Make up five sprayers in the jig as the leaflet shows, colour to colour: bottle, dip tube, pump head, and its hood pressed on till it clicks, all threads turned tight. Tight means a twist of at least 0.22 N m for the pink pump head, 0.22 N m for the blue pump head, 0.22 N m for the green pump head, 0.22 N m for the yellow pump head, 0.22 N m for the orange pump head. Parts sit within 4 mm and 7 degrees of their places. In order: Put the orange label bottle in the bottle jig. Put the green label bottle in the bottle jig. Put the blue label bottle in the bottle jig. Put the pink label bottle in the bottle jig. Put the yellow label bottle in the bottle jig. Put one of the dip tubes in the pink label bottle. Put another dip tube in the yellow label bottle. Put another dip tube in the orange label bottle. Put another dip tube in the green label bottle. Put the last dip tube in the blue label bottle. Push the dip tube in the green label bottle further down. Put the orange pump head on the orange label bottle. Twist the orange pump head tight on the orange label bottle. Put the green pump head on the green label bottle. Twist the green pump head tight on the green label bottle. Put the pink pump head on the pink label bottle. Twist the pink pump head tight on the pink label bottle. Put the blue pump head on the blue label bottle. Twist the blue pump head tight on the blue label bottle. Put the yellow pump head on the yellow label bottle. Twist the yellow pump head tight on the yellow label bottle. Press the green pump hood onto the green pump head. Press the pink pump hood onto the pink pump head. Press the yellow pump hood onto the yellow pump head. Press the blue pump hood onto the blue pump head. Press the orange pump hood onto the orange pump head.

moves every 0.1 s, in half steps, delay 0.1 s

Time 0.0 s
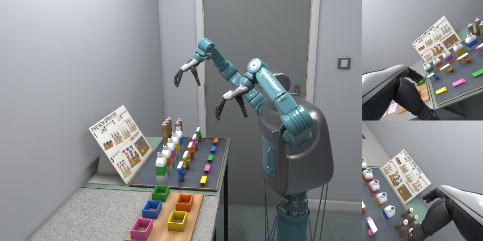C517 R506591707500600500400500493096t515488623i521606624m504606625e565583758 L549606602500600500600500507096t515512623i521394624m504394625e601599549

hold
R500496500 L502496501
R503486499e490500496 L502486501e488496500
R504474500e486496496 L503474499e483490501
R504462500e488484493 L503464499e486480503
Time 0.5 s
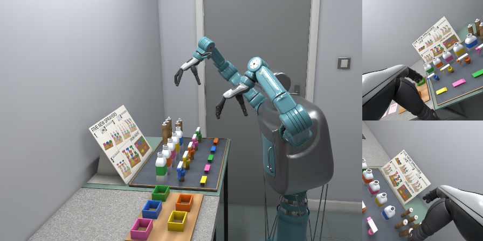C517 R506588707500600500400500493096t515488623i521606624m504606625e564583757 L550603602500600500600500507096t515512623i521394624m504394625e599598549

R503454499e493476489 L504456500e490470505
R503446499e496468483 L502446501499500502500e490462508
R500442500502500501500e498464480 L500442500e489460510
R499446502e502462482 L500446500e492460509
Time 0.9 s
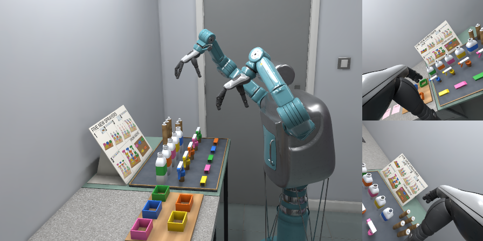C517 R507576707500600500400500493096t515488623i521606624m504606625e563576753 L550592602499600500600501507096t515512623i521394624m504394625e597590551

R500456500e502464489 L500456500e499462506
R500456500e504464490 L500456500e500462504
R498454499e503462488 L500456500e500460504
R498456499e505462489 L500456500e500460504
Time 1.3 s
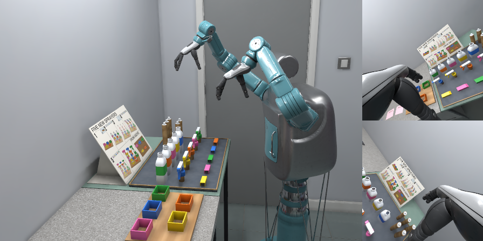C517 R507566707499600500400499493096t515488623i521606624m504606625e564568751 L550583602499600500600501507096t515512623i521394624m504394625e596582552

R498458499e504464490 L498456499e499462506
R500454500e503462488 L497454501e496462507
R500452500e504460486 L497452501e497460508
R498456499e505462489 L500456500e499462506
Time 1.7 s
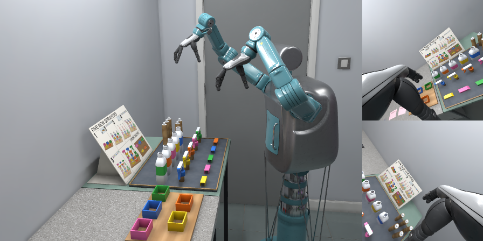C517 R507557707500600500400500493096t515488623i521606624m504606625e564560748 L550573602499600500600501507096t515512623i521394624m504394625e596573554

R498460499e504464490 L500458500e497464505
R498460499e502466489 L498458499e496464507
R497460501e500466488 L497460501e497464505
R497462501498500499500e500468488 L497462501501500498500e500464504
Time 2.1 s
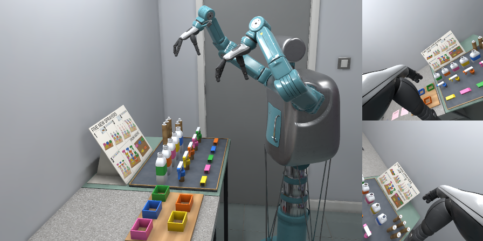C517 R506548707500600500400500493096t515488623i521606624m504606625e565552745 L550564602499600500600501507096t515512623i521394624m504394625e595566555

R498466499e499472490 L498466499e502466501
R497476501e494482494 L498476499e504472498
Re491494495 L497488501
hold
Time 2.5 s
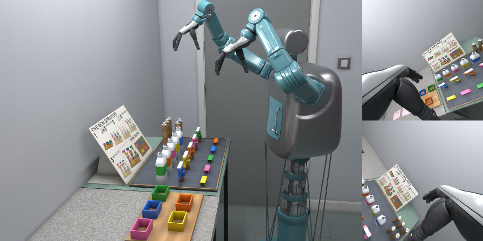C517 R506543707500600499400500493096t515488623i521606624m504606625e564548744 L550559602500600500600500507096t515512623i521394624m504394625e596560555

hold
hold
hold
hold
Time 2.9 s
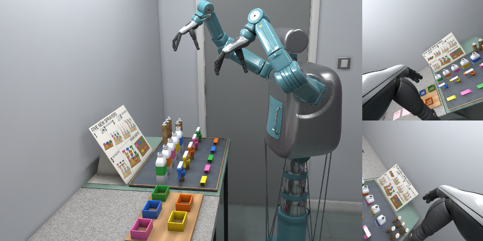C517 R506543707500600500400500493096t515488623i521606624m504606625e564549744 L549559602500600500600500507096t515512623i521394624m504394625e596560555

R511498523e506498528 L481520505500502500500t500497501i500503501m500503500e505502496
R526498549e514498561 L458544511500504500500t500492501i500508501m500509500e510504492
R540498579e527498590 L435566518500506500500t500489501i500511501m500512500e499514494
R552500595e541496605 L420582523500508500500t500489500i500512500m500512500e480528502
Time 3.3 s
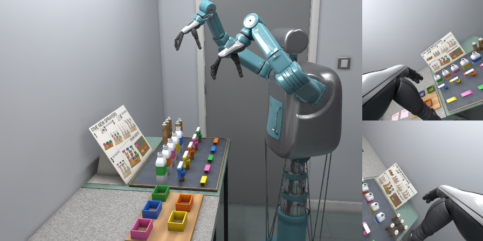C517 R511543716499600500400499493096t515488623i521606624m504606625e567549755 L542567604500600500600500504088t515505625i521402626m504402625e596561554

R555500605e558494609 L410594524500510500500t500489500i500511500m500512500e465538507
R557500606501500498500e571490603 L405596524499510502500t500494501i500503500m500502500
R559498607e579492593 L405598524501510503500t501479500i500513500m500508500
R559498607e576500582 L405598524501510503500t500499500i500501500m500501500
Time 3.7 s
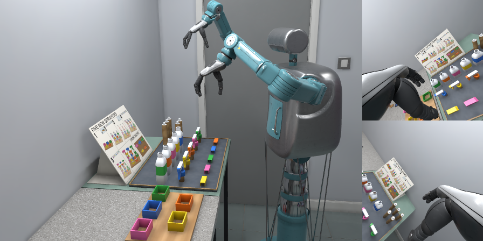C517 R523543738499600500400499493096t515488623i521606624m504606625e581547777 L522587609501600500600499497066t516493625i521412626m504410625e588569557

R559498607e572508573 L405598524501510503500t500486499i500509500m500506500
R557500606e563516562 L404598525502510501500t499507499i500496500m499500500e452552536
R555500602e553522551 L404598525500510500500m499500500
R548500593 L404598525499510502500m500499500
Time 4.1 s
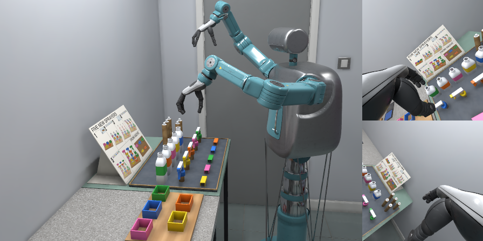C517 R535543760499600500400499493096t515488623i521606624m504606625e595551790 L503607615501600500599499490060t515489624i521415626m504414625e579579565

R539498574 L403598524501510503500
R527498552 L405598524501510503500
R515498526 L409594521501510503500
L419588520501508503500
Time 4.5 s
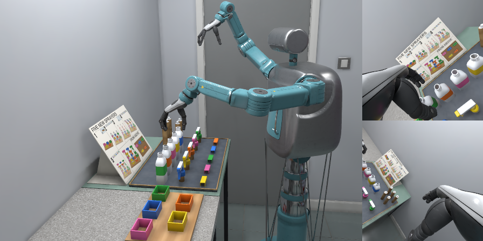C517 R541543772500600500400500493096t515488623i521606624m504606625e599554795 L483627620501600500598499483064t515493624i521413626m504414625e569588579

R500500500 L444574515
L471556508499502502500
L489530503
hold
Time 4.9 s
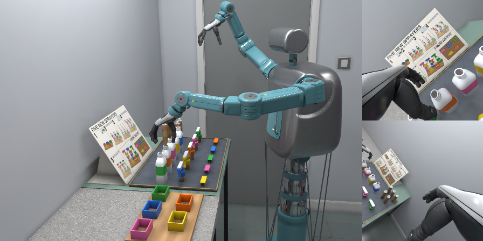C517 R541543772500600500400500493096t515488623i521606624m504606625e599554795 L476639622501600500598499480064t515493624i521413626m504414625e565594588

hold
hold
L500524507t500493500i500504500m500505500
L502548513
L502568515m500505500e502528508
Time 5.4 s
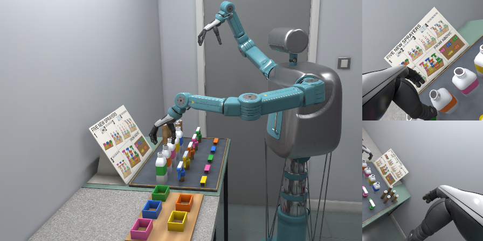C517 R541543772500600500400500493096t515488623i521606624m504606625e599554795 L476642623500600500598500480060t515490624i521415626m504416625e565596589

L502572513t500495500i500504500m500505500e501526510
L502564508t500496500i500504500m500505500
L501548503t500496500i500504500m500505500
L500528500t500497500i500505500m500505500
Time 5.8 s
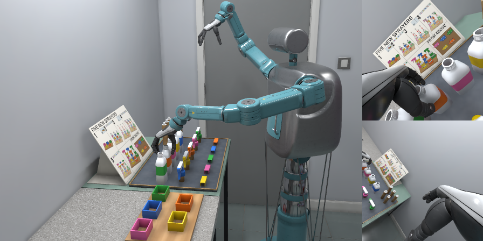C517 R541543772500600500400500493096t515488623i521606624m504606625e599554795 L476656625500600500598500480048t515484624i521420626m504422625e566601591

Lt500497500i500505500m500505500
Lt500497500i500506500m500505500
Lt500497500i500506500m500505500
Lt500496500i500506500m500505500
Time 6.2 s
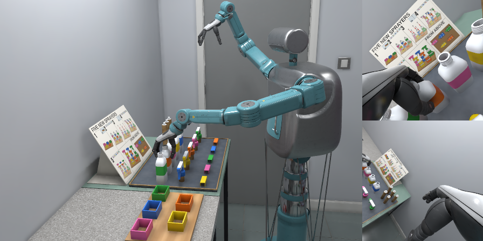C517 R541543772500600500400500493096t515488623i521606624m504606625e599554795 L476658625500600500598500480039t515481624i521426626m504428625e566602591

Lt500501500i500506500m500500499
Lt500499500i500502499m500501499
Lt501492499i500505499m500503499
Lt501483497i500509498m500506499
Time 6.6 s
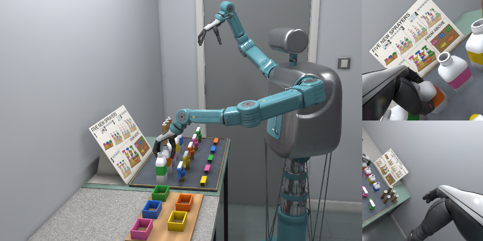C517 R541543772500600500400500493096t515488623i521606624m504606625e599554795 L476658625500600500598500480038t515482624i521430626m504429625e566602591

Lt502478495i500512497m500507498
hold
Li499513497m500508498
hold
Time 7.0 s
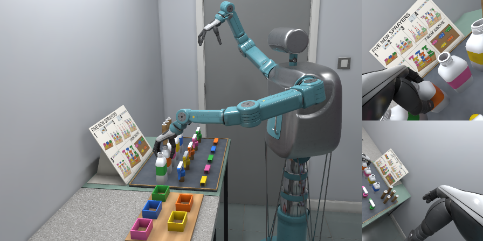C517 R541543772500600500400500493096t515488623i521606624m504606625e599554795 L476658625500600500598500480033t515479624i522431625m504430625e566602591

Lt501481496
hold
hold
hold
L500470500
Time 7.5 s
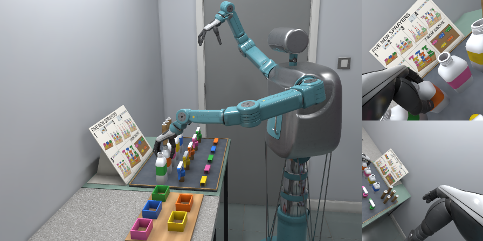C517 R541543772500600500400500493096t515488623i521606624m504606625e599554795 L476658625500600500598500480033t515479624i521431626m504431625e566602591

L500436500
L500402500
L501382498
L500368496502500501500
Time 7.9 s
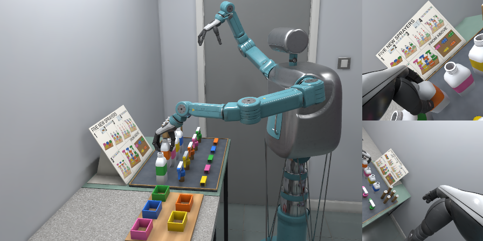C517 R541543772500600500400500493096t515488623i521606624m504606625e599554795 L476643625500600500598500480033t515479624i521431626m504431625e565594589

L504370486
L515402446e514448462
L525440403
L531474374
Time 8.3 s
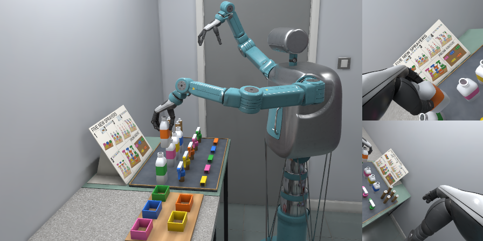C517 R541543772500600500400500493096t515488623i521606624m504606625e599554795 L478620617499600500598501480033t515479624i521431626m504431625e568584581

L533494367
L533510367
L532522369
L531536374
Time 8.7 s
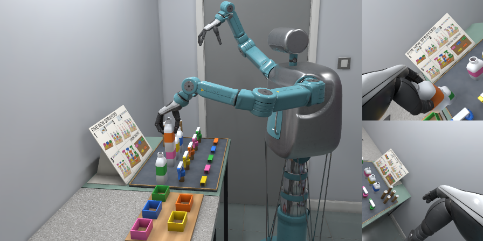C517 R541543772500600500400500493096t515488623i521606624m504606625e599554795 L484619590499600501598501480033t515479624i521431626m504431625e578587565

L530550375e540516454
L530560380498500499500
L529566384
L527568392
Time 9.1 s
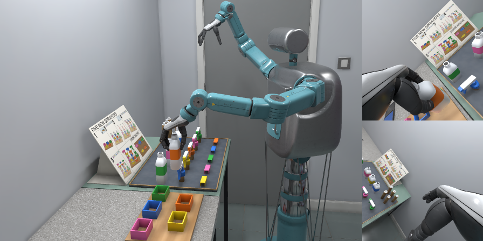C517 R541543771500600500400500493096t515488623i521606624m504606625e599554795 L490630564500600500598501480033t515479624i521431626m504431625e585592557

L524562400
L520548423
L515532446
L507516474
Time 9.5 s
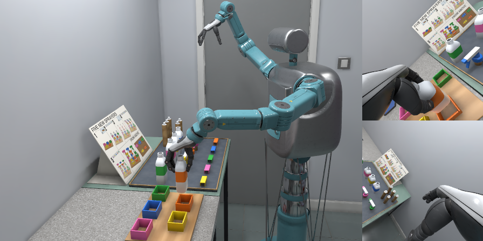C517 R541543771500600500400500493096t515488623i521606624m504606625e599554795 L495642545500600500598500480033t515479624i521431626m504431625e587596556

hold
Lt500480495
hold
hold
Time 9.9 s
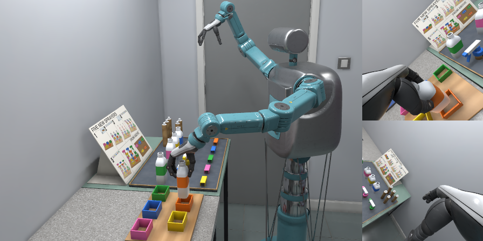C517 R541543772500600500400500493096t515488623i521606624m504606625e599554795 L496643543500600500598500480033t515479624i521431626m504431625e587596556

L504512509497504501500
L506526518496506502500
L506532513
L503530507499502502500
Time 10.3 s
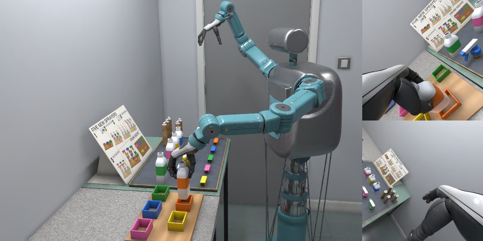C517 R541543772500600500400500493096t515488623i521606624m504606625e599554795 L496646545499600498597501478033t514479624i521431626m504431625e589599555

L501530503
L500534500
L500536500
L500534500
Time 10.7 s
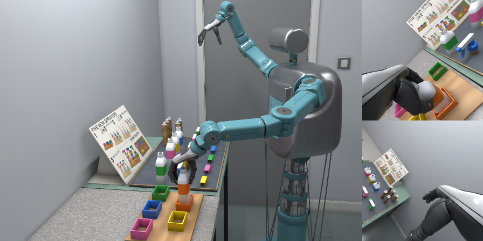C517 R541543772500600500400500493096t515488623i521606624m504606625e599554795 L496653546498600498597501477033t514479624i521431626m504431625e589602556

L500520500m501508497
hold
hold
Lt501485497i500509498m500506498
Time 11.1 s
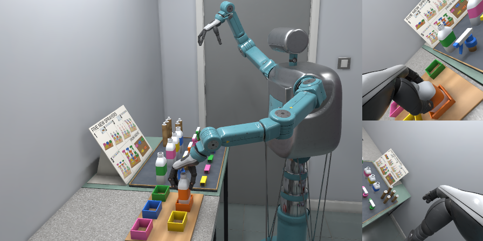C517 R541543772500600500400500493096t515488623i521606624m504606625e599554795 L496657546498600498597501477033t514479624i521431626m504431625e589603556

L498500499500498500500t500495499i500503499m500502499
Lt500501500i500499500m500499500
L500494500500498500500t500501500i500499500m500499500
L500470500500500500500t500501500i500498500m500498500
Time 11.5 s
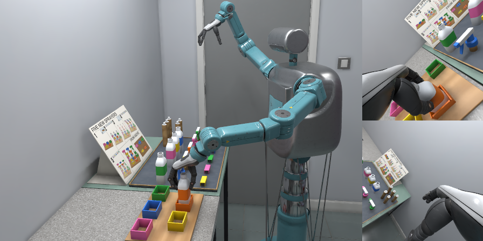C517 R541543772500600500400500493096t515488623i521606624m504606625e599554795 L496656546498600498598501478037t514482624i521430626m504429625e589603556

L502442501t500501500i500498500m500498500
L509414512501498498500t500504500i500493500m500493500e518456478
L520400529501490498500t501511500i500488500m500489500
L538420552503480499500t501512500i500486500m500487500
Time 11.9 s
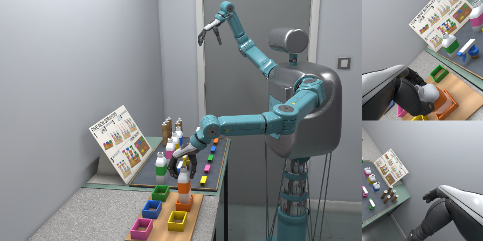C517 R541543772500600500400500493096t515488623i521606624m504606625e599554795 L498640548499600498598501481048t514486624i521423626m504423625e593595552

L552452572504472498500t501508500
L548476570504472498500
L536486553503480499500
L517494529503488499500
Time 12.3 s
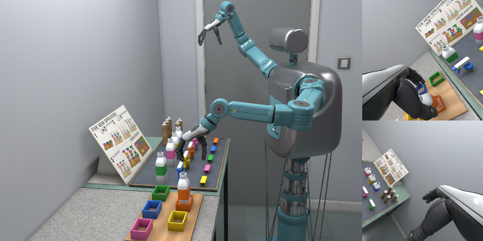C517 R541543772500600500400500493096t515488623i521606624m504606625e599554795 L508633561499600499600501499065t515494624i521413626m504414625e603592545

hold
Lt500499500
hold
L502500501
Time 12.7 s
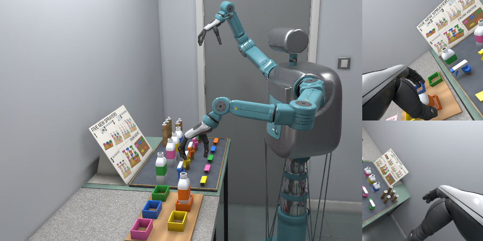C517 R541543772500600500400500493096t515488623i521606624m504606625e599554795 L508633563500600500600500501064t515493624i521413626m504414625e603592545

hold
hold
B501502497
B503509487
B507519472
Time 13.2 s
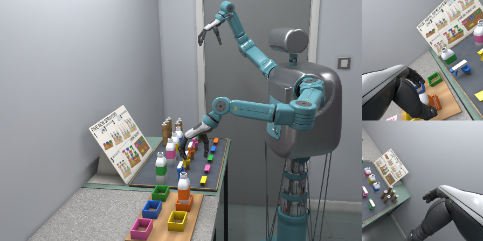C517 R542543772500600500400500494096t515488623i521606624m504606625e601554794 L508633563500600500600500500064t515493624i521413626m504414625e601592544

B511529456
B515536444
B518542436
B519545431
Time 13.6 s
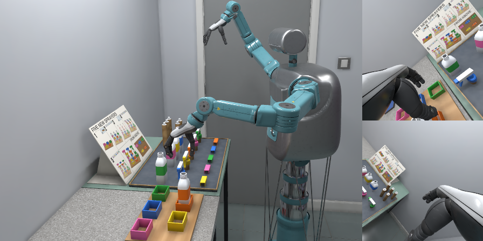C517 R552543771500600500400500508096t515488623i521606624m504606625e615554784 L489633570500600500599500486064t515493624i521413626m504414625e575592538

B519545430
B518542434
B516538441
B513531452
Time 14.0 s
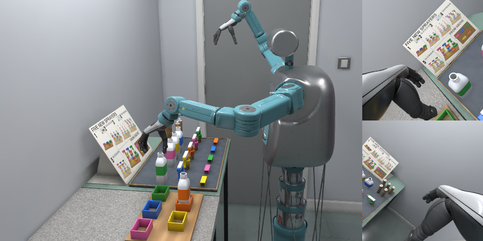C517 R567543768500600500404500528096t515488623i521606624m504606625e630554768 L463633584500600500594500466064t515493624i521413626m504414625e542592535

B509522465
B505512480
hold
hold
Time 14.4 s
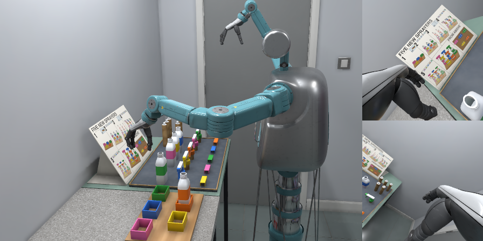C517 R573543766500600500407500537096t515488623i521606624m504606625e635554762 L452633593500600500590500457064t515493624i521413626m504414625e530592536

hold
hold
hold
hold
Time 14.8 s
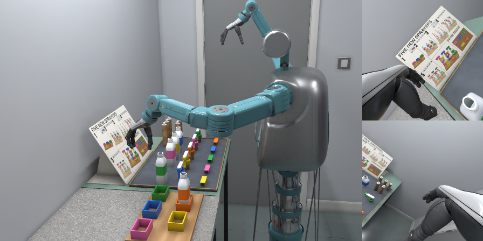C517 R573543767500600500407500537096t515488623i521606624m504606625e635554763 L453633593500600500591500457064t515493624i521413626m504414625e530592536

hold
L524502510500490500500
L549506519500480500500
L573510526500472500500
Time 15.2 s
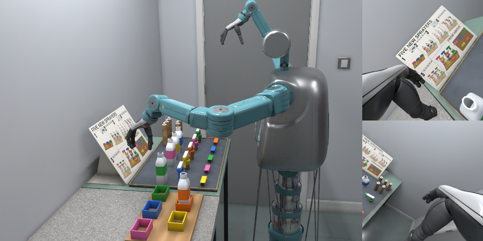C517 R573543767500600500407500537096t515488623i521606624m504606625e635554763 L456633594500600500592500462064t515493624i521413626m504414625e532592534

L580512531500470500500
L562524525500478500500
L534532514499486497500
L513524506499494497500
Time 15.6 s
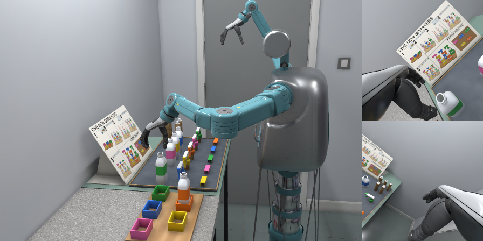C517 R573543767500600500407500537096t515488623i521606624m504606625e635554763 L470637599499600500598501478064t515493624i521413626m504414625e534593532

hold
hold
hold
L500522507t500495500i500504500m500505500
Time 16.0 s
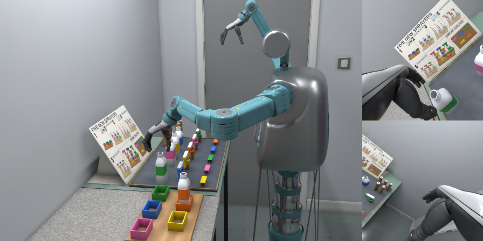C517 R573543767500600500407500537096t515488623i521606624m504606625e635554763 L471639599500600500598500480064t515493624i521413626m504414625e534594532

L503546514
L503566514t500495500m500505500
L504572509t500495500i500504500m500505500
L503564507502502501500t500496500i500504500m500505500
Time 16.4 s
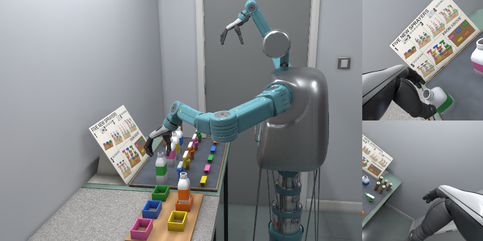C517 R573543767500600500407500537096t515488623i521606624m504606625e635554763 L471649602500600500598500480055t515488624i521417626m504419625e533598534

L501548503t500496500i500504500m500505500
L500526500t500496500i500505500m500505500
Lt500496500i500505500m500505500
Lt500496500i500506500m500505500
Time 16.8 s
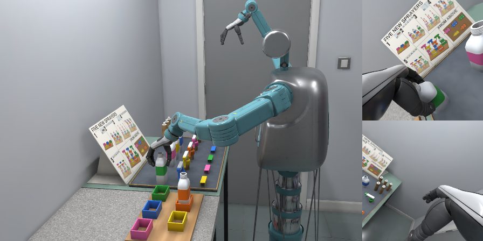C517 R573543767500600500407500537096t515488623i521606624m504606625e635554763 L471658602500600501598500479045t515483624i521422626m504425625e533600534

Lt500496500i500506500m500505500
Lt500496500i500506500m500505500
Lt500501500i500506500m500501500
Lt500499500i500502500m500501500
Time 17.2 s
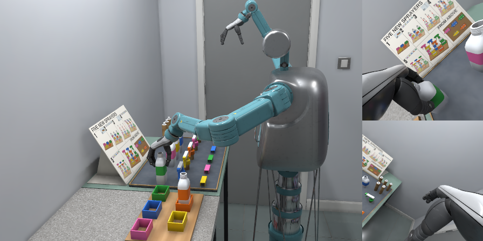C517 R573543767500600500407500537096t515488623i521606624m504606625e635554763 L471658602500600501598500479037t516481625i521429626m504429626e533600534

Lt500491499i500505499m500503499
Lt501482496i500509497m500506498
Lt501478495i500512496m500507497
hold
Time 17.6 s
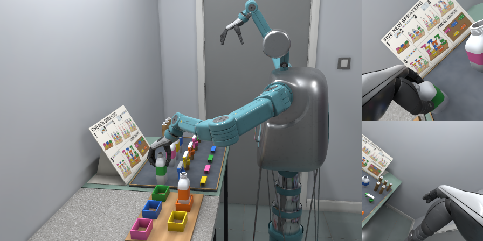C517 R573543767500600500407500537096t515488623i521606624m504606625e635554763 L471658602500600501598500479034t515480624i521430625m504430625e533600534

Li499513497m500508498
Lt502480495
L500486500
L500458500e498478496
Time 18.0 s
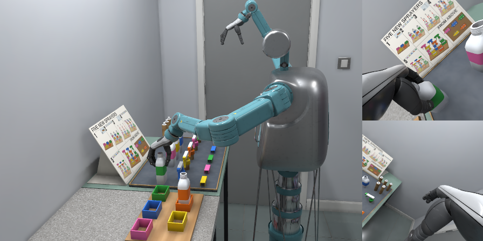C517 R573543767500600500407500537096t515488623i521606624m504606625e635554763 L471657602500600500598500479033t515479624i521431625m504431625e533600534

L500422500
L500392500
L500388481
L501406444
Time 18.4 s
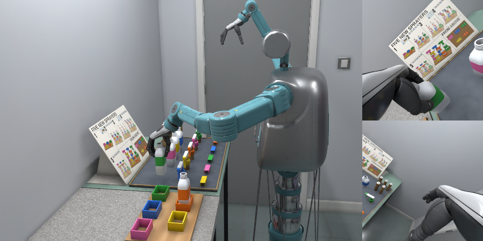C517 R573543767500600500407500537096t515488623i521606624m504606625e635554763 L471640602499600501598501479033t516479624i521431625m504431625e533593532

L502448409
L501496385
L501534381
L502554386
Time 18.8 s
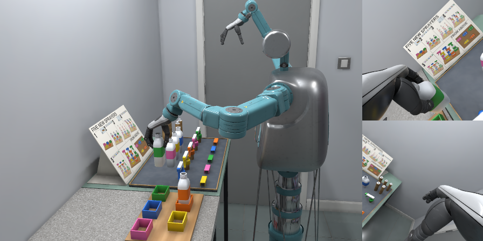C517 R573543767500600500407500537096t515488623i521606624m504606625e635554763 L471632583500600501598500479033t516479624i521431625m504431625e546590521

L501552407498498499500
L500540432
L501524461
L502510482
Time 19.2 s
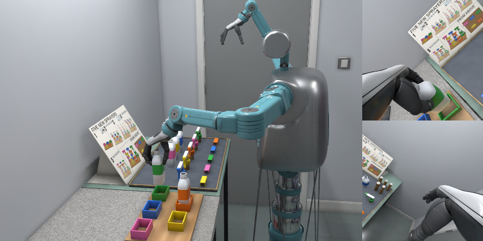C517 R573543767500600500407500537096t515488623i521606624m504606625e635554763 L472642565500600500598500480033t516479624i521431625m504431625e554588516

hold
hold
hold
L503516511499506502500
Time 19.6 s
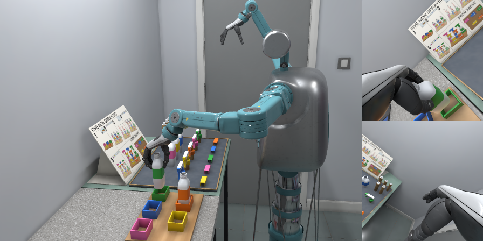C517 R573543767500600500407500537096t515488623i521606624m504606625e635554763 L472643564500600500598500480033t516479624i521431625m504431625e554588516

L507530519498510503500
L507534516499508502500
L502530508
L501532503
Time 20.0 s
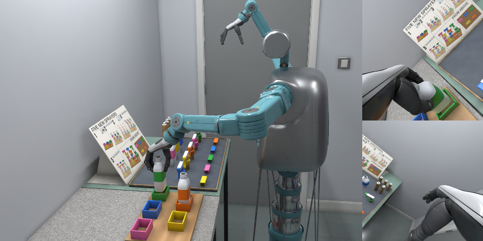C517 R573543767500600500407500537096t515488623i521606624m504606625e635554763 L473649567499600499597501475033t516479624i521431625m504431625e553589516

L500534500
L500534500
L500532500
L500522500
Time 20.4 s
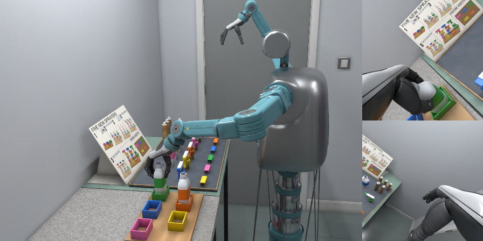C517 R573543767500600500407500537096t515488623i521606624m504606625e635554763 L473656567499600499597501475033t516479624i521431625m504431625e552591517

hold
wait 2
Lt500485497i500510498m500506498
Lt500495499i500503499m500502499
L500502500500498500500t500501500i500499500m500499500
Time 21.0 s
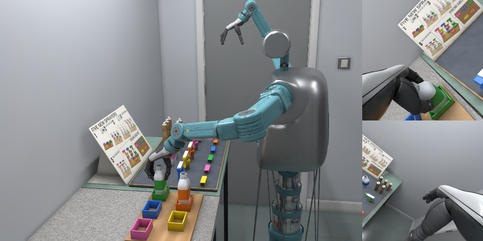C517 R573543767500600500407500537096t515488623i521606624m504606625e635554763 L473657567499600499597501475033t516479624i521431625m504431625e552591517

L500498500t500501500
L500472500t500501500i500498500m500498500
L501440503500502500500t500501500i500498500m500498500
L502410520t500504500i500493500m500492500
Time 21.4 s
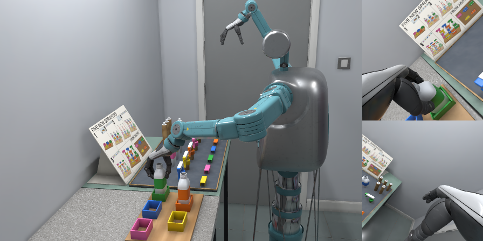C517 R573543767500600500407500537096t515488623i521606624m504606625e635554763 L473651567499600499597501476039t515482624i521428625m504428625e553590516

L507402546t500511500i500488500m500487500
L510430586t500512500i500487500m500486500
L513468619t500508500m500491500e438508539
L515490636500498500500
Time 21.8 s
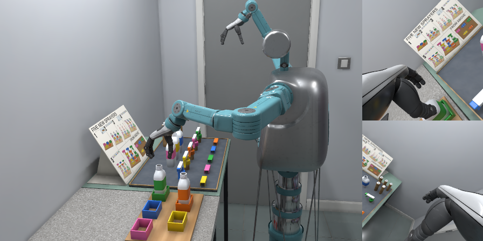C517 R573543767500600500407500537096t515488623i521606624m504606625e635554763 L475637583499600499597501475063t515493624i521415626m504414626e546590521

L514494640500498500500
L519498641501498498500
L517496640
L515498639500498500500e426512605
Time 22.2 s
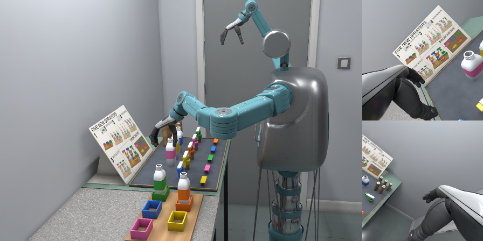C517 R573543767500600500407500537096t515488623i521606624m504606625e635554763 L479636612499600500597500477065t515493624i521414626m504413626e529594538

L515498639e433506616
L517498640e444506621
L518500638502498501500e455508625
L518500638e467504630
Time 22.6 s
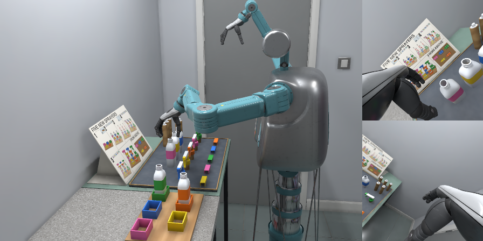C517 R573543767500600500407500537096t515488623i521606624m504606625e635554763 L482635641499600500598500478065t515493624i521414625m504413626e517596563

L517500640e479502633
L517500640501500498500e492498634
L516500637e506496635
L515500632502498501500e516494630
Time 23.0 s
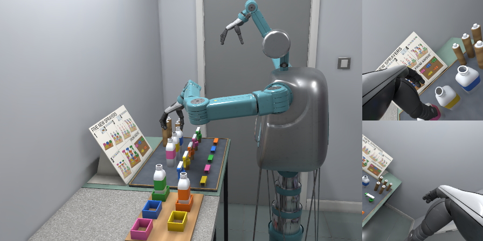C517 R573543767500600500407500537096t515488623i521606624m504606625e635554763 L486635670501600499598499479065t515493624i521414625m504413626e515595592

L515504620e525494619
L511518585
L506526548
L501522517
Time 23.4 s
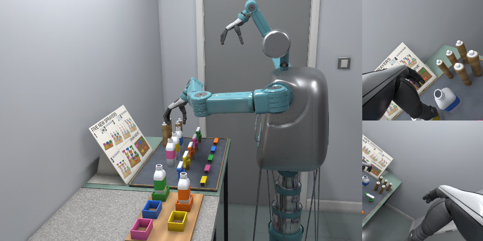C517 R573543767500600500407500537096t515488623i521606624m504606625e635554763 L489638689500600500598500480065t515493624i521414626m504413626e520595611

hold
L498502499
hold
hold
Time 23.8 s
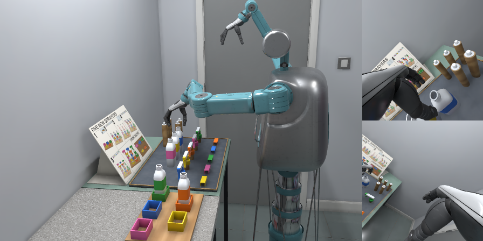C517 R573543767500600500407500537096t515488623i521606624m504606625e635554763 L489639690500600500598500480065t515493624i521414625m504413626e520596611

L501522506t500494500i500505500m500505500
L504546512500498500500
L506566513t500494500m500505500
L504570512t500495500i500505500m500505500
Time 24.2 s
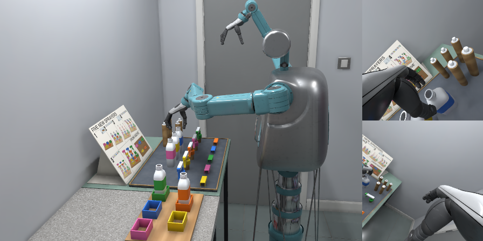C517 R573543767500600500407500537096t515488623i521606624m504606625e635554763 L489647692500600500598500480055t515488624i521418626m504418626e522600613

L503564507t500496500i500505500m500505500
L502548501t500496500i500505500m500506500
L500526500t500496500i500505500m500506500
Lt500496500i500505500m500506500
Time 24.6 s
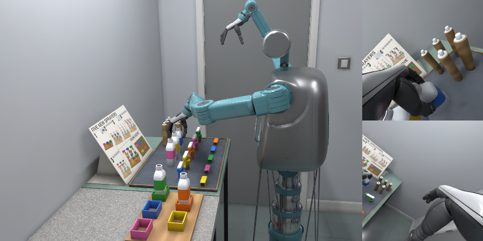C517 R573543767500600500407500537096t515488623i521606624m504606625e635554763 L490658692500600500598500481044t516484624i521424626m504424626e524606614

Lt499496500i500505500m500506500
Lt499496500i500506500m500506500
Lt499500500i500506500m500503500
Lt500501500i500503500m500500499
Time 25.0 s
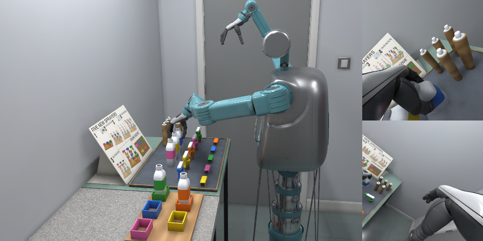C517 R573543767500600500407500537096t515488623i521606624m504606625e635554763 L490658692500600500598500481037t515482625i521430626m504430626e524606614

Lt501492499i500504499m500503499
Lt502483497i500507498m500505498
Lt502477495i500511497m501507498
Lm501507498
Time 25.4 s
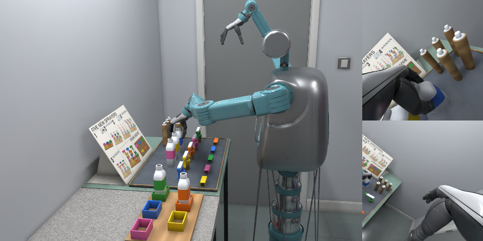C517 R573543767500600500407500537096t515488623i521606624m504606625e635554763 L490658692500600500598500481034t515480624i521431625m504430625e524606614

Li499513496m501509497
hold
hold
L500472500e494480499
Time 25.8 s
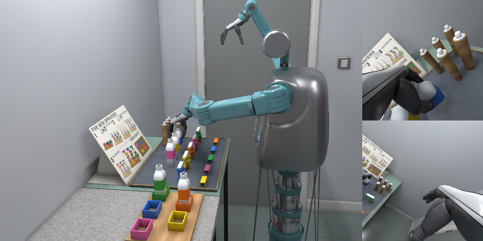C517 R573543767500600500407500537096t515488623i521606624m504606625e635554763 L490658692500600500598500481033t516479624i521432625m505431625e524606614

L500440500e491464499
L500406500e488450500
L501384498e490440501
L500370493e490434496
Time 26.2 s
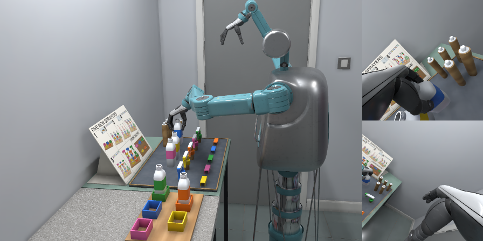C517 R573543767500600500407500537096t515488623i521606624m504606625e635554763 L490640692499600500598501480033t516479624i521432625m505431625e521596614

L498374480e490436489
L492408441e478456451
L485444399
L480476372
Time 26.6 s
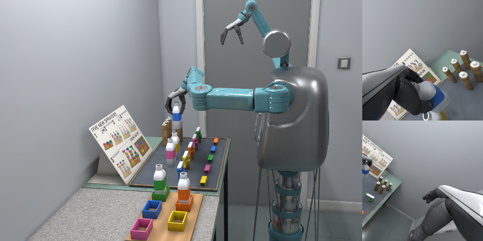C517 R573543767500600500407500537096t515488623i521606624m504606625e635554763 L488620681499600500598501480033t516479624i521432625m505431625e517587603

L480490365
L480498365e491508374
L482498366e502504372
L483498365e513504372
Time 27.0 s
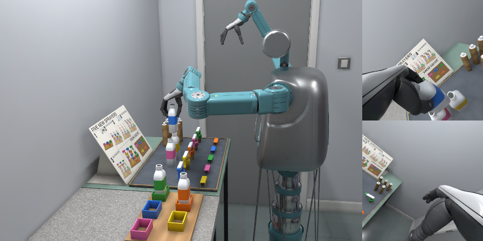C517 R573543767500600500407500537096t515488623i521606624m504606625e635554763 L484618653499600501598501480033t516479624i521432625m505431625e514589577

L481498364e525504377
L480498365e535502378
L480498365
L482498366
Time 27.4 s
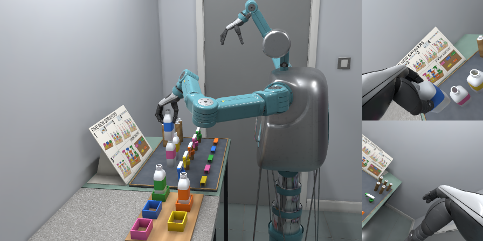C517 R573543767500600500407500537096t515488623i521606624m504606625e635554763 L479618625499600501598501480033t516479624i521432625m505431625e521589551

L482496366
L482496366
L482496366
L481496368498500499500
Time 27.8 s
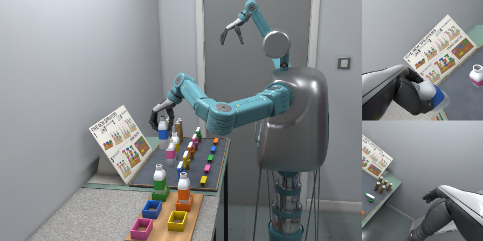C517 R573543767500600500407500537096t515488623i521606624m504606625e635554763 L475617597500600501598501480033t516479624i521432625m505431625e535589530

L482498366
L480498365
L480500365
L481506368
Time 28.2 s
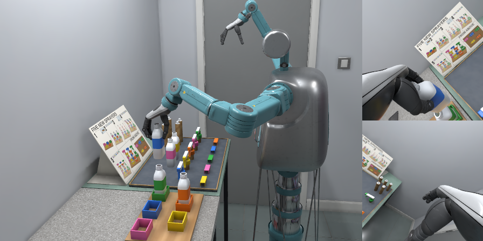C517 R573543767500600500407500537096t515488623i521606624m504606625e635554763 L471616569500600500598500480033t516479624i521432625m505431625e549587519

L481518371
L483542379
L486568393
L489590415
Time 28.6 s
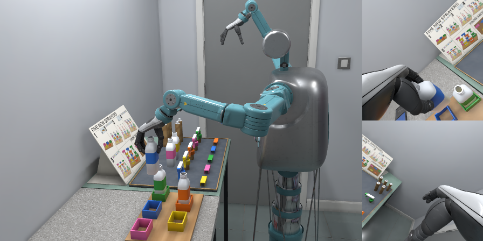C517 R573543767500600500407500537096t515488623i521606624m504606625e635554763 L467625543500600500598500480033t516479624i521432625m505431625e558585514

L491596438
L495580459
L497556475
L498528487
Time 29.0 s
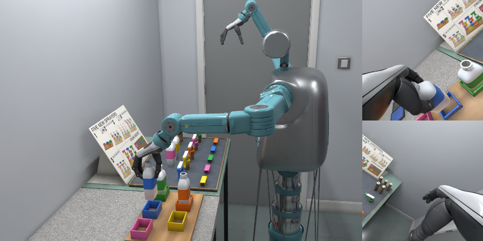C517 R573543767500600500407500537096t515488623i521606624m504606625e635554763 L466641533500600500598500480033t516479624i521432625m505431625e559586513

L499510497t501480495i500511497m500508498
hold
L500500500
hold
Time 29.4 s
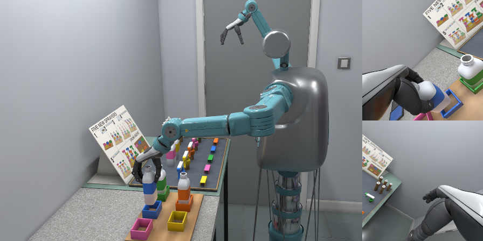C517 R573543767500600500407500537096t515488623i521606624m504606625e635554763 L466643533500600500598500480033t516479624i521432625m504431625e559586513

L501508506
L505520515496502502500
L506530518496504502500
L505530510
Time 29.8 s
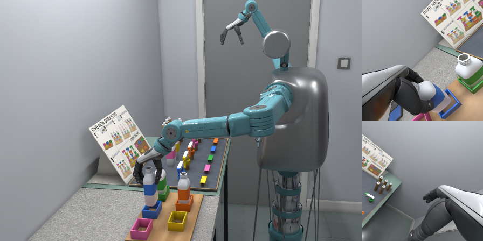C517 R573543767500600500407500537096t515488623i521606624m504606625e635554763 L466646535499600498598501479033t516479624i521432625m504431625e559586513

L501530506
L500532500
L500534500
L500536500
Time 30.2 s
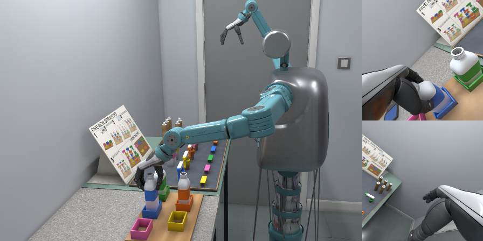C517 R573543767500600500407500537096t515488623i521606624m504606625e635554763 L466653536499600498598501479033t516479624i521432625m504431625e558587514

L500528500
L500514500
hold
hold
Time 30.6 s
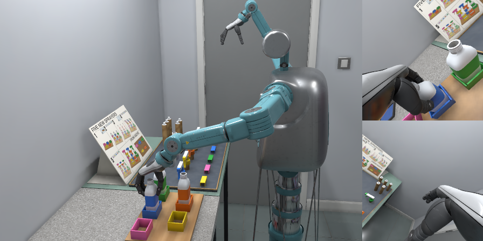C517 R573543767500600500407500537096t515488623i521606624m504606625e635554763 L466657536499600498598501479033t516479624i521432625m504431625e557588514

hold
Lt500490498i500506499m500504499
L500500500499498502500t500501500i500501500m500501500
Li500499500m500499500
L500494500500498500500t500501500i500498500m500498500
L500470500t500501500i500498500m500497500
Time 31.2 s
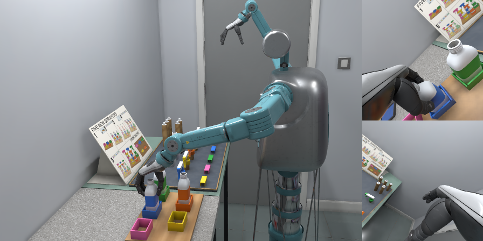C517 R573543767500600500407500537096t515488623i521606624m504606625e635554763 L466657536498600498598501480037t516482624i521430625m504430626e558588514

L501438503500502500500t500502500i500497500m500497500
L502404513t500508500i500490500m500490500
L504392531t500512500i500486500m500486500
L508420575501500498500t500509500i500488500
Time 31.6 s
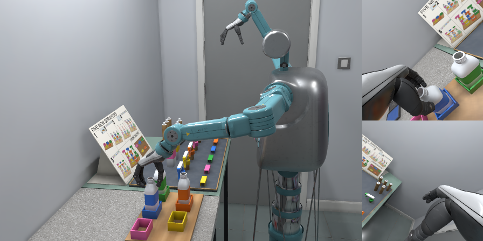C517 R573543767500600500407500537096t515488623i521606624m504606625e635554763 L467642538498600498598502479048t515486624i521423625m504423626e560585513

L513460616
L514488638
L514498640
L515500643e438518535
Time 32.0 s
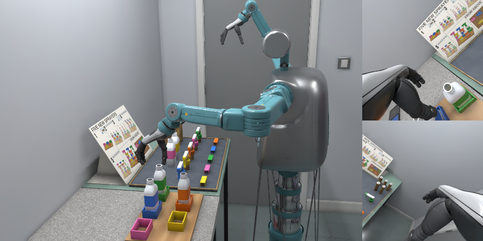C517 R573543767500600500407500537096t515488623i521606624m504606625e635554763 L469634561499600498598501479064t515493624i521414625m504414626e553588517

L515500643503500499500e429514546
L515500643
L516504642501500498500
L516502642
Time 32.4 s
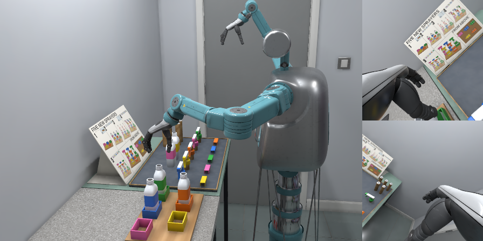C517 R573543767500600500407500537096t515488623i521606624m504606625e635554763 L473634591499600499598501479064t515493624i521414625m504414626e537592528

L516504642
L516504642503500499500
L516504642e437512609
L515504636e447506613
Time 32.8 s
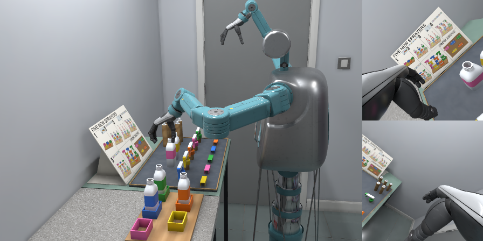C517 R573543767500600500407500537096t515488623i521606624m504606625e635554763 L477635621500600500598500480064t515493624i521414625m504414626e522596549

L515506624
L511520589
L504528550
L501522517
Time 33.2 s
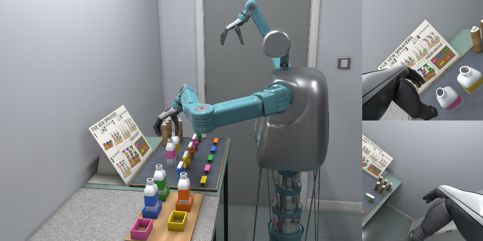C517 R573543767500600500407500537096t515488623i521606624m504606625e635554763 L479637643500600500598500480064t515493624i521414625m504414626e517599567

hold
hold
L500500500
hold
L502512504t500494500i500505500m500505500
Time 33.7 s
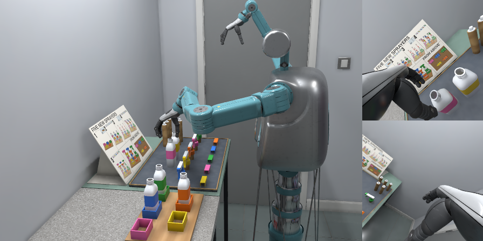C517 R573543767500600500407500537096t515488623i521606624m504606625e635554763 L480639645500600500598500480064t515493624i521414625m504414626e517599567

L504534509
L505556515501498498500t500494500i500505500m500505500
L503570514t500495500i500505500m500506500
L504568509t500496500i500505500m500506500
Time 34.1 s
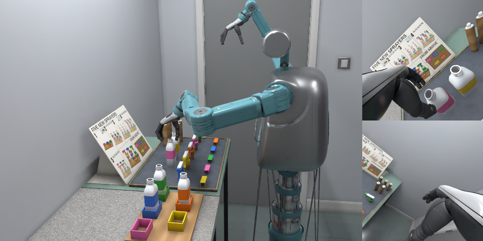C517 R573543767500600500407500537096t515488623i521606624m504606625e635554763 L480647647501600501598500480053t516488624i521419625m504419626e517605569

L502556504t500496500i500505500m500506500e505520503
L502536501t499496500i500505500m500506500
L500518500t499496500i500505500m500506500
Lt500496500i500505500m500506500
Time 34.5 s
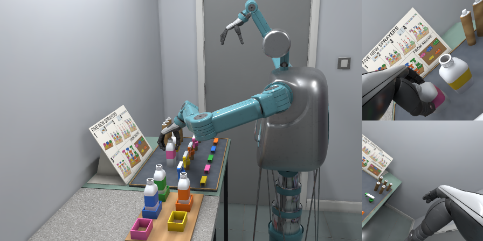C517 R573543767500600500407500537096t515488623i521606624m504606625e635554763 L481658647501600501598500480042t515483624i521425625m504427626e518608570

Lt500496500i500505500m500506500
Lt500501500i500505500m500501499
Li500505500m500500499
Lt500494499i500502499m500503499
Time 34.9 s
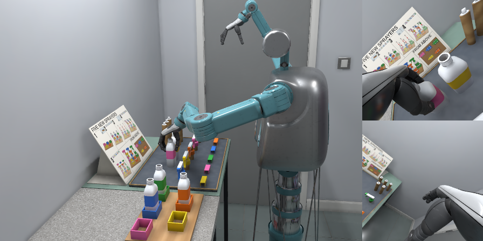C517 R573543767500600500407500537096t515488623i521606624m504606625e635554763 L481658648500600501598500480038t515483625i521430626m504430626e518608570

Lt501484498i499505499m500506499
Lt502477495i499509497m500508498
Li499512497
Lt501479495i500513496m500510497
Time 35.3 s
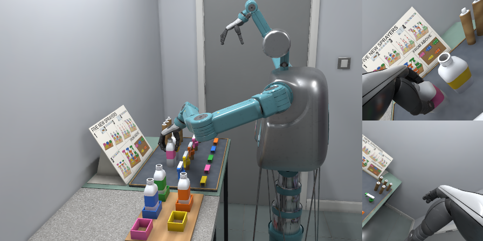C517 R573543767500600500407500537096t515488623i521606624m504606625e635554763 L481658648500600501598500481034t515479624i521431625m504431626e518608570

Lt501481496
Li500513497
L500494500
L500470500
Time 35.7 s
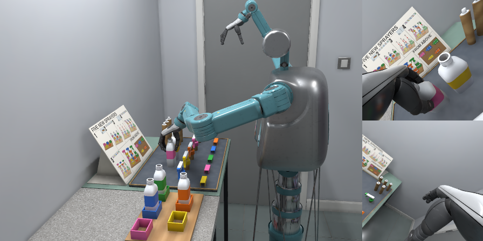C517 R573543767500600500407500537096t515488623i521606624m504606625e635554763 L481658647501600501598500481033t515480624i521432625m504432625e518608570

L500440500
L500406500
L500382500e486442503
L499368497e488434504
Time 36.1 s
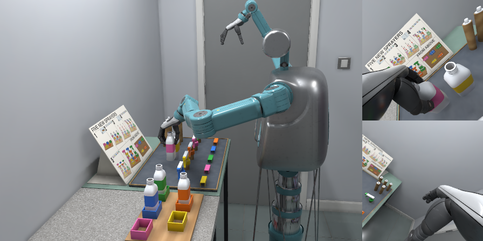C517 R573543767500600500407500537096t515488623i521606624m504606625e635554763 L481643647500600501598500481032t515480624i521432625m504432625e516600570

L500372486e493438496
L493400446e504452463
L486436404
L482468376
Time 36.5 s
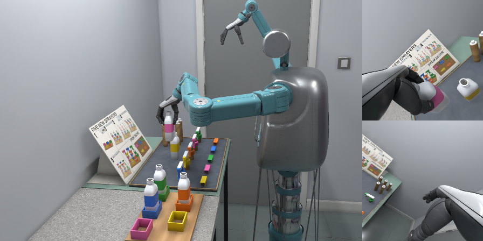C517 R573543767500600500407500537096t515488623i521606624m504606625e635554763 L480620640500600501598500481032t515480624i521432625m504432625e517590562

L482488366
L482498366
L482498366
L483498365t500480495
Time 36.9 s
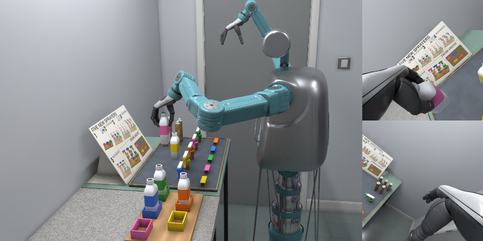C517 R573543767500600500407500537096t515488623i521606624m504606625e635554763 L476617613500600501598500480032t515480624i521432625m504432625e528590539

L481496364
L480498365
L482500366
L482498366
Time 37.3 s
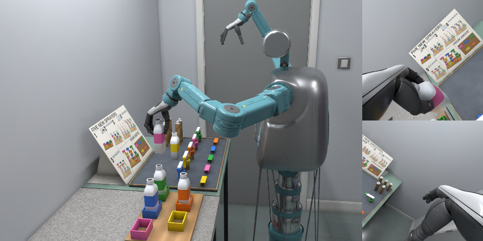C517 R573543767500600500407500537096t515488623i521606624m504606625e635554763 L471617584500600501598500480032t515480624i521432625m504432625e542588524

L483498365
L483498365
L483500365
L480500365
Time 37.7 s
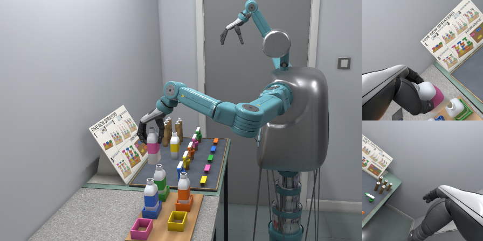C517 R573543767500600500407500537096t515488623i521606624m504606625e635554763 L467616556501600501598500480032t515480624i521432625m504432625e553586516

L482502366
L482506366
L483514367
L483540379
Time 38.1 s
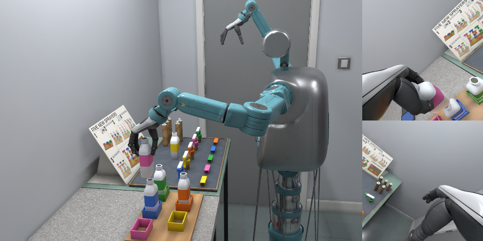C517 R573543767500600500407500537096t515488623i521606624m504606625e635554763 L463617528500600501598500481032t515480624i521432625m504432625e555585515

L485568392497500501500
L489592415
L491598438
L495582459
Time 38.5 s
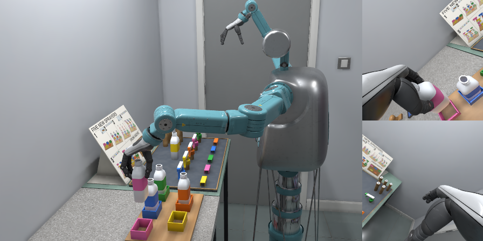C517 R573543767500600500407500537096t515488623i521606624m504606625e635554763 L460632507500600501598500480032t515480624i521432625m504432625e551588517

L496558476
L498530487
L499510497
hold
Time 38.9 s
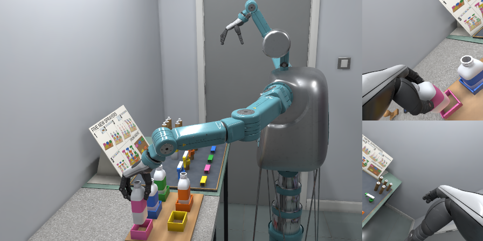C517 R573543767500600500407500537096t515488623i521606624m504606625e635554763 L459643502500600500598500480032t515480624i521432625m504432625e549591519

hold
hold
L501514510500502500500
L503528518497504501500
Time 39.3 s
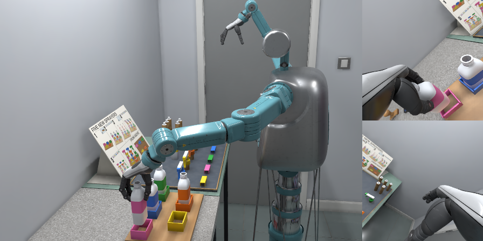C517 R573543767500600500407500537096t515488623i521606624m504606625e635554763 L459643503500600500598500480032t515480624i521432625m504432625e550591518

L504532517497504501500
L502530508
L501532503
L500534500
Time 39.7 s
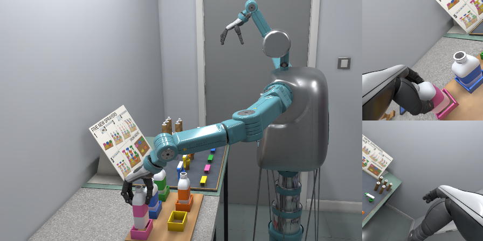C517 R573543767500600500407500537096t515488623i521606624m504606625e635554763 L460649505500600499598500478032t515480624i521432625m504432625e551592518

L500534500
L500532500
L500522500
hold
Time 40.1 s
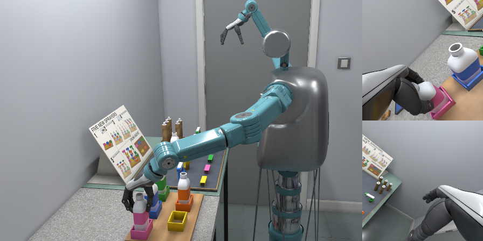C517 R573543767500600500407500537096t515488623i521606624m504606625e635554763 L460656505500600499598500478032t515480624i521432625m504432625e549594519

hold
hold
Lt501490498i499506498m500505498
L500500500500498500500t500501500i500501500m500501500
Li500499500m500499500
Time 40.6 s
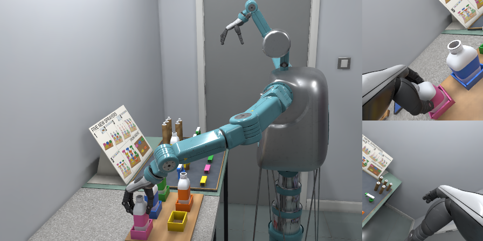C517 R573543767500600500407500537096t515488623i521606624m504606625e635554763 L460657505500600499598500478033t515481624i521432625m504432625e550594519

L500496500500498500500t500501500i500498500m500498500
L500476500500500500500t500501500i500498500m500497500
L500448500500502500500t500502500i500497500m500497500
L504420505t500507500i500489500m500490500
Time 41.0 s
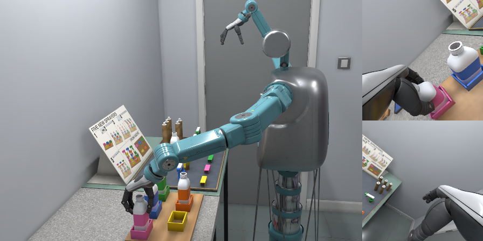C517 R573543767500600500407500537096t515488623i521606624m504606625e635554763 L460654505500600499598500479039t514483624i521429625m504429626e551592518

L511404516500498500500t501511500i500485500m500486500
L531422545500492500500i500487500m500487500
L549450573501488498500t501505500
L563476593503486499500t500501500
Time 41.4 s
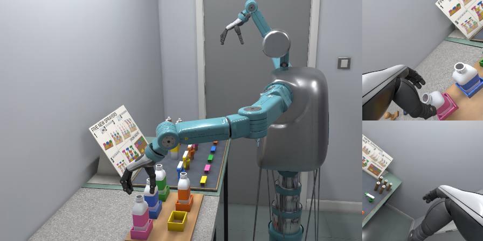C517 R573543767500600500407500537096t515488623i521606624m504606625e635554763 L464637512500600498598500482063t515493625i521415626m504415626e561584513

L566488602503484499500e565456482
L569494606503482499500e555468487
L567494605503482499500
L564494598503484499500
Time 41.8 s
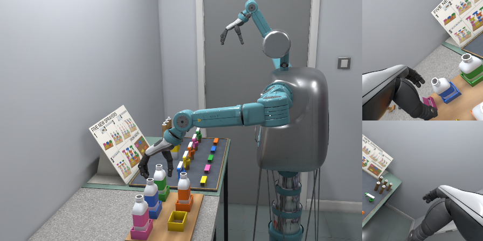C517 R573543767500600500407500537096t515488623i521606624m504606625e635554763 L478634532500600499600500494065t515493625i521414626m504414626e572576510

L558498588503486499500
L544498570503490499500
L532498548501492498500
L517498525
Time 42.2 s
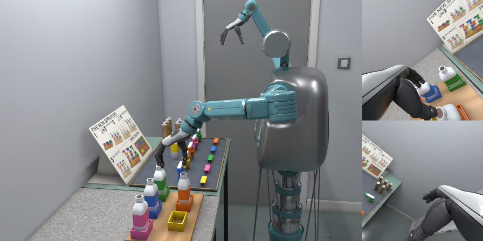C517 R573543767500600500407500537096t515488623i521606624m504606625e635554763 L489633549499600500600501503064t515493625i521414626m504414626e575574510

L505500510
hold
hold
hold
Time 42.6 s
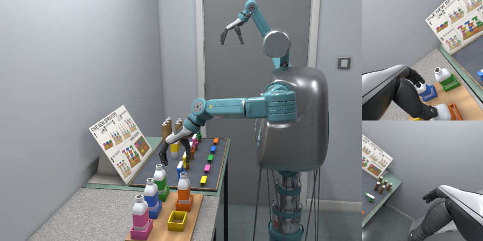C517 R573543767500600500407500537096t515488623i521606624m504606625e635554763 L491633551500600500600500505064t515493625i521414626m504414626e574574510

B500499497
B501498488
B502496474
B502494459
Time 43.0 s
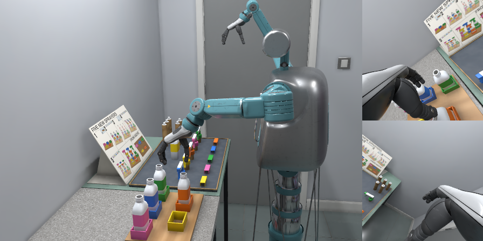C517 R578543769500600500409500540096t515488623i521606624m504606625e640554763 L488633557500600500600500501064t515493625i521414626m504414626e569574512

B503492447
B504491438
B504490432
B504490428
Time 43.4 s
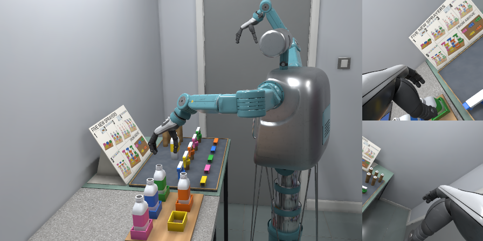C517 R603543780500600500417500556096t515488623i521606624m504606625e663554762 L476633587500600500598500483064t515493625i521414626m504414626e548574528

B504490428
B504490432
B503491439
B503492448
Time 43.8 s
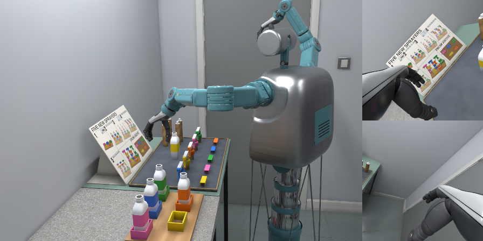C517 R634543785500600500431500572096t515488623i521606624m504606625e689554755 L469633623500600500593500463064t515493625i521414626m504414626e528574551

B502494459
B502496473
B501498488
hold
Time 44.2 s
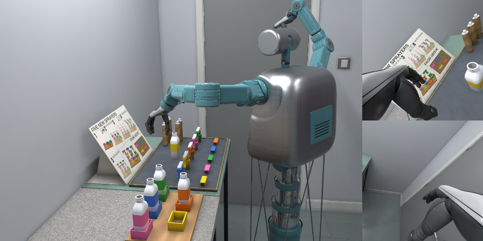C517 R648543786500600500438500578096t515488623i521606624m504606625e699554751 L469633639500600500589500454064t515493625i521414626m504414626e521574562

hold
hold
hold
hold
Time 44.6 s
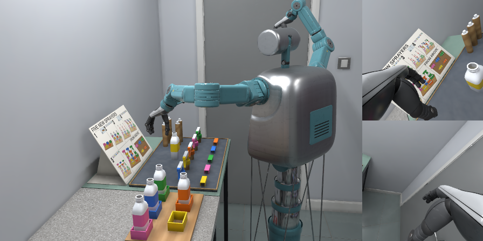C517 R647543785500600500437500578096t515488623i521606624m504606625e699554751 L469633638500600500589500455064t515493625i521414626m504414626e521574561

L511502523500494500500
L526504549500486500500
L540506579500480500500
L549508596500476500500
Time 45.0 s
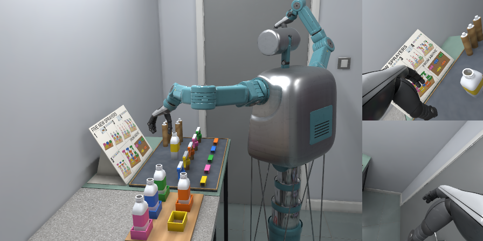C517 R647543785500600500437500578096t515488623i521606624m504606625e699554751 L474634647500600500593500462064t515493625i521414626m504414626e514579567

L551508600500474500500
L546508592500474500500
L533518565499482502500
L518528535499490502500
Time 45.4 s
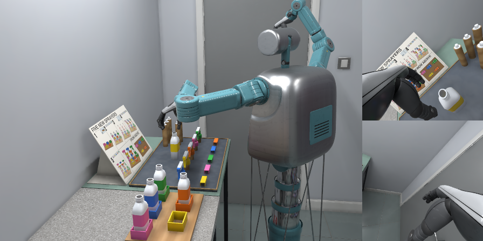C517 R647543786500600500438500578096t515488623i521606624m504606625e699554751 L483636666500600500598500479064t515493625i521414626m504414626e502595587

L507524511
hold
hold
hold
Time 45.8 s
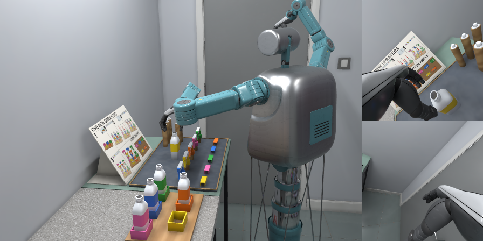C517 R647543785500600500437500578096t515488623i521606624m504606625e699554751 L484639667500600500598500480064t515493625i521414625m504414626e501597589

L503524507t500497500i500502500m501503500
L505548510t500495500i500505500m501505500
L504566512m500505500
L504570509501500498500t500496500i500505500m500505500
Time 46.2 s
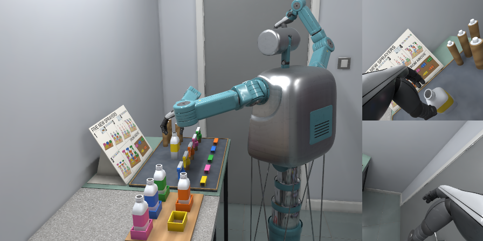C517 R647543786500600500438500578096t515488623i521606624m504606625e699554751 L485647669500600500598500480057t515490625i521418626m504418626e501600591

L503564507t500496500i500505500m500506500
L501548503t500496500i500505500m500506500
L500526500t500496500i500505500m500506500e500502500
Lt500496500i500505500m500506500
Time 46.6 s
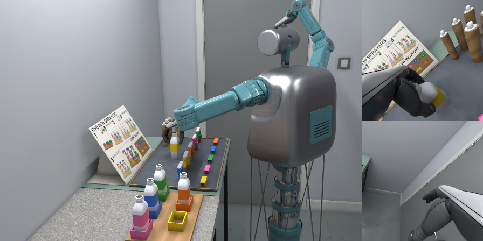C517 R647543785500600500438500578096t515488623i521606624m504606625e699554751 L485658670501600500598499480046t515485625i521423626m504424626e502604592

Lt500496500i500505500m500506500
Lt500496500i500505500m500506500
Lt500495500i500505500m500506500
Lt499500500i500506500m500501500
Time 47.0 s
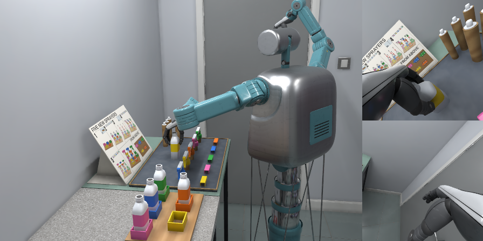C517 R647543785500600500438500578096t515488623i521606624m504606625e699554751 L485658670501600500598499480037t515482625i521429626m504430626e502603591

Li500506500m500500499
Lt500492499i500504499m500504498
Lt502482497i500507498m500507498
Lt503476495i499510497m500508498
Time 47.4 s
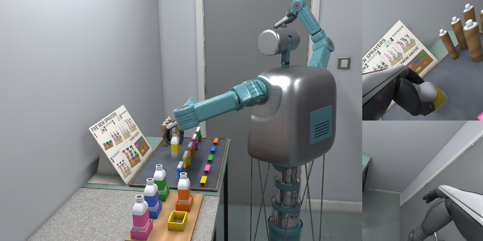C517 R647543786500600500437500578096t515488623i521606624m504606625e699554751 L485658670501600500598499480035t515482625i521432626m504431625e502603591

Lt502478495i499511497
Lt501478495i499513496m500509497
Lt501479495
L500484500t501480495
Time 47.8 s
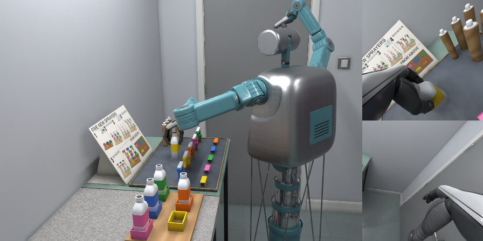C517 R647543786500600500437500578096t515488623i521606624m504606625e699554751 L485658670501600500598499480032t516480624i521432625m504432625e502603591

L500456500
L500422500
L498392499
L497384479
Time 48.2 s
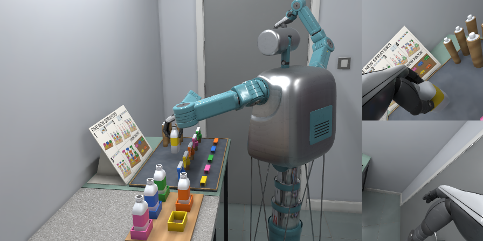C517 R647543785500600500438500578096t515488623i521606624m504606625e699554751 L485643670500600501598500480032t516480624i521432625m504432625e501599591

L491398443
L483426405
L478454380
L478474369e598406375
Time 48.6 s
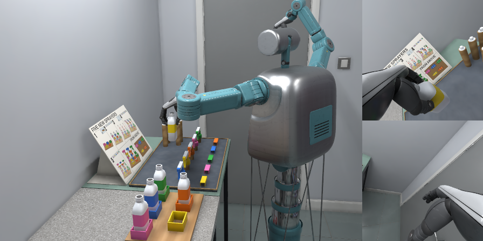C517 R647543785500600500437500578096t515488623i521606624m504606625e699554751 L482627652500600500598500480032t516480624i521432625m504432625e509585574

L479478367
L480480365500500500500
L483480365
L486478362
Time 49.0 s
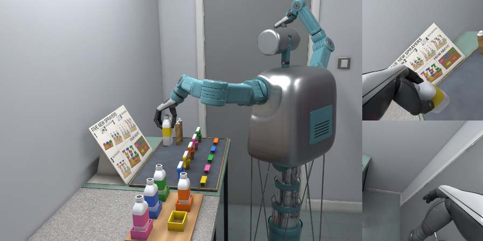C517 R647543786500600500437500578096t515488623i521606624m504606625e699554751 L478623625500600500598500479032t516480624i521432625m504432625e534568553

L489478362e616480457
L494480362e608496466
L497484364e596504475
L503486363e584510482
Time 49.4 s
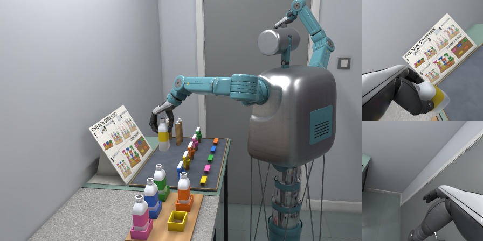C517 R647543785500600500438500578096t515488623i521606624m504606625e699554751 L476618596500600501598500480032t516480624i521432625m504432625e557566545

L507490363e575520485
L513492362e561536488
L516494364e543586484
L519496363e523626486
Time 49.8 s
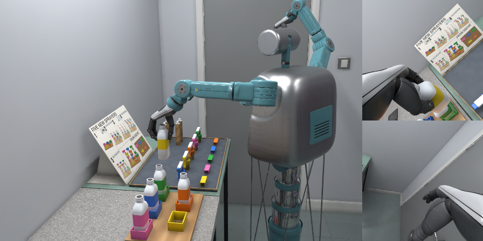C517 R647543786500600500437500578096t515488623i521606624m504606625e699554751 L478616567500600501598500480032t516480624i521432625m504432625e570576542

L522502365e508626495
L527506366t500479495i500512497m501509497e493592503
L530510368e490562505
L531528374e485560509
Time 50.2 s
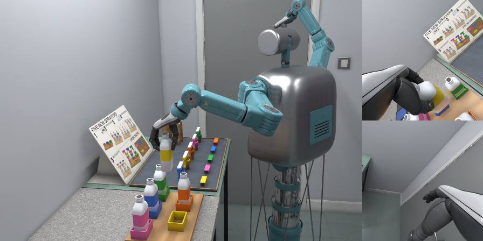C517 R647543785500600500437500578096t515488623i521606624m504606625e699554751 L483618539500600501598500480032t515480624i521432625m504432625e571597542

L528556386e472574515
L524582404e472572518
L519596424
L514588443
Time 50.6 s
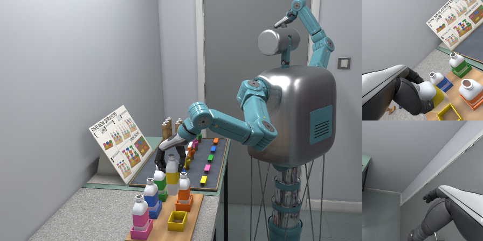C517 R647543785500600500437500578096t515488623i521606624m504606625e699554751 L488633518500600502598500479032t515480624i521432625m504432625e567611545

L511566460
L506540475
hold
L499502497
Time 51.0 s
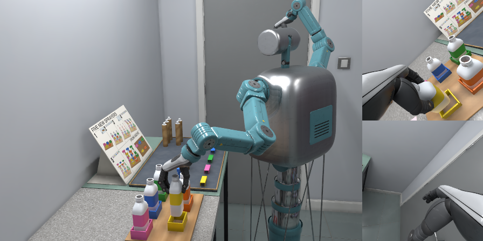C517 R647543785500600500437500578096t515488623i521606624m504606625e699554751 L490643512500600501598500480032t515480624i521432625m504432625e566614546

L500498500
hold
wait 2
L501514510498502499500e499518506
L501526517497504498500e491542518
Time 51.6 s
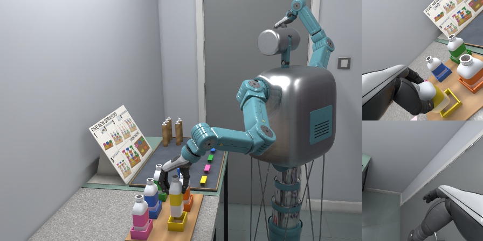C517 R647543785500600500438500578096t515488623i521606624m504606625e699554751 L490644513501600500598499479032t515480624i521432625m504432625e566615547

L499530516497504501500e485546521
L499530506e484536518
L499532502500502500500e483528516
L500534500e485528517
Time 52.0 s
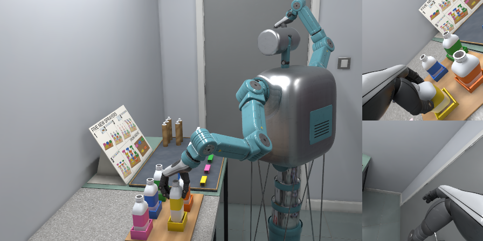C517 R647543785500600500438500578096t515488623i521606624m504606625e699554751 L490651515500600498597499477032t515480624i521432625m504432625e564623551

L499532502e484528518
L500532500e487526518
L500520500e491516511
L500508500
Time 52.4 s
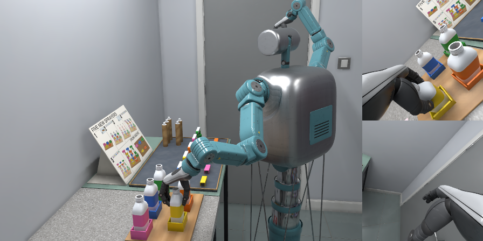C517 R647543785500600500438500578096t515488623i521606624m504606625e699554751 L490657515500600499597499477032t515480624i521432625m504432625e561628554

Lt502479495
hold
hold
Lt501490499i500506499m500505499
L500500500500498500500t499500500i500501500m500501500
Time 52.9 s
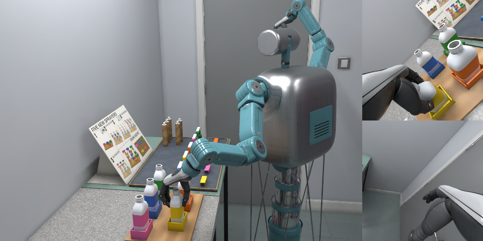C517 R647543785500600500437500578096t515488623i521606624m504606625e699554751 L490657515500600498597499477033t515480624i521432625m504432625e561628554

L500500500500496500500t500501500i500499500m500499500
L500496500t500501500i500498500m500498500
L500474500500500500500t500501500i500498500m500498500e493492496
L500442500500504500500t500501500i500497500m500497500e490478489
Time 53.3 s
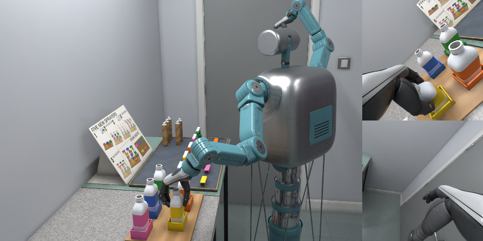C517 R647543785500600500438500578096t515488623i521606624m504606625e699554751 L490655515500600498598499479038t515483625i521430626m504430626e561628554

L498410503t500507499i500490499m500489499e488464481
L491394515t500510500i500488500m500487500e484460481
L467418550500498500500t500507500m500490500
L444452587500496500500t500502500
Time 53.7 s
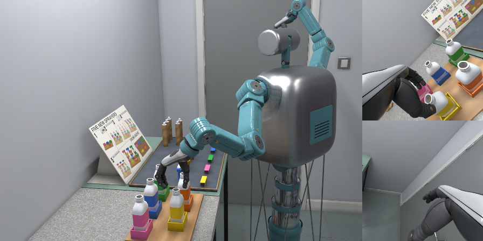C517 R647543785500600500438500578096t515488623i521606624m504606625e699554751 L487636519500600498597499478058t515491625i521418626m504418626e557622551

L438482612501496498500
L446494622503496499500
L462500627e484534526
L477500629502498501500e488536528
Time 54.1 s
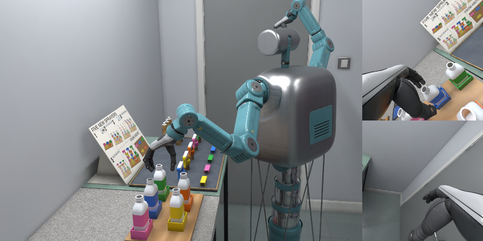C517 R647543785500600500438500578096t515488623i521606624m504606625e699554751 L476634544501600498598499480058t515490624i521417626m504417626e553627555

L496500632502496501500e508524514
L512502632e522512502
L526502625504498500500e530498490
L533502610504498500500e523498493
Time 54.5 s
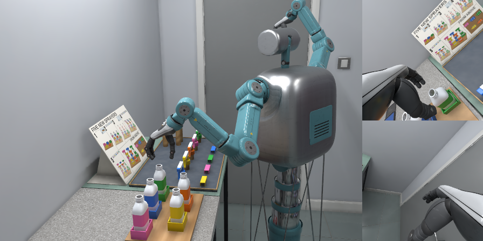C517 R647543786500600500438500578096t515488623i521606624m504606625e699554751 L478633571500600498599500483058t515490624i521417626m504417626e556630556

L530502584503498499500e517492492
L523502559503498499500e515486488
L513502529e508488491
Le505496496
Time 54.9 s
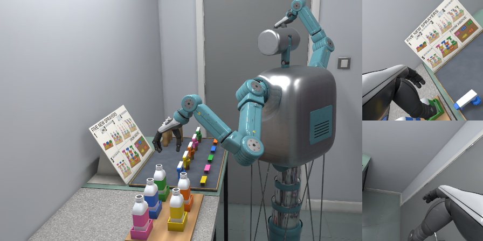C517 R647543786500600500438500578096t515488623i521606624m504606625e699554751 L483634584500600500599500484058t515490624i521417626m504417626e559628554

L500500500
L500500500
hold
Li499498500m500500499
Lt500505501i498493501m500511496
Lt500513501i496485500m501530480
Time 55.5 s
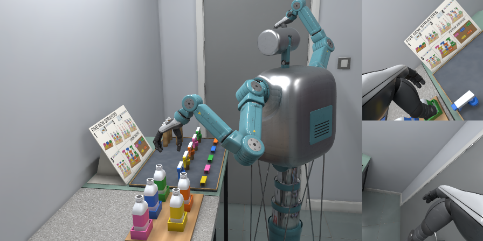C517 R647543786500600500437500578096t515488623i521606624m504606625e699554751 L483634585500600500599500484059t515490624i521416626m504417625e559628554

Lt500519499i495482498m501536462
Lt500517498i496485497m502527458
Lm501512472
hold
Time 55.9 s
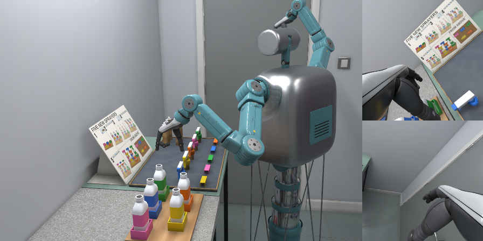C517 R647543786500600500438500578096t515488623i521606624m504606625e699554751 L483634585500600500599500484069t515510624i516397624m506455584e559628554

Lm500501494
Lm500500495
Lt500495501i499503501
L496500521t500489502i499513502
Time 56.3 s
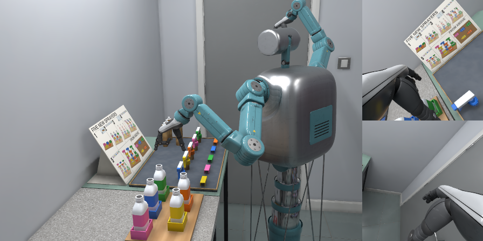C517 R647543786500600500438500578096t515488623i521606624m504606625e699554751 L483634585500600500599500484071t515512623i516395624m506457575e559628554

L494498551500498500500t500484501i500518502e480476490
L490498585t500487501e460466489
L486498614501496503500t500490500i500511500e433466498
L484496632501496503500t500490500i500511500e404466514
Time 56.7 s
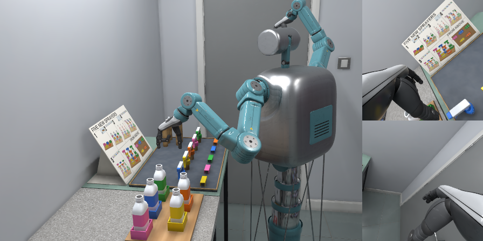C517 R647543785500600500437500578096t515488623i521606624m504606625e699554751 L481633597500600500599500485047t515496625i515412626m506457574e550622553

L484496636502496501500t500489500i500511500e388454525
L484496636502496501500t500490500i500511500e379434536
L484494636501496503500t500491500i500505500e377394539
L484494636501496503500t500492500i500506500e378366556
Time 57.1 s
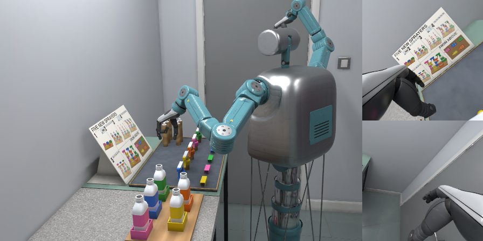C517 R647543785500600500438500578096t515488623i521606624m504606625e699554751 L478633626499600500599501488029t515485625i515425626m506457574e525607560

L485496639502496501500t500499499i500505499e385368587
L485498641503496499500t500500499i500502500e399382614
L484496640503496502500t500500499i500501500e417396630
L485496639503496502500t501491499i501507499m500500499
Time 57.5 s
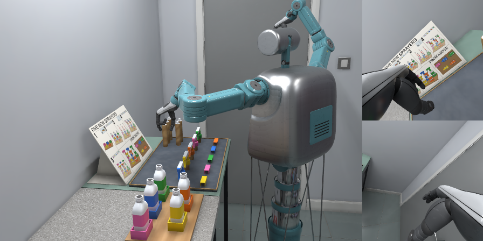C517 R647543785500600500438500578096t515488623i521606624m504606625e699554751 L475632654498600499600502492023t515481624i515429625m506457574e504581583

L486496640502496501500t500498501i500501500m500499500
L484494640502496501500t500497500i500504499
L484496640t499501501i499497501m500500501
L485496634502498501500e499480638
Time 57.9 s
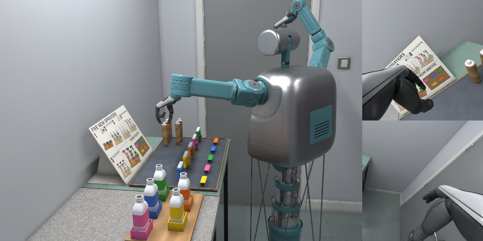C517 R647543786500600500438500578096t515488623i521606624m504606625e699554751 L472631683497600499600503495018t515477624i516432625m506456574e497570614

L488496626502496501500e510488628
L490494604503496502500i500499500e515494601
L491496575
L493498542
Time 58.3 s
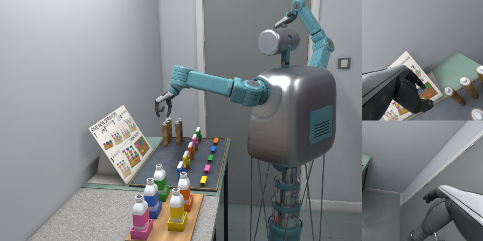C517 R647543786500600500438500578096t515488623i521606624m504606625e699554751 L470631707496600499600504497019t515477625i515429626m506457574e500568636

L497500517
hold
L500498500
hold
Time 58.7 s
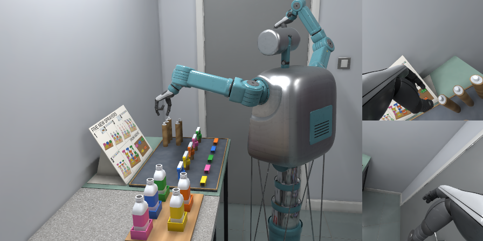C517 R647543785500600500438500578096t515488623i521606624m504606625e699554751 L470631711496600500600504497019t515477625i515429626m506457574e500569638

hold
hold
L498500499
L497500498
hold
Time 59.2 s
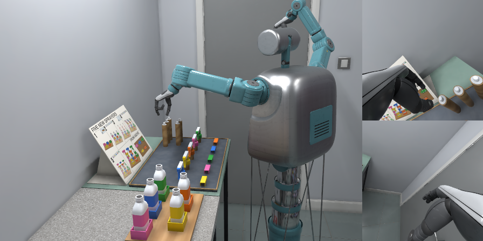C517 R647543785500600500438500578096t515488623i521606624m504606625e699554751 L469630711496600500600504497019t515477625i515429626m506457574e500569638

hold
L503518507t501497500i500502500
L506536513t501493500i500506500
L505550515t500493500i500506500
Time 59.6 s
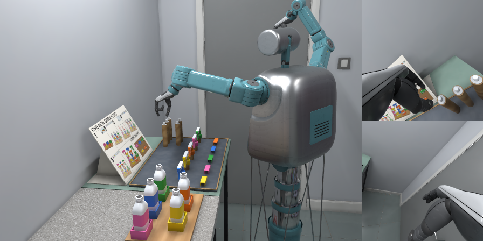C517 R647543785500600500437500578096t515488623i521606624m504606625e699554751 L470634712496600500600504497016t515475625i515431626m506457574e500571640

L504554512t500494500i500507500
L503548507t499495500i500507500
L501536503t500495500i500507500e502510513
L502520501t500494500i501507500e502502508
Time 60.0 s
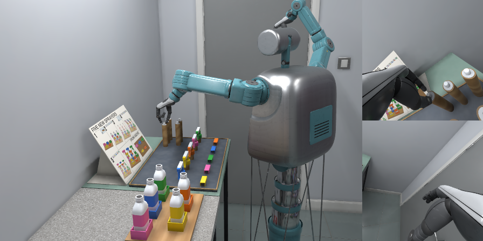C517 R647543785500600500438500578096t515488623i521606624m504606625e699554751 L470644714496600500600504497005t515468625i515439626m506457574e501575643

Lt500494500i501507500e501500503
Lt500499499
Lt501494498i501507497m500500499
Lt501489496i502511495m500500497
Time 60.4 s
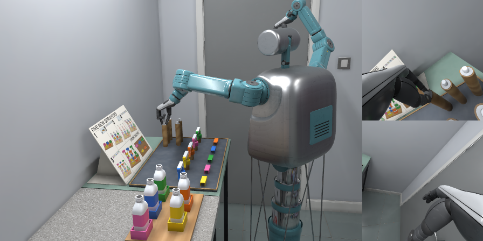C517 R647543785500600500438500578096t515488623i521606624m504606625e699554751 L471644714496600500600504497001t515466625i516443627m506457574e501575643

Lt502484495i502513494
Lm500500497
Lm500500497
Lt502486495m500500497
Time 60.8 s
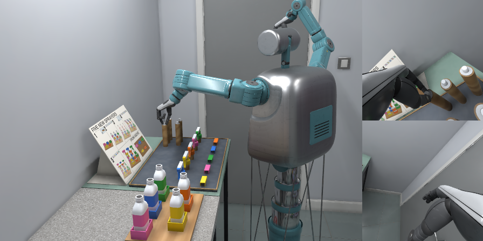C517 R647543785500600500437500578096t515488623i521606624m504606625e699554751 L471644714496600500600504497000t515465625i516444625m506456570e501575643

Lm500500497
hold
Lt501490497i501509497m500500497
Lt501493498i501505498m500500497
Lm500500497
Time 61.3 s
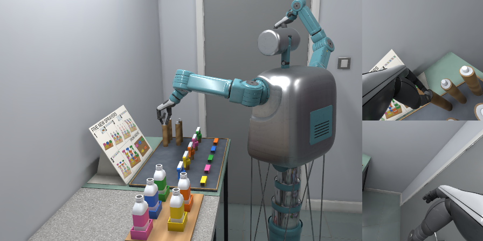C517 R647543785500600500438500578096t515488623i521606624m504606625e699554751 L471644714496600500600504497000t515465624i516444625m506456566e501575643

Lm500499498
L498484499
L498458499
L500422500
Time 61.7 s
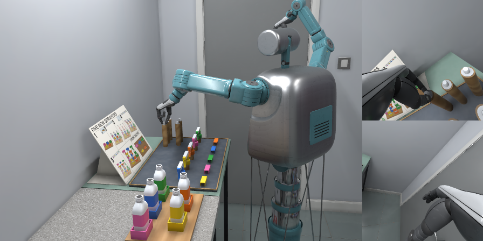C517 R647543786500600500437500578096t515488623i521606624m504606625e699554751 L470640714496600500600504497001t515465624i516443625m506455565e501573642

L502392501
L502372501e511444493
L502366501e517440496
L501370487500498500500e516442486
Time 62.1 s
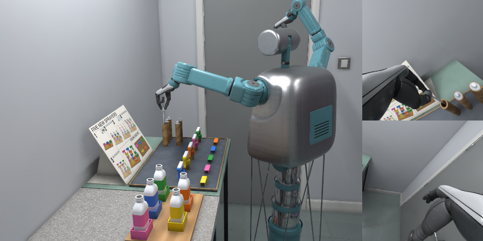C517 R647543785500600500437500578096t515488623i521606624m504606625e699554751 L470615714496600501600504497001t515465624i516443625m506455565e503563640

L500382462
L498412428500496500500
L495458391498494499500i501507498m500500501
L492490368498494499500t501491498i501509498m500501500
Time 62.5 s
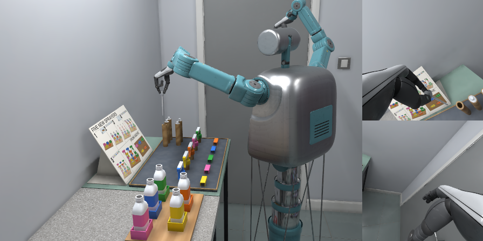C517 R647543786500600500437500578096t515488623i521606624m504606625e699554751 L470597700495600501600505500001t515465624i516443625m506455565e502556626

L494502362498494499500t502490497i502510497m500500499e491518374
L494504362498492499500t502489497i502512496
L495504363498492499500t502488496i502513495m500499498
L494504362498492499500t502486496i502514495
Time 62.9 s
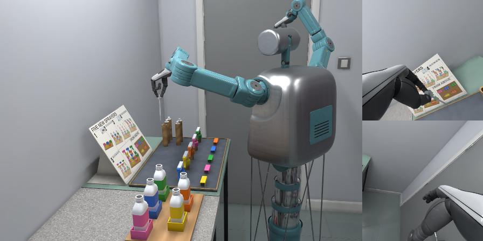C517 R647543786500600500437500578096t515488623i521606624m504606625e699554751 L469597671496600500600504505001t515465624i516443626m506455564e501563600

L492504361498494499500
L492504361498494499500i502513495
L494504362500492500500
L495506363497492501500
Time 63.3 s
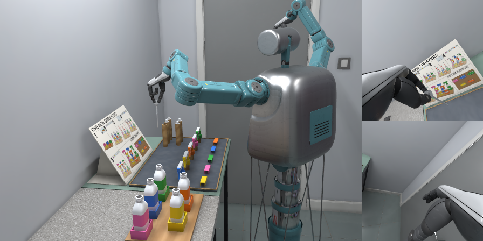C517 R647543785500600500437500578096t515488623i521606624m504606625e699554751 L467598643496600501599504509000t515465625i516444626m506455563e506579578

L494506362497494501500
L494504362498494499500
L495504360498492499500e554566447
L495504360498492499500e563542445
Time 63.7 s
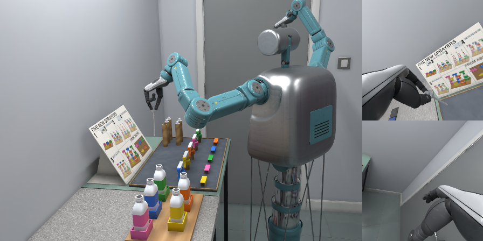C517 R647543785500600500437500578096t515488623i521606624m504606625e699554751 L466599614496600500599504513001t516465625i516444626m506455563e517596565

L493504359498492499500e572522441
L492502361497492501500e579506441
L494502362497492501500e582488443
L495502363499494502500e580480451
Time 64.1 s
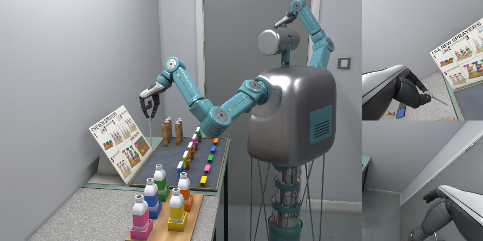C517 R647543785500600500437500578096t515488623i521606624m504606625e699554751 L464599585496600499598504519001t516465625i516444626m506455563e532598553

L495500363499494502500
L494500362499492502500
L494502362500492500500
L494504362500492500500
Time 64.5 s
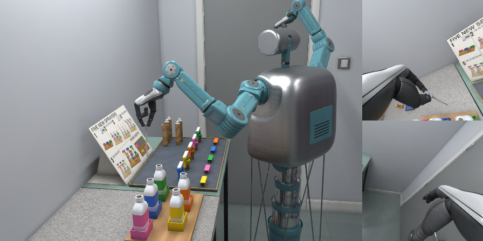C517 R647543785500600500437500578096t515488623i521606624m504606625e699554751 L462599556496600500597504523001t516465625i516444626m506455563e543597547

L495504363497494501500
L494502365497494501500
L493502364497492501500
L492502368499492502500e468478511
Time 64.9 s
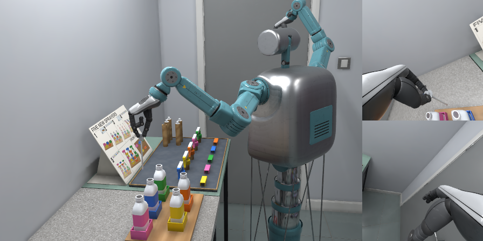C517 R647543785500600500437500578096t515488623i521606624m504606625e699554751 L461600527496600499596504528001t516465625i516444626m506455563e543593547

L494502374499494502500
L494504395498496499500
L496502422498496499500
L495502455497496501500
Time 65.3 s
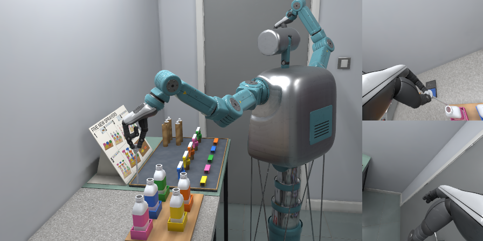C517 R647543785500600500437500578096t515488623i521606624m504606625e699554751 L460600504496600500595504531001t516465625i516444626m506455563e535584550

hold
hold
L497500501t501490497i502509497
Lt500494498i501506498
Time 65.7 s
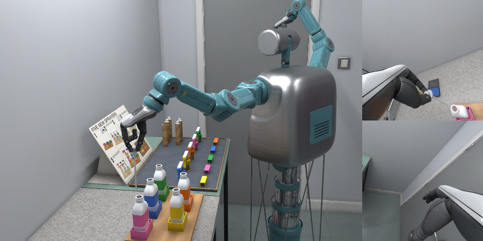C517 R647543786500600500438500578096t515488623i521606624m504606625e699554751 L460600502496600499595505532001t516465625i516443626m506455563e534582551

L499504502m500501501
L499522506500500496500m500501502
L501542510503500492500
L499546509
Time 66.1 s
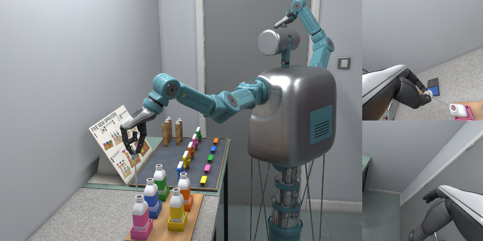C517 R647543786500600500438500578096t515488623i521606624m504606625e699554751 L460605503498600499595502532001t515465625i516443626m506456564e534585551

L501544506
L501542503501500498500
L499546502
L500558500
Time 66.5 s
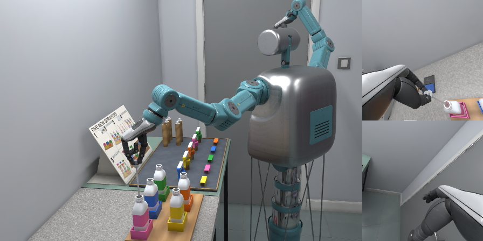C517 R647543785500600500437500578096t515488623i521606624m504606625e699554751 L460614504500600500595500532001t515465625i516443626m506456565e536592550

L500570500
L500578500
L500580500
L500574500t501492498i501507498
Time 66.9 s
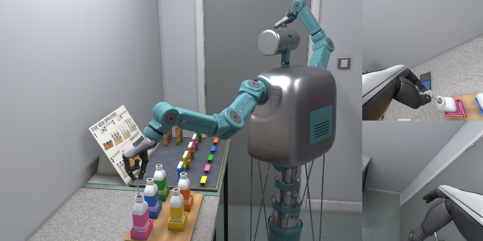C517 R647543785500600500437500578096t515488623i521606624m504606625e699554751 L460630504500600500595500532001t515465625i516443626m506456565e539601550

L500562500t501491497i501508497
L500546500t501492498i501507498m500500499
L500530500t501493498
L500514500m500499500
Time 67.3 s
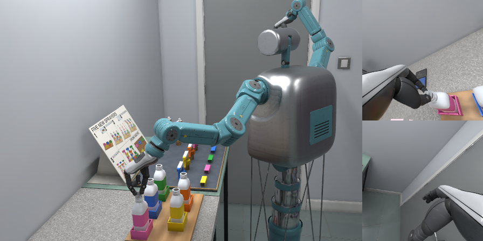C517 R647543785500600500437500578096t515488623i521606624m504606625e699554751 L460640504500600500595500532001t515465624i516443626m506456564e540606551

Lm500500501
hold
hold
hold
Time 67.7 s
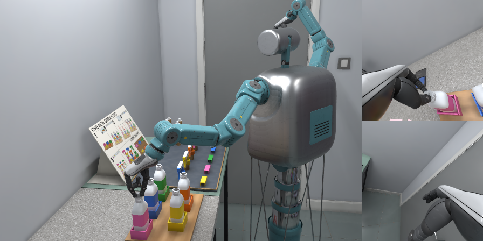C517 R647543786500600500437500578096t515488623i521606624m504606625e699554751 L460641504500600500595500532001t515465624i516443626m506456565e540607551

L503500499
hold
L503500499
hold
hold
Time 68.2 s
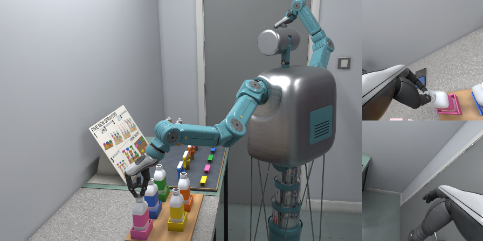C517 R647543786500600500438500578096t515488623i521606624m504606625e699554751 L460641504500600500595500532001t515465624i516443626m506456565e540607551

hold
hold
hold
L502502501
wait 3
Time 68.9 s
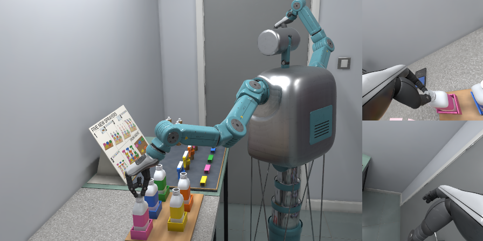C517 R647543786500600500438500578096t515488623i521606624m504606625e699554751 L460641504500600500595500532001t515465624i516443626m506456565e541607550

Lt500495499i501505499
L500500500500498500500t500498500i500502500
Lt500501500i500499500
L500496500500498500500t500501500i500499500
L500472504500502500500t500502499i500498499
L499448516500504500500t500502500i499497500
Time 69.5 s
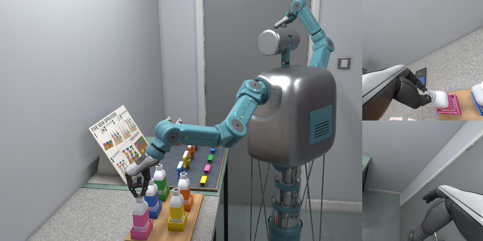C517 R647543785500600500438500578096t515488623i521606624m504606625e699554751 L460640504500600500594500533003t515467625i516441626m506456565e541606550

L502448558500508500500t500506500i499493500m500500501
L504464599500510500500t500510500i499489500m500500502
L506484626500512500500i500490500m500503505
L505496637500512500500m500502505
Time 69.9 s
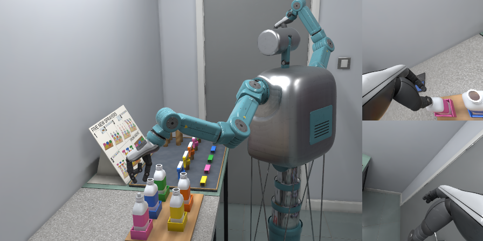C517 R647543785500600500438500578096t515488623i521606624m504606625e699554751 L461631518499600499596501528014t515474625i515433626m507456566e547611549

L505500640503512499500i500497500m500501504e521538508
L505502640503514499500m500500502e510532511
L505502640503514499500m500500502e501524510
L504502641502514501500m500500502e495514509
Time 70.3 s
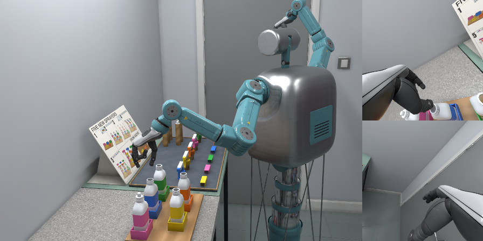C517 R647543785500600500438500578096t515488623i521606624m504606625e699554751 L462630547499600499598502519019t515477624i515429626m507458571e550617551

L505502640503512499500e485510509
L505500640503512499500m500499502e475504510
L504500641503514499500e466496509
L504500641502514501500e454488514
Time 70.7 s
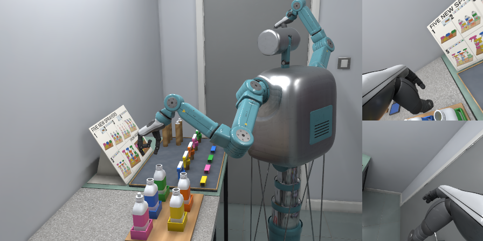C517 R647543785500600500438500578096t515488623i521606624m504606625e699554751 L464630576498600499599502510019t515477624i515429626m507457573e546618553

L505500640502514501500e445480517
L505500637502514501500e439474519
L504500639503514499500e428464526
L505500640503512499500e422454532
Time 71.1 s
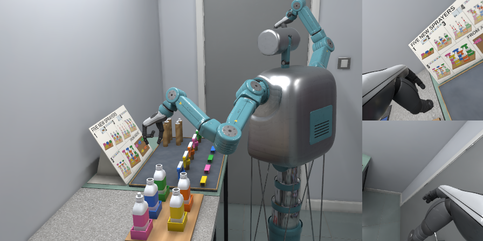C517 R647543785500600500438500578096t515488623i521606624m504606625e699554751 L465631605498600499600502500020t515477624i515429626m507457574e533612557

L505500640502512501500e417442538
L505500637502514501500
L505500637502514501500
L505500637500512500500
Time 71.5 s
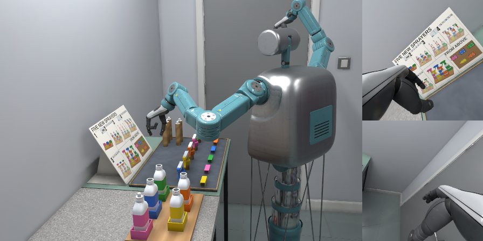C517 R647543785500600500438500578096t515488623i521606624m504606625e699554751 L466631634497600500600503491020t515477624i515429626m507457574e515597567

L506500638502512501500
L505500640502514501500e434410607
L505500640503514499500e447428616
L507500641503514499500e459440623
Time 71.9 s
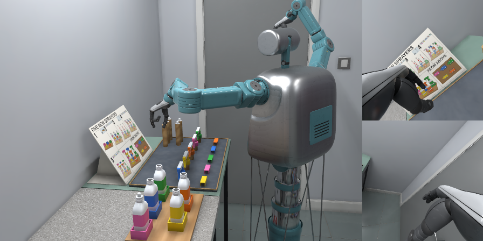C517 R647543785500600500438500578096t515488623i521606624m504606625e699554751 L468631663497600499598503482020t515477624i515429626m507457574e501577589

L505498640502514501500
L504498641502514501500
L504498641502512501500
L504500639503512502500e504484627
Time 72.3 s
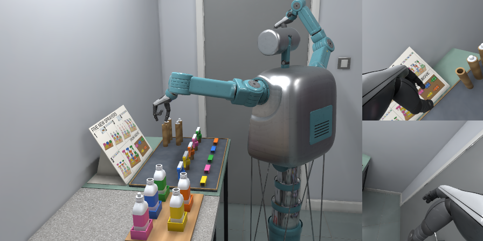C517 R647543786500600500438500578096t515488623i521606624m504606625e699554751 L470631692497600500596503473020t515477624i515429626m507457574e497569617

L503500631503512502500
L503498620502512501500
L502496595502510501500
L501498567502508501500
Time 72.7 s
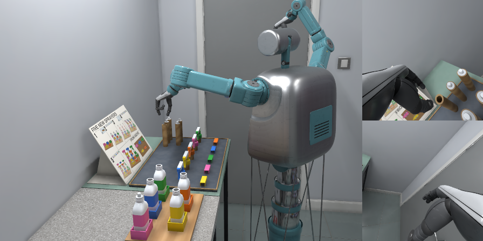C517 R647543786500600500438500578096t515488623i521606624m504606625e699554751 L471631719496600500594504465020t515477624i515429626m507457574e501569639

L500498535
hold
hold
hold
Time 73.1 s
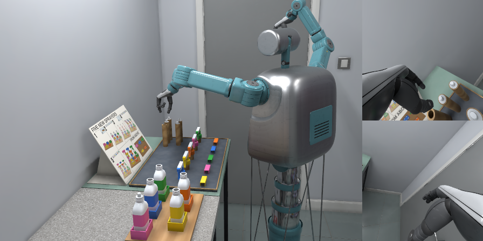C517 R647543785500600500437500578096t515488623i521606624m504606625e699554751 L471631725496600501593504463020t515477624i515429626m507457574e502570643

hold
hold
hold
L497500501
hold
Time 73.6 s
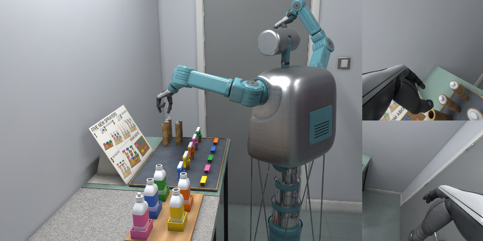C517 R647543785500600500438500578096t515488623i521606624m504606625e699554751 L471631725496600501593504463020t515477624i515429626m507457574e502570643

hold
hold
L506516506t500495500i500507500
L510534511
L510548514t500495500i500507499e504516517
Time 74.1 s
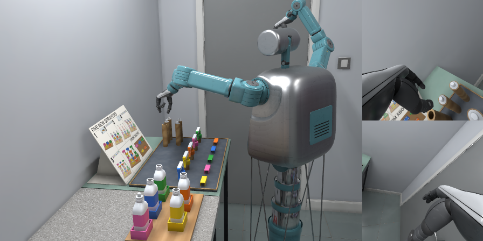C517 R647543785500600500438500578096t515488623i521606624m504606625e699554751 L471633726496600501593504463016t515475624i515431626m507457574e502572644

L510554511502500501500t500496500i500507499e503516518
L506548506t500496500i500506500e502520513
L503536502t500496500
L500518500t500496500i501505500
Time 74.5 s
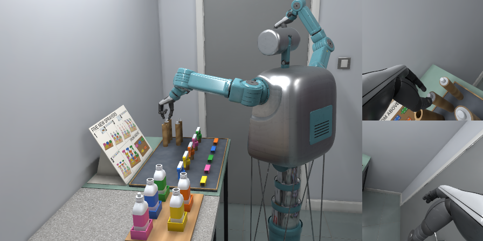C517 R647543786500600500438500578096t515488623i521606624m504606625e699554751 L473643728496600502593505463007t515470624i515439626m507457574e502575647

Lt500495500i501506500
L500500500t500495500i501506500
Lt500495500i500501500
Lt500497499i500505498
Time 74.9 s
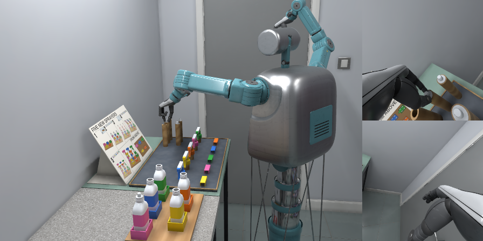C517 R647543785500600500438500578096t515488623i521606624m504606625e699554751 L473644728496600502593505463002t515467625i516443627m507457574e502576647

Lt501492497i502510496m500500498
Lt501488495i502515494m500500497
Lt501486496m500500497
Lt501486496m500500497
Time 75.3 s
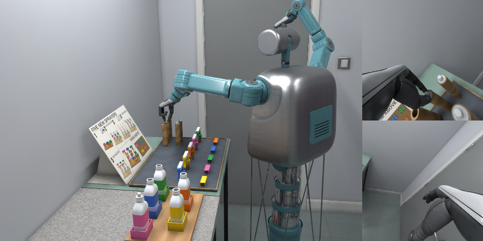C517 R647543786500600500438500578096t515488623i521606624m504606625e699554751 L473644728496600502593505463000t515466624i516445625m507457572e502576647

Li502513495m500500497
Lm500500497
Lm500500497
hold
Lm500500497
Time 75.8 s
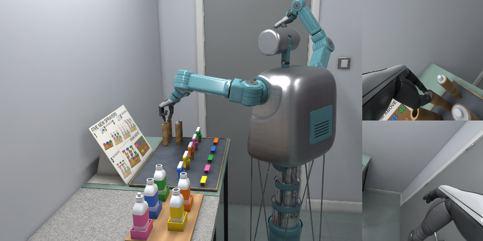C517 R647543785500600500437500578096t515488623i521606624m504606625e699554751 L473644728496600502593505463000t515466624i516445625m507457567e502576647

hold
L500484500m500500497
L500456500
L500420500
L500390500m500499499e507448488
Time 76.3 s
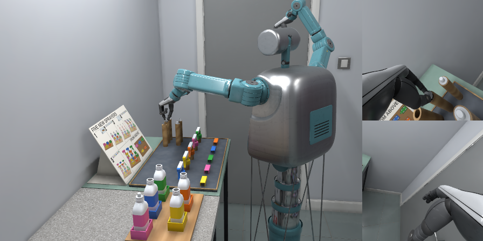C517 R647543786500600500437500578096t515488623i521606624m504606625e699554751 L473638728496600502593505463000t515466624i516445625m507456564e502572646

L500372500e512440491
L502364501e516442493
L504368486e512446484
L505382458498498499500e507448462
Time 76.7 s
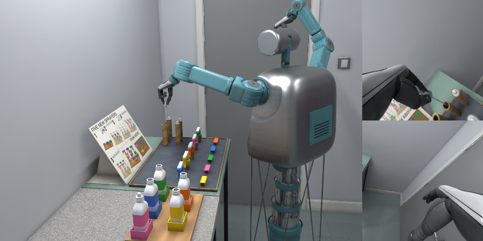C517 R647543786500600500437500578096t515488623i521606624m504606625e699554751 L473612728495600502593505463001t515466624i516445625m507456563e505560643

L506416422498496499500
L508460388500494500500
L509490367500492500500
L509502360499492497500e486516371
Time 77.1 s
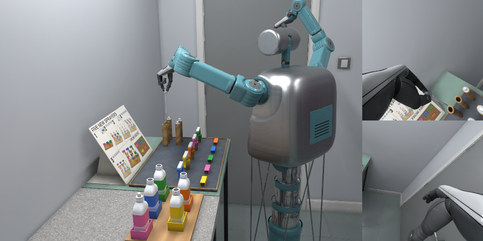C517 R647543786500600500437500578096t515488623i521606624m504606625e699554751 L475597709495600502594505466001t515466624i516445625m507456563e502556623

L511504361499494497500e496524370
L513506362498494499500
L512506359498492499500
L512506359498492499500
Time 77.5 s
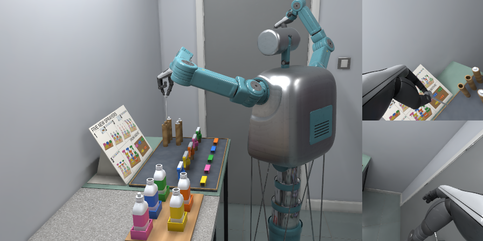C517 R647543786500600500437500578096t515488623i521606624m504606625e699554751 L477597680495600502595505470001t515466624i516445625m507456563e502564596

L511504361498494499500
L511504361498494499500
L511504361498492499500
L511504361497492498500
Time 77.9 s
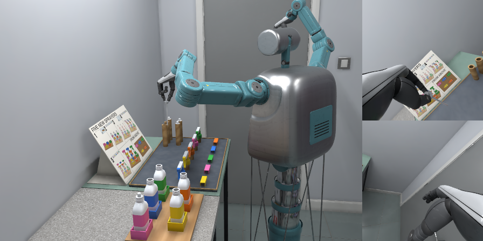C517 R647543785500600500437500578096t515488623i521606624m504606625e699554751 L479598651495600503597505475001t515466624i516445625m507456563e508583574

L511504361497492498500
L511506361498494499500e569578434
L512506359498494499500e585554431
L511504356498492499500e597536431
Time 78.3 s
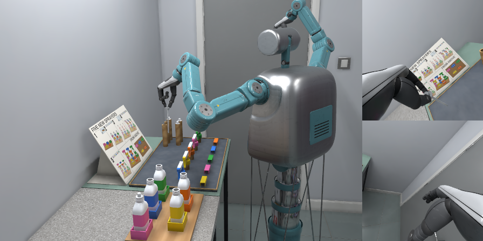C517 R647543786500600500438500578096t515488623i521606624m504606625e699554751 L481599622496600502598505479001t515466624i516445625m507456563e523600560

L510500358498492499500e604520435
L512502359497492501500e612504440
L511502361497492501500e621488445
L511502361497492501500e606492462
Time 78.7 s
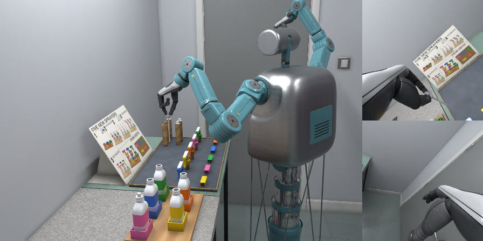C517 R647543786500600500438500578096t515488623i521606624m504606625e699554751 L483599593496600502599505484001t515466624i516445625m507456563e546602547

L512500359498494499500
L511502361500494500500
L510502363500492500500
L511502364497492501500e522512499
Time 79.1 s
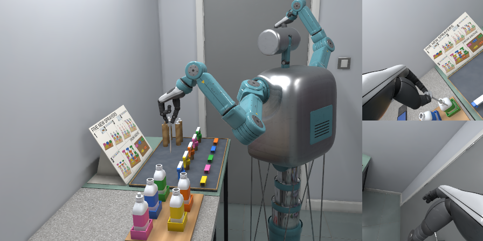C517 R647543786500600500437500578096t515488623i521606624m504606625e699554751 L485599564496600502599504489001t515466624i516445625m507456563e560603544

L513502362497494501500e512508500
L511504361498494499500e508494498
L510504365498492499500
L510504374498492499500
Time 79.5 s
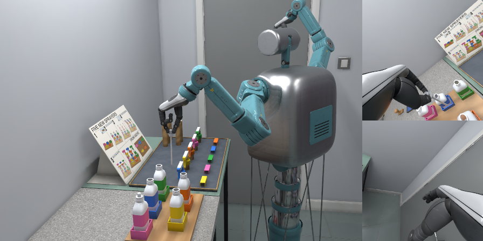C517 R647543785500600500437500578096t515488623i521606624m504606625e699554751 L487600535496600501600504493001t515466624i516445625m507456563e562602543

L507502394497494501500
L505500420497496501500
L502500452
hold
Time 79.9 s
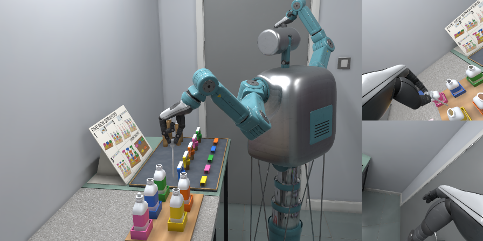C517 R647543785500600500437500578096t515488623i521606624m504606625e699554751 L489600514495600501600505497001t515466624i516445625m507456563e560596542

L499500497
hold
Lt502486496i502512496m500499499
L500504500
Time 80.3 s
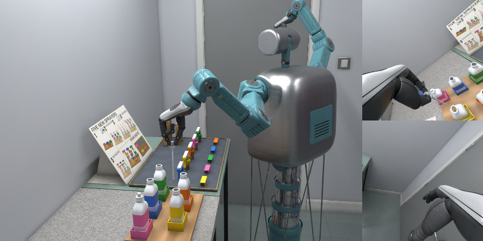C517 R647543786500600500438500578096t515488623i521606624m504606625e699554751 L489600513495600500600505497001t515466624i516445625m507455563e560596542

L501522503498500499500
L503542507498500496500
L503548507
L501544506i502514495
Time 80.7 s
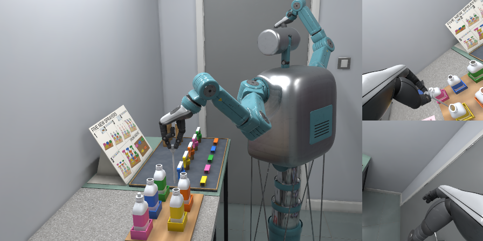C517 R647543786500600500437500578096t515488623i521606624m504606625e699554751 L489606514497600499600503497001t515465624i516444626m507455563e562601543

L501542503
L500546500
L500558500e499548513
L500570500e495562520
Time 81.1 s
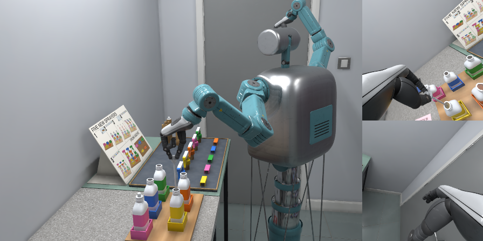C517 R647543786500600500437500578096t515488623i521606624m504606625e699554751 L490616514497600499600503497001t515465624i516444626m507455562e564608545

L499578502e487566525
L500578500e493560526
L500574500e489556529
L500564500e489548526
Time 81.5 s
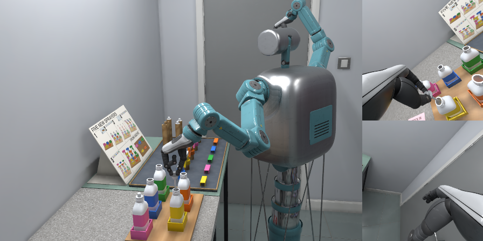C517 R647543785500600500437500578096t515488623i521606624m504606625e699554751 L490632514497600499600503497001t515465624i516444626m507455562e562621550

L499546502e490534520
L500530500e494520513
L500514500e496510507
hold
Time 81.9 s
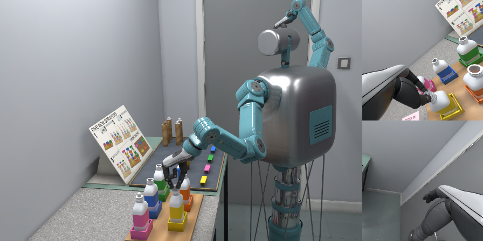C517 R647543786500600500437500578096t515488623i521606624m504606625e699554751 L489641514497600499600503497001t515465624i516444626m507455562e560627553

hold
hold
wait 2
L503502499
hold
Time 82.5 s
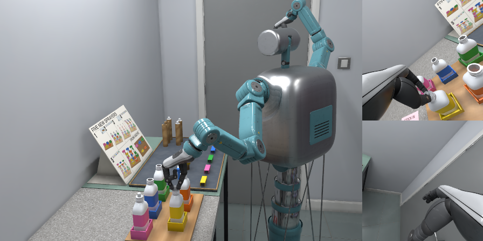C517 R647543786500600500438500578096t515488623i521606624m504606625e699554751 L489641514497600499600503497001t515465624i516444626m507455562e560627553

L503500499
hold
hold
hold
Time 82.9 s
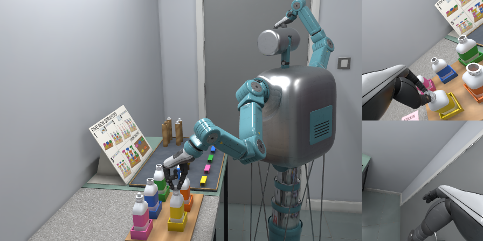C517 R647543786500600500437500578096t515488623i521606624m504606625e699554751 L490641514497600499600503497001t515465624i516444626m507455562e560627553

hold
hold
L501502498
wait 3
L500502500t501493498i501507498
L500502500500498500500t500501500i500501500
Li500499500
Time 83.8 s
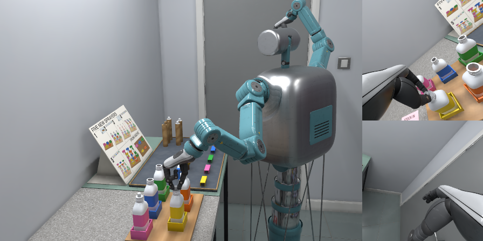C517 R647543786500600500438500578096t515488623i521606624m504606625e699554751 L490641514497600499600503498002t515466625i516443626m507455562e561627553

L499496502500498500500t500502500i500499500e489506507
L499472506500500500500t500502500i500498500e476500504
L497448520500504500500t500502500i499497500e479488496
L495448561500510500500t500508499i499490499m500501504e489500503
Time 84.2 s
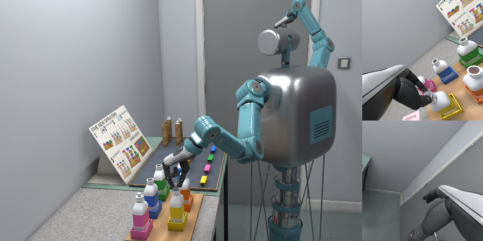C517 R647543785500600500438500578096t515488623i521606624m504606625e699554751 L490635516497600499600503497005t515468625i516441626m507455562e557627554

L491462602500516500500t500511499i499487499m500500505e503518511
L488484629500518500500t500508500m500501504e506532520
L487496638503518499500m499501506e499538528
L487500643503520499500i500499500m499500504e477544540
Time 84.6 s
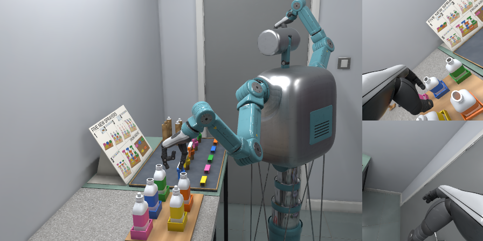C517 R647543786500600500438500578096t515488623i521606624m504606625e699554751 L488630540497600499599503486020t515478624i515429625m507456568e558632558

L487502643503520499500m500500502e460546550
L486502644503520499500m500500502e452544555
L487500643503520499500m500500502e453534553
L487498643502520501500e471518532
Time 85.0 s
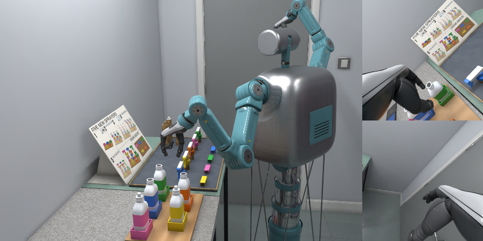C517 R647543786500600500438500578096t515488623i521606624m504606625e699554751 L486631570497600499596503472020t515478625i515429625m506456571e549641568

L485498641502520501500m500500502e496492495
L487500643503520499500m500500502e504466463
L487502643503520499500e495444447
L487502643503520499500e475424445
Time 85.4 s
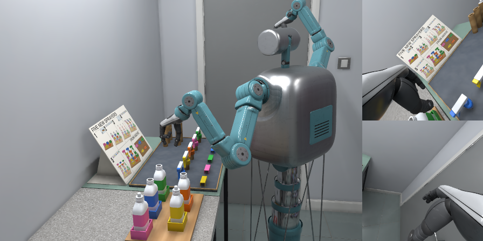C517 R647543785500600500438500578096t515488623i521606624m504606625e699554751 L483630599496600499591503459020t515478625i515429625m506456573e548635563

L488502645504520500500m500500501e450420462
L488502645504520500500e425432491
L488502645504520500500
L486500644503520502500e402414522
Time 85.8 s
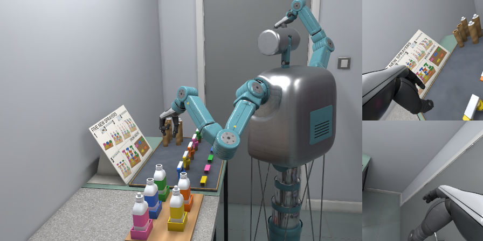C517 R647543785500600500438500578096t515488623i521606624m504606625e699554751 L481630629497600501585503447020t515478625i515429625m506456574e533619560

L485500641502518501500e398380528
L486500640503518499500e399358546
L487502643503520499500e403364569
L489502646504520500500e414386597
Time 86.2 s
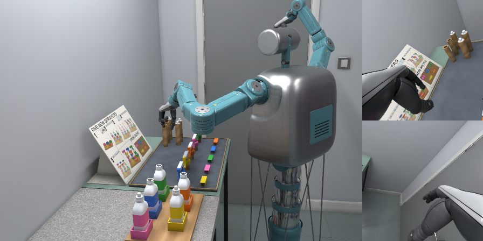C517 R647543785500600500438500578096t515488623i521606624m504606625e699554751 L478630658497600501577503436020t515478625i515429625m506456574e512592570

L488502648504520500500e426408616
L488500645503520499500e441428626
L489500644503520499500e456440628
L487500643503520502500
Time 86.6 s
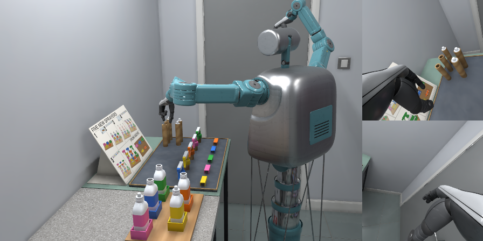C517 R647543785500600500438500578096t515488623i521606624m504606625e699554751 L476631688498600502567503426020t515478625i515429625m506456574e499575596

L486500644503518502500
L486502644502518501500
L486500644503520499500
L487500638504520500500
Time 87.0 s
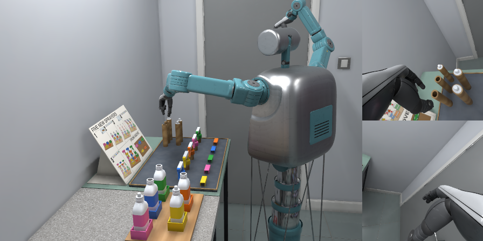C517 R647543786500600500438500578096t515488623i521606624m504606625e699554751 L474631717498600502557503418020t515478625i515429625m506456574e497571624

L489500625503516502500e520514623
L490500600503512502500e523514599
L494498571503510502500
L496498537
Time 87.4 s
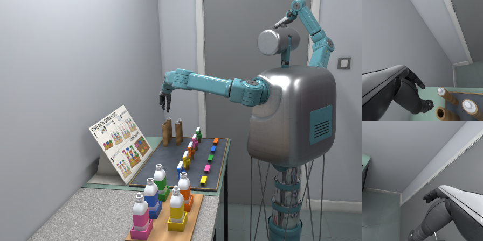C517 R647543786500600500438500578096t515488623i521606624m504606625e699554751 L472631738498600504548504413020t515478625i515429625m506456574e502574645

L497500512
hold
L499500502500500500500
hold
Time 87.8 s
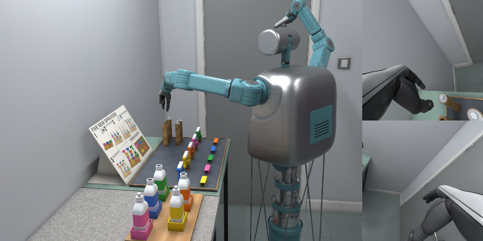C517 R647543785500600500437500578096t515488623i521606624m504606625e699554751 L472630740498600504548505412020t515478625i515429625m506456574e502575647

L500500500
L504510500t500494500i500505500
L511524505
L516542508i500505500
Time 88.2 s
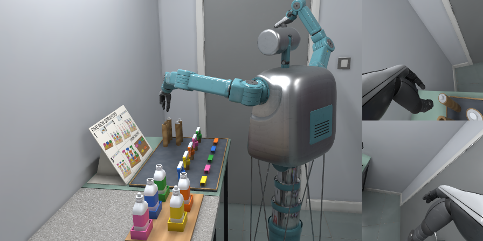C517 R647543785500600500438500578096t515488623i521606624m504606625e699554751 L473633740498600504548504412015t515474625i515432625m506456574e502576647

L518552509t500495500i500505500
L513554506t500495500i500505500
L505544503i500505500
L502528501t500495500i500505500
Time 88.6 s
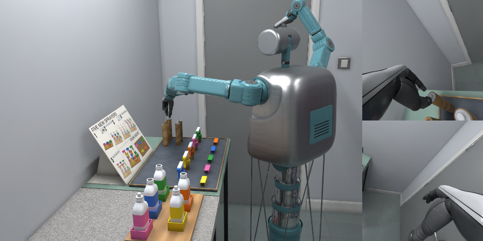C517 R647543786500600500438500578096t515488623i521606624m504606625e699554751 L476643741498600504548504412006t515469625i515438625m506456574e503580649

L500512500t500495500i501505500
Lt500495500i501505500
Lt500500499i501505500
Lt500497499i500502499
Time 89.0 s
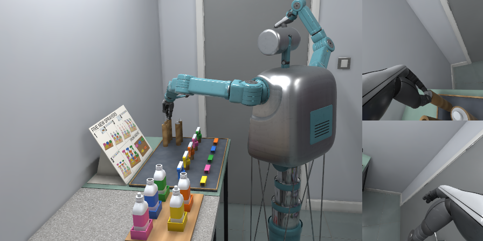C517 R647543785500600500437500578096t515488623i521606624m504606625e699554751 L476644741498600504548505412002t515466625i516442626m506456574e503581649

Lt501492497i501507497m500500499
L500502500t501486496i501511496m500500497
Lt502484495i502512496
Lm500500497
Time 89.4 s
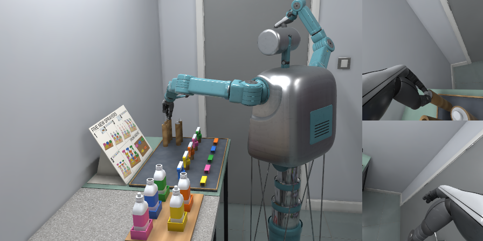C517 R647543785500600500437500578096t515488623i521606624m504606625e699554751 L476644741498600504548504412001t515466624i516444625m506456572e503581649

Lt502486496m500500497
Lm500500497
Lm500500497
hold
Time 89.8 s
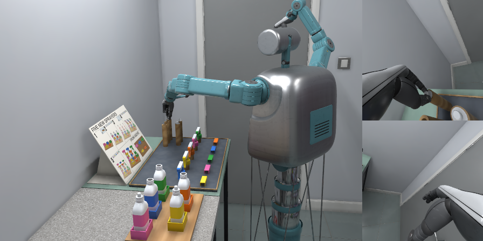C517 R647543785500600500438500578096t515488623i521606624m504606625e699554751 L476644741498600504548504412000t515465625i516444625m506456568e503581649

Lm500500497
hold
L499496502
L499474502m500500497e501482498
L501442503e501468498
L502410501e503454492
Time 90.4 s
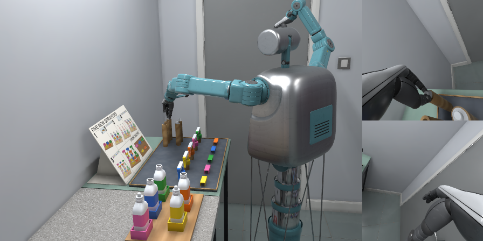C517 R647543786500600500438500578096t515488623i521606624m504606625e699554751 L476641742498600504548504412000t515465624i516444625m507456565e503578648

L501386498
L501372498
L502370497
L501374484500502500500e510448487
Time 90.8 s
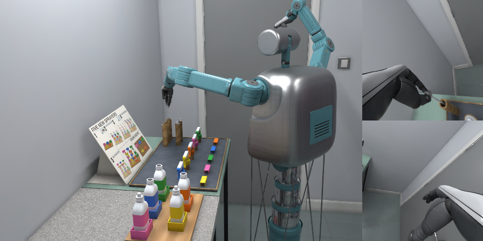C517 R647543785500600500437500578096t515488623i521606624m504606625e699554751 L476617741498600504548505412000t515465624i516443625m507456564e504567647

L501388461500504500500e504446467
L502430421500508500500
L504472387500510500500
L504498368498512499500
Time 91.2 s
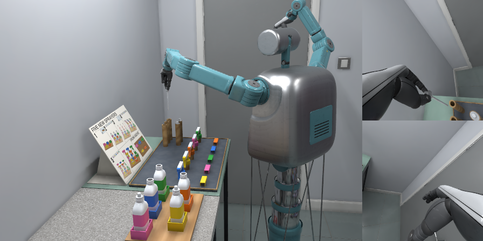C517 R648543786500600500438500578096t515488623i521606624m504606625e699554751 L476598730498600505544505410000t515465624i516443625m507456564e502560632

L503506366498514499500
L505508367498514499500
L505508367498512499500e503536373
L505508367498512499500e514540379
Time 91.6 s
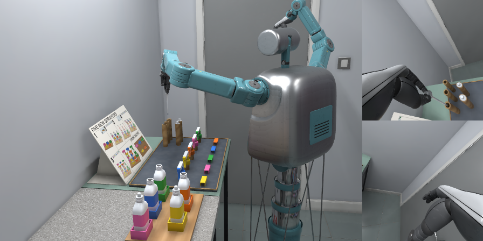C517 R647543786500600500437500578096t515488623i521606624m504606625e699554751 L477599702497600505536505407000t515465624i516443625m507456564e499566604

L505508367499514497500
L505508374499514497500
L505508385498512499500
L503506412498508499500
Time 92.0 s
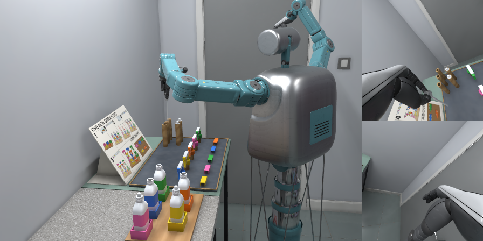C517 R647543785500600500437500578096t515488623i521606624m504606625e699554751 L478600675498600506527506404000t515465624i516443625m507456564e504578582

L501506437497506498500
L501504468
hold
hold
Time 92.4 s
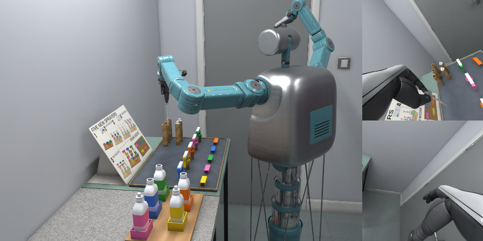C517 R647543785500600500438500578096t515488623i521606624m504606625e699554751 L478601664499600505523505403000t515465624i516443625m507456564e507581577

hold
hold
B500499504
B502496514
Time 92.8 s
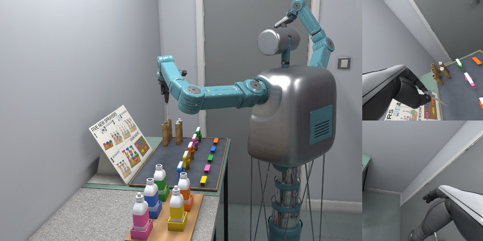C517 R647543786500600500437500578096t515488623i521606624m504606625e699554752 L478601664499600504524504403000t515465624i516443625m507456564e507581577

B504491528
L499500502 B507487542
B509483554
B510481563
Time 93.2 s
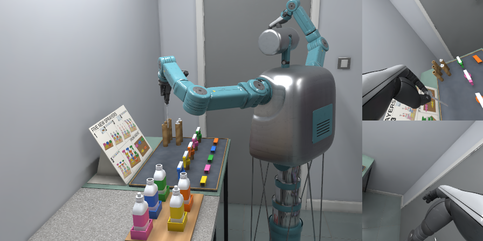C517 R635543791500600500430500571096t515488623i521606624m504606625e688554765 L479600654499600504533504406000t515465624i516443625m507456564e518581569

B511479569
B512478571
B512478571
B511480568
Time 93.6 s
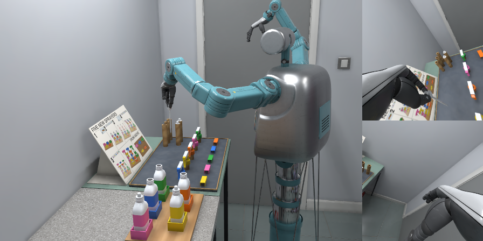C517 R608543800500600500417500555096t515488623i521606624m504606625e665554786 L484600633498600504552504415000t515465624i516443625m507456564e541581558

B510482561
B508484551
B506488539
B504492525
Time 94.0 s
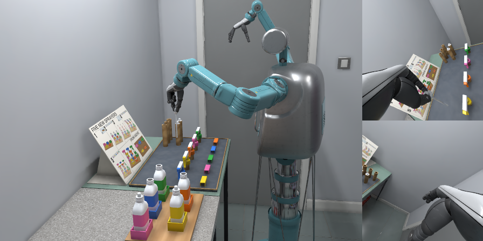C517 R584543803500600500408500540096t515488623i521606624m504606625e645554798 L492601617497600503566504425000t515465624i516443625m507456564e559581553

B502497511
hold
hold
hold
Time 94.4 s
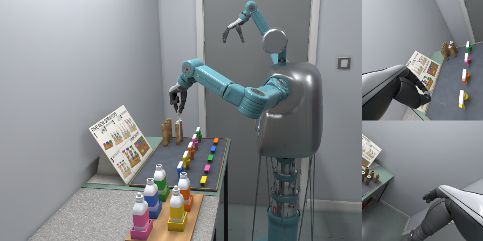C517 R580543803500600500407500537096t515488623i521606624m504606625e642554799 L493601614497600503569504427000t515465624i516443625m507456564e561581552

hold
hold
hold
L502500471500504500500
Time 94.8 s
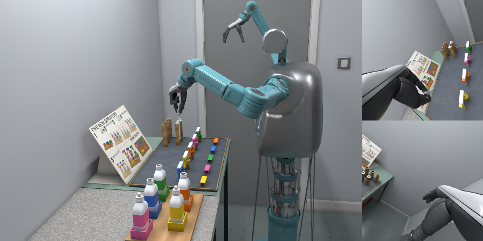C517 R580543803500600500407500537096t515488623i521606624m504606625e642554799 L493601614497600503569504427000t515465624i516443625m507456564e561581552

L500500439500506500500
L502500405500510500500
L503500382500514500500
L503500370500514500500
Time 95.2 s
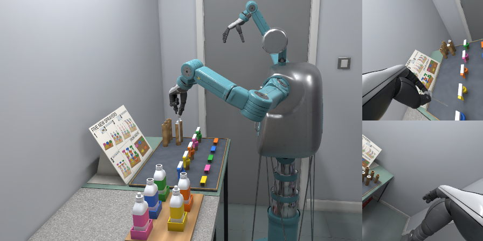C517 R580543803500600500407500537096t515488623i521606624m504606625e642554799 L493600599497600504564505424000t515465624i516443625m507456564e567586550

L503500366500514500500
L502498365498516499500
L502498365498516499500
L502500372498514499500
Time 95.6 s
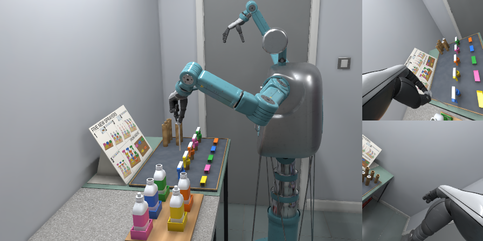C517 R580543803500600500407500537096t515488623i521606624m504606625e642554799 L494600571497600505556505417000t515465624i516443625m507456564e567586549

L502500383498512499500
L500500408497510501500
L501500437497508501500
L501498468
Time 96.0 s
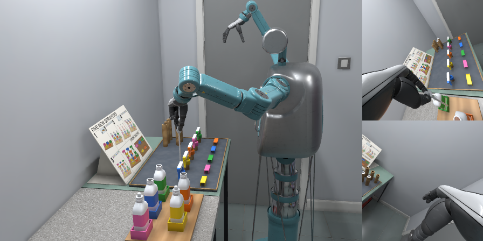C517 R580543803500600500407500537096t515488623i521606624m504606625e642554799 L494600549497600505548506413000t515465624i516443625m507456564e561580553

L499498490
hold
hold
L500500500498500499500
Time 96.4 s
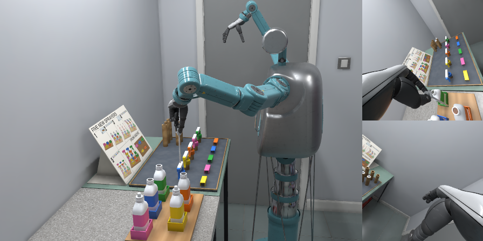C517 R580543803500600500407500537096t515488623i521606624m504606625e642554799 L494600546497600505548505412000t515465624i516443625m507456564e560579554

L500504500
L507522497498500499500
L511540493496500500500
L511546493
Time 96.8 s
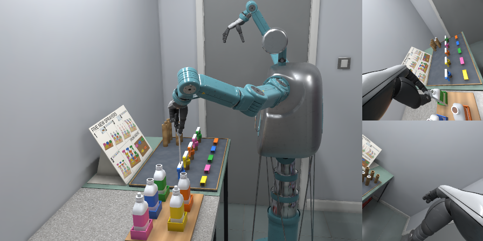C517 R580543803500600500407500537096t515488623i521606624m504606625e642554799 L495603546498600503548504412000t515465624i516443625m507456564e562581552

L507544497
L503544499
L500546500
L499558497
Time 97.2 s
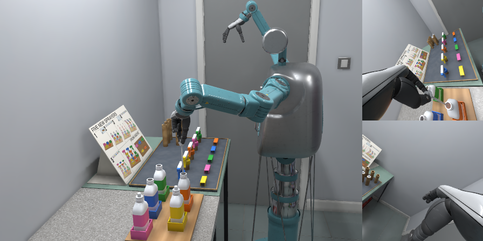C517 R580543803500600500407500537096t515488623i521606624m504606625e642554799 L496613545498600502547502412000t515465624i516443625m507456564e566585550

L499570497
L500578500
L500580500
L500574500
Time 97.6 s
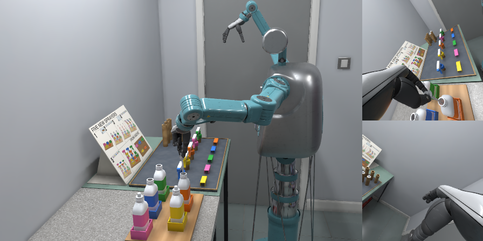C517 R580543803500600500407500537096t515488623i521606624m504606625e642554799 L496628545498600502547503412000t515465624i516443625m507456564e569588549

L500564500
L500546500
L500530500
L500514500
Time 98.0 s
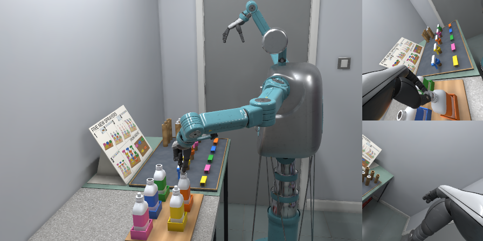C517 R580543803500600500407500537096t515488623i521606624m504606625e642554799 L496640545498600502547503412000t515465624i516443625m507456564e569589548

hold
hold
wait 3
L497500501
hold
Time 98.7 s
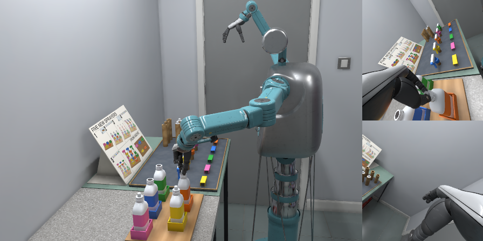C517 R580543803500600500407500537096t515488623i521606624m504606625e642554799 L496641545498600502547503412000t515465624i516443625m507456564e569589549

hold
hold
L503500499
L506498499
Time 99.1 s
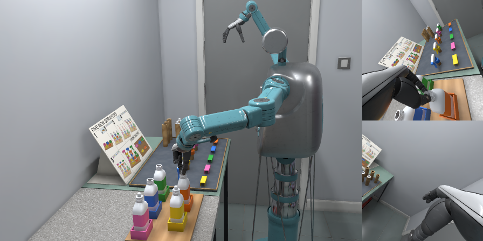C517 R580543803500600500407500537096t515488623i521606624m504606625e642554799 L495641545498600502547503412000t515465624i516443625m507456564e569589549

hold
L502500501
hold
L500500500
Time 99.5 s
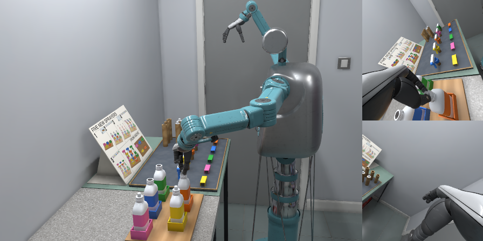C517 R580543803500600500407500537096t515488623i521606624m504606625e642554799 L496641545498600502547503412000t515465624i516443625m507456564e570589548

Lt503487496i502512495m500499499
Lt502493498i501506498
L500500500500498500500t499500500i500500501m500501500
Lt500501500i500499500m500501501
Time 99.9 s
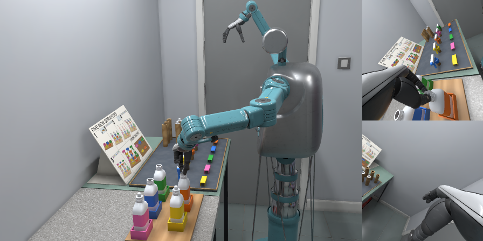C517 R580543803500600500407500537096t515488623i521606624m504606625e642554799 L496640545498600502548503412001t516465625i516442626m507455563e570589548

L500500500500496500500t500502500i500499500
L500484504500498500500t500502500i500498499
L501456510500502500500t500503500i500497500
L499446539500502500500t500508500i499491500m500501503
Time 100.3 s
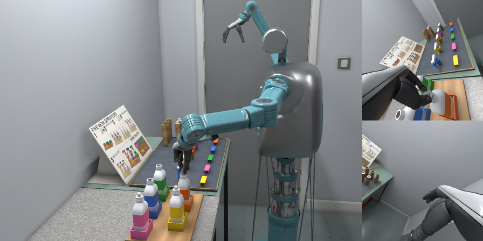C517 R580543803500600500407500537096t515488623i521606624m504606625e642554799 L496636546498600502549503413004t515468625i516440625m507456564e571589548

L494456586500498500500t500510500i499489500m500503504e525514494
L494474621500494500500m500500507
L493490637501492498500m500500504
L493500641503492499500m500499505
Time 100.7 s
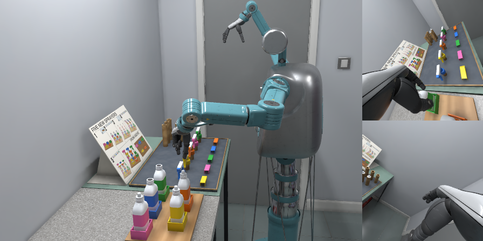C517 R580543803500600500407500537096t515488623i521606624m504606625e642554799 L495630568498600501552502414018t515477625i515430626m507457570e576591546

L492502643502492501500m500500502
L493502644502492501500m500500502
L492500646503492499500m500500502
L492502646503492499500
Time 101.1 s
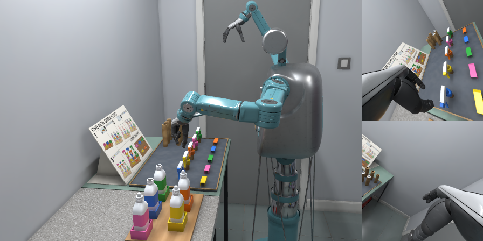C517 R580543803500600500407500537096t515488623i521606624m504606625e642554799 L494630598498600501557502418019t515478625i515429626m507457572e571589548

L492502643503492499500m500499502
L492502643502492501500e430476534
Re502498501 L493502644502494501500e420468545
L493502644502494501500
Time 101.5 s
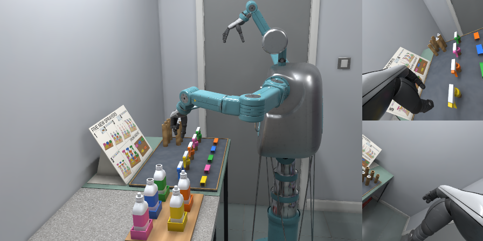C517 R580543803500600500407500537096t515488623i521606624m504606625e642554799 L493630628498600502561503421020t515478625i515429626m507457574e556584555

L492500643502492501500
L492502643502492501500
L493502641502492501500e417466597
L493500641502492501500e422470607
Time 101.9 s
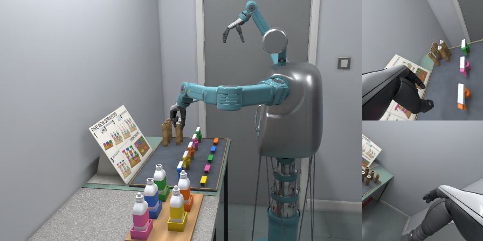C517 R580543803500600500407500537096t515488623i521606624m504606625e642554799 L491631658498600502565503424020t515478625i515429626m507457574e538577572

L492500643502492501500e430476617
L492502643500492500500
L492502643500492500500
L492502643502490501500
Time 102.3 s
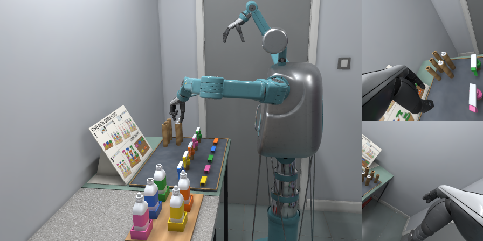C517 R580543803500600500407500537096t515488623i521606624m504606625e642554799 L490630688498600502569503428020t515478625i515429626m507457574e526573598

L490502642502490501500e475500640
L490500637502492501500e491498640
L491502633501492503500e504504634
L493502613501494503500e511512620
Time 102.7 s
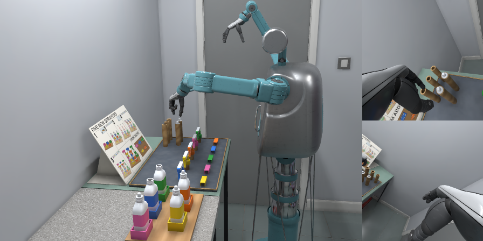C517 R580543803500600500407500537096t515488623i521606624m504606625e642554799 L489631716498600502573503432020t515478625i515429626m507457574e523573628

L495502584502496501500e514512588
L494500551502496501500
hold
L498500503
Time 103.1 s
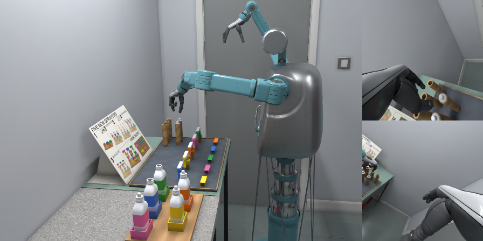C517 R580543803500600500407500537096t515488623i521606624m504606625e642554799 L488631729497600503575504434020t515478625i515429626m507457574e526575641

hold
hold
hold
hold
L507516504t500494500i500505500
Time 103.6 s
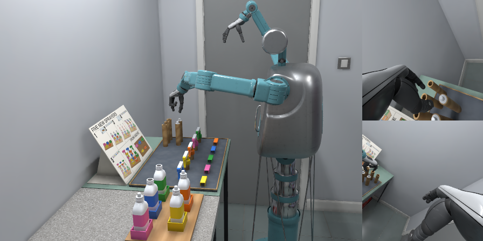C517 R580543803500600500407500537096t515488623i521606624m504606625e642554799 L488631729497600503575504434020t515478625i515429626m507457574e526575640

L513532510
L514548511t500494500i500506500
L513554510t500494500i500506500
L509548505t500495500i500506500
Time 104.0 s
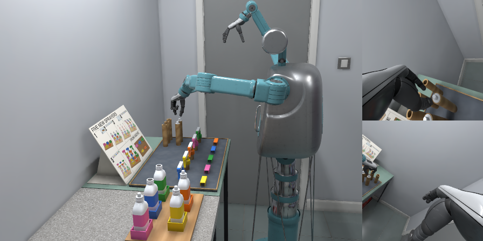C517 R580543803500600500407500537096t515488623i521606624m504606625e642554799 L491640731497600503575504434010t515471625i515435626m507456574e526580642

L503536502t500495500i500506500
L500518500t500495500i501506500
Lt500495500i501506500
Lt500499500i501506500
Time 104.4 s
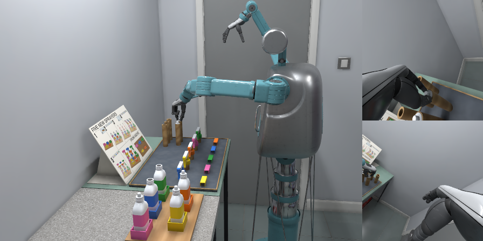C517 R580543803500600500407500537096t515488623i521606624m504606625e642554799 L491644731497600503575504434002t515467625i516442626m507456574e526582643

Lt500496499i500504499
Lt500491497i501508497m500500498
Lt501486495i502512495m500500497
Lt501485495i502513495m500500497
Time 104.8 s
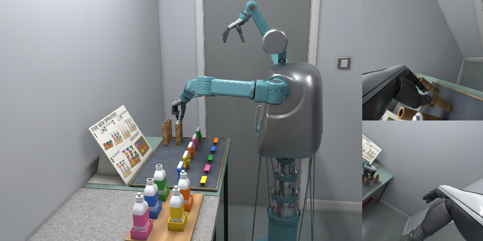C517 R580543803500600500407500537096t515488623i521606624m504606625e642554799 L491644731497600503575504434000t515465625i516444626m507456573e526582643

Lt501485495i502513495m500500497
Lm500500497
Lm500500497
Lm500500497
hold
Lt502486495m500500497
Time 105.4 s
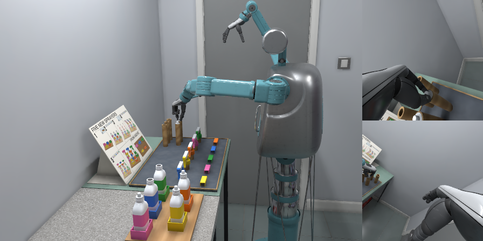C517 R580543803500600500407500537096t515488623i521606624m504606625e642554799 L491644731497600503575504434000t515465624i516444626m507456568e526582643

hold
Lm500500497
L500486500
L500458500m500499497
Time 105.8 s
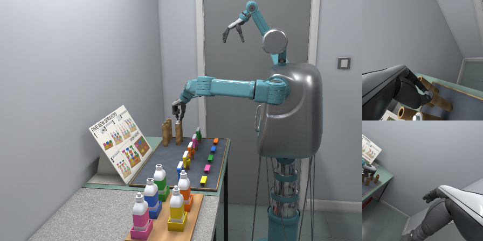C517 R580543803500600500407500537096t515488623i521606624m504606625e642554799 L491643731497600503575504434000t515465624i516444626m507456565e526582643

L499422502t501488497i502511496e504456498
L500392500t501492498i501507498e507440497
L502374501t501493498i501506498m499500500e511436497
L502368501m500500501e515436502
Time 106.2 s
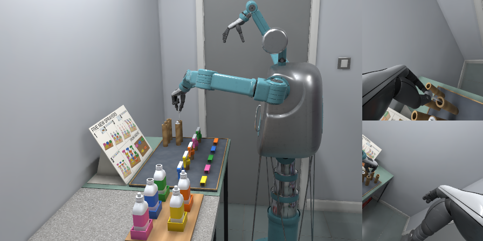C517 R580543803500600500407500537096t515488623i521606624m504606625e642554799 L491623731497600503575505434001t515465625i516443626m507455563e527571642

L500370488t501493498m500500502
L497380467
L493412432
L489454397
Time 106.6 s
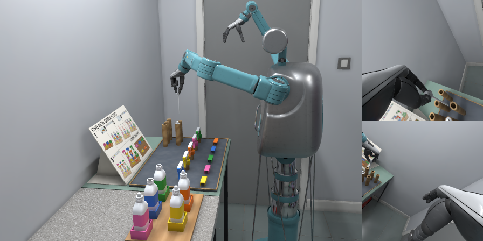C517 R580543803500600500407500537096t515488623i521606624m504606625e642554799 L491599724497600503575505434001t515465624i516443626m507455565e528560636

L483488372t501492498i501508497e489492373
L482502362t501491498i501509497e496500370
L484504363498502499500t502490497i502510497m500500499e505508374
L485504364t502488496i502511496
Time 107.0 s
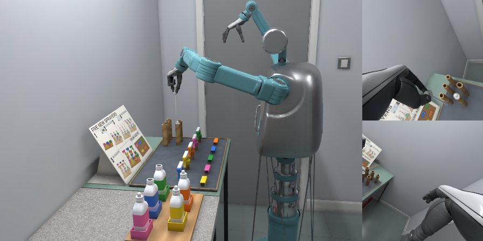C517 R580543803500600500407500537096t515488623i521606624m504606625e642554799 L487597697496600503575505434001t515465625i516443626m507455565e527560609

L484506366498500499500t501487496i502513496m500500498
L483504365t501486496i502514495
L484504363
L484504363e543526404
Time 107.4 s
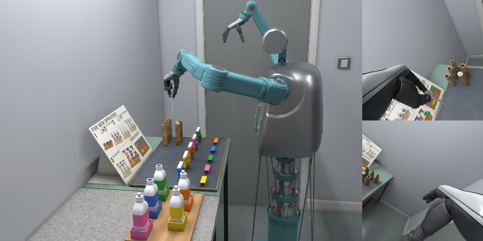C517 R580543803500600500407500537096t515488623i521606624m504606625e642554799 L484598668496600503575505434000t515464625i516444626m507455563e533566586

L484504366e550522411
L484504366
L484504366
L484502366t501488496i502512495
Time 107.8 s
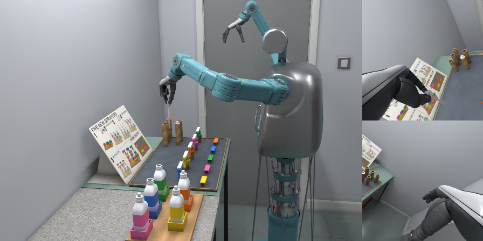C517 R580543803500600500407500537096t515488623i521606624m504606625e642554799 L480598640496600503575505434000t515464625i516444626m507455563e543572568

L484502366t502487496i503513495
L483502365t502486495i503514495
L483504365i502514495
L484502366
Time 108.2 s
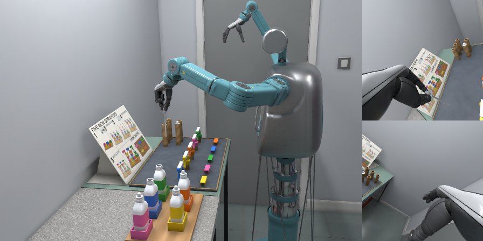C517 R580543803500600500407500537096t515488623i521606624m504606625e642554799 L476599612496600503575505434000t515464624i517443626m507455563e552578559

L484504366
L484502366
L484502370
L486502378
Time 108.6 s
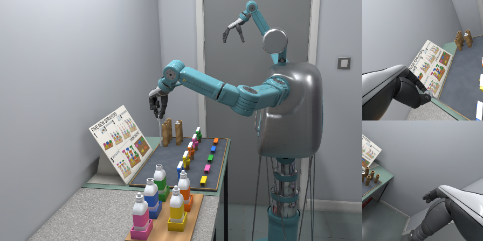C517 R580543803500600500407500537096t515488623i521606624m504606625e642554799 L473599584497600503575505434000t515464624i516443626m507455563e555580556

L488502398e492488509
L491502424e489484510
L493500454
hold
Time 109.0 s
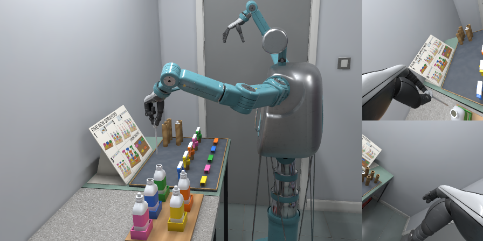C517 R580543803500600500407500537096t515488623i521606624m504606625e642554799 L471600567497600503575505434000t515464624i516443626m507455563e553577558

L499500497t501489496i502512495
Lt501493498i501509497
Lt501494499i501507498m500500501
L500504500t501493498
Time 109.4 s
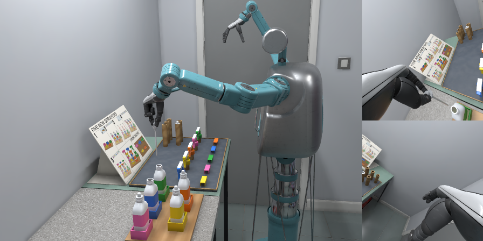C517 R580543803500600500407500537096t515488623i521606624m504606625e642554799 L471600566497600503575504434001t515465625i516443626m507455563e553577558

L504522498m500500502
L508542495498500499500
L506548494
L504546498
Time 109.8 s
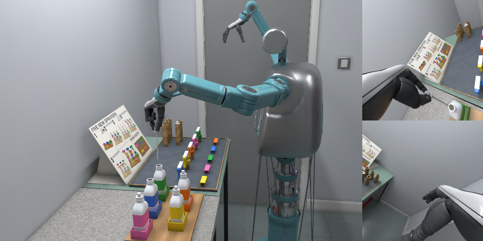C517 R580543803500600500407500537096t515488623i521606624m504606625e642554799 L472607566497600502575503434001t515465625i516443626m507455565e556580556

L502544501
L500546500
L500558500
L500570500
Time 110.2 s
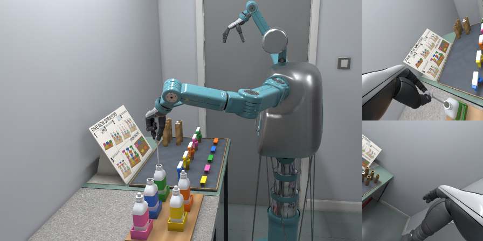C517 R580543803500600500407500537096t515488623i521606624m504606625e642554799 L472617566497600502575503434001t515465625i516443626m507455565e558583554

L500578500
L499580497
L498574499
L500564500
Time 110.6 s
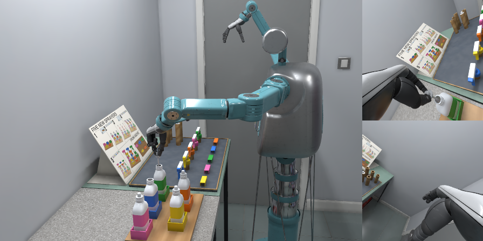C517 R580543803500600500407500537096t515488623i521606624m504606625e642554799 L472633565497600502575503434001t515465625i516443626m507455565e559586553

L500546500
L500530500
L500516500
hold
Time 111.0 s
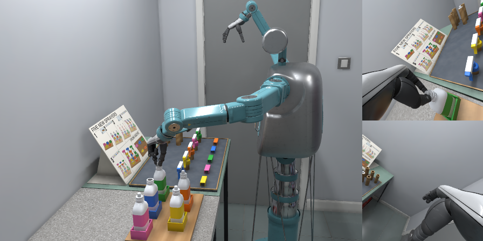C517 R580543803500600500407500537096t515488623i521606624m504606625e642554799 L472641565497600502575504434001t515465625i516443626m507455565e559587553

hold
L502500501
hold
L502500501
hold
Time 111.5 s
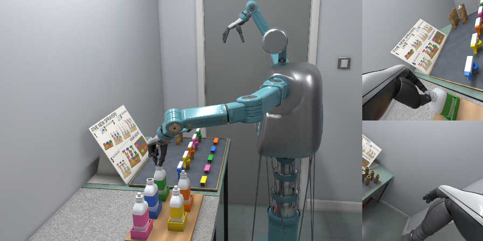C517 R580543803500600500407500537096t515488623i521606624m504606625e642554799 L472641566497600502575504434001t515465625i516443626m507455565e560587553

hold
hold
Lt501495499i501506498
L500500500500498500500t500498500i500502500
Lt500501500i500499500
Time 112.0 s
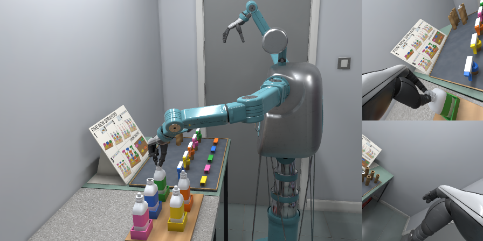C517 R580543803500600500407500537096t515488623i521606624m504606625e642554799 L472641566497600502575504434001t515465625i516443626m507455565e560587553

L500494500500498500500t500501500i500498500
L501472506t500502500
L502450520t500502500i499497500
L505450560500494500500t500505500i499494500m500500501
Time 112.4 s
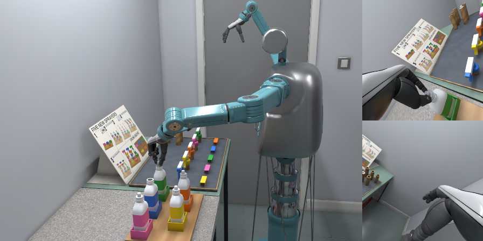C517 R580543803500600500407500537096t515488623i521606624m504606625e642554799 L472637567497600502576504435004t515467625i516441626m507455565e561586553

L510464602500488500500t500510499i499489499m500502504
L513480628500484500500i500489499m500501503
L513494635500482500500i500493500m500503505
L512500639502480501500i500497500m500502504
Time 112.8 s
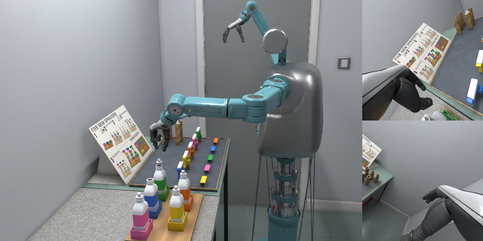C517 R580543803500600500407500537096t515488623i521606624m504606625e642554799 L474630588497600501581503442017t515476624i515431625m507456568e562586552

L512500639503480499500m499500505
Re500502500 L512500639503482499500m499498504e452486529
L514502638502482501500m500499502
L514498638502480501500m500499501
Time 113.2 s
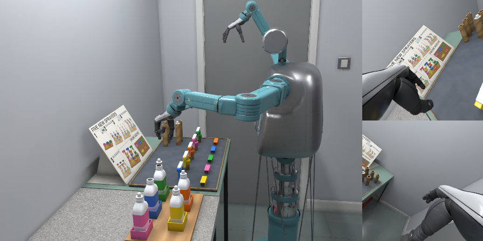C517 R580543803500600500407500537096t515488623i521606624m504606625e642554799 L477630617496600501588504453019t515477624i515429625m506457573e553584558

L514502638501480498500m500500501
L512502639503480499500
L512502639502480501500e420478594
L514500638502482501500e425476609
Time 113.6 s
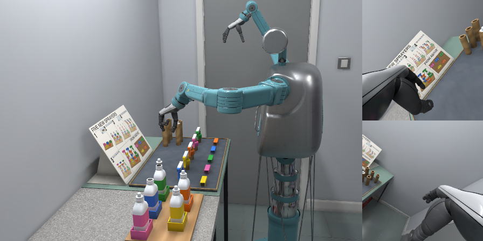C517 R580543803500600500407500537096t515488623i521606624m504606625e642554799 L480631646496600501594504466019t515478624i515429625m506457574e537580574

L514500638500482500500e432478621
L514502638500482500500
L512500639502480501500
L514500638502480501500
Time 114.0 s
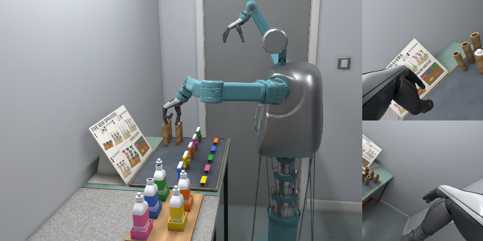C517 R580543803500600500407500537096t515488623i521606624m504606625e642554799 L483631675496600500598504479019t515478624i515429625m506457574e524577601

L515500636500482500500e482494647
L515502632500484500500e497498646
L511500622501484503500e509504633
L509500595501488503500e516504604
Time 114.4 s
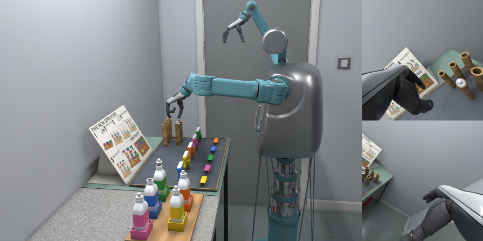C517 R580543803500600500407500537096t515488623i521606624m504606625e642554799 L486631703497600500600503492019t515478624i515429625m506457574e523577631

L508500564502492501500
L503500533502496501500
hold
hold
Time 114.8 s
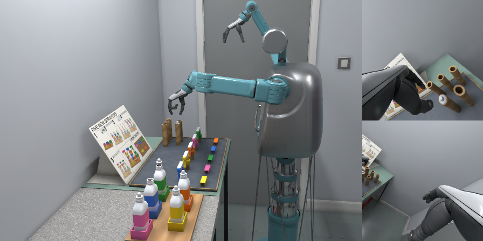C517 R580543803500600500407500537096t515488623i521606624m504606625e642554799 L488631715496600500600504498019t515478624i515429625m506457574e526578641

hold
L500500500
L501516506t500496500i500505500
L503542514
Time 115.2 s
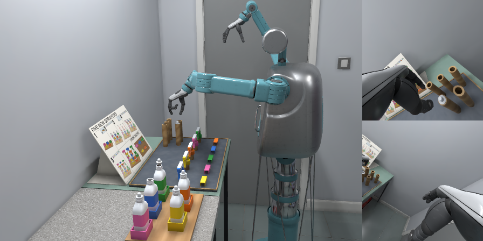C517 R580543803500600500407500537096t515488623i521606624m504606625e642554799 L488631715496600500600504497019t515477624i515429625m506457574e526578641

L506560518
L504562512t500497500i500505500
L502546504t500497500i500505500
L502524501i500505500
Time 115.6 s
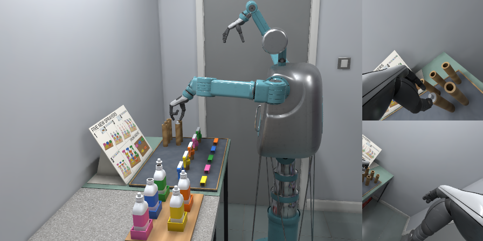C517 R580543803500600500407500537096t515488623i521606624m504606625e642554799 L489643717496600500600504497012t515473624i515435625m506457574e526585644

Lt500497500i500505500
Lt500497500i501505500
Lt500497500i501505500
Lt500497500i501505500
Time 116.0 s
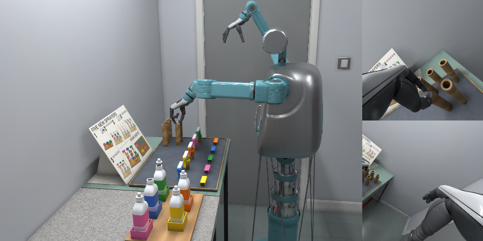C517 R580543803500600500407500537096t515488623i521606624m504606625e642554799 L489645717496600500600504497006t515470624i516441626m506457574e526586644

Lt500496500i500505500
Li500506500
Lt500498500i500501499
Lt500496499i501506498m500500499
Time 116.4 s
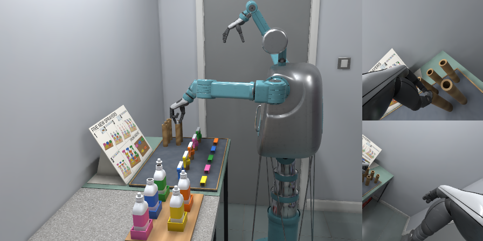C517 R580543803500600500407500537096t515488623i521606624m504606625e642554799 L489644717495600500600505497002t515468624i516444627m506457574e526586644

Lt501491497i502510495m500500497
Lt501487496i502514495
Lm500500497
Lm500500497
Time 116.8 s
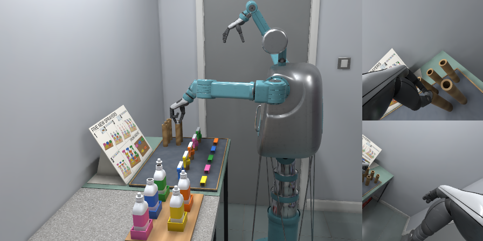C517 R580543803500600500407500537096t515488623i521606624m504606625e642554799 L489644717496600500600504497001t515467624i516445625m506457572e526586644

Lm500500497
Lm500500497
hold
L500484500t501487496m500500497
L500456500e501470498
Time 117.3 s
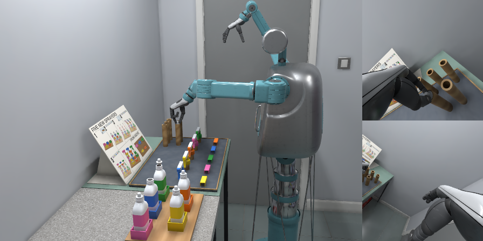C517 R580543803500600500407500537096t515488623i521606624m504606625e642554799 L489644717496600500600504497001t515467624i516446626m506457568e526585644

L500420500e502450497
L502388501m500500497e505440496
L502372501e507436497
L500362500e514432504
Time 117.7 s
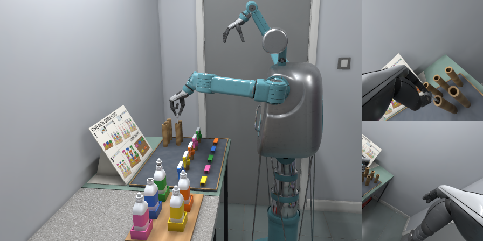C517 R580543803500600500407500537096t515488623i521606624m504606625e642554799 L489626717495600500600505497001t515467624i516446626m506456565e527574643

L500368486m500499499e513434494
L496382460500496500500e508440472
L491416424500492500500
L487460388500488500500
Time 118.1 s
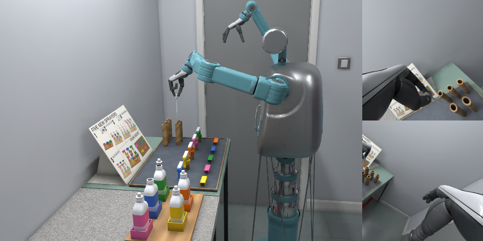C517 R580543803500600500407500537096t515488623i521606624m504606625e642554799 L488600712495600500600505499001t515467624i516446626m506456563e528562637

L483490367500484500500
L483502360498484499500e492502380
L485504361498484499500e502504383
L485504361499484497500e509510386
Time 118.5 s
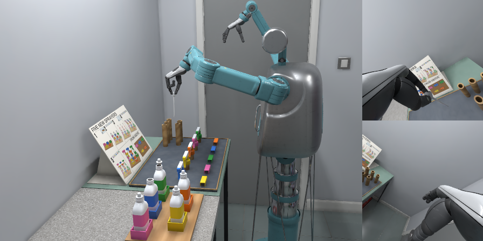C517 R580543803500600500407500537096t515488623i521606624m504606625e642554799 L485597685495600500599505509001t515467624i516446626m506455563e526562612

L485504361499484497500e518514387
L485504361498486499500e525518391
L485504361498486499500e533518398
L485502361498484499500
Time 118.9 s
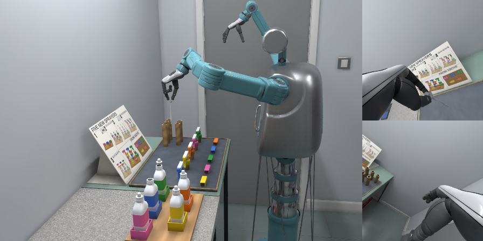C517 R580543803500600500407500537096t515488623i521606624m504606625e642554799 L482598656495600499598505520001t515467624i516446626m506455563e531565589

L485502361500484500500
L484502363500484500500
L484502363498484499500
L484502363498486499500
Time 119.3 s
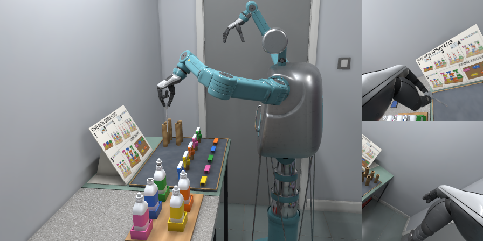C517 R580543803500600500407500537096t515488623i521606624m504606625e642554799 L478598627496600499595504531001t515467624i516446626m506455563e540571571

L485502361498486499500e555522438
L486502362500484500500
L485502364499484502500
L484502363499484502500
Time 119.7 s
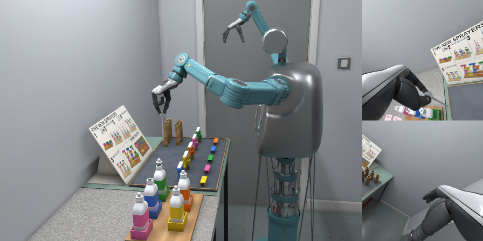C517 R580543803500600500407500537096t515488623i521606624m504606625e642554799 L475599598496600499591504541001t515467624i516446626m506455563e551576560

L484502363498484499500
L485502361498486499500
L486502362499486502500
L485502361499484502500
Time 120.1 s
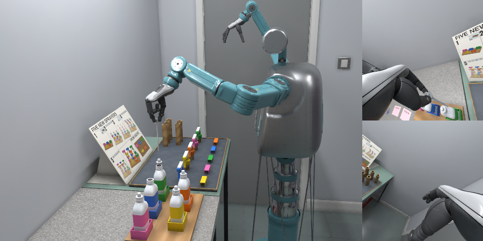C517 R580543803500600500407500537096t515488623i521606624m504606625e642554799 L471599569497600498586504550001t515467624i516446626m506455563e557580555

L483502367499484502500
L485502376499486502500
L488502394497488501500
L491502419497492501500t503487496
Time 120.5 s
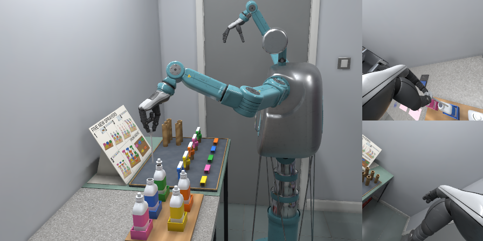C517 R580543803500600500407500537096t515488623i521606624m504606625e642554799 L468600541497600498580504559001t515467624i516446626m506455563e556580556

L494500452499494502500
L495498481
hold
hold
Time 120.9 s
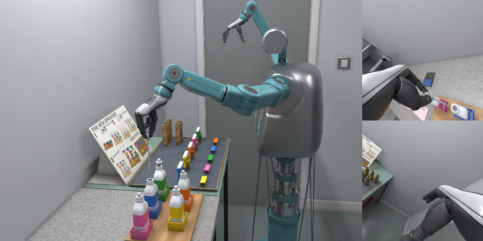C517 R580543803500600500407500537096t515488623i521606624m504606625e642554799 L467600532497600498578504562001t516467624i516446626m506455563e555579557

hold
L496524510498500499500
L493544515498500496500
L494550513
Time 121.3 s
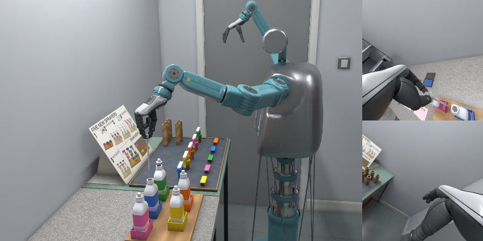C517 R580543803500600500407500537096t515488623i521606624m504606625e642554799 L466603534497600497578504562001t516467624i516446626m506455563e555580556

L496544507
L499544502
L500546500
L500558500
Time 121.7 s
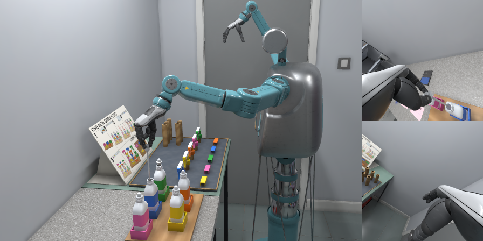C517 R580543803500600500407500537096t515488623i521606624m504606625e642554799 L466613535498600496578504562001t516467624i516446626m506455563e557583555

L500570500
L500578500
L501580498500500500500
L500576500
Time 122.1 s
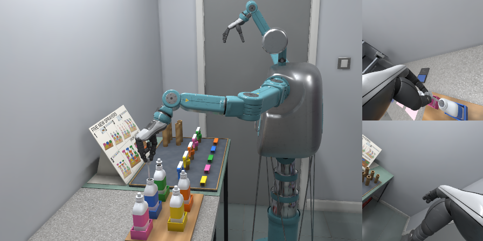C517 R580543803500600500407500537096t515488623i521606624m504606625e642554799 L466627535498600496578504562001t516467624i516446626m506455563e559586554

L500566500
L500548500
L500530500
hold
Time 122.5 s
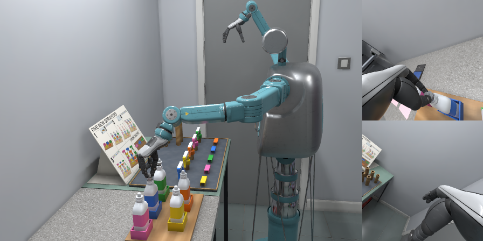C517 R580543803500600500407500537096t515488623i521606624m504606625e642554799 L466640535498600496578504562001t516467624i516446626m506455563e559587554

L500504500
hold
hold
Lt501494498i501506498
L498500499500498500500t500501500i500501500
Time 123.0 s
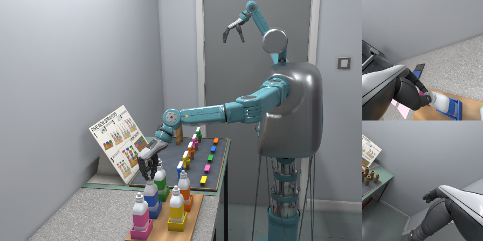C517 R580543803500600500407500537096t515488623i521606624m504606625e642554799 L466641535498600496578504562001t516467624i516446626m506455563e559587554

Li500499500
L499500502500498500500t500501500i500498500
L500500500t501501500i500497500
L500494500t500503500i499497500
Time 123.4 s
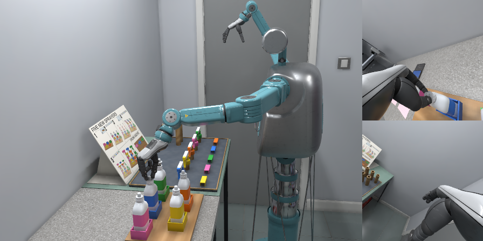C517 R580543803500600500407500537096t515488623i521606624m504606625e642554799 L465641535498600496577504563005t515469624i516443626m506455563e558587554

L501474503500504500500t500509500i499488499m500500502
L502452508500512500500t500511500i499486499m500501507
L505446529500532500500t500507500m500500505
L510452553500554500500t500501500i500494500m500500503
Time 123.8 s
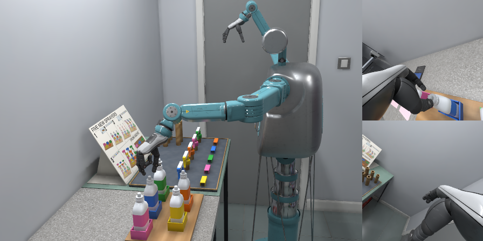C517 R580543803500600500407500537096t515488623i521606624m504606625e642554799 L466633537498600496584504554020t515479624i515431625m506456568e561586553

L513466569502572501500m500501504
L515480578503580499500
L515490582503584499500m500500505
L512492583502584501500m500500502
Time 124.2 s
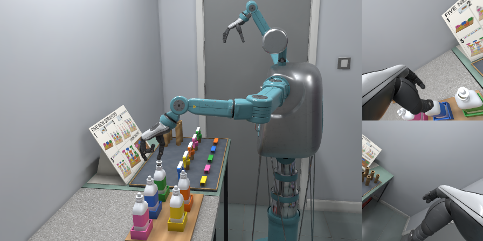C517 R580543803500600500407500537096t515488623i521606624m504606625e642554799 L469627553496600498600504503019t516477624i515429625m506457572e567586550

L512496571502570501500m500499502
L510498553503554499500
L505500529503530499500
L501500510503512499500
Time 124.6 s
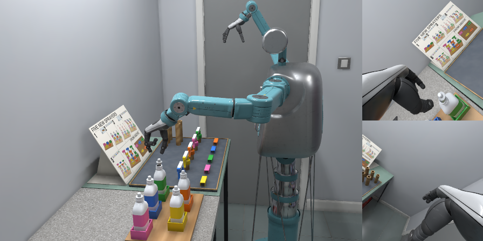C517 R580543803500600500407500537096t515488623i521606624m504606625e642554799 L471627564496600501593504464020t516477624i515429625m506456574e566586550

hold
hold
L504522509t500498500i500501500
L508546517500498500500t500495500i500504500
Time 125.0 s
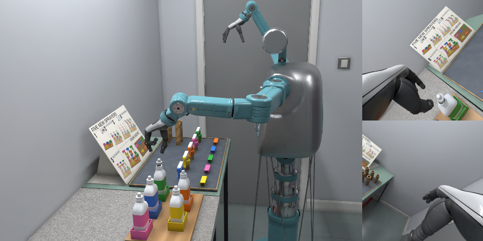C517 R580543803500600500407500537096t515488623i521606624m504606625e642554799 L471628565496600501593504463019t516477624i515429625m506456574e566586550

L508554514
L505548508t500496500
L502530504t500496500i500504500
hold
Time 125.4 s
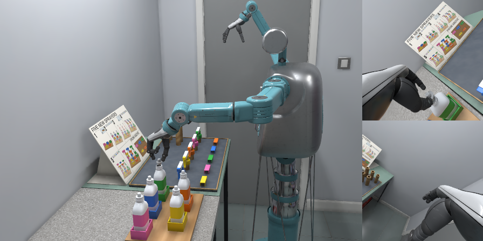C517 R580543803500600500407500537096t515488623i521606624m504606625e642554799 L472638568496600501593504464012t516472624i516433625m506456574e567587549

Lt499496500i499504500
Li500504500
Lt499496500i500504500
Lt500496500i501504500
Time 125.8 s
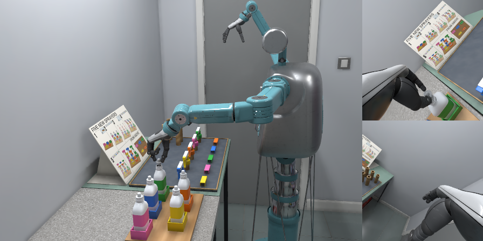C517 R580543803500600500407500537096t515488623i521606624m504606625e642554799 L473638568496600501593504463006t515468624i515438625m506456574e567587549

Lt500496500i500504500
Lt500496500i500504500
Lt500496500i500504500
Lt500498499i500502499
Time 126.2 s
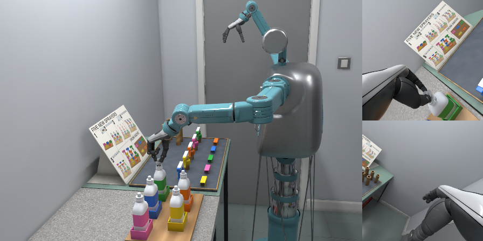C517 R580543803500600500407500537096t515488623i521606624m504606625e642554799 L473638568496600501593504464001t515465625i516440626m506456574e567587549

Lt501493497i501507497m500500498
Lt501489496i502511496m500500497
Lt501488496i502512496
Lm500500497
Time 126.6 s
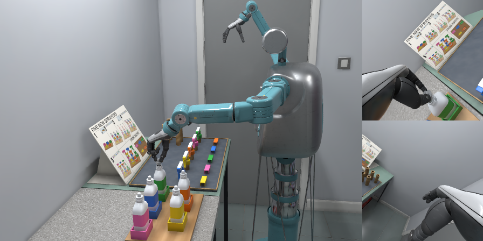C517 R580543803500600500407500537096t515488623i521606624m504606625e642554799 L472638568496600501593504463000t515463624i516442625m506456572e567587549

Lm500500497
Lm500500497
L499498497m500500497
L500496496
L501498491m500500497
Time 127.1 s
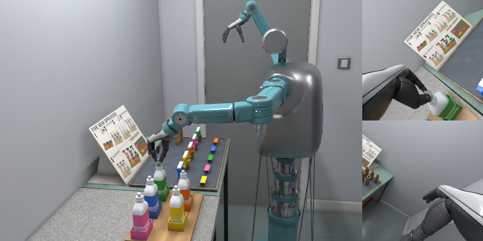C517 R580543803500600500407500537096t515488623i521606624m504606625e642554799 L472637567496600501593504463000t515463624i516442625m507456568e567587549

L501500491
L501504494
L501508498m500500497
L500512500
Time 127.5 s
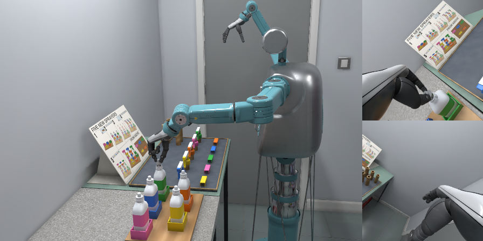C517 R580543803500600500407500537096t515488623i521606624m504606625e642554799 L473638566496600501593504464000t515463624i516442625m507456565e567587549

L500514500
L500512500
L500508500
L500504500
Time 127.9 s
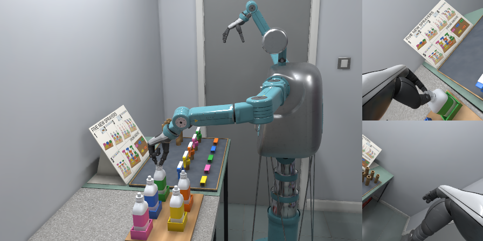C517 R580543803500600500407500537096t515488623i521606624m504606625e642554799 L473640566496600501593504463000t515463624i516442625m507456563e567587549

hold
hold
L500500500501498498500t501491497i501509497m500499499
Lt500497499i500503499m500500499
L500500500500498500500t500501500i500499500m500501500
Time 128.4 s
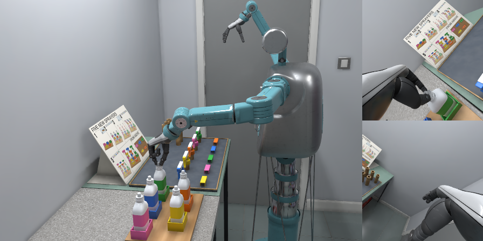C517 R580543803500600500407500537096t515488623i521606624m504606625e642554799 L473641566497600502593504464000t515463624i516442625m507455563e567587549

Lt500502500m500501501
L500498500500498500500t500502500i500498500
L500492500t500502500i500498500
L501474506500504500500t500506500i499494500m500500502
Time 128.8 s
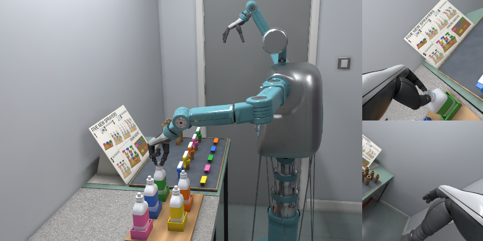C517 R580543803500600500407500537096t515488623i521606624m504606625e642554799 L473640566496600502594504465003t515466624i516440625m507456564e567587549

L504458512500514500500t500511500i499490500m500502503
L514452542500534500500m500501507
L523460573499556497500m500500505
L529478593498570496500m499499506
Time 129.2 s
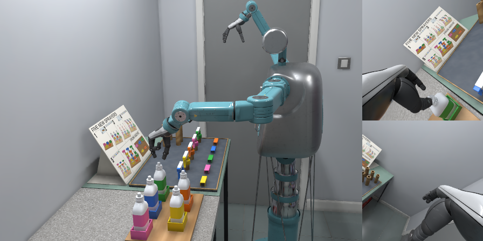C517 R580543803500600500407500537096t515488623i521606624m504606625e642554799 L475632572497600502587504450016t515476624i515431625m507458568e566586550

L531492602498576496500m500500502
L531500599499574497500m500500502
L527500590499568497500m500500502
L522500568498552499500
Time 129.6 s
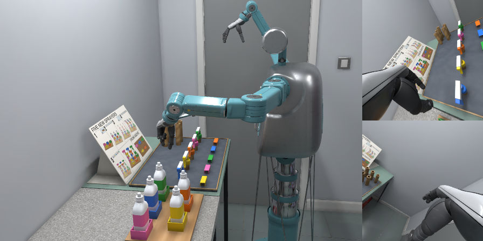C517 R580543803500600500407500537096t515488623i521606624m504606625e642554799 L481630592499600501550501413019t515477624i515429625m507457572e559586554

L515502547498536499500
L509502524499518497500m500499501
L504500509501506498500
hold
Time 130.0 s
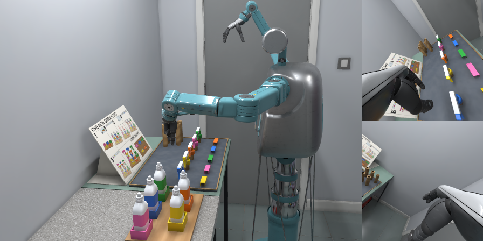C517 R580543803500600500407500537096t515488623i521606624m504606625e642554799 L484630600500600500529500404019t515477624i515429625m506457574e556586556

hold
hold
Lt500504501i500495501m499500504
Lt500514502i500484502m499496521
Lt500526501i502476501m497475543
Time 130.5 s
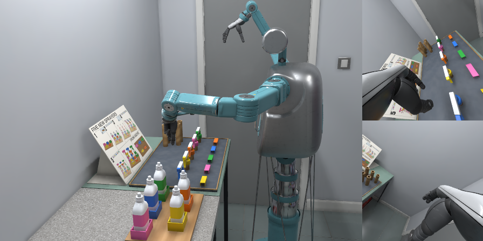C517 R580543803500600500407500537096t515488623i521606624m504606625e642554799 L484630600500600500529500404022t515479624i515427626m506457576e556586556

Lt500530498i503472498m497452545
Lt501523497i506480497m499442530
Lm501463510
Lm501479501
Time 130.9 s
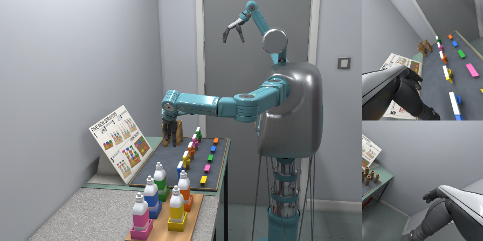C517 R580543803500600500407500537096t515488623i521606624m504606625e642554799 L484630600500600500529500404093t515510624i519396625m503406626e556586556

hold
hold
L507506523500518500500t500491502i500503501m500505500
L515514552500538500500t500486502i500509501m500511500
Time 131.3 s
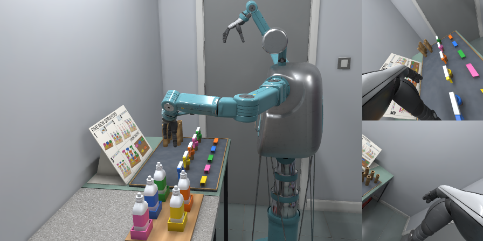C517 R580543803500600500407500537096t515488623i521606624m504606625e642554799 L485630600500600500528500404096t516512623i521396625m504394626e555587556

L522520582500558500500t499484501i500511500m500511500e454498533
L529524601500570500500t499489500i500510500m500511500e444500545
L533526610500580500500t500491499i500508499m500511499e432506561
L535530614500584500500t500496500i500504500m500510500e430508572
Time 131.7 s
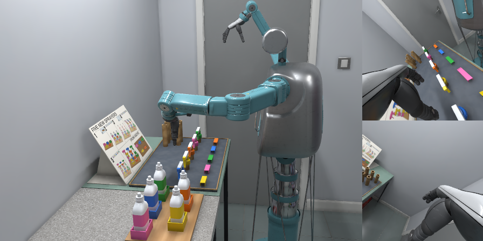C517 R580543803500600500407500537096t515488623i521606624m504606625e642554799 L490635618500600500485500401072t515495625i521409626m504408626e544587565

L534528615500584500500t500496500i500504500m500505500
L535528618500584500500i500505500m500503500
L535528618501584498500t500496500i500502500m500499500
L534528615501582498500t500499500m500501500e444512621
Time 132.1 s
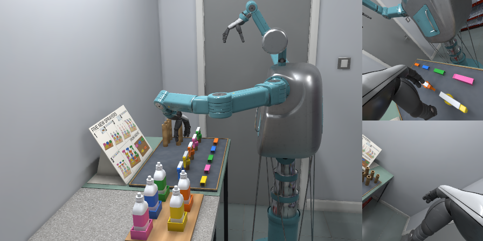C517 R580543803500600500407500537096t515488623i521606624m504606625e642554799 L498641642500600500430500429061t515491625i521415626m504416625e529590586

L533528610500578500500t500499500i500501500m500501500e458508622
L532528597500570500500t500494500i500505500m500504500e470510618
L522532568500548500500t500499500i500501500m500501500
L509534534500526500500t500501500i501500500
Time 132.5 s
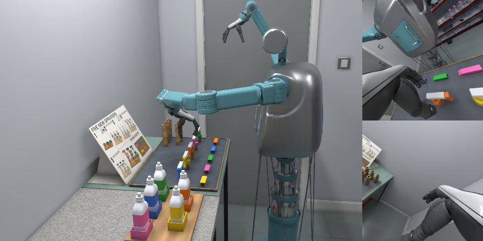C517 R580543803500600500407500537096t515488623i521606624m504606625e642554799 L505647664501600500403501475055t515487625i521417626m504417625e523592609

L503524511i500499500
Lm500499500
hold
hold
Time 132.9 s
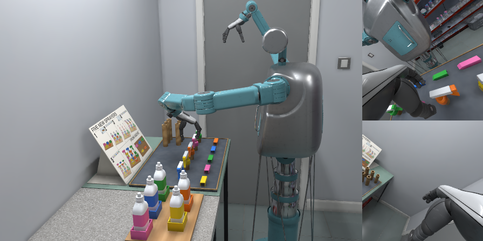C517 R580543803500600500407500537096t515488623i521606624m504606625e642554799 L505651667501600500402501481058t515489625i521417626m504417625e523594612

L504522493501500503500t500495500i500505500m500505500
L507546485
L508564484m500505500
L506570487t500496500i500505500m500505500
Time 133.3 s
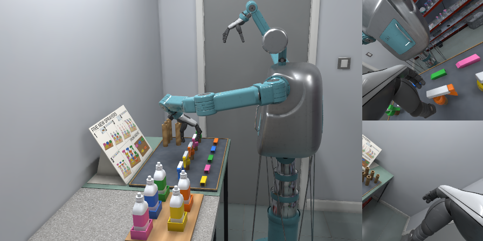C517 R580543803500600500407500537096t515488623i521606624m504606625e642554799 L506657665500600500402500481050t515486625i521421626m504421625e523598610

L503564492t500496500i500505500m500505500
L502548497t500496500i500505500m500505500e501516506
L500524500t500496500i500506500m500505500
Lt500496500i500506500m500505500
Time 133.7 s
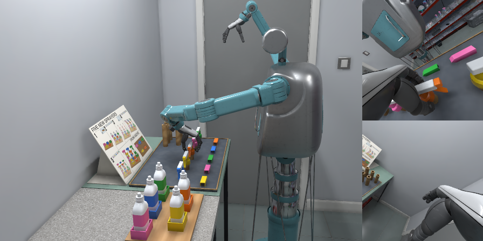C517 R580543803500600500407500537096t515488623i521606624m504606625e642554799 L507669663500600500402500481040t515482625i521426626m504426625e524602610

L500500500t500496500i500506500m500505500
Lt500495500i500506500m500505500
Lt500495500i500506500m500505500
Lt500499500i500501500m500505500
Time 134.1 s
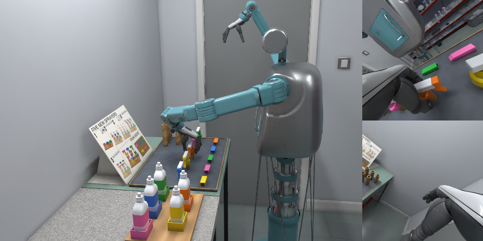C517 R580543803500600500407500537096t515488623i521606624m504606625e642554799 L507669663500600500402500481030t515478625i521433626m504432625e524602610

Lm500505500
Lt500494499i500505499m500501500
Lt501487497i500509497m500502498
Lt501485497i500510498
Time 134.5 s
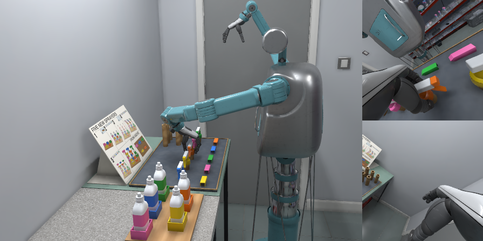C517 R580543803500600500407500537096t515488623i521606624m504606625e642554799 L507669663500600500402500481028t515478625i521434626m504435626e524602610

Lm500503498
Lt501487497
hold
hold
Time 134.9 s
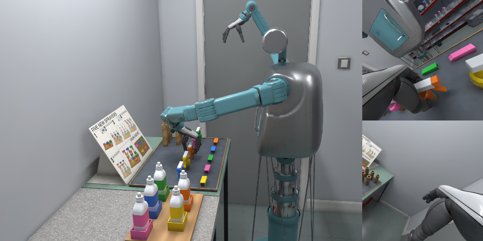C517 R580543803500600500407500537096t515488623i521606624m504606625e642554799 L507669663500600500402500481027t515476625i521434626m504434625e524602610

L500472500
L500442500
L497410493500490500500
L496396483500476500500
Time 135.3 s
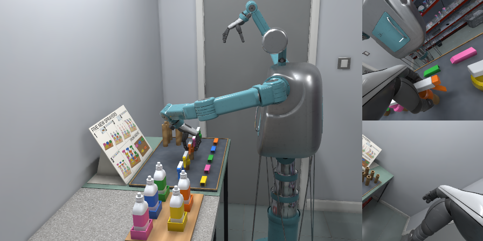C517 R580543803500600500407500537096t515488623i521606624m504606625e642554799 L507661663499600500402500481027t515476624i521434626m504434625e523597607

L491408466500452500500i499510497m500504499e515454422
L485434448500428500500t501486497i499511497e525464403
L481458439501416498500t501484496i499512496m500505498e539478392
L482470437501414498500t501483496e549486394
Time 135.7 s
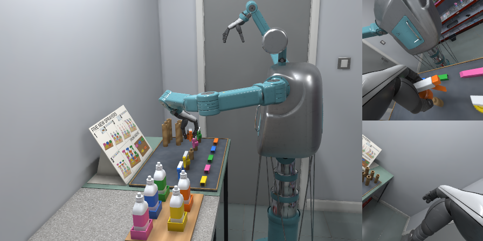C517 R580543803500600500407500537096t515488623i521606624m504606625e642554799 L504644655499600500417499444026t515476624i521434626m504434625e528590588

L483474440501414498500e557488401
L483474440500414500500e561488409
L483474440502414501500e566488416
L481476439502414501500e572490422
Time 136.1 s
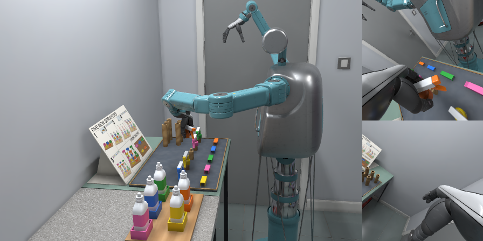C517 R580543803500600500407500537096t515488623i521606624m504606625e642554799 L500638642499600500466499406026t515476624i521435626m504435625e541587569

L481476439501414498500e569490434
L483476440501414498500
L484476446500418500500
L487478449502426501500
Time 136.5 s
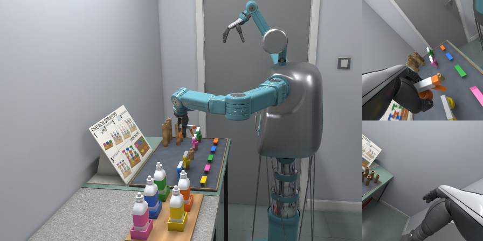C517 R580543803500600500407500537096t515488623i521606624m504606625e642554799 L496633630499600500527500404026t515476624i521435626m504435625e554586557

L489484460503442499500
L492488471501460498500
L494494487500480500500
L498498496
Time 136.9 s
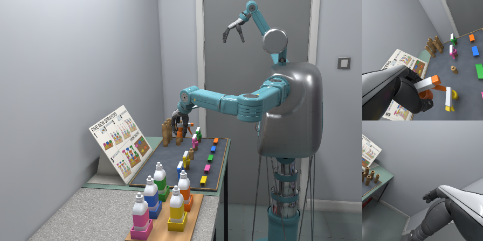C517 R580543803500600500407500537096t515488623i521606624m504606625e642554799 L494630622499600501561501421026t515476624i521435626m504435625e560586553

hold
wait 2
B500501501
B499505511
B498513528
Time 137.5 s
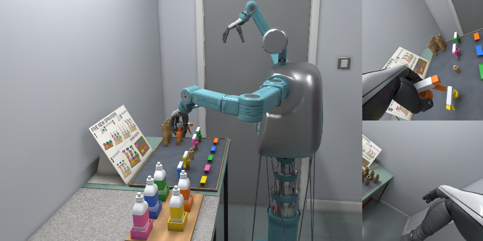C517 R580543803500600500407500536096t515488623i521606624m504606625e641554798 L494630622499600500562501421026t515476624i521435626m504435625e561586551

B498520543
B497523550
B497522547
B498516534
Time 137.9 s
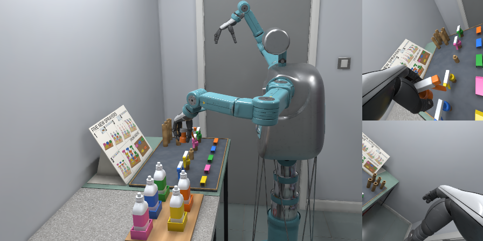C517 R560543786500600500403500524096t515488623i521606624m504606625e621554790 L500630595499600501571501430026t515476624i521435626m504435625e577586534

B499507515
hold
hold
hold
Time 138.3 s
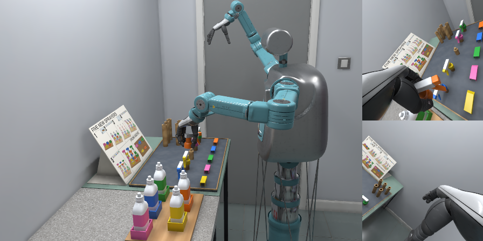C517 R555543781500600500402500520096t515488623i521606624m504606625e617554788 L503630587499600500574501433026t515476624i521435626m504435625e580586531

hold
hold
hold
hold
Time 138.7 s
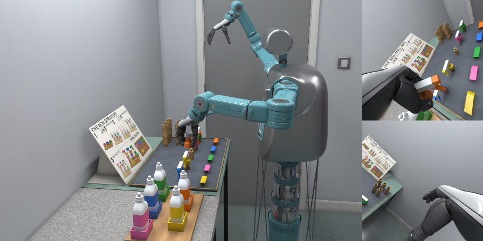C517 R555543781500600500402500520096t515488623i521606624m504606625e617554788 L503630588499600500574501433026t515476624i521435626m504435625e580586531

L498498487500482500500
L499498471500462500500
L500496458500444500500
L498496450500430500500m501504499
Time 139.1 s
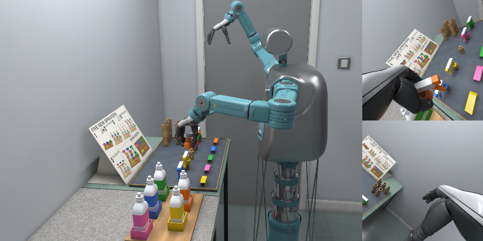C517 R555543781500600500402500520096t515488623i521606624m504606625e617554788 L502630584499600500585501447026t515476624i521435626m504435625e583586530

L498496442500420500500
L497496440500416500500
L496494439500414500500
L496494439500414500500
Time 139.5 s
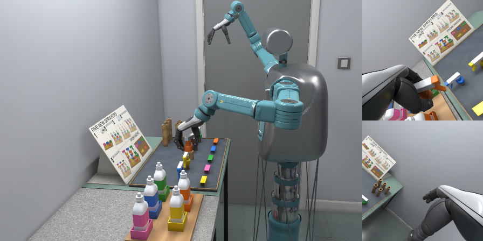C517 R555543781500600500402500520096t515488623i521606624m504606625e617554788 L502629572499600500600501502026t515476624i521435626m504434625e586586529

L497494440498416499500
L497494440498416499500
L497496440500414500500
L497496440500414500500
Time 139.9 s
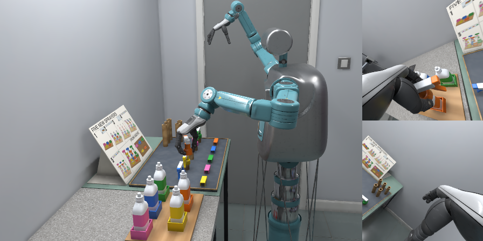C517 R555543781500600500402500520096t515488623i521606624m504606625e617554788 L501627559499600500581501559026t515476624i521435626m504434625e580586531

L498496442499420497500
L497496448499428497500
L498498461499444497500e467494512
L500498474500462500500e478492510
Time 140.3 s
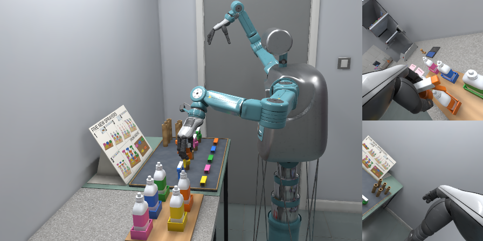C517 R555543781500600500402500520096t515488623i521606624m504606625e617554788 L500627547500600500537500593026t515476624i521435626m504434625e572585534

L500498486500480500500t501485496i499511497m500503499
Lt501488497i499509497
hold
L500500500498500499500
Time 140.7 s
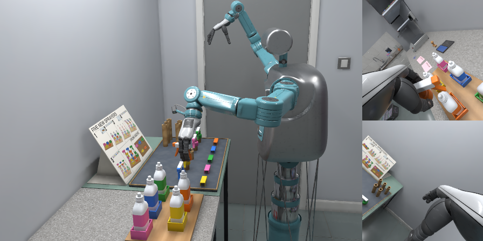C517 R555543781500600500402500520096t515488623i521606624m504606625e617554788 L500626544500600500525500597027t515476624i521435626m504434625e571585535

Lm500502500
hold
L497510501501500503500
L490526501501502506500
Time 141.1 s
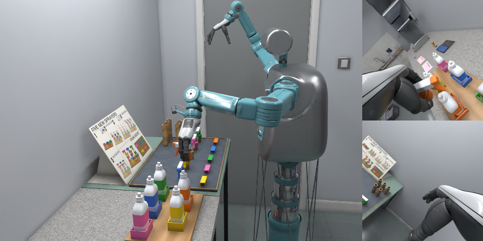C517 R555543781500600500402500520096t515488623i521606624m504606625e617554788 L500626544500600500525500597027t515476624i521434625m504434626e571585535

L484538499500502507500
L481542500500502507500
L486544500501502506500
L492542502
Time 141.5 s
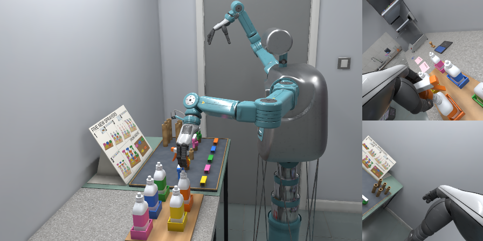C517 R555543781500600500402500520096t515488623i521606624m504606625e617554788 L497634545496600500526501597027t515476624i521434625m504434626e571587535

L497532501501502503500
L500520500
L500512500
L500512500
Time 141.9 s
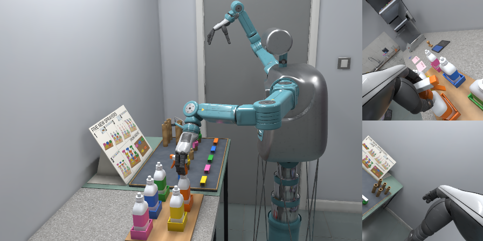C517 R555543781500600500402500520096t515488623i521606624m504606625e617554788 L496640545494600501527501596027t515476624i521434625m504434626e571588535

Li500509498m501503499
L500508500i500510498
Lt501486497i500511497m501504498
L500506500t501485497i499513496m500505498
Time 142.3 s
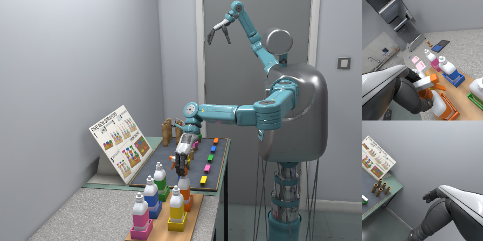C517 R556543781500600500402500520096t515488623i521606624m504606625e617554788 L496641545494600501527501596026t515475624i521434626m505434626e571588535

Lt501484496
L500502500
L500486500
L503466499
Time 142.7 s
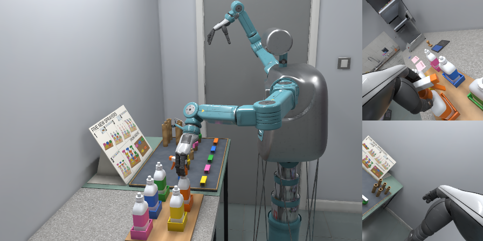C517 R555543781500600500402500520096t515488623i521606624m504606625e617554788 L496641545494600501527501596026t515475624i521434626m504434625e571588535

L508450498t501486497i500511497
L515446498
L519450495
L517460496
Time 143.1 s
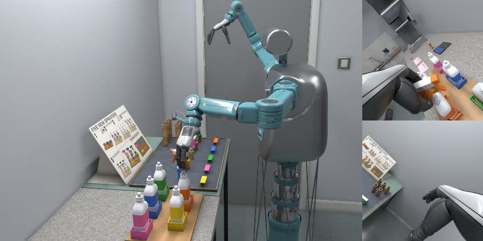C517 R555543781500600500402500520096t515488623i521606624m504606625e617554788 L498631544494600501527501596026t515476624i521435626m504434625e573586534

L509478496
hold
hold
hold
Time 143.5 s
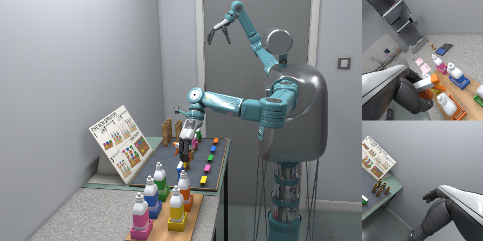C517 R555543781500600500402500520096t515488623i521606624m504606625e617554788 L500627544494600501527501596026t515476624i521435626m504434625e574586533

L493516503497500501500
L485532505
L482542506496500502500
L483542504
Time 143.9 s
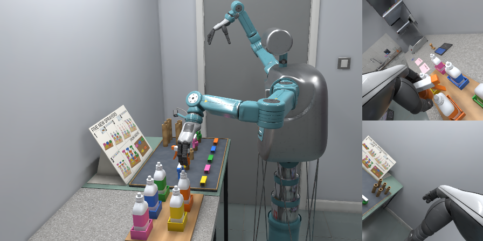C517 R555543781500600500402500520096t515488623i521606624m504606625e617554788 L497632544493600499527503596026t515476624i521435626m504434625e572587534

L489542503498500503500
L494538501
L497526501
L500516500
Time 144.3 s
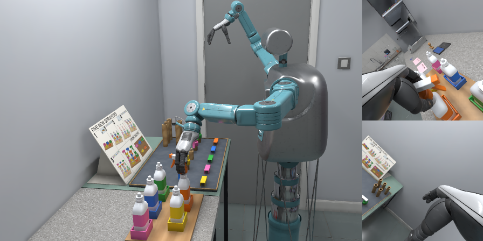C517 R555543781500600500402500520096t515488623i521606624m504606625e617554788 L496640545492600498527504596026t515476624i521435626m504434625e571588535

L500510500
L502510501
hold
Lt502484496i499513496
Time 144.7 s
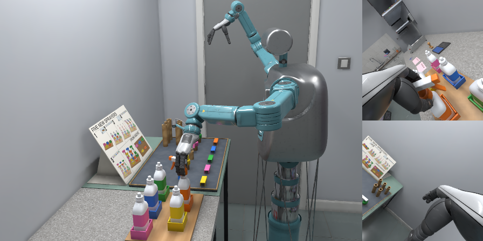C517 R556543781500600500402500520096t515488623i521606624m504606625e617554788 L496641545491600498527504596026t515476624i521435626m504434625e571589535

hold
hold
L501486498
L503464499
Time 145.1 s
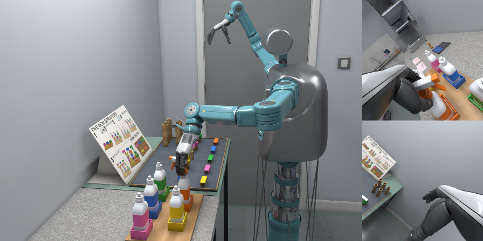C517 R556543781500600500402500520096t515488623i521606624m504606625e617554788 L496640545492600498527504596026t515475624i521435626m504434625e571588535

L508448498
L515446498
L519452495
L515462495
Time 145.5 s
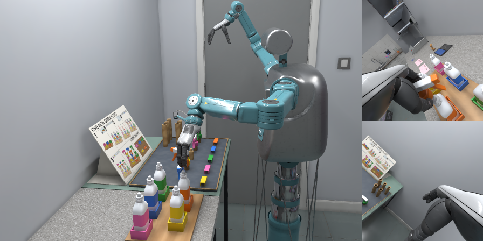C517 R556543781500600500402500520096t515488623i521606624m504606625e617554788 L499630544492600498527504596026t516475624i521435626m504434625e573587534

L509478496
hold
hold
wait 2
L492516502
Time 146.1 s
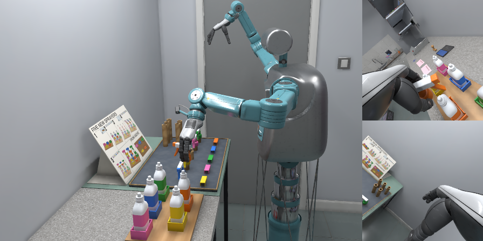C517 R555543781500600500402500520096t515488623i521606624m504606625e617554788 L500627544492600498527504596026t516475624i521435626m504434625e574586533

L486532503
L483542504498502499500e485502505
L483544504497502501500e491500504
L489540503
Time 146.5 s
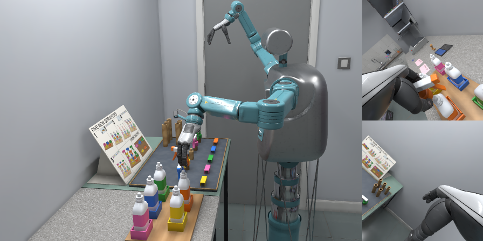C517 R555543781500600500402500520096t515488623i521606624m504606625e617554788 L497633545492600497528505596026t516475624i521435626m504434625e572587534

L496538502
L500528500
L500516500
L500510500
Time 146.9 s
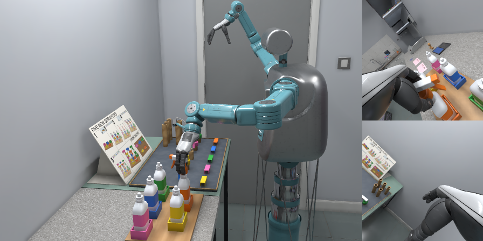C517 R555543781500600500402500520096t515488623i521606624m504606625e617554788 L496640545492600497528505596026t516475624i521435626m504434625e571588535

L500508500
L500508500
hold
hold
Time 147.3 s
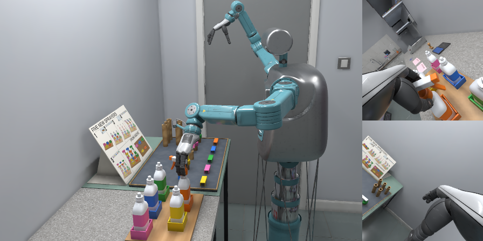C517 R556543781500600500402500520096t515488623i521606624m504606625e617554788 L496641545491600497528505596026t516475624i521435626m504434625e571588535

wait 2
L500504500
L502502501
hold
L501500498
L500500496
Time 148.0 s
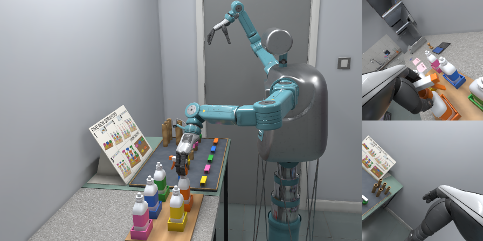C517 R555543781500600500402500520096t515488623i521606624m504606625e617554788 L496641545491600497528505596026t516475624i521435626m504434625e571588535

L499500497
L497498501
hold
L497502501
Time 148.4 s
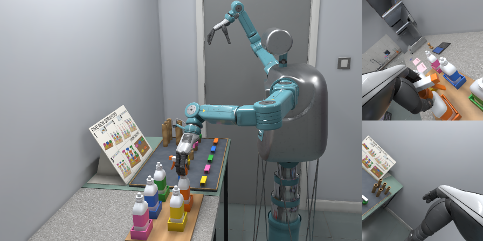C517 R555543781500600500402500520096t515488623i521606624m504606625e617554788 L496640545492600497528505596026t516475624i521435626m504434625e571588535

L498504499
L498506499
L500506500
hold
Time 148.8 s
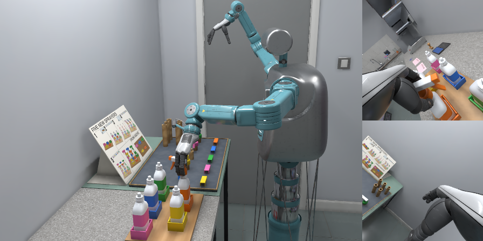C517 R556543781500600500402500520096t515488623i521606624m504606625e617554788 L495641545491600497528505596026t516475624i521435626m504434625e570588535

L502504501
L501502503
L501502503
L502500504
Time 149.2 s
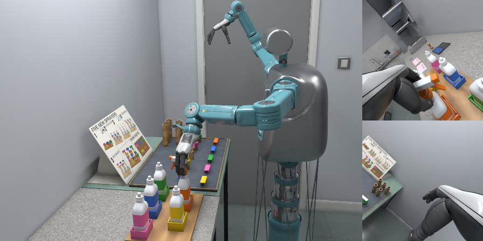C517 R555543781500600500402500520096t515488623i521606624m504606625e617554788 L496641545492600497528505596026t516475624i521435626m504434625e570588535

L503498502
L503500502
L503500499
L502498497
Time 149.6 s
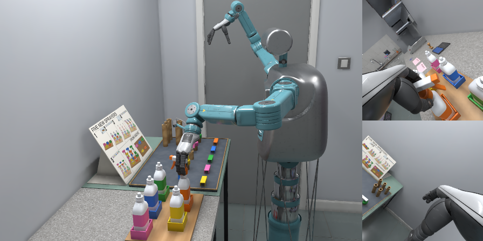C517 R555543781500600500402500520096t515488623i521606624m504606625e617554788 L496641545492600497528505596026t516475624i521435626m504434625e571588535

Lt501484497m501506498
L499502497
hold
L500506500
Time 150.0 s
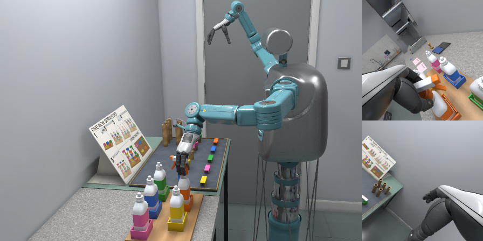C517 R555543781500600500402500520096t515488623i521606624m504606625e617554788 L496641545492600497528505596026t516476625i521435625m505435625e571588535

L500506500
hold
L499502502
hold
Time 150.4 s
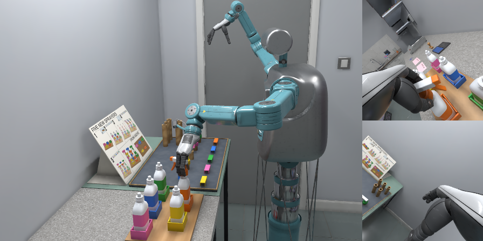C517 R555543781500600500402500520096t515488623i521606624m504606625e617554788 L496641545492600497528505596026t516476625i521435625m505435625e571588535

L500504500
L500504500497502501500
L500506500
L500504500497500501500
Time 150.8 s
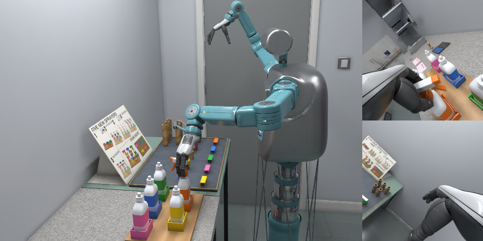C517 R555543781500600500402500520096t515488623i521606624m504606625e617554788 L496642545491600496528506596026t516476625i521435625m505435625e571588535

L500504500
L500504500497500501500
L499506502497500501500
L500506500497500501500
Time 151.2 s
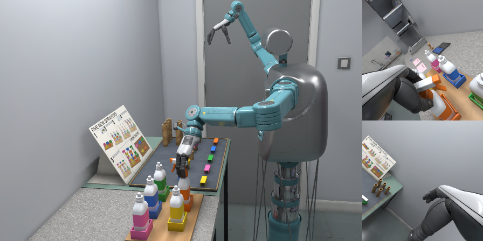C517 R555543781500600500402500520096t515488623i521606624m504606625e617554788 L496643545491599494528508596026t516476625i521435625m505435625e570588535

L500506500
hold
L499508497
L499506497502498501500
L499506497503498499500
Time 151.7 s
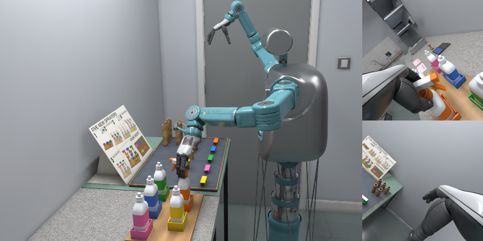C517 R556543781500600500402500520096t515488623i521606624m504606625e617554788 L496643545490599494528508596026t516476625i521435625m505435625e570589535

L500504500504500498500
L500504500504500498500
L498502499499500502500
hold
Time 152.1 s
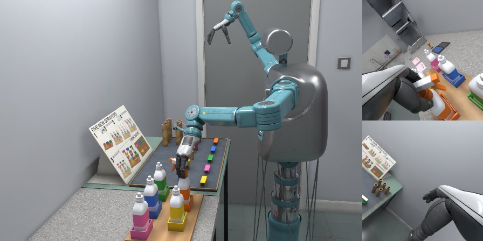C517 R556543781500600500402500520096t515488623i521606624m504606625e617554788 L496643545491600497527505596026t516476625i521435625m505435625e571588535

hold
L501502498
hold
hold
L501500498498502499500
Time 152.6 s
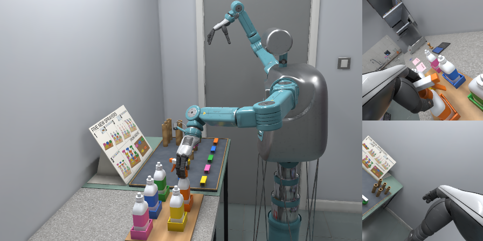C517 R555543781500600500402500520096t515488623i521606624m504606625e617554788 L496643545490599496528507596026t516476625i521435625m505435625e571588535

L501498498498504499500
L499502497501502498500
L498504499503508499500
L500504500501530498500
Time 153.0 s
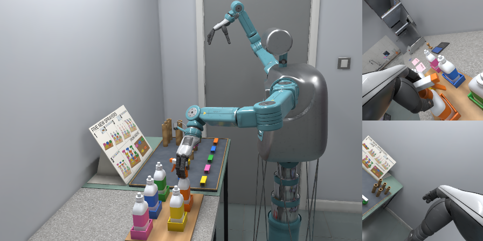C517 R555543781500600500402500520096t515488623i521606624m504606625e617554788 L496643545491600497531505595026t516476625i521435625m505435625e572588534

L500504500500560500500
L501504498500586500500t501483496m500504499
L503504499500600500500
L502504501500604500500
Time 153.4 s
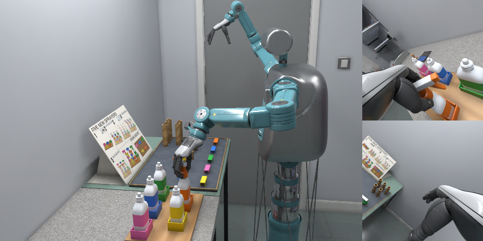C517 R556543781500600500402500520096t515488623i521606624m504606625e617554788 L496643545492600502576505565026t517476625i521435625m505435625e585587529

L502504501500600500500
L500504500502590501500
L500504500502580501500
L500504500500576500500
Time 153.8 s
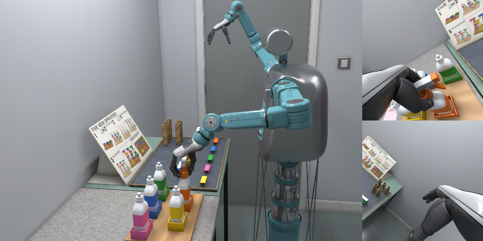C517 R556543781500600500402500520096t515488623i521606624m504606625e617554788 L497643545495600507600504506026t517476625i521435625m505435625e593586527

L501504498500574500500t499483495
L498504499503574499500
L500506500503578499500
L500506500500588500500
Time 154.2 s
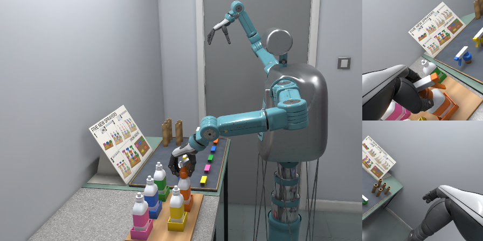C517 R556543781500600500402500520096t515488623i521606624m504606625e617554788 L497643545500600509589504454026t516476624i521435625m505435625e588587529

L500504500500594500500
L499504502503586499500
L499504502503568499500e423504533
L502502501500538500500
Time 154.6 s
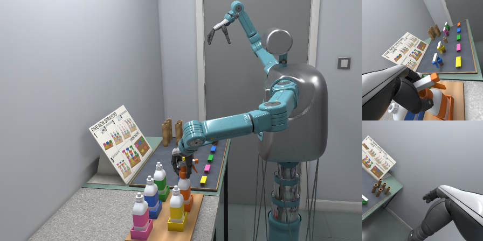C517 R555543781500600500402500520096t515488623i521606624m504606625e617554788 L497644545504600508549505413026t516476624i521435625m505435625e572589534

L500502500
hold
hold
Lt499485496i499511496
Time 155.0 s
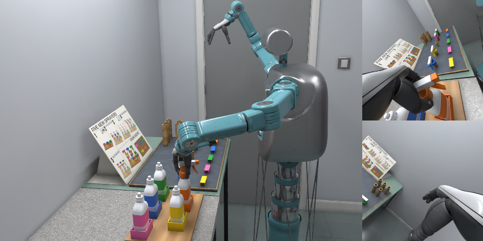C517 R555543781500600500402500520096t515488623i521606624m504606625e617554788 L497644545504600507544505410026t516476624i521435625m504435625e570588535

Lt500493499i499506499m500502499
Lt501500500i500500501m500499500
L500502500500498500500t500501500i500499500
L500498500t500502500i500499499m500498500
L500472500t500502500i500498499m500498500
L500442500t500503500i500497500m500496500
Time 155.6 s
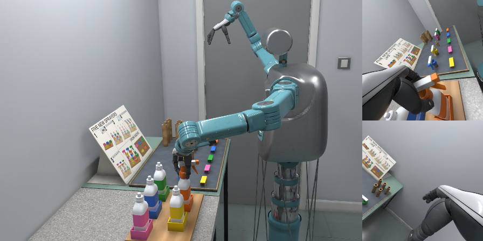C517 R555543781500600500402500520096t515488623i521606624m504606625e617554788 L497642545504600507545505411031t516478624i521433625m504433625e570588535

L501424503494484501500t499507500i500490500m500491500
L501426503491460504500t499505500
L502450501489432503500t499503500i500494500m500494500
L503480499490410501500
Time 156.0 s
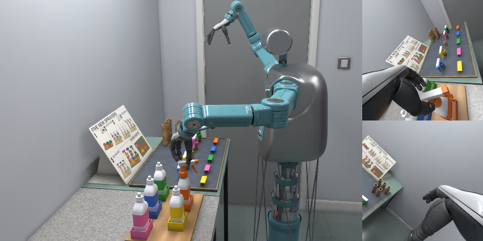C517 R555543781500600500402500520096t515488623i521606624m504606625e617554788 L497628545502600502567500426045t516484624i521423625m504424625e580586531

L502496501494400501500
L501498503496400502500
L501498503499400502500
L502500501499400502500
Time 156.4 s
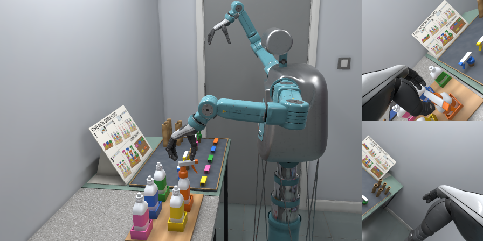C517 R555543781500600500402500520096t515488623i521606624m504606625e617554788 L497627545501600499599499488045t515484624i521423626m504423625e591586528

L503500499499398502500
L501500498499394502500
L498500499499388502500
L500500500500384500500
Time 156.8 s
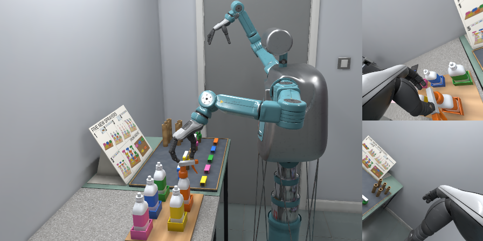C517 R556543781500600500402500520096t515488623i521606624m504606625e617554788 L498627545500600500581500559045t515484624i521423626m504423625e584586529

L500500500500384500500e408496530
L503500499498388499500
L503500499498400499500
L502504501499422497500e436494535
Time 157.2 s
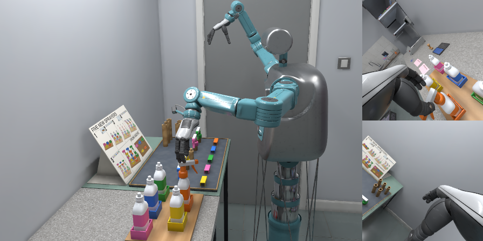C517 R555543781500600500402500520096t515488623i521606624m504606625e618554788 L498627545499600500515500599045t515484624i521423626m504423625e567585537

L502502501499446497500e455484526
L501498498498472499500
hold
hold
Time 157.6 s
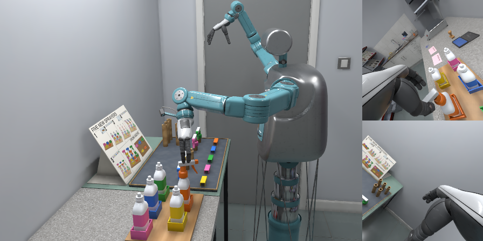C517 R555543781500600500402500520096t515488623i521606624m504606625e617554788 L498627545500600500490500599045t515484624i521423626m504423625e562583540

hold
L498514503500504500500t500498500i500502500m500501500
L498528503t500494500i500506500m500505500
L499530502500490500500
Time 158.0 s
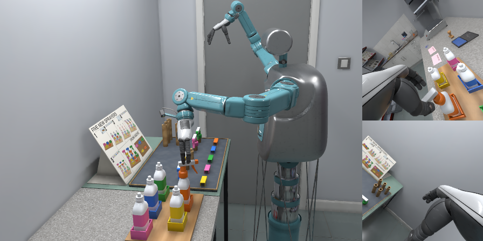C517 R555543781500600500402500520096t515488623i521606624m504606625e617554788 L498630545500600499492501600042t515482624i521425626m504425625e562584540

L500524500500476500500t500495500i500506500m500505500
L500514500500480500500t500496500i500506500m500505500
L500506500t500496500i500506500m500505500
Lt500496500i500506500m500505500
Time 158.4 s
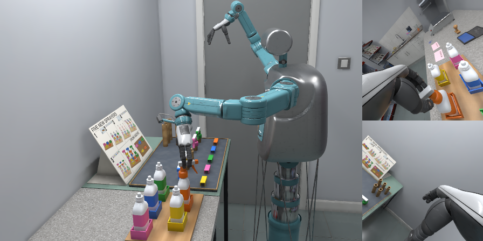C517 R555543781500600500402500520096t515488623i521606624m504606625e617554788 L498633545500600500480501598029t515476624i521433626m504431625e559585542

Lt500496500i500506500m500505500
Lt500496500i500506500m500505500
L500500500500504500500t500495500i500506500m500505500
L499500497500526500500t500495500i500506500m500505500
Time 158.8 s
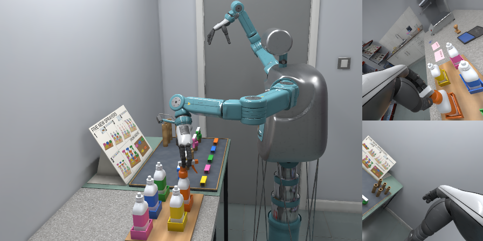C517 R555543781500600500402500520096t515488623i521606624m504606625e617554788 L498633545500600499481501598018t516472624i521440626m504437625e560585542

L500500496503554499500t500495500i500501500m500505500
L500502496503582499500t499500500m500505500
L499502494502600501500m500505500
L499502494500606500500m500505500
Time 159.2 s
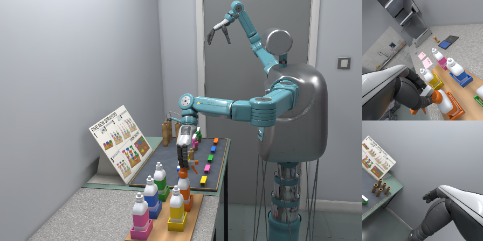C517 R555543781500600500402500520096t515488623i521606624m504606625e617554788 L498633545501600500534500594015t516471625i521440626m504443626e571586534

L499502494500608500500m500505499
L496502495502610501500t499496499i500503499m500501499
L495502497502610501500t501480494i499513495m500504497
L495502497502604501500t503464485i499523490m500509495
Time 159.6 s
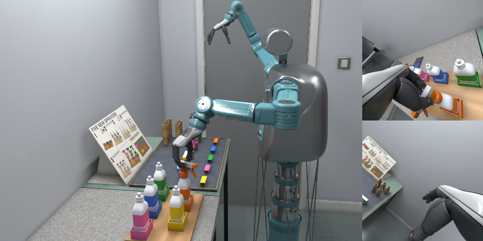C517 R556543781500600500402500520096t515488623i521606624m504606625e617554788 L497634544501600499590499543013t516471625i521441626m504446625e588587529

L495502497503598499500t505455477i498530485m501514493
L495502497503594499500t505458478
L494502499503592499500i503530485m500514492
L494502501503592499500t503458477i499527485
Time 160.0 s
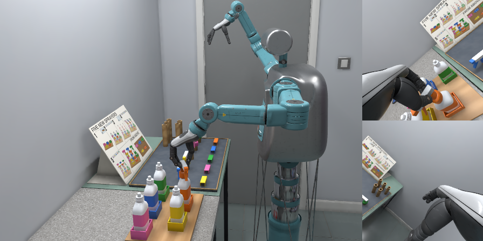C517 R555543781500600500402500520096t515488623i521606624m504606625e617554788 L496634544501600500597499475008t517469625i521445624m509445625e590586528

L496502502503596499500i498523488m496516491
L496502502500600500500
L495504504500606500500e407492532
L495504504500604500500
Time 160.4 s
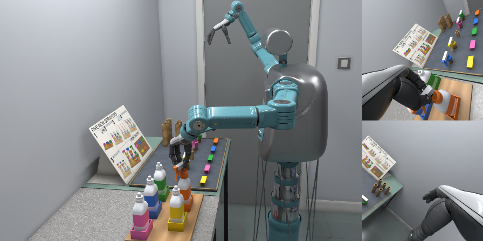C517 R556543781500600500402500520096t515488623i521606624m504606625e617554788 L495634544500600501557500418008t516469624i521445625m502446625e576586532

L498502503500590500500m503514492
L500504504498570499500e421494548
L499502502498540499500
L499502497
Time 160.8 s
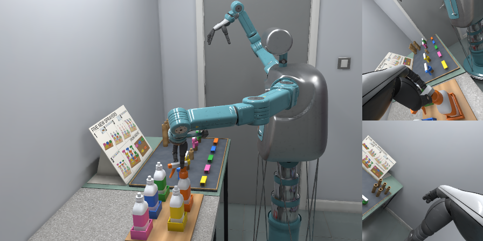C517 R555543781500600500402500520096t515488623i521606624m504606625e617554788 L495634545500600501510501401008t516469624i521444625m501447625e560585541

hold
hold
hold
Lt501472489i499515493m503509495
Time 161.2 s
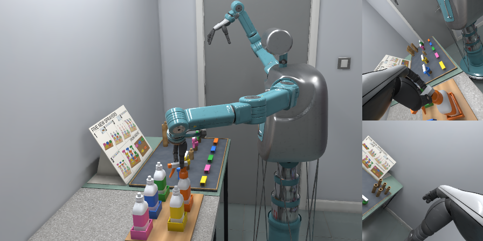C517 R556543781500600500402500520096t515488623i521606624m504606625e617554788 L495634545500600501510501400008t516469624i521444625m501447625e559585542

L501502498497498501500t500495499i500503499m501502499
L501502498t500501500i500499500m500499500
L499502497498498499500t500501500i500498500m499499500
L498502499t500501499i500498500m499498500
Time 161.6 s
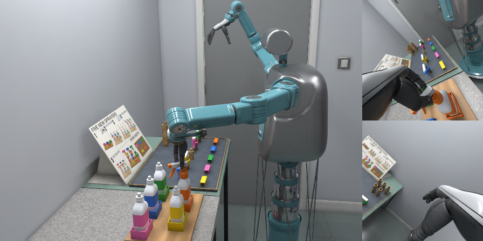C517 R556543781500600500402500520096t515488623i521606624m504606625e617554788 L495633545500600500511500401013t517472625i521442625m501445625e560585541

L500496500500498500500t500501499i500498500m499497500
L500478500500496500500t499505499i500492500m499489499
L500460500500488500500t499508500i500486500m501485500
L500466500500454500500t499505500i500489500m502488500
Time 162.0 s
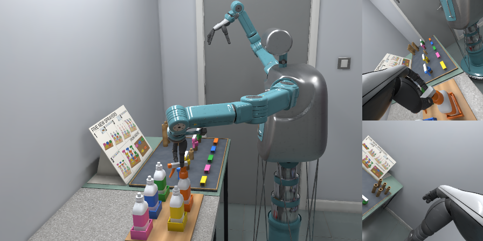C517 R555543781500600500402500520096t515488623i521606624m504606625e617554788 L495629545501600500515500401025t516476624i521435625m500436625e561583541

L500484500500420500500t499501500i500495500
L501494498499400502500m503498500
L500496500499394502500m502500500
L497496501501394503500
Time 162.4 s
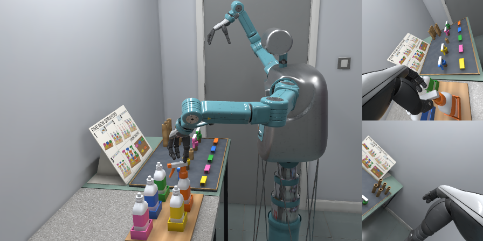C517 R556543780500600500402500520096t515488623i521606624m504606625e617554788 L495627545501600499572498431032t515477624i521430625m504429625e580585531

L496498502501398503500
L499500502502400501500
L499500502502402501500
L498500499499400502500
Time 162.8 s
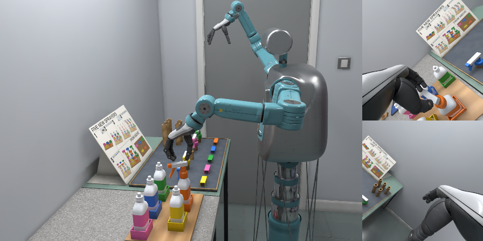C517 R556543781500600500402500520096t515488623i521606624m504606625e617554788 L495627545501600500600499496032t515477624i521430625m504430625e588586528

L496498500499396502500
L496500500499392502500
L498500499500392500500
Re500498500 L498500499500392500500e421484529
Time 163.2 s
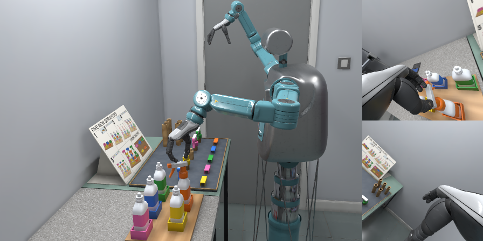C517 R555543781500600500402500520096t515488623i521606624m504606625e617554788 L494627545500600500576499565032t515477624i521430625m504430625e580586531

L498500499498392499500
L498498499498396499500
L500502500499402497500
L500502500499418497500
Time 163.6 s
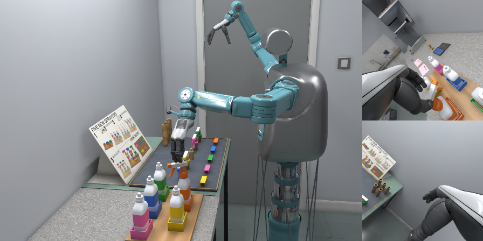C517 R555543781500600500402500520096t515488623i521606624m504606625e617554788 L494627545499600501511499599032t515477624i521430625m504430625e563583539

L499502502499440497500
L500500500498464499500
hold
hold
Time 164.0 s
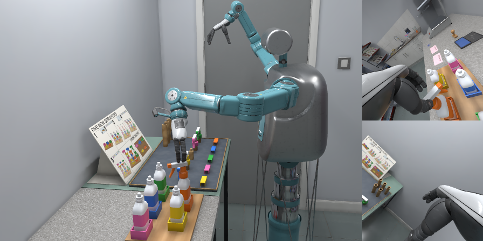C517 R555543781500600500402500520096t515488623i521606624m504606625e617554788 L494627545500600500482500598032t515477624i521430625m504430625e557583544

hold
hold
L500514500500504500500t500497500i500503500m500503500
L501528498t500496500i500504500m500504500
L502532497500490500500m500504500e492502505
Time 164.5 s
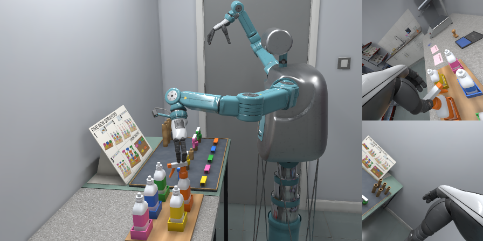C517 R555543781500600500402500520096t515488623i521606624m504606625e617554788 L494629545500600500483500599029t515476624i521431625m504431625e557584543

L501528498500476500500t500497500i500504500m500504500
L499516502500480500500t500497500i500504500m500504500
L501506503501496498500t500497500i500504500m500504500
L501500503502524501500t500497500i500504500m500504500
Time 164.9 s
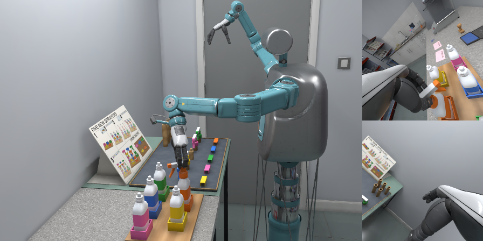C517 R555543781500600500402500520096t515488623i521606624m504606625e618554788 L494634544500600500472500596021t515472624i521436625m504436625e555584545

L501500503502550501500t500497500i500504500m500504500
L501500506500574500500t500497500i500504500m500504500
L499500509500590500500t500499500i499500500m500504500
L501500510500598500500t499501500i500499500m500505500
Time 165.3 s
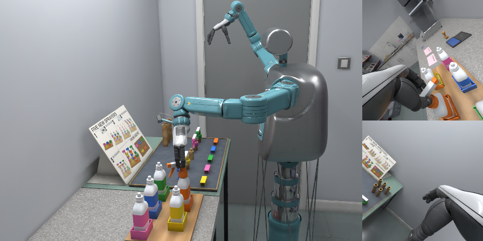C517 R555543781500600500402500520096t515488623i521606624m504606625e618554788 L494634545501600500512500599015t516470624i521439626m504441625e565584538

L504502509502600501500m500505500
L507502507502600501500t499500500i500501500m500499500
L507502507502600501500t501482495i499512496m500502498
L509502505503600499500t503467486i499522491m501507495
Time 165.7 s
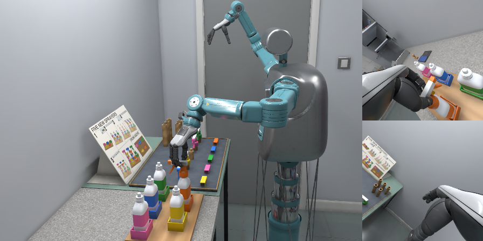C517 R555543781500600500402500520096t515488623i521606624m504606625e618554788 L495634547500600500575500566016t516471624i521437626m504444625e581586530

L510502504503600499500t505457478i499529486m501513493
L511502502502598501500t505460478e546508491
L510502499502594501500t505460479e526508495
L509500496503592499500m500514494e506504499
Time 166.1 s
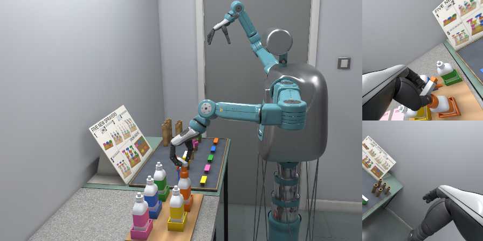C517 R555543781500600500402500520096t515488623i521606624m504606625e617554787 L497634548500600499600500501010t516467624i520440625m504444624e591587528

L509502496503592499500e485498502
L508502495501594498500m501513494
L509502494501598498500
L507502493501600498500
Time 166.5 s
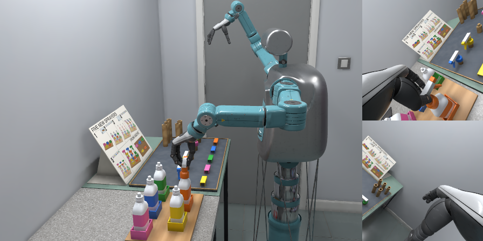C517 R556543781500600500402500520096t515488623i521606624m504606625e617554788 L498634547500600500579500439010t516467624i520440625m502445624e585587529

L505502491500602500500e414490529
L504502493500590500500e413486533
L503502495499574497500
L502502497499546497500
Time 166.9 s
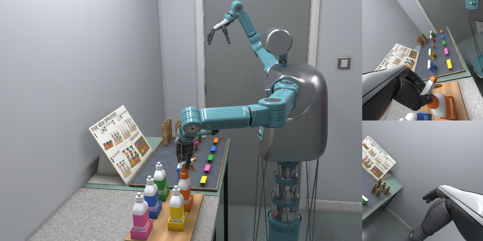C517 R555543781500600500402500520096t515488623i521606624m504606625e617554788 L499634546499600501524501403010t517467624i520440625m503445624e568585536

L501502498498520499500t503460478
hold
hold
hold
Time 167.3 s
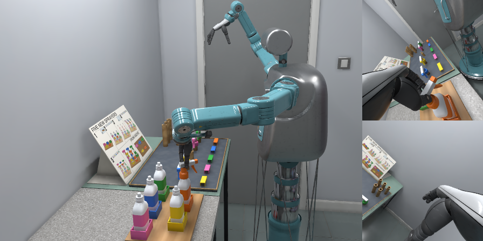C517 R556543781500600500402500520096t515488623i521606624m504606625e617554788 L499634545499600501509501400010t517467624i520440625m503445624e566585537

L500502500499498497500t501472488i500519492m501508496
Lt500493498i500505498m500502499
Lt500501500i500499500m500499500
L500500500498498499500t500501500i500499500m500498500
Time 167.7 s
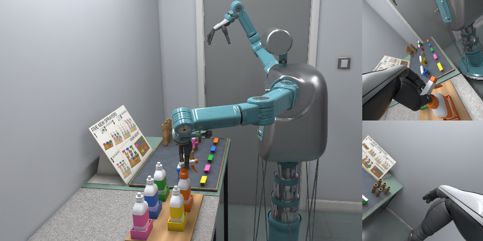C517 R555543781500600500402500520096t515488623i521606624m504606625e617554788 L499634545500600501510501401011t517468624i520439625m503445624e566585537

Lt500501500i500499500
L498494499500498500500t500502500i500498500m500497501
L500476500500496500500t500506500i500493500m500490501
L500460500500488500500t499509500i500490500m500487501
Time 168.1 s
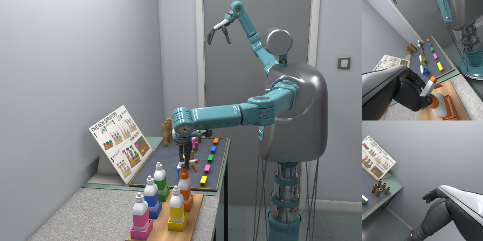C517 R555543781500600500402500520096t515488623i521606624m504606625e617554788 L499633545500600500512500401016t517471624i520436625m503442624e566584537

L500468500500454500500t499506500i501493500
L500484500500418500500i501498500m501495501
L501494498500400500500t499500500
L500496500500394500500
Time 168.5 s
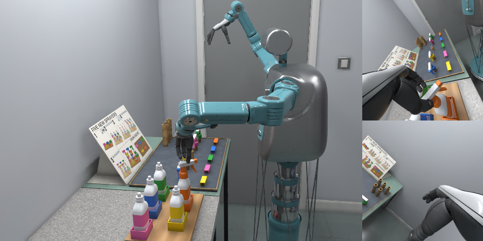C517 R555543781500600500402500520096t515488623i521606624m504606625e617554788 L499628545501600500550499413033t516477624i521429625m504430625e580585531

L499498502500394500500i500501500
L496500502501398503500
L497500501501400503500e537510493
L499500502501398503500m500499500
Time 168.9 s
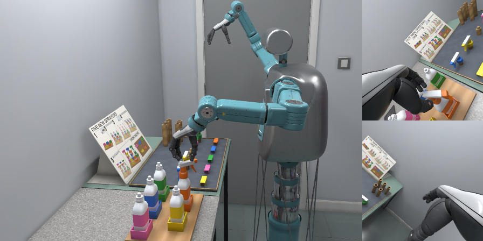C517 R555543781500600500402500520096t515488623i521606624m504606625e617554788 L499628545501600500595499470032t515477624i521430625m504430625e592587528

L497498501500396500500
L497498501500394500500
L497500501499394502500
L497500501499392502500
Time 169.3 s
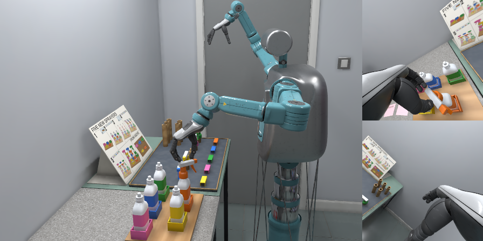C517 R555543781500600500402500520096t515488623i521606624m504606625e617554787 L499627546501600501590499543032t515477624i521430625m504429625e587587529

Re499500502 L496500500500392500500e416482526
L498502499499392497500
L498498499497396498500
L500502500499402497500
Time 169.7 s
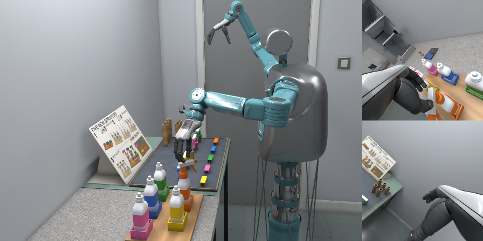C517 R555543781500600500402500520096t515488623i521606624m504606625e617554788 L498627545500600501535499594033t515477624i521430625m504429625e570583535

L500500500499420497500
L500502500499442497500e457490528
L500502500498468499500
hold
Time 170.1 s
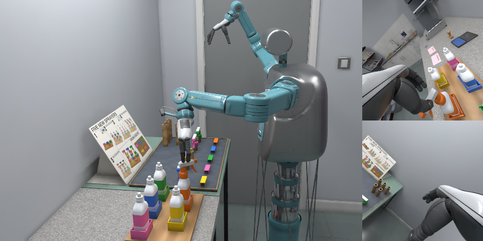C517 R555543781500600500402500520096t515488623i521606624m504606625e617554788 L498627545500600500484500599033t515477624i521430625m504429625e560582541

hold
hold
L498510503501502498500t500496500i500504500m500505500
L500520504500498500500t500495500i500505500
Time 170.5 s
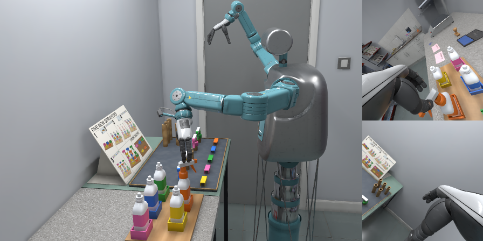C517 R555543781500600500402500520096t515488623i521606624m504606625e617554788 L498628545500600500482500598032t515477624i521430625m504429625e560582541

L500530504500468500500i500505500m500505500e479496515
L499532502500438500500t500496500i500505500m500506500e458488533
L498518499500450500500t500496500i500505500m500505500e467488527
L500506500500484500500t500496500i500505500m500506500
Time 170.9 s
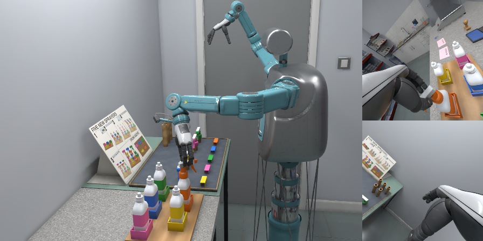C517 R555543781500600500402500520096t515488623i521606624m504606625e617554788 L498633546500600500457500590020t515472624i521436625m504436626e555580546

L503502499500522500500t500496500i500505500m500506500
L502500497500550500500t500496500i500505500m500506500
L501502494500574500500t500501500i500501500m500506500
L501502494500592500500t501485495i499511496m500504497
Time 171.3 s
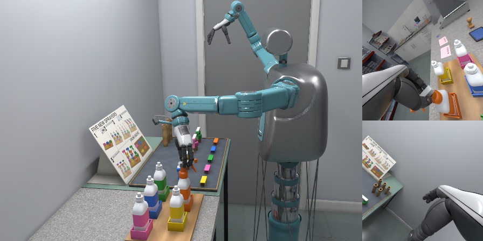C517 R555543781500600500402500520096t515488623i521606624m504606625e617554788 L498634546500600500476500597013t516469625i521440626m504443626e560581541

L500502496502600501500t502468486i499521490m501508494
L499502494502600501500t504457477i499528485m501511493
L499502494500600500500
L498500496500598500500m500513494
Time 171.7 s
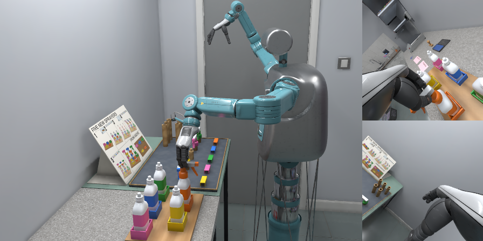C517 R555543781500600500402500520096t515488623i521606624m504606625e617554788 L498634544500600500545500589009t516467624i521442625m505444624e577585532

L498500496502578501500
L498500496502556501500i499528486
L498500499503544499500
L498500499501542498500
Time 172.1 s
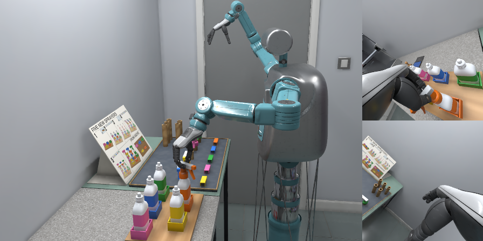C517 R555543781500600500402500520096t515488623i521606624m504606625e617554788 L497634544500600500584500555009t516467624i520442625m504444625e587587529

L498500499500542500500
L498500499502544501500
L499500497502544501500e517508499
L498500499500542500500
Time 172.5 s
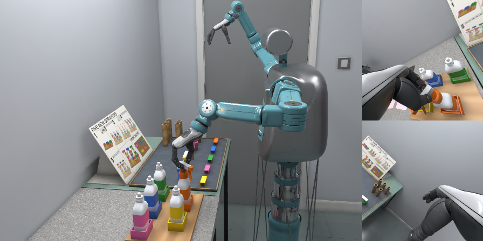C517 R555543781500600500402500520096t515488623i521606624m504606625e617554788 L497634544500600500596500527009t518467624i521441625m504445624e591588528

L497500501501542498500
L497500501501542498500t500460478i499529485m501510495
L497500501500534500500
L497500501500522500500
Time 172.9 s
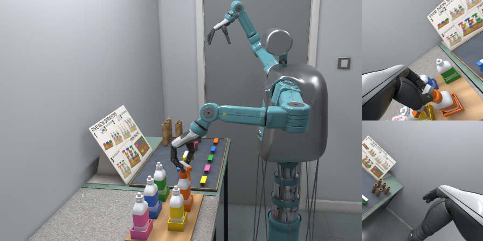C517 R555543781500600500402500520096t515488623i521606624m504606625e617554788 L497634544500600500600500498008t521467624i520441625m504447624e591589528

L497500501500516500500t497460478i499530484m501507496
L499500502500516500500
L500500500500516500500t495460478m500506497
L499500502500516500500
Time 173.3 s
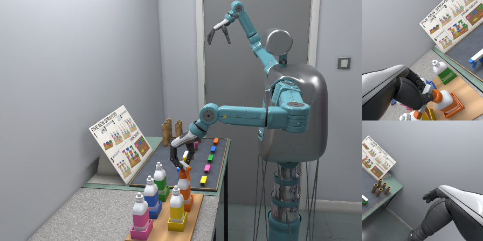C517 R555543781500600500402500520096t515488623i521606624m504606625e617554788 L496634543500600500599500487008t523467624i520441626m505448623e591588528

L499500502501516498500
L500500500500496500500t493460478i499529485m501505497
hold
Lt492460478i499530484m501504497
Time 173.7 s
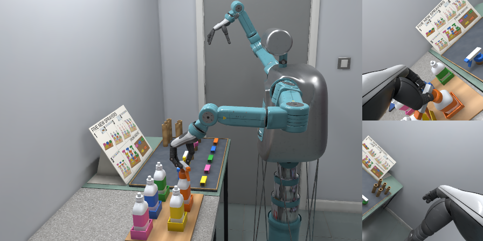C517 R555543781500600500402500520096t515488623i521606624m504606625e617554788 L496634543500600500599500485007t522467624i520440626m504448623e591588528

hold
hold
L499500502500518500500
L497500501500534500500t491460478m500505498
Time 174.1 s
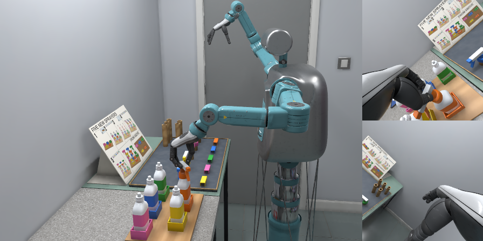C517 R556543781500600500402500520096t515488623i521606624m504606625e617554788 L496634543499600500598501482008t522467624i520440626m504448623e591588528

L497500501501544498500
L497500501501542498500
L500500500500494500500
Lt488460478i500531484m500503499
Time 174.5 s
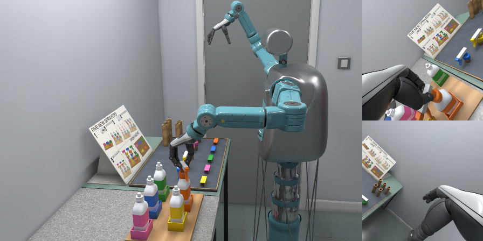C517 R555543781500600500402500520096t515488623i521606624m504606625e617554788 L496634543500600500594500466007t523467624i519440626m504449623e589588528

Li500532483
hold
Li499531484m501505497
Lt493466484i500526488m501504498
Lt495487496i500510497m500501500
L499500502500502500500t500501500i499500500m499500500
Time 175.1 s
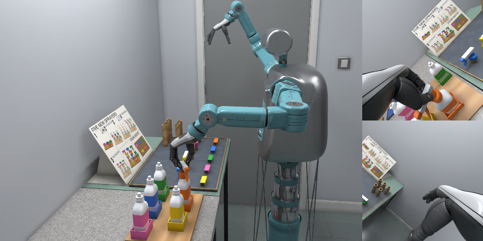C517 R555543781500600500402500520096t515488623i521606624m504606625e617554788 L496634543499600500596501472008t522467624i520440626m504448624e590588528

L499500502500500500500i500499500m499499500
Lt499501500i500498500m500498500
L500500500t499501500i500498500m500497500
L500494500t498504499i500495499m500493500
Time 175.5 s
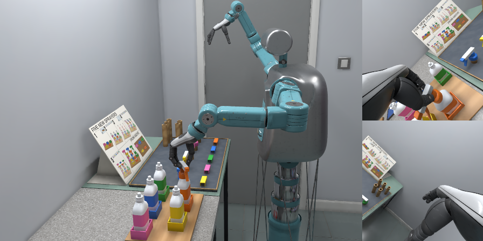C517 R555543781500600500402500520096t515488623i521606624m504606625e617554788 L496634543499600500596501472013t523470624i519437626m504446624e590588528

L500472507500506500500t495510500i501489499m500485501
L501450522500514500500t493515500i502485499m500482501
L503452563500534500500t495516500i502484500m500479501
L507466606501554498500t497513500i501488500m500483500
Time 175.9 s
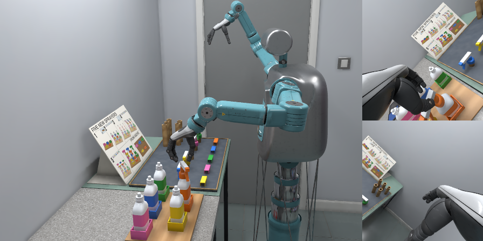C517 R556543781500600500402500520096t515488623i521606624m504606625e617554788 L497626549499600500592501461043t517483624i521423625m503428625e588587528

L508480632499568497500t499507500i500494500
L509490642498572499500t499503500m501495500
L508494643500572500500
L509494642501572498500e423480530
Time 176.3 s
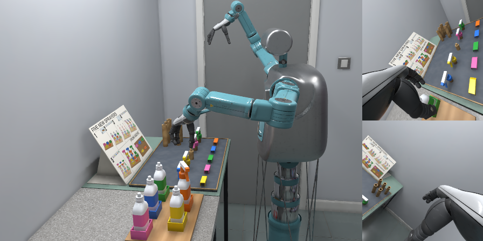C517 R555543781500600500402500520096t515488623i521606624m504606625e617554788 L499623578500600499561500421058t516490624i521417625m504417625e577584532

L508494639501570498500e417478538
L507494629501566498500e418480546
L507496603503552499500e431488542
L505496571503536499500e451492533
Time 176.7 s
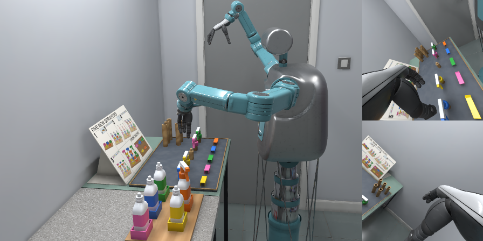C517 R555543781500600500402500520096t515488623i521606624m504606625e617554788 L501622604500600499519499402058t515490624i521417625m504417625e561581541

L503498537500520500500e474496519
Le489498507
hold
L500500500
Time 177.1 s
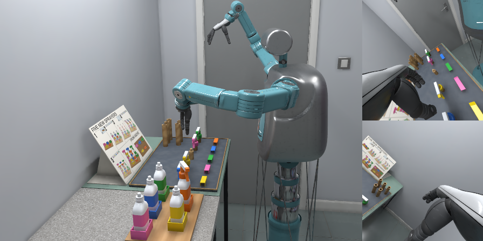C517 R555543781500600500402500520096t515488623i521606624m504606625e617554788 L501622609500600499511499401058t515490624i521417625m504417625e557580544

L500500500
B500499497
B500497485
B501494468
B502492453
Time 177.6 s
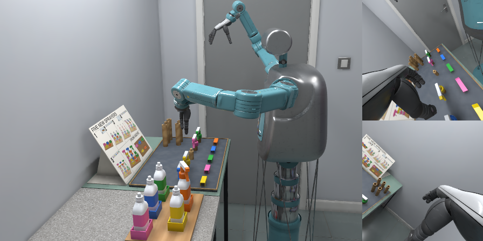C517 R561543785500600500403500524096t515488623i521606624m504606625e623554789 L499622616500600500506500400058t515490624i521417625m504417625e552580548

L500500504500500500500 B502489442
B501488436
B501488435
L503498499 B501489440
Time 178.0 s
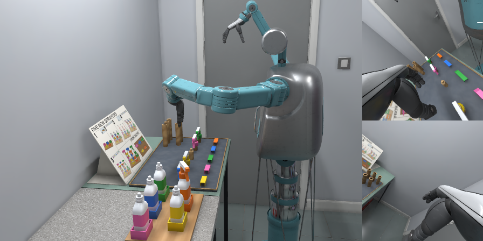C517 R587543801500600500409500542096t515488623i521606624m504606625e648554793 L494622646500600500487500401058t515490624i521417625m504417625e533580569

B501491450
B501494465
B501497482
hold
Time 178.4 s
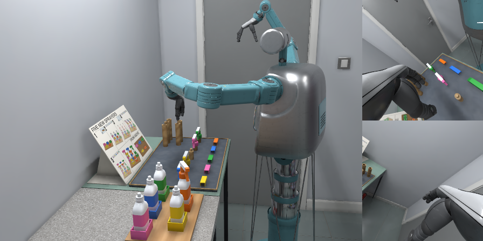C517 R603543807500600500415500552096t515488623i521606624m504606625e663554793 L493622665500600499476499403058t515490624i521417625m504417625e524580584

hold
hold
hold
hold
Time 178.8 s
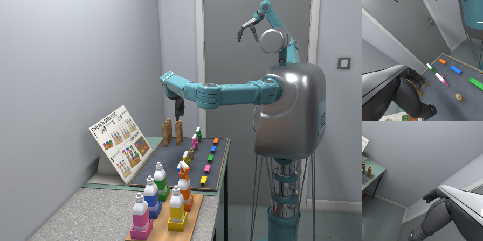C517 R603543807500600500415500552096t515488623i521606624m504606625e663554793 L493622664500600500476500403058t515490624i521417625m504417625e524580583

hold
hold
L510510522500512500500
L519520549500526500500
L527530578500540500500
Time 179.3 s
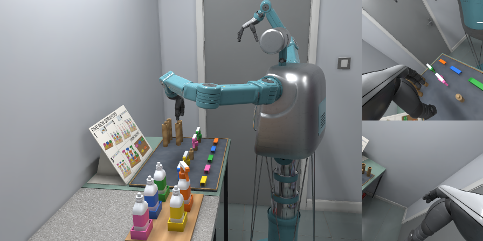C517 R603543807500600500415500552096t515488623i521606624m504606625e663554793 L495623667500600500471500404058t515490624i521417625m504417625e522580588

L534538597500548500500
L540544607500554500500e460508614
L542544611500558500500
L542544611502558501500
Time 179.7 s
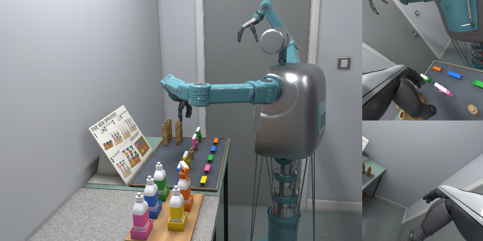C517 R603543807500600500415500552096t515488623i521606624m504606625e663554793 L502631687500600499439499421058t515490624i521417625m504417625e514583610

L544546612502558501500
L542546611502558501500e506526654
L542544611500556500500e526524664
L538542601500552500500e544524657
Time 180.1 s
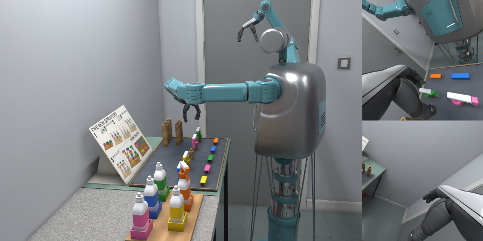C517 R603543807500600500415500552096t515488623i521606624m504606625e663554793 L511640710500600500412500453058t515490624i521417625m504417625e515589642

L534538589502546501500e560524646
L525538562502532501500
L514538534501518503500
L503528514
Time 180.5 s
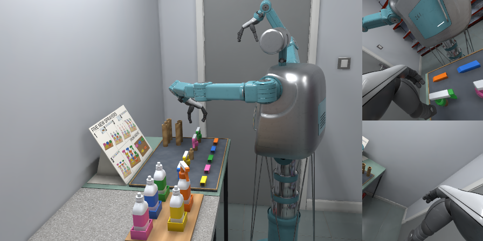C517 R603543807500600500415500552096t515488623i521606624m504606625e663554793 L518649727501600500402501480058t515490624i521417625m504417625e527594666

hold
L497502501500500500500
hold
hold
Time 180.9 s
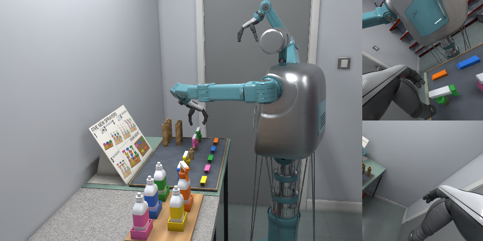C517 R603543807500600500415500552096t515488623i521606624m504606625e663554793 L518651727500600500402500482058t515490624i521417625m504417625e528595668

hold
L503520492t500494500i500505500m500504500
L506544487m500505500
L507564485t500494500i500505500
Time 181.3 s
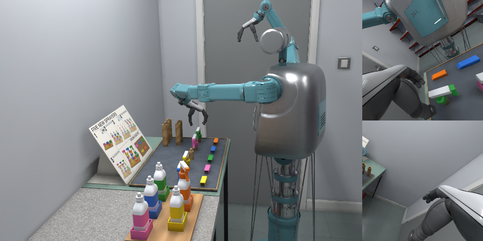C517 R603543807500600500415500552096t515488623i521606624m504606625e663554793 L518654727500600500402500482054t515488624i521419625m504418625e527597666

L506568487t500495500i500505500m500505500
L504560493i500505500m500505500
L501546498t500497500m500505500
L502526501t500497500i500505500m500505500
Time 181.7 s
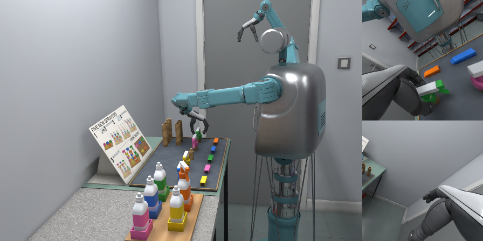C517 R603543807500600500415500552096t515488623i521606624m504606625e663554793 L519667724500600500402500482042t516482624i521425625m504425625e529604666

Lt499497500i500504500m500505500
Lt499497500i500504500m500505500
Lt500497500i500504500m500505500
Lt500496500i500504500m500505500
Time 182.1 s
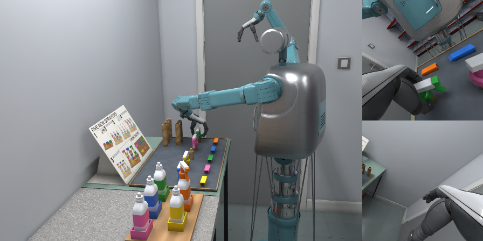C517 R603543807500600500415500552096t515488623i521606624m504606625e663554793 L519669725500600500402500482034t515479624i521430625m505430625e529604666

Li500504500m500505500
Lt500499500i500504500m500505500
Li501500500m499500500
Lt500493499i500503499m500501499
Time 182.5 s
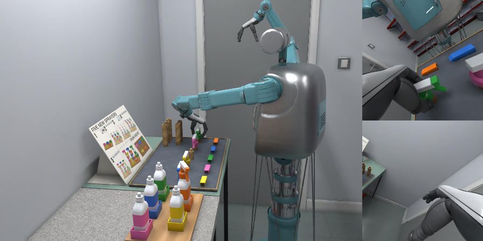C517 R603543807500600500415500552096t515488623i521606624m504606625e663554793 L519669725500600500402500482029t515478624i521433625m504435626e529604666

Lt501486497i500506498m500503498
Lt501483496i499509498m500505498
Lt501485497
Lt501490498i500506499
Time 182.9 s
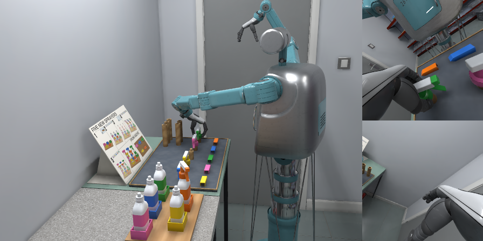C517 R603543807500600500415500552096t515488623i521606624m504606625e663554793 L519669725500600500402500482026t515475624i521434625m504434625e529604666

hold
Li500507498
Lt500490498
hold
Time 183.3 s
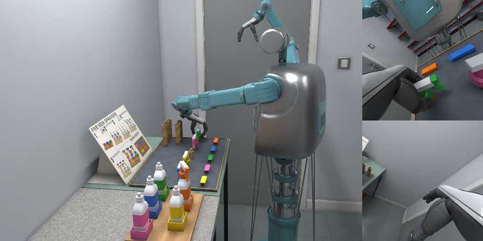C517 R603543807500600500415500552096t515488623i521606624m504606625e663554793 L519669725500600500402500482026t516476624i521434625m504434625e529604666

L500484500
L500456500e482470480
L496430491502488501500e456454449
L491416473500472500500
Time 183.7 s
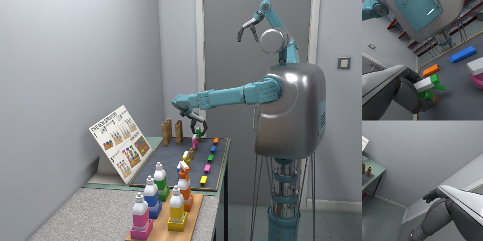C517 R603543807500600500415500552096t515488623i521606624m504606625e663554793 L519663725500600500402500481026t516476624i521434625m504434625e525599661

L487414452500458500500t500489498m501504499
L480430426500440500500t500487497i499507498m501505499
L474450402501426498500t500485496i499509497m501506498e461462320
L470466381501418498500e482466308
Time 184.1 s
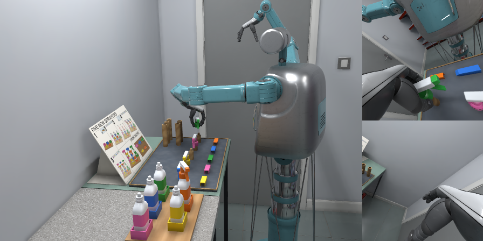C517 R603543807500600500415500552096t515488623i521606624m504606625e663554793 L516648713498600500414498448026t515476624i521434625m504434625e513590632

L468476370501414498500e508470308
L467480367501412498500i500509498e532476320
L467480367501412498500e554480329
L469482368501414498500e570488346
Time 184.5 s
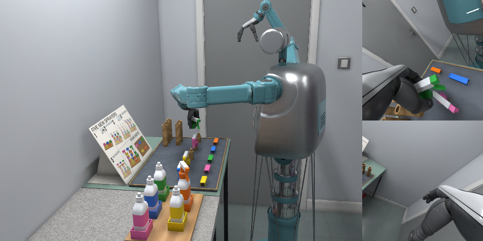C517 R603543807500600500415500552096t515488623i521606624m504606625e663554793 L509642686499600500461499408026t515476624i521434625m504435625e519584593

L466482368499414497500e581494362
L466480368499414497500
L466480368499412497500
L466482368500412500500
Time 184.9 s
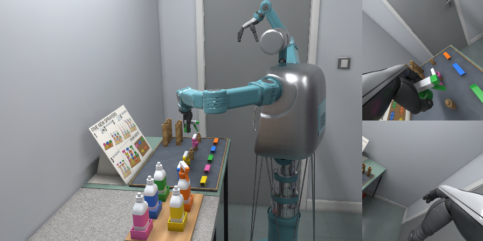C517 R603543807500600500415500552096t515488623i521606624m504606625e663554793 L501638658500600500522500402026t515476624i522434625m504435625e537586567

L466482368498412499500
L464480367498412499500
L464480367498412499500
L464482367498414499500
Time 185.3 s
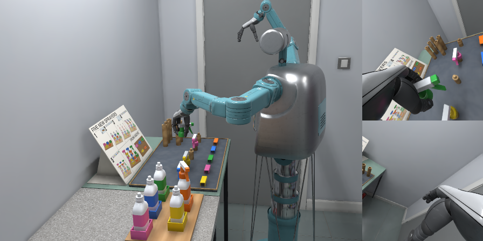C517 R603543807500600500415500552096t515488623i521606624m504606625e663554793 L494634631500600501576501435026t515476624i522434625m504435625e556590554

L465482366498414499500
L465480366498412499500e538512488
L464480367498412499500
L464482367498412499500
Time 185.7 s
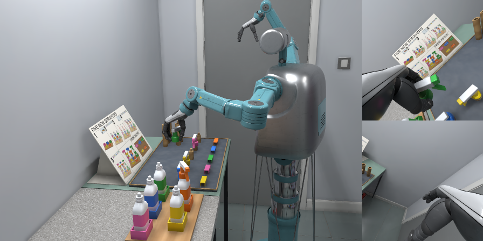C517 R603543807500600500415500552096t515488623i521606624m504606625e663554793 L487630603500600501600500492026t515476624i522434625m504435625e565593551

L464482367497412498500
L466482373498416499500
L468482384497422501500e472496511
L475486407497436501500
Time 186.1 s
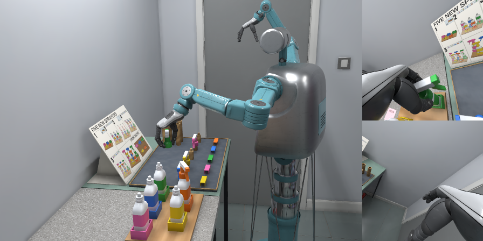C517 R603543807500600500415500552096t515488623i521606624m504606625e663554793 L479627576500600501586500551026t515476624i522434625m504434625e563591552

L481490432498454499500
L488494462498474499500
hold
L498500499498498499500
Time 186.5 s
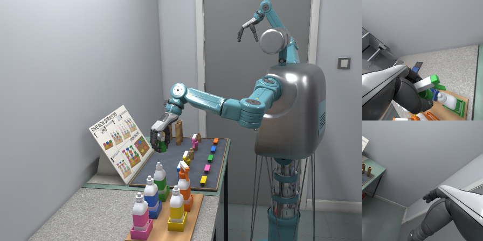C517 R603543807500600500415500552096t515488623i521606624m504606625e663554793 L476625564500600501568500574026t515476624i522434625m504434625e559591553

L499500502
hold
L498502499501502503500
L495510497505506508500
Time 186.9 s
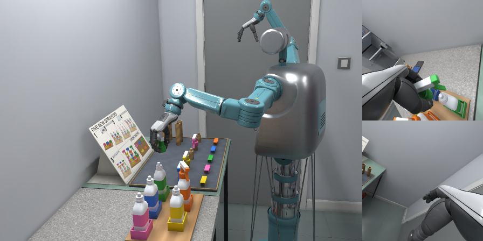C517 R603543807500600500415500552096t515488623i521606624m504606625e663554793 L476625564500600500567500574026t515476624i522434625m504434625e559590553

L496516495505508510500
L498510496503506507500
hold
hold
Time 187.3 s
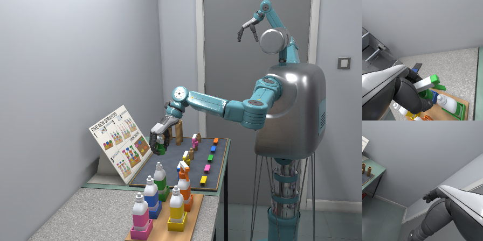C517 R603543807500600500415500552096t515488623i521606624m504606625e663554793 L475627563495600503571502571026t515476624i522434625m504434625e562591552

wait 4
L501500498
hold
hold
hold
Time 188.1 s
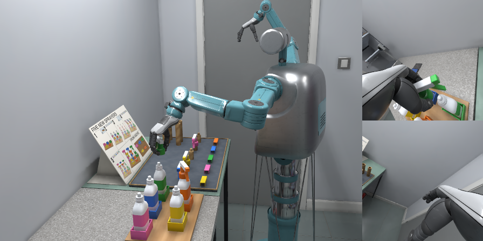C517 R603543807500600500415500552096t515488623i521606624m504606625e663554793 L475627563495600503571502571026t515476624i522434625m504434625e562591552

L494516506
L488534512
L485542512503502499500
L487542513
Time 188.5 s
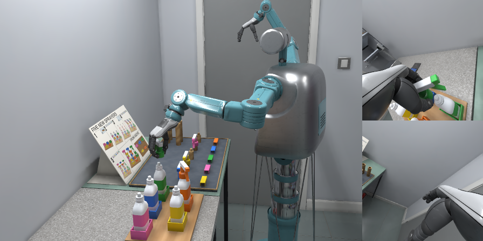C517 R603543807500600500415500552096t515488623i521606624m504606625e663554793 L473632565495600504571501571026t515476624i522434625m504434625e561591552

L492540509t501485496i499509497
L495534504
L497520501
Lt501490498i499506499m500504499
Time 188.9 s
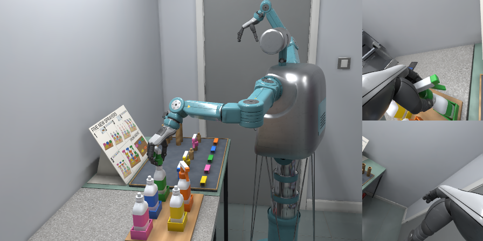C517 R603543807500600500415500552096t515488623i521606624m504606625e663554793 L472639566495600504571500570026t515476624i521435625m504435625e560591553

L500500500
hold
hold
L500502500
L502504501
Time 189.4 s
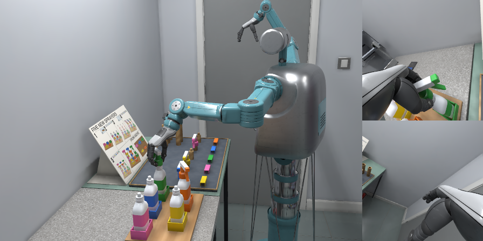C517 R603543807500600500415500552096t515488623i521606624m504606625e663554793 L472639566495600504571501570027t516476624i521434626m504434626e560591553

L502506501498498499500
L501506498
L500508500
L500510500
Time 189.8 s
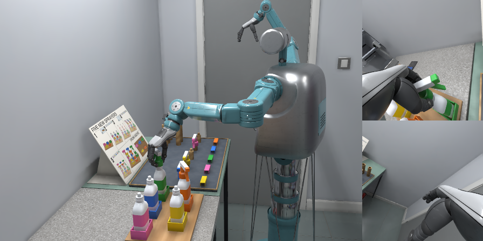C517 R603543807500600500415500552096t515488623i521606624m504606625e663554793 L472640566495600503570501571027t516476624i521434625m504434626e560591553

L500508500
hold
hold
L500504500500504500500
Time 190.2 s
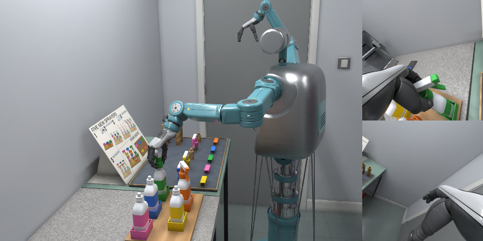C517 R603543807500600500415500552096t515488623i521606624m504606625e663554793 L472642566496600503571501571027t516476624i521434626m504434626e559591553

L500506500
L500508500
L500506500t499490498
L500504500500522500500
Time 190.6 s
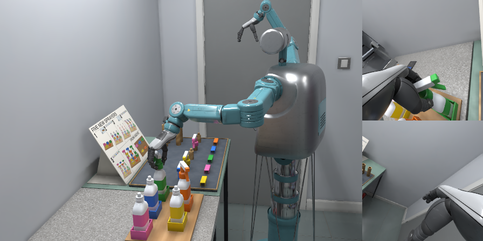C517 R603543807500600500415500552096t515488623i521606624m504606625e663554793 L472643566496600503572501570027t516476624i521434626m504434626e560591553

L502502501500548500500e532512489
L502502501502572501500t499489498i499507498
L502504501502588501500t499487497i499509497m501505498
L500504500500592500500t500485497m501506498
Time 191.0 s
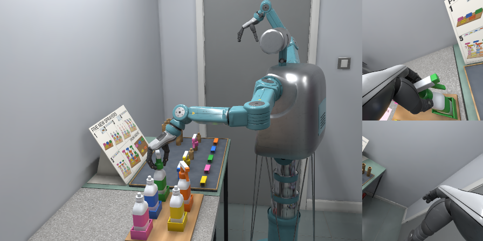C517 R603543807500600500415500552096t515488623i521606624m504606625e663554793 L472643567498600506596501529026t516476624i520434625m504435625e567592550

L500504500500588500500i500509497
L500502500502586501500
L500502500503586499500t499485496
L500504500501588498500
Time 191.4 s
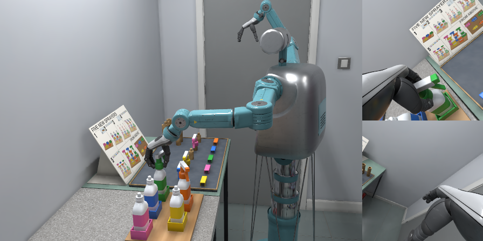C517 R603543807500600500415500552096t515488623i521606624m504606625e663554793 L473643566501600506595501468026t516476624i521435625m505435625e565592551

L500504500500594500500
L502504501500596500500
L500502500500584500500
L500502500501564498500
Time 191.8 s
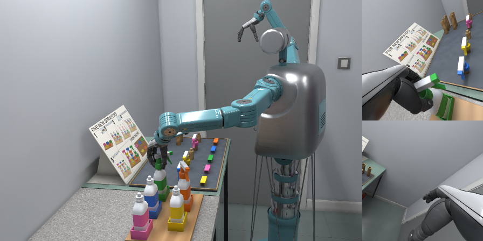C517 R603543807500600500415500552096t515488623i521606624m504606625e663554793 L473643566504600504556501417026t516476624i521434625m505435625e550590557

L500502500501536498500
hold
hold
hold
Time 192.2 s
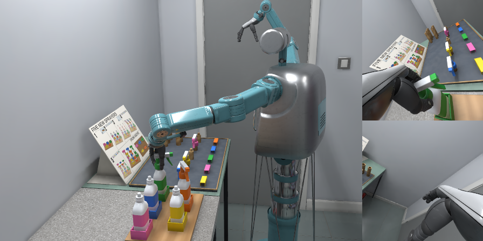C517 R603543807500600500415500552096t515488623i521606624m504606625e663554793 L473643566505600504543501410026t516476624i521434625m505435625e544588561

Lt499486497m500505498
Lt499493499i500504499m500503499
Lt500501500i500499500m501500500
L500502500500498500500m500499500
L500496500t500501500i500498500m500498500
L502470501500500500500t500502500i500498500m500497500
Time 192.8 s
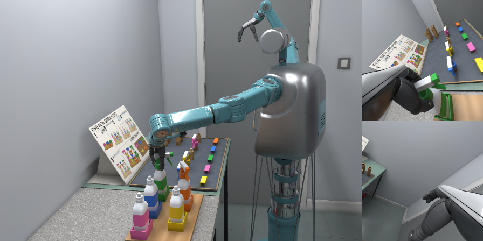C517 R603543807500600500415500552096t515488623i521606624m504606625e663554793 L473643566505600504544501410030t516478624i521433625m505433625e545588561

L502442501500500500500t500503500i500497500m500496500
L501426503496484502500t500507500i500492500m500491500
L501428503495460504500t500505500
L503452499492426505500t500503500e576532460
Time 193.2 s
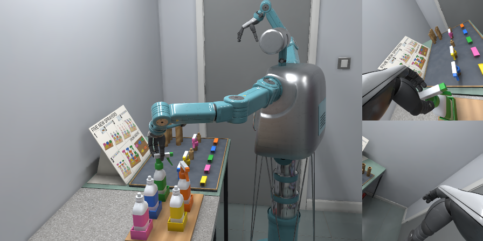C517 R603543807500600500415500552096t515488623i521606624m504606625e663554793 L473630567503600502555500416042t516483624i521426625m505425625e550589557

L504478498495400504500e587540462
L503492499498392503500i500499500e576530472
L502498501499394502500e553514483
L501500503499394502500
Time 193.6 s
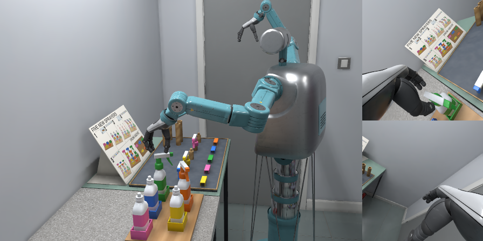C517 R603543807500600500415500552096t515488623i521606624m504606625e663554793 L474627566501600500597499474045t515484624i521424625m505423625e565595551

L501500503499392502500
L502500501500390500500
L500500500502388501500e456484515
L500500500499386502500
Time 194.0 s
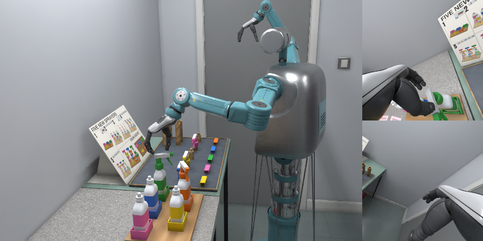C517 R603543807500600500415500552096t515488623i521606624m504606625e663554793 L474627567501600500586499550045t516484624i521424625m505423625e562592552

L501500498499384502500
L501502498498386499500
L501502498499390497500
L502500501499408497500
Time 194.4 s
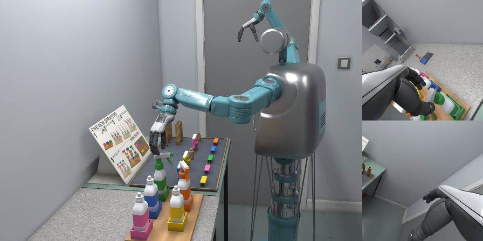C517 R603543807500600500415500552096t515488623i521606624m504606625e663554793 L474627566499600500523500597045t516484624i521424625m505423625e546587560

L502500501499432497500
L502500501498460499500
hold
hold
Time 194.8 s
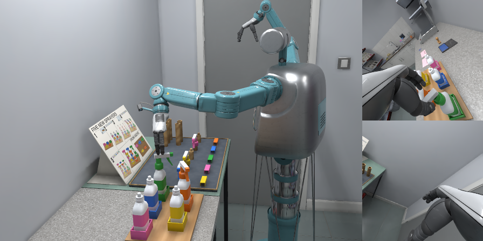C517 R603543807500600500415500552096t515488623i521606624m504606625e663554793 L474627566500600500490500600045t516484624i521424625m505423625e539585565

hold
L501514498501504498500t500499500i500501500m500501500
L501528498t500495500i500504500m500505500
L502532497500492500500
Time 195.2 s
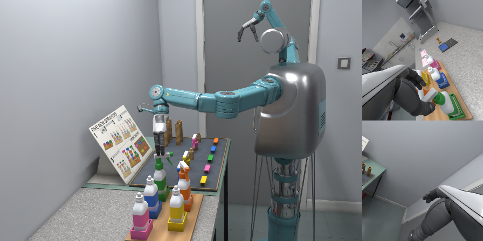C517 R603543807500600500415500552096t515488623i521606624m504606625e663554793 L474630566500600500492500600043t516482624i521425625m505425625e540585565

L499526497502482501500t500495500i500504500m500505500
L498514499502484501500t499496500i500504500m500505500
L499506502t499496500i500504500m500505500
Lt500496500i500504500m499505500
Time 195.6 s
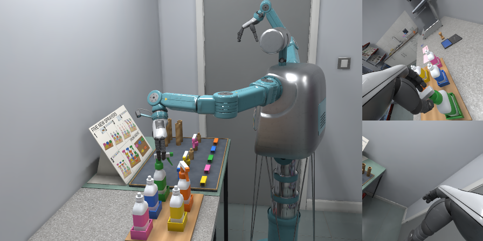C517 R603543807500600500415500552096t515488623i521606624m504606625e663554793 L474633566500600500482500598031t515477624i521430625m505431626e538585566

Lt500496500i500504500m499505500
Lt500496500i500504500m500505500
L500500500501506498500t500496500i500504500m500506500
L501500498501526498500t500496500i500504500m500506500
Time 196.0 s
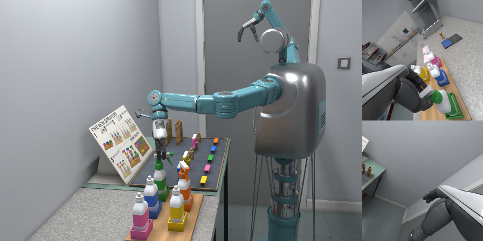C517 R603543807500600500415500552096t515488623i521606624m504606625e663554793 L474633566500600501484499599021t515473624i521435625m504437626e538586566

L500500496500552500500t500495500i500504500m500506500
L500500493500580500500i500504500m500506500
L500500493502598501500t500495500i500504500m500506500e580520451
L499500494502606501500t499500500i500499500m500506500
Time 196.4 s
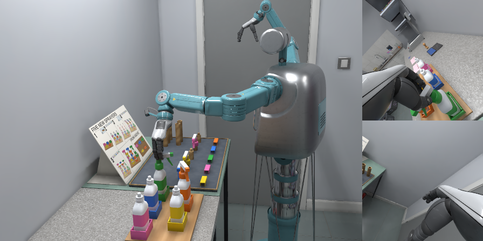C517 R603543807500600500415500552096t515488623i521606624m504606625e663554793 L474633565501600501535499594014t516470625i521438626m504444626e549588558

Re500500500 L498502496502610501500t500491497i500505498m500503498e584528460
L496502495502610501500t501474490i499515494m501507495
L496502495502608501500t504460480i499525489m501511492
L495502497502604501500t504458477i499528487m501514492e543514487
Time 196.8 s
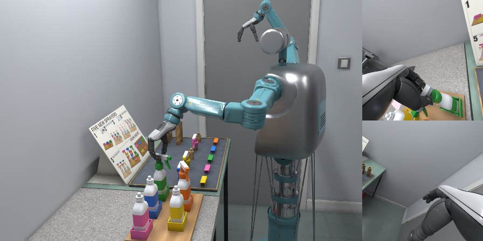C517 R603543807500600500415500552096t515488623i521606624m504606625e663554793 L474634564501600500591499541010t517467624i520439625m504445625e565592551

L494500499502602501500t504459478
L494500499502600501500m501515492
L494500499502598501500e479506508
L494502501503600499500
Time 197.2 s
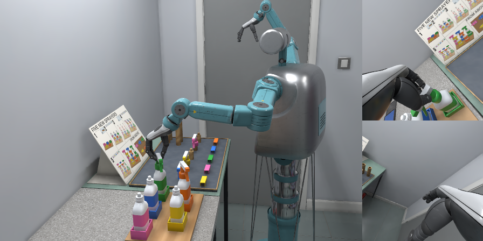C517 R603543807500600500415500552096t515488623i521606624m504606625e663554793 L472634564501600500596499471009t517467624i520439625m501446625e565594551

L493502503503606499500
L493502503502606501500
L496502502500602500500
L498502503500588500500
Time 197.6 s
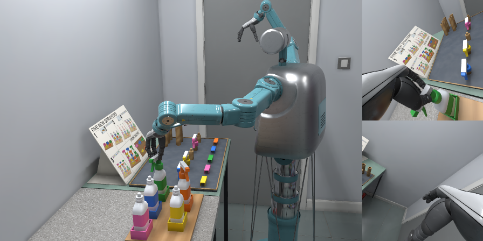C517 R603543807500600500415500552096t515488623i521606624m504606625e663554793 L471634565501600501551500414009t517467624i520439625m501446625e548589558

L498502503500566500500t502460478
L499502502499548502500
L499500502497538501500
L499500502498524499500
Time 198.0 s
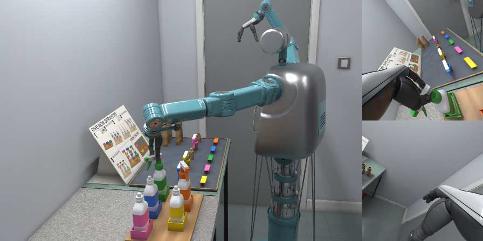C517 R603543807500600500415500552096t515488623i521606624m504606625e663554793 L471634565500600501514501401009t516467624i520439625m501446625e533585571

L498502503498510499500
hold
hold
L501500498
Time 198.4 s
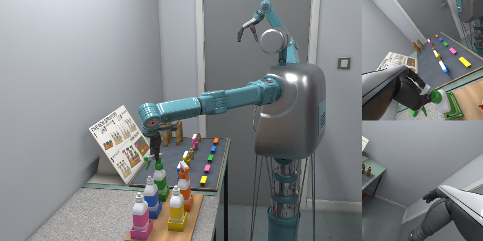C517 R603543807500600500415500552096t515488623i521606624m504606625e663554793 L471634566500600501509501400009t516467624i520439625m501446625e529585576

hold
hold
hold
Lt500478492i500514495m503508496
L500500500500498500500t501500500i500501500m500501500
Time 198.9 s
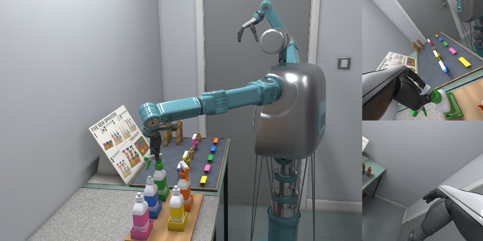C517 R603543807500600500415500552096t515488623i521606624m504606625e663554793 L471634565500600500509500400009t516467624i520439625m501446625e530585575

Lt500501500i500499500m500499500
L500500500500498500500t500501500i500498500m499499500
L498500499t500501499i500498499m499498499
L500494500500498500500i500497500m499497500
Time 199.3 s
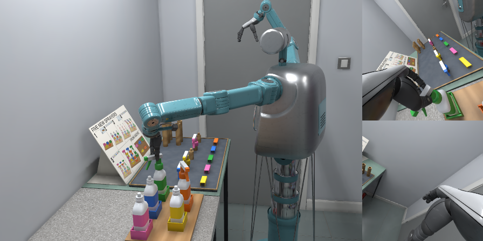C517 R603543807500600500415500552096t515488623i521606624m504606625e663554793 L471634565500600501511500401014t516470624i520437625m500444625e530585574

L500476500500496500500t499507499i500491500m500487499
L501460498500490500500t499508500i500489500m500486500
L501468498500474500500t499506500i501493500m502489500
L500486500500456500500t500502501i501499501m503496501
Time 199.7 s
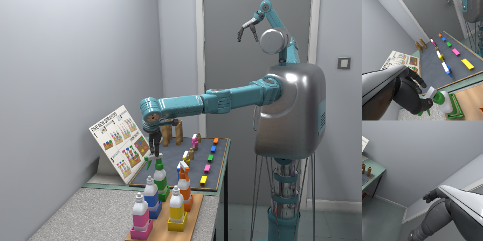C517 R603543807500600500415500552096t515488623i521606624m504606625e663554793 L471628565501600500520500402033t515477624i520427625m500431625e535583569

L500496500500446500500t500500501i501503501
L500498500500436500500m502500500
L499498502500418500500e581552453
L499498502500402500500m501500500
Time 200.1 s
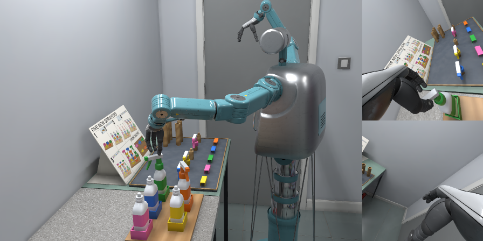C517 R603543807500600500415500552096t515488623i521606624m504606625e663554793 L471627565501600499563499422032t515477625i521430626m503430625e551590557

L499498502502396501500
L500498500500394500500e557528481
L499498502500394500500
L497500501499394502500
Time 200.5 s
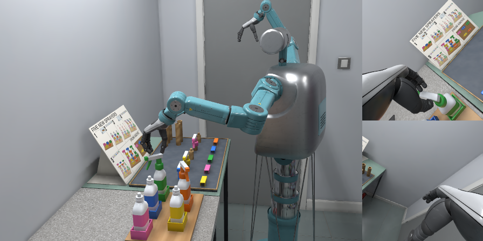C517 R603543807500600500415500552096t515488623i521606624m504606625e663554793 L471627565501600500599499487032t515477625i521430626m504430625e563597552

L497500501499394502500
L497500501500392500500e468482511
L497500501500392500500
L497500501500392500500
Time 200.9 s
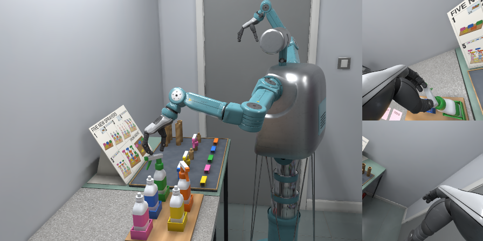C517 R603543807500600500415500552096t515488623i521606624m504606625e663554793 L470627565501600501580499559032t515477625i521430626m504430625e558593554

L498500499498392499500
L498500499498394499500
L498500499498398499500
L500500500499410497500
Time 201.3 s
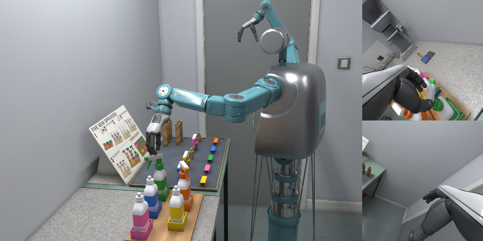C517 R603543807500600500415500552096t515488623i521606624m504606625e663554793 L470627565499600501518499598032t515477625i521430626m504430625e543586562

L500500500499432497500
L499500502498456499500
L500500500498478499500
hold
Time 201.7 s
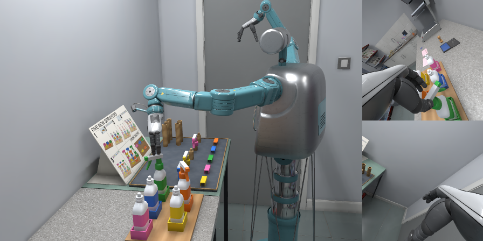C517 R603543807500600500415500552096t515488623i521606624m504606625e663554793 L470627565500600500482500598032t515477625i521430626m504430625e535583569

hold
hold
L500512500500504500500t500495500i500506500m500504500
L501524498500500500500t500494500m500505500
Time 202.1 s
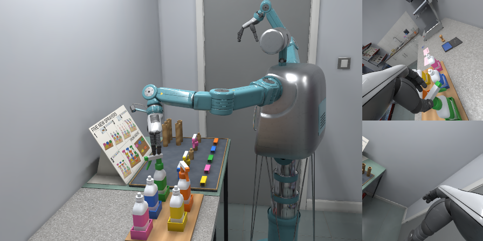C517 R603543807500600500415500552096t515488623i521606624m504606625e663554793 L470628565500600500483500598030t515476625i521431626m504431625e535583569

Re500500500 L502532497500472500500i500507500m500505500e485494517
L501530498500446500500t500495500i500507500m500505500
L499518502499458502500t500495500i500507500m500505500
L499508502500486500500t500495500i500507500m500505500
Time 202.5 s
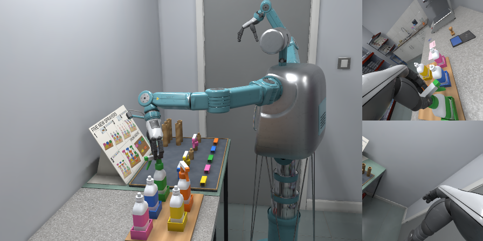C517 R603543807500600500415500552096t515488623i521606624m504606625e663554793 L470633565500600500459500591016t516469625i522440626m504437625e531583574

L502500501502522501500t500497500i500504499m500505500
L501500503502552501500t500500499i499502499m500505500
L499502506500578500500m500505500
L498502511500594500500t500490497i499508498m500502499
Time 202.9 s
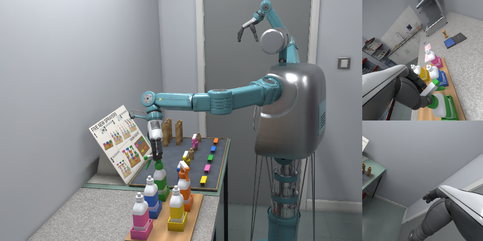C517 R603543807500600500415500552096t515488623i521606624m504606625e663554793 L470634565500600500489500599013t516470625i521441626m504443626e537584568

L501502510500604500500t501472491i499518493m500505497
L504502509502606501500t503458481i498527487m501510494
L505502508502604501500t505455476i498531483m501513493e583534453
L506502509502604501500e578536461
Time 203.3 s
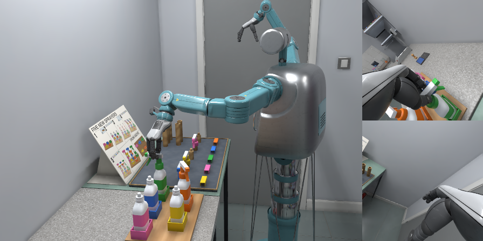C517 R603543807500600500415500552096t515488623i521606624m504606625e663554793 L470634567500600500560500580010t516467625i522442626m505443625e552590556

L507502507502604501500e573536470
L510502506501606498500t504457476e563530478
L511502505503606499500
L512504500503604499500
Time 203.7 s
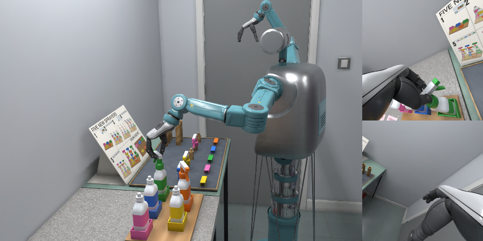C517 R603543807500600500415500552096t515488623i521606624m504606625e663554793 L472634569500600499599500516009t516467625i521442626m504442625e565596551

L511504497503602499500e510512499
L510504495503600499500e485504505
L509504494502602497500e464496513
L509504494501604498500
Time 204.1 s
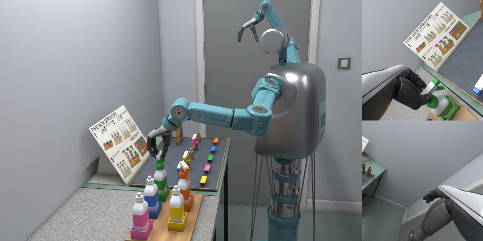C517 R603543807500600500415500552096t515488623i521606624m504606625e663554793 L474634568499600500584500446009t516467625i521442626m504442625e563597552

L509504494501606498500
L508506491500604496500
L505504491500590496500
L504504490499570497500
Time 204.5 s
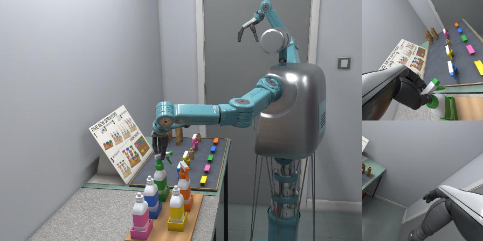C517 R603543807500600500415500552096t515488623i521606624m504606625e663554793 L475634567499600501528501404009t516467625i521442626m504442625e547588560

L501502494499542497500
hold
hold
hold
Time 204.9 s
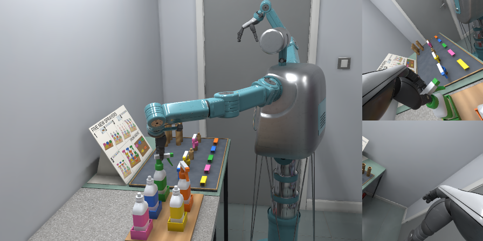C517 R603543807500600500415500552096t515488623i521606624m504606625e663554793 L475634566499600501509501400009t516467625i521442626m504442625e540585565

L501502498498500499500
hold
hold
Lt501474490i499518493m500508497
L501502498499498497500t500498500i500502500m500501500
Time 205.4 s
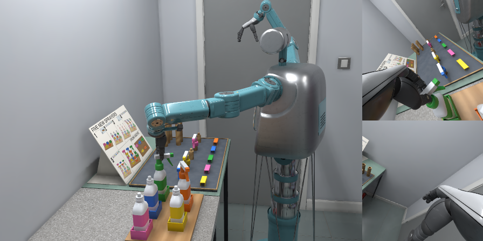C517 R603543807500600500415500552096t515488623i521606624m504606625e663554793 L475634566499600501509501400010t516467625i522442626m504442625e540585565

Lt500501500i500499500m500499500
L500502500498498499500t500501500i499499500m500498500
L498502499498498499500t500501499i499498499m500497500
L500496500t500502499i500498499m500497500
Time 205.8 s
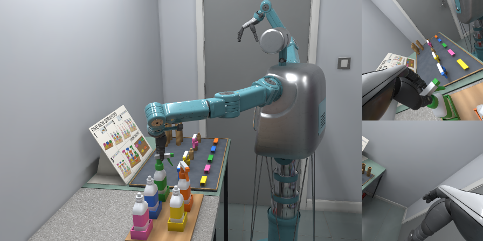C517 R603543807500600500415500552096t515488623i521606624m504606625e663554793 L476634566500600500510500401014t516469625i522439627m504441625e540585564

L500478500500496500500t500507499i500492499m500491500
L500462500500486500500t499509500i500489499m500488501
L500468500500454500500t499506500i500492500m500492501
L500484500498418499500
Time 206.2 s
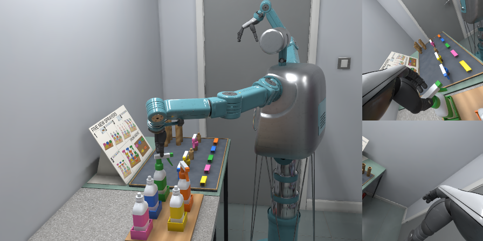C517 R603543807500600500415500552096t515488623i521606624m504606625e663554793 L475629566500600500525500403032t516477624i521430625m504430625e545587561

L500494500500398500500e592568451
L500496500502394501500i500501500
L499498502502394501500
L499498502500394500500e557526484
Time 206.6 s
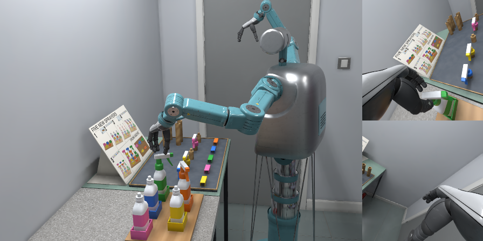C517 R603543807500600500415500552096t515488623i521606624m504606625e663554793 L475628566501600499584499446032t515477624i522430626m504430625e562598552

L499498502502394501500
L497498501502394501500
L497500501500394500500e496490500
L497500501500394500500t500499500
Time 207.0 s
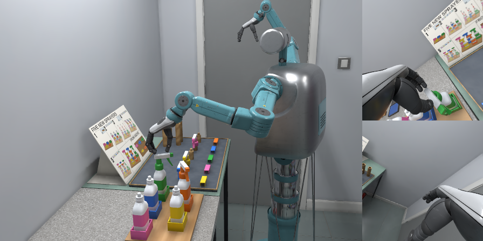C517 R603543807500600500415500552096t515488623i521606624m504606625e663554793 L475627566501600500598499519032t515477624i522430626m504430625e566598551

L497500501499392502500
L497500501500392500500
L497500501500392500500
L498502499498394499500
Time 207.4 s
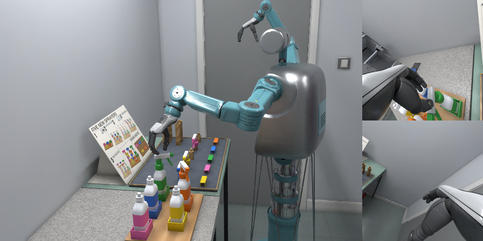C517 R603543807500600500415500552096t515488623i521606624m504606625e663554793 L475627566500600501557499582032t515476624i522430626m504430625e555591555

L498502499498398499500
L499500502499404497500
L499500502499424497500
L500500500498448499500
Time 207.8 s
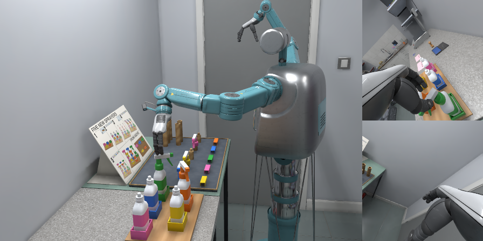C517 R603543807500600500415500552096t515488623i521606624m504606625e663554793 L474627566500600500494499600032t515476624i522430626m504430625e540585564

L501500498500472500500
hold
hold
hold
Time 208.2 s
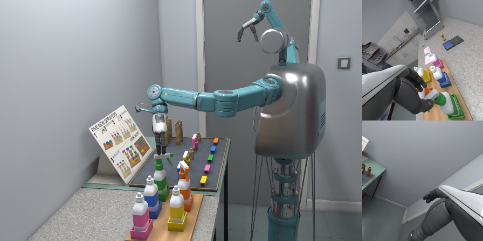C517 R603543807500600500415500552096t515488623i521606624m504606625e663554793 L474627566500600500482499598032t515476624i522430626m504430625e538584566

L499516502500504500500t500498500i500503500m500503500
L499528502t500496500i500506500m500505500
L500532500498498499500m500505500
L500526500498490499500t500496500i500506500m500505500
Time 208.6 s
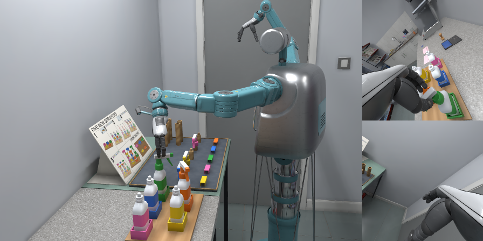C517 R603543807500600500415500552096t515488623i521606624m504606625e663554793 L474632566500600500483500598024t516473624i522435626m504434626e538585566

L500516500t499496500i500506500m500505500
L500504500500500500500i500506500m500505500
L501500498500520500500t500496500i500506500m500506500
L499500497500544500500t500496501i499500500m500506500
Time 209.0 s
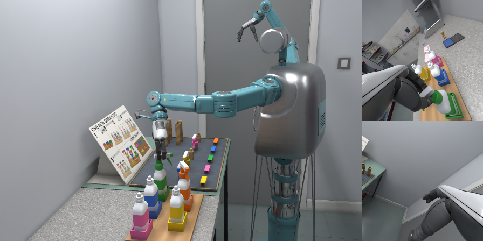C517 R603543807500600500415500552096t515488623i521606624m504606625e663554793 L474634566500600499485501599015t515470624i522440626m504440626e538585566

L498502496503568499500t500501500m500506499
L499502494503584499500m500506500
Re500500500 L500502496500592500500t500490497i500509498m500502499e572534455
L499502494500592500500t502472490i499520493m500505497
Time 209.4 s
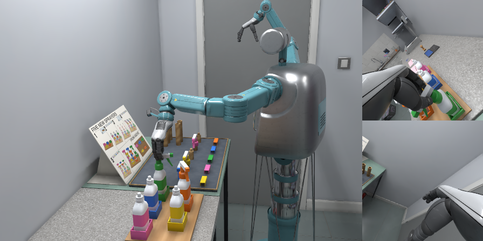C517 R603543807500600500415500552096t515488623i521606624m504606625e663554793 L474634565501600500540500592014t516471625i521439626m504446626e550589557

L497502498502592501500t504457480i499529487m500509494
L498502496500592500500t505455476i498531484m501512493
L498502496500592500500m501513493e555530483
L496502495503590499500
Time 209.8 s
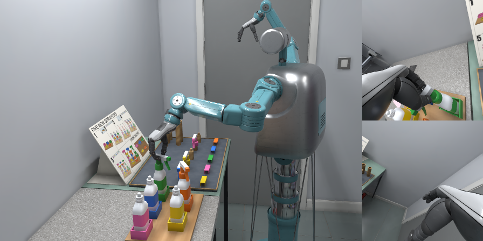C517 R603543807500600500415500552096t515488623i521606624m504606625e663554793 L473634565500600499588500548009t516467624i522441626m505444625e563596552

L496502495503574499500t505458477m500514492
L498502496501554498500
L498502499500544500500
L497502501500544500500
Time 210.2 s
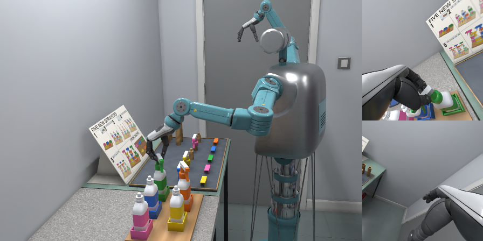C517 R603543807500600500415500552096t515488623i521606624m504606625e663554793 L473634564500600500600500505009t515467624i522442626m507444625e567597551

L498502499501544498500e493506503
L498502499501544498500
L499502502500544500500t507457476m498515492
L499500502500544500500
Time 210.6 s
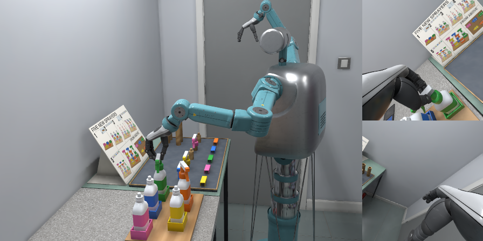C517 R603543807500600500415500552096t515488623i521606624m504606625e663554793 L472634565500600500596500474009t515467624i522442626m506444625e565598551

L498500499498542499500
L497500501498542499500
L497500501500544500500
L497500501501544498500m501513493
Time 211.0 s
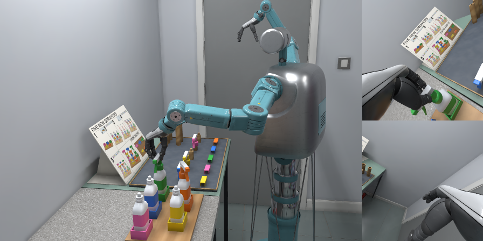C517 R603543807500600500415500552096t515488623i521606624m504606625e663554793 L472634565500600500584500446009t518468625i522441626m504446624e561596553

L499502502498544499500
L499500502498544499500t502457476m501510494
L499500502500534500500
L499500502500522500500
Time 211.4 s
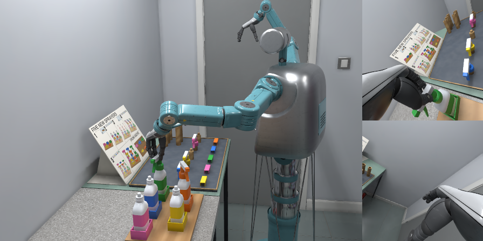C517 R603543807500600500415500552096t515488623i521606624m504606625e663554793 L471634565500600500565500424009t520468624i521441626m504447624e554593555

L500500500498516499500
L500500500498514499500t500457476i498532483m500509495
L499500502500516500500
L501500503500516500500
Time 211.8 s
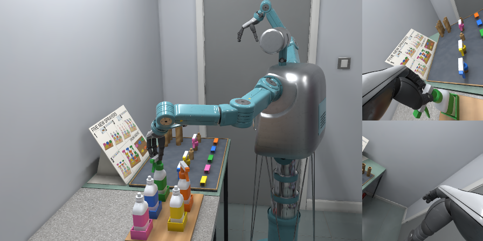C517 R603543807500600500415500552096t515488623i521606624m504606625e663554793 L471634565500600500557500418008t521467624i520440626m504448624e551591557

L500502500500516500500t498457477m501508496
L499502502498516499500
L499502502498516499500
L500500500500516500500t496458476i499533482m500507496
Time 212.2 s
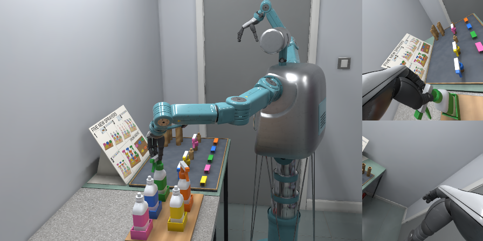C517 R603543807500600500415500552096t515488623i521606624m504606625e663554793 L471634565500600500548500412008t522467624i520440626m505448624e548589559

L500502500500516500500
L499502502498518499500t495458476
L501502503498528499500t494458477i499532483
L502502501499536497500i498534482
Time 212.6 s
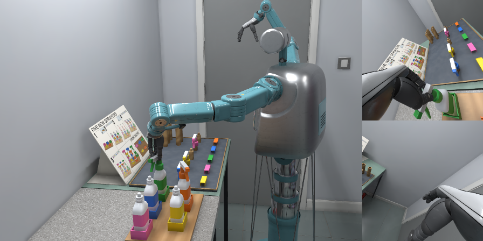C517 R603543807500600500415500552096t515488623i521606624m504606625e663554793 L471634565500600500536500407008t522467624i520439626m504448624e543586562

L500500500501532498500t494458477i498533483
L499500502500524500500
L500500500500498500500
Lt491458477m501505498
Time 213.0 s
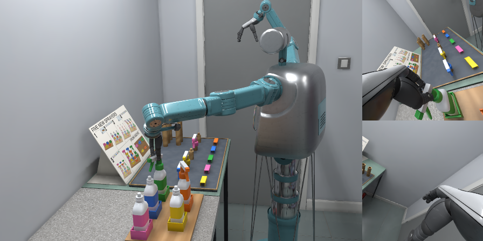C517 R603543807500600500415500552096t515488623i521606624m504606625e663554793 L471634565500600501524501403007t522467624i521439626m504449623e537584567

hold
hold
L502500501
Lt494463482i498529486m500505497
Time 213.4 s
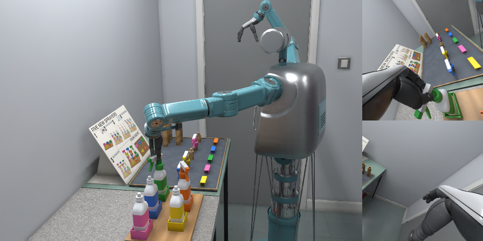C517 R603543807500600500415500552096t515488623i521606624m504606625e663554793 L471634565500600501527501404008t522467624i521439626m504448624e539584566

Lt495484495i500513496m500502499
Lt500501500i500499500m500499500
L502500501498500499500
Lt499501500i500498500m500498500
L500498500500500500500t499501500i500498500m500497500
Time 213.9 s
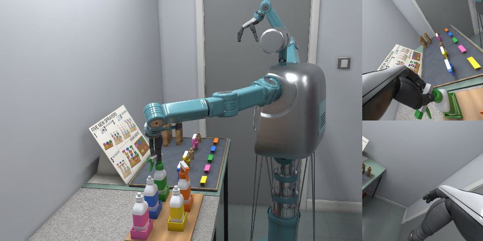C517 R603543807500600500415500552096t515488623i521606624m504606625e663554793 L471634565501600500527500404012t523469625i521437627m504447624e539585565

L500496500t498503499i500496499m500494500
L503478507500504500500t495508500i500492499m500487501
L507458516500508500500t493513499i500487498m500482501
L516462550500520500500t495515500i500485499m500481501
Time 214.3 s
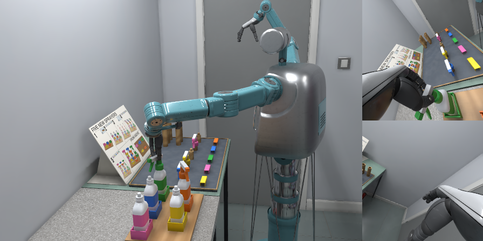C517 R603543807500600500415500552096t515488623i521606624m504606625e663554793 L471631566500600500525500403024t520474624i521432626m504438624e540584565

L526482587500532500500t497514500i500487500m500482501
L534502613500542500500m500488500
L537516622501544498500t499504500
L540522626501546498500
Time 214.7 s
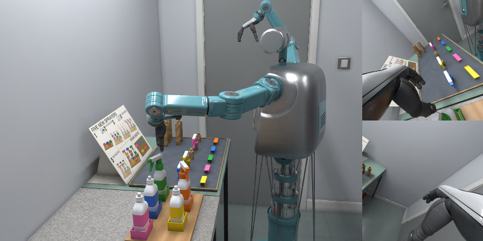C517 R603543807500600500415500552096t515488623i521606624m504606625e663554793 L477628584500600499501499400057t516489624i521417626m504418625e543586562

L539524627503546499500
L539524627503546499500
L539524627501546498500
Re500500500 L539524627501546498500e458478537
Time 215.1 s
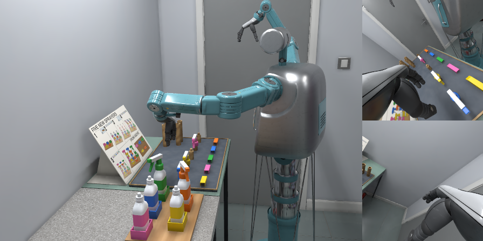C517 R603543807500600500415500552096t515488623i521606624m504606625e663554793 L485633610500600499469499405058t516489624i521416626m504417625e539584566

L539524627503544499500e452474548
L538522625503544499500e447474559
L540524626501546498500e444476571
L540522626501546498500
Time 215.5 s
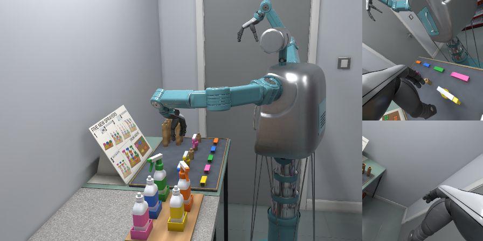C517 R603543807500600500415500552096t515488623i521606624m504606625e663554793 L494637637500600499440499420058t516489624i521416626m504417625e528579578

L537522626503544499500
L537522626503544499500
L538522625502544501500e453494614
L539522623502544501500e462496627
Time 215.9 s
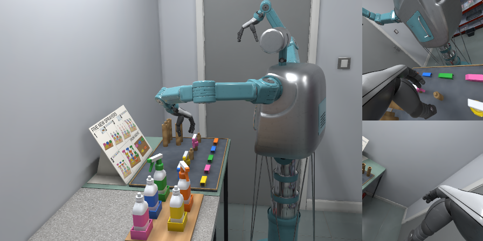C517 R603543807500600500415500552096t515488623i521606624m504606625e663554793 L502642663501600499417500444058t516489624i521416626m504417625e517577600

L539522623502544501500e472504633
L537522619500544500500
L533522610502540501500
L524526579502528501500
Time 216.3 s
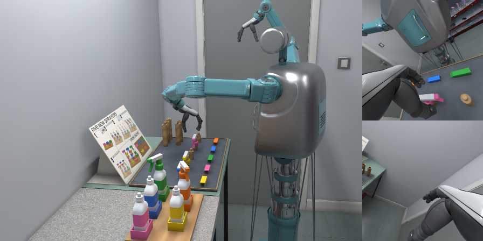C517 R603543807500600500415500552096t515488623i521606624m504606625e663554793 L510647688500600499404500473058t516489624i521416626m504417625e513580628

L513532543502516501500
L506524518
L502512504
L500502500500500500500
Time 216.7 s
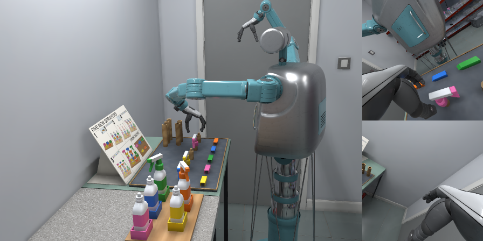C517 R603543807500600500415500552096t515488623i521606624m504606625e663554793 L513652697500600500401500483058t516489624i521416626m504417625e514584635

hold
hold
L498522492500498500500t500494500i500504500m500504500e500504493
L500544486i500505500m500505500e499514490
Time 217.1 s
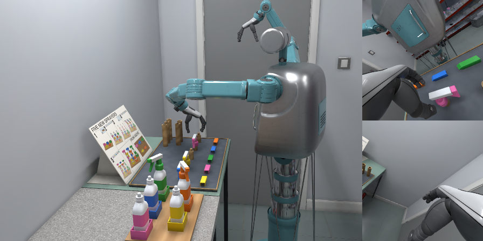C517 R603543807500600500415500552096t515488623i521606624m504606625e663554793 L513652697500600500401500483058t516489624i521416626m504417625e514584635

L500560486502498501500t500494500e498526492
L500564488t500496500i500505500m500505500e499532497
L500558493t499496500i500505500m500505500e501530506
L499544497i500506500m500505500
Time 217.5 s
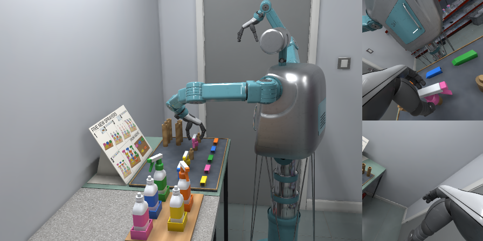C517 R603543807500600500415500552096t515488623i521606624m504606625e663554793 L513665694500600500402500482045t516483624i521422626m504423625e514590635

L500524500t500497500i500506500m500505500
Lt500496500i500506500m500505500
Lt500496500i500506500m500505500
Lt500496500i500506500m500505500
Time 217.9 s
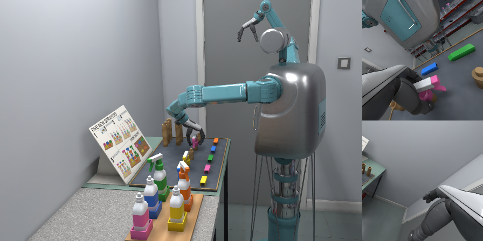C517 R603543807500600500415500552096t515488623i521606624m504606625e663554793 L513669694500600500402500482034t515479624i521430626m504429625e514592635

Lt500496500i500506500m500505500
Lt500499500i500501500m500505500
Lt500501500m500505500
Lt500495499i500505499m500500499
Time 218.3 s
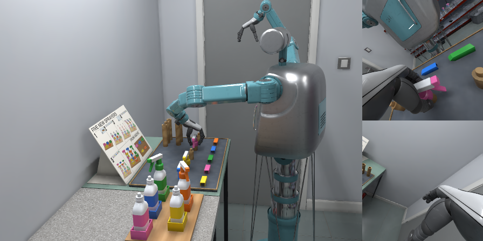C517 R603543807500600500415500552096t515488623i521606624m504606625e663554793 L513669694500600500402500482029t515478625i521433626m504434626e514592635

Lt501489498i500509498m500501499
hold
Lt501489498i500508498m500503499
Lt501489498i499509498
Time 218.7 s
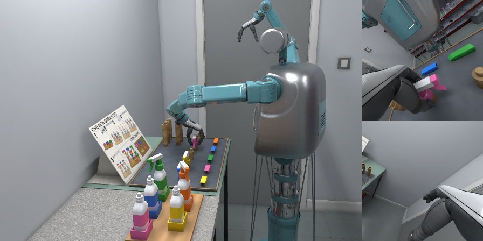C517 R603543807500600500415500552096t515488623i521606624m504606625e663554793 L513669694500600500402500482027t515476624i521434626m504434625e514592635

hold
hold
L499474497500498500500t501489497i499509497
L498446492500492500500
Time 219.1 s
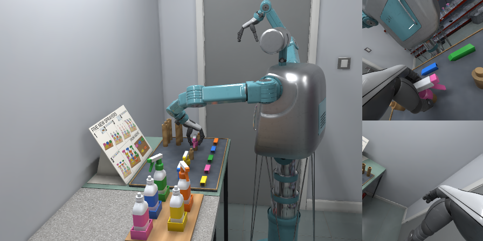C517 R603543807500600500415500552096t515488623i521606624m504606625e663554793 L513669694500600500402500482027t515476624i521434626m504434625e514591634

L491424473500472500500
L484416450500450500500t501488497i500510497m500503499e497442399
L479424428501432498500t501486497m500504499e507444370
L474440416501422498500t501485497i500511497e522456358
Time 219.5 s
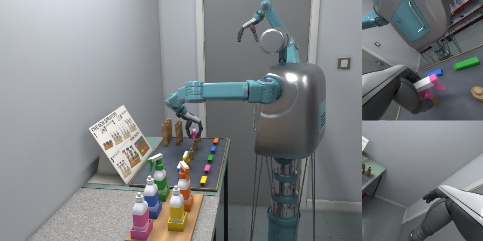C517 R603543807500600500415500552096t515488623i521606624m504606625e663554793 L510653687499600500409499458026t515476624i521435626m504434625e514580615

L474450413499418497500
L474452413499416497500e551490360
L474452413500416500500t501485496e564506363
L473450410500418500500e573510378
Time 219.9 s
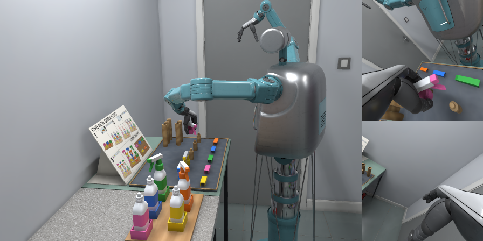C517 R603543807500600500415500552096t515488623i521606624m504606625e663554793 L505642668500600500449500414026t515476624i522435626m504434625e523577585

L472448412499418497500
L474452413499416497500
L473452415498416499500
L475452414498416499500
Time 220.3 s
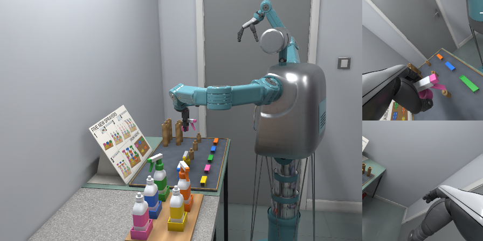C517 R603543807500600500415500552096t515488623i521606624m504606625e663554793 L499632650500600500507500400026t515475624i522435626m504434625e539583565

L475454419498422499500
L477458427500430500500
L481468443500444500500
L488478459498460499500
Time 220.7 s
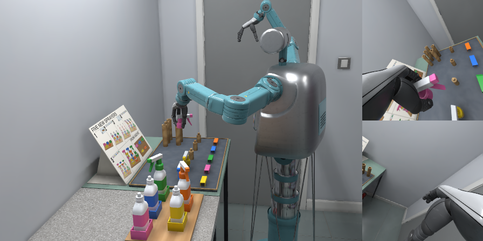C517 R603543807500600500415500552096t515488623i521606624m504606625e663554793 L494623634500600501557501418026t515475624i522435626m504434625e550591557

L494488480498480499500
hold
hold
hold
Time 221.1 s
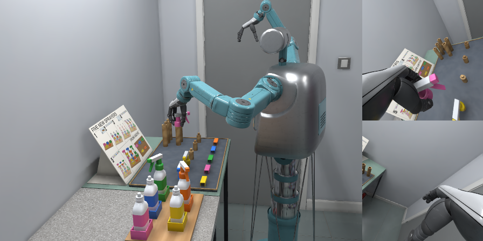C517 R603543807500600500415500552096t515488623i521606624m504606625e663554793 L492620630500600500568500426026t515475624i522435626m504434625e551591557

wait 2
L499502502
hold
Li499512497m501505498
hold
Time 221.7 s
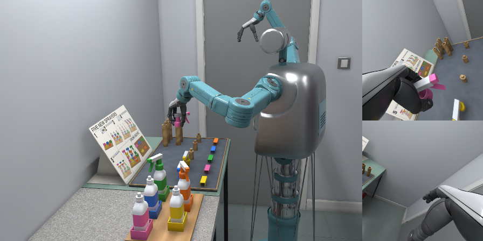C517 R603543807500600500415500552096t515488623i521606624m504606625e663554793 L492621630500600500567500426026t515475624i522435626m504434625e551591557

hold
B499503500
B496511500
B492523500
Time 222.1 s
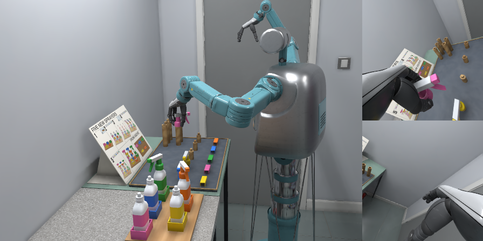C517 R603543806500600500415500552096t515488623i521606624m504606625e663554791 L492620629500600500567500426026t515476624i522435626m504435625e550591555

B487536500
B483546500
B481552500
L501500498 B480556500
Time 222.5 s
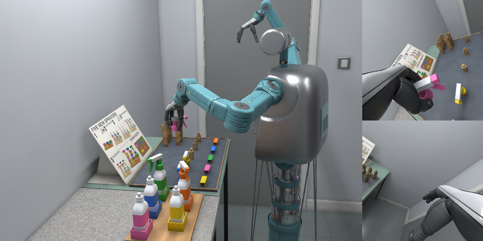C517 R599543785500600500415500552096t515488623i521606624m504606625e659554771 L488621609500600500567500426026t515476624i522435626m504435625e546591536

B479559499
B479558499
B480554500
B483547500
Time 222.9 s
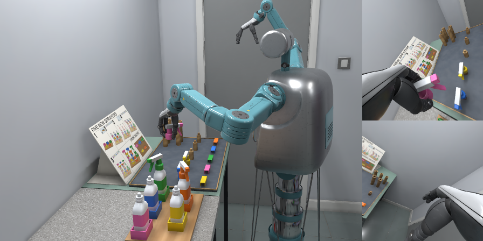C517 R593543759500600500415500552096t515488623i521606624m504606625e654554745 L483621582500600500567500426026t515476624i522435626m504435625e541591509

B486538500
B490527500
B494516500
hold
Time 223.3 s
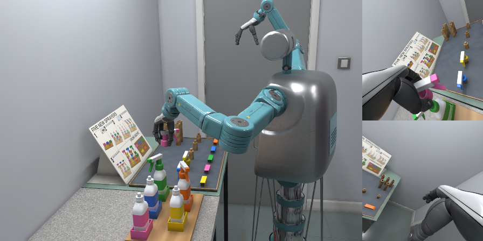C517 R590543745500600501415500552096t515488623i521606624m504606625e651554731 L480621569500600501567500426026t515476624i522435626m504435625e538591496

hold
hold
hold
hold
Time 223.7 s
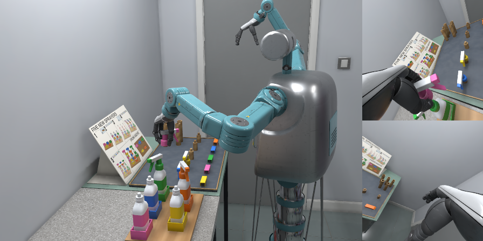C517 R591543746500600500415500552096t515488623i521606624m504606625e651554732 L480621570500600500567500426026t515476624i522435626m504435625e538591496

hold
hold
hold
hold
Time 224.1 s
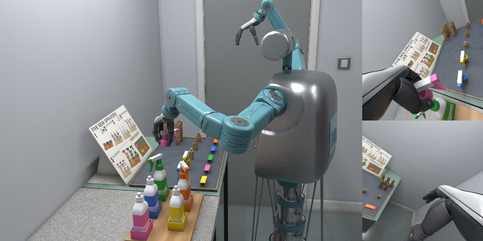C517 R591543746500600500415500552096t515488623i521606624m504606625e651554731 L480621570500600500567500426026t515476624i522435626m504435625e538591496

Lt502485496
hold
L495500485500486500500
L492500464500466500500
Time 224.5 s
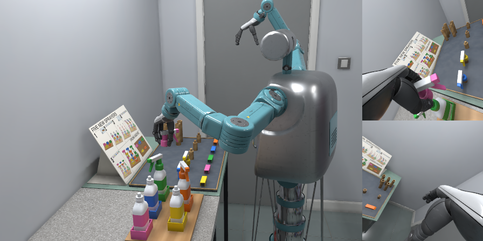C517 R591543746500600500415500552096t515488623i521606624m504606625e651554731 L480621568500600500570500428026t516476624i522435626m504435625e539591496

L486502439500444500500
L481502420500428500500
L478502411500418500500
L477502408497414501500e515512495
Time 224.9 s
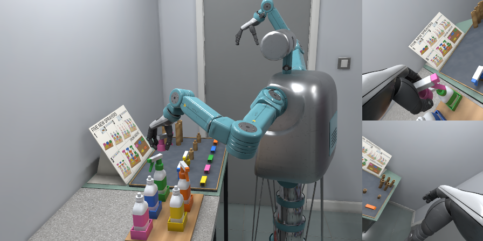C517 R591543746500600500415500552096t515488623i521606624m504606625e651554731 L476621553500600501595500469026t516476624i522435626m504435625e545595493

L475504407497412501500e506510499
L475504407499412502500
L476506405500412500500
L476508405498412499500
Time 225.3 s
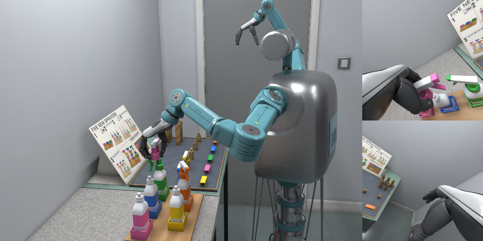C517 R591543746500600500415500552096t515488623i521606624m504606625e651554731 L471622534500600501595500531026t516476624i522435626m504435625e545595493

L476510405498412499500
L477510408497412501500
L478510411497416501500
L478512418498422499500
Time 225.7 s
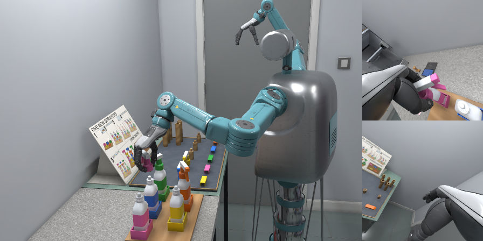C517 R591543746500600500415500552096t515488623i521606624m504606625e651554731 L466624514499600501558500581026t516476624i522435626m504435625e541591495

L482510435498438499500
L487506452498456499500
L492504474497474501500
L498502492
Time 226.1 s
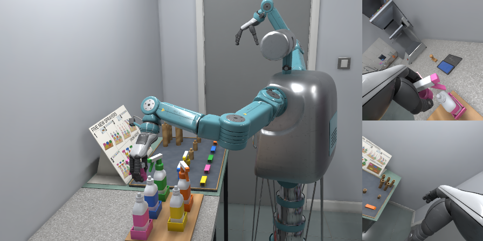C517 R591543746500600500415500552096t515488623i521606624m504606625e651554731 L463626504500600500527500596026t516476624i522435626m504435625e536588497

hold
hold
L496518500498504503500
L490536501499506506500
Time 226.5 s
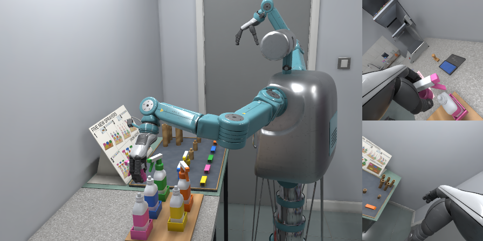C517 R591543746500600500415500552096t515488623i521606624m504606625e651554731 L462627504499600499527501596026t516476624i522435626m504435625e536588497

L489546503497506508500
L489546503497506508500
L492542502497504508500
L494534501e504508500
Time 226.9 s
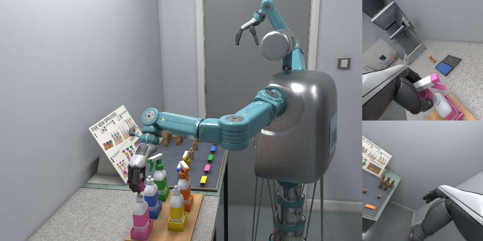C517 R591543746500600500415500552096t515488623i521606624m504606625e651554731 L460636504493600498531504595026t516476624i522435626m504435625e537589496

L499520502e501510503
L500506500
hold
hold
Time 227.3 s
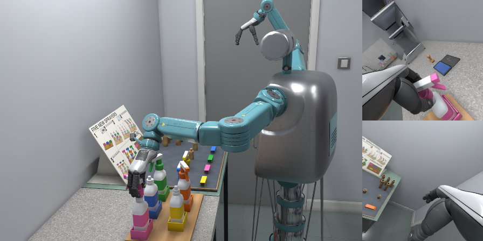C517 R591543746500600500415500552096t515488623i521606624m504606625e651554731 L460639504493600498531505595026t516476624i522435626m504435625e537591496

L500500500
L500502500
L499504502500502500500
L501506503
L500508500
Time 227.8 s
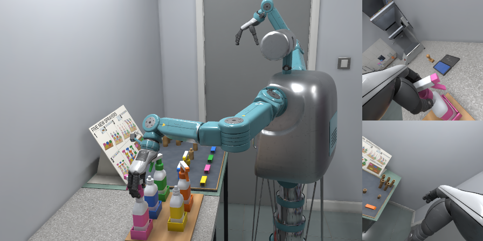C517 R591543746500600500415500552096t515488623i521606624m504606625e651554731 L460640504493600498532505595026t516476624i522435626m504435625e537591496

L500508500
L500510500
L500508500
L500506500
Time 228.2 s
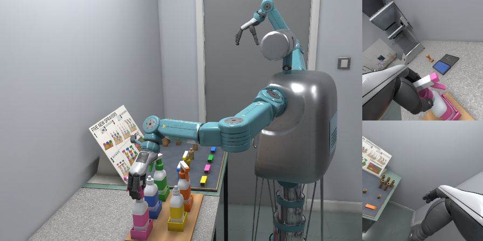C517 R591543746500600500415500552096t515488623i521606624m504606625e651554731 L460641504492600498532505595026t516475624i522435626m504435625e537591496

Lt501485497i498513496m500504499
L500506500
hold
hold
hold
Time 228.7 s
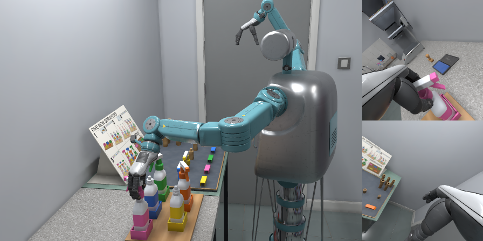C517 R591543746500600500415500552096t515488623i521606624m504606625e651554731 L460641505492600498532505595026t515476624i520435626m504435625e537591496

hold
L502504501
L503502499
L501502498
L499500497
L499500497
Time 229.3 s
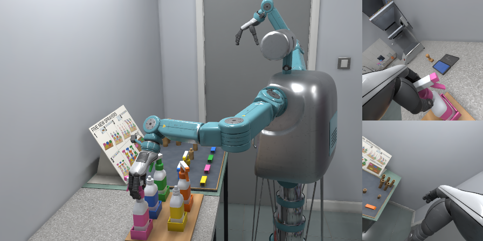C517 R591543746500600500415500552096t515488623i521606624m504606625e651554731 L460641504492600498532505595026t516476624i520435626m504435625e537591496

L498500499
L497498501
L496500502
L497502501
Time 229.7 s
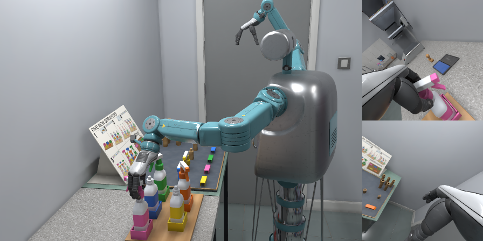C517 R591543746500600500415500552096t515488623i521606624m504606625e651554731 L459640504493600498532505595026t515476624i520435626m504435625e537591497

L500504500
L500504500
L500506500t500485496i500512496
L501504498
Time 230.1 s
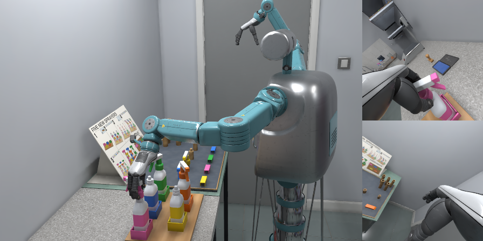C517 R591543746500600500415500552096t515488623i521606624m504606625e651554731 L459641505492600498532505595026t515476624i520435626m504435625e537590497

hold
L502500501
L502500504
hold
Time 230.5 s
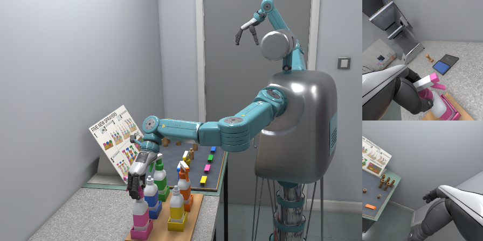C517 R591543746500600500415500552096t515488623i521606624m504606625e651554731 L460641505493600498532505595026t515476624i521435626m504435625e537591497

L502500501
L503500499
L501502498
L498502499
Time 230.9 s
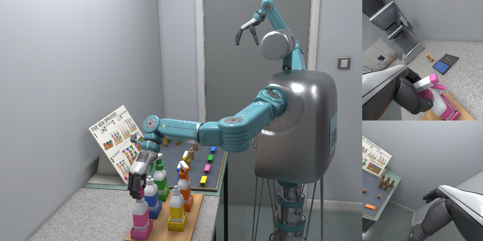C517 R591543746500600500415500552096t515488623i521606624m504606625e651554731 L460641505493600498532505595026t515476624i521435626m504435625e537591496

L497504501
L500504500
L501504498
L501504498
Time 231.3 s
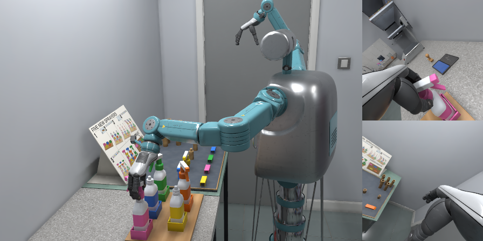C517 R591543746500600500415500552096t515488623i521606624m504606625e651554731 L460641505493600498532505595026t515476624i521435626m504435625e537591496

L500506500
L500506500497498501500
L499504502
L499504502497500501500
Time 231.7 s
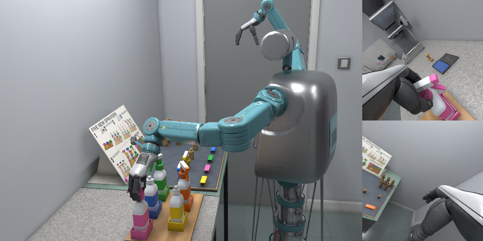C517 R591543746500600500415500552096t515488623i521606624m504606625e651554731 L460643505492600496531506595026t515476624i521435626m504435625e537590497

L500504500
L500504500497500501500
L500504500
L500506500
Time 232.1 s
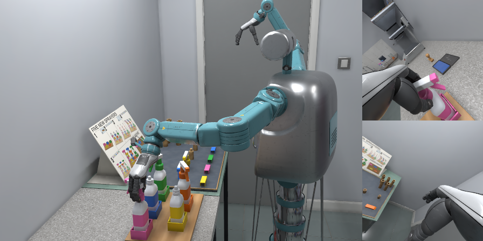C517 R591543746500600500415500552096t515488623i521606624m504606625e651554731 L460643505492600495531507595026t515476624i521435626m504435625e536590497

L500506500499500502500
L501508498
hold
L501506498501500498500
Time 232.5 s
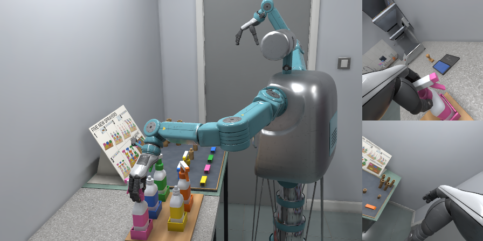C517 R591543746500600500415500552096t515488623i521606624m504606625e651554731 L460643505491599495531508595026t515475624i521435626m504434625e536590497

hold
L498504499
hold
L500500500
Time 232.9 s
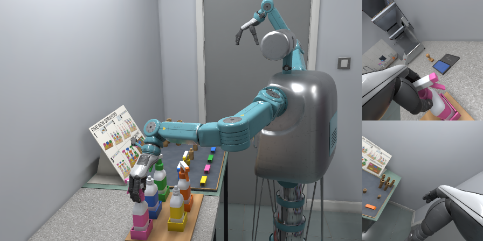C517 R591543746500600500415500552096t515488623i521606624m504606625e651554731 L460643505491600495531507595026t515475624i521435626m504434625e536590497

hold
L500502500
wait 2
L499500497500502500500
L499498497500504500500
L499500497502502501500
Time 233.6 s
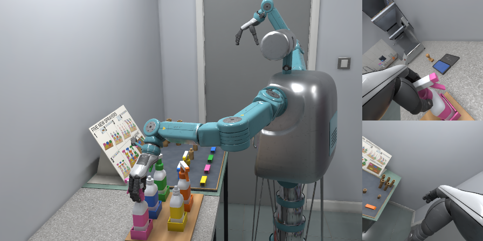C517 R591543746500600500415500552096t515488623i521606624m504606625e651554731 L460643505492600496532507595026t515476624i521435626m504434625e537591497

L499502497503502499500
L501502498503520499500
L500504500501546498500
L501504498500572500500
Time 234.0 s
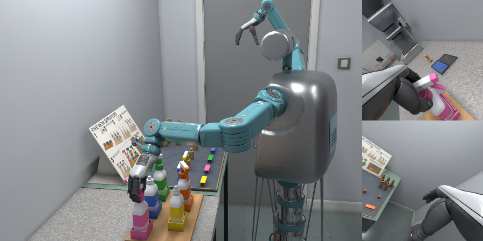C517 R591543746500600500415500552096t515488623i521606624m504606625e651554731 L460643505492600498542505591026t515476624i521435626m504435625e541593494

L501504498500590500500e576536472
L501504498500598500500
L500504500500600500500
L501504498502596501500
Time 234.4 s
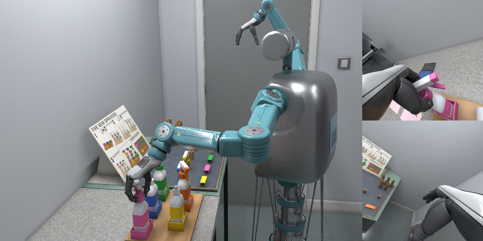C517 R591543746500600500415500552096t515488623i521606624m504606625e651554731 L460643505493600503588504548026t515476624i521435626m504435625e555598489

L501504498502592501500
L499504497502588501500e499482497
L498504499500584500500
L498504499500586500500
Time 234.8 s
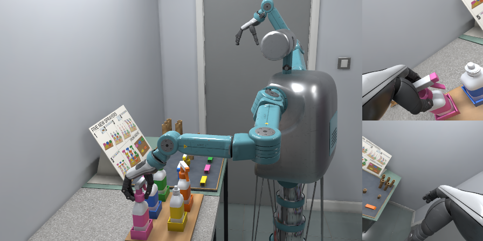C517 R591543746500600500415500552096t515488623i521606624m504606625e651554731 L460643505497600507599504485026t516476624i521435626m504435625e556595489

L500504500500590500500
L500504500502588501500
L500504500503578499500
L498502499500558500500
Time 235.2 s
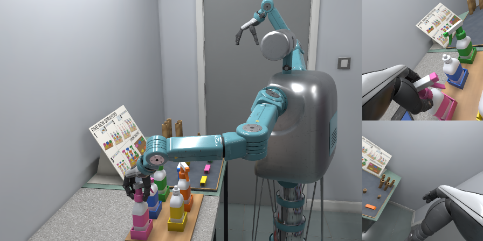C517 R591543746500600500415500552096t515488623i521606624m504606625e651554731 L460644505501600508572505431026t516476624i521435626m504435625e543593493

L498502499500530500500
hold
Lt499486497m501504498
hold
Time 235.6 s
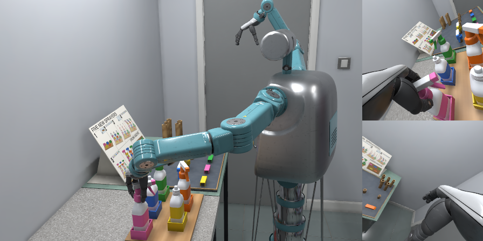C517 R591543746500600500415500552096t515488623i521606624m504606625e651554731 L460643505502600508557505418026t516476624i521435626m504435625e539591496

Lt499488498i500510497
Lt500495499i500504499m500502500
Lt500500499i500499500m499500500
L500502500500498500500t500501500m499499500
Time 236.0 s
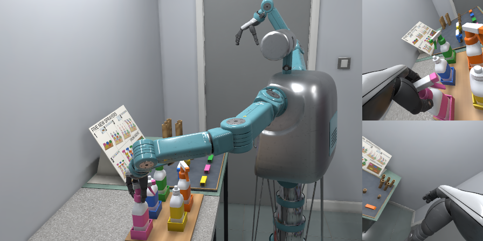C517 R591543746500600500415500552096t515488623i521606624m504606625e651554731 L460643505502600508557505418027t516477624i521435626m504435625e538591496

L500500500t500501500i499498500m500498500
L500478500t500502500i500498500m500497500
L502448501t500504500i500495500m500494500
L502428504496488500500t500507500i500491499m500491500
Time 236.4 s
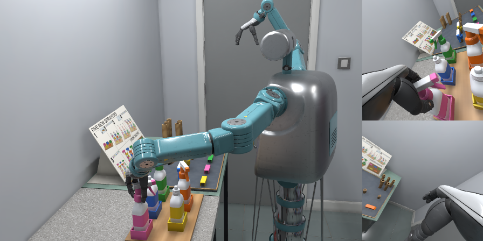C517 R591543746500600500415500552096t515488623i521606624m504606625e651554731 L460641505502600508558505419032t515479624i521432626m504432625e539591495

L502424504491466499500t500505501i500492500
L501444503488434500500t500502501e553528479
L502474501490408501500
L502492501494396501500t500499500
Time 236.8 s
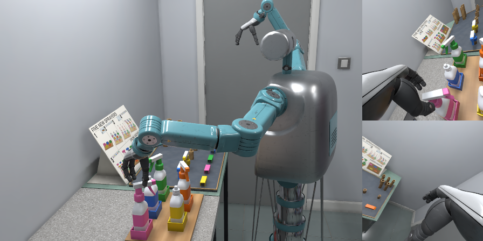C517 R591543746500600500415500552096t515488623i521606624m504606625e651554731 L461628505501600501582500442045t515484625i521423626m504424625e549595491

L502498501497396501500
L501500503500394500500e512494496
L501500503502392501500
L500500500502390501500
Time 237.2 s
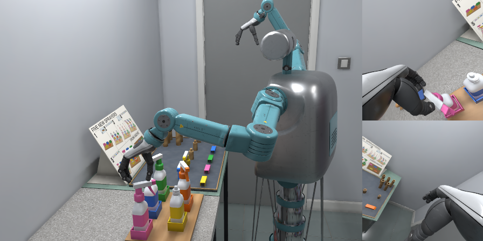C517 R591543746500600500415500552096t515488623i521606624m504606625e651554731 L461627505500600500599500514045t515483625i521423626m504424625e553594490

L501500498500388500500
L501500498498386499500
L500500500498384499500
L502502501498386499500
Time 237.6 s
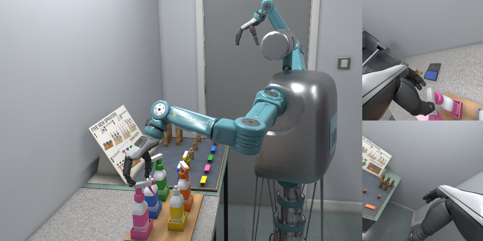C517 R591543746500600500415500552096t515488623i521606624m504606625e651554731 L461627505500600501558500581045t515483625i521423626m504424625e540588495

L502502501498390499500
L503502499499406497500
Re500502500 L502502501501436498500e454480537
L503502502501458498500
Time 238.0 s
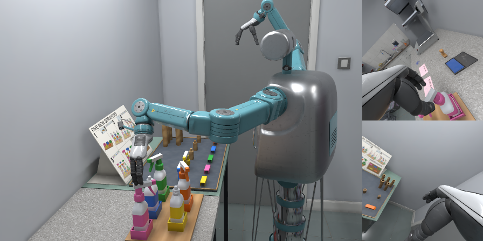C517 R591543746500600500415500552096t515488623i521606624m504606625e651554731 L462627505500600500490500600045t515483625i521423626m504424625e526584504

Re500500500 L502496501500472500500e482476517
L500500500498484499500
hold
hold
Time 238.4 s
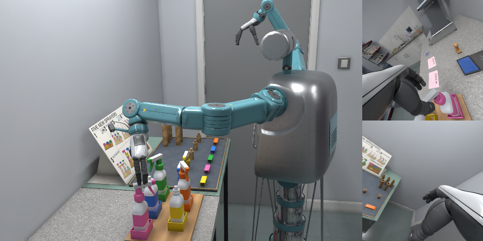C517 R591543746500600500415500552096t515488623i521606624m504606625e651554731 L462627505500600500473500596045t515483625i521423626m504424625e524581507

hold
L501514498500504500500t500498500i500502500
L501526498t500494500i500506500m500504501
L501530498500494500500
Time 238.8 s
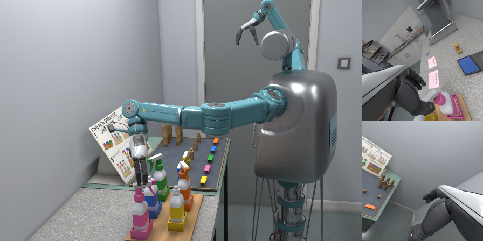C517 R591543746500600500415500552096t515488623i521606624m504606625e651554731 L462629505500600500474500597043t515483625i521424626m504424625e524582506

L500524500500484500500t500495500i500506500m500505500
L500514500500486500500t500495500i500506500m500506500
L500506500t500495500i500506500m500506500
Lt500495500i500506500m500505500
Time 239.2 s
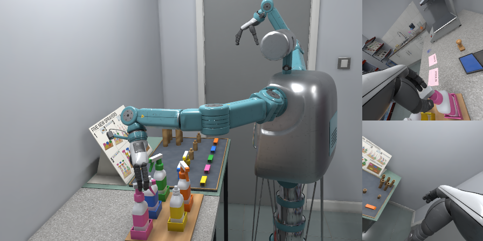C517 R591543746500600500415500552096t515488623i521606624m504606625e651554731 L462633505500600500467500594030t515476625i521432626m504430626e523582508

Lt500495500i500506500m500506500
Lt500495500i500506500m500506500
L500500500500504500500t500495500i500506500m500506500
L500500500501526498500t500495500i500507500m500506500
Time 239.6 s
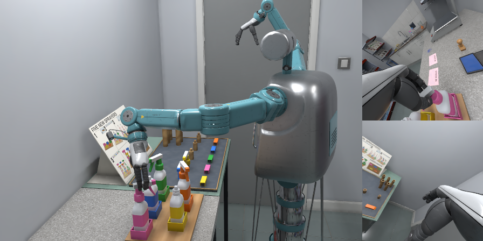C517 R591543746500600500415500552096t515488623i521606624m504606625e651554731 L462633505500600500467500594017t516470625i521439626m504437626e523582507

L499500497501554498500t499499500i500502500m500506500
L501502494502580501500i500501499m500506499
L500502493502598501500m500506500
L499502494502606501500m500503500e583558450
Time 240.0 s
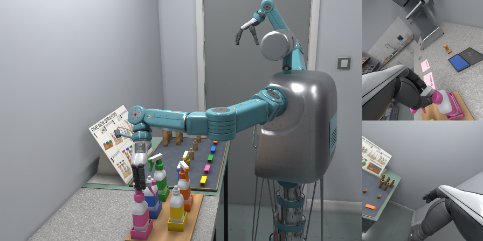C517 R591543746500600500415500552096t515488623i521606624m504606625e651554731 L462633504500600500510500600013t516471625i521440626m504444626e534588499

L499502494500608500500t501480494i500514496m500504498
L498502496500610500500t503464485i499524490m501508494
L496502495500610500500t505454475i498531484m501513491e570548478
L496502495502610501500
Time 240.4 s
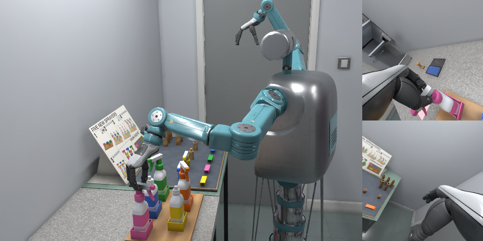C517 R591543746500600500415500552096t515488623i521606624m504606625e651554731 L461633503501600500577499564010t516468625i520441626m504445625e549599492

L496502495502608501500t504457476i499531483m501514492
L495502497502608501500i498531484e515512498
L494502499502608501500
L494504499503610499500e466488509
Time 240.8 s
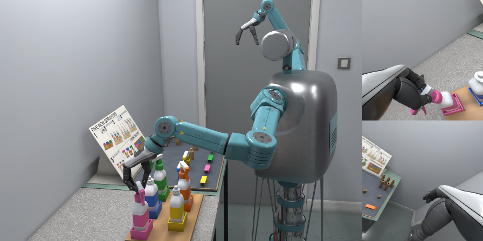C517 R591543746500600500415500552096t515488623i521606624m504606625e651554731 L460633503500600500600500491009t516467625i521442626m503445625e553602491

L494504501501610498500
L495504504501610498500
L496504502501606498500
L498502499500590500500
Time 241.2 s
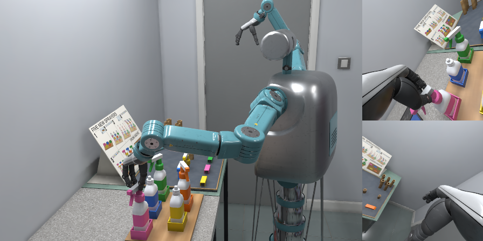C517 R591543746500600500415500552096t515488623i521606624m504606625e651554731 L459634504500600500564500423009t516467625i521442626m503445625e538592496

L498502499500570500500
L499502502498542499500
hold
hold
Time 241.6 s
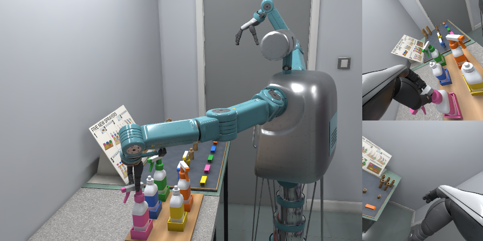C517 R591543746500600500415500552096t515488623i521606624m504606625e651554731 L459634504500600501526501403009t516467625i521442626m503445625e527584504

hold
L499502497500498500500t501476491i499517493m501507496
Lt501500500i500501500m500501500
L501502498500498500500t500501500i500499500m500499500
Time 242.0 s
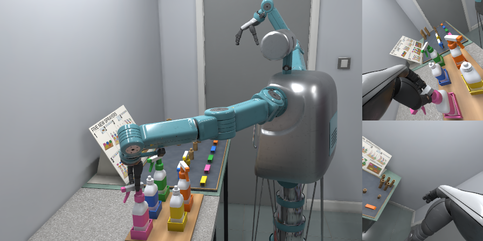C517 R591543746500600500415500552096t515488623i521606624m504606625e651554731 L459634504500600501527501404010t516468625i522441626m504445625e527584504

L501502498498498499500t500501500i499498500m500499500
L501500498t500501500i500498500m500498500
L498496499500498500500t500502500i500497500m500498500
L500478500500496500500t500506499i500492499m500490499
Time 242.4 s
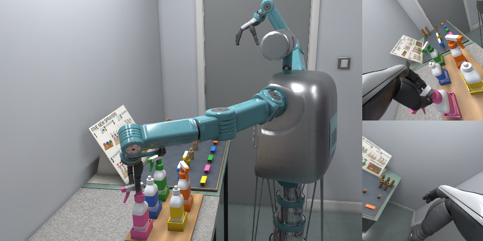C517 R591543746500600500415500552096t515488623i521606624m504606625e651554731 L459633504500600500528500404015t516471625i521439626m503442625e528584503

L499460502500488500500t499508499i499488499m500487499
L501466503500460500500t499505500i500492500m500489500
L500484500500428500500t499502500i500497500
L499494497500406500500m501499501
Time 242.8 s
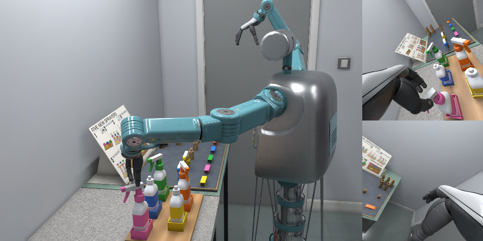C517 R591543746500600500415500552096t515488623i521606624m504606625e651554731 L459628504501600500546500411033t516477624i521429625m503430625e536590497

L498496499500396500500
L499498502500392500500
L499498502500392500500
L500498500501394503500
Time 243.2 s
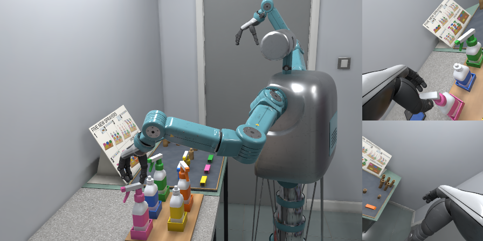C517 R591543746500600500415500552096t515488623i521606624m504606625e651554731 L459627504501600500594499466032t515477624i521430625m504430626e549599491

L498500499501394503500e507496497
L497500501500394500500
L494500501500394500500
L497500501500392500500
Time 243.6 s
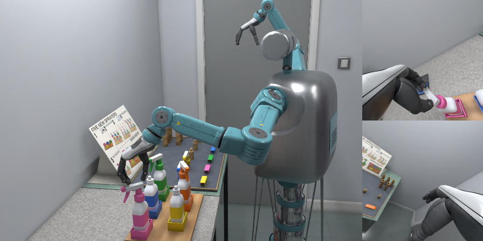C517 R591543746500600500415500552096t515488623i521606624m504606625e651554731 L458627504501600500591499541032t515477624i521430625m504430626e547595492

L498500499500392500500
L498500499500392500500
L498502499498392499500
L498500499499396497500
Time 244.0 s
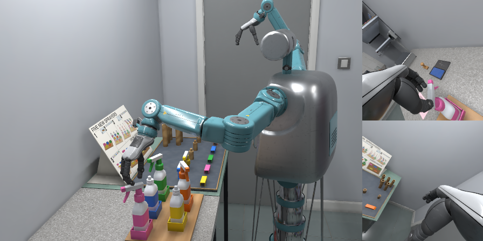C517 R591543746500600500415500552096t515488623i521606624m504606625e651554731 L458627504499600501537500593032t515477624i521430625m504430626e533587499

L500500500499402497500
Re500502500 L500500500499420497500e444468552
L500500500498442499500
L500496500500468500500
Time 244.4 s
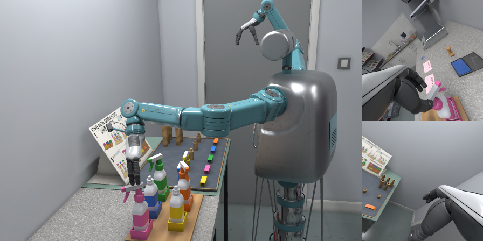C517 R591543746500600500415500552096t515488623i521606624m504606625e651554731 L458627503500600500474500597032t515477624i521430625m504430626e521580510

hold
L500500500500498500500
hold
hold
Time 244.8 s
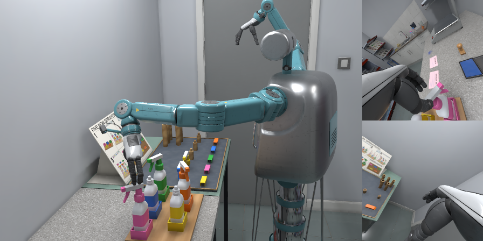C517 R591543746500600500415500552096t515488623i521606624m504606625e651554731 L458627503500600500465500594032t515477624i521430625m504430626e520580511

L500516500500504500500t500495500i500504500m500505500
L498530499i500505500
L499534497500488500500t500495500m500506500
L498528499500474500500t500496500i500505500m500506500
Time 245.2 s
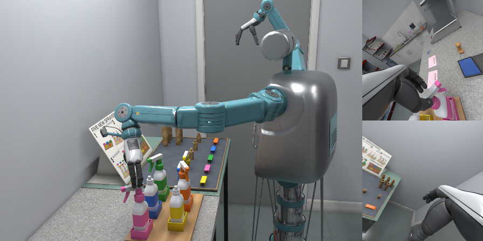C517 R591543746500600500415500552096t515488623i521606624m504606625e651554731 L458632503500600500463500593023t515472624i521434625m504435626e519581511

L499516502500478500500t500496500i500505500m500506500
L500506500500494500500t500496500i500505500m500506500
L500500500500522500500t500496500i500505500m500506500
L501500503500550500500t500501500i500505500m500500499
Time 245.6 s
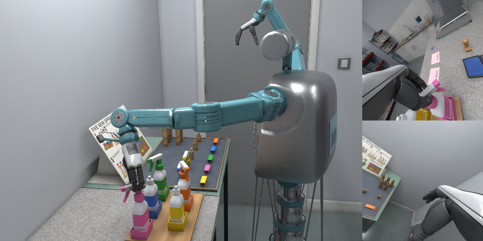C517 R591543746500600500415500552096t515488623i521606624m504606625e651554731 L457634503500600500460500592014t516469625i521439625m504441626e518582512

L497500508500574500500i500503500
L499502509500590500500t500483494i499510496m500506497
L501502510500598500500t503466486i499519491m500512495
L503502511502600501500t505456477i498526486m500516493
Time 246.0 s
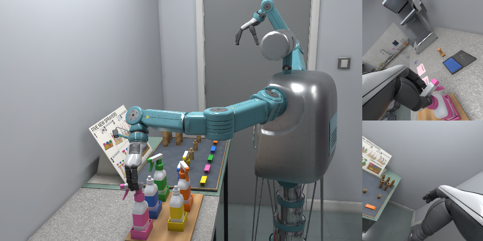C517 R591543746500600500415500552096t515488623i521606624m504606625e651554731 L457634505500600499520500598011t516468624i521441625m504443624e530586501

L504502509503602499500i498526486e578542454
L506502509501602498500
L507502507503600499500
L510502504503600499500i498526486
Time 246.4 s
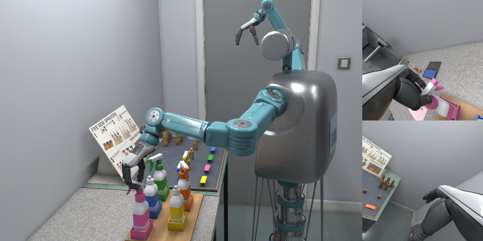C517 R591543746500600500415500552096t515488623i521606624m504606625e651554731 L458634507500600499580500559009t516467624i521441625m502444624e545594492

L510504504503600499500e555530483
L511504502503600499500e539528491
L510504499503600499500e521518497
L511504497501600498500e499506502
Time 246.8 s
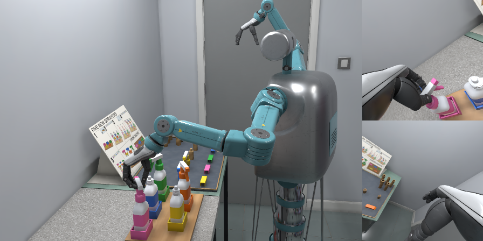C517 R591543746500600500415500552096t515488623i521606624m504606625e651554731 L460634508500600499600500491009t517467624i522442625m502444624e554599490

L510504495501600498500e477498507
L509504494502602497500e457484513
L507504493502602497500t503459477e438470520
L507504493502598497500e426460529
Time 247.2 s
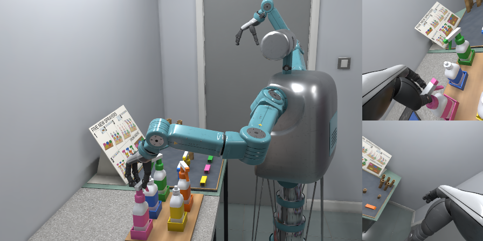C517 R591543746500600500415500552096t515488623i521606624m504606625e651554731 L462634507499600500568500427009t517467624i522442625m502444624e546597492

L505504491501584498500
L505504491499566497500
L503504495498538496500
Lt502459478i498527486m503514493
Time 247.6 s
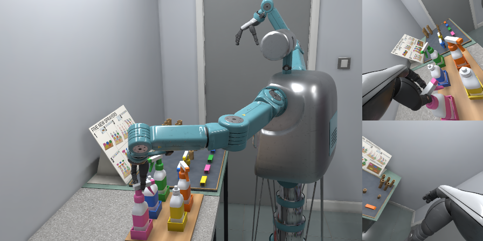C517 R591543746500600500415500552096t515488623i521606624m504606625e651554731 L463634506499600500527501404009t517467624i522441625m502444624e534589498

L502504497499502497500
hold
hold
L500500500500500500500
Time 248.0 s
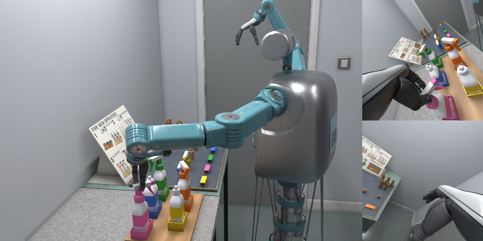C517 R591543746500600500415500552096t515488623i521606624m504606625e651554731 L463634506499600501526501403009t516467624i520441625m502444624e534588499

hold
hold
Lt501460478m503515492
L500502500t500474489i500517493m502509496
L501502498498498496500t500495499i500503499m501502499
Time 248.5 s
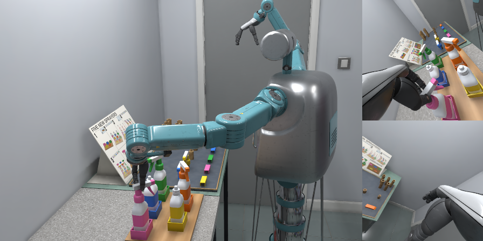C517 R591543746500600500415500552096t515488623i521606624m504606625e651554731 L463634506498600501526501403009t516467624i520441625m501444624e534588498

L500504496498496496500t501501500i500499500m501499500
Lt500501500i499498500m500498500
L501502498t500501499m500497500
Lt500502500i500498500
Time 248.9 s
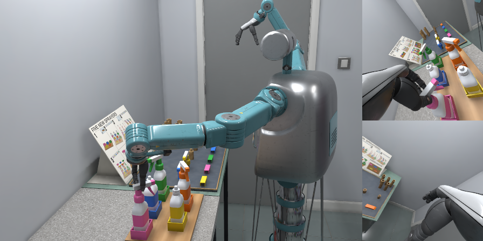C517 R591543746500600500415500552096t515488623i521606624m504606625e651554731 L463634505499600500527500404014t516469624i520439625m502443624e534588499

L500492500500498500500t500506500i500493500m500490501
L500472500500494500500t499508500i501488500m501488501
L500460500500478500500t499506500i501491500
L500472500498442499500i501497500m502495500
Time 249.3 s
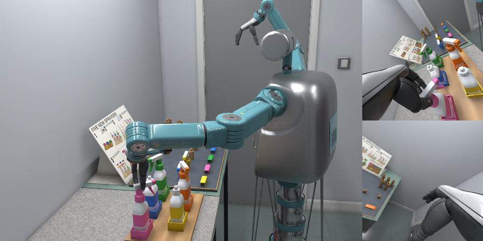C517 R591543746500600500415500552096t515488623i521606624m504606625e651554731 L463630505500600500531500405029t516475624i521430625m502432625e535589497

L500488500500412500500
L500494500502398501500m501500500e577554470
L500496500502394501500
L497498501502392501500t500499500e551528487
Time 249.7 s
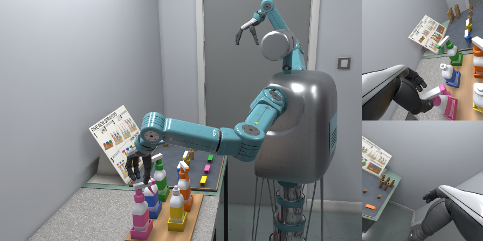C517 R591543746500600500415500552096t515488623i521606624m504606625e651554731 L463628505500600499581499441033t515477624i521430625m504429625e550599491

L497500501500394500500
L497500501500394500500e512498496
L500500500500394500500
L497500501501392503500e470482507
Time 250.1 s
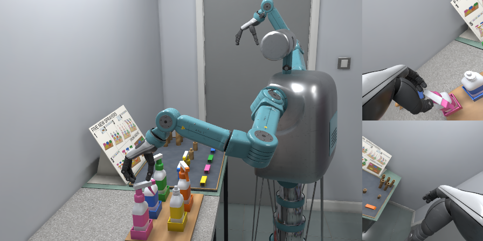C517 R591543746500600500415500552096t515488623i521606624m504606625e651554731 L463628505501600500599499513032t515476624i521430625m504430625e553599490

L497500501499392502500
L496500500500392500500
L497500501500394500500
L497500501500394500500
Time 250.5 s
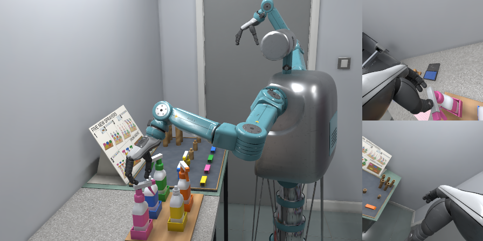C517 R591543746500600500415500552096t515488623i521606624m504606625e651554731 L462628505500600501562500579032t515476624i521430625m504430625e541592494

L498500499498394499500
L498500499499398497500
L499500502498410499500
Re500502500 L499500502498432499500e453466542
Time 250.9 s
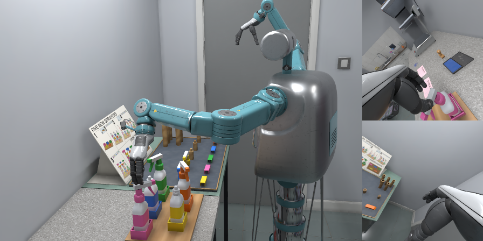C517 R591543746500600500415500552096t515488623i521606624m504606625e651554731 L462627505500600500493500600032t515476624i521430625m504430625e526583504

L500500500500456500500
L501496498500478500500
hold
L500500500500500500500
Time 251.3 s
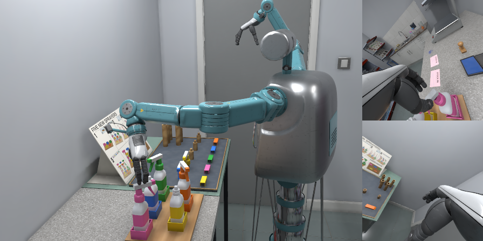C517 R591543746500600500415500552096t515488623i521606624m504606625e651554731 L462627505500600500465500594032t515476624i521430625m504430625e522580508

hold
Lt500499500i500501500m500501500
L500512500500502500500t500496500i500505500m500504500
L499526502500504500500
L499532502500492500500t500496500i500505500m500504500
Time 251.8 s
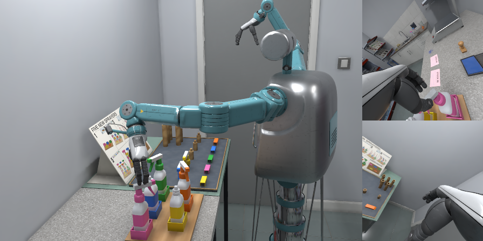C517 R591543746500600500415500552096t515488623i521606624m504606625e651554731 L462630505500600500467500594026t515474624i521433625m504433625e523581508

L500528500502474501500t500497500i500505500m500504500
L498518499502476501500t500497500i500505500m500504500e487492518
Lt500497500i500505500m500504500
L500500500500518500500t499497500i500505500m500505500
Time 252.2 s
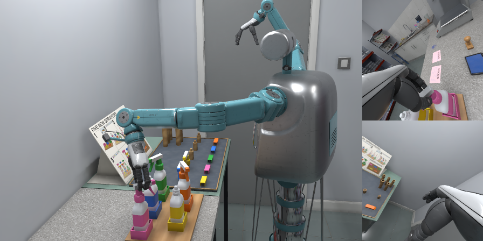C517 R591543746500600500415500552096t515488623i521606624m504606625e651554731 L461634505500600501455499589017t516470624i521439625m504437625e520580511

L501500498500544500500t499496500i500505500
L502500497500570500500t499501500i500501500m500505500
L501502494500590500500m500505500
L500502493500600500500i500500499m500505500
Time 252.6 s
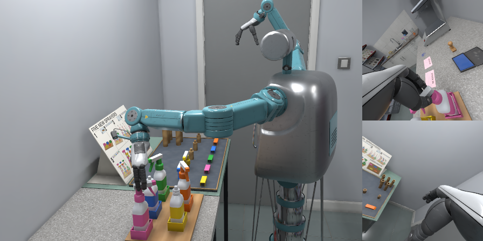C517 R591543746500600500415500552096t515488623i521606624m504606625e651554731 L462634505500600500499500600015t515471625i521440626m504443625e529585502

L499502494500602500500m500505500
L499502494500602500500m500505500e579562460
L499502494502600501500t500493499i500505499m500501500
L498502496502582501500t501476492i499515494m501505496
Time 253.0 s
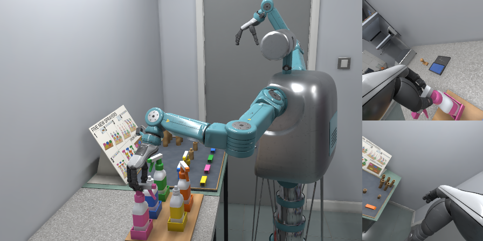C517 R591543746500600500415500552096t515488623i521606624m504606625e651554731 L461634504500600500566500575014t516472625i521439625m504447626e545597493

L498502496500560500500t503462483i498525489m501510493
L497502498500546500500t505457478i498528486m501513492
L498500499500544500500t505459479m501514492e521520497
L498500499502544501500i497527486m501515492
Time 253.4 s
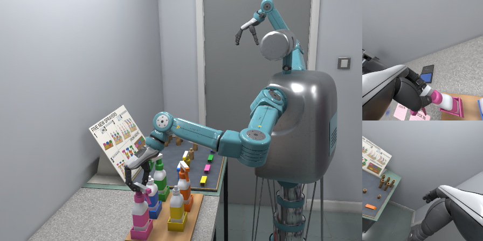C517 R591543746500600500415500552096t515488623i521606624m504606625e651554731 L461634503500600500590500544010t516468624i521442625m506446625e551601491

L498500499502544501500
L498500499500542500500t503459478
L498500499500542500500
L498500499500544500500i498528486m504511494
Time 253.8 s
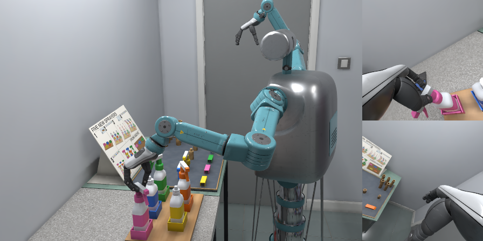C517 R591543746500600500415500552096t515488623i521606624m504606625e651554731 L460634503500600500599500515008t518469624i521441625m501449624e554602491

L497500501500544500500
L497500501500534500500e496504502
L497500501500524500500t497459478i498529485m498510494
L499500502500518500500
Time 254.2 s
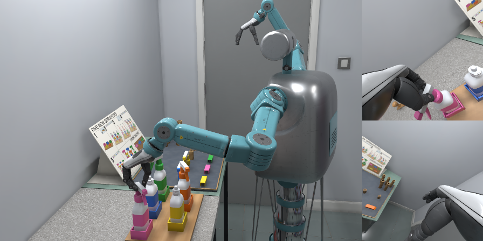C517 R591543746500600500415500552096t515488623i521606624m504606625e651554731 L460634503500600500600500491008t523469624i522441625m507450624e553603491

L499500502500516500500
L498500499500516500500t494459478m500508495
L498500499500516500500
L499500502500516500500
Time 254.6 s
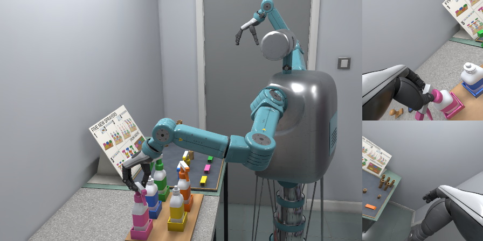C517 R591543746500600500415500552096t515488623i521606624m504606625e651554731 L460634503500600500598500480008t523468624i520440625m505451623e553602491

L499500502500516500500
L497500501500516500500t492459478m499507496
L497500501500516500500
L499500502500516500500
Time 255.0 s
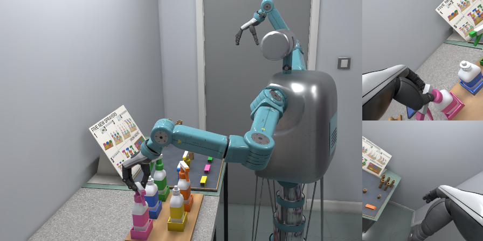C517 R591543746500600500415500552096t515488623i521606624m504606625e651554731 L460634503499600500596501470007t523468624i520440625m504452623e552602491

L500500500500496500500t490459478i499530484m501506497
hold
hold
hold
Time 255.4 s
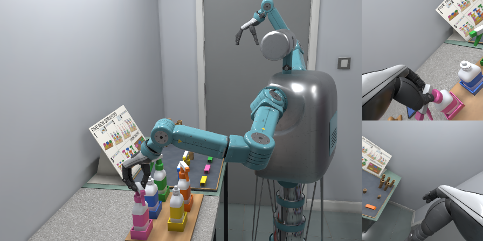C517 R591543746500600500415500552096t515488623i521606624m504606625e651554731 L460634503499600500596501473008t523469624i521440625m505451623e552602491

Lt489459478m500505497
Lt494472489i499519492m500503498
L500500500500502500500t498495499i500503499m500501500
L500500500500500500500t500501500i500499500m500499500
Lt500502500i501499500m500499500
Li500498500m500498500
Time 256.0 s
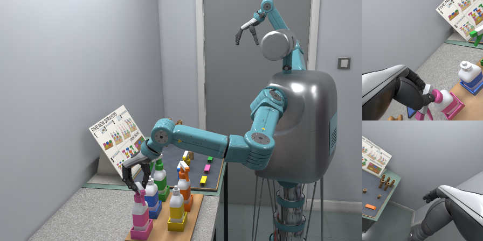C517 R591543746500600500415500552096t515488623i521606624m504606625e651554731 L460634503499600500596501474012t525471624i520438626m505450624e552602491

L500498500500500500500t499502500i500498500m500497500
L501488503500502500500t496506500i500493500m500488501
L503464511500510500500t492511500i501486499m500481501
L509448531500526500500t492514500i501483499m499482501
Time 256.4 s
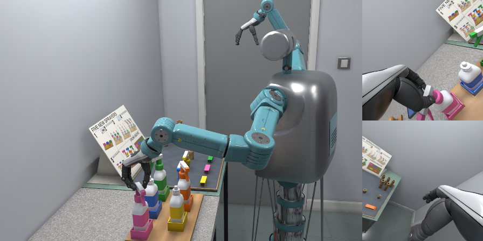C517 R591543746500600500415500552096t515488623i521606624m504606625e651554731 L460631504499600500596501471026t521476624i521432626m505439624e552601491

L522454568501554498500t495516500i501483500m499478501
L532468597501578498500t498510500i500491500m499484501e477490507
L537480612500590500500t499505500e470490510
L539488616500592500500e462480512
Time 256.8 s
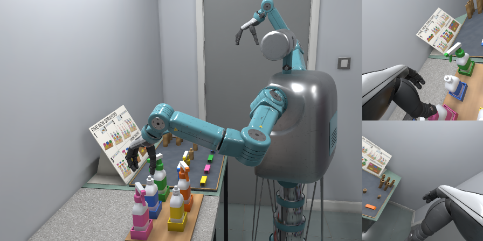C517 R591543746500600500415500552096t515488623i521606624m504606625e651554731 L466623521499600500571501429058t516490624i521416625m504418626e547599492

L539492616501592498500e456468515
L540496619501594498500t499499500e450462521
L540498619501594498500
L538500617501592498500
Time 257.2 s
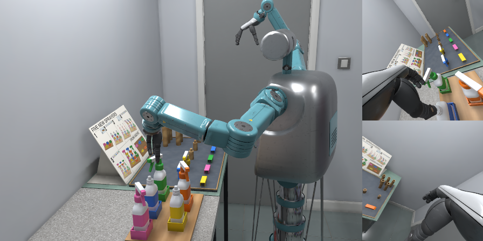C517 R591543746500600500415500552096t515488623i521606624m504606625e651554731 L474622546499600500511500401058t515490624i521416625m504417626e537591496

L539504616501592498500
L539504616501592498500
L539508616501592498500
L537520612501592498500
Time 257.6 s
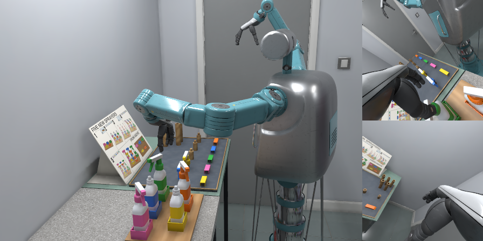C517 R591543746500600500415500552096t515488623i521606624m504606625e651554731 L483623570500600500447500415058t515490624i521416625m504417626e522578509

L535538604501592498500
L532554597502592501500
L529570591502592501500
L530578584500590500500
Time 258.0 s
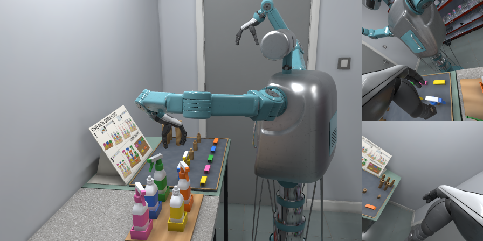C517 R591543746500600500415500552096t515488623i521606624m504606625e651554731 L490633590500600500406500467058t515490624i521416625m504417626e507575532

L529580579500586500500e458516625
L522574568502572501500
L513562543502548501500
L508546521502524501500
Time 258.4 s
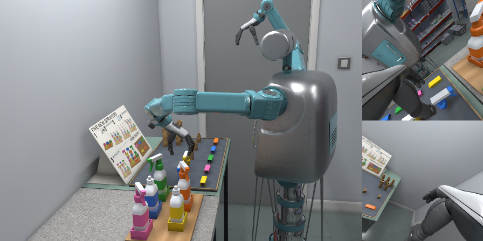C517 R591543746500600500415500552096t515488623i521606624m504606625e651554731 L495649604501600500402501518058t515490624i521416625m504417626e501579554

L503524507502508501500
hold
hold
hold
hold
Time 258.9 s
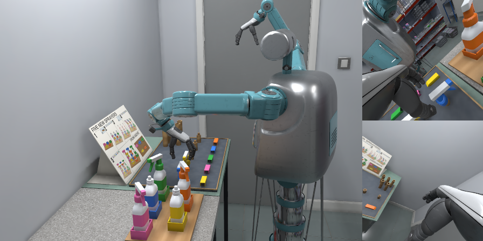C517 R591543746500600500415500552096t515488623i521606624m504606625e651554731 L495652605500600500402500521058t515490624i521416625m504417626e501581555

L499500497
L499498497
L498498499
hold
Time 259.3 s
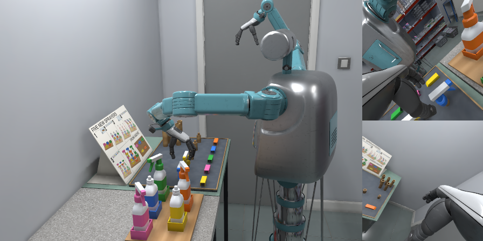C517 R591543746500600500415500552096t515488623i521606624m504606625e651554731 L495652605500600500402500521058t515490624i521416625m504417626e501581555

hold
L500522493t500498500i500502500m500502500
L497544486t500495500i500505500m500505500
L495562485500498500500i500505500m500505500e498526503
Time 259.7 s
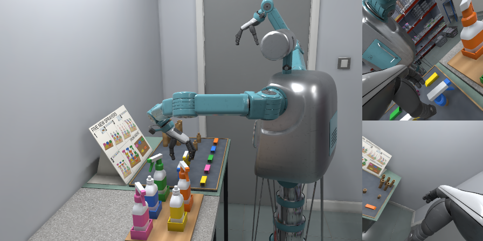C517 R591543746500600500415500552096t515488623i521606624m504606625e651554731 L495656603500600500402500521055t515488624i521418625m504418626e501583555

L496568488t500495500i500505500m500505500e499528506
L500560493t500496500i500505500m500506500e498528511
L499544497t500496500i500505500m500506500
L500524500t500496500i500505500m500506500
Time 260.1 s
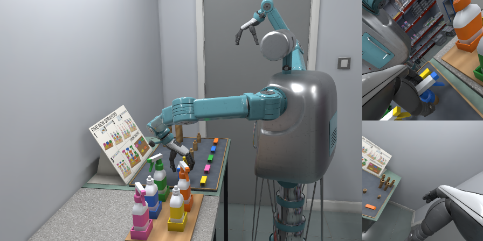C517 R591543746500600500415500552096t515488623i521606624m504606625e651554731 L494668602500600500402500520043t515483624i521425625m504426626e501589556

Lt500496500i500504500m500506500
Lt500496500i500504500m500506500
Lt500496500i500504500m500506500
Lt500496500i500504500m500506500
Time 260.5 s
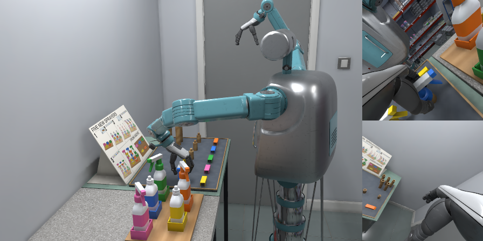C517 R591543746500600500415500552096t515488623i521606624m504606625e651554731 L494669602500600500402500520032t515479624i521430625m504433626e501589557

Lt500496500i500504500m500506500
Lt500501500i500504500m500501499
Li500504500
Li500504500
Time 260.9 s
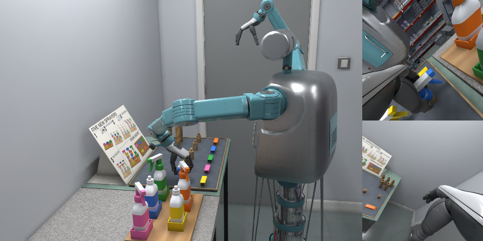C517 R591543746500600500415500552096t515488623i521606624m504606625e651554731 L494669602500600500402500520030t515479625i521434625m504434626e501589557

Lt500495499i500501499m500503499
Lt500489498i500504499m500505499
Lt501484496i500508497m500507498
Lt501483496i500509497
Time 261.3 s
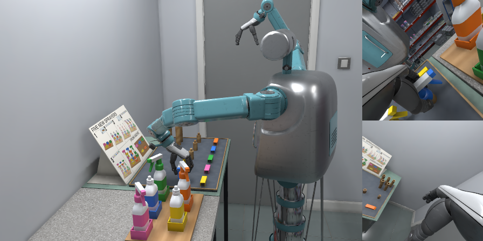C517 R591543746500600500415500552096t515488623i521606624m504606625e651554731 L494669602500600500402500520026t515476624i521435625m504435626e501589557

Li499510497m500507497
Lt501485497i499509498
hold
Lm501507498
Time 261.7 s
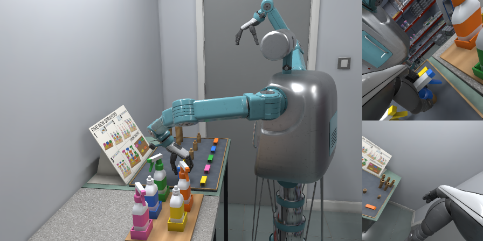C517 R591543746500600500415500552096t515488623i521606624m504606625e651554731 L494669602500600500402500520026t516476624i521435625m503435625e501589557

L500484500
L500458500
L500424500500494500500
L498396496500484500500e505450465
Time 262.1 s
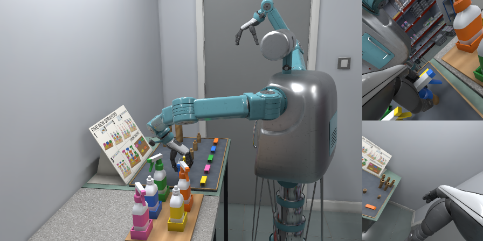C517 R591543746500600500415500552096t515488623i521606624m504606625e651554731 L494661602500600500402500519026t516476624i521435625m504435626e501585554

L495390485498464499500e511446448
L490404470498438499500e519456424
L487422464500420500500e529472407
L486438461501412498500e535486402
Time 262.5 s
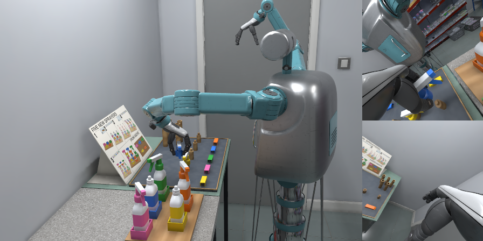C517 R591543746500600500415500552096t515488623i521606624m504606625e651554731 L492640597499600500402499479026t516476624i521435625m504435626e505576539

L486448461501412498500e541494403
L484450462500412500500e548498407
L485452460500412500500e557502408
L485458456501412498500
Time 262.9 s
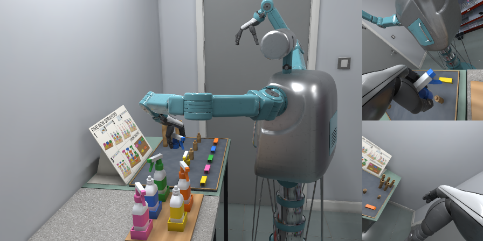C517 R591543746500600500415500552096t515488623i521606624m504606625e651554731 L489630589499600500434499425026t516476624i521435625m504435626e514575519

L483462454501414498500
L483470452498414499500
L482476449498412499500
L480484445500412500500
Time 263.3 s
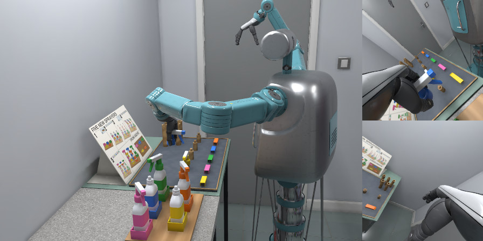C517 R591543746500600500415500552096t515488623i521606624m504606625e651554731 L485623579500600499492499400026t516476624i521435625m504435626e528582503

L479490442500412500500
L477496441500412500500
L476498440500412500500e549544474
L477500439500412500500e539536482
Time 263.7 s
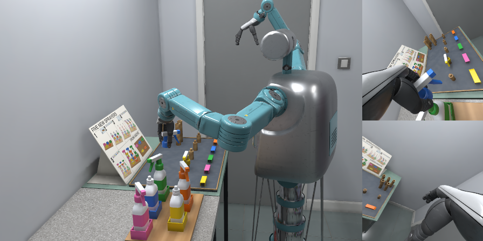C517 R591543746500600500415500552096t515488623i521606624m504606625e651554731 L480622566500600500553500415026t516476624i521435625m504435626e539592495

L477502439500412500500e531530488
L477502439500412500500
L479502440500414500500
L479504440498414499500
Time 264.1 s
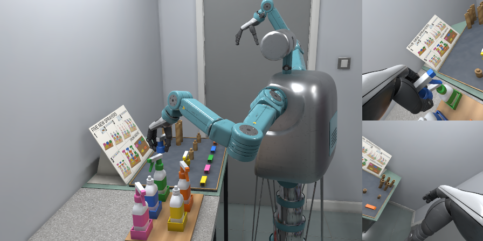C517 R591543746500600500415500552096t515488623i521606624m504606625e651554731 L475622553500600501593500463026t516476624i521435625m504435626e545596493

L477504439498412499500
L477504439498412499500e480488509
L477504441497414501500
L478502444497418501500
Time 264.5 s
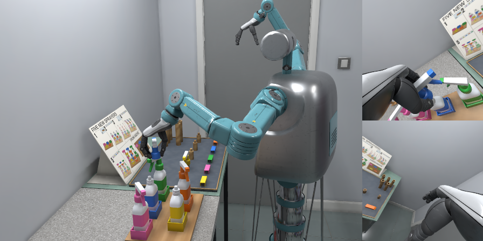C517 R591543746500600500415500552096t515488623i521606624m504606625e651554731 L471623541500600501597500525026t516476624i521435625m504435626e542594494

L482508453498434499500
L487518468498454499500
L494520482498474499500
Lt500485496m500508497
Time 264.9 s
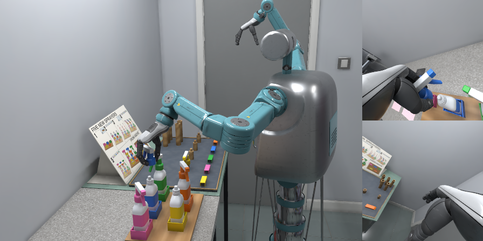C517 R591543746500600500415500552096t515488623i521606624m504606625e651554731 L468625533500600500582500557026t516476624i521435625m504435626e539591496

hold
L500500500
L500500500500500500500
L499504502
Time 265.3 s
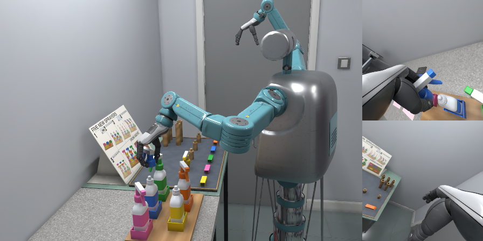C517 R591543746500600500415500552096t515488623i521606624m504606625e651554731 L468626533500600500581500558026t515476624i521436625m504435625e538591496

L497518505501500503500
L493534507
L492544509502500504500
L491548511504500505500
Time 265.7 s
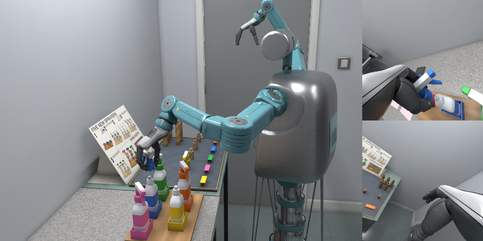C517 R591543746500600500415500552096t515488623i521606624m504606625e651554731 L466632535499600501581501558026t515476624i521436625m504435625e538591496

L493544507
L496536502501502503500
L499520502
hold
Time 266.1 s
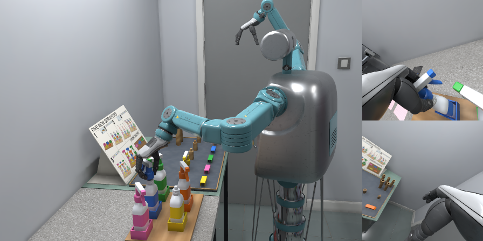C517 R591543746500600500415500552096t515488623i521606624m504606625e651554731 L465639536496600502582502558026t515476624i521436625m504435625e539591496

L500500500
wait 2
L500502500
L500504500501500498500
L500506500
L500506500
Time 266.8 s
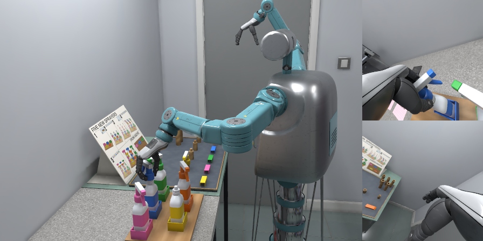C517 R591543746500600500415500552096t515488623i521606624m504606625e651554731 L465640536497600502582501558026t515476624i521436625m504435625e538591496

L500508500
L500510500
hold
hold
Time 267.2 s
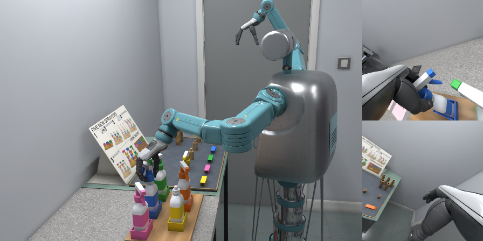C517 R591543746500600500415500552096t515488623i521606624m504606625e651554731 L465641536497600502582501558025t515476624i521436625m504435625e538591496

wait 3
L502504501
L503502499
hold
L499500497
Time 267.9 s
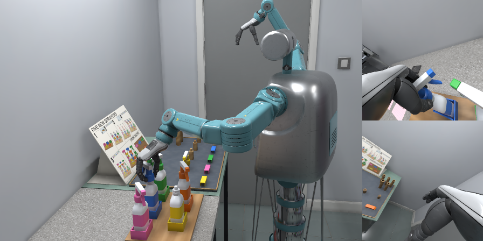C517 R591543746500600500415500552096t515488623i521606624m504606625e651554731 L466641536497600502582501558025t515476624i521436625m504435625e539591496

hold
hold
L497498501
L496498500
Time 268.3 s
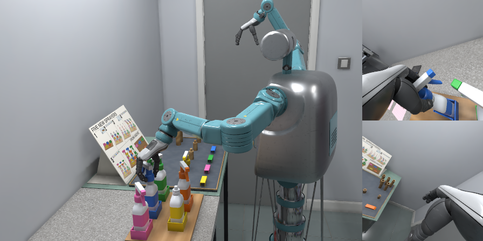C517 R591543746500600500415500552096t515488623i521606624m504606625e651554731 L465641535497600502582501558025t515476624i521436625m504435625e539591496

L497502501
hold
L502506501
hold
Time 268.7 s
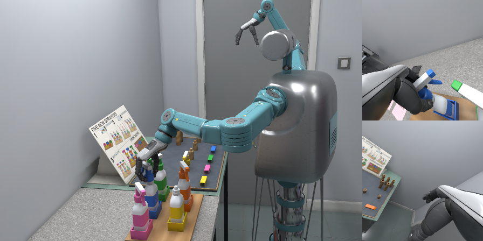C517 R591543746500600500415500552096t515488623i521606624m504606625e651554731 L465641536497600502582501558025t515476624i521436625m504435625e538591496

hold
L500504500
L501502503
L501500503
L501500503
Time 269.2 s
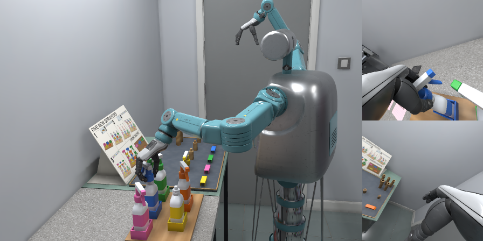C517 R591543746500600500415500552096t515488623i521606624m504606625e651554731 L465641536497600502582501558025t515476624i521436625m504435625e538591496

L503498502
L503500502
L502502501
L500504500
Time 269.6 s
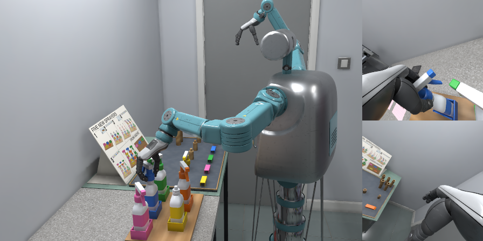C517 R591543746500600500415500552096t515488623i521606624m504606625e651554731 L466641536497600502582501558026t515476624i521436625m504435625e538591496

L498504499
L498504499
L501504498
L498504499
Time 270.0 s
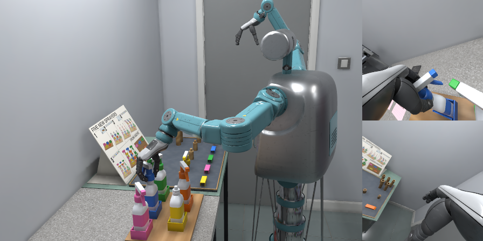C517 R591543746500600500415500552096t515488623i521606624m504606625e651554731 L465641536497600502582501558025t515476624i521436625m504435625e538591496

L498504499
L497502501
L500504500
L500504500499500502500
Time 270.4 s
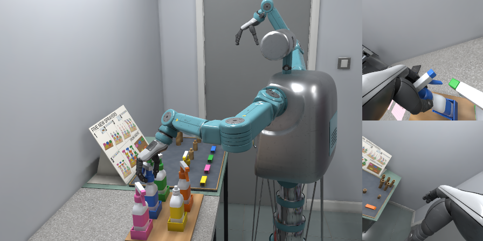C517 R591543746500600500415500552096t515488623i521606624m504606625e651554731 L465642536497600502582501558026t515476624i521436625m504435625e538591496

L500504500
L500504500499500502500
L500506500499500502500
L502506501498500503500
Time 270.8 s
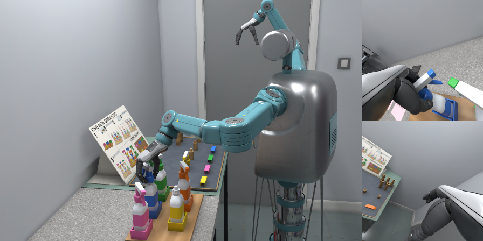C517 R591543746500600500415500552096t515488623i521606624m504606625e651554731 L465643536496600502582502558026t515476624i521436625m504435625e538591496

L500504500
L500506500499500502500
hold
L500508500499500502500t502485497i500507498m501509496
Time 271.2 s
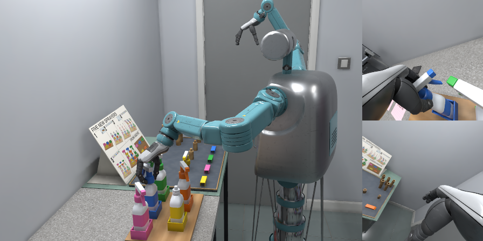C517 R591543746500600500415500552096t515488623i521606624m504606625e651554731 L465643536494600501582504558025t515476624i521436625m504435625e538591496

hold
L500506500
L500504500
hold
hold
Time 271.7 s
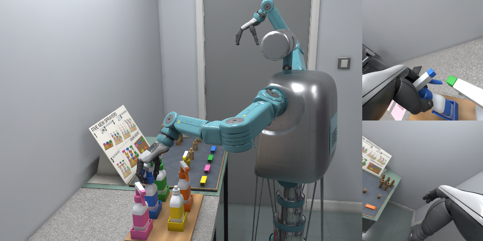C517 R591543746500600500415500552096t515488623i521606624m504606625e651554731 L465643536494600500582505558025t515476624i521436625m504436625e538591496

L500500500
hold
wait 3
L501500498500502500500
L501498498500504500500
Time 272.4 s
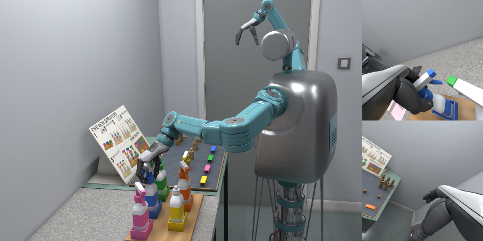C517 R591543746500600500415500552096t515488623i521606624m504606625e651554731 L465643536494600500582505557026t515477624i521436625m504436625e539591496

L499500497502502497500
L498504499503502495500
L500504500502522497500
L502504501501550498500
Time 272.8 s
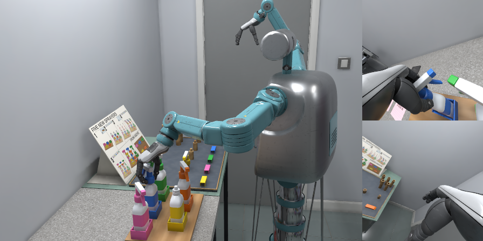C517 R591543746500600500415500552096t515488623i521606624m504606625e651554731 L465643536496600502584502555026t516477624i521436625m504436625e540592495

L503504499501580498500
L503504499500598500500e560528479
L503506499500600500500e546510483
L503504499500594500500t499484496m500507497e522488490
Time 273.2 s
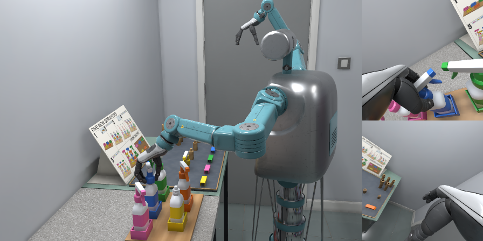C517 R591543746500600500415500552096t515488623i521606624m504606625e651554731 L466643536499600504600501500025t517477624i521436625m504436625e551595490

L503504499500590500500
L501504498502588501500
L501504498502590501500
L503504499500594500500
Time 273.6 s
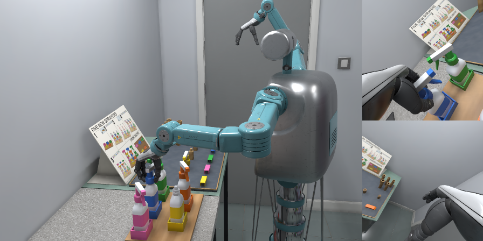C517 R591543746500600500415500552096t515488623i521606624m504606625e651554731 L466643536501600504580501440025t516476624i521436625m504436624e549593491

L503504499500600500500
L501504498501606498500
L500504496501608498500
L500504496500610500500
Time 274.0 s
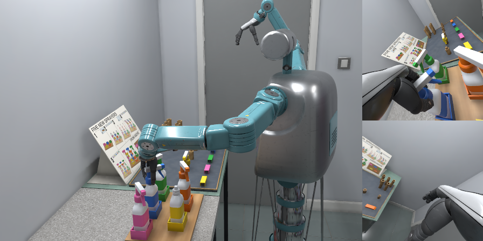C517 R591543746500600500415500552096t515488623i521606624m504606625e651554731 L467643536503600502520502402025t516476624i521436625m504436625e533588499

L501504498498606499500
L501504498498592499500
L499504497498572499500t498485497
L499502497498542499500
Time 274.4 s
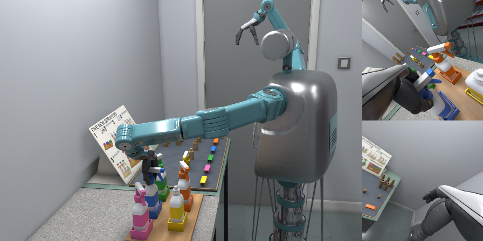C517 R591543746500600500415500552096t515488623i521606624m504606625e651554731 L467644535504600500453501412025t516476624i521436625m504436625e518585513

hold
L500504500500504500500
L500504500
hold
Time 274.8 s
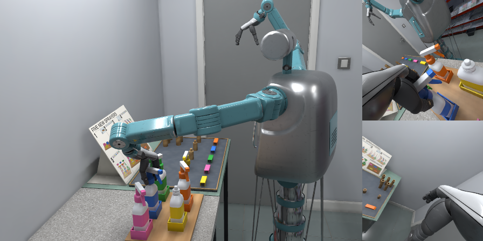C517 R591543746500600500415500552096t515488623i521606624m504606625e651554731 L467644535504600499442501418025t516476624i521436625m504436625e516585515

hold
Lt499492499i500504499m500504499
L498504499498498499500t500501500i500501500m500501500
Li500499500m500499500
L501498498500498500500t500501500i500498500m500498500
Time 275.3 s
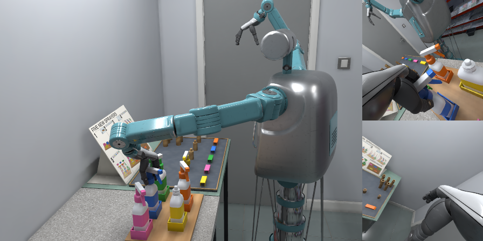C517 R591543746500600500415500552096t515488623i521606624m504606625e651554731 L467644535504600499443501418028t516478625i521435625m504435625e516585515

L501474498500500500500t500501500i500497500m500497500
L500444500500500500500t500502500i500497500m500497500e504478493
L501424503501484503500t500507500i500491500m500491500
L503424502500462504500t500505500i500491500
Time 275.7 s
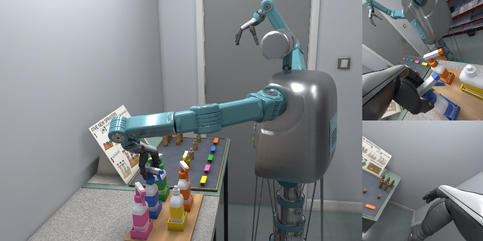C517 R591543746500600500415500552096t515488623i521606624m504606625e651554731 L467634535503600499446501416035t516480625i521431625m504430625e518581513

L503452499500430504500m500493500
L502482497501402503500
L501496498501390503500
L500498500501388503500e591556444
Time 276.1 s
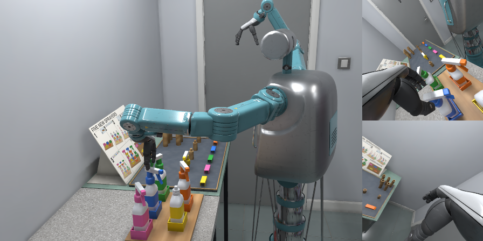C517 R591543746500600500415500552096t515488623i521606624m504606625e651554731 L467628535501600499506499400045t516484625i521424625m504424625e534587499

L500498500501386503500t499499500
L500500500502386501500
L501500498502390501500e555528480
L501500498502392501500
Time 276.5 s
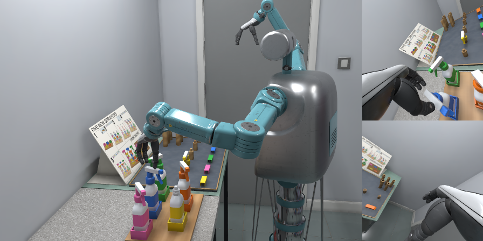C517 R591543746500600500415500552096t515488623i521606624m504606625e651554731 L468627535501600499576499436044t515483625i521423625m504423625e548595491

L500498500501392503500
L500500500499392502500
L500500500502390501500e470486510
L500500500502388501500
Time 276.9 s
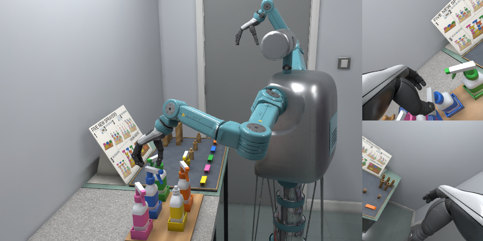C517 R591543746500600500415500552096t515488623i521606624m504606625e651554731 L468627535500600500600500508044t515483625i521423625m504423625e548594491

L498500499500390500500
L498500499498394499500
L498500499498414499500
L500500500498436499500
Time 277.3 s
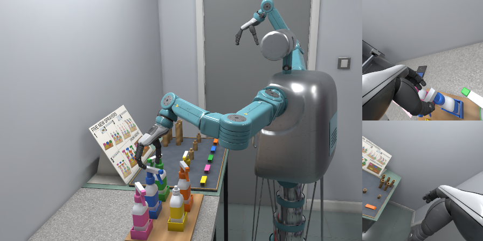C517 R591543746500600500415500552096t515488623i521606624m504606625e651554731 L468627535500600500569500572044t515483625i521423625m504423625e534587498

L501500498498464499500
hold
L500500500500498500500
hold
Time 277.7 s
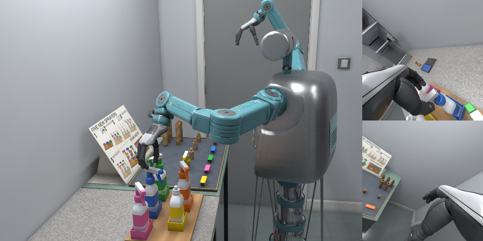C517 R591543746500600500415500552096t515488623i521606624m504606625e651554731 L468627535500600500557500582044t515483625i521423625m504423625e531586501

hold
hold
hold
L502502501
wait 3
L499514497500502500500t500495500i500504500m500504500
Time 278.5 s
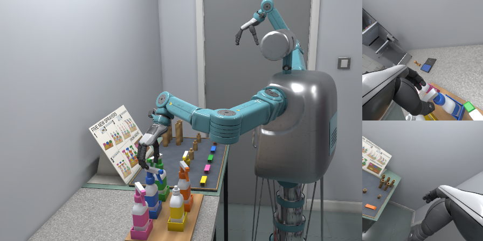C517 R591543746500600500415500552096t515488623i521606624m504606625e651554731 L468627535500600500557500582044t515483625i521423625m504423625e531586501

L500526496500504500500t500494500i500505500
L502530497500496500500m500505500
L501526498500488500500t500495500i500504500m500505500
Lt500495500i500504500m500504500
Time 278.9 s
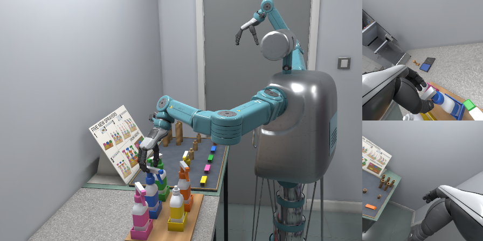C517 R591543746500600500415500552096t515488623i521606624m504606625e651554731 L468632534500600500556500583035t515478625i521428625m504428625e531586501

L500504500t500495500i500504500m500505500
L500500500t500495499i500504500m500505500
Lt500495499i500504500
Lt500495500i500504500m500505500
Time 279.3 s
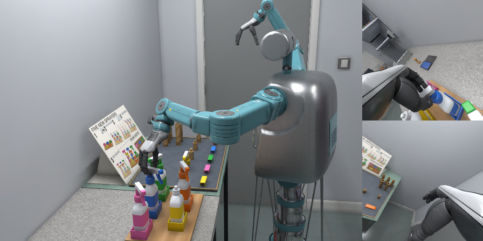C517 R591543746500600500415500552096t515488623i521606624m504606625e651554731 L468633534500600500554500584023t515472624i521433625m504434625e530586501

L500500500500504500500i500505500m500505500
L498500499501526498500t500497500i500505500
L498500496501552498500t500496500i500505500m500505500
L498502496500578500500t500499500i500503500m500505500e563526463
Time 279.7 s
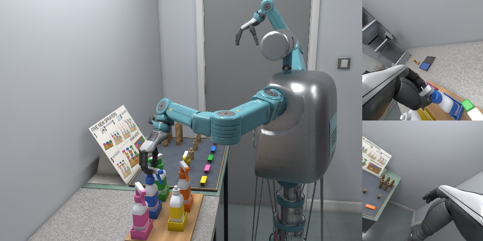C517 R591543746500600500415500552096t515488623i521606624m504606625e651554731 L468633534500600500564500577015t515468624i521438625m504439625e534587498

L498502496500596500500t499500500i500499500m500505500
L495502497500606500500t499500500i500499500m500505500e575534466
L495502497502608501500t500490497i499506498m501502499
L494502499503606499500t502473490i499519494m501505497e544524485
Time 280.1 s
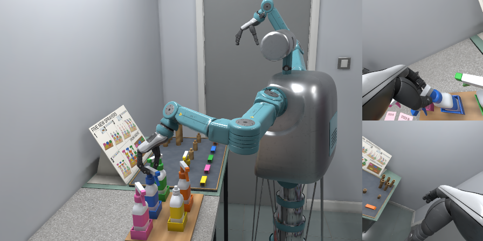C517 R591543746500600500415500552096t515488623i521606624m504606625e651554731 L467633534501600499598499519014t516470625i521437626m504444626e548593491

L494502499503604499500t504459480i498528488m501510494
L493502500502602501500t505457476i498530485m501513493
L494502501502602501500
L495502504501604498500m500514492e453492518
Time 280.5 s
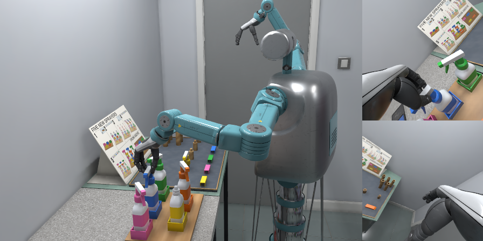C517 R591543746500600500415500552096t515488623i521606624m504606625e651554731 L466634534500600499585500447009t516466624i523440625m505443625e549594491

L495502504501606498500t506458477m499515492
L497502505500608500500
L499502506500608500500
L500502504500608500500
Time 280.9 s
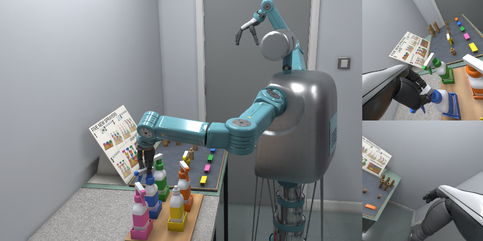C517 R591543746500600500415500552096t515488623i521606624m504606625e651554731 L465634535500600500525500403009t515466624i522440625m503443625e534588498

L500502504500608500500
L500502504498594499500
L501502506498576499500
L501502503498546499500
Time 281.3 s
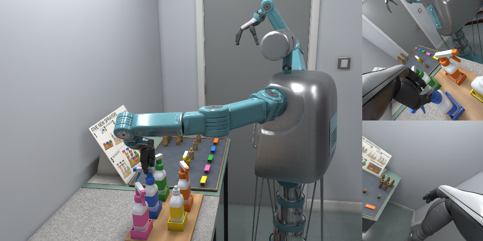C517 R591543746500600500415500552096t515488623i521606624m504606625e651554731 L465634536500600501456501410009t515466624i522440625m503443625e519582512

L499502502497520501500
L500502500
hold
hold
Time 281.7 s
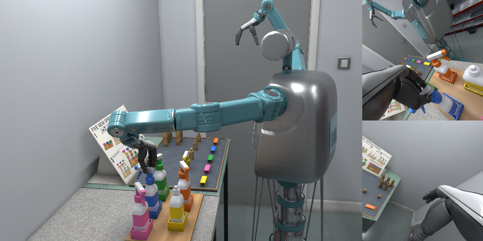C517 R591543746500600500415500552096t515488623i521606624m504606625e651554731 L465634536500600500443500418009t515466624i522440625m503443625e517582514

L498502499500498500500t504473489i498518493m501509496
Lt501495499i500503499m500502499
L501502498500498500500t500501500i500499500m500499500
L501502498500498500500t500501500i500498500m500499500
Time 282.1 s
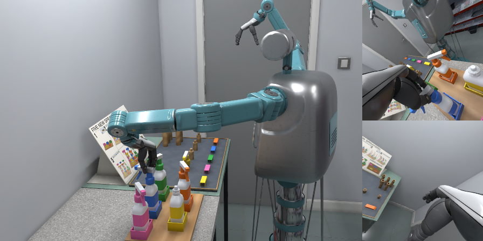C517 R591543746500600500415500552096t515488623i521606624m504606625e651554731 L465634536500600500444500417012t515468625i523439626m503442625e517582514

L498500499500498500500t500501500i500498500m500498500
L498494499500498500500t500502500i500498500m500498500
L500478500500496500500t500506500i500493500m500492500
L502462501500488500500t500509500i499490500m501489500e511486490
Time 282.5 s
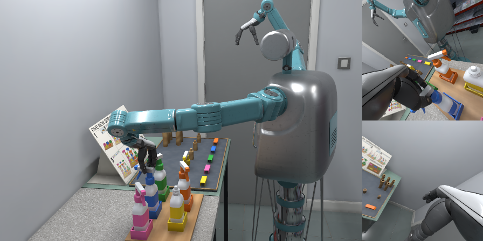C517 R591543746500600500415500552096t515488623i521606624m504606625e651554731 L465632536500600500446500416018t515471625i522436626m503439625e518581513

L501466503500454500500t501507500i499493500
L500482500500420500500t501503500i499497500
L499496497500400500500
L498498499500394500500e585548435
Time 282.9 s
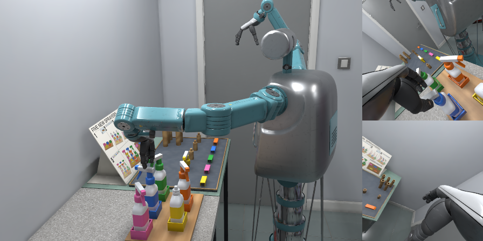C517 R591543746500600500415500552096t515488623i521606624m504606625e651554732 L465627536500600499491499400033t515477625i521429626m504430625e528584503

L499498502500392500500i500501500
L499498502502392501500e575554459
L499498502501394503500
L499500502502394501500
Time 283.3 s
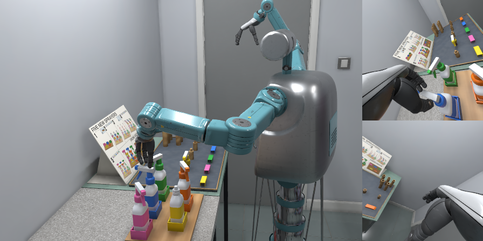C517 R591543746500600500415500552096t515488623i521606624m504606625e651554731 L465627536500600499563499423032t515477625i521430626m504430625e543594493

L499500502500394500500e531514488
L499500502500392500500
L497498501501392503500
L497500501501394503500
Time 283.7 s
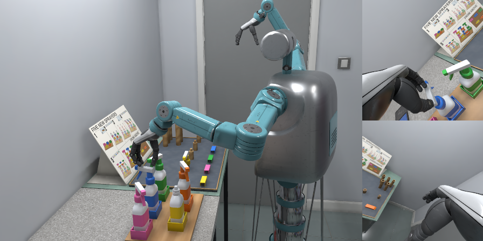C517 R591543746500600500415500552096t515488623i521606624m504606625e651554731 L465627536501600500599499489032t515477625i521430626m504430625e547594492

L497500501500394500500
L497500501500392500500
L497500501499396502500
L497500501498404499500
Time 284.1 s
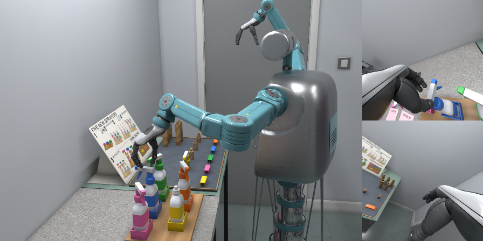C517 R591543746500600500415500552096t515488623i521606624m504606625e651554731 L464627536500600501580500560032t515477625i521430626m504430625e535587498

L499500502498424499500
L499500502498448499500
L500500500498472499500
hold
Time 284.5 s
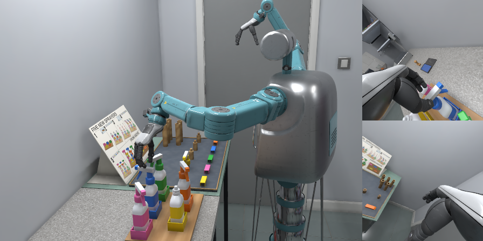C517 R591543746500600500415500552096t515488623i521606624m504606625e651554731 L464627537500600500550500587032t515477625i521430626m504430625e526584505

hold
hold
L500516500501504498500t500494500i500506500m500505500
L500530500
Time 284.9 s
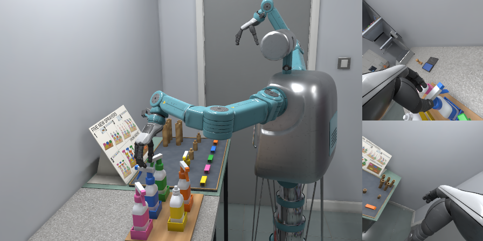C517 R591543746500600500415500552096t515488623i521606624m504606625e651554731 L464628537500600500550500587030t516476625i521431626m504430625e526584505

L499534497500490500500t500494500i500506500m500505500
L499528497500478500500t500494500i500506500m500505500e486494510
L500516500500482500500i500506500m500505500e488492509
L500504500502498501500t499495500i500506500m500505500e497498501
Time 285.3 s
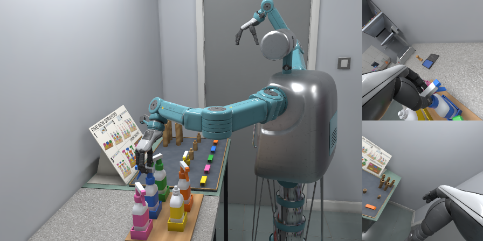C517 R591543746500600500415500552096t515488623i521606624m504606625e651554731 L464634536501600500541500591016t516469625i521439626m504437625e524583506

L501500503502526501500t499499500i500505500m500506500
L502502504500552500500i500501499m500506499
L506502506500578500500t500489497i499508497m501502499
L509502505501598498500t502472489i498518493m501505497e577534449
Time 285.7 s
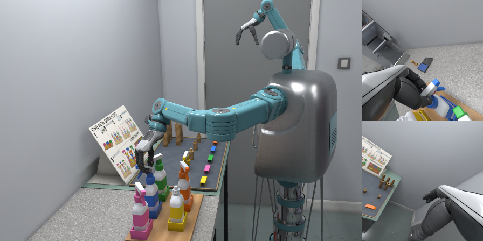C517 R591543746500600500415500552096t515488623i521606624m504606625e651554731 L464634537501600500569500572013t516469625i521441626m504442625e531586501

L511502505503606499500t505458478i498527487m501509494e583544453
L510502504502608501500t505456475i498530484m501512493e583542457
L511502502502610501500t505457476i499531484m500512494e574534468
L513502498502608501500e555524480
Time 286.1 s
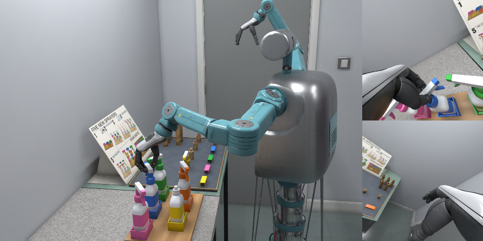C517 R591543746500600500415500552096t515488623i521606624m504606625e651554731 L466634538501600500600499503010t516466624i521441626m505441624e546594492

L511502497503606499500e532518489
L510502495503604499500e511510497
L507504493503604499500e488498504
L508504491501604498500e464490513
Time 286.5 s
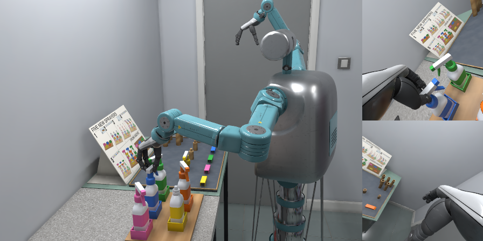C517 R591543746500600500415500552096t515488623i521606624m504606625e651554731 L468634537500600500575500434010t515466624i521441626m503441624e550596491

L506504490501604498500e445480520
L504504490501606498500e430468530
L502504489499608497500
L500504488499608497500
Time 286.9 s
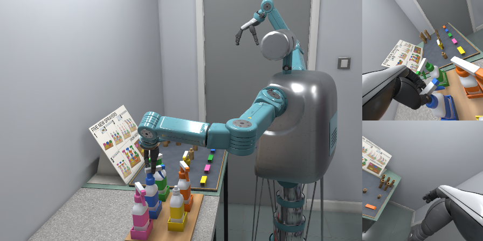C517 R591543746500600500415500552096t515488623i521606624m504606625e651554731 L469634535500600501509501400010t515466624i521441626m503441624e537590497

L499504490499596497500
L498502492498576499500
L499502494498546499500
L499502497498520499500
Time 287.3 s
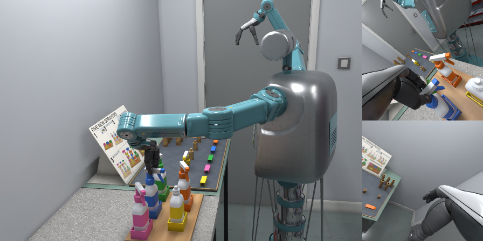C517 R591543746500600500415500552096t515488623i521606624m504606625e651554731 L469634534500600502456501410009t515466624i521441626m503441624e524584506

hold
hold
hold
L499502497498498499500t503472489i499520492m501507498
Lt500495499i500503499m500501500
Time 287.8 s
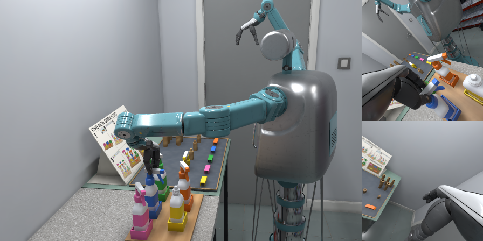C517 R591543746500600500415500552096t515488623i521606624m504606625e651554731 L469634534500600501454501411010t515466624i521441626m503441624e523583507

Lt500501500i500499500m500499500
L501502498500498500500t500501500i500499500m500498500
Lt500501499i500498499m500497500
L500496500498498499500t500502499i500498499m500497500
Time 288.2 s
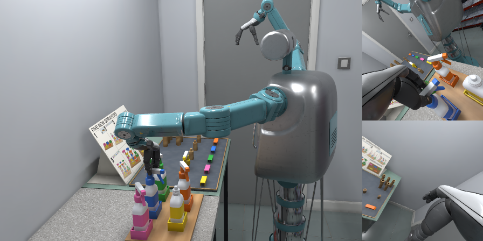C517 R591543746500600500415500552096t515488623i521606624m504606625e651554731 L469634534500600501456501410014t515468625i521438626m504440624e524583507

L500478500498496499500t500507499i500493499m500491500
L499460502500486500500t500510500i500490500m500489501
L499468502500454500500t500507500i500493500m500493501
L500484500500420500500
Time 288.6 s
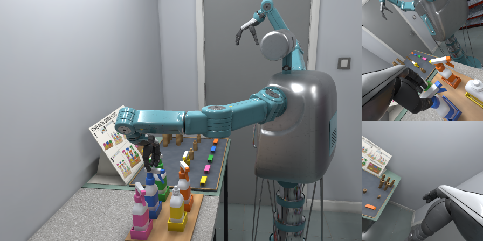C517 R591543746500600500415500552096t515488623i521606624m504606625e651554731 L469629534501600500469500405032t515477624i521430625m503429625e527584504

L501494498500400500500
L500496500500394500500m501500500e583556453
L499498502500392500500
L498500503502394501500
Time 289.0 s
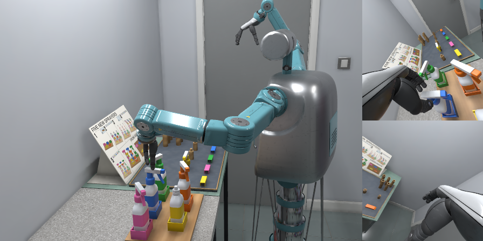C517 R591543746500600500415500552096t515488623i521606624m504606625e651554731 L469628534501600500542499409033t515477624i521429625m504430625e543594494

L499500502500394500500t500499500
L499498502500394500500e542514486
L499500502500392500500
L499500502500392500500e500500500
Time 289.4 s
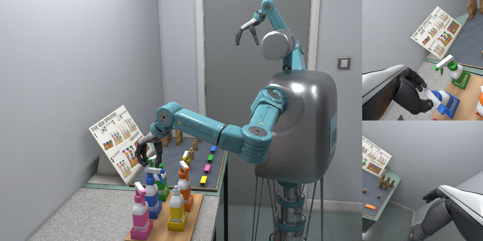C517 R591543746500600500415500552096t515488623i521606624m504606625e651554731 L469628534501600500593499464032t515476624i521429625m504430625e551597490

L497500501500394500500
L497498501499394502500
L497500501499392502500
L496500502500392500500
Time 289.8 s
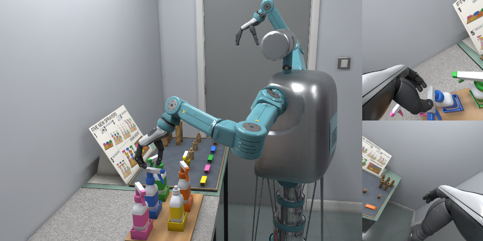C517 R591543746500600500415500552096t515488623i521606624m504606625e651554731 L469628534500600501592499539032t515476624i521429625m504429625e544592493

L497500501498398499500
L497500501498406499500
L500500500498424499500
L500500500498446499500
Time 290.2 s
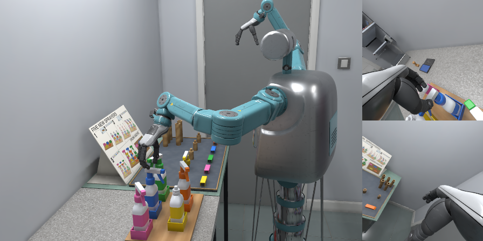C517 R591543746500600500415500552096t515488623i521606624m504606625e651554731 L468627534500600501549499587032t515476624i521429625m504429625e529585502

L500500500499472497500
hold
hold
L500500500500500500500
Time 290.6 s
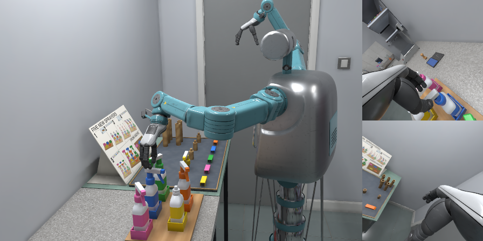C517 R591543746500600500415500552096t515488623i521606624m504606625e651554731 L468627535501600501538499593032t515476624i521429625m504429625e527584504

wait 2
L500516500500502500500t500496500i500505500m500504500
L500530500500504500500
L500532500499498502500i500505500m500504500
L502526501499490502500t500497500i500505500m500504500
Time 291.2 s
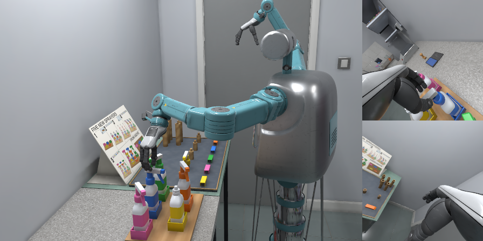C517 R591543746500600500415500552096t515488623i521606624m504606625e651554731 L468631534500600500539499592025t515473624i521434625m504433625e527584504

L502516501t500497500i500505500m500504500
L500506500500500500500i500505500m500504500
L498500499500520500500t500497500i500505500m500505500
L499500497500540500500t500497500i500505500m500504500
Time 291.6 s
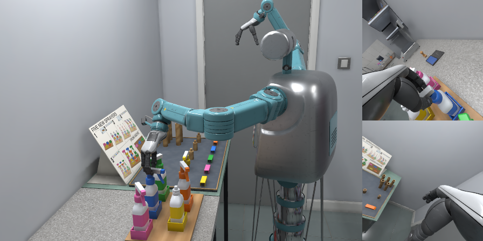C517 R591543746500600500415500552096t515488623i521606624m504606625e651554731 L468634535500600500537500593017t515470624i521439625m504437625e527585504

L499502497500560500500t500499500i500501500m500505500
L498502496500576500500t500502500i500500499m500505500
Re500502500 L498502496500582500500m500505500e565534460
L497502498500580500500t499501500m500505500
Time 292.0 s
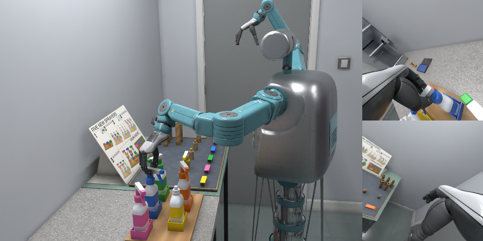C517 R591543746500600500415500552096t515488623i521606624m504606625e651554731 L468634534500600500574500567015t516472624i521439625m504443625e538589496

L496502500502568501500m500505500
L497500498500552500500t499497500i501500500m499500500
L498500499500544500500t501481495i500510497m500503498
L498500499500542500500t503466486i499520491m500508494
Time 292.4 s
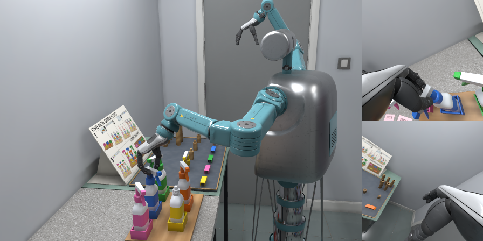C517 R591543746500600500415500552096t515488623i521606624m504606625e651554731 L467634534500600499596500527015t516472625i521439625m504446626e546593492

L498500499500542500500t504457478i498528486m501514491
L497500498500544500500t504460479e520514494
L497500501500544500500t504460479i498528486m502515492
L497500501501542498500
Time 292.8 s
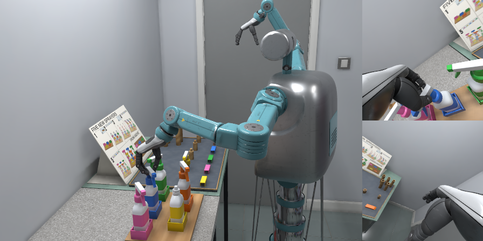C517 R591543746500600500415500552096t515488623i521606624m504606625e651554731 L466634534500600499600500497009t517468624i521440625m504447624e550595491

L497500501501542498500
L498500499500544500500t502460479m504512494
L498500499500544500500
L497500501500544500500
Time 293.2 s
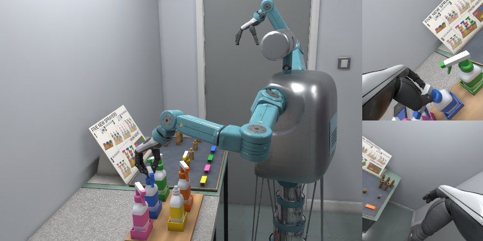C517 R591543746500600500415500552096t515488623i521606624m504606625e651554731 L466634534500600500594500467008t521468624i520440625m502450623e551595490

L496500502500544500500t498460479m503509495e491504504
L496500502500542500500
L499500502500532500500t494460479i500530485m502507496
L499500502500522500500
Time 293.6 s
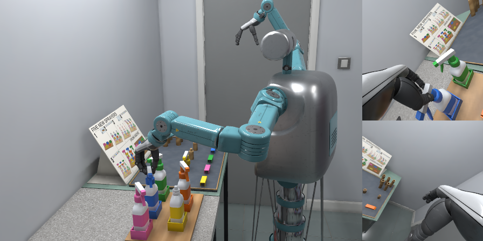C517 R591543746500600500415500552096t515488623i521606624m504606625e651554731 L465634534500600500581500441007t524468624i520439625m504452623e549595491

L499500502500518500500
L499500502500516500500t492460479m501506496
L500500500500498500500
Lt490460478
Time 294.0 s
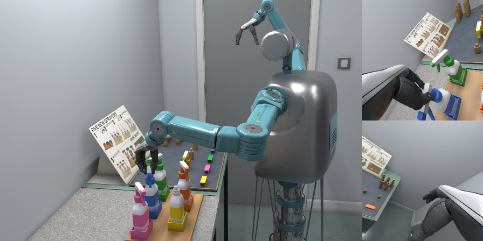C517 R591543746500600500415500552096t515488623i521606624m504606625e651554731 L465634534499600500575501433006t525467624i519439625m504453623e549595491

hold
Lt489461478i500531484
hold
hold
L499500502500512500500t488461478i500529485
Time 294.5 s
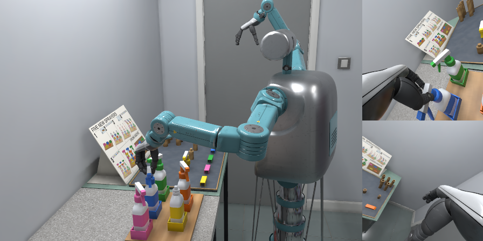C517 R591543746500600500415500552096t515488623i521606624m504606625e651554731 L465634534499600500577501437007t524468624i520439625m504452623e549595491

L500500500500500500500
Lt487460478
Li500532484
hold
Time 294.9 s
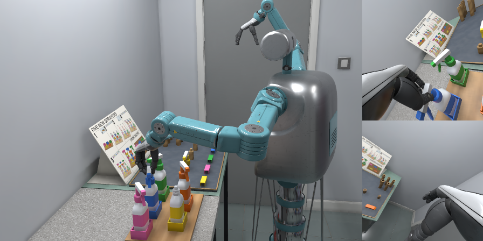C517 R591543746500600500415500552096t515488623i521606624m504606625e651554731 L466634534499600501578501438007t523467624i519439625m504451623e549595491

hold
Lt492467485i500527488m501506497
L499500502500500500500t494487496i501510497m501502499
Lt500501500i499500500m500499500
L500500500t499501500i499499500
L500498500t499501500i499498500m499498500
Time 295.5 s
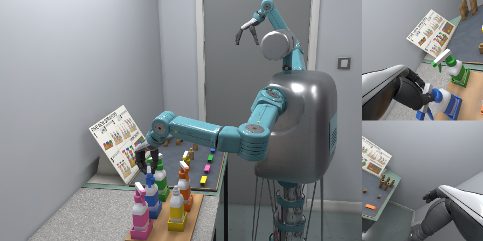C517 R591543746500600500415500552096t515488623i521606624m504606625e651554731 L465634534499600501579501438010t524469624i519438626m504450624e549595491

L500492500t498501500i500498500m500497500
L501472506500504500500t498504499i500495499m500493500
L506452518500514500500t494509500i501489499m500483501
L517448553500534500500t492515500i502482499m500483501
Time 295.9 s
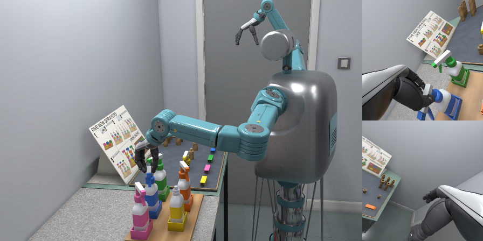C517 R591543746500600500415500552096t515488623i521606624m504606625e651554731 L466630535499600501577501436018t523472624i519434625m503446623e548594491

L530458589498556499500t493516500i502482500m500481501
L538476613499570497500t496512500i501487500m501481501
L542488622501576498500i501496501
L544498626501578498500i500501500
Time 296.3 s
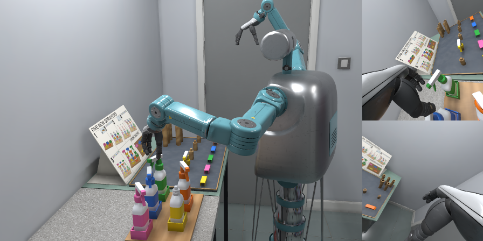C517 R591543746500600500415500552096t515488623i521606624m504606625e651554731 L472623553500600500545500411055t516489624i521414625m504422625e539589495

L545502629501578498500
L543510628501580498500i500502500
L543518625501580498500e420460573
L542532622500580500500e419462589
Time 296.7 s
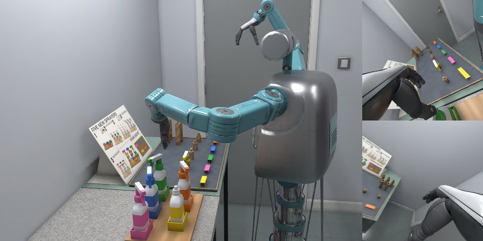C517 R591543746500600500415500552096t515488623i521606624m504606625e651554731 L482624580500600500489500401059t515490624i521416625m504417625e523582508

L541542620502578501500e421470601
L540550619502578501500
L539554616501578498500
L539556616501578498500
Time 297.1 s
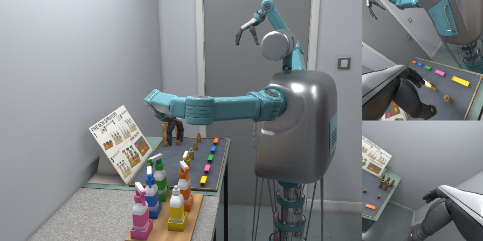C517 R591543746500600500415500552096t515488623i521606624m504606625e651554731 L491633605500600500436500423059t515490624i521417625m504417625e507578532

L540554614502576501500e455518653
L540552610502574501500e472520655
L535550599502566501500e489524646
L523548569500546500500
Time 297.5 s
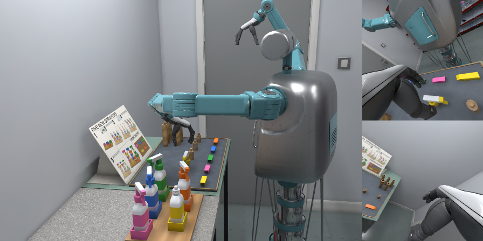C517 R591543746500600500415500552096t515488623i521606624m504606625e651554731 L499644628501600500405501467059t515490624i521417625m504417625e501583564

L513542536501524503500
L505526510
L502510501502502501500
L500502500500500500500
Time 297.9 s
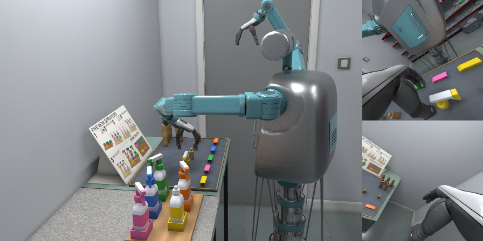C517 R591543746500600500415500552096t515488623i521606624m504606625e651554731 L502651635500600500401500483059t515490624i521417625m504417625e501586572

hold
hold
L497520493t500494500i500505500m500505500
L493544489500498500500
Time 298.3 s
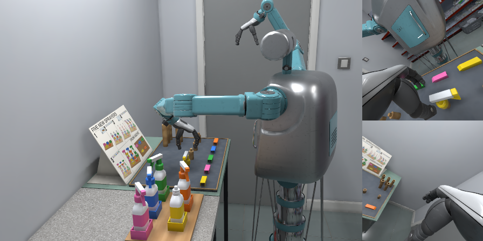C517 R591543746500600500415500552096t515488623i521606624m504606625e651554731 L502652635500600500401500483058t515490624i521417625m504417625e501587572

L493562489500496500500i500505500m500505500
L495568490t500496500i500505500m500505500
L499560494t500496500i500505500m500505500e504526505
L499546497i500505500m500505500
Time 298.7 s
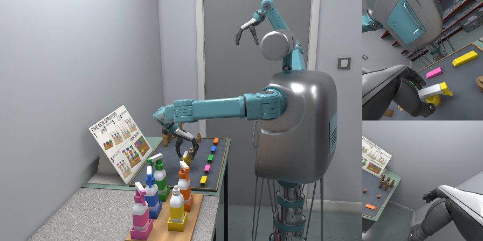C517 R591543746500600500415500552096t515488623i521606624m504606625e651554731 L500665633501600500402501481046t515484624i521423625m504423625e502594572

L500524500t500496500i500505500m500505500
Lt500496500i500505500m500505500
Lt500496500i500505500m500505500
Lt500496500i500505500m500505500
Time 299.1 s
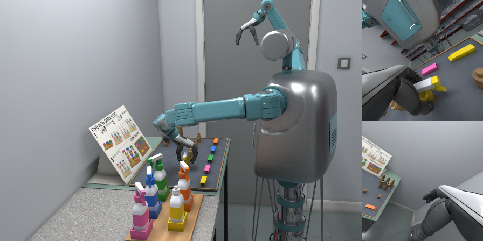C517 R591543746500600500415500552096t515488623i521606624m504606625e651554731 L500669633500600500402500482035t515480624i521430625m504430625e502596572

Lt500497500i500505500m500505500
Lt500496500i500505500m500505500
Lt499500500i500501500m499500500
Lt500494499i500504499m500501499
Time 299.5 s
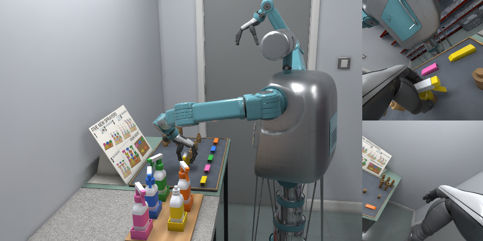C517 R591543746500600500415500552096t515488623i521606624m504606625e651554731 L500669633500600500402500482029t515478624i521434626m504434626e502595572

Lt501488497i500507497m500503498
Lt501486497i500508497
Lt501490498i500506498
Lt501490498i499507499m500504499
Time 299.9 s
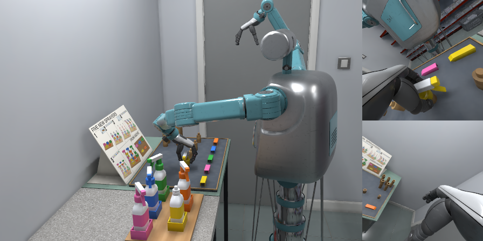C517 R591543746500600500415500552096t515488623i521606624m504606625e651554731 L500669633500600500402500482027t515476624i522435625m504434625e502595572

hold
hold
hold
L498470499500496500500
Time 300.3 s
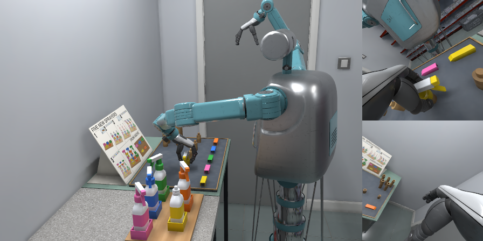C517 R591543746500600500415500552096t515488623i521606624m504606625e651554731 L500669633500600500402500482027t516476624i521435626m504434625e502595572

L494436494500490500500
L481412474499464502500e492448429
L468406452500438500500t500490498e496440396
L459414437500418500500t500489498i500508498e508448369
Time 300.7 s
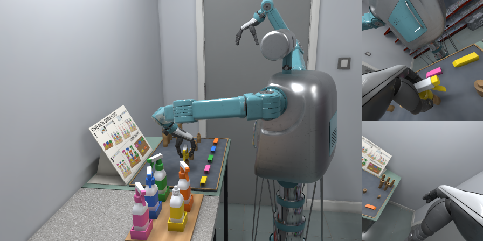C517 R591543746500600500415500552096t515488623i521606624m504606625e651554731 L498655629499600499407499465027t516476624i521435626m504434625e500586559

L453426431501410498500t500487497i500509497m501505498e523460364
Re500498500 L453434428501408498500t500485497i499510497e535466371
L452432430500408500500i499510497e543468381
L454436429500406500500t501485496i499509497e552474393
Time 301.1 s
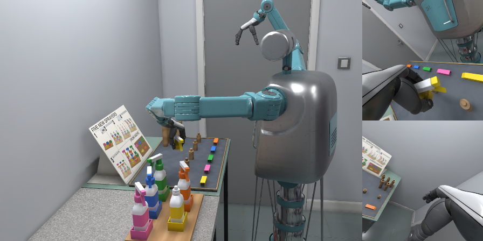C517 R591543746500600500415500552096t515488623i521606624m504606625e651554731 L488640615499600500447500415026t515476624i521436625m504434625e507578532

L453436431501408498500
L454440434501412498500
L458442439500418500500
L468454452500434500500
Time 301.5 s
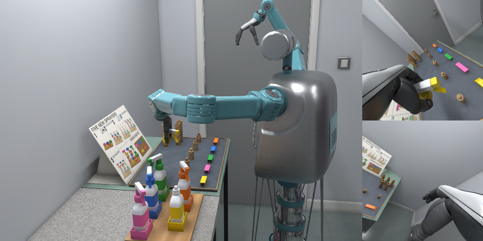C517 R591543746500600500415500552096t515488623i521606624m504606625e651554731 L478627601500600500509500400026t515476624i521435625m504434625e517576515

L478468467500454500500
L487484483498476499500
Lt502487498i500508498m500505499
L498498499500498500500t502490498i500506498m500504499
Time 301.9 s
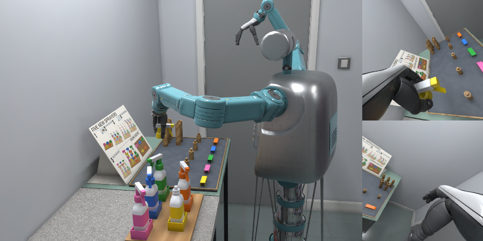C517 R591543746500600500415500552096t515488623i521606624m504606625e651554731 L474621595500600500537500407026t515476624i521435625m504434625e520576512

hold
L500500500
B499499504
B497494516
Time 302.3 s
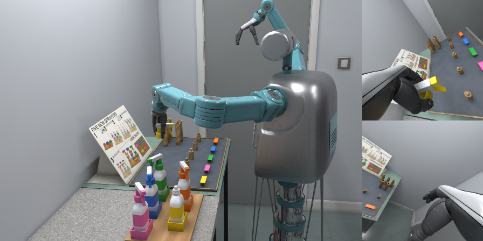C517 R591543746500600500415500552096t515488623i521606624m504606625e650554732 L474621594500600500537500407026t516476624i522435625m504434625e521577511

B495488533
B493482549
B491478559
B490476564
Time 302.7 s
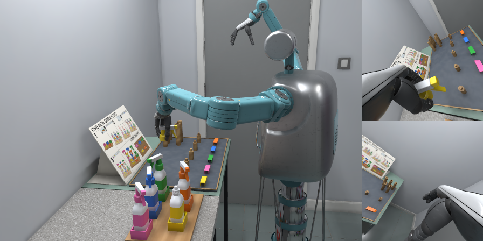C517 R580543746500600500409500542096t515488623i521606624m504606625e639554740 L481621582500600500548500412026t516476624i522435625m504434625e540577504

B491476564
B492478559
B493483548
B495488534
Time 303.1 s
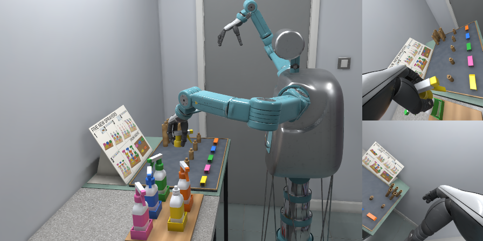C517 R563543743500600500403500525096t515488623i521606624m504606625e623554748 L497621564500600500563500423026t516476624i522435625m504434625e568577498

B498494517
hold
hold
hold
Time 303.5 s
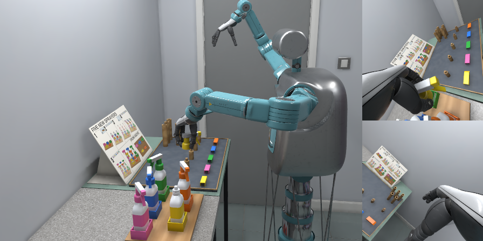C517 R559543742500600500402500520096t515488623i521606624m504606625e620554749 L501621560500600500567500425026t516476624i522435625m504434625e572577498

hold
hold
hold
hold
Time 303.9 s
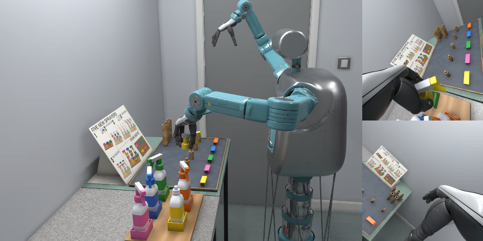C517 R559543742500600500402500520096t515488623i521606624m504606625e620554749 L501621560500600500567500425026t516476624i522435625m504434625e572577498

L497500482500482500500
L494500464500462500500
L493502444500440500500
L489502430500426500500
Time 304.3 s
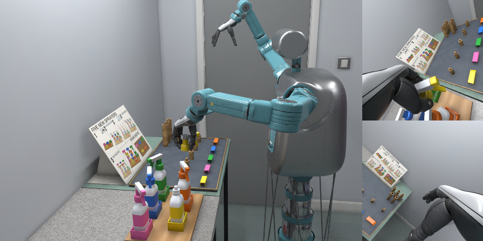C517 R559543742500600500402500520096t515488623i521606624m504606625e620554749 L500621553500600500583500444026t516476624i522435625m504434625e576579495

L487502422500416500500t500488498
L487500419500414500500t500487497i499508498m500505498
L485502418500412500500t500485497i499509498
L485502418498412499500t500485496m500506498
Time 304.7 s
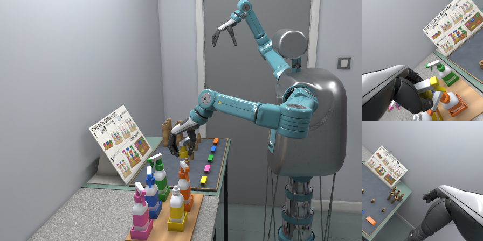C517 R559543742500600500402500520096t515488623i521606624m504606625e620554749 L497621537500600501600500502026t515476624i521435625m504434625e580581494

L487502419498412499500
L487502419497412501500t501485496e477480514
L486504423497416501500
L487506431498426499500
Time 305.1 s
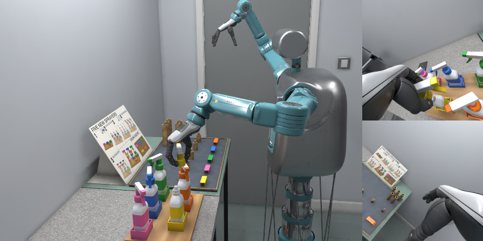C517 R559543742500600500402500520096t515488623i521606624m504606625e620554749 L493622520499600500580500560026t515475624i521435625m504434625e576578495

L493520451498446499500
L496530472498468499500
L498524487498486499500t501488497i499508498m501505498
Lt501490498i499506498
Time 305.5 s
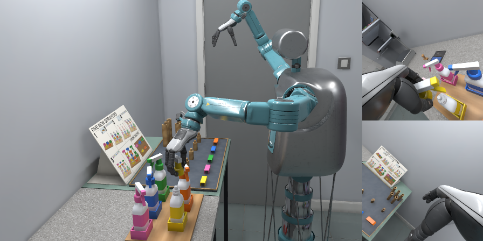C517 R559543742500600500402500520096t515488623i521606624m504606625e620554749 L492626513500600500560500580026t515475624i521435625m504434625e572578497

hold
Lm500504499
hold
L499508502502500501500
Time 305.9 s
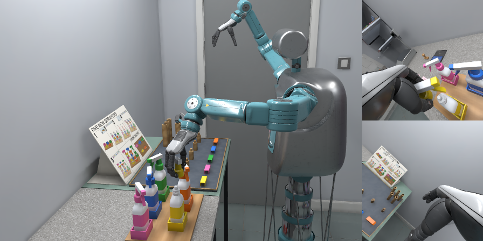C517 R559543742500600500402500520096t515488623i521606624m504606625e620554749 L492626513500600500560500580026t515476624i521435625m504434625e572577498

L494524506505500503500
L490538508504500505500
L489544507506498506500
L491542506
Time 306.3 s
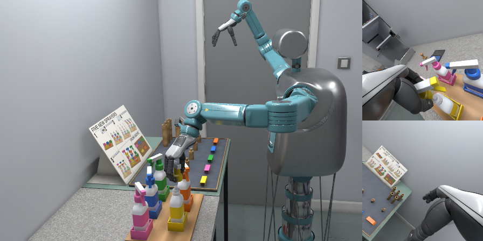C517 R559543742500600500402500520096t515488623i521606624m504606625e620554749 L490633514497600503560499580026t515476624i521435625m504434625e571579498

L493538503503500502500
L496526502
L500512500
hold
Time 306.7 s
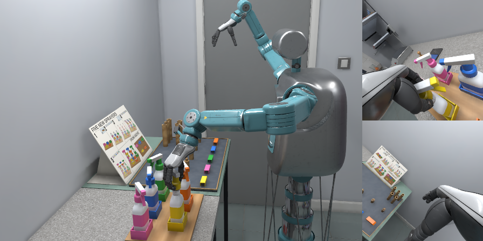C517 R559543742500600500402500520096t515488623i521606624m504606625e620554749 L489639515497600504560498580026t515476624i521435625m504434625e571580498

hold
L500500500
hold
L500504500
L499506502
L499508502499498502500
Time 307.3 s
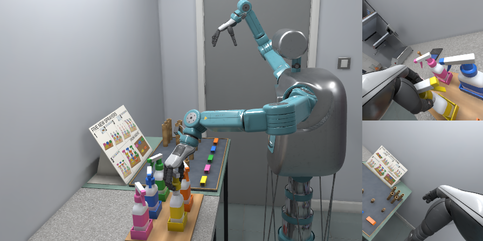C517 R559543742500600500402500520096t515488623i521606624m504606625e620554749 L490639515496600505560498580026t515476624i521435625m504434625e571580498

L498508499
L500508500500500500500
L500508500
L500506500
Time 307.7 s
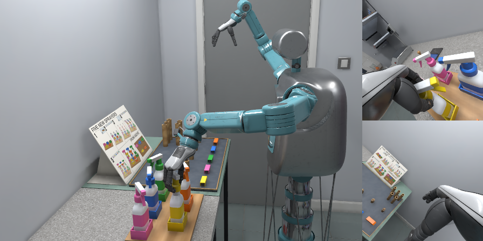C517 R559543742500600500402500520096t515488623i521606624m504606625e620554749 L489641515496600504559499580026t515476624i521435625m504434625e570581498

hold
hold
L500504500500502500500
L500506500500504500500
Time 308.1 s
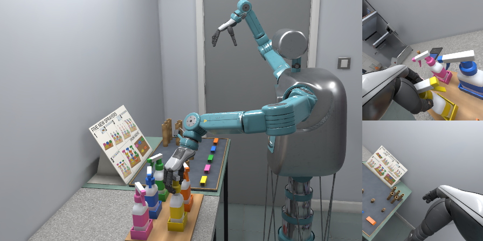C517 R559543742500600500402500520096t515488623i521606624m504606625e620554749 L489642515496600504560499580026t515476624i521435625m504434625e570581498

L500508500500502500500
L500508500500502500500
L500504500500520500500
L502502501500546500500
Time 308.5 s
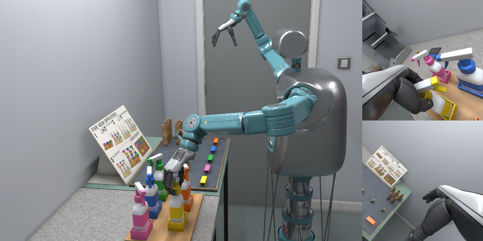C517 R559543742500600500402500520096t515488623i521606624m504606625e620554749 L489643515496600504565499576026t516476624i521435625m504434625e571582498

L502502501500572500500t499487497i500507498m501505498
L502504501500588500500t499486497i500508498
L502504501500592500500t499484496i500509498m501506498
L502502501500590500500
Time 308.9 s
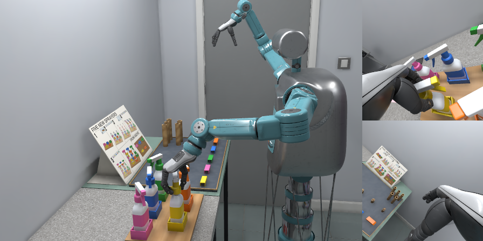C517 R559543742500600500402500520096t515488623i521606624m504606625e620554749 L490643515500600505596499528026t515476624i521435625m505434625e581585493

L503502499500588500500
L503504499502584501500
L503504499502582501500
L501502498500582500500
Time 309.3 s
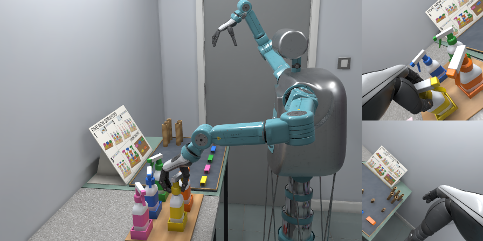C517 R559543742500600500402500520096t515488623i521606624m504606625e620554749 L490643515502600505595499468026t515476624i522435625m505434625e582586493

L501504498498582499500
L502502501501574498500
L502502501501562498500
L500502500500536500500
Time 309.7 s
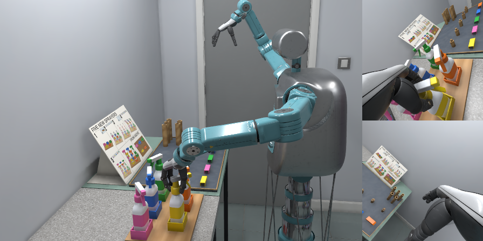C517 R559543742500600500402500520096t515488623i521606624m504606625e620554749 L491643515504600503566499425026t515476624i522435625m505434625e572585497

L500502500500514500500t501485496
hold
hold
Lt501487497i499507498m500505498
L500502500t500494499i499504499m500503499
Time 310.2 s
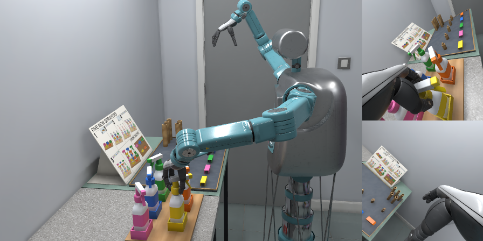C517 R559543742500600500402500520096t515488623i521606624m504606625e620554749 L491643515504600503562499421026t515476624i521435625m505434625e571585498

L500502500498498499500t499500500i500501500m500501500
Lt500501500i500499500m500499500
L500502500500498500500t500501500i500498500m500498500
L501486498t500501500i500497500m500497500
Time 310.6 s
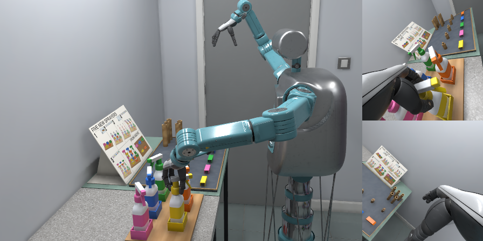C517 R559543742500600500402500520096t515488623i521606624m504606625e620554749 L491643515504600502563499422029t515478624i521434626m505433625e571585498

L500458500500502500500t500502500i500497500m500497500
L499432502499492502500t500507500i500490500m500491500
L501420503498474503500t500506500
L503436499497450505500t500503500m500494500
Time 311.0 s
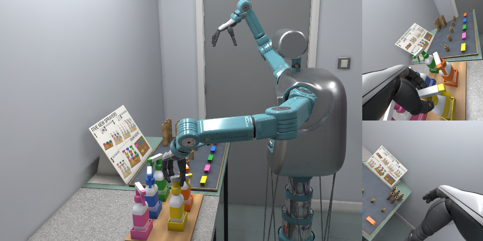C517 R559543742500600500402500520096t515488623i521606624m504606625e620554749 L491631515503600502569499427042t515483624i521425626m504425625e574583496

L503468499495426504500
L503490499496412502500
L499496502499406502500
L499498502501406503500
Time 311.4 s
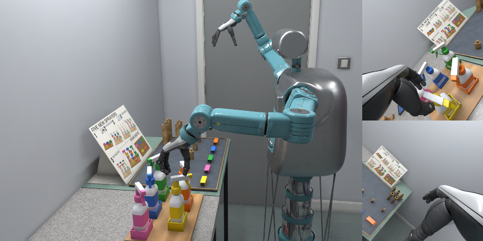C517 R559543742500600500402500520096t515488623i521606624m504606625e620554749 L491627515501600500597499477045t515483624i521423626m504423625e584585492

L500500500499402502500
Re500502500 L501500498499396502500e472482511
L500500500500392500500
L499496497499388502500
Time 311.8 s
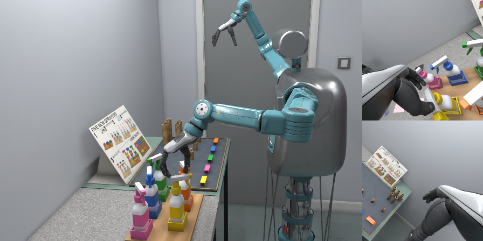C517 R559543742500600500402500520096t515488623i521606624m504606625e620554749 L491627515500600501588500548045t515483624i521423626m504423625e579582494

L501502498498386499500
L501500498498386499500
L500500500500388500500e414468562
L502502501501392498500
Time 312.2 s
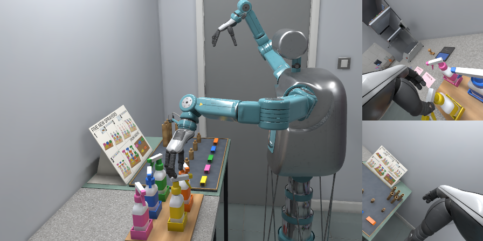C517 R559543742500600500402500520096t515488623i521606624m504606625e620554749 L491627515499600501525500597045t515483624i521423626m504423625e563576504

L503500499499410497500
L502502501499432497500
L502500501498460499500
L502500501498484499500
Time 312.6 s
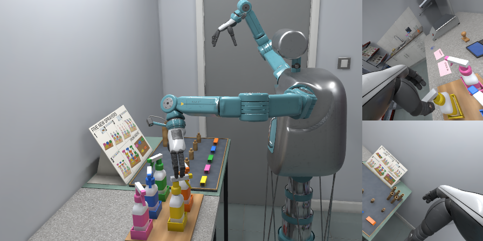C517 R559543742500600500402500520096t515488623i521606624m504606625e620554749 L492627515500600500475500597045t515483624i521423626m504423625e553574513

L501500498500496500500
L500500500
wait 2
L500502500t500499500i500501500m500501500
L500514500500504500500t500495500i500506500m500505500
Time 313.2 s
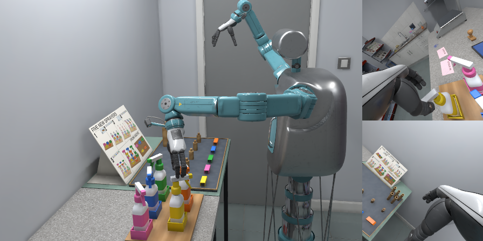C517 R559543742500600500402500520096t515488623i521606624m504606625e620554749 L492627515500600500473500596045t515483624i521423626m504423625e553574513

L501528498500506500500
L501532498500502500500t500495500i500506500m500505500
L501526498500498500500t500496500i500506500m500505500
L500514500t500496500i500506500m500505500
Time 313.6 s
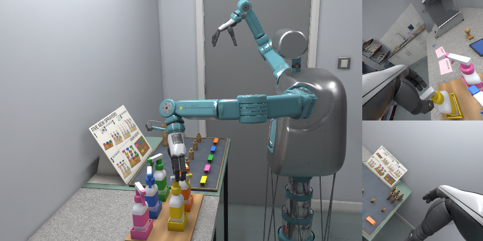C517 R559543742500600500402500520096t515488623i521606624m504606625e620554749 L492632515500600500475500597034t515478624i521429626m505428625e553577513

Lt500496500i500506500m500505500
Lt500496500i500506500m500505500
Lt500496500i500506500m500505500
Lt500496500i500506500m500505500
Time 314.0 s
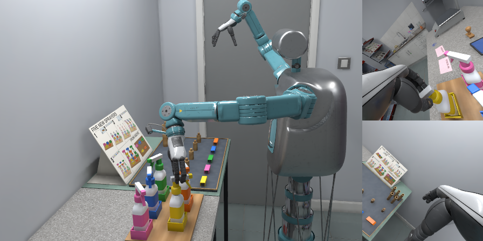C517 R559543742500600500402500520096t515488623i521606624m504606625e620554749 L492633515500600500474500597023t515474624i521437626m505435625e553577513

L500500500500504500500t500496500i500506500m500505500
L499500497500526500500t500496500i500506500m500505500e513494487
L500502496500552500500t499500500i500501500m500505500
L501502494500578500500i500501499m500505500
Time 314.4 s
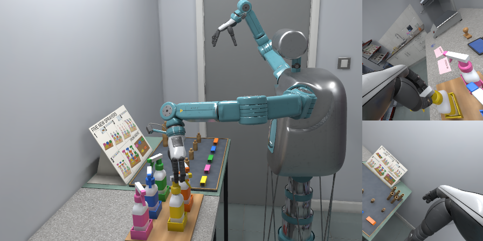C517 R559543742500600500402500520096t515488623i521606624m504606625e620554749 L492633515500600500486500599015t516471625i521442627m505441625e556576510

L500502496500594500500m500505500
L499502494500604500500m500505500
L496502495501606498500t500497500
L496502495501606498500t501481495i499512496m500504497
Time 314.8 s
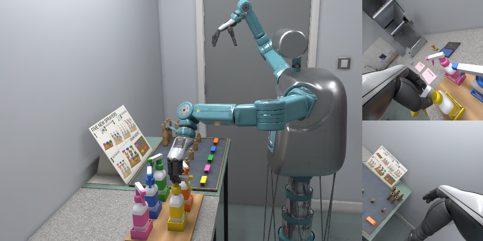C517 R559543742500600500402500520096t515488623i521606624m504606625e620554749 L492633513500600500552500585014t516473625i521441626m505446626e571580498

L496502495502604501500t503465486i498522490m500509494
L498502496502604501500t505455477i498530485m500513492
L497502498502602501500t505457477m501514492
L495502497503596499500t506457477m502516491
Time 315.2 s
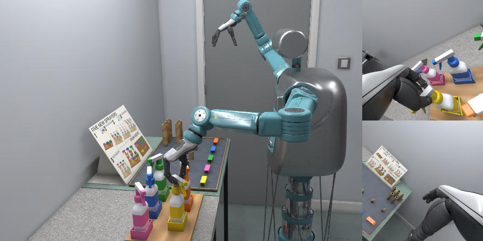C517 R559543742500600500402500520096t515488623i521606624m504606625e620554749 L491633513500600499597500526009t515469624i523444625m502446625e583585492

L495502497501590498500
L496502500501588498500
L494504501501588498500
Re500502500 L497504501501590498500e450480521
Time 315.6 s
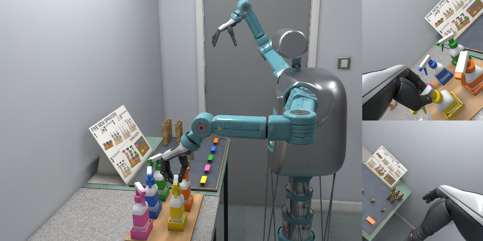C517 R559543742500600500402500520096t515488623i521606624m504606625e620554749 L490633513500600499592500462008t516469624i520445625m505446625e581585493

L496504502501594498500
L496504502499596497500
L495504504501586498500
L498504503501568498500
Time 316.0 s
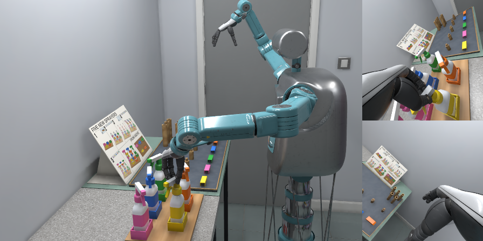C517 R559543742500600500402500520096t515488623i521606624m504606625e620554749 L489633514500600500549500413008t517469624i520445625m505446625e566581501

L501504503498540499500
L502504501498516499500
L501502498
hold
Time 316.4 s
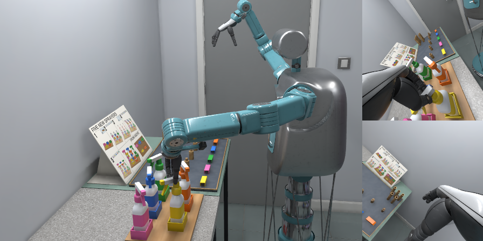C517 R559543742500600500402500520096t515488623i521606624m504606625e620554749 L489633514499600501526501403008t517469624i520445625m505446625e560582505

hold
Lt501476491i500514494m500508496
L500504500498498499500t501500500i500501500m500501500
Lt500501500i500499500m500499500
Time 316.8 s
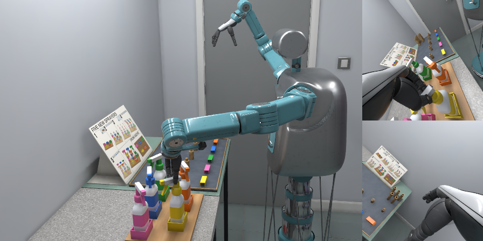C517 R559543742500600500402500520096t515488623i521606624m504606625e620554749 L489633514500600501526501404009t517470625i521445625m505446625e560582506

L501502498498498499500t500501500i499498500m500498500
Lt500500499i499498500m500497500
L498496499500498500500t500501500i500497500m500497500
L498478499500496500500t499505499i500490500m500490500
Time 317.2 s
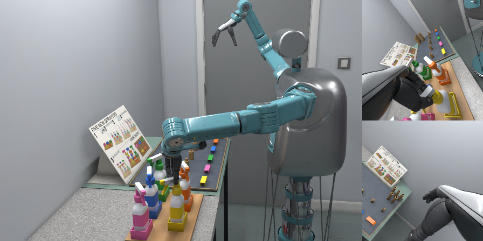C517 R559543742500600500402500520096t515488623i521606624m504606625e620554749 L489633514500600500527500404015t517473625i520442625m505444625e560582505

L500460500500486500500t499507500i501485500m500487500
L500466500500454500500t499504500i500490500m499489500
L500482500500420500500t499501500
L501494498500404500500
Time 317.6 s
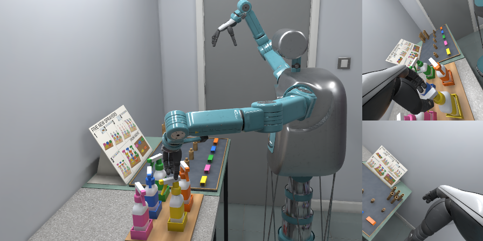C517 R559543742500600500402500520096t515488623i521606624m504606625e620554749 L489628514500600499548499413033t516478624i521429625m505431625e569580499

L500498500500402500500i500501500
L499498502501404503500
L498498503501406503500t500499500
L497498501502406501500
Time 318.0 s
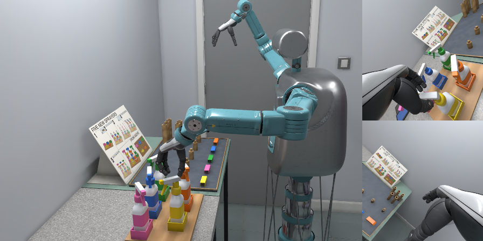C517 R559543742500600500402500520096t515488623i521606624m504606625e620554749 L489627514500600499593499464032t515477624i521430625m504430625e581584493

L498500499502404501500
Re500502500 L498500499500400500500e481484507
L497500498499396502500
L497498498499394502500
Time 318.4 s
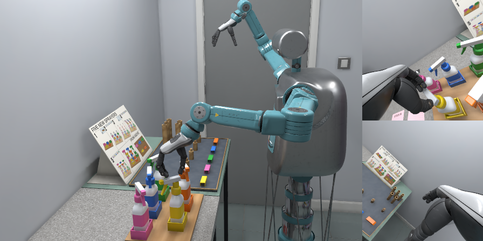C517 R559543742500600500402500520096t515488623i521606624m504606625e620555749 L488627514501600500595499532031t515477624i521430625m504430625e578581494

L498502499498394499500
L497500498498392499500e422462550
L498500499498392499500
L498500499498394499500e421472566
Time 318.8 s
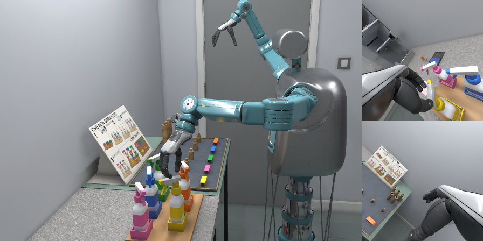C517 R559543742500600500402500520096t515488623i521606624m504606625e620554749 L488627513500600500546500589031t515476624i521430625m504430625e563575504

L500500500498398499500
L499500502498410499500
L499500502501432498500
L500500500501456498500
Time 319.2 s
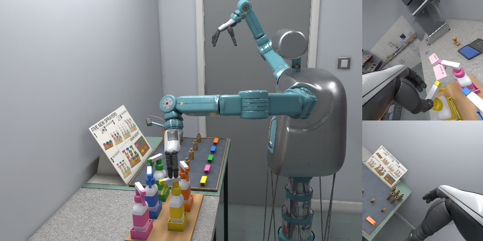C517 R559543742500600500402500520096t515488623i521606624m504606625e620555749 L488627513500600500479500598031t515476624i521430625m504430625e550573516

L500500500500478500500
hold
hold
L501516498500504500500t500499500m500502500
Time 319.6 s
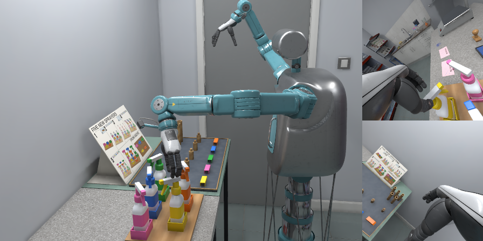C517 R559543742500600500402500520096t515488623i521606624m504606625e620555749 L488627513500600500465500594031t515476624i521430625m504430625e549574518

L502530497t500495500i501504500m500505500
L502534497498492499500m500505500e494510506
L501526498498480499500i500504500m500505500e484506518
L499514502500484500500t500496500i500504500m500505500
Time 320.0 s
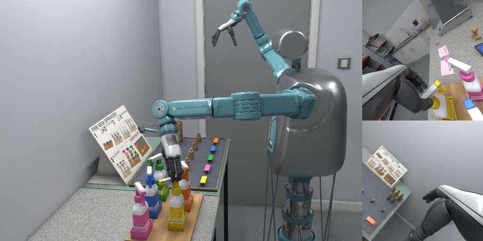C517 R559543742500600500402500520096t515488623i521606624m504606625e620554749 L488632513500600499462501593023t516472624i521434625m504435625e547575520

L499506502500496500500t499496500i500504500m500505500
L499502502500522500500i500504500m500505500
L501500503500548500500t500496500i500504500m500506500
L500500504502574501500t500496500i500504500m500500499
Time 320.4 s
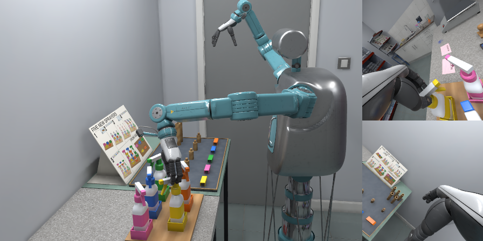C517 R559543742500600500402500520096t515488623i521606624m504606625e620554749 L488634513501600499468501595015t515469624i521438625m504440626e550575517

L499500509503590499500t500499500i499500500m500501500
L501502510501598498500t501484494i499510496m500505497e567502438
L503502511500600500500t503469486i499520491m500511495e570508440
L504502509502600501500t505459477i499528486m501515492e576516441
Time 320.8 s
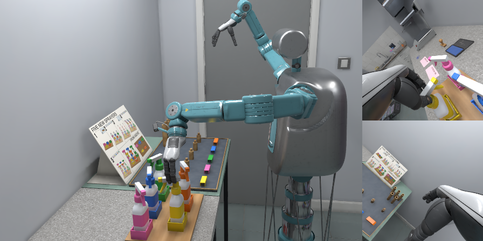C517 R559543742500600500402500520096t515488623i521606624m504606625e620555749 L488634515501600499532500595011t516467624i520439625m504442625e562576504

L506500509503598499500t504461478m501514493
L509502505501598498500
L509502505502600501500t503461479
L510502504503600499500
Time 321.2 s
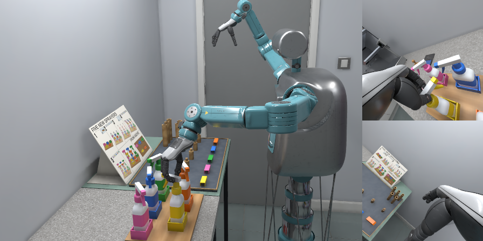C517 R559543742500600500402500520096t515488623i521606624m504606625e620555749 L489634517501600499586500550009t517465624i521439625m504443624e577582495

L511502502503598499500
L510502499501596498500
L511502497502592497500
L510502495502590497500
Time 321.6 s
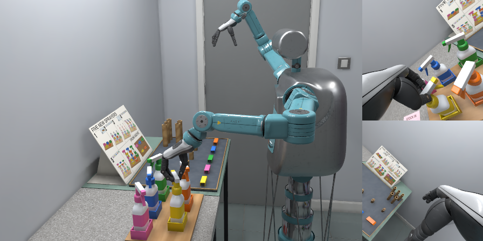C517 R559543742500600500402500520096t515488623i521606624m504606625e620555749 L491634517500600499598500482009t517466624i521440625m504443624e584585492

L509504494501590498500
L509504494501594498500
L507504493501598498500e432476531
L504504493501590498500t502461478e425478538
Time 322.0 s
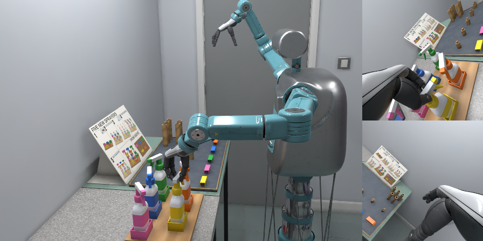C517 R559543742500600500402500520096t515488623i521606624m504606625e620554749 L493634516499600500567500426009t517466624i521440625m504443624e575582495

L504504493499574497500e428486540
L505502496499550497500e448494531
hold
L501502498497506498500
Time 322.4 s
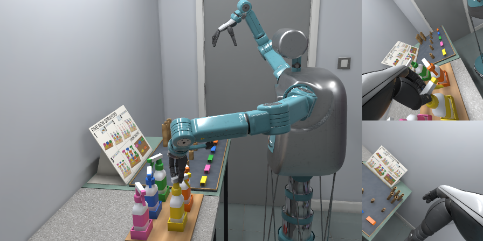C517 R559543742500600500402500520096t515488623i521606624m504606625e620554749 L493634515499600501527501404009t517466624i521440625m504443624e565581501

hold
hold
Lt500471487i499520492m500510496
L501502498499498497500t500491497i500506498m500503499
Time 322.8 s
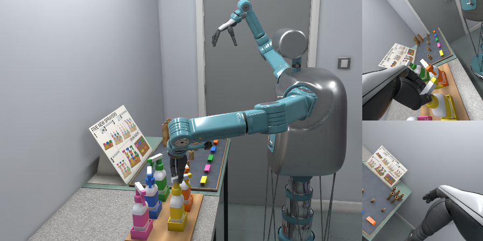C517 R559543742500600500402500520096t515488623i521606624m504606625e620554749 L493634515499600500526500403009t517466624i521440625m504443624e565580501

Lt500501500i500499500m500499500
L501502498498498499500t500501500i500499500m500498500
L500500500t500501500i500498500m500497501
L500496500500498500500t500501500i500498500m500497501
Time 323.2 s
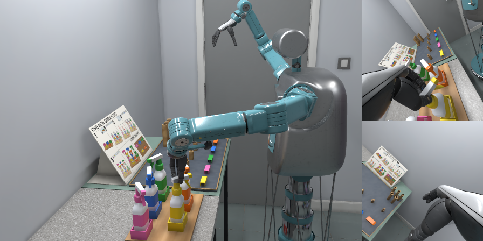C517 R559543742500600500402500520096t515488623i521606624m504606625e620554749 L493634515500600500527500404014t517468624i521438625m504441624e566580501

L500478500500496500500t500507500i500494500m500493501
L500460500500486500500t499510500i499489500m500490500
L499466502500454500500t499507500i500492500
L498484499500420500500i500497500m500495500
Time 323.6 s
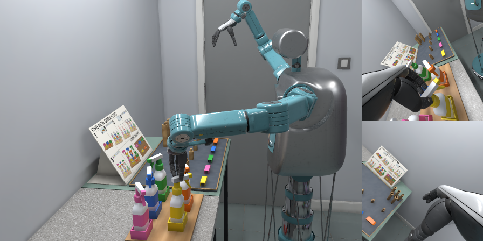C517 R559543742500600500402500520096t515488623i521606624m504606625e620554749 L493629515500600499536499407029t516475624i521430625m504433625e570580499

L501494498500404500500t499500500i500502500
L500496500501402503500
L498498503501404503500
L496498502502404501500
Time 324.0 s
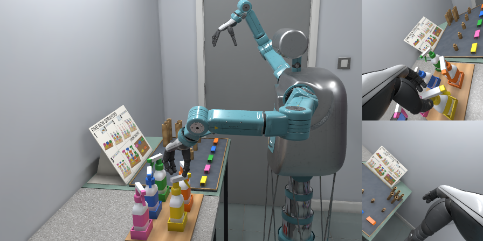C517 R559543742500600500402500520096t515488623i521606624m504606625e620554749 L493628515501600499586499449032t515477624i521430625m504430625e584584492

L497498501500402500500
L498500499500398500500
L498498499499396502500
L497500498499394502500
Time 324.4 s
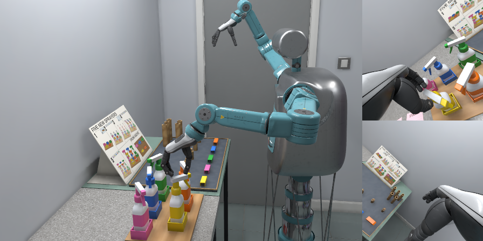C517 R559543742500600500402500520096t515488623i521606624m504606625e620554749 L493627515501600500598499518031t515477624i521430625m504430625e583584492

Re501500498 L496500500499394502500e435462528
L497500501500392500500
L498496496498392499500
L499502497498392499500
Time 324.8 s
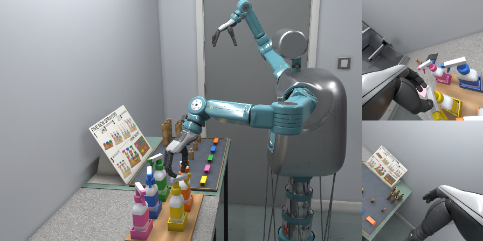C517 R559543742500600500402500520096t515488623i521606624m504606625e620554749 L492627515500600501559500581031t515477624i521430625m504430625e569576499

L498502499498396499500e422470562
L499500502498400499500
L499498502498414499500
L500502500499436497500
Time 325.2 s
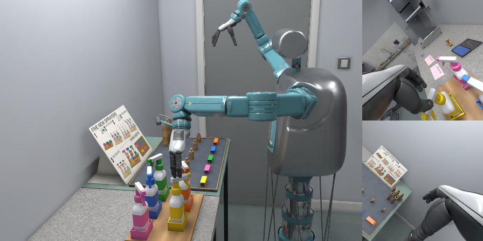C517 R559543742500600500402500520096t515488623i521606624m504606625e621554749 L492627515500600500490500599031t515477624i521430625m504430625e555573512

L500500500500460500500
L500500500500482500500
hold
hold
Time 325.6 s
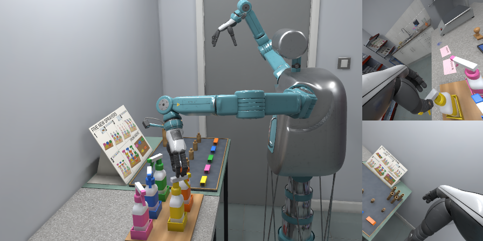C517 R559543742500600500402500520096t515488623i521606624m504606625e621554749 L492627515500600500465500594031t515477624i521430625m504430625e551573515

hold
L499514502500504500500t500495500i500504500m500504500
L499528502500502500500
L499532502500482500500i500505500m500504500
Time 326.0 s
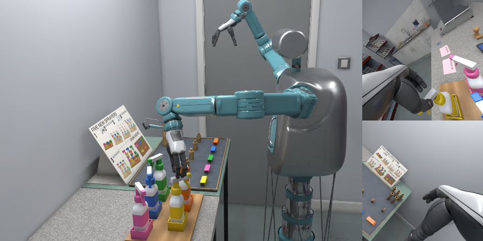C517 R559543742500600500402500520096t515488623i521606624m504606625e621554749 L492630515500600500466500594026t515473624i521433625m504433625e551574515

L499528502500464500500t500496500i500505500m500504500e479506527
L500518500500470500500t500496500i500505500m500504500e482502522
L500506500500492500500t500496500i500505500m500504500e497500505
L501500498500524500500t500496500i500505500m500504500
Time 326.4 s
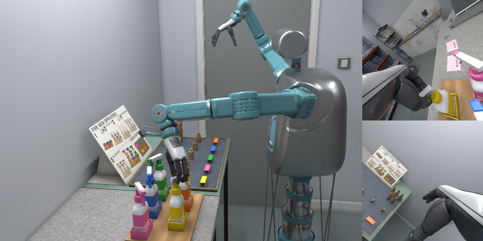C517 R559543742500600500402500520096t515488623i521606624m504606625e620554749 L492634515500600500451500587016t515469624i521438625m504437625e548575519

L502500497500552500500t500496500i500503500m500504500
L503500495500578500500t500501500i500499500m500504500
L501500494500594500500m500504500
L500502493500602500500m500504500
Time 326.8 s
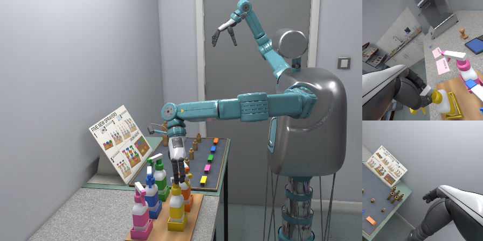C517 R559543742500600500402500520096t515488623i521606624m504606625e621554749 L492634514500600500500500600015t516470625i521438626m504442625e557575509

L500502493501604498500m500505500
L499502494503606499500m500505500
L496502495502606501500m500505500
L496502495502606501500t500482495i500512497m500504498
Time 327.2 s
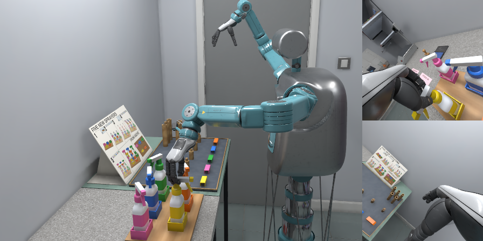C517 R559543742500600500402500520096t515488623i521606624m504606625e621554749 L491634513501600500569500572014t517471625i521437626m504446626e573581497

L496502495500600500500t502466486i499522491m501508495
L496502495502580501500t504455477i498529486m501512492
L497500498502556501500i498528486m501513492
L497500498502544501500i498528486m501515491
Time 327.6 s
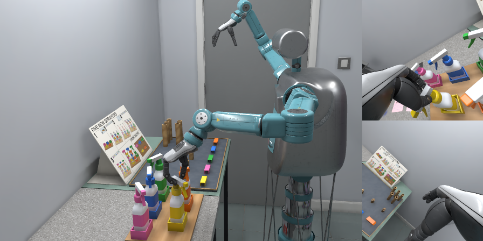C517 R559543742500600500402500520096t515488623i521606624m504606625e621554749 L491634513500600499598500522010t516468624i522440625m504446625e583585492

L498500499501542498500
L498500499501542498500
L498500499500542500500
L498500499502542501500
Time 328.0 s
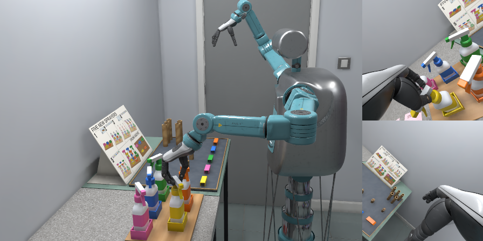C517 R559543742500600500402500520096t515488623i521606624m504606625e621554749 L490634513500600500600500492009t516467624i521440625m502446625e584585492

L497500501500542500500
L497500501500542500500
L497500501500542500500
L497500501500542500500
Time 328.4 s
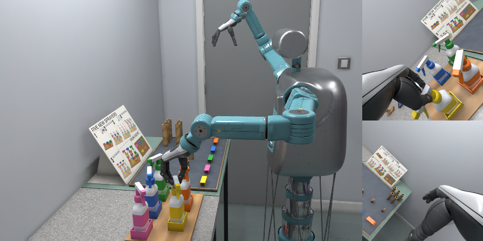C517 R559543742500600500402500520096t515488623i521606624m504606625e621554749 L490634513500600500593500463009t519468624i521439625m502449624e582585492

Re498500499 L497500501500544500500t501458477m503511493e478486510
L499500502500544500500
L497500501500542500500t497458477i499530485m501509495
L498500503500542500500
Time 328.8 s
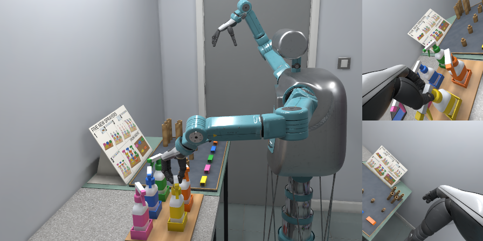C517 R559543742500600500402500520096t515488623i521606624m504606625e620554749 L489634513500600500578500437008t525467624i521439625m507450623e577582495

L501500503500542500500t493458477m498507496
L499500502500534500500
L499500502498524499500
L500500500500498500500t491459477i500532484m500505497
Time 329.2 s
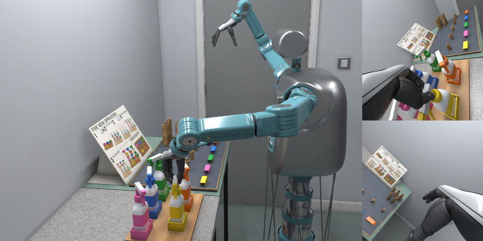C517 R559543742500600500402500520096t515488623i521606624m504606625e620554749 L489634513500600500562500421006t526466624i519438626m505452622e572581497

Lt489459478i500531485m500505498
Li500532484
hold
Lt489459478
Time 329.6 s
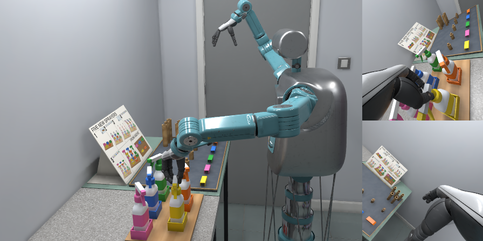C517 R559543742500600500402500520096t515488623i521606624m504606625e620554749 L489634513500600501566501425006t525466624i519438626m504452623e573582497

Lt488459477
L500500500500512500500
L499500502500522500500
L498500503500530500500t487459477i500532484
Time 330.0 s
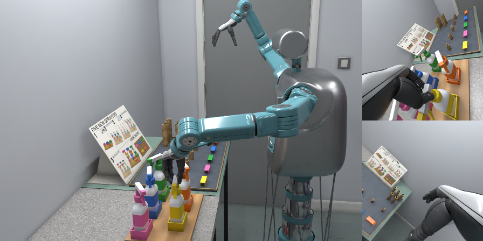C517 R559543742500600500402500520096t515488623i521606624m504606625e620554749 L489634513500600501561501421006t525466624i519438626m504452623e571581497

L500500500500498500500
hold
hold
hold
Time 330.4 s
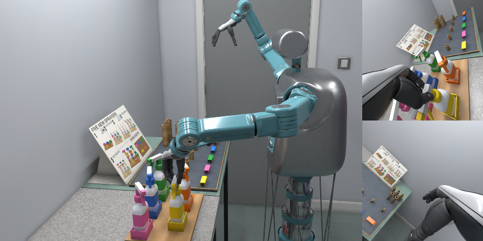C517 R559543742500600500402500520096t515488623i521606624m504606625e620554749 L489634513499600501562501422007t524466624i519438626m504451623e572582497

hold
Lt491463481i500529486m501505497
L500500500500500500500t495485495i501513496m500502499
Lt500501500i500499500m500499500
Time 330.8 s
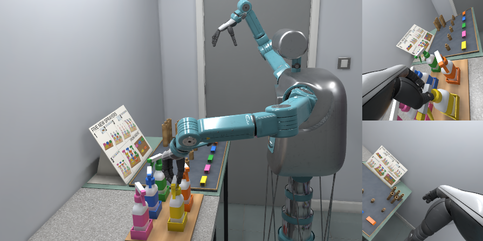C517 R559543742500600500402500520096t515488623i521606624m504606625e620554749 L489634513499600501563501422007t524467624i520438626m504451623e572582497

hold
L500498500t499501500i499498500m500498500
L500494500t498501500i500498500m500497500
L501472506t498504499i500496499m500494500
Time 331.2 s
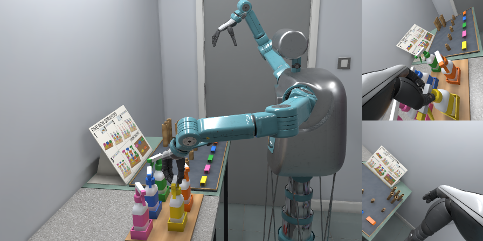C517 R559543742500600500402500520096t515488623i521606624m504606625e620554749 L489634513500600501562501422012t525469624i519435626m504449623e572582497

L504452517t493509500i501491499m500483501
L515448552500496500500t491515500i501485499m500482502
L526456587500490500500i501488500m500481502
L532472612500486500500t496507500i501495500m500488501
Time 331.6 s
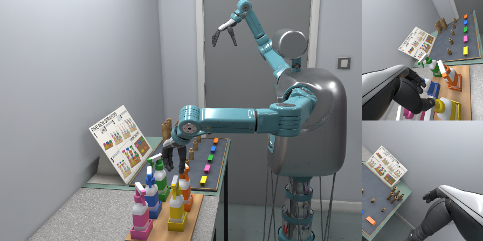C517 R559543742500600500402500520096t515488623i521606624m504606625e620554749 L492624523499600500565501424041t517482624i520422625m504430625e576581495

L535488623500484500500t498501500i501502500
L536496628501482498500
L538498629501482498500e493486507
L539506627501482498500e479480511
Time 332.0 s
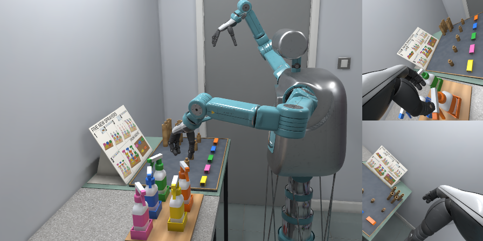C517 R559543742500600500402500520096t515488623i521606624m504606625e620554749 L500623549500600499574500433045t515483624i521423625m504424625e577580495

L537514626503482499500e468476518
L538526625503484499500e455474526
L536534624502484501500
L534542620500482500500
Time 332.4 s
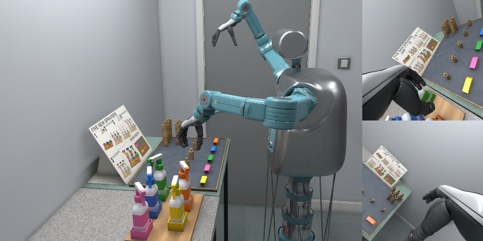C517 R559543742500600500402500520096t515488623i521606624m504606625e620554749 L508627575499600499581500442045t515483624i521423625m504424625e568575501

L534546620501482498500
L535548618503482499500
L535550618503482499500e410490600
L535550618502482501500e411500617
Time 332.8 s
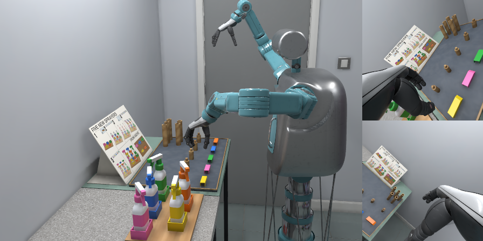C517 R559543742500600500402500520096t515488623i521606624m504606625e620554749 L515637600500600499588499453045t515483624i521423625m504424625e550571518

L534550620502482501500e419508631
L534548620502482501500
L533548617501482498500
L533548617503484499500e464538642
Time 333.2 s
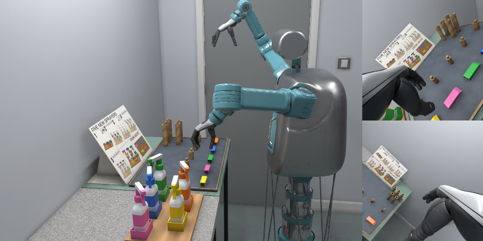C517 R559543742500600500402500520096t515488623i521606624m504606625e620554749 L523648625500600499593499464045t515483624i521423625m504424625e535575547

L536550616502484501500e479540647
L534546613499484502500e495542638
L531542602500486500500e507544622
L524532579502490501500e512534590
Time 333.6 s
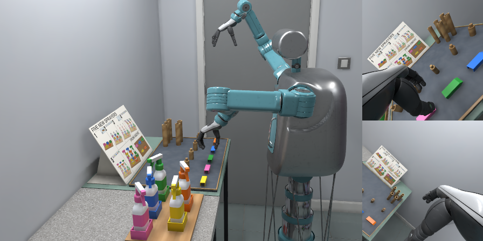C517 R559543742500600500402500520096t515488623i521606624m504606625e621554749 L530657648501600499597499475045t515483624i521423625m504424625e534583576

L517524553502492501500e511526558
L506510528
hold
hold
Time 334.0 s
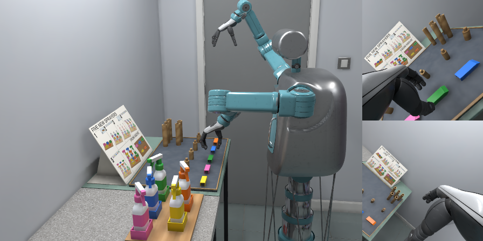C517 R559543742500600500402500520096t515488623i521606624m504606625e620554749 L532661655500600500598500479045t515483624i521423625m504424625e535587585

hold
hold
L496518507t500497500i500502500m500503500
L492538514500498500500t500494500i500505500m500505500
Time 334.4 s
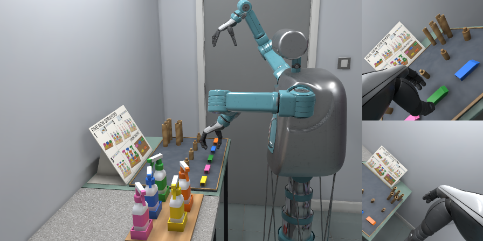C517 R559543742500600500402500520096t515488623i521606624m504606625e620554749 L532662656500600500598500479044t515483624i521424625m504424625e535588585

L489556517m500505500
L492562514t500495500i500505500m500505500e510562511
L497554508t500496500i500505500m500505500e510568499
L501540503t500496500m500505500e509558494
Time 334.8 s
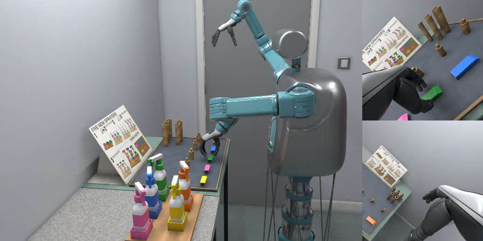C517 R559543742500600500402500520096t515488623i521606624m504606625e620554749 L530673659500600500598500480031t516476624i521430625m504430625e537599587

L500522500t500496500i500505500m500505500e504532493
Lt500496500i500505500m500505500
Lt500496500m500505500
Lt499496500i500505500m500505500
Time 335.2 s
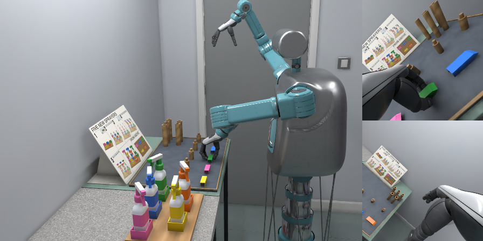C517 R559543742500600500402500520096t515488623i521606624m504606625e620554749 L530676659500600500598500480021t516472624i521436625m504436625e538603586

Lt499498500i500505500m500505500
Lt499501500i500503500m500500499
Lt500494498i500502499m500502499
Lt501487496i500504498m500503498
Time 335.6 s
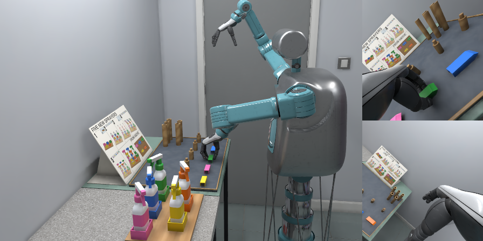C517 R559543742500600500402500520096t515488623i521606624m504606625e620554749 L530676659500600500598500480020t515473625i521438626m504438625e538603586

Lt502483495i500507497m500505498
hold
Lt501486496i499509497
hold
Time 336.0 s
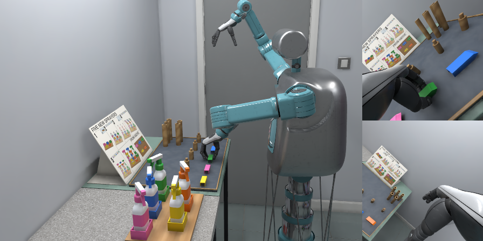C517 R559543742500600500402500520096t515488623i521606624m504606625e620554749 L530676659500600500598500480017t516470624i521438625m504438625e538603586

Lm501506498
L499486497
L495458492
L480440471500504500500
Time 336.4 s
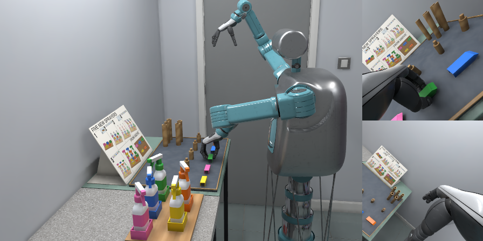C517 R559543742500600500402500520096t515488623i521606624m504606625e620554749 L530672658500600500598500480017t516470624i521438625m505438625e537601585

L459438437500510500500
L442444408500514500500e477444389
L433446395500516500500e486442374
L431448394498516499500e499448368
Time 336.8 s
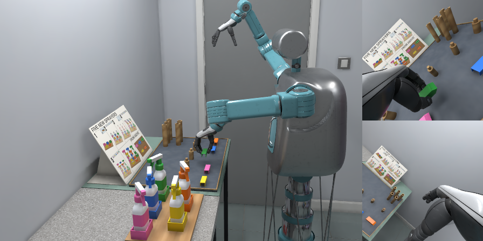C517 R559543742500600500402500520096t515488623i521606624m504606625e620554749 L519660641500600500596501471017t516470624i521438625m505438625e532590564

L433450392498516499500e512454374
L433448392498518499500
L431450391500518500500
L430450393500516500500
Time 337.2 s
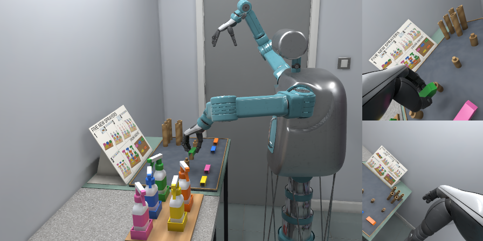C517 R559543742500600500402500520096t515488623i521606624m504606625e620554749 L505649619500600500591500459017t516470624i521438625m505438625e537582538

L430450393500516500500e545472408
L431448394498516499500e545472424
L433448392498516499500e542480436
L433448392500516500500e538490446
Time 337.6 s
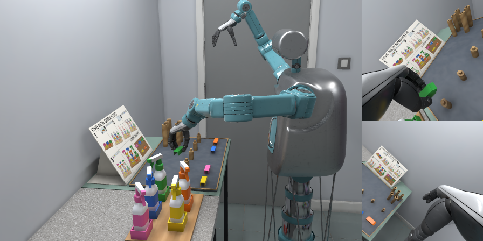C517 R559543742500600500402500520096t515488623i521606624m504606625e621554749 L490639597500600500586500449017t516470624i521438625m505438625e546577521

Re500502500 L431450391500516500500e531496461
L433452395500516500500e519500477
L436454402500516500500e510502487
L447460418499514502500e502500497
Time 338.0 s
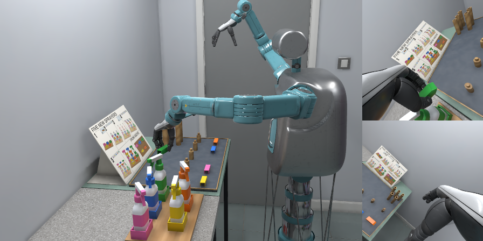C517 R559543742500600500402500520096t515488623i521606624m504606625e620554749 L476628575501600501580500440017t516470624i521438625m505438625e551577515

L462472436497512501500
L475486456
L488498481
hold
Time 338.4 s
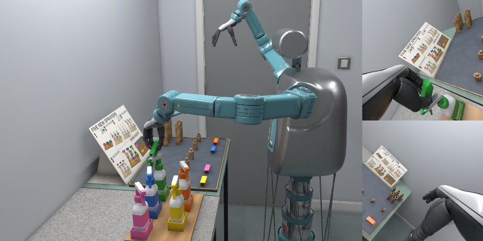C517 R559543742500600500402500520096t515488623i521606624m504606625e621554749 L470624566501600500577500436017t517470624i521437625m505439625e550577516

hold
hold
L503504499481504519500
L506506499463508536500
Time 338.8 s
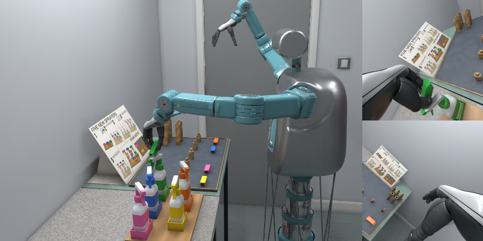C517 R559543742500600500402500520096t515488623i521606624m504606625e621554749 L470624566496600495576500435017t517470624i521437625m505439625e551576515

L511504502457512546500
L511506502456512548500
L509508501460510546500
L504506500467508538500t499487496
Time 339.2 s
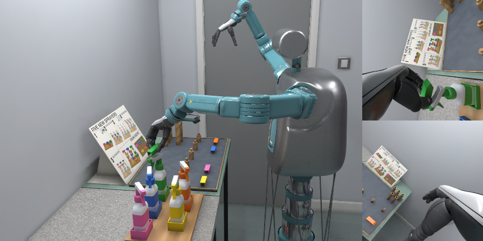C517 R559543742500600500402500520096t515488623i521606624m504606625e621554749 L471625565462587468570504429017t517470624i521437625m505439625e555576511

L503504499481504523500
L500502500492502509500
hold
hold
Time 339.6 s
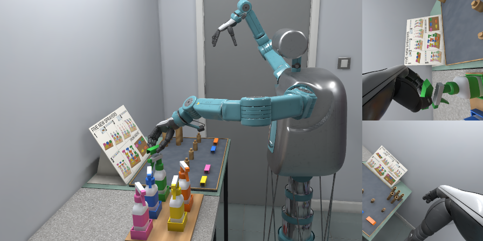C517 R559543742500600500402500520096t515488623i521606624m504606625e621554749 L471625565452579462568505427017t516470624i521438625m505439625e555577510

hold
L507510504501496498500
L512522507502494497500
L510526506
L505522503e494502501
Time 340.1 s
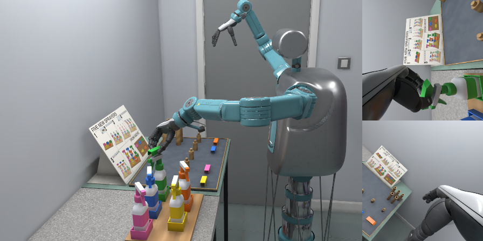C517 R559543742500600500402500520096t515488623i521606624m504606625e621554749 L472628565455580461570505428017t516470624i521438625m505439625e555578510

L503520499e496502502
L500518500e496502502
hold
hold
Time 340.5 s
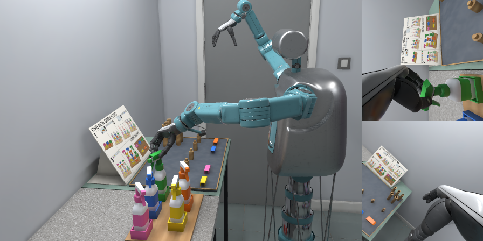C517 R559543742500600500402500520096t515488623i521606624m504606625e620554749 L472632566455580461570505428017t516470624i521438625m505439625e554579511

L501500498
hold
hold
L500502500t502476492i500515495m500508497
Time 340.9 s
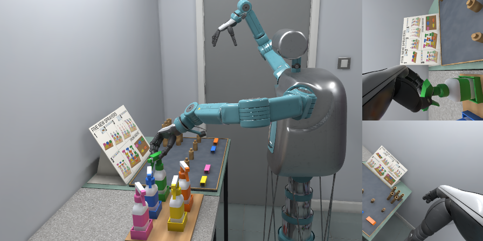C517 R559543742500600500402500520096t515488623i521606624m504606625e620554749 L473632565455580461570505428017t515470624i521438625m505439625e555579511

L500506500t504463483i499524490m500513494
L500508500t505459480i499526488m500514493
L500510500t505459479i499527487m500515493
L500512500i501528487
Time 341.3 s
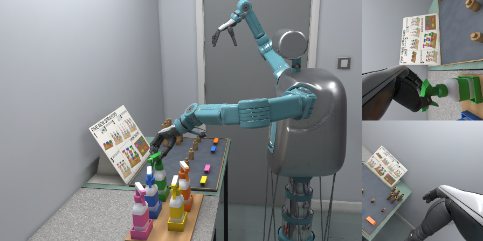C517 R559543742500600500402500520096t515488623i521606624m504606625e620554749 L473634565455580461570505428015t515469624i520438625m504439625e554579511

L500514500
L500518500i498527488
L501524498499498497500
L501528498
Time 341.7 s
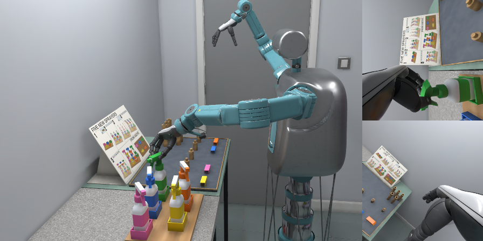C517 R559543742500600500402500520096t515488623i521606624m504606625e620554749 L472634566454580461570506429015t513470624i522439625m503439625e554580511

L500532496
L500534496
L501538494
L497502498500500500500
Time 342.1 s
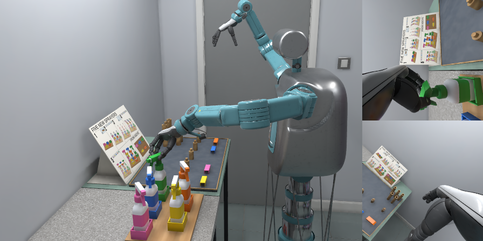C517 R560543742500600500402500520096t515488623i521606624m504606625e620554749 L472634566453579461570506429015t511470624i522440625m503439625e554580511

L497502498
hold
hold
hold
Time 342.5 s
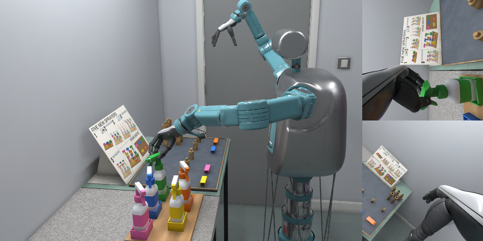C517 R559543742500600500402500520096t515488623i521606624m504606625e620554749 L472634566453579461570507429015t513470624i522440625m503439625e554580511

hold
L498504499
L500502500
hold
hold
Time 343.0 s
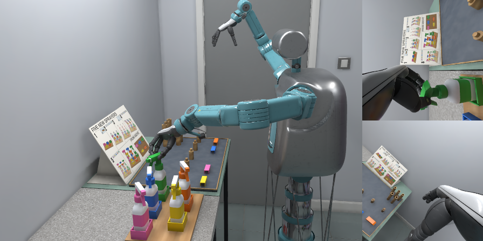C517 R559543742500600500402500520096t515488623i521606624m504606625e620554749 L472634566453579461570506429016t513470624i522440625m503439625e554580511

Lt503477492i498513495m501508497
L498502499500498500500t499500500i500501500m500501500
Lt500501500i500499500m500499500
L498502499500498500500t500501500i501498500m500498500
L500500500t501501500i500498500m500498500
L500494500i500497500m500497500
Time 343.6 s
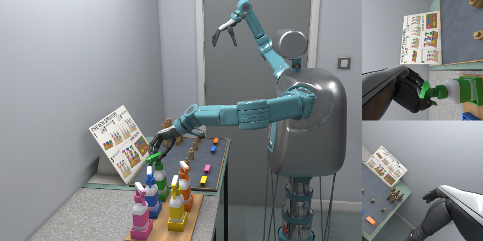C517 R559543742500600500402500520096t515488623i521606624m504606625e620554749 L472634566454579460571506430021t512473624i523438625m503437625e554580511

L502470504501500498500t502507500i500491500m500492500
L510446511502500497500t502511500i499486500m500487500
L534442540507494493500i499489500
L557454571513484487500t501505500m501494500e481468526
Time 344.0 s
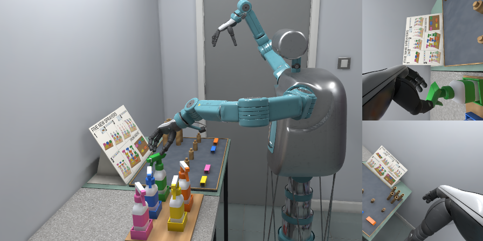C517 R559543742500600500402500520096t515488623i521606624m504606625e620554749 L475625569457582462572506431042t514482624i522425625m503425625e554577512

L574486590519478481500i499498500m501498500e469470542
L579518596520474479500
L580550592522474480500
L576566587523474481500
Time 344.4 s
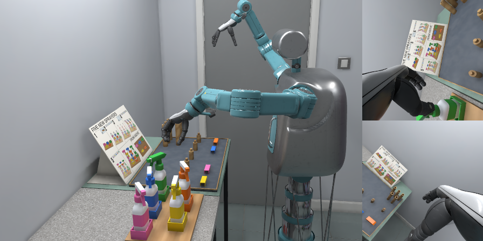C517 R559543742500600500402500520096t515488623i521606624m504606625e620554749 L492628589475591468584504446045t515483624i521424625m504423626e546574521

L572574585525476483500
L572576585524476484500e461536563
L573576583526474485500e464540565
L574576581526474488500e469550565
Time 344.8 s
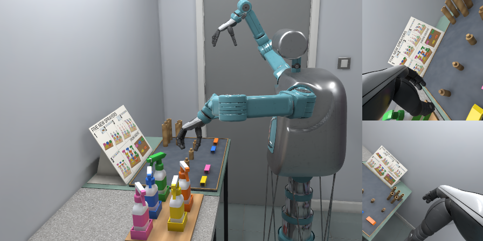C517 R559543742500600500402500520096t515488623i521606624m504606625e620554749 L508644607490598481593502462045t515483624i521424625m504423626e539581534

L569574578526476488500e475560562
L565566573525478490500e482560559
L552554556519484493500e489550548
L537538539512488496500e494536536
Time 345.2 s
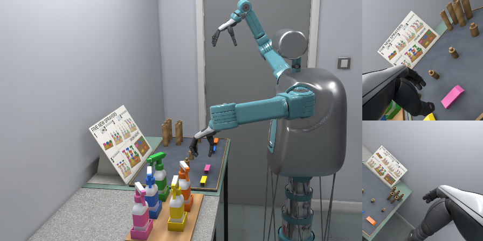C517 R559543742500600500402500520096t515488623i521606624m504606625e620554749 L522658622499600497597500477045t515483624i521424625m504423626e535593547

L518520520508494498500
L506506506
hold
hold
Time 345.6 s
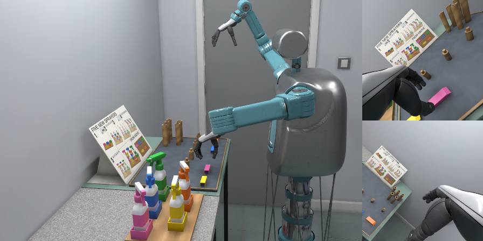C517 R559543742500600500402500520096t515488623i521606624m504606625e620554749 L524660624500600500598500480045t515483624i521424625m504423626e534596549

hold
L499518509t501494500i500505500m500505500
L499540516
L500558519497500501500m500505500
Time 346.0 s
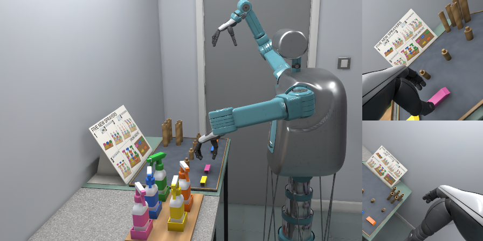C517 R559543742500600500402500520096t515488623i521606624m504606625e620554749 L524664626500600500598500480038t515480624i521427625m504427626e534598551

L499562516t500495500i500504500m500505500
L500554507500500500500t500496500i500504500m500505500e504528517
L501540503t500496500i500504500m500505500e503518507
L500522500t500496500i500504500m500506500e502510504
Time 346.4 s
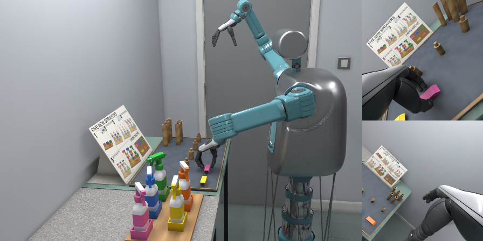C517 R559543742500600500402500520096t515488623i521606624m504606625e620554749 L524675628500600499598500480028t515475624i521432625m504432626e535604554

Lt500496500i500504500m500506500
Lt500495500i500504500m500506500
Lt500495500i500505500m500506500
Lt499500500i500505500m500501499
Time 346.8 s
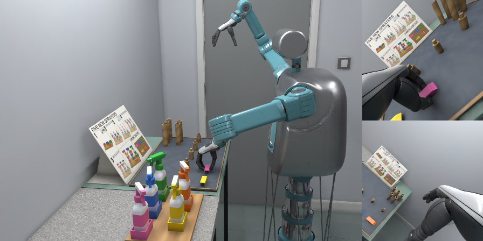C517 R559543742500600500402500520096t515488623i521606624m504606625e620554749 L524676628500600500598500480019t516472625i521436625m504438626e535605554

Li500502500m500500499
Lt500493498i500502499m500503498
Lt501486496i500504498m500505498
Lt502482495i500507497m500507498
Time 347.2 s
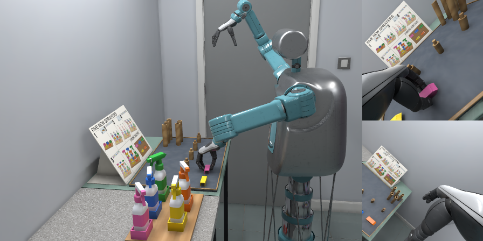C517 R559543742500600500402500520096t515488623i521606624m504606625e620554749 L524676628500600500598500480018t515471624i521437625m504438625e535605554

Li500508497
Lt501485496
hold
hold
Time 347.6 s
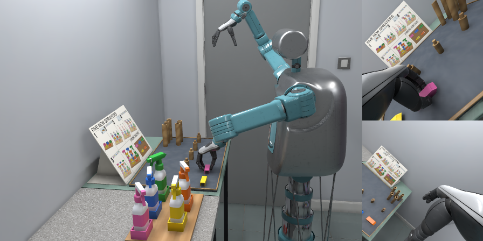C517 R559543742500600500402500520096t515488623i521606624m504606625e620554749 L524676628500600500598500480017t516470624i521438625m504439626e535605554

L498474496
L492446486500498500500
L479426461500492500500
L466420434500488500500e505442435
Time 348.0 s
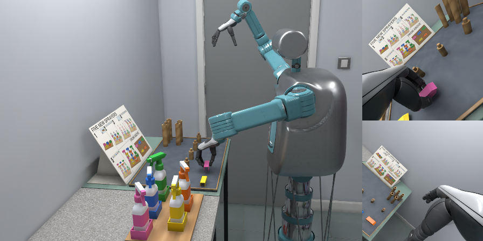C517 R559543742500600500402500520096t515488623i521606624m504606625e620554749 L522667624500600500598500482017t516470624i521438625m504439626e535600550

L457420414500486500500e515438415
L452420407500486500500e526444408
L450420406498486499500e534452411
L450420406498486499500e538454423
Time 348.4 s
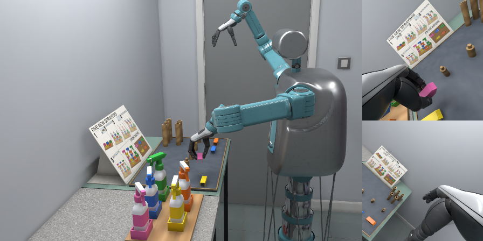C517 R559543742500600500402500520096t515488623i521606624m504606625e620554749 L512650606500600500600500492017t516470624i521438625m504439626e540588531

L452422407498484499500e543458428
L452422407500484500500e546464434
L450422406500484500500e546468441
L450424406500486500500
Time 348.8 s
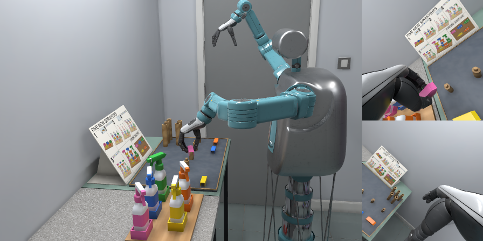C517 R559543742500600500402500520096t515488623i521606624m504606625e620554749 L502633586500600500600500503017t516470624i521438625m504439626e549580517

L448430402499486502500
L447444396497484501500
L444468390498484499500
L441488386500484500500
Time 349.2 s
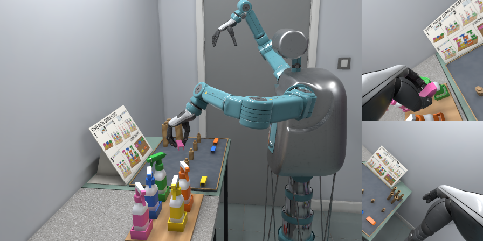C517 R559543742500600500402500520096t515488623i521606624m504606625e620554749 L490621565500600500599500514017t516470624i521438625m504439626e557578508

L441500383500486500500e526506474
L442500382499486502500e519504481
L440498380499484502500e511504490
L439500382499484502500e502504497
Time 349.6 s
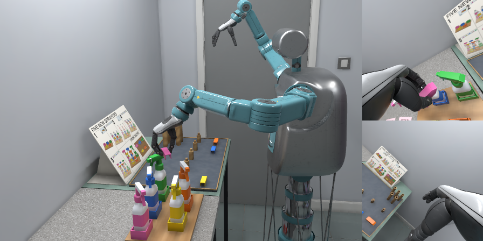C517 R559543742500600500402500520096t515488623i521606624m504606625e621554749 L478621540501600500597499525017t516470624i521438625m504439626e562580504

L438500384499486502500e492502505
L441502383499486502500e484500511
L445506391499486502500e477500519
L449508400497486501500e470498526
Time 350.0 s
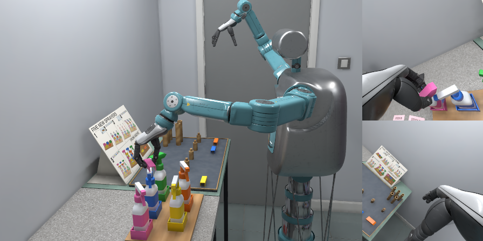C517 R559543742500600500402500520096t515488623i521606624m504606625e620554749 L465622516501600501594499534017t516470624i521438625m504439626e559580507

L460512424497490501500
L474512451499492502500
L486510477
hold
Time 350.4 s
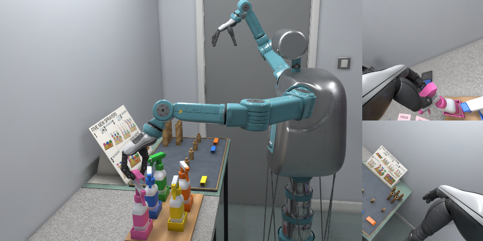C517 R559543742500600500402500520096t515488623i521606624m504606625e620554749 L459624504501600500592499540017t516470624i521438625m504439626e554580511

hold
hold
hold
L503514502496506500500
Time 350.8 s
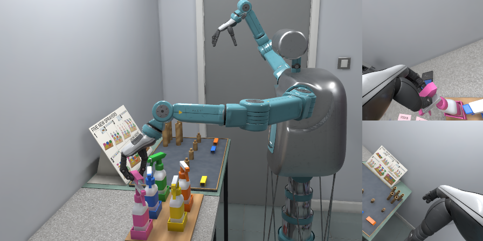C517 R559543742500600500402500520096t515488623i521606624m504606625e620554749 L459624504500600500592500540017t516470624i521438625m504439626e554580511

L509526505496512500500
L507530504497510498500
L503524502498506499500
L501522503
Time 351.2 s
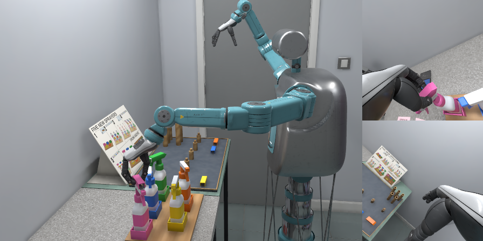C517 R559543742500600500402500520096t515488623i521606624m504606625e620554749 L460629505501600497594500534017t516470624i521438625m504439626e555582509

L500520500
L500512500
hold
hold
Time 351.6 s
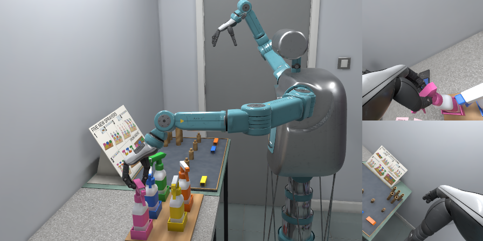C517 R559543742500600500402500520096t515488623i521606624m504606625e620554749 L460632505501600497594500534017t516470624i521438625m504439626e556583509

hold
L500502500t502474491i499515495m501510496
L500504500t505461482i499524490m501515493
L500508500t505458478i498526488m501517492
L500510500t505458478i496527487
L499514502t503456477
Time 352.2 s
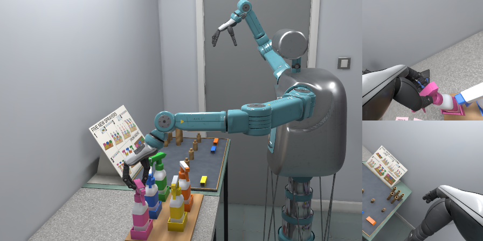C517 R559543742500600500402500520096t515488623i521606624m504606625e620554749 L460633505501600497594500534015t518470625i528440624m505439625e556584509

L500516500
L500520500
L500524500
L498528499
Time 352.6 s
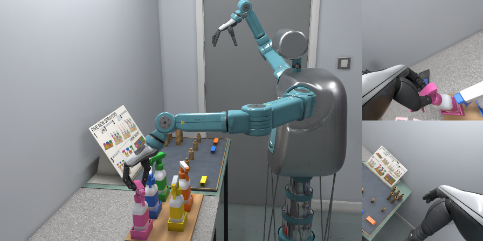C517 R560543742500600500402500520096t515488623i521606624m504606625e620554749 L460633505500600497594501534015t515469624i521439625m505439626e556584509

L499532497
L501538498
L501540498
L497504498501500498500
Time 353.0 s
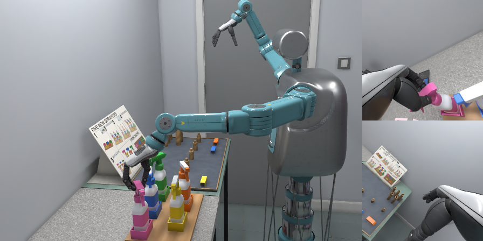C517 R560543743500600500402500520096t515488623i521606624m504606625e620554749 L460633505499600497594502534015t515469624i521439625m505438626e556585509

L497504498
hold
L503506499498500499500
hold
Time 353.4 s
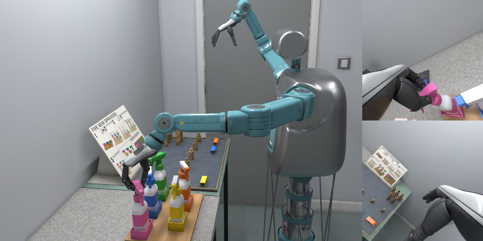C517 R559543742500600500402500520096t515488623i521606624m504606625e620554749 L460633505500600498594501534015t515469624i521439625m505438626e556584509

hold
L500504500499500497500
L503502499
hold
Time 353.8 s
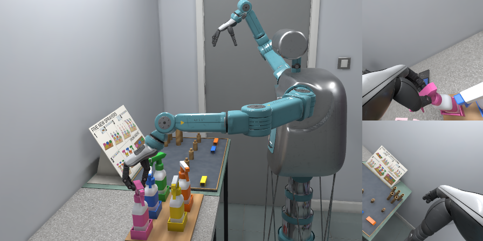C517 R559543742500600500402500520096t515488623i521606624m504606625e620554749 L460633505501600497594500534015t515469624i521439625m505438626e555584509

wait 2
Lt502477492i499514495m500509496
L498502499500498500500t499500500i500501500m500501500
Lt500501500i500499500m500499500
L500502500500498500500t500501500i500498500m500498500
L500500500500498500500t501501500i500498500m500498500
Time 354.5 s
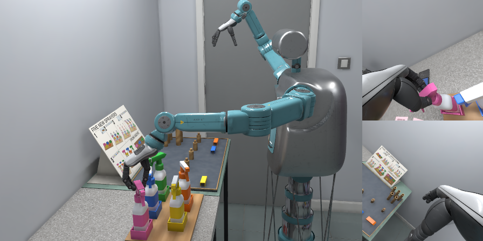C517 R559543742500600500402500520096t515488623i521606624m504606625e620554749 L460633505501600497594500535019t514472625i521437625m505437626e555584509

L500492500t501502500i500497500m500497500
L500468500500502500500t501508499i500491500m500492499
L503446507500504500500t500512499i500486500m500487499
L524444541500508500500t500510500i500489501m499490500
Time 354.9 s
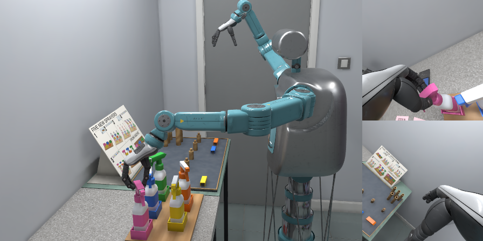C517 R559543742500600500402500520096t515488623i521606624m504606625e620554749 L460629505501600497594500534029t515476624i521431625m505431626e556582509

L548458579502512501500t500505500i500495500m499494500
L568476603502516501500
L575492615501518498500e537498471
L578500621501518498500e526496481
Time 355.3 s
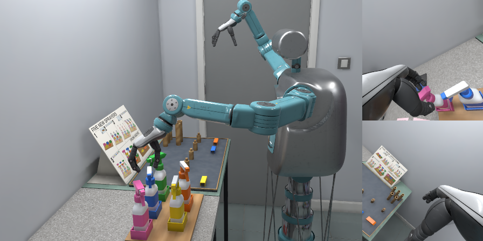C517 R559543742500600500402500520096t515488623i521606624m504606625e620554749 L471621521499600497597501525045t515483624i521423625m504423625e564581502

L577502623503518499500e515498488
L577502623504520498500e508498495
L577504623502520497500e497496505
L576514620501520498500e486496510
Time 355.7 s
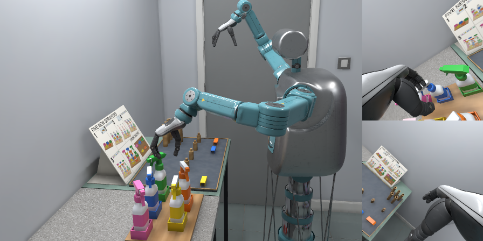C517 R559543742500600500402500520096t515488623i521606624m504606625e620554749 L487621547499600498599501512045t515483624i521423625m504423625e566581501

L576532617501520498500e479500515
L570556611504520498500
L563578600504518498500
L557596590501518498500
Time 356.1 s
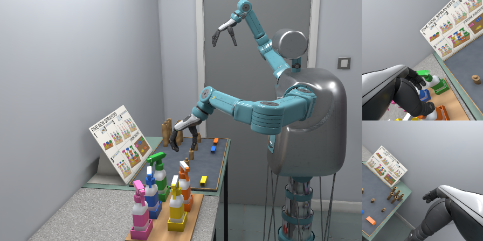C517 R559543742500600500402500520096t515488623i521606624m504606625e620554749 L502630570499600499600501498045t515483624i521423625m504423625e560582505

L554602583501518498500
L552600579503518499500e458538542
L547594572503518499500e461536540
L536574555503514499500
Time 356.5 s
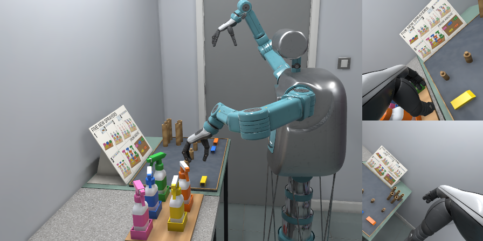C517 R559543742500600500402500520096t515488623i521606624m504606625e620554749 L514650587500600500599500486045t515483624i521423625m504423625e551590514

L525550539503510499500
L513526520
hold
hold
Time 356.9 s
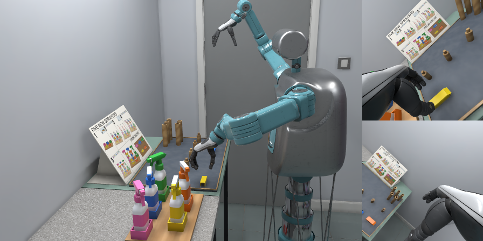C517 R559543742500600500402500520096t515488623i521606624m504606625e620554749 L518660594500600501598500480045t515483624i521423625m504423625e549594517

hold
hold
hold
L498500499
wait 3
L499518509498500499500t500495500i500504500m500505500
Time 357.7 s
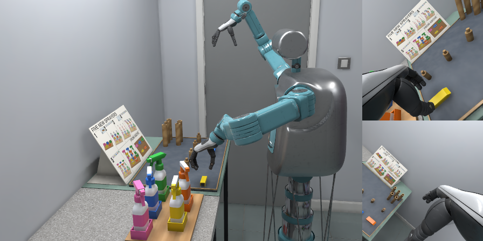C517 R559543742500600500402500520096t515488623i521606624m504606625e620554749 L518660594500600501598500480045t515483624i521423625m504423625e549594517

L499540516
L500558519i500505500m500505500
L500564514499500502500t500496500i500504500m500505500
L500556507i500504500m500505500e493526519
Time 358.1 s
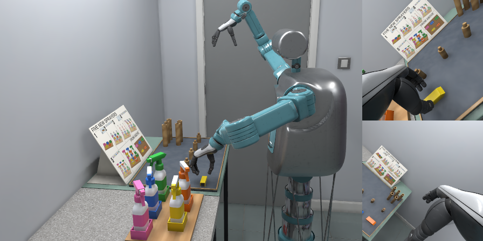C517 R559543742500600500402500520096t515488623i521606624m504606625e620554749 L518670597500600500598500480034t515478624i521429625m504429625e546600522

L501542503t500497500i500504500m500505500
L499522502t500497500i500504500m500505500
Lt500497500i500504500m500505500
L500502500t500496500i500504500m500505500
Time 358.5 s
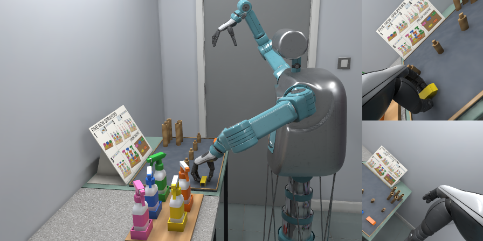C517 R559543742500600500402500520096t515488623i521606624m504606625e620554749 L518676598500600499598500480025t515475624i521433625m504435625e546603524

Lt500496500i500504500m500505500
Lt500496500i500504500m500505500
Lt500501500i500504500m500501500
Li500504500
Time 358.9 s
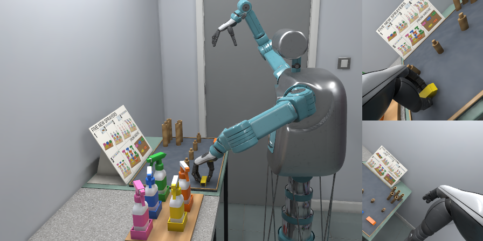C517 R559543742500600500402500520096t515488623i521606624m504606625e620554749 L518676598500600500598500480020t515473624i521438625m504439626e546603524

Lt500498500i500501500m500502499
Lt500491498i500502499m500504498
Lt501485497i500505498m500506498
Lt501484496i499508497
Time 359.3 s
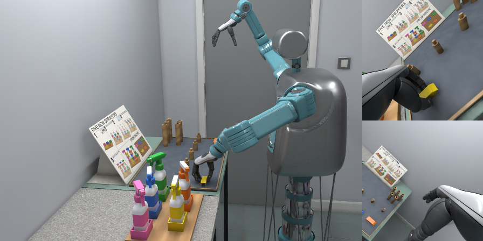C517 R559543742500600500402500520096t515488623i521606624m504606625e620554749 L518676598500600500598500480018t516472624i521438625m504439625e546603523

Lm501506498
Li499509497m501507497
L499484497
L498454492
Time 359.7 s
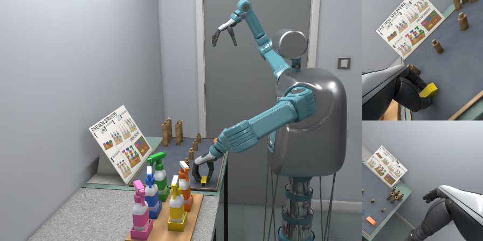C517 R559543742500600500402500520096t515488623i521606624m504606625e620554749 L518675597500600500598500480017t516471624i521439625m504440625e546602523

L491424476500498500500
L481402451e530440448
L475390430500498500500e547432435
L474388420500498500500
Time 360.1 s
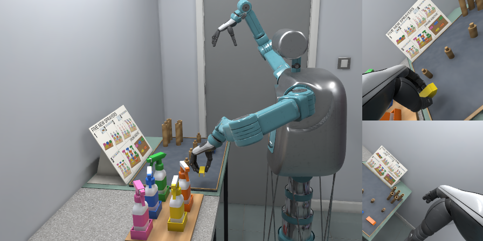C517 R559543742500600500402500520096t515488623i521606624m504606625e620554749 L514656588499600500598500481017t516471624i521439625m504440625e552591513

L473388418498496499500
L472390417
L467398409501496498500
L464410398
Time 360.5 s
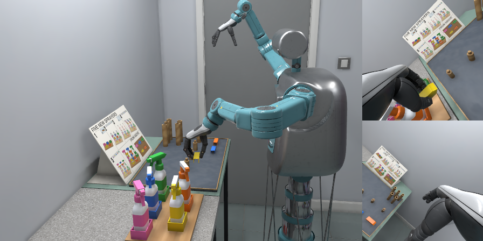C517 R559543742500600500402500520096t515488623i521606624m504606625e620554749 L508633570500600500599500483017t516471624i521439625m504440625e566583501

L461432384500496500500
L459460373
L456484367498498499500
L454498366498498499500
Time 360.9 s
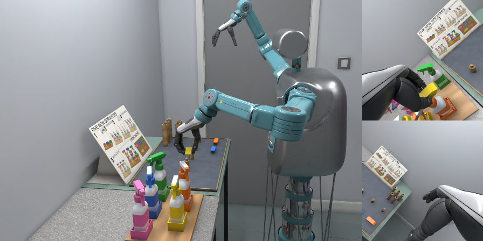C517 R559543742500600500402500520096t515488623i521606624m504606625e620554749 L499623545500600500599500485017t516471624i521439625m504440625e579584494

L456502369497496501500
L459502373499496502500
L466504392
L474506420
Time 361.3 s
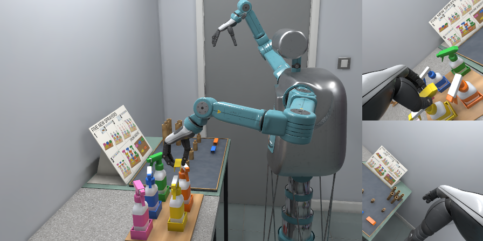C517 R559543742500600500402500520096t515488623i521606624m504606625e620554749 L491624519500600500599500487017t516471624i521439625m504440625e582585492

L483506454
L493502481
hold
hold
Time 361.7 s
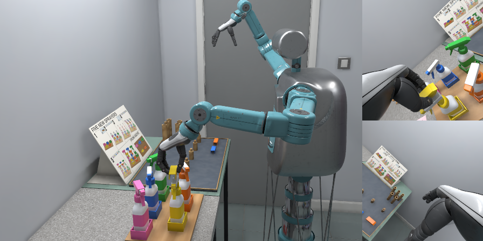C517 R559543742500600500402500520096t515488623i521606624m504606625e620554749 L489624513500600500599500487017t516471624i521439625m504440625e582585493

hold
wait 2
L502502501
hold
hold
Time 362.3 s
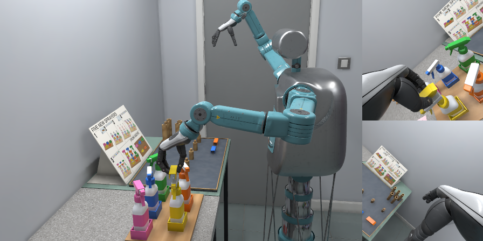C517 R559543742500600500402500520096t515488623i521606624m504606625e620554749 L489625513500600500599500487017t516471624i521439625m504440625e582585492

L499500502500498500500
hold
hold
L504512505500504500500
L508522510497508501500
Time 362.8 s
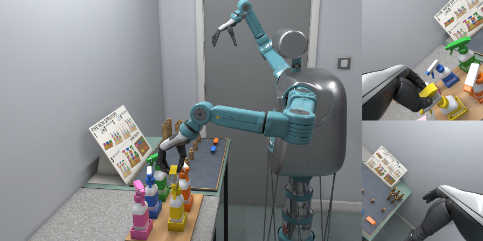C517 R559543742500600500402500520096t515488623i521606624m504606625e620554749 L489625513500600500599500488017t516471624i521439625m504440625e582585492

L509526508
L504524505500502500500
L502522501t500485496i500508498m500506498
L500518500
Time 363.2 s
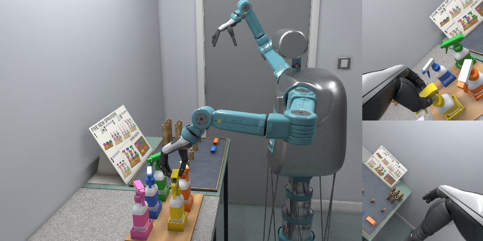C517 R559543742500600500402500520096t515488623i521606624m504606625e620554749 L490630515500600499599500485017t516471624i521439625m504440625e583586492

L500512500
hold
hold
hold
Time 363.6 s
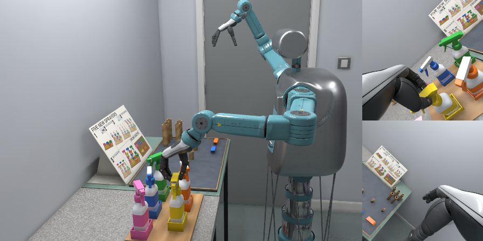C517 R559543742500600500402500520096t515488623i521606624m504606625e620554749 L490632515500600499599500485017t515471624i521439625m504439626e583586492

L500500500t501475491i499515494m500510496
L500504500t504462482i499524489m500515493
L500508500t505458479i499526487m501516492
L500510500t505458479i500527487m501517492
L501512498i503528487
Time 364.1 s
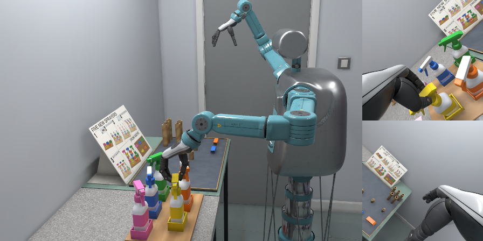C517 R559543742500600500402500520096t515488623i521606624m504606625e620554749 L490633515499600499599501485015t516470624i519439625m503440625e583586492

L501516498
L501520498m503515493
L501524498
L501528498
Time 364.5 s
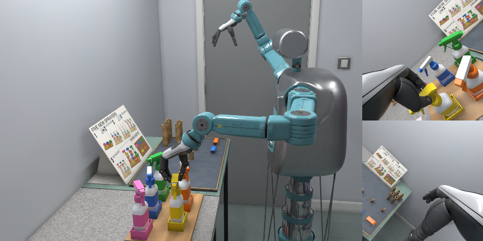C517 R559543742500600500402500520096t515488623i521606624m504606625e620554749 L490633515498600499599502485015t516470624i520439625m504440625e584586492

L501534498
L503538499
L497502498500500500500
hold
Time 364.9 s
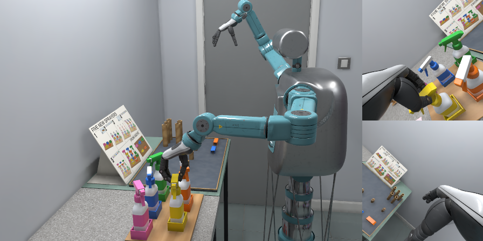C517 R560543742500600500402500520096t515488623i521606624m504606625e621554749 L490633515498600499599502485015t516470624i520439625m505440626e584586492

hold
Lm500517492
hold
L498506499
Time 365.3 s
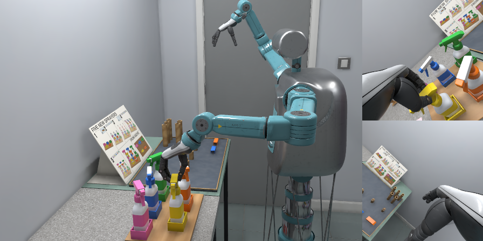C517 R559543742500600500402500520096t515488623i521606624m504606625e620554749 L489633515498600499599502485015t516470624i520439625m503440626e584586492

hold
hold
L500502500
hold
L498502499
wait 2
Lt502471489i500519493m502511495
L500502500500498500500t500493498i500505499m501503499
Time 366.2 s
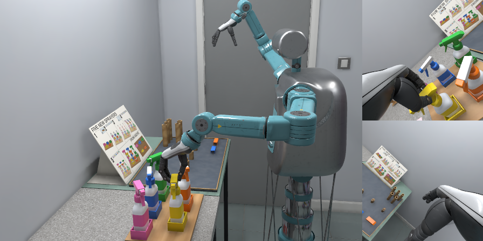C517 R559543742500600500402500520096t515488623i521606624m504606625e620554749 L489633515498600499599502485015t516470624i520439625m503440626e584586492

Lt500501500i500499500m500499500
L498502499500498500500t500501500i500499500m499499500
L498500499500498500500t500501500i500498500m499498500
L500494500t500501500i500498500m500498500
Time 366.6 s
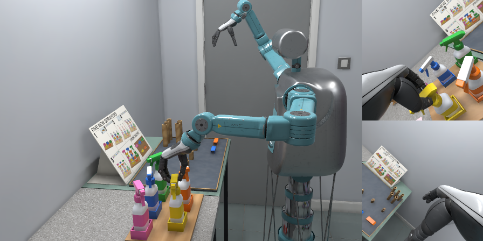C517 R559543742500600500402500520096t515488623i521606624m504606625e620554749 L489633515498600499599502486020t516473624i520437626m502438626e583586492

L502472504500502500500t500505499i500493499m500491499
L505450515500504500500t500510499i501488499m501487499
L519446549t500510500i501488500m501487499
L532454586
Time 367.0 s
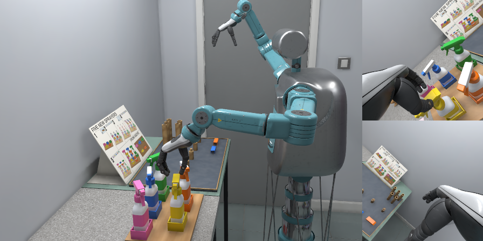C517 R559543742500600500402500520096t515488623i521606624m504606625e620554749 L491625519498600499599502485039t516481624i520426625m503427625e583585492

L540472610501502498500
L543488621m501499500
L545498624t499500500
L546500627501502498500
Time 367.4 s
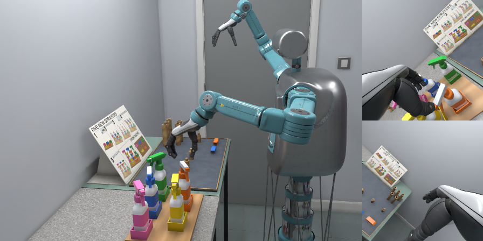C517 R559543742500600500402500520096t515488623i521606624m504606625e620554749 L500621543498600499599502484046t516484624i521423625m504423625e580585493

L546500627e446490523
L545498624t500499500e434482530
L545498617501502498500
L540498607
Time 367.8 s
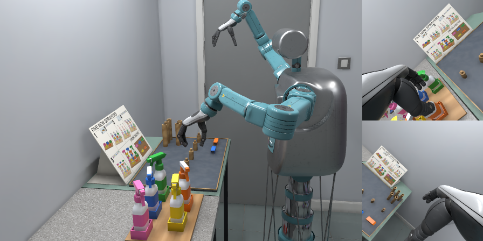C517 R559543742500600500402500520096t515488623i521606624m504606625e620554749 L510621569499600499599501483045t515483624i521423625m504423625e568582500

L530498584
L521500558501500498500
L513500529
hold
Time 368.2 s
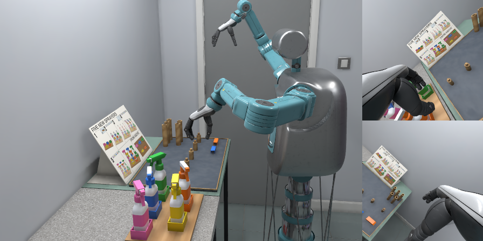C517 R559543742500600500402500520096t515488623i521606624m504606625e620554749 L515621582500600500599500483045t515483624i521423625m504423625e558580507

hold
hold
hold
L499500502 B501496500
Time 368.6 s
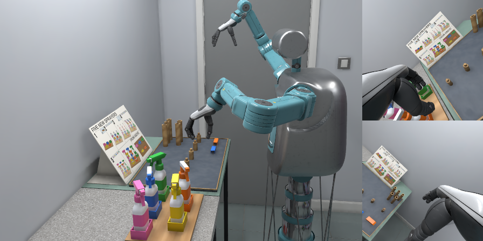C517 R559543742500600500402500520096t515488623i521606624m504606625e620554749 L515621582500600500598500483045t515483624i521423625m504423625e558580507

B504486500
B508472500
B512458500
B515449500
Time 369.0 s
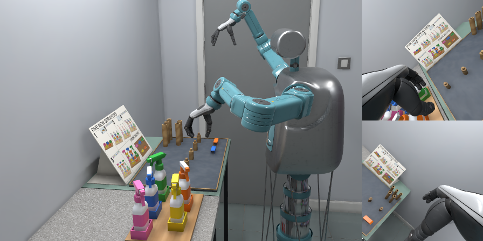C517 R558543753500600501402500520096t515488623i521606624m504606625e620554760 L514621593500600500598500483045t515483624i521423625m504423625e557580518

B516446501
B516449501
B513456500
B509467500
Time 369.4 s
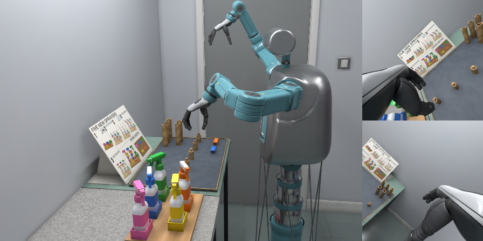C517 R556543777500600500402500520096t515488623i521606624m504606625e617554784 L512621617500600500599500483045t515483624i521423625m504423625e555580542

B505482500
hold
hold
hold
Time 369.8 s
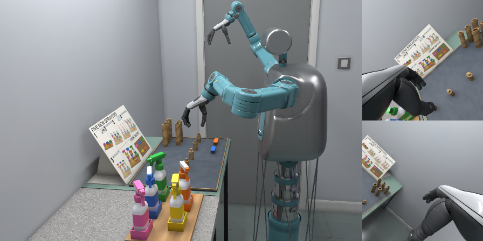C517 R556543781500600500402500520096t515488623i521606624m504606625e617554788 L512621621500600500599500483045t515483624i521423625m504423625e555580546

hold
hold
L500500500
hold
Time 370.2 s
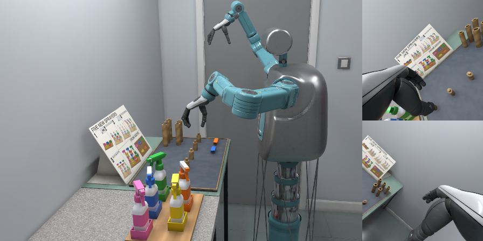C517 R556543781500600500402500520096t515488623i521606624m504606625e617554788 L512620622500600500598500483045t515483624i521423625m504423625e555580546

hold
hold
L509514524
L519530549
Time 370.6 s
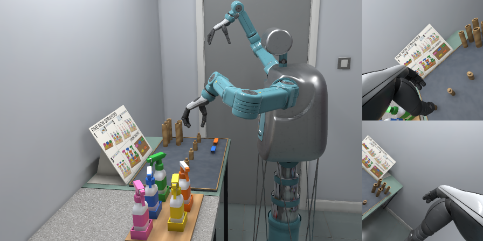C517 R556543781500600500402500520096t515488623i521606624m504606625e617554788 L512621623500600500599500483045t515483624i521423625m504423625e554581547

L528546576
L534556594500502500500
L538562606e427520598
L540564610e431526612
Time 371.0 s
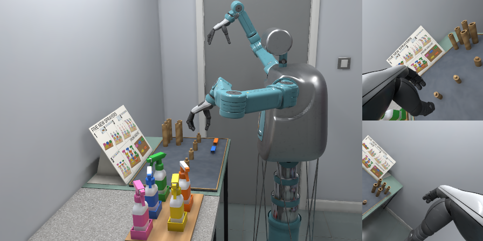C517 R556543781500600500402500520096t515488623i521606624m504606625e617554788 L519632641500600500598500482045t515483624i521423625m504423625e540584563

L540564610e440534623
L541566608500502500500e454542624
L540566610e468544628
L541564608e481546625
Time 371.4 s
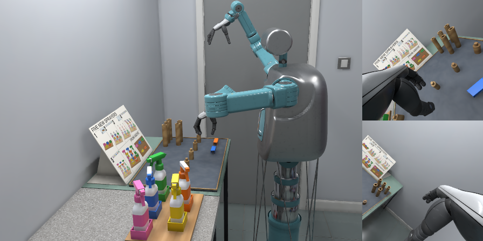C517 R555543781500600500402500520096t515488623i521606624m504606625e617554788 L528646664500600499598500481045t515483624i521423625m504423625e530592590

L540560602e496546617
L536556593502502501500e505542602
L527544573
L518530551
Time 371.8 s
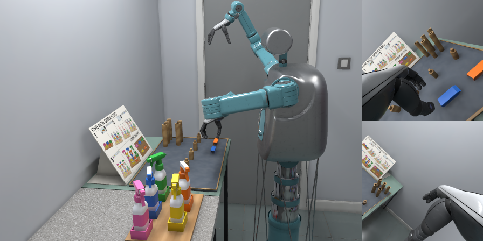C517 R556543781500600500402500520096t515488623i521606624m504606625e617554788 L535658683500600499598500481045t515483624i521423625m504423625e531601612

L508514526
hold
L500500500
L501500498
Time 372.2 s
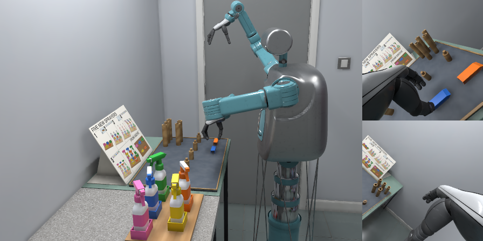C517 R556543781500600500402500520096t515488623i521606624m504606625e617554788 L537660687500600500598500480045t515483624i521423625m504423625e532602615

hold
L501512503t500495500i501505500m500504500
L499530509
L500548512499500497500i500505500m500505500
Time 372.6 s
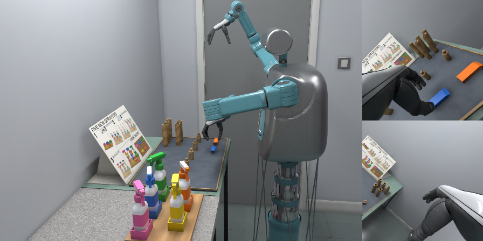C517 R556543781500600500402500520096t515488623i521606624m504606625e617554788 L537662688500600500598500480039t515480624i521427625m504426625e532604616

L502562513t500496500i500505500m500504500
L501562510t500496500i500505500m500504500e510528511
L500550504i500505500m500504500e507520507
L500532500t500496500i500505500m500504500
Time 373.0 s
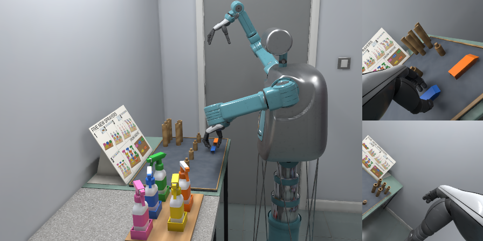C517 R556543781500600500402500520096t515488623i521606624m504606625e617554788 L537674689501600500598499480029t515476624i521432625m504431625e535610618

Lt500496500i500505500m500504500
Lt500496500i500505500m500504500
Lt500496500i500505500m500504500
Lt500496500i500506500m500504500
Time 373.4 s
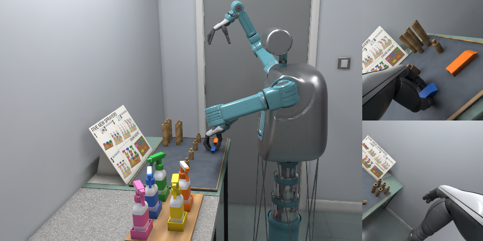C517 R556543781500600500402500520096t515488623i521606624m504606625e617554788 L537676689501600500598499480021t515472624i521437626m504436625e535611618

Lt500501500i500501500m500504500
Li500500499m500502500
Lt500493498i500505498m500501499
Lt501486497i499509498m500501499
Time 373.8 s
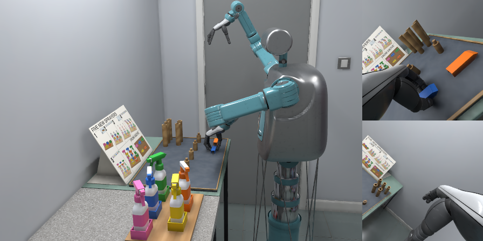C517 R556543781500600500402500520096t515488623i521606624m504606625e617554788 L537676689501600500598499480020t515473625i521439625m504438625e535611618

Lt501482496i499511497m500503499
Lt502484496m500504499
Li499512496m500505498
hold
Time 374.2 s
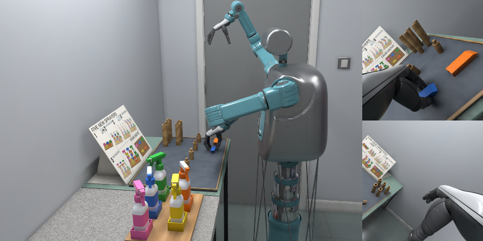C517 R556543781500600500402500520096t515488623i521606624m504606625e617554788 L537676689501600500598499480017t515471624i521439626m504437625e535611618

L498496499
L495474492
L491448480
L474438446500498500500e481458443
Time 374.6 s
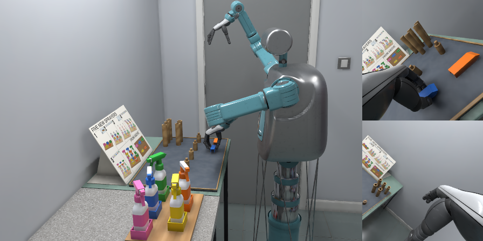C517 R556543781500600500402500520096t515488623i521606624m504606625e617554788 L536671688501600500598499480017t515471625i521439626m504438625e534608616

L460440412500494500500e480452407
L451444390500494500500e487452384
L448448383500494500500e500454371
L446450382498494499500e514454370
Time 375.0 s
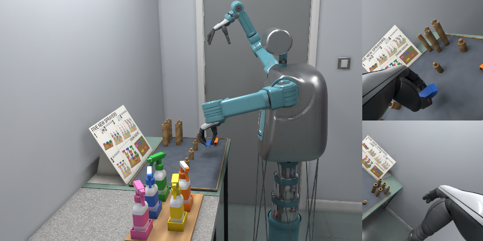C517 R555543781500600500402500520096t515488623i521606624m504606625e617554788 L526659667500600500599500484017t515471625i521439626m504438625e531598593

L447450385498494499500e528454371
L448450383500494500500e542456375
L448450383500494500500e554462378
L446450382498494499500e563464391
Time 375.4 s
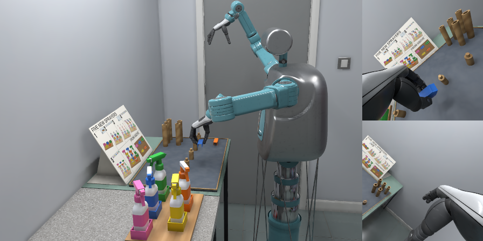C517 R556543781500600500402500520096t515488623i521606624m504606625e617554788 L515648642500600501599500488017t515471625i521439626m504438625e539589566

L446450382498494499500
L446450382500492500500
L448450383499494502500
L448448383497494501500
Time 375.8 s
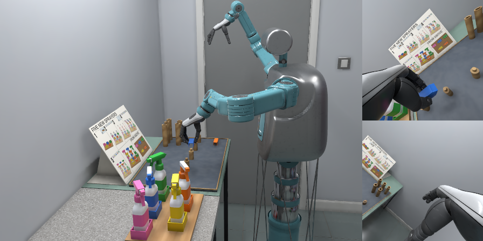C517 R556543781500600500402500520096t515488623i521606624m504606625e617554788 L503638618500600500600500493017t515471625i521439626m504438625e554585547

L446450382498494499500
L446452382500494500500
L446456382500494500500
L445464379499494502500
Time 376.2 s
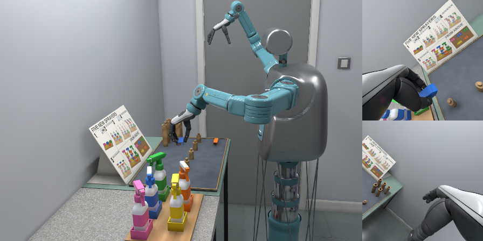C517 R556543781500600500402500520096t515488623i521606624m504606625e617554788 L492627593501600500600499497017t515471625i521439626m504438625e566584538

L445474376499492502500e527494484
L444486374
L444494374500494500500
L444502374498494499500
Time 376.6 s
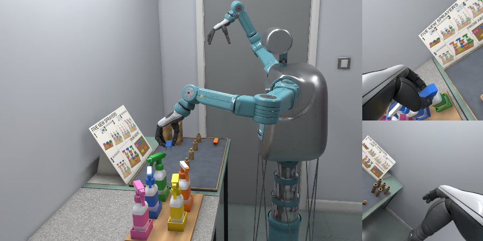C517 R556543781500600500402500520096t515488623i521606624m504606625e617554788 L480624567501600501600499501017t515471625i521439626m504438625e570583536

L442502377497494501500
L446504382499494502500
L450502391499494502500i500512496m500503499
L461504415e467494522
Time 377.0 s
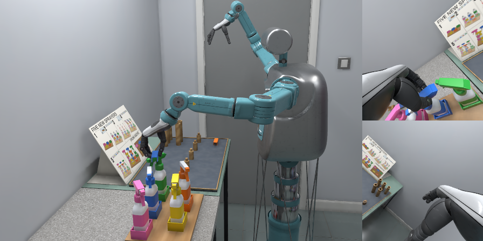C517 R556543781500600500402500520096t515488623i521606624m504606625e617554788 L469624542501600501600499506017t515471625i521439626m504438625e564583539

L474506444497496501500e474494519
L486504473e486496510
L496502491
hold
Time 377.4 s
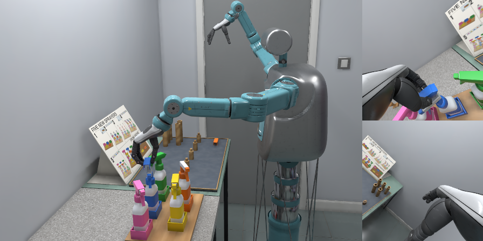C517 R556543781500600500402500520096t515488623i521606624m504606625e617554788 L465625534501600500600499507017t515471625i521439626m504438625e560582542

hold
hold
L501510506502494501500
L506522509503488502500
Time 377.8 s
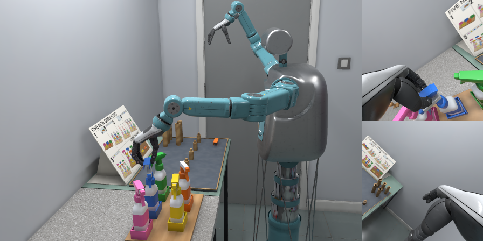C517 R556543781500600500402500520096t515488623i521606624m504606625e617554788 L465626535500600500600500509017t515471625i521439626m504438625e560583542

L507526507503490502500
L503522502502494501500
L499520502
L499518502
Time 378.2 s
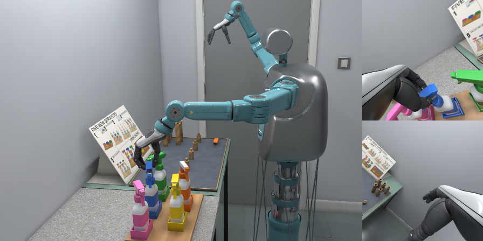C517 R556543781500600500402500520096t515488623i521606624m504606625e617554788 L466630535499600502599500514017t515471625i521439626m504438625e562584540

L502512501
hold
hold
hold
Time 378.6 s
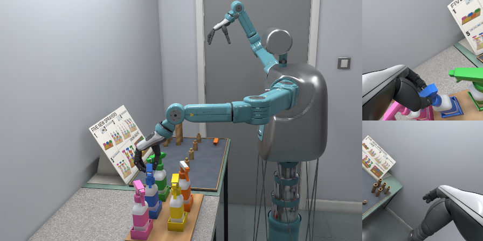C517 R556543781500600500402500520096t515488623i521606624m504606625e617554788 L466632536500600502599500514017t515471625i521439626m504438625e562585540

Lt502481494i499515494m500505498
L498502499t504468487i498523490m500510496
L498506499t506458479i498530485m501513494
L500510500t506458478m501513494
L502512501t506457478i503531484
L502514501
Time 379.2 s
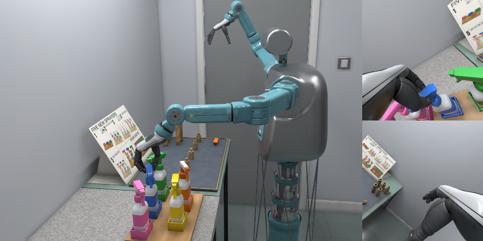C517 R556543781500600500402500520096t515488623i521606624m504606625e617554788 L466633536499600502599501514015t515470624i520440626m505439625e562585540

L500518500i499531484
L500522500
L500528500
L501532498
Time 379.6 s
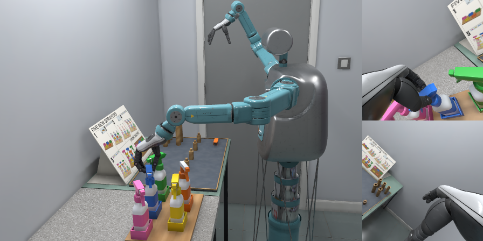C517 R556543782500600500402500520096t515488623i521606624m504606625e617554788 L466633536498600502599502514015t515470624i520440626m505439625e562585540

L501536498i499530485m500514494
L501540498
L497504498501500498500
L499504497499500497500
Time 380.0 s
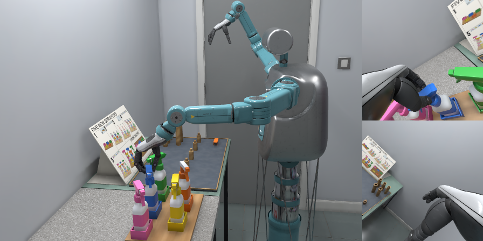C517 R557543782500600500402500520096t515488623i521606624m504606625e617554788 L466633536498600502599502514015t514469624i520440626m504439624e562585540

hold
hold
hold
hold
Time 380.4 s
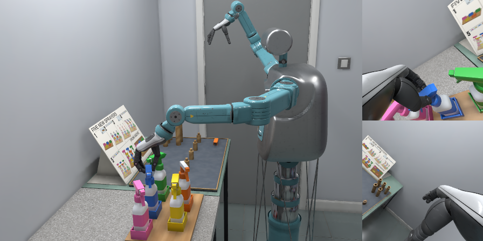C517 R556543782500600500402500520096t515488623i521606624m504606625e617554788 L466633536498600502599502514015t514470624i520440626m504438625e563585540

L501504498499500497500
L501502498
hold
hold
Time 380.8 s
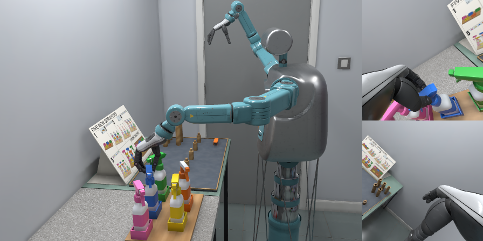C517 R556543781500600500402500520096t515488623i521606624m504606625e617554788 L466633536499600501599501514015t514470624i520440626m504438625e562585540

hold
Lt503477492i500516494m500507497
L500502500500498500500t501500500i500501500m500501500
Lt500501500i500499500m500499500
L500502500500498500500t500501500i499498500m500498500
L500500500t500500499i500498500m500497500
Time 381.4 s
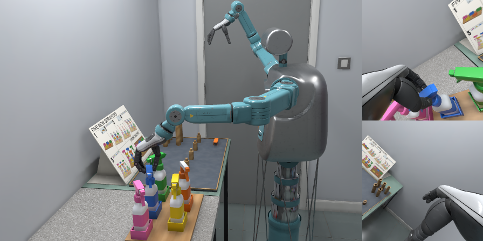C517 R556543781500600500402500520096t515488623i521606624m504606625e617554788 L466633536499600502599501515020t514473625i521438626m504437625e562585540

L500494500t500501500i500497500m500497500
L502472504500502500500t500507499i500491499m500492500
L505450515500504500500t500511500i500486499m500487500
L519446549500506500500t501510500m500489500
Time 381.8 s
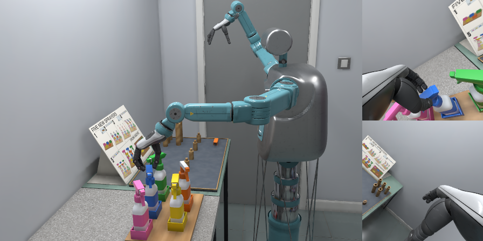C517 R556543781500600500402500520096t515488623i521606624m504606625e617554788 L466628537499600501599501514033t514478624i520430625m504429625e563584540

L535456585500506500500t501506500i501493500m500494500
L546474611500506500500t501502500
L552490621501506498500
L551500626501506498500
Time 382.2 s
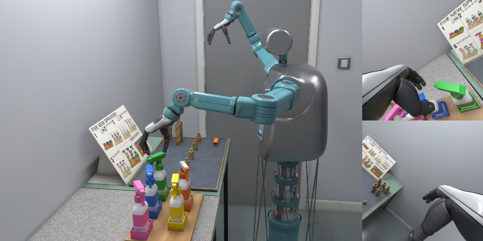C517 R556543781500600500402500520096t515488623i521606624m504606625e617554788 L475621558499600501599501510045t515484624i521423625m504423625e569583536

L550504628501506498500e498496499
L553506627501508498500e490494505
L553510627501508498500e480492509
L551518626501508498500e471494517
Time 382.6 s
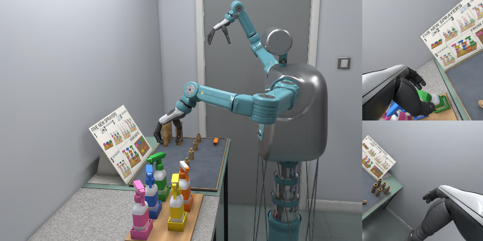C517 R556543781500600500402500520096t515488623i521606624m504606625e617554788 L487623584499600501600501505046t515484624i521423625m504423625e567582537

L550526625501508498500
L551532623501506498500
L552534621500506500500
L550534620500508500500e436496554
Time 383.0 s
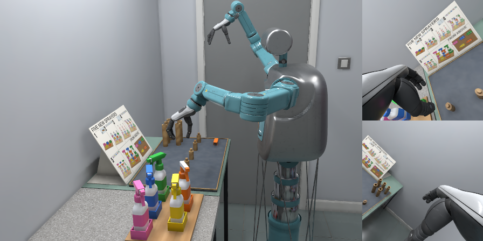C517 R556543781500600500402500520096t515488623i521606624m504606625e617554788 L497629610499600501600501501046t515484624i521423625m504423625e557582544

L550534620501508498500
L550534620501506498500
L552536621501506498500
L552536621500508500500e431510601
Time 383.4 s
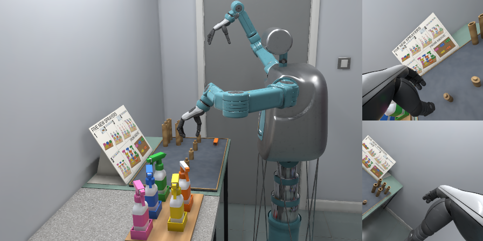C517 R556543781500600500402500520096t515488623i521606624m504606625e617554788 L508636635500600501600500496046t515484624i521423625m504423625e543583560

L550536620500508500500e437512616
L550534620500506500500e446516622
L550534620500506500500e458522629
L552534621500508500500e470524632
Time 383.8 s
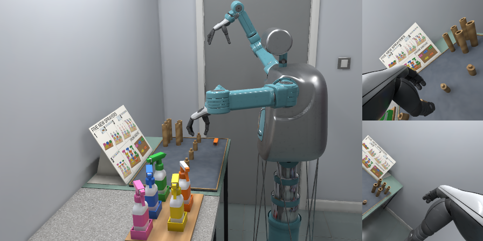C517 R556543781500600500402500520096t515488623i521606624m504606625e617554788 L519643660500600500600500491046t515484624i521423625m504423625e531587586

L551534623500508500500e483528633
L550534620501506498500e497530630
L550534620501506498500e510532628
L552534621500508500500e521532626
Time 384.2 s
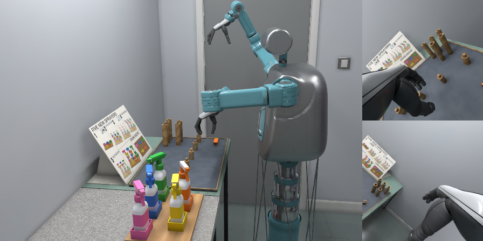C517 R556543781500600500402500520096t515488623i521606624m504606625e617554788 L530651685501600500599499486046t515484624i521423625m504423625e530592613

L550536620502508501500e532542616
L547532614502508501500e545562603
L545530603502506501500e552574586
L535522580502504501500e549562566
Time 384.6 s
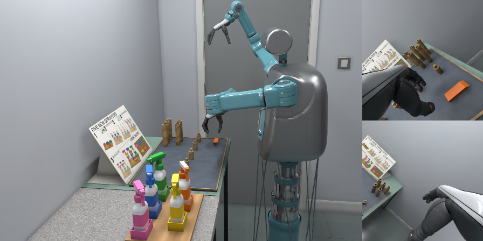C517 R556543781500600500402500520096t515488623i521606624m504606625e617554788 L541657709500600500598500481046t515484624i521423625m504423625e539604636

L523516554502504501500
L509508527
L502504508
hold
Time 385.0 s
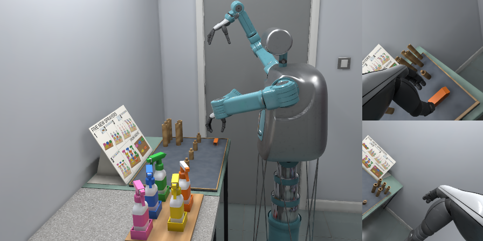C517 R556543781500600500402500520096t515488623i521606624m504606625e617554788 L544660717500600500598500480046t515484624i521423625m504423625e544608642

hold
L500500500
L499510506t500495500i500504500m500505500
L495530511e516530508
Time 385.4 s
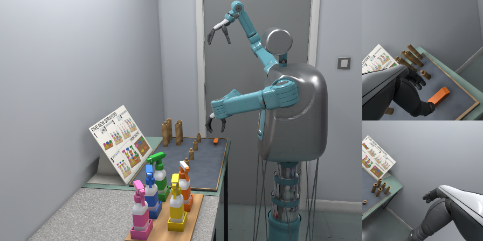C517 R556543781500600500402500520096t515488623i521606624m504606625e617554788 L544660717500600500598500480044t515483624i521423625m504424625e544609642

L495550516t500495500i500505500m500505500e526552507
L495562516t500496500i500504500m500505500e535564505
L498560511500498500500t500496500i500504500m500505500e534560502
L500550504i500504500m500505500e526544500
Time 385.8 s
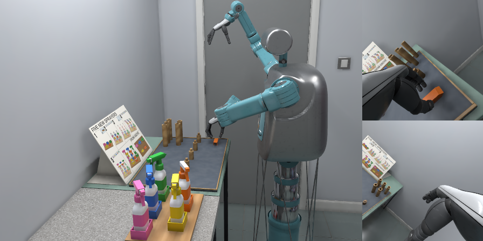C517 R556543781500600500402500520096t515488623i521606624m504606625e617554788 L543672720500600500598499480032t516477624i521429625m504431625e551620643

L500534500t500496500i500504500m500505500
L500516500t499496500i500504500m500505500
Li500504500m500505500
Lt500496500i500504500m500505500
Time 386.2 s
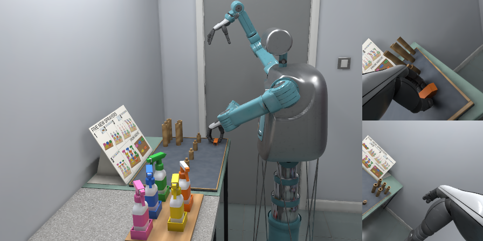C517 R556543781500600500402500520096t515488623i521606624m504606625e617554788 L543676720500600500598500481023t515473624i521434625m504437625e553623643

Lt500496500i500504500m500505500
Lt500501500i500504500m500500499
Li500504500m500499500
Lt500498500i500501500m500501500
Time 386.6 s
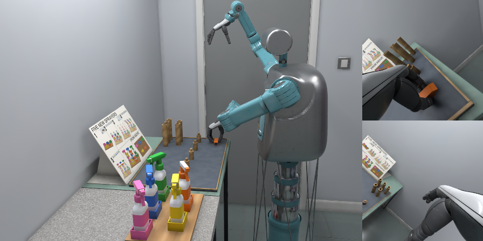C517 R556543781500600500402500520096t515488623i521606624m504606625e617554788 L543676720500600500598500481021t515474625i521438625m504438625e553623643

Lt501491498i500502499m500504499
Lt501486497i499505498m500506498
Lt501483495i499508497
Lt501485496m500506498
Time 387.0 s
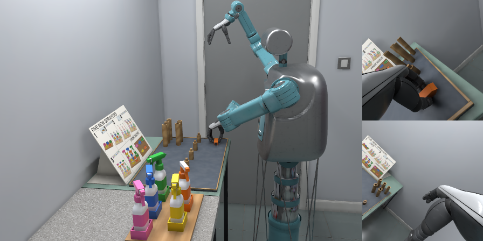C517 R556543781500600500402500520096t515488623i521606624m504606625e617554788 L543676720500600500598500481017t515471624i521438625m504439625e553623643

Li500509497
L498496499
L495472492
L489450479
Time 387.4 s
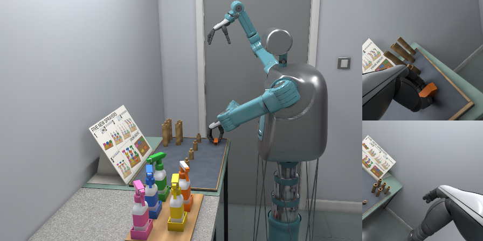C517 R556543781500600500402500520096t515488623i521606624m504606625e617554788 L543674720500600500598500480017t515471624i521438625m503439626e552623643

L473444445500496500500
L457452410498492499500
L446458389498490499500e440472404
L443462383498490499500e440460395
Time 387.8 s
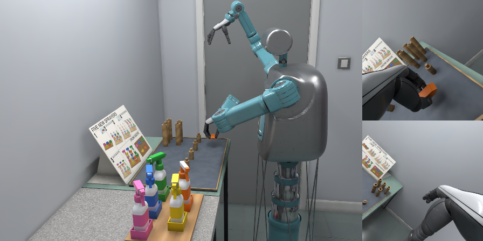C517 R556543781500600500402500520096t515488623i521606624m504606625e617554788 L535663704500600500599500485017t515471624i521438625m503439626e542619628

L443464380498490499500e454466389
L445464379498490499500e470476385
L448464379498490499500e483478383
L449464377500488500500e493474383
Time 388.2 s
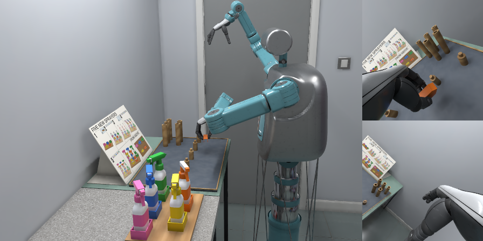C517 R556543781500600500402500520096t515488623i521606624m504606625e617554788 L523656679500600500600500492017t515471624i521438625m503439626e534613604

L452464376500488500500e501472381
L456464377498490499500e512470382
L456464377498490499500e521468386
L457462375498490499500e532466388
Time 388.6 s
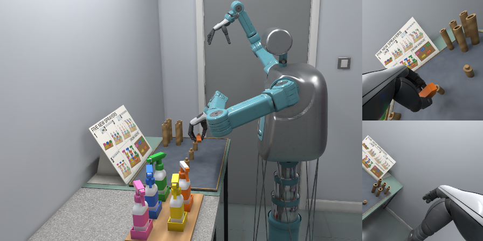C517 R556543781500600500402500520096t515488623i521606624m504606625e617554788 L513648653500600501600500499017t515471624i521438625m503439626e536607579

L462462375498490499500e542466390
L465462375499490502500e551464398
L470462373499490502500e561464401
L474464371498490499500e570468407
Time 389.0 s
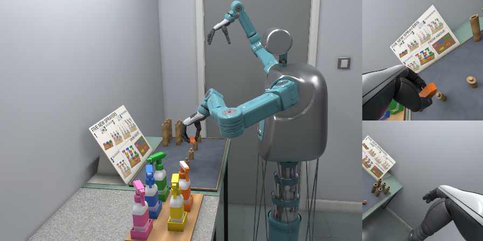C517 R556543781500600500402500520096t515488623i521606624m504606625e617554788 L505640626500600500600500507017t515471624i521438625m503439626e547600556

R500500500 L476464372498490499500
L477464370500488500500
L478462371500488500500
L479462370500490500500
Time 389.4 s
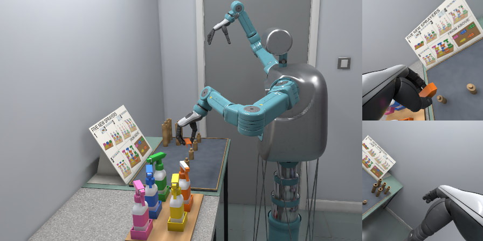C517 R556543781500600500402500520096t515488623i521606624m504606625e617554788 L500632599500600500599500514017t515471624i521438625m503439626e563593540

L481462371500490500500
L487464369500490500500t500486496m501506497
L489468369498490499500
L491476367497490501500
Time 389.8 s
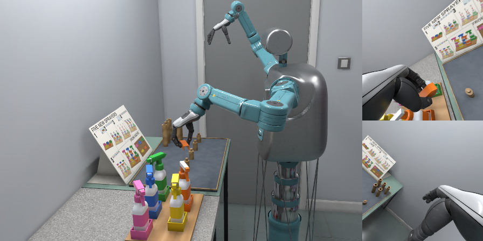C517 R556543781500600500402500520096t515488623i521606624m504606625e617554788 L497625572501600500598499521017t515471624i521439625m504439625e578587532

L492490373499490502500
L494502384500490500500
L496508408500492500500
L497506437
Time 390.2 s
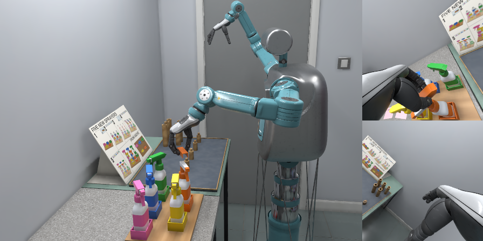C517 R556543781500600500402500520096t515488623i521606624m504606625e617554788 L495624548500600500596500527017t515471624i521439625m504439625e587584529

L499504467
hold
hold
hold
L505512508
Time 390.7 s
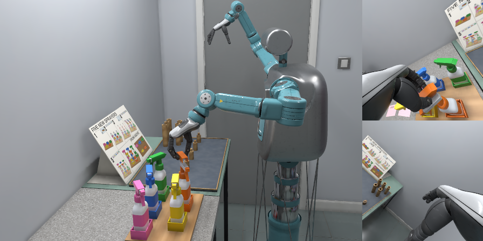C517 R556543781500600500402500520096t515488623i521606624m504606625e617554788 L495625544500600500596500528017t515471624i521439625m504439625e588583529

L509522512499500502500
L508526510
L504524505
L502522501
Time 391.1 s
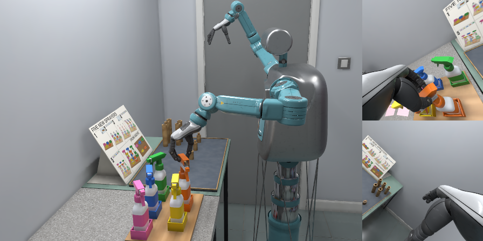C517 R556543781500600500402500520096t515488623i521606624m504606625e617554788 L496629546499600499596501528017t515471624i521439625m504439625e590583529

L500518500500502500500
L500512500
hold
hold
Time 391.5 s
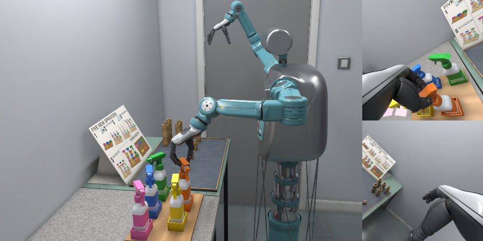C517 R556543781500600500402500520096t515488623i521606624m504606625e617554788 L496632546499600499596501527017t515471624i521439625m504439625e590583529

hold
Lt502475491i499515495m500510496
L500504500t504462482i498523489m501515493
L500508500t505458479i498526488m501516492
L500510500
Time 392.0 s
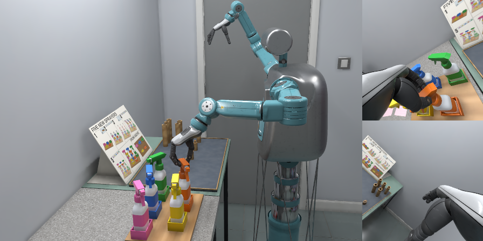C517 R556543781500600500402500520096t515488623i521606624m504606625e617554788 L496633546499600499596501527016t515470624i521439625m505439625e590583529

L500510500m500517492
L500514500
L502518501
L502522501
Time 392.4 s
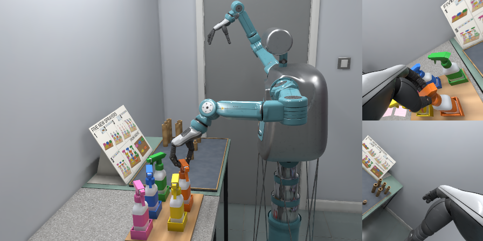C517 R556543781500600500402500520096t515488623i521606624m504606625e617554788 L496633545499600499596502527015t515470624i523440625m505439625e590583529

L501526503
L499532502
L502536501
L502538501
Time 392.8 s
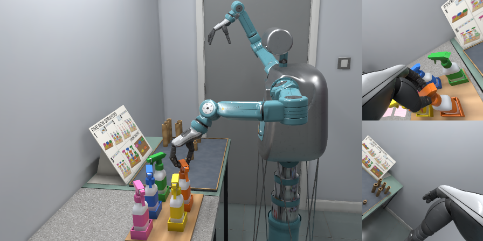C517 R556543782500600500402500520096t515488623i521606624m504606625e617554788 L496634545497600499596503527015t514470624i523440625m505439625e590583529

L497502498500500500500t506459479m499516493
hold
hold
L500506500
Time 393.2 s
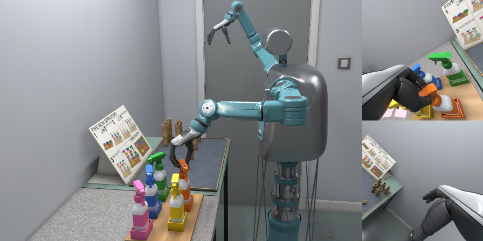C517 R555543781500600500402500520096t515488623i521606624m504606625e617554788 L496633545497600499596503527015t514470624i523439625m503439625e590583529

hold
hold
L498504499
L501502498
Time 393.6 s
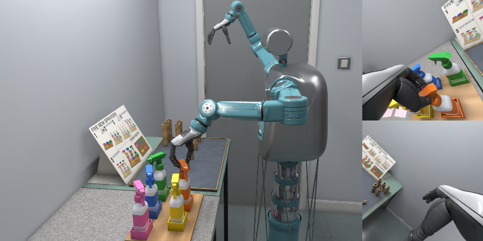C517 R556543781500600500402500520096t515488623i521606624m504606625e617554788 L496633545498600499596503527015t514470624i523439625m503439626e590583529

hold
L498502499
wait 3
Lt502477492i498514495m501509496
L500502500500498500500t501500500i500501500m500501500
Lt500501500i500499500m500499500
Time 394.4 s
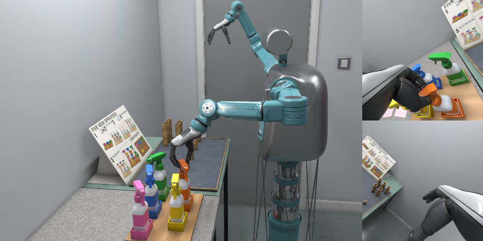C517 R556543781500600500402500520096t515488623i521606624m504606625e617554788 L496633545498600499596503527016t514470624i522439625m503438626e590583529

L498502499500498500500t500501500i501498500m500498500
L498500499500498500500t500501500i500498500m500498500
L500494500t500501500i500497500m500497500
L501470503500502500500t500507500i499491500m500491500
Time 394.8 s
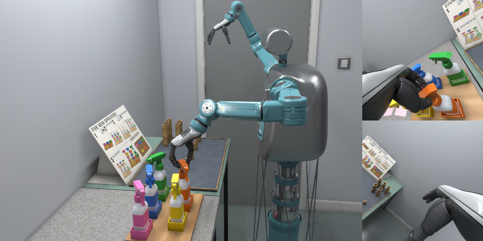C517 R556543781500600500402500520096t515488623i521606624m504606625e617554788 L496633545498600499596502529021t514473624i523437625m503436626e590583529

L504448512500506500500t501512499i499486500m500487499
L518436544500510500500t501515500i499483500m501484499
L532438578501514498500t501513500i499486500m501486500
L542448603501518498500
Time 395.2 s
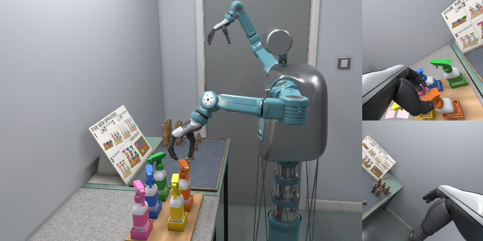C517 R556543781500600500402500520096t515488623i521606624m504606625e617554788 L498623551498600499597502524049t515485624i522421625m504422625e590582529

L548464617501522498500t500504500m500496500
L551472623501522498500
L551474626501522498500
L550474625499522497500
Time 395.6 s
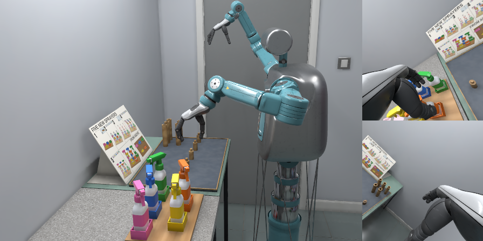C517 R556543781500600500402500520096t515488623i521606624m504606625e617554788 L509615575498600500600502509060t515491624i521416625m504415625e586583530

L550474625500522496500
L550474625502522497500e407514536
L551474623502522497500
L549474618501520498500
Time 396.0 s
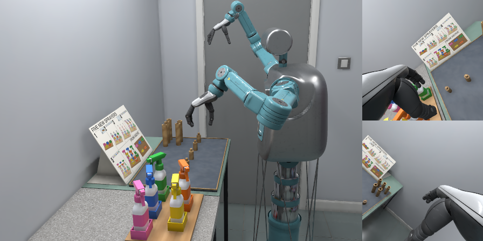C517 R556543781500600500402500520096t515488623i521606624m504606625e617554788 L519609601499600500600501494060t515491624i521415625m504415625e568586537

L544476607501518498500
L533482584501516498500
L524488557501510498500e452484543
L513494529501506498500
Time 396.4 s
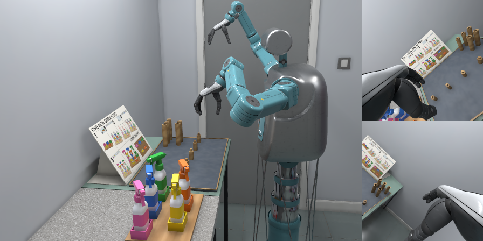C517 R556543781500600500402500520096t515488623i521606624m504606625e617554788 L528605621500600500598500481060t515491624i521415625m504415625e551585549

L505498510
hold
L500500500500500500500
hold
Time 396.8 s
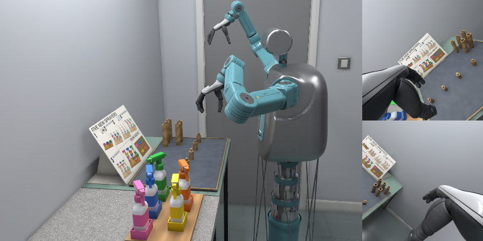C517 R556543781500600500402500520096t515488623i521606624m504606625e617554788 L529604623500600500598500480060t515491624i521415625m504415625e550584550

hold
hold
hold
hold
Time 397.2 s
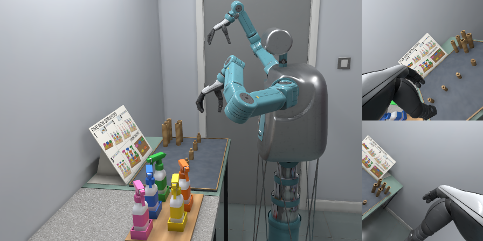C517 R556543781500600500402500520096t515488623i521606624m504606625e617554788 L529604623500600500598500480060t515491624i521415625m504415625e550584550

hold
hold
hold
hold
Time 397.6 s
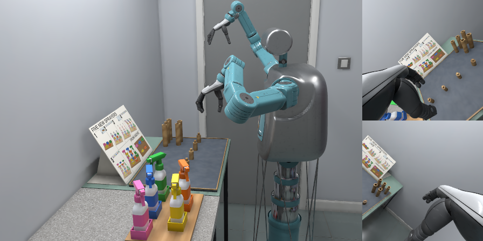C517 R556543781500600500402500520096t515488623i521606624m504606625e617554788 L529604623500600500598500480060t515491624i521415625m504415625e550584550

done
